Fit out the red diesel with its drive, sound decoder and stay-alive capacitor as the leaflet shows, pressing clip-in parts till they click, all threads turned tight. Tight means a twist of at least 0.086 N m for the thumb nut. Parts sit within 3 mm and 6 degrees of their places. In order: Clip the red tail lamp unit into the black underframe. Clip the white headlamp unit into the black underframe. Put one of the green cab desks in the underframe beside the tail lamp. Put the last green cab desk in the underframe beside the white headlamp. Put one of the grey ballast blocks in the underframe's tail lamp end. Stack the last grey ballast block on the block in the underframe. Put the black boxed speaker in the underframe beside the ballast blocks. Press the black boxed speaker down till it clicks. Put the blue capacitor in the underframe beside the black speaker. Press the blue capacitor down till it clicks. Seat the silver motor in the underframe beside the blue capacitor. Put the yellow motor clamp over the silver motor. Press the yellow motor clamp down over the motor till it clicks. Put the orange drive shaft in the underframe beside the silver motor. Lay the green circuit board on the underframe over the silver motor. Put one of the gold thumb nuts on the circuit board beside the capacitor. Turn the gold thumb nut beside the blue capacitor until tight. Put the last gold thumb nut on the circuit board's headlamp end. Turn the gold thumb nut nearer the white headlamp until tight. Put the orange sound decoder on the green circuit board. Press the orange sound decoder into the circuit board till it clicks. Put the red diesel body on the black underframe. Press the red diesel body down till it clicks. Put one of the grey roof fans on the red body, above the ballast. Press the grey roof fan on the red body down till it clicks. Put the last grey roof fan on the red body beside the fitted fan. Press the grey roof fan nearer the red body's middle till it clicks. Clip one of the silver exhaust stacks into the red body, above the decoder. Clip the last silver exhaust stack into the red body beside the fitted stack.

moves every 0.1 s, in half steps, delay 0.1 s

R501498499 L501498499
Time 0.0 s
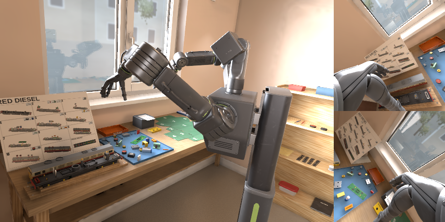C516 R497560582500600500408500540081t513490603i518589604m503590605r489590602l476588586e594512585 L448557492500600500592500460081t513510603i518411604m503410605r489410602l476412586e488513408

R501502499 L501502499
R501510499e497510500 L501510499e499512501
R501514499e497516500 L503516497e499518501
R503514497 L503514497
hold
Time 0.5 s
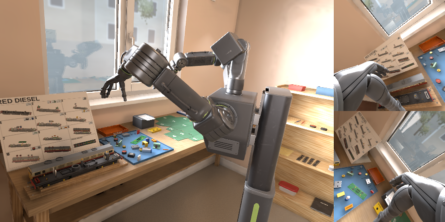C516 R497562582500600500409500540081t513490603i518589604m503590605r489590602l476588586e594513585 L448559492500600500592500460081t513510603i518411604m503410605r489410602l476412586e488515408

hold
hold
R501498499
hold
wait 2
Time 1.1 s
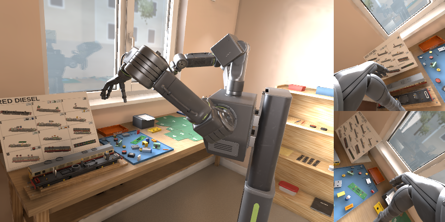C516 R497562582500600500409500540081t513490603i518589604m503590605r489590602l476588586e594514585 L448560492500600500592500460081t513510603i518411604m503410605r489410602l476412586e488515408

B501498493
B504493479
B506487461
B509482447
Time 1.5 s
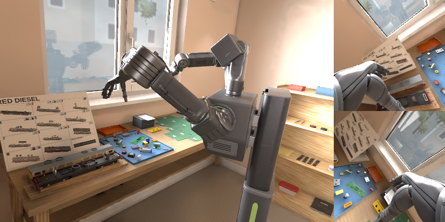C516 R503562588500600500411500545081t513490603i518589604m503590605r489590602l476588586e600514587 L449560501500600501589500455081t513510603i518411604m503410605r489410602l476412586e485515416

B510479436
B511477430
B511476429
B510478435
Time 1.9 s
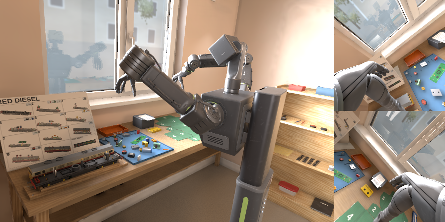C516 R528562613500600500421500562081t513490603i518589604m503590605r489590602l476588586e623514592 L459560538500600500579500438081t513510603i518411604m503410605r489410602l476412586e476515446

B509482445
B506487459
B504492475
hold
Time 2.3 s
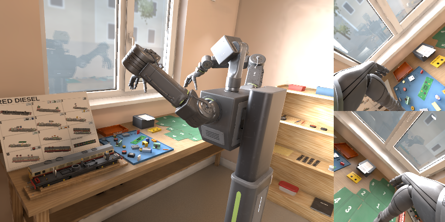C516 R547562626500600500430500571081t513490603i518589604m503590605r489590602l476588586e638514593 L469560560500600500570500429081t513510603i518411604m503410605r489410602l476412586e474515466

hold
hold
hold
hold
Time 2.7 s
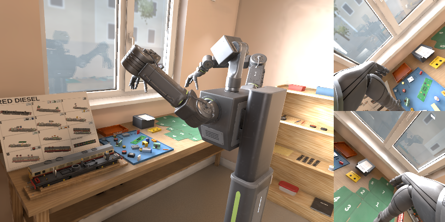C516 R547562625500600500430500571081t513490603i518589604m503590605r489590602l476588586e638514593 L468560559500600500570500429081t513510603i518411604m503410605r489410602l476412586e474515467

hold
Lr500501500
Li501500500r500515501l500505502
Li502500500m501500500r500540492l503528506
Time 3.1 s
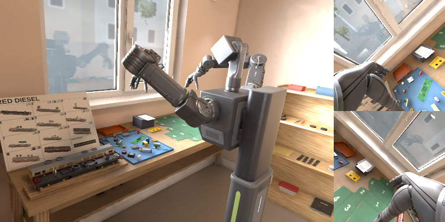C516 R547562625500600500430500571081t513490603i518589604m503590605r489590602l476588586e638514593 L468560559500600500570500429081t513510603i518411604m503410605r489413603l476413586e474515467

Lm502500500r502553468l506550491
Lr502540454l506549467
Lr502518462l502528460
Lr501502481l501507474
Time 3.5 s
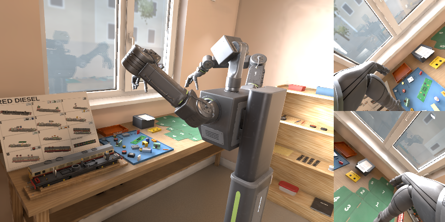C516 R547562625500600500430500571081t513490603i518589604m503590605r489590602l476588586e638514593 L468560559500600500570500429081t513510603i520411604m505410605r491466566l481467569e474515467

Ll501499490
R503498497 L500500497t500498501i500505501m500502500l501499496
R514498495 L500510506500498500500t500493501i500511501m500508500
R533498492 L498524518500496500500t500489501i500514501m500512500
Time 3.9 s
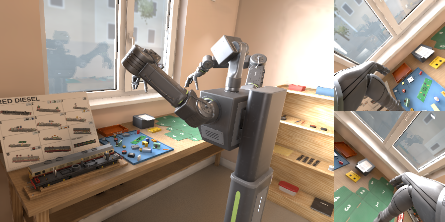C516 R547562625500600500430500571081t513490603i518589604m503590605r489590602l476588586e638514593 L468560559500600500570500429081t513508604i520416605m505413605r492466556l482467550e474515467

R564498488 L497548538500490500500t500488501i500512500m500512500
R594498485 L494570556500486500500t500488500i500511500m500512500
R619500482 L492592575500482500500t500488500i500511500m500512500
R633500480e617616489 L490606587501480501500t500488500i500511500m500512500e504530612
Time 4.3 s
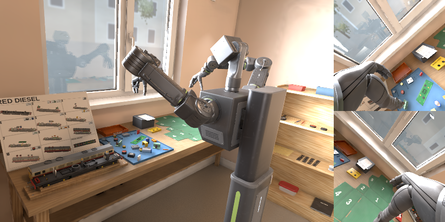C516 R559562623499600500430499571081t513490603i518589604m503590605r489590602l476588586e650521591 L467569567501600499575499433051t513494605i520431606m505428605r492466556l482467550e474517476

R629500479e603624489 L488606586501480501500t500488500i500512500m500512500e508536611
R613500479e580628493 L490598579501482501500t500489500i500505500m500512500e511538603
R598500477e562604485 L491588567501484501500t500490500i500506500m500505500e512542591
R598500477e568538439 L491590570501484501500t500497500i500504500m500505500e515550594
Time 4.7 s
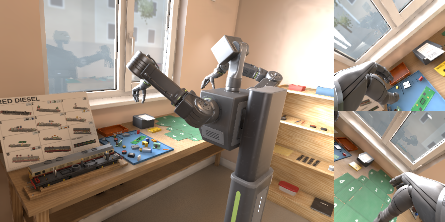C516 R578562621498600500430499572081t513490603i518589604m503590605r489590602l476588586e665541589 L466584580500600499581499441027t513480605i520441606m505442605r492466556l482467550e475523492

R615500475e585472376 L487602579501480501500t500496500m500503500
R630500474e588450340 L488614586503480500500t500494499i500504499m500504499r500500499e515600607
R636500475e578472341 L490622584503480500500t501481494i499509497m500509496r500500498l500500498e513624601
R619500479 L492624572503482500500t500496499i500502499m500502499r500500499l500501500e515626586
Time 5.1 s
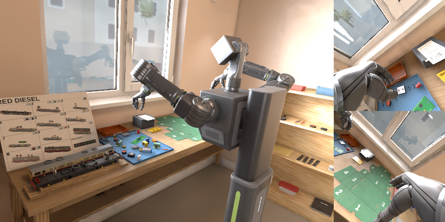C516 R592562618500600501429500571081t513490603i518589604m503590605r489590602l476588586e674538576 L464598591500600499586499448018t513476604i520446605m505445605r492466555l482467550e478530503

R591500485 L491626553501486501500t500504501i500497501m500498501r500500501l500500501e515622567
R563500489 L494622535501490501500r500500501e514608549
R540498491 L496614520
L497600508
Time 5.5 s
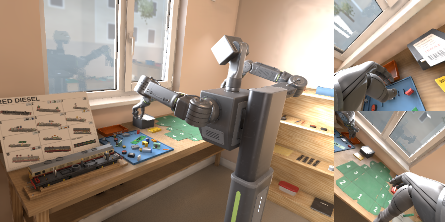C516 R607562616499600500430500571081t513490603i518589604m503590605r489590602l476588586e682539557 L463619600501600499589499455018t513476604i519445605m505445605r492466556l482467550e480552516

L499580501
R504498496 L499560499
L500540497
L500522497
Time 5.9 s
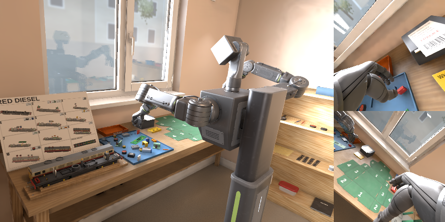C516 R608562615500600500430500571081t513490603i518589604m503590605r489590602l476588586e683539556 L463629601500600499589500455019t513476605i519445606m505445605r492466556l482467550e481558518

hold
hold
L500500497
hold
hold
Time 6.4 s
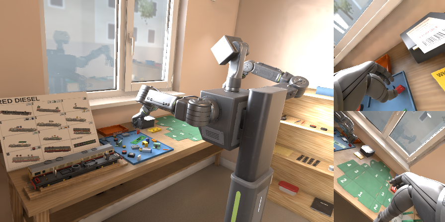C516 R609562615500600500430500571081t513490603i518589604m503590605r489590602l476588586e683539556 L463631601500600500589500455019t513476605i519445606m505445605r492466556l482467550e481560518

hold
hold
hold
R500498494 L502496496
R500496492 L500496494
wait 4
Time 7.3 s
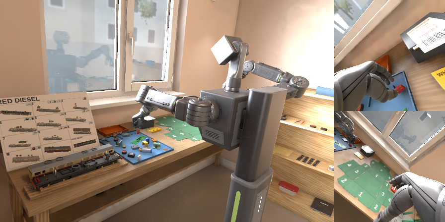C516 R609562615500600500430500571081t513490603i518589604m503590605r489590602l476588586e683539555 L463631600500600500589500455019t513476605i519445606m505445605r492466556l482467550e481560518

L501510499
L503522500
L503532500
L503534500501502501500
L501528499
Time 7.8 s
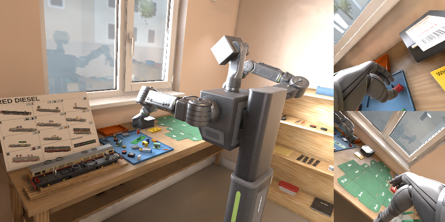C516 R609562615500600500430500571081t513490603i518589604m503590605r489590602l476588586e683539555 L464634601500600500589500455019t513476605i519445606m505445605r492466556l482467550e482563519

L500520497e499528496
Le499522499
hold
hold
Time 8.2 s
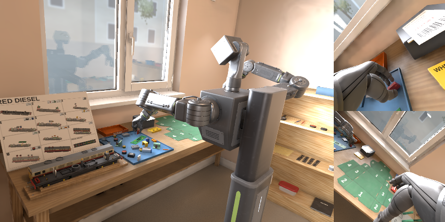C516 R609562615500600500430500571081t513490603i518589604m503590605r489590602l476588586e683539555 L464638601499600500589501455019t513476605i519445606m505445605r492466556l482467550e482566518

hold
hold
Lt500494500i500506500m500505500
hold
Li500506500m500505500
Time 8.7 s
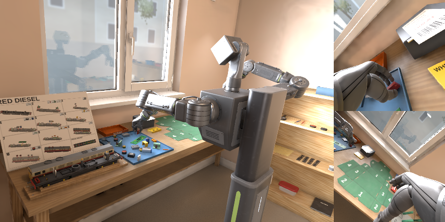C516 R609562615500600500430500571081t513490603i518589604m503590605r489590602l476588586e683539555 L464638601499600500589501455015t513474605i520447606m505447605r492466556l482467550e482566518

Lt500495500i500506500m500505500
Lt500495500i500506500m500505500
Lt500495500i500506500m500505500
Lt500499499i500503499m500501499
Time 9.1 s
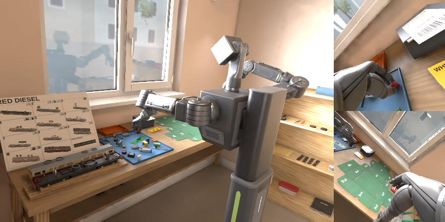C516 R609562615500600500430500571081t513490603i518589604m503590605r489590602l476588586e683539555 L464638601499600500589501455005t513469605i520453606m505452605r492466556l482467550e482566518

Lt501491497i499505498m500503498r500500499l500500499
Lt502483493i498509496m499507496r500500497l500500498
Lt503476489i498508495m499509495
Lt504477490i498507496l501500498
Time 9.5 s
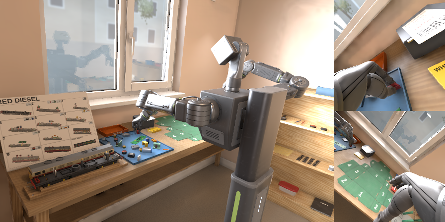C516 R609562615500600500430500571081t513490603i518589604m503590605r489590602l476588586e683539555 L464638601499600500589501455002t512469605i520457606m505454605r492466554l482467549e482566518

Lt504476490i498510495m500510495r500500498l501500498
Lt503479491i497512495r500500498
Li497513495r500500498l500500498
L500490497
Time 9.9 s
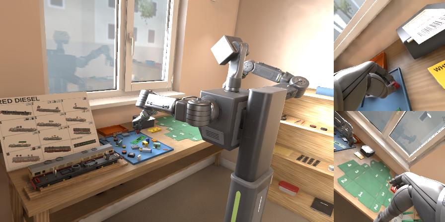C516 R609562615500600500430500571081t513490603i518589604m503590605r489590602l476588586e683539555 L464638601499600500589501455001t513467604i521454606m506453605r492466552l483467547e482566518

L500474497r500500498l500500498
L499446496
L498418491500498500500
L490398474501494499500r499499498l500499498e475434472
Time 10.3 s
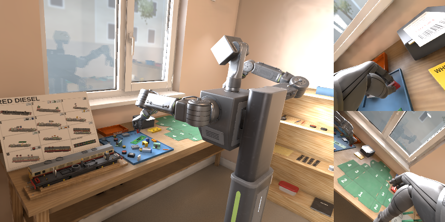C516 R609562615500600500430500571081t513490603i518589604m503590605r489590602l476588586e683539555 L464635601499600500589501455001t513467604i520454606m507453605r492466550l482467545e481565518

L477392448500488500500
L462406416500482500500
L449434387499476499500
L441462365499472499500e442458396
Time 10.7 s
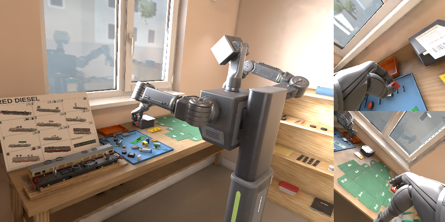C516 R609562615500600500430500571081t513490603i518589604m503590605r489590602l476588586e683539555 L461620595499600501591501459001t513467604i520454606m507453605r491466548l482466543e476554512

L436482353499468499500r500499499l500499499e450454394
L433492348499466499500e458456390
L433498345499466499500e464464388
L432500343499466499500e468476386
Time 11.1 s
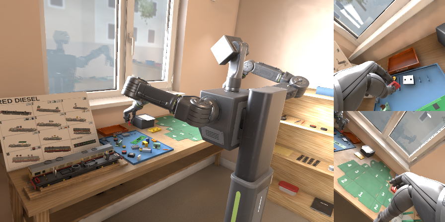C516 R608562615500600500430500571081t513490603i518589604m503590605r489590602l476588586e683539555 L451615575499600501596501473001t513467604i520454606m507453605r491465547l482465543e467547496

L432502343499466499500
L432502343500466500500
L430500345499466501500
L432500343499466501500e491506379
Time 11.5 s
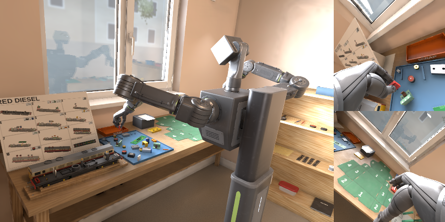C516 R609562615500600500430500571081t513490603i518589604m503590605r489590602l476588586e683539555 L439615549500600501600500492001t513467604i520454606m507453605r491465547l482465542e461545473

L432500346497466500500e498508384
R501500499 L433502345499466499500e505510386
L433502345499466499500e510516386
L433500348500466500500e516520389
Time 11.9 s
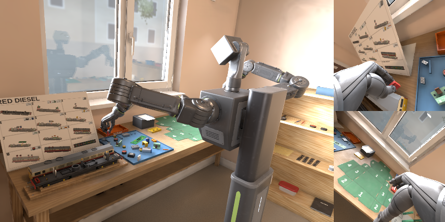C516 R609562615500600500430500571081t513490603i518589604m503590605r489590602l476588586e683539555 L430615529500600500600500508001t513467604i520454606m507453605r491465547l482465542e461545459

L433500348500466500500e520530393
L433500348499466501500
L435500346499466501500
L435500346499466501500
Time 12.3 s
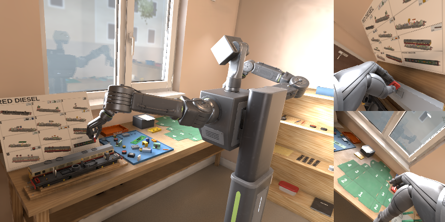C516 R609562615500600500430500571081t513490603i518589604m503590605r489590602l476588586e683539555 L417615503500600501596500528001t513467604i520454606m507453605r491465547l482465542e464551438

L436500348500466500500
L433500348500466500500
L434500349499466501500
L434498349499466501500
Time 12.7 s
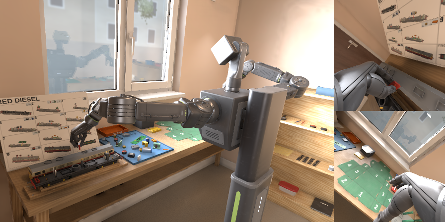C516 R608562615500600500430500571081t513490603i518589604m503590605r489590602l476588586e683539556 L407615480500600501590500544001t513467604i520454606m507453605r491465547l482465542e469556427

L436498348499466501500
L434498349499466501500
L434498349499466501500
L438510359499468501500
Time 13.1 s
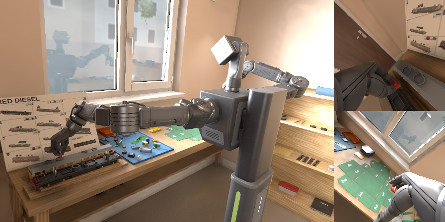C516 R608562615500600500430500571081t513490603i518589604m503590605r489590602l476588586e683539556 L396615458500600501580500559001t513467604i520454606m507453605r491465547l482465542e472559421

L447526378499474501500
L461542409499480501500t503480492m498511495r500499500
L475550442
L487546471
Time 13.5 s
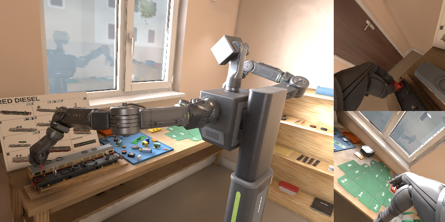C516 R608562614500600500430500571081t513490603i518589604m503590605r489590602l476588586e683539556 L388618441500600501572500569001t513467604i520455606m507453605r491465547l482465542e472559422

L495534488
L500520497
L501510499
hold
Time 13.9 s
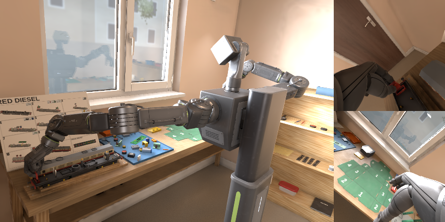C516 R608562615500600500430500571081t513490603i518589604m503590605r489590602l476588586e683539556 L387625437500600500570500571001t514468605i519455606m506454605r492464547l482465542e470560424

hold
hold
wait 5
L504498502
hold
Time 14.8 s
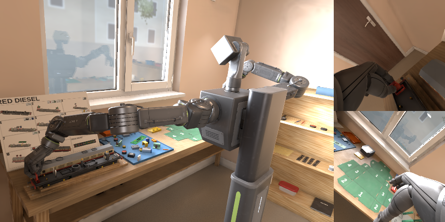C516 R608562614500600500430500571081t513490603i518589604m503590605r489590602l476588586e683539556 L387625437499600500570500571001t514468605i519455606m506454605r492464547l482465542e470560424

hold
hold
hold
L503500503496498504500
L504504507491496508500
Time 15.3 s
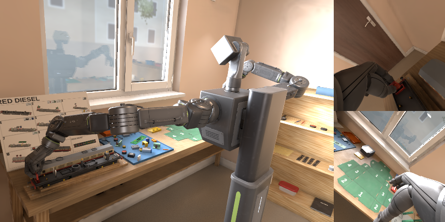C516 R608562614500600500430500571081t513490603i518589604m503590605r489590602l476588586e683539556 L387625438499600500570501571001t514468605i519455606m506454605r492464547l482465542e470560424

L505508509490496509500
L504512507
L503514503
L501514501
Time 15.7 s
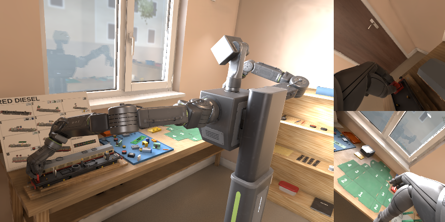C516 R608562615500600500430500571081t513490603i518589604m503590605r489590602l476588586e683539556 L387627439495600495569507572001t514468605i519455606m506454605r492464547l482465542e470561425

L501510499
hold
hold
hold
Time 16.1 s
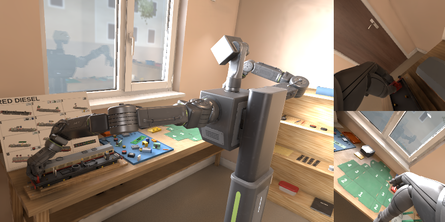C516 R608562615500600500430500571081t513490603i518589604m503590605r489590602l476588586e683539556 L387628439495600495569507572001t514468605i519455606m506454605r492464547l482465542e470561425

hold
Lt504468483i496518491m498514492l500500501
L500502500t506459472i494523487m498520487
L500506500t506459471i494524486m498520487
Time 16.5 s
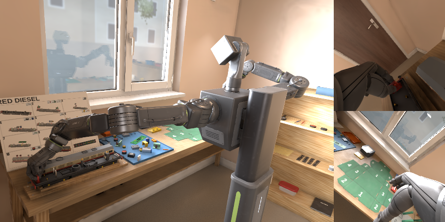C516 R608562615500600500430500571081t513490603i518589604m503590605r489590602l476588586e683539556 L387628439495600495569507572000t514467605i520455606m505455605r492464547l481465543e470561425

L501510499i493523487
L501518499
L500524497e497512505
L500530497
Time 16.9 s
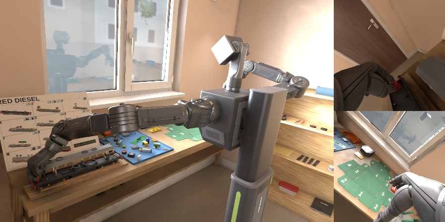C516 R609562615500600500430500571081t513490603i518589604m503590605r489590602l476588586e683539556 L387629439495600495569507572000t513466604i521455606m505454605r492464547l481465543e469561426

L499532496
L499534496
hold
hold
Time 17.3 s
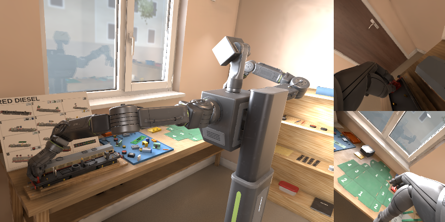C516 R610562615499600500430500571081t513490603i518589604m503590605r489590602l476588586e683540556 L387629439494600495569508572000t514466604i521454606m505454605r492464547l481465543e469562426

L497530497
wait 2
L497514497
L497502497
L497500497
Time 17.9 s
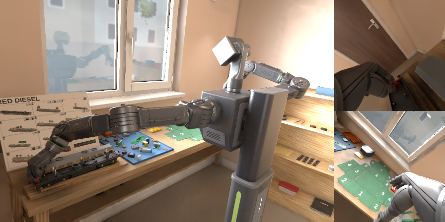C516 R610562615500600500430500571081t513490603i518589604m503590605r489590602l476588586e683540556 L387629439494600495569508572000t514465604i521454606m505454605r492464547l481465543e469562426

L497500497
hold
hold
hold
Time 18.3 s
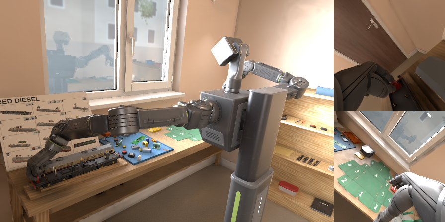C516 R609562615500600500430500571081t513490603i518589604m503590605r489590602l476588586e683540556 L387629439495600495569507572000t513466604i521455606m505454605r492464547l481465543e470562425

Lt502477489i496513495m500511494
Lt499500500i500501500m500501500
Lt500501500i500499500m499499500
Lt500501500i500498500m499498500
Lt500500499i500497499m500498499
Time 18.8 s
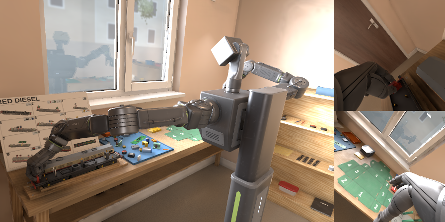C516 R609562615500600500430500571081t513490603i518589604m503590605r489590602l476588586e683540556 L387629438495600495569507572004t513470605i521453606m505453605r492464547l481465543e470562425

Lt500501499i500497500m500497500
Lt500507499i500491499m499491500r500502502l501501502
Lt500508500i499492500m500493501r500502503l500501503
Li499495499r500502505l501502504
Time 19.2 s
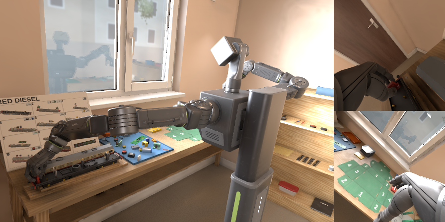C516 R608562614500600500430500571081t513490603i518589604m503590605r489590602l476588586e683540556 L387630438495600495569507572016t513475604i521447605m505446605r492465549l482466545e470562425

Lt500502500i499498500l500501503
Lt500499500l500500502
Lr500500502l500500502
L503488500
L503472500r500500502
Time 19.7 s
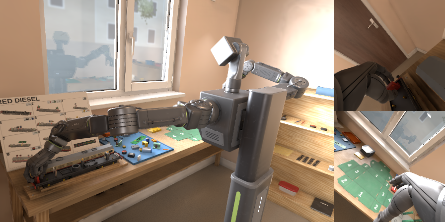C516 R608562614500600500430500571081t513490603i518589604m503590605r489590602l476588586e683540556 L387629438495600495569507572020t513477604i520444605m505445605r492466553l482467548e470562425

L506444500500502500500r500500502l501500501
L510416505499508499500
L526410514499526499500
L548426527497550497500
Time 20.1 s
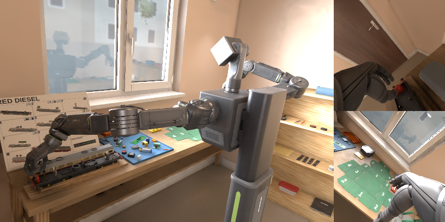C516 R608562615500600500430500571081t513490603i518589604m503590605r489590602l476588586e683540556 L387621439495600495570507571019t513476604i520444605m505445605r492466555l482467550e471561423

L569454541496574496500e567518419
L582476550496588496500
L589488554497596494500
L593496556497598494500
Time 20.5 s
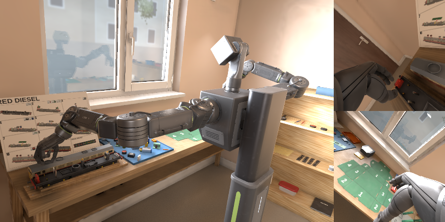C516 R608562614500600500430500571081t513490603i518589604m503590605r489590602l476588586e683539556 L397614445496600495591506541019t513476604i520444605m505445605r492466555l482467550e479563412

L592498557497600494500
L592498557497600494500
L592498557497600494500
L592500557499600493500e556520466
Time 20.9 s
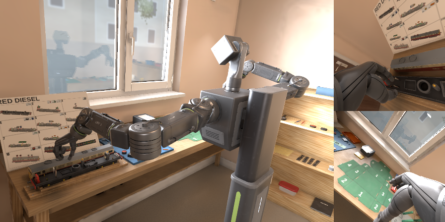C516 R609562614500600500430500571081t513490603i518589604m503590605r489590602l476588586e683539556 L412614454496600495599503484019t513476604i520444605m505445605r492466555l482467550e492568401

L590500559500602494500
L589500560500602494500
L586500560500602494500
L583500560500600494500e509504495
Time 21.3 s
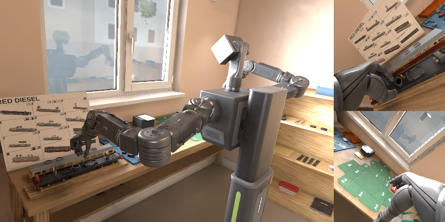C516 R609562614500600500430500571081t513490603i518589604m503590605r489590602l476588586e683538555 L426614463497600495577500437019t513476604i520444605m505445605r492466555l482467550e498570398

L580500560500600494500e500506500
L578500559500600494500
L575500559500602494500
R500500500 L573500561500602494500
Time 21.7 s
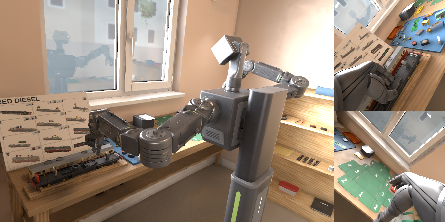C516 R609562614500600500430500571081t513490603i518589604m503590605r489590602l476588586e683539556 L436614470497600496542498409019t513476604i520444605m506445605r492466555l482467550e498570398

L569500562500602494500
L568500560500600494500
L566500562500600494500
L563498561500600494500
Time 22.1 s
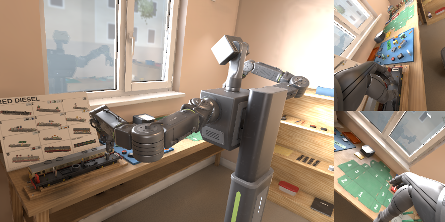C516 R608562614500600500430500571081t513490603i518589604m503590605r489590602l476588586e683539556 L447614479497600497490496401019t513476604i520444605m505445605r492466555l482467550e492568401

L560500561500600494500
L558500561500600494500
L558500561500600494500
L555500561502600496500
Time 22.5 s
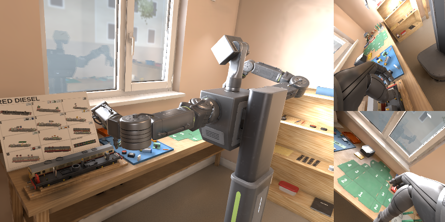C516 R608562614500600500430500571081t513490603i518589604m503590605r489590602l476588586e683539556 L456614488498600498442497419019t513476604i520444605m505445605r492466555l482467550e482564409

L552498561502600496500
Re500502500 L552500561500600497500e432460601
L552498561500600497500e436442614
L552498561500598497500e444422626
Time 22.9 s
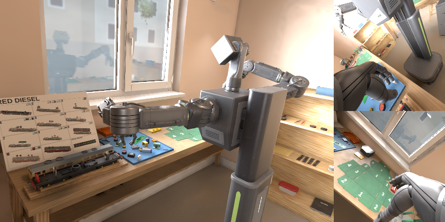C516 R608562615500600500430500571081t513490603i518589604m503590605r489590602l476588586e683539556 L465614499499600499406499466019t513476604i520444605m505445605r492466555l482467550e469557427

L549504558500598497500e455414632
L548516556501596499500e464424640
L544540549501586499500e473450635
L535568539501568499500e478486616
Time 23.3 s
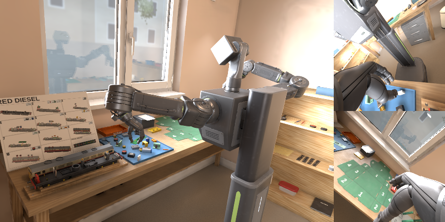C516 R608562615500600500430500571081t513490603i518589604m503590605r489590602l476588586e683539556 L472615507499600500401499511019t513476604i520444605m505445605r492466555l482467550e463548443

L526584525501546499500e484510590
L515582514501526499500
L507564505
L504544499
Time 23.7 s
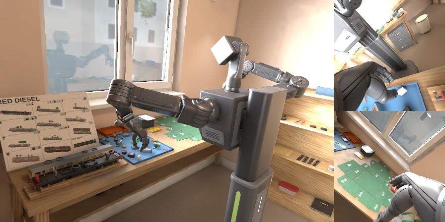C516 R608562615500600500430500571081t513490603i518589604m503590605r489590602l476588586e683539555 L475627511500600500406500535019t513476604i520444605m505445605r492466555l482467550e461546458

L501526499501502501500
hold
hold
hold
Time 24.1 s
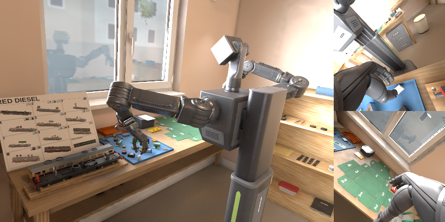C516 R608562615500600500430500571081t513490603i518589604m503590605r489590602l476588586e683539555 L476631512500600500407500537019t513476604i520444605m505445605r492466555l482467550e460549461

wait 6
L500500497
hold
hold
L500512497500498500500
L501522499500496500500
L501532499
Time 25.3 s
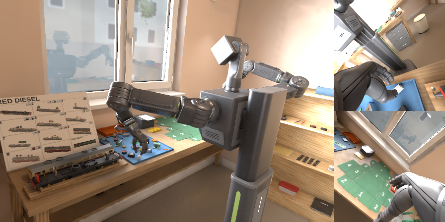C516 R608562615500600500430500571081t513490603i518589604m503590605r489590602l476588586e683539555 L476632511500600500407500536019t513476604i520444605m505445605r492466555l482467550e460549461

L501532499500496500500
L501526499
L501518499
L501510499500500500500
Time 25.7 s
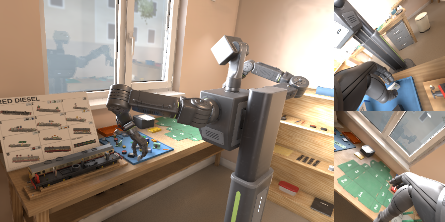C516 R608562615500600500430500571081t513490603i518589604m503590605r489590602l476588586e683539555 L476637512500600500406500534019t513476604i520444605m505445605r492466555l482467550e460552462

hold
hold
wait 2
Lt500496500i500505500m500505500
hold
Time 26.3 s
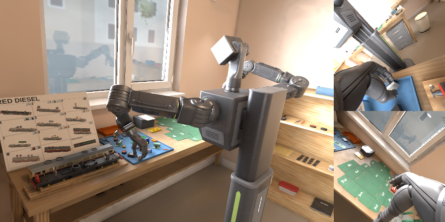C516 R608562615500600500430500571081t513490603i518589604m503590605r489590602l476588586e683539555 L476638512500600500406500535019t513476604i520444605m505445605r492466555l482467550e460553462

Li500505500m500506500
Lt500497501i500506500m500506500
Lt500497501i500505500m500506500
Lt500496500i500506500m500506500
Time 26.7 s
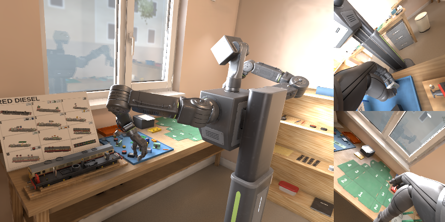C516 R608562615500600500430500571081t513490603i518589604m503590605r489590602l476588586e683539555 L476638512500600500406500535008t513472605i520451606m506452606r492466555l482467550e460553462

Lt499494500i500506500m500505500
Lt500495499i499502499m500502499
Lt501487495i498505497m499505496r500500499l500500499
Lt502480491i497509495m499508494r500500497l500500498
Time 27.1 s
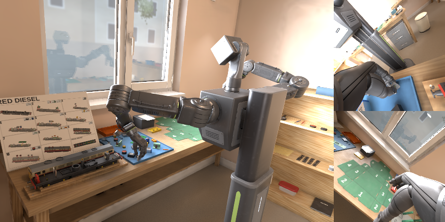C516 R608562615500600500430500571081t513490603i518589604m503590605r489590602l476588586e683539555 L476638512500600500406500535003t513471606i521455607m506455606r492466555l482467550e460553462

Lt503478490i498510494m499510494
Li498511495m499511495l501500498
Lr500500498l501500498
Lr500500498
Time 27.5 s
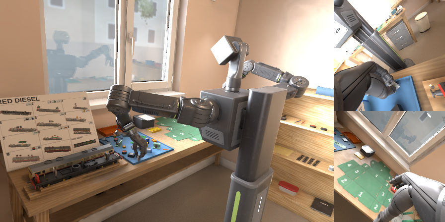C516 R608562615500600500430500571081t513490603i518589604m503590605r489590602l476588586e683539555 L476638512500600500406500535001t513468604i520455605m507455605r492466552l482467548e460553462

Lr500500498l500500498
hold
L501492499500496500500m498511494r500500498l500500498
L501480499500488500500e502486490
L501460499500476500500e505484469
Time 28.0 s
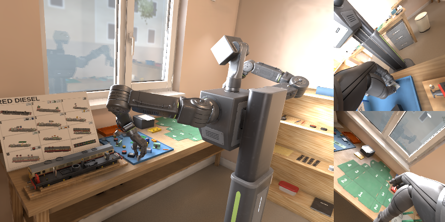C516 R608562615500600500430500571081t513490603i518589604m503590605r489590602l476588586e683539555 L476637512500600500406500534001t514469604i520455605m508456605r492467550l482467545e460552462

L500438497500462500500e507486442
L493422495500444500500i497510496r500499499l500499499
L484418491500426500500
L468434486500412500500e523514391
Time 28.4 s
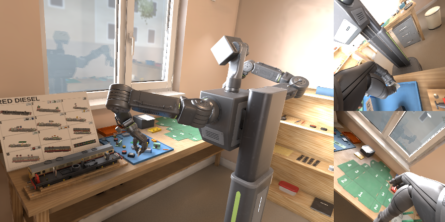C516 R608562615500600500430500571081t513490603i518589604m503590605r489590602l476588586e683539555 L475628511500600500401500514001t514469604i520455605m508456605r492466548l482466544e461550451

L453458478499404499500e527534390
L438480473500402497500m496511493r499499499l500499499e531544394
L425492468500402497500e535546401
L413496463500412500500
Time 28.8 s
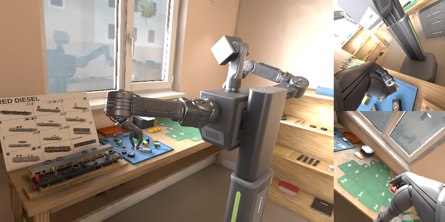C516 R608562615500600500430500571081t513490603i518589604m503590605r489590602l476588586e683539556 L468622509500600500406500465001t514468604i520455606m507456605r492465548l482465543e465555435

L399498456500428500500
L403504458499450501500
L421514466500468503500
L447520477500482503500m499510495r500499500
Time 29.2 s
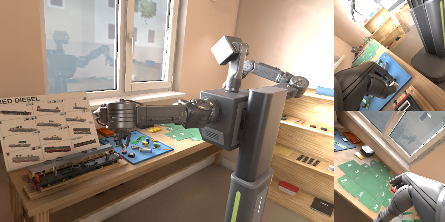C516 R608562615500600500430500571081t513490603i518589604m503590605r489590602l476588586e683539556 L455622504501600500424501435001t514469604i520455606m506456605r491465547l482465543e468558428

L472522487
L489516494
hold
L500504497500500500500m497511494
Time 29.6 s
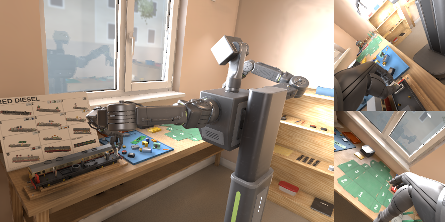C516 R608562615500600500430500571081t513490603i518589604m503590605r489590602l476588586e683539556 L448625501500600500430500429001t514469604i520455606m508456605r491464547l482465542e468559428

hold
L501500499
hold
hold
hold
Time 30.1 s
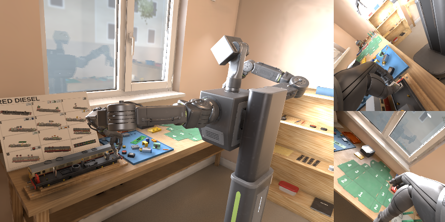C516 R608562615500600500430500571081t513490603i518589604m503590605r489590602l476588586e683539556 L448626501500600500430500429001t514469604i520455606m507456605r491464547l482465542e468559428

hold
L504500499501506499500
L506502500506510497500
L507504499507514496500
L506506500507512496500
L504510499
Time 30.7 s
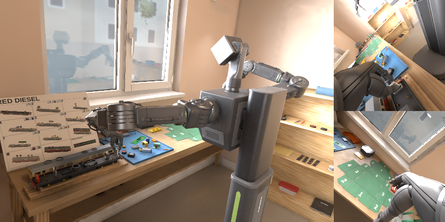C516 R608562615500600500430500571081t513490603i518589604m503590605r489590602l476588586e683539556 L449626501502600502426503432001t514469604i520455606m507456605r491464547l482465542e468560429

L504512499
L501514499
L501512499
Lm497512493
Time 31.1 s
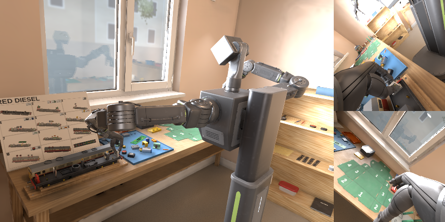C516 R608562615500600500430500571081t513490603i518589604m503590605r489590602l476588586e683539556 L449628501503600503425504434001t514469604i520455606m507456605r491464547l482465542e467560430

hold
hold
Lt502480492m501509496
hold
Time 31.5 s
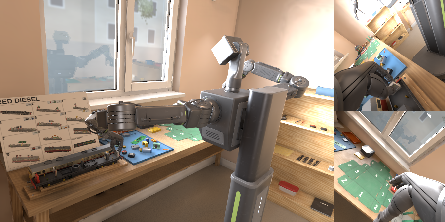C516 R609562614500600500430500571081t513490603i518589604m503590605r489590602l476588586e683539556 L450628501503600503425504434000t513469604i520455606m502457605r491464547l482465542e467560430

hold
Lt503469484i496516492m500514491l500500501
Lt506460474i495521488m499520486
L501508499t506459473
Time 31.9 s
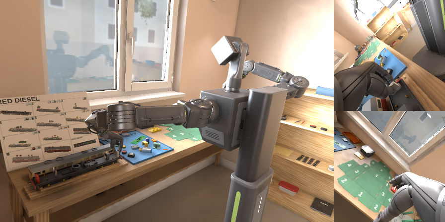C516 R608562615500600500430500571081t513490603i518589604m503590605r489590602l476588586e683539556 L449628501503600503425504434000t513468604i520455606m504456605r491464547l482465543e467560430

L501514499t506459472m498521485
L503520500i494521488
L503526500l500500499
L501532501
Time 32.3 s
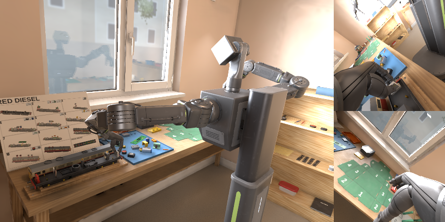C516 R609562614500600500430500571081t513490603i518589604m503590605r489590602l476588586e683539556 L450629501503600504425504434000t513468604i520456605m505457605r491464547l481465543e467560430

L501536501
hold
L500534500t507458471m498519487
hold
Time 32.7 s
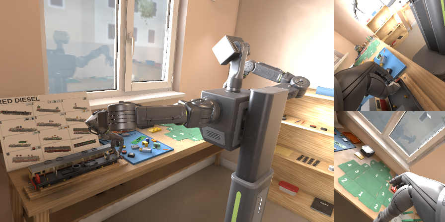C516 R609562614500600500430500571081t513490603i518589604m503590605r489590602l476588586e683539556 L450629501502600504425504434000t513469604i520457605m505458603r491464547l481465542e467561430

hold
L499516499
L499502499
L499500499
L500500500
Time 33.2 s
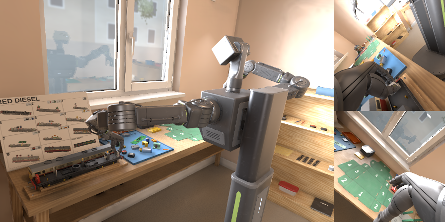C516 R609562614500600500430500571081t513490603i518589604m503590605r489590602l476588586e683539556 L450629501502600503425504434000t514470605i520457605m505458603r491464547l481465542e467561430

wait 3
Lt504465480i496515492m498514491
Lt501487496i498505498m499505498
Lt500501500i500499500m500499500
Lt500501500i501499500m500499500
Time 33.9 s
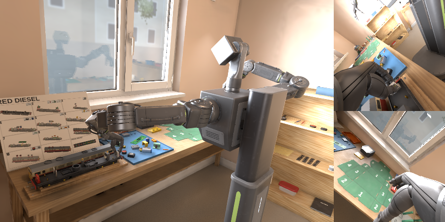C516 R609562614500600500430500571081t513490603i518589604m503590605r489590602l476588586e683539556 L450629501503600503425504434001t514470605i519456605m505458604r491464547l481465542e467561430

Lt500501500i501498500m500498500
Lt500501500i500498500m500498500
Lt500504499i500494500m500494500r500501501l500500501
Lt499505499i500493500m500492501r500501504l501502502
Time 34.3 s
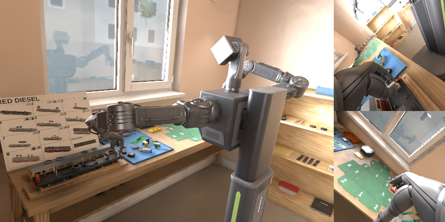C516 R608562615500600500430500571081t513490603i518589604m503590605r489590602l476588586e683539556 L450629502503600503425504434006t514473605i520454605m505455604r491464547l481465542e467561430

Lt499503499r500501503l500501503
Lt499500500i500496500m500495501r500501505l501502505
Lr500501504
Lr500501504l501500503
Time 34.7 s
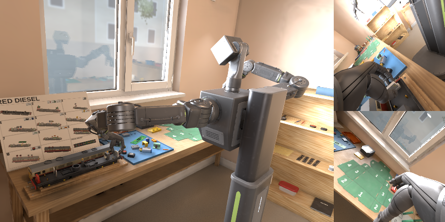C516 R608562615500600500430500571081t513490603i518589604m503590605r489590602l476588586e683539556 L450629502503600503425504434017t513476604i520447605m505447605r491466553l482467547e467561430

L501496499l500500501
L501480499r500500502l500500501
L501462499l500500501
L501446499
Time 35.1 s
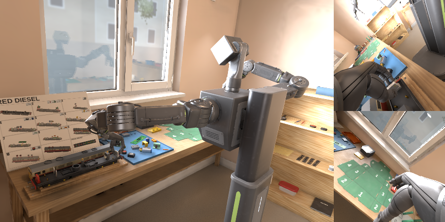C516 R608562615500600500430500571081t513490603i518589604m503590605r489590602l476588586e683539556 L450628501503600503425504434016t513475604i520447605m505446605r491466555l482467549e467561430

L501440499l501500501
L501450499
L501462499
hold
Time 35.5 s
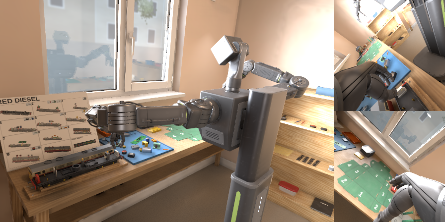C516 R608562615500600500430500571081t513490603i518589604m503590605r489590602l476588586e683539556 L450620501503600504425504434016t513475604i520447605m505446605r492466556l482467550e468559428

hold
hold
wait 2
Lt500501500i500498501
Lt500508502i499489503m499506497
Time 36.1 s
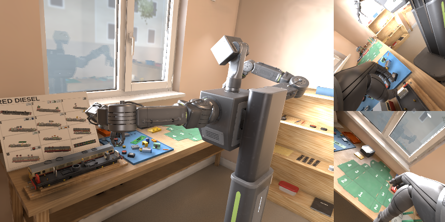C516 R608562615500600500430500571081t513490603i518589604m503590605r489590602l476588586e683539556 L450618501503600503425504434017t513475604i520446605m505446605r492466556l482467550e469559427

Lt500521502i498477502m499515481
Lt500530500i496470499m500517467
Lt500528497i494475496m501510464
Lm501503478
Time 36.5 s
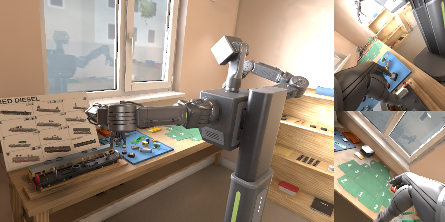C516 R608562615500600500430500571081t513490603i518589604m503590605r489590602l476588586e683539556 L450618501503600503425504434050t513502606i516416606m505464574r492466556l482467550e469559427

Lm501501491
Lm500500496
hold
L501492501500502500500t500495501i499506500
L505480506500504500500t500489501i499511500
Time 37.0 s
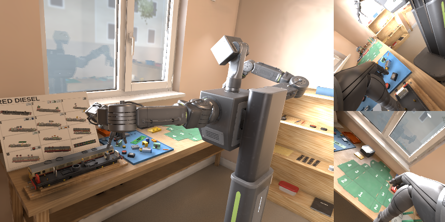C516 R608562615500600500430500571081t513490603i518589604m503590605r489590602l476588586e683539556 L450618501503600503425504434059t512510603i513415605m505464563r492466556l482467550e469559427

L517474519500510500500t500487501i499510500
L536478540500520503500t500487500
L559488565500530503500t500498500i500496499
L579496588500542503500t501485500i501512500m500500498r500500499l500500499
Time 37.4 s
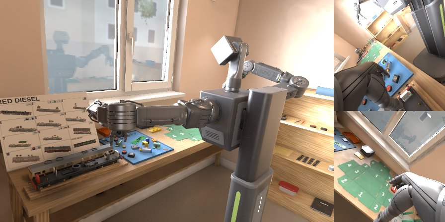C516 R608562615500600500430500571081t513490603i518589604m503590605r489590602l476588586e683539556 L452615504503600503422504438040t513497605i512426606m505464563r492466556l482467550e468558429

L592498603500548503500t500497500i500502500m500500499r500500499l500500501e462478599
L600498612500552503500i500503500r500501500e463476614
L604498616500554503500m500500501r500500501l500500501e466478633
L606498618500556503500e474480644
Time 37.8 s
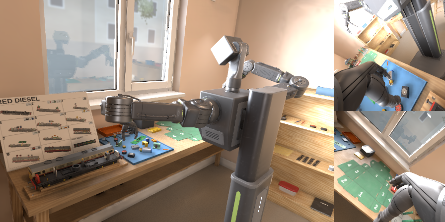C516 R608562615500600500430500571081t513490603i518589604m503590605r489590602l476588586e683539556 L464615518502600502410502457032t513491605i513430606m505464562r492466555l482467550e463556442

L607500619499556501500e483484655
L607500619499556501500e494492661
L603508615499554501500e506500659
L599522607500552500500r500500499e517510654
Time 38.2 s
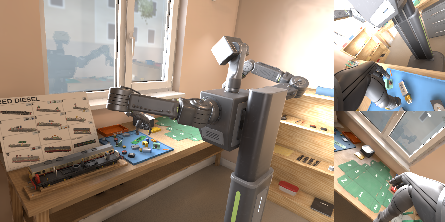C516 R608562615500600500430500571081t513490603i518589604m503590605r489590602l476588586e683539556 L480615536501600500401501485034t512492604i513429606m505464562r492466556l482467550e460553465

L583544589501544501500e524522637
L563566567501532501500e524536608
L540574542501520501500e519542572
L522570521e512542543
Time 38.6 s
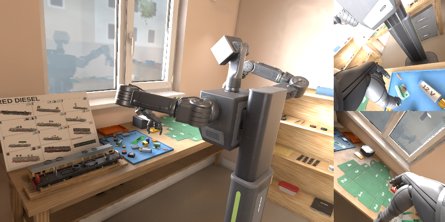C516 R609562615500600500430500571081t513490603i518589604m503590605r489590602l476588586e683539555 L495622552500600499401500512034t512492604i513429606m505464562r492466555l482467550e464557490

L510556508e509532525
L504538502
L501522499
hold
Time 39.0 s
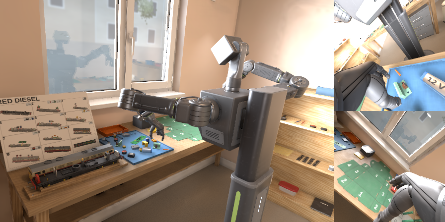C516 R608562615500600500430500571081t513490603i518589604m503590605r489590602l476588586e683539555 L496630554500600500401500515034t512492604i513429606m505464562r492466555l482467550e464561492

hold
hold
L500500497
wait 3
L501512499
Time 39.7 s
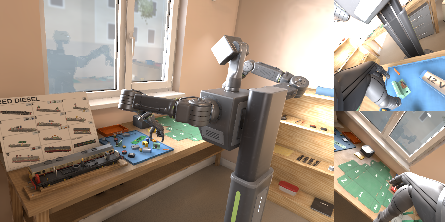C516 R609562615500600500430500571081t513490603i518589604m503590605r489590602l476588586e683539555 L497631554500600500401500515034t512492604i513429606m505464562r492466555l482467550e465561493

L503524497
L503534497
L503534497
L500528497
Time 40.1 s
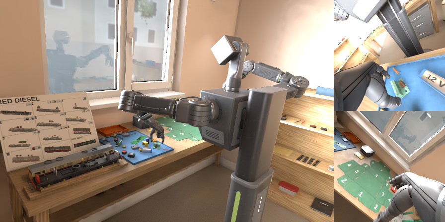C516 R609562615500600500430500571081t513490603i518589604m503590605r489590602l476588586e683539555 L497635554500600500401500514034t512492604i513429606m505464562r492466555l482467550e465564493

L500520497501502499500
hold
hold
L500500497500500500500
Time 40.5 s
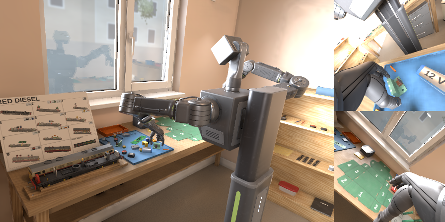C516 R609562615500600500430500571081t513490603i518589604m503590605r489590602l476588586e683539555 L497638554500600500401500515034t512492604i513429606m505464562r492466555l482467550e465566494

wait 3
Lt500495500i500503500
hold
Lt500495500i500503500
Lt500496500i500504500
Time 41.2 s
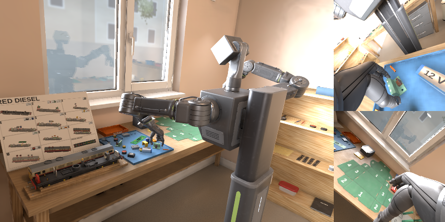C516 R609562615500600500430500571081t513490603i518589604m503590605r489590602l476588586e683539555 L497638554500600500401500515028t513488604i513431606m505464562r492466555l482467550e465566494

Lt500496500i500505500
Lt500496500
Lt500496500i500506500
Lt500498500i500504500
Lt501493499i501509499m500500498r500500499l500500498
Lt501487497i502514497m500500497r500500497
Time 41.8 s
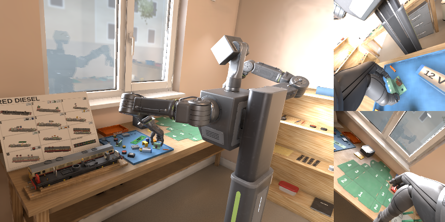C516 R609562615500600500430500571081t513490603i518589604m503590605r489590602l476588586e683539555 L497638554500600500401500515024t513486605i512436606m505464562r492466555l482467550e465566494

Lt501485497i502515496l501500498
Lt501483496i502517496m500500497l501500498
Lm500500497r500500498
Li501516497r500500498l501500498
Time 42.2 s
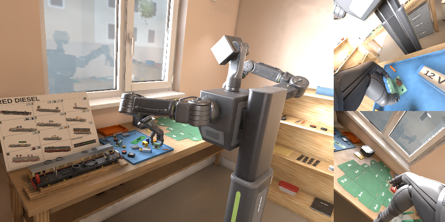C516 R609562615500600500430500571081t513490603i518589604m503590605r489590602l476588586e683539555 L497638554500600500401500515022t513485604i513437605m505463558r492466552l483467547e465566494

L500490497t501484497m500500497r500500498l500500498
L500474497e499482501
L499446496m500500497r500500498l500500498e496466496
L496416493500498500500e492454483
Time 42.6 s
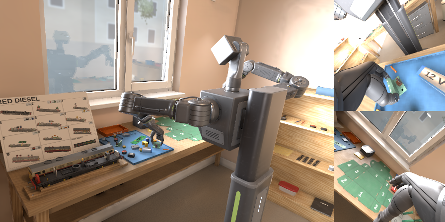C516 R609562615500600500430500571081t513490603i518589604m503590605r489590602l476588586e683539555 L497635554500600500401500515022t513484604i512437606m505463555r492467550l482467545e465564493

L484394482500488500500e487440458
L465386461500476500500m500499499r500499498l500499499e480440427
L441402435500460500500e476446392
L420432408500446500500e477462357
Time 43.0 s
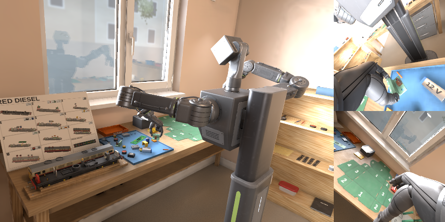C516 R609562615500600500430500571081t513490603i518589604m503590605r489590602l476588586e683539555 L494621551500600500400500508022t513484604i512437606m505463554r492466548l482467544e463557488

L401462390499434499500e484484332
L393484378499426499500e495500324
L389494376499424499500m500500499r500499499l500499499e509508328
L389498374500424500500e523512334
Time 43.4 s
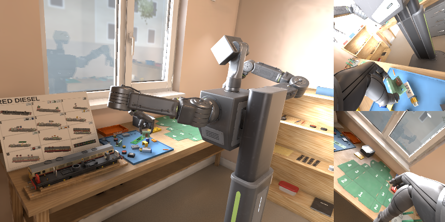C516 R608562615500600500430500571081t513490603i518589604m503590605r489590602l476588586e683539555 L477615533500600500405500469022t513484604i512437606m505462553r492466548l482466544e460553458

L389498374500424500500e535518342
L389498374500422500500e546520351
L389500374500422500500
L388500375500422500500
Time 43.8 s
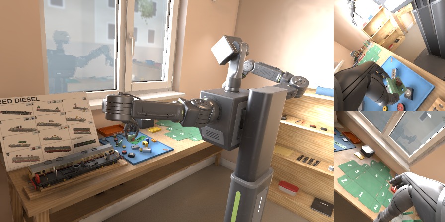C516 R608562615500600500430500571081t513490603i518589604m503590605r489590602l476588586e683539555 L462615517500600501422501438022t513484604i512437606m505463552r492465547l482465543e463555439

L388500375499424501500
L388500375499424501500
L386500373499422501500
L386500373499422501500
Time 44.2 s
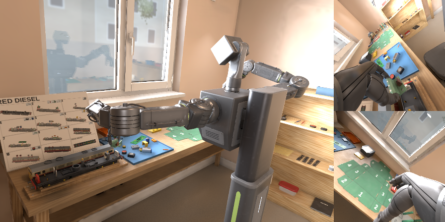C516 R608562615500600500430500571081t513490603i518589604m503590605r489590602l476588586e683539556 L444615499500600501453501412022t513484604i512437606m505463552r492465547l482465543e472559422

L386500373499422501500
L386500373499422501500
L385498375499422501500
L385498375499422501500
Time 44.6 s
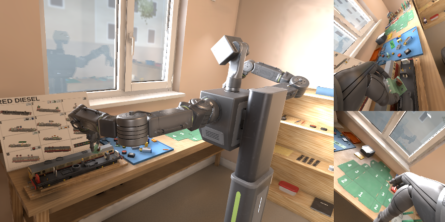C516 R608562614500600500430500571081t513490603i518589604m503590605r489590602l476588586e683539556 L424615477500600501497501400022t513484604i512437606m505463552r492465547l482465543e480563411

L386498376499422501500
L386498376499422501500t500484496r499499500
L388498378499424501500
L389498379499424501500
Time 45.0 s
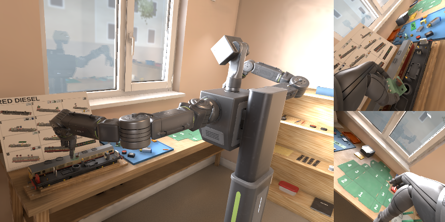C516 R608562614500600500430500571081t513490603i518589604m503590605r489590602l476588586e683539556 L407615459500600501537501407022t512484604i512437606m505463552r491464547l482465543e481563410

L398508390499432501500
L413524406499442501500
L436540431497456503500
L460550458497472503500
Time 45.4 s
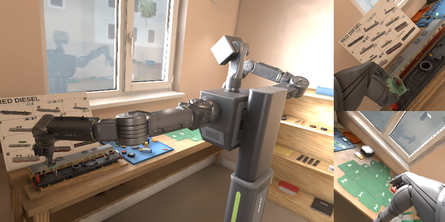C516 R608562614500600500430500571081t513490603i518589604m503590605r489590602l476588586e683539556 L394617445501600501563501422022t512484604i512437606m505463552r491464547l482465543e479563413

L477546480
L490536492
L497522500
hold
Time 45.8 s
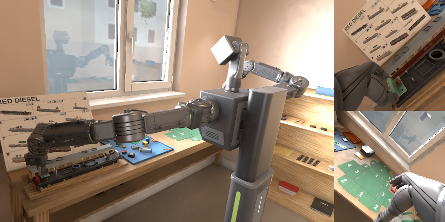C516 R608562614500600500430500571081t513490603i518589604m503590605r489590602l476588586e683539556 L390624441500600500570500428022t512484604i512437606m505463552r491464547l482465543e476563417

L501504501
hold
hold
hold
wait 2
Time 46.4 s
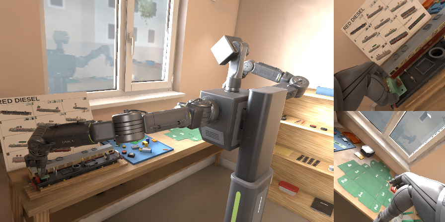C516 R608562614500600500430500571081t513490603i518589604m503590605r489590602l476588586e683539556 L389625441500600500570500428022t512484604i512437606m505463552r491464547l482465543e475563417

hold
hold
L503498503
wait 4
L503502500504496502500
L506506500504494502500
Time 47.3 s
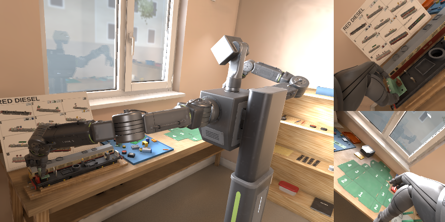C516 R608562614500600500430500571081t513490603i518589604m503590605r489590602l476588586e683539556 L390625441499600500570501429022t512484604i512437606m505463552r491464547l482465543e476563417

L506512500504494502500
L504516499
L503516500
L503516500
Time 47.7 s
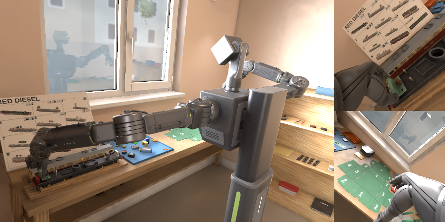C516 R608562614500600500430500571081t513490603i518589604m503590605r489590602l476588586e683539556 L390627441499600502572502430022t512484604i512437605m505463552r491464547l482465543e476563416

hold
L501506499
Lt502484497i503517496
hold
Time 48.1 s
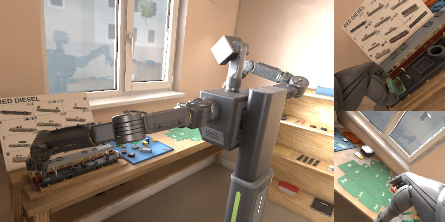C516 R608562614500600500430500571081t513490603i518589604m503590605r489590602l476588586e683539556 L390629441499600502572502431022t512484604i512437606m505463552r491464547l482465543e476564416

hold
L503498500t501488498i501513497
Lt500496500i500504500
L503496500t500501500i500499500
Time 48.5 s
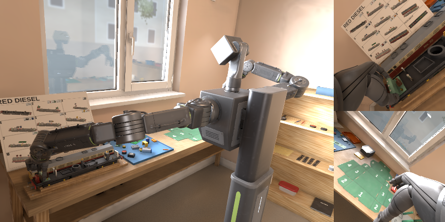C516 R608562614500600500430500571081t513490603i518589604m503590605r489590602l476588586e683539556 L390629441499600502572502431023t512485604i512437605m505463552r491464547l482465543e476564416

L503494500t500501500i500499500
L503482500t500502500i500498500
L501466499t500502500i500498500
L500440500t500505500i500494500m500500502r500501501l500500501
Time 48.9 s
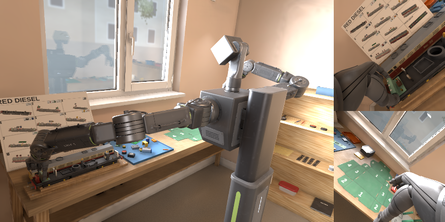C516 R608562614500600500430500571081t513490603i518589604m503590605r489590602l476588586e683539556 L390627441499600502572502430026t512487604i512434606m505463552r491464547l482465543e476563416

L501418501t500506500m500500505r500502503l501502502
L501404501m500501507r500502505l501502505
L503402500m500501506l500501503
L501418499t501501500m500500505l500500502
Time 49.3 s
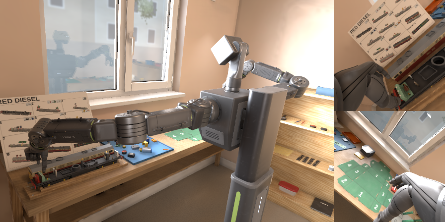C516 R608562614500600500430500571081t513490603i518589604m503590605r489590602l476588586e683539556 L390614442499600502572503430034t512492604i512429606m505464559r491466551l482467547e478562413

L501438499499500499500m500500503r500500502l500500501
L501466499497500497500m500500502
L500484500496500498500r500500502l500500501
L501494501r500500502l500500501
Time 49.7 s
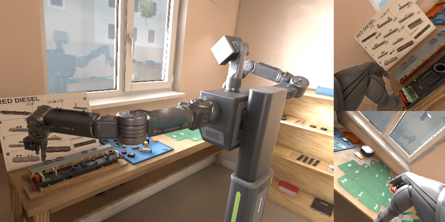C516 R608562614500600500430500571081t513490603i518589604m503590605r489590602l476588586e683539556 L390607441499600501572501430034t513492604i512429606m505464562r491466553l482467548e478562413

Ll501500501
Lr500500502l501500501
Ll501500501
Ll500500501
Ll500500501
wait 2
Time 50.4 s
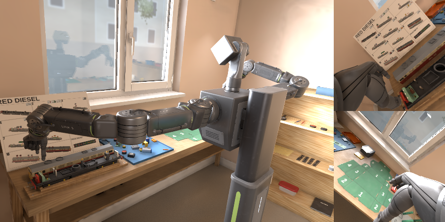C516 R608562614500600500430500571081t513490603i518589604m503590605r489590602l476588586e683539556 L390607442500600500572501430034t513493604i512429606m505464562r491466556l482467550e478562413

B502496500
B508485500
B516471501
B521460501
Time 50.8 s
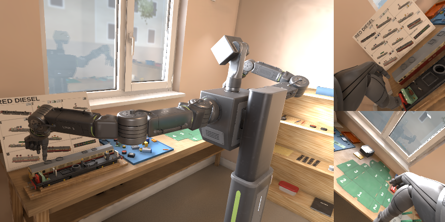C516 R610561619500600501430500571081t513490603i518589604m503590605r489590602l476588586e685539562 L392607446500600501572501431034t513493604i512429606m505464562r491466556l482467550e480562419

B522458500
B519465500
B512479500
hold
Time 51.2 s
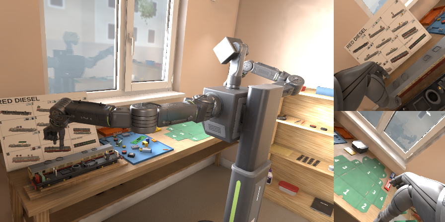C516 R615563638500600499430500571081t513490603i518589604m503590605r489590602l476588586e689539575 L397606464499600499572500431034t513493604i512429606m505464562r491466556l482467550e484562433

hold
hold
hold
hold
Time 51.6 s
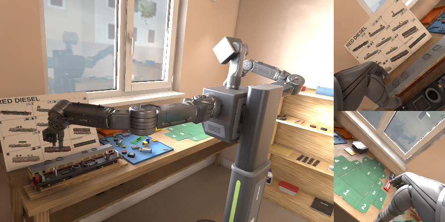C516 R614561635500600501430500571081t513490603i518589604m503590605r489590602l476588586e689539577 L396607461500600501572501431034t513493604i512429606m505464562r491466556l482467550e485562434

hold
hold
hold
L508500512500504500500
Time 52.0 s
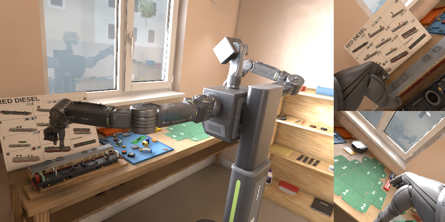C516 R615562636500600500430500571081t513490603i518589604m503590605r489590602l476588586e689539577 L397607463500600500572501431034t513493604i512429606m505464562r491466556l482467550e485562435

L517500531500510500500
L532500560500518500500
L545500583500524500500
L558502609500532500500
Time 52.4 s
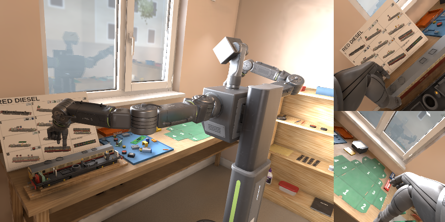C516 R615562636500600500430500571081t513490603i518589604m503590605r489590602l476588586e689539577 L400607470499600500567500426034t513493604i512429606m505464562r491466556l482467550e486562434

L568504630500538500500
L574504643500542500500
L578504650501544499500
L580504652501546499500
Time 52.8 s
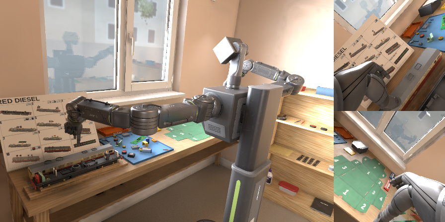C516 R615562636500600500430500571081t513490603i518589604m503590605r489590602l476588586e689539577 L409608487499600500553500415034t513493604i512429606m505464562r491466556l482467550e486562433

L580504652501546499500
L580504652501546499500
L581504650501546499500
L581506650501546499500
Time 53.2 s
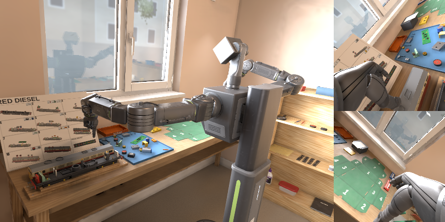C516 R615562636500600500430500571081t513490603i518589604m503590605r489590602l476588586e689539577 L423609512499600500528500404034t513493604i512429606m505464562r491466556l482467550e481561439

Re500500500 L580506652501546499500e452488570
L578508650500546500500
L577514646500544500500
L570534628500538500500
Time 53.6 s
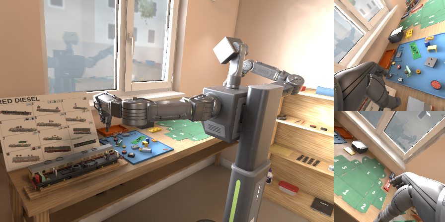C516 R615562636500600500430500571081t513490603i518589604m503590605r489590602l476588586e689539577 L433610533500600500508500400034t513493604i512429606m505464562r491466556l482467550e476560447

L559558608501532499500
L543582577501524499500
L528594550501516499500
L516590526e490524533
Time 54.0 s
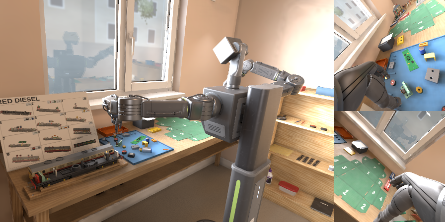C516 R615562636500600500430500571081t513490603i518589604m503590605r489590602l476588586e689539577 L442620550500600500490500401034t513493604i512429606m505464562r491466556l482467550e469562462

L509576510e491518526
L504554502e496512514
L503534500
L501518499
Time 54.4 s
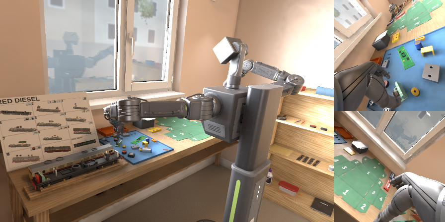C516 R615562636500600500430500571081t513490603i518589604m503590605r489590602l476588586e689539577 L443630551501600500488500401034t513493604i512429606m505464562r491466556l482467550e469564465

hold
hold
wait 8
L502510496
L502522496
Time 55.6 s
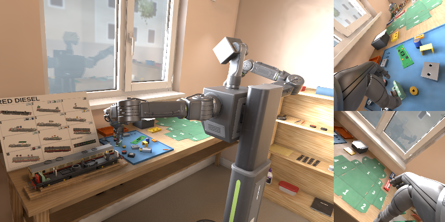C516 R615562636500600500430500571081t513490603i518589604m503590605r489590602l476588586e689539577 L443632551500600500488500401034t513493604i512429606m505464562r491466556l482467550e469565465

L503532497
L503534497
L501526499
L501520499
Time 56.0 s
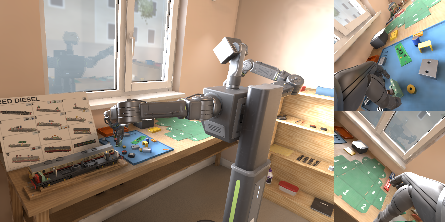C516 R615562636500600500430500571081t513490603i518589604m503590605r489590602l476588586e689539577 L443636551500600500488500401034t513493604i512429606m505464562r491466556l482467550e469566466

hold
hold
hold
hold
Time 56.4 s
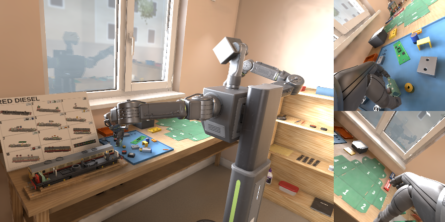C516 R615562636500600500430500571081t513490603i518589604m503590605r489590602l476588586e689539577 L443638551500600500488500401034t513493604i512429606m505464562r491466556l482467550e468567466

hold
Lt500495500i500504500
hold
Lt500495500
Lt500496500i500505500
Lt500496500i500505500
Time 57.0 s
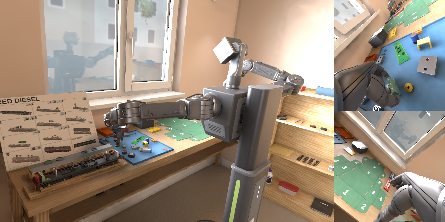C516 R615562636500600500430500571081t513490603i518589604m503590605r489590602l476588586e689539577 L443638551500600500488500401028t513488604i512433606m505464562r491466556l482467550e468568466

Lt500496500i500505500
Lt499500500
Lt500495500i501506499r500500499
Lt501490499i502512498m500500498r500500497l500500498
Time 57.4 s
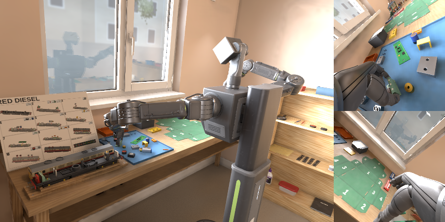C516 R615562636500600500430500571081t513490603i518589604m503590605r489590602l476588586e689539577 L443638551500600500488500401024t512486605i512436606m505464562r491466556l482467550e468567466

Lt502484497i502515496m500500497l501500498
Li501514497
Lt501483497i501515497m500500497r500500498l501499498
Lm500500497r500500498
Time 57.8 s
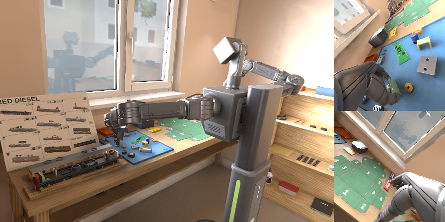C516 R615562636500600500430500571081t513490603i518589604m503590605r489590602l476588586e689539577 L443638551500600500488500401022t513485604i513438605m505464559r491466553l482467548e468567466

Lr500500498l500500498
L501490499m500500497r500500498l500500498
L501476499
L502450496t501485497m500500498r500500498l500500498
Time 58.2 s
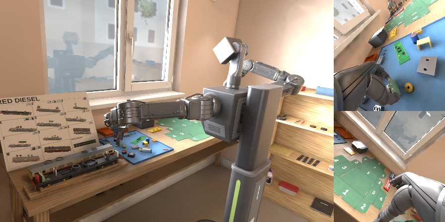C516 R615562636500600500430500571081t513490603i518589604m503590605r489590602l476588586e689539577 L443638551500600500488500401022t513484605i512437605m505463556r492466551l482466546e468567466

L503422492501496501500
L504404472500486500500m500499498r500499498l500499498
L506402441500470500500
L507420405500454500500
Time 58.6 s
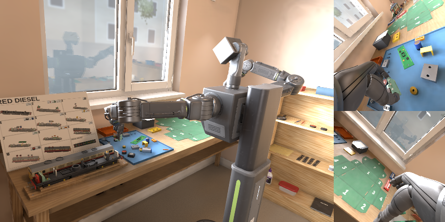C516 R615562636500600500430500571081t513490603i518589604m503590605r489590602l476588586e689539577 L444625548500600500494500400022t513485605i512437605m505463553r492466548l482466543e470563460

L508448374500438500500
L509474355500428500500r500499499
L511490345499422499500
L514496345499422499500
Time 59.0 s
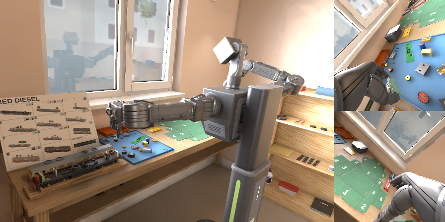C516 R615562636500600500430500571081t513490603i518589604m503590605r489590602l476588586e689539577 L444619528500600500528500404022t513485605i512437605m505463553r492465548l482465543e481562439

L512498349499424499500e611518393
L512502363499432499500
L509508382499440499500
L509520411499456499500
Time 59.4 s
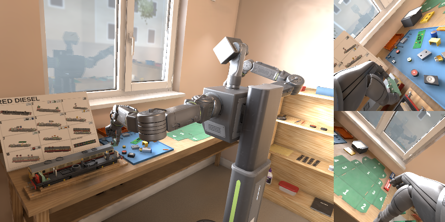C516 R615562636500600500430500571081t513490603i518589604m503590605r489590602l476588586e689539577 L446618508500600500558500419022t513485605i512437605m505463553r492465547l482465543e493564427

L505530442500470500500
L503534470
L501530486
L500522494
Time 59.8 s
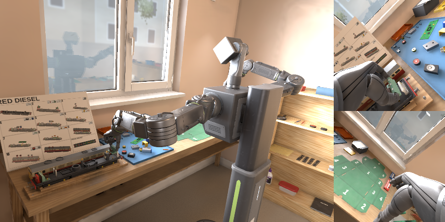C516 R615562636500600500430500571081t513490603i518589604m503590605r489590602l476588586e689539577 L446623499500600500571500429022t513485605i512437605m505463553r492465547l482465543e502565421

hold
hold
hold
hold
hold
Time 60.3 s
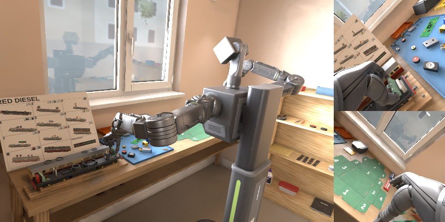C516 R615562636500600500430500571081t513490603i518589604m503590605r489590602l476588586e689539577 L446625499500600500571500430022t513485605i512437605m505463553r492465547l482465543e502565421

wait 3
L501504499499500499500
L501510499
L501516499500500497500
L501518499
L500518500
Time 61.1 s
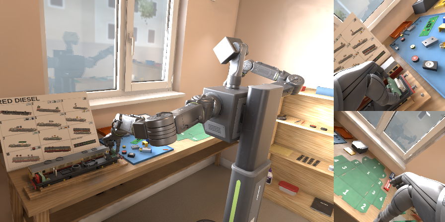C516 R615562636500600500430500571081t513490603i518589604m503590605r489590602l476588586e689539577 L446627499502600500571499430022t513485605i512437605m505463553r492465547l482465543e501565421

L500514500
L500510500
hold
hold
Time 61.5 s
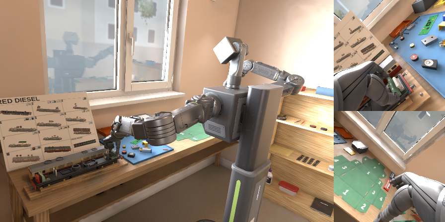C516 R615562636500600500430500571081t513490603i518589604m503590605r489590602l476588586e689539577 L446629499502600500571499430022t513485605i512437605m505463553r492465547l482465543e500565421

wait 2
Lt500492499i501508499
Lt501500500i500501500
Lt500501500i500499500
Lt500502500i500498500
Lt500502500i500498500
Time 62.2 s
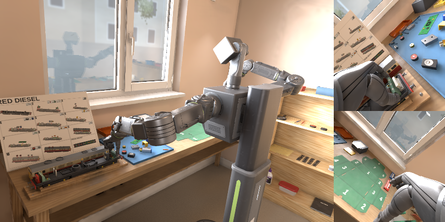C516 R615562636500600500430500571081t513490603i518589604m503590605r489590602l476588586e689539577 L446629499502600500571499430025t513486605i512436606m505463553r492465547l482465543e500565421

Lt500503500i500498500
Lt500506500i500494500m500501503r500501503l500500502
Lm500501506l500501503
Lm500501506r500502504l500501505
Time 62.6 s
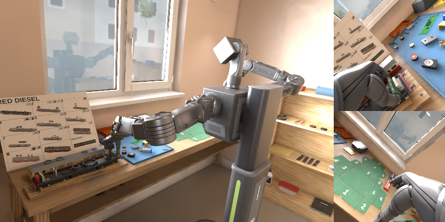C516 R615562636500600500430500571081t513490603i518589604m503590605r489590602l476588586e689539577 L446629499502600500571499430029t513489605i512433606m505463553r492465548l482465543e500565421

Lt500501500m500500505r500501505
Lm500500504r500500504
Ll500500501
L501488499l500500501
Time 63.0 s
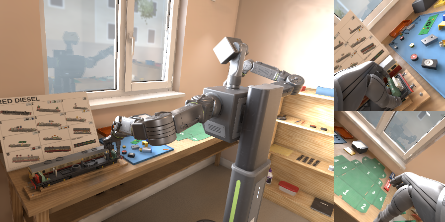C516 R615562636500600500430500571081t513490603i518589604m503590605r489590602l476588586e689539577 L446629499502600500571499430034t513493605i512429606m505464560r492467554l482466548e500565421

L501472499r500500501
L501454499l501501502
L500442500r500500501e513504491
L501444501
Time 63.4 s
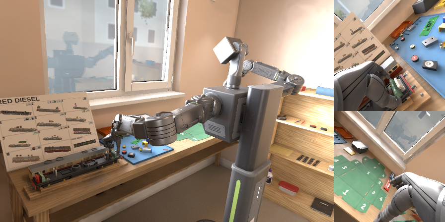C516 R615562636500600500430500571081t513490603i518589604m503590605r489590602l476588586e689539577 L446625498502600500571499430034t513493605i512429606m505464562r492466555l482467550e502565420

L501456501
L500472500
hold
hold
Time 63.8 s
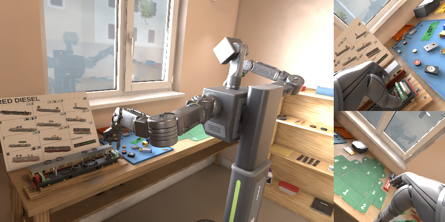C516 R615562636500600500430500571081t513490603i518589604m503590605r489590602l476588586e689539577 L446619499502600500571499430034t513492605i512429606m505464562r492466555l482467550e502565420

hold
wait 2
Lt500502500i501497500m500500504
Lt500507500i503491500m499496519
Lt500514500i505486500m499477537
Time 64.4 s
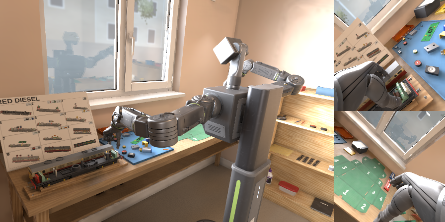C516 R615562636500600500430500571081t513490603i518589604m503590605r489590602l476588586e689539577 L446618499502600500571499430035t513493605i513427606m505464564r492466555l482467550e502565420

Lt500516498i505488499m500456538
Li505491498m501452524
Lm501467507
Lm501483500
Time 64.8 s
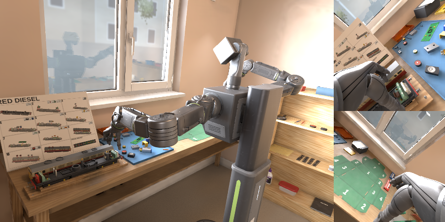C516 R615562636500600500430500571081t513490603i518589604m503590605r489590602l476588586e689539577 L446618499502600500571499430075t513509604i518415606m505427605r492466555l482467550e502565420

hold
Lm500497500
hold
Lt500497501i501499499m500502500
L501490504500498500500t500487502i501504500m500507500
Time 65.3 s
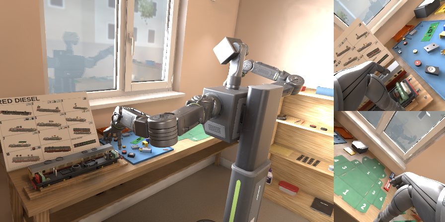C516 R615562636500600500430500571081t513490603i518589604m503590605r489590602l476588586e689539577 L446618499502600500571499430081t513510603i519415606m505411605r492466555l482467550e502565420

L501478513t500482501i500509499m500513500
L499474541500496500500t500485501i500507499m500512500
L497480575500494500500t500496500m500512500
L498490612499490501500t500497500i500506499m500505500
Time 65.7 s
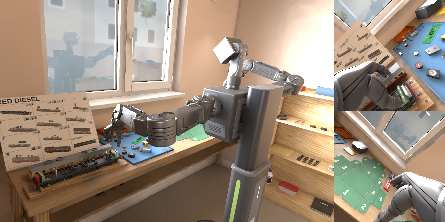C516 R615562636500600500430500571081t513490603i518589604m503590605r489590602l476588586e689539577 L446615503502600500572499431057t513494605i520425606m505424605r492466555l482467550e499565422

L498496639499486501500i500504500m500505500
L497500656500482500500t500498500i501500500m500501500
L497500661501480501500t500485499i500505500m500508499r500500499l500500499
L497500664501472501500t500499500i500501500m500501500r499500500l500499500e393476650
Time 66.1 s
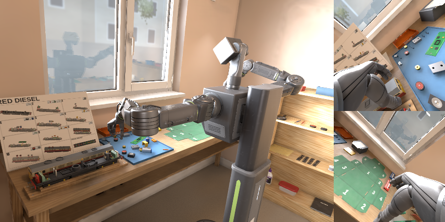C516 R615562636500600500430500571081t513490603i518589604m503590605r489590602l476588586e689539577 L446615522502600499577498436052t513492605i520427605m505428605r492466555l482467550e487563433

L498498666501464501500i500502500r499500500l500499500e405476666
L498498666500452503500m500498501r500500501l500500501e415476687
L498498666500440503500e432476703
L498498666500428503500l500501500e455458723
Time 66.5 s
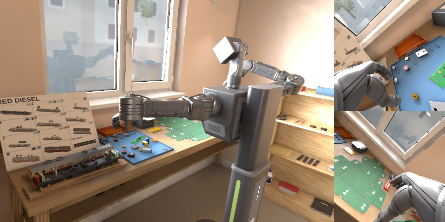C516 R615562636500600500430500571081t513490603i518589604m503590605r489590602l476588586e689539577 L445615547502600499588498452049t513491605i520430605m505430605r491466556l482467550e471559457

L500500664500418503500e483442741
L497502658498412504500e513436749
L498504650500408506500e543446749
L497520626500406506500e566468729
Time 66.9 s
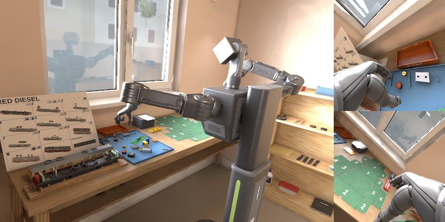C516 R615562636500600500430500571081t513490603i518589604m503590605r489590602l476588586e689539577 L445616575503600499600497498049t513491605i520430605m505430606r492466556l482468550e468550501

L498542596500406506500e581494704
L499558562501414504500e580516667
L500566533501426504500e571532627
L499560514501442504500e557538591
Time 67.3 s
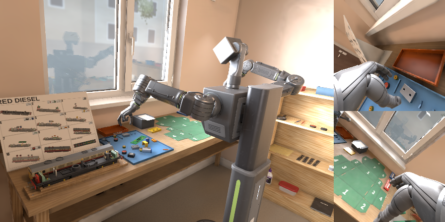C516 R615562637500600500430500571081t513490603i518589604m503590605r489590602l476588586e689539577 L445623587502600499592499539049t513491605i520430605m505430606r492466556l482468550e477549524

L500550503503456503500e543534563
L500534500501470501500
L501522499501482501500
hold
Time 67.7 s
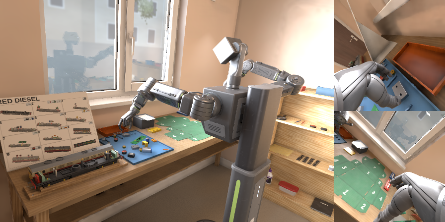C516 R615562636500600500430500571081t513490603i518589604m503590605r489590602l476588586e689539577 L445631588501600499580500560049t513491605i520430605m505430606r492466556l482468550e486555537

hold
L500502497500498500500
hold
hold
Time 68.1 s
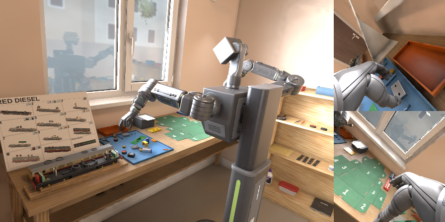C516 R615562636500600500430500571081t513490603i518589604m503590605r489590602l476588586e689539577 L445631588500600500579500562049t513491605i520430605m505430606r492466556l482468550e486556537

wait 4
L499498496
hold
hold
L499500496
hold
hold
hold
L502512493
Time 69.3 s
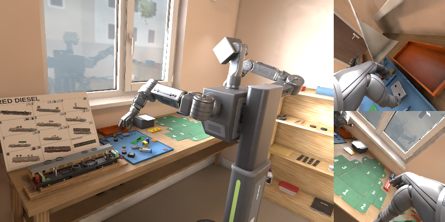C516 R615562636500600500430500571081t513490603i518589604m503590605r489590602l476588586e689539577 L445632588500600499578500562049t513491605i520430605m505430606r492466556l482468550e486556537

L503526489501502501500
L503538489
L503542492
L502536496
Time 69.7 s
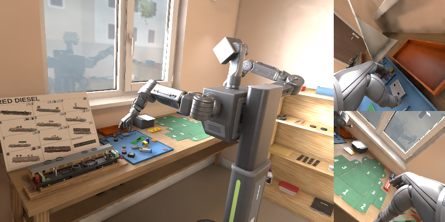C516 R615562636500600500430500571081t513490603i518589604m503590605r489590602l476588586e689539577 L445635587500600500579500561049t513491605i520430605m505430606r492466556l482468550e485557537

L502526496
L500514497
hold
hold
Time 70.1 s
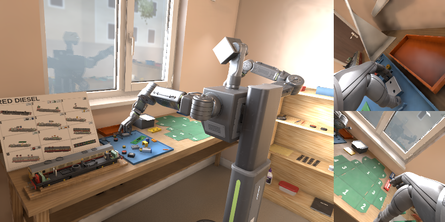C516 R615562636500600500430500571081t513490603i518589604m503590605r489590602l476588586e689539577 L445640587500600500579500561049t513491605i520430605m505430606r492466556l482468550e486561537

hold
hold
Lt500495500i500505500m500505500
hold
Li500505500m500505500
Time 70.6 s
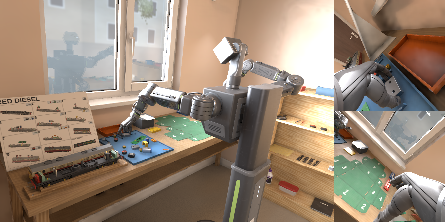C516 R615562636500600500430500571081t513490603i518589604m503590605r489590602l476588586e689539577 L445640587500600500579500561043t513489605i520433605m505433606r492466556l482468550e486561537

Lt500501500i500505500m500506500
Li500505500m500506500
Lt500497500i500501500m500502500
Lt500487498i499502499m500502498r500500498l501499499
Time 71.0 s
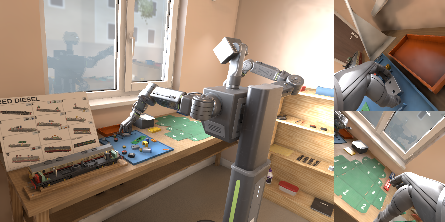C516 R615562636500600500430500571081t513490603i518589604m503590605r489590602l476588586e689539577 L445640587500600500579500561040t513490605i520437606m505438606r492466556l482468550e486561537

Lt501480497i499504499m500504498l501500498
Lt501480496i499507498m500507497r500500497
Li499510498m500510497l501500498
Li499511498m500511497r500500498l501500498
Lr500500498
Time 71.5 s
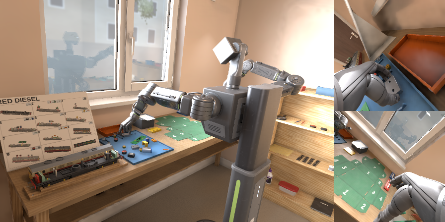C516 R615562636500600500430500571081t513490603i518589604m503590605r489590602l476588586e689539577 L445640587500600500579500561037t513486604i520436605m506436605r492466553l483467548e486561537

L500494497501504499500r500500498l500500498
L502486496501512499500
L502472496500528500500t501481496i500509499m499509498r500500498l500500498
L502458496500544500500
L500440497500562500500r500500498l500499498
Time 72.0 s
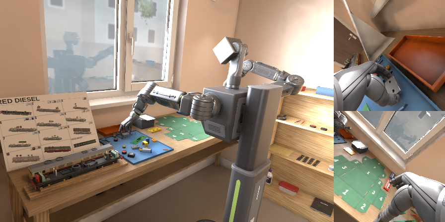C516 R615562636500600500430500571081t513490603i518589604m503590605r489590602l476588586e689539577 L445639587500600500582500557037t513486604i520437605m506437605r492467551l483467546e485559536

L500426497501578499500e461424430
L499418490501588499500e451432404
L495414480501594499500r500499499l500499499e442452375
L487420453500592500500e436478345
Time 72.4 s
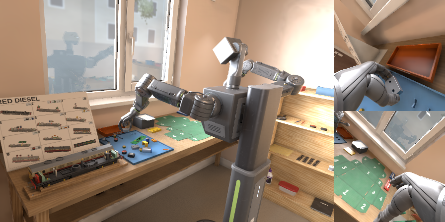C516 R615562636500600500430500571081t513490603i518589604m503590605r489590602l476588586e689539577 L445629587500600500597500524037t513486604i520437605m505436605r492467549l482466544e479548527

L472434415501582501500e438500317
L461454379501568501500e450514300
L454472353503552500500t502481496r499499499e467528293
L452486342503540500500e487536302
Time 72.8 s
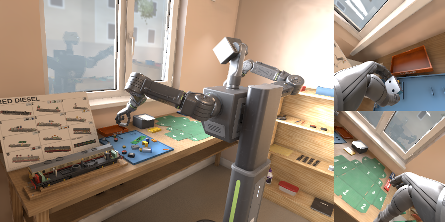C516 R615562636500600500430500571081t513490603i518589604m503590605r489590602l476588586e689539577 L442619577500600500598500479037t513486604i520437605m505436605r492466548l482466543e469545502

L451494337500534500500e506542309
L449498336500530500500e522548321
L449498336500528500500e537546332
L449498336500526500500e549544345
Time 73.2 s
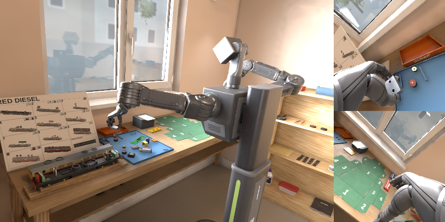C516 R615562636500600500430500571081t513490603i518589604m503590605r489590602l476588586e689539577 L433617550500600501591500458037t513486604i520437605m505436605r491465547l482465543e469553465

L448498334500524500500e558538362
L449498336500522500500
L449500336500520500500
L451500337499520501500
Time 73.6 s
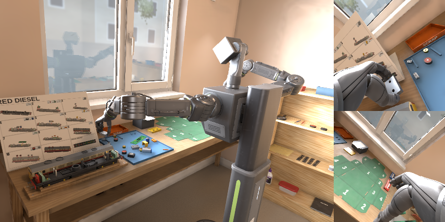C516 R615562636500600500430500571081t513490603i518589604m503590605r489590602l476588586e689539577 L424617525500600501585500447037t513486604i520437605m505436605r491465547l482465543e478559444

L451498337499518501500
L451498337499516501500
L449498336499514501500
L449498336500512503500
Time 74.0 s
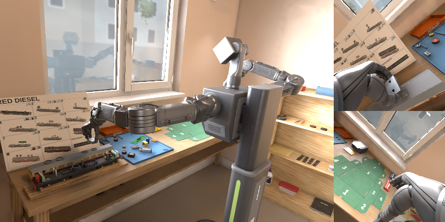C516 R615562636500600500430500571081t513490603i518589604m503590605r489590602l476588586e689539577 L416617501501600501579500439037t513486604i520437605m505436605r491465547l482465543e487564433

L449498336499512501500e536522471
L451498337499512501500
L451498337500512500500
L453498343500510500500
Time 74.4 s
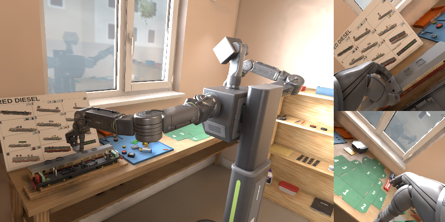C516 R615562636500600500430500571081t513490603i518589604m503590605r489590602l476588586e689539577 L407617476500600501575500434037t513486604i520436605m505436605r491465547l482465543e491567429

L455498355499510501500
L463502378
L472510409499506501500
L482516444
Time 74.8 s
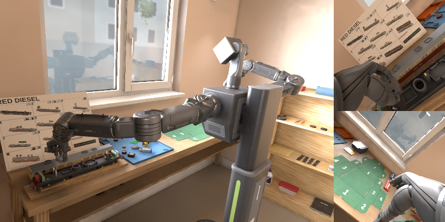C516 R615562636500600500430500571081t513490603i518589604m503590605r489590602l476588586e689539577 L401618456501600501572500431037t513486604i520436605m505436605r491465547l482465543e489566431

L492518470499502501500
L496514487
hold
hold
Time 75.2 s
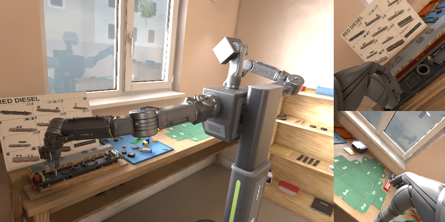C516 R615562636500600500430500571081t513490603i518589604m503590605r489590602l476588586e689539577 L399621449500600501571500430037t513486604i520436605m505436605r491465547l482465543e486564434

hold
hold
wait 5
L504496504
hold
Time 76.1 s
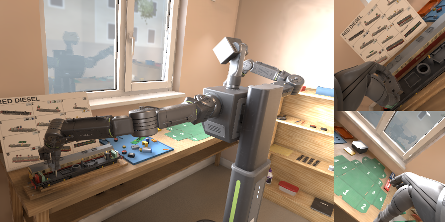C516 R615562636500600500430500571081t513490603i518589604m503590605r489590602l476588586e689539577 L398621449500600501571500430037t513486604i520436605m505436605r491465547l482465543e486564434

Li498510498r500499499l500499500
hold
hold
L500502503501502499500
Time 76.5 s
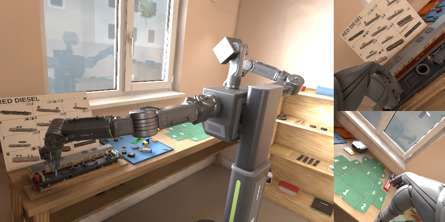C516 R615562636500600500430500571081t513490603i518589604m503590605r489590602l476588586e689539577 L399621450500600501571500430037t513486604i519436605m505437605r491464547l482465543e486564434

L497506505
L497510505
L498512504501500499500
L501510501
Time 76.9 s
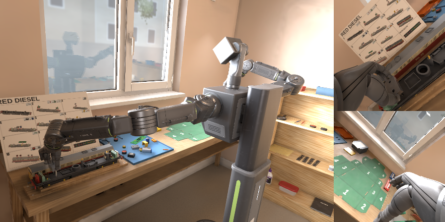C516 R615562636500600500430500571081t513490603i518589604m503590605r489590602l476588586e689539577 L398622450501600501571500429037t513486604i519437605m505437605r491464547l482464543e484564435

L503508500t500481496
L503506500
hold
hold
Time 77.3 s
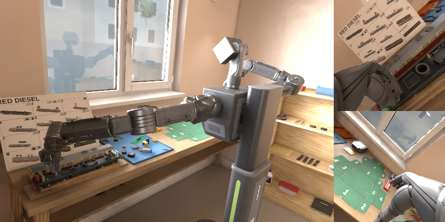C516 R615562636500600500430500571081t513490603i518589604m503590605r489590602l476588586e689539577 L398624450501600502571500430037t512486604i519437605m505437605r491464547l482464543e484564436

hold
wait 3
L503506500
L501518499
L501526499
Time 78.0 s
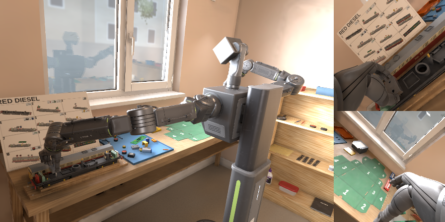C516 R615562636500600500430500571081t513490603i518589604m503590605r489590602l476588586e689539577 L398625450501600502571500430037t512486604i519437605m505436605r491464547l482464543e484564436

L501530499
L503526500
L501518499499500501500
L501510501
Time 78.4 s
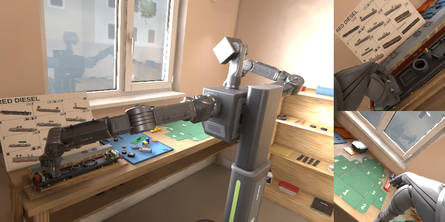C516 R615562636500600500430500571081t513490603i518589604m503590605r489590602l476588586e689539577 L398630450501600502571500430037t512486604i519437605m505436605r491464547l482464543e482564438

hold
hold
hold
hold
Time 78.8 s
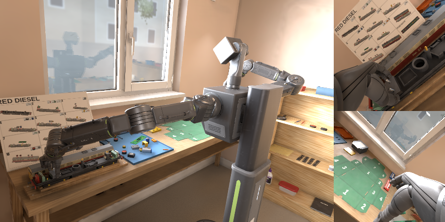C516 R615562636500600500430500571081t513490603i518589604m503590605r489590602l476588586e689539577 L398630450501600501571500429037t512486604i519437605m505437605r491464547l482464543e482564438

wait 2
L501498499t501489498i500506499m500505499
Lt500498500i500501500m500501500
L500496500t500501500i500499500m500499500
L501494501t500501500i500498500m500498500
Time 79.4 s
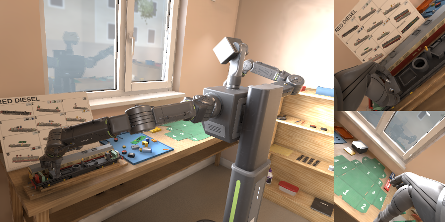C516 R615562636500600500430500571081t513490603i518589604m503590605r489590602l476588586e689539577 L398630450501600501571500429038t512487604i519437605m505437605r491464547l482464543e482564438

L501480501t500501500i500498500m500497500
L504462502500502500500t500502500i500497500m500497500
L509436510500506500500t500506500i500493500m500493500r500500501l500501502
L519420524500514500500t500505500r500501503
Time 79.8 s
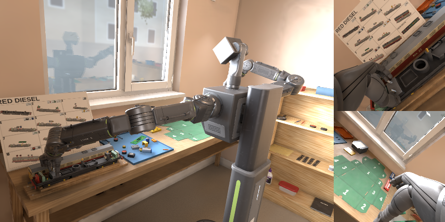C516 R615562636500600500430500571081t513490603i518589604m503590605r489590602l476588586e689539577 L398628450501600501571500429043t512489604i519434605m505434605r491464547l482464543e483564437

Re500502500 L540428553501530501500r500503504l501502505e532498466
L561450583501548501500r500501505l500501502
L579474606499562501500l501502503
L588486622499572501500r500500503l501501502
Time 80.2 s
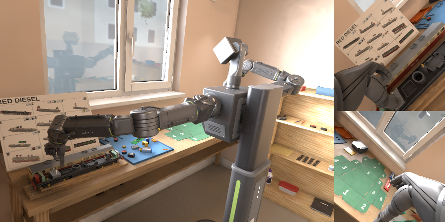C516 R615562636500600500430500571081t513490603i518589604m503590605r489590602l476588586e689539577 L404618459501600502558501419054t512494604i519428605m505428605r492466552l482466547e488564431

L593494631500576500500r500501502l501501502
L595496635503578500500r500500502
L599500637503578500500l500500501
L597500638503578500500r500500501
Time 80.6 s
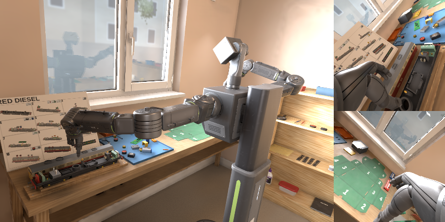C516 R615562636500600500430500571081t513490603i518589604m503590605r489590602l476588586e689539577 L418616478500600500523501403054t512494604i519428605m505428605r492466554l482468549e489563430

L599500637501578499500r500500501
L599500637501580499500l500500501
L599500637501580499500
L599500637501580499500
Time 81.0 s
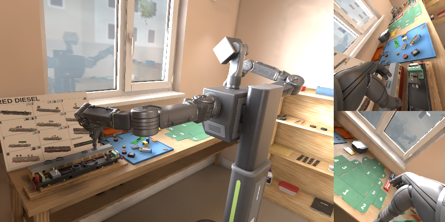C516 R615562636500600500430500571081t513490603i518589604m503590605r489590602l476588586e689539577 L432616498499600501483500402054t512494604i519428605m505428605r492466555l482468550e485562435

Re500500500 L599502637501578499500e445484571
L599502637501578499500
L597500636500578500500
L596502634500578500500
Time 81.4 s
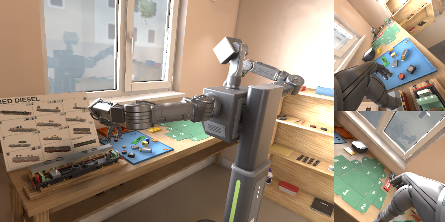C516 R615562636500600500430500571081t513490603i518589604m503590605r489590602l476588586e689539577 L445616516500600501449501414054t512494604i519428605m505428605r492466555l482468550e479561443

L595508630500576500500
L590518621501570499500e451492625
L573544599501556499500e463498611
L554564572501542499500e472512595
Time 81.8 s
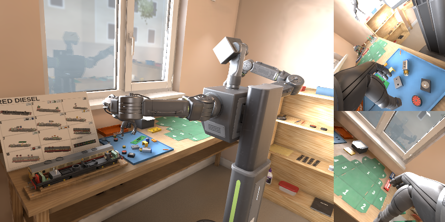C516 R615562636500600500430500571081t513490603i518589604m503590605r489590602l476588586e689539577 L459617536500600500419500441054t512494604i519428605m505428605r492466555l482468550e470559460

L535572542500526500500
L519566521
L508548506
L503530500
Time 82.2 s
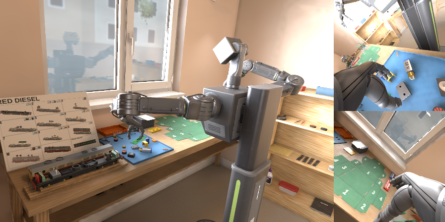C516 R615562636500600500430500571081t513490603i518589604m503590605r489590602l476588586e689539577 L466627546500600500410500457054t512494604i519428605m505428605r492466555l482468550e467561472

L501516499
hold
hold
hold
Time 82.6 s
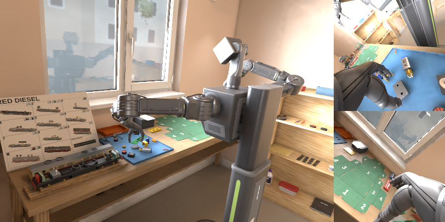C516 R615562636500600500430500571081t513490603i518589604m503590605r489590602l476588586e689539577 L466631546500600500409500457054t512494604i519428605m505428605r492466555l482468550e467562473

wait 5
L500500497
hold
hold
L499514496
L500528494
L500542494
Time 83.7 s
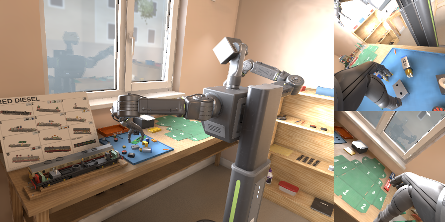C516 R615562636500600500430500571081t513490603i518589604m503590605r489590602l476588586e689539577 L466632546500600500410500457054t512494604i519428605m505428605r492466555l482468550e467563473

L502544496
L502538496
L500526497
hold
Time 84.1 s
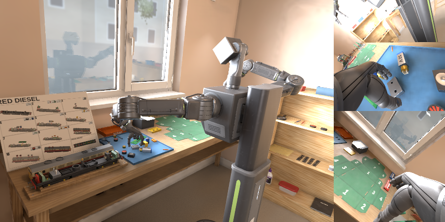C516 R615562636500600500430500571081t513490603i518589604m503590605r489590602l476588586e689539577 L466638545500600500410500457054t512494604i519428605m505428605r492466555l482468550e467565474

hold
hold
L501500499
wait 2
Lt500495500i500505500m500505500
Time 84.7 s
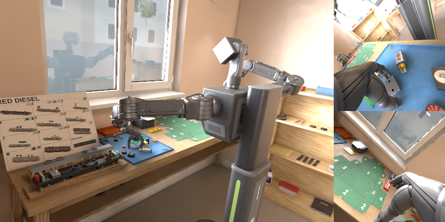C516 R615562636500600500430500571081t513490603i518589604m503590605r489590602l476588586e689539577 L466640545500600500410500457054t512494604i519428605m505428605r492466555l482468550e467566475

hold
Lt500495500
Lt500495500i500505500m501505500
Lt500496500i500505500m501505500
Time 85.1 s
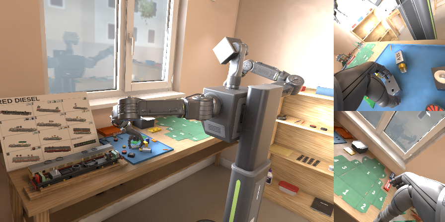C516 R615562636500600500430500571081t513490603i518589604m503590605r489590602l476588586e689539577 L466640545500600500410500457045t512489604i519432605m505432605r492466555l482468550e467566475

Lt500496500i500505500m500505500
Lt501500500i500501500m500501500
Lt501492499i500503499m500503499r500500499l500499499
Lt501485498i500506499m500506498r500500497l501500498
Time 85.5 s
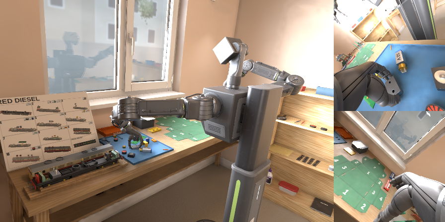C516 R615562636500600500430500571081t513490603i518589604m503590605r489590602l476588586e689539577 L466640545500600500410500457040t513488605i520436605m505436605r492466555l482467550e467566475

Lt501481496i500508498m500508497
Ll501500498
Lt501481496i499510499m499509498r500500498l501500498
Li499510499r500500498
Lm499510498r500500498l500500498
L501490499r500500498l500500498
L501474499
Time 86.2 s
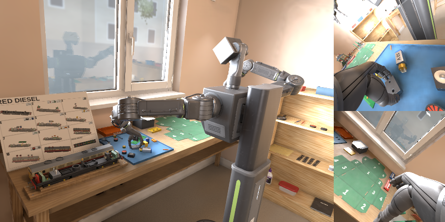C516 R615562636500600500430500571081t513490603i518589604m503590605r489590602l476588586e689539577 L466640545500600500410500457037t513486604i520436605m505436605r492466551l483467546e467566475

L500446497500498500500r500500498l500500498e501474486
L499414496e503462479
L491390484500490500500e508458461
L479378465500482500500r500499499l500499499e514456441
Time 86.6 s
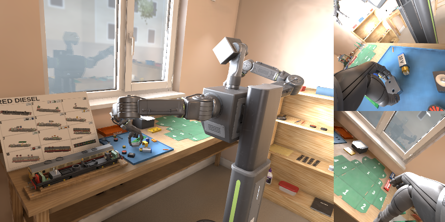C516 R615562636500600500430500571081t513490603i518589604m503590605r489590602l476588586e689539577 L466632545500600500410500457037t513486604i520436605m505436605r492467549l482467544e467562471

L458392435499464499500
L437422406499448499500
L421454382499434499500
L412478369500426500500r500499499l500499499
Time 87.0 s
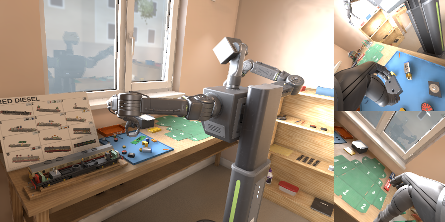C516 R615562636500600500430500571081t513490603i518589604m503590605r489590602l476588586e689539577 L461617538500600500417500444037t513486604i520436605m505436605r492466548l482466543e470558462

L407490363500422500500
L407496360500422500500
L407498360500422500500
L407500360499422501500
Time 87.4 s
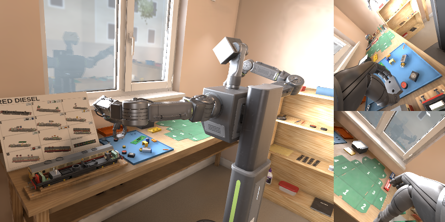C516 R615562636500600500430500571081t513490603i518589604m503590605r489590602l476588586e689539577 L447615518500600500445501416037t513486604i520436605m505436605r492465547l482465543e478560444

L407500360499420501500
L407498360499420501500
L407498360499420501500
L407498360499422501500e531510472
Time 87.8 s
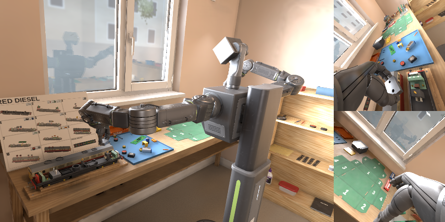C516 R615562636500600500430500571081t513490603i518589604m503590605r489590602l476588586e689539578 L430615495500600500489500401037t513486604i520436605m505436605r492465547l482465543e487563432

L405498362499420501500e519508483
L405498362499420501500e512508489
L407498363499420501500e503504497
L409500366499424501500
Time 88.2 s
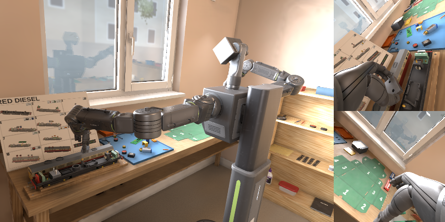C516 R615562636500600500430500571081t513490603i518589604m503590605r489590602l476588586e689539577 L415615474501600500531500405037t513486604i520436605m505436605r492465547l482465543e490564430

L416502377499430501500
L425504393499438501500
L442514415497452503500
L462526446497466503500
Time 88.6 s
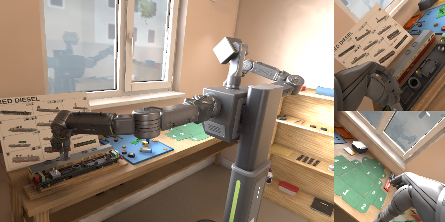C516 R615562636500600500430500571081t513490603i518589604m503590605r489590602l476588586e689539577 L402616455501600501563500422037t513486604i520436605m505436605r492465547l482465543e487563432

L478532469
L489528488
L496520496
hold
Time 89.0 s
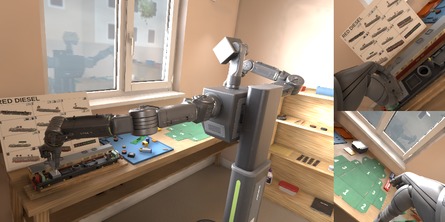C516 R615562636500600500430500571081t513490603i518589604m503590605r489590602l476588586e689539577 L398620450500600500571500430037t513486604i520436605m505436605r492465547l482465543e485563434

hold
hold
hold
hold
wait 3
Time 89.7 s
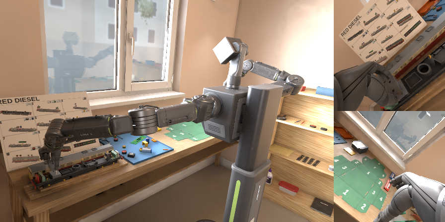C516 R615562636500600500430500571081t513490603i518589604m503590605r489590602l476588586e689539577 L398621450500600500571500430037t513486604i520436605m505436605r492465547l482465543e485563435

hold
L503496503
hold
hold
Lt500482496i499510498m501509497r499499499
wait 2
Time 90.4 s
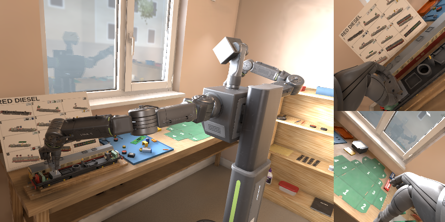C516 R615562636500600500430500571081t513490603i518589604m503590605r489590602l476588586e689539577 L398621450500600500571500430037t513486604i520436605m505436605r492465547l482465542e485563434

L503500500503500497500
L503504503506502497500
L503508503
L501510501
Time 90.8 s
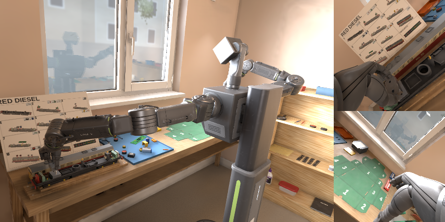C516 R615562636500600500430500571081t513490603i518589604m503590605r489590602l476588586e689539577 L398622450501600501571500430037t512486604i520437605m506436605r491464547l482465542e485563435

L503510500
L501508499t503481496m499509498
L503506500
L503502500
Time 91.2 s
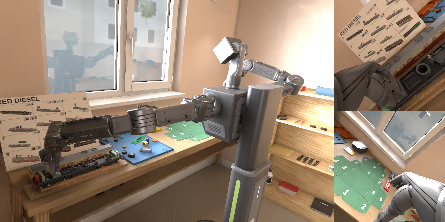C516 R615562636500600500430500571081t513490603i518589604m503590605r489590602l476588586e689539577 L398624450501600502571501429037t512486604i520437605m506436605r491464547l482465542e484564436

hold
hold
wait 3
L500504500
L500512500501498499500
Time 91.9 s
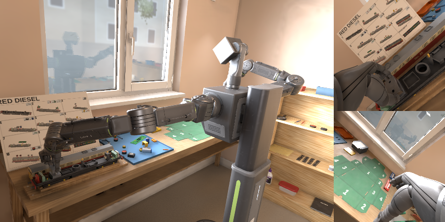C516 R615562636500600500430500571081t513490603i518589604m503590605r489590602l476588586e689539577 L398624450501600502571501429037t512486604i520437605m506436605r491464547l482465542e484564436

L500516500
L500514500
L501508499
hold
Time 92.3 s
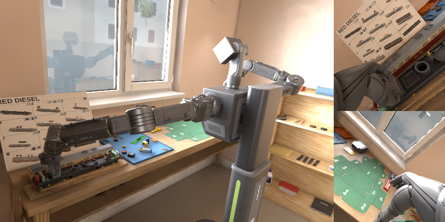C516 R615562636500600500430500571081t513490603i518589604m503590605r489590602l476588586e689539577 L398627450502600503571501430037t513486604i520437605m506436605r491464547l482465542e483564437

hold
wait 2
Lt501490499i499505499m500505499
Lt500501500i500501500m500501500
Li500499500m500499500
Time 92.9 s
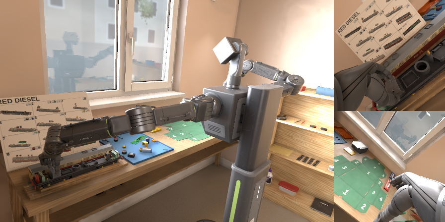C516 R615562636500600500430500571081t513490603i518589604m503590605r489590602l476588586e689539577 L398627450502600503571501430038t513486604i520437605m506436605r491464547l482465542e483564437

Lt500501500i500498500m500498500
Lt500501500i500497500m500497500
Lt500502500i500497500m500497500
Lt500506500i500493500m500493500r500501503l500500501
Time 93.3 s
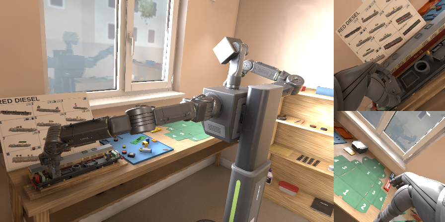C516 R615562636500600500430500571081t513490603i518589604m503590605r489590602l476588586e689539577 L398627450502600503571501430043t513489604i520434605m506434605r491464547l482465542e483564437

Lt500505500l500501504
Lt500503500i500496500r500502506
Lm499499500r500501503l501501505
hold
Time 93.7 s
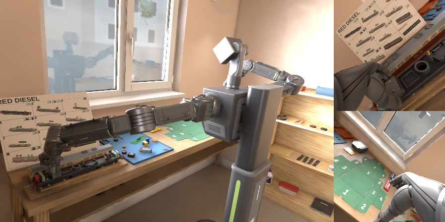C516 R615562636500600500430500571081t513490603i518589604m503590605r489590602l476588586e689539577 L398627450502600503571501430053t512494604i520428605m506428605r491466552l482466547e483564437

Lr500500502l500500502
L501488501l500500501
L503474500l500500501
L511458509500504500500r500500502
L526446525500510500500
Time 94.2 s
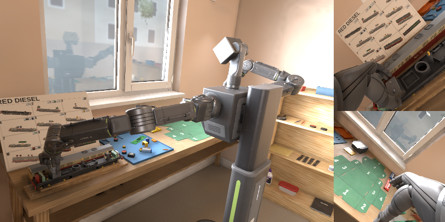C516 R615562636500600500430500571081t513490603i518589604m503590605r489590602l476588586e689539577 L398625450502600503571501430053t512494604i520428605m505428605r491466554l482467549e484564436

L548448551500520500500l501500501
L574462579499532501500r500500501
L594478599500540503500e557516449
L606490612500546503500
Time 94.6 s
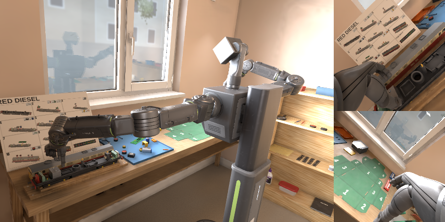C516 R615562636500600500430500571081t513490603i518589604m503590605r489590602l476588586e689539577 L405619458502600502563500422053t512494604i520428605m505428605r491466555l482467550e491564429

L611496618501548501500
L614498621501550501500
L614498621500550500500
L614500621500550500500
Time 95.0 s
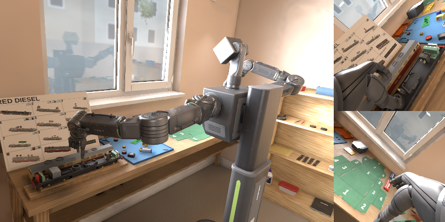C516 R615562636500600500430500571081t513490603i518589604m503590605r489590602l476588586e689539577 L419618473501600501545501411053t512494604i520428605m505428605r491466555l482467550e496566425

L614500621500550500500e507504496
L617500621500550500500
L617500621500550500500
L617500621501550499500
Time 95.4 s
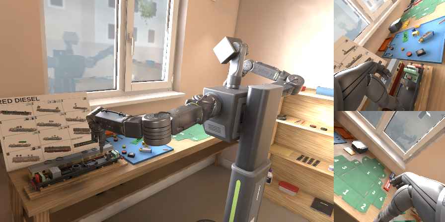C516 R615562636500600500430500571081t513490603i518589604m503590605r489590602l476588586e689539577 L437618491500600500521500402053t512494604i520428605m505428605r491466555l482467550e497566423

L614504621501550499500
L611508618500550497500
L601524606499544499500
L582550585499536499500
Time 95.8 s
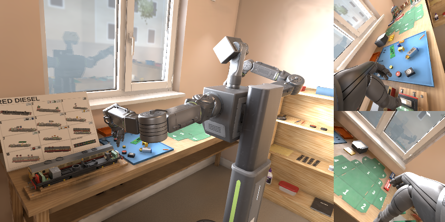C516 R615562636500600500430500571081t513490603i518589604m503590605r489590602l476588586e689539577 L456618511499600500492500400053t513494604i520428605m505428605r491466555l482467550e491564428

L559566560501526499500
L536568535
L520556517501508499500
L508538506
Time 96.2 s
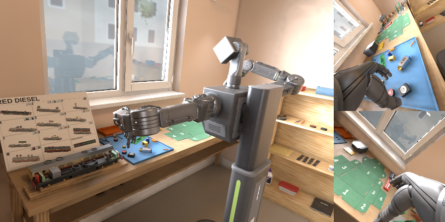C516 R615562636500600500430500571081t513490603i518589604m503590605r489590602l476588586e689539577 L464626520500600500479499402053t513494604i520428605m505428605r491466555l482467550e487563433

L504524502
hold
hold
hold
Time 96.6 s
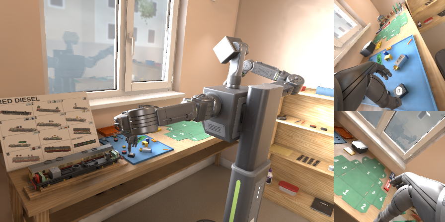C516 R615562636500600500430500571081t513490603i518589604m503590605r489590602l476588586e689539577 L465631521500600500478500403053t513494604i520428605m505428605r491466555l482467550e485563435

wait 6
L500500497
hold
hold
hold
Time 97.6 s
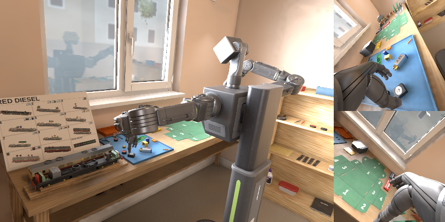C516 R615562636500600500430500571081t513490603i518589604m503590605r489590602l476588586e689539577 L465631521500600500478500403053t513494604i520428605m505428605r491466555l482467550e485563435

L500500497t500497500i500503500m500503500
L500502494t500495500i500505500m500505500
L499502493m500505500
L499504493t500495500i500505500m500505500
L499514496t500496500i500505500m500505500
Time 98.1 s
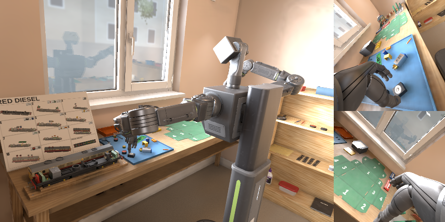C516 R615562636500600500430500571081t513490603i518589604m503590605r489590602l476588586e689539577 L465632520500600500478500403045t513489605i520433605m505432605r491466555l482467550e485563434

L500526497t500496500
L500536497t500495499m500503499
L501538499t501480496i499510498m500510497r500500498l500500498
L501532499t500497500i500502500m500502500r501500500l500501500
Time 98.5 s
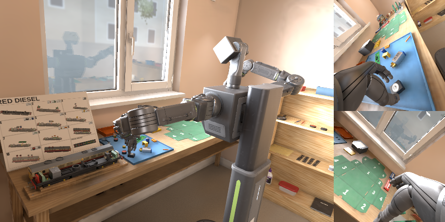C516 R615562636500600500430500571081t513490603i518589604m503590605r489590602l476588586e689539577 L465636519500600500478500403035t513484604i520437605m505437605r491466555l482467550e485563435

L500522500t500503501i500499500m500498501r500500501
Lr500500501
L501506499t500506500
Lt500502500
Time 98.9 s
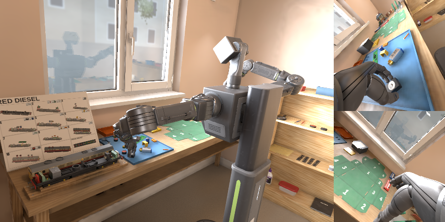C516 R615562636500600500430500571081t513490603i518589604m503590605r489590602l476588586e689539577 L465639520500600500478500402033t513483605i520438605m505438605r492466556l482468550e484564436

Lt500501500i500499500
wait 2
Lt500495500i500505500m500505500
Li500505500
Lt500495500m500505500
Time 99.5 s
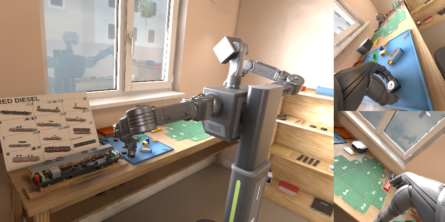C516 R615562636500600500430500571081t513490603i518589604m503590605r489590602l476588586e689539577 L465639519500600500478500403031t513483604i520439605m505439605r492466556l482468550e484564436

Lt500496500i500505500m500505500
Lt500496500m500505500
Lt500496500i500505500m500505500
Lt500499500i500501500m500501500
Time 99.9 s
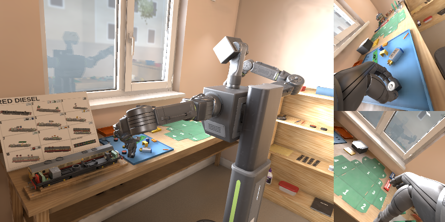C516 R615562636500600500430500571081t513490603i518589604m503590605r489590602l476588586e689539577 L465639519500600500478500403022t513479605i520444605m505445606r492466556l482468550e484564436

Lt500493498i500502499m500503498r500500499
Lt501487496i499505498m500505497r500500497l501500498
Lt501484495i499507498m500507497
Lt501486496
Lt501486496m500508497r500500498l501500498
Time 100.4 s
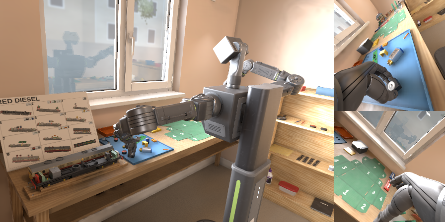C516 R615562636500600500430500571081t513490603i518589604m503590605r489590602l476588586e689539577 L465639519500600500478500403020t513477604i520444605m505445605r492466553l483468548e484564436

Li499508498r500500498
Lr500500498l500500498
L500490500
L500474500i499507498r500500498l500500498
L500448500
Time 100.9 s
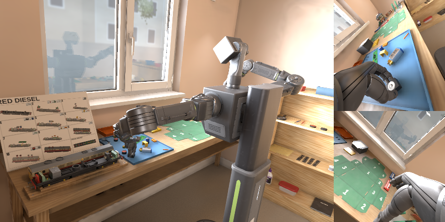C516 R615562636500600500430500571081t513490603i518589604m503590605r489590602l476588586e689539577 L465639519500600500478500403020t513477604i520445605m506445605r492466551l482468546e484564436

L500418497
L492394488500494500500r500499498l500499499e533502468
L479380473500488500500e539506462
L457390450500476500500e546510456
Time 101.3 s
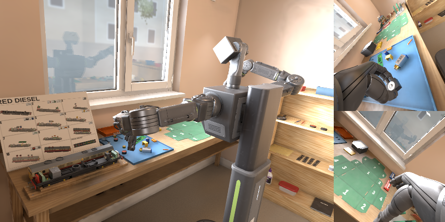C516 R615562636500600500430500571081t513490603i518589604m503590605r489590602l476588586e689539577 L463625518500600500480500402020t513477604i520445605m506445605r492466548l482467544e488563432

L433414423500466500500e551510455
L412446402501456499500e549516462
L400472388500450500500r499499499l500499499e546512464
L393488381500446500500e541514471
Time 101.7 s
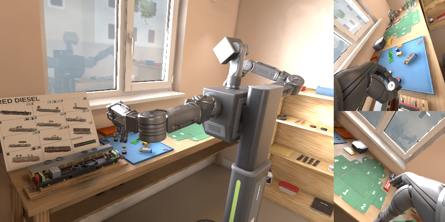C516 R615562636500600500430500571081t513490603i518589604m503590605r489590602l476588586e689539577 L452614506500600501500501400020t513477604i520445605m506445605r492465548l482466544e495565425

L390496378500444500500
L389498376500442500500
L389502376499442501500
L388502375499442501500
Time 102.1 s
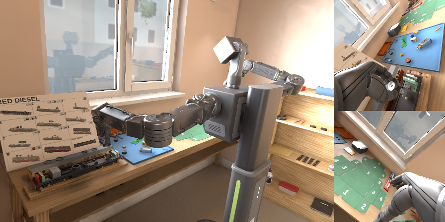C516 R615562636500600500430500571081t513490603i518589604m503590605r489590602l476588586e689539577 L435613488501600501529501404020t513477604i520445605m506445605r491465547l482466543e499566422

L388502375499442501500
L389504376499444501500
L390506378499444501500
L402524391497450503500e471500521
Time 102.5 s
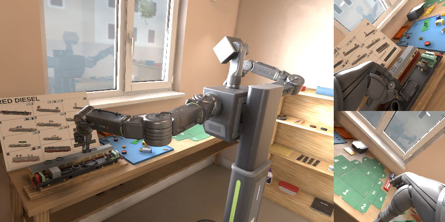C516 R615562636500600500430500571081t513490603i518589604m503590605r489590602l476588586e689539577 L418614470501600501555501417020t513477604i520445605m506445605r491465547l482466543e497565424

L421550412497460503500
L445566439497472503500
L468568464498482504500
L484556482
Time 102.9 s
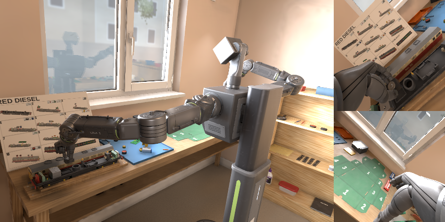C516 R615562636500600500430500571081t513490603i518589604m503590605r489590602l476588586e689539577 L407622458500600501569501428020t513477604i520445605m506445605r491465547l482466543e493566427

L493540493
L499524496499498501500
hold
hold
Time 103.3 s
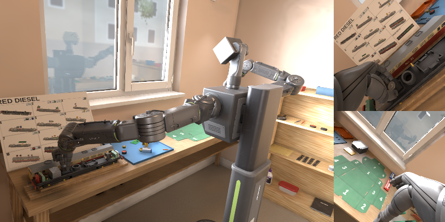C516 R615562636500600500430500571081t513490603i518589604m503590605r489590602l476588586e689539578 L406627457499600501571501430020t513477604i520445605m506445605r491465547l482466543e492566428

hold
hold
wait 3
L500502503502504496500
L500504503503508495500
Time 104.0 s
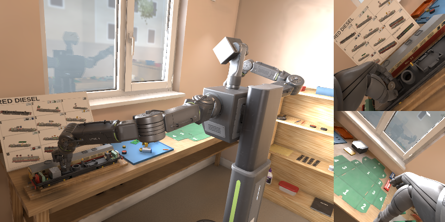C516 R615562636500600500430500571081t513490603i518589604m503590605r489590602l476588586e689539578 L406627457499600500571501430020t513477604i520445605m506445605r491465547l482466543e492566428

L500508503
L500510503
L501512501
L501512501
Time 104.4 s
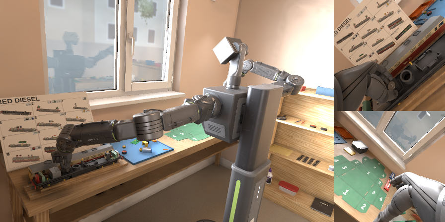C516 R615562636500600500430500571081t513490603i518589604m503590605r489590602l476588586e689539577 L406629458502600502569500427020t513477604i520445605m506445605r491465547l482466543e490565429

hold
hold
hold
hold
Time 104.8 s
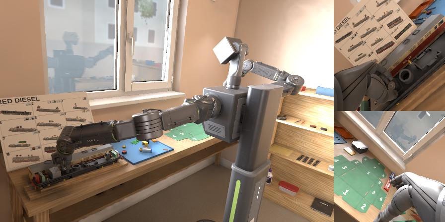C516 R615562636500600500430500571081t513490603i518589604m503590605r489590602l476588586e689539578 L406630458502600502569500427020t513477604i520445605m506445605r491465547l482466543e490565430

hold
Lt501493498i500504499m499504499
Lt500501500i500501500m500501500
Li500499500m500499500
Lt500501500i500498500m500498500
Lt500501500i500497500m500497500
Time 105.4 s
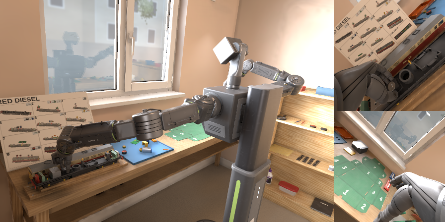C516 R615562636500600500430500571081t513490603i518589604m503590605r489590602l476588586e689539577 L406630458502600502569500427022t513479604i520444605m505445605r491465547l482466543e490565430

Lt500502500i500497500m500497500
Lt500503500i500497500m500497500
Lm500497500r500500501l500501502
Li500498500r500501505l500501504
hold
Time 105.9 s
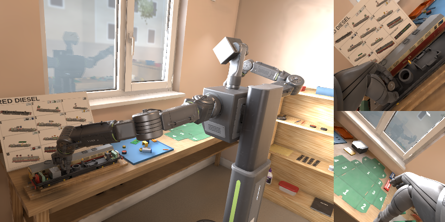C516 R615562636500600500430500571081t513490603i518589604m503590605r489590602l476588586e689539578 L406630458502600502569500427029t513481604i520440605m505441605r491465547l482466543e490565430

Lm500499500r500501503
Lr500500502l500500501
L503492500r500500502l500500501
L501486499
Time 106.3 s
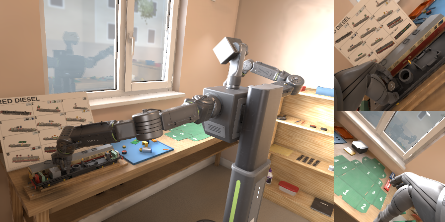C516 R615562636500600500430500571081t513490603i518589604m503590605r489590602l476588586e689539578 L406630458502600502569500427031t512482604i520439605m505439605r491466553l481467547e490565430

L501480499r500500502l501500501
L500482500r500500502l501500501
L501486501l501500501
L501492501l500500501
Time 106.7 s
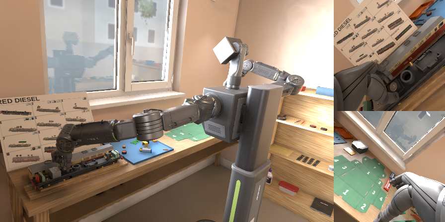C516 R615562636500600500430500571081t513490603i518589604m503590605r489590602l476588586e689539578 L406628458502600502569500427031t512482604i520439605m505439605r491466555l482467548e490565430

Ll500500501
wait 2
Lt500495500i500505500m500505500
L503498500t500489500i500511500m500511500
L503496500499502501500t500495499i500503499m500502499
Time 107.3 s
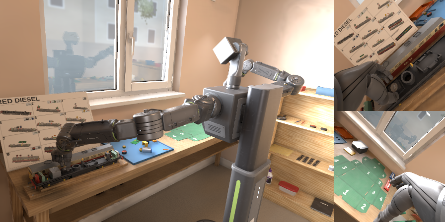C516 R615562636500600500430500571081t513490603i518589604m503590605r489590602l476588586e689539578 L406627458502600502569500427030t513482604i520440605m505440605r491466555l482467550e490565429

Lt502479493i499510497m499510496r500500498l501500499
Lt500499500i500503500m500503500r500501500l501500501
L503498500499500501500i500502501m500502501
Lt499506503i500500501m500501502r500500501
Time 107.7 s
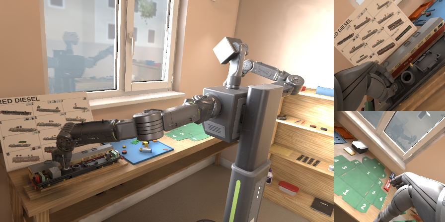C516 R615562636500600500430500571081t513490603i518589604m503590605r489590602l476588586e689539578 L406627458501600501568500427004t514466601i519450604m505450603r491466554l482467549e490565429

L503500500499500501500t500495499i499503499m500503499l500501500
L501504499t503474489i498513495m499513494r500499498l500500498
L501512499499500501500t500498500i500501500m500501500r500499500l500500499
L501520499t502487494i499506498m500506497r500500499l500500499
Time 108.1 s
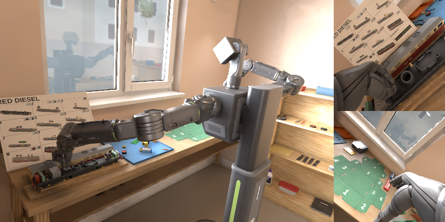C516 R615562636500600500430500571081t513490603i518589604m503590605r489590602l476588586e689539578 L406627458501600500568500427000t513465602i519453604m505453603r491466555l482467550e491565429

L501526499t499510504i501497502m501495503r500500501l500500501
L501534499i501495502
L502540496i502494503
L503540497499500499500t500510503i502493503m500495502
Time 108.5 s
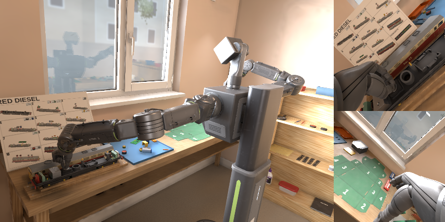C516 R616562636500600500430500571081t513490603i518589604m503590605r489590602l476588586e689539577 L406628458499600501568501427000t513463602i519455603m505454603r492466555l482467550e490565430

L502540496t500511504i502492504m500495503
Lt500513504i503491504m500494503
Lt500515504i503490503m501494503
Lt500516504i504488503m501493503
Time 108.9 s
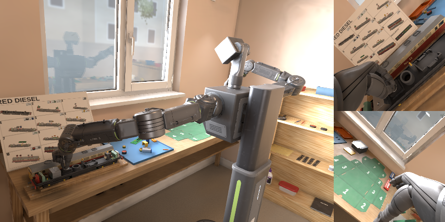C516 R616562636499600500430500571081t513490603i518589604m503590605r489590602l476588586e689539577 L406628458498600501569502427000t513463602i519456604m505453604r492466555l482467550e490565430

Lt500517505i504487504
L503536497t500523505i504483504m500489504
L503516497t500531503i504475503m500482503
L501494499t500540502i504468502m500476503
L501476499t500542501i504467501m500475502
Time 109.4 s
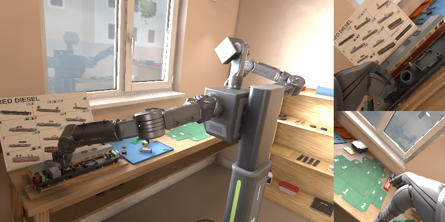C516 R616562636499600500430500571081t513490603i518589604m503590605r489590602l476588586e689539578 L406628458499600501569502427000t513464602i519453604m505450604r492466555l482467550e490565430

L500460503t500517499i502471499m500489500
L510432518500502500500t499492499i498500499m500504499
L528418537500504500500t501484500i497513500m500509499
L550430568500508500500t500487500i498516501m500508499
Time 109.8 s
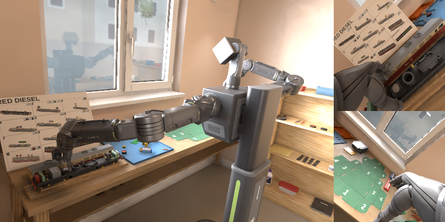C516 R614562636500600500430500571081t513490603i518589604m503590605r489590602l476588586e689539578 L406624458500600500568500427059t513497604i522421605m505430606r492466555l482467550e492565428

L567454596500510500500t500493500i499510500e532506476
L580478616500512500500e529508479
L586490629500512500500
L592496635500514500500
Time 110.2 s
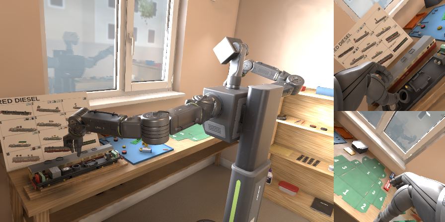C516 R615562636500600500430500571081t513490603i518589604m503590605r489590602l476588586e689539578 L417615472500600500564500423035t513484604i520438605m505437605r492466555l482467550e498566423

L593498637501514499500
L595500638501516499500
L595502638501514499500
L595502638501514499500
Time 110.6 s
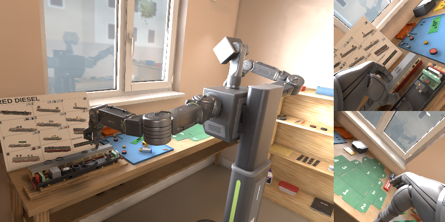C516 R615562636500600500430500571081t513490603i518589604m503590605r489590602l476588586e689539578 L429614490500600499559500420034t513484604i520438605m505437605r492466555l482467550e498565423

L593500637501514499500
L595500635501514499500
L595500635503516500500
L595500635503516500500
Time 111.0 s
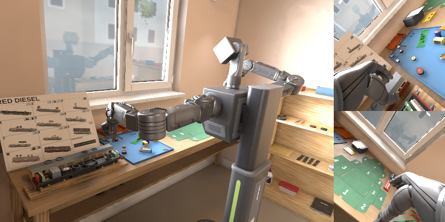C516 R615562636500600500430500571081t513490603i518589604m503590605r489590602l476588586e689539577 L445615513500600499553499415034t513484604i520438605m505437605r492466555l482467550e490563429

L592500635503514500500
L592500635501514499500
Re499500501 L592500635501514499500e425486602
L593500634501514499500
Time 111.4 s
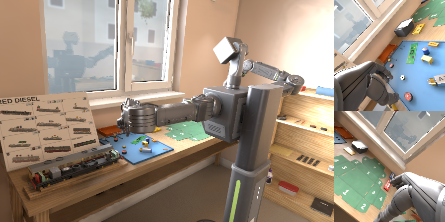C516 R615562636500600500430500571081t513490603i518589604m503590605r489590602l476588586e689539577 L457615532500600500547500412034t513484604i520438605m505437605r492466555l482467550e482562438

L592500632501514499500
L591506628500514500500
L585518622501514501500
L572542602e461508621
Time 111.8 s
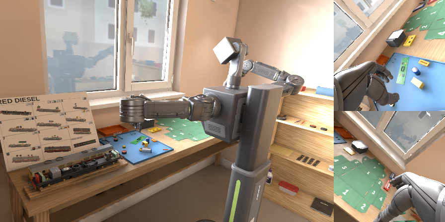C516 R615562636500600500430500571081t513490603i518589604m503590605r489590602l476588586e689539577 L473615554500600499539499408034t513484604i520438605m505437605r492466555l482467550e470560462

L557562578503508500500e476522599
L536568549e486526569
L520564525501504499500e493526544
L508548509
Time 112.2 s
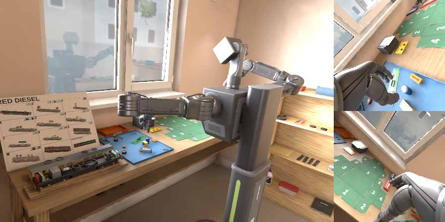C516 R615562636500600500430500571081t513490603i518589604m503590605r489590602l476588586e689539577 L481624567500600500535500407034t513484604i520438605m505437605r492466555l482467550e466563475

L503532500
L501516499
hold
hold
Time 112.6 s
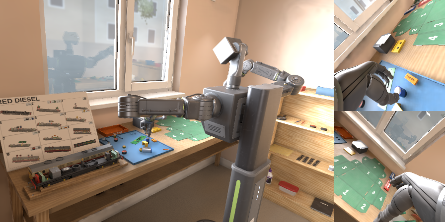C516 R615562636500600500430500571081t513490603i518589604m503590605r489590602l476588586e689539577 L482629567500600500535500406034t513484604i520438605m505437605r492466555l482467550e466564476

hold
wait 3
L500510494
L502520490
L501528489
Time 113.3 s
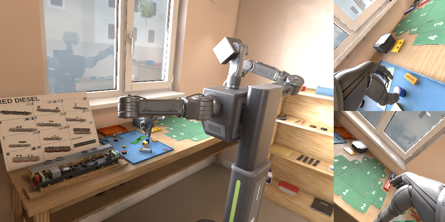C516 R615562636500600500430500571081t513490603i518589604m503590605r489590602l476588586e689539577 L482630567500600500535500406034t513484604i520438605m505437605r492466555l482467550e466565476

L502530490
L500526494
L502518496
L501510499
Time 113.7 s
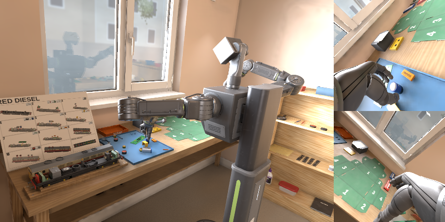C516 R615562636500600500430500571081t513490603i518589604m503590605r489590602l476588586e689539577 L482634566500600500535500406034t513484604i520438605m505437605r492466555l482467550e467567476

hold
hold
hold
hold
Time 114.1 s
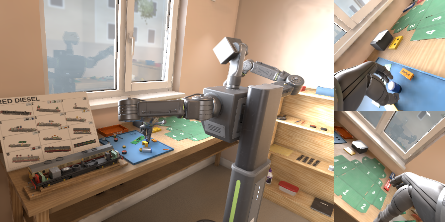C516 R615562636500600500430500571081t513490603i518589604m503590605r489590602l476588586e689539577 L482635566500600500535500406034t513484604i520438605m505437605r492466555l482467550e467568476

Lt500496500i500505500m500505500
hold
Lt500496500i500505500m500505500
Lt500496500i500505500m500505500
Lt500496500i500505500m500505500
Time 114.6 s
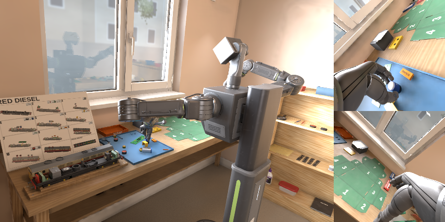C516 R615562636500600500430500571081t513490603i518589604m503590605r489590602l476588586e689539577 L482635566500600500535500406025t513480604i520443605m505442605r492466555l482467550e467568476

Lt500496500i500505500m500505500
Lt500496500i500505500m500505500
Lt499500500i500505500m500505500
Lt500497499i499501499m500501499
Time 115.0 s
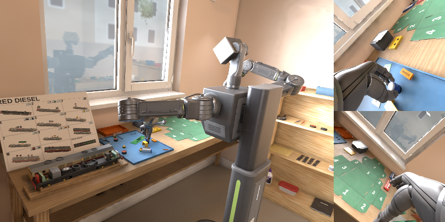C516 R615562636500600500430500571081t513490603i518589604m503590605r489590602l476588586e689539577 L482635566500600500535500406017t513478605i520448606m505448606r492466555l482467550e467568476

Lt501489497i499504498m500503498r500500499l500500499
Lt502481495i499505498m500505497r500500497l501500498
Lt502481494i499508498m500507497
Li498509497m500508496l501500498
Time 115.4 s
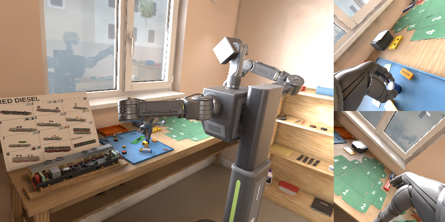C516 R615562636500600500430500571081t513490603i518589604m503590605r489590602l476588586e689539577 L482635566500600500535500406015t513475604i520448605m505448605r492466553l482467548e467568476

Li498510496m499509496r500500498l501500498
Li498510497r500500498
Lr500500498l500500498
L500490497
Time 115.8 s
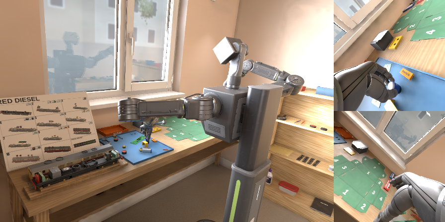C516 R615562636500600500430500571081t513490603i518589604m503590605r489590602l476588586e689539577 L482635566500600500535500406015t513475604i520448605m505448605r492466551l483467546e467568476

L500472497m500508497r500500498l500500498
L499444496
L496412493
L483390481501498501500t501483495r500499498l500499499
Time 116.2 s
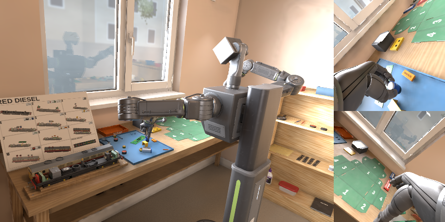C516 R615562636500600500430500571081t513490603i518589604m503590605r489590602l476588586e689539577 L482629566500600500535500406015t513475604i520448606m505448605r492466549l482467544e467565474

L465382461500494500500e513448437
L440398436500492500500e523458412
L417426411500488500500e534478391
L398456393500486500500e546492381
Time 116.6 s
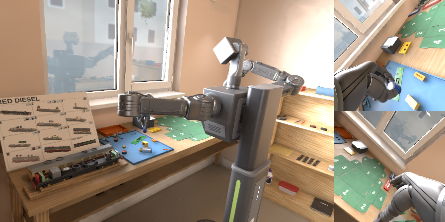C516 R615562636500600500430500571081t513490603i518589604m503590605r489590602l476588586e689539577 L476614560500600500538500407015t513475604i520448606m505448605r492465548l482466544e468559467

L387478381500484500500
L384492373500484500500
L385496372500484500500
L388500369500484500500
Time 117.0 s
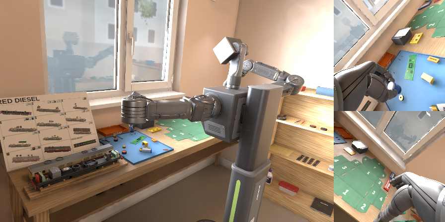C516 R615562636500600500430500571081t513490603i518589604m503590605r489590602l476588586e689539578 L459610543500600501545501411015t513475604i520448606m505448605r492465548l482466544e475559449

L393500365499482501500
L397500361499482501500
L403498356499482501500
L409498353499482501500
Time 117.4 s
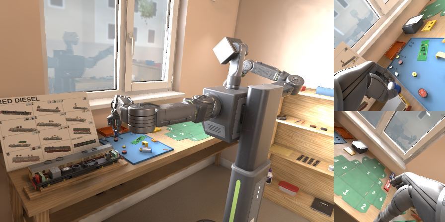C516 R615562636500600500430500571081t513490603i518589604m503590605r489590602l476588586e689539578 L442611523500600501553500415015t513475604i520448606m505448605r492465548l482466544e484562436

L415498348499482501500
L423500346497482500500e549512459
L428498342500482500500e543514464
L433498342500482500500e540516470
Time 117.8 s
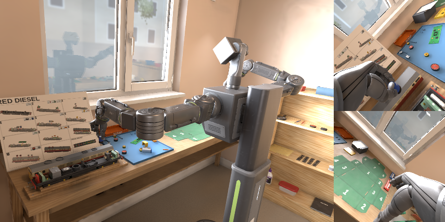C516 R615562636500600500430500571081t513490603i518589604m503590605r489590602l476588586e689539577 L427610497500600500561500421015t513475604i520448606m505448605r492465548l482466544e493564427

L436500339500480500500e534514475
L442508348499482501500e526510482
L448524361499484501500e513512491
L460540393497488500500e507508496
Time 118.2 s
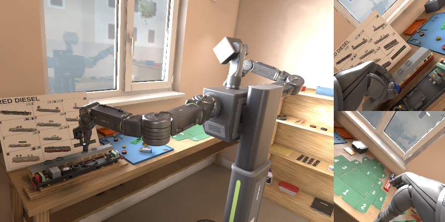C516 R615562636500600500430500571081t513490603i518589604m503590605r489590602l476588586e689539577 L417611474500600501568500427015t513475604i520448606m505448605r492465548l482466544e498566423

L474550429
L486548464499494501500
L494538484
L499524496t500483494r500499499l500499499
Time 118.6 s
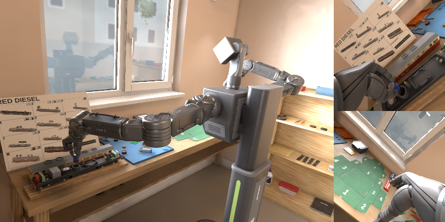C516 R615562636500600500430500571081t513490603i518589604m503590605r489590602l476588586e689539577 L413618465500600500571500429015t513475604i520448606m505448605r492465548l482466544e498567423

hold
hold
hold
hold
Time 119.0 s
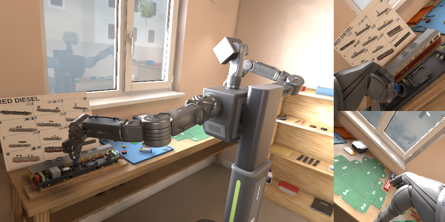C516 R615562636500600500430500571081t513490603i518589604m503590605r489590602l476588586e689539578 L413620465500600500571500430015t512475604i520448605m505448605r492465547l482465543e498567423

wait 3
L501504501503500497500
L503510503504500496500
L503514503
L503518503
L504518502
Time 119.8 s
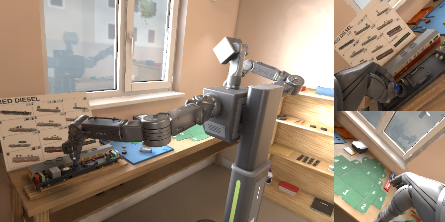C516 R615562636500600500430500571081t513490603i518589604m503590605r489590602l476588586e689539578 L413622465501600502571500430015t512475604i520448605m505448605r492465547l482465543e497567424

L503518500
L503512500
hold
hold
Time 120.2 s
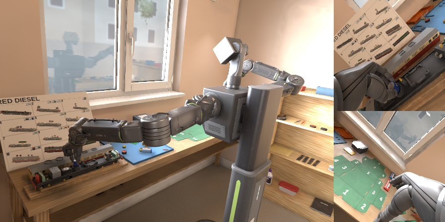C516 R615562636500600500430500571081t513490603i518589604m503590605r489590602l476588586e689539577 L414624465502600502571500430015t512475604i520448605m505448605r492465547l482465543e497567424

Lt502483494i499510496r499499500
hold
hold
Lt501491498i499505499m500504499
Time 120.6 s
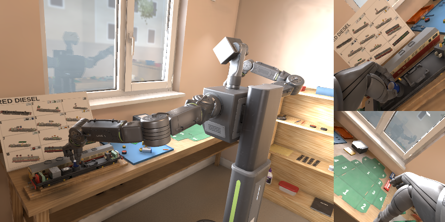C516 R615562636500600500430500571081t513490603i518589604m503590605r489590602l476588586e689539577 L414625466502600502571500430014t512475604i521449605m505448605r491464547l482465543e497567424

L501498499t499500500i499500500m500500501r501501500
Lt500501500i499499500m500499500
Lt500501500i499498500m500498500
L500490500t500502500i500498500m500498499
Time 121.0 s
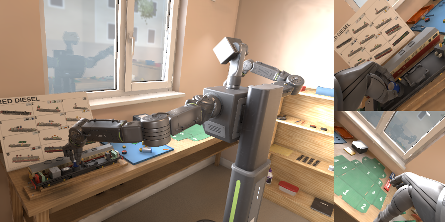C516 R615562636500600500430500571081t513490603i518589604m503590605r489590602l476588586e689539578 L414625465502600502571500430018t512477604i520447605m505447606r492465547l482465543e497567424

L500484500t500503500i500497500m500497500
L501480501t500505500i500493500m500494500r499500502l500501503
L501482501501500501500t501504500i500494500r500501503
Lt501502500i500496500r500502504l500502505
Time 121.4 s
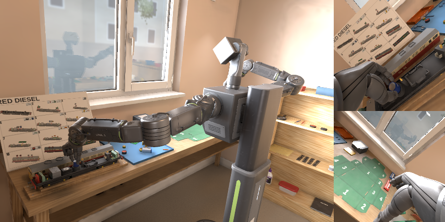C516 R615562636500600500430500571081t513490603i518589604m503590605r489590602l476588586e689539578 L414623465502600502571500430024t512480604i520444606m505443605r492465548l482465543e497567424

Lr500501505
Lm501500500l500500503
Ll501500501
Lr500500502l501500501
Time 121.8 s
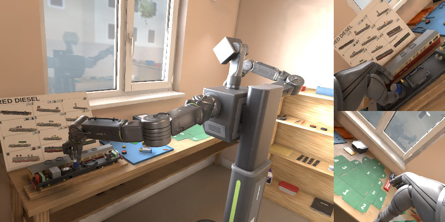C516 R615562636500600500430500571081t513490603i518589604m503590605r489590602l476588586e689539578 L414622465501600502571501430030t512482604i520440606m505440605r492466553l482467548e497567424

hold
Lt500497500i500504500m500503500r500500502l500500502
Lt500495500i500506500m500505500l500500501
L501498499i500506500m500505500
L501498499497500500500t500496500i500506500m500506500
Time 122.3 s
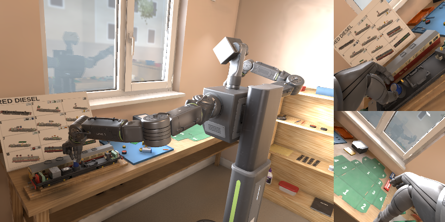C516 R615562636500600500430500571081t513490603i518589604m503590605r489590602l476588586e689539578 L414622465501600502571501430021t513478604i520445606m506444605r492466556l482467550e497567424

Lt500496500i500506500m500506500
L501500499496500501500t500496500i500506500m500506500
Lt500496500i500505500m500505500
L501500499t500496500m500501499
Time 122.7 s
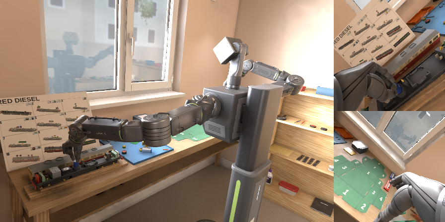C516 R615562636500600500430500571081t513490603i518589604m503590605r489590602l476588586e689539577 L414622465501600501571500430011t513473604i520451606m506449606r492466556l482467550e497567424

L501500499499500501500t500496500
L501506499t500497499i499503499m499504498
L501514499499500501500t501486494i498509496m499510496r500500498l500500499
L501526499t503475488i497514494m499516493l500500498
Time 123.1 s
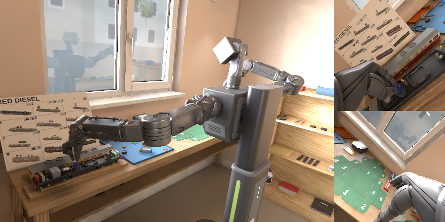C516 R615562636500600500430500571081t513490603i518589604m503590605r489590602l476588586e689539577 L414622465500600500571500430006t513470604i520453605m505450605r492466556l482467550e497567424

L503534497t504472484i496517492m499518491r500500497l501500498
L503542495t504480488i497514493m499515492l501499498
L506544492t503490495i497509496m498510495r500500498l501499498
L506540489t501499499i499503499m500505497r500500498l500500498
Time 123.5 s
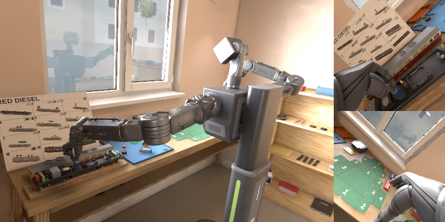C516 R615562637500600500430500571081t513490603i518589604m503590605r489590602l476588586e689539577 L413624467499600501571501430000t512457599i519459603m504455603r492466553l483467548e496566424

Lt501508502i501498501m501501500r500500498l500500498
Lt501511505i502494503m501497502r500500504l500501503
Lt501502502i500498501m500501500r500500503
Lt503490498i498504499m500507497r500499501l500500501
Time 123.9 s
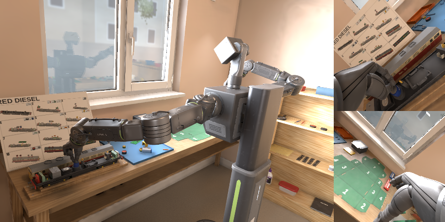C516 R616562637500600500430500571081t513490603i518589604m503590605r489590602l476588586e689539577 L413624467498600501571502430000t512459600i520457603m505453604r492466554l482467548e496566424

Lt502494499i499503499m500506497r500500498
Li499504499l500500498
L503540489t503495498i499505499m500507497r500500498l500500498
L505542490t503494497i499506498m500508496
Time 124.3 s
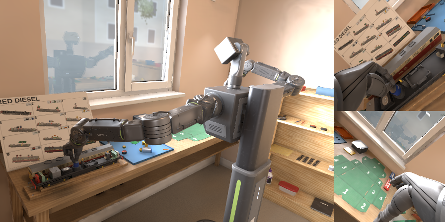C516 R616562636500600500430500571081t513490603i518589604m503590605r489590602l476588586e689539577 L413624466498600501571502430000t512457600i520456603m505452605r492466552l482467547e496566424

Lt503493497m500509496r500499498l500499498
Lt503492496i498507498
Lt503491496m500510496r500500498
Lt503490495i498508497m500510495r499499498l500499498
Lm500511495
Lm499510495r500499498
L505538490t503491495m499510495
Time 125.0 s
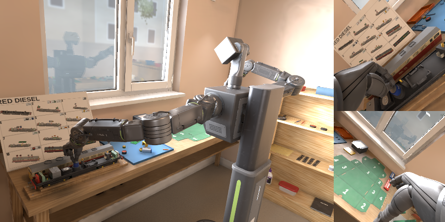C516 R616562636500600500430500571081t513490603i518589604m503590605r489590602l476588586e689539577 L413624466498600502571502430000t512456599i520456603m506452605r491465549l482465544e496566424

L505518490t502497499i499504499m499507497r500500501l500500501
L505494490t501508503i500498501m500501499l501501503
L505478490t501516505i500494502m501497501r500501504l501502506
L505460493i500493502m501496501
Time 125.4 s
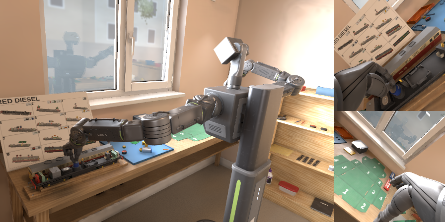C516 R615562636500600500430500571081t513490603i518589604m503590605r489590602l476588586e689539578 L413624466500600501571501430000t512458600i520454604m504451605r492465549l482466545e497566424

L504434496t501512503i500494501
L503416500t500505501i500497501r500500502
L503418500i500499500l500500501e501502499
L501432501i500501500r500500502
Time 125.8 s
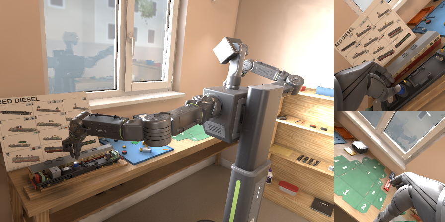C516 R615562636500600500430500571081t513490603i518589604m503590605r489590602l476588586e689539578 L414615465500600500571500430012t513472604i520448605m505448605r492466553l482467549e498566423

L500452500m500501500
L500472500r500500502
L501486499
hold
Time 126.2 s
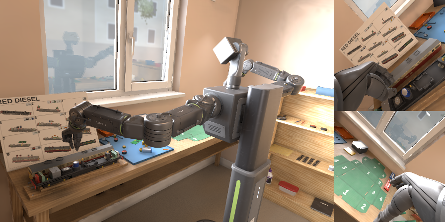C516 R615562636500600500430500571081t513490603i518589604m503590605r489590602l476588586e689539578 L414607465500600500571500430011t513473604i520449605m505449605r492466555l482467550e498566423

Lr500501501
hold
hold
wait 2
B499504497
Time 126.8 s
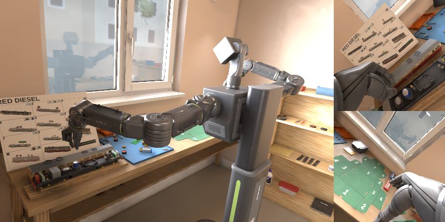C516 R615562636500600500430500571081t513490603i518589604m503590605r489590602l476588586e689539578 L414607465500600500571500430011t513473604i520449605m505449605r492467556l482467550e498566423

B495514487
B489528472
B484542459
B482552450
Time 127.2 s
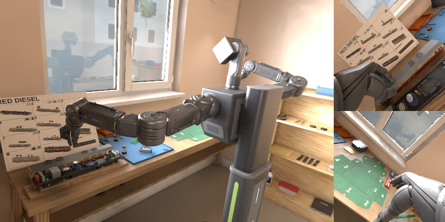C516 R620562626500600499435500576081t513490603i518589604m503590605r489590602l476588586e689539561 L407606469500600499566500425011t513473604i520449605m505449605r492467556l482467550e488566420

B481557446
B481555446
B483549452
B486539462
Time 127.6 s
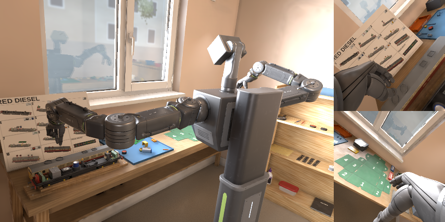C516 R624561600500600500446500584081t513490603i518589604m503590605r489590602l476588586e686539533 L392607474500600500556500417011t513473604i520449605m505449605r492467556l482467550e470566416

B491525475
B496510489
hold
hold
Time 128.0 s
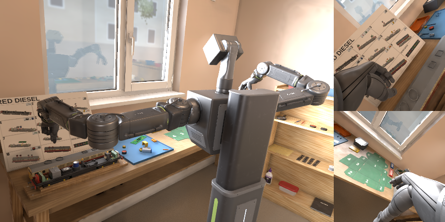C516 R626562590500600500451500587081t513490603i518589604m503590605r489590602l476588586e682539514 L387607478500600500550500414011t513473604i520449605m505449605r492467556l482467550e457566415

hold
hold
hold
hold
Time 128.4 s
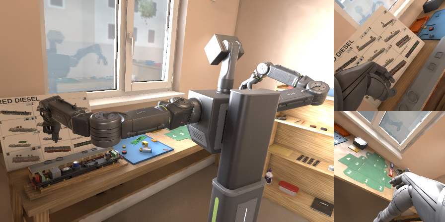C516 R626562590500600500451500587081t513490603i518589604m503590605r489590602l476588586e682539515 L387607478500600500551500414011t513473604i520449605m505449605r492467556l482467550e457566415

hold
L505498503t500501500i500499500m500499500
L515498508500504500500t500506500i500494500m500493500
L530500519500506500500t500512500i500488500m500488500
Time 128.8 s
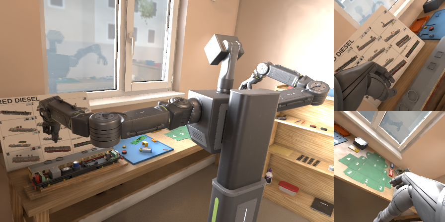C516 R626562591500600500451500587081t513490603i518589604m503590605r489590602l476588586e682539515 L387607478500600500550500414014t513474604i520448605m505448605r492467556l482467550e458566415

L555500534500514500500
L579502550500520500500
L606502564500530500500
L623502575500538500500e517504482
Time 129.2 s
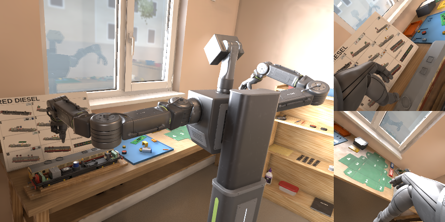C516 R626562590500600500451500587081t513490603i518589604m503590605r489590602l476588586e682539515 L397607484500600499542500409035t513484604i520437605m505437605r492467556l482467550e460566413

L636502582501546499500e507506493
L640502587501552499500e501506499
L643504587501560499500e491502511
L643504587501568499500e482498519
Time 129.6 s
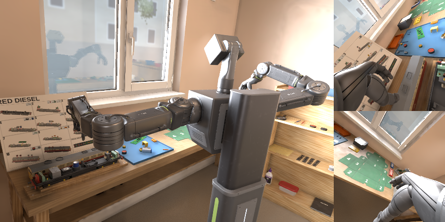C516 R626562590500600500451500587081t513490603i518589604m503590605r489590602l476588586e682539515 L418608497499600500518500402035t513485604i520437605m505437605r492467556l482467550e460567412

L643504587501578499500
L641504586500586497500
L632502581500592497500
L623502575500594497500
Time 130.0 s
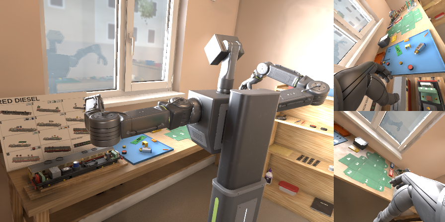C516 R626562590500600500451500587081t513490603i518589604m503590605r489590602l476588586e682539515 L439609510499600499477499403035t513485604i520437605m505437605r492467556l482467550e455565418

L611502567501596499500
L601502562501598499500
L590502556501598499500
L584502551500598497500
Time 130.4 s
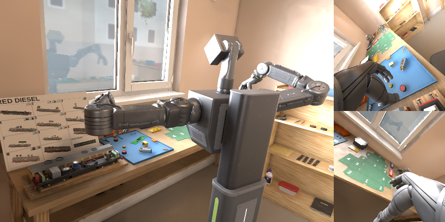C516 R626562591500600500451500587081t513490603i518589604m503590605r489590602l476588586e682539515 L455609519499600500432499426035t513485604i520437605m505437605r492467556l482467550e447562431

L578502548500598497500e460472617
L577502547500596497500
L575500545501596499500
L575500545501596499500
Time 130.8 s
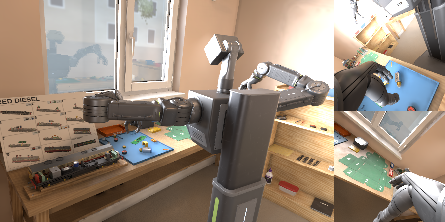C516 R626562591500600500451500587081t513490603i518589604m503590605r489590602l476588586e682539515 L467609527500600500405500469035t513485604i520437605m505437605r492467556l482467550e441558449

L574502544501596499500e488476637
L573504542501596499500e498468639
L566510538500596500500e509456639
L556516533500596500500e521446637
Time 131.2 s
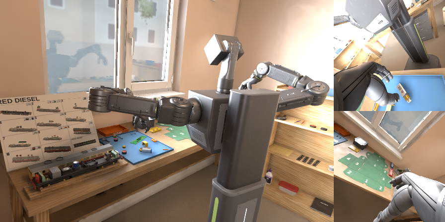C516 R626562591500600500451500587081t513490603i518589604m503590605r489590602l476588586e682539515 L478610533500600500402500520035t513485604i520437605m505437605r492467556l482467550e440554470

L543528524500596500500e533436632
L527538516500594500500e544432627
L517548507500594500500e553434619
L507556502500594500500e556448611
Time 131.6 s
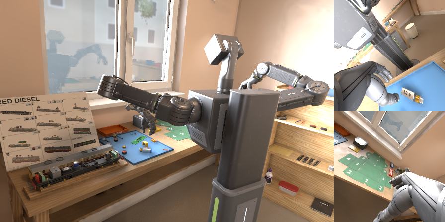C516 R626562591500600500451500587081t513490603i518589604m503590605r489590602l476588586e682539514 L483615536500600499420501560035t513485604i520437605m505437605r492467556l482467550e444547486

L501560499501596501500e557466602
L499562499501594499500e555480591
L499558499501588499500e548494578
L499552499500578500500e539502562
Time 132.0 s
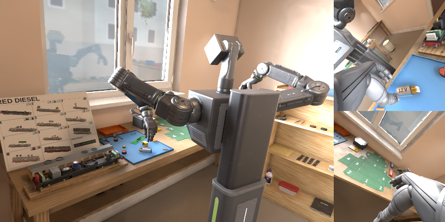C516 R626562591500600500451500587081t513490603i518589604m503590605r489590602l476588586e682539514 L484625537500600500464500593035t513485604i520437605m505437605r492467556l482467550e455540504

L500540497500562500500e529510547
L500530497501546501500e520508531
L500518497500530500500
L500512497501518501500
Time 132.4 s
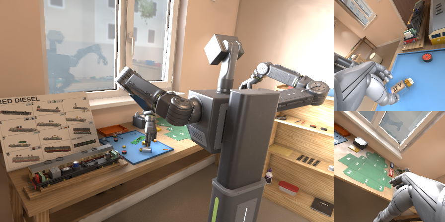C516 R626562591500600500451500587081t513490603i518589604m503590605r489590602l476588586e682539514 L484631537500600500492500600035t513485604i520437605m505437605r492467556l482467550e459541510

L500506497500510500500
hold
hold
hold
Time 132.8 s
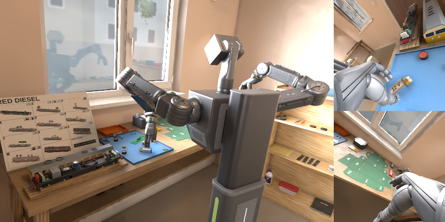C516 R626562591500600500451500587081t513490603i518589604m503590605r489590602l476588586e682539514 L484631537500600499496501600035t513485604i520437605m505437605r492467556l482467550e459541511

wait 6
L497500497
hold
hold
L500512494
L502524493503502500500
L503534492
L503534495
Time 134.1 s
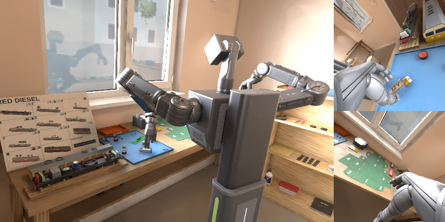C516 R626562591500600500451500587081t513490603i518589604m503590605r489590602l476588586e682539514 L484633536500600500496500600035t513485604i520437605m505437605r492467556l482467550e459542511

L502528496
L500520497
L500512497
hold
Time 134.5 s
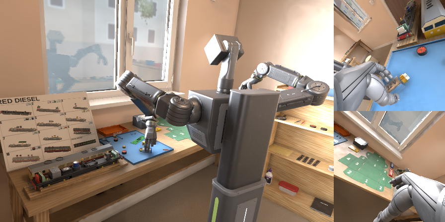C516 R626562591500600500451500587081t513490603i518589604m503590605r489590602l476588586e682539514 L484638536500600500497500600035t513485604i520437605m505437605r492467556l482467550e459546512

hold
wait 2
Lt500494500i500505500m500505500
hold
Li500505500m500505500
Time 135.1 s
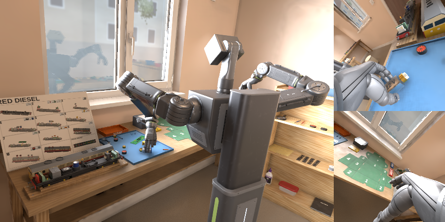C516 R626562591500600500451500587081t513490603i518589604m503590605r489590602l476588586e682539514 L484638536500600501497499600031t513482604i520439605m505439605r492467556l482467550e459546512

Lt500496500i500505500m500506500
Lt500496500i500505500m500505500
Lt500496500i500505500m500506500
Lt500499500i500501500m500501499
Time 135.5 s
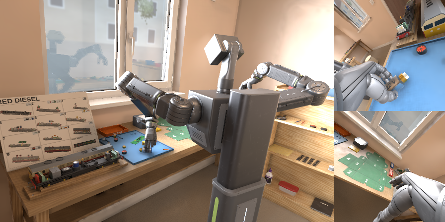C516 R626562591500600500451500587081t513490603i518589604m503590605r489590602l476588586e682539514 L484638536500600500497500600022t513479605i520444605m505444606r492467556l482467550e459546512

Lt501491498i499503499m500504498r500500499l500500499
Lt501482494i499507497m500507496r500500497l500500498
Lt502478493i499509497m499510496
Li499509497l501500498
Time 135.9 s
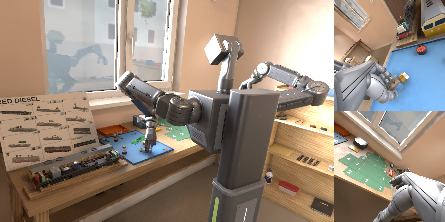C516 R626562591500600500451500587081t513490603i518589604m503590605r489590602l476588586e682539514 L484638536500600501497499600020t513477604i520445605m506445605r492467554l482467549e459546512

Li499511497m499511496r500500498l501499498
Lr500500498
Lr500500498l500500498
L499496499500494500500e503496503
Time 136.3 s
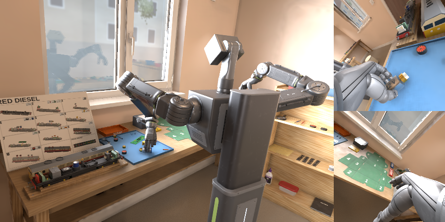C516 R626562591500600500451500587081t513490603i518589604m503590605r489590602l476588586e682539514 L484638536500600500497500600019t513477604i520446605m505446605r492467552l483466546e459546512

L499494499500486500500t502479493i498510497r500500498l500500498e497492494
L499488499500470500500
L499482499501454499500
L500476497501436499500r500499498l500499499e474492462
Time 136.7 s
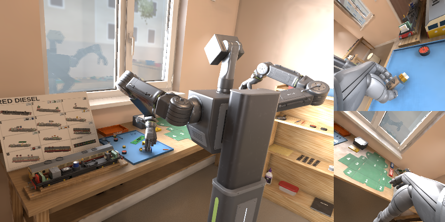C516 R626562591500600500451500587081t513490603i518589604m503590605r489590602l476588586e682539514 L484638536500600500488500599019t513477604i520445605m505446605r492467550l482466545e459545512

L499470496501420499500e469488450
L499466496500410497500e461498438
L500464497500406497500e453510424
L499464499500404497500r499499499l500499499e446528406
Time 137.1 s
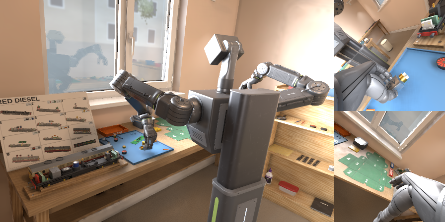C516 R626562591500600500451500587081t513490603i518589604m503590605r489590602l476588586e682539514 L484633536500600501450499586019t513477604i519445605m505446605r492466548l482466544e454544505

L499464499502404496500e446534395
L497464497502404496500e452538393
L497464497502404496500e458540387
L497464497499404496500e468536392
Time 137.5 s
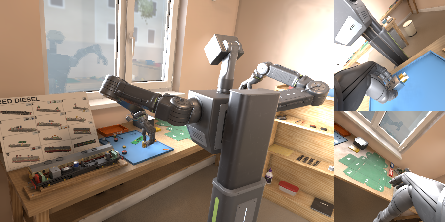C516 R626562591500600500451500587081t513490603i518589604m503590605r489590602l476588586e682539514 L484628536501600502414500551019t513477604i519445605m505446605r491465547l482465543e446548491

L500464497499402496500e475532391
L500462497499402496500e483524394
L500462497499402496500e490512399
L500462497500404494500
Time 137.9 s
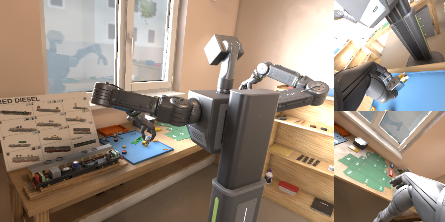C516 R626562591500600500451500587081t513490603i518589604m503590605r489590602l476588586e682540515 L484622536501600502400501496019t513477604i519445605m505446605r491465547l482465543e440553470

L499464499500404494500
L495466494500404494500
L488468489500404494500
L471472480500404494500
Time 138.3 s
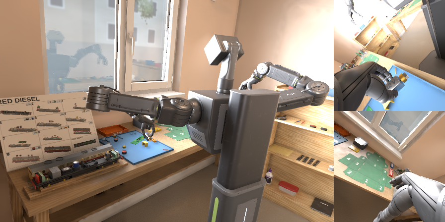C516 R626562591500600500451500587081t513490603i518589604m503590605r489590602l476588586e682540515 L483617535502600503415503448019t513477604i519445605m505446605r491465547l482465543e441554456

L454478469499404493500
L432484457499402493500
L414490446499402493500t501479493r500499499
L399494438497402494500e552558375
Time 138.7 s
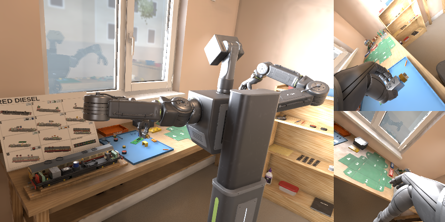C516 R626562591500600500451500587081t513490603i518589604m503590605r489590602l476588586e682540515 L476614531503600504446505416019t513477604i519445605m505446605r491465547l482465543e443557443

L389496433497404494500e559550386
L385500429497404494500e564544397
L383500420496402496500e566538406
L383500409495404494500e570538413
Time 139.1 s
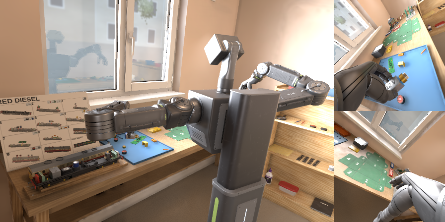C516 R626562591500600500451500587081t513490603i518589604m503590605r489590602l476588586e682539515 L460614522505600505494505400019t512477604i519446605m505446605r491464547l482465543e451566425

L385500393495410494500e578540414
L392500379496420496500e587542417
L401500366496430496500e592538423
L410500358496440496500e596534427
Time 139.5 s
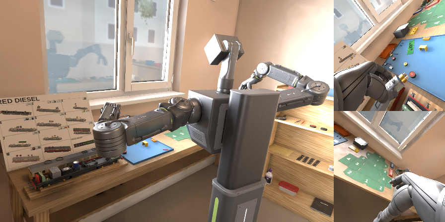C516 R626562591500600500451500587081t513490603i518589604m503590605r489590602l476588586e682539515 L442614507506600506539503408019t512477604i519446605m505446605r491464547l482465543e462572411

L419500353496446496500e594526437
L428510360495454497500e585520448
L439526378496462498500e570514461
L454542407496474498500e551514476
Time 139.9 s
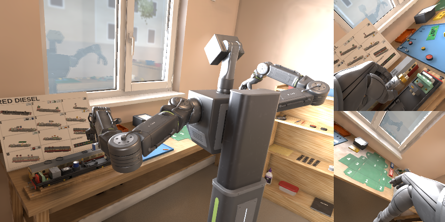C516 R626562590500600500451500587081t513490603i518589604m503590605r489590602l476588586e682539515 L429614486506600507564501423019t512477604i519446605m505446605r491464547l482465543e476577401

L471552440
L485548468499492499500
L494538487
L499524496
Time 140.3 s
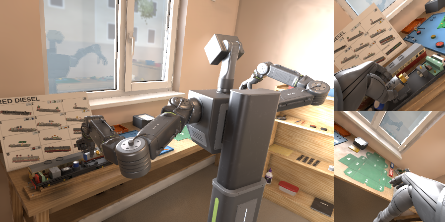C516 R626562590500600500451500587081t513490603i518589604m503590605r489590602l476588586e682539515 L424622476506600506570500429019t512477604i519446605m505446605r491464547l482465543e483579397

hold
hold
hold
hold
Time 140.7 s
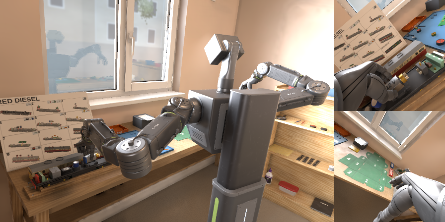C516 R626562590500600500451500587081t513490603i518589604m503590605r489590602l476588586e682539515 L424624476506600506571500429019t512477604i519446605m505446605r491464547l482465543e483579397

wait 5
L500498503
hold
hold
L501500501
hold
hold
hold
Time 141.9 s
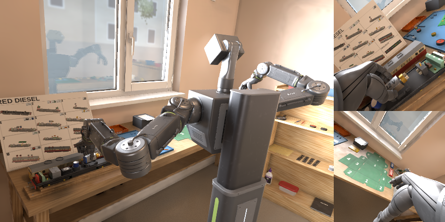C516 R626562590500600500451500587081t513490603i518589604m503590605r489590602l476588586e682539515 L425624476506600506571500429019t512477604i519446605m505446605r491464547l482465543e483579397

L503504503497500497500
L504510504497502494500
L503512503
L501512501
L500508500
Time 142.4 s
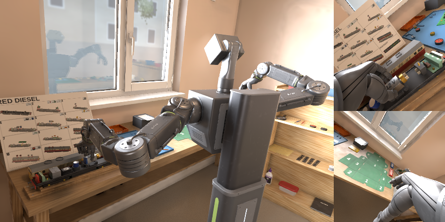C516 R626562590500600500451500587081t513490603i518589604m503590605r489590602l476588586e682539515 L425625477509600505570498429019t512477604i519446605m505446605r491464547l482465543e482579398

L500506500499500501500
L500506500494500505500
L503506503490500509500
L503506503488500511500
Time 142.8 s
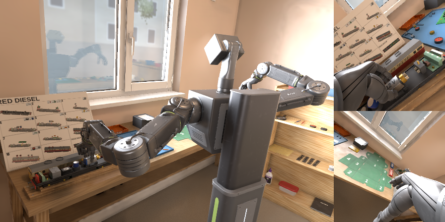C516 R626562590500600500451500587081t513490603i518589604m503590605r489590602l476588586e682539515 L425627477508600504570497429019t512477604i519446605m505446605r491464547l482465543e481578398

L503504503
L503504503494500505500
hold
hold
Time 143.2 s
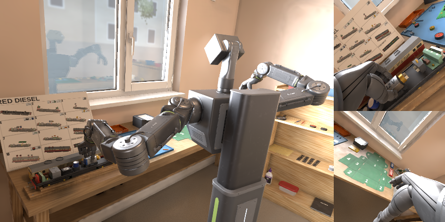C516 R626562590500600500451500587081t513490603i518589604m503590605r489590602l476588586e682539515 L425627477503600499570497429019t512477604i519446605m505446605r491464547l482465543e481578398

hold
hold
Lt503474490i499512496m500512495
L500504500t505462480i498519492m499518491r500500501
L500508500t506458475i497522490m499521489
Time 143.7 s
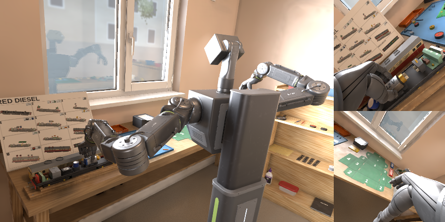C516 R626562590500600500451500587081t513490603i518589604m503590605r489590602l476588586e682539515 L425627477503600499570497429019t512477604i519446605m505446605r491464547l482465543e481578398

L500516500i497523490m500522489e501508501
L500524500t507458475r500499500e501510501
L501530499e501510501
L499536499e498510504
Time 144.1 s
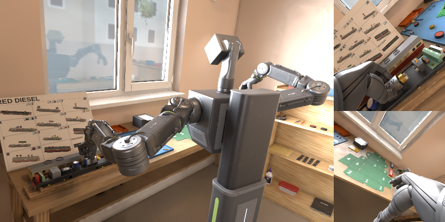C516 R626562590500600500451500587081t513490603i518589604m503590605r489590602l476588586e682539515 L425628477502600499570497429018t511475604i517446605m504445605r491464548l482465543e481578398

L497538497
Lm501523488
L497532497
hold
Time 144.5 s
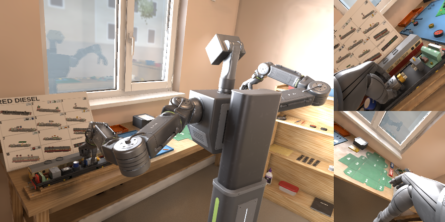C516 R627562590500600500451500587081t513490603i518589604m503590605r489590602l476588586e682539515 L425630477501600499570499428017t511476604i515446605m504446604r492463547l482465543e480579399

hold
hold
L499514496t503476491i502512496m500511496
L499502496t500499500i500500501m500501500
L499500496t500501500i499499500m500499500
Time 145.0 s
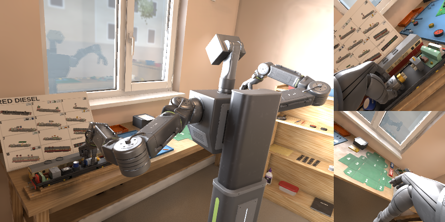C516 R627562590500600500451500587081t513490603i518589604m503590605r489590602l476588586e682539515 L425630477501600499570498428018t511477604i516446605m504447604r492463547l482465543e480579399

L499498496t500501500i499498500m500499500
L499490496t500501499m500498500
L500478497t500502500i499498500m500498501
L499470499t501506500i501493500m500494501r500502502l500502502
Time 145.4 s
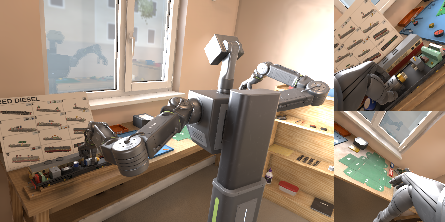C516 R626562590500600500451500587081t513490603i518589604m503590605r489590602l476588586e682539515 L425629477503600499570497429023t511479604i515443605m504444604r492463547l482465543e481578398

L500468500t501504500i501492500m501493501r500501503l500501502
L500474500i503495500m501496500r500502505l501502505
L500482500t501500500i503500500m501500500l500501503e501500499
Li503503500e500506503
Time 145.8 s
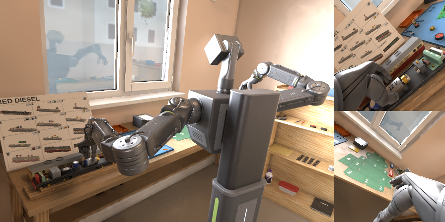C516 R626562590500600500451500587081t513490603i518589604m503590605r489590602l476588586e682539515 L425625477503600499570497429034t512483604i517436605m505438605r492465551l482467546e481577398

L500494500r500500502l500500501
Ll500500501
Li501500500r500500502
Ll500500501
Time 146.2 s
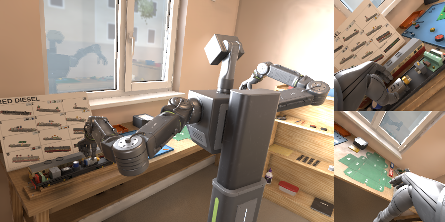C516 R626562590500600500451500587081t513490603i518589604m503590605r489590602l476588586e682539515 L425624477503600499570497429032t513483604i520439605m505439605r492466554l482467548e481578398

Ll501500501
Lt500498500i500502500m500502500r500500501l501500502
Lt500496500i500504500m500504500
Lt500496500m500504500
L501500499501500501500t500496500i500504500m500504500
Lt500496500i500504500m500504500
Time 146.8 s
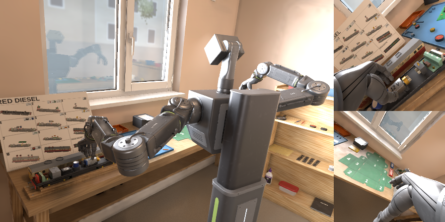C516 R626562590500600500451500587081t513490603i518589604m503590605r489590602l476588586e682539515 L425624477503600499570497429024t513479604i520443605m505443605r492466555l482467550e481578398

Li500504500m500504500
L500500500500500503500t500496500i500504500m500504500
L500502500i500504500m500504500
L500502500500500503500t500496500i500504500m500504500
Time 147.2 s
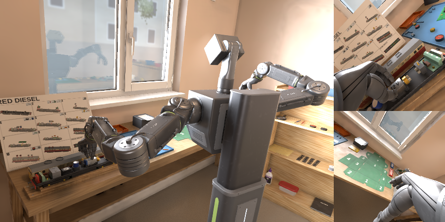C516 R626562590500600500451500587081t513490603i518589604m503590605r489590602l476588586e682539515 L425624477502600499570498429015t513475604i520448605m505448605r492466555l482467550e481578398

L501500499503500503500t500496500i500504500m500505500
L501500499t500496500i500504500
L501506499t500496500
L500514500t500496499m500502499
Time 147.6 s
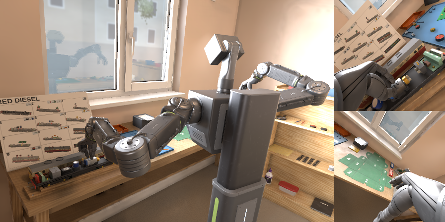C516 R626562590500600500451500587081t513490603i518589604m503590605r489590602l476588586e682539515 L425624477500600500570500429006t513471604i520452605m505453605r492466555l482467550e482579398

L500524500t502482493i498508497m500509496r500500498l500500498
L500530500t500498500i500501500m500501500r500501500l500501500
L500538497t501489496i499506498m500505498r500500499l500500499
L500542494t501488495i499506498m499505497r500500498l500500498
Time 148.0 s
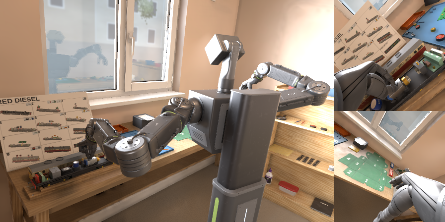C516 R627562591500600500451500587081t513490603i518589604m503590605r489590602l476588586e682539515 L425625477499600501570502429000t514463602i519456604m505457604r492466555l482468549e482579398

L500544494t501486494i499507498m499506497l501500498
L500544494t501488495r500500498l501499498
Lm500504498r500500498l501499498
Lt502490495r500500498
Lt502492497i499505499m501502499r500500498l500500498
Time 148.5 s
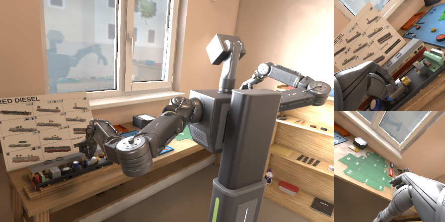C516 R627562590500600500451500587081t513490603i518589604m503590605r489590602l476588586e682539515 L425625477498600502570503429000t513461602i519457603m504458603r492466551l483466546e482579398

Lt501493497i499504499r500500498l500500498
L502540493t501494498i500503500m500501499
L502520493t501498499i500501500m500499500r499500500l500500501e503504500
L502496493t500505502i501496502m500495502r500500502l501501502e503502500
L500478494t500510503i501493502m501492502r500499504l500501504
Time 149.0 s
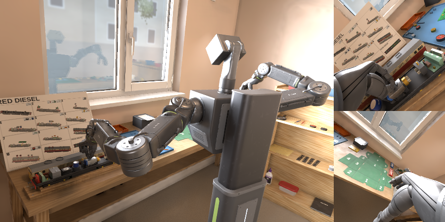C516 R627562590500600500451500587081t513490603i518589604m503590605r489590602l476588586e682539515 L425625477499600502570502429000t513462602i519456603m505457603r492466550l482466545e482579398

L500460494t500510503i501493502
L499432499i501493501m500495501r500500503l500500503
L503414500i500498500e493486501
L501414501e488490505
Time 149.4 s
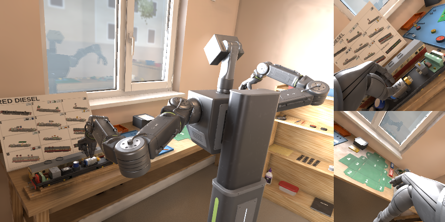C516 R626562590500600500451500587081t513490603i518589604m503590605r489590602l476588586e682539515 L425621476500600501570500429009t513471604i520449605m506450605r492465554l482467549e482578397

L501428501r500500501l500500501
L500452500
L500472500
L500486500
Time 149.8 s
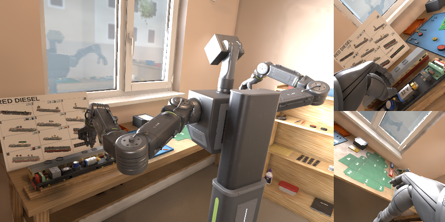C516 R626562590500600500451500587081t513490603i518589604m503590605r489590602l476588586e682539515 L425609477500600500570500429011t513472605i520449605m505449605r492466555l482467550e481577398

hold
hold
hold
hold
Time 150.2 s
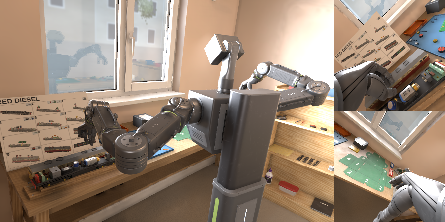C516 R626562590500600500451500587081t513490603i518589604m503590605r489590602l476588586e682539515 L425607477500600500570500429011t513472605i520449605m505449605r492466555l482467550e481576398

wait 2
B501498504
B503492516
B507483532
B511474549
B514468561
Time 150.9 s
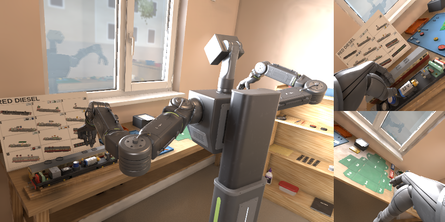C516 R622561594500600501447500585081t513490603i518589604m503590605r489590602l476588586e682539522 L427607472501600501573500432011t513472605i520449605m505449605r492466555l482467550e486576397

B516464569
B517463571
B517464569
B515468561
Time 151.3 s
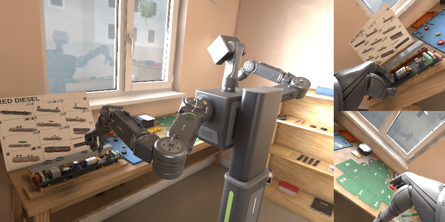C516 R609562616500600500432500573081t513490603i518589604m503590605r489590602l476588586e680539555 L439607459500600500585500447011t513472605i520449605m505449605r492466555l482467550e511576395

B511474549
B507483534
B504492517
hold
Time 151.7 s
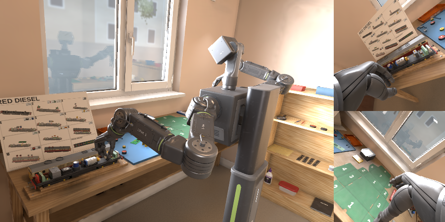C516 R594562631500600500422500563081t513490603i518589604m503590605r489590602l476588586e674539580 L450607450500600500592500460011t513472605i520449605m505449605r492466555l482467550e531576397

hold
hold
hold
hold
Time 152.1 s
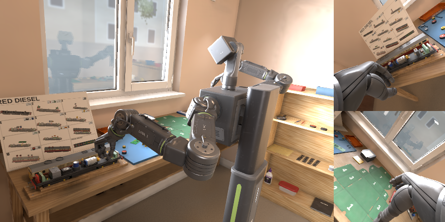C516 R593562630500600500421500562081t513490603i518589604m503590605r489590602l476588586e674539581 L450607449500600500592500461011t513472605i520449605m505449605r492466555l482467550e531576397

hold
hold
hold
L495500515500502500500t500504500i500496500m500496500
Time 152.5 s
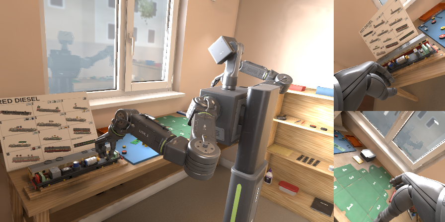C516 R593562630500600500422500562081t513490603i518589604m503590605r489590602l476588586e674539581 L450607449500600500592500461011t513472605i520449605m505449605r492466555l482467550e531576397

L490500536500504500500t500510500i500490500m500490500
L478502568500506500500t500515500i500485500m500485500
L469502597500508500500
L459504625500512500500e381474526
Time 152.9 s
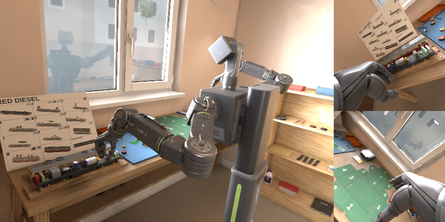C516 R593562630500600500422500562081t513490603i518589604m503590605r489590602l476588586e674539581 L449607453500600500591500459028t513480605i520440605m505440605r492466555l482467550e528575397

L454502643500514500500e362464538
L451502655500516500500e350460557
L452502659501516501500
L456502663501516501500
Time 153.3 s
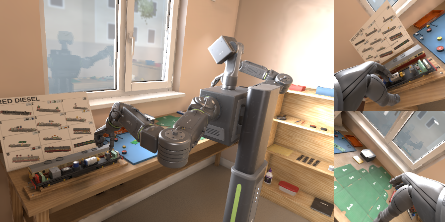C516 R593562630500600500422500562081t513490603i518589604m503590605r489590602l476588586e674539581 L443608473501600500588499453042t513488605i520433605m505433605r492466555l482467550e508570402

L464502664501516501500
L481504668501516501500
L499504667501518501500
L525504666501518501500
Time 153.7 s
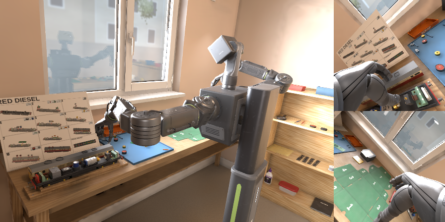C516 R593562630500600500422500562081t513490603i518589604m503590605r489590602l476588586e674539581 L437608498501600500584499446042t513488605i520433605m505433605r492466555l482467550e487561416

L548504661501520501500
L571504651501520501500
L592504641501520501500
L609502628501520499500
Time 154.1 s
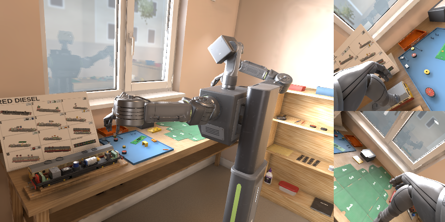C516 R593562630500600500422500562081t513490603i518589604m503590605r489590602l476588586e674539581 L444609525500600499578500437042t513488605i520433605m505433605r492466555l482467550e471554438

L621504617501518499500e459482610
L626506610501518499500e465480617
L626514605500516500500
L614534591500516500500
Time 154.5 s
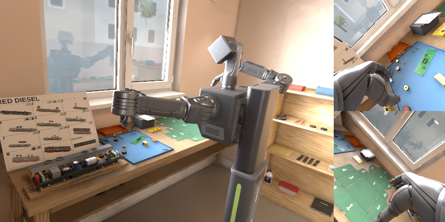C516 R593562630500600500422500562081t513490603i518589604m503590605r489590602l476588586e674539581 L459610542500600499572500431042t513488605i520433605m505433605r492466555l482467550e466552451

L596558577501514499500
L571582555
L548594535501506499500e492546566
L527588518
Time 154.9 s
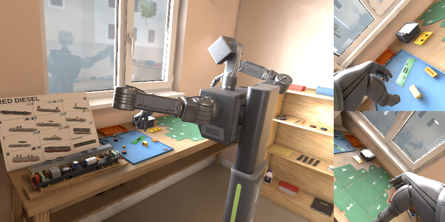C516 R593562631500600500422500562081t513490603i518589604m503590605r489590602l476588586e674539581 L475617555500600499567499425042t513488605i520433605m505433605r492466555l482467550e463554468

L514574506
L506554500
L501534499
hold
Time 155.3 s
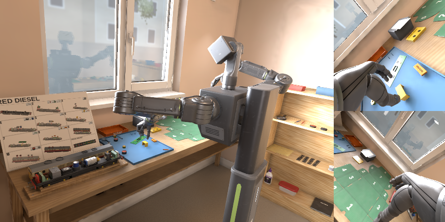C516 R593562631500600500422500562081t513490603i518589604m503590605r489590602l476588586e674539581 L478630557500600499566499425042t513488605i520433605m505433605r492466555l482467550e463561474

hold
hold
hold
L500500497
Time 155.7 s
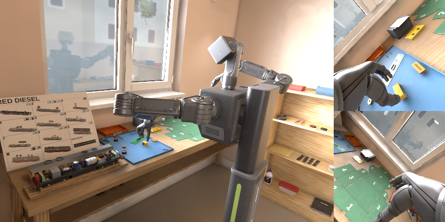C516 R593562631500600500422500562081t513490603i518589604m503590605r489590602l476588586e674539581 L478632557500600500566499425042t513488605i520433605m505433605r492466555l482467550e463562475

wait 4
L502498496
hold
hold
hold
L505510493501502501500
L508520490
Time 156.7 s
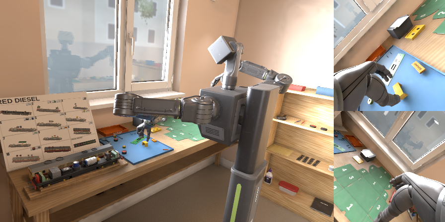C516 R593562630500600500422500562081t513490603i518589604m503590605r489590602l476588586e674539581 L478632557500600500566499425042t513488605i520433605m505433605r492466555l482467550e463562474

L508530490
L506530492
L503526495
L502518496
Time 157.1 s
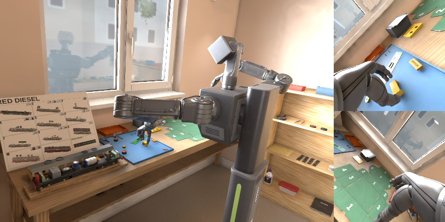C516 R593562630500600500422500562081t513490603i518589604m503590605r489590602l476588586e674539581 L479635556500600500565500424042t513488605i520433605m505433605r492466555l482467550e463564474

hold
hold
hold
hold
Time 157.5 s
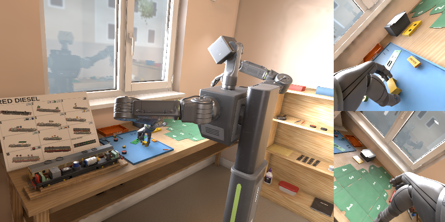C516 R593562630500600500422500562081t513490603i518589604m503590605r489590602l476588586e674539581 L479638556500600500565500424042t513488605i520433605m505433605r492466555l482467550e463566474

hold
Lt500494500i500505500m500505500
hold
Lt500494500m500505500
Lt500495500i500504500m500505500
Lt500495500i500504500m500505500
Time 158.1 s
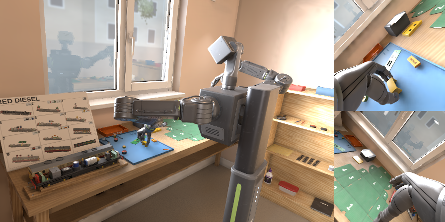C516 R593562631500600500422500562081t513490603i518589604m503590605r489590602l476588586e674539581 L479638556500600500565500424033t513483605i520438605m505438605r492466555l482467550e463566474

Lt500495500i500504500m500505500
Lt500498499i500499500m500501499
Lt500492498i500502500m500503499r500500499l500500499
Lt501486496i499505499m500505498r500500497l500500498
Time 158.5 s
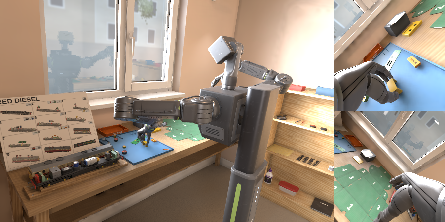C516 R593562631500600500422500562081t513490603i518589604m503590605r489590602l476588586e674539581 L479638556500600500565500424029t513481605i520439605m505440605r492466555l482467550e463566474

Lt501484496i499507499m500508498l501500498
Li499507498m500508497l501499498
Li499508498m500509497r500500498l501499498
Lr500500498
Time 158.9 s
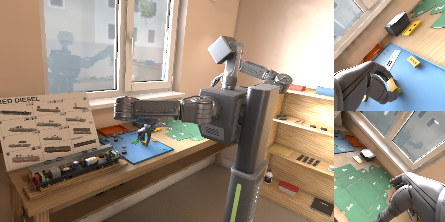C516 R593562631500600500422500562081t513490603i518589604m503590605r489590602l476588586e674539581 L479638556500600500565500424027t513479604i520440605m505441605r492466553l483467548e463566474

Lt501485496r500500498l500500498
L501490499
L501474499r500500498l500500498
L499446496e498466489
L496414493e498444477
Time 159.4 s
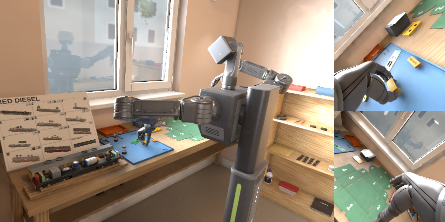C516 R593562631500600500422500562081t513490603i518589604m503590605r489590602l476588586e674539581 L479636556500600500565500424027t513479604i520440605m506441605r492466550l482466545e463564474

L481392479501500499500r500499498l500499498e502434455
L460384461503500497500e508432423
L435400437504498496500
L410428414506498495500
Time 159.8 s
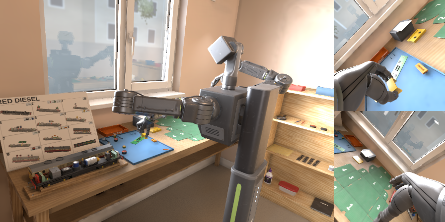C516 R593562631500600500422500562081t513490603i518589604m503590605r489590602l476588586e674539581 L477623554500600501565500424027t513479604i520440605m506441605r492465548l482466543e463557468

L392458398506498495500r499499499l500499500
L382480386507496493500
L380492379507496493500
L382498372507496493500e561518376
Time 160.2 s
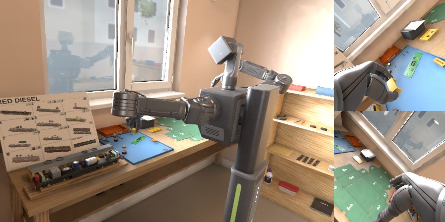C516 R593562630500600500421500562081t513490603i518589604m503590605r489590602l476588586e674539581 L460613538504600504566501425027t513479604i520440605m506441605r491464547l482465543e469555442

L390498365507496493500
L399498360507496493500
L409500353509496495500
L420500348509496495500
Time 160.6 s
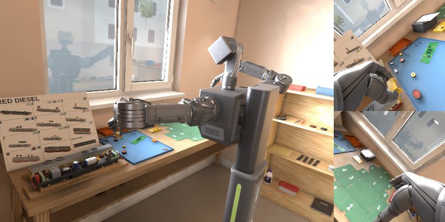C516 R593562630500600500421500562081t513490603i518589604m503590605r489590602l476588586e674539581 L443613519508599508568501426027t513479604i520440605m506441605r491464547l482465543e479559425

L431500342506496495500
L438498338506496495500
L443500341506496495500
L448504353506496495500
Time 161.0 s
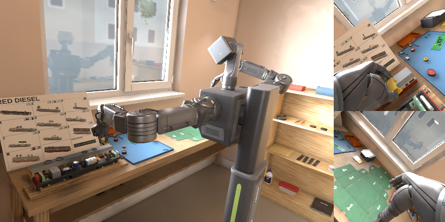C516 R593562630500600500421500562081t513490603i518589604m503590605r489590602l476588586e674539581 L432614498511599512569501428027t513479604i520440605m506441605r491464547l482465543e487562416

L460514380506498495500
L473528416
L486534451
L493532477
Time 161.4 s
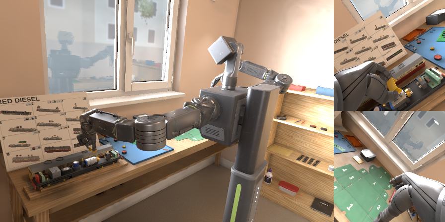C516 R593562630500600500422500562081t513490603i518589604m503590605r489590602l476588586e674539581 L425616477514598516570502429027t513479604i520440605m506441605r491464547l482465543e494564410

L498522491
L500512497
hold
hold
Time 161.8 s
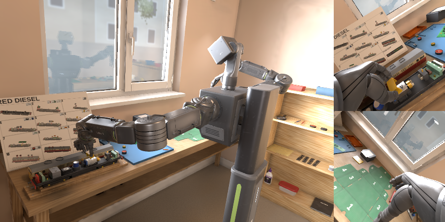C516 R593562630500600500422500562081t513490603i518589604m503590605r489590602l476588586e674539581 L424619476514598516570502429027t513479604i520440605m506441605r491464547l482465543e494565410

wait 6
L503498503
hold
hold
hold
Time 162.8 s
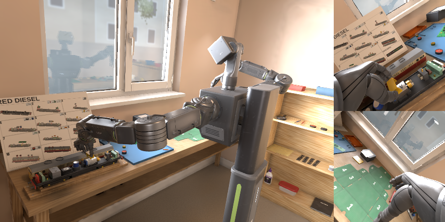C516 R593562630500600500422500562081t513490603i518589604m503590605r489590602l476588586e674539581 L424620476514598516570502429027t513479604i520440605m506441605r491464547l482465543e494564410

hold
L501506499500502500500
L501512499
L501518499500504500500
L503520500
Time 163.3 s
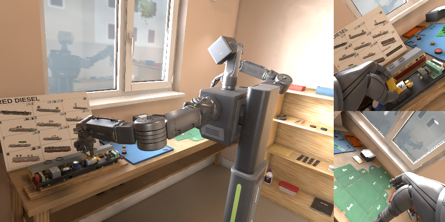C516 R593562630500600500422500562081t513490603i518589604m503590605r489590602l476588586e674539581 L424621476514598516570501428027t513479604i520440605m506441605r491464547l482465543e493564411

L503520500
L503518500
L501514499
hold
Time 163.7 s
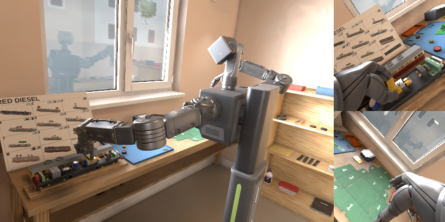C516 R593562630500600500422500562081t513490603i518589604m503590605r489590602l476588586e674539581 L424624476514598515569501428027t513479604i520440605m506441605r491464547l482465543e493564411

hold
hold
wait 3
L503502500
L501506499500498503500
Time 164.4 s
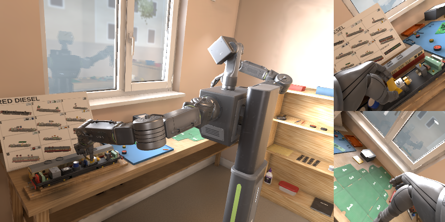C516 R593562630500600500422500562081t513490603i518589604m503590605r489590602l476588586e674539581 L424625476514598515569502428027t513479604i520440605m506441605r491464547l482465543e493564411

L501508499
L500506497
L500504497498500504500
L501502499495500507500
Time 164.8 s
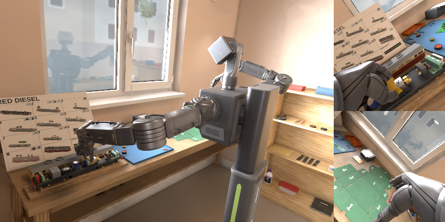C516 R593562630500600500422500562081t513490603i518589604m503590605r489590602l476588586e674539581 L424626476513598515570502428027t513479604i520440605m506441605r491464547l482465543e493565411

L504502502488500511500
L507502505482500516500
L508502506479500519500
L507500507480500520500
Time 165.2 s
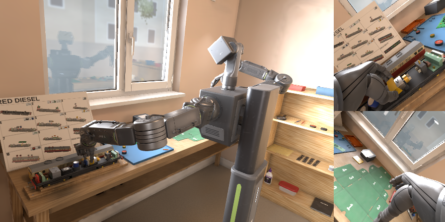C516 R593562630500600500422500562081t513490603i518589604m503590605r489590602l476588586e674539581 L424626476507599510569502428027t513479604i520440605m506441605r491464547l482465543e493564411

L507500505485500516500
L505502503489500512500
hold
hold
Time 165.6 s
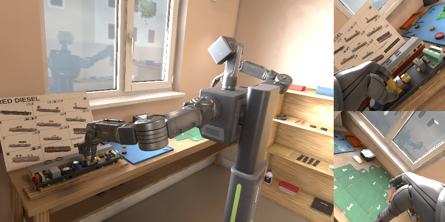C516 R593562630500600500422500562081t513490603i518589604m503590605r489590602l476588586e674539581 L425626476498600501569502428027t513479604i520440605m506441605r491464547l482465543e494564410

hold
L503502500
hold
hold
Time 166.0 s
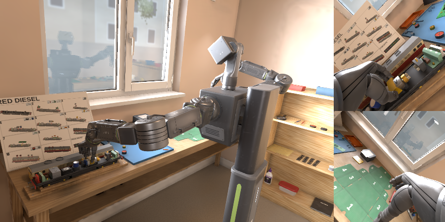C516 R593562630500600500422500562081t513490603i518589604m503590605r489590602l476588586e674539581 L425626476497600501569502428027t513479604i520440605m506441605r491464547l482465543e494564410

L501500501t501489498i500505499m499506498e501506501
L501498501t500496500i500502500m500502500e503508500
Lt500501500i500499500m500499500
L503496500t500501500
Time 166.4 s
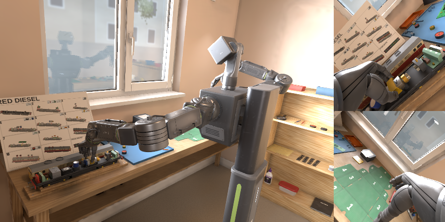C516 R593562630500600500421500562081t513490603i518589604m503590605r489590602l476588586e674539581 L425626476498600501569502428029t512481605i520440605m505440606r491464547l482465543e494565410

L503490500t500502500i500498500m500498500
L501480499t500502500i500497500m500498500
L501478499t500503500i500496500m500496500
L500480500t500504500i500498500m500497500r500500501l500500501
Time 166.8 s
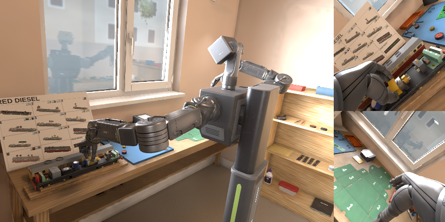C516 R593562630500600500422500562081t513490603i518589604m503590605r489590602l476588586e674539581 L425625476498600501569502428033t512482605i520437605m505438605r491464547l482465543e495565410

Lr500501503l500502502
Ll501502505
Lr500501505l500501503
hold
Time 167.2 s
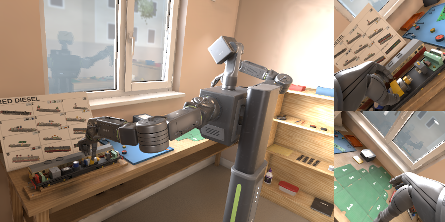C516 R593562630500600500422500562081t513490603i518589604m503590605r489590602l476588586e674539581 L425623476498600501569502428038t512486605i520436605m505435605r491465550l482466547e495565409

L501498499r500500503l501501502
Ll501501503
Lt500497500i500502500m500503500r500501503
Lt500491500i500508500m500509500l500500502
L500498500499500499500t500488500i500512500m500512500
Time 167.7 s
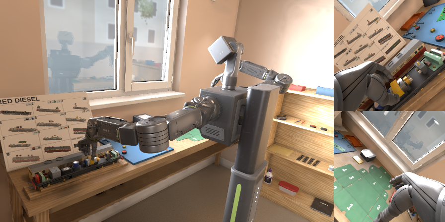C516 R593562630500600500422500562081t513490603i518589604m503590605r489590602l476588586e674539581 L425623476498600501569502428038t512486605i520436605m505436605r491466554l482467549e495565409

Lt500488500i500512500m500512500
Lt501494499i500502500m500503499
L503500500500500497500t502482493i499506497m499509495r500499498l500500498
Lt504469483i498513494m499517490r500500497l501500498
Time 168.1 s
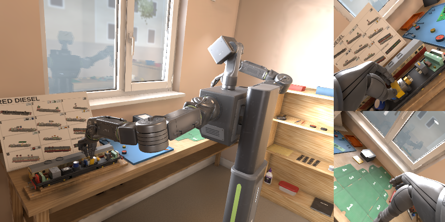C516 R593562630500600500422500562081t513490603i518589604m503590605r489590602l476588586e674539581 L425623477498600500569501428015t513473605i520448605m506445607r491467556l482467550e495565410

Lt506463473i497520490m499523486
L503500497499500499500t505475481i498515493m499520489r500500498l501500498
Lt503487491i498511495m499513494r500500498l501500498
Lt502500501i498504499m500506499r500500498
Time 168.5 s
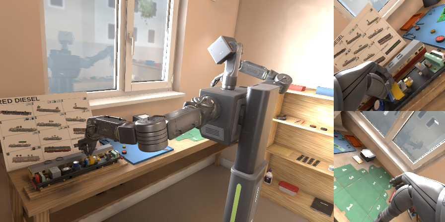C516 R593562631500600500422500562081t513490603i518589604m503590605r489590602l476588586e674539581 L425622477499600501569501428000t514450593i520455602m504453600r492466553l482467548e494565410

L503510495499500499500t500509506i498498501m501498502r500500498l500500498
L503518497t500515507i500495502m501494503r500500498l500500498
L503530497t499522509i501492503m501491504r500500498
L503534497t499527510i501490503m501491504r500500498l500500498
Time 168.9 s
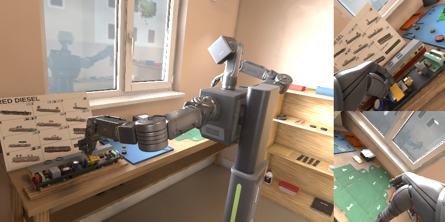C516 R593562630500600500422500562081t513490603i518589604m503590605r489590602l476588586e674539581 L425623477499600500569500428000t513450593i519453602m504454601r492467550l482467545e494565410

L504536496i501490503r500499498l500499499
L506538495t499515508i500502501m500502501r500498500l500499500
L506540492t500513507i500506499m500505499r500499502l500499502
Lt500514509i499507499m500506499l500500502
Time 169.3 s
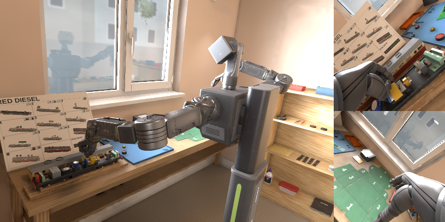C516 R593562631500600500422500562081t513490603i518589604m503590605r489590602l476588586e674539581 L425625478499600500569501428000t512452593i520444606m505447604r492466548l482466544e493565411

Lt499515511i499506498m500505499r500500502l500500502
Lt499515511
Lt499514510i498508497m500507497
Lt499514509i498509497m500509497
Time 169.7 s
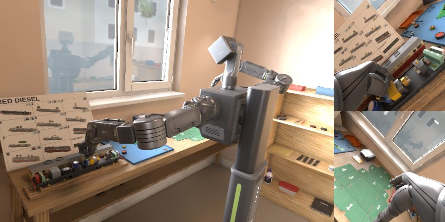C516 R593562631500600500422500562081t513490603i518589604m503590605r489590602l476588586e674539581 L424627478499600500569501428000t515446592i521446606m505449605r492465551l482466546e493565411

Lt499513509i498510497
L505512490t499518510i499506498m499505498r500500501
L505504493t498531513i499496500m499495500r500500502l500500501
L502498496t498541513i499488500m500486500
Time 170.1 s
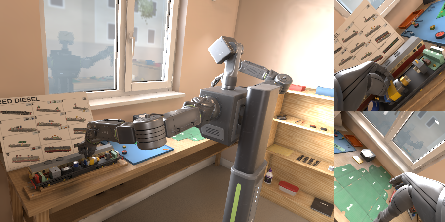C516 R593562631500600500422500562081t513490603i518589604m503590605r489590602l476588586e674539581 L424627478499600500569501428000t515446592i521447605m506448606r492465551l482466547e493565411

L501492499t498544513i499487500m500485500l500500501
L501488499t498550511r500500502l500500501
L504484496t499552507l500500501
L508484490t500552502l500500501
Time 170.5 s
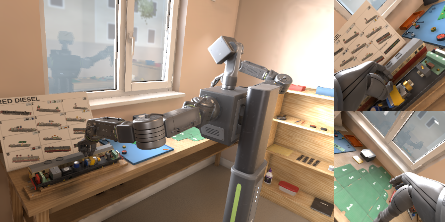C516 R593562631500600500422500562081t513490603i518589604m503590605r489590602l476588586e674539581 L424624479499600500569501428021t514467601i520434605m505433606r492465554l482466548e492564411

L509478486t500539496r500501501l501501502
L511476485
L512480486t500505498
Lt499482503
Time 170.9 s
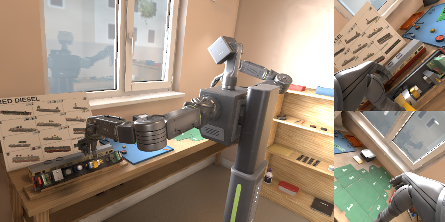C516 R593562630500600500421500562081t513490603i518589604m503590605r489590602l476588586e674539581 L425622477500600500569500428069t514514600i520433605m505433606r492466555l482467550e495565410

L504492496t499476504
Lt499480503
Lt500489501
hold
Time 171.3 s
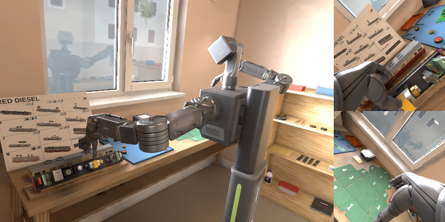C516 R593562630500600500421500562081t513490603i518589604m503590605r489590602l476588586e674539581 L426620476500600500569500428047t512492605i520433605m505433606r492466555l482467550e495565409

hold
hold
L502498490507500505500
L502494482514500512500
L503492468522498521500
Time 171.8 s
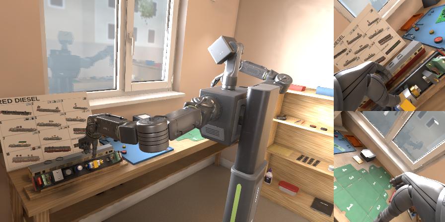C516 R593562630500600500422500562081t513490603i518589604m503590605r489590602l476588586e674539581 L426620476499600501569501428044t513489605i520433605m505433606r492466555l482467550e497565408

L504490459528498528500e571532463
L504488451534498534500
L503488449538498536500
L503492449538498536500
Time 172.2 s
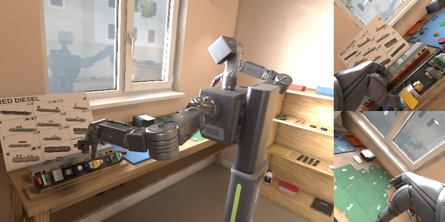C516 R593562630500600500422500562081t513490603i518589604m503590605r489590602l476588586e674539581 L426619471487598513568518429044t513489605i520433605m505433606r492466555l482467550e504569404

L501496448536496537500
L500506446536496537500
L499518448536496537500
L498528453536498537500
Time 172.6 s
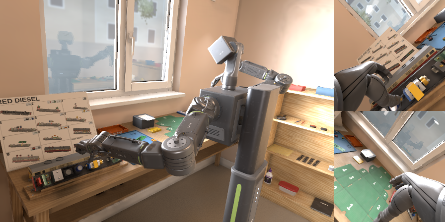C516 R593562630500600500421500562081t513490603i518589604m503590605r489590602l476588586e674539581 L425618462467588534562547438044t513489605i520433605m505433606r492466555l482467550e520584401

L498536462535500536500
L499536472532502533500
L498532477527502527500
L498524486519502521500
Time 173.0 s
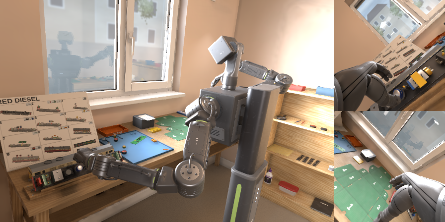C516 R593562630500600500421500562081t513490603i518589604m503590605r489590602l476588586e674539581 L424622456452573548552568449044t513489605i520433605m505433606r492466555l482467550e528607411

L499514490512500513500e505538530
L500508494
hold
hold
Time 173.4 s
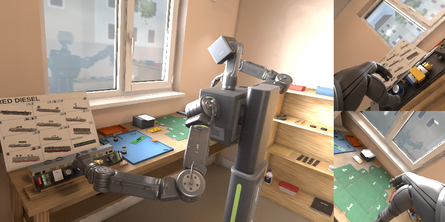C516 R593562630500600500422500562081t513490603i518589604m503590605r489590602l476588586e674539581 L424624455447566553547575453044t513489605i520433605m505433606r492466555l482467550e529612415

hold
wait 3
L494506505i500501500m500501500
L487514512501500501500t501489499i500506500m500506499r500500499l500500499e486504505
L481520517t500499500i500502500m500502500r499500500l500500501e480506507
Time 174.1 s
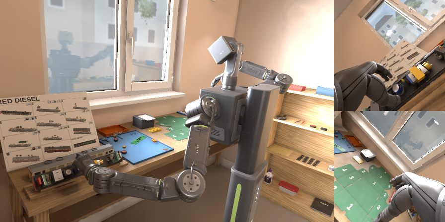C516 R593562630500600500422500562081t513490603i518589604m503590605r489590602l476588586e674539581 L423625455447566554547575454043t513489605i520433605m505433606r492466555l482467550e529612415

L479524519503500503500t500490499i500506500m500506499l500500499e478504509
L481524517t499503500i500498500m500498500r500500501l500500501e480506510
L482520516e481506512
L485516513t500505500e485508511
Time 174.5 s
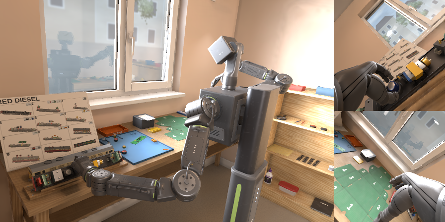C516 R593562630500600500421500562081t513490603i518589604m503590605r489590602l476588586e674539581 L420628458446564554546576455034t513483604i520437605m505437605r491466555l482467550e526613417

L490512509
L494508505
hold
hold
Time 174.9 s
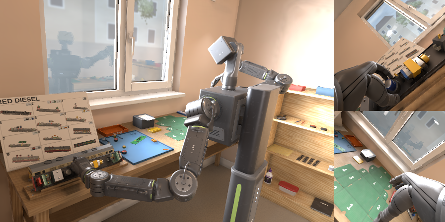C516 R593562630500600500422500562081t513490603i518589604m503590605r489590602l476588586e674539581 L418630460446564554546577455040t513487604i520435605m505435605r492466556l482467550e524614418

hold
Lt500497500i500503500m500502500
Lt500495500i500505500m500505500
Lt500495500i500505500
Lt500496500i500505500m500505500
Lt500496500i500505500m500505500
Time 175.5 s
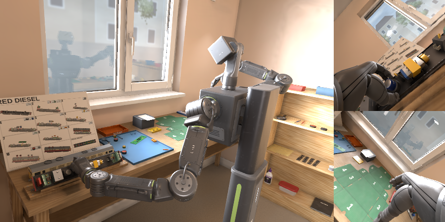C516 R593562630500600500422500562081t513490603i518589604m503590605r489590602l476588586e674539581 L418631460446564554546577455032t513483604i520439605m505438605r492466556l482467550e524614418

Li500501500
Lt500496500m501500500
Lt500496499i500504499m500502499r500500499l500500499
Lt501488497i499509498m500506498r500500498l500500498
Lt501485495i499511497m499509497r500500497l501500498
Lt501485496l501500498
Lt501484496i499511498r500500498l501500498
Lm500508498r500500498
Lr500500498l500500498
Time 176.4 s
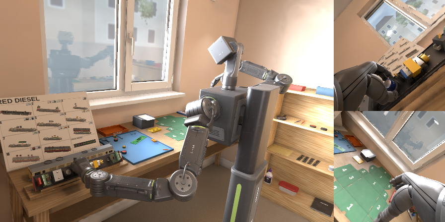C516 R593562630500600500422500562081t513490603i518589604m503590605r489590602l476588586e674539581 L418630460446564554546577455025t513479604i521441606m505443605r492466552l483467547e524614418

Lt502483495i498511497m500508497r500500498l500500498
Lt502482495r500500498
Li498512497m500509497r500500498l500500498
Lt502481494r500500498
Lr500499498l500499498
hold
Lt502480494
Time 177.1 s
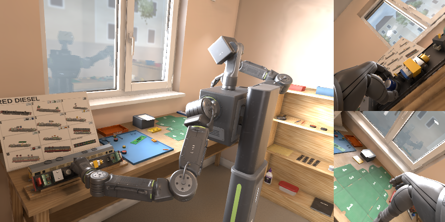C516 R593562630500600500422500562081t513490603i518589604m503590605r489590602l476588586e674539581 L418630460446564554546577455024t513479604i521442605m505443605r491465547l482465543e524614418

Li498513496m500510496r499499499l500499499
Lt502479493
hold
Lt502478493i498513496r500499499l500499500
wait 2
L500498500499500499500
L499496501496500496500
L499496501493500493500
L499494501491500490500
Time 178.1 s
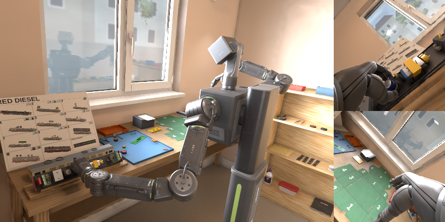C516 R593562630500600500422500562081t513490603i518589604m503590605r489590602l476588586e674539581 L418630460447566553547575454024t513479604i521442605m505443605r492464547l482465543e523612417

L497492503489500488500
L498490504485500486500
L497490505484500485500t503476492r500499500
L497490505482500483500
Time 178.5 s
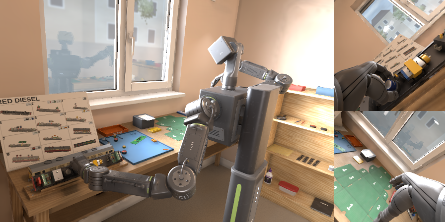C516 R593562630500600500422500562081t513490603i518589604m503590605r489590602l476588586e674539581 L418630460452573549552568449024t513480605i521443605m505444605r492464547l482465543e521606412

L497490505481500482500
L497492505483500481500
L497492505481500482500
L495492507483500481500
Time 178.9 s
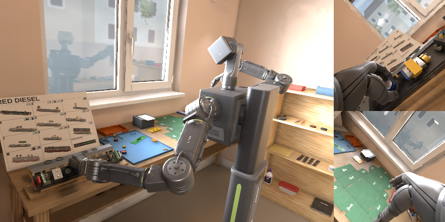C516 R593562630500600500422500562081t513490603i518589604m503590605r489590602l476588586e674539581 L417629461459581541558558443024t513480605i521442605m505444605r492464547l482465543e517595407

L495492507481500482500
L495494507481500482500
L495494507481500482500
L494498508483500481500t502478493
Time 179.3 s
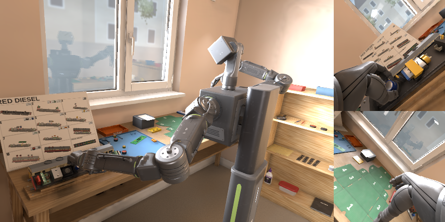C516 R593562630500600500421500562081t513490603i518589604m503590605r489590602l476588586e674539581 L417628461467589533563546438020t513476604i521443605m505445604r492464547l482465543e510583404

L492500510484500482500t502479492i497515496m500511496
L495500510485500484500t502481494i498514497m500510497
L497502508488500487500t502479493i498515496m500511497
L498502507489500488500
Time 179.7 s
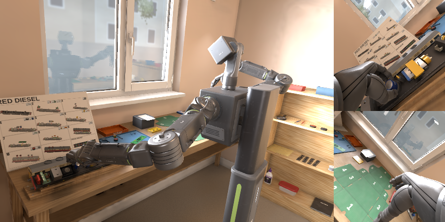C516 R593562630500600500422500562081t513490603i518589604m503590605r489590602l476588586e674539581 L416628462474593526566537435020t513476604i520443606m505445605r492464547l482465543e506575404

hold
L501504501493502495500
hold
hold
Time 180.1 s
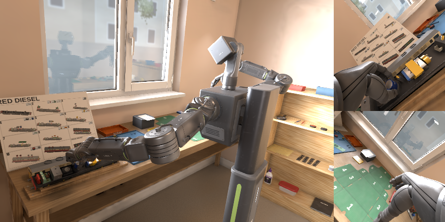C516 R593562630500600500422500562081t513490603i518589604m503590605r489590602l476588586e674539581 L416628463478595522567532433019t513475604i521443606m505444605r492464547l482465543e503571405

L501504499499500499500
hold
hold
hold
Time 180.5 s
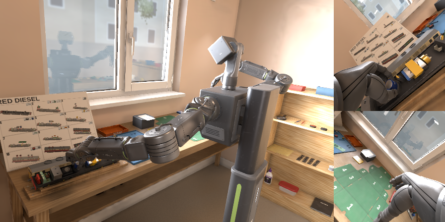C516 R593562630500600500422500562081t513490603i518589604m503590605r489590602l476588586e674539581 L416628463478595522568531433019t513475604i521443606m505444605r492464547l482465543e502571405

Li497516495m500512495
hold
hold
L501502499t501490497i498508498m500506498
L500500500t501500500i500499500m501500500
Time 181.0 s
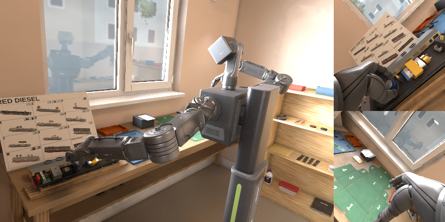C516 R593562630500600500422500562081t513490603i518589604m503590605r489590602l476588586e674539581 L416628463478595521568530433019t513475604i521443606m504444605r492464547l482465543e502571405

Lt500501500m500499500
L500498500t500502500i500499500m500498500
Lt500503500i500499500m500498500
Lt500504500i500498499m500498499
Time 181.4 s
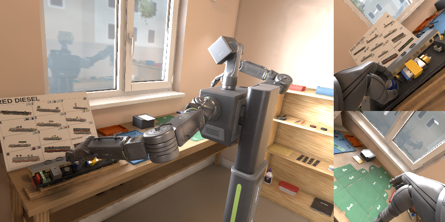C516 R593562630500600500422500562081t513490603i518589604m503590605r489590602l476588586e674539581 L415628463479595521568530433023t513476604i521440606m504442606r492464547l482465543e502571406

L500498497501500501500t500511500i499493499m500492499r500502502l500502502
L502500496503500503500t500515501i499487499m501486499r500501503l500501502
L502498496504500504500t500518501i499482499m501481499r500502506l501502505
L502498496504500504500t500516501i498483499m501483500r500500504l500501503
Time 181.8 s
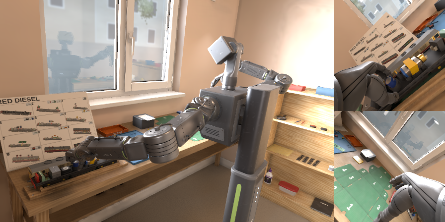C516 R593562630500600500422500562081t513490603i518589604m503590605r489590602l476588586e674539581 L415628463478595522567531433045t513488604i521430605m505431605r492465549l481466544e503571405

L503500497504500504500t500511500i499491500m500492500r500500502
L500500497504500504500i500499500r500500502l500500501
L501500499504500504500l501500501
L500500497504500504500m500501500
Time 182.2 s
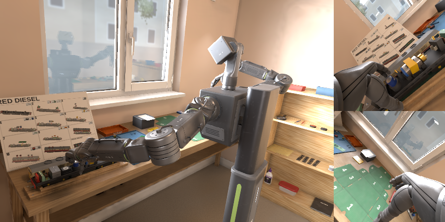C516 R593562630500600500421500562081t513490603i518589604m503590605r489590602l476588586e674539581 L415628462476594524567534434070t513501605i520419605m505419605r492466553l482467548e504573405

L503500497504500504500r500500502l500500501
L502500496504500504500l500500501
L503498497504500504500l500500502
L501500499504500504500
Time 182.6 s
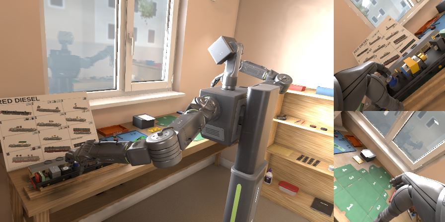C516 R593562630500600500422500562081t513490603i518589604m503590605r489590602l476588586e674539581 L415628462474593526566537434069t512501605i520420605m505420605r492466555l482467549e505575405

hold
hold
hold
hold
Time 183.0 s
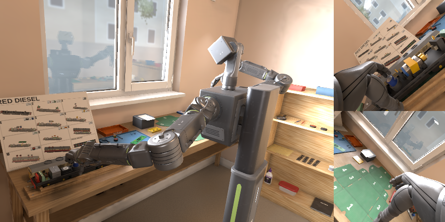C516 R593562630500600500422500562081t513490603i518589604m503590605r489590602l476588586e674539581 L415628462472592527565539435069t512501605i520420605m505420605r492466555l482467550e506576405

hold
L497498503495500494500
L494498505489500488500
L488500511481500479500
L485502516476500473500
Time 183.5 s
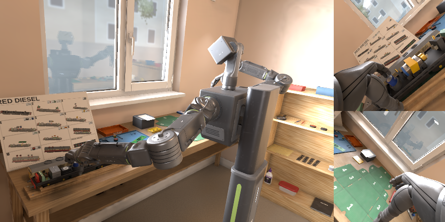C516 R593562630500600500422500562081t513490603i518589604m503590605r489590602l476588586e674539581 L415628462474593526566536434069t512501605i520420605m505420605r492466555l482467550e504574405

L482506519475500472500
L483514518474500475500
L488520514481500482500
L493524507
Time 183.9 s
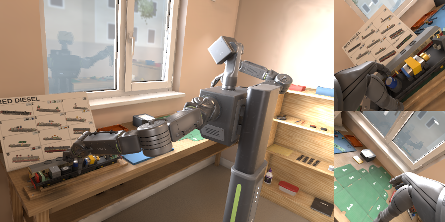C516 R593562630500600500422500562081t513490603i518589604m503590605r489590602l476588586e674539581 L413629464487598514570519431069t512501605i520420605m505420605r492466555l482467550e496567409

L497524503
L499518501499500499500
L501512501
L501504501
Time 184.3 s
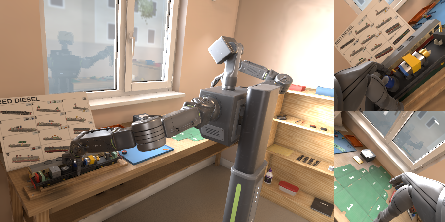C516 R593562630500600500422500562081t513490603i518589604m503590605r489590602l476588586e674539581 L412633465492599509570512430069t512501605i520420605m505420605r492466555l482467550e492565412

hold
hold
Lt500497500i500504500m500503500
Lt500495500i500507500m500505500
Lm500505500
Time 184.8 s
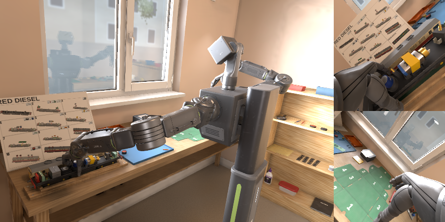C516 R593562630500600500422500562081t513490603i518589604m503590605r489590602l476588586e674539581 L412633465492599509570512430066t513500605i520422605m505421605r492466555l482467550e492565412

Lt500496500i500506500m500505500
Lt500496500i500506500m500505500
Lt500496500i500501500m500505500
Lt500496500m500505500
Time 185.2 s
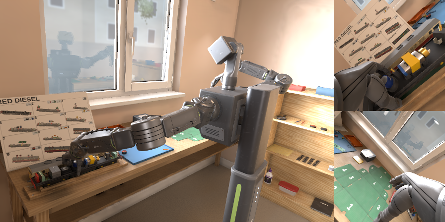C516 R593562630500600500422500562081t513490603i518589604m503590605r489590602l476588586e674539581 L412633465492599509570512430056t513495605i520428605m505427605r492466555l482467550e492565412

Lt500494500i499504500m500503500
Lt501480498i499512500m500509499r500500498l500500498
Lt502466493i498519498m500516496
Lt503463491i498521497m500519495r500500497l501500498
Lt503462490i498522497m500520495l501499498
Lr500500498
Lm499520495r500500498l500500498
Lr500500498l500500498
hold
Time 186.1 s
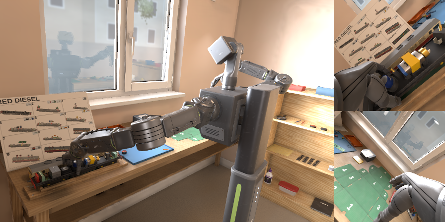C516 R593562630500600500422500562081t513490603i518589604m503590605r489590602l476588586e674539581 L412633465492599509570512430051t513492605i520429605m505429605r492466551l482466546e492565412

Li499522496r500500498l500500498
hold
hold
Lr500499498l500499499
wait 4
L503496497r499499499l500499499
L504496496499500499500
hold
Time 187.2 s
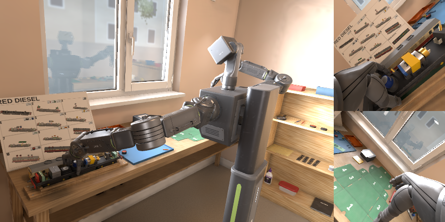C516 R593562630500600500422500562081t513490603i518589604m503590605r489590602l476588586e674539581 L412633465492599509570512430051t513492605i520429605m505429605r492464547l482465543e492565412

L507496496497500497500
L507496496
L507496496496500498500
L507498496496500498500
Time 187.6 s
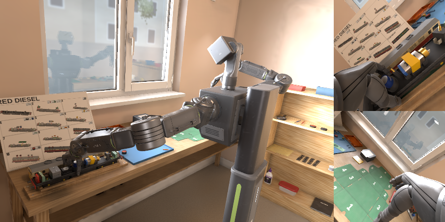C516 R593562630500600500422500562081t513490603i518589604m503590605r489590602l476588586e674539581 L413634464494600507571509430051t513492605i520429605m505429605r491464547l482464543e492565412

L506498497496500496500
L504498499496500496500
L503500500495500494500
L503500500495500494500
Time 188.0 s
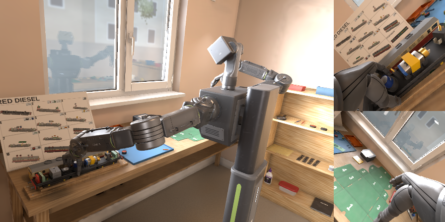C516 R593562630500600500422500562081t513490603i518589604m503590605r489590602l476588586e674539581 L413634464496600505571506430051t513492605i520429605m505429605r491464547l482464543e491565412

L501500499495500494500
L501500499
L503500500496500498500
hold
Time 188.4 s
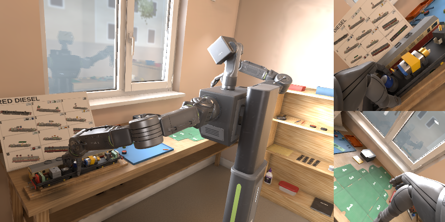C516 R593562630500600500422500562081t513490603i518589604m503590605r489590602l476588586e674539581 L413634464499600502571503430051t512492605i520429605m505428605r491464547l482464543e490565413

hold
hold
hold
hold
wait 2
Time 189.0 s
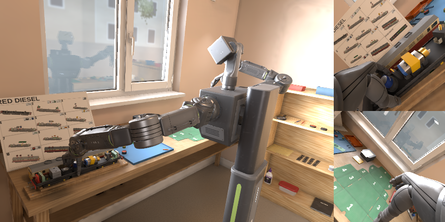C516 R593562630500600500422500562081t513490603i518589604m503590605r489590602l476588586e674539581 L413634464498600502571502430051t512492605i520429605m505428605r491464547l482464543e490565414

Lt501480497i499511499m500510498
Lt500499500i500500501m500501500
Lt500501500i500499500m500499500
Lt500502500i500499500m500499500
Lt500502500i500499500m500499500
L501498499t500502500i500498500m500498500
Lt500507500i500493500m500493500r500501503l500501503
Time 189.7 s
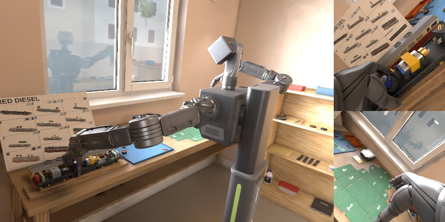C516 R593562630500600500422500562081t513490603i518589604m503590605r489590602l476588586e674539581 L413634464499600501571502430058t512495605i520425605m505425605r491464547l482464543e490565414

Lt500505500m500493500
Lt500503500i500497500m500496500r500501506l500501503
Li499502500m500501500r500501504l501502504
Lt501499500m500504500r500500503l501501503
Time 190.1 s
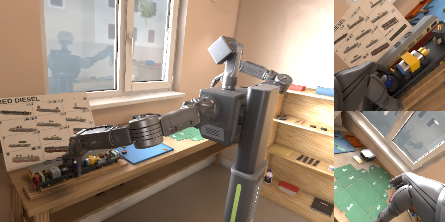C516 R593562630500600500422500562081t513490603i518589604m503590605r489590602l476588586e674539581 L413634464499600501571502430067t512500605i520421605m505420605r491466552l482466546e490565414

Lm500503500r500500502
Li500501500r500500502l500500501
Ll500500501
Ll500500501
Lr500501501
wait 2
L501492501l500500501
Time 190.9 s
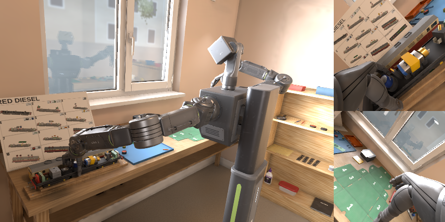C516 R593562630500600500422500562081t513490603i518589604m503590605r489590602l476588586e674539581 L413634464499600501571502430064t513499605i520423605m505423605r491467555l482467549e490565414

L503480500
L510470508500500503500
L523462517498498510500
L538462530496498517500l501501500
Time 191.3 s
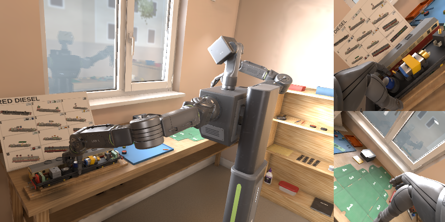C516 R593562630500600500422500562081t513490603i518589604m503590605r489590602l476588586e674539581 L414631465498600501571502430064t513499605i520423605m505423605r491467556l482467550e491565412

L549462539496498522500
L557466546496498525500
L558468547496498525500
L553472544497498524500
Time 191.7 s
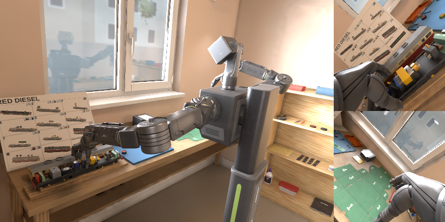C516 R593562630500600500422500562081t513490603i518589604m503590605r489590602l476588586e674539581 L420626470487599499571508431064t513499605i520423605m505423605r491467556l482468550e496566409

L543476536497498521500
L533482527498498515500
L523488520
L514492512500500506500
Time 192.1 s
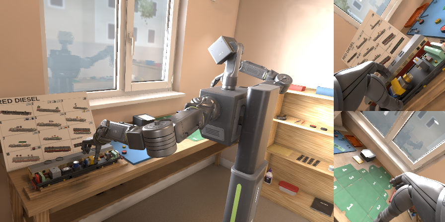C516 R593562630500600500422500562081t513490603i518589604m503590605r489590602l476588586e674539581 L427622476476597497571515431064t513499605i520423605m505423605r491467556l482468550e501567406

hold
hold
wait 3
L500504500t500495500i500505500m500506500
L499506499t500490500i500511500m500511500
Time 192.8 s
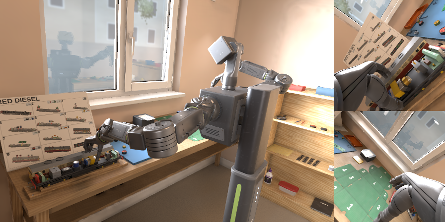C516 R593562630500600500422500562081t513490603i518589604m503590605r489590602l476588586e674539581 L428622477475597497571516431064t513499605i520423605m505423605r491467556l482468550e501567406

L499510499t500489500i500511500m500511500
L499510499t500488499i500505500m500505499r500499499l500500499
L499510499t500501500i500501500m500501500r500499500l500499500
L499510499t500499500i500501500m500501500
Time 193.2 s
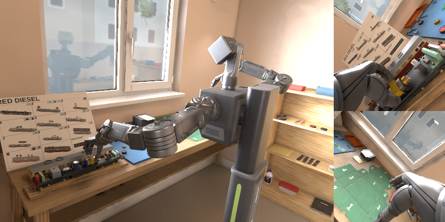C516 R593562630500600500422500562081t513490603i518589604m503590605r489590602l476588586e674539581 L427623477475597497571516431042t513488605i520433605m505433605r491467555l482468550e501567406

L497510500t501485498i499510499m500509499r500500499l500500499
L497510500t500498500i500501500m500501500r500501500l500501500
L497510500
L499510499t499507500r500500501l500500501
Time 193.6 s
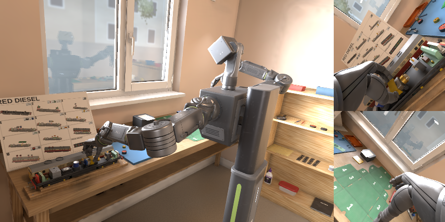C516 R593562630500600500422500562081t513490603i518589604m503590605r489590602l476588586e674539581 L427625476475597497571516431032t513482604i519437605m505437605r492467555l482467549e500567406

hold
hold
hold
hold
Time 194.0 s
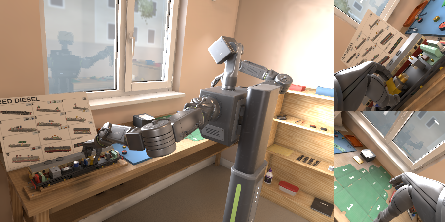C516 R593562630500600500422500562081t513490603i518589604m503590605r489590602l476588586e674539581 L427626476475597497571516431041t512487604i520434605m505434605r492466556l482467550e500567406

Lt500497500i500503500m500502500
Lt500495500i500505500m500505500
Li500505500
Lt500496500i500505500m500505500
Lt500496500i500505500m500505500
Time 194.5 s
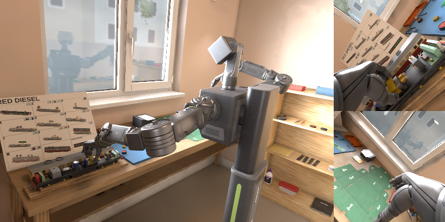C516 R593562630500600500422500562081t513490603i518589604m503590605r489590602l476588586e674539581 L427626476475597497571516431032t513483604i520439605m505439605r492466556l482467550e500567406

Li500501500m500502500
Lt500497500m500499500
Lt500496499i500504499m500502499
Lt501489498i499508498m500507498r500500498l501500498
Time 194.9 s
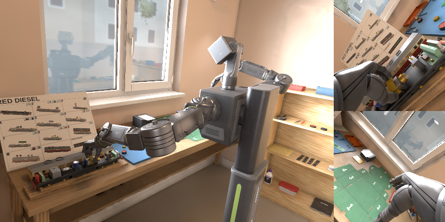C516 R593562630500600500422500562081t513490603i518589604m503590605r489590602l476588586e674539581 L427626476475597497571516431029t513481604i520439606m505439605r492466556l482467550e500567406

Lt502482495i499512497m500511496
Lt502481495i499512497m500511497r500500497
Lt502481494i499512497l501500498
Lr500500498
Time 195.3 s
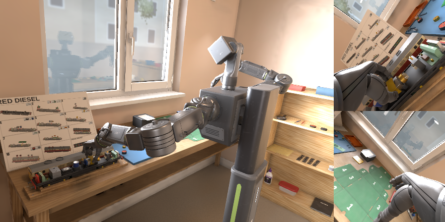C516 R593562630500600500422500562081t513490603i518589604m503590605r489590602l476588586e674539581 L426626476475597497571516431026t513480604i520441605m506441605r492466553l483467548e500567406

Lr500500498l500500498
Lr500500498l500500498
hold
Lr500500498l500500498
hold
hold
Lr500499498l500499499
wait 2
L501498501499500499500
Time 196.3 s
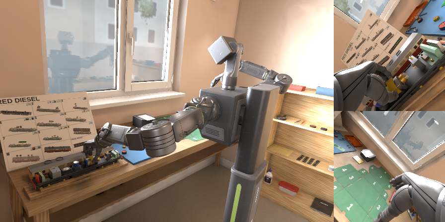C516 R593562630500600500422500562081t513490603i518589604m503590605r489590602l476588586e674539581 L426626476475597497571516431026t513480604i520441605m506441605r492466548l482466544e500567406

L501498501496502496500
L500498503492502494500r500499499l500499499
L497498503489500491500
L497498503488500489500
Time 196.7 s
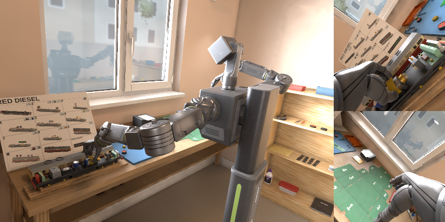C516 R593562630500600500422500562081t513490603i518589604m503590605r489590602l476588586e674539581 L426626477477597494571512430026t513480604i520441605m506441605r492465547l482465543e498566407

L496500504486500488500
L496500504486500488500
L497500505486500488500
L498500504489500488500
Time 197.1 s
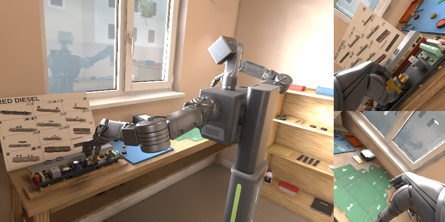C516 R593562630500600500422500562081t513490603i518589604m503590605r489590602l476588586e674539581 L426626477483598488571504430026t513480604i520442605m506442605r492465547l482465543e496565409

L498500504491500490500
hold
hold
hold
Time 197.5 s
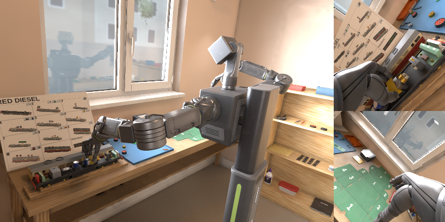C516 R593562630500600500422500562081t513490603i518589604m503590605r489590602l476588586e674539581 L426626477487598484571497430026t513481604i520442605m506442605r492465547l482465543e492564411

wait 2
L500502500499502499500
L500502500497502497500
L500504500496502496500
L501504501
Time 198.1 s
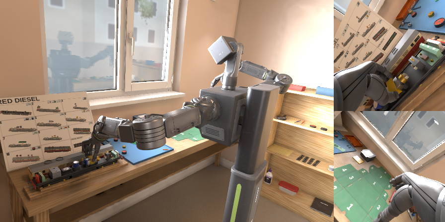C516 R593562630500600500422500562081t513490603i518589604m503590605r489590602l476588586e674539581 L426626477488598483571496429026t513481604i520442605m506442605r492465547l482465543e492564412

hold
L501504501497500497500
L501504501499500496500
L500504500500500494500
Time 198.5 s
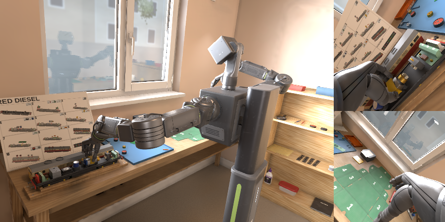C516 R593562630500600500422500562081t513490603i518589604m503590605r489590602l476588586e674539581 L426626478489598482570495429026t513481604i520442605m506442605r492465547l482465543e491564412

L500504500505500493500
L499504499508500490500
L499504496509500489500t501479494i499509498r499499499
L499504496511500488500
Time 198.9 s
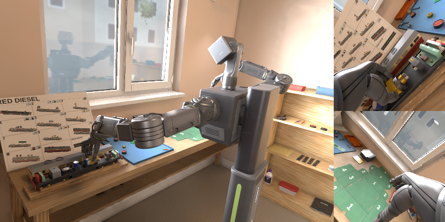C516 R593562630500600500422500562081t513490603i518589604m503590605r489590602l476588586e674539581 L426627478492598483570494429026t513481604i520442605m505442605r492465547l482465543e491564412

L499504496511500488500
L497504494513500488500
L496504496512500489500
L496504496510500491500
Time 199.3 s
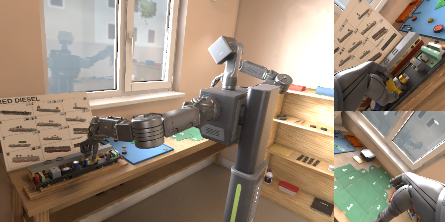C516 R593562630500600500422500562081t513490603i518589604m503590605r489590602l476588586e674539581 L425627477499599490570494429026t513481604i520442605m505442605r491464547l482465543e491564412

L499504496509500492500
hold
L500504497
L500506497503500500500
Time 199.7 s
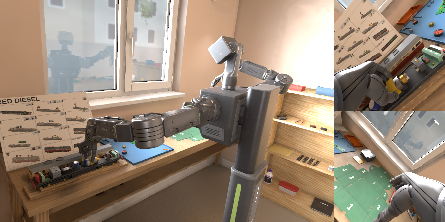C516 R593562630500600500422500562081t513490603i518589604m503590605r489590602l476588586e674539581 L425627477503600494570494428026t513481604i520442605m505442605r491464547l482465543e491564412

hold
hold
hold
hold
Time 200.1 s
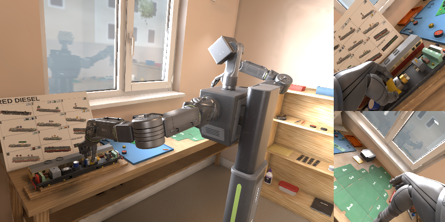C516 R593562630500600500422500562081t513490603i518589604m503590605r489590602l476588586e674539581 L425627477502600495570495428026t513481604i520442605m506442605r491464547l482465543e491564412

L500504497
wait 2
L501502499t501484496i499507498m499506498
Lt500494499i500502499m500502499
Lt500501500i500499500m500499500
Lt500501500i500499500
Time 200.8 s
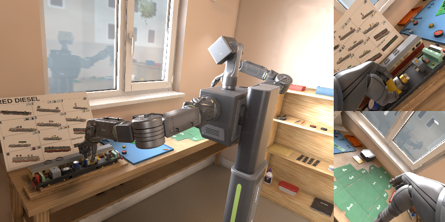C516 R593562630500600500422500562081t513490603i518589604m503590605r489590602l476588586e674539581 L425627477502600495570495428027t513481604i520442605m505442605r491464547l482465543e491564412

L500500500t500502500i500498500m500498500
Lt500502500i500498500m500498500
L501488499t500504500i500495500m500495500r500501501l500500501
L501478499
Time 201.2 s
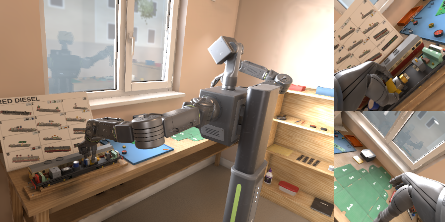C516 R593562630500600500422500562081t513490603i518589604m503590605r489590602l476588586e674539581 L425627477503600495570495428032t512484604i520440605m505440605r491464547l482465543e491564412

L503472497504498502500t500502500r500500504l501502504
L503474497507498505500r500501504l500501503
L502480496507498505500r500501506l501501505
L502486496507498505500
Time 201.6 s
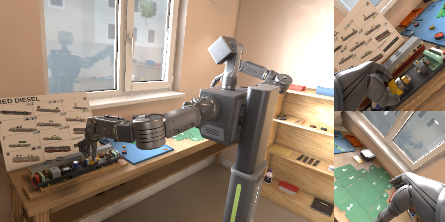C516 R593562630500600500422500562081t513490603i518589604m503590605r489590602l476588586e674539581 L425624477502600497570496429039t512487604i520435605m505436605r491465550l482467546e493564411

Lr500500504l501501503
Ll500500501
Ll500500501
hold
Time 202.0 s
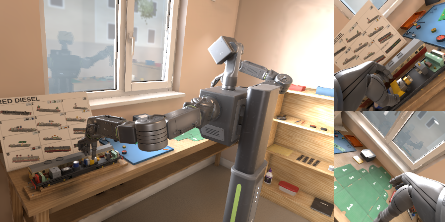C516 R593562630500600500422500562081t513490603i518589604m503590605r489590602l476588586e674539581 L425622476500600500571500429039t512487604i520435605m505436605r491466555l482467550e494564410

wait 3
Lt500495500i500505500m500505500
Lt500489500i500510500m500510500
Lt500488500i500511500m500511500
Lt500489500i500511500m500511500
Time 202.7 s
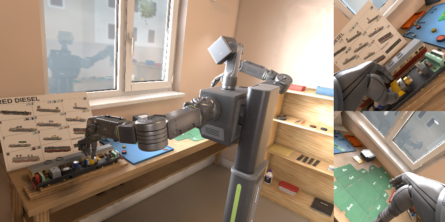C516 R593562630500600500422500562081t513490603i518589604m503590605r489590602l476588586e674539581 L425622476500600500571500429022t512478604i520444605m505444605r491466555l482467550e494564410

Lt500497500i500504500m500504500
Lt500498500i500504500m500504500
Lt500497500
Lt501489497i499506498m500505498r500500499l501500499
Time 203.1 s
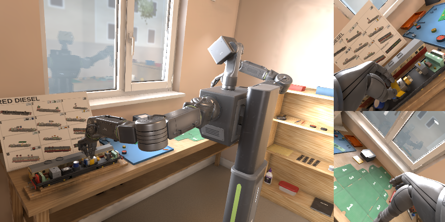C516 R593562630500600500422500562081t513490603i518589604m503590605r489590602l476588586e674539581 L425622476500600500571500429012t512474604i520450605m505450605r491466555l482467550e494564410

Lt500499500i500501500m500501500r500501500l501500500
Lt501493498i499503499m500503499
Lt502482492i498509497m499509496r500500498l500500499
Lt500498500i500501500m500501500r501500500l500501500
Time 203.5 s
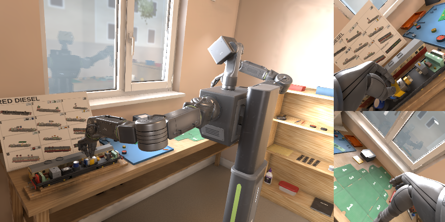C516 R593562630500600500422500562081t513490603i518589604m503590605r489590602l476588586e674539581 L425622476500600500571500429003t513467603i519453604m505453604r491467555l482467550e494564410

Lt501491496i499505498m499505498r500499498l500500499
Lt499509503i501496501m500495502r500500501l500500501
Lm500495502
hold
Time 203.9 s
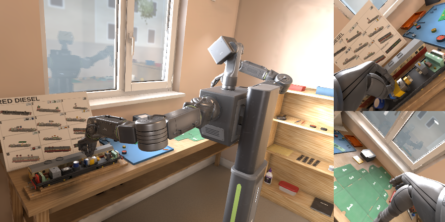C516 R593562630500600500422500562081t513490603i518589604m503590605r489590602l476588586e674539581 L425622476500600500571500429002t513467603i519452604m505453604r492466555l482467550e494564410

hold
L501500501
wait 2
L503500500
L503504500
L501506499
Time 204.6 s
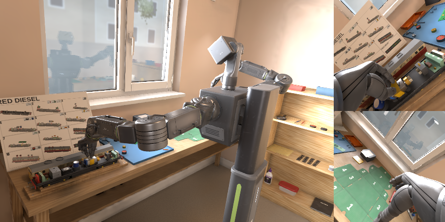C516 R593562630500600500422500562081t513490603i518589604m503590605r489590602l476588586e674539581 L425623477500600500571500429008t512471604i520451605m505450605r492466555l482467550e494564410

L501508499
L500508500
hold
Li500500501
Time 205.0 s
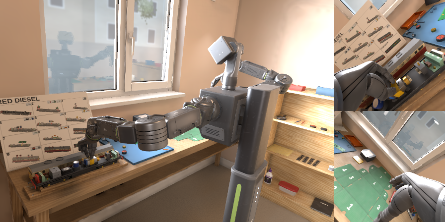C516 R593562630500600500422500562081t513490603i518589604m503590605r489590602l476588586e674539581 L425623477500600500571500429008t512471604i520451605m505451605r492466555l482467550e494564410

L501506499
Lm501500501
Li501498501
hold
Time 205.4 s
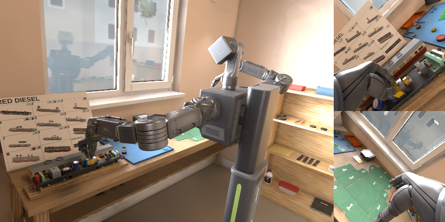C516 R593562630500600500422500562081t513490603i518589604m503590605r489590602l476588586e674539581 L425623477500600500571500429007t512471604i520452605m506451605r492466555l482467550e494564410

hold
L501514499m500499500
L501520499i501497500m499499500
L500528497
L500536497
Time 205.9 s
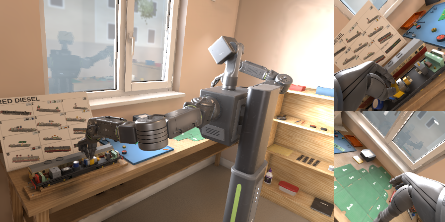C516 R593562630500600500422500562081t513490603i518589604m503590605r489590602l476588586e674539581 L425623477499600500571501429007t512471604i520452605m505451605r492466555l482467550e494564410

L499544496t501500501
L499550496t501495499i499500500m500501500
Lt503487496i499505499m500506498r500500498l500500498
Lt504479491i498510496m500510495l501500498
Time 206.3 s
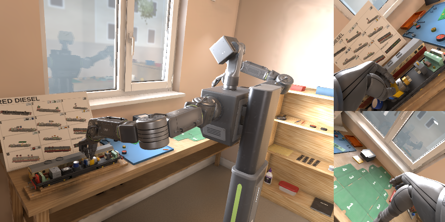C516 R595562630499600500422499562081t513490603i518589604m503590605r489590602l476588586e674539581 L426624477499600500571501429006t511470604i519451605m505452604r492466555l482467550e493564411

L489508499499500499500t505478490i499511496m500509495r500500497
L490508498499500499500t504480491m500505497l501499498
L496502493499500499500t502488494r500500498
Lt502488494r500500498l500500498
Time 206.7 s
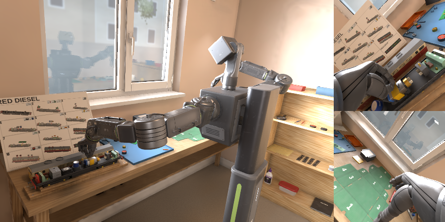C516 R593562631500600500422500562081t513490603i518589604m503590605r489590602l476588586e674539581 L424624478499600500571501429000t513460601i520456602m505457602r492466552l482467547e493564411

Lt502487494m499505498r500500498l500500498
L500504497t499513504i500492502m500491503r500500504l500501504
L500502497t499514504i500490503
L500496497i500489503r500499503
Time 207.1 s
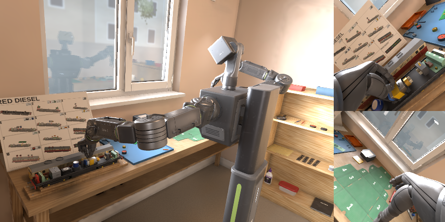C516 R593562630500600500421500562081t513490603i518589604m503590605r489590602l476588586e674539581 L424624477499600501571501429000t513465602i520453604m505451604r492466554l482467549e493564411

L500482497t500510503i500490503r500500501l500500501
L501470499t500508502i500492502
L500458500t500503500i500498500r500500501
L501454501t500500499i500503499
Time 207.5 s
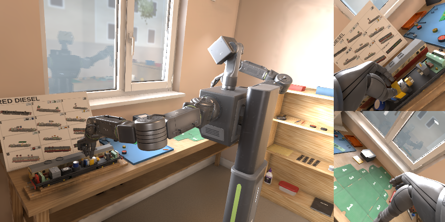C516 R593562630500600500421500562081t513490603i518589604m503590605r489590602l476588586e674539581 L424621477499600500571501429017t513475605i520443607m505448605r492466555l482467550e494564410

L503462500i500505499
L501474499t500499500
L501486499
hold
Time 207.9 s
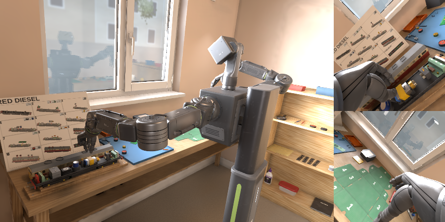C516 R593562630500600500422500562081t513490603i518589604m503590605r489590602l476588586e674539581 L424616477499600500571501429014t513474604i520448606m505448605r492466556l482467550e494564410

L500496500
hold
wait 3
Lt500504501i500494501m500503498
Lt500515502i499482502m499512488
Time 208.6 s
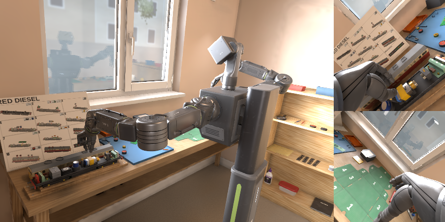C516 R593562630500600500422500562081t513490603i518589604m503590605r489590602l476588586e674539581 L424615477499600500571501429014t513474604i520448605m505448605r492466556l482467550e494564410

Lt500527501i498471501m499515474
Lt500531498i495470497m500512465
Lt500524497i495480496m501504474
Li495491497m501501485
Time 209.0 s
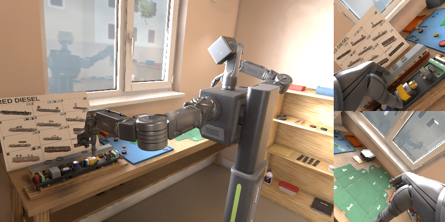C516 R593562630500600500422500562081t513490603i518589604m503590605r489590602l476588586e674539581 L424615477499600500571501429053t512505605i516416606m505464570r492466556l482467550e494564410

Lm500501495
Lm500500495
L503498500t500498501i499504501
L504486504500502500500t500493501i500510498m500499498
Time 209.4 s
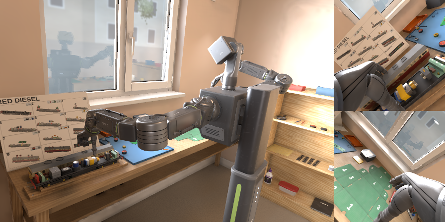C516 R593562630500600500422500562081t513490603i518589604m503590605r489590602l476588586e674539581 L424615477499600500571501429060t512510603i513412604m505464564r492466556l482467550e494564410

L508476515500506500500t500490498i500511495
L518476541500518500500t500489494i500512488
L529484568500530500500i500510488
L540492601500544500500i501510492
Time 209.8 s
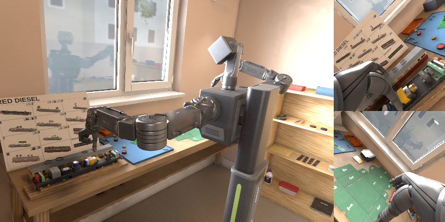C516 R593562630500600500422500562081t513490603i518589604m503590605r489590602l476588586e674539581 L426613481499600500566501424035t516494603i513429595m505463563r492466556l482467550e493563411

L550498624500554500500i501510497
L558498639500562500500t499504491i501509499
L566500645500564500500t499500488i501512500
L577500643501560499500t500492491i501505500e435482572
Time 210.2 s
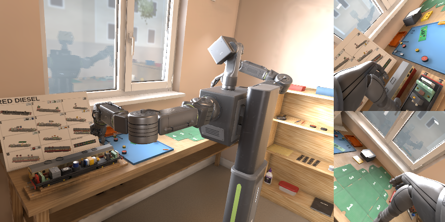C516 R593562630500600500422500562081t513490603i518589604m503590605r489590602l476588586e674539581 L434612501499600500540500409030t513495597i514441592m505463563r492466556l482467550e484561419

Re500494497 L590498639501556499500t501489494i501505500e438480572
L603498630501548499500t501490497i500503500e447480569
L615498620500540500500t501491499
L627498606500530500500t501490499
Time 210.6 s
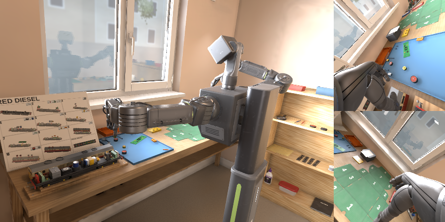C516 R593562630500600500422500562081t513490603i518589604m503590605r489590602l476588586e674539581 L449612522500600500514500401016t514483591i515446592m505463562r492466556l482467550e476559429

L636498595500522500500t501495499i501503498
L646500582501514499500t500491496i502512494m500500498r500500498l500500498
L649498573501510499500t500499500i500499500m501500500r500501500l501500500e468486561
L654498566t500498500i500498501m500500501l500500501e468488572
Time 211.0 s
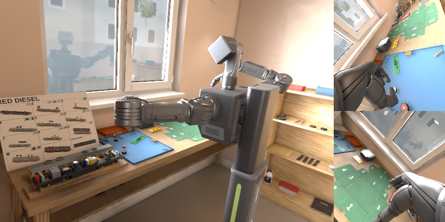C516 R593562630500600500422500562081t513490603i518589604m503590605r489590602l476588586e674539581 L467612534499600499505499400005t514475589i516453589m505463561r492466555l482467549e472557436

L655500562i499494503m500500501r500500501l500500501e466486587
L653508559t500500501
L646518555
L628540547
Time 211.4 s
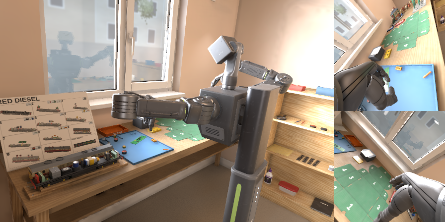C516 R593562630500600500422500562081t513490603i518589604m503590605r489590602l476588586e674538581 L493613545499600499503499400007t514475590i515447592m505463562r492466556l482467550e465556453

L604562538
L574584525
L546592515e496568552
L524586506e500558530
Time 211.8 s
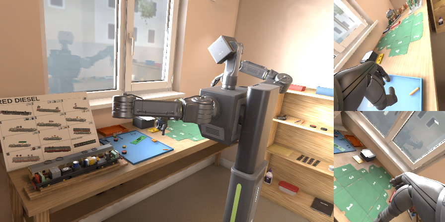C516 R593562631500600500422500562081t513490603i518589604m503590605r489590602l476588586e674539581 L506624550500600499503499400007t514475591i515447592m505463562r492466556l482467550e463564467

L511572501e502548514
L504552499e501534504
L503534497e501522501
hold
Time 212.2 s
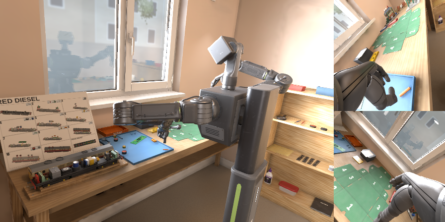C516 R593562630500600500421500562081t513490603i518589604m503590605r489590602l476588586e674539581 L508634550500600500503500400007t514475591i515447592m505463562r492466556l482467550e463570469

hold
hold
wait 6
L499500496
hold
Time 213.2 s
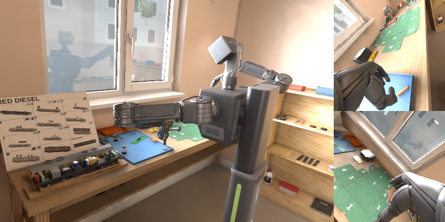C516 R593562630500600500422500562081t513490603i518589604m503590605r489590602l476588586e674539581 L508635550500600500503500400007t514475591i515447592m505463562r492466556l482467550e463571469

hold
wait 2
Lt500500501i500498502m500500501
Lt501506507i499491509m499499510
Lt500519513i499479513m499492527
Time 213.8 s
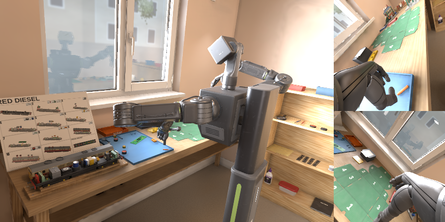C516 R593562631500600500422500562081t513490603i518589604m503590605r489590602l476588586e674539581 L508635550500600500503500400009t514476592i515445595m505464565r492466556l482467550e463571469

Lt501526512i502470510m499468539
Lt499528506i504476504m500450532
Lt498519501m501460517
Lt498511499i504493499m501474503
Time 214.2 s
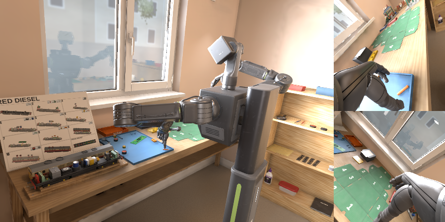C516 R593562630500600500422500562081t513490603i518589604m503590605r489590602l476588586e674539581 L508635550500600500503500400069t515503604i517416605m504428605r492466556l482467550e463571469

Lm501489499
hold
Lm500497500
Lt500501500
L501490499t500496501i500505501m500506500
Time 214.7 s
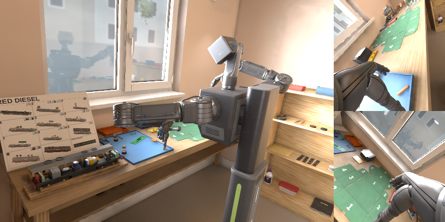C516 R593562630500600500422500562081t513490603i518589604m503590605r489590602l476588586e674539581 L508635550500600500503500400081t513510603i520410604m505410605r492466556l482467550e463571469

L501474499m500505500
L506468492t500494501i500505501m500505500
L517474480500502500500i500506500m500505500
L518488475m500505500
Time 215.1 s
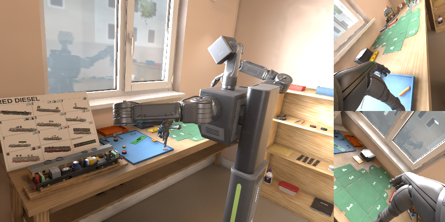C516 R593562631500600500422500562081t513490603i518589604m503590605r489590602l476588586e674539581 L508632549500600500503500400076t513505604i520417605m505416605r492466556l482467550e463569468

L517502480i500504500m500505500
Li500505500m500505500
L505506493i500505500m500505500
L502504496t500505499m500505500
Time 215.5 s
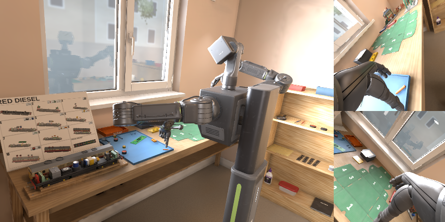C516 R593562630500600500422500562081t513490603i518589604m503590605r489590602l476588586e674539581 L510632547500600500502500400067t513503605i520424605m505423605r492466556l482467550e463570467

Li500505500m500505500
Li500505500m500505500
Li500505500m500505500
Li500505500m500505500
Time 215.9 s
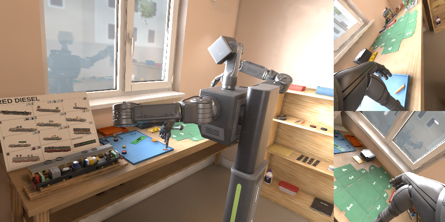C516 R593562630500600500422500562081t513490603i518589604m503590605r489590602l476588586e674539581 L510632547500600500502500400067t513509604i520430605m505429605r492466556l482467550e463570467

Li500505500m500505500
Li500505500m500505500
Li500505500m500505500
Li500505500m500505500
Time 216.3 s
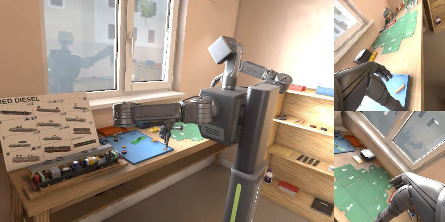C516 R593562631500600500422500562081t513490603i518589604m503590605r489590602l476588586e674539581 L510632547500600500502500400062t513509604i520435605m505434605r492466556l482467550e463570467

Li500505500m500505500
Li500505500m500505500
Li500505500m500505500
Li500505500m500505500
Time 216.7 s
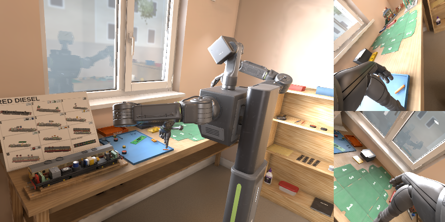C516 R593562630500600500422500562081t513490603i518589604m503590605r489590602l476588586e674539581 L510632547500600500502500400055t513509604i520441605m505441605r492466556l482467550e463570467

Li500505500m500505500
Li500505500m500505500
Li500505500m500505500
L500500500i500505500m500505500
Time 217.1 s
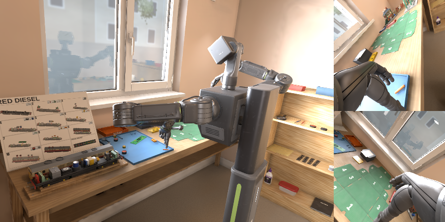C516 R593562630500600500422500562081t513490603i518589604m503590605r489590602l476588586e674539581 L510632547500600500502500400050t513509604i520447605m505446605r492466556l482467550e463570467

Li500505500m500505500
Li500504500m500505500
L501502499t500493502i500502499m500501499
Lt500496501i500502500m500502500
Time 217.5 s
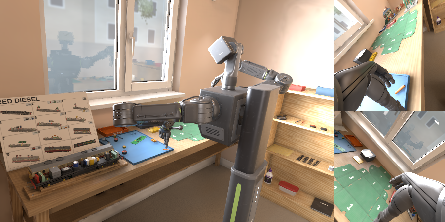C516 R593562631500600500422500562081t513490603i518589604m503590605r489590602l476588586e674539581 L510632547500600500502500400043t513508604i520452605m505452605r492466556l482467550e463570467

Lt500494500
L500500497500502500500
Lt500497500
L500500497t500496500
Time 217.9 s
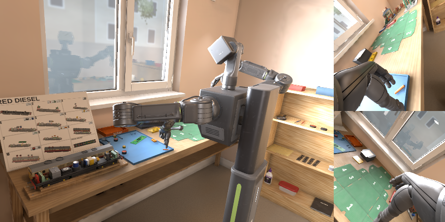C516 R593562630500600500422500562081t513490603i518589604m503590605r489590602l476588586e674539581 L510633547500600500502500400036t513502604i520454606m505453605r492466556l482467550e463570467

Lt500495500
L501500499t500496500
Lt499496500
L501500499t499494500
hold
L501502499t500493500
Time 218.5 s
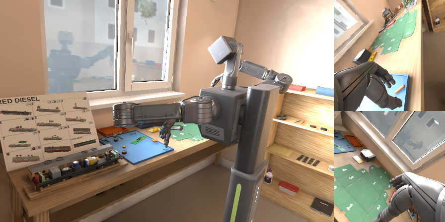C516 R593562631500600500422500562081t513490603i518589604m503590605r489590602l476588586e674539581 L510633547500600500501500400027t512493605i520454606m505453605r492466556l482467550e463570467

Lt500491500
L500504497t500490500
L500514497t500490500
L500528497t500491500
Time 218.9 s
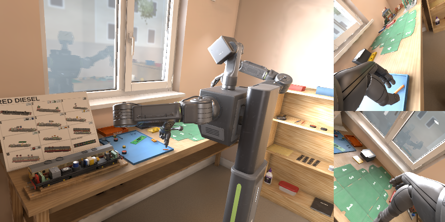C516 R593562631500600500422500562081t513490603i518589604m503590605r489590602l476588586e674539581 L510634547500600500501500400017t512483605i520454606m505453605r492466556l482467550e463571467

L500536497t500492500
L501536499t500492500
L500530497t500493500
L501522499t500493500e501510504
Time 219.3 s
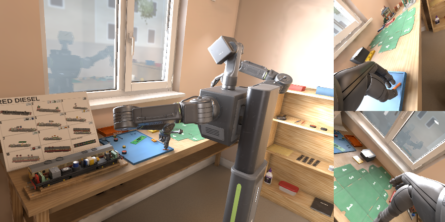C516 R593562631500600500422500562081t513490603i518589604m503590605r489590602l476588586e674539581 L510639547500600500501500400008t513474605i520454606m505453605r492466556l482467550e464575467

Lt500496499i500501499m500501499
Lt501493498i500503499m500503499r500500498l500500499
Lt500498500i500499500m501500500r499500500l501500500
Lt500499500i500499500m500499500
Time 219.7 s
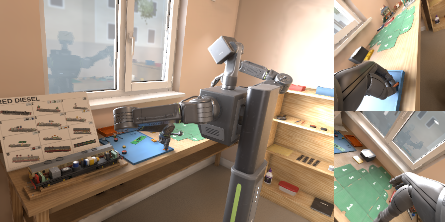C516 R593562630500600500422500562081t513490603i518589604m503590605r489590602l476588586e674539581 L510641547500600500501500400002t513469604i520455605m505454605r492466555l482467550e464575468

Lt500496499i499502499m500501499r500499500l500500499
Lt500494498m500503499r500500497l500500498
Lt500493498
L500500497i500503499r500500498l501500498
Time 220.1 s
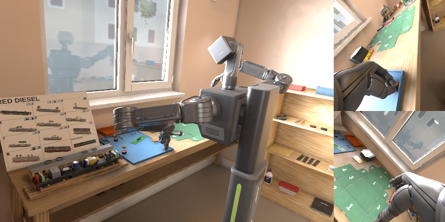C516 R593562631500600500422500562081t513490603i518589604m503590605r489590602l476588586e674539581 L510641547500600500501500400000t513467604i519455605m505454605r491466553l482467548e464575468

L500500497501502499500r500500498l501499498
L496502498501508499500r500500498
L493502501500516500500t500496499r500500498l500500498
L487502504500526500500t500498499i500502500r500499498l500500498
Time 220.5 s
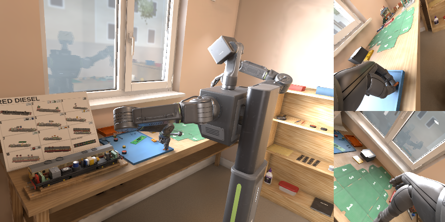C516 R593562630500600500422500562081t513490603i518589604m503590605r489590602l476588586e674539581 L510641547500600500498500400000t513467604i520455605m506454605r492466551l482467546e464574467

L486502505500534500500i500501500m499501499r500499499l500499499
L483502505500534500500t500499499r500499500l500499500
L486500505500530500500t500501500i500499500m500499500r500500502l500500502
L489500502500522500500t500497499i499501500m500501500
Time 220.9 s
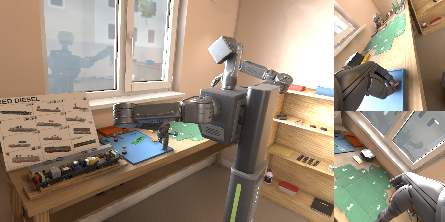C516 R593562630500600500422500562081t513490603i518589604m503590605r489590602l476588586e674539581 L508641548500600500483500401000t513468604i520455605m505454604r492465550l482466545e463570468

Lt501494498i499502499m500503499r500500501l500500501
Lt501493498i499503499r500500499l500500499
L499500499500504500500r500500498l500499498
hold
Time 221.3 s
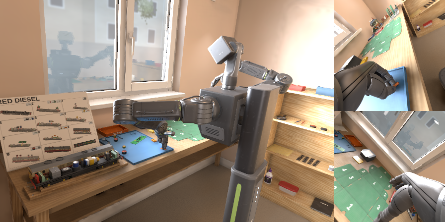C516 R593562631500600500422500562081t513490603i518589604m503590605r489590602l476588586e674539581 L507641548500600500476500403000t513467604i520455605m505455604r492465551l482466546e463567468

Lr500499498l501499498
hold
hold
L500496497t500495499r500500501l500501501
L500490497r500501502l500501502
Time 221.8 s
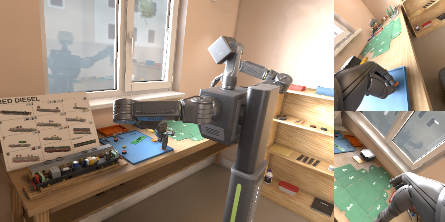C516 R593562631500600500422500562081t513490603i518589604m503590605r489590602l476588586e674539581 L507641548500600500475500403000t513467604i520455605m505455604r492465549l482465544e463567469

L500474497r500501503l500501503
L501460499i500503499e497466497
L501448499t501496498m500502499r500500502
L501446499t501494498i499503499m500503499
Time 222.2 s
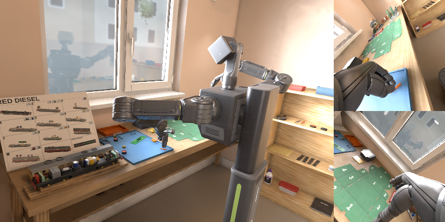C516 R593562630500600500422500562081t513490603i518589604m503590605r489590602l476588586e674539581 L507636548500600500475500403000t513464603i520456605m505456604r492466552l482466547e463563468

L501454499t501493498i499504499
L500468497t501493497m500503499
L500482497t501491496i499505498m500504498r500500499
Lt501490496i499506498m500505498
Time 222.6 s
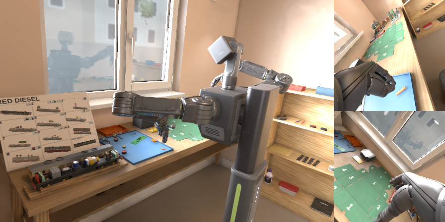C516 R593562630500600500422500562081t513490603i518589604m503590605r489590602l476588586e674539581 L507630548500600500475500403000t513463603i520457605m505457604r492466553l482466547e463559467

Lt500498499i499502499m500501500r500500498l500500498
Lt500500501i500501500m500500501r500500498
hold
Lt500499500
Lt500498499
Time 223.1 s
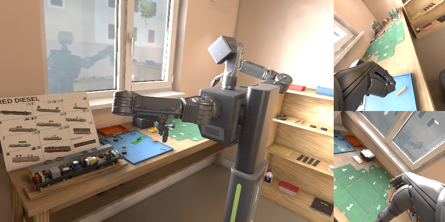C516 R593562630500600500422500562081t513490603i518589604m503590605r489590602l476588586e674539581 L507630548500600500475500403000t513464604i520457605m506457605r492466550l482466545e463558467

Lt500503500i501495501m499503497l500500501
Lt499517503i500481503m498509487r500500501
Lt499527503i496467502m498511473r500500502
Lt499538500i493462498m499506466l501501503
Lt501531497i494472496m501499473r500500502l501501503
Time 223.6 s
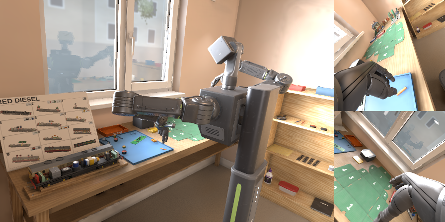C516 R593562630500600500422500562081t513490603i518589604m503590605r489590602l476588586e674539581 L507630548500600500475500403020t512483607i519433608m503468585r492466551l482466546e463558467

Lt501522496i497484496m502496484l500501503
Li497494498r500500502
Li498498499m501498497
Lt499494501i498502501r500501502
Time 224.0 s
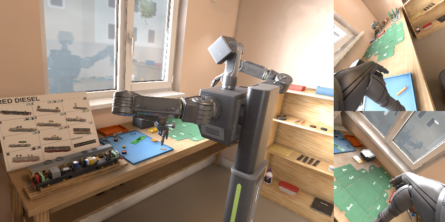C516 R593562630500600500422500562081t513490603i518589604m503590605r489590602l476588586e674539581 L507630548500600500475500403059t513509604i514411604m505464564r492466553l482468549e463558467

L499502499t500490498i500508501
L496506498501498501500t500486493i500512495
L496518498t500487487i500512491
L499528499t500489488i500511486
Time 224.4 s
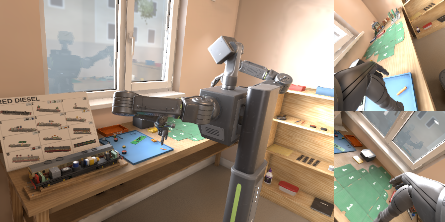C516 R593562630500600500422500562081t513490603i518589604m503590605r489590602l476588586e674539581 L507630548500600500475500403046t513500602i513420605m506463562r492467555l482468550e463559467

L500530497t500489493i500510491
L501524499t501490497i501510495
Lt501489499i501510499
Lt501490500i501512500
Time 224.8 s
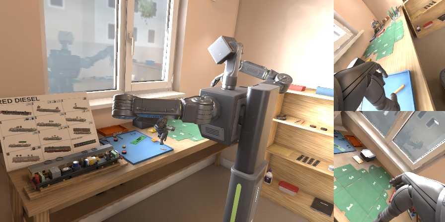C516 R593562630500600500422500562081t513490603i518589604m503590605r489590602l476588586e674539581 L506634549500600500476500403025t513486591i513434592m506463562r492467555l482468550e463562468

L500502497t500496499i501506498m500500499
Lt499506500i500501500m499500500
Lt500502500i500502500
hold
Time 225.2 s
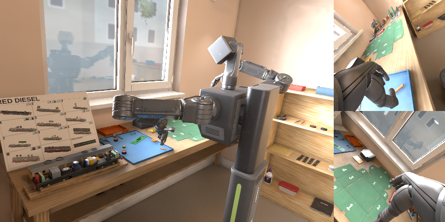C516 R593562630500600500422500562081t513490603i518589604m503590605r489590602l476588586e674539581 L506635549500600500476500403014t514479590i514443591m505463562r492467555l482468550e463563468

Lt501497500
Lt500496500
Lt500496499i500503499m501500500
Lt501486494i502513493m501500498r500499499l501499499
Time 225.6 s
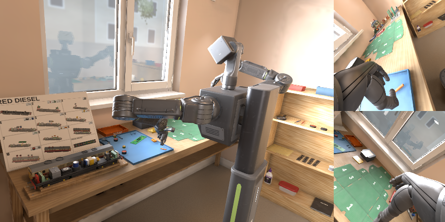C516 R593562630500600500422500562081t513490603i518589604m503590605r489590602l476588586e674539581 L506635548500600500476500403012t514478591i514445592m505463562r492467555l482468550e463563468

Lt500499500i500501500m501500500r500500501l501500501
Lt501497499i501503499r499500500l501500500
L501502499t500505503i499493504m500500501r500500501l500500501
L500516497500502500500
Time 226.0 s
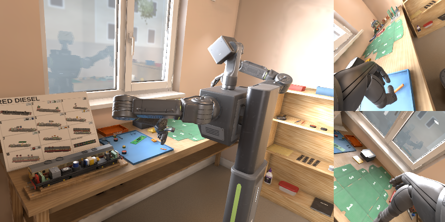C516 R593562630500600500422500562081t513490603i518589604m503590605r489590602l476588586e674539581 L506635548500600500476500403004t514473589i515450590m506463562r492466555l483467550e463563468

L500532497
L500546497
L500550497
L499542499
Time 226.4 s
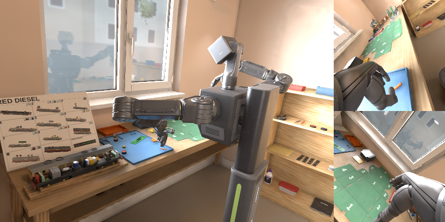C516 R593562630500600500422500562081t513490603i518589604m503590605r489590602l476588586e674539581 L506639548500600500475500403008t515475591i515446592m506463562r492466556l482467550e463565468

L500530497
hold
hold
L500504497
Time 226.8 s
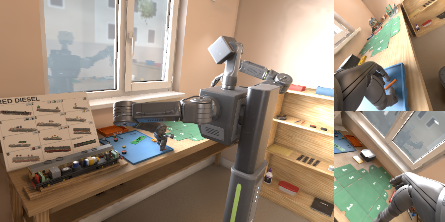C516 R593562630500600500422500562081t513490603i518589604m503590605r489590602l476588586e674539581 L506644548500600500475500403008t515475591i515446592m506463562r492466556l482467550e463569469

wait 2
Lt500497500i500502500
Lt500495500i500504500
hold
Li500504501
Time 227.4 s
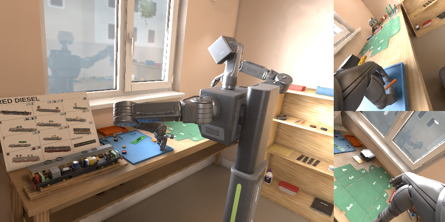C516 R593562631500600500422500562081t513490603i518589604m503590605r489590602l476588586e674539581 L506644548500600500475500403003t514472590i515449591m506463562r492466556l482467550e463569468

Li500504501
Li500504501
Lt500498500i500504501
Lt500497500i500504500
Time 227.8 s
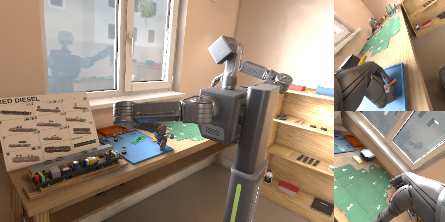C516 R593562631500600500422500562081t513490603i518589604m503590605r489590602l476588586e674539581 L506644549500600500475500403000t515470590i516453591m506463562r492466556l482467550e463569469

Lt500496500i500504500
Lt500500499i500501500
Lt501498498i501502498m500500499r500500498l500500499
Lt501497498i501503498m500500497l500500498
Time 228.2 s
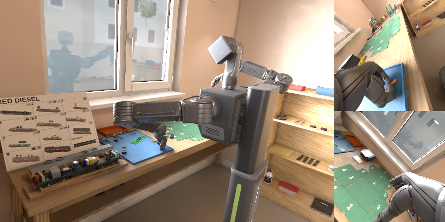C516 R593562631500600500422500562081t513490603i518589604m503590605r489590602l476588586e674539581 L506644549500600500475500403000t515469590i516455591m506463562r492466555l482467550e463569469

Lr500500497
Lm500500497l501500498
L503498497m500500497r500500498l501500498
L503484497r500500498
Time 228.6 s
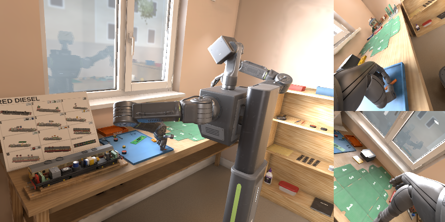C516 R593562630500600500422500562081t513490603i518589604m503590605r489590602l476588586e674539581 L506644548500600500475500403000t515469590i516455591m506463559r492466553l482467548e463569468

L501464499m500500497r500500498l500500498e497470500
L500436497e496446496
L496416496i500504499m500500498r499500498l500500498
L486402491
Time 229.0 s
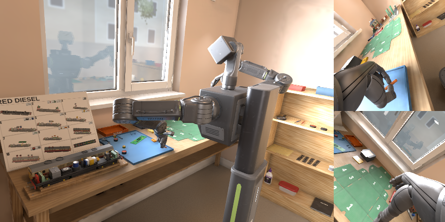C516 R593562630500600500422500562081t513490603i518589604m503590605r489590602l476588586e674539581 L506639548500600500475500403000t515469590i516455591m506463555r492466551l482467546e463566468

L475400485500498500500
L455408473501496499500
L436424461500494497500t500496499m500499499r500499499l500499499
L415446450499492499500
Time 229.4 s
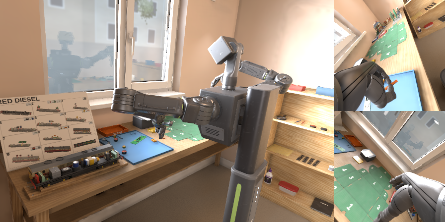C516 R593562631500600500421500562081t513490603i518589604m503590605r489590602l476588586e674539581 L500623545500600500477500403000t515469590i516455592m506463554r491466549l482467545e464552460

L402466445500490500500e527492398
L396482441500490500500
L391492439500488500500
L393498435500486500500
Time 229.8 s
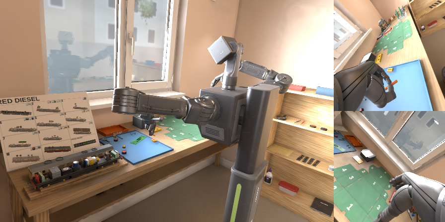C516 R593562630500600500422500562081t513490603i518589604m503590605r489590602l476588586e674539581 L487619538500600500481501402000t515469590i516455592m506462554r492466549l482466544e467551448

L393500432500484500500
L395500428499478501500
L396498424499474501500
L402500418499468501500
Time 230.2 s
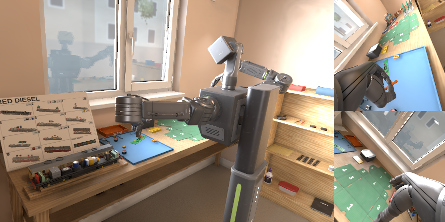C516 R593562630500600500421500562081t513490603i518589604m503590605r489590602l476588586e674539581 L468619527501600500492500400000t515469590i516455592m506462554r492466549l482466544e473556433

L407500414499462501500
L413500409499454501500
L417498405499446501500i501504497r500499500l500499500
L422498398500438500500
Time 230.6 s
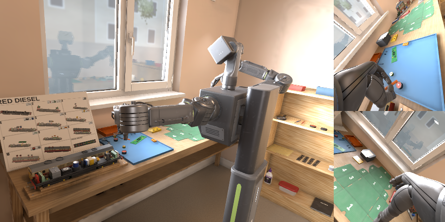C516 R593562630500600500422500562081t513490603i518589604m503590605r489590602l476588586e674539581 L456619516500600500511500401000t515469590i516455592m506462554r492466548l482466544e478558426

L428498396501434501500
R501500499 L431500393500432503500
L434500393499430501500
L437504400499434501500e550524463
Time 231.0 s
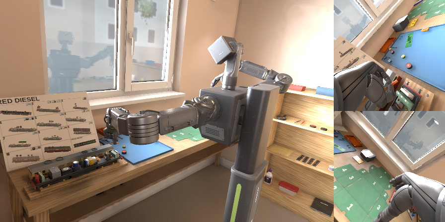C516 R593562630500600500422500562081t513490603i518589604m503590605r489590602l476588586e674539581 L444619501500600501543501410000t515469590i516455592m506462554r492465548l482465544e487563416

L445508412499442501500e540526472
L459522437499456501500e524520484
L475534460499472501500e510512493
L487534479e500502500
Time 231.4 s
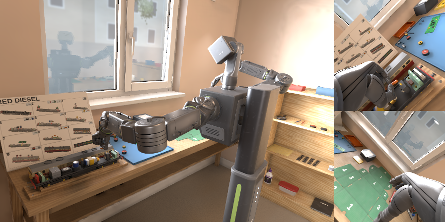C516 R593562630500600500422500562081t513490603i518589604m503590605r489590602l476588586e674539581 L436621488500600500568500426000t515469590i516455592m506462554r492465548l482465544e494566410

L495526491e497494500
hold
L501506499
hold
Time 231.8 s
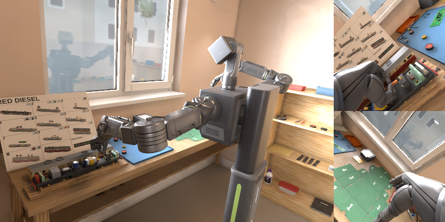C516 R593562630500600500422500562081t513490603i518589604m503590605r489590602l476588586e674539581 L434625486500600500571500429000t515469590i516455592m506462554r492465548l482465544e494566410

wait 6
L501500501
hold
hold
hold
L501502499506498495500
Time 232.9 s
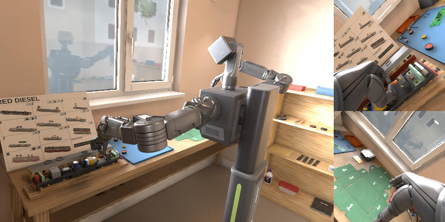C516 R593562630500600500422500562081t513490603i518589604m503590605r489590602l476588586e674539581 L434625486499600500570500429000t515469590i516455592m506462554r492465548l482465544e494566411

L500504500510496491500
L499506499515494487500
L499506499516492485500
L499506499515494487500
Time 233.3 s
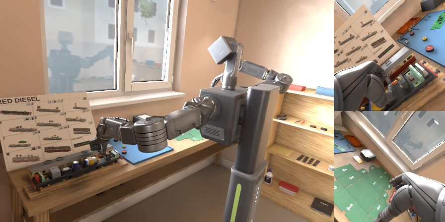C516 R593562630500600500422500562081t513490603i518589604m503590605r489590602l476588586e674539581 L434626487504600505572500430000t515469590i516455592m506462554r492465548l482465544e494566411

L499510499
L500512500506498495500
L500516500
L500516500
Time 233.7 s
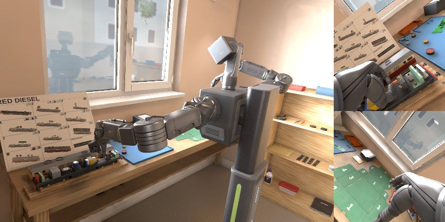C516 R593562630500600500422500562081t513490603i518589604m503590605r489590602l476588586e674539581 L434628487509599510573500432000t515469590i516455592m506462554r492465548l482465544e493566411

L500514500
L501510499
hold
hold
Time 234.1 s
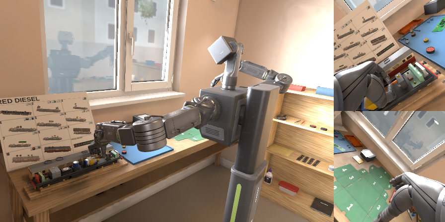C516 R593562630500600500422500562081t513490603i518589604m503590605r489590602l476588586e674539581 L434630487509599511574500432000t515469590i516455592m506462554r492465548l482465544e493566411

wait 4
L503504500
L501510499
L501512499499500501500
L500510500
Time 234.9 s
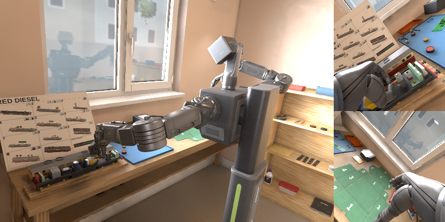C516 R593562630500600500422500562081t513490603i518589604m503590605r489590602l476588586e674539581 L434631487509599511574500432000t515469590i516455592m506462554r492465548l482465544e493566411

L500506500
hold
hold
hold
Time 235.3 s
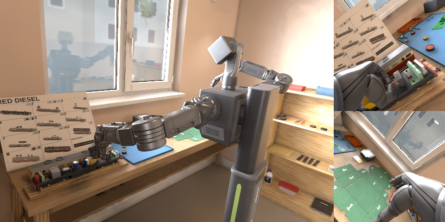C516 R593562630500600500422500562081t513490603i518589604m503590605r489590602l476588586e674539581 L434632487509599510574500432000t515469590i516455592m506462554r492465548l482465544e492565412

hold
Lt500499499i500503498
Lt500500501i500501500
Lt500501500i500499500
Lt500502500i500498500
Lt500503500i500497500
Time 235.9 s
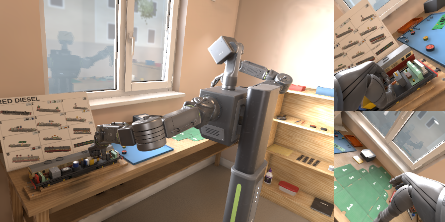C516 R593562630500600500422500562081t513490603i518589604m503590605r489590602l476588586e674539581 L434632487509599510574500432000t515469591i516455592m506462554r492465548l482465544e492565412

Lt500503500i500496500
Lt500508501i499490500m500501503r500500502l500500501
Li499490500m500501506
Lm500501506r500501505l501502503
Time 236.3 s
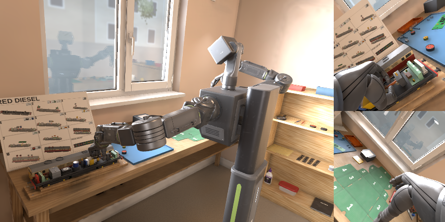C516 R593562630500600500422500562081t513490603i518589604m503590605r489590602l476588586e674539581 L434632487509599510574500432005t515473591i516450592m506463554r492465549l482465544e492565412

Lt500502499i499497500m499500505l500501503
Lr500501504
Lm500500502l500500501
Ll500500501
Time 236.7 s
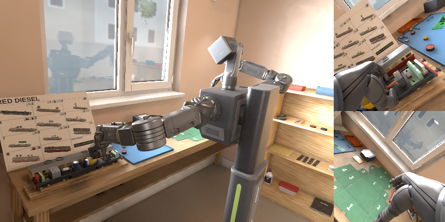C516 R593562630500600500422500562081t513490603i518589604m503590605r489590602l476588586e674539581 L434632487509599510574500432013t514478590i514443592m505463561r492466554l482466547e492565412

Lm500500501r500500501l501501502
hold
L501498499l500500501
L503488500l500500501
L503472500
L505450509
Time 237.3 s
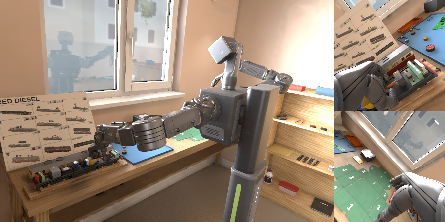C516 R593562630500600500422500562081t513490603i518589604m503590605r489590602l476588586e674539581 L434631487509599510574500432013t514478590i514443592m505464562r492466555l482467550e492565411

L510426523500498500500
L520424552499494501500
L533440591496490501500
L544464624494486503500
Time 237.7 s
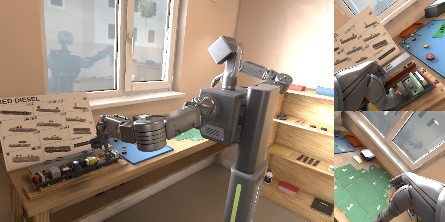C516 R593562630500600500422500562081t513490603i518589604m503590605r489590602l476588586e674539581 L437620493508599509575500434013t514478590i514443592m505464562r492466555l482467550e492565412

L550484646494484503500
L555494655496484504500
L557498656496484504500e401460626
L558498658496482504500e405460642
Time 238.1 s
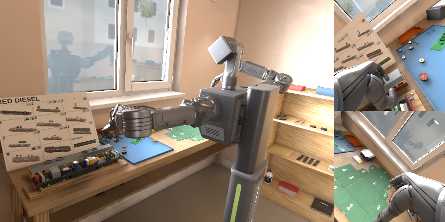C516 R593562630500600500422500562081t513490603i518589604m503590605r489590602l476588586e674539581 L445619515506600506580499440013t514478590i514443592m505464562r492466555l482467550e478559426

L558498658496482504500e412464662
L560498656496482504500e426470672
L560498656496482504500e441478680
L560498656497482505500e459484688
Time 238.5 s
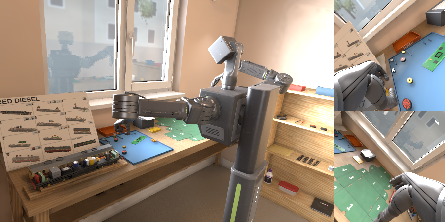C516 R593562630500600500422500562081t513490603i518589604m503590605r489590602l476588586e674538581 L453619539504600503586498448013t514478590i514443592m505464562r492466555l482467550e466554452

L560498656497482505500e477486690
L558506652497484505500e498478695
L557518645496484504500e517472692
L547538624497486503500e529480673
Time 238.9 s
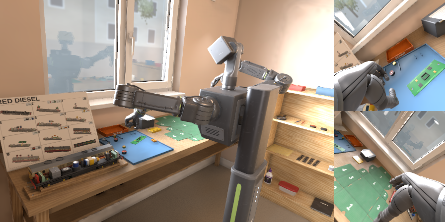C516 R593562630500600500422500562081t513490603i518589604m503590605r489590602l476588586e674539581 L461619559502600501590499455013t514478590i514443592m505464562r492466555l482467550e463552474

L539562597498490504500
L525574564500494503500
L515572535
L506558516
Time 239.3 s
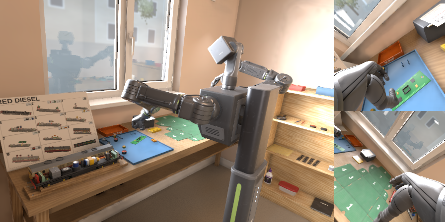C516 R593562631500600500422500562081t513490603i518589604m503590605r489590602l476588586e674539581 L467629575500600499592500461013t514478590i514443592m505464562r492466555l482467550e468554499

L503540503
L501524499
L500512497
hold
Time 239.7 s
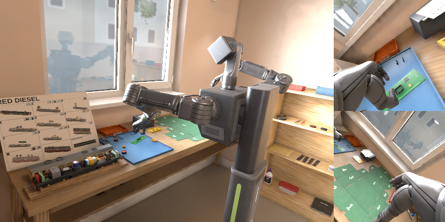C516 R593562631500600500422500562081t513490603i518589604m503590605r489590602l476588586e674539581 L467635576500600500592500461013t514478590i514443592m505464562r492466555l482467550e468557501

hold
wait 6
L499498496
hold
hold
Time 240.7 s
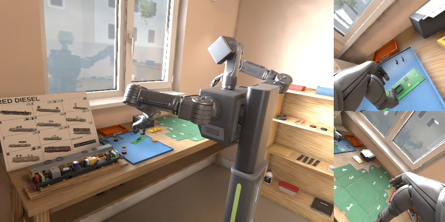C516 R593562631500600500422500562081t513490603i518589604m503590605r489590602l476588586e674539581 L467635576500600500592500461013t514478590i514443592m505464562r492466555l482467550e468557501

hold
hold
L503516495
L505532493e504512510
L505546493e504524513
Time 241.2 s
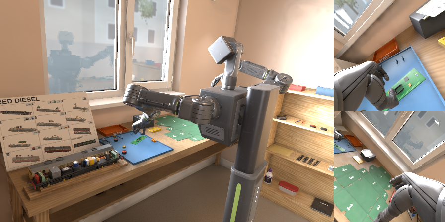C516 R593562631500600500422500562081t513490603i518589604m503590605r489590602l476588586e674539581 L467636575500600500592500461013t514478590i514443592m505464562r492466555l482467550e468558501

L503546497
L503538497
L503530497
hold
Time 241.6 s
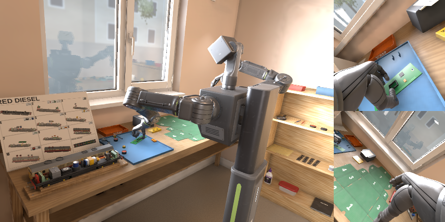C516 R593562631500600500422500562081t513490603i518589604m503590605r489590602l476588586e674539581 L468643575500600500592500461013t514478590i514443592m505464562r492466555l482467550e469562503

L500508497
hold
hold
hold
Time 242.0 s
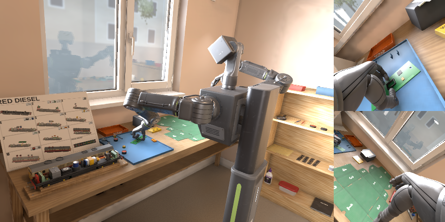C516 R593562631500600500422500562081t513490603i518589604m503590605r489590602l476588586e674539581 L468644575500600500592500461013t514478590i514443591m505464562r492466555l482467550e469562503

Lt500495500i500504501
hold
hold
Li500504501
Li500504501
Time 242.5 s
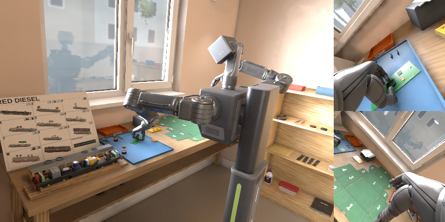C516 R593562631500600500422500562081t513490603i518589604m503590605r489590602l476588586e674539581 L467644575500600500592500461007t514474590i515446591m505464562r492466555l482467550e469562503

Lt500499501i500504501
Lt500503501i500504501
Lt500500499i500501500
Lt501496498i501503498m500500498r500500498l500500498
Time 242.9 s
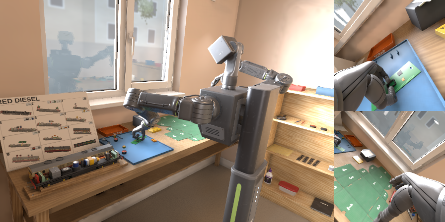C516 R593562631500600500422500562081t513490603i518589604m503590605r489590602l476588586e674539581 L467644575500600500592500461005t514475590i515451591m505464562r492466555l482467550e469562503

Lt501492497i501504498m500500497l501500498
Lr500500497
Lt501492497i501506498m500500497l501499498
Lm500500497r500500498
Lr500500498l500500498
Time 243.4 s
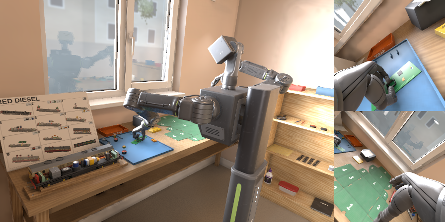C516 R593562630500600500422500562081t513490603i518589604m503590605r489590602l476588586e674539581 L468644575500600500592500461004t515474590i516450591m505463559r492466553l483467548e469562503

L500494497m500500497r500500498l500500498
L501478499
L501454499m500500498r500500498l500500498
L501426499t501492497i501507497m500500498r500500498e496450487
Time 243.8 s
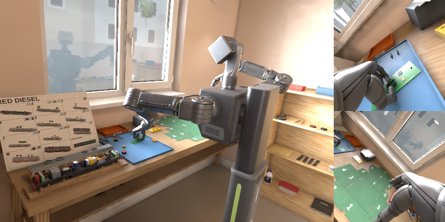C516 R593562631500600500422500562081t513490603i518589604m503590605r489590602l476588586e674539581 L468643575500600500592500461004t515473590i516450591m505463555r492466550l482466545e469561502

L500408494
L498396489
L493396477500502500500m500499499r500499499l500499499
L485402462500504500500
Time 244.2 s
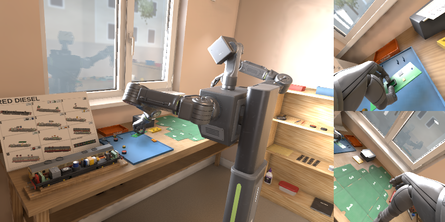C516 R593562631500600500421500562081t513490603i518589604m503590605r489590602l476588586e674539581 L467629575500600500592500461004t515473590i516450592m505463554r492466549l482467544e468552498

L476416441499506499500e487446423
L468434419499508499500e485458403
L463456402499510499500i501508496r499499499l500499499e486470386
L459476392500512500500e488488373
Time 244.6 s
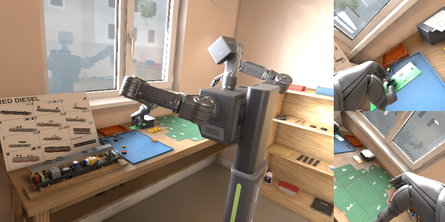C516 R593562631500600500421500562081t513490603i518589604m503590605r489590602l476588586e674539581 L464617566500600500591500458004t515473590i516450592m505462553r492465548l482466543e465545485

L457488386500514500500e496496369
L455496381500514500500e503504366
L455498381500512500500
L457500383500512500500
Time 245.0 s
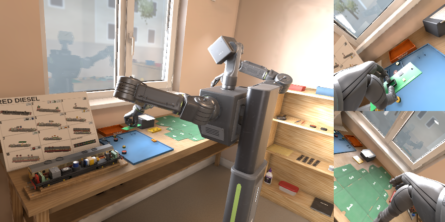C516 R593562631500600500421500562081t513490603i518589604m503590605r489590602l476588586e674539581 L458615551500600500588500452004t515473590i516450592m505462553r491465547l482465542e464545469

L457500383500512500500e527536363
L457500383500512500500e537540362
L455500381499512499500
L455500381500514500500
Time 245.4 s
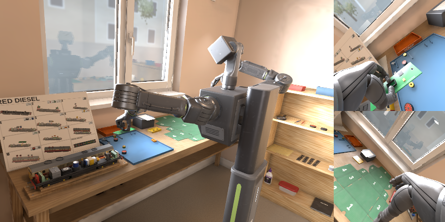C516 R593562630500600500421500562081t513490603i518589604m503590605r489590602l476588586e674539581 L450615534500600500584500447004t515473590i516450592m505462553r491465547l482465542e468549448

L455500384500514500500
L454498383499514501500
L454498383499512501500
L455500381499512501500
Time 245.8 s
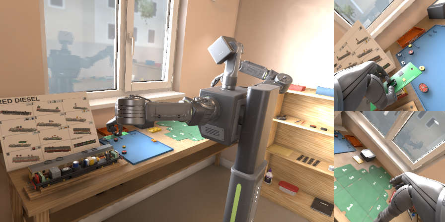C516 R593562630500600500421500562081t513490603i518589604m503590605r489590602l476588586e674539581 L443615516500600500580500440004t515473590i516450592m505462553r491465547l482465542e476555429

L457500383500512500500
L457500383500512500500
L457498386500512500500
L458498387499512501500
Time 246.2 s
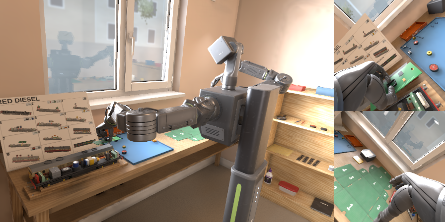C516 R593562630500600500421500562081t513490603i518589604m503590605r489590602l476588586e674539581 L435615496500600500576500435004t515473590i516450592m505462553r491465547l482465542e489563414

L463504402499512501500
L472514423
L483520451
L492522473
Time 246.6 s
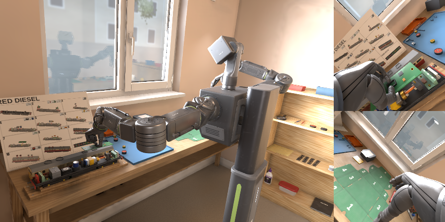C516 R593562630500600500422500562081t513490603i518589604m503590605r489590602l476588586e674539581 L429616482500600500572500431004t515473590i516450592m505462553r491465547l482465542e495566410

L498516489
L500510497500502500500
hold
hold
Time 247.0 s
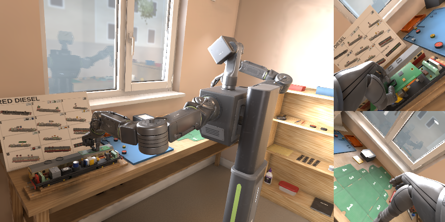C516 R593562630500600500422500562081t513490603i518589604m503590605r489590602l476588586e674539581 L428618480500600500572500430004t515473590i516450592m505462553r491465547l482465542e495566410

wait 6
L501498501
hold
hold
hold
L503510500504500499500
L500520500509500495500
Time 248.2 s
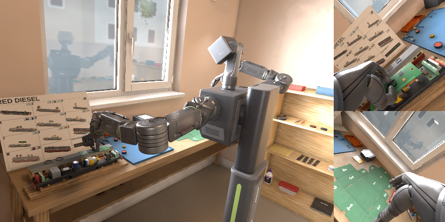C516 R593562630500600500422500562081t513490603i518589604m503590605r489590602l476588586e674539581 L428619480500600500571500430004t515473590i516450592m505462553r491465547l482465542e495566410

L500524500510498496500
L500522500509498495500
hold
L501506499
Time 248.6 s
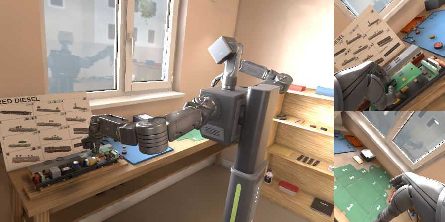C516 R593562630500600500422500562081t513490603i518589604m503590605r489590602l476588586e674539581 L428622480503600504572501430004t515473590i516450592m505462553r491465547l482465542e495566410

hold
hold
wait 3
L500504500
L500508500
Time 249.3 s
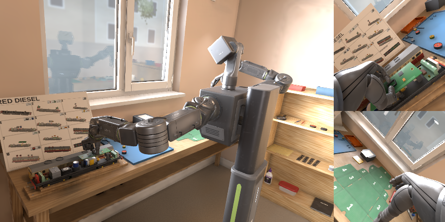C516 R593562630500600500422500562081t513490603i518589604m503590605r489590602l476588586e674539581 L428623480503600505572501430004t515473590i516450592m505462553r491465547l482465542e495566410

L500514500
L500516500
L501516499
L501514499
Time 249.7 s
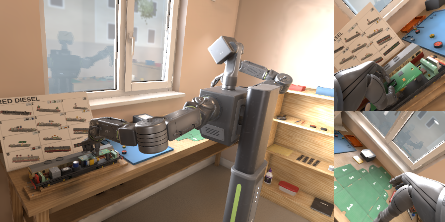C516 R593562630500600500422500562081t513490603i518589604m503590605r489590602l476588586e674539581 L428625480503600505572501430004t515473590i516450592m505462553r491465547l482465542e494566410

L501510499
hold
Lt501493498i501508495r500499500
hold
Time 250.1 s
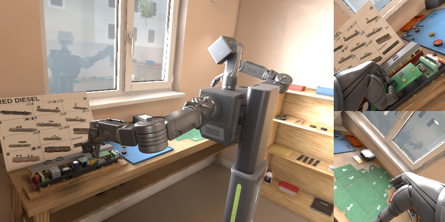C516 R593562630500600500422500562081t513490603i518589604m503590605r489590602l476588586e674539581 L428626480503600505572501430004t515473590i516450592m505462553r491465547l482465542e494566410

hold
L500500500t501496499i501504498
Lt500499500i500500501r500501500
Lt500501500i500499500
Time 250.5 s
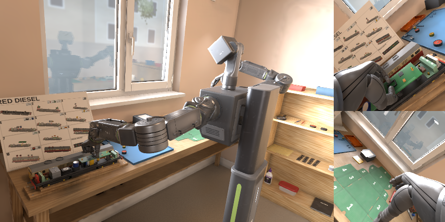C516 R593562630500600500422500562081t513490603i518589604m503590605r489590602l476588586e674539581 L428626480503600505572501430004t515473590i516451592m505462553r491464547l482465542e494566410

Lt500502500i500498500
Lt500503500i500497500
L500496500t500504500i500496500
L503482500t499506501i499493500m500501503r500500502l500502502
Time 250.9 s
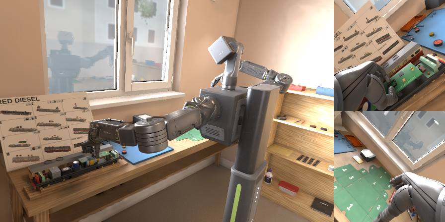C516 R593562630500600500422500562081t513490603i518589604m503590605r489590602l476588586e674539581 L428626480503600505572501430007t515475590i516449592m505462553r491465547l482465542e494566410

L503466500t499504500m500501506r500501503l500502504
L503456500m500502506r500502504
L501454499i499498500m500500505r500501505l501501505
L501462499m500500504
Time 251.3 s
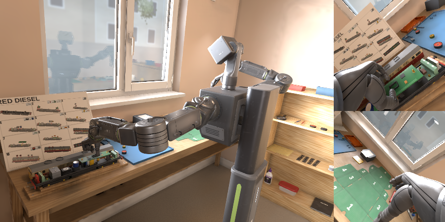C516 R593562630500600500422500562081t513490603i518589604m503590605r489590602l476588586e674539581 L428622480503600505572502430014t514480591i515442592m505464558r491466550l481467546e495566410

L500472500m500499503l501500503
L500482500r500500502
Lr500500502l500500501
hold
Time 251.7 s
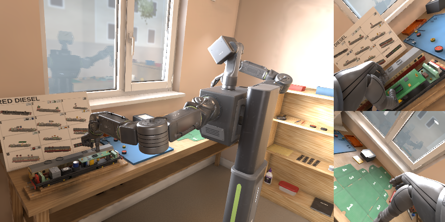C516 R593562630500600500422500562081t513490603i518589604m503590605r489590602l476588586e674539581 L428618480503600505572501430015t514480590i514441592m505463562r491466554l482467549e495566409

hold
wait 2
Lt500502504i500497505m500500504
Lt500510511i500487512m499496520
Lt500521514i501476513m499480536
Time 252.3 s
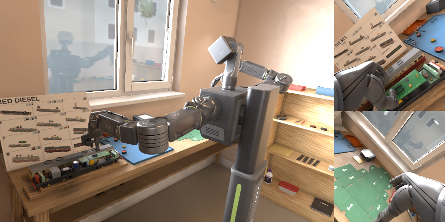C516 R593562630500600500422500562081t513490603i518589604m503590605r489590602l476588586e674539581 L428617480503600505572501430017t514481592i514439595m505463564r491466555l482467550e495566409

Lt501526510i503474507m500454538
Lt499521503i505484501m501455524
Li503493499m501465508
Lt498505499i503498500m501484500
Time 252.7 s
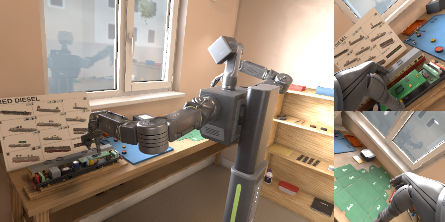C516 R593562630500600500422500562081t513490603i518589604m503590605r489590602l476588586e674539581 L428617480503600505572501430074t514506605i517413605m505427605r491466555l482467550e495566409

hold
L503498500t499497501i501505501m500503500
L503488506t500491501i501505501
L502476517499498499500i501504500
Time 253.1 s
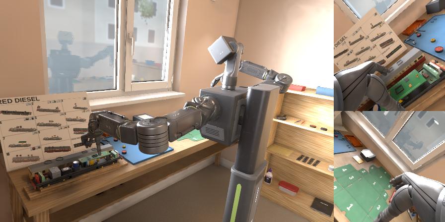C516 R593562630500600500422500562081t513490603i518589604m503590605r489590602l476588586e674539581 L428617480503600505572501430081t512509604i519415606m505413606r491466555l482467550e495566409

L500476548499494499500i501500499m500504500
L501484582499490499500t500496500i500498499m500504500
L501492618499486501500t500496500m500504500
L501496642499482501500t500495500i500497498m500504500
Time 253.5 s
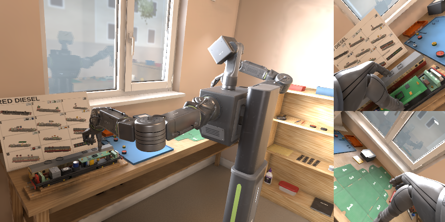C516 R593562630500600500422500562081t513490603i518589604m503590605r489590602l476588586e674539581 L428614486504600505573500432069t513501605i520421607m505418606r491466555l482467550e492564412

L500498656499480501500t500495500i500497498m500504500e407452600
L501498660500478500500t500495500i500492498m500504500e406448617
L501498663500474500500t500495500m500505500e409448635
L501498663499470501500t500496500m500505500e418450649
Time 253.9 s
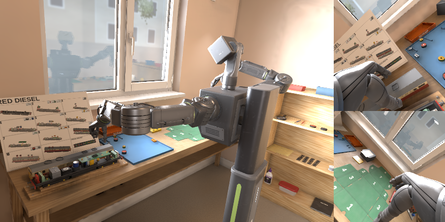C516 R593562630500600500422500562081t513490603i518589604m503590605r489590602l476588586e674539581 L428614508504600504580499440061t513495605i519420607m505423606r491466555l482467550e478558426

L503498662499464501500t500496500m500505500
L503498662499458501500t500496500m500505500
L503498662499452501500t500496500m500505500
L501498663497448503500t500496500m500505500
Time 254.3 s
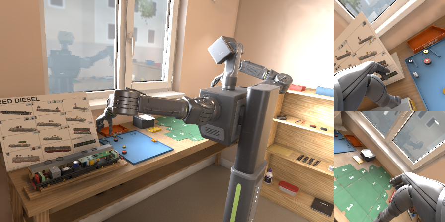C516 R593562630500600500422500562081t513490603i518589604m503590605r489590602l476588586e674539581 L428614536503600503590498457056t513490605i520413605m505429606r491466555l482467550e465550456

L501498663497442503500m500505500e489496706
L503500662497440503500t500497500m500505500e510502712
L504512655497442503500m500506500
L505530640497446503500t500497500m500506500e547534699
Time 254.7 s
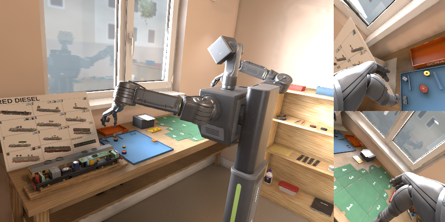C516 R593562630500600500422500562081t513490603i518589604m503590605r489590602l476588586e674539581 L428614560502600501599498485050t513486605i520413605m505436606r491466555l482467550e465550488

L505554611499456501500m500506500e552550666
L504574577500468503500t500497500m500506500e548560629
L502576544501480501500t500497500m500506500
L500568518m500506500
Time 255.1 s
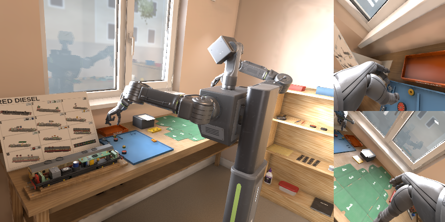C516 R593562631500600500422500562081t513490603i518589604m503590605r489590602l476588586e674539581 L429622578501600500600499508043t513483605i520413605m505443606r491466555l482467550e473558510

L500546506t500497500m500506500
L500532500t500497500m500506500
Lt500497500m500505500
L500508497t500497500
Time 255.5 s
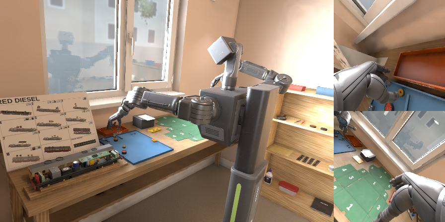C516 R593562630500600500422500562081t513490603i518589604m503590605r489590602l476588586e674539581 L429629580501600500599499511037t513481605i520413605m505449606r491466555l482467550e474562512

Lt500497500
Lt500496500
Lt500496500
hold
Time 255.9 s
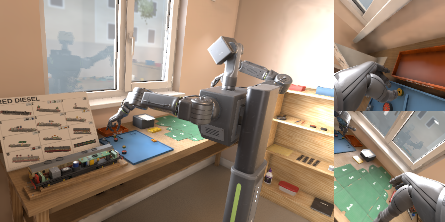C516 R593562631500600500422500562081t513490603i518589604m503590605r489590602l476588586e674539581 L429630580501600500599499511032t513477605i520413605m505452606r491466555l482467550e474563512

Lt500497500
Lt499496500
hold
Lt500496500
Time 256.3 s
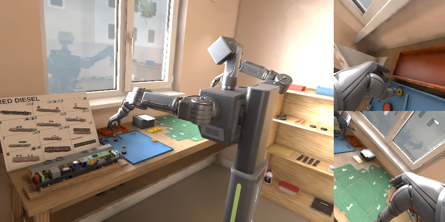C516 R593562631500600500422500562081t513490603i518589604m503590605r489590602l476588586e674539581 L429630580501600500599499511028t513472605i520413605m505452606r491466555l482467550e474562512

Lt501496499i500503501m500503499
Lt502481492i500512503m499510495r500500498l500500499
Lt500499500i500504500m500500499r501500500l501500500
Li500501499r500500501
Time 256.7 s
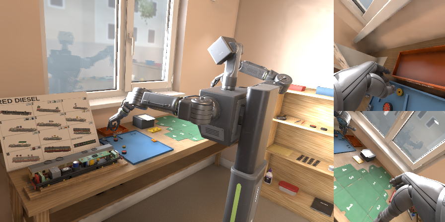C516 R593562631500600500422500562081t513490603i518589604m503590605r489590602l476588586e674539581 L429630580501600500599499511012t514462602i520419607m504457604r492466555l482467549e474562512

Li500496498m501496502r500500501l500500501
L500498494i501497498
Li501497498
Li501497498
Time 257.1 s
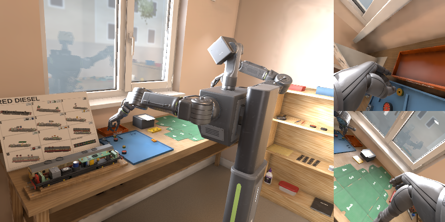C516 R593562631500600500422500562081t513490603i518589604m503590605r489590602l476588586e674539581 L429630580501600500599499511019t513468604i520421607m505453605r492466556l482467550e474562512

Lt502484493i500501500m499508496r500500499l501500499
Lt499500500i500494498m500499500r499500500l501500500
Lt500502501i500495498m500498501r499500500
Li500494498r500500501
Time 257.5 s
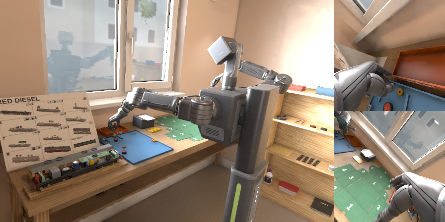C516 R593562631500600500422500562081t513490603i518589604m503590605r489590602l476588586e674539581 L429630579501600500599499511015t513465603i520421607m505454605r491466555l482467550e474562512

Li500496498
Li500497498r501500500
L502500496t500501500i500497498
Lt501492497i500496499m500504498
L503502495t503477489i500505501m499511494r500500498l500500498
L504502496499500501500t504470483i500511501m499515491r500500497
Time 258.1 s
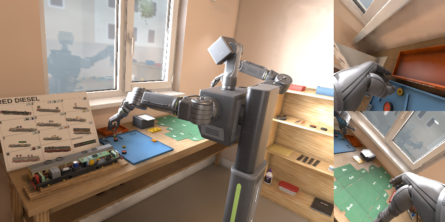C516 R593562631500600500422500562081t513490603i518589604m503590605r489590602l476588586e674539581 L429631579501600500599499511010t514461602i519421607m505456604r492466555l483467550e474562512

L504502496t502481490i500508501m499509495
L504502496t499501501i500498500m501500500r500500497l501500498
L504502496t496525512i501487497m501488506r500500502l500500502
L504506496i501491497m501488506
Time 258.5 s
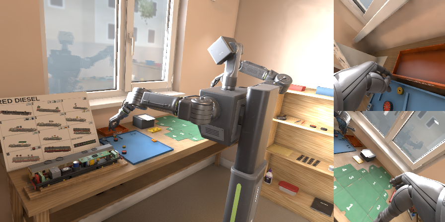C516 R593562631500600500422500562081t513490603i518589604m503590605r489590602l476588586e674539581 L430631579500600500599500511000t516445594i519426608m504464600r492466552l483467548e474562512

L503516495
L502528496t498510503i500501499
L502536496i500504500
L501536499i500505500
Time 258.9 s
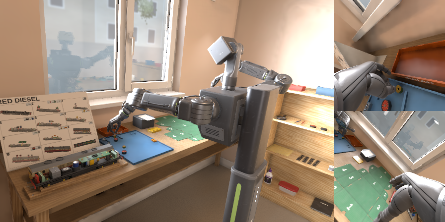C516 R593562631500600500422500562081t513490603i518589604m503590605r489590602l476588586e674539581 L430634579500600499599500511019t513468604i520421605m505453605r492466555l482467550e474564512

L501530499i500505500
L500520497i500505500
Li500505500
Li500505500
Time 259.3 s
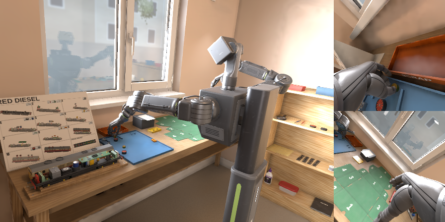C516 R593562631500600500422500562081t513490603i518589604m503590605r489590602l476588586e674539581 L430638579500600500599500511016t513468604i520427605m505453605r492466555l482467550e475567513

Li500505500
Li500505500
Li500505500
Li500505500
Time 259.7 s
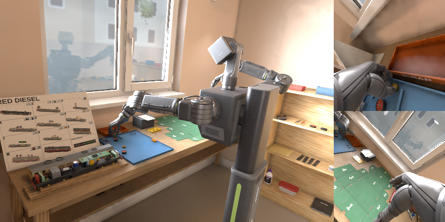C516 R593562631500600500422500562081t513490603i518589604m503590605r489590602l476588586e674539581 L430638579500600500599500511013t513468604i520433605m505453604r492466555l482467550e475567513

Li500505500
Li500505500
L502504496i500505500
L508504488i500505500
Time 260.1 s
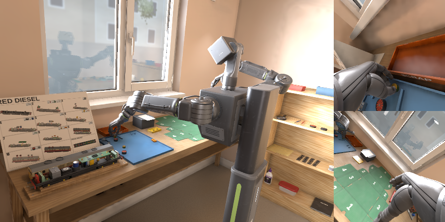C516 R593562631500600500422500562081t513490603i518589604m503590605r489590602l476588586e674539581 L430638579500600500599500511010t513468604i520439605m505453604r492466555l482467550e475567513

L513504478i500505500
L517504471i500505500
L519504467i500505500
L516504473i500505500e488486478
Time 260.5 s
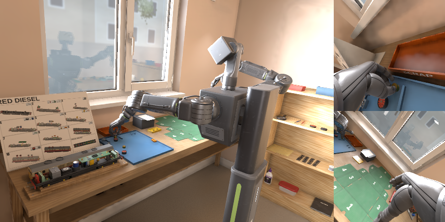C516 R593562631500600500422500562081t513490603i518589604m503590605r489590602l476588586e674539581 L431638576500600500599500511007t513468604i520445605m505454604r492466555l482467550e473566511

L510504478i500505500
L506504486i500506500
L503500492t500498499i500502499m500500501
L502492493t500494498i499503499m500502500r500500498l500500498
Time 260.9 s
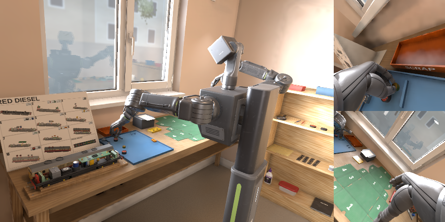C516 R593562631500600500422500562081t513490603i518589604m503590605r489590602l476588586e674539581 L433638574500600500599500511003t513467604i520450606m505455604r492466555l482467550e471564508

L502486496t500492497i499503498
L502486496t500491498m500503499r500500497l501500498
Lt501492497i499504498l501500498
L500492497t501492497i499505498m500502498r500500498
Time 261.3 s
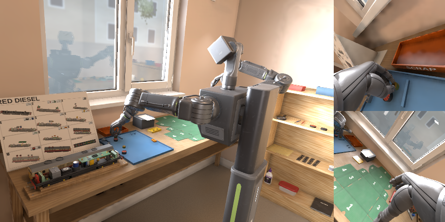C516 R593562631500600500421500562081t513490603i518589604m503590605r489590602l476588586e674539581 L433637573500600500599500511000t513464603i520450605m505456604r492466553l482467548e471563507

Lm500502499r500500498l500500498
Lr500500498l500500498
Lr500500498
L500494497
L501480499t500499499i500502499m500496500r499500500l500500501
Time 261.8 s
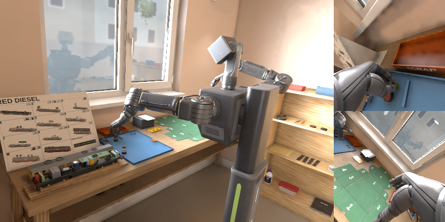C516 R593562631500600500422500562081t513490603i518589604m503590605r489590602l476588586e674539581 L433636573500600499599500511000t513464603i520449605m505457604r492467550l482467546e471563507

L501464499501506501500t500510501i500495500m500488501r500500502
L500460497501526501500t500517501i500491500m500484501r499499504l500499503
L502468496501548501500t500517502i500490501l500500503
L499480496500566500500t500511501m500493501r500499503l500500503e480472448
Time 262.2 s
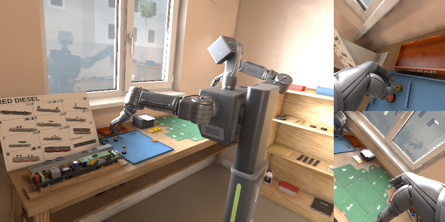C516 R593562631500600500422500562081t513490603i518589604m503590605r489590602l476588586e674539581 L433632573499600500600501505018t513474604i520444605m505444605r492466552l482467547e469559503

L502490496501572499500i500498500r500500502
L500494497501566499500
L501498499501552499500
L501504499r500500501
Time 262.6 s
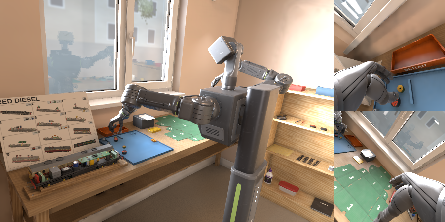C516 R593562630500600500422500562081t513490603i518589604m503590605r489590602l476588586e674539581 L433630573500600500596500473029t513482605i520440605m505440605r492466555l482467550e467557497

L500508497500518500500
hold
hold
hold
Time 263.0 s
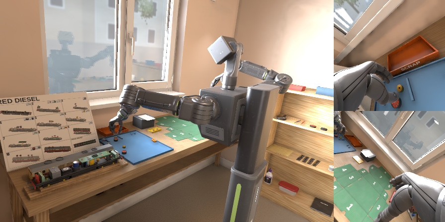C516 R593562631500600500422500562081t513490603i518589604m503590605r489590602l476588586e674539581 L433631573500600500591500460030t513482605i520440605m505440605r492466556l482467550e466557494

hold
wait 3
L499514501
L497530503
L497542503
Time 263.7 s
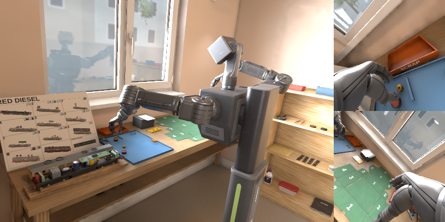C516 R593562631500600500422500562081t513490603i518589604m503590605r489590602l476588586e674539581 L433632573500600500591500459030t513482605i520440605m505440605r492466556l482467550e466557494

L497546503
L500538500
L501528499
hold
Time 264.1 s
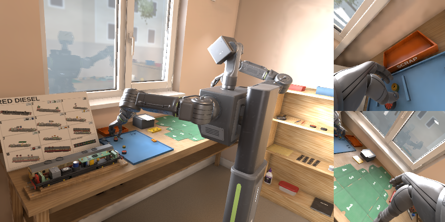C516 R593562631500600500422500562081t513490603i518589604m503590605r489590602l476588586e674539581 L432639574500600500591500459030t513482605i520440605m505440605r492466556l482467550e467563497

hold
hold
hold
hold
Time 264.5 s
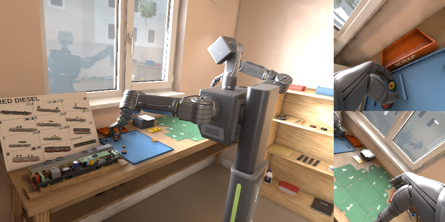C516 R593562631500600500422500562081t513490603i518589604m503590605r489590602l476588586e674539581 L433640574500600500591500459030t513482605i520440605m505440605r492466556l482467550e467563497

Lt500494500i500504500m500505500
hold
Lt500494500i500504500m500505500
Lt500495500i500504500m500505500
Lt500495500i500504500m500505500
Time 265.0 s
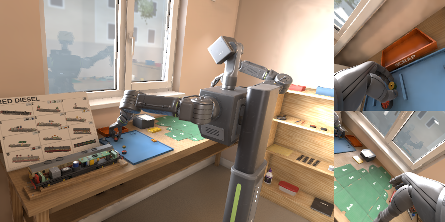C516 R593562631500600500422500562081t513490603i518589604m503590605r489590602l476588586e674539581 L433640574500600500591500459019t513476605i520444605m505445605r492466556l482467550e467563497

Lt500495500i500504500m500505500
Li500505500
Lt500500499i500505500m500500499
Lt500495499i500501500m500503499
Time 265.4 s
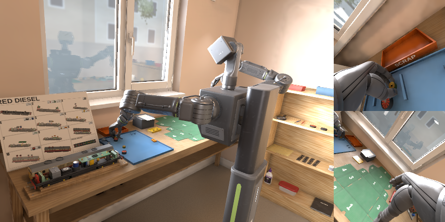C516 R593562631500600500422500562081t513490603i518589604m503590605r489590602l476588586e674539581 L433640574500600500591500459013t513474605i520449606m505449606r492466556l482467550e467563497

Lt501489497i499502499m500505498r500500498l500500499
Lt501485496i499503498m500506498l501500498
Lt501487496i499504498r500500497
Li499505498m500507497l501500498
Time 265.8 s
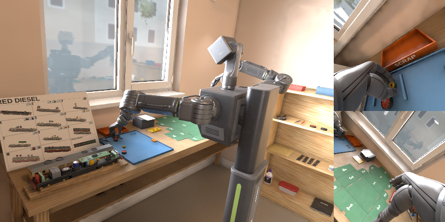C516 R593562631500600500422500562081t513490603i518589604m503590605r489590602l476588586e674539581 L433640574500600500591500459011t513472605i520448605m505449606r492466554l482467548e467563497

Li499506498r500500498l501500498
Lr500500498
Lr500500498l500500498
L500490497
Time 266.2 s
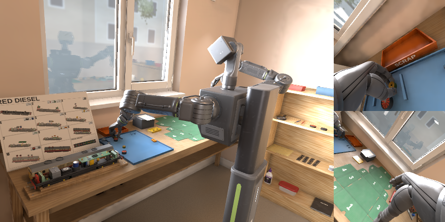C516 R593562631500600500422500562081t513490603i518589604m503590605r489590602l476588586e674539581 L433640574500600500591500459011t513472605i520448605m506449606r492466551l483467546e467563497

L500474497r500500498l500500498
L499446496e498464489
L500416494e497446484
L498394480500498500500r500499498l500499499
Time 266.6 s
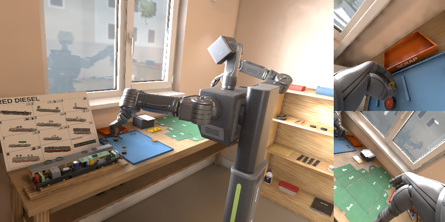C516 R593562631500600500422500562081t513490603i518589604m503590605r489590602l476588586e674539581 L432634574500600500591500459011t513472605i520448605m506449606r492466550l482467544e466559495

L497382457500494500500
L491394424500490500500
L488418390500488500500t501486496m499508497r500499499l500499499
L483448362500484500500t502485495i499507498e493464375
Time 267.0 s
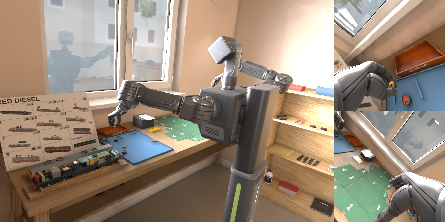C516 R593562631500600500421500562081t513490603i518589604m503590605r489590602l476588586e674539581 L432620568499600500593501462011t513472605i520448605m506449606r492465548l482466544e465551489

L481472345500482500500t502484495m499509497e499476364
L482488336499480499500m499509496r499499499e506488360
L482498333500478497500e513502362
L484500332499474499500i498508498e522510362
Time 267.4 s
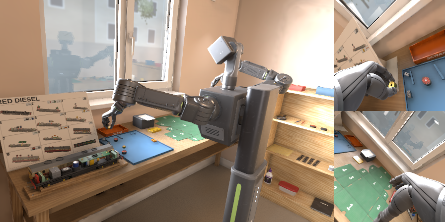C516 R593562630500600500421500562081t513490603i518589604m503590605r489590602l476588586e674539581 L428615545499600501596501471010t513471605i520448605m505450606r492464547l482465543e464547469

L482502331499468499500e530514368
L481500332499464499500e537520373
L482502331499460499500e542526382
L482502331499454499500e547530388
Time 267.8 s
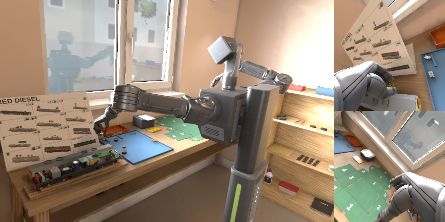C516 R593562630500600500421500562081t513490603i518589604m503590605r489590602l476588586e674539581 L425615520500600501599500486010t513471605i520448606m504450605r491464547l482465543e468548448

L482502331499450499500e551532398
L482502333497446500500
L483500335497444500500
L484502345496446498500
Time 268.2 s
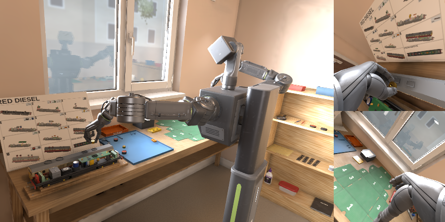C516 R593562630500600500422500562081t513490603i518589604m503590605r489590602l476588586e674539581 L421615492500600500599500515010t513471605i520448606m504450605r491464547l482465543e477555428

L485502358496450498500
L488506385497460500500t500485495i499508497m500507497
L493516417497470500500
L496522447
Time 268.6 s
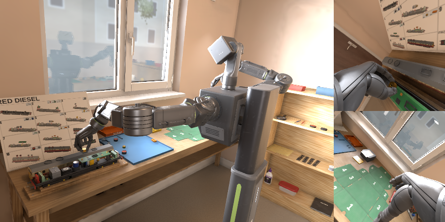C516 R593562630500600500421500562081t513490603i518589604m503590605r489590602l476588586e674539581 L419616473501600500593499537010t513471605i520449605m504450606r491464547l482465543e483559420

L499522472t500489496i499505498m501505498
L499516487
L502508496500498500500
Lt501489496
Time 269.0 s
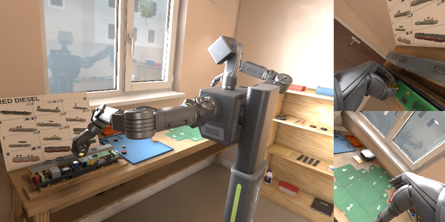C516 R593562630500600500422500562081t513490603i518589604m503590605r489590602l476588586e674539581 L418618470501600499591500541011t512472605i520449605m505449606r491464547l482465543e484560419

hold
hold
hold
hold
hold
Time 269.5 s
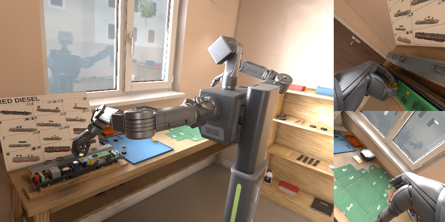C516 R593562630500600500422500562081t513490603i518589604m503590605r489590602l476588586e674539581 L418619470501600499591500541011t512472604i520449605m506449606r491464547l482465543e484560419

Lt502489497m499506497
hold
L501498501
hold
hold
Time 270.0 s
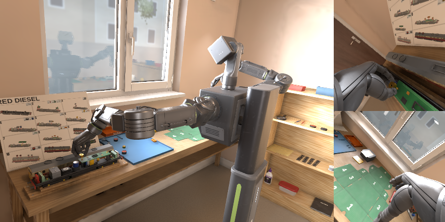C516 R593562630500600500422500562081t513490603i518589604m503590605r489590602l476588586e674539581 L418619470501600499591500541011t513472605i520449605m505450605r491464547l482465543e484560419

L503500500
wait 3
L503502500497500500500
L504506502494500500500
L503512503
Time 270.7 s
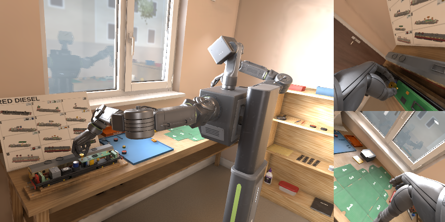C516 R593562630500600500422500562081t513490603i518589604m503590605r489590602l476588586e674539581 L418619470501600499591500541011t513472605i520449605m505450605r491464547l482465543e483560419

L501514501496500498500
L501514499
L501512499
hold
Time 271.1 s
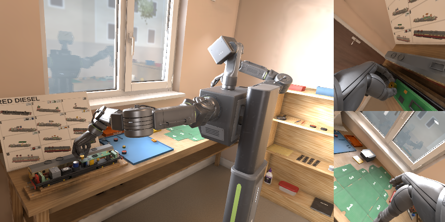C516 R593562630500600500422500562081t513490603i518589604m503590605r489590602l476588586e674539581 L419621470502600496591500541011t513472605i520449605m505450605r491464547l482465543e482560421

hold
hold
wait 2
L503498500500520500500
L501498499500544500500
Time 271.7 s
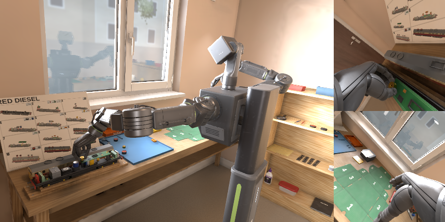C516 R593562630500600500422500562081t513490603i518589604m503590605r489590602l476588586e674539581 L419622470502600496591500541011t513472605i520449605m505450605r491464547l482465543e482560421

L501496499500574500500
L500496497500598500500
L499496499501614501500
L499496499501620501500t502487496i499507498
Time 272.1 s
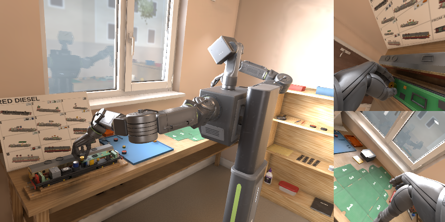C516 R593562630500600500421500562081t513490603i518589604m503590605r489590602l476588586e674539581 L419622470501600496599499512011t513472605i520449605m505450605r491464547l482465543e487563416

L497494500501624501500t502485496m500506498
L497494500503624503500t502484494i499508497m500507497
L499494501503624503500
L499494501503624503500t502484494
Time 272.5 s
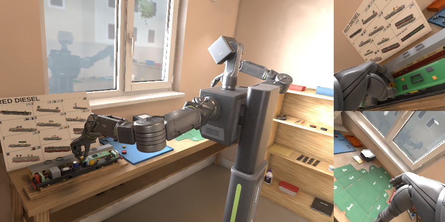C516 R593562630500600500421500562081t513490603i518589604m503590605r489590602l476588586e674539581 L418622470500600496582498443010t513472605i520449605m505450605r491464547l482465543e493566411

L500494503503626503500
L501494504503626503500
L501494504503628503500
L501496504504624502500
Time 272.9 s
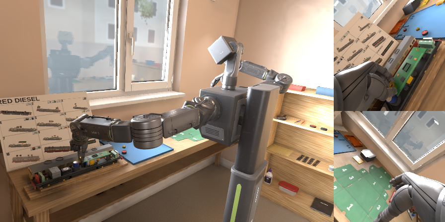C516 R593562630500600500422500562081t513490603i518589604m503590605r489590602l476588586e674539581 L418622470497600497532498405010t514472605i520449605m505450605r491464547l482465543e487563416

L503498503504612502500
L503500500503592500500
L503498500503562500500
hold
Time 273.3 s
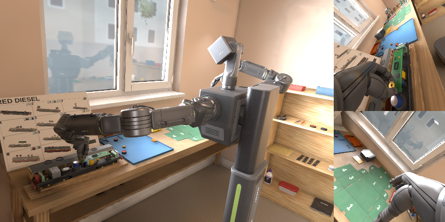C516 R593562630500600500422500562081t513490603i518589604m503590605r489590602l476588586e674539581 L418622470496600501476500403010t514472605i521449605m505451605r491464547l482465543e478560426

Lt499484495m500506498
hold
hold
hold
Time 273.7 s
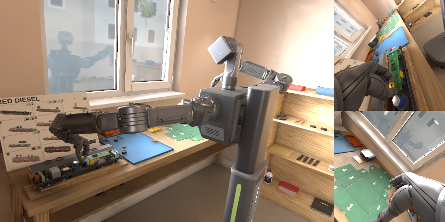C516 R593562630500600500422500562081t513490603i518589604m503590605r489590602l476588586e674539581 L418622470496600502467501406010t514472605i521449605m505451605r491464547l482465543e477560427

L503500500t500488496i498506498m500505498
L503500500499496499500t500496499i499502500m500502500
L503498500499476499500t500501500i500499500m500499500
L503498503499452499500t500501500i501499500m500499500
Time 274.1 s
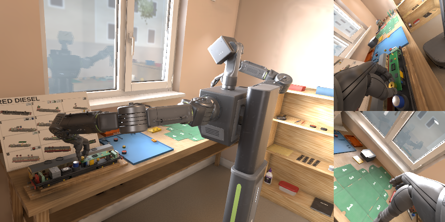C516 R593562630500600500422500562081t513490603i518589604m503590605r489590602l476588586e674539581 L418622470496600502467500406011t513473605i520449605m505450606r491464547l482465543e477560427

L503496503499416499500t500501500i501498500m500498500
L503494503499388499500t501502500i500497500m500497500
L503492503501368499500t501506499i500494500m500493499r500501501l500500501
L501492504503360500500t500505499r500502503l501502502
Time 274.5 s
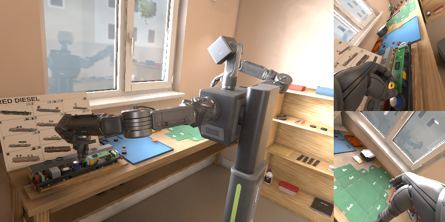C516 R593562630500600500422500562081t513490603i518589604m503590605r489590602l476588586e674539581 L418622470498600498509498400016t513476605i521446605m505447606r491464547l482465543e486562417

L500490503504356502500i499498500r500501505l500501504
L499492501505356503500t499501500l500501503
L499494501505356503500i499500500r500500502
L499494501505356503500r500500502l500500501
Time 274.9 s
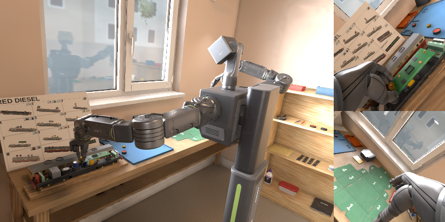C516 R593562630500600500422500562081t513490603i518589604m503590605r489590602l476588586e674539581 L419622470501600496568497427025t513480604i520443605m505442605r491466551l482467546e492564411

L497496500504354504500t500499500l501500501
L499498499503356506500
L499500499503370506500r500500502l500500501
L501502499500392506500l500500501
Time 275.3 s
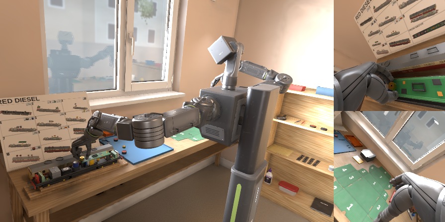C516 R593562630500600500422500562081t513490603i518589604m503590605r489590602l476588586e674539581 L419622470502600499600498493025t513479604i520442605m505442605r491466553l482467547e491563413

L501502499498428504500l500500501
Lr500500501l500500501
L503500497499482501500
Ll501500501
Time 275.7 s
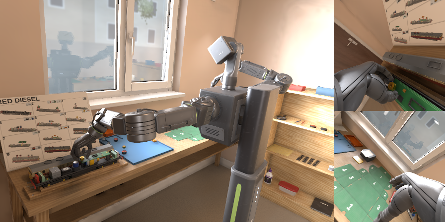C516 R593562630500600500422500562081t513490603i518589604m503590605r489590602l476588586e674539581 L419622470500600500592500538025t513479604i520442605m505442605r491466555l482467549e484562418

Ll501500501
hold
Lt500497500i500501500m501502500
Lt500495500i500503500m501504500
L501500499500502500500
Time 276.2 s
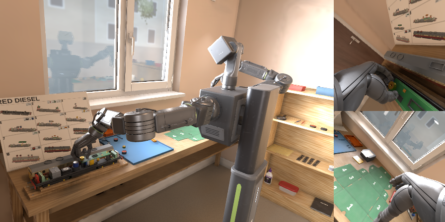C516 R593562630500600500422500562081t513490603i518589604m503590605r489590602l476588586e674539581 L419622470500600500591500541023t513478604i520443605m505443605r491466555l482467550e484562419

Lt500496500i500504500m500504500
L503498497500506500500t500496500i500504500m500504500
L503498497500520500500t500496500m500504500
L501498499500542500500t500498500i500499500m500499500
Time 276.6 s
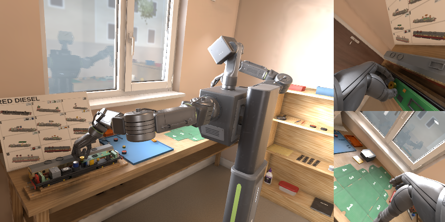C516 R593562630500600500422500562081t513490603i518589604m503590605r489590602l476588586e674539581 L419622470500600500592500540015t513474604i520446605m506447605r491466555l482467550e484562419

L501498499501570499500t500495498i500502499m499502499
L500496497501596499500t500490497i499505499m499505498r500500498l500500498
L499494496500612500500t501486495i499508498m499508497
L496494496501620501500t500488496m500507497r500500498
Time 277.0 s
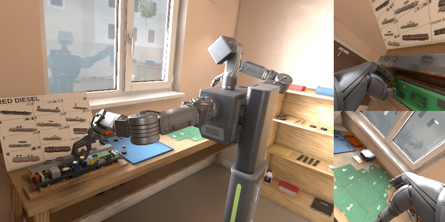C516 R593562630500600500422500562081t513490603i518589604m503590605r489590602l476588586e674539581 L419622470501600500599499511012t513471604i520447605m505447605r491466555l482467549e489563414

L497494497501624501500t500487496i499508498r500500498l501500498
L496494498503624503500m500507498r500500498
L497494500503624503500r500500498l501499498
L497494500503624503500m500507497r500500498l500500498
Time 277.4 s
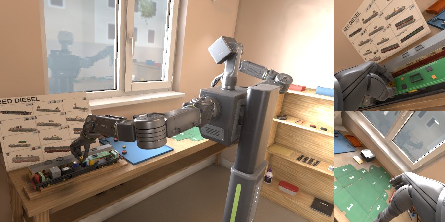C516 R593562630500600500422500562081t513490603i518589604m503590605r489590602l476588586e674539581 L419622470502600499586497450010t514470604i520447605m505448605r492466552l482467547e493563411

L497494503504624502500
L497494503504626502500t499488495r500500498l500500498
L500494503506626500500
L500496503504624502500e428492573
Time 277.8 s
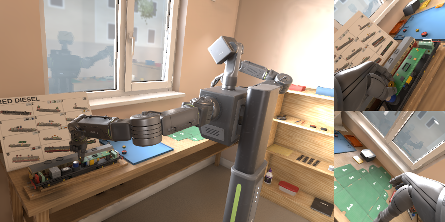C516 R593562630500600500422500562081t513490603i518589604m503590605r489590602l476588586e674539581 L418622469501600498531497405010t514470604i520447605m505448605r492466550l482466544e486563417

L500498500506610500500r500499498l500499499
L500498500504590502500
L501498499503560500500
hold
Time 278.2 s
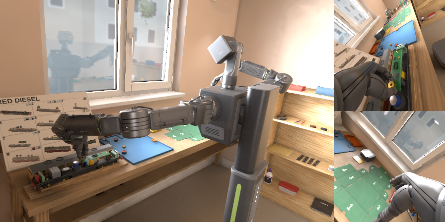C516 R593562630500600500422500562081t513490603i518589604m503590605r489590602l476588586e674538581 L418622469500600499476499403010t514470604i520447605m505448605r492465548l482465543e477562427

hold
hold
L501498499500502500500
hold
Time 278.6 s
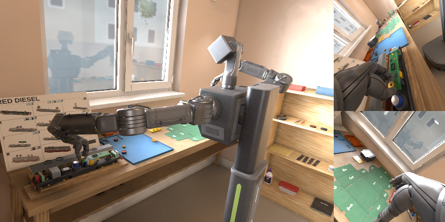C516 R593562630500600500422500562081t513490603i518589604m503590605r489590602l476588586e674538581 L418622469500600500467500406010t513470604i520448605m505448605r492465548l482465543e476562429

hold
L503498500t499491497i499506498m500505498r500499499
L503498503500496500500t500497499i500502499m500502499
L503498503500476500500t500501500i500499500m500499500r500501500
L503496503500450500500t500501500i500498500m500498500r500501501
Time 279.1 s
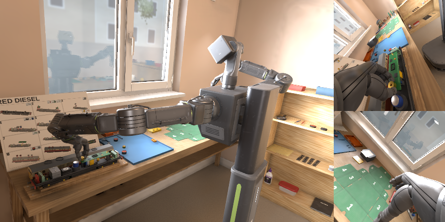C516 R593562630500600500422500562081t513490603i518589604m503590605r489590602l476588586e674538581 L418622470500600500467500405011t513472604i520448605m505448605r492464547l482465543e476562429

L503496503500416500500t500501500i500497500m500497500
L503494503499388501500t500501500i500497500m500497500
L503492503500370500500t500503500i500496500m500496500
L503492503501360501500m500498500
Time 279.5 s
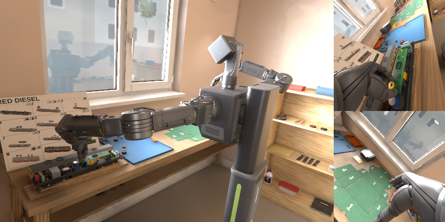C516 R593562630500600500422500562081t513490603i518589604m503590605r489590602l476588586e674538581 L418622470501600497519497402018t513475604i520444605m505445605r492465548l482465543e485562418

L501490504503356503500
L500492503504356504500t500502500m500499500r500500503l500500501
L500492503504356504500t500502500l500501504
L499494501503356506500r500501503
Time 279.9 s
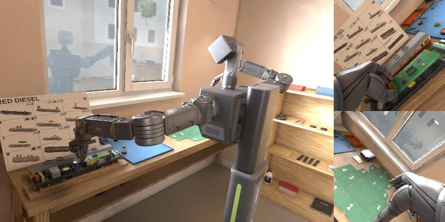C516 R593562630500600500422500562081t513490603i518589604m503590605r489590602l476588586e674538581 L419622470503600498581496441022t513477604i520442605m505443605r492465550l482466544e492561411

L497496500503354506500t500502500i500501500r500500502l500501502
L499498499501356507500r500500502l500500501
L499500499501370507500r500500502l500500501
L501502499500394506500
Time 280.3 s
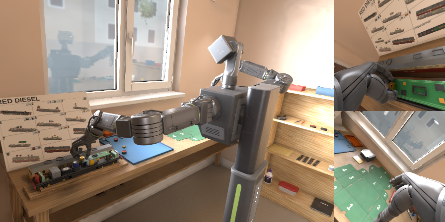C516 R593562630500600500422500562081t513490603i518589604m503590605r489590602l476588586e674538581 L419622470503600500600497502024t513479604i520443605m505443605r492466552l482466547e490561413

L501502499498428504500r500500502l500500501
Lr500500502l501501503
hold
Ll500500501
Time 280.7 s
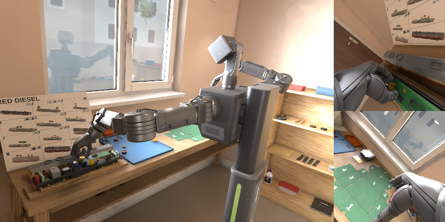C516 R593562630500600500422500562081t513490603i518589604m503590605r489590602l476588586e674538581 L418622470500600501592500540024t513479604i520443605m505443605r492466555l482467550e484562419

hold
hold
L504500499t500498500i500503500m500502500l501500500
L506498500t500496500i500505500m500504500
L506498500500502500500i500505500
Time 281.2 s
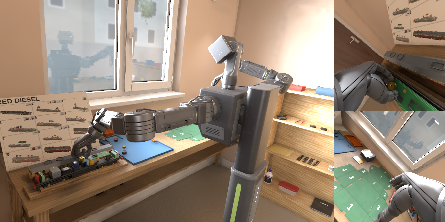C516 R593562630500600500422500562081t513490603i518589604m503590605r489590602l476588586e674538581 L419622470500600500591500541022t513478604i520444605m505443605r492466555l482467550e484562419

L504498502500506500500t499496500i500505500m500504500
L503498500500520500500t499497500i500501500m500504500
L501498499500540500500t500497500m500504500
L501496499500570500500t500496500m500499500
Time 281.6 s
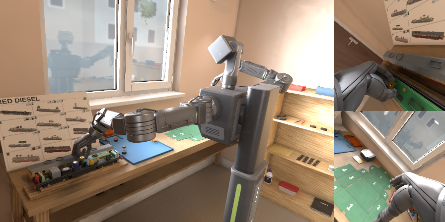C516 R593562630500600500422500562081t513490603i518589604m503590605r489590602l476588586e674538581 L419622470500600500593500536014t512474604i521447606m505447605r492466555l483467550e484562418

L500496497500596500500t500496500
L499496496500612500500t500498499i499504499m500503499
L497496494500620500500t501493497i499507498m500507497r500500499l500500499
L496494496501622501500t501489495i498509497m500510496r500500497l500500498
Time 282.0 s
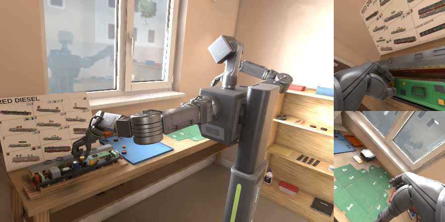C516 R593562630500600500422500562081t513490603i518589604m503590605r489590602l476588586e674538581 L419622470502600499599498489013t513472604i520447606m505447605r492466555l483467550e490561413

L496494498503624503500t501488496
L497494500503624503500m500508497l500500498
L499494501503624503500t500488496r500500498l500500498
L500494503505624503500r500500498
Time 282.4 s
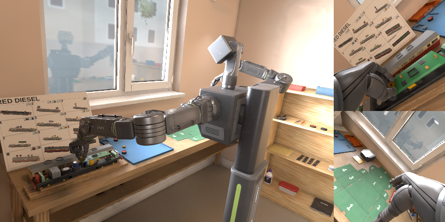C516 R593562630500600500422500562081t513490603i518589604m503590605r489590602l476588586e674538581 L419622470502600498572497431011t514471604i520448605m505449605r492466552l482467547e493561411

L500494503505626503500r500500498l501500498
L501494501506626500500
L501496501504624502500t499488496r500500498l500499498
L500496500504610502500e435508569
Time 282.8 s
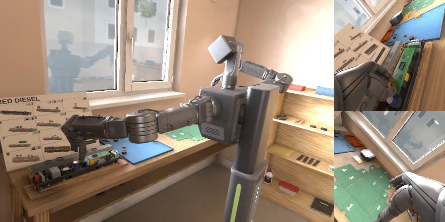C516 R593562630500600500422500562081t513490603i518589604m503590605r489590602l476588586e674538581 L418622470500600498507498400010t513471604i520448605m505449605r492466550l483467545e484563419

L501498499504590502500
L501498499503560500500m500507497r499499498l500499499
hold
Lt500490497i499506499m500506498l500499499
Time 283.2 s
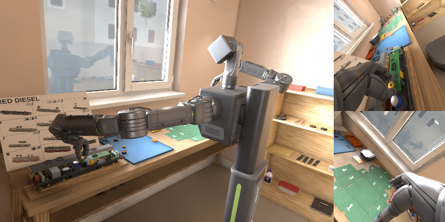C516 R593562630500600500422500562081t513490603i518589604m503590605r489590602l476588586e674538581 L418622470500600501470500405010t513471604i520448605m505449605r492466548l482465544e478563427

Lt500493498i500505499m500505498r500499499
hold
Lr500499499
Lt500494498i499503499m500504498r500499500
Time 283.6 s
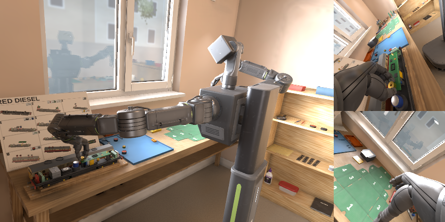C516 R593562630500600500422500562081t513490603i518589604m503590605r489590602l476588586e674538581 L418622470500600501467500406011t512471604i521448606m505448605r492465547l482465543e476564428

L503498500t500498500i499501500m500501500r499500500
L503498500499496501500t500501500i500499500m500499500r500501500
L504498502499476501500t500501500i500499500m500498500
L504498502500450500500t500502500i500498500m500498500
L504496502500416500500t500502500i500497500m500497500
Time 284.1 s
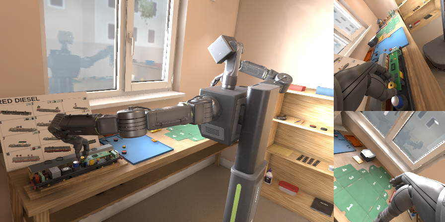C516 R593562630500600500422500562081t513490603i518589604m503590605r489590602l476588586e674538581 L418622470500600500469500405014t512473604i520447606m505447605r491465547l482465543e477563427

L504494502500388500500t500505500i500495500m500496500r500500501l500500501
L503492503500370500500r500501503l500500502
L501490504501360501500r500499504l500501503
L500490506503358503500m500499500r500501505l501502505
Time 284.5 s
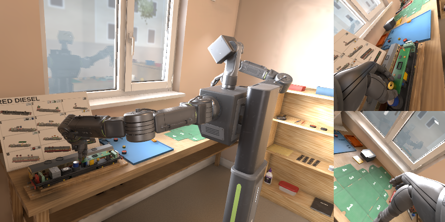C516 R593562630500600500422500562081t513490603i518589604m503590605r489590602l476588586e674538581 L418622470501600498519498402022t512477604i520443606m505443605r492465548l482465544e485562418

L498492504504360504500
L498492504504360504500r500501503l500500502
L499494501504358504500l500500501
L500496500503356506500r500500502l500500501
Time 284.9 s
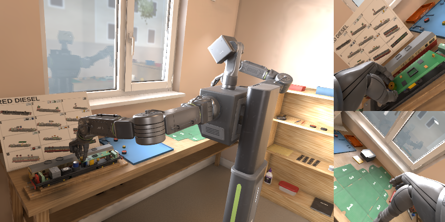C516 R593562630500600500422500562081t513490603i518589604m503590605r489590602l476588586e674538581 L419622470503600498585497448024t512479604i520442606m505443605r492466553l482466548e492560411

L499498499501356507500
L499500499500370508500
L501502499500390506500r500500501l500500501
L501502499498424504500
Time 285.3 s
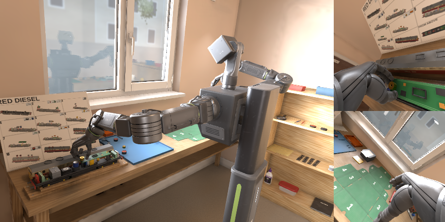C516 R593562630500600500422500562081t513490603i518589604m503590605r489590602l476588586e674538581 L419622470502600500600498509024t512479604i520442606m505442605r492466555l482467549e488561415

hold
hold
hold
hold
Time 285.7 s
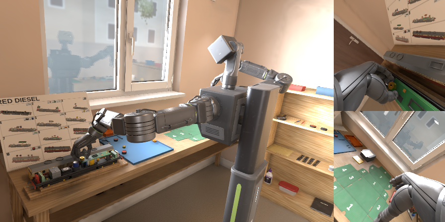C516 R593562630500600500422500562081t513490603i518589604m503590605r489590602l476588586e674538581 L419622470500600500591500541024t512479604i520442606m505442605r492466556l482467550e484563419

hold
L504498502t500498500i499504500m500502500
L504498502500502500500t500496500i499507500m500505500
hold
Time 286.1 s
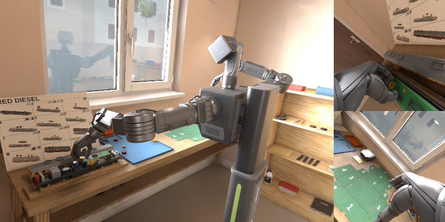C516 R593562630500600500422500562081t513490603i518589604m503590605r489590602l476588586e674538581 L419622470500600500591500541020t512477604i520445606m505444605r492466556l482467550e484563419

L503498500500506500500t500496500i500507499m500505500
L503498500500520500500t500497500i500502499m500501500
L504498499500540500500t500497500i500501499
L503496497500570500500t500496500m500499499
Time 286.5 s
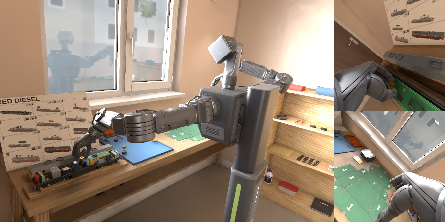C516 R593562630500600500422500562081t513490603i518589604m503590605r489590602l476588586e674538581 L419622470500600500593500536014t512474604i520447606m505447606r492466556l482467550e484563419

L502496496500596500500t500496500
L499494496500612500500t500499500m500501500
L497494494501620499500t500496498i499504499m500504499r500500499
L496494496503624500500t501491497i499507498m500507498r500500498l500500498
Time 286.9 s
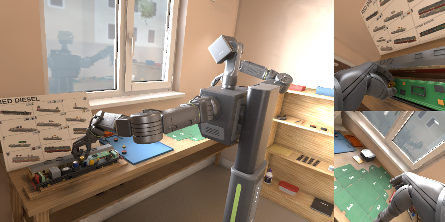C516 R593562630500600500422500562081t513490603i518589604m503590605r489590602l476588586e674538581 L419622470502600499598498481013t513472604i520446606m505446605r492466555l482467550e491560412

L496494498503624503500t501487495i499509497m500508497r500500497l501500498
L496494501503624503500
L499494501504624504500r500500498l501500498
L499494501504626504500r500500498
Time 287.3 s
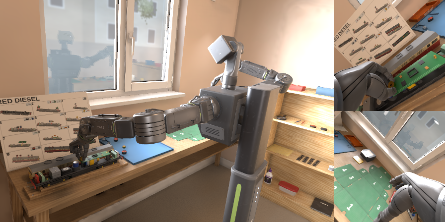C516 R593562630500600500422500562081t513490603i518589604m503590605r489590602l476588586e674538581 L419622470502600498567497426011t513470604i521448605m505447605r492466553l482467548e492560412

L500494503505626503500i498507498r500500498l500500498
L500494503504626502500r500500498l500500498
L501496501504624502500
L501498501504610502500r500500498l500500498
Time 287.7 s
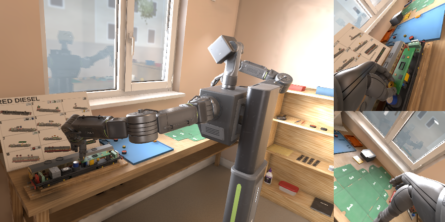C516 R593562630500600500422500562081t513490603i518589604m503590605r489590602l476588586e674538581 L418622469500600498508498400011t513471604i520448605m505448605r492467550l482466545e484563419

L500498500503592500500e444514566
L503498500501562499500
L503498500r500499499l500499499
hold
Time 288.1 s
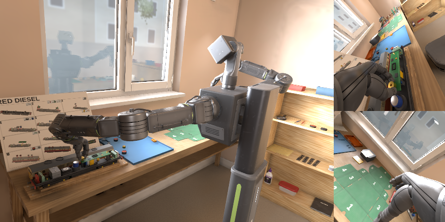C516 R593562630500600500422500562081t513490603i518589604m503590605r489590602l476588586e674538581 L418622470500600500470500405011t513471604i520448605m505448605r492467549l482466544e478565426

Lt499489496i499506498m500505498r500499499l500499499
Lt499490497i499505499m500504499l500499499
Lt499491498i500504499r500499499
Lt500493498i500503499m500503499
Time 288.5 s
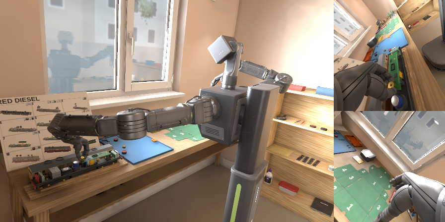C516 R593562630500600500422500562081t513490603i518589604m503590605r489590602l476588586e674538581 L418622470500600500466500406011t513471604i520448605m505448605r492466548l482465543e477565428

Lt500498499i500501499m500501499
L501498501500494500500t501500500i499499500m500500499r500501501l500501501
L503498503500476500500t500501500i499498500m500499500
L503496503500450500500t500501500i500498500m500498500
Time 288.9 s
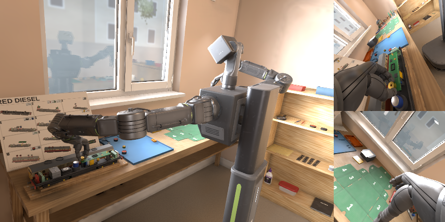C516 R593562630500600500422500562081t513490603i518589604m503590605r489590602l476588586e674538581 L418622470500600500467500405013t513473604i520447605m505447605r492466548l482465543e477565428

L504496502499416501500t500502499i500497500m500497500
L504494502499388501500t500503499i500497500m500496500
L503494503501370501500
L504492504503360503500t500502500
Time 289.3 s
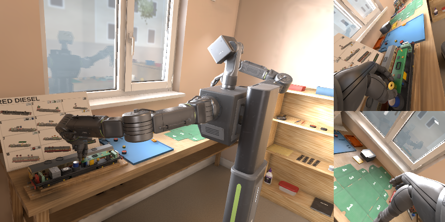C516 R593562630500600500422500562081t513490603i518589604m503590605r489590602l476588586e674538581 L418622470501600497519497402020t513476604i520444605m505444605r492466548l481466544e485562418

L501492504503358503500t500502501i500499500r500500503l501501503
L501492504503360503500t500502501
L498492504504360504500r500501503
L499494501504358504500r499499503
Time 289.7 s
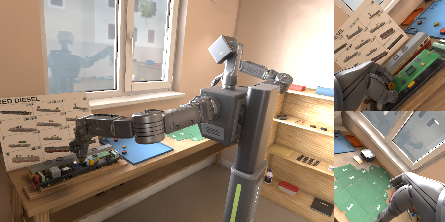C516 R593562630500600500422500562081t513490603i518589604m503590605r489590602l476588586e674538581 L419622470503600497580496440023t512478604i520443605m505443605r492466551l482467547e492560412

L497496500503356506500r500500503l500500501
L499496499501356507500r500499503l500500501
L499498499500370508500r500500502l500500501
L501500499498390507500l500500501
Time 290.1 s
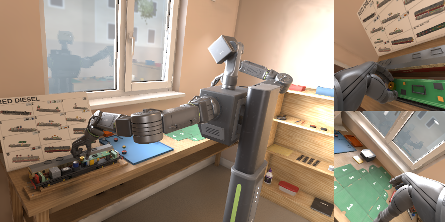C516 R593562630500600500422500562081t513490603i518589604m503590605r489590602l476588586e674538581 L419622470503600500600497500024t512479605i520443605m505443605r492466554l482467548e490561413

L501502499498424504500r500500501l500500501
Ll500500501
Ll500500501
Ll500500501
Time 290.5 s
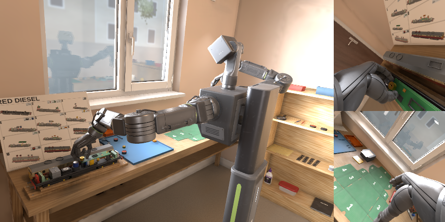C516 R593562630500600500422500562081t513490603i518589604m503590605r489590602l476588586e674538581 L419622470500600500592500539024t512479605i520443605m505443605r492466555l482467549e484563418

hold
hold
L503500500t500497500i500502500m500502500
L503500500500502500500t500495500i500504500m500505500
Lt500495500i500504500
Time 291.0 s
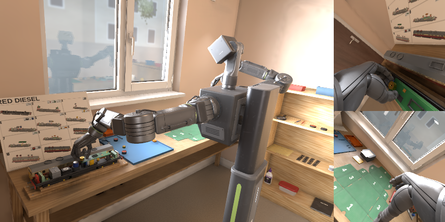C516 R593562630500600500422500562081t513490603i518589604m503590605r489590602l476588586e674538581 L419622470501600500591500541022t512478605i520444605m505444605r492466555l482467549e484563419

L501498499500506500500t500495500i500504500m500505500
L501498499500520500500t500495500m500499500
L501496499500540500500t500495500i500499500m500499500
L501496499500570500500t500497499i500502499m500502499
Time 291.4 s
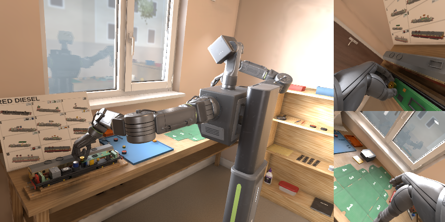C516 R593562630500600500422500562081t513490603i518589604m503590605r489590602l476588586e674538581 L419622470501600500594499533014t513473605i520446606m505446605r492466555l482467549e485563418

L500496497501594501500t501493497i499505498m500506498r500500498l501500499
L499496496501612501500t501490496i499508498m500508498l501500498
L496494496503620500500t501489496m500507498r500500497e539488468
L497494497501624501500t500488496l500500498
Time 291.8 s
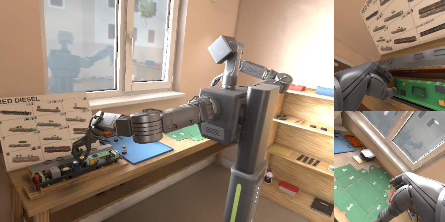C516 R593562630500600500422500562081t513490603i518589604m503590605r489590602l476588586e674538581 L419622470502600499599498489011t514471604i520448605m505448605r492466554l482467548e490561413

L496494498503624503500t500487496i499507498m499507497r500500498l500500498
L497494500503624503500r500500498
L497494500504624502500t499488496r500500498l500500498
L499494501505624503500r500500498
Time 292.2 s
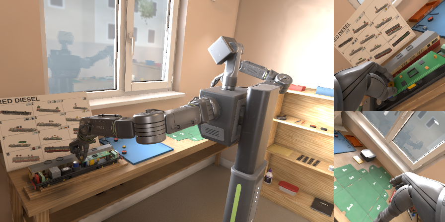C516 R593562630500600500422500562081t513490603i518589604m503590605r489590602l476588586e674539581 L419622470502600498572497431010t514471604i520448605m505449605r492466551l482467546e492560411

L500496503505626503500e450516543
L500496503505626503500r500500498l500499498
Re501496499 L499496501504624502500e430516571
L500498500504610499500
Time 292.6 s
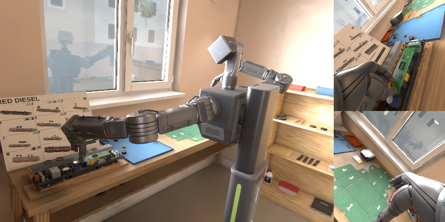C516 R593562630500600500422500562081t513490603i518589604m503590605r489590602l476588586e674538581 L418622469500600499508499400010t514471604i520448605m504449605r492466549l482466544e484563419

L500498500503592500500r499499499l500499499
L500498500501562499500
Lt498488496
hold
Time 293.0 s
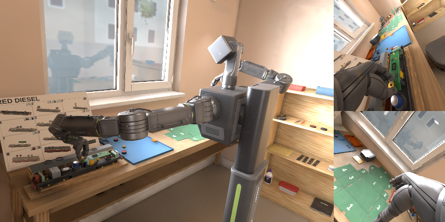C516 R593562630500600500422500562081t513490603i518589604m503590605r489590602l476588586e674539581 L418622470500600501470501405010t514471604i520448605m504449605r491465548l482465543e478565427

Lm501505498r500499499
hold
hold
Lt498492497i499505498m500504498
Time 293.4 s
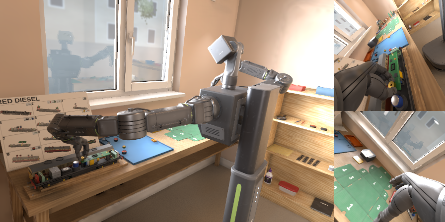C516 R593562630500600500422500562081t513490603i518589604m503590605r489590602l476588586e674539581 L418622470500600500467501406011t514471604i520448605m505448605r491464547l482465543e476565428

L503498500499494501500t499497499i500502499m500501499
L504498502500476500500t500501500i500499500m499500500
L504498502500450500500t500501500i500498500m500499500
L503496503500416500500t500501500i500498500m500498500
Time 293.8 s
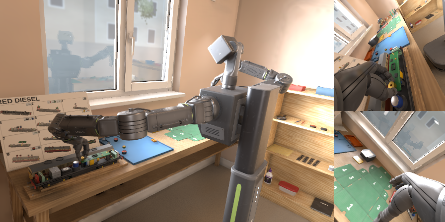C516 R593562630500600500422500562081t513490603i518589604m503590605r489590602l476588586e674539581 L418622470500600500476500403014t513473605i520447605m505448605r491464547l482465543e478565426

L503494503500388500500t500502500i500497500m500497500
L503492503500370500500t500505500i500496500m500495500r500500501l500500501
L504492504501360501500t500505499i500497500
L503492503503358503500t500504500r500501505l500502504
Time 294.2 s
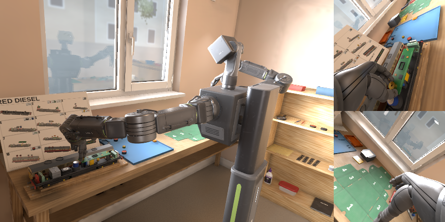C516 R593562630500600500422500562081t513490603i518589604m503590605r489590602l476588586e674539581 L418622470501600498528498404020t513476605i520443605m505444605r491465548l482465543e485563418

L501492504503360503500r500501503l500501503
L500494503504360504500l501502505
L499494501504358504500r500502503
L497496500503356506500l501501503
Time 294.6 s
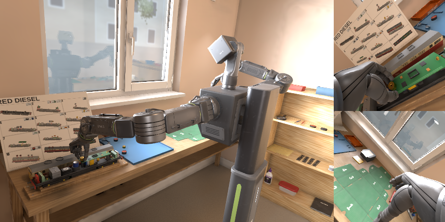C516 R593562630500600500422500562081t513490603i518589604m503590605r489590602l476588586e674539581 L419622470503600498590497456025t513480605i520443605m505442605r492466552l482467548e492560411

L497496500501356507500
L499500499501370507500r500500501
L501500499498390507500r500499501
L501502499498424504500
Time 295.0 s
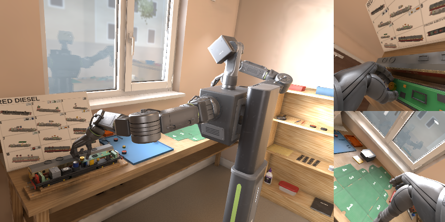C516 R593562630500600500422500562081t513490603i518589604m503590605r489590602l476588586e674539581 L419622470501600501597499523025t513480605i520443605m505442605r492467554l482468550e487562416

Lr500499501
hold
Lt500499500
L501500499t500499500
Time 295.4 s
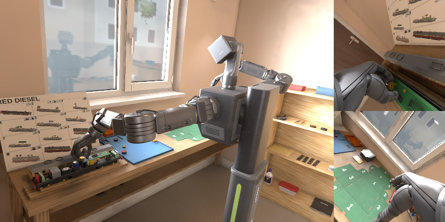C516 R593562630500600500422500562081t513490603i518589604m503590605r489590602l476588586e674539581 L419622470500600500591500541025t513479605i520443605m505442605r492466555l482468550e484563419

hold
Lt500497500i500501500m500502500
L501500499t500495500i500504500m500505500
L503500500500502500500t500495500
Lt500495500i500504500m500505500
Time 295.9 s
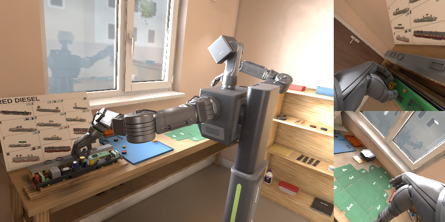C516 R593562630500600500422500562081t513490603i518589604m503590605r489590602l476588586e674539581 L419622470500600500591500541018t513475605i520445605m505446605r492466555l482468550e484563419

L503498500500504500500t500495500i500504500m500505500
L501498499500518500500t500495500i500504500m501500500
L501498499500538500500t500499499i499500500m500501499
L502498496500568500500t500494498i499502499m500504498
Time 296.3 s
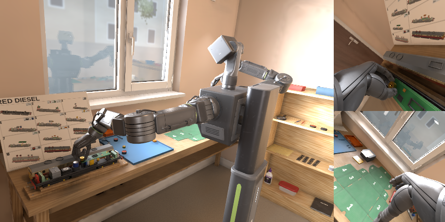C516 R593562630500600500422500562081t513490603i518589604m503590605r489590602l476588586e674539581 L419622470500600500593500537013t513473605i520448605m506447606r492466555l482468550e484563418

L500496497500594500500t501489496i499504498m499507497r500500497l500500498
L499496496500612500500t500490497m500506498l501500498
Re501500499 L496494496501620501500t500489497i499505499e539488468
L497494497501622501500t500488496i499506499m500506498r500500498l501499498
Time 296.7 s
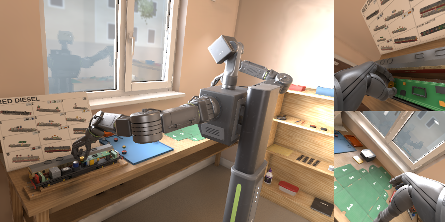C516 R593562630500600500422500562081t513490603i518589604m503590605r489590602l476588586e674539581 L419623470502600499598498482011t513471604i520447605m505448605r492466553l483467548e491560412

L496494498503624503500t500487495i499507498m499507497r500500498l500500498
L497494500503624503500r500500498
L497494500503624503500r500500498l500500498
L499494501505624503500r500500498
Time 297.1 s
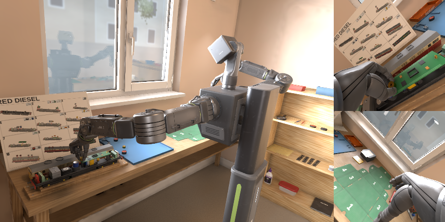C516 R593562630500600500422500562081t513490603i518589604m503590605r489590602l476588586e674539581 L419622470502600498573497432011t513471604i520448605m504449605r492466551l482467546e492560411

L499496501505626503500
L499496501507626502500
L500496500506626500500t500488496r500499499l500499499
L500498500503612500500
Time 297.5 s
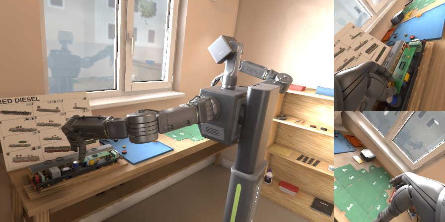C516 R593562630500600500422500562081t513490603i518589604m503590605r489590602l476588586e674539581 L418622469500600499517499401010t513471604i520447605m504449605r492466549l482467545e486562416

L500500500503594500500
L501500499503564500500
Li498508497r500499499l500499499
L501498499
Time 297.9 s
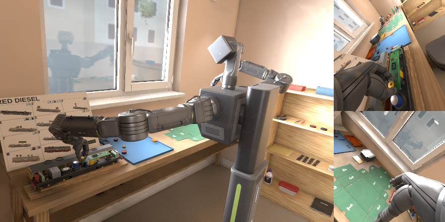C516 R593562630500600500422500562081t513490603i518589604m503590605r489590602l476588586e674539581 L418623469499600501469500405010t513470604i520447605m504449605r492465548l482466544e477566427

Lt499491497i499507498m501505498
Lt498493498i499506499m501504499r499499499
hold
Lt499494498i499505499m500503499
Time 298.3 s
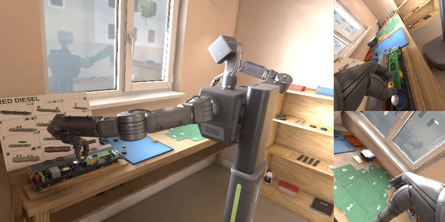C516 R593562630500600500422500562081t513490603i518589604m503590605r489590602l476588586e674539581 L418622469500600501466501406011t513471604i520447605m505448605r491464547l482465543e477566428

L503500500t500497499i500502499m500502499r501500500
L501500501500496500500t501500500i500499500m500500499
L501498501500478500500t501501500i500498500m500499500
L504498502500454500500t500501500i500498500m500498500
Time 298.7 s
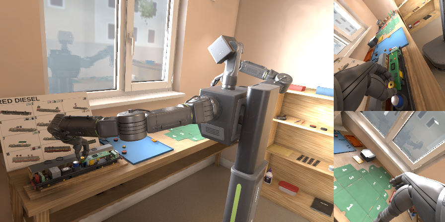C516 R593562630500600500422500562081t513490603i518589604m503590605r489590602l476588586e674539581 L418623470500600501469500405013t513472604i520446605m505448605r492464547l482465543e477566428

L504496502499420499500t500502500i500497500m500497500
L505494503500392500500t500503500i500496500m500496500
L504492504500370500500t500503500i500496500
L504492504501360501500i500498500
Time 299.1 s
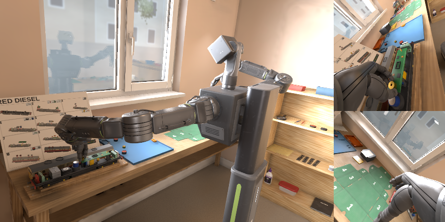C516 R593562630500600500422500562081t513490603i518589604m503590605r489590602l476588586e674539581 L418623470500600499508499400019t513475604i520443605m505444605r492464547l482465543e482564421

L501492504503358503500
Re501500499 L498492504503360503500t500502500i500501500r499501501l500501501e542486465
L498492504504362504500r500502505l500502504
L497494503504360504500t500502500m500499500l500501504
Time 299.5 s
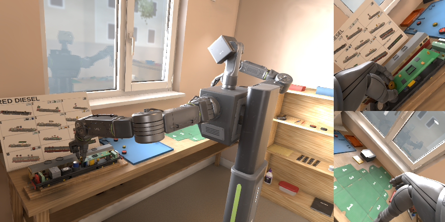C516 R593562630500600500422500562081t513490603i518589604m503590605r489590602l476588586e674538581 L418622470502600498579497438022t513477604i520442605m505443605r492465549l482466544e492560412

L497496500503356506500r500501503
L499498499501354507500t500501500r499500502l500500501
L500498500501366507500r499500504l501501503
L501500499500386506500t500501500r500499503
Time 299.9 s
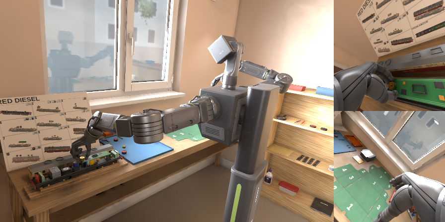C516 R593562630500600500422500562081t513490603i518589604m503590605r489590602l476588586e674538581 L419622470502600500600498499024t513478604i520443605m505442605r492466552l482466547e490561413

L501500499498422504500i499500500r500500502
Lr500500501l500500501
hold
hold
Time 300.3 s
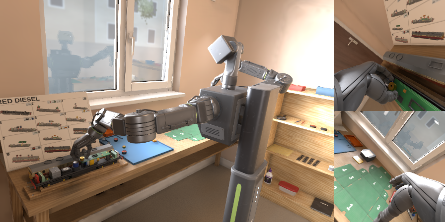C516 R593562630500600500422500562081t513490603i518589604m503590605r489590602l476588586e674538581 L418622470500600500592500539024t513479604i520443605m505442605r492466555l482467550e484563419

L503500497500496500500
hold
L503500500
hold
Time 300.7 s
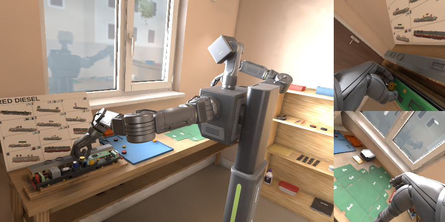C516 R593562630500600500422500562081t513490603i518589604m503590605r489590602l476588586e674538581 L419623470500600500591500541024t513479604i520443605m505442605r492466555l482467550e484563419

Lt500499500i500501500m500501500
Lt500496500i500505500m500505500
L504498502500502500500
Lt500496500i500505500m500505500
L503498500500504500500t500497500i500505500m500505500
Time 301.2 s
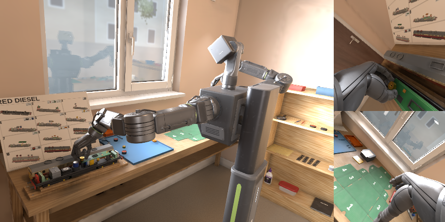C516 R593562630500600500422500562081t513490603i518589604m503590605r489590602l476588586e674538581 L419623470500600500591500540016t513475604i520447605m505447605r492466555l482467550e484563419

L503498500500518500500t500497500i500501500m500501500
L503498500500536500500t500497501m500499500
L501498499500564500500t500499500i500503499m500502499
L500496497500590500500t500495498i499507498m500506498r500500499l500500499
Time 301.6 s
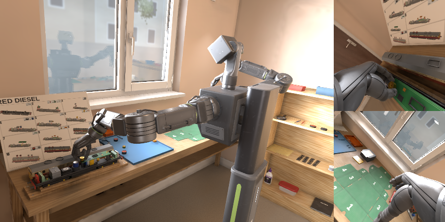C516 R593562630500600500422500562081t513490603i518589604m503590605r489590602l476588586e674538581 L419623470500600500595500531014t513473605i520447606m505447606r492466555l482467550e485563418

L499494496500610500500t501490496i499509498m500509497r500500497l500500498
L499494496500620500500t501487495i499509497m500509496l501500498
L497494497501624501500m500507497l501499498
L497492497503624503500t500488496r500500498l501499498
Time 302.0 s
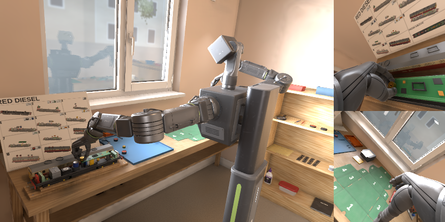C516 R593562630500600500422500562081t513490603i518589604m503590605r489590602l476588586e674538581 L419623470502600499597498476010t514472604i520449605m505449605r492466553l482467548e491560412

L497492500503624503500r500500498
L499492501503624503500r500500498l500500498
L499492501505624503500
L501494501505626503500r500500498l500500498
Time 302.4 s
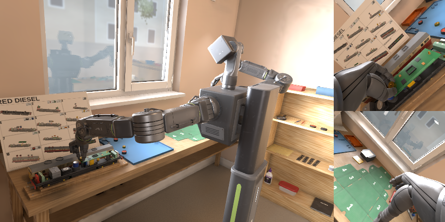C516 R593562630500600500422500562081t513490603i518589604m503590605r489590602l476588586e674538581 L418623470501600497556497417010t514472604i521449605m506449605r492466551l482466546e490560413

L500494500507626502500
L500494500504626502500e433522566
L500496500503614500500r500499498l500499499
L499498499503596500500
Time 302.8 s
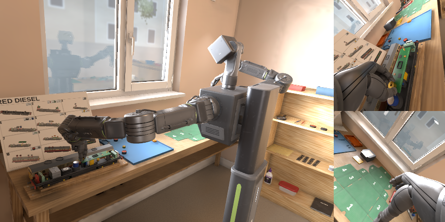C516 R593562630500600500422500562081t513490603i518589604m503590605r489590602l476588586e674538581 L418623470500600499502499400010t514472604i521449605m506449605r492466549l482466544e484563419

L500498497503566500500
L501498499501538499500
hold
Lr500499499l500499499
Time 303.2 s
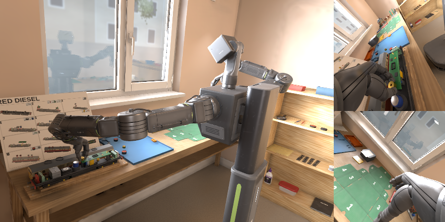C516 R593562630500600500421500562081t513490603i518589604m503590605r489590602l476588586e674538581 L418623470499600500467500406010t514471604i521449605m506449605r492465548l482465544e477566428

hold
hold
Lt499490497i498507498m499506498
L503496500500496500500t500496499i499503499m500502499
L503496500500476500500t500501500i500499500m500499500
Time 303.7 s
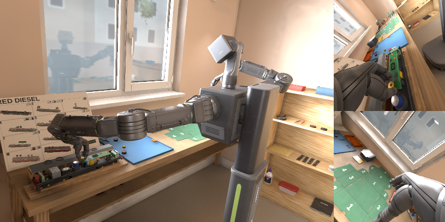C516 R593562630500600500422500562081t513490603i518589604m503590605r489590602l476588586e674538581 L418623470500600500466500406010t514472604i521449605m505449605r492465547l482464543e477566428

L503496500500452500500t500501500
L503496500500416500500t500501500i500498500m500498500
L503494503499388501500t500502500i500498500m500498500
L504492504500368500500t500504500i500495500m500495500r500500501l500500501
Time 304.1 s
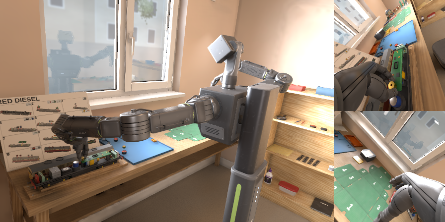C516 R593562630500600500422500562081t513490603i518589604m503590605r489590602l476588586e674538581 L418623470500600499493499400015t514474604i521447606m505447605r492465547l482464543e480564424

L503492506501360501500t500505500i500495500r500500503l500502502e567476437
L501492504503358503500t499503500i499496500r500501503l501502505e557482449
L501492504504360504500t499502500i499499500r500501506l500501503e539488465
L500492503504360504500r500500503l501502503e521494481
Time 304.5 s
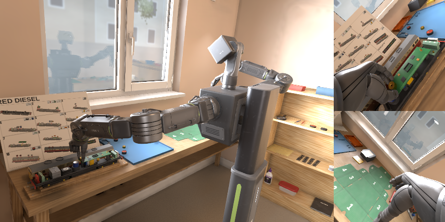C516 R593562630500600500422500562081t513490603i518589604m503590605r489590602l476588586e674538581 L418622470501600497561496421024t513478604i520442605m505443605r492465550l482466546e490561414

L499494501504358504500r499500503l500501502
L497496500503356506500l501501502
L497496500501356507500r500500502
L499498499501370507500l500500501
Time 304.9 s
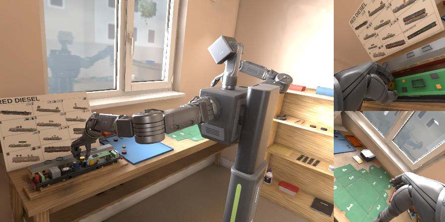C516 R593562630500600500422500562081t513490603i518589604m503590605r489590602l476588586e674539581 L419622470503600499600497491024t513479604i520442605m505442605r491466554l482468549e490561413

L500500500500390506500l500500501
L501502499498424504500r500501501
hold
hold
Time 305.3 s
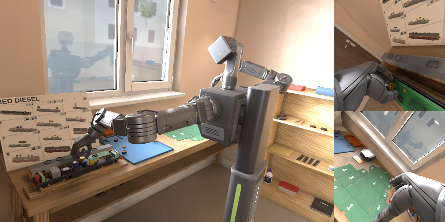C516 R593562630500600500422500562081t513490603i518589604m503590605r489590602l476588586e674539581 L418622470500600500593500536024t513479604i520442605m505442605r492466555l482468550e485563418

hold
hold
hold
L503500500t500499500i500503500m500503500
L506500500500502500500t500496500i500505500m500505500
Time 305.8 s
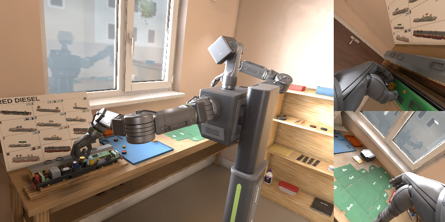C516 R593562630500600500422500562081t513490603i518589604m503590605r489590602l476588586e674539581 L418622470500600500591500541024t513479604i520442605m505442605r492466555l482468550e484564419

Li500506500m500505500
L504498499500506500500t500496500i500506500m500505500
L501498499500520500500t500497500i500506500m500501500
L501496499500540500500t500497500i500501499
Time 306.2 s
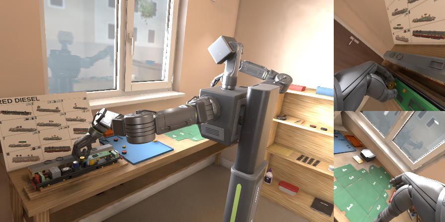C516 R593562630500600500422500562081t513490603i518589604m503590605r489590602l476588586e674539581 L419622470500600500592500539015t513475604i520447606m506447606r492466555l482468550e484564419

L501496499500570500500t499497500
L502496496500594500500t500498500i499505499m500503499
L499494496500612500500t500493498i499509498m500506498r500500499l500499499
L497494494501620499500t501488496i498511498m499509497r500500497l501500498
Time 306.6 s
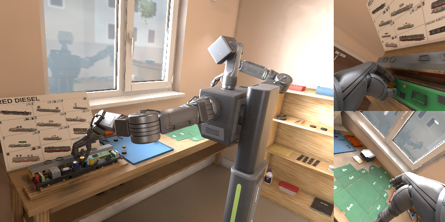C516 R593562630500600500422500562081t513490603i518589604m503590605r489590602l476588586e674539581 L419622470501600499600499497012t513473604i521449606m505448606r492466555l482467549e490561413

L497494497503624500500t501487495i498511496
L497494497503624503500l501500498
L499494499504624504500m500507497r500500498l500500498
L499494499504624504500r500500498
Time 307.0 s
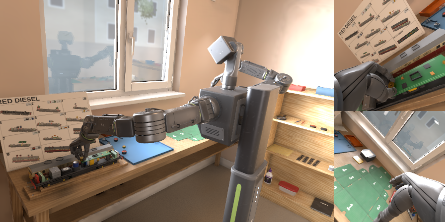C516 R593562630500600500422500562081t513490603i518589604m503590605r489590602l476588586e674539581 L419623470502600498577497437010t513472604i521450606m505449605r492466552l483467547e492559411

L500494500505624503500i498510497r500500498l500500498
L501494501504626502500
L500496500504626502500r500500498l500499498e437522556
L500496500504624502500
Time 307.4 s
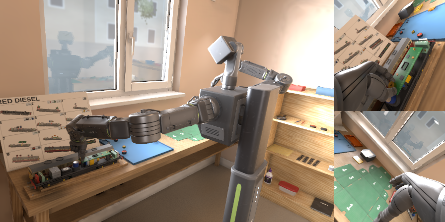C516 R593562630500600500422500562081t513490603i518589604m503590605r489590602l476588586e674539581 L418622470500600498532498405010t514471604i521449606m505449605r492467550l482467545e488561415

L501498499506610500500
L500500497503590500500m500506497r500499498l500499499e443512565
L500500497501560499500
L500498497500534500500
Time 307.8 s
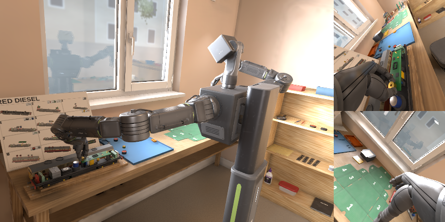C516 R593562630500600500422500562081t513490603i518589604m503590605r489590602l476588586e674538581 L418623470500600500473500404010t514472604i521450606m505450605r492466548l482466543e478565426

hold
Lt500488496r499499499l500499499
hold
hold
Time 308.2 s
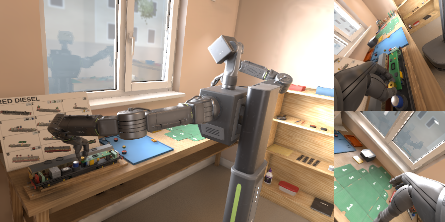C516 R593562630500600500422500562081t513490603i518589604m503590605r489590602l476588586e674539581 L418623470500600500466500406010t514472604i521450606m505449605r492465547l482465543e477565428

L501498499t500491497i498508497m500504498r500499500
L503498500500494500500t500497499i499503499m500502499r501500500
L503498500500476500500t500501500i500499500m500499500
L503498500500450500500t500501500i500499500m500499500r500501500
L503496500499416499500t500501500i500498500m500498500
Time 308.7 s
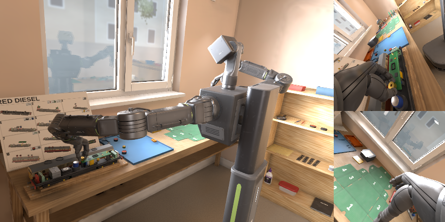C516 R593562630500600500422500562081t513490603i518589604m503590605r489590602l476588586e674538581 L418623470500600500469500405012t513473604i521449606m505449605r492465547l482465542e477565427

L503494503500388500500t500502500i500497500m500498500
L503494503500368500500t500505500i500493500m500495500r500500501l500501501
L503494506501360501500t500506500i499492499r500501503l500502504
L501492504503358503500t500504500i499495499r500499505l500501503
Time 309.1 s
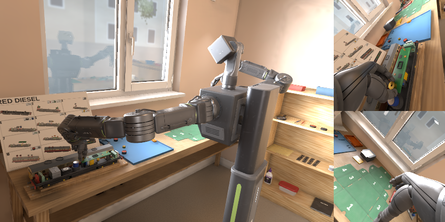C516 R593562630500600500422500562081t513490603i518589604m503590605r489590602l476588586e674538581 L418622470500600498519498402018t513475604i521446606m505446605r492465547l482465543e485562418

L501492504503360503500r500501505l501501505
L500492503504360504500i500501500l500500503
L499494501504358504500r500501503
L497496500503356506500l500500501
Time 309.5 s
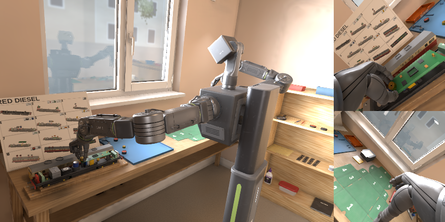C516 R593562630500600500422500562081t513490603i518589604m503590605r489590602l476588586e674538581 L419622470502600497580496440026t513479604i520441605m505442605r492466553l482466548e492560411

L497498500501356507500i500501500r500500502l501501502
L499500499501370507500
L501500499500390506500
L501500499498424504500
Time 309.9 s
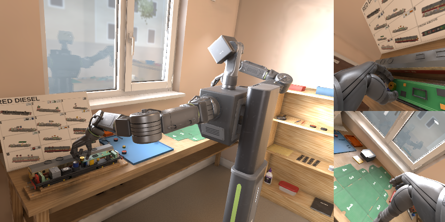C516 R593562630500600500422500562081t513490603i518589604m503590605r489590602l476588586e674538581 L419622470502600500600498509025t513480604i520442605m505442605r492467555l482467550e488561415

hold
hold
hold
hold
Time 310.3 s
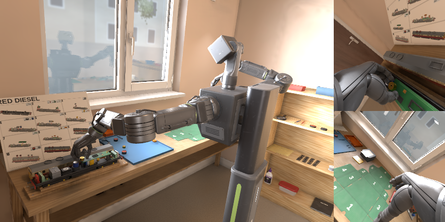C516 R593562630500600500422500562081t513490603i518589604m503590605r489590602l476588586e674538581 L419622470500600500591500540025t513480604i520442605m505442605r492467555l482467550e484563419

hold
L503500500t500499501i500502500m500503500
L506500500500502500500t500496501i500504500m500505500
Li500504500m500505500
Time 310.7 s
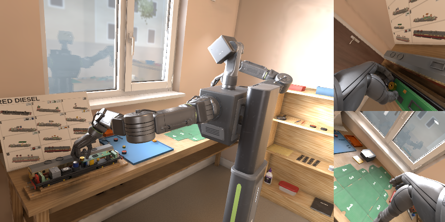C516 R593562630500600500422500562081t513490603i518589604m503590605r489590602l476588586e674538581 L419622470500600500591500541024t513479604i520443605m505444605r492467555l482467550e484563419

L503500500500506500500t500495500i500504500m500505500
L501498499500520500500t500494500i500505500m500501500
L501498499500540500500t499494499i499500500
L500496497500570500500t500494500i500499500
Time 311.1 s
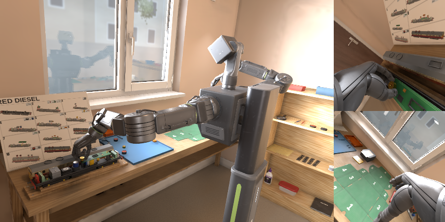C516 R593562630500600500422500562081t513490603i518589604m503590605r489590602l476588586e674538581 L419623470500600500593500536014t513473605i520447606m505447606r492467555l482467550e484563418

L500496497500596500500t500497499i499503499m500503499
L499496496500612500500t500492497i499507498m500506497r500499499l500500499
L497496494500620500500t501487495i499509498m500509496r500500497l500500498
L496494496501624501500t501486495i499509498
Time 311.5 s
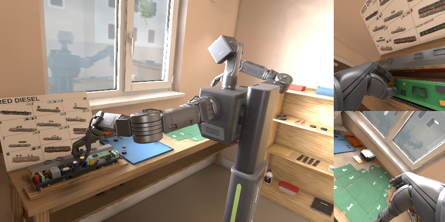C516 R593562630500600500422500562081t513490603i518589604m503590605r489590602l476588586e674539581 L419623470502600499599498489011t513471604i520447605m505448605r492466555l482467549e490561413

L496494498503624503500i499508498m500508497l501500498
L497494500504624502500t500487495r500500498l501500498
L499494501503624503500r500500498
L499494501505624503500r500500498l500500498
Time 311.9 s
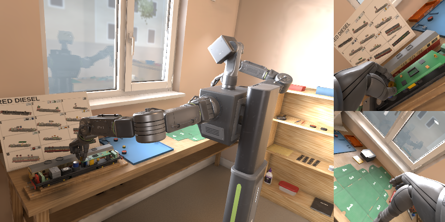C516 R593562630500600500422500562081t513490603i518589604m503590605r489590602l476588586e674539581 L419623470502600498566497425010t514471604i520448606m505448605r492467551l483467547e491560412

L500496503505626503500
L501496501505626503500r500500498l500500498
L501496501504624502500e434524567
L500498500503610500500
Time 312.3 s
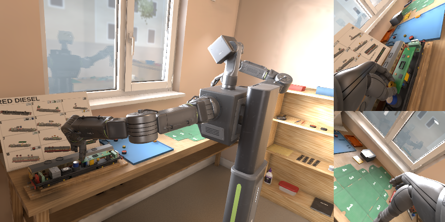C516 R593562630500600500422500562081t513490603i518589604m503590605r489590602l476588586e674539581 L418623469500600499516499401010t514471604i520448606m505448605r492467550l482467545e486562417

L501500499503592500500
L501500499501560501500t499487495r499499499l500499499
L501500499500534500500
hold
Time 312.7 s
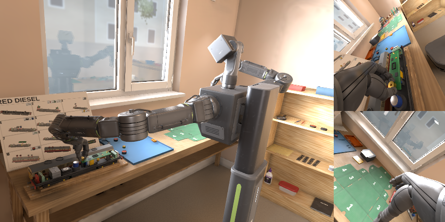C516 R593562630500600500421500562081t513490603i518589604m503590605r489590602l476588586e674538581 L418623470500600500470500405010t514471604i520448605m505449605r492466549l482467544e478565427

hold
Lr500499499l500499499
hold
Lt500490497i499506498m500505498
L503498500t500497499i500502499m500502499l500501500
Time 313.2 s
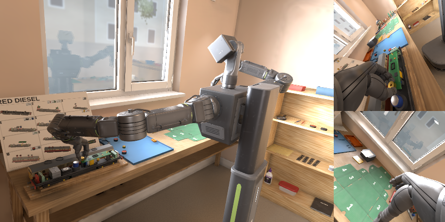C516 R593562630500600500422500562081t513490603i518589604m503590605r489590602l476588586e674538581 L418623470500600500466500406010t513471604i520448605m505449605r492465547l482465543e476566429

L503498500500494500500t500501500i500499500m500499500r500501501
L503498500500476500500t500501500i500498500l500501501
L504498502500450500500t500502500i500498500m500498500
L504496502499418501500t500502500i500497500m500497500
L504494502499388501500t500505500i500495500m500495500r500500501l501500501
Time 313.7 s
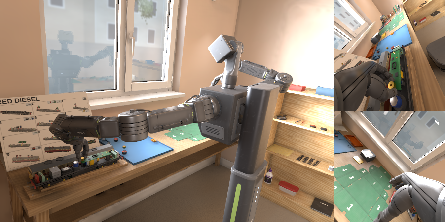C516 R593562630500600500421500562081t513490603i518589604m503590605r489590602l476588586e674538581 L418623470500600499486499401016t513474604i521446605m505446605r492466548l482467544e480565424

L505494503501370501500i499495500r500500502l500500502
L504492504501360501500t499504500i499496500r500499504l501500503
L501492504503360503500i500499500r500500503
L498492504503364503500r500501503l501501504
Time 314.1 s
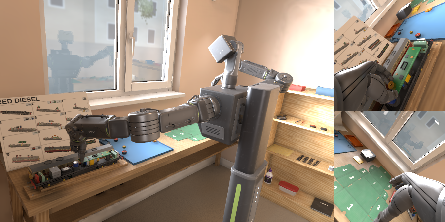C516 R593562630500600500422500562081t513490603i518589604m503590605r489590602l476588586e674538581 L419623470501600497553496415024t513479604i520442605m505442605r492466552l482467546e490560414

L498492504504364504500r500501503
L499494501504362504500r500500502l500500503
L497496500503356506500l500500501
L497496500501354507500r500500501l500500501
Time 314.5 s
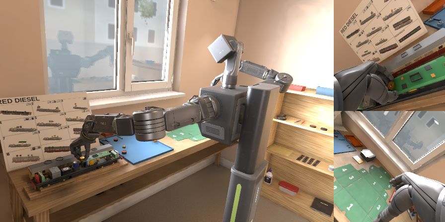C516 R593562630500600500422500562081t513490603i518589604m503590605r489590602l476588586e674538581 L419622470503600498592496462025t512479604i520442605m505442605r492467554l482467550e492558412

L499498499501368507500r500500501
L501500499498388507500
L501500499500422506500
hold
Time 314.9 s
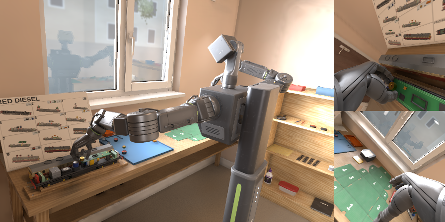C516 R593562630500600500422500562081t513490603i518589604m503590605r489590602l476588586e674538581 L419622470501600500595499532025t512479604i520442605m505442605r492467555l482468550e485562417

L501500499499478501500
hold
hold
hold
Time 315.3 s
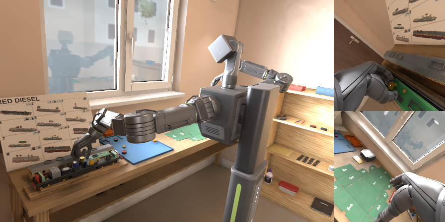C516 R593562630500600500422500562081t513490603i518589604m503590605r489590602l476588586e674538581 L419623470500600500591500541025t512479604i520442605m505442605r492467555l482468550e484563419

L503500500t500499500i500501500m500502500
L503500500500502500500t500495500i500505500m500505500
Lm500505500
L503498500500506500500i500505500m500505500
L501498499500520500500t500496500i500505500m500505500
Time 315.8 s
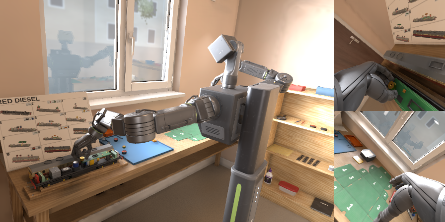C516 R593562630500600500422500562081t513490603i518589604m503590605r489590602l476588586e674538581 L419623470500600500592500540017t513475604i520446605m505446605r492467555l482468550e484563419

L501498499500540500500t500496500i500505500m500501500
L500496497500570500500t500496500i499500500
L500496497500596500500t500497499i499502499m500503499
L499496496501612499500t501492497i499505498m500507497r500500499l500499499
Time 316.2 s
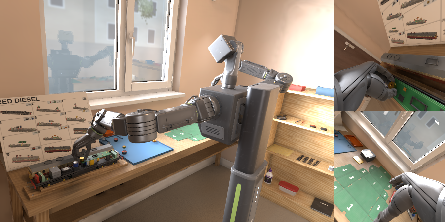C516 R593562630500600500421500562081t513490603i518589604m503590605r489590602l476588586e674538581 L419623470500600500597500524013t513473605i521448606m505447606r492467555l482468550e486562417

L497496494501620499500t501487495i499509497m500509496r500500497l501500498e536480471
L497494497503624500500t501487495i499509497
L497494500503624503500l501500498
L499494501504624504500m499508497r500500498l500500498
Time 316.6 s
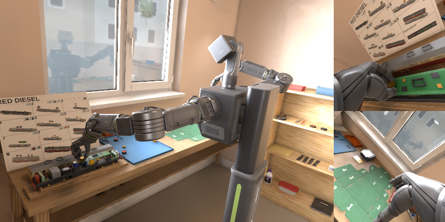C516 R593562630500600500422500562081t513490603i518589604m503590605r489590602l476588586e674538581 L419623470503600499590497457011t513471604i521448605m506449605r492467553l483467548e492558412

L499494501504624504500r500500498
L501494501504624504500r500500498l500500498
L501494501504626502500
L501496501504626502500r500500498l500499498e439530555
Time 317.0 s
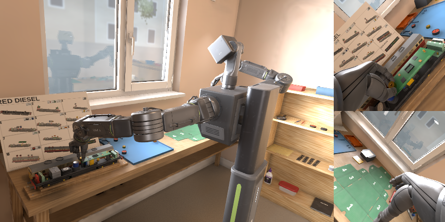C516 R593562630500600500422500562081t513490603i518589604m503590605r489590602l476588586e674538581 L418623470501600498547498412011t513472604i521448605m505449605r492467551l482467546e488561415

L500496500504624502500
L500498500504610502500
L501498499503590500500t500488496r500499499l500499498e444520566
L501498499501560501500
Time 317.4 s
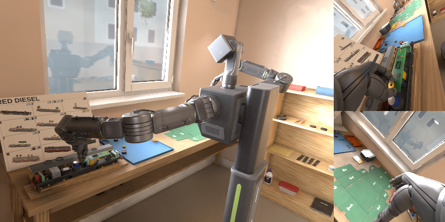C516 R593562630500600500421500562081t513490603i518589604m503590605r489590602l476588586e674538581 L418623470500600499492499400011t513472604i521448605m505449605r492467549l482466545e481564422

L501498499500534500500t500490497i498507498m500506498r500499499
Lt500492498i498506498m500505498l500499499
Lr499499499
hold
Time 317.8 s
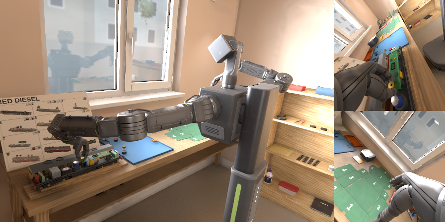C516 R593562630500600500421500562081t513490603i518589604m503590605r489590602l476588586e674538581 L418623470500600500467500406011t513472604i520448605m505449605r492466548l482465543e477566428

Lt500490497i499507498
Lt500492497i499506498m500504498
Lt500497499i500502499m500502499
L503498500500494500500t500501500i500499500m500499500
L503498500500476500500t500502500i500499500m500499500
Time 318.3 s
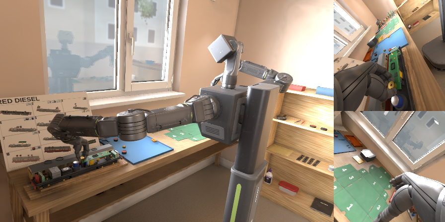C516 R593562630500600500422500562081t513490603i518589604m503590605r489590602l476588586e674538581 L418623470500600500466500406012t512472604i520448605m505449605r491465547l482465543e477566428

L504498502500450500500t500502500i500498500m500498500
L504496502500416500500t500502500i500497500m500497500
L504494502500388500500t500504500i500495500m500494500r500500501l500501501
L503494503500370500500m500494500r501502503l501502502
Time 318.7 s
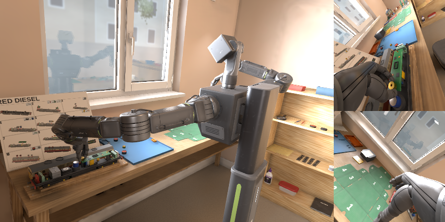C516 R593562630500600500421500562081t513490603i518589604m503590605r489590602l476588586e674538581 L418623470500600499493499400017t512475604i520445605m505446605r491465547l482465543e480565424

L504492504501360501500i499497500r500501505l501502504
L501492504503360503500t500502500i499500500m500499500l500501503
L501492504504364504500r500500502l500499503
L498492504504364504500r500500502l500500504
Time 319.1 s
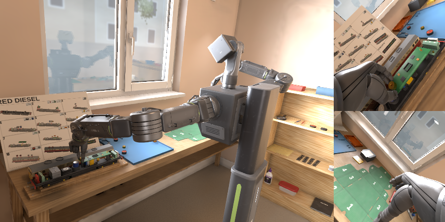C516 R593562630500600500422500562081t513490603i518589604m503590605r489590602l476588586e674538581 L418622470502600497568497426024t512479604i520442605m505442605r491466552l482467547e491559412

L499494501504362504500
L497496500503358506500r500500502
L497496500501356507500r500500502
L500498500501368507500
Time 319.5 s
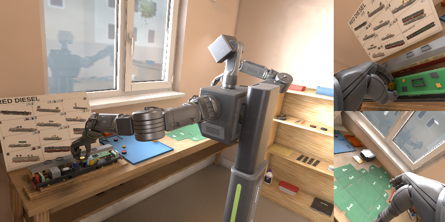C516 R593562630500600500422500562081t513490603i518589604m503590605r489590602l476588586e674538581 L419622470503600499598497480024t512479604i519443605m505442605r492466554l482467550e491558412

L500500500500386506500
L501500499498420504500
hold
hold
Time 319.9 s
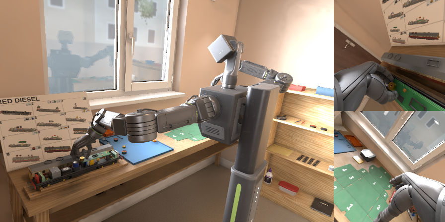C516 R593562630500600500422500562081t513490603i518589604m503590605r489590602l476588586e674538581 L418622470500600501593499536024t512479604i519443605m505442605r492466555l482467550e485562418

hold
hold
hold
L503500500i500501500m501502500
L504500502t500496500i500505500m501505500
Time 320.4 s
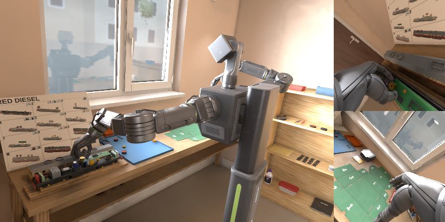C516 R593562630500600500422500562081t513490603i518589604m503590605r489590602l476588586e674538581 L419623470500600500591500541024t512479604i519443605m505442605r492466555l482467550e484563419

L504500502500502500500m500505500
L503498500500506500500i500505500m500505500
L503498500500520500500t500497501i500501500m500506500
L501498499500540500500t500497501i501500500m500501500
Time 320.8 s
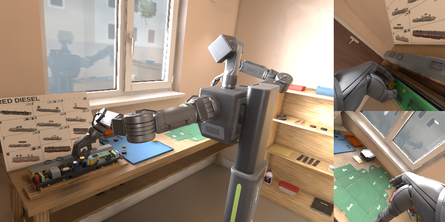C516 R593562630500600500422500562081t513490603i518589604m503590605r489590602l476588586e674538581 L419623470500600500593500538016t512475604i520447606m505447606r492466555l482467550e484563419

L503498497500570500500t500496500
L500496497500596500500t500494500
L499496496501612499500t500494500e543476461
L496496496503620500500t500495498i499504499m500505498
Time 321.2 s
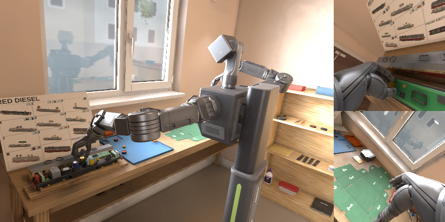C516 R593562630500600500421500562081t513490603i518589604m503590605r489590602l476588586e674538581 L419623470501600499600499504013t513472605i521446606m505447606r492466555l482467550e488560415

L495496497503622500500t501490496i499507498m500508497r500500498l500500498
L494496500503624503500t501486494i498509497m500510496l501500498
L496494501501624504500r500500497
L499494501504624504500l501500498
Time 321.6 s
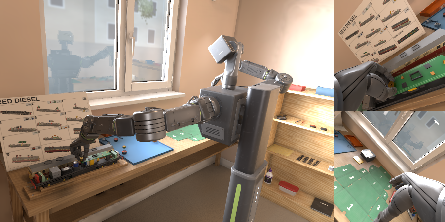C516 R593562630500600500422500562081t513490603i518589604m503590605r489590602l476588586e674538581 L419623470503600499582497443010t514471604i520448605m505449605r492466553l482467548e492558412

L500494503504624504500t500485495i499507498r500500498
L500494503505626503500r500500498l500500498
L501496501504628502500e439530555
L501496501506626500500t499486495r500500498l500500498
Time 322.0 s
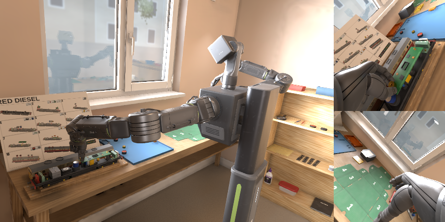C516 R593562630500600500422500562081t513490603i518589604m503590605r489590602l476588586e674538581 L418623469501600498532498405010t514471604i520448605m505449605r492467551l482467546e488561415

L501498501503612500500
L500500500503592500500r500500498l500499498e445520568
L501500499501560499500
hold
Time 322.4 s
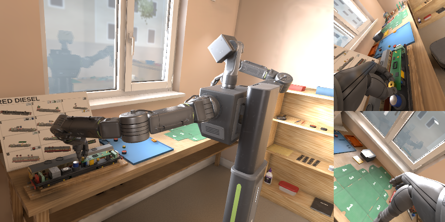C516 R593562630500600500421500562081t513490603i518589604m503590605r489590602l476588586e674538581 L418623470500600500476500403010t514471604i520448605m505449605r492467549l482466544e479565425

L503498500499516499500t498486495r500499499l500499499
Lt498488495i499506498m500506497
Lt498490497i499505499m500505498l500499499
Li499504499r500499499
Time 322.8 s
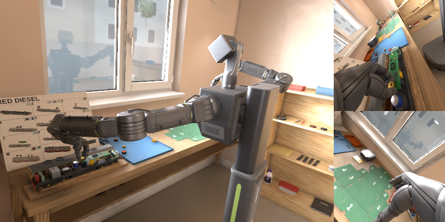C516 R593562630500600500422500562081t513490603i518589604m503590605r489590602l476588586e674538581 L418623470500600500466500406010t512471604i521448605m505448605r492466548l482465543e476566429

Lt500492497i499503499m500504498
L503500500500498500500t500497499i500501499m500502499
L503500500500494500500t501500500i500499500m500499500r500501501
L504498502500476500500t500501500i500499500
L504498502499452501500t500502500i500498500m500498500
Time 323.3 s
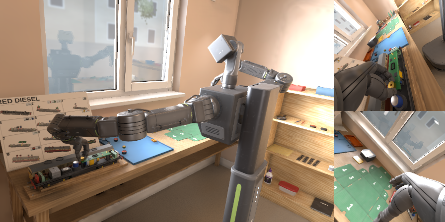C516 R593562630500600500422500562081t513490603i518589604m503590605r489590602l476588586e674538581 L418623470500600500467500406012t512472605i521448605m506448605r492465547l482465543e477566428

L504496502499418501500t500502500i500497500m500497500
L504496502500388500500t500505500i500494500m500494500r500500501l500500501
L504494504500368500500t500505499m500494500r500500502l501503503
L504492504501360501500t500504500i499495500m500495500r500499504l500501503
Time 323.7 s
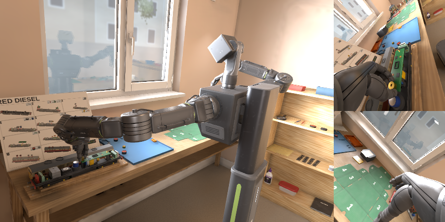C516 R593562630500600500422500562081t513490603i518589604m503590605r489590602l476588586e674538581 L418623470500600498510498400020t512476605i521443605m506444605r492466548l482465543e485562418

L501492504503360503500r500500504l500502504
L498492504504364504500m500499500l500500503
L498494504505364503500i500501500m500501500
L499494501504362504500i500502500m500502500r500500502
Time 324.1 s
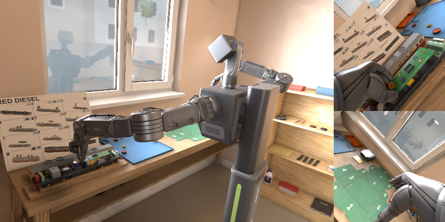C516 R593562630500600500422500562081t513490603i518589604m503590605r489590602l476588586e674538581 L418622470502600497574497432027t512479605i520440605m506440605r492466553l482467548e492558412

L497496500503356506500l500500501
L499496499501354507500l500500501
L499498499501368507500r500500502l500500501
L501500499500388506500l500501501
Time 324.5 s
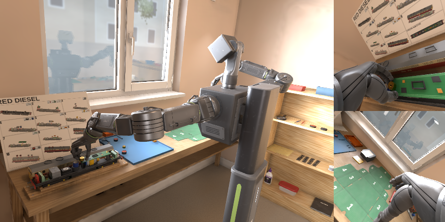C516 R593562630500600500422500562081t513490603i518589604m503590605r489590602l476588586e674538581 L419623470502600500600498499025t512479605i520442605m506442605r492466554l482467549e488560415

L501500499498422504500
hold
L501500499499478501500
hold
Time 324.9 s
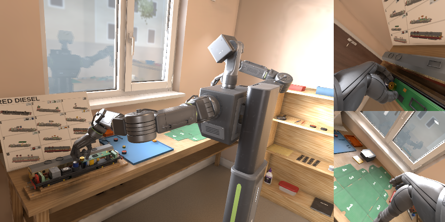C516 R593562630500600500422500562081t513490603i518589604m503590605r489590602l476588586e674538581 L419623470500600501593500538025t512479605i520442605m506442605r492466556l482468550e485563418

Lt501500500
hold
Lt501498500m500501500
L503500500t501495500i500504500m500505500
L503500500500502500500
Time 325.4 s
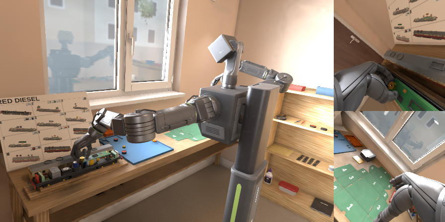C516 R593562630500600500422500562081t513490603i518589604m503590605r489590602l476588586e674538581 L419623470500600500591500541023t512478605i520442605m506443605r492466556l482468550e484563419

Lt500495500m500505500
L501500499500504500500t500495500i500504500m500505500
L501500499500516500500t500495500m499500500
L503500497500532500500t500495500i500504501m500499500
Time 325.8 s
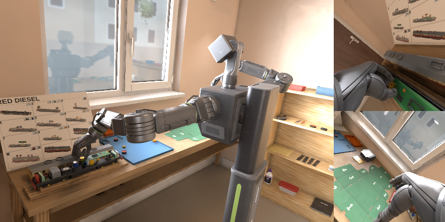C516 R593562630500600500422500562081t513490603i518589604m503590605r489590602l476588586e674538581 L419623470500600500592500539014t513473605i520447605m505447606r492466556l482468550e484563419

L503498497500558500500t500496499i500501500m500503499
L502498496500582500500t500491497i499504499m500507498r500500498l501499499
L499498496500598500500t501486495i499507497m500509497l501499498
L496496496500608500500t501486495i499508497r500500497e539482468
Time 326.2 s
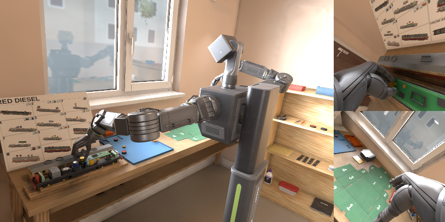C516 R593562630500600500422500562081t513490603i518589604m503590605r489590602l476588586e674538581 L419623470501600500599499511012t514471605i520446606m505448605r492466555l482467549e487561416

L497496497501612501500t500485495i499509497m500508497l501500498
L496496498501614501500r500500498l500500498
L497496500503612503500r499500498
L497496500503612503500t499486495r499500498l500500498
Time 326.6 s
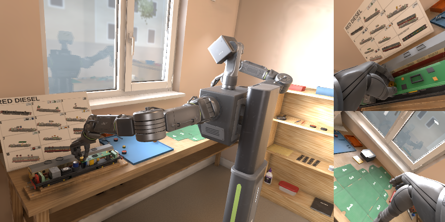C516 R593562630500600500422500562081t513490603i518589604m503590605r489590602l476588586e674539581 L419623470502600499585498448010t514471605i520447605m505448605r492466552l482467546e492558411

L499496501503612503500
L500498500503612503500r500500498l500500498
L501498501504602504500
L501500499505588503500
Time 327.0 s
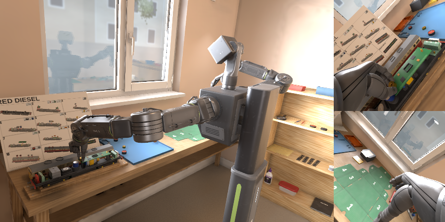C516 R593562630500600500422500562081t513490603i518589604m503590605r489590602l476588586e674539581 L418623469501600499543498410010t514471605i520447605m506449605r492466550l482467545e489561414

L501500499503562503500t498485494r500499498l500499499e473510524
hold
hold
hold
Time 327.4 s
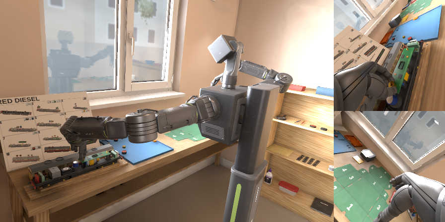C516 R593562630500600500421500562081t513490603i518589604m503590605r489590602l476588586e674538581 L418623469499600500518500402010t514470604i520447605m506448605r492466548l482466544e486562417

hold
hold
L503500500500516500500
L503500500500532500500
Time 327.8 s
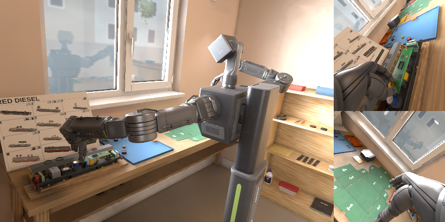C516 R593562630500600500422500562081t513490603i518589604m503590605r489590602l476588586e674538581 L418623469499600500517500401010t513470604i520447605m506448605r492466548l482466544e485562418

L503500500500556500500
L504500499500570500500
L504500499500572500500
L504500499501564499500e461518549
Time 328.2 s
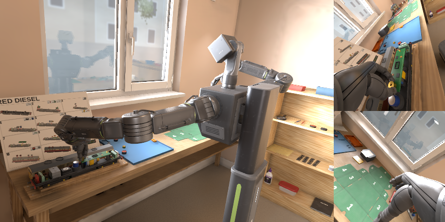C516 R593562630500600500422500562081t513490603i518589604m503590605r489590602l476588586e674538581 L418623469499600500490500400010t513471604i520448605m505448605r492466548l482466544e482564421

L501500499500544500500
L501500499499526499500
hold
hold
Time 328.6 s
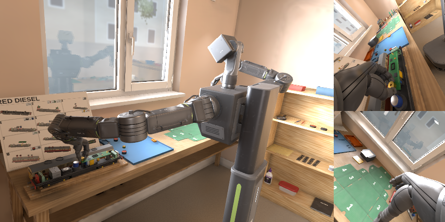C516 R593562630500600500422500562081t513490603i518589604m503590605r489590602l476588586e674538581 L418623470500600500467500406010t512471604i520448605m505448605r492466548l482466544e477567428

Lt501485495r500499499l500499499
hold
Lt501486495
Lt500493498i499503499m500504499
L501500501500498500500t499500500i500499500m500500501r500501501l500501501
L501500501500484500500t500501500m500499500
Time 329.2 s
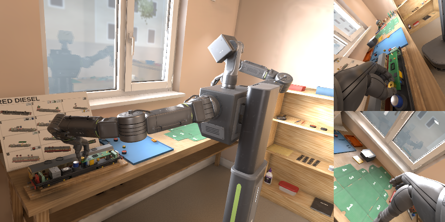C516 R593562630500600500422500562081t513490603i518589604m503590605r489590602l476588586e674538581 L418623470500600500466500406012t513472605i520447605m505448605r492465547l481465543e477567428

L501498501500462500500t500501500i500498500m500498500
L501498501500430500500t500501500i500498500m500497500
L504496502499398501500t500502499i500496500m500496500
L504496504500374500500t500506499i500494500m500494500r500500502l500500501
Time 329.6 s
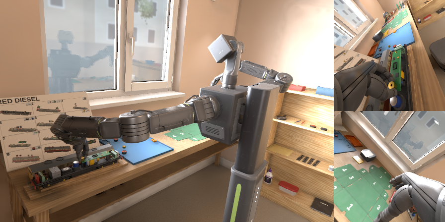C516 R593562630500600500421500562081t513490603i518589604m503590605r489590602l476588586e674538581 L418623470500600499487499401016t512474605i520446605m505446605r492466548l481466544e479566425

L504494504501362501500t500506499i500494500m500494500r500500503l501502503
L501494504503360503500t500504500i500495500m500495500l501501504
L498494504503362503500i500496500r500499504
L498494504504364504500m500499500r500500503l500500502
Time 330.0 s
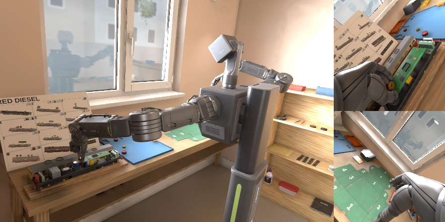C516 R593562630500600500422500562081t513490603i518589604m503590605r489590602l476588586e674538581 L418623470501600497555497417027t512479604i520440605m505440605r492466551l482467547e489560414

L498494504504362504500m500501500r500500503
L497494500503360506500i500500501m500502500l500500501
L497496500503356506500i500503500m500503500l500500501
L499496499501362507500i500504500m500502500r500500501l500500501
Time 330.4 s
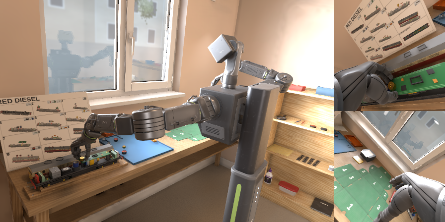C516 R593562630500600500422500562081t513490603i518589604m503590605r489590602l476588586e674538581 L419623470503600498596497473028t512479604i520438605m505441605r492466554l482467548e491558412

L499498499501378507500l500500501
L501500499500406506500i500503500
L501502499498442504500i500501500l501500501
hold
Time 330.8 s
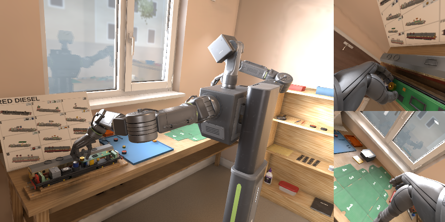C516 R593562630500600500422500562081t513490603i518589604m503590605r489590602l476588586e674538581 L418623470500600501594499533025t512479604i520442605m505442605r492466555l482467549e486562417

hold
hold
L501500499
hold
hold
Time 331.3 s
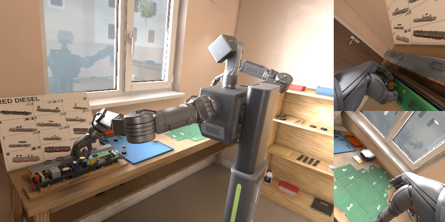C516 R593562630500600500422500562081t513490603i518589604m503590605r489590602l476588586e674538581 L419623470500600500591500540024t512479604i520442605m505442605r492466555l482467550e484563419

Lt501500501
L501502499
hold
Lt501500500
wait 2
Lt500495500i500505500m500504500
L503502500
Lm500504500
L501502499500504500500t500494500i500505500m500505500
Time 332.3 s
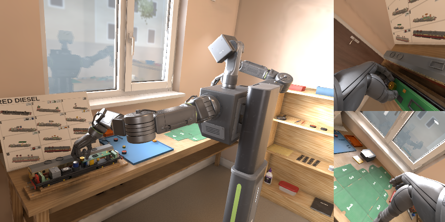C516 R593562630500600500422500562081t513490603i518589604m503590605r489590602l476588586e674538581 L419623470500600500592500540019t513477605i520446605m505445605r492466555l482467550e484563419

L501502499500516500500t500494500i499500500
L501502499500534500500t500494500m500499500
L501502499500558500500t500493500m500499500
L500502500500578500500t500494498i500505499m500504499
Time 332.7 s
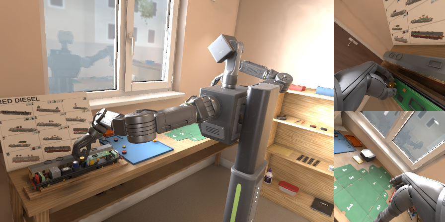C516 R593562630500600500422500562081t513490603i518589604m503590605r489590602l476588586e674538581 L419622470500600500594500534013t513472605i520446606m505447606r492466555l482467550e485563418

L499502499500592500500t500490496i499509498m500508497r500500498l500500498
L497502497500598500500t499486494i499511497m499511496
L499500496500602500500r500500497
L499500496501600501500i499507498l501500498
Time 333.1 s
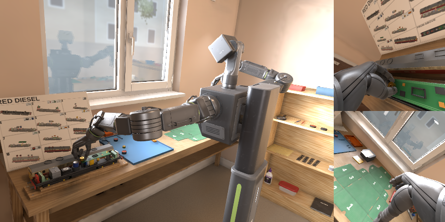C516 R593562630500600500422500562081t513490603i518589604m503590605r489590602l476588586e674538581 L419623470501600499600499492010t515471605i520449605m505447605r492466554l482467549e490559413

L500500494503588503500i499506498r500500498
L502502496503572503500t498486495r500500498l501500498
L502502496503548503500
L500502497t497487495r500500498l500500498
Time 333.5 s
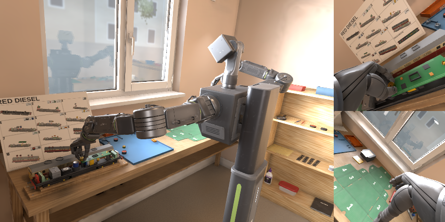C516 R593562630500600500422500562081t513490603i518589604m503590605r489590602l476588586e674538581 L419623470501600500585499447009t515470604i520450605m504448605r492466552l483467547e492556412

hold
Lt496487495r500500498l500500498
hold
hold
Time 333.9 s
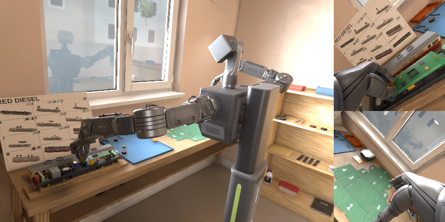C516 R593562630500600500422500562081t513490603i518589604m503590605r489590602l476588586e674538581 L419623470500600500578500438009t515470604i520450605m504448605r492466550l483467545e492556411

L500502497500518500500t495487495r499499499l500499499
L499500499500536500500
L499500499499562499500
L499500499499580499500
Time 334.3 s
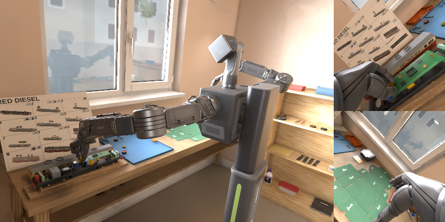C516 R593562630500600500422500562081t513490603i518589604m503590605r489590602l476588586e674538581 L419623470500600500572500430009t514470604i520450605m504448605r491465548l482466543e492556412

L499500499500594500500t494487495r500499499l500499500
L500500497501598501500
L500502497504590502500
L500502497504576502500
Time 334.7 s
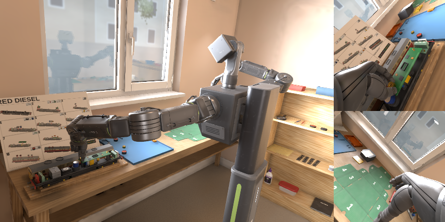C516 R593562630500600500422500562081t513490603i518589604m503590605r489590602l476588586e674538581 L419623470500600499533498406010t512471604i520449605m504448605r491464547l482465543e488560415

L500502497503552500500
hold
hold
hold
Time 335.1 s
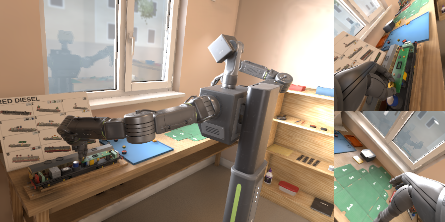C516 R593562630500600500422500562081t513490603i518589604m503590605r489590602l476588586e674538581 L418623469500600500507500400010t512471604i520448605m504449605r491464547l482465543e484564419

hold
hold
L501502499500512500500
L501502499500524500500
L501502499500542500500
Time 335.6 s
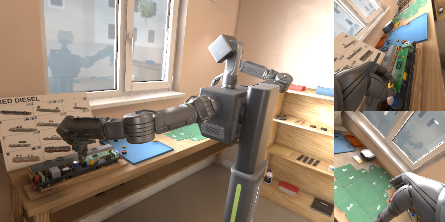C516 R593562630500600500422500562081t513490603i518589604m503590605r489590602l476588586e674538581 L418623469500600500503500400010t512471604i520448605m504449605r491464547l482465543e483564420

L501502499500554500500
L501502499500556500500e464516543
L501502499500550500500
L501502499499536501500
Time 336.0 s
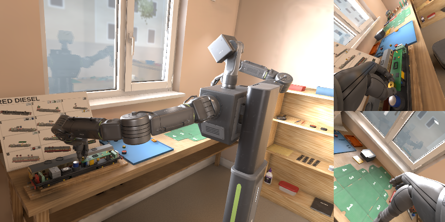C516 R593562630500600500422500562081t513490603i518589604m503590605r489590602l476588586e674538581 L418623470500600500478500402010t512471604i520448605m504449605r491464547l482465543e479567426

Le488496516
L503502497
hold
hold
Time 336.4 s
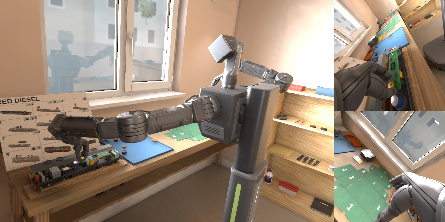C516 R593562630500600500422500562081t513490603i518589604m503590605r489590602l476588586e674538581 L418623470500600500467500405010t513471604i520448605m504450605r491464547l482465543e477567428

hold
hold
L501502499500500500500t496489496i499506498m501505498
L501502501500496500500t498496499i500502499m500502499
L501502501500478500500t500501500i500499500m500499500
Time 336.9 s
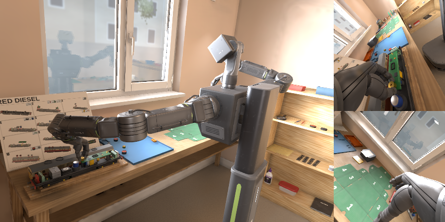C516 R593562630500600500422500562081t513490603i518589604m503590605r489590602l476588586e674538581 L418623470500600500467500406010t513471604i520448605m504450605r491464547l482465543e477566428

L503500500500454500500t500501500m500498500
L503500500500420500500t500501499i500497500m500497500
L504498502500392500500t500502499i500497500m500497500
L503496503500372500500t500506500i500493500m500494500r500500501l500500501
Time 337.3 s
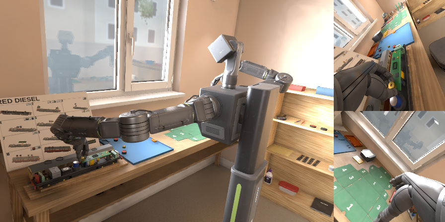C516 R593562630500600500421500562081t513490603i518589604m503590605r489590602l476588586e674538581 L418623470500600499492499400014t513474604i520447605m504448605r491464547l482465543e482564421

L501496504501362501500i500492501m501493501r500501504l500501503
L501494504501362501500i500493501r500501503
L498496504503364503500i500494501m501495501r500501505l500502504
L498496504503364503500m501497500r500501504l500500503
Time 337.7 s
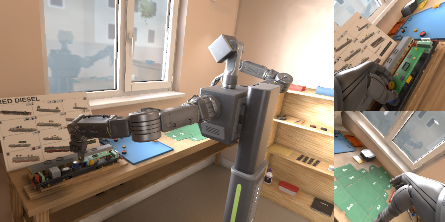C516 R593562630500600500422500562081t513490603i518589604m503590605r489590602l476588586e674538581 L418623470501600497552497415025t513479605i520442605m505442605r492465550l482466545e489560414

L496498501504362504500m501498500r500501504
L497498500503360506500i500501500r500500502l501500501
L499498499501360507500i500504500m500500501r500500501l500500501
L499498499501374507500i500505500m500502500r500500501
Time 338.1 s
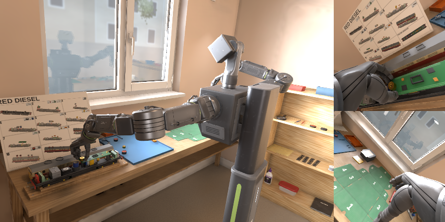C516 R593562630500600500422500562081t513490603i518589604m503590605r489590602l476588586e674538581 L419623470503600499597497478029t512481605i520438606m506439605r492466555l482466549e490559413

L500500500501394507500t502494499i499503499l500501501
L501502499500426506500t501489498i499504499m499505498r500500499l501500499
Lt500499500i500501500m499503500r500500501l501500501
Lt500503500m498504499r500500501
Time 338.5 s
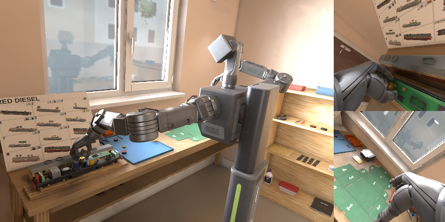C516 R593562631500600500422500562081t513490603i518589604m503590605r489590602l476588586e674538581 L418623471500600500596500527023t513476604i520442605m507439606r492466555l482467549e486562417

L505502493499492499500t500506501m498505499r500500501
Lt500505501
Lt501504501m498506499
Lt501504501m498506499
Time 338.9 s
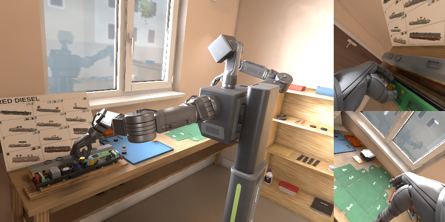C516 R593562630500600500422500562081t513490603i518589604m503590605r489590602l476588586e674538581 L418623471499600500594501534025t512478604i520442606m507440606r492466556l482467550e485563418

L506504492t501497500i500506500m498507499
L509504489t500496500m499507499
L511504488500500497500t500495500i500506500m499507499
L509504489500502497500t500496500i500501499m499508499
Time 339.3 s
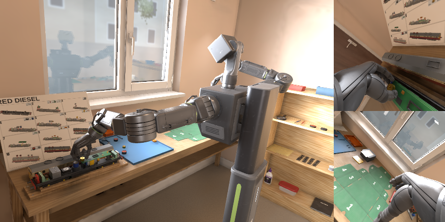C516 R593562631500600500422500562081t513490603i518589604m503590605r489590602l476588586e674538581 L418622471499600500594501534021t512476604i520445606m507441606r492466556l482467550e485563418

L506506492500510497500t500496500m498508499
L505506493499522499500t500501500m498508499
L500502497499544499500m500506500
L499500499499566499500i499501500m500504500
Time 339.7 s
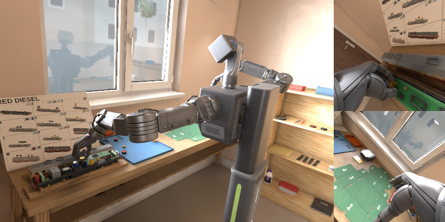C516 R593562630500600500421500562081t513490603i518589604m503590605r489590602l476588586e674538581 L419623469500600500597500526014t514474604i521445605m505449606r492466556l482467550e487561416

L500500497499586499500t500495498i499503499m500503498r500500499
L500500497499596499500t500489497i499505499m500505497r500500497l500500498
L500500497501600499500t501484495i499507498m500506496
L500500497501602499500t501487496i499508498e519490485
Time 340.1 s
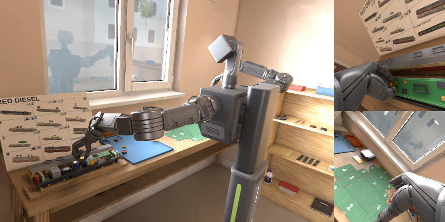C516 R593562630500600500421500562081t513490603i518589604m503590605r489590602l476588586e674538581 L419623469501600499598499480009t514470603i520445605m505452605r492466554l482467549e491558412

L501500499501596501500t500489496i499508498r500500498l501500498
L503502500501582501500t499490497r500500498
L504504502500562503500t497490497m500503499r500500498l501500498
L505504503501538501500m500501500r500500498l500500498
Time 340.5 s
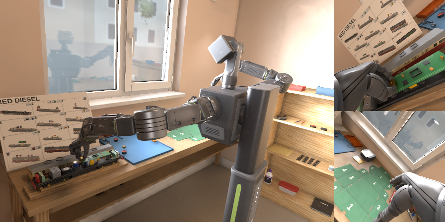C516 R593562630500600500422500562081t513490603i518589604m503590605r489590602l476588586e674538581 L419623468500600499579499439007t514468603i519443605m505455603r492467552l483467547e493557411

L505504503
Li500510498r500500498l500500498
hold
hold
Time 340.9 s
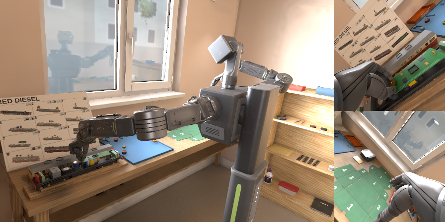C516 R593562630500600500422500562081t513490603i518589604m503590605r489590602l476588586e674538581 L419623468499600500574500433006t513468603i519443606m505455603r492467550l482467544e493557411

Li500511497r500499498l500499499
L504504504t500495499i500505499r500500499
L503504503t501500500i499500500r500500501l500500501
L503504503499500499500t500501500i500499500m500499500l500501501
Lt500501500i500498500m500498500r500500501
L501502504499486499500t500502500i500497500m500497500
L500500503499464499500t500503499i500496500m500496500
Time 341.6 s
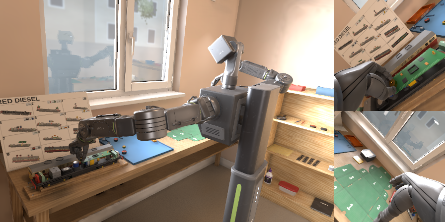C516 R593562630500600500422500562081t513490603i518589604m503590605r489590602l476588586e674538581 L419623468500600499574500433009t513469604i518442605m505455603r492467550l482467545e493557411

L500500503499434499500t500509500i501491500m500486501r500500502l500500501
L498500504499402499500t499509501i501491501m501483502r500500503
L498500504500386500500t499508501i502491500m501483502r500500503
L499502501500386503500i502492500m500494501r500499503l500500501
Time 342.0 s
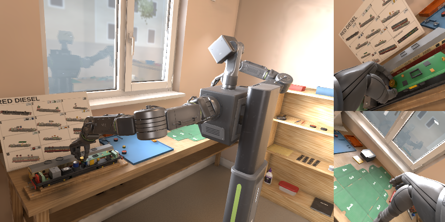C516 R593562630500600500422500562081t513490603i518589604m503590605r489590602l476588586e674538581 L419623469502600498589498455023t513476604i519438605m505444604r492467551l482467545e493557411

L497504500501408504500m500501500r500499503l500500501
L499502499501440504500i501498500m500504500r500500502l500500501
Lt502500500i500504500m499504500l500500501
Li499507500m498505500l500500501
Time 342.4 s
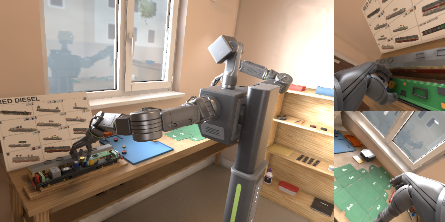C516 R593562631500600500422500562081t513490603i518589604m503590605r489590602l476588586e674538581 L419623470501600500600499504036t509483604i521431605m507437605r492466555l482467547e489560414

Lt506497500i499507500m498506500l501500503
Lt507497500i499506500
L500502494499498499500t508496500m497507499
Lt508495500m497508499
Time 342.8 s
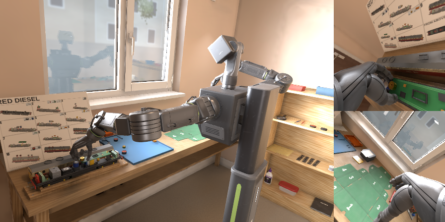C516 R593562631500600500422500562081t513490603i518589604m503590605r489590602l476588586e674538581 L419623470500600500600500509034t509484604i520439605m507437606r492466555l482467549e489560414

Lt509494500m497509499
Lt506493499m497506498
Lt505488498i500503500m498507498r499500499l500500499
Lt505481496i500507499m498510497r500500497l500500498
L503502495t505479495i499508498m498511496
L503502495499500499500l500500498
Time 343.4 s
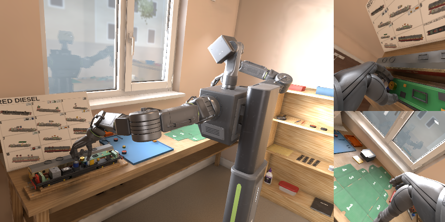C516 R593562630500600500422500562081t513490603i518589604m503590605r489590602l476588586e674538581 L419623470500600500600500509032t508482604i520440605m508437606r492466553l482467548e489560414

Lr500500498l500500498
Lt507483496r500500498
L502500496501508499500
L500500494501526499500r500500498l501499498
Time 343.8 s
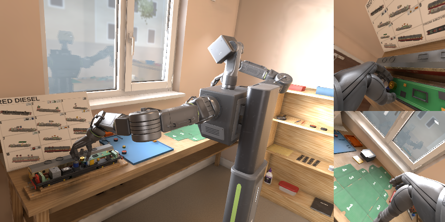C516 R593562630500600500422500562081t513490603i518589604m503590605r489590602l476588586e674538581 L419623470500600499600500508029t507480604i519441605m508437606r492467551l482467546e489560414

L499498496501552499500
L499498496500582497500
L499496499499606499500r499499498l500500498
L500496500500620500500
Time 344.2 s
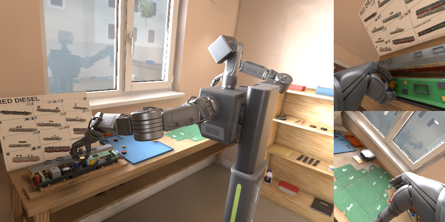C516 R593562630500600500421500562081t513490603i518589604m503590605r489590602l476588586e674538581 L419623469501600499599499486025t508477604i518440605m507439605r492467549l483466545e491558413

L503496503503620503500t504487496i502511498m499509497
L507498505504606504500t502494498m499507498r500499499l500499499
L511500509504582504500t501496499r500499499
L514500512504554502500t501499500
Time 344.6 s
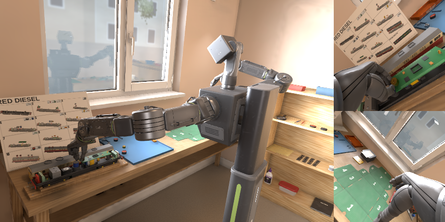C516 R592562629500600500421500562081t513490603i518589604m503590605r489590602l476588586e674538581 L417623467501600498574498433010t513464600i515439605m505445603r491466548l482466543e492557411

L518498514i504510498r500499500
Lt500498500i504512498m500504500r500499500
Lt500498499
Lt500498499m500504500
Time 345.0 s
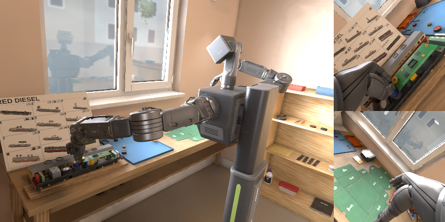C516 R592562630500600500421500562081t513490603i518589604m503590605r489590602l476588586e674539581 L416623467499600499559500419005t514462600i514441605m504449603r492464547l482465543e491558412

L522500515500506497500t500497499i505512498m501504499
hold
hold
Lt501498499i505512497m500503499
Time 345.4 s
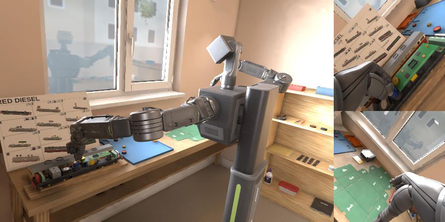C516 R592562630500600500422500562081t513490603i518589604m503590605r489590602l476588586e674539581 L416623467499600499559500419001t514460600i514443605m505451603r492464547l482465543e491558412

Lt501498499i505513497m499503499
L505494503500500500500
hold
Lt500498500m500502500
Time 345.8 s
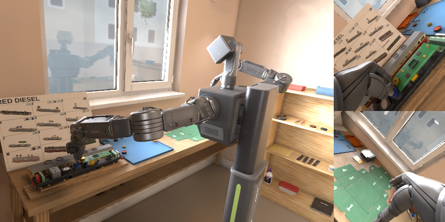C516 R592562630500600500422500562081t513490603i518589604m503590605r489590602l476588586e674539581 L416623467498600499560500420000t514459599i518449605m504454602r492464547l482465543e491558412

Lt500498500i501507498m501502500
hold
L506496500t501496499i499509498m501503500
L507486502500502500500m500503499
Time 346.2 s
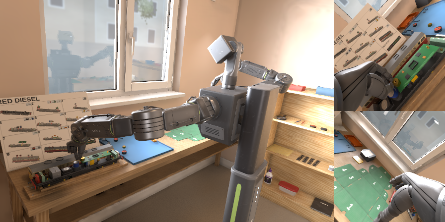C516 R593562630500600500422500562081t513490603i518589604m503590605r489590602l476588586e674538581 L416622467498600499560500420000t513459600i519449605m505455603r492464547l482465543e491558412

L507478502t501495499
L507474502t501495498i499510496m500504498
L506476500
Lt500496499i500508497m500504499
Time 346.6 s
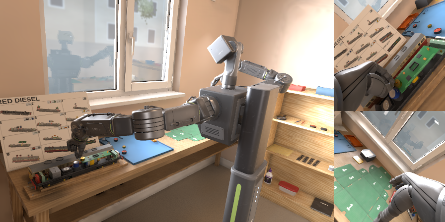C516 R593562630500600500422500562081t513490603i518589604m503590605r489590602l476588586e674538581 L417620468498600499559500420000t514458600i519452604m505456603r492464547l482465543e492557412

hold
Lt500495498i499507498
Lt499507504i500500501m500499502r500502508l500502507
Lt499505504i500502501m500501502
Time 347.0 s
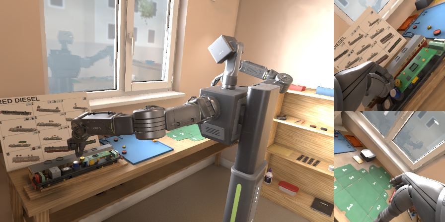C516 R593562630500600500422500562081t513490603i518589604m503590605r489590602l476588586e674538581 L417619467498600499559500419000t514459601i520453605m505456604r492465548l482465544e492557412

Li500503500m500502501
Lt499501501i500505500m500503500r500500503
Lt500496499i499503499m500503499r500500501
Lt500495498i499503499r500500498l501500499
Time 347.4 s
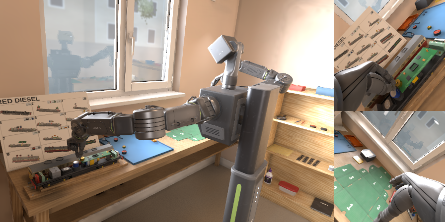C516 R593562630500600500422500562081t513490603i518589604m503590605r489590602l476588586e674538581 L417619467498600499559500419000t513463605i520456606m505458605r492466555l482467550e492557412

Ll501500498
Li500502499
L500498500t499502500i500498500m500497500
L497498500500498500500t499513500i501490500m500488500r500500501l500500501
Lt499519500i501485500m500483500r500500502
Li500487500m500485500
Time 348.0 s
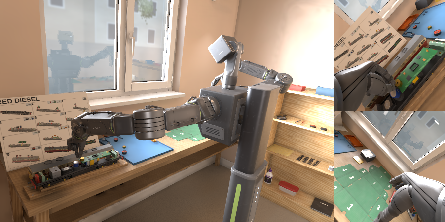C516 R593562630500600500422500562081t513490603i518589604m503590605r489590602l476588586e674538581 L417618467498600499560500420005t513468604i520450605m505451605r492466554l482467548e492557412

Lt500510500l500500501
Lr500500501
hold
Ll500500501
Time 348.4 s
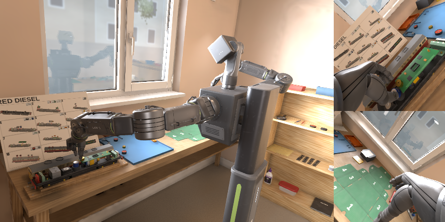C516 R593562630500600500422500562081t513490603i518589604m503590605r489590602l476588586e674538581 L416618467498600499560500420030t513482604i520440605m505439605r492466556l482467550e492557412

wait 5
L501498501
hold
L501496501
hold
hold
hold
L501510499
L501520499
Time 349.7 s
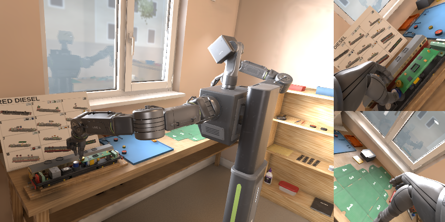C516 R593562630500600500422500562081t513490603i518589604m503590605r489590602l476588586e674538581 L416618468498600499560500420030t513482604i520440605m505439605r492466556l482467550e492557412

L503524500
L501520501
L501512501
hold
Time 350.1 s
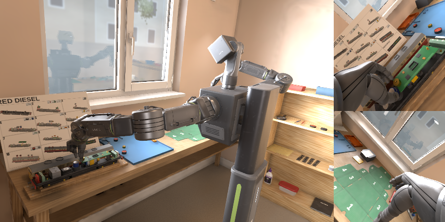C516 R593562630500600500422500562081t513490603i518589604m503590605r489590602l476588586e674538581 L416621468498600499560500420030t513482604i520440605m505439605r492466556l482467550e491558412

hold
hold
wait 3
L509498510t500499500i500501500m500501500
L517498519500496500500t500494499i500503499m500503499r500500499l500500499
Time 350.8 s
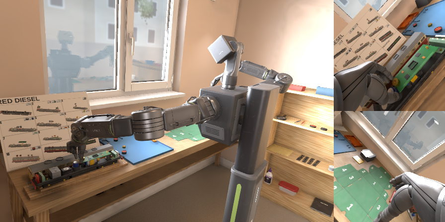C516 R593562630500600500422500562081t513490603i518589604m503590605r489590602l476588586e674538581 L416622468498600499560500420030t513482604i520440605m505439605r492466556l482467550e491558413

L517498519500480500500t500498500i500502500m500502500r499500500l500501500
L511498512500458500500t500496500i500502500m500502500r500500499
L503498506500428500500t501491498i499505499m500504499r500499498l500500499
L499496501501404499500t500499500i500501500m500501500r500499500l501500500
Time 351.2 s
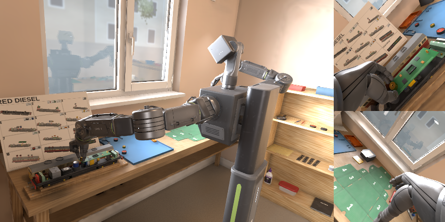C516 R593562630500600500422500562081t513490603i518589604m503590605r489590602l476588586e674538581 L418622470499600498569500428024t513478604i520442605m505442605r492466555l482468550e492557412

L497496500503388500500t500502500i500499500r500500501
L497494500504378502500t499505501l500500501
L499496501503374503500t500503501
L500498500503376506500
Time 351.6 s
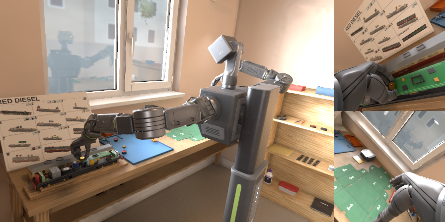C516 R593562630500600500422500562081t513490603i518589604m503590605r489590602l476588586e674538581 L419622470502600498597498476023t513478604i520442605m505443605r492466555l482467550e490558413

L500500500501390504500
L503502500501410504500
L503500500500440503500
L503500500499466501500
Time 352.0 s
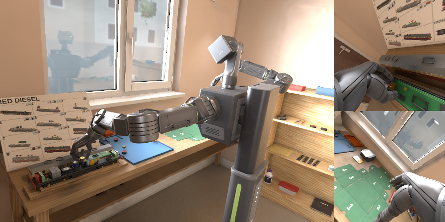C516 R593562630500600500422500562081t513490603i518589604m503590605r489590602l476588586e674538581 L418622470500600500595500531024t513479605i520442605m505443605r492466556l482467550e485563418

hold
hold
hold
hold
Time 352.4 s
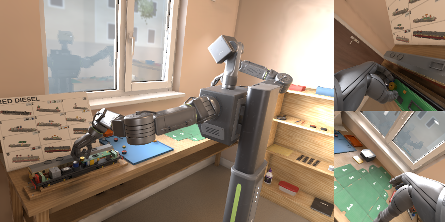C516 R593562630500600500422500562081t513490603i518589604m503590605r489590602l476588586e674538581 L419622470500600500591500541024t513479605i520442605m505443605r492466556l482467550e484565419

L504500499t500496500i500502500m500502500
L504500499500502500500t500494500i500504500m500505500
hold
L501498499500506500500t500495500i500504500m500505500
L501498499500516500500t500495500i500504500m500505500
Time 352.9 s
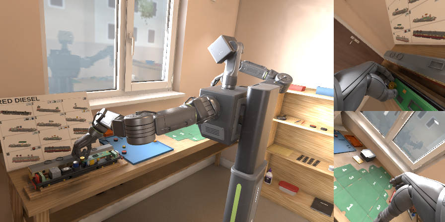C516 R593562630500600500422500562081t513490603i518589604m503590605r489590602l476588586e674538581 L419623470500600500592500540015t513474605i520446605m505447605r492466556l482467550e484564419

L501498499500532500500t500497500i500504500m500503500
L501498499501556499500t500496499i500501500m500501499
L501498499501578499500t501491497i499503499m500503498r500500499l501500498
L500498500501592499500t501485495i499505498m500506497r500500497
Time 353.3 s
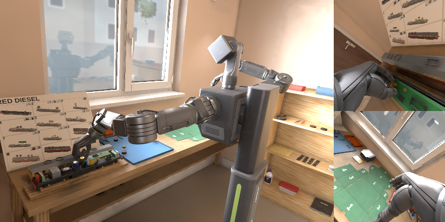C516 R593562630500600500422500562081t513490603i518589604m503590605r489590602l476588586e674538581 L419622470500600499596500527013t513473605i520447606m505448606r492466556l482467550e486563417

L499498499501598501500t500485494i499506497m500507497
L499498499501600501500i499508497m500508497l501500498
L500498500501600501500t497486495r500500498l501500498
L500498500501588501500r500500498
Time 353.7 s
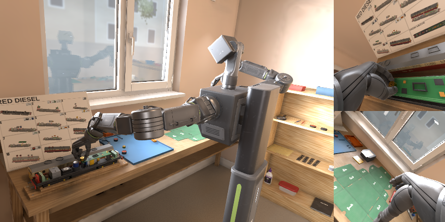C516 R593562630500600500421500562081t513490603i518589604m503590605r489590602l476588586e674538581 L419623470501600500598499479010t516470604i520447605m505449605r492466553l483467548e491557412

L503500500503572503500t495487495m500507498r500500498l500500498
L504500502503548503500
Lt493486495m500505498r500500498l500500498
hold
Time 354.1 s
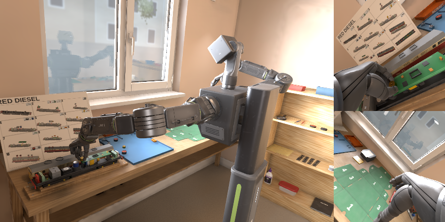C516 R593562630500600500422500562081t513490603i518589604m503590605r489590602l476588586e674538581 L418623469500600500580500440010t515471604i520446605m505451605r492467551l483467546e492555411

hold
Lr500499498l500499499
hold
Lt498490496i499507498m500503498
L503500503t499497499i500502499m500501499r500501501l500501500
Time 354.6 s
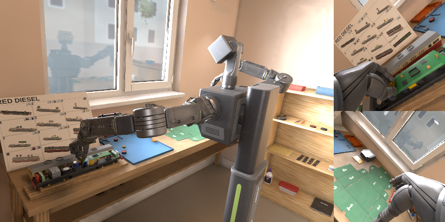C516 R593562630500600500422500562081t513490603i518589604m503590605r489590602l476588586e674538581 L419623469500600501578501437010t513471604i521446605m504451604r492466549l482467544e492555411

L501500501499500499500t500501500i500499500m500499500r500501501
Lt500502500i500499500
L500500503499494499500t500502500i500498500m500497500
L500498503499478499500t500503500i500498500m500497500
L500498503499454499500t500507500i500494500m500492500r500500501l500500501
L500498500499422499500t500509500i500493500m501492501r500500502l500500502
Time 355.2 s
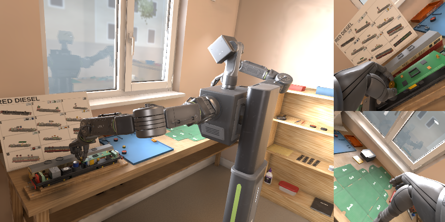C516 R593562630500600500422500562081t513490603i518589604m503590605r489590602l476588586e674538581 L418623470501600500580500440015t513473604i521444605m504448604r492467549l482467544e492556412

L500496500499396501500t500507500i499494500r500499504l501500503
L500498500500392503500t500503500l500499503
L500500500500404506500i499497500r500500502l500500503
L500500500500434506500r500500502
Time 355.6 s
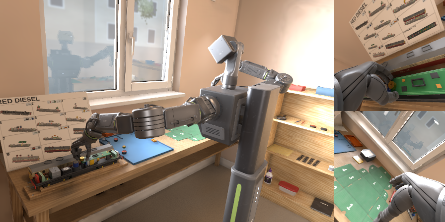C516 R593562630500600500422500562081t513490603i518589604m503590605r489590602l476588586e674538581 L419623470502600500599498487030t513481604i520437605m505441605r492466553l482467547e490558413

Li500501500
Li500504501r500500502l500500501
Li500504500
hold
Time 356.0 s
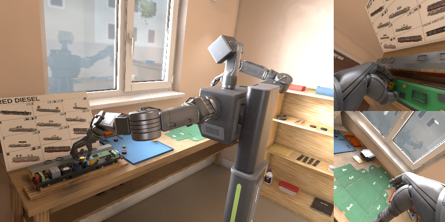C516 R593562631500600500422500562081t513490603i518589604m503590605r489590602l476588586e674538581 L419623471500600500600500508030t513481604i520438605m506440606r492466554l482467549e488560415

L502500496500498500500t500500501
Lm499501499
hold
Lt500498500i500501500m499504499
L502500493t500494500i500504501m499506500
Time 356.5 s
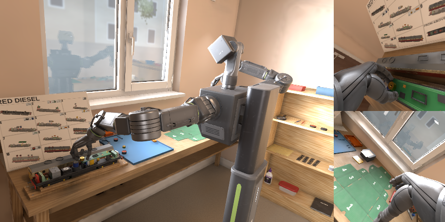C516 R593562630500600500422500562081t513490603i518589604m503590605r489590602l476588586e674538581 L419623470500600500600500509027t513480605i519440605m505441605r492466555l482467549e488560415

L502502493500502500500i500504500
Lt500494499i500504500m500504500
L500502497500504500500t500494500i500506500m500505500
Lm500505500
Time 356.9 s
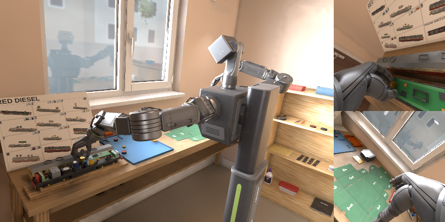C516 R593562630500600500421500562081t513490603i518589604m503590605r489590602l476588586e674538581 L419623470500600500600500508017t513475605i520445605m505447605r492466555l482467549e489559414

L501500499500506500500t500496500i501500500m500505500
L500500500500520500500t500494500m500505500
L500500500500542500500t499499499i500499499m500505500
L497498500499572499500m500506499e518484484
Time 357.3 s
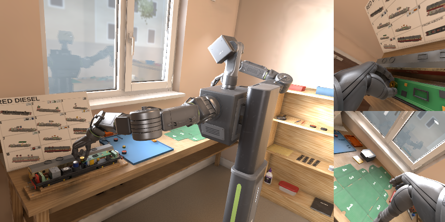C516 R593562630500600500422500562081t513490603i518589604m503590605r489590602l476588586e674538581 L419622470500600500600500503012t513472605i520445606m505451606r492466555l482467549e489559414

L497498500499600499500t499500499m500507499
L499498501500618500500t500494499i500502500m500503499
L500498500501622501500t501487497i499505499m500505497r499500499l501500499
L503498500503610503500t502481494i499509498m500507495r500500497l501500498
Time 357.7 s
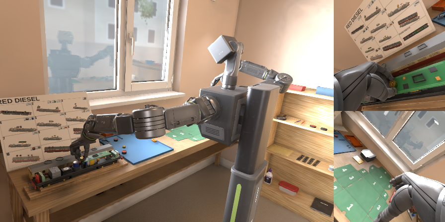C516 R593562630500600500421500562081t513490603i518589604m503590605r489590602l476588586e674538581 L418623469502600498585497448008t513470605i520444605m505454606r492466555l482467549e492556412

L504502502504592504500t501482493i499510497m500508495
L505502503504562504500i499512496l501500498
L507502505504536502500i499511497m500504498r500500498l500500498
L507500505m500500501r500500498
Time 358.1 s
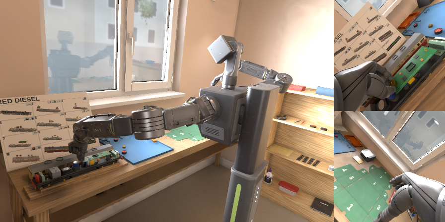C516 R592562630500600500422500562081t513490603i518589604m503590605r489590602l476588586e674538581 L418623469499600500559500419003t512467604i520444605m505460602r492466552l483467547e491557412

Li499513496r499500498l500500498
L507500505499504499500
Li498514496m500499501r500500498l500499498
hold
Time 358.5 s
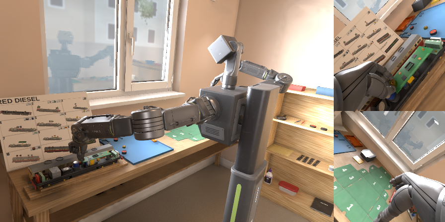C516 R593562630500600500422500562081t513490603i518589604m503590605r489590602l476588586e674538581 L418623468500600500556500417003t512467604i520444605m505460603r492467550l482467544e491558413

Lt502486494i498510497m500497501r500499498
Lt502489496i499509497m501496502l500499499
L504502504500498500500t501491497i500508498m501494503
L504502504500492500500t501493498r500499499
L504500504499484499500t500494498i499508498l500499499
L504500504500474497500r500499499
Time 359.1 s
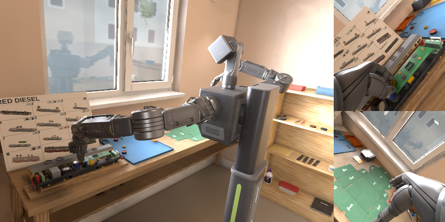C516 R593562630500600500422500562081t513490603i518589604m503590605r489590602l476588586e674538581 L418623468499600500557500418004t513467604i520443606m505459603r492466548l482466543e491558412

L504502504500466497500t500494498i499507498
L504502504501464499500t501495498r500499500l500500501
L505500503500468500500i499506499
L505500503500478500500m500497501r500500501
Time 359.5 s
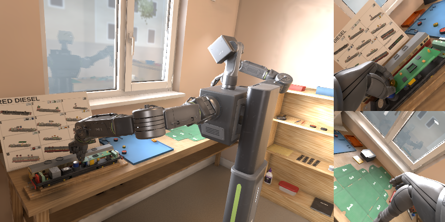C516 R593562630500600500422500562081t513490603i518589604m503590605r489590602l476588586e674538581 L418623469500600500569500427005t512468604i520444605m505457604r492465547l482465543e492556412

Ll501501501
Lt502495499
Lr500500501
Lt503495499
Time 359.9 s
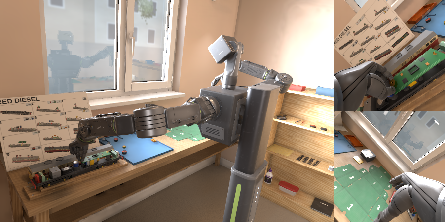C516 R593562630500600500422500562081t513490603i518589604m503590605r489590602l476588586e674538581 L418623469500600500575500434006t511468604i520443606m505456604r492465548l482466544e492556411

hold
L503500503
L503490503
L503482503
L503476503
L504476504t503495498i499508498
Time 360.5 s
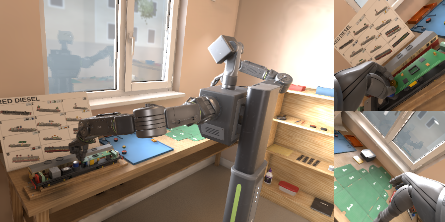C516 R592562630500600500422500562081t513490603i518589604m503590605r489590602l476588586e674538581 L418621469500600500575500434006t512468604i520444606m505455605r492465549l482466544e493555411

L505480503
L504490502t500499500i500501500m500502499l500500501
Lt499500500r500500501
Lt499500500i500498500
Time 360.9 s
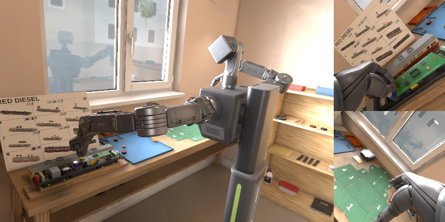C516 R593562630500600500422500562081t513490603i518589604m503590605r489590602l476588586e674538581 L419619469500600500575500434000t514464603i519450604m505455605r492465549l482466545e493555411

Lt499501502i500503501m500503501r500502506l500501505
Lt499501502
Lt499500502
Lt499498500i500506500
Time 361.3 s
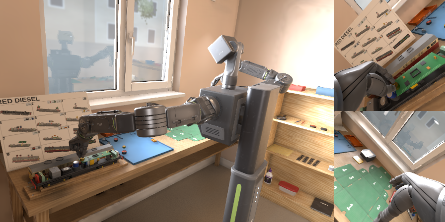C516 R593562630500600500422500562081t513490603i518589604m503590605r489590602l476588586e674538581 L419619469500600500575500434000t513465605i519451606m505457606r492467555l482467549e493555411

Li500506500
Li500506499
Lt500495499i500502499m500502499
Lt500496499r500499499l500500499
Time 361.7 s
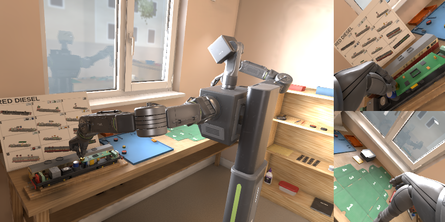C516 R593562630500600500422500562081t513490603i518589604m503590605r489590602l476588586e674538581 L419619469500600500575500434000t513465605i520456606m505457606r492467555l482467550e493555411

Lt500495498
hold
Lm500503498r500500499l500500499
Lt500495498r500500498
Ll501500499
Lt500502500i500497500m500497500r499500500
Lt499512501i501490500m500488500r500500502l500500501
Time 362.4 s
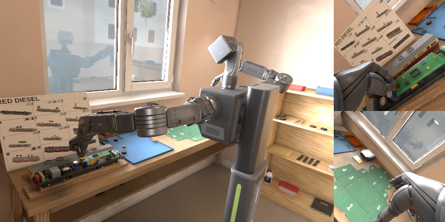C516 R593562630500600500422500562081t513490603i518589604m503590605r489590602l476588586e674538581 L419619469500600500575500434000t513463604i520455606m505458605r492466553l482467548e493555411

Lt499518500i500485500m500483500
Lr500500502
Ll500500501
hold
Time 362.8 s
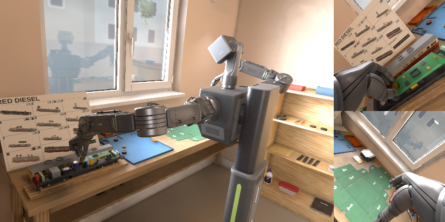C516 R593562630500600500422500562081t513490603i518589604m503590605r489590602l476588586e674538581 L419619469500600500575500434022t512477605i520442606m505443605r492466555l482467549e493555411

hold
Lt500501500
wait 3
L503494500
L501482501
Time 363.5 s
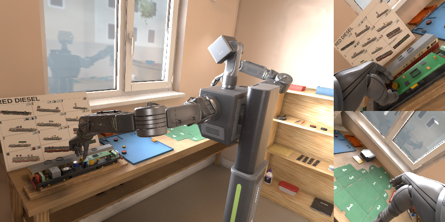C516 R593562630500600500422500562081t513490603i518589604m503590605r489590602l476588586e674538581 L419619469500600500575500434029t512481604i520440606m505440605r492466555l482467550e493555411

L505468509500502500500
L515468535500506500500
L528474567500512500500
L541484603500518500500
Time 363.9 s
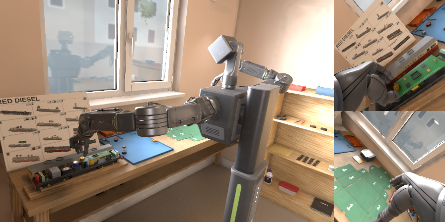C516 R593562630500600500422500562081t513490603i518589604m503590605r489590602l476588586e674538581 L419616470500600500575500434029t512481604i520440606m505440605r492466555l482467550e493554411

L550490627500524500500
L556496640500526500500
L559498646501528501500
L560498648503528500500
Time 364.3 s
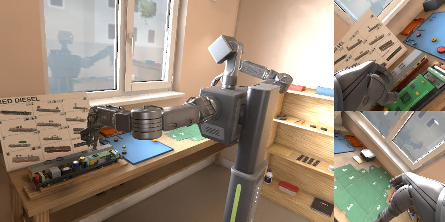C516 R593562630500600500422500562081t513490603i518589604m503590605r489590602l476588586e674538581 L426614487500600499567499426029t512481604i520440606m505440605r492466555l482467550e489559414

L560498648503528500500
L560498648501528499500
L560498648500528500500
L560498648500528500500e442558597
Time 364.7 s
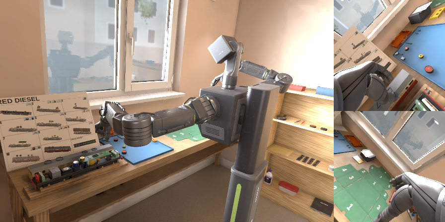C516 R593562630500600500422500562081t513490603i518589604m503590605r489590602l476588586e674538581 L436614512500600500554499416029t512481604i520440606m505440605r492466555l482467550e478571427

L559504643501526501500
L556520635501524501500
L550540619501522501500
L539562591503518500500
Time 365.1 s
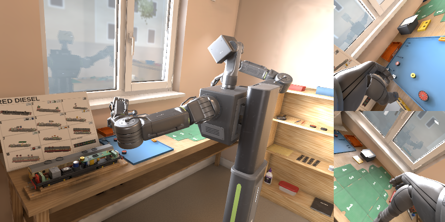C516 R593562630500600500422500562081t513490603i518589604m503590605r489590602l476588586e674538581 L445616534500600499542499409029t512481604i520440606m505440605r492466555l482467550e471579442

L528576564503512500500
L516574536
L510562518
L505544506500502500500
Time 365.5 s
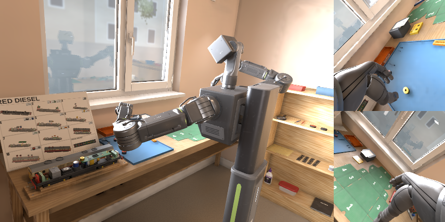C516 R593562630500600500422500562081t513490603i518589604m503590605r489590602l476588586e674538581 L449626544500600500536500407029t512481604i520440606m505440605r492466555l482467550e471586449

L503528500
L501516499
hold
hold
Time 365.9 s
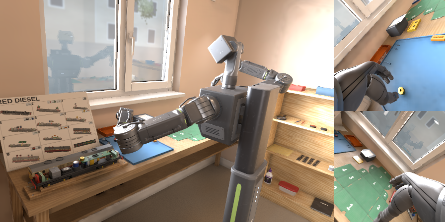C516 R593562630500600500422500562081t513490603i518589604m503590605r489590602l476588586e674538581 L450631545500600500536500407029t512481604i520440606m505440605r492466555l482467550e471587450

hold
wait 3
L504514496
L506528495
L506542492
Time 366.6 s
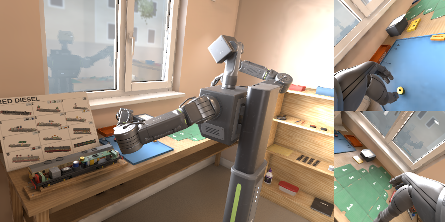C516 R593562630500600500422500562081t513490603i518589604m503590605r489590602l476588586e674538581 L450632545500600500536500407029t512481604i520440606m505440605r492466555l482467550e471587450

L505546493
L502538496
L501528499
hold
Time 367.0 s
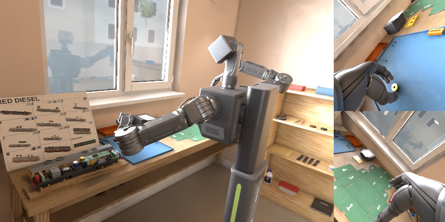C516 R593562630500600500422500562081t513490603i518589604m503590605r489590602l476588586e674538581 L451639544500600500536500407029t512481604i520440606m505440605r492466555l482467550e473590449

L501506499501500501500
hold
hold
hold
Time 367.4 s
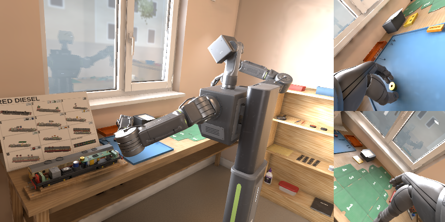C516 R593562630500600500422500562081t513490603i518589604m503590605r489590602l476588586e674538581 L451640544500600500536500407029t512481604i520440606m505440605r492466555l482467550e473590449

Lt500498500i500504500m500503500
Lt500496500i500506500m500506500
Lt500496500i500506500
Lt500496501i500506500m500506500
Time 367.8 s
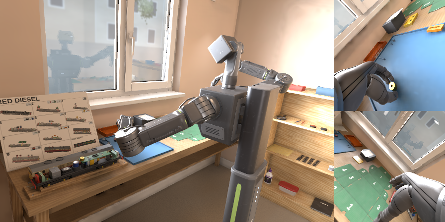C516 R593562630500600500422500562081t513490603i518589604m503590605r489590602l476588586e674538581 L451640544500600500536500407021t512478604i520445606m505445606r492466555l482467550e473590449

Lt500496501i500506500m500506500
Lt500496500i500506500m500506500
Lt500494500i500507500m500506500
Lt500498499
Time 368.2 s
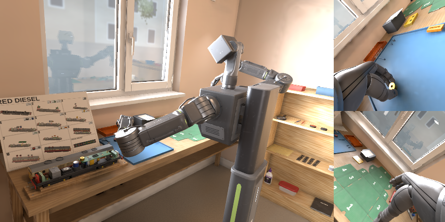C516 R593562630500600500422500562081t513490603i518589604m503590605r489590602l476588586e674538581 L451640544500600500536500407013t512476605i520450606m506451606r492466555l482467550e473590449

Lt501492498i499503498m500503498
Lt501486495i498505497m499504496r500500498l501500498
Lt502481494i498506497m499506496
Lr500500498
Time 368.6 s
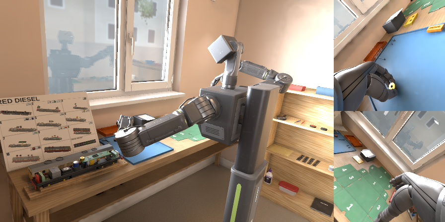C516 R593562630500600500422500562081t513490603i518589604m503590605r489590602l476588586e674538581 L450640544500600500536500407010t512474604i520451605m505451605r492466554l482467548e473590449

Lt502484495i499508497r500500498l501500498
Li498509497r500500498
L501496499t501485495r500500498l500500498
L501482499
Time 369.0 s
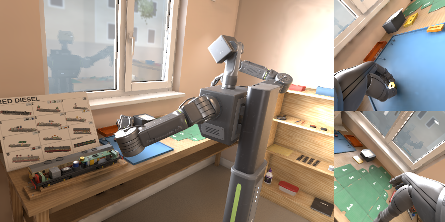C516 R593562630500600500422500562081t513490603i518589604m503590605r489590602l476588586e674538581 L451640544500600500536500407010t513473604i520451606m505451605r492466552l483467547e473590449

L501460499r500500498l500500498
L500428497
L499398493500498500500
L495382470500490500500r500500498l500499498
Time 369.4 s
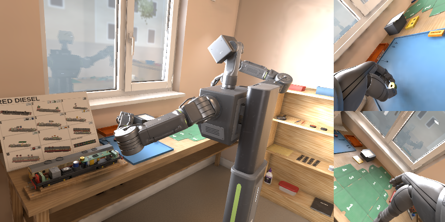C516 R593562630500600500422500562081t513490603i518589604m503590605r489590602l476588586e674538581 L450634544500600500536500407010t512473604i520451606m505451605r492466550l482467545e472589449

L489380443500480500500e498438450
L485406406500468500500
L478438374499456499500
L474468354499440499500r500499499l500499500
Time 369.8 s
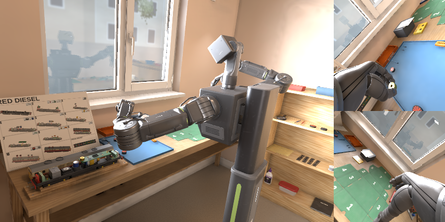C516 R593562630500600500421500562081t513490603i518589604m503590605r489590602l476588586e674538581 L448616533499600500548501412010t512473604i520451606m505451605r492466548l482466543e473578439

L473486347499424499500
L475496358499412499500
L478498374497404500500
L481500388497402500500t501486495r499499499
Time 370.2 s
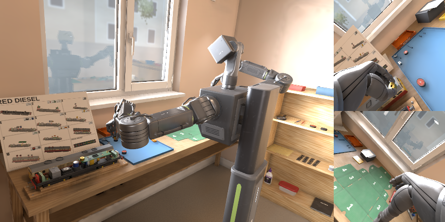C516 R593562630500600500422500562081t513490603i518589604m503590605r489590602l476588586e674538581 L444615511501600500580499440010t512473604i520451606m505451605r492465547l482465543e480569424

L480500397499402501500
L481500407499408501500
L486500419499420501500
L489510437499438501500
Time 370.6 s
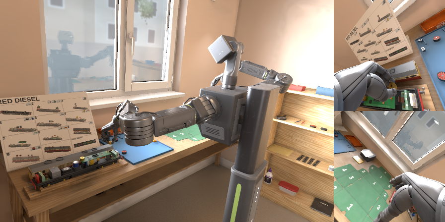C516 R593562630500600500422500562081t513490603i518589604m503590605r489590602l476588586e674538581 L441615498501600500598499479010t512473604i520451606m505451605r491465547l482465543e483566420

L492518456499456501500
L496522474
L499520487
L500514494
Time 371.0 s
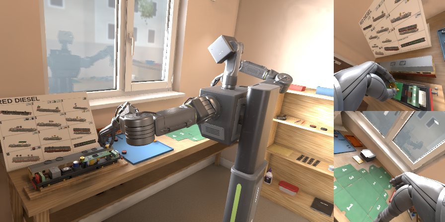C516 R593562630500600500422500562081t513490603i518589604m503590605r489590602l476588586e674538581 L440618492500600499600500502010t512473604i520451606m505451605r491465547l482465543e484565419

hold
hold
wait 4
L504502502501500501500
L507508502504500504500
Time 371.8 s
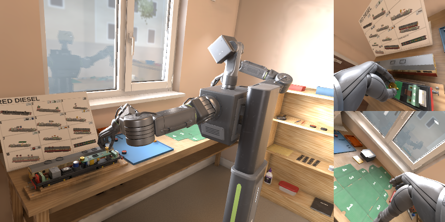C516 R593562630500600500422500562081t513490603i518589604m503590605r489590602l476588586e674538581 L440619491500600499600500503010t512473604i520451606m505451605r491465547l482465543e484566419

L507512502
L504514502
L503514500
L501512499
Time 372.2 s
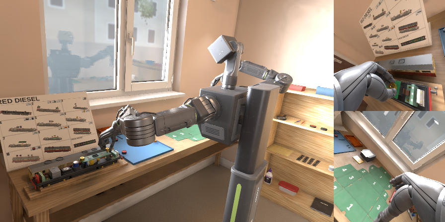C516 R593562630500600500422500562081t513490603i518589604m503590605r489590602l476588586e674538581 L440620492499600501600501503010t512473604i520451606m505451605r491465547l482465543e484566419

L501508499
L501508499
hold
hold
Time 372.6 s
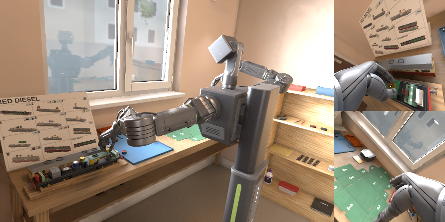C516 R593562630500600500422500562081t513490603i518589604m503590605r489590602l476588586e674538581 L440621492498600501600502503010t512473604i520451606m505451605r491465547l482465543e484566419

hold
L501498499
L501490499
L501488499
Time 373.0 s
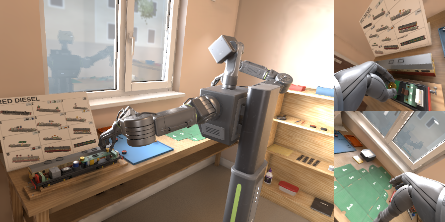C516 R593562630500600500422500562081t513490603i518589604m503590605r489590602l476588586e674538581 L440621492498600501600502503010t512473604i520451606m505451605r491465547l482465543e484566419

L500486500
hold
hold
L501496499
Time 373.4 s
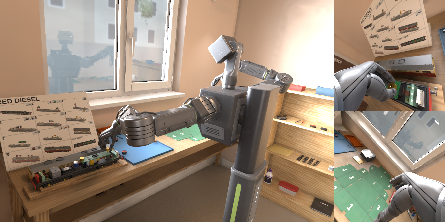C516 R593562630500600500422500562081t513490603i518589604m503590605r489590602l476588586e674538581 L440619492499600501600501503010t512473604i520451606m505451605r491465547l482465543e484566419

Li499510496r500499500
L501498499
hold
hold
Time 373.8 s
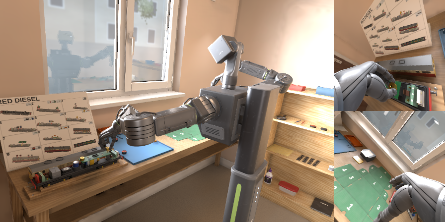C516 R593562630500600500422500562081t513490603i518589604m503590605r489590602l476588586e674538581 L440619492499600501600501503010t512473604i521452605m505451605r491464547l482465543e484565419

L500502497504500502500
L499508496505500503500
L500512494
L502514496
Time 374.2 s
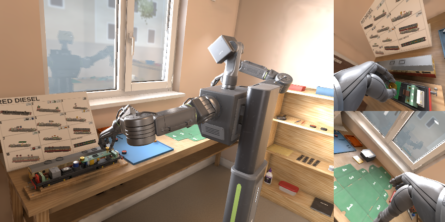C516 R593562630500600500422500562081t513490603i518589604m503590605r489590602l476588586e674538581 L440619492498600502600502503010t511473604i521452605m505451605r491464547l482465543e484565419

L501512499
L501512499t503485496
hold
hold
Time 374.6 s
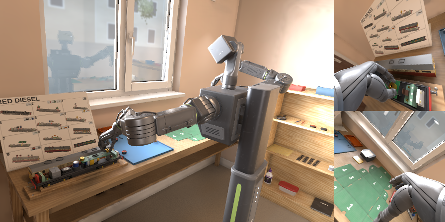C516 R593562630500600500422500562081t513490603i518589604m503590605r489590602l476588586e674538581 L440622492497600503600503503010t511474604i521452605m505451605r491464547l482465543e485565418

hold
hold
hold
L501500499500520500500
L500498500500544500500
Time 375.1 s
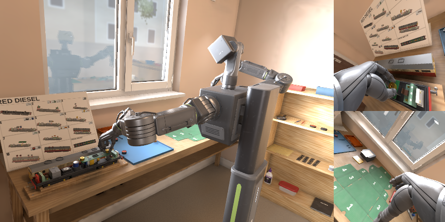C516 R593562630500600500422500562081t513490603i518589604m503590605r489590602l476588586e674538581 L440622492497600503600503502009t512473604i521452605m505451605r491464547l482465543e485565418

L499496499500576500500
L497496500501600499500e537450464
L496496501501616499500t504485495i497509496
L494494503503624500500
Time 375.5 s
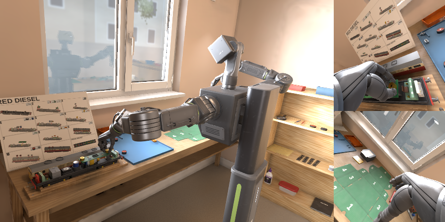C516 R593562630500600500422500562081t513490603i518589604m503590605r489590602l476588586e674538581 L440622492500600503594501465010t512473605i521452605m505451605r491464547l482465543e488560415

L497494503504626502500
L498494504505626503500
L501496504505626503500
L503496506505628503500
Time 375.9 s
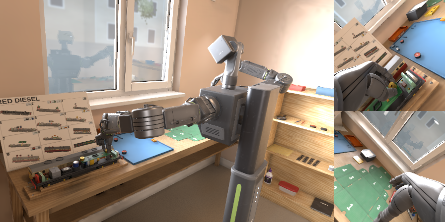C516 R593562630500600500422500562081t513490603i518589604m503590605r489590602l476588586e674538581 L440622492504600502546500411010t514473605i520451605m505452605r491464547l482465543e490557413

L504496504505630503500t500485495
L505496503506630500500
L503496500506624500500
L501496499504616499500e444550566
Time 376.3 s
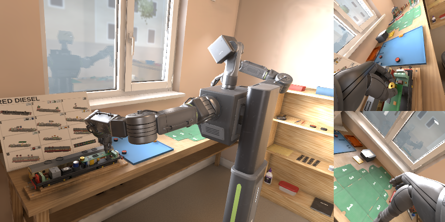C516 R593562630500600500422500562081t513490603i518589604m503590605r489590602l476588586e674538581 L440622492504600501489501401010t514474605i520451605m505452605r491464547l482465543e486563417

L501496499503602500500e445524568
L503498500500582500500e451494560
L504500502500566500500e458464552
Re499500501 L503500500499548501500e465442545
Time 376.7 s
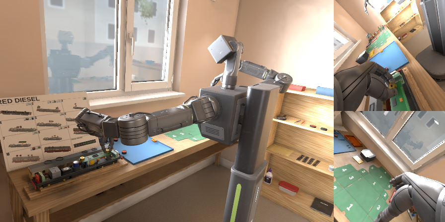C516 R593562630500600500421500562081t513490603i518589604m503590605r489590602l476588586e674538581 L440622492505600501438504422010t513474605i520452605m505452605r491464547l482465543e476567429

Lt500485495m500504498
hold
hold
hold
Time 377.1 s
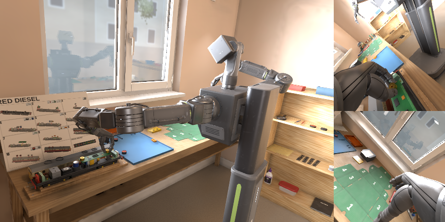C516 R593562630500600500422500562081t513490603i518589604m503590605r489590602l476588586e674538581 L440622492504600500429503430010t513474605i520452605m505452605r491464547l482465543e474562432

L501500499
hold
hold
L500500497t499491497i499505498m500502499
L499500496500496500500t500499500i500501500m500501500
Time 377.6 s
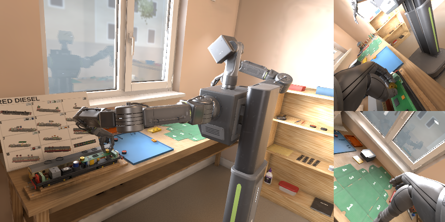C516 R593562630500600500422500562081t513490603i518589604m503590605r489590602l476588586e674538581 L440622492504600499429503430010t513474605i520452605m505452605r491464547l482465543e474561432

L499500496500476500500t500501500i500499500m500499500
L500498497500450500500t500502500i500499500m500499500
L501498499499414501500t500503500i500498500m500498500
L503496500500386503500t500503500i500498500m500498500
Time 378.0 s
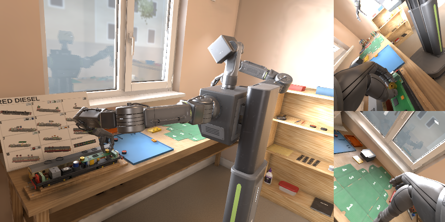C516 R593562631500600500422500562081t513490603i518589604m503590605r489590602l476588586e674538581 L440622492504600499435502424013t513475605i521449605m505450605r491464547l482465543e475561430

L503494500500366503500t500504500i500493500m500493500r500500501l500500501
L504492502500356503500t500502500i499494500m500493500r500500503l500502504
L503490503500354503500m500495500r500501504l500501503
L503490503501354504500r500502506l501502505
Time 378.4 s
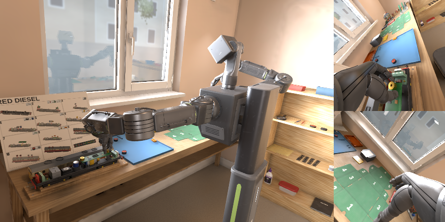C516 R593562630500600500422500562081t513490603i518589604m503590605r489590602l476588586e674538581 L440622491503600499503499400024t513479605i520443605m505443605r491464549l482466545e487562416

L501492504501358504500
L500494503503358506500
L498494504503356506500r500500502l500500501
L499496501503354506500l500500501
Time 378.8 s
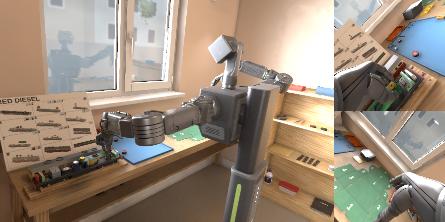C516 R593562630500600500422500562081t513490603i518589604m503590605r489590602l476588586e674538581 L440622491503600498570497429025t513479605i520442606m505442605r491466554l482467549e491562412

L499498501501366507500
L501500499501386507500
L501500499500420506500
hold
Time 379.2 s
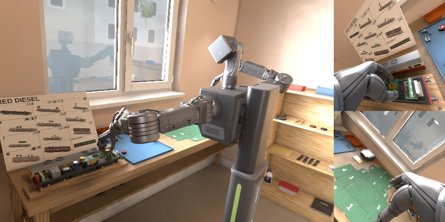C516 R593562630500600500422500562081t513490603i518589604m503590605r489590602l476588586e674538581 L440622492501600501599499488025t513479605i520442606m505442605r491466555l482467550e485562418

L501500499
L501500499500492500500
hold
hold
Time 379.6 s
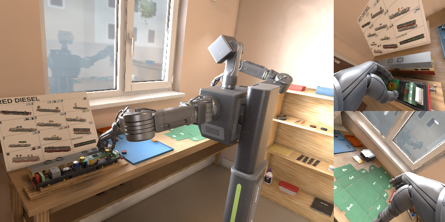C516 R593562630500600500422500562081t513490603i518589604m503590605r489590602l476588586e674538581 L440622492500600501600500502025t513479605i520442606m505442605r491466555l482467550e483562420

hold
L504500499t500498500i500502500m501502500
L504500499500502500500t500495500i500506500m501505500
Lt500495500m500505500
L503500497500506500500t500495500i500506500m500505500
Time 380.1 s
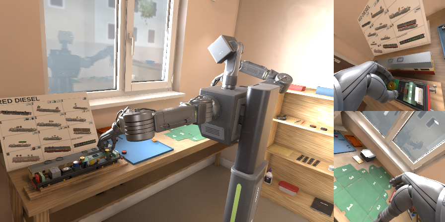C516 R593562630500600500422500562081t513490603i518589604m503590605r489590602l476588586e674538581 L440622492500600501600500502019t513476605i520445606m506445605r491466555l482467550e483562420

L501498499500522500500t500495500i500502500m500501500
L501498499500542500500t500495500
L500496497500572500500t500497500
L497496497500598500500t500495498i499506498m500505498
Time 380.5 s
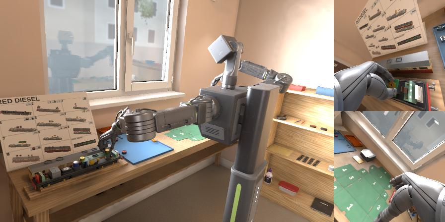C516 R593562630500600500422500562081t513490603i518589604m503590605r489590602l476588586e674538581 L440622492500600500600500494014t513473605i520447606m506446606r491466555l482467550e485562418

L497496497500616500500t500490496i499509497m499508497r500500498l501500498
L495494497501624501500t501486494i498511496m499509496
L496494498501626501500i499510497r500500498
L497494500504626502500m500507497r500500498l501500498
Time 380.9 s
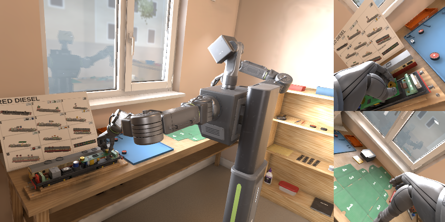C516 R593562630500600500422500562081t513490603i518589604m503590605r489590602l476588586e674538581 L440622491502600498577497436010t514471604i520448605m505448605r491466553l482467548e492561412

L497492500504626502500t500487496r500500498
L499494501505628503500t499487496i498509497r500500498l500500498
L499494501506628500500
L500494503506630500500r500500498l500500498
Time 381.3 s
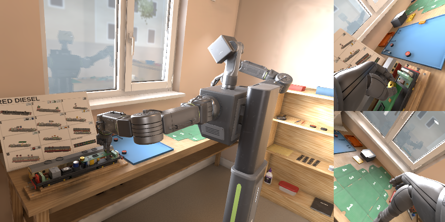C516 R593562630500600500422500562081t513490603i518589604m503590605r489590602l476588586e674538581 L440622491501600497529497404010t514471604i521449606m505448605r492466552l483467547e490561413

L500496503504630499500
L500496500504628499500e434508573
L500498500504614499500r500499498l500499499
L500498500501594499500
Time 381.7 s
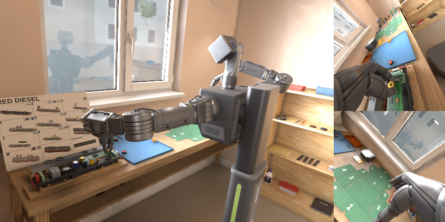C516 R593562630500600500422500562081t513490603i518589604m503590605r489590602l476588586e674538581 L440622491499600499456499410010t514471604i521449606m505448605r492466550l482467545e479563425

L500498500501562499500
hold
L501498499t498487495m500506498r500499499l500499499
hold
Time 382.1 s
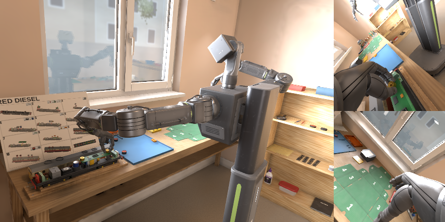C516 R593562630500600500421500562081t513490603i518589604m503590605r489590602l476588586e674538581 L439622491500600501429500430010t514471604i521449606m505449605r492465548l482466544e475564430

hold
hold
L503498500t499491497i498507498m500505498
L504498502499496501500t500497499i499502499m500502499
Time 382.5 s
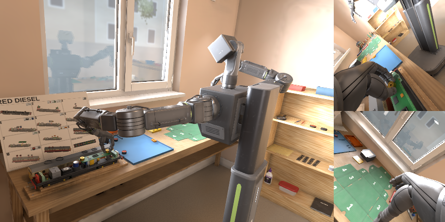C516 R593562630500600500422500562081t513490603i518589604m503590605r489590602l476588586e674538581 L439622491500600500428500430010t513471604i521449605m505448605r492464548l482465543e475564430

L504498502500476500500t500501500i500499500m500499500
L503496500500450500500t500501500i500498500m500498500
L503496500500414500500t500501500i500498500m500497500
L504494502500386500500t500501500i500497500m500497500
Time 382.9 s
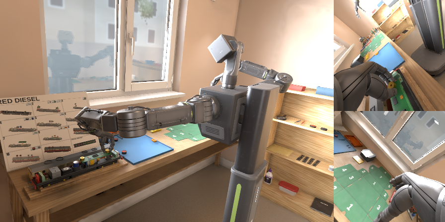C516 R593562630500600500422500562081t513490603i518589604m503590605r489590602l476588586e674538581 L440622491500600500439500421015t513474605i521447606m505447605r492464548l482465543e476564428

L504494502500366500500t500505500i500495500m500495500r500501501l500500501
L505492503501356501500t500505500i500496500m500497500r500501504l500501503
L503492503503354500500r500501503e563492441
L501492504504356502500l501501505e549496456
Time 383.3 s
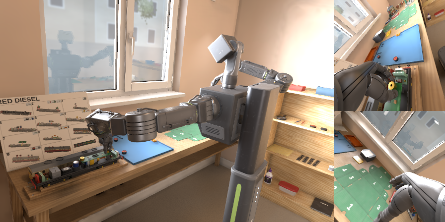C516 R593562630500600500422500562081t513490603i518589604m503590605r489590602l476588586e674538581 L440622491500600497503497400023t513478605i521442606m505442605r492465550l482466545e485562418

Re500508503 L500494503504356502500i499500500r500502503e533502473
L500494503504354502500
L499494501504352504500r500501503
L497496500504352507500l500500501
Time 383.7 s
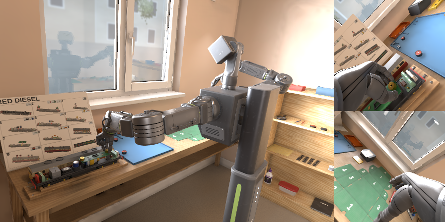C516 R593562630500600500422500562081t513490603i518589604m503590605r489590602l476588586e674539581 L440622491503600497570496429024t513479605i520442606m505442605r492467553l482467549e491561412

L499498499502366509500
L500502500501388507500r500499501
L501502499501422504500
Lr500499501
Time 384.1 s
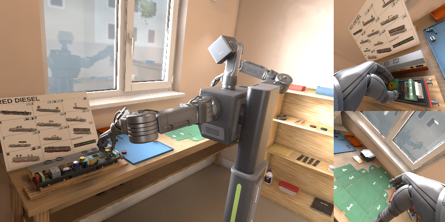C516 R593562630500600500422500562081t513490603i518589604m503590605r489590602l476588586e674539581 L440622492501600500600499493024t513479605i520442606m505442605r492466555l482467550e485563418

hold
hold
hold
hold
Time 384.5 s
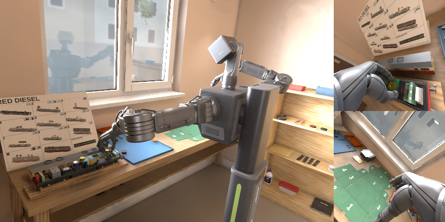C516 R593562630500600500422500562081t513490603i518589604m503590605r489590602l476588586e674539581 L440622492500600500600500502024t513479605i520442606m505442605r492466555l482467550e483563420

L503500500t500498500i500503500m500502500
L503500500500502500500t500495500i500506500m500505500
hold
L503498500500506500500t500495500i500506500m500505500
L501498499500520500500t499496500i500501500m500505500
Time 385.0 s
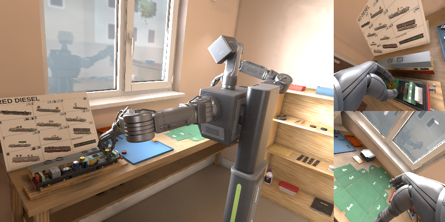C516 R593562630500600500422500562081t513490603i518589604m503590605r489590602l476588586e674539581 L440622492500600500600500502016t513475605i520447606m505446605r492466555l482467550e483563420

L501498499500542500500t499496500m501500500
L500496497500572500500t500495500
L499496496500598500500t500495498i500506498m500503498
L497494497500616500500t501491496i499509497m499508497r500500498l500500498
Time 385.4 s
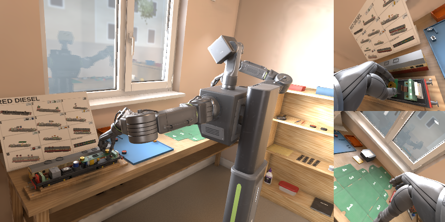C516 R593562630500600500422500562081t513490603i518589604m503590605r489590602l476588586e674539581 L440622492501600499598499478013t513472605i520447606m506446606r492466555l482467550e486563417

L496494498501624501500t501487495i498511497m499510496
L494494500503626503500i498510497r500500497
L497494500504626502500l501500498
L497494500505626503500m500507497r500500498
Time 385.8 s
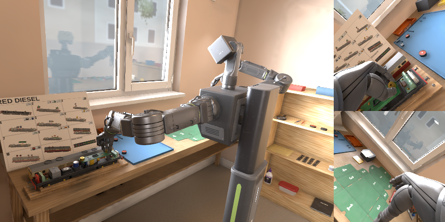C516 R593562630500600500422500562081t513490603i518589604m503590605r489590602l476588586e674539581 L440622491501600497558497419010t513471604i520449606m505449605r492466553l482467548e491561412

L499494501507626502500r500500498l501500498
L499494501506628500500r500500498l500500498
L499494501506630500500e442510552
L499496501504630499500r500500498l500500498
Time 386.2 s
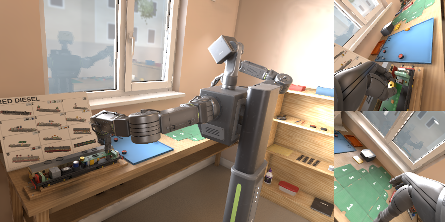C516 R593562630500600500422500562081t513490603i518589604m503590605r489590602l476588586e674539581 L440622491500600498496498400010t514471604i520449606m505449605r492466550l482467545e486562417

Re500494497 L499496501504628499500e432504574
L500498500504614499500
L500498500501594499500r499499498l500499499
L500498500500562500500
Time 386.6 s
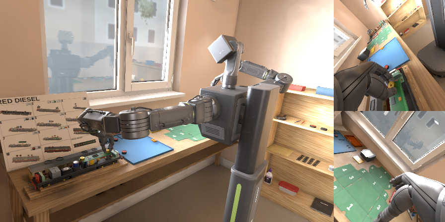C516 R593562630500600500421500562081t513490603i518589604m503590605r489590602l476588586e674538581 L440622491500600501439500420010t514471604i520449606m505449605r492466549l482467544e477563427

hold
hold
hold
L501498499499502499500
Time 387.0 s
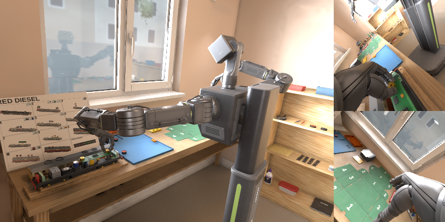C516 R593562630500600500422500562081t513490603i518589604m503590605r489590602l476588586e674538581 L440622491499600501428500430010t514471604i520449606m505449605r491465548l482466543e475563430

hold
Lt499487495m500506498r500499499l500499499
Lt499490497i499507498m500504499
L500498500t500497499i500502499m500502499r500499500l500500501
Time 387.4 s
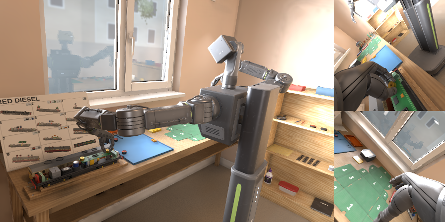C516 R593562630500600500422500562081t513490603i518589604m503590605r489590602l476588586e674538581 L440622491500600500428500430010t514471604i520449606m505449605r491465547l482465543e475563430

L501498501500494500500t500501500i500499500m500500499r500501501l500501501
L501498501500476500500t500501500i500499500m500499500
L503496500500450500500t500502500i499498500m500498500
L503496500500414500500t500502500i500497500m500497500
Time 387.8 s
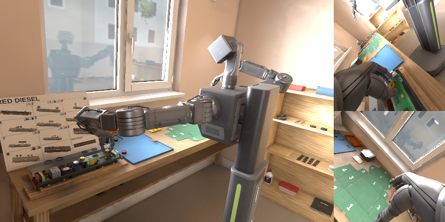C516 R593562630500600500422500562081t513490603i518589604m503590605r489590602l476588586e674538581 L439622492500600500432500426013t514473604i521447606m505448605r491466548l481466544e475563430

L504496502500386500500t500505500i499494500m500495500r500500501l501500501
L504494502501366501500i500496500r500500503l500500502
L505494503501356501500t499504500l500501503
L503492503503354503500t499502500m501499500
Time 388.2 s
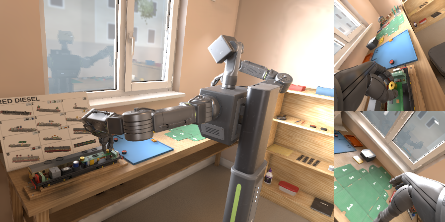C516 R593562630500600500422500562081t513490603i518589604m503590605r489590602l476588586e674538581 L439622492500600498484498401023t514478604i520442606m505443605r492466550l482466545e482562421

L501492504504356502500m501499500r500499503l501502503
L501492504504358502500r500500503
L500494503504358502500r500499503
L499496501504356504500r500500502l500500501
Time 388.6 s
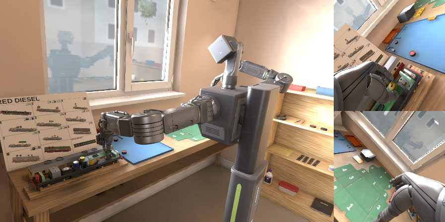C516 R593562630500600500422500562081t513490603i518589604m503590605r489590602l476588586e674538581 L440622492501600497556497417025t513479604i520442606m505442605r492465553l482468548e491561413

L497496500504354507500
L499498501504366507500
L500500500503386506500r500501501l500499501
L501502499501420504500
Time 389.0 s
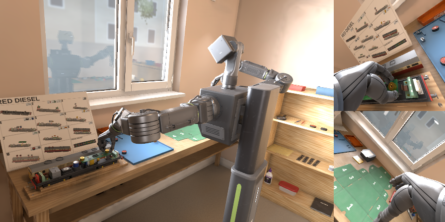C516 R593562630500600500422500562081t513490603i518589604m503590605r489590602l476588586e674538581 L440622492501600499597498475025t513479604i520442606m506442605r492465555l482468549e488562415

hold
L503500497499478501500
hold
hold
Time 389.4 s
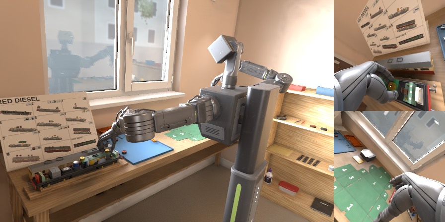C516 R593562630500600500422500562081t513490603i518589604m503590605r489590602l476588586e674538581 L440622492500600500600500502025t513479604i520442606m506442605r492466555l482467550e483563420

hold
Lt500498500i500503500m500501500
L503500497500502500500t500495500i500507500m500505500
hold
L503500497500506500500t500496500i500507499m500505500
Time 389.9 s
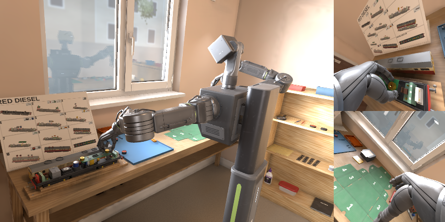C516 R593562630500600500422500562081t513490603i518589604m503590605r489590602l476588586e674538581 L440622492500600500600500502021t513477604i520445606m506444605r492466555l482467550e483563420

L501498499500520500500t500496500i499502499m500505500
L501498499500542500500t500496500m499500500
L500496497500572500500t500498500m500499500
L499496496500598500500t500495498i499505499m500503498
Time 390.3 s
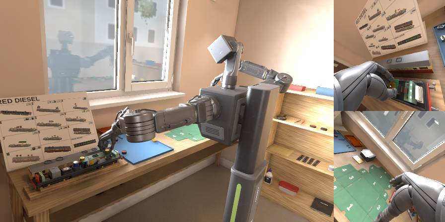C516 R593562630500600500422500562081t513490603i518589604m503590605r489590602l476588586e674538581 L440622492500600499600500494014t513474605i520448606m505447606r492466555l482467550e484563418

L497494497500616500500t500490496i499508498m500507497r500500498l501500498
L495494497503624500500t501486495i499510497m500509497
L496494498504626502500r500500497
L496494501504626502500t500488496l501500498
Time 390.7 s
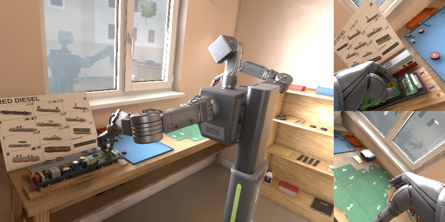C516 R593562630500600500422500562081t513490603i518589604m503590605r489590602l476588586e674538581 L440622491502600498582497443011t513471604i520448606m505448605r492466554l482467548e491561413

L497494500505626503500m499506497r500500498
L499494501505628503500r500500498l500500498
L499494501506630500500r500500498l500500498
L499494501506630500500
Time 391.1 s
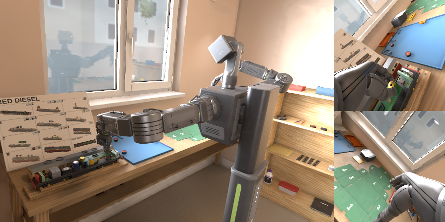C516 R593562630500600500422500562081t513490603i518589604m503590605r489590602l476588586e674538581 L440622491500600498521498402010t514471604i521449605m505449605r492466551l482467546e488561415

L499496501504630499500r500500498l500500498
L499496501504628499500e434518573
L497498500504614499500
L499498499503594497500t499488496i498509497r500499498l500499499e448500565
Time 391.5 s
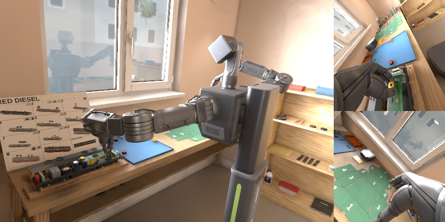C516 R593562630500600500421500562081t513490603i518589604m503590605r489590602l476588586e674538581 L440622491499600499456499410010t514471604i521449605m505449605r492466549l482467544e479564425

L499498499501562499500
hold
hold
hold
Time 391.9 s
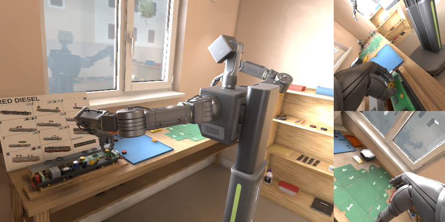C516 R593562630500600500421500562081t513490603i518589604m503590605r489590602l476588586e674538581 L439622491500600501430501429010t513471604i520449605m505449605r492466548l482466543e475564430

hold
Lm500506498r499499499l500499499
Lt499491497i499507498m500505499l500499500
L501498499t500497499i500502499m500502499r500499500
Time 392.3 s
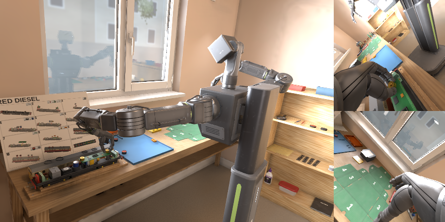C516 R593562630500600500422500562081t513490603i518589604m503590605r489590602l476588586e674538581 L439622491500600501428500430010t513471604i520449605m505449605r492465547l482466543e475564430

L501498501500496500500t500501500i500499500m500500499r501501501l500501501
L501498501500476500500t500501500m500499499l500501500
L503498500500450500500t500502500i499498500m500498500
L503496500500414500500t500502500i500498500m500497500
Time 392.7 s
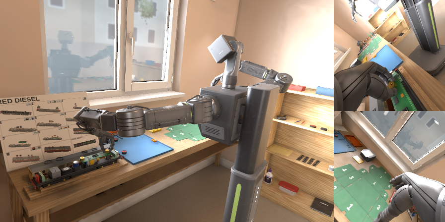C516 R593562630500600500422500562081t513490603i518589604m503590605r489590602l476588586e674538581 L439622492500600501430500428013t513473604i521447606m505448605r492466548l482466543e475564430

L504496502500386500500t500504500i500496500m500496500
L504494502500366500500
L504492502500356500500i500497500r500500501l501500501
L503490503503354500500t500502500l500500501
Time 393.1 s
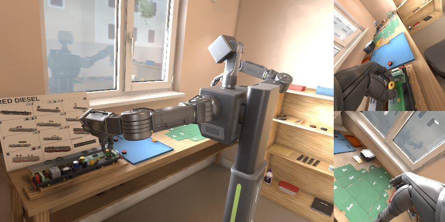C516 R593562630500600500422500562081t513490603i518589604m503590605r489590602l476588586e674538581 L439622492500600498483498401021t513476604i521443606m505444605r492466548l481466543e485562418

L503492503504356502500i499500500m500499501r499500504l501501504
L501494504505358503500l500501503
L500494503504358504500t499501501
L498494504504356504500m501500500r500500502l500500501
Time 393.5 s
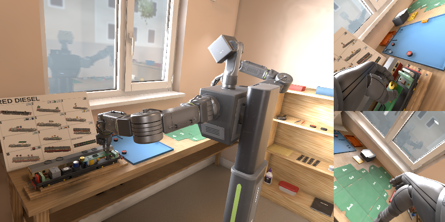C516 R593562630500600500422500562081t513490603i518589604m503590605r489590602l476588586e674538581 L440622491501600497556497417023t513478604i520443606m505442605r492466552l482467546e491560412

L499496501504354504500l500500501
L500498500504366507500r500500502l500500501
L501500499503386506500l500500501
L501500499500420506500r500500502l501500501
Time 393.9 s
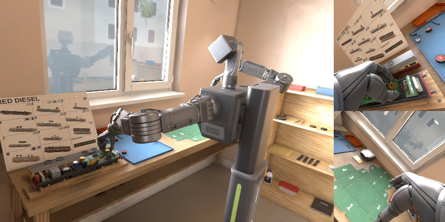C516 R593562630500600500422500562081t513490603i518589604m503590605r489590602l476588586e674538581 L440622492502600499595498467024t512479605i520443606m506443605r492466553l482467547e488561415

L501500499500452503500l501500501
Ll500500501
Ll500500502
hold
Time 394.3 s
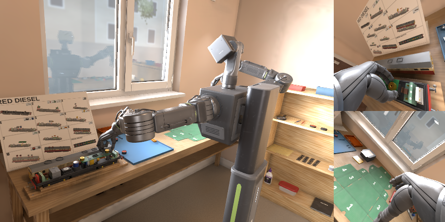C516 R593562630500600500422500562081t513490603i518589604m503590605r489590602l476588586e674538581 L440622492500600500600500502024t512479605i520443606m506443605r492466555l482467549e483563420

hold
L503500497t500496500i500503500m500502500
L504500496500502500500t500493500i500506500m500505500
Li500506500m500505500
L503500497500506500500t500493500i500507500m500505500
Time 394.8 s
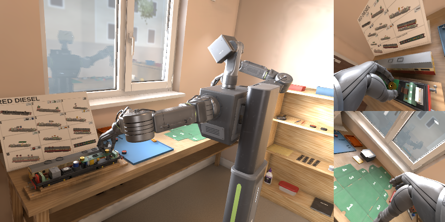C516 R593562630500600500422500562081t513490603i518589604m503590605r489590602l476588586e674538581 L440622492500600500600500503019t512476605i520445606m506444605r492466555l482467550e483563420

L501498499500522500500t500493500i500502500m500505500
L501498499500542500500t500497499i500503499m500501500
L500498497500572500500t501492497i499506498m499503498l500500499
L497496497500598500500t501487495i498509497m499505497r500500497l501500498
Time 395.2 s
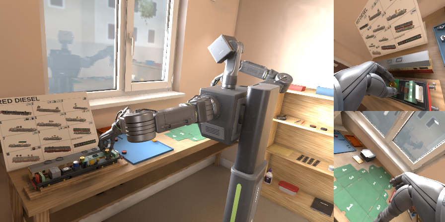C516 R593562630500600500422500562081t513490603i518589604m503590605r489590602l476588586e674538581 L440622491500600500599500490012t512472606i521447606m506448606r492466555l482467550e486562417

L497496497500616500500m499506497
L496494498500624500500t501486495i498509497l501500498
L496494498503626500500t501485495i498510497m500506498r500500498l501500498
L494494500504628502500t501485494i498511496m500507497r500500498
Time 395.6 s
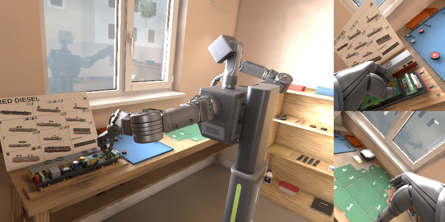C516 R593562630500600500422500562081t513490603i518589604m503590605r489590602l476588586e674538581 L440622491502600498582498443010t513471605i520447606m505448605r492466553l483467548e491560413

L497494500505628503500r500500498l500500498
L499494501505628503500r500500498l500500498
L499494501507628502500r500500498
L499496501506630500500
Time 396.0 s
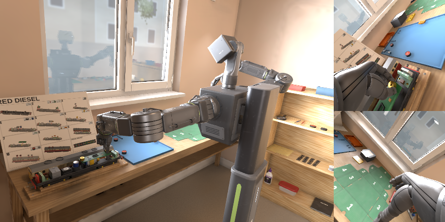C516 R593562630500600500422500562081t513490603i518589604m503590605r489590602l476588586e674538581 L440622491500600498521498402010t512470604i520448606m505449605r492466550l483467546e488561415

L499496501504630499500t501485495r500499498l500499498
L499496501504628499500e434522573
L500498500504614499500
L500500500501594499500e450500564
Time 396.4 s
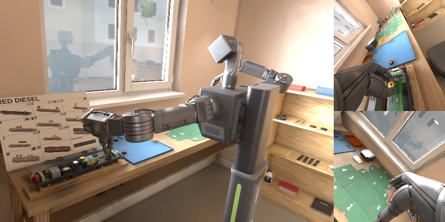C516 R593562630500600500422500562081t513490603i518589604m503590605r489590602l476588586e674538581 L439622491499600499463499407010t512470604i520447606m505449605r492466548l482466544e481564422

L501500499500562500500r499499499l500499499
L500498497
hold
L500498497500506500500t501489497i499508498m501504499r500499499
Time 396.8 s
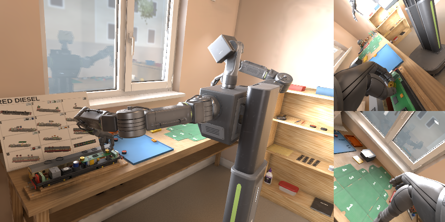C516 R593562630500600500421500562081t513490603i518589604m503590605r489590602l476588586e674538581 L439623491499600500429500430010t512471605i520448606m505449605r491465547l482465543e475564430

Lt501489496i499509497m501505498
Lt501487496i499510497m500506498
Lt501486495m500507497
Lt501489497i498508498m500506498
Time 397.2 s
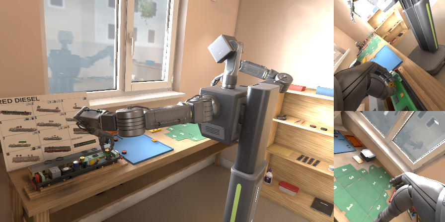C516 R593562630500600500422500562081t513490603i518589604m503590605r489590602l476588586e674538581 L439622491500600501428500431010t512470605i521448606m505448605r491464547l482465543e475564430

L503498500t500496499i499503499m500502499
L503498500500494500500t500501500i500499500m500499500
L503498500500474500500t500501500i500498500m500498500
L504498499500450500500t501502500i500498500m500498500
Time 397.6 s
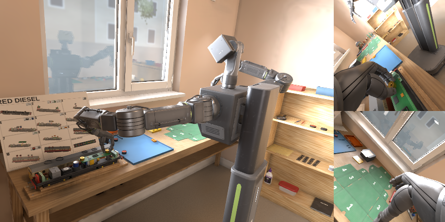C516 R593562630500600500422500562081t513490603i518589604m503590605r489590602l476588586e674538581 L439622491500600500428500431012t511472605i521447606m505447605r491464547l482465543e475564430

L504498499500414500500t501502500i500497500m500497500
L506496500500386500500t501506500i500495500m500495500r500501501l500500501
L504494502500366500500t500506500i499496500m500496500l501502502
L504492502501356501500m500498500r500500504l500501504
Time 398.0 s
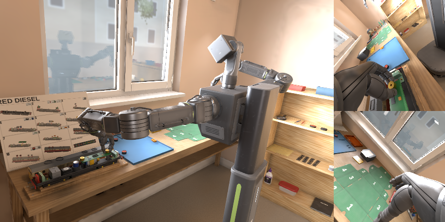C516 R593562630500600500421500562081t513490603i518589604m503590605r489590602l476588586e674538581 L439623491499600499465499406021t512476605i521443606m505443605r492465547l482465543e483562420

L501492504503354500500t500502500i499500500r500501503l500501503
L501492504504356502500r500501506
L501492504504358502500l501501504
L500494503504358504500
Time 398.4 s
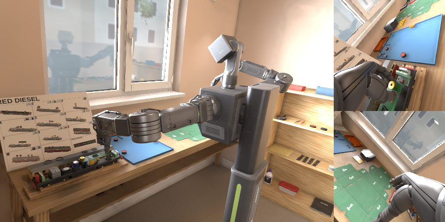C516 R593562630500600500422500562081t513490603i518589604m503590605r489590602l476588586e674538581 L440622491501600497540497408025t512479605i520442606m505442605r492466552l482467546e491560413

L500494503504356504500r500500502
L499496501504354507500l500500501
L497498500504366507500
L500500500504386507500
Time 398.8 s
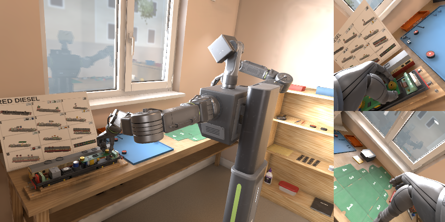C516 R593562630500600500422500562081t513490603i518589604m503590605r489590602l476588586e674538581 L440622491502600498591497459025t512479605i520442606m505442605r492466555l482468550e488561415

L501502499503420506500
L501502499500454503500
L501500499499478501500
hold
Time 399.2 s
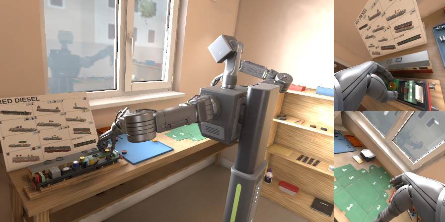C516 R593562630500600500422500562081t513490603i518589604m503590605r489590602l476588586e674538581 L440622492500600500600500500025t512479605i520442606m505442605r492466555l482468550e484563419

hold
hold
Lt501497500i500504500m500502500
L504500499500502500500t501494500i500508500m500505500
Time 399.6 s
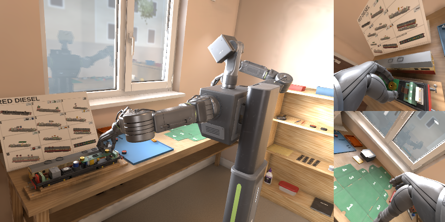C516 R593562630500600500422500562081t513490603i518589604m503590605r489590602l476588586e674538581 L440622492500600500600500502024t512479605i520442606m505442605r492466555l482468550e483563420

Lt500494500m500505500
L504500499500506500500t500494500i500508499m500506500
L501498499500522500500t500494500i500503499m500506500
L501498499500542500500t500498500m500506500
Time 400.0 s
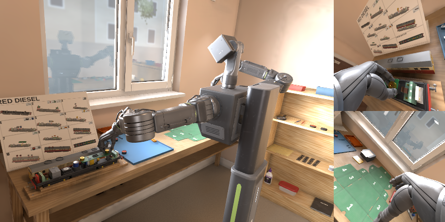C516 R593562630500600500422500562081t513490603i518589604m503590605r489590602l476588586e674538581 L440622491500600500600500500013t513473605i520448606m505447606r492466555l482468550e483563420

L500496497500572500500t500494498i499507498m500502498
L500496497500598500500t501488496i499510498m500504497r500500498l500499498
L497496497501616499500t501483494i498512497m499506496l501500498
L497494497501624499500i498511496m499507497r500500497l501500498
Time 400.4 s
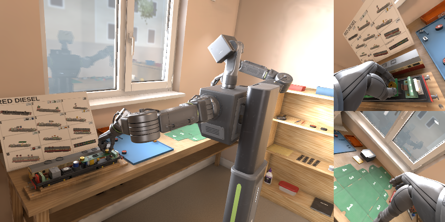C516 R593562630500600500422500562081t513490603i518589604m503590605r489590602l476588586e674538581 L440622491501600499593499464011t513472605i521449606m506448605r492466554l482467549e488561415

L496494498503626500500t502485495l501500498
L497494500504626502500r500500498
L496494501505626503500r500500498l500500498
L499494501505628503500
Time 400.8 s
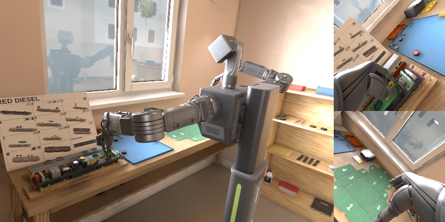C516 R593562630500600500422500562081t513490603i518589604m503590605r489590602l476588586e674538581 L440622491502600497552497414010t512471605i521449606m505449605r492466552l483467547e491559412

L499494501505628503500t502485494r500500498l500500498
L499494501506630500500
L499496501504630499500r500500498l500499498
L500496500504628499500e435524572
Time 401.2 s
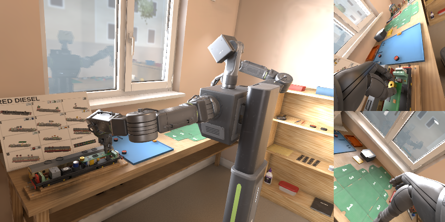C516 R593562630500600500422500562081t513490603i518589604m503590605r489590602l476588586e674538581 L440622491500600498488498401010t513471604i521449606m505449605r492466550l482467545e486562417

L500498500504612499500
L500498500501592499500t502486495i497512496r500499499l500499499e451502563
L500498500500562500500
hold
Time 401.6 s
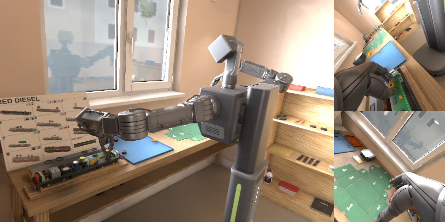C516 R593562630500600500421500562081t513490603i518589604m503590605r489590602l476588586e674538581 L439623491500600500436500423010t513471604i521449606m505449605r492466548l482466543e478565427

hold
Lr499499499l500499500
hold
hold
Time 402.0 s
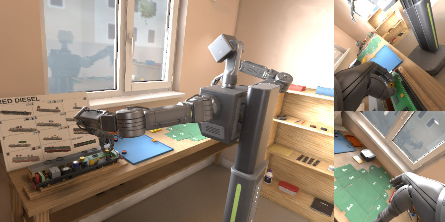C516 R593562630500600500422500562081t513490603i518589604m503590605r489590602l476588586e674537581 L439623491500600500428500430010t513471604i521449606m505449605r491465547l482465543e475564430

Lt501486495i498511496m500505498
L501498499t500493498i499506498m500502499
L503498500500496500500t500501500i500499500m500499500
L503498500500476500500
L503496500500450500500t500502500i500498500m500498500
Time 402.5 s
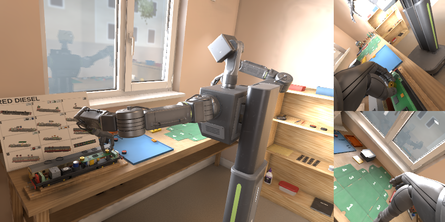C516 R593562630500600500422500562081t513490603i518589604m503590605r489590602l476588586e674537581 L439622491499600500429500430012t513473605i521448606m505448605r491465547l482465543e475564430

L504496499500414500500t500502500i500498500m500498500
L506494500500386500500t500503500i499497500m500497500
L506494500500366500500t500505500i499494499m500495500r500500501l500501503
L504492502503356500500i499496499r500501505
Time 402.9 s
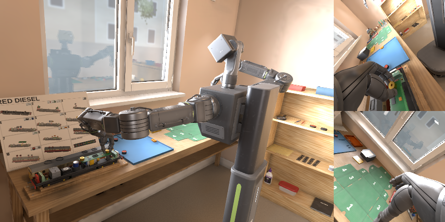C516 R593562630500600500421500562081t513490603i518589604m503590605r489590602l476588586e674537581 L440622491499600498465498406018t513475605i520445606m505446605r491465547l482465543e483562420

L503494503503354500500i500498499r500501504l500501503e561486442
L501492504504356502500m501499500l501502503
L501494504504358502500r501502503l501502503
L498494504504358504500
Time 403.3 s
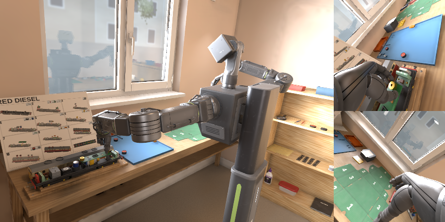C516 R593562630500600500422500562081t513490603i518589604m503590605r489590602l476588586e674538581 L440622491501600497531497405024t513479605i520442605m505442605r491466551l481466546e489560414

L497494503504356504500l501500502
L497496500504354507500r500500501
L499498499504366507500l500500501
L501502499503386506500r500499501l500500501
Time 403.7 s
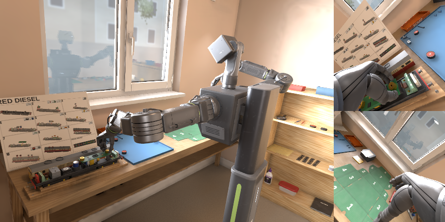C516 R593562630500600500422500562081t513490603i518589604m503590605r489590602l476588586e674538581 L440622491503600498587497451024t513479605i520442605m506442605r492467554l482467549e490560414

L501502499501420504500e460512536
L501502499500452503500
L501500499r499500501
hold
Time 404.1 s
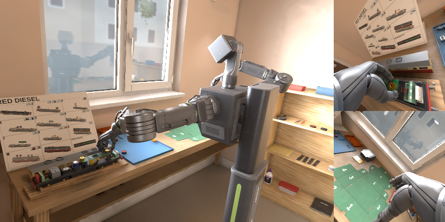C516 R593562630500600500421500562081t513490603i518589604m503590605r489590602l476588586e674538581 L440622491500600500600500500024t513479605i520442605m506442605r492467555l482467550e483563420

hold
hold
L504500499500502500500t500498500i500501500m500501500
Lt500495500i500504500m500505500
Lt500495500
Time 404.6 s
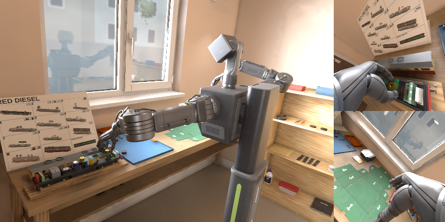C516 R593562630500600500422500562081t513490603i518589604m503590605r489590602l476588586e674538581 L440622491500600500600500503024t513479605i520442605m506442605r491467555l482467550e483563420

L503498500500506500500t500495500i500504500m500505500
L501498499500522500500t500495500i500505500m500505500
L501498499500542500500t500495500m499500500
L500496497500572500500t500500499m500499500
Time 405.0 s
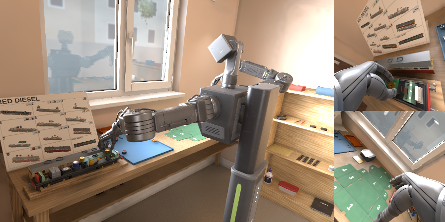C516 R593562630500600500422500562081t513490603i518589604m503590605r489590602l476588586e674538581 L440622491500600500600500497014t513473605i520447605m506447606r491467555l482467550e485562418

L499496496500598500500t500494498i499502499m500504498
L497496497500616500500t501490496i499504498m500507497r500500498l500500498
L495494497501624499500t501485495i498507497m500509496
L494494500503626500500r500500497l501500498
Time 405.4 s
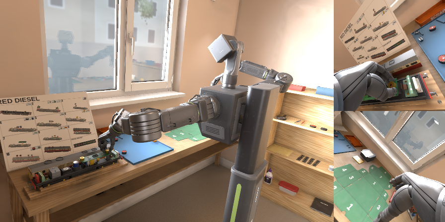C516 R593562630500600500422500562081t513490603i518589604m503590605r489590602l476588586e674538581 L440623491502600498586498450011t513471604i520447605m505448605r491467554l482467549e491559413

L496494501504626502500t500488496l501499498
L497492503505626503500m499508497r500500498
L499492501505628503500r500500498l500500498
L500492503507628502500r500500498l500500498
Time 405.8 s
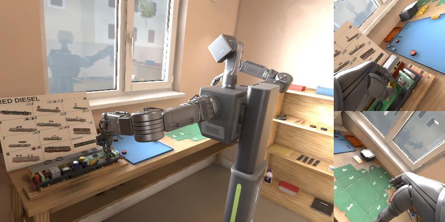C516 R593562630500600500422500562081t513490603i518589604m503590605r489590602l476588586e674538581 L440623491501600497537497407010t514471604i520448605m505448605r491467552l482466547e489560414

L499494501506630500500
L499496501506630500500t499488496r500500498l500500498
L499496501504628499500e435522572
L500498500504614499500
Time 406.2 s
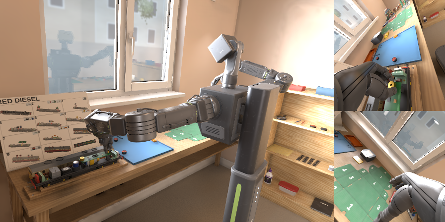C516 R593562630500600500422500562081t513490603i518589604m503590605r489590602l476588586e674538581 L440623491499600499471498404010t514471604i520448605m505449605r492467550l482467545e481563422

L500498500501594499500r500499499l500499499e450504564
L500498500501562499500
hold
hold
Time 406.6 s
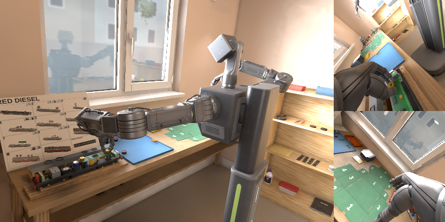C516 R593562630500600500421500562081t513490603i518589604m503590605r489590602l476588586e674537581 L439623491499600500433500426010t514471604i520448605m504449605r492466549l482466544e476564429

Lt498488496m501506498r500499499l500499499
Lt497490496i499506498m501505498
Lt497492498i500505499m500504499
Lt498494498i500504499m500504498
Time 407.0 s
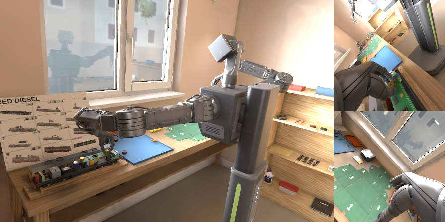C516 R593562630500600500422500562081t513490603i518589604m503590605r489590602l476588586e674537581 L439623491500600501428500430010t513471604i520448605m505448605r492465548l481465543e475564430

L503498500t500498500i500501500m500502500
L504498502500496500500t501500500i499499500m500500499
L504498502500476500500t501501500i499498500m500499500
L503498500500450500500t500501500i499498500m500498500
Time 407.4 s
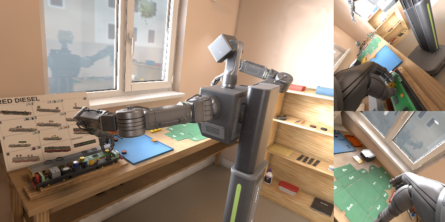C516 R593562630500600500422500562081t513490603i518589604m503590605r489590602l476588586e674537581 L440622491500600500429500430013t513473605i520447605m505448605r492465547l481465543e476564430

L503496500499414501500t500501499i500497500m500497500
L504496502500386500500t500503499i500496500m500496500
L504494502500366500500t500503499i500498500
L504492502503356500500t500503500
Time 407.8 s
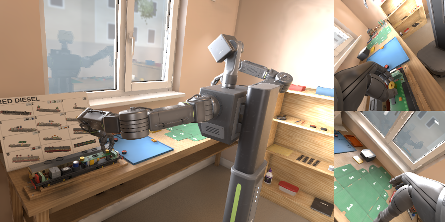C516 R593562630500600500421500562081t513490603i518589604m503590605r489590602l476588586e674537581 L440623491500600499465498406019t513475604i520443605m505444605r492465547l481465543e483562420

L503492503503354500500m500499500r500500502l500501502
L503492503504356502500t500502501r500502503
L501492504504358502500r500501505l501502505e531494475
L500494503503360503500t500501500l501501502e510500491
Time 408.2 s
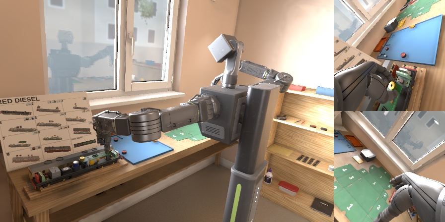C516 R593562630500600500422500562081t513490603i518589604m503590605r489590602l476588586e674537581 L440622491501600497531497405022t513478604i519443605m505443605r492466549l481466544e489560414

L497494503504356504500i500499500r500500503l501502503
L497496500503354506500l501501502
L499498499504366507500r500500502
L501500499502386509500e451516544
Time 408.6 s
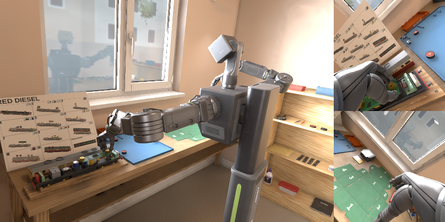C516 R593562630500600500422500562081t513490603i518589604m503590605r489590602l476588586e674538581 L440622491503600498591497459024t513479604i519442605m505443605r492467553l482468548e488561415

L501502499501420507500l500500501
L501502499500452503500r500500501
hold
Ll500499501
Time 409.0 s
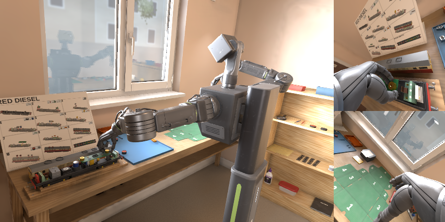C516 R593562630500600500421500562081t513490603i518589604m503590605r489590602l476588586e674537581 L440622491500600500600500498024t513479604i519442605m505443605r492467555l482468549e484562419

hold
L501498499
Lt500499500i500501500m500502500
L503498500t500496500i500504500m500505500
L503500500500502500500m500505500
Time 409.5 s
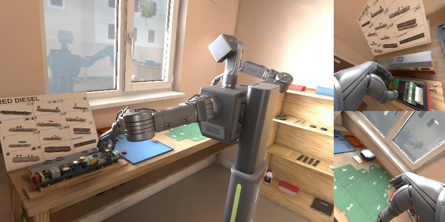C516 R593562630500600500422500562081t513490603i518589604m503590605r489590602l476588586e674537581 L440622491500600500600500502023t513478604i519443605m505444605r492467555l482467550e483563420

L503500500t499496500i500505500m500505500
L503500500500504500500t499497500i500505500
L501498499500518500500t500497500i500505500m500500499
L501498499500538500500t500497500i501500500m500500499
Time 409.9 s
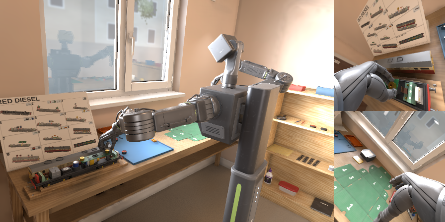C516 R593562630500600500422500562081t513490603i518589604m503590605r489590602l476588586e674537581 L440622491500600500600500501014t512474604i520447606m505447606r492467555l482467550e483563420

L500496497500566500500t500498500
L500496497500592500500t500496499i500504499m500504499
L497494497500612500500t501491497i499508498m500507498r500499498l500500498
L496494498503622500500t501487495i498510497m500509497r500500497
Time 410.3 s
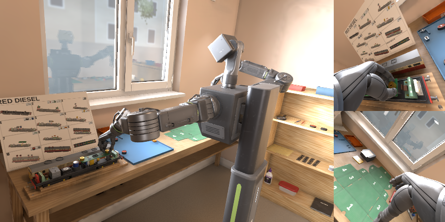C516 R593562630500600500422500562081t513490603i518589604m503590605r489590602l476588586e674537581 L440622491501600498592498460012t513472604i521448606m505448605r492466555l482467550e489560414

L496494498503626500500
L497494500504628502500t500487496i498509497r500500498l501500498
L499494501505628503500r500500498
L500494503505628503500r500500498l501500498
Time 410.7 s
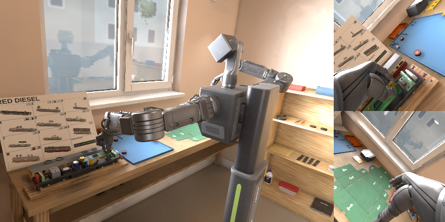C516 R593562630500600500422500562081t513490603i518589604m503590605r489590602l476588586e674537581 L440622491502600497554497416011t513471604i520449605m505448605r492466552l482467548e491559412

L500494503507628502500r500500498l500500498
L500494503506628500500
L500496500504630499500r500500498l500500498
L500496500504630499500
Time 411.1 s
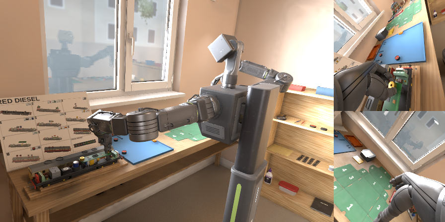C516 R593562630500600500422500562081t513490603i518589604m503590605r489590602l476588586e674537581 L440622491500600498491498400010t513471604i520449605m506449605r492467550l482467545e486561417

L500498500503616497500e441522572
L500500500503598497500e447504567
L500498500501568499500r500499499l500499499
L501498499500540500500
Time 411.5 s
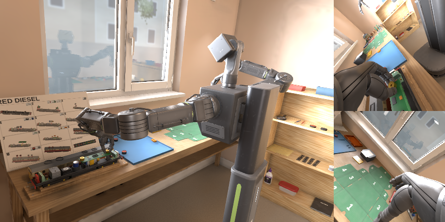C516 R593562630500600500421500562081t513490603i518589604m503590605r489590602l476588586e674537581 L439623491500600501434501425010t514471604i520449606m506449605r492466548l482467544e476564429

L501498499
hold
Lr499499499l500499499
hold
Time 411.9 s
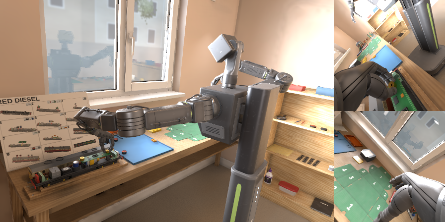C516 R593562630500600500422500562081t513490603i518589604m503590605r489590602l476588586e674537581 L439622491500600500428500431010t514471604i520449606m506449605r492466548l482466543e475564430

Lt499489496i498508497m500506498
Lt500495498i499503499m500502499
L503498500500498500500t500501500i500499500m500499500r501501501l500501501
L503498500500480500500t500501500i500499500m500499500
L503498500500456500500t500502500i500498500m500498500
L503496500500422500500t500502500i500498500m500498500
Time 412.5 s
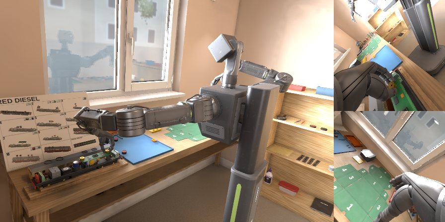C516 R593562630500600500422500562081t513490603i518589604m503590605r489590602l476588586e674537581 L439622491500600500429500429014t514473604i520447606m506448605r492466548l482466543e475564430

L504496502500390500500t500504500i500495500m500495500
L504494502500368500500t499505500r500500502l500500501
L504492502501356501500r499499504l501501504
L504492502501354501500t499502500r499500504
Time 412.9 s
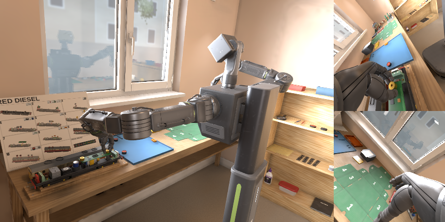C516 R593562630500600500421500562081t513490603i518589604m503590605r489590602l476588586e674537581 L440622491500600498470498404021t513477604i520443606m506443605r492466548l482466544e482562421

L503492503504356502500i499500500
L501492504504358502500r500500502
L498494504505360503500r500500502l500500501
L498494504504358504500l500500501
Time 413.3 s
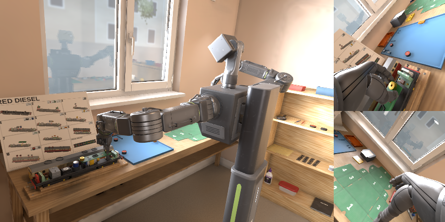C516 R593562630500600500422500562081t513490603i518589604m503590605r489590602l476588586e674537581 L440622491501600497553497415025t513479604i520442606m506442605r492466553l482467548e491559412

L499496501504354504500r500500502l500500501
L499498499504362507500l500500501
L501500499504380507500l500500501
L501502499501412507500r500500501l500500501
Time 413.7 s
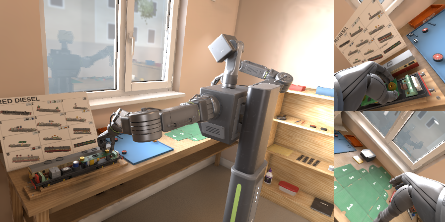C516 R593562630500600500422500562081t513490603i518589604m503590605r489590602l476588586e674537581 L440622492503600499593497464025t513479604i520442606m506442605r492466555l482467549e488560415

hold
L501500499499474501500
hold
hold
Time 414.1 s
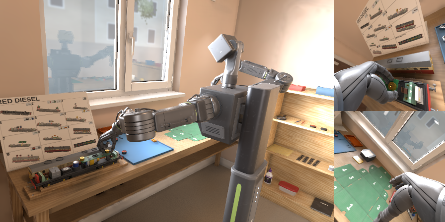C516 R593562630500600500422500562081t513490603i518589604m503590605r489590602l476588586e674537581 L440622492500600500600500501025t513479604i520442606m506442605r492466555l482467550e483563420

hold
Li500502500m500501500
Lt500495500i500506500m500505500
L503500497500502500500
Li500506500m500505500
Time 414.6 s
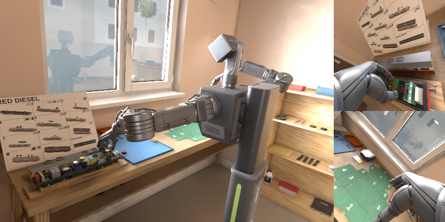C516 R593562630500600500422500562081t513490603i518589604m503590605r489590602l476588586e674537581 L440622492500600500600500502020t513477604i520445606m506445605r492466555l482467550e483563420

L503500497500506500500t500496500i500507500m500506500
L501498499500520500500t500496500i500502499m500501500
L501498499500542500500t500496500i500501499
L500496497500572500500t500498499i499506498m499503498
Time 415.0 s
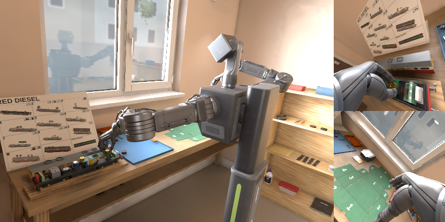C516 R593562630500600500422500562081t513490603i518589604m503590605r489590602l476588586e674537581 L440622491500600500600500499013t513473605i520448607m506448606r492466555l482467550e484562419

L497496497500598500500t500493498i499509498m499507498r500500499l500500499
L497496497501616499500t501488496i498512497m499509497r500500497l501500498
L497496497501624499500t501486495i498512497m500508497
L497494497503626500500t501486495l501500498
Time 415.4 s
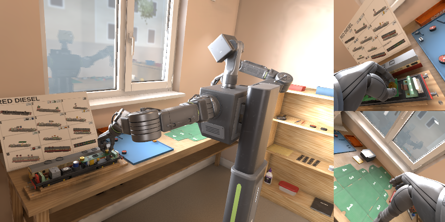C516 R593562630500600500422500562081t513490603i518589604m503590605r489590602l476588586e674537581 L440622491501600498590498457011t513472604i520449606m505450605r492466554l482467549e489560414

L497494500504626502500i498511496r500500498l500500498
L497496500505626503500r500500498
L499496501505628503500r500500498l500500498
L500496500507628502500
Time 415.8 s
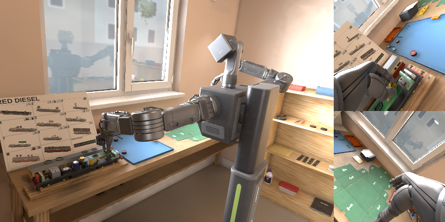C516 R593562630500600500422500562081t513490603i518589604m503590605r489590602l476588586e674537581 L440622491501600497537497407010t513472604i521450606m505449605r492466551l482467546e489559414

L500496500506630500500r500500498l500499498
L500498500504630499500
L499498499504628499500
L499500499503612500500r500499498l500499499e442522571
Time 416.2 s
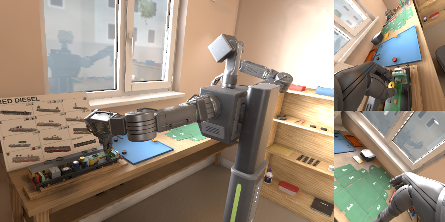C516 R593562630500600500422500562081t513490603i518589604m503590605r489590602l476588586e674537581 L440622491500600499471499404010t513472604i521449606m505449605r492466549l482466544e481564422

L499500499501592499500e450504564
L500500497500562500500
hold
hold
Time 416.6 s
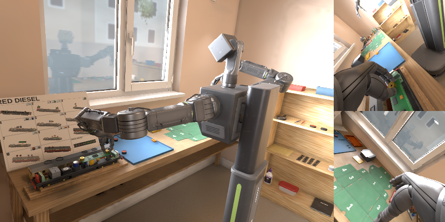C516 R593562630500600500421500562081t513490603i518589604m503590605r489590602l476588586e674537581 L440623491500600500433500426010t513472604i521449606m505449605r492465548l482465543e476564429

L500500497499506499500r499499499l500500499
hold
hold
hold
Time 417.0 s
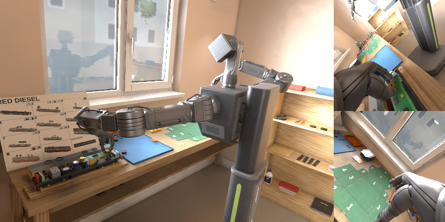C516 R593562630500600500422500562081t513490603i518589604m503590605r489590602l476588586e674537581 L440623491500600500428500430010t513472604i521449606m505449605r491464547l482465543e475564431

Lt500490497i498509497m500506498
L501500499500494500500t500497499i499503499m500502499
L501498499500476500500t500501500i500499500m500499500
L501498499500450500500t500501500i500499500m500499500
L503498500500414500500t500502500i500498500m500498500
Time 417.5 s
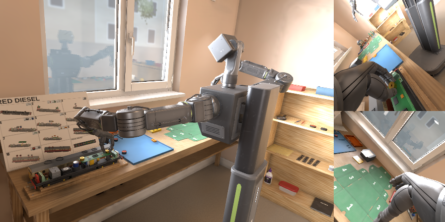C516 R593562630500600500421500562081t513490603i518589604m503590605r489590602l476588586e674537581 L439623491500600500435500424013t513473604i521448606m505448606r491464547l482465543e476564428

L504496502500386500500t500502500i500498500m500498500
L504494502500366500500t500506500i500493499m500494500r500500501l500500501
L504492502500356500500i499494499m500494500r501502503l500501503
L503492503501356501500i499496499r500501505
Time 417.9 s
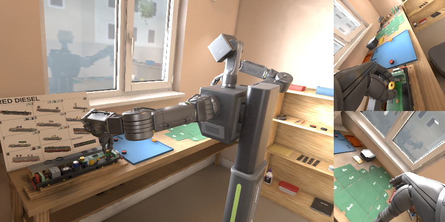C516 R593562630500600500422500562081t513490603i518589604m503590605r489590602l476588586e674537581 L440622491500600498493498400023t513478604i521442606m505443606r491465548l481465544e485561418

L501492504504358502500t500501500m500499500r500501503l501502505
L501494504504362502500i500501500r500500502l500500503e531494475
L500494503505362503500r500500502
L500496503504358504500l500500501
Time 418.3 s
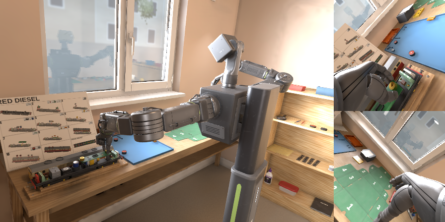C516 R593562630500600500422500562081t513490603i518589604m503590605r489590602l476588586e674538581 L440622491502600497562497421025t513479604i520442605m505442606r492466552l481466548e491559412

L499496501503354506500r500500502l501500501
L499498501504364507500r500500502
L500500500504382507500l501500501e451516544
L501500499503416506500r500500502
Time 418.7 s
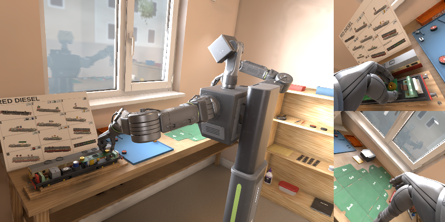C516 R593562630500600500422500562081t513490603i518589604m503590605r489590602l476588586e674538581 L440622492501600500598499481025t513479604i520442605m505442606r492466554l482466549e486562417

L503500497500450503500
Ll500501501
hold
hold
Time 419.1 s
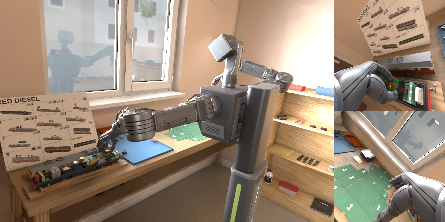C516 R593562630500600500421500562081t513490603i518589604m503590605r489590602l476588586e674537581 L440622491500600500600500502025t513479604i520442605m505442606r492466555l482467550e483562420

hold
Li500501500m500502500
L503500500500502500500t500496500i500505500m500506500
hold
L503500500500506500500t500496500i500505500m500506500
L501498499500522500500t500496500i500505500m500501499
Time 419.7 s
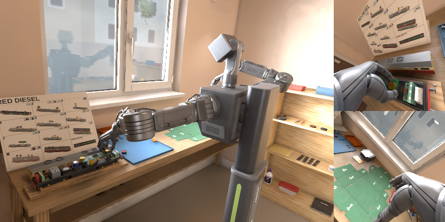C516 R593562630500600500422500562081t513490603i518589604m503590605r489590602l476588586e674537581 L440623491500600500600500502018t513477604i520446605m505446606r492466555l482468550e483562420

L501498499500542500500i500506500
L500496497500572500500t500496500i500500499m500500499
L497496497500598500500t500499500i499502499m500501500
L496496496500616500500t500494498i499505498m500504499r500500499l500500499
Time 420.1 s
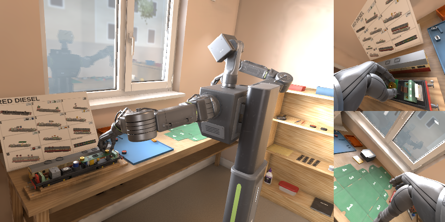C516 R593562630500600500422500562081t513490603i518589604m503590605r489590602l476588586e674537581 L440623492501600499598499478014t513473605i521448606m505447605r492466555l482468550e487560415

L495494497501624501500t501489496i498508498m500507498r500500497l501500498
L496494498504626502500t501487495i498510497m500508497
L496494501504626502500l501500498
L496494501504626502500r500500498l501500498
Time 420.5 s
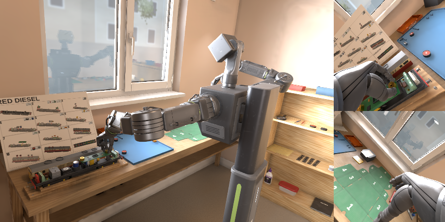C516 R593562630500600500422500562081t513490603i518589604m503590605r489590602l476588586e674537581 L440623491502600498565497424011t513472604i520449605m505448605r492466553l483468548e491558412

L499494501505628503500r500500498
L499496501507630502500r500500498l500500498
L500496500506630500500
L499496501506630500500t499488496r500500498l500500498
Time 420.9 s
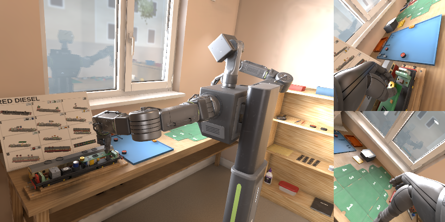C516 R593562630500600500422500562081t513490603i518589604m503590605r489590602l476588586e674537581 L440623491500600498505498400011t514472604i520449605m506449605r492466551l483467546e486561417

L499498501504628499500e437528573
L499498499504614499500
L499500499501594499500r500499498l500499499e450504564
L499500499501562499500
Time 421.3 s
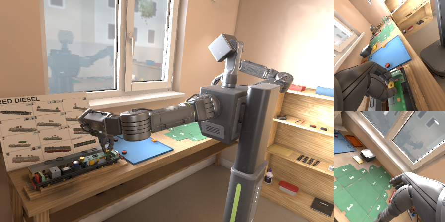C516 R593562630500600500422500562081t513490603i518589604m503590605r489590602l476588586e674537581 L440623491500600500450500414011t514472604i520449605m506449605r492466549l482467545e479564425

hold
L499498499500516500500
hold
hold
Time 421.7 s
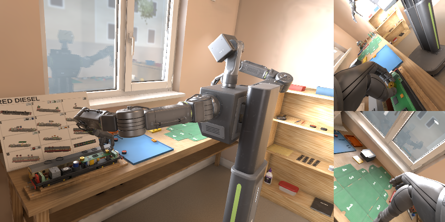C516 R593562630500600500422500562081t513490603i518589604m503590605r489590602l476588586e674537581 L439623491500600501429501430010t513472604i520449605m506449605r492466548l482466544e475564430

hold
Lt499489497i499508498m499506498r500499499l500499499
L503498500499494501500t500495499i500504499m500503499
L503498500500474500500t501500500i500499500m500499500r500501500l500500501
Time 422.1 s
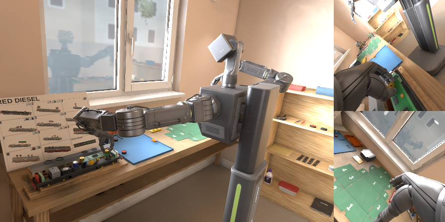C516 R593562630500600500422500562081t513490603i518589604m503590605r489590602l476588586e674537581 L439623491500600501428501431011t513472604i520449606m505449605r492465548l482466543e475564431

L503498500500450500500t500501500r500501501l500501501
L503498500500414500500t500501500i499498500m500498500
L504496502500386500500t500502500i500497500m500498500
L504494502500366500500t500503500i500496500m500496500
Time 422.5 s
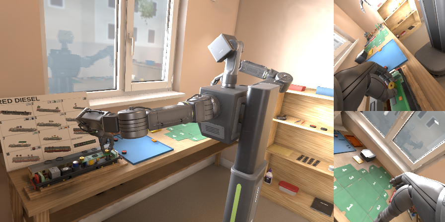C516 R593562630500600500422500562081t513490603i518589604m503590605r489590602l476588586e674537581 L439623491500600500450499413015t513474604i520447606m505447605r492466548l482467544e478563427

L505492503501356501500t501504499i500496500m500496500
L503492503501356501500t501502499m500496500
L501492504504360502500t500501500i500498500r500500501l500500501
L501492504504362502500m500499500r500500503l500500502
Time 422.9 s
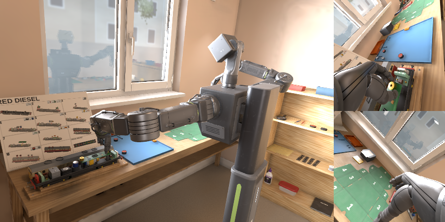C516 R593562630500600500422500562081t513490603i518589604m503590605r489590602l476588586e674537581 L439622491500600497522497402022t513477604i520443606m506443605r492466548l482467544e487560416

L500494503505362503500t499501501
L499496501504358504500
L497496500505354506500r500500502l500500501
L497498500504364507500l500500501
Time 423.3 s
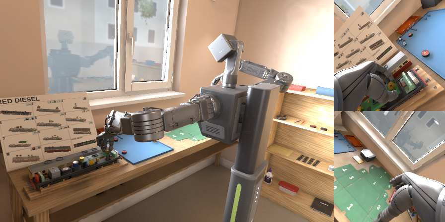C516 R593562630500600500422500562081t513490603i518589604m503590605r489590602l476588586e674537581 L440622491502600498581497441024t513478604i520442606m506442605r492466551l482467546e491559413

L500500500503382506500
L501500499500416506500r500500503l501501503
L501502499500450503500
Ll501500503
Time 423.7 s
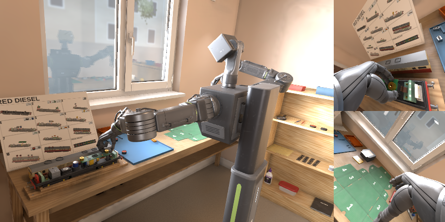C516 R593562630500600500422500562081t513490603i518589604m503590605r489590602l476588586e674537581 L440622492500600500600500496024t512479605i520442606m506442605r492466554l482467548e485562418

hold
hold
hold
L503500497t500499500i500502500m500501500
L506500497500502500500t500495500i500506500m500505500
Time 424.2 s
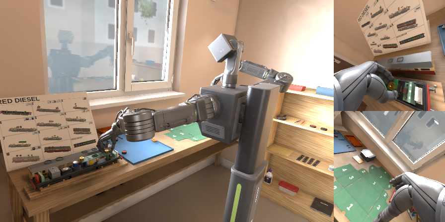C516 R593562630500600500422500562081t513490603i518589604m503590605r489590602l476588586e674537581 L440623492500600500600500502024t512479605i520442606m506442605r492466555l482467550e483563420

hold
L504500499500506500500t500495500i500507500m500505500
L501500499500522500500t500495500i500502499m499500500
L501498499500542500500t500495500
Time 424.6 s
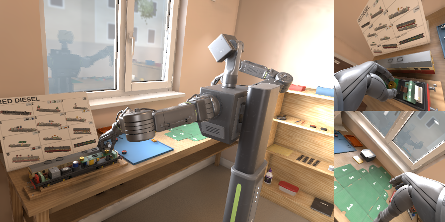C516 R593562630500600500422500562081t513490603i518589604m503590605r489590602l476588586e674537581 L440622491500600500600500499014t513473605i521447606m505446606r492466555l482467550e484562419

L500498497500572500500t500495500m500499500
L499496496500598500500t500497499i499505499m500503499
L496496496500616500500t500493497i499509498m500506498r500500499l500500498
L495496497500624500500t501488495i498511498m500509497r500500497
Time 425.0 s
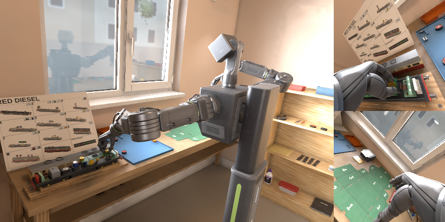C516 R593562630500600500422500562081t513490603i518589604m503590605r489590602l476588586e674537581 L440623491501600499590498457012t513470604i520447606m505446605r492466555l482467550e489560414

L496496498501626501500t501487495i498510497
L497496500504626502500l500500498
L499496501504626502500r500500498
L499496501505628503500t500487495r499500498l501500498
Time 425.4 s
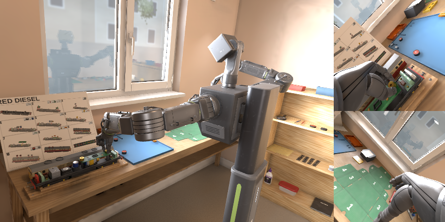C516 R593562630500600500422500562081t513490603i518589604m503590605r489590602l476588586e674537581 L440623491501600498545497411010t513471604i520448605m505448605r492466552l482467547e491559413

L500496503507628502500r499500498l501500498
L500496503506630500500
L500496503506630500500r500500498l500500498
L499498501503628500500
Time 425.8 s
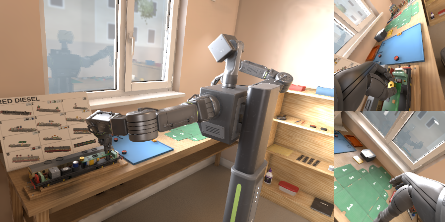C516 R593562630500600500421500562081t513490603i518589604m503590605r489590602l476588586e674537581 L440623491500600499488499401010t513471604i520449605m505448605r491466550l483467546e486561417

L499498501503614500500e442522571
L500500500501594499500i499508498m500505498r500499498l500499499e450504564
L500500500500562500500
hold
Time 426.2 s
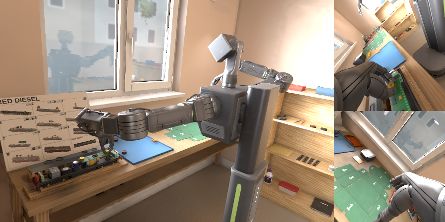C516 R593562630500600500421500562081t513490603i518589604m503590605r489590602l476588586e674537581 L439623491500600501436501424010t513471604i520449605m505448605r492466548l482466544e478565427

hold
Lt499486495r500499499l500499499
hold
hold
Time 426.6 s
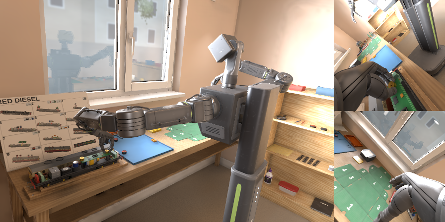C516 R593562630500600500422500562081t513490603i518589604m503590605r489590602l476588586e674537581 L439623491500600501428500430010t513471604i521448606m505448605r492465547l482465543e475564430

L503500500t499490496i499506498m500504498
L503500500500496500500t500496499i500502499m500501499
L504498502500476500500t500501500i500499500m500499500
L503498500500450500500t500501500i500498500m500498500
L504498502500414500500t500501500i500497500m500498500
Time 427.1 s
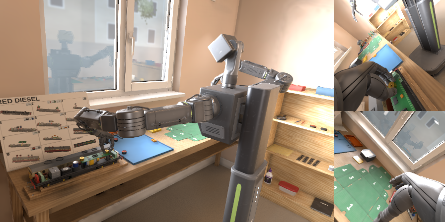C516 R593562630500600500422500562081t513490603i518589604m503590605r489590602l476588586e674537581 L439623491500600500435500424014t513473604i521448606m505447605r492465547l482465543e476564428

L504496502500386500500t500502500i500497500m500497500
L504494502500366500500t500504500i500494500m500495500r500500501l500500501
L504494502501356501500t501505500i499496500m500497500r500501503l500502502
L503492503503356503500t500505500r500502506l501502505
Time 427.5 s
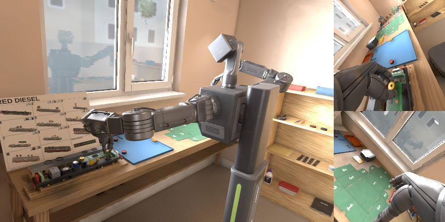C516 R593562630500600500422500562081t513490603i518589604m503590605r489590602l476588586e674537581 L440623491500600498484498401021t513476604i521443606m505444605r492465547l482465543e483562420

L503492503503360503500t500502500l500501503
L501492504505362503500m500499501l500500502
L500494503505362503500r500500502l500500501
L497494503505358503500i500501500r500500502
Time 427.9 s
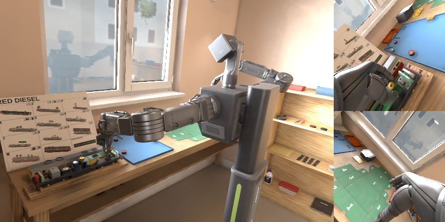C516 R593562630500600500422500562081t513490603i518589604m503590605r489590602l476588586e674537581 L440622491501600497555497416025t513479604i520442606m505442605r492467553l482467547e491559413

L497496500504354504500l500500501
L497498500504364507500r500500502l500500501
L500500500501382507500l501500502
L501502499501416507500
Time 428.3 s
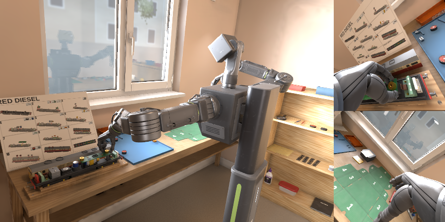C516 R593562630500600500422500562081t513490603i518589604m503590605r489590602l476588586e674537581 L440622491501600500598499481025t513479604i520443606m505442606r492467555l482467549e486561416

hold
L501500499500476503500
hold
L501500499
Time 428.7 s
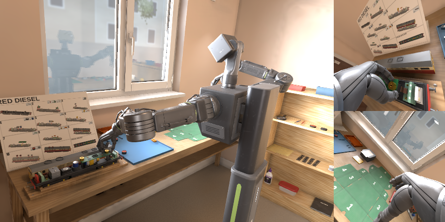C516 R593562630500600500422500562081t513490603i518589604m503590605r489590602l476588586e674537581 L440623491499600500600501502025t513479604i520443606m505442606r492467556l483467550e484563419

hold
Lt500499500i500502500m500502500
Lt500495500i500506500m500506500
L501500499499502499500
Lt500496500i500507500m500506500
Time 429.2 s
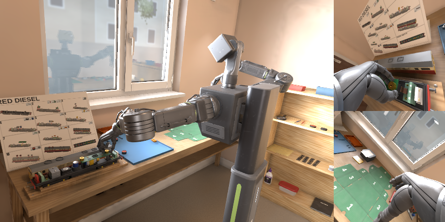C516 R593562630500600500422500562081t513490603i518589604m503590605r489590602l476588586e674537581 L440623491499600500600501503019t513477604i520446606m505445606r492467556l483467550e483563420

L501500499500504500500t500496500i500507499m500506499
L503500500500514500500t500496500i500502499m500501499
L504500499500528500500t500496500
L503498497501550499500t500496499i499505499m500503499
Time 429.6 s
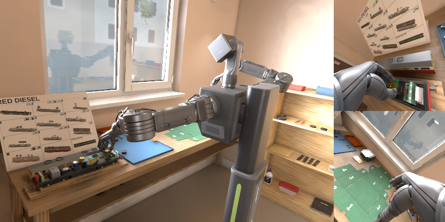C516 R593562630500600500422500562081t513490603i518589604m503590605r489590602l476588586e674537581 L440623491500600499600500497013t513473605i521448606m505447605r492467556l483467550e484562419

L500498497501572499500t500492497i498509498m500507498r500500498l500500499
L497498497500590497500t501487495i498512497m500511496l500500498
L497498497500598500500r500500497
L500498497500602500500m499508496l500500498
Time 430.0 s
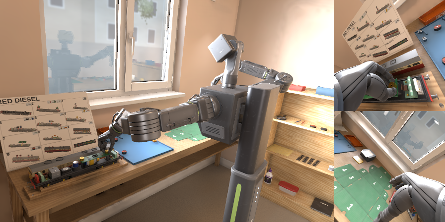C516 R593562630500600500422500562081t513490603i518589604m503590605r489590602l476588586e674537581 L440623491501600499590499457010t513472604i521450606m506449605r492467554l482467548e489560414

L500498497501602501500i498509497r500500498l500500498
L500498497501594501500r500500498
L500500497503580503500r500500498l500500498
L502500496504556502500
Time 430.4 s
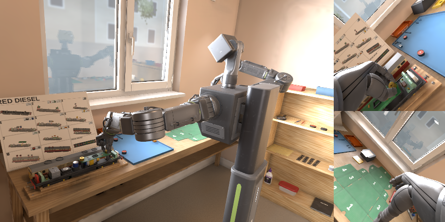C516 R593562630500600500422500562081t513490603i518589604m503590605r489590602l476588586e674537581 L440623491501600498562498422010t513472604i521450606m504450605r492467551l482467546e491558412

L503500497503534500500m500507498r500500498l500499498
hold
L501500499500506500500
Lr500499498l500499499
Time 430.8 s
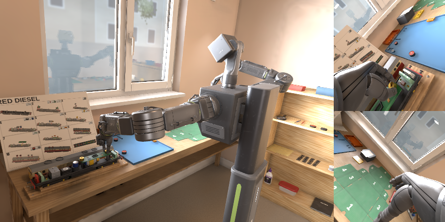C516 R593562630500600500422500562081t513490603i518589604m503590605r489590602l476588586e674537581 L440623491500600500546500411010t513472604i521450606m504450606r492467549l482466544e491558412

hold
L503500497
L503500497500508500500
L503500497500524500500t500487495r499499499l500500499
L503500497499544499500
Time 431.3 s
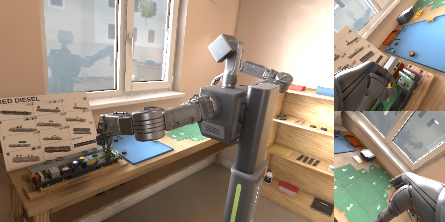C516 R593562630500600500422500562081t513490603i518589604m503590605r489590602l476588586e674537581 L440623491500600500545500411010t513472604i521450606m504450606r492466548l482465543e491558412

L504498499499568499500
L504498499500586500500
L501498499500598500500
L501498499501596501500
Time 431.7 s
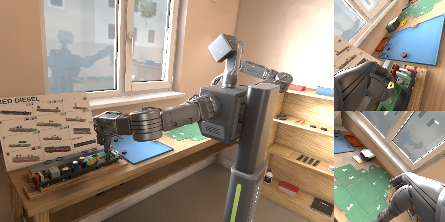C516 R593562630500600500422500562081t513490603i518589604m503590605r489590602l476588586e674537581 L440623491500600499519499402010t512472604i521450606m504450606r491465547l482465543e489560414

L502500496501584499500
L502500496501564499500
L502500496501540499500
hold
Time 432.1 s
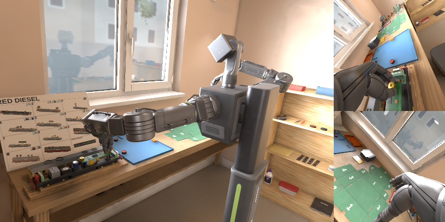C516 R593562630500600500422500562081t513490603i518589604m503590605r489590602l476588586e674537581 L440623491500600500473499404010t513472604i521450606m504450606r491465547l482465543e483563420

hold
Lt500488496i497511496m501507496r500499500
hold
hold
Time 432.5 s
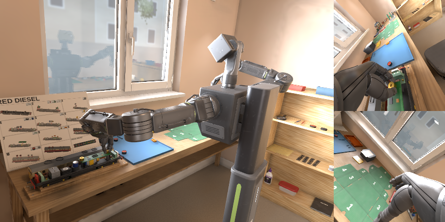C516 R593562630500600500422500562081t513490603i518589604m503590605r489590602l476588586e674537581 L440623491500600500465500406010t513472604i521450606m504450606r491465547l482465542e482563421

L502500496499512501500
L502500496499528501500
L502500496499546501500
L502498496500560500500e467510541
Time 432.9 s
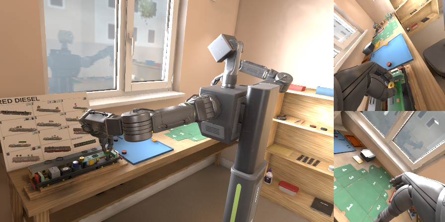C516 R593562630500600500422500562081t513490603i518589604m503590605r489590602l476588586e674537581 L440623491499600500460500408010t513472604i520450606m505450605r491464547l482465542e481564422

L500500497500562500500
L500500497499554499500e469496541
L502500496497538500500
Lt498487496m500506498
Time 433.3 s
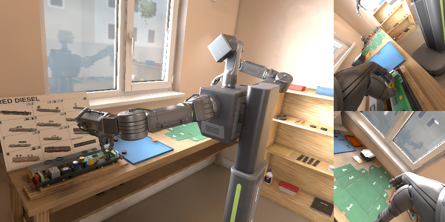C516 R593562631500600500422500562081t513490603i518589604m503590605r489590602l476588586e674537581 L439623491499600501435500424010t514472604i520450606m505450605r491464547l482465542e477565428

hold
hold
L499500496500500500500
hold
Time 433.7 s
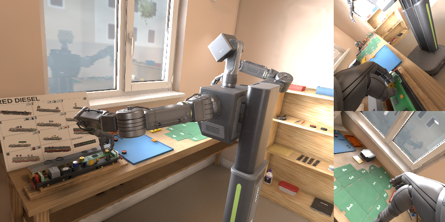C516 R593562630500600500422500562081t513490603i518589604m503590605r489590602l476588586e674537580 L440623491499600500428499431010t514472604i520450606m505449605r491464547l482465542e475564430

hold
Lt497488496i498510496m500507497
L500500497t498494498i499505498m500503498
L500500500499494501500t500501500i499500500m501500500
L500498500499474501500i500499500m500499500
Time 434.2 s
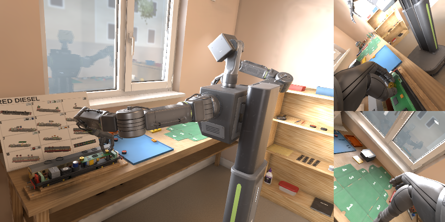C516 R593562630500600500422500562081t513490603i518589604m503590605r489590602l476588586e674537580 L439623491500600500428500431011t514472604i520449606m505449605r491464547l482465542e475564430

L500498500499448501500t500502500i500499500m500498500
L503498500500414500500t500502500i500498500m500497500
L503496500500386500500t500503500i500497500m500497500
L504494502501366501500t499505500i500493499m500494500r500502502l500501501
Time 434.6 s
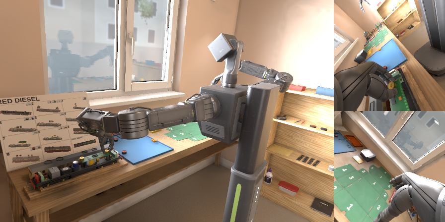C516 R593562630500600500421500562081t513490603i518589604m503590605r489590602l476588586e674537581 L439623491499600499450499413016t514475604i520447606m505447605r491464547l482465542e478563426

L503494503501356501500t499504500i500495499m500494500r500502505l500502504
L501492504504354502500i500497499r500502505l500501503e561482442
L501492504504356502500t499501500r500500503l501501505e546488459
L501492504504358502500i500501500m501499500r500500502e531494475
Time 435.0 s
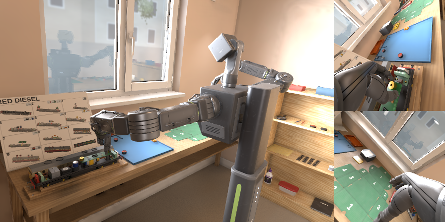C516 R593562630500600500422500562081t513490603i518589604m503590605r489590602l476588586e674537581 L439623491500600496531496405026t513479604i520442605m505441605r491467552l482467546e489560414

L498492504505358503500m501501500r500500502l501501503e510498491
L499494501504356504500m500502500
L497496500505354506500r500500502l500500502
L499498499504366507500
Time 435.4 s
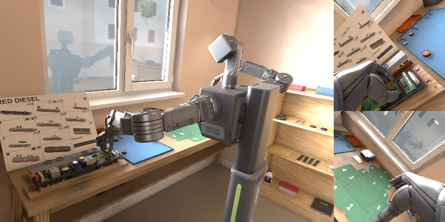C516 R593562630500600500422500562081t513490603i518589604m503590605r489590602l476588586e674538581 L440622491503600498587496451025t513479604i520442605m505442605r492467554l482468549e490560414

L500502500503384506500e451518544
L501502499501420504500r500500501
L503502500500454503500
hold
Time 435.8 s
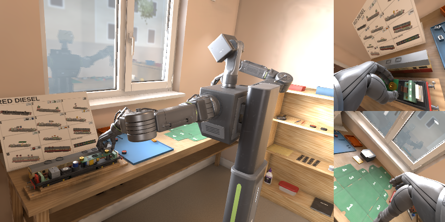C516 R593562630500600500421500562081t513490603i518589604m503590605r489590602l476588586e674537581 L440623491501600500600499499025t513479604i520442605m505442605r492467555l482467550e484562419

L501500499499492501500
hold
hold
L503500500t500499500i500501500m500501500
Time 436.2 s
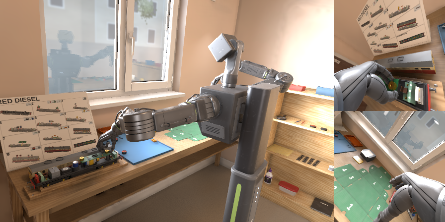C516 R593562630500600500422500562081t513490603i518589604m503590605r489590602l476588586e674537581 L440623491500600500600500502024t513479604i520443605m505442605r492467555l482467550e483562420

L504500499500502500500t500496500i500505500m500505500
hold
L504500499500506500500t500496500i500505500m500505500
L501498499500516500500t500496500i500501500m500505500
L503498500500532500500t500496500m501500500
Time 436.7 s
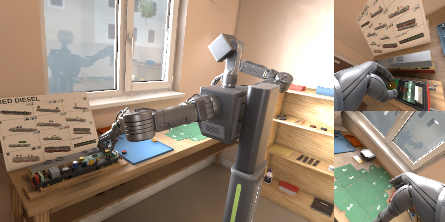C516 R593562630500600500422500562081t513490603i518589604m503590605r489590602l476588586e674537581 L440623491500600500600500501017t513476604i520446606m505447605r492467555l482467550e483562420

L501498499500556500500t500496500m500499500
L503498500500578500500t500496500
L500498500500592500500t499496500
L499498499500598500500t500498499i499502499m500503499
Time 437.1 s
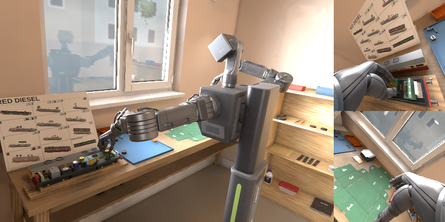C516 R593562630500600500421500562081t513490603i518589604m503590605r489590602l476588586e674537581 L440623491501600499596499472013t513471605i520446606m505446606r492467555l482467550e488560415

L499498499503600500500t500493498i499506499m500506498r500500498l500500498
L497498497503598500500t500488496i499508498m500509497l501500498
L499498499504588502500t499487495r500500497
L500498497504572504500m500508497l501500498
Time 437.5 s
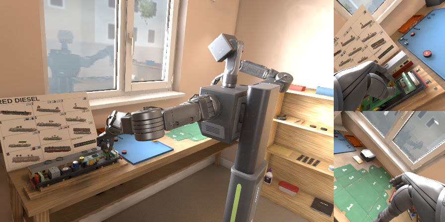C516 R593562630500600500422500562081t513490603i518589604m503590605r489590602l476588586e674537581 L440623491502600499569498428010t515470604i520448605m505447605r492467554l482467549e491558412

L501498499503548503500t497489495i499505498m500506497r500500498
Lt496489496i499506498r500500498l500500498
Li499507498r500500498l500500498
Lt495488496r500500498
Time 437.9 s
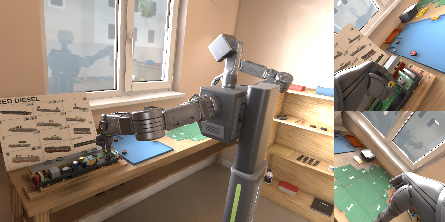C516 R593562630500600500422500562081t513490603i518589604m503590605r489590602l476588586e674537581 L440623491500600500549500413010t516470604i520447605m504449605r492467551l482467547e491558412

Lr500500498l500500498
L504498502500502500500r500500498
hold
Lt493488496r500499499l500499499
hold
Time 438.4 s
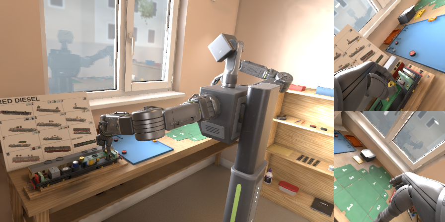C516 R593562630500600500421500562081t513490603i518589604m503590605r489590602l476588586e674537581 L440623491500600500548500412010t516470604i520447605m504449605r492467549l482467545e491558412

Lt495491496i499505498m501504498
L501498501t499497499i500502500m500501500r500501500
L500500500500498500500t501500500i500499500m500499500l500501500
L500498500t501501500i500498500
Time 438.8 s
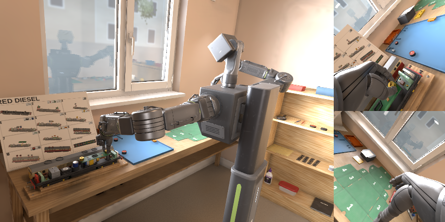C516 R593562630500600500422500562081t513490603i518589604m503590605r489590602l476588586e674537581 L440623491500600500548500412011t515470604i520447605m504448605r492466548l482466544e491558412

L500500500499494501500t500501500i500498500m500498500
L499498501499478501500t500502500i500497500m500497500
L499498501500456500500t499507500i500494500m500494500r500500501l500500501
L499496501500424500500t498509500i500495500m501494500r500500503l500500503
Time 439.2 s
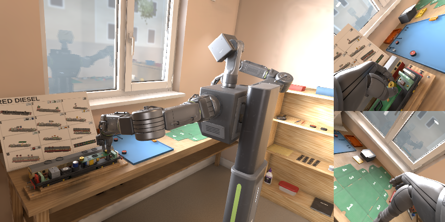C516 R593562630500600500422500562081t513490603i518589604m503590605r489590602l476588586e674537581 L440623491500600500550500414015t516473605i520445605m504446605r492467548l482467544e491558412

L499494501500398500500t497508500i500497500m501496500
L500494503500380500500t497504500r500499504
L499496501501372504500r500499504l501500503
L500498500501382504500t499500500
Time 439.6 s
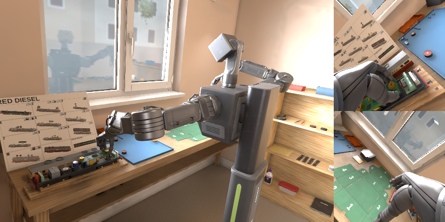C516 R593562630500600500422500562081t513490603i518589604m503590605r489590602l476588586e674537581 L440623491502600499587498451028t513481605i520440605m505441605r492467552l481467547e489559414

L503500500501402504500r500500502
L503500500501434504500l500500501
Lr500500501l500500501
hold
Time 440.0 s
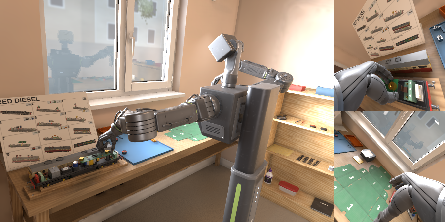C516 R593562630500600500422500562081t513490603i518589604m503590605r489590602l476588586e674537581 L440623491500600500600500496028t513481605i520440605m505441605r492467555l482467549e484562419

hold
hold
hold
Lt500497500i500503500m500502500
L504500499t500495500i500505500m500504500
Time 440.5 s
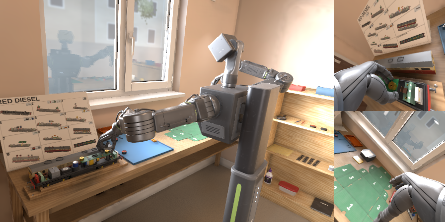C516 R593562630500600500422500562081t513490603i518589604m503590605r489590602l476588586e674537581 L440623491500600500600500502028t513481605i520441605m505441605r492466556l482467550e483563420

L504500499500502500500t500495500i500505500m500504500
Lt500495500i500505500m500505500
Lt500496500i500505500m500504500
L501500499500506500500t500496500i500502500m500504500
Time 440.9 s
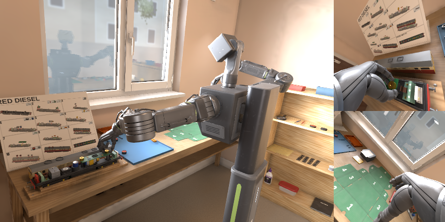C516 R593562630500600500422500562081t513490603i518589604m503590605r489590602l476588586e674537581 L440623491500600500600500502017t513475605i520446606m505446605r492466556l482467550e484563419

L500500500500520500500t500496500i500500499m501500500
L500498500499542499500t500495500
L500498500499572499500t500497500m500499500
L499496499500598497500t500494498i499505499m500505498r500500499
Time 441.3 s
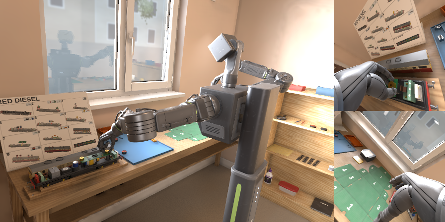C516 R593562630500600500422500562081t513490603i518589604m503590605r489590602l476588586e674537581 L440623491500600499599499484014t513472605i520446605m506446605r492466556l482467550e486561417

L499496499501616499500t501489496i499508499m499509497r500500498l500500498
L497496497503624500500t501484493i498510498m500511496r500500497l501500498
L500498497504612502500
L501500499504592504500t498486494r500500498l501500498
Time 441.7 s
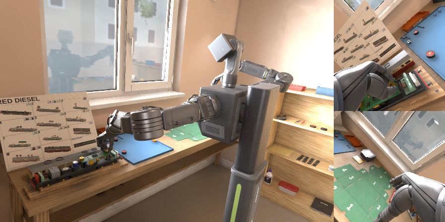C516 R593562630500600500422500562081t513490603i518589604m503590605r489590602l476588586e674537581 L440623491502600498577497436009t516469604i520448605m505447605r492466553l482467548e490558413

L501500499504560504500t496486494r500500498
L501500499503534503500t493487495r500500498l500500498
hold
Lt491487495m500507497r500500498l500500498
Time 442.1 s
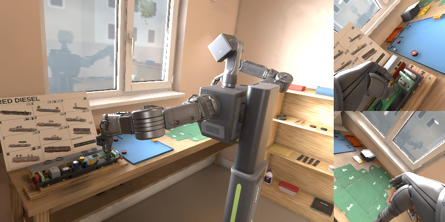C516 R593562630500600500422500562081t513490603i518589604m503590605r489590602l476588586e674537581 L440623491500600500552500415009t519469604i519448605m505449605r492467551l483467546e491557412

hold
Lt489487494r500500498l500500498
hold
Lt489488495i500507497m500506497r499499498l500499499
Lt490490496i500506498m500505498
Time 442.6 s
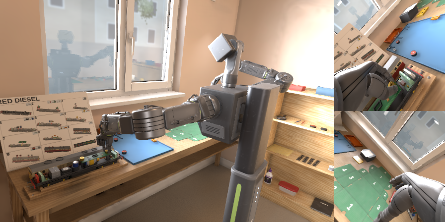C516 R593562630500600500422500562081t513490603i518589604m503590605r489590602l476588586e674537581 L440623491500600500551500414009t518470604i519448605m505449605r492467549l482467544e491557412

L500500497500498500500t493492497i500505498m500504498
L500500497499492499500t496493498i500504499m500503499r500499499l500499499
L500500497499484499500t497494498
L500500500500474500500t497495498i499504499m501502499r500499500
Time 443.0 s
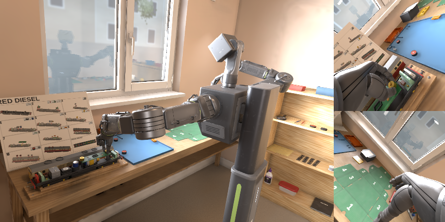C516 R593562630500600500422500562081t513490603i518589604m503590605r489590602l476588586e674537581 L440623491500600499554499416011t512471604i521447605m505448605r492465547l482466543e491557412

L500500500500466500500r500499500
L501500499500464500500t498496499i499503499l500500501
L501500499500468500500r500499501
Lt500496499m500502499r500500501
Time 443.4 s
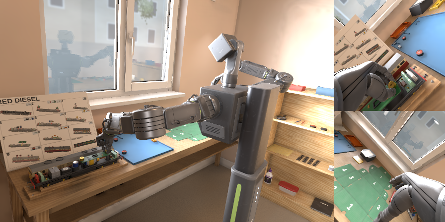C516 R593562630500600500422500562081t513490603i518589604m503590605r489590602l476588586e674537581 L440623491500600499566499425011t511471604i520447605m506448605r492464547l482465543e492557412

hold
Lt501496499
L501500499500498500500m500503499l501500501
Lr500500501
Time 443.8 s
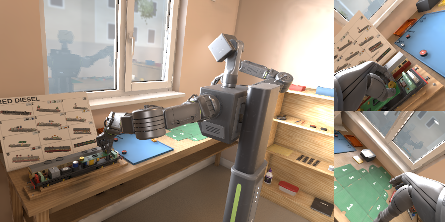C516 R593562630500600500422500562081t513490603i518589604m503590605r489590602l476588586e674537581 L440623491500600499571499430012t511471604i521447605m506447605r492465548l482465544e492557412

Lt501496499
hold
Lt501497499m500502499
Lt500499500i500501500m500501500
Lt500501500i500499500m500499500
Lt500501500i500498500
Lt500502500i500498500m500498500
Lt500503500i500497500m500497500
Lt500508500i500494500m500493500r500500501l500500501
Lt501513500i500486500m500487500l500501502
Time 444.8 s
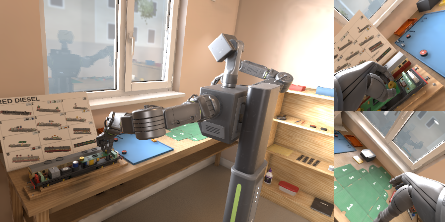C516 R593562630500600500422500562081t513490603i518589604m503590605r489590602l476588586e674537581 L440623491500600499571499430016t511473604i521445605m506445605r492465549l482465545e492557412

Lt502517500i500483500m500484500r500500502l500501503
Lt501511500i499484499m499485499l500501503
Lt501505500i499495500m499493500r500500502l500501503
Li499503500m500502500
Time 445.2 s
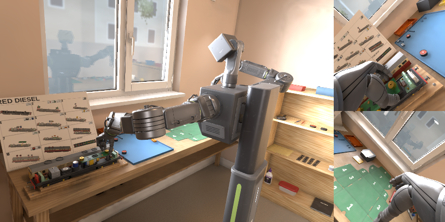C516 R593562630500600500422500562081t513490603i518589604m503590605r489590602l476588586e674537581 L440623491500600499571499430050t512489604i520427605m505428605r492465551l482467548e492557412

Lm500505501r500500502
Ll500500501
L500494500i500502500m500502500
L501480501r500501501
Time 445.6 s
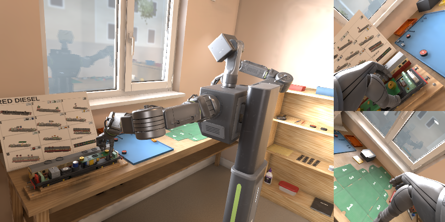C516 R593562630500600500422500562081t513490603i518589604m503590605r489590602l476588586e674537581 L440623491500600499571499430046t513489604i520431605m505431605r492465553l482467549e492557412

L502466509
L506464540500502500500
L509472578r500501501
L512484618500504500500
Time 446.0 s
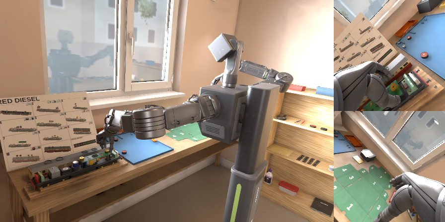C516 R593562630500600500422500562081t513490603i518589604m503590605r489590602l476588586e674537581 L440619492500600499571499430045t513489604i520432605m505432605r492466554l482467550e491557412

L512492645500506500500
L514496659
L517498665501506501500
L528496666501506501500e424556630
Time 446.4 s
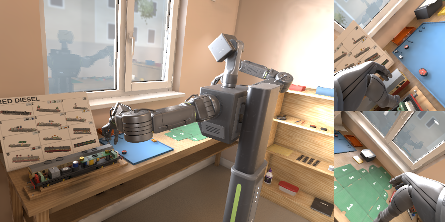C516 R593562630500600500422500562081t513490603i518589604m503590605r489590602l476588586e674537581 L442618512501600499569499428045t513489604i520432605m505432605r492466555l482467550e480565424

L539496664501506501500e433546638
L558496658501506501500e444536639
L573498650501506501500
L593498637501508501500
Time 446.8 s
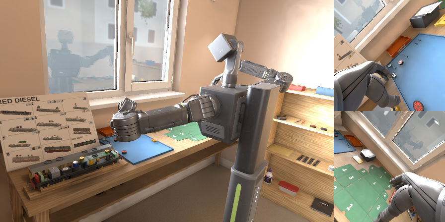C516 R593562630500600500422500562081t513490603i518589604m503590605r489590602l476588586e674537581 L448617540501600499567499426045t513489604i520432605m505432605r492466555l482467550e468574449

L611498624501508501500e475510628
L626498610501508501500e478480625
L636498598e479450624
L638504588500506500500e487438630
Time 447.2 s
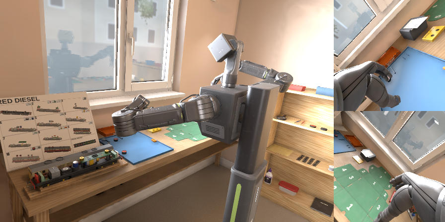C516 R593562630500600500422500562081t513490603i518589604m503590605r489590602l476588586e674537580 L465617559500600499564500423045t513489604i520432605m505432605r492466555l482467550e464574469

L633516579500506500500e496438627
L614540564500506500500e506454618
L589564549e513472601
L558572529e512496567
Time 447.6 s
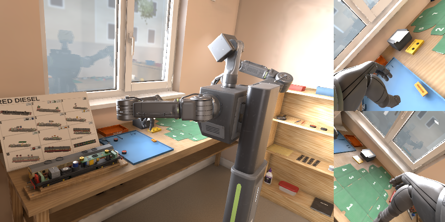C516 R593562631500600500422500562081t513490603i518589604m503590605r489590602l476588586e674537580 L485621571500600499562500421045t513489604i520432605m505432605r492466555l482467550e465566487

L532566514501502499500e510510542
L512548505e507518520
L506532500
L501518499
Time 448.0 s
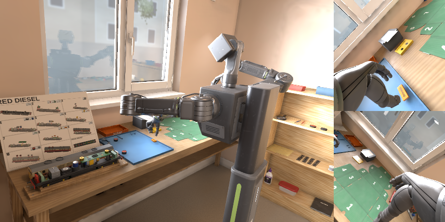C516 R593562631500600500422500562081t513490603i518589604m503590605r489590602l476588586e674537580 L490630574500600499561500421045t513489604i520432605m505432605r492466555l482467550e466567492

hold
L500502497
hold
hold
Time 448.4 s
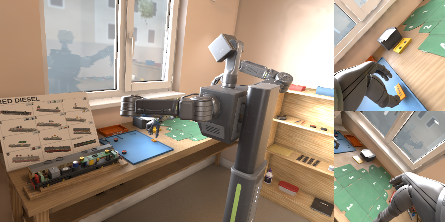C516 R593562631500600500422500562081t513490603i518589604m503590605r489590602l476588586e674537580 L491632574500600500561500421045t513489604i520432605m505432605r492466555l482467550e466568493

hold
hold
hold
hold
L499498496
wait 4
Re497514505 L503516495
L506530492
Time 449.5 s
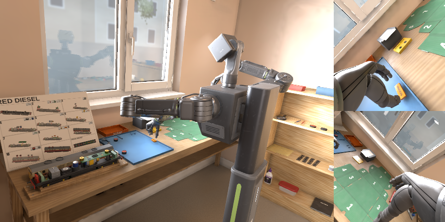C516 R593562631500600500422500562081t513490603i518589604m503590605r489590602l476588586e674537580 L490632574500600500561500421045t513489604i520432605m505432605r492466555l482467550e466568492

L508542490500502500500
L506540492
L505534493
L503526495
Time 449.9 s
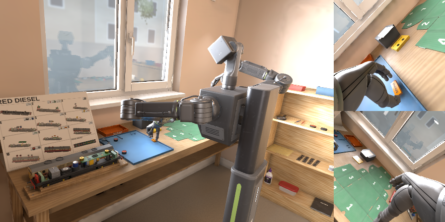C516 R593562631500600500422500562081t513490603i518589604m503590605r489590602l476588586e674539581 L491637573500600500560500420045t513489604i520432605m505432605r492466555l482467550e466572492

hold
hold
L501502499
hold
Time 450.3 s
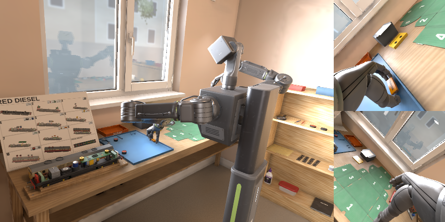C516 R593562631500600500422500562081t513490603i518589604m503590605r489590602l476588586e674539581 L492641572500600500560500420045t513489604i520432605m505432605r492466555l482467550e467574492

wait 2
Lt500497500i500503500m500502500
Lt500495500i500505500m500505500
hold
Lt500496500i500505500m500504500
Lt500496500i500504500m500504500
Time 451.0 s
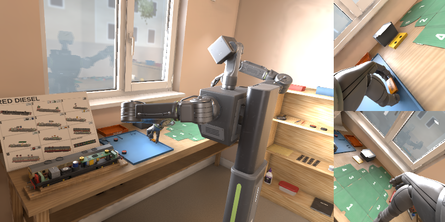C516 R593562631500600500422500562081t513490603i518589604m503590605r489590602l476588586e674539581 L492641573500600500560500420036t513485604i520436605m505437605r492466555l482467550e467574492

Li500504500m500504500
Lt500501500i500499500m500504500
Lt500497500i500501500m500501500
Lt500491499i500503500m500502500r500500498l501500498
Lt501486498i500505500m500504499
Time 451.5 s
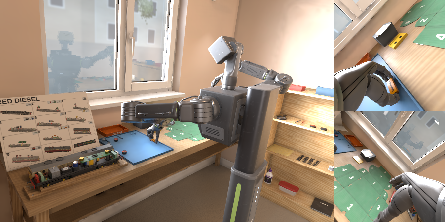C516 R593562631500600500422500562081t513490603i518589604m503590605r489590602l476588586e674539581 L492641573500600500560500420034t513484605i520438605m505439605r492466555l482467550e467574492

Lt501488498i500505499r500500497
Lt501487497i499507498m500507498l501500498
L500500497500498500500r500500498
L497500497500492500500i499507499r500500498l500500498
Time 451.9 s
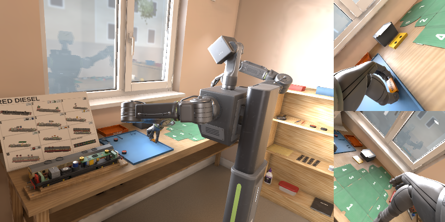C516 R593562631500600500422500562081t513490603i518589604m503590605r489590602l476588586e674539581 L492641573500600500560500420032t513483604i520439605m505439605r492466552l483467547e467574492

L496500496500482500500r500500498l500500498e504498513
L495500494500468500500e506486527
L493500493500456500500r500500498l500500498e509472543
L492500491500446500500e511464552
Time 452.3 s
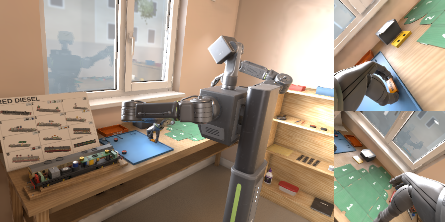C516 R593562630500600500422500562081t513490603i518589604m503590605r489590602l476588586e674539581 L491641572500600500568500427032t513483604i520439605m505439605r492467550l482467545e467574493

L490500492500442500500e515456559
L489500491499440501500r500499499l500499499e519452563
L489500491499440501500e525440569
L489500491499442501500e527438569
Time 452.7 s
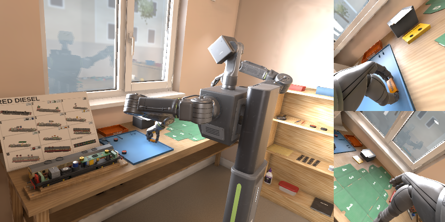C516 R593562631500600500422500562081t513490603i518589604m503590605r489590602l476588586e674539581 L490641571501600500588499453032t513483604i520439605m505439605r492466548l482466544e470566504

L489500491500444503500e533438567
L489500491499452501500r499499499l500499499e530448554
L492500494500462500500e527462545
L495500494500474500500e521474532
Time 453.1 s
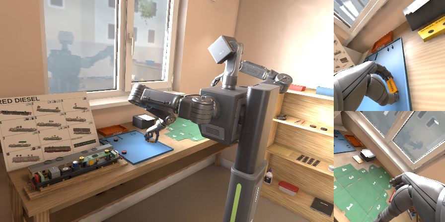C516 R593562631500600500422500562081t513490603i518589604m503590605r489590602l476588586e674539581 L488641571500600500597500476032t513483604i520439605m505439605r492465548l482466543e473559511

L496500496500482500500e516482524
hold
hold
hold
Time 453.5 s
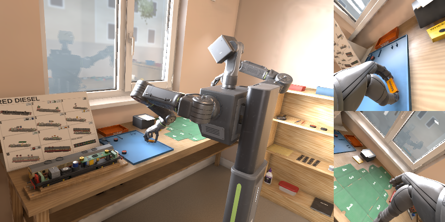C516 R593562631500600500422500562081t513490603i518589604m503590605r489590602l476588586e674538581 L488641570500600500599500486032t513483604i520440605m505439605r491465547l482465543e476555515

hold
Lt501490498i500504499m500504499r500499500
Lt500497500i500501500m500502500e504492504
Lt500501500i500499500m500499500r500501500
Lt500501500i500499500r500501500
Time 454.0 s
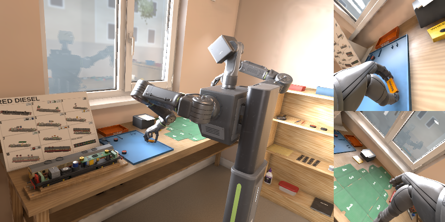C516 R593562631500600500422500562081t513490603i518589604m503590605r489590602l476588586e674539581 L488641570500600500599500486033t513485604i520439605m505439605r491464547l482465543e476554515

Lt500502500i500498500m500498500
Lt500502500i500497500m500497500
Lt500505500i500493500m500494500r500500501l500500501
Lt500505500i500493500m500493500
Lt500505500i500493500m500493500r500501505l500502504
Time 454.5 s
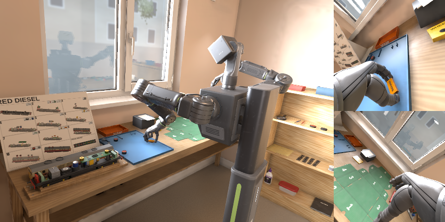C516 R593562631500600500422500562081t513490603i518589604m503590605r489590602l476588586e674539581 L488641570500600500599500486041t513488604i520435605m505435605r492465548l482465543e476554515

Lt500501500r500501504l500501503
Ll501501505e504494504
Lr500500502
L500496497t500497500r500500504l501501503e509484510
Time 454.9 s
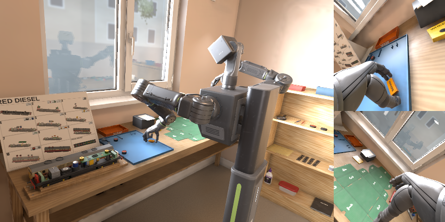C516 R593562631500600500422500562081t513490603i518589604m503590605r489590602l476588586e674539581 L488641570500600500599500486049t513491604i520430605m505430605r492466552l482467547e477554516

L501482499t500489499i499505500m500504500r500500502l500500501e507474505
L500464500500502500500t501481498i499510500m500509499r500499499l500500498
L492444512500510500500t500502500i500502500m500502500r500500501l500500501
L483436529500522500500
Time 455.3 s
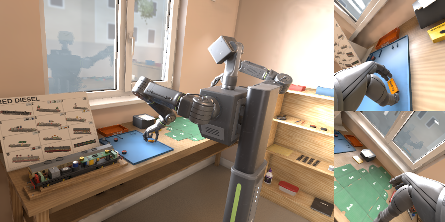C516 R593562631500600500422500562081t513490603i518589604m503590605r489590602l476588586e674539581 L488638570500600500599500486031t513479604i519435605m505435605r492466553l482467548e477549516

L466448560500544500500r500500502l500500501
L450468591500564500500l500500501e487510482
L439486609501582499500e477546478
L436494611503592500500e472568472
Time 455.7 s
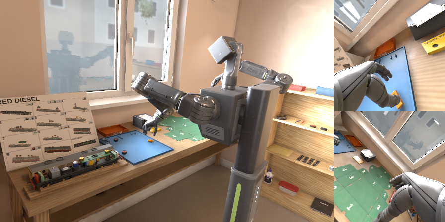C516 R593562630500600500422500562081t513490603i518589604m503590605r489590602l476588586e674539581 L484631578500600499595500469044t513489604i520432605m505432605r492466555l482467550e477546514

L446498586503596500500e472560466
L463498555504598502500e475538463
L488498508504600502500e472512447
L514498468504600502500e470490433
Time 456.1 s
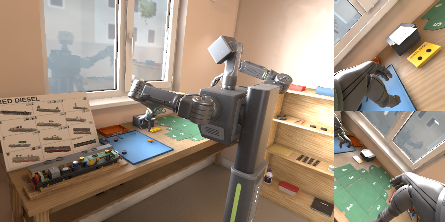C516 R593562631500600500421500562081t513490603i518589604m503590605r489590602l476588586e674539581 L476630593501600498569498428045t513489604i520432605m505432605r492466555l482467550e473554510

L538498428503598500500
L554500401503594500500
L557498393501582499500
L555500400501570499500
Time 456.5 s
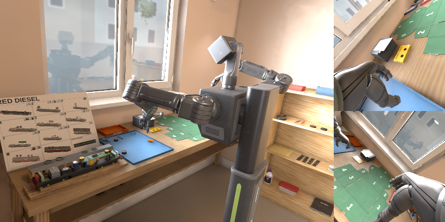C516 R593562631500600500421500562081t513490603i518589604m503590605r489590602l476588586e674539581 L479630586499600499525499403045t513489604i520432605m505432605r492466555l482467550e468552499

L545500419501554499500e486492437
L534502440500540497500e491496454
L523506460500526497500
L514510477
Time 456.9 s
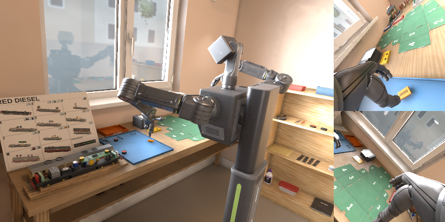C516 R593562630500600500422500562081t513490603i518589604m503590605r489590602l476588586e674539581 L486630573499600501493500400045t513489604i520432605m505432605r492466555l482467550e465549487

hold
hold
L502502496
hold
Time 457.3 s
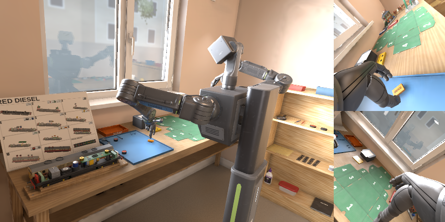C516 R593562631500600500422500562081t513490603i518589604m503590605r489590602l476588586e674539581 L488632570500600500486500401045t513489604i520432605m505432605r492466555l482467550e465550486

hold
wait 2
L496500498500504500500t500494500i500505500m500505500
L493504498499506501500e499506499
L493516498i500505500e496526496
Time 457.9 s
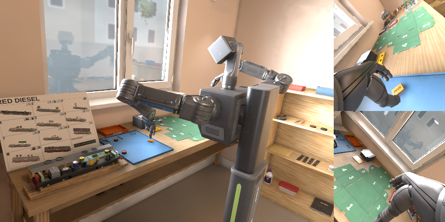C516 R593562631500600500422500562081t513490603i518589604m503590605r489590602l476588586e674539581 L488632570500600500486500401041t513487604i520434605m505434605r492466555l482467550e465550486

L496528498t500496500i500504500m500504500e496534498
L500538497t501488498i499506499m500505499r500500499l500500499
L500540497t500499500i500501500m500501500r500501500
L500532497t501491498i500505499m500505499r500500499
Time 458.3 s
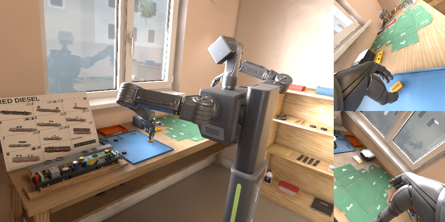C516 R593562631500600500422500562081t513490603i518589604m503590605r489590602l476588586e674539581 L487636570500600499484499401026t513479604i519441605m505440605r492466555l482467550e464554486

L500522497t499504501i501499501m500500501r500500501
Ll501500501
L501506499
hold
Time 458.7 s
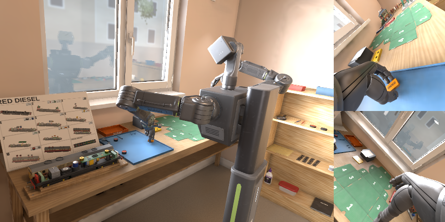C516 R593562631500600500422500562081t513490603i518589604m503590605r489590602l476588586e674539581 L487640570500600499484499401027t513480604i520440606m505441605r492466556l482467550e464557486

Lt500501500
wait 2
Lt500495500i500506500m500505500
hold
Lt500495500i500507500m500505500
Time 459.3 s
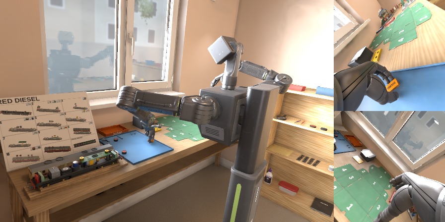C516 R593562631500600500422500562081t513490603i518589604m503590605r489590602l476588586e674539581 L487640570500600499484499401025t512480604i520442606m505442606r492466556l483467550e464558487

Lt500496500i500507500m500506500
Lt500496500i500507500m500505500
Lt500498500i499507500m500506500
Lt500496499i499503499m500502499r500500499
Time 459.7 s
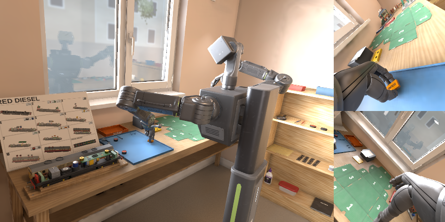C516 R593562631500600500422500562081t513490603i518589604m503590605r489590602l476588586e674539581 L487640570499600499484499401016t512477605i521450606m506448606r492466556l483467550e464557487

Lt501488496i498505497m500504497r500500498l500500498
Lt502481493i498507496m499506496r500500497
Lt502480493i498509496m499507496
Lt502482494i499510497m499508497r500500498l501500498
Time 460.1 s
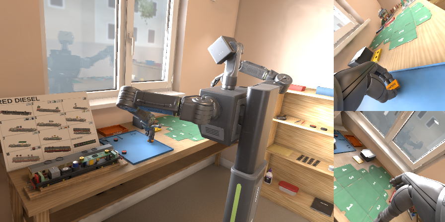C516 R593562631500600500422500562081t513490603i518589604m503590605r489590602l476588586e674539581 L487640570499600499484499401013t512474604i520449606m505448605r492466553l482467549e464558487

Lr500500498
Lr500500498l501500498
Lr500500498l500500498
L500490497
L500474497i498510496r500500498l500500498
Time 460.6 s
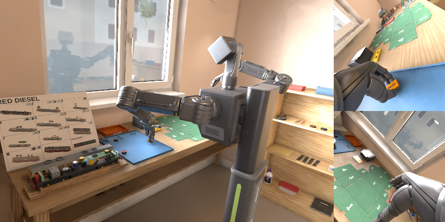C516 R593562631500600500422500562081t513490603i518589604m503590605r489590602l476588586e674539581 L487640570500600499484499401013t512475604i521450606m505448605r492466551l483467546e464557486

L499446496
L499416493
L491394481500496500500r500499498l500499499
L478384461501490499500e505428437
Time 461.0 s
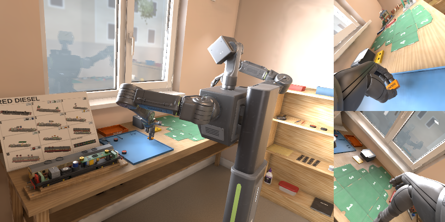C516 R593562631500600500422500562081t513490603i518589604m503590605r489590602l476588586e674539581 L486632570499600500484499401013t512475604i521450606m505448605r492467550l483467545e464551483

L460396431500480500500e505440404
L442422402500472500500e508462380
L429454379500466500500e511500353
L419478365499460499500r499499499l500499499e517526339
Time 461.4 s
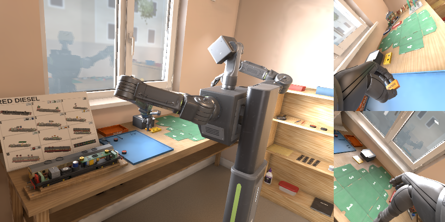C516 R593562631500600500422500562081t513490603i518589604m503590605r489590602l476588586e674539581 L482618563499600500492500400013t512475604i521450605m505448605r492466548l482466544e465544472

L416492358499458499500
L414498357499458499500e541552339
L413500355500458500500e553552350
L413500355499458501500
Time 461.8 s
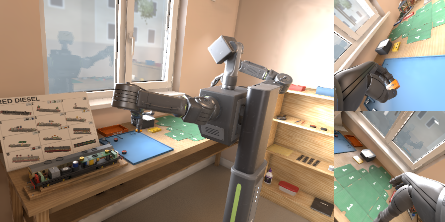C516 R593562630500600500421500562081t513490603i518589604m503590605r489590602l476588586e674539581 L467615540500600500515500401013t512475604i521450605m505449605r491465547l482465543e469551442

L413500355499458501500
L412502354497456500500
L412502354497456500500
L413502352497456500500
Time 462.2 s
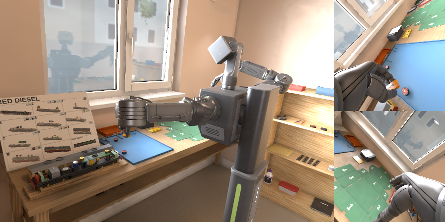C516 R593562630500600500421500562081t513490603i518589604m503590605r489590602l476588586e674539581 L453615519500600500537500407013t512475604i521450605m505449605r491465547l482465543e480558424

L414502354499458501500
L414502354499458501500
L417502360499460501500
L423500373499462501500e552528462
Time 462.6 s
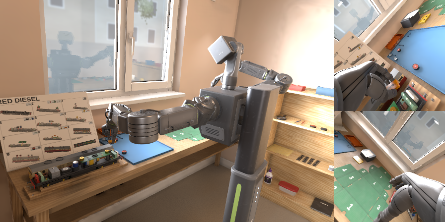C516 R593562630500600500421500562081t513490603i518589604m503590605r489590602l476588586e674539581 L440615497500600500556500417013t512475604i521450605m505449605r491465547l482465543e491564413

L438506395497468500500e537524475
L456516424499476501500
L473522452
L486524475
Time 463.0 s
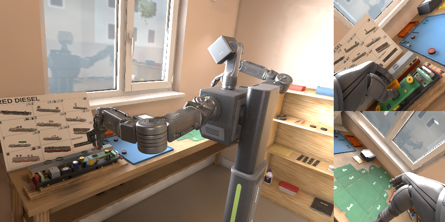C516 R593562630500600500422500562081t513490603i518589604m503590605r489590602l476588586e674539581 L430616482500600500569500427013t512475604i521450605m505449605r491465547l482465543e495567409

L493516490500496500500
L499510496
hold
hold
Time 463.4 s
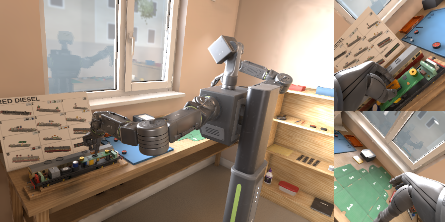C516 R593562630500600500422500562081t513490603i518589604m503590605r489590602l476588586e674539581 L429619480500600500570500429013t512475604i521450605m505449605r491465547l482465543e495567409

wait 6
L501500501
hold
hold
hold
L501500504500494500500
L501504507500490500500
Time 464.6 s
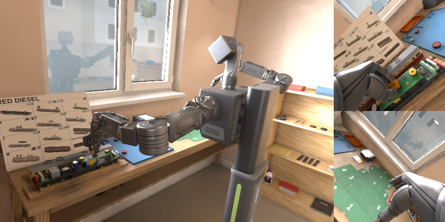C516 R593562630500600500422500562081t513490603i518589604m503590605r489590602l476588586e674539581 L429619480500600500571500429013t512475604i521450605m505449605r491465547l482465543e495567409

L501508507497488500500
L501512504
L501512501
L500510500500496500500
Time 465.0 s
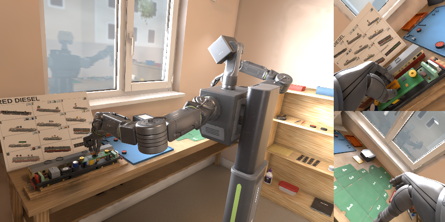C516 R593562630500600500422500562081t513490603i518589604m503590605r489590602l476588586e674539581 L429621481500600499574499433013t512475604i521450605m505449605r491465547l482465543e494566410

L501508499
hold
hold
hold
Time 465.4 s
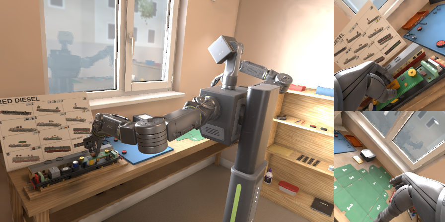C516 R593562630500600500422500562081t513490603i518589604m503590605r489590602l476588586e674539581 L429622481500600499575499434013t512475604i520450605m505448605r491465547l482465543e494566410

hold
L501498501
hold
hold
hold
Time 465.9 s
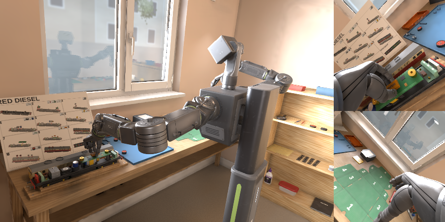C516 R593562630500600500422500562081t513490603i518589604m503590605r489590602l476588586e674539581 L429622481500600499575499434013t512475604i520450605m505449605r491465547l482465543e494566410

hold
Lt502491497i499505498m500504498
Lt501500500i500501500m500501500
Lt500501500i500499500m500499500
Lt500501500i500498500m500498500
Lt500501500i500497500m500497500
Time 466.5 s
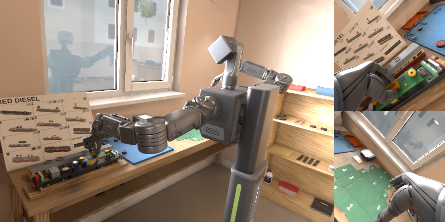C516 R593562630500600500422500562081t513490603i518589604m503590605r489590602l476588586e674539581 L429622481500600499575499434016t512477604i521449606m505448605r491465547l482465543e494566410

Lt500502500i500497500m500497500
Lt500504500i500494500m500495500r500501503l500501501
Lt501503500l500502505
Lt501501500r501502504
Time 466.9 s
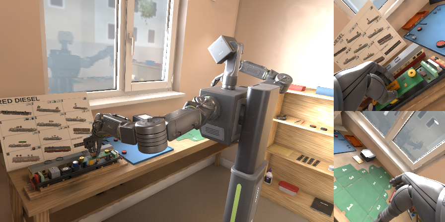C516 R593562630500600500422500562081t513490603i518589604m503590605r489590602l476588586e674539581 L429622481500600499575499434023t512479604i521444606m505443605r491465549l482466544e494566410

Li499499500r500500505l500501502
Lr500500504l501500501
L501498499l501500501
L501494499r500500502
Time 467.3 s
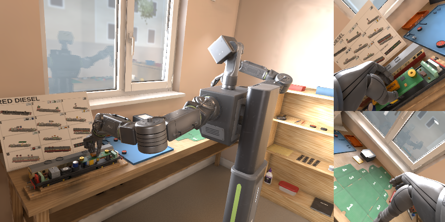C516 R593562630500600500422500562081t513490603i518589604m503590605r489590602l476588586e674539581 L429622481500600499575499434026t512480604i520442606m505442605r492466554l482467547e494566410

L501486499l500500501
L501480499l500500502
L501480499
L500484500
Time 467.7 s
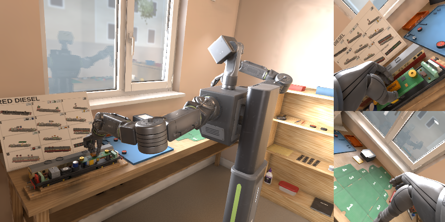C516 R593562630500600500422500562081t513490603i518589604m503590605r489590602l476588586e674539581 L429620481500600499575499434026t512480604i520442606m505442605r492466555l482467549e494566410

hold
hold
hold
L503498500
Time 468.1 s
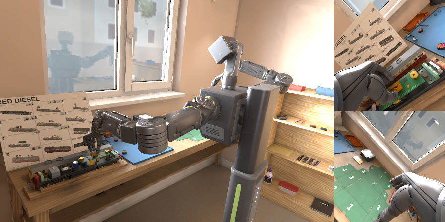C516 R593562630500600500422500562081t513490603i518589604m503590605r489590602l476588586e674539581 L429618481500600499575499434026t512480604i520442606m505442605r492466555l482467550e494566410

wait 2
L501498499t500496500i500506500m500505500
hold
L500500497t500496500i500506500m500505500
Lt500496500i500506500m500505500
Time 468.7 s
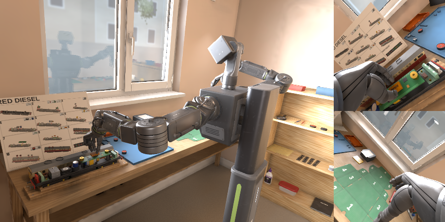C516 R593562630500600500422500562081t513490603i518589604m503590605r489590602l476588586e674539581 L429618481500600499575499434017t513476604i520448606m505446605r492466555l482467550e495566410

L502500496i500505500m500505500
Lt500496500m500505500
L503498497501500501500t500496501m500504500
L503500497t500496500
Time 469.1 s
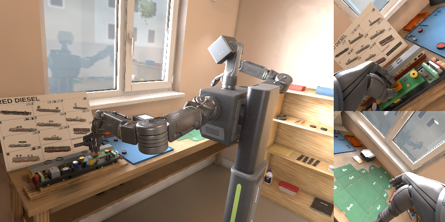C516 R593562630500600500422500562081t513490603i518589604m503590605r489590602l476588586e674539581 L429618481500600499575499434008t513472605i520452606m505452605r492466555l482467550e495567410

L501506499t500497499i500502499m500502499
L501514499t500497500i500501500m500501500
L501522499
L501528499i500499500m500499500
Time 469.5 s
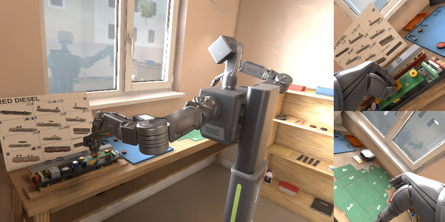C516 R593562630500600500422500562081t513490603i518589604m503590605r489590602l476588586e674539581 L429619481499600500575500434003t513469604i520454605m505454605r492466555l482467550e495567409

L501536499
L502542496
L502542496i501497501m501498501
L500540494499500496500m501498502
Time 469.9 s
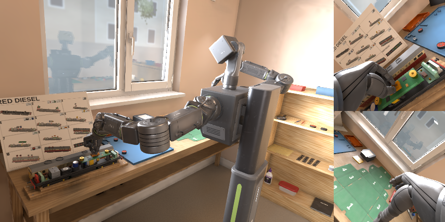C516 R594562630500600500421500562081t513490603i518589604m503590605r489590602l476588586e674539581 L429620481498600501575502434002t512468605i519454604m505454604r492466555l482467550e495566410

Lt501501500i502497502
L499540496
Li502496502m500497502
hold
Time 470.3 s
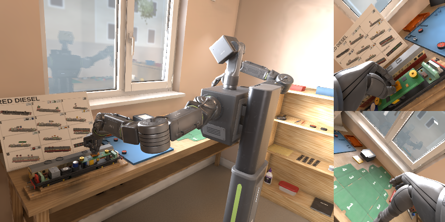C516 R594562630500600500422500562081t513490603i518589604m503590605r489590602l476588586e674539581 L429620481498600501575502434002t512469605i519456604m505455604r492466555l482467550e495566410

L502536496t501503499i502491502m500492503
L502516496t501509499i503484502m500485503
L500494494t501517499i502475501m500477502
L495476497t501525499i503467500m500468501
L483464505t500521500i502461498m500463499
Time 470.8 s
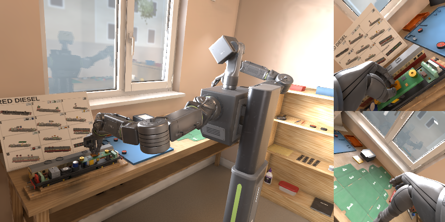C516 R594562630500600500421500562081t513490603i518589604m503590605r489590602l476588586e674539581 L429620481499600500575501434013t513476604i520451603m505449603r492466555l482467550e495567409

L451464517499504499500t500517501i499481499m500479499
L419474527500506500500t499513501i498492501
L385490536500508500500i498501502m500500501
L369506542500508500500m500502501
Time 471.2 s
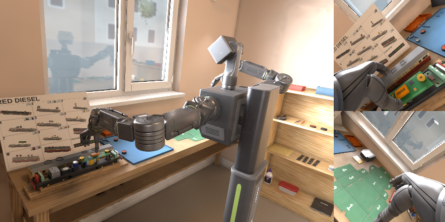C516 R593562630500600500422500562081t513490603i518589604m503590605r489590602l476588586e674539581 L422615483500600500574500432073t513501604i520415604m505415604r492466555l482467550e488562415

L386534538
L418560528i500501500
L454572515
L480568505
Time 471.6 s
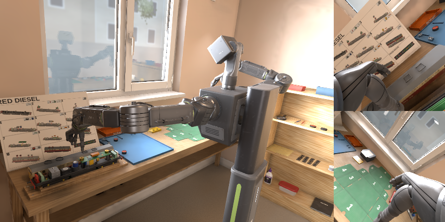C516 R592562630500600500422500562081t513490603i518589604m503590605r489590602l476588586e674539581 L405621489502600500572499430074t512504604i520417605m505417605r492466555l482467550e476559428

L494552500
L499536499
hold
L500510500
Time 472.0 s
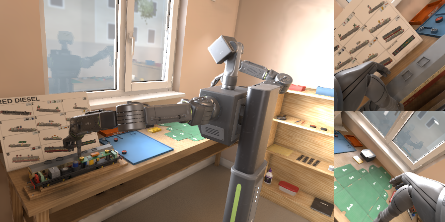C516 R593562630500600500422500562081t513490603i518589604m503590605r489590602l476588586e674539581 L403629489501600500572499430074t512504604i520418605m505417605r492466555l482467550e475560431

hold
hold
hold
hold
hold
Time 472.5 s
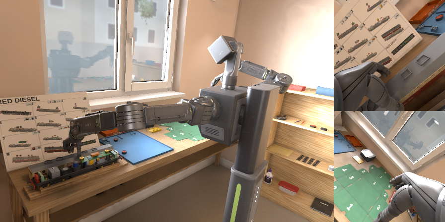C516 R593562630500600500422500562081t513490603i518589604m503590605r489590602l476588586e674539581 L403630489500600500572500430074t512504604i520418605m505417605r492466555l482467550e475560431

L504508499501502501500
L507520499
L507528499
L506528497
L503522497
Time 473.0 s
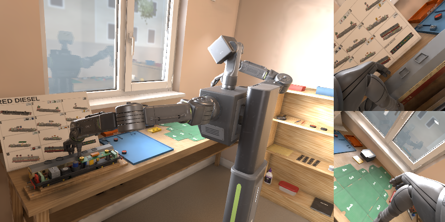C516 R593562630500600500422500562081t513490603i518589604m503590605r489590602l476588586e674539581 L404632489500600500571500430074t512504604i520418605m505417605r492466555l482467550e474561431

L503516497
hold
hold
hold
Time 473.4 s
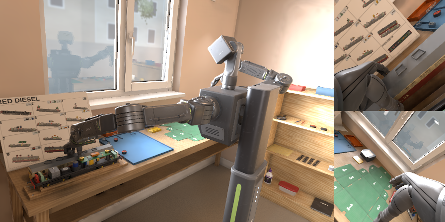C516 R593562630500600500422500562081t513490603i518589604m503590605r489590602l476588586e674539581 L404635489500600500571500430074t512504604i520418605m505417605r492466555l482467550e474562431

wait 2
Lt500494500i500506500m500505500
hold
Li500506500m500505500
Lt500495500i500506500m500505500
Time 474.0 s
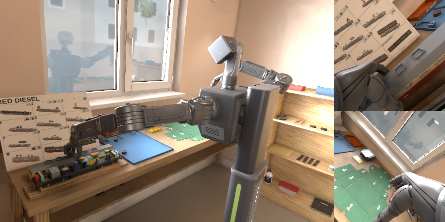C516 R593562630500600500422500562081t513490603i518589604m503590605r489590602l476588586e674539581 L404635489500600500571500430064t512498604i520423605m505422605r492466555l482467550e474562431

Lt500494500i500506500m500505500
Li500501500m500505500
Lt500499500m500505500
Li500501500m501500500
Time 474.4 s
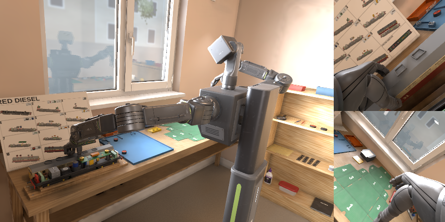C516 R593562630500600500422500562081t513490603i518589604m503590605r489590602l476588586e674539581 L404635489500600500571500430057t512495604i520426605m505427605r492466555l482467550e474562431

Lt500492500i500505500m500503500
Lt501484499i500509500m500506499r500500497l500500498
Lt501479498i499510500m499509499l501500498
Lt501481498
Lt501480498i499511500m500510499r500500498l501499498
Lr500500498
Lr500500498l500500498
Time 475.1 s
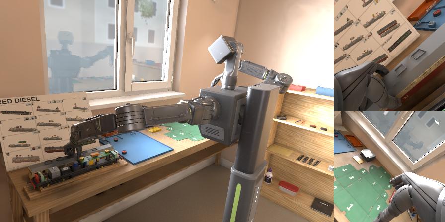C516 R593562630500600500422500562081t513490603i518589604m503590605r489590602l476588586e674539581 L404635489500600500571500430053t512493604i520428605m505428605r492466551l483466547e474562431

Lr500500498l500500498
hold
Lr500500498l500500498
L501490501
L503474500
L501448501r500499499l500499499
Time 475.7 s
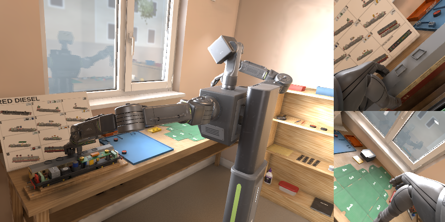C516 R593562630500600500422500562081t513490603i518589604m503590605r489590602l476588586e674539581 L404635489500600500571500430053t512493604i520428606m505428605r492466549l482467544e474562431

L501422499
L501402499
L501394499
L506392495r500499499l500499499
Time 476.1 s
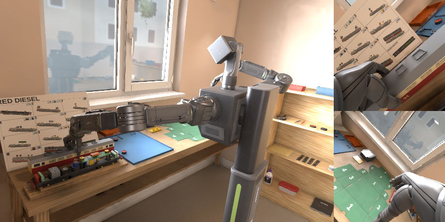C516 R593562630500600500422500562081t513490603i518589604m503590605r489590602l476588586e674539581 L404622489500600500571500430053t512493604i520428606m505428605r492465548l482466543e477559428

L511394488
L526410469
L544436444
L561464421500502500500
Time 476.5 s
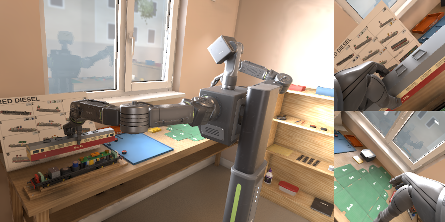C516 R593562630500600500422500562081t513490603i518589604m503590605r489590602l476588586e674539581 L406608486500600500571500430053t512493604i520428606m505428605r492465547l482465543e481558423

L570482407
L566498414500504500500
L552512432e559532455
L535520458
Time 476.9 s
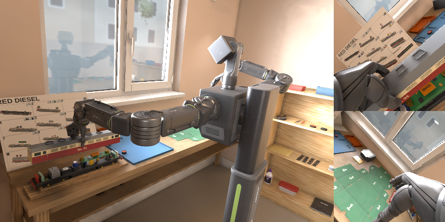C516 R593562630500600500422500562081t513490603i518589604m503590605r489590602l476588586e674539581 L416607473499600500570501429053t512493604i520428606m505428605r492465547l482465543e492563412

L520522477
L510516491
hold
hold
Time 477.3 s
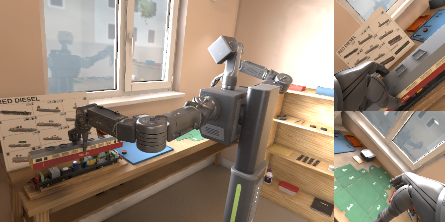C516 R593562630500600500422500562081t513490603i518589604m503590605r489590602l476588586e674539581 L418610470499600500570501428053t512493604i520428606m505428605r492465547l482465543e494565410

hold
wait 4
L500506500501498501500
L500514500504498502500
L500520500
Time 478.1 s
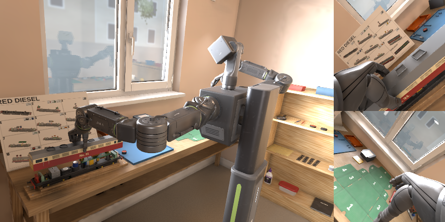C516 R593562630500600500422500562081t513490603i518589604m503590605r489590602l476588586e674539581 L418611470499600501570501429053t512493604i520428606m505428605r492465547l482465543e494565410

L501522499
L501526499
L501532499
L501538501
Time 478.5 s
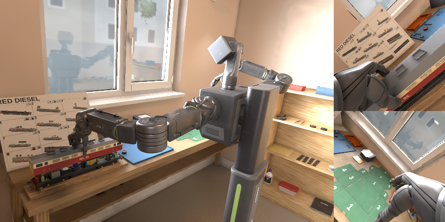C516 R593562630500600500422500562081t513490603i518589604m503590605r489590602l476588586e674539581 L418615470499600502570502429053t512493604i520428606m505428605r492465547l482465543e494565410

L501540501t502480498m499509498r499499499
L501534501
L501524499
L501514499
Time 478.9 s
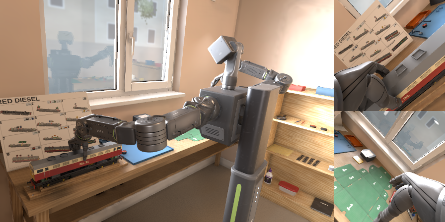C516 R593562630500600500422500562081t513490603i518589604m503590605r489590602l476588586e674539581 L418621470499600502571502429053t513494604i520428606m505428605r491464547l482465542e494565410

hold
hold
hold
hold
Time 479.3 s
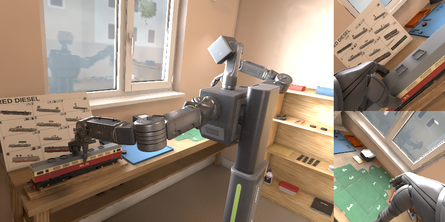C516 R593562630500600500422500562081t513490603i518589604m503590605r489590602l476588586e674539581 L417622470499600502571502429053t513494604i520428606m505428605r491464547l482465542e494565411

hold
hold
L503504500501502499500
L503510500502504496500
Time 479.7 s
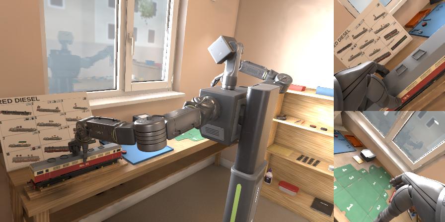C516 R593562630500600500422500562081t513490603i518589604m503590605r489590602l476588586e674539581 L417622470499600502570502429053t513494604i520428606m505428605r491464547l482465542e494565411

L503514500
L501512501
hold
hold
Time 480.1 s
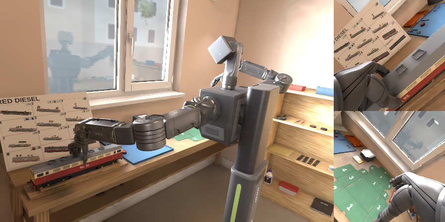C516 R593562630500600500422500562081t513490603i518589604m503590605r489590602l476588586e674539581 L418624470501600503569501428053t513494604i520428606m505428605r491464547l482465542e493565411

L503500500
Lt500480498i500510499
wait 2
Lt500490500i500505500m500504500
Lt501500500i500500501m500501500
Lt500501500i500499500m500499500
Lt500501500i500498500m500498500
Lt500502500i500498500m500498500
Lt500503500i500497500m500497500
Lt500504500i500497500m500496500
Lm500497500r500501503l500501503
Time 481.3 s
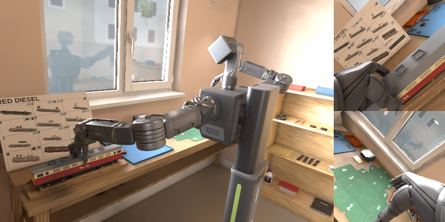C516 R593562630500600500422500562081t513490603i518589604m503590605r489590602l476588586e674539581 L418624470501600503569501428060t513497604i520425606m505425605r491464547l482465542e493565411

hold
Lr500502506l501502505
Lm501500500r500501503l500500503
hold
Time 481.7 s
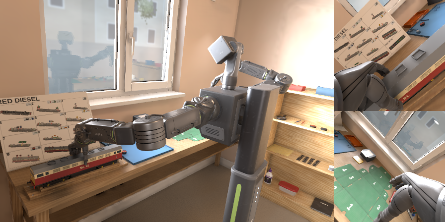C516 R593562630500600500422500562081t513490603i518589604m503590605r489590602l476588586e674539581 L418624470501600503569501428065t512500604i520423606m505422605r491466551l482466546e493565411

L501490499r500500502l500500501
L501474499l500500501
L501458499
L500450500r500500502l501500501
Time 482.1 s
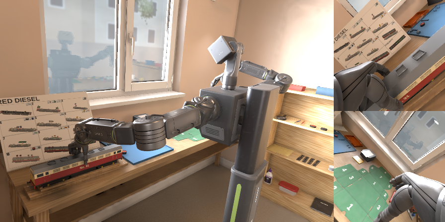C516 R593562630500600500422500562081t513490603i518589604m503590605r489590602l476588586e674539581 L418623470501600503569501428065t512500604i520423606m506422605r491466553l481466548e493565411

L500452500
L501462501
L503476500l500501501
hold
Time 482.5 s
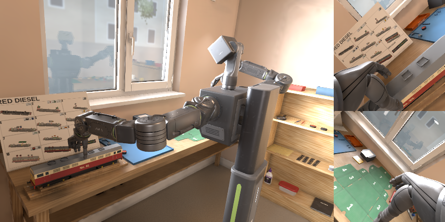C516 R593562630500600500422500562081t513490603i518589604m503590605r489590602l476588586e674539581 L418616470501600503569501428065t512500604i520423606m506422605r491466555l482466549e494565410

hold
hold
L500498500
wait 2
Lt500494500i500504500m500505500
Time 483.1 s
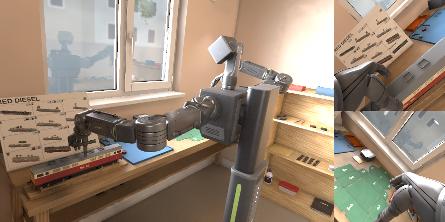C516 R593562630500600500422500562081t513490603i518589604m503590605r489590602l476588586e674539581 L418615470501600503569501428065t512500604i520423606m506422605r491466555l482467550e494565410

Lt500489500i500510500m500511500
L503500500t500488500i500511500m500512500
L503500500499500501500t500489500i500511500m500512500
Lt500489500i500511500
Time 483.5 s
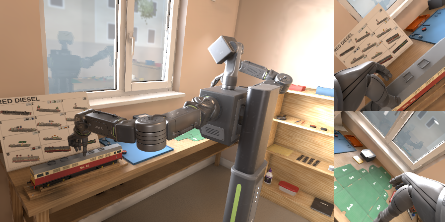C516 R593562630500600500422500562081t513490603i518589604m503590605r489590602l476588586e674539581 L418615470501600503569501428045t513490605i520432606m506433605r491466555l482467550e494565410

L501500499i500505500m500505500
L501500499499500501500t500497500i500505500m500504500
Lt500501500m500501500
Lt501491498i500507498m500506498
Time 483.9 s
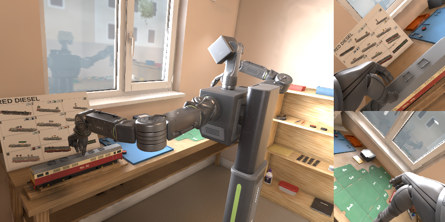C516 R593562630500600500422500562081t513490603i518589604m503590605r489590602l476588586e674539581 L418615470500600502569501428029t513481605i520440606m506440605r491466555l482467550e494565410

L501500499497500500500t500498500i500501500m500501500
Lt501492498i500503499m500504499
Lt500503501i500497501m500498501
hold
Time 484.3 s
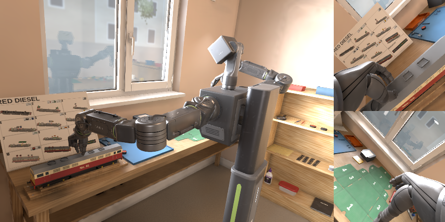C516 R593562630500600500422500562081t513490603i518589604m503590605r489590602l476588586e674539581 L418615470500600501569500428020t513476604i520444605m506443605r491466555l482467550e494565410

L501502501499500501500
L503508500i500499500
L503516500
L501526499
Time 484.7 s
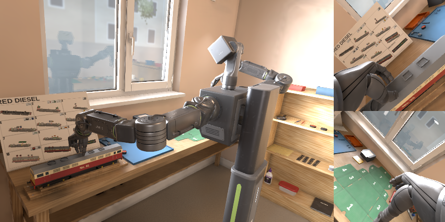C516 R593562630500600500422500562081t513490603i518589604m503590605r489590602l476588586e674539581 L418616470500600500569500428026t513480605i520442605m506441605r491466555l482467550e494565410

L501532499
L501536499m500501500
L503542497
L502542496m500503500
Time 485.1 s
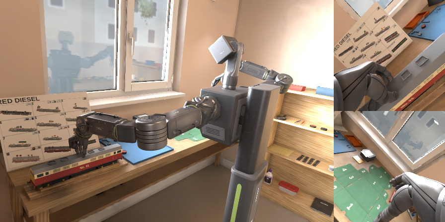C516 R594562630500600500422500562081t513490603i518589604m503590605r489590602l476588586e674539581 L418618470498600501569502428029t512482605i520441605m505439605r491466555l482467550e493564411

Lt501496499m500501500
Lt501490498i500504499m500504499r500500499l501500499
Lm500504500
Lr500500498
Lt502491499l500500499
hold
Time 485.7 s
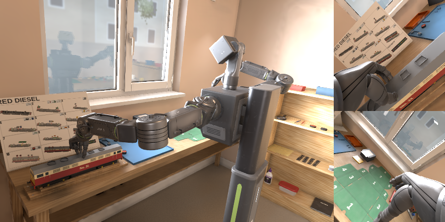C516 R594562630499600500422500562081t513490603i518589604m503590605r489590602l476588586e674539581 L418618470498600501570502428031t511482604i520439605m505438604r491466553l482467548e493564411

L499538496
L499540496
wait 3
L499516496t502492499m500504500
L499494496t502497500i500501500m500501501r500500501l500500501
L500474497499502496500t501502500i500498500m500499501r500500502
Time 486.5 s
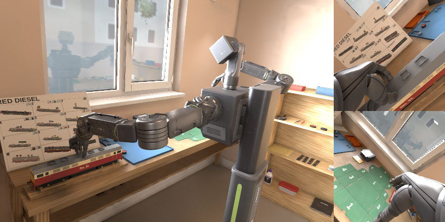C516 R594562630500600500422500562081t513490603i518589604m503590605r489590602l476588586e674539581 L418618470499600501569501428030t512481604i520439605m505438604r491466553l482467548e493564411

L501458504t501504501i500497501m500498501
L507448534500508500500t500505501l501500501
L513450572500514500500i500498500r500500501
L519466612500522500500t500501500
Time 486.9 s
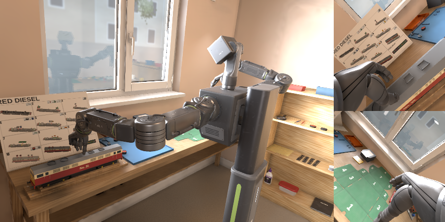C516 R593562630500600500422500562081t513490603i518589604m503590605r489590602l476588586e674539581 L418613472500600500568500427037t512485605i520436606m505436605r491466555l482467549e493564411

L521482640500528500500
L523494657500532500500
Re501500499 L524498667500534500500e423462582
L526498670500534500500
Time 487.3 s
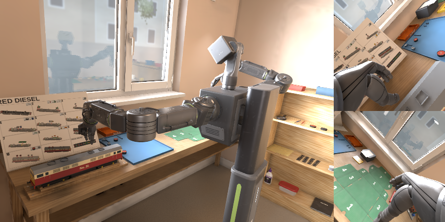C516 R593562630500600500422500562081t513490603i518589604m503590605r489590602l476588586e674539581 L421610493500600500557500418037t512485605i520436605m505436605r492466556l482467550e485561418

L526498670500532500500
L528498669501532501500
L528500669503532500500
L528500669503534500500e442474630
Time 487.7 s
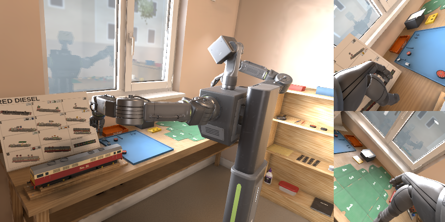C516 R593562630500600500422500562081t513490603i518589604m503590605r489590602l476588586e674539581 L425610519500600499542499409037t512485605i520436605m505436605r492466556l482467550e474555433

L526500670503534500500
L526500670501534501500
L525506666501532501500
L526528652501530501500
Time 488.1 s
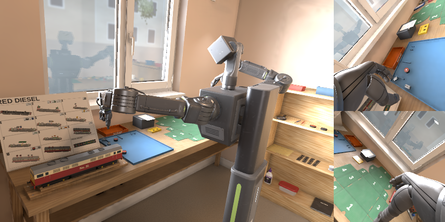C516 R593562630500600500422500562081t513490603i518589604m503590605r489590602l476588586e674539581 L430610548500600499523499403037t512485605i520436605m505436605r492466556l482467550e464552459

L523552630503526500500
L516578596503518500500e493548600
L511592563503512500500e497552575
L505590533
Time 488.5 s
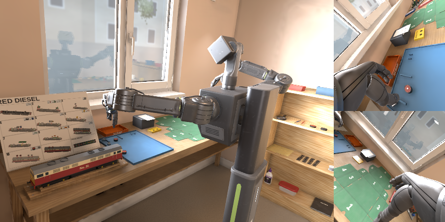C516 R593562631500600500422500562081t513490603i518589604m503590605r489590602l476588586e674539581 L433620565500600500511500401037t512485605i520436605m505436605r492466556l482467550e463558476

L501578513
L500556503
L499536499
L501520499
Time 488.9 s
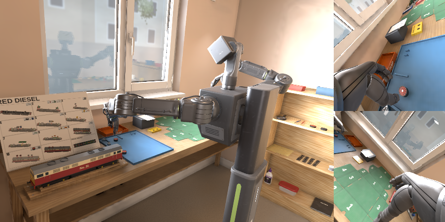C516 R593562630500600500422500562081t513490603i518589604m503590605r489590602l476588586e674539581 L433629567500600500510500400037t512485605i520436605m505436605r492466556l482467550e463563479

hold
L501502499500500500500
L500500497
hold
hold
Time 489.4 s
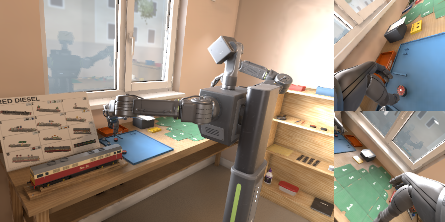C516 R593562630500600500422500562081t513490603i518589604m503590605r489590602l476588586e674539581 L433631567500600500510500400037t512485605i520436605m505436605r492466556l482467550e463565480

hold
hold
hold
L502498496
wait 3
L506514495
L509530492
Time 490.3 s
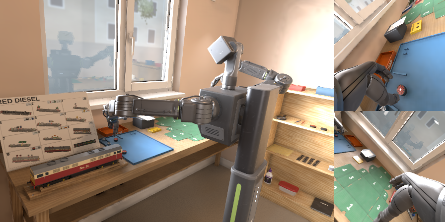C516 R593562630500600500422500562081t513490603i518589604m503590605r489590602l476588586e674539581 L433631567500600500510500400037t512485605i520436605m505436605r492466556l482467550e463564479

L510542491
L507546493
L504536496
L503528497
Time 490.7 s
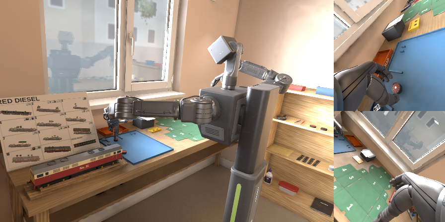C516 R593562630500600500422500562081t513490603i518589604m503590605r489590602l476588586e674539581 L434636566500600500510500400037t512485605i520436605m505436605r492466556l482467550e463567479

hold
hold
hold
hold
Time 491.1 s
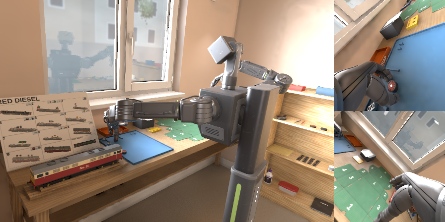C516 R593562630500600500422500562081t513490603i518589604m503590605r489590602l476588586e674539581 L434640566500600500510500400037t512485605i520436605m505436605r492466556l482467550e464569480

hold
Lt500495500i500505500m500505500
hold
Lt500495500m500505500
Lt500495500i500505500m500505500
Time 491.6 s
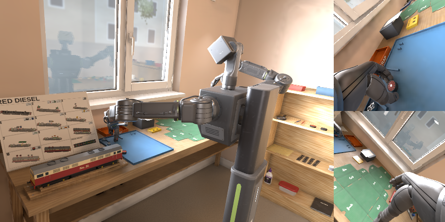C516 R593562630500600500422500562081t513490603i518589604m503590605r489590602l476588586e674539581 L434640566500600500510500400029t512481605i520440605m505440605r492466556l482467550e464569480

Lt500496500m500505500
Lt500496500i500504500m500505500
Lt500498500i500505500m500505500
Lt500501500i500505500m500500499
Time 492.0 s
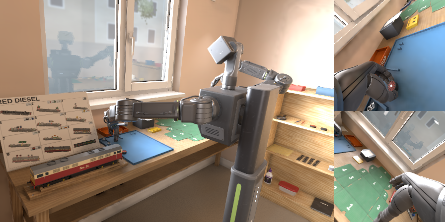C516 R593562630500600500422500562081t513490603i518589604m503590605r489590602l476588586e674539581 L434640566500600500510500400022t512479605i520444605m505445606r492466556l482467550e464569480

Lt500496499i500501500m500502499
Lt501489497i499502499m500504498r500500499l500500499
Lt501486496i499502498m500506498r500500497l500500498
Lt501488497i499504498
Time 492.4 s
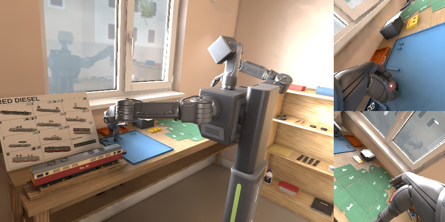C516 R593562630500600500422500562081t513490603i518589604m503590605r489590602l476588586e674539581 L434640566500600500510500400020t513477604i520445605m505445605r492466555l482467549e464569480

Li499505499l501500498
Lr500500498l501500498
Lr500500498
hold
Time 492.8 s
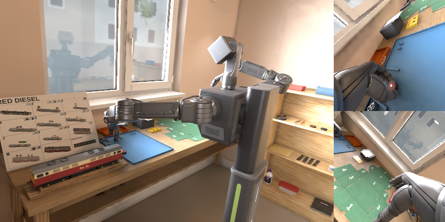C516 R593562630500600500422500562081t513490603i518589604m503590605r489590602l476588586e674539581 L434640566500600500510500400020t513477604i520445605m505445605r492466552l483467546e464569480

L500490497t501488497i500506498m499507498r500500498l500500498
L500474497r500500498
L500448497r500500498l500500498e498464491
L501420499r500499498l500499498
L500394492
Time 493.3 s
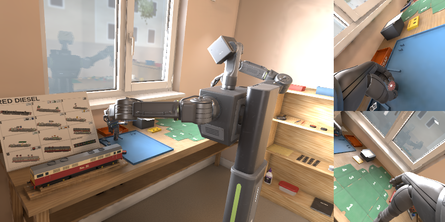C516 R593562630500600500422500562081t513490603i518589604m503590605r489590602l476588586e674539581 L434636566500600500510500400019t513477604i520445605m505446605r492467549l482467544e463565478

L498378483500498500500
L490378458500494500500
L480390430500488500500t501486496m500507497r500499499l500499500e505442425
L469416396500484500500t501485496i499506499m500508497e509456406
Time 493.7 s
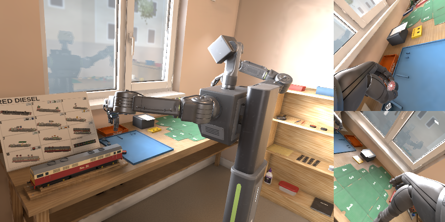C516 R593562631500600500422500562081t513490603i518589604m503590605r489590602l476588586e674539581 L434621564500600500511500401019t513477604i520445605m505446605r492466548l482466543e463558474

L463446369500478500500i499506498e514472390
L458472352500476500500r499499499e521492382
L456488346500474500500i499507498e528502381
L455498342500474500500e533506387
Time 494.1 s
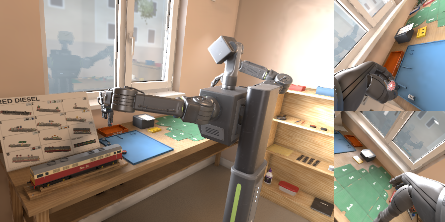C516 R593562630500600500421500562081t513490603i518589604m503590605r489590602l476588586e674539581 L428610547499600501521501402019t513477604i520445605m505446605r492465547l482465543e464553458

L455500342499474499500
L455500342499474499500
L456500343499474499500
L453498343500474500500
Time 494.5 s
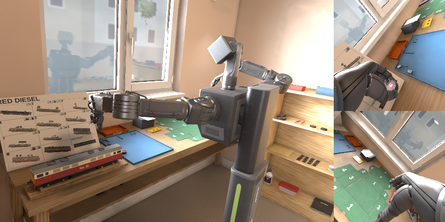C516 R593562630500600500422500562081t513490603i518589604m503590605r489590602l476588586e674539581 L421610523500600501534501406019t513477604i520445605m505446605r491464547l482465543e470554441

L455498342500474500500
L455500342500474500500
L455500342500474500500
L455500342500474500500
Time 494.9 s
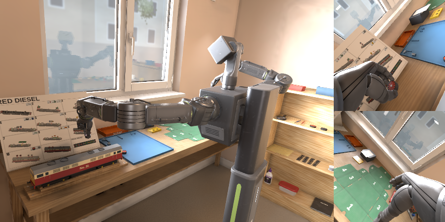C516 R593562630500600500422500562081t513490603i518589604m503590605r489590602l476588586e674539581 L412610497500600501548501412019t513477604i520445605m505446605r491464547l482465543e478558426

L455498345500474500500
L456498343499474501500
L456498343499474501500
L457498350499476501500
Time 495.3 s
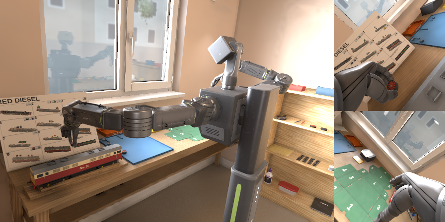C516 R593562630500600500421500562081t513490603i518589604m503590605r489590602l476588586e674539581 L404610473499600501560501420019t513477604i520445605m505446605r491464547l482465543e483560420

L461498363500478500500
L466504388500482500500
L478514418499486501500
L487520450
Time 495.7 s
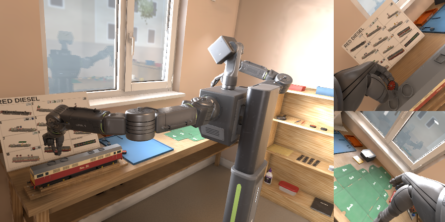C516 R593562630500600500422500562081t513490603i518589604m503590605r489590602l476588586e674539581 L398610453500600502568501427019t513477604i520445605m505446605r491464547l482465543e484561419

L494520476
L499516490
hold
hold
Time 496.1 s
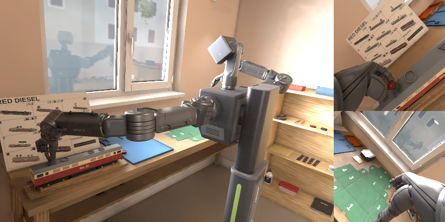C516 R593562630500600500422500562081t513490603i518589604m503590605r489590602l476588586e674539581 L397613448499600501570501429019t513477604i520445605m505446605r491464547l482465543e484561419

hold
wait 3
Lt500486496i498507498m500508496
hold
hold
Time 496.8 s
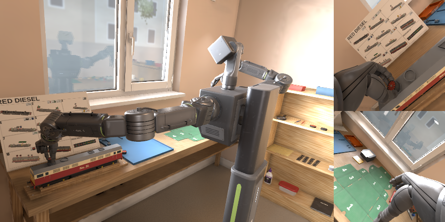C516 R593562630500600500422500562081t513490603i518589604m503590605r489590602l476588586e674539581 L396614448499600501570501429019t513477604i520445605m505446605r491464547l482465543e484561419

hold
hold
L503498503
hold
hold
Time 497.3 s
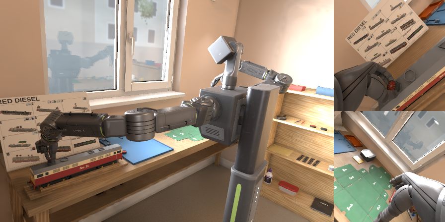C516 R593562630500600500422500562081t513490603i518589604m503590605r489590602l476588586e674539581 L396614448499600501570501429019t512477604i519445605m505446605r491464547l482465543e484561419

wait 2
L501504501500500497500
L501508504
L501512504
L500512503500500497500
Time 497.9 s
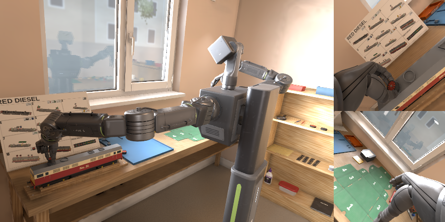C516 R593562630500600500422500562081t513490603i518589604m503590605r489590602l476588586e674539581 L397614449500600501570501429019t512477604i519445605m505446605r491464547l482465543e483561419

hold
L501504501
hold
hold
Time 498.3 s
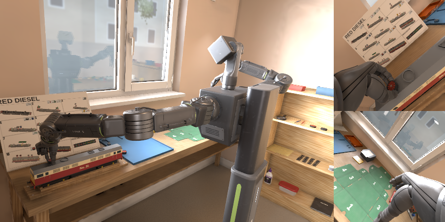C516 R593562630500600500422500562081t513490603i518589604m503590605r489590602l476588586e674539581 L396616449501600501570500429019t512477604i519445605m505446605r491464547l482465543e483561420

hold
Lt500493498i500503499m500504498
Lt501500500i500500501m500501500
Lt500501500i500499500m500499500
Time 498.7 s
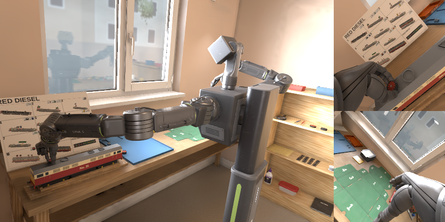C516 R593562630500600500422500562081t513490603i518589604m503590605r489590602l476588586e674539581 L396616449501600501570500429020t512478604i519445605m505446604r491464547l482465543e483561420

Lt500501500i500498500m500498500
Lt500502500i500498499m500497500
Lt500502500i500497500m500497500
Lt501504500i500495500m500494500r500500501l500500501
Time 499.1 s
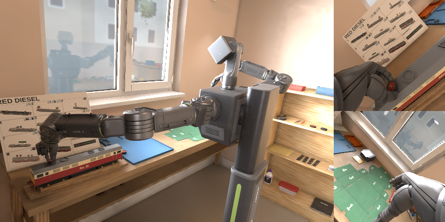C516 R593562630500600500422500562081t513490603i518589604m503590605r489590602l476588586e674539581 L396616449501600501570500429024t512480604i519443605m505443605r491464547l482465543e483562420

Lr500502505l501502503
Lr500501504l500502505
Lm500499501l500501502
Lr500500502l500500501
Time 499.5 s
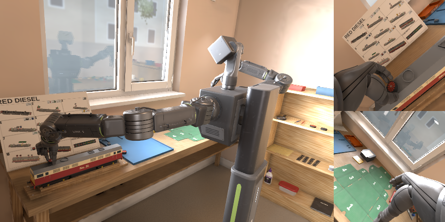C516 R593562630500600500422500562081t513490603i518589604m503590605r489590602l476588586e674539581 L396616449501600501570500429033t512483604i519439605m505438605r491466551l482467547e483562420

Ll501500501
L501492499
L501482499r500500502
L501476499l500500501
L503478500r500500502l500500501
L503484500l500500501
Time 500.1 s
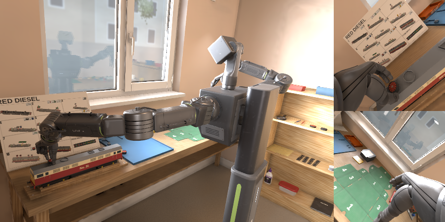C516 R593562630500600500422500562081t513490603i518589604m503590605r489590602l476588586e674539581 L396614449501600501570500429033t512483604i519438605m505438605r491466554l482467548e483561420

Ll500500501
L501494501
Lr500501501
Ll501500501
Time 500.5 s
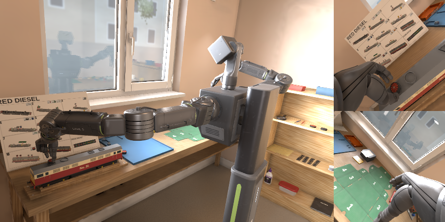C516 R593562630500600500422500562081t513490603i518589604m503590605r489590602l476588586e674539581 L396612449501600501570500429033t512483604i519438605m505438605r491466555l482467549e483561420

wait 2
Lt500495500i500505500m501506500
L501498499t500489500i500510500m501512500
Lt500488500i500511500m500512500
L503498497499500501500t501494499i500502500m500503499
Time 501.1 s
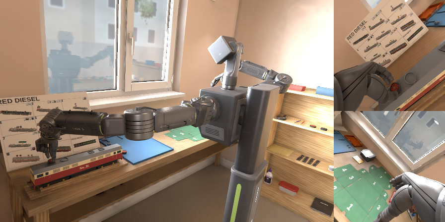C516 R593562630500600500422500562081t513490603i518589604m503590605r489590602l476588586e674539581 L396612449501600501570500429020t512477604i520445605m506446606r491467556l482467550e483561420

Lt502479493i499510497m499510495r500500498l500500498
Lt500498500i500503500m500501500r500499500l500500499
L503498500500500503500t501488496i499508498m500508498r500499499
Lt499509503i501497501m500497502r500500501l500500501
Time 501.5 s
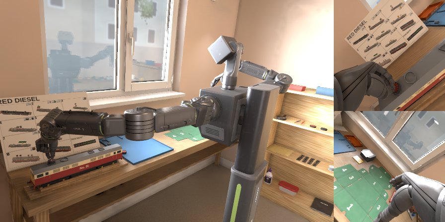C516 R593562630500600500422500562081t513490603i518589604m503590605r489590602l476588586e674539581 L396612449500600500570500429000t513465602i519453604m505453604r491466555l482467549e483561419

L501504499t501494498i500503499m500504499r500500499
L501512499t499507503i501497502m500496502r500500501
L501522499i500499501
L501528499
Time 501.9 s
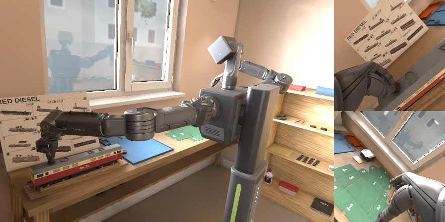C516 R593562630500600500422500562081t513490603i518589604m503590605r489590602l476588586e674539581 L396613449499600501570501429002t513467603i520453605m505453605r491466555l482467550e484561419

L503534497t500505501
L501540499t500505501i501497501
L500540497t500506501m500497501
L500540497t501507502i501496501
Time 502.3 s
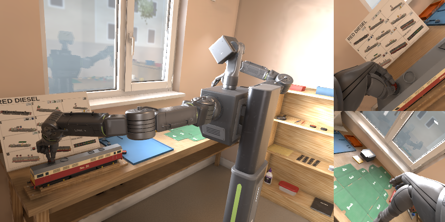C516 R594562630500600500421500562081t513490603i518589604m503590605r489590602l476588586e674539581 L397614449498600501571502429002t512467603i519453604m505452604r491466556l482467550e483561420

Lt501508502
Lt501508503i502495502m501497502
Lt501501501i500499501m500501500r500500499
Lt502491497i499504499m500505498r500500497l500500498
L497536497t502487495i499506498m499507497r500500498l501500498
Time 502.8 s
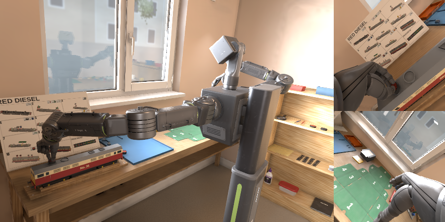C516 R594562630499600500422500562081t513490603i518589604m503590605r489590602l476588586e674539581 L397614449498600501571502429002t512467603i519453604m505452604r491466556l482467550e483562420

L497516497t502494498i500501499m500501499
L500492494t500512502i501489502m500488502r500500501l500500501
L503474497t500522503i501482502m501481502r500500502
L510462508499502499500t500525503i501481502m500481502
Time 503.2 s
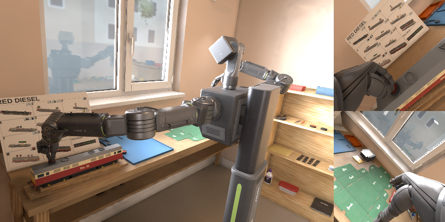C516 R593562630500600500422500562081t513490603i518589604m503590605r489590602l476588586e674539581 L397614449499600501570501429002t513466602i519452603m505450604r492466554l482467549e484562419

L528462540499506499500i501486501m500488501
L551472572500510500500t500507500i500495500m500496500
L574486603499516501500t500501500i500499500
L587494621500518500500i500501500m500501500
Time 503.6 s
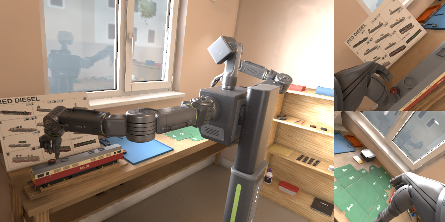C516 R593562630500600500422500562081t513490603i518589604m503590605r489590602l476588586e674539581 L401609455500600500568500427039t513486604i520435605m505435605r492466556l482467550e487561416

L595498633500520500500i500501500
L599500637501520499500
L600498639501522499500
L601498640501522499500
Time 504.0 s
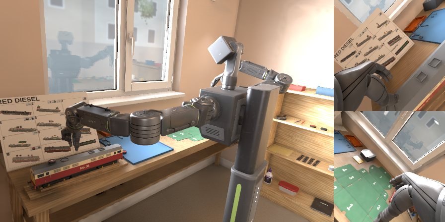C516 R593562630500600500422500562081t513490603i518589604m503590605r489590602l476588586e674539581 L415609475499600500560500420038t513486604i520435605m505436605r492466556l482467550e489562414

L601498640501522499500
L600500641501522499500
L599500640501522499500
Re499500501 L599502640501522499500e457490544
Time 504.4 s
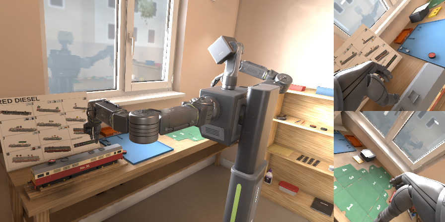C516 R593562630500600500422500562081t513490603i518589604m503590605r489590602l476588586e674539581 L430609495499600500551500414038t513486604i520436605m505436605r492466556l482467550e485561417

L599504637501520499500e450486555
L595512633501520499500
L586534617500518500500
L571560597501516499500
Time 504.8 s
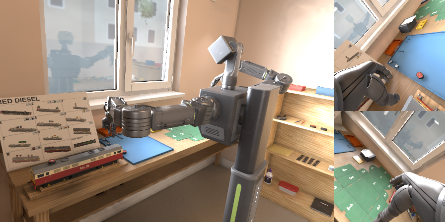C516 R593562630500600500422500562081t513490603i518589604m503590605r489590602l476588586e674539581 L445610516500600500542500409038t513486604i520436605m505436605r492466556l482467550e478559426

L553582568
L536594543501508499500
L520588522
L511576509
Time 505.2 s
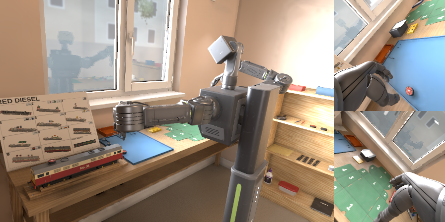C516 R593562631500600500422500562081t513490603i518589604m503590605r489590602l476588586e674539581 L452620527500600500537500407038t513486604i520436605m505436605r492466556l482467550e473561433

L504554502501500501500
L501536499
L501518499
hold
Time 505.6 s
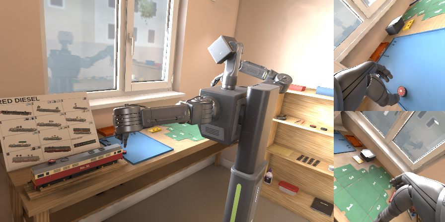C516 R593562630500600500422500562081t513490603i518589604m503590605r489590602l476588586e674539581 L453631528500600500536500407038t513486604i520436605m505436605r492466556l482467550e472564436

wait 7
L500500497
hold
hold
hold
L504514496
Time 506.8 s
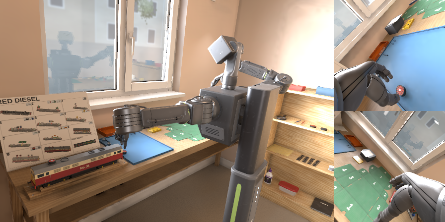C516 R593562630500600500422500562081t513490603i518589604m503590605r489590602l476588586e674539581 L453631528500600500536500407038t513486604i520436605m505436605r492466556l482467550e472564436

L507528493
L509540492e497504505
L505544493e495506510
L503536495e495504510
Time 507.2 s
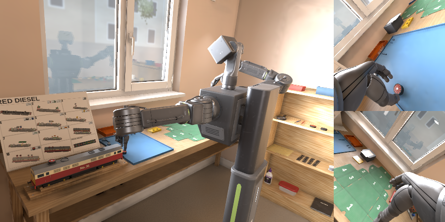C516 R593562630500600500422500562081t513490603i518589604m503590605r489590602l476588586e674539581 L454635527500600500536500407038t513486604i520436605m505436605r492466556l482467550e472565436

L503526497e497508508
L503514497
hold
L501502499
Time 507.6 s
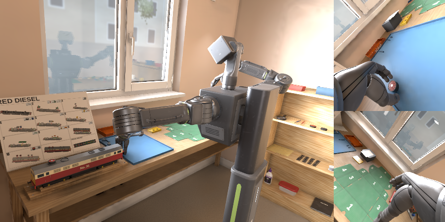C516 R593562630500600500422500562081t513490603i518589604m503590605r489590602l476588586e674539581 L454640527500600500536500407038t513486604i520436605m505436605r492466556l482467550e471566437

hold
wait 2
Lt500496500i500504500m500505500
hold
Lt500496500i500504500m500505500
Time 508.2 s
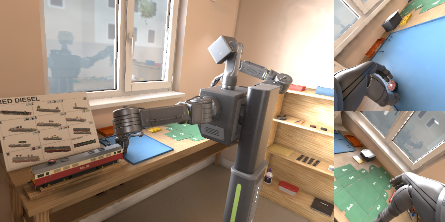C516 R593562630500600500422500562081t513490603i518589604m503590605r489590602l476588586e674539581 L454640527500600500536500407036t513485604i520436605m505437605r492466556l482467550e471566437

Lt500496500i500504500m500505500
Li500504500m500505500
Lt500497500i500504500m500505500
Lt500496500i500504500m500505500
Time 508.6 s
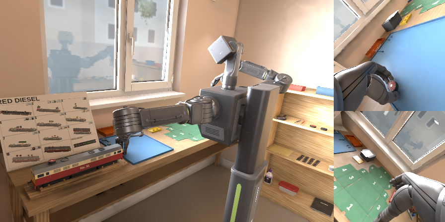C516 R593562630500600500422500562081t513490603i518589604m503590605r489590602l476588586e674539581 L454640527500600500536500407025t513480604i520442605m505444605r492466556l482467550e471566437

Li500504500m500505500
Lt499501500i500504500m500500499
Lt500499500i499500500m500502499
Lt500492498i499502499m500504498r500500499
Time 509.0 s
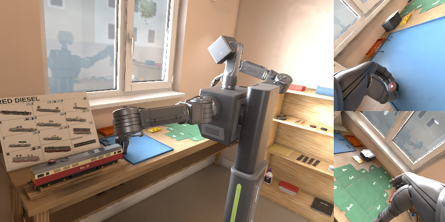C516 R593562630500600500422500562081t513490603i518589604m503590605r489590602l476588586e674539581 L454640527500600500536500407022t513480605i520445605m505446606r492466556l482467550e471566437

Lt501486497i499503499m500506498r500500497l501500498
Lt501487497
Li500504499
Lm500506498r500500498l501500498
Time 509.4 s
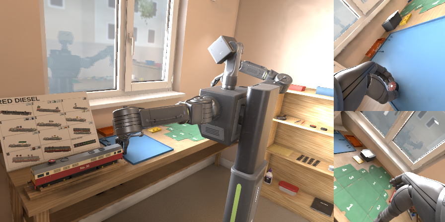C516 R593562630500600500422500562081t513490603i518589604m503590605r489590602l476588586e674539581 L454640527500600500536500407020t513478604i519445605m505446605r492466553l482467548e471566437

Li500505498r500500498
L501490499r500500498l500500498
L501474499i499505499m499507498r500500498l500500498
L501448499r500500498
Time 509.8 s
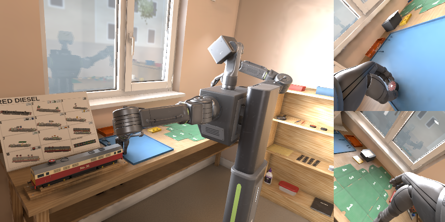C516 R593562630500600500422500562081t513490603i518589604m503590605r489590602l476588586e674539581 L454640527500600500536500407020t513478604i520446605m506446605r492466551l483467546e471566437

L501420499r500500498l500499498
L497394494
L492378485499498499500
L479378465499494499500t501487497r500499499l500499499
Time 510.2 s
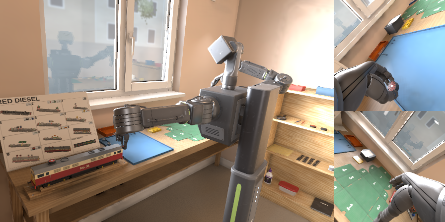C516 R593562630500600500422500562081t513490603i518589604m503590605r489590602l476588586e674539581 L454630527499600500536500407020t513478604i520446605m505447606r492466549l482466544e473563434

L462390440499490499500t501486496i499506498m500507497
L442416412500486500500t501485496r500499499
L428446390500482500500r500499499
L418472375500480500500
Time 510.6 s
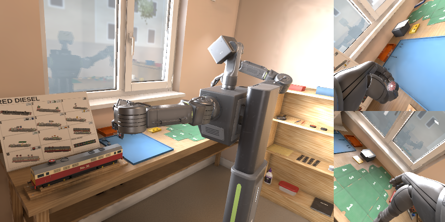C516 R593562630500600500422500562081t513490603i518589604m503590605r489590602l476588586e674539581 L447612518500600500541500409019t513478604i520446605m505447605r492465548l482465543e479560424

L414488368500478500500
L411496365500478500500
L412498364500478500500
L411498362500478500500r499499499
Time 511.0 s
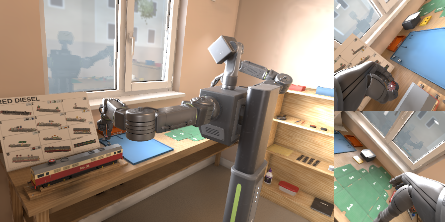C516 R593562630500600500422500562081t513490603i518589604m503590605r489590602l476588586e674539581 L436610501500600500550500413019t513478604i520446605m505447605r492465547l482465543e485561417

L410498363499476501500
L410500363499476501500
L411500365499476501500
L415498372499478501500
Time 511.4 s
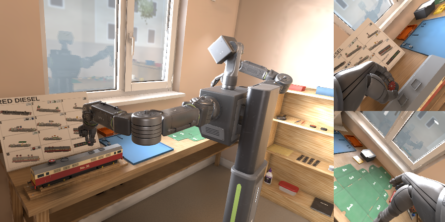C516 R593562630500600500422500562081t513490603i518589604m503590605r489590602l476588586e674539581 L421610481501600500560500420019t513478604i520446605m505447605r491464547l482465543e490561413

L423500381499480501500
L436504402499484501500
L454514431499488501500
L471520459
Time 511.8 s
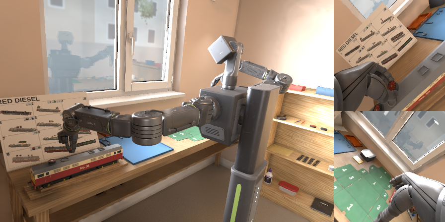C516 R593562630500600500422500562081t513490603i518589604m503590605r489590602l476588586e674539581 L408610461501600500568500427019t513478604i520446605m505447605r491464547l482465543e489561414

L487522479
L495516491
hold
hold
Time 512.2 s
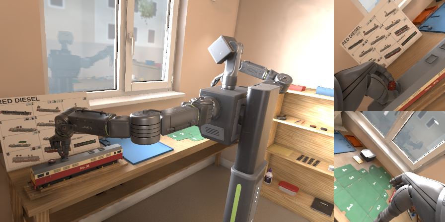C516 R593562630500600500422500562081t513490603i518589604m503590605r489590602l476588586e674539581 L405613457500600500570500429019t513478604i520446605m505447605r491464547l482465543e489561414

hold
hold
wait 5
L504498502
hold
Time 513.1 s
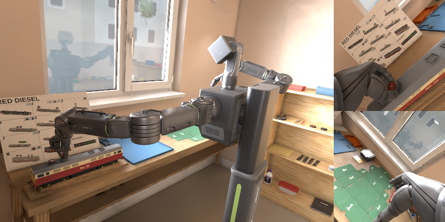C516 R593562630500600500422500562081t513490603i518589604m503590605r489590602l476588586e674539581 L405613457500600500570500429019t513478604i520446605m505447605r491464547l482465543e489562414

Lt500485496
hold
hold
L501504501
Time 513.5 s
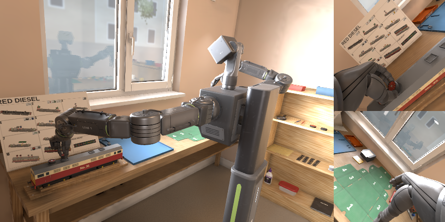C516 R593562630500600500422500562081t513490603i518589604m503590605r489590602l476588586e674539581 L405613457500600500570500429019t512478604i520446605m505447606r491464547l482465543e489562414

L503510503500500503500
L503514503
L503514503
hold
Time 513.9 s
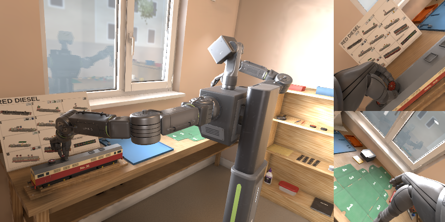C516 R593562630500600500422500562081t513490603i518589604m503590605r489590602l476588586e674539581 L405615457499600500570500429019t512478604i520446605m505447606r491464547l482465543e489562414

L503504500
hold
hold
hold
Lt500493498i500503499m500504498
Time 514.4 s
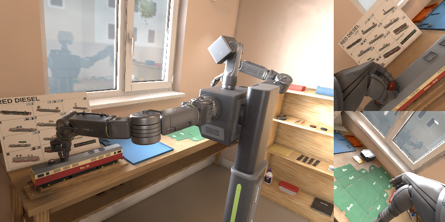C516 R593562630500600500422500562081t513490603i518589604m503590605r489590602l476588586e674539581 L405616457499600500570501429019t512478604i520446605m505447605r491464547l482465543e489562414

Lt501500500i500501500m500501500
Lt500501500i500499500m500499500
Lt500501500i500498500m500498500
Lt500502500i500497500m500497500
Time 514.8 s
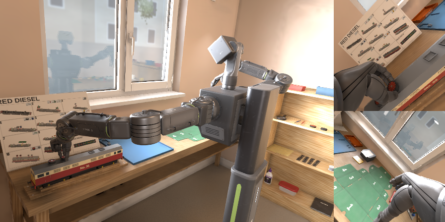C516 R593562630500600500422500562081t513490603i518589604m503590605r489590602l476588586e674539581 L405616457499600500570501429022t512480605i520445605m505446606r491464547l482465543e489562414

Lt500503500i500497500m500497500
Lt500505500i500495500m500492500r500501503l500500502
Lt500503500m500492500l500501503
Li500497500m500495500r500501506l500502505
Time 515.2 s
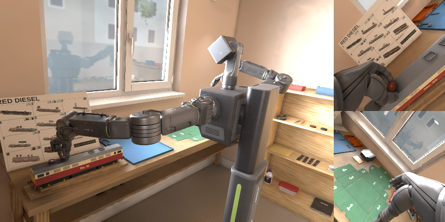C516 R593562630500600500422500562081t513490603i518589604m503590605r489590602l476588586e674539581 L405616457499600500570501429031t512483604i520440605m505440605r491465548l482465544e489562414

Lm500499500r500501504
Lr500500503l500500502
Lr500500502l501500501
L500492500l501500501
L500484500r500500502
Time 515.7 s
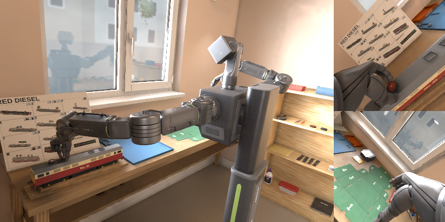C516 R593562630500600500422500562081t513490603i518589604m503590605r489590602l476588586e674539581 L405616457499600500570501429034t512484604i520438605m505437605r491466553l482467548e489562414

L501478499l500500501
L503480500l500500501
L503484500r500501501
hold
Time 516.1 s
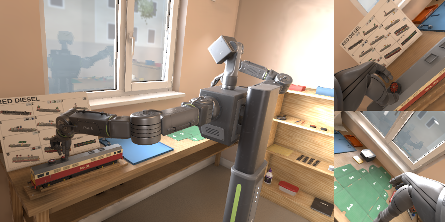C516 R593562630500600500422500562081t513490603i518589604m503590605r489590602l476588586e674539581 L405613457499600500570501429034t512484604i520438605m505437605r491466555l482467549e489562414

hold
hold
hold
Lt501494500i500505500m501506500
Lt501489500i500511500m501511500
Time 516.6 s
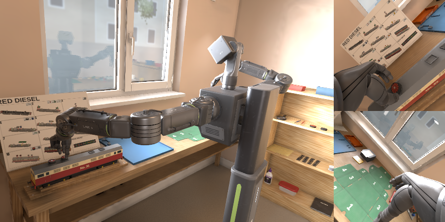C516 R593562630500600500422500562081t513490603i518589604m503590605r489590602l476588586e674539581 L405612458499600500570501429034t512484604i520439605m505437605r491467556l482467550e489561414

Lt500488500i500511500m500512500
Lt500494499i500503500m500503499
L503498497t502478492i498510496m499510495r500500498l501500499
Lt500498500i500502500m500502500r500499500l501500500
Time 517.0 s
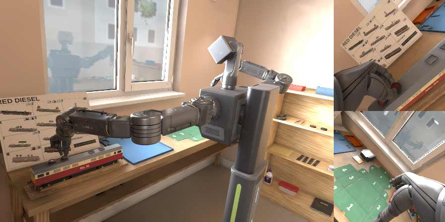C516 R593562630500600500422500562081t513490603i518589604m503590605r489590602l476588586e674539581 L405612458499600500570501429012t513473604i520448605m505448605r491467556l482467550e489561414

L503498497501500499500t501488496i499508498m500508498r500499499
L503500500t503479488i498513495m499512494r500500498l500500498
L503506500t500503501i500499500m500499500r500500501l500500501
L503514500t500501501i501500500m500499501r500500498l500500498
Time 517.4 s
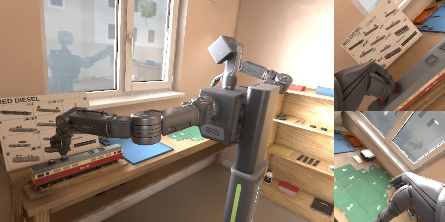C516 R593562630500600500422500562081t513490603i518589604m503590605r489590602l476588586e674539581 L405613457500600500570501429000t513459600i518454604m504457601r491466554l482467548e489561414

L501522499t500511505i501497502m502494504r500500502l500500502
L501528499i501498501r500500501l500500501
L501532499t500507502
L501538499t500509502i501496501m500497501
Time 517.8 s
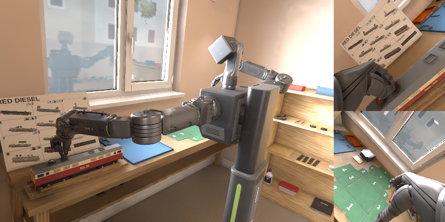C516 R593562630500600500422500562081t513490603i518589604m503590605r489590602l476588586e674539581 L405614457499600501570502429000t512464603i519454604m505453604r492466556l482467550e489561414

L501540499t500510503i501495502m500496502
L501540499497500497500t500511503
Lt501512503i502494502m501495502
L500540497t501514504i502493503
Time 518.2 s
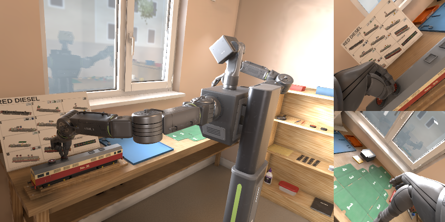C516 R594562630499600500421500562081t513490603i518589604m503590605r489590602l476588586e674539581 L406614458498600501571503429000t512464602i519454604m505453604r492466556l482467550e489562414

Lt501515504i502492503m501494503
Lt501511503i502493502m500496502
L500536497t501506502i501495501m500499501
L500516497m500498501
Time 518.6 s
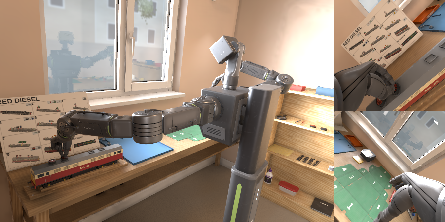C516 R594562630499600500422500562081t513490603i518589604m503590605r489590602l476588586e674539581 L406614458498600501571502429000t512465602i519454604m505452604r492466556l482467550e489562414

L500494497t501508503i501494502m500496502
L500478497t501510503i501493502m500495502
L500464497t501511503i501492502m500494502
L501454499t500509502
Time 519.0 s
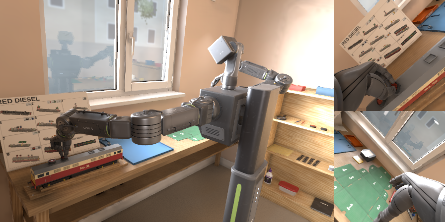C516 R593562630500600500422500562081t513490603i518589604m503590605r489590602l476588586e674539581 L405613457499600500570500429010t513471604i520449605m505449605r492466556l482467550e489562414

L503452500t500503500i500499500
L504462502
L501474501m500501499
hold
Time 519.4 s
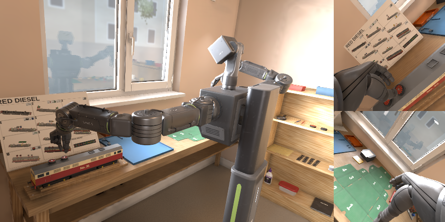C516 R593562630500600500422500562081t513490603i518589604m503590605r489590602l476588586e674539581 L406607457499600500570500429017t513475605i520446605m505446606r492466556l482467550e490561414

hold
hold
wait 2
Lt500503501i500495502m500502498
Lt499514502i498483502m499512488
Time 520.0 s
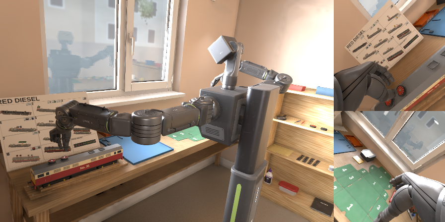C516 R593562630500600500422500562081t513490603i518589604m503590605r489590602l476588586e674539581 L405605457499600500570500429016t513475604i520446605m505447605r492466556l482467550e490561414

Lt500526501i497472501m499515474
Lt500531498i494471497m500513465
Lt501524497i495480496m501506473
Li495491497
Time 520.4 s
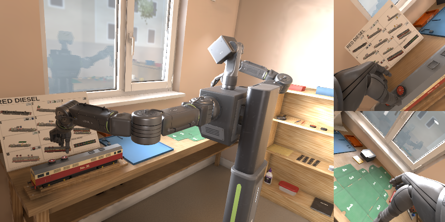C516 R593562630500600500422500562081t513490603i518589604m503590605r489590602l476588586e674539581 L405606457500600500570500429044t512497606i517420607m504463580r492466556l482467550e490561414

Li498495498m501501495
Lm500500496
L501498501t500498501i500503501
L504498513500502500500t500492501i500508501
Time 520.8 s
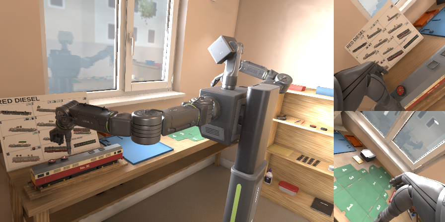C516 R593562630500600500422500562081t513490603i518589604m503590605r489590602l476588586e674539581 L405606457500600500570500429060t513510603i513413604m505464565r492466556l482467550e490561414

L505500533500506500500t500486501i500512501
L508502563500512500500t500488501i500510500
L508504590500516500500
L511504620500522500500t500494499i500506499
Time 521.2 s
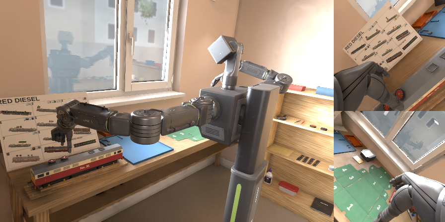C516 R593562630500600500422500562081t513490603i518589604m503590605r489590602l476588586e674539581 L406606463500600500568500426040t513497605i513426606m505464563r492466556l482467550e487561415

L512504639500524500500t500491499i500510499
L516504652500528500500t500490500i500511500
L516504658500528500500t500490500i500512500
Re500500500 L517506660500530500500t500490500i500510500e441494575
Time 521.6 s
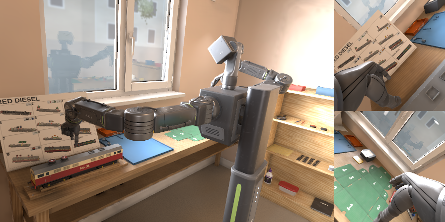C516 R593562630500600500422500562081t513490603i518589604m503590605r489590602l476588586e674539581 L408607483500600499558500418026t513488605i513436605m505464563r492466556l482467550e480561424

L517506660501530499500t500491500i500505500
L517506660501530499500t500497499i500506499
L514504659501528501500t501481495i503521493m500500498r500500498l500500499
L515504661501528501500t499497500i499501500m500499500r501500500l501500500
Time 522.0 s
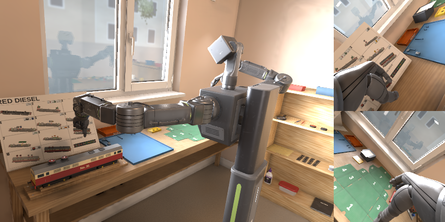C516 R593562630500600500422500562081t513490603i518589604m503590605r489590602l476588586e674539581 L410608508501600499544499410013t513480604i513445605m505464563r492466556l482467550e471560437

L515504661501528501500t500486496i501511496m500499499r500500499l500500499
L517506660500530500500t499506502i498489503m500500501r500500501l500500501e458502624
L517508660500530500500e466504636
L516512655501528501500e473508640
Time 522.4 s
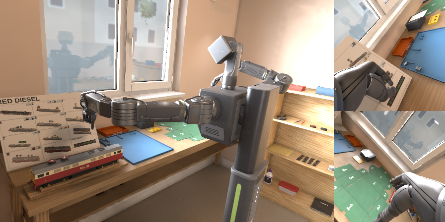C516 R593562630500600500422500562081t513490603i518589604m503590605r489590602l476588586e674539581 L412609529500600499532499405000t513469602i514454603m505463562r492466555l482467549e466561451

L516522650501526501500e484516641
L514544630503522500500
L511566605501518501500
L507584571501514501500
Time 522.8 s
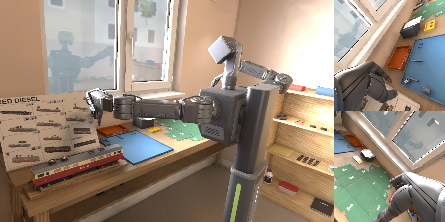C516 R593562630500600500422500562081t513490603i518589604m503590605r489590602l476588586e674539581 L415612553500600499518499402010t512476604i513445605m505464563r492466556l482467550e463563472

L506592543
L503584521
L502570509
L501550501
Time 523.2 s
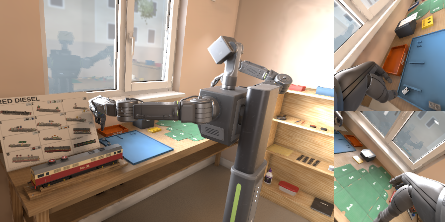C516 R593562631500600500422500562081t513490603i518589604m503590605r489590602l476588586e674539581 L416625562500600500512500401010t512477605i513445605m505464563r492466556l482467550e464570484

L501532499500500500500
hold
hold
hold
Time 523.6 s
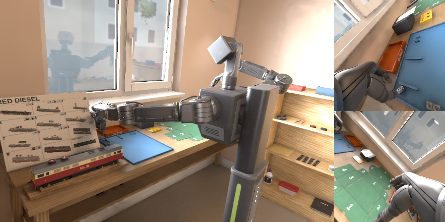C516 R593562630500600500422500562081t513490603i518589604m503590605r489590602l476588586e674539581 L416631563500600500512500401010t512477605i513445605m505464563r492466556l482467550e465574486

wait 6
L502498496
hold
hold
hold
L504516496
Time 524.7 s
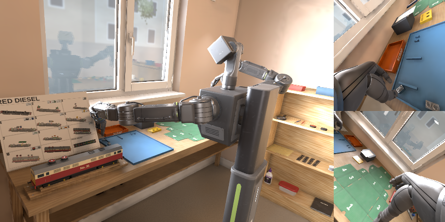C516 R593562630500600500422500562081t513490603i518589604m503590605r489590602l476588586e674539581 L416631562500600500512500401010t512477605i513445605m505464563r492466556l482467550e465574485

L507530493501498499500
L509542492
L507542493
L504536496501498501500
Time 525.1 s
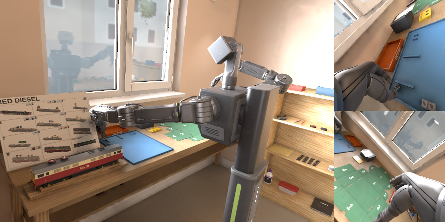C516 R593562630500600500422500562081t513490603i518589604m503590605r489590602l476588586e674539581 L417636562501600500512500401010t512477605i513445605m505464563r492466556l482467550e465576485

L503526497e503508506
hold
hold
hold
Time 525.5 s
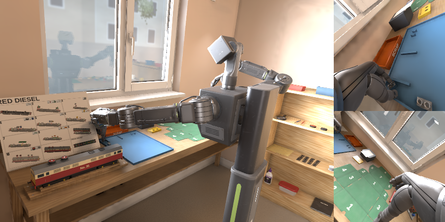C516 R593562630500600500422500562081t513490603i518589604m503590605r489590602l476588586e674539581 L417640562500600500513500401010t512477605i513445605m505464563r492466556l482467550e466578485

hold
L501500499
Li499499500
Lt500497500i500501500
Lt500495500i500504500
Lt500495500
Lt500495500i500504500
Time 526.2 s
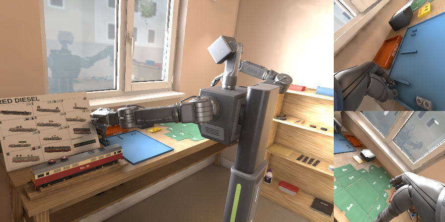C516 R593562630500600500422500562081t513490603i518589604m503590605r489590602l476588586e674539581 L417640562500600500513500401006t512474605i513447605m505464563r492466556l482467550e466578485

Lt500495500i500504500
Lt500495500i500504500
Lt500497499i500503499
Lt501493497i501508497m500500498r500500498l501500498
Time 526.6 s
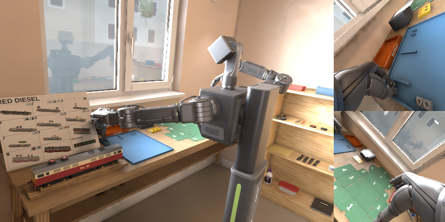C516 R593562630500600500422500562081t513490603i518589604m503590605r489590602l476588586e674539581 L417640562500600500513500401002t512471605i513449606m505464563r492466556l482467550e466578485

Lt501488495i502512495m500500497
Li502511496r500500497
Li502511496m500500497l501500498
Lm500500497r500500498
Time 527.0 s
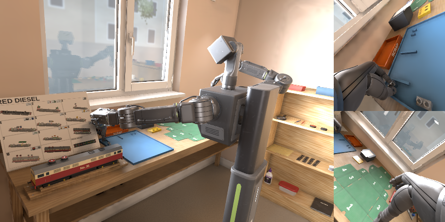C516 R593562630500600500422500562081t513490603i518589604m503590605r489590602l476588586e674539581 L417640562500600500513500401000t512470604i513450605m505464560r492466554l482467549e466578485

L503498497t502488496r500500498l500500498
L503498495500492500500
L505498490500480500500m500500497r500500498l500500498
L508498485500464500500
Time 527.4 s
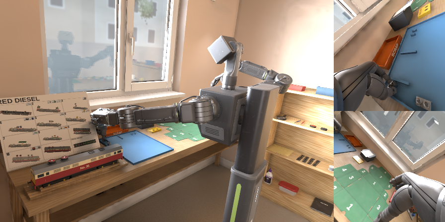C516 R593562630500600500422500562081t513490603i518589604m503590605r489590602l476588586e674539581 L417640562500600500514500401000t513470604i513450605m505463557r492466551l482467546e466578485

L511498479500452500500r500500498l500499498
L514498477500444500500m500500498r500500498
L517498477501442499500
L514498480503448500500e491460478
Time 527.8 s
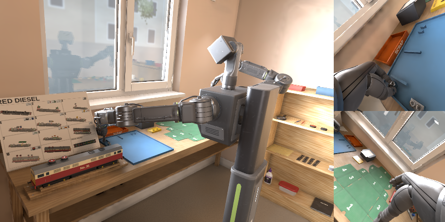C516 R593562630500600500422500562081t513490603i518589604m503590605r489590602l476588586e674539581 L418640559500600500538500408001t513470604i513450605m505463554r492467549l482466544e464572477

L511498485503456500500m500499499r500499499l500499499e497464484
L508498488501468499500
L506498492501478499500
hold
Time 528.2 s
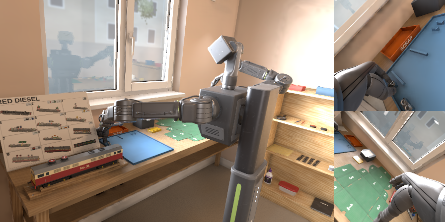C516 R593562630500600500422500562081t513490603i518589604m503590605r489590602l476588586e674539581 L420640556500600500558500418001t513470604i513450605m505462553r492466548l482465543e463568475

Lr499499499
hold
hold
hold
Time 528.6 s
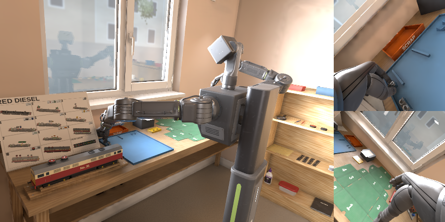C516 R593562630500600500422500562081t513490603i518589604m503590605r489590602l476588586e674539581 L420640556500600501561501421001t513470604i513450605m505462553r491465547l482465543e463567475

Lt501491497i501508497r500499500
Lt500497499i500503499
Lt500501500i500499500r500501500
Lt500501500i500499500r500501500
Lt500502500i500498500
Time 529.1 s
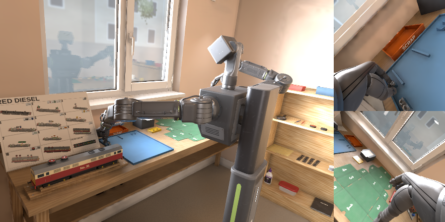C516 R593562630500600500422500562081t513490603i518589604m503590605r489590602l476588586e674539581 L420640556500600501561501421004t512472604i513449605m505462553r491465547l482465543e463567474

Lt500502500i500498500
Lt500504500i500496500
Lt500504500i500497500m500500502r500500501l500500501
Lt500504500m500501504l500501503
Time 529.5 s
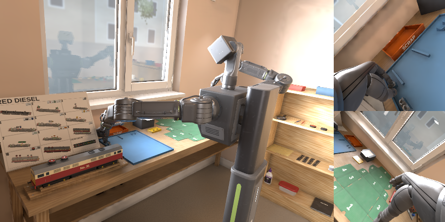C516 R593562630500600500422500562081t513490603i518589604m503590605r489590602l476588586e674539581 L420640556500600501561501421008t512474604i513446605m505462553r491465547l482465543e463567475

Lm500500505r500501505
Li499499500m500500503r500501504l501502504
Lm500500502
L501496499m500500502r500500502l500500502
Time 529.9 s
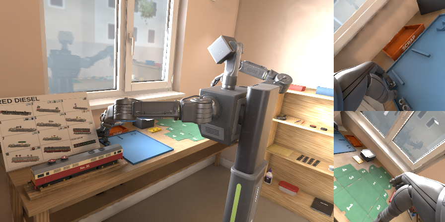C516 R593562630500600500422500562081t513490603i518589604m503590605r489590602l476588586e674539581 L420640556500600501561501421012t512477604i513444605m505463558r492466552l482467548e463567475

L501484499r500500502l500500501
L501468499m500500502l500500502
L500448497m500500502r500500502
L500434497
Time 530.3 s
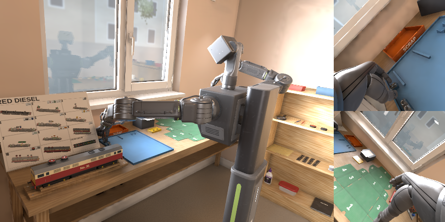C516 R593562630500600500422500562081t513490603i518589604m503590605r489590602l476588586e674539581 L420638556500600501561500421012t512477604i512444605m506463560r492466554l482467549e463567474

L500434497m500500502
L501442499r500500501
L501458499
L501472499
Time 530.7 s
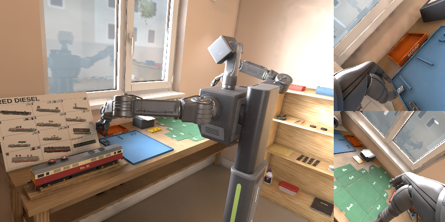C516 R593562630500600500422500562081t513490603i518589604m503590605r489590602l476588586e674539581 L420628556500600501561501421012t512477604i512444605m506463562r492466555l482467550e463562471

hold
hold
hold
hold
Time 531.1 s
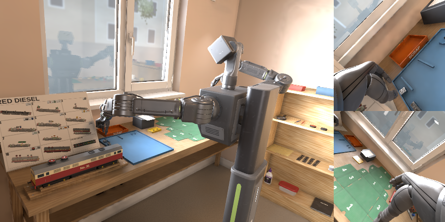C516 R593562630500600500422500562081t513490603i518589604m503590605r489590602l476588586e674539581 L420626556500600501561500421012t512477604i512444605m506463562r492466556l482467550e463561471

hold
Lt500501500i500498500m500500501
Lt500508502i500490502m499499511
Lt500520502i503479502m498488530
Lt500528500i506473500m498468540
Lt501526497i506478497m498452532
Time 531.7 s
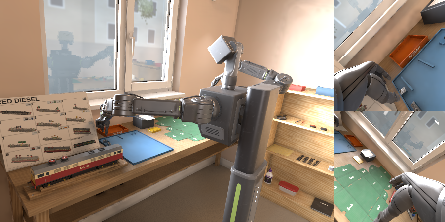C516 R593562630500600500422500562081t513490603i518589604m503590605r489590602l476588586e674539581 L420626556500600501561500421043t512494607i515424607m504454590r492466556l482467550e463561471

Li505487497m501460516
Lm502474502
Lm502489499
hold
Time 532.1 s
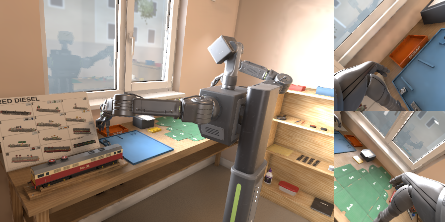C516 R593562630500600500422500562081t513490603i518589604m503590605r489590602l476588586e674539581 L420626556500600501561500421081t513510603i519411604m505414606r492466556l482467550e463561471

L501500499t500495501i500508501m500506500
L503504500499500501500t500489501i500514501m500512500
L503514500t500487501i500514501m500512500
L503526500497500500500t500487500i500511500m500512500
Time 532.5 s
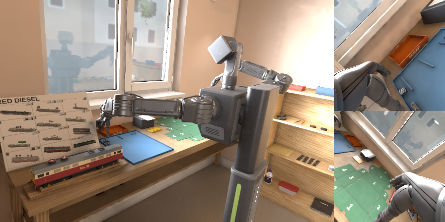C516 R593562630500600500422500562081t513490603i518589604m503590605r489590602l476588586e674539581 L420626556500600500561500421071t513503604i519422606m505419605r492466556l482467550e463561471

L501530499t500488500i500511500m500512500
L501526499t500487500i500511500m500512500
L501518499t500487500i500511500m500512500
Lt500489500i500505500m500511500
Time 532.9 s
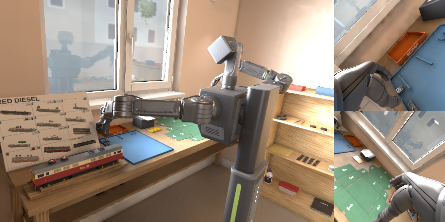C516 R593562630500600500422500562081t513490603i518589604m503590605r489590602l476588586e674539581 L420631556500600499561499421038t513487605i520437606m505435605r492466556l482467550e463563473

Lt500492500i500506500m500505500
Lt500497500m500504500
Lt500501500i500502500m500501500
Lt500490497i500506498m500507498r500500499l501500499
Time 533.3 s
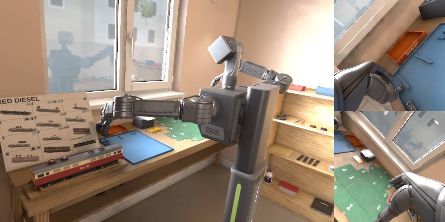C516 R593562630500600500422500562081t513490603i518589604m503590605r489590602l476588586e674539581 L420631556500600499561499421026t513480605i520442606m505442605r492466556l482467550e463564473

Lt500498500i500501500m500501500r500499500l501500500
Lt500492498i500505499m500504499r500500499
Lt500503501i500498501m500498501r500500501
Lt500503501
hold
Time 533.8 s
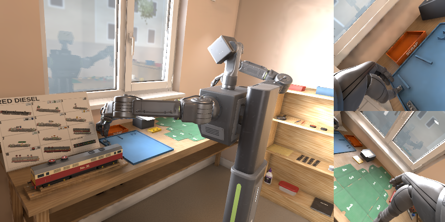C516 R593562630500600500422500562081t513490603i518589604m503590605r489590602l476588586e674539581 L420631556500600499561499421018t513475604i520445605m505445605r492466555l483467550e463564473

hold
L501512499501504501500e501500501
L503526497503508500500
L503540497
L503544497
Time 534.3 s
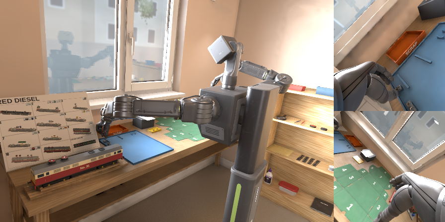C516 R593562630500600500422500562081t513490603i518589604m503590605r489590602l476588586e674539581 L420633556500600500559500419023t513478605i520443606m505443605r492466556l483467550e463565473

L501536499500504500500
L501526499
hold
hold
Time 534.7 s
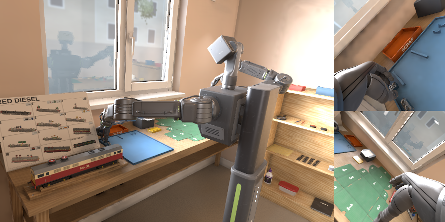C516 R593562630500600500422500562081t513490603i518589604m503590605r489590602l476588586e674539581 L420639556500600500557500418023t513478605i520443606m505443605r492466556l483467550e463567474

hold
hold
hold
Lt500494500i500506500m500505500
hold
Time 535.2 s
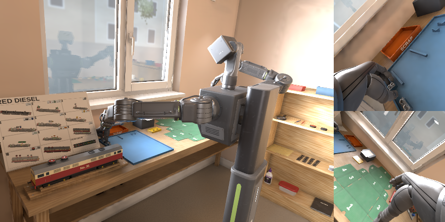C516 R593562630500600500422500562081t513490603i518589604m503590605r489590602l476588586e674539581 L420640556500600500557500418021t513478605i520444606m505444605r492466556l483467550e463568474

Lt500494500i500506500m500505500
Lt500495500i500507500m500505500
Lt500495500i500506500m500505500
Lt500500499i500504500m500506500
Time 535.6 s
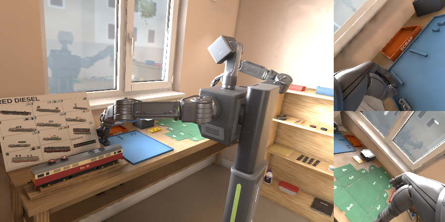C516 R593562630500600500422500562081t513490603i518589604m503590605r489590602l476588586e674539581 L420640556500600500557500418010t513472605i520450606m505449606r492466556l483467550e463568474

Lt500494498i500503498m500502498r500500499
Lt501486495i499506497m500504497r500500498l500500498
Lt502479492i498508496m500506496r500500497
hold
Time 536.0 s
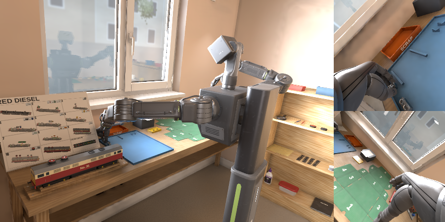C516 R593562630500600500422500562081t513490603i518589604m503590605r489590602l476588586e674539581 L420640556500600500557500418008t512471604i520452605m505451605r492466554l482467549e463568474

Li498509496m499508496r500500498l501500498
Lt502483494r500500498
Lr500500498l501500498
Lr500500498l500500498
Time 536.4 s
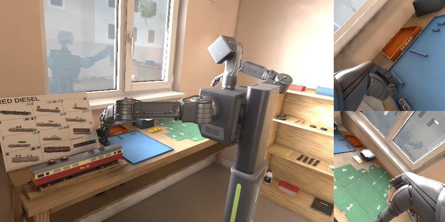C516 R593562630500600500422500562081t513490603i518589604m503590605r489590602l476588586e674539581 L420640556500600500557500418007t512471604i520452605m505451605r492466552l483467547e463568474

L500490497
L500474497r500500498l500500498
L501446499
L501414499
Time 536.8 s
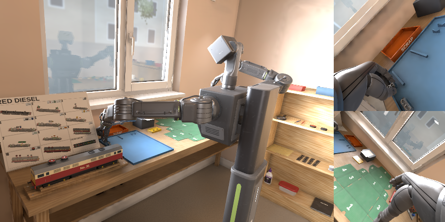C516 R593562630500600500422500562081t513490603i518589604m503590605r489590602l476588586e674539581 L420638556500600500557500418007t512471604i520452605m505451605r492467550l482467545e463567474

Re499498501 L502388490r500499498l500499499e499446472
L503370479500498500500e502440458
L507374451500496500500e506442435
L509392414500494500500e514450407
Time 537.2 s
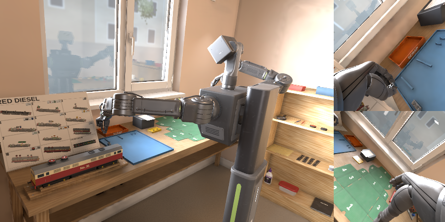C516 R593562631500600500422500562081t513490603i518589604m503590605r489590602l476588586e674539581 L420622555500600500558500418007t512471604i520452605m505451605r492466548l482466544e463560470

L512424379500492500500
L514454353501492499500r499499499l500499499
L514478339501490499500
L516492332499490499500
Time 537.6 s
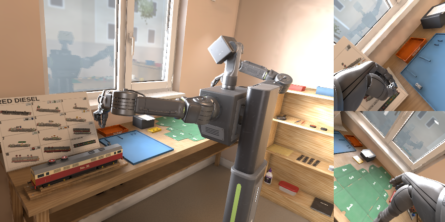C516 R593562630500600500421500562081t513490603i518589604m503590605r489590602l476588586e674539581 L422610538499600501561501421007t512471604i520452605m505451605r492465547l482466543e465554454

L516498330499490499500
L518500328499490499500
L518500328500490500500
L518500328500490500500
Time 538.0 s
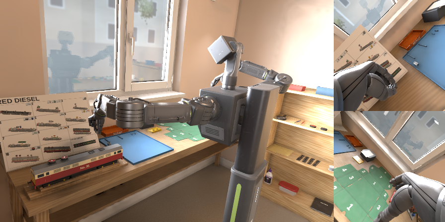C516 R593562630500600500421500562081t513490603i518589604m503590605r489590602l476588586e674539581 L424609509499600501565501424007t512471604i520452605m505451605r491465547l482465543e477558427

L517502334499490499500
L516502344499490499500
L514506369499492499500
L511516401499494499500
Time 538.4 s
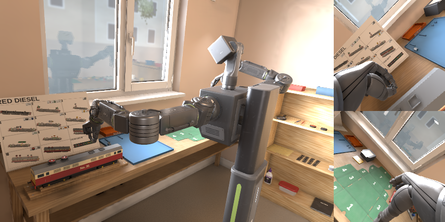C516 R593562630500600500422500562081t513490603i518589604m503590605r489590602l476588586e674539581 L425609485499600501569501428007t512471604i520452605m505451605r491465547l482465543e491562412

L508522440
L505522469
L502516487t503482493r500499500
hold
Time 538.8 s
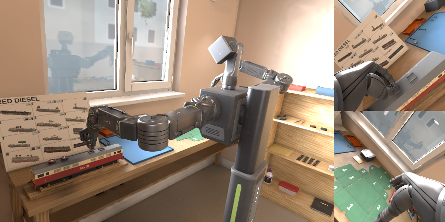C516 R593562630500600500422500562081t513490603i518589604m503590605r489590602l476588586e674539581 L426612478500600501570501429007t512471604i520452605m505451605r491465547l482465543e495564409

hold
L501502499
hold
hold
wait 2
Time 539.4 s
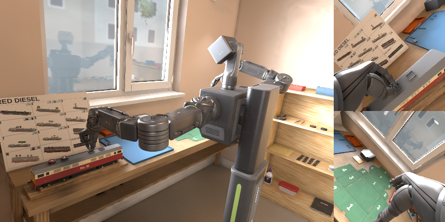C516 R593562630500600500422500562081t513490603i518589604m503590605r489590602l476588586e674539581 L426613478500600500570500429007t513471604i520451605m505451605r491464547l482465543e495564409

hold
hold
L501498501
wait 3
L503504503501496501500
L503510503504494502500
L503514503
L503514500503496500500e503506500
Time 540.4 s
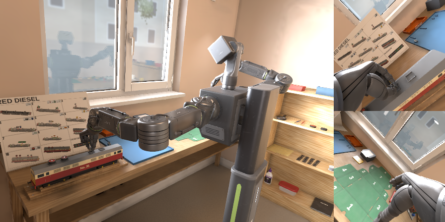C516 R593562630500600500422500562081t513490603i518589604m503590605r489590602l476588586e674539581 L426614478499600502572502430007t513471604i520451605m505451605r491464547l482465543e496564409

Le503510500
hold
hold
hold
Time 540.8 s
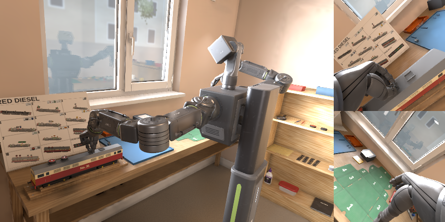C516 R593562630500600500422500562081t513490603i518589604m503590605r489590602l476588586e674539581 L426616478499600502572502431007t513471604i520451605m504451605r491464547l482465543e496565409

hold
hold
Lt503478491i498512496m500510496
L503500500t505466481i496519492m500516491l500500501
L503504500t507460473i495523488m499520488
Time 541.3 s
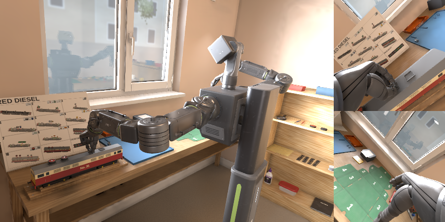C516 R593562630500600500422500562081t513490603i518589604m503590605r489590602l476588586e674539581 L426616478499600502572502431007t513470604i520452605m505451605r491464547l482465543e496565409

L503512500t507460473
L503518500t508459473i493523488m501521488
L503524500l500500499
L503530500m498520488
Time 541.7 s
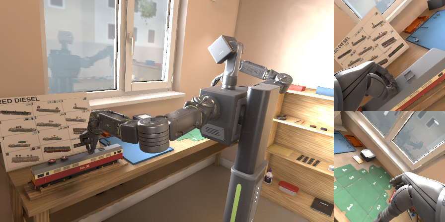C516 R593562630500600500421500562081t513490603i518589604m503590605r489590602l476588586e674539581 L426616478499600503572503431006t512470604i521452605m505451605r491464547l481465543e496565409

L503534500
L503536500
hold
hold
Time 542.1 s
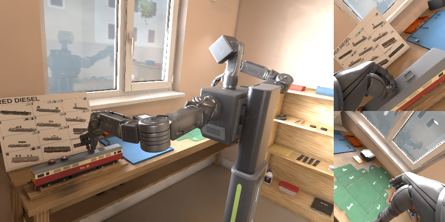C516 R594562630500600500421500562081t513490603i518589604m503590605r489590602l476588586e674539581 L426616478497600503572504431005t512470604i521453605m506452604r491464547l481465542e496565409

L503534500496500496500
hold
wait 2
L503518500t505467482i496517492m498515492
L503504500t501488496i498506498m499505498
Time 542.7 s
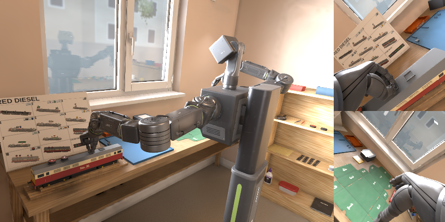C516 R594562630500600500422500562081t513490603i518589604m503590605r489590602l476588586e674539581 L426616478498600503573504431006t512470604i520453605m506452604r491464547l481465542e496565409

L501500499t500501500i501500500m499500500
L501498499t501501500i502499500m499499500
L501484499t501501500i501498500m500498500
L504468504t501501500i500498500m501497500
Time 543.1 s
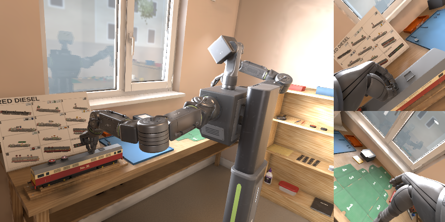C516 R593562630500600500422500562081t513490603i518589604m503590605r489590602l476588586e674539581 L426616478499600502573502431011t511473604i521451606m505450604r491464547l481465542e496565409

L504458531500496500500t501505500i500494500m501494500r500501501l500500501
L504460564500492500500t501507500i500492500m500492501r500501504l501502502
L503472602500486500500t501505500m499495501r500501503l500501503
L503486632500482500500i499497500r500501506l501501505
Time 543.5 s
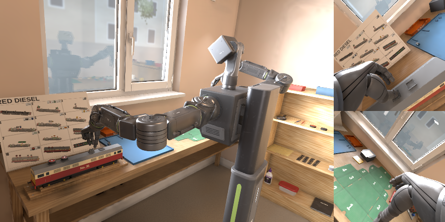C516 R593562630500600500422500562081t513490603i518589604m503590605r489590602l476588586e674539581 L427611483499600502574502433022t512478604i521445605m506444605r491465549l482466544e494564410

L505494652500474500500
L504498660500466500500t500499500
L505498662500450500500r500500502l501501502
L506498659501436501500l500500501e404464651
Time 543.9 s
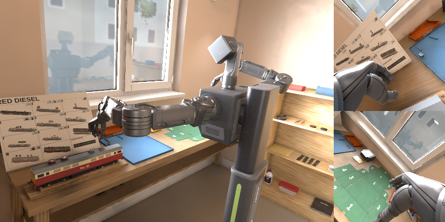C516 R593562630500600500422500562081t513490603i518589604m503590605r489590602l476588586e674539581 L427610509500600500585500447023t513479604i520443605m505443605r492466554l482467548e477558427

L505498649501422501500r500500501l500500501e415464665
L505498638501412501500l500500501e429458679
L506500629501408501500e447452693
L506502621501406501500e469440702
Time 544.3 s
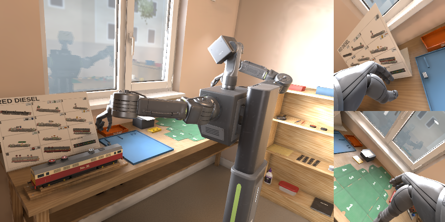C516 R593562630500600500422500562081t513490603i518589604m503590605r489590602l476588586e674539581 L428610531501600500599499486023t513478604i520443605m505443605r492466555l482467550e465552453

L506516608500404503500e492438706
L504532591499406501500e512448705
L502552565500408503500e524470685
L502570544500414503500e530500659
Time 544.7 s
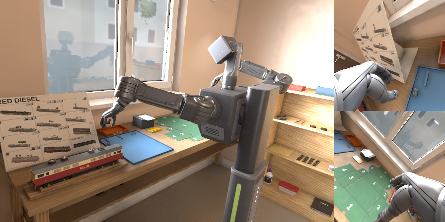C516 R593562631500600500422500562081t513490603i518589604m503590605r489590602l476588586e674539581 L429615546501600500594499535023t513478604i520443605m505443605r492466555l482467550e465544484

L502580523500426503500e527524626
L501580510500438503500e523540598
L501568501499452501500e520538570
L500552500500464500500e516534550
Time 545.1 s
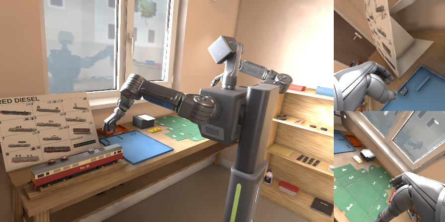C516 R593562631500600500422500562081t513490603i518589604m503590605r489590602l476588586e674539581 L429627549500600500575500566023t513478604i520443605m505443605r492466555l482467550e470548501

L501536499500478500500
L501522499500486500500
L500512497
hold
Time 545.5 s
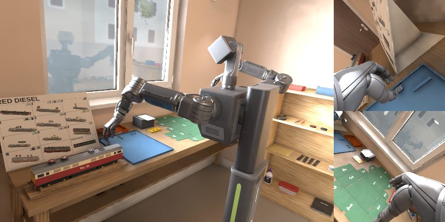C516 R593562631500600500422500562081t513490603i518589604m503590605r489590602l476588586e674539581 L429631549500600499568500574023t513478604i520443605m505443605r492466555l482467550e471551505

hold
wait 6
L500498494
hold
hold
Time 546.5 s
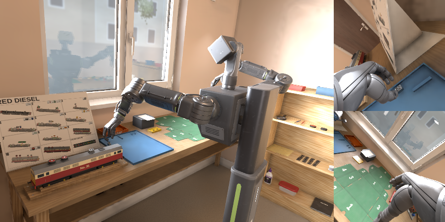C516 R593562631500600500422500562081t513490603i518589604m503590605r489590602l476588586e674539581 L429632549500600499567500574023t513478604i520443605m505443605r492466555l482467550e471551505

hold
L500500497
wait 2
L499514499501500501500
L499528499
L499540499
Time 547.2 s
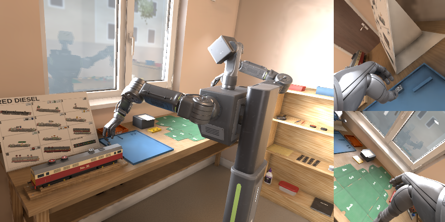C516 R593562631500600500422500562081t513490603i518589604m503590605r489590602l476588586e674539581 L429632549500600499567500574023t513478604i520443605m505443605r492466555l482467550e471552505

L499540499
L500534497
L500524497
hold
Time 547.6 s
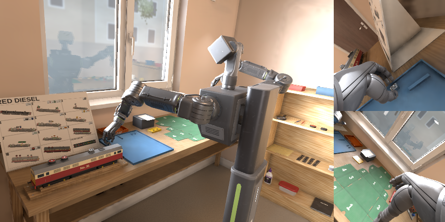C516 R593562631500600500422500562081t513490603i518589604m503590605r489590602l476588586e674539581 L428638549500600500567501574023t513478604i520443605m505443605r492466555l482467550e471556506

hold
L500506497501500499500i500499500
hold
hold
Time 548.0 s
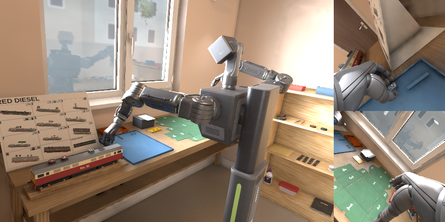C516 R593562630500600500422500562081t513490603i518589604m503590605r489590602l476588586e674539581 L428639549499600500567501574023t513478604i520443605m505443605r492466555l482467550e471557507

L501504499t500497500i500502500m500502500
L501502499t500495499i500501500
Lt502480494i499509498m500509497r500500499l500500499
L503502500t504465482i498518493m499517492r500500497l501500498
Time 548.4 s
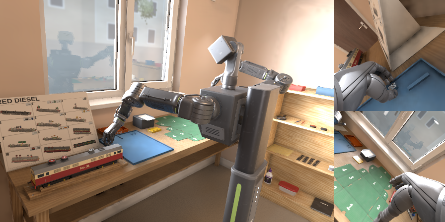C516 R593562630500600500422500562081t513490603i518589604m503590605r489590602l476588586e674539581 L428639549499600500567500574014t513472603i520445605m505446604r492466555l482467550e471557507

L504502502t507459472i497524489m499521488
L505500503t504470482i497519492m499516492l501500498
L507504502t504474484i498515494m500514493r500500498l501500498
L507506502t503477487i500514495m501512495r500500498
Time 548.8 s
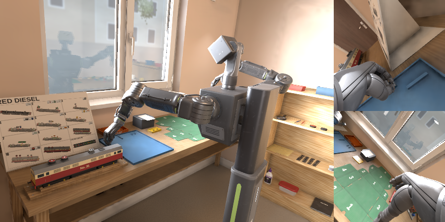C516 R593562631500600500422500562081t513490603i518589604m503590605r489590602l476588586e674539581 L429639550499600500567500574002t514465601i516448604m501451602r492466552l483467547e471557507

L506508500t502482490i502512496m504507497r500500498l500500498
L504508502t499489495i500509497m502505498r500500498l500500498
L503510503t498495498i499506498m501503499r500500498
Lt497500500i499504499m500502499r500500498l500499498
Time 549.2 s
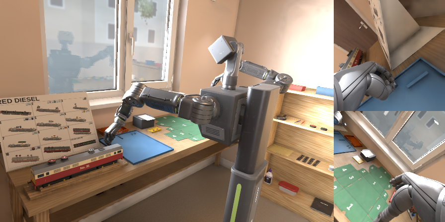C516 R593562630500600500421500562081t513490603i518589604m503590605r489590602l476588586e674539581 L429639550499600500567500574003t515464601i520447605m505449603r492466550l482467545e471557507

Lt498504501i499503499m500501500r500499498
Lt498505502i499502499m500500501
Lt499502501i499504499m500501500l500499500
Lt500494499i499506499m500504499r500499500
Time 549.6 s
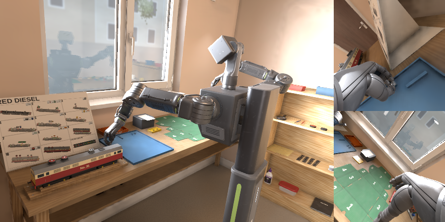C516 R593562630500600500422500562081t513490603i518589604m503590605r489590602l476588586e674539581 L429639550499600500567500574007t513467602i519447604m505448604r492465548l482466544e471557507

Lt501485494i499510498m499508497
Lt502483492i499511497m499509496r500499499
Lt501486494l500499499
Lt501491497i499509497m500507497
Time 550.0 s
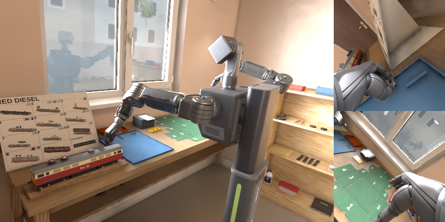C516 R593562630500600500422500562081t513490603i518589604m503590605r489590602l476588586e674539581 L429639550499600500567500574005t513465601i520447605m505448604r492465548l482465544e471557507

L501506499t500497499i499507498m500505498
L501504499t500500501i500505499m500503499
L500502497t499502501i500504499m500502499
L499500496t499503501i500503499m500501500l500501501
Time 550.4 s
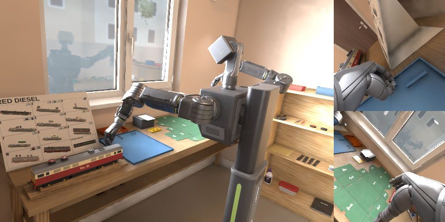C516 R593562631500600500422500562081t513490603i518589604m503590605r489590602l476588586e674539581 L429639550499600500567500574007t513467602i520447605m505449604r492464547l482465543e471557507

L499500493t499503501i500501500m500500501r500500502
L499498493t500503501m500499501l501501502
L498494491r500501503l501501503
L496488493i500499500r500501503
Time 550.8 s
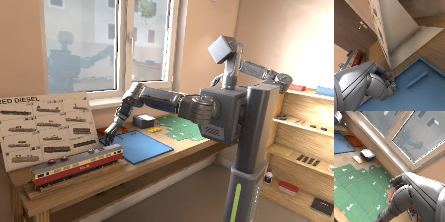C516 R593562631500600500422500562081t513490603i518589604m503590605r489590602l476588586e674539581 L429639550500600500567500574010t513471604i520448605m505448605r492465549l482466545e471557507

L496484493t499501500l500501502e501484501
L499476496i500500501r500501502l500500502e501480499
L500472497t499503500i500500501m500499500r500501504l500501503
L500470497l500501503
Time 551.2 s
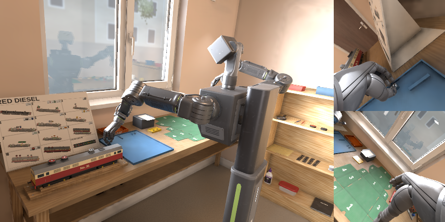C516 R593562631500600500422500562081t513490603i518589604m503590605r489590602l476588586e674539581 L429636549500600500567500574012t513472604i520447605m505448605r492466552l482467547e471555506

L500474497t500502501r500500502
L500480497r500500501l500500501
L500486497
hold
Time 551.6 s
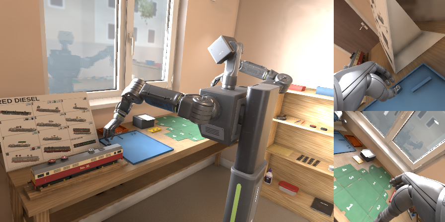C516 R593562631500600500422500562081t513490603i518589604m503590605r489590602l476588586e674539581 L429632549500600500567500574015t512474605i520447606m505447605r492466555l482468550e471552505

hold
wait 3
Lt500501500i500498500m500501500
Lt500509502i499489502m500506497
Lt500522502i498476502m499515481
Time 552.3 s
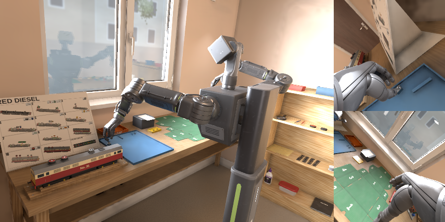C516 R593562631500600500422500562081t513490603i518589604m503590605r489590602l476588586e674539581 L429632549500600500567500574015t512474605i520447606m505447605r492466555l482467550e471552505

Lt500531499i496469499m500515467
Lt500528497i494475496m500508465
Li497486496m501501479
Li496494498m501500489
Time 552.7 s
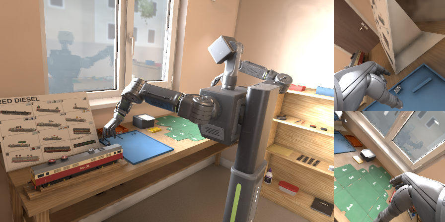C516 R593562631500600500422500562081t513490603i518589604m503590605r489590602l476588586e674539581 L429632549500600500567500574049t512502606i516417606m504463574r492466555l482467550e471552505

Lm500501495
hold
Li500498499
hold
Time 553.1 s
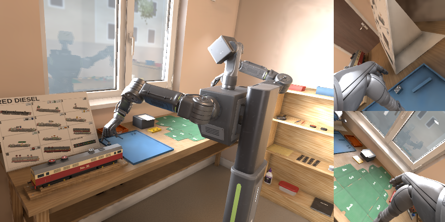C516 R593562631500600500422500562081t513490603i518589604m503590605r489590602l476588586e674539581 L429632549500600500567500574060t512510603i512412604m505463563r492466555l482467550e471552505

hold
hold
L500492497500508500500t500491501i499506500
L500484497500520500500t500485501i499511500
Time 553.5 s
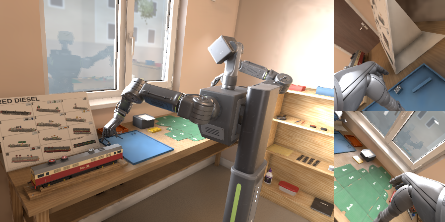C516 R593562631500600500422500562081t513490603i518589604m503590605r489590602l476588586e674539581 L429632549500600500567500574058t512510603i513415605m505464562r492466555l482467550e471552505

L500472497500536500500t501486501i500510500
L502462496500552500500t500489500
L500454497500570500500t500489500i500506499e492442446
L502456496500582500500t500488500i500510500e487450428
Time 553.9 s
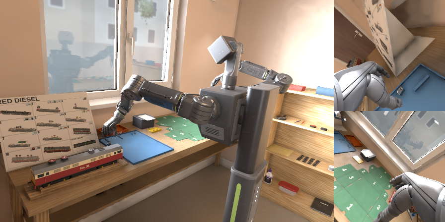C516 R593562631500600500422500562081t513490603i518589604m503590605r489590602l476588586e674539581 L428627549500600500583500556034t513492605i513427606m505464562r492466555l482467550e469546500

L503466497500590500500t500489500i500511500e479478411
L503480497500594500500t500498500i500504500e473510395
L501492499501596499500t501481495i502520495m500500498r500500499l500500499e472536388
L500496497501596499500t500499500i500504500m501500500r499500500l501500500e476550387
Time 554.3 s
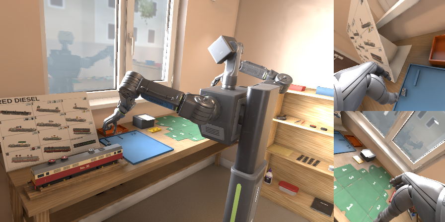C516 R593562631500600500422500562081t513490603i518589604m503590605r489590602l476588586e674539581 L429623549500600499598500517021t513484605i513436605m505464562r492466555l482467550e467543490

L499498496503596500500t501491498i501511498e483550394
L499498496501594501500t500506502i499494502m500500501r500500501l500500501
L499510496501586501500
L500524494501572501500t499505501
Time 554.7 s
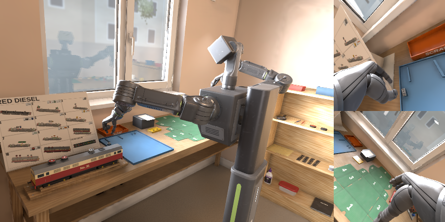C516 R593562630500600500421500562081t513490603i518589604m503590605r489590602l476588586e674539581 L429623549500600500595499468011t513477604i513444605m505464562r492467555l482467550e464549474

L499538496501548501500
L499544496
L500540497
L501530499501504499500
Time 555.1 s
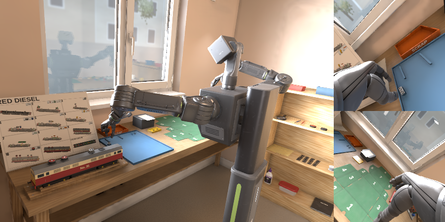C516 R593562630500600500422500562081t513490603i518589604m503590605r489590602l476588586e674539581 L428629549500600500583500444016t512481604i513441606m505464562r492466556l482467550e463553468

hold
hold
hold
hold
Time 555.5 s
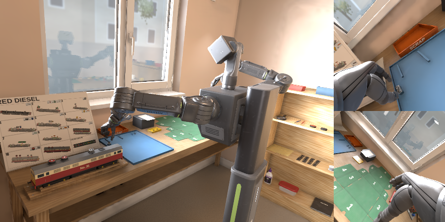C516 R593562630500600500422500562081t513490603i518589604m503590605r489590602l476588586e674539581 L429632549500600500582500443016t512481604i513441606m505464562r492466556l482467550e463555468

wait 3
L503516497
L503530497
L503542497
L501542499
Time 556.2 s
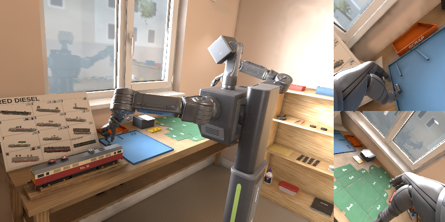C516 R593562630500600500422500562081t513490603i518589604m503590605r489590602l476588586e674539581 L429635549500600500582500443016t512481604i513441606m505464562r492466556l482467550e463557469

L501536499499498501500e499516514
L501524499e499508514
L503514497
hold
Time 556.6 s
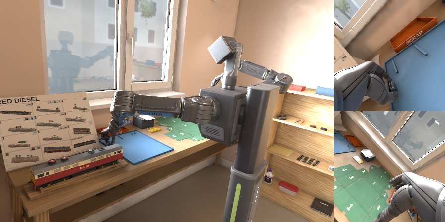C516 R593562630500600500422500562081t513490603i518589604m503590605r489590602l476588586e674539581 L429640549500600499583500444016t512481604i513441606m505464562r492466556l482467550e463559471

hold
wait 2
Lt500494500i500506500
hold
Li500506500
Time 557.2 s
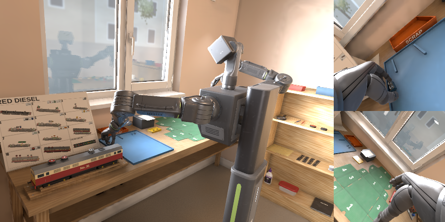C516 R593562630500600500422500562081t513490603i518589604m503590605r489590602l476588586e674539581 L429640549500600499583500444015t512480605i513441606m505464562r492466556l482467550e463559471

Lt500496500i500506500
Lt500498499i500504499
Lt501494498i501508497m500500499r500500499l500500499
Lt501489497i502511496m500500497r500500497l501500498
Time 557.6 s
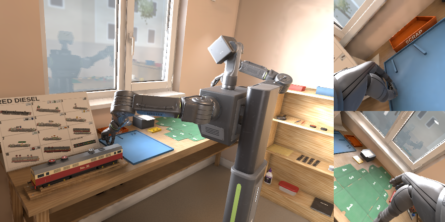C516 R593562630500600500422500562081t513490603i518589604m503590605r489590602l476588586e674539581 L429640549500600499583500444009t512476605i513447606m505464562r492466556l482467550e463559471

Lt501487496i502511496
Lm500500497l501499498
Lm500500497r500500498l501500498
L501498501500496500500r500500498
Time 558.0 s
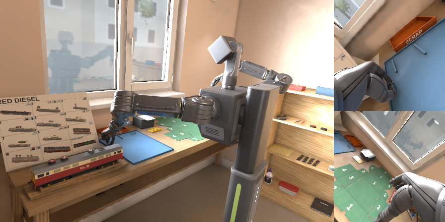C516 R593562630500600500422500562081t513490603i518589604m503590605r489590602l476588586e674539581 L429640549500600499583500444007t513475604i513448605m505463559r492466553l483467548e463559471

L503498503501490501500t501489497m500500497r500500498l500500498
L508498506501480501500
L512500511500470500500m500500497r500500498l500500498
L514500512500466500500
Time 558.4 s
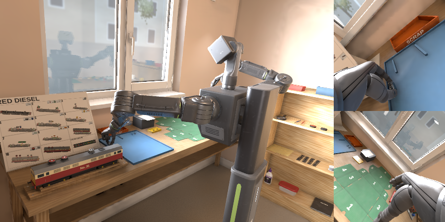C516 R593562630500600500422500562081t513490603i518589604m503590605r489590602l476588586e674539581 L430640549500600500586500449007t513475604i513447605m505463556r492467551l482467546e463560473

L512498511500466500500
L510500508500474500500m500499498r500499498l500499499
L508498506500482500500
hold
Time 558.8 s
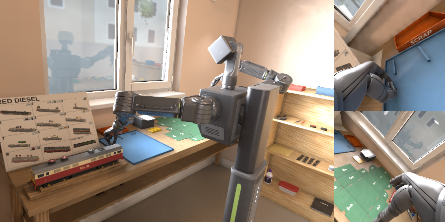C516 R593562631500600500422500562081t513490603i518589604m503590605r489590602l476588586e674539581 L431640551500600500593500463008t513475604i513447605m505463554r492467549l482467545e463561476

hold
L501500499500498500500r499499499l500499499
hold
hold
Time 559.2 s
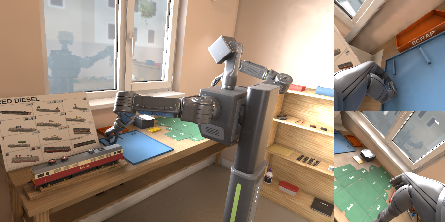C516 R593562630500600500422500562081t513490603i518589604m503590605r489590602l476588586e674539581 L432640552500600499594500467008t513475604i513447605m505462553r492465548l482466544e463561477

hold
Lt501491498i501509498r500499500
Lt500497499i500503499
Lt500501500i500499500r500501500
Li500499500r500501500
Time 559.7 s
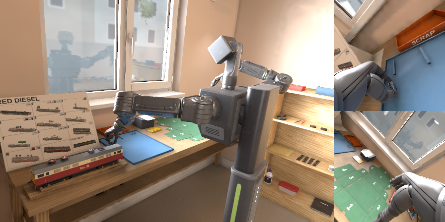C516 R593562630500600500422500562081t513490603i518589604m503590605r489590602l476588586e674539581 L432640552500600499594500467010t512476604i513446605m505462553r492465547l482465543e463561477

Lt500502500i500498500
Lt500502500i500498500
Lt500504500i500496500
Li500496500m500501502r500500501l500500501
Lm500501506r500499504l500501503
Li500498500m500501507r500501505
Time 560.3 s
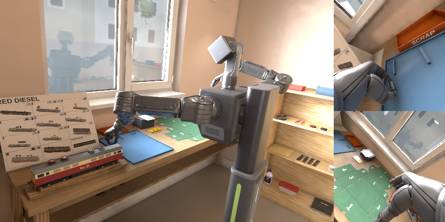C516 R593562630500600500422500562081t513490603i518589604m503590605r489590602l476588586e674539581 L432640552500600499594500467016t512480604i513442605m505463553r492465548l482465544e463561477

Lm500501506r500501503l500501504
Lm500500504r500500502l500501503
L501496499r500500502l501501503
L501484499r500501502
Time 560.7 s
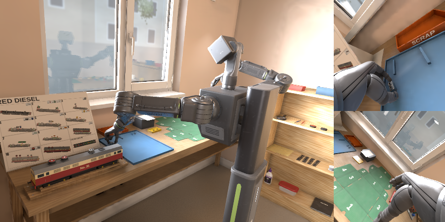C516 R593562630500600500422500562081t513490603i518589604m503590605r489590602l476588586e674539581 L432640552500600499594500467017t512481604i513440605m505464561r492466553l482467548e463561477

L501468499m500499501r500501502
L500448497r500500502l500500501e500468492
L500434497m500500501
L500434497
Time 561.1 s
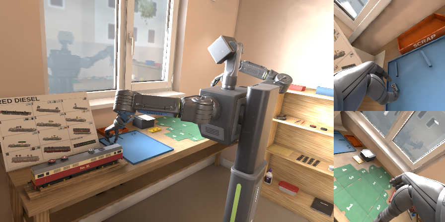C516 R593562630500600500422500562081t513490603i518589604m503590605r489590602l476588586e674539581 L432634552500600500594500467017t512481604i513440605m505463562r492466555l482467550e463557476

L501442499
L501458499
L500472500
hold
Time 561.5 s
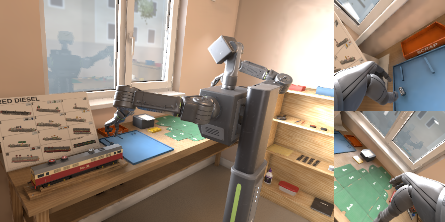C516 R593562630500600500422500562081t513490603i518589604m503590605r489590602l476588586e674539581 L432627552500600500594500467017t512481604i513440605m505464562r492466555l482467550e463554474

L500492497
hold
hold
hold
hold
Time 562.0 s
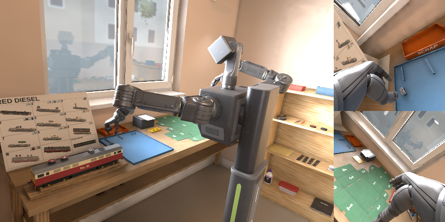C516 R593562630500600500422500562081t513490603i518589604m503590605r489590602l476588586e674539581 L432626551500600499594500467017t512481604i513440605m505464562r492466555l482467550e463553474

Lt500504501i500496501m500500504
Lt500512502i502486502m499499517
Lt500522501i504477500m498476537
Lt501525498i505476497m499458537
Lt501519497i506484497m501450525
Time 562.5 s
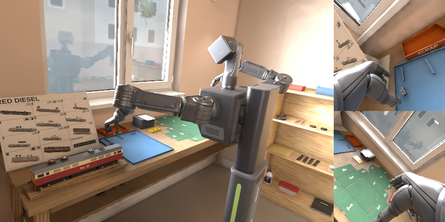C516 R593562630500600500422500562081t513490603i518589604m503590605r489590602l476588586e674539581 L432626551500600499594500467055t512500606i516419606m504446597r492466555l482467550e463553474

Li504492498m502467507
Lm501482501
hold
hold
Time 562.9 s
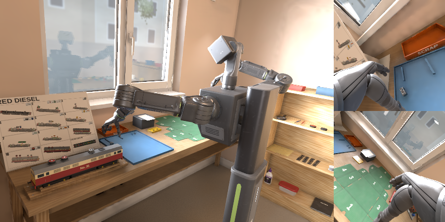C516 R593562630500600500422500562081t513490603i518589604m503590605r489590602l476588586e674539581 L432626552500600499594500467081t513510603i520411604m505411605r492466555l482467550e463553474

hold
L501494499500508500500t500493501i500506501m500503500
L501490499500518500500t500487501i500512501m500508500
L501490499500538500500t500485501i500515501m500512500
L500492497501558499500t500487500i500512500m500511500e502492466
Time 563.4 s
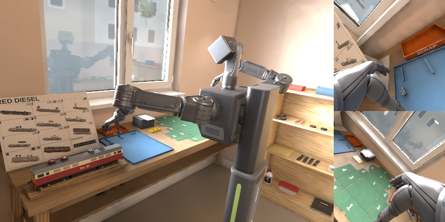C516 R593562631500600500422500562081t513490603i518589604m503590605r489590602l476588586e674539581 L432625552500600499593500462072t513502604i520420605m505415605r492466555l482467550e463553472

L500496497501576499500t499488500i500512500m500512500
L500498497501590499500t499486500i500512500m500512500
L500498497501596499500t500486500i500512500m500512500
L499498499503598500500t500495500m500512500
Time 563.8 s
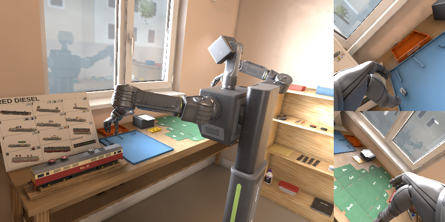C516 R593562630500600500422500562081t513490603i518589604m503590605r489590602l476588586e674539581 L432625552501600499575499434046t512489605i520433605m505428606r492466555l482467550e463552468

L497496500503598500500t500497500i500505500m500511500
L497496500504600502500t500497500i500503500m500505500
L497496500504600502500m500504500
L500498500503602500500t501495499i500504499m500503499
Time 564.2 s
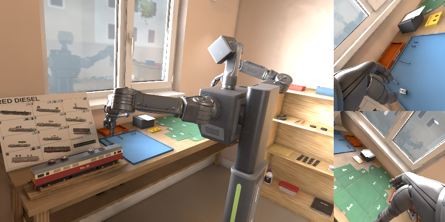C516 R593562630500600500422500562081t513490603i518589604m503590605r489590602l476588586e674539581 L431625551501600498527498404027t512480605i520442605m505441606r492466555l482467550e463558465

L503502500504596499500t502484496i499509498m500510497r500500498l500500498
L503508500504588499500t500499500i499500500m500501500r500500501l501500500e497544551
L504524499504564499500t499503501i500497501m500498501r500500501
L503536500503540500500t499508502r500500501l500500501
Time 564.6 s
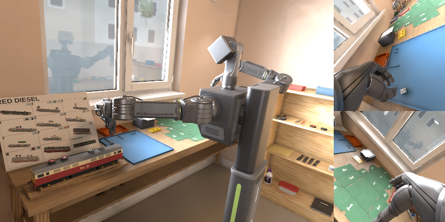C516 R593562630500600500422500562081t513490603i518589604m503590605r489590602l476588586e674539581 L431625552501600499484499401011t514471603i519448604m505448604r492466554l482467549e463564468

L503536500
L501528499
L501518499
hold
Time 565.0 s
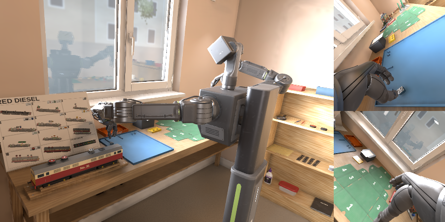C516 R593562630500600500421500562081t513490603i518589604m503590605r489590602l476588586e674539581 L431631552501600500467500406023t513478605i520443606m505443606r492466556l482467550e463569473

hold
hold
hold
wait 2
L503512495501502501500
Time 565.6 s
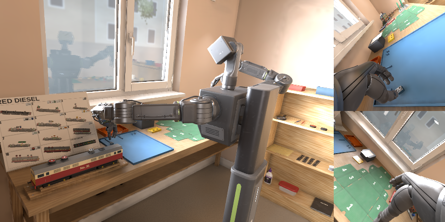C516 R593562630500600500422500562081t513490603i518589604m503590605r489590602l476588586e674539581 L431632552500600500467500406023t513478605i520443606m505443606r492466556l482467550e463569473

L503526492
L503538492
L502542493
L500534497
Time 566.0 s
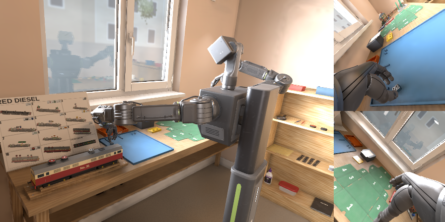C516 R593562630500600500422500562081t513490603i518589604m503590605r489590602l476588586e674539581 L432635551500600500466500406023t513478605i520443606m505443606r492466556l482467550e463571473

L501524499
L501512499
hold
hold
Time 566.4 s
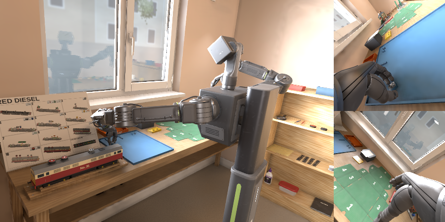C516 R593562630500600500422500562081t513490603i518589604m503590605r489590602l476588586e674539581 L432639551500600500466500406023t513478605i520443606m505443606r492466556l482467550e464573474

L501500499
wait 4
L501498499
hold
hold
Lt500494500i500506500m500506500
hold
Lt500494500i500506500m500506500
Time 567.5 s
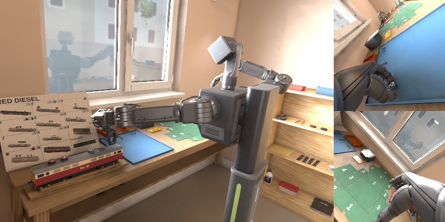C516 R593562630500600500422500562081t513490603i518589604m503590605r489590602l476588586e674539581 L432639551500600500466500406019t513476605i520445606m505445606r492466556l482467550e464574474

Lt500495500i500506500m500506500
Lt500495500i500506500m500506500
Lt500499500i500507500m500504500
Lt501492497i499503498m500503498
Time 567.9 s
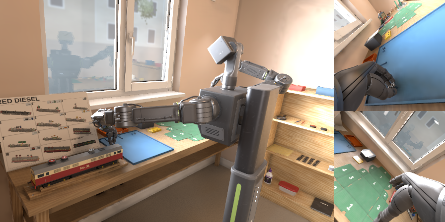C516 R593562630500600500422500562081t513490603i518589604m503590605r489590602l476588586e674539581 L432639551500600500466500406009t513473605i520451606m505451606r492466556l482467550e464573474

L501500499t501485494i499505497m500505496r500500498l500500498
Lt502478491i498507496m500507495l501500498
Lt502481493r500500497
Li498510497m499509496l501499498
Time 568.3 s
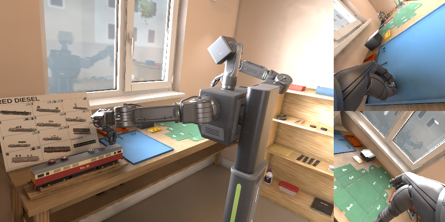C516 R593562630500600500422500562081t513490603i518589604m503590605r489590602l476588586e674539581 L432640551500600500466500406007t513470604i520451605m506451605r492466554l482467548e464574474

Lr500500498
Lr500500498l500500498
hold
L501488499r500500498l500500498
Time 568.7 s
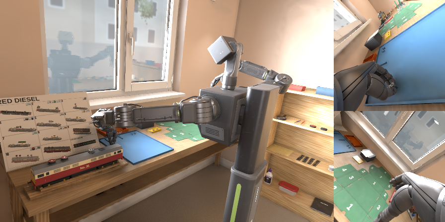C516 R593562630500600500422500562081t513490603i518589604m503590605r489590602l476588586e674539581 L432640551500600500466500406007t513470604i520451606m505451605r492466551l482467546e464574474

L501472499
L501442499i498510496r500500498l500499498
L501412499e494454487
L500384492500498500500e496434474
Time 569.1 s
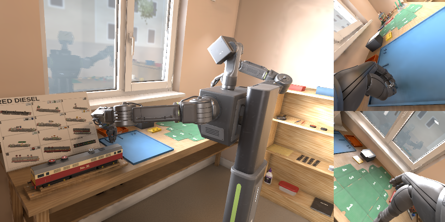C516 R593562630500600500422500562081t513490603i518589604m503590605r489590602l476588586e674539581 L432635551500600500466500406007t513471604i520451606m505451605r492466549l482466544e463572473

L503366479500492500500r500499499l500499499
L504372448500476500500
L508394410500456500500
L510428373500438500500
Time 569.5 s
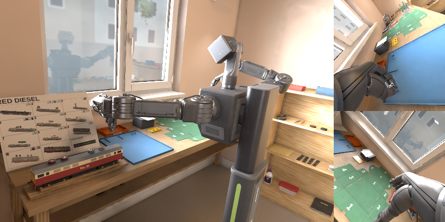C516 R593562631500600500422500562081t513490603i518589604m503590605r489590602l476588586e674539581 L432616548499600500472500404007t513471604i520451606m505451605r492466548l482465543e463562467

L513458346501426499500r499499499
L515480334501418499500
L516494330501414499500
L516498330501414499500
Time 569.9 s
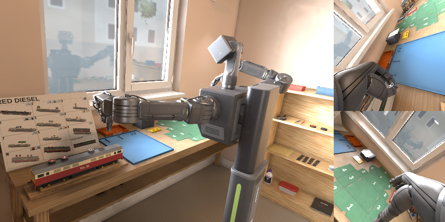C516 R593562630500600500422500562081t513490603i518589604m503590605r489590602l476588586e674539581 L433609522499600500516500401007t513471604i520451606m505451605r491465547l482465543e472557435

L516500332501414499500
L514500342501420499500
L513500359500428500500e598534409
L510504386499442499500e580530434
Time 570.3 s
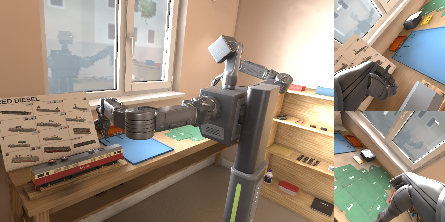C516 R593562630500600500422500562081t513490603i518589604m503590605r489590602l476588586e674539581 L435609500499600501552501415007t513471604i520451606m505451605r491465547l482465543e484560419

L507516418499458499500e558526456
L503522449499474499500
L502524472
L501518489
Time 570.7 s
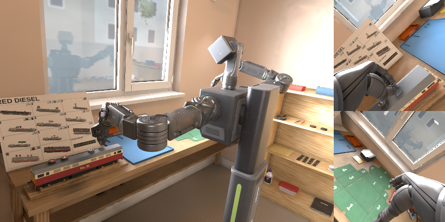C516 R593562630500600500422500562081t513490603i518589604m503590605r489590602l476588586e674539581 L435611487500600501570501429007t513471604i520451606m505451605r491465547l482465543e495564409

hold
L501504499
hold
hold
hold
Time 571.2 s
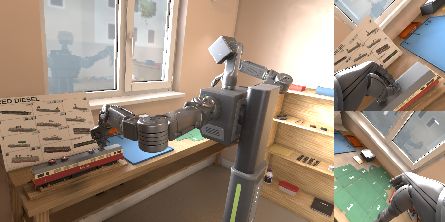C516 R593562630500600500422500562081t513490603i518589604m503590605r489590602l476588586e674539581 L435613487500600500571500429007t513471604i520451606m505451605r491465547l482465543e495565409

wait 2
L500504500503500500500
L500510500504500499500
L500514500
L500514500
hold
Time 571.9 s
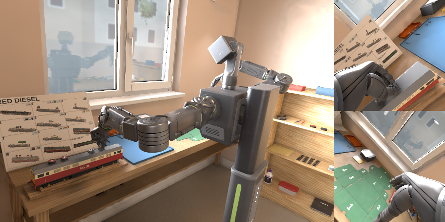C516 R593562630500600500422500562081t513490603i518589604m503590605r489590602l476588586e674539581 L435615487500600502571501429007t513471604i520451606m505451605r491465547l482465543e495565409

L501506499
L501502499
hold
hold
Lt504478491i498512495m500511495r500499500
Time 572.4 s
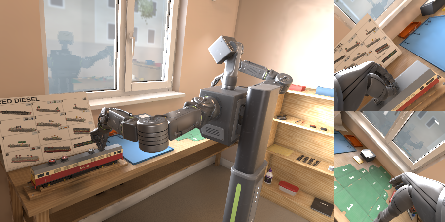C516 R593562630500600500422500562081t513490603i518589604m503590605r489590602l476588586e674539581 L435615487500600502571501429007t512471604i520451606m505451605r491465547l482465543e495565409

L501500499t506466481i496519490m499517490
L501506499t507460474i495523488m498521488
L503510500t507460473m498521487
L503518500t507460473m498522487
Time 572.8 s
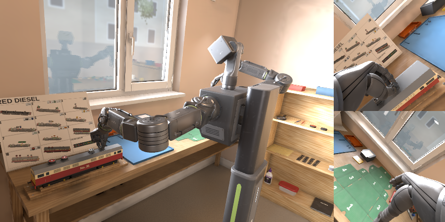C516 R593562630500600500422500562081t513490603i518589604m503590605r489590602l476588586e674539581 L435616487500600502571501429006t513470604i521452605m506451605r491464548l482465543e495565409

L503524500i494522488r500500499
L501528499
L501532499
L503534497
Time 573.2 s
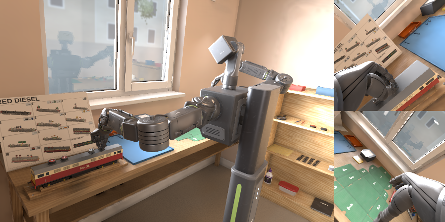C516 R593562630500600500422500562081t513490603i518589604m503590605r489590602l476588586e674539581 L435616487499600503571503429006t512470604i520452605m505452604r491464547l482465543e495564409

hold
L502532496499500496500
hold
hold
hold
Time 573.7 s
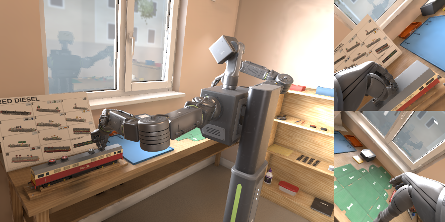C516 R594562630500600500422500562081t513490603i518589604m503590605r489590602l476588586e674539581 L435616487499600503571503429006t511470604i520453605m505452604r491464547l482465543e495564409

L500516497t506463478i496518491m499517490
L500502497t502483494i498508497m500508497
L500500497t500501500i499500500m500501500
L501496499i500499500m499499500
L501482499t500502500i500499500m499498500
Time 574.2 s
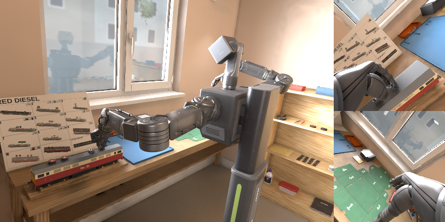C516 R593562630500600500422500562081t513490603i518589604m503590605r489590602l476588586e674539581 L435616487500600503571502429008t512472604i520451605m505451604r491464547l482465543e495565409

L503462497t500501500i500498500m500498500
L501434499t500504500i500496500m500497500r500500501
L501414499t501510500i500490500m500490501r500502502l500501503
L501404501t501514500i500485500m500484501r500502505
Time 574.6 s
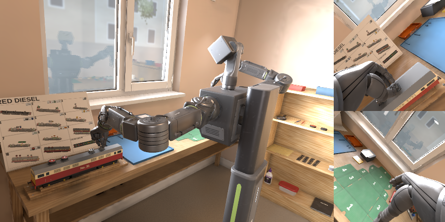C516 R593562630500600500422500562081t513490603i518589604m503590605r489590602l476588586e674539581 L435612487501600502571501429012t511474604i520449605m505449604r491464547l482465543e496564409

L501402501t501513500i500486500m501485500r500501504l500502505
L501410501m501491500
L501422499r500500502l500500502
L501442499l501500501
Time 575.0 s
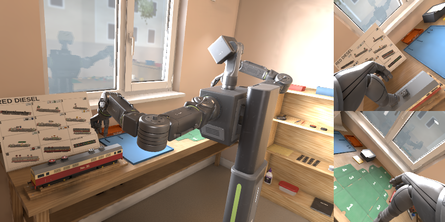C516 R593562630500600500422500562081t513490603i518589604m503590605r489590602l476588586e674539581 L435596487500600502571501429043t512488604i520433605m505432605r492466552l482467548e495563410

L501462499i500499500r500500502l501500501
L501478499
Lr500500502l500500501
Ll500500501
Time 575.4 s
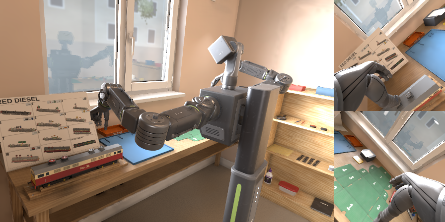C516 R593562630500600500422500562081t513490603i518589604m503590605r489590602l476588586e674539581 L435590487501600502571501429045t513489604i520432605m505432605r492466554l482467549e494562410

hold
Lr500500501
hold
hold
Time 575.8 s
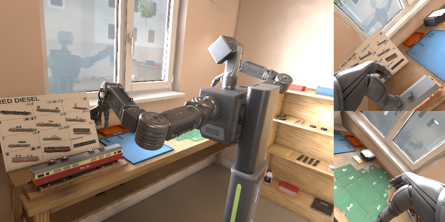C516 R593562630500600500422500562081t513490603i518589604m503590605r489590602l476588586e674539581 L435590487501600502571501429045t513489604i520432605m505432605r492466555l482467550e494562410

hold
hold
hold
hold
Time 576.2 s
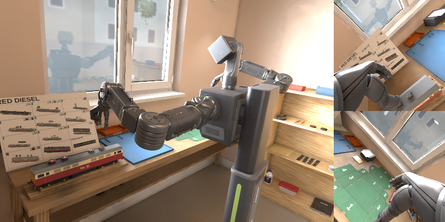C516 R593562630500600500422500562081t513490603i518589604m503590605r489590602l476588586e674539581 L435590487501600502571501429045t513489604i520432605m505432605r492466555l482467550e494562410

done
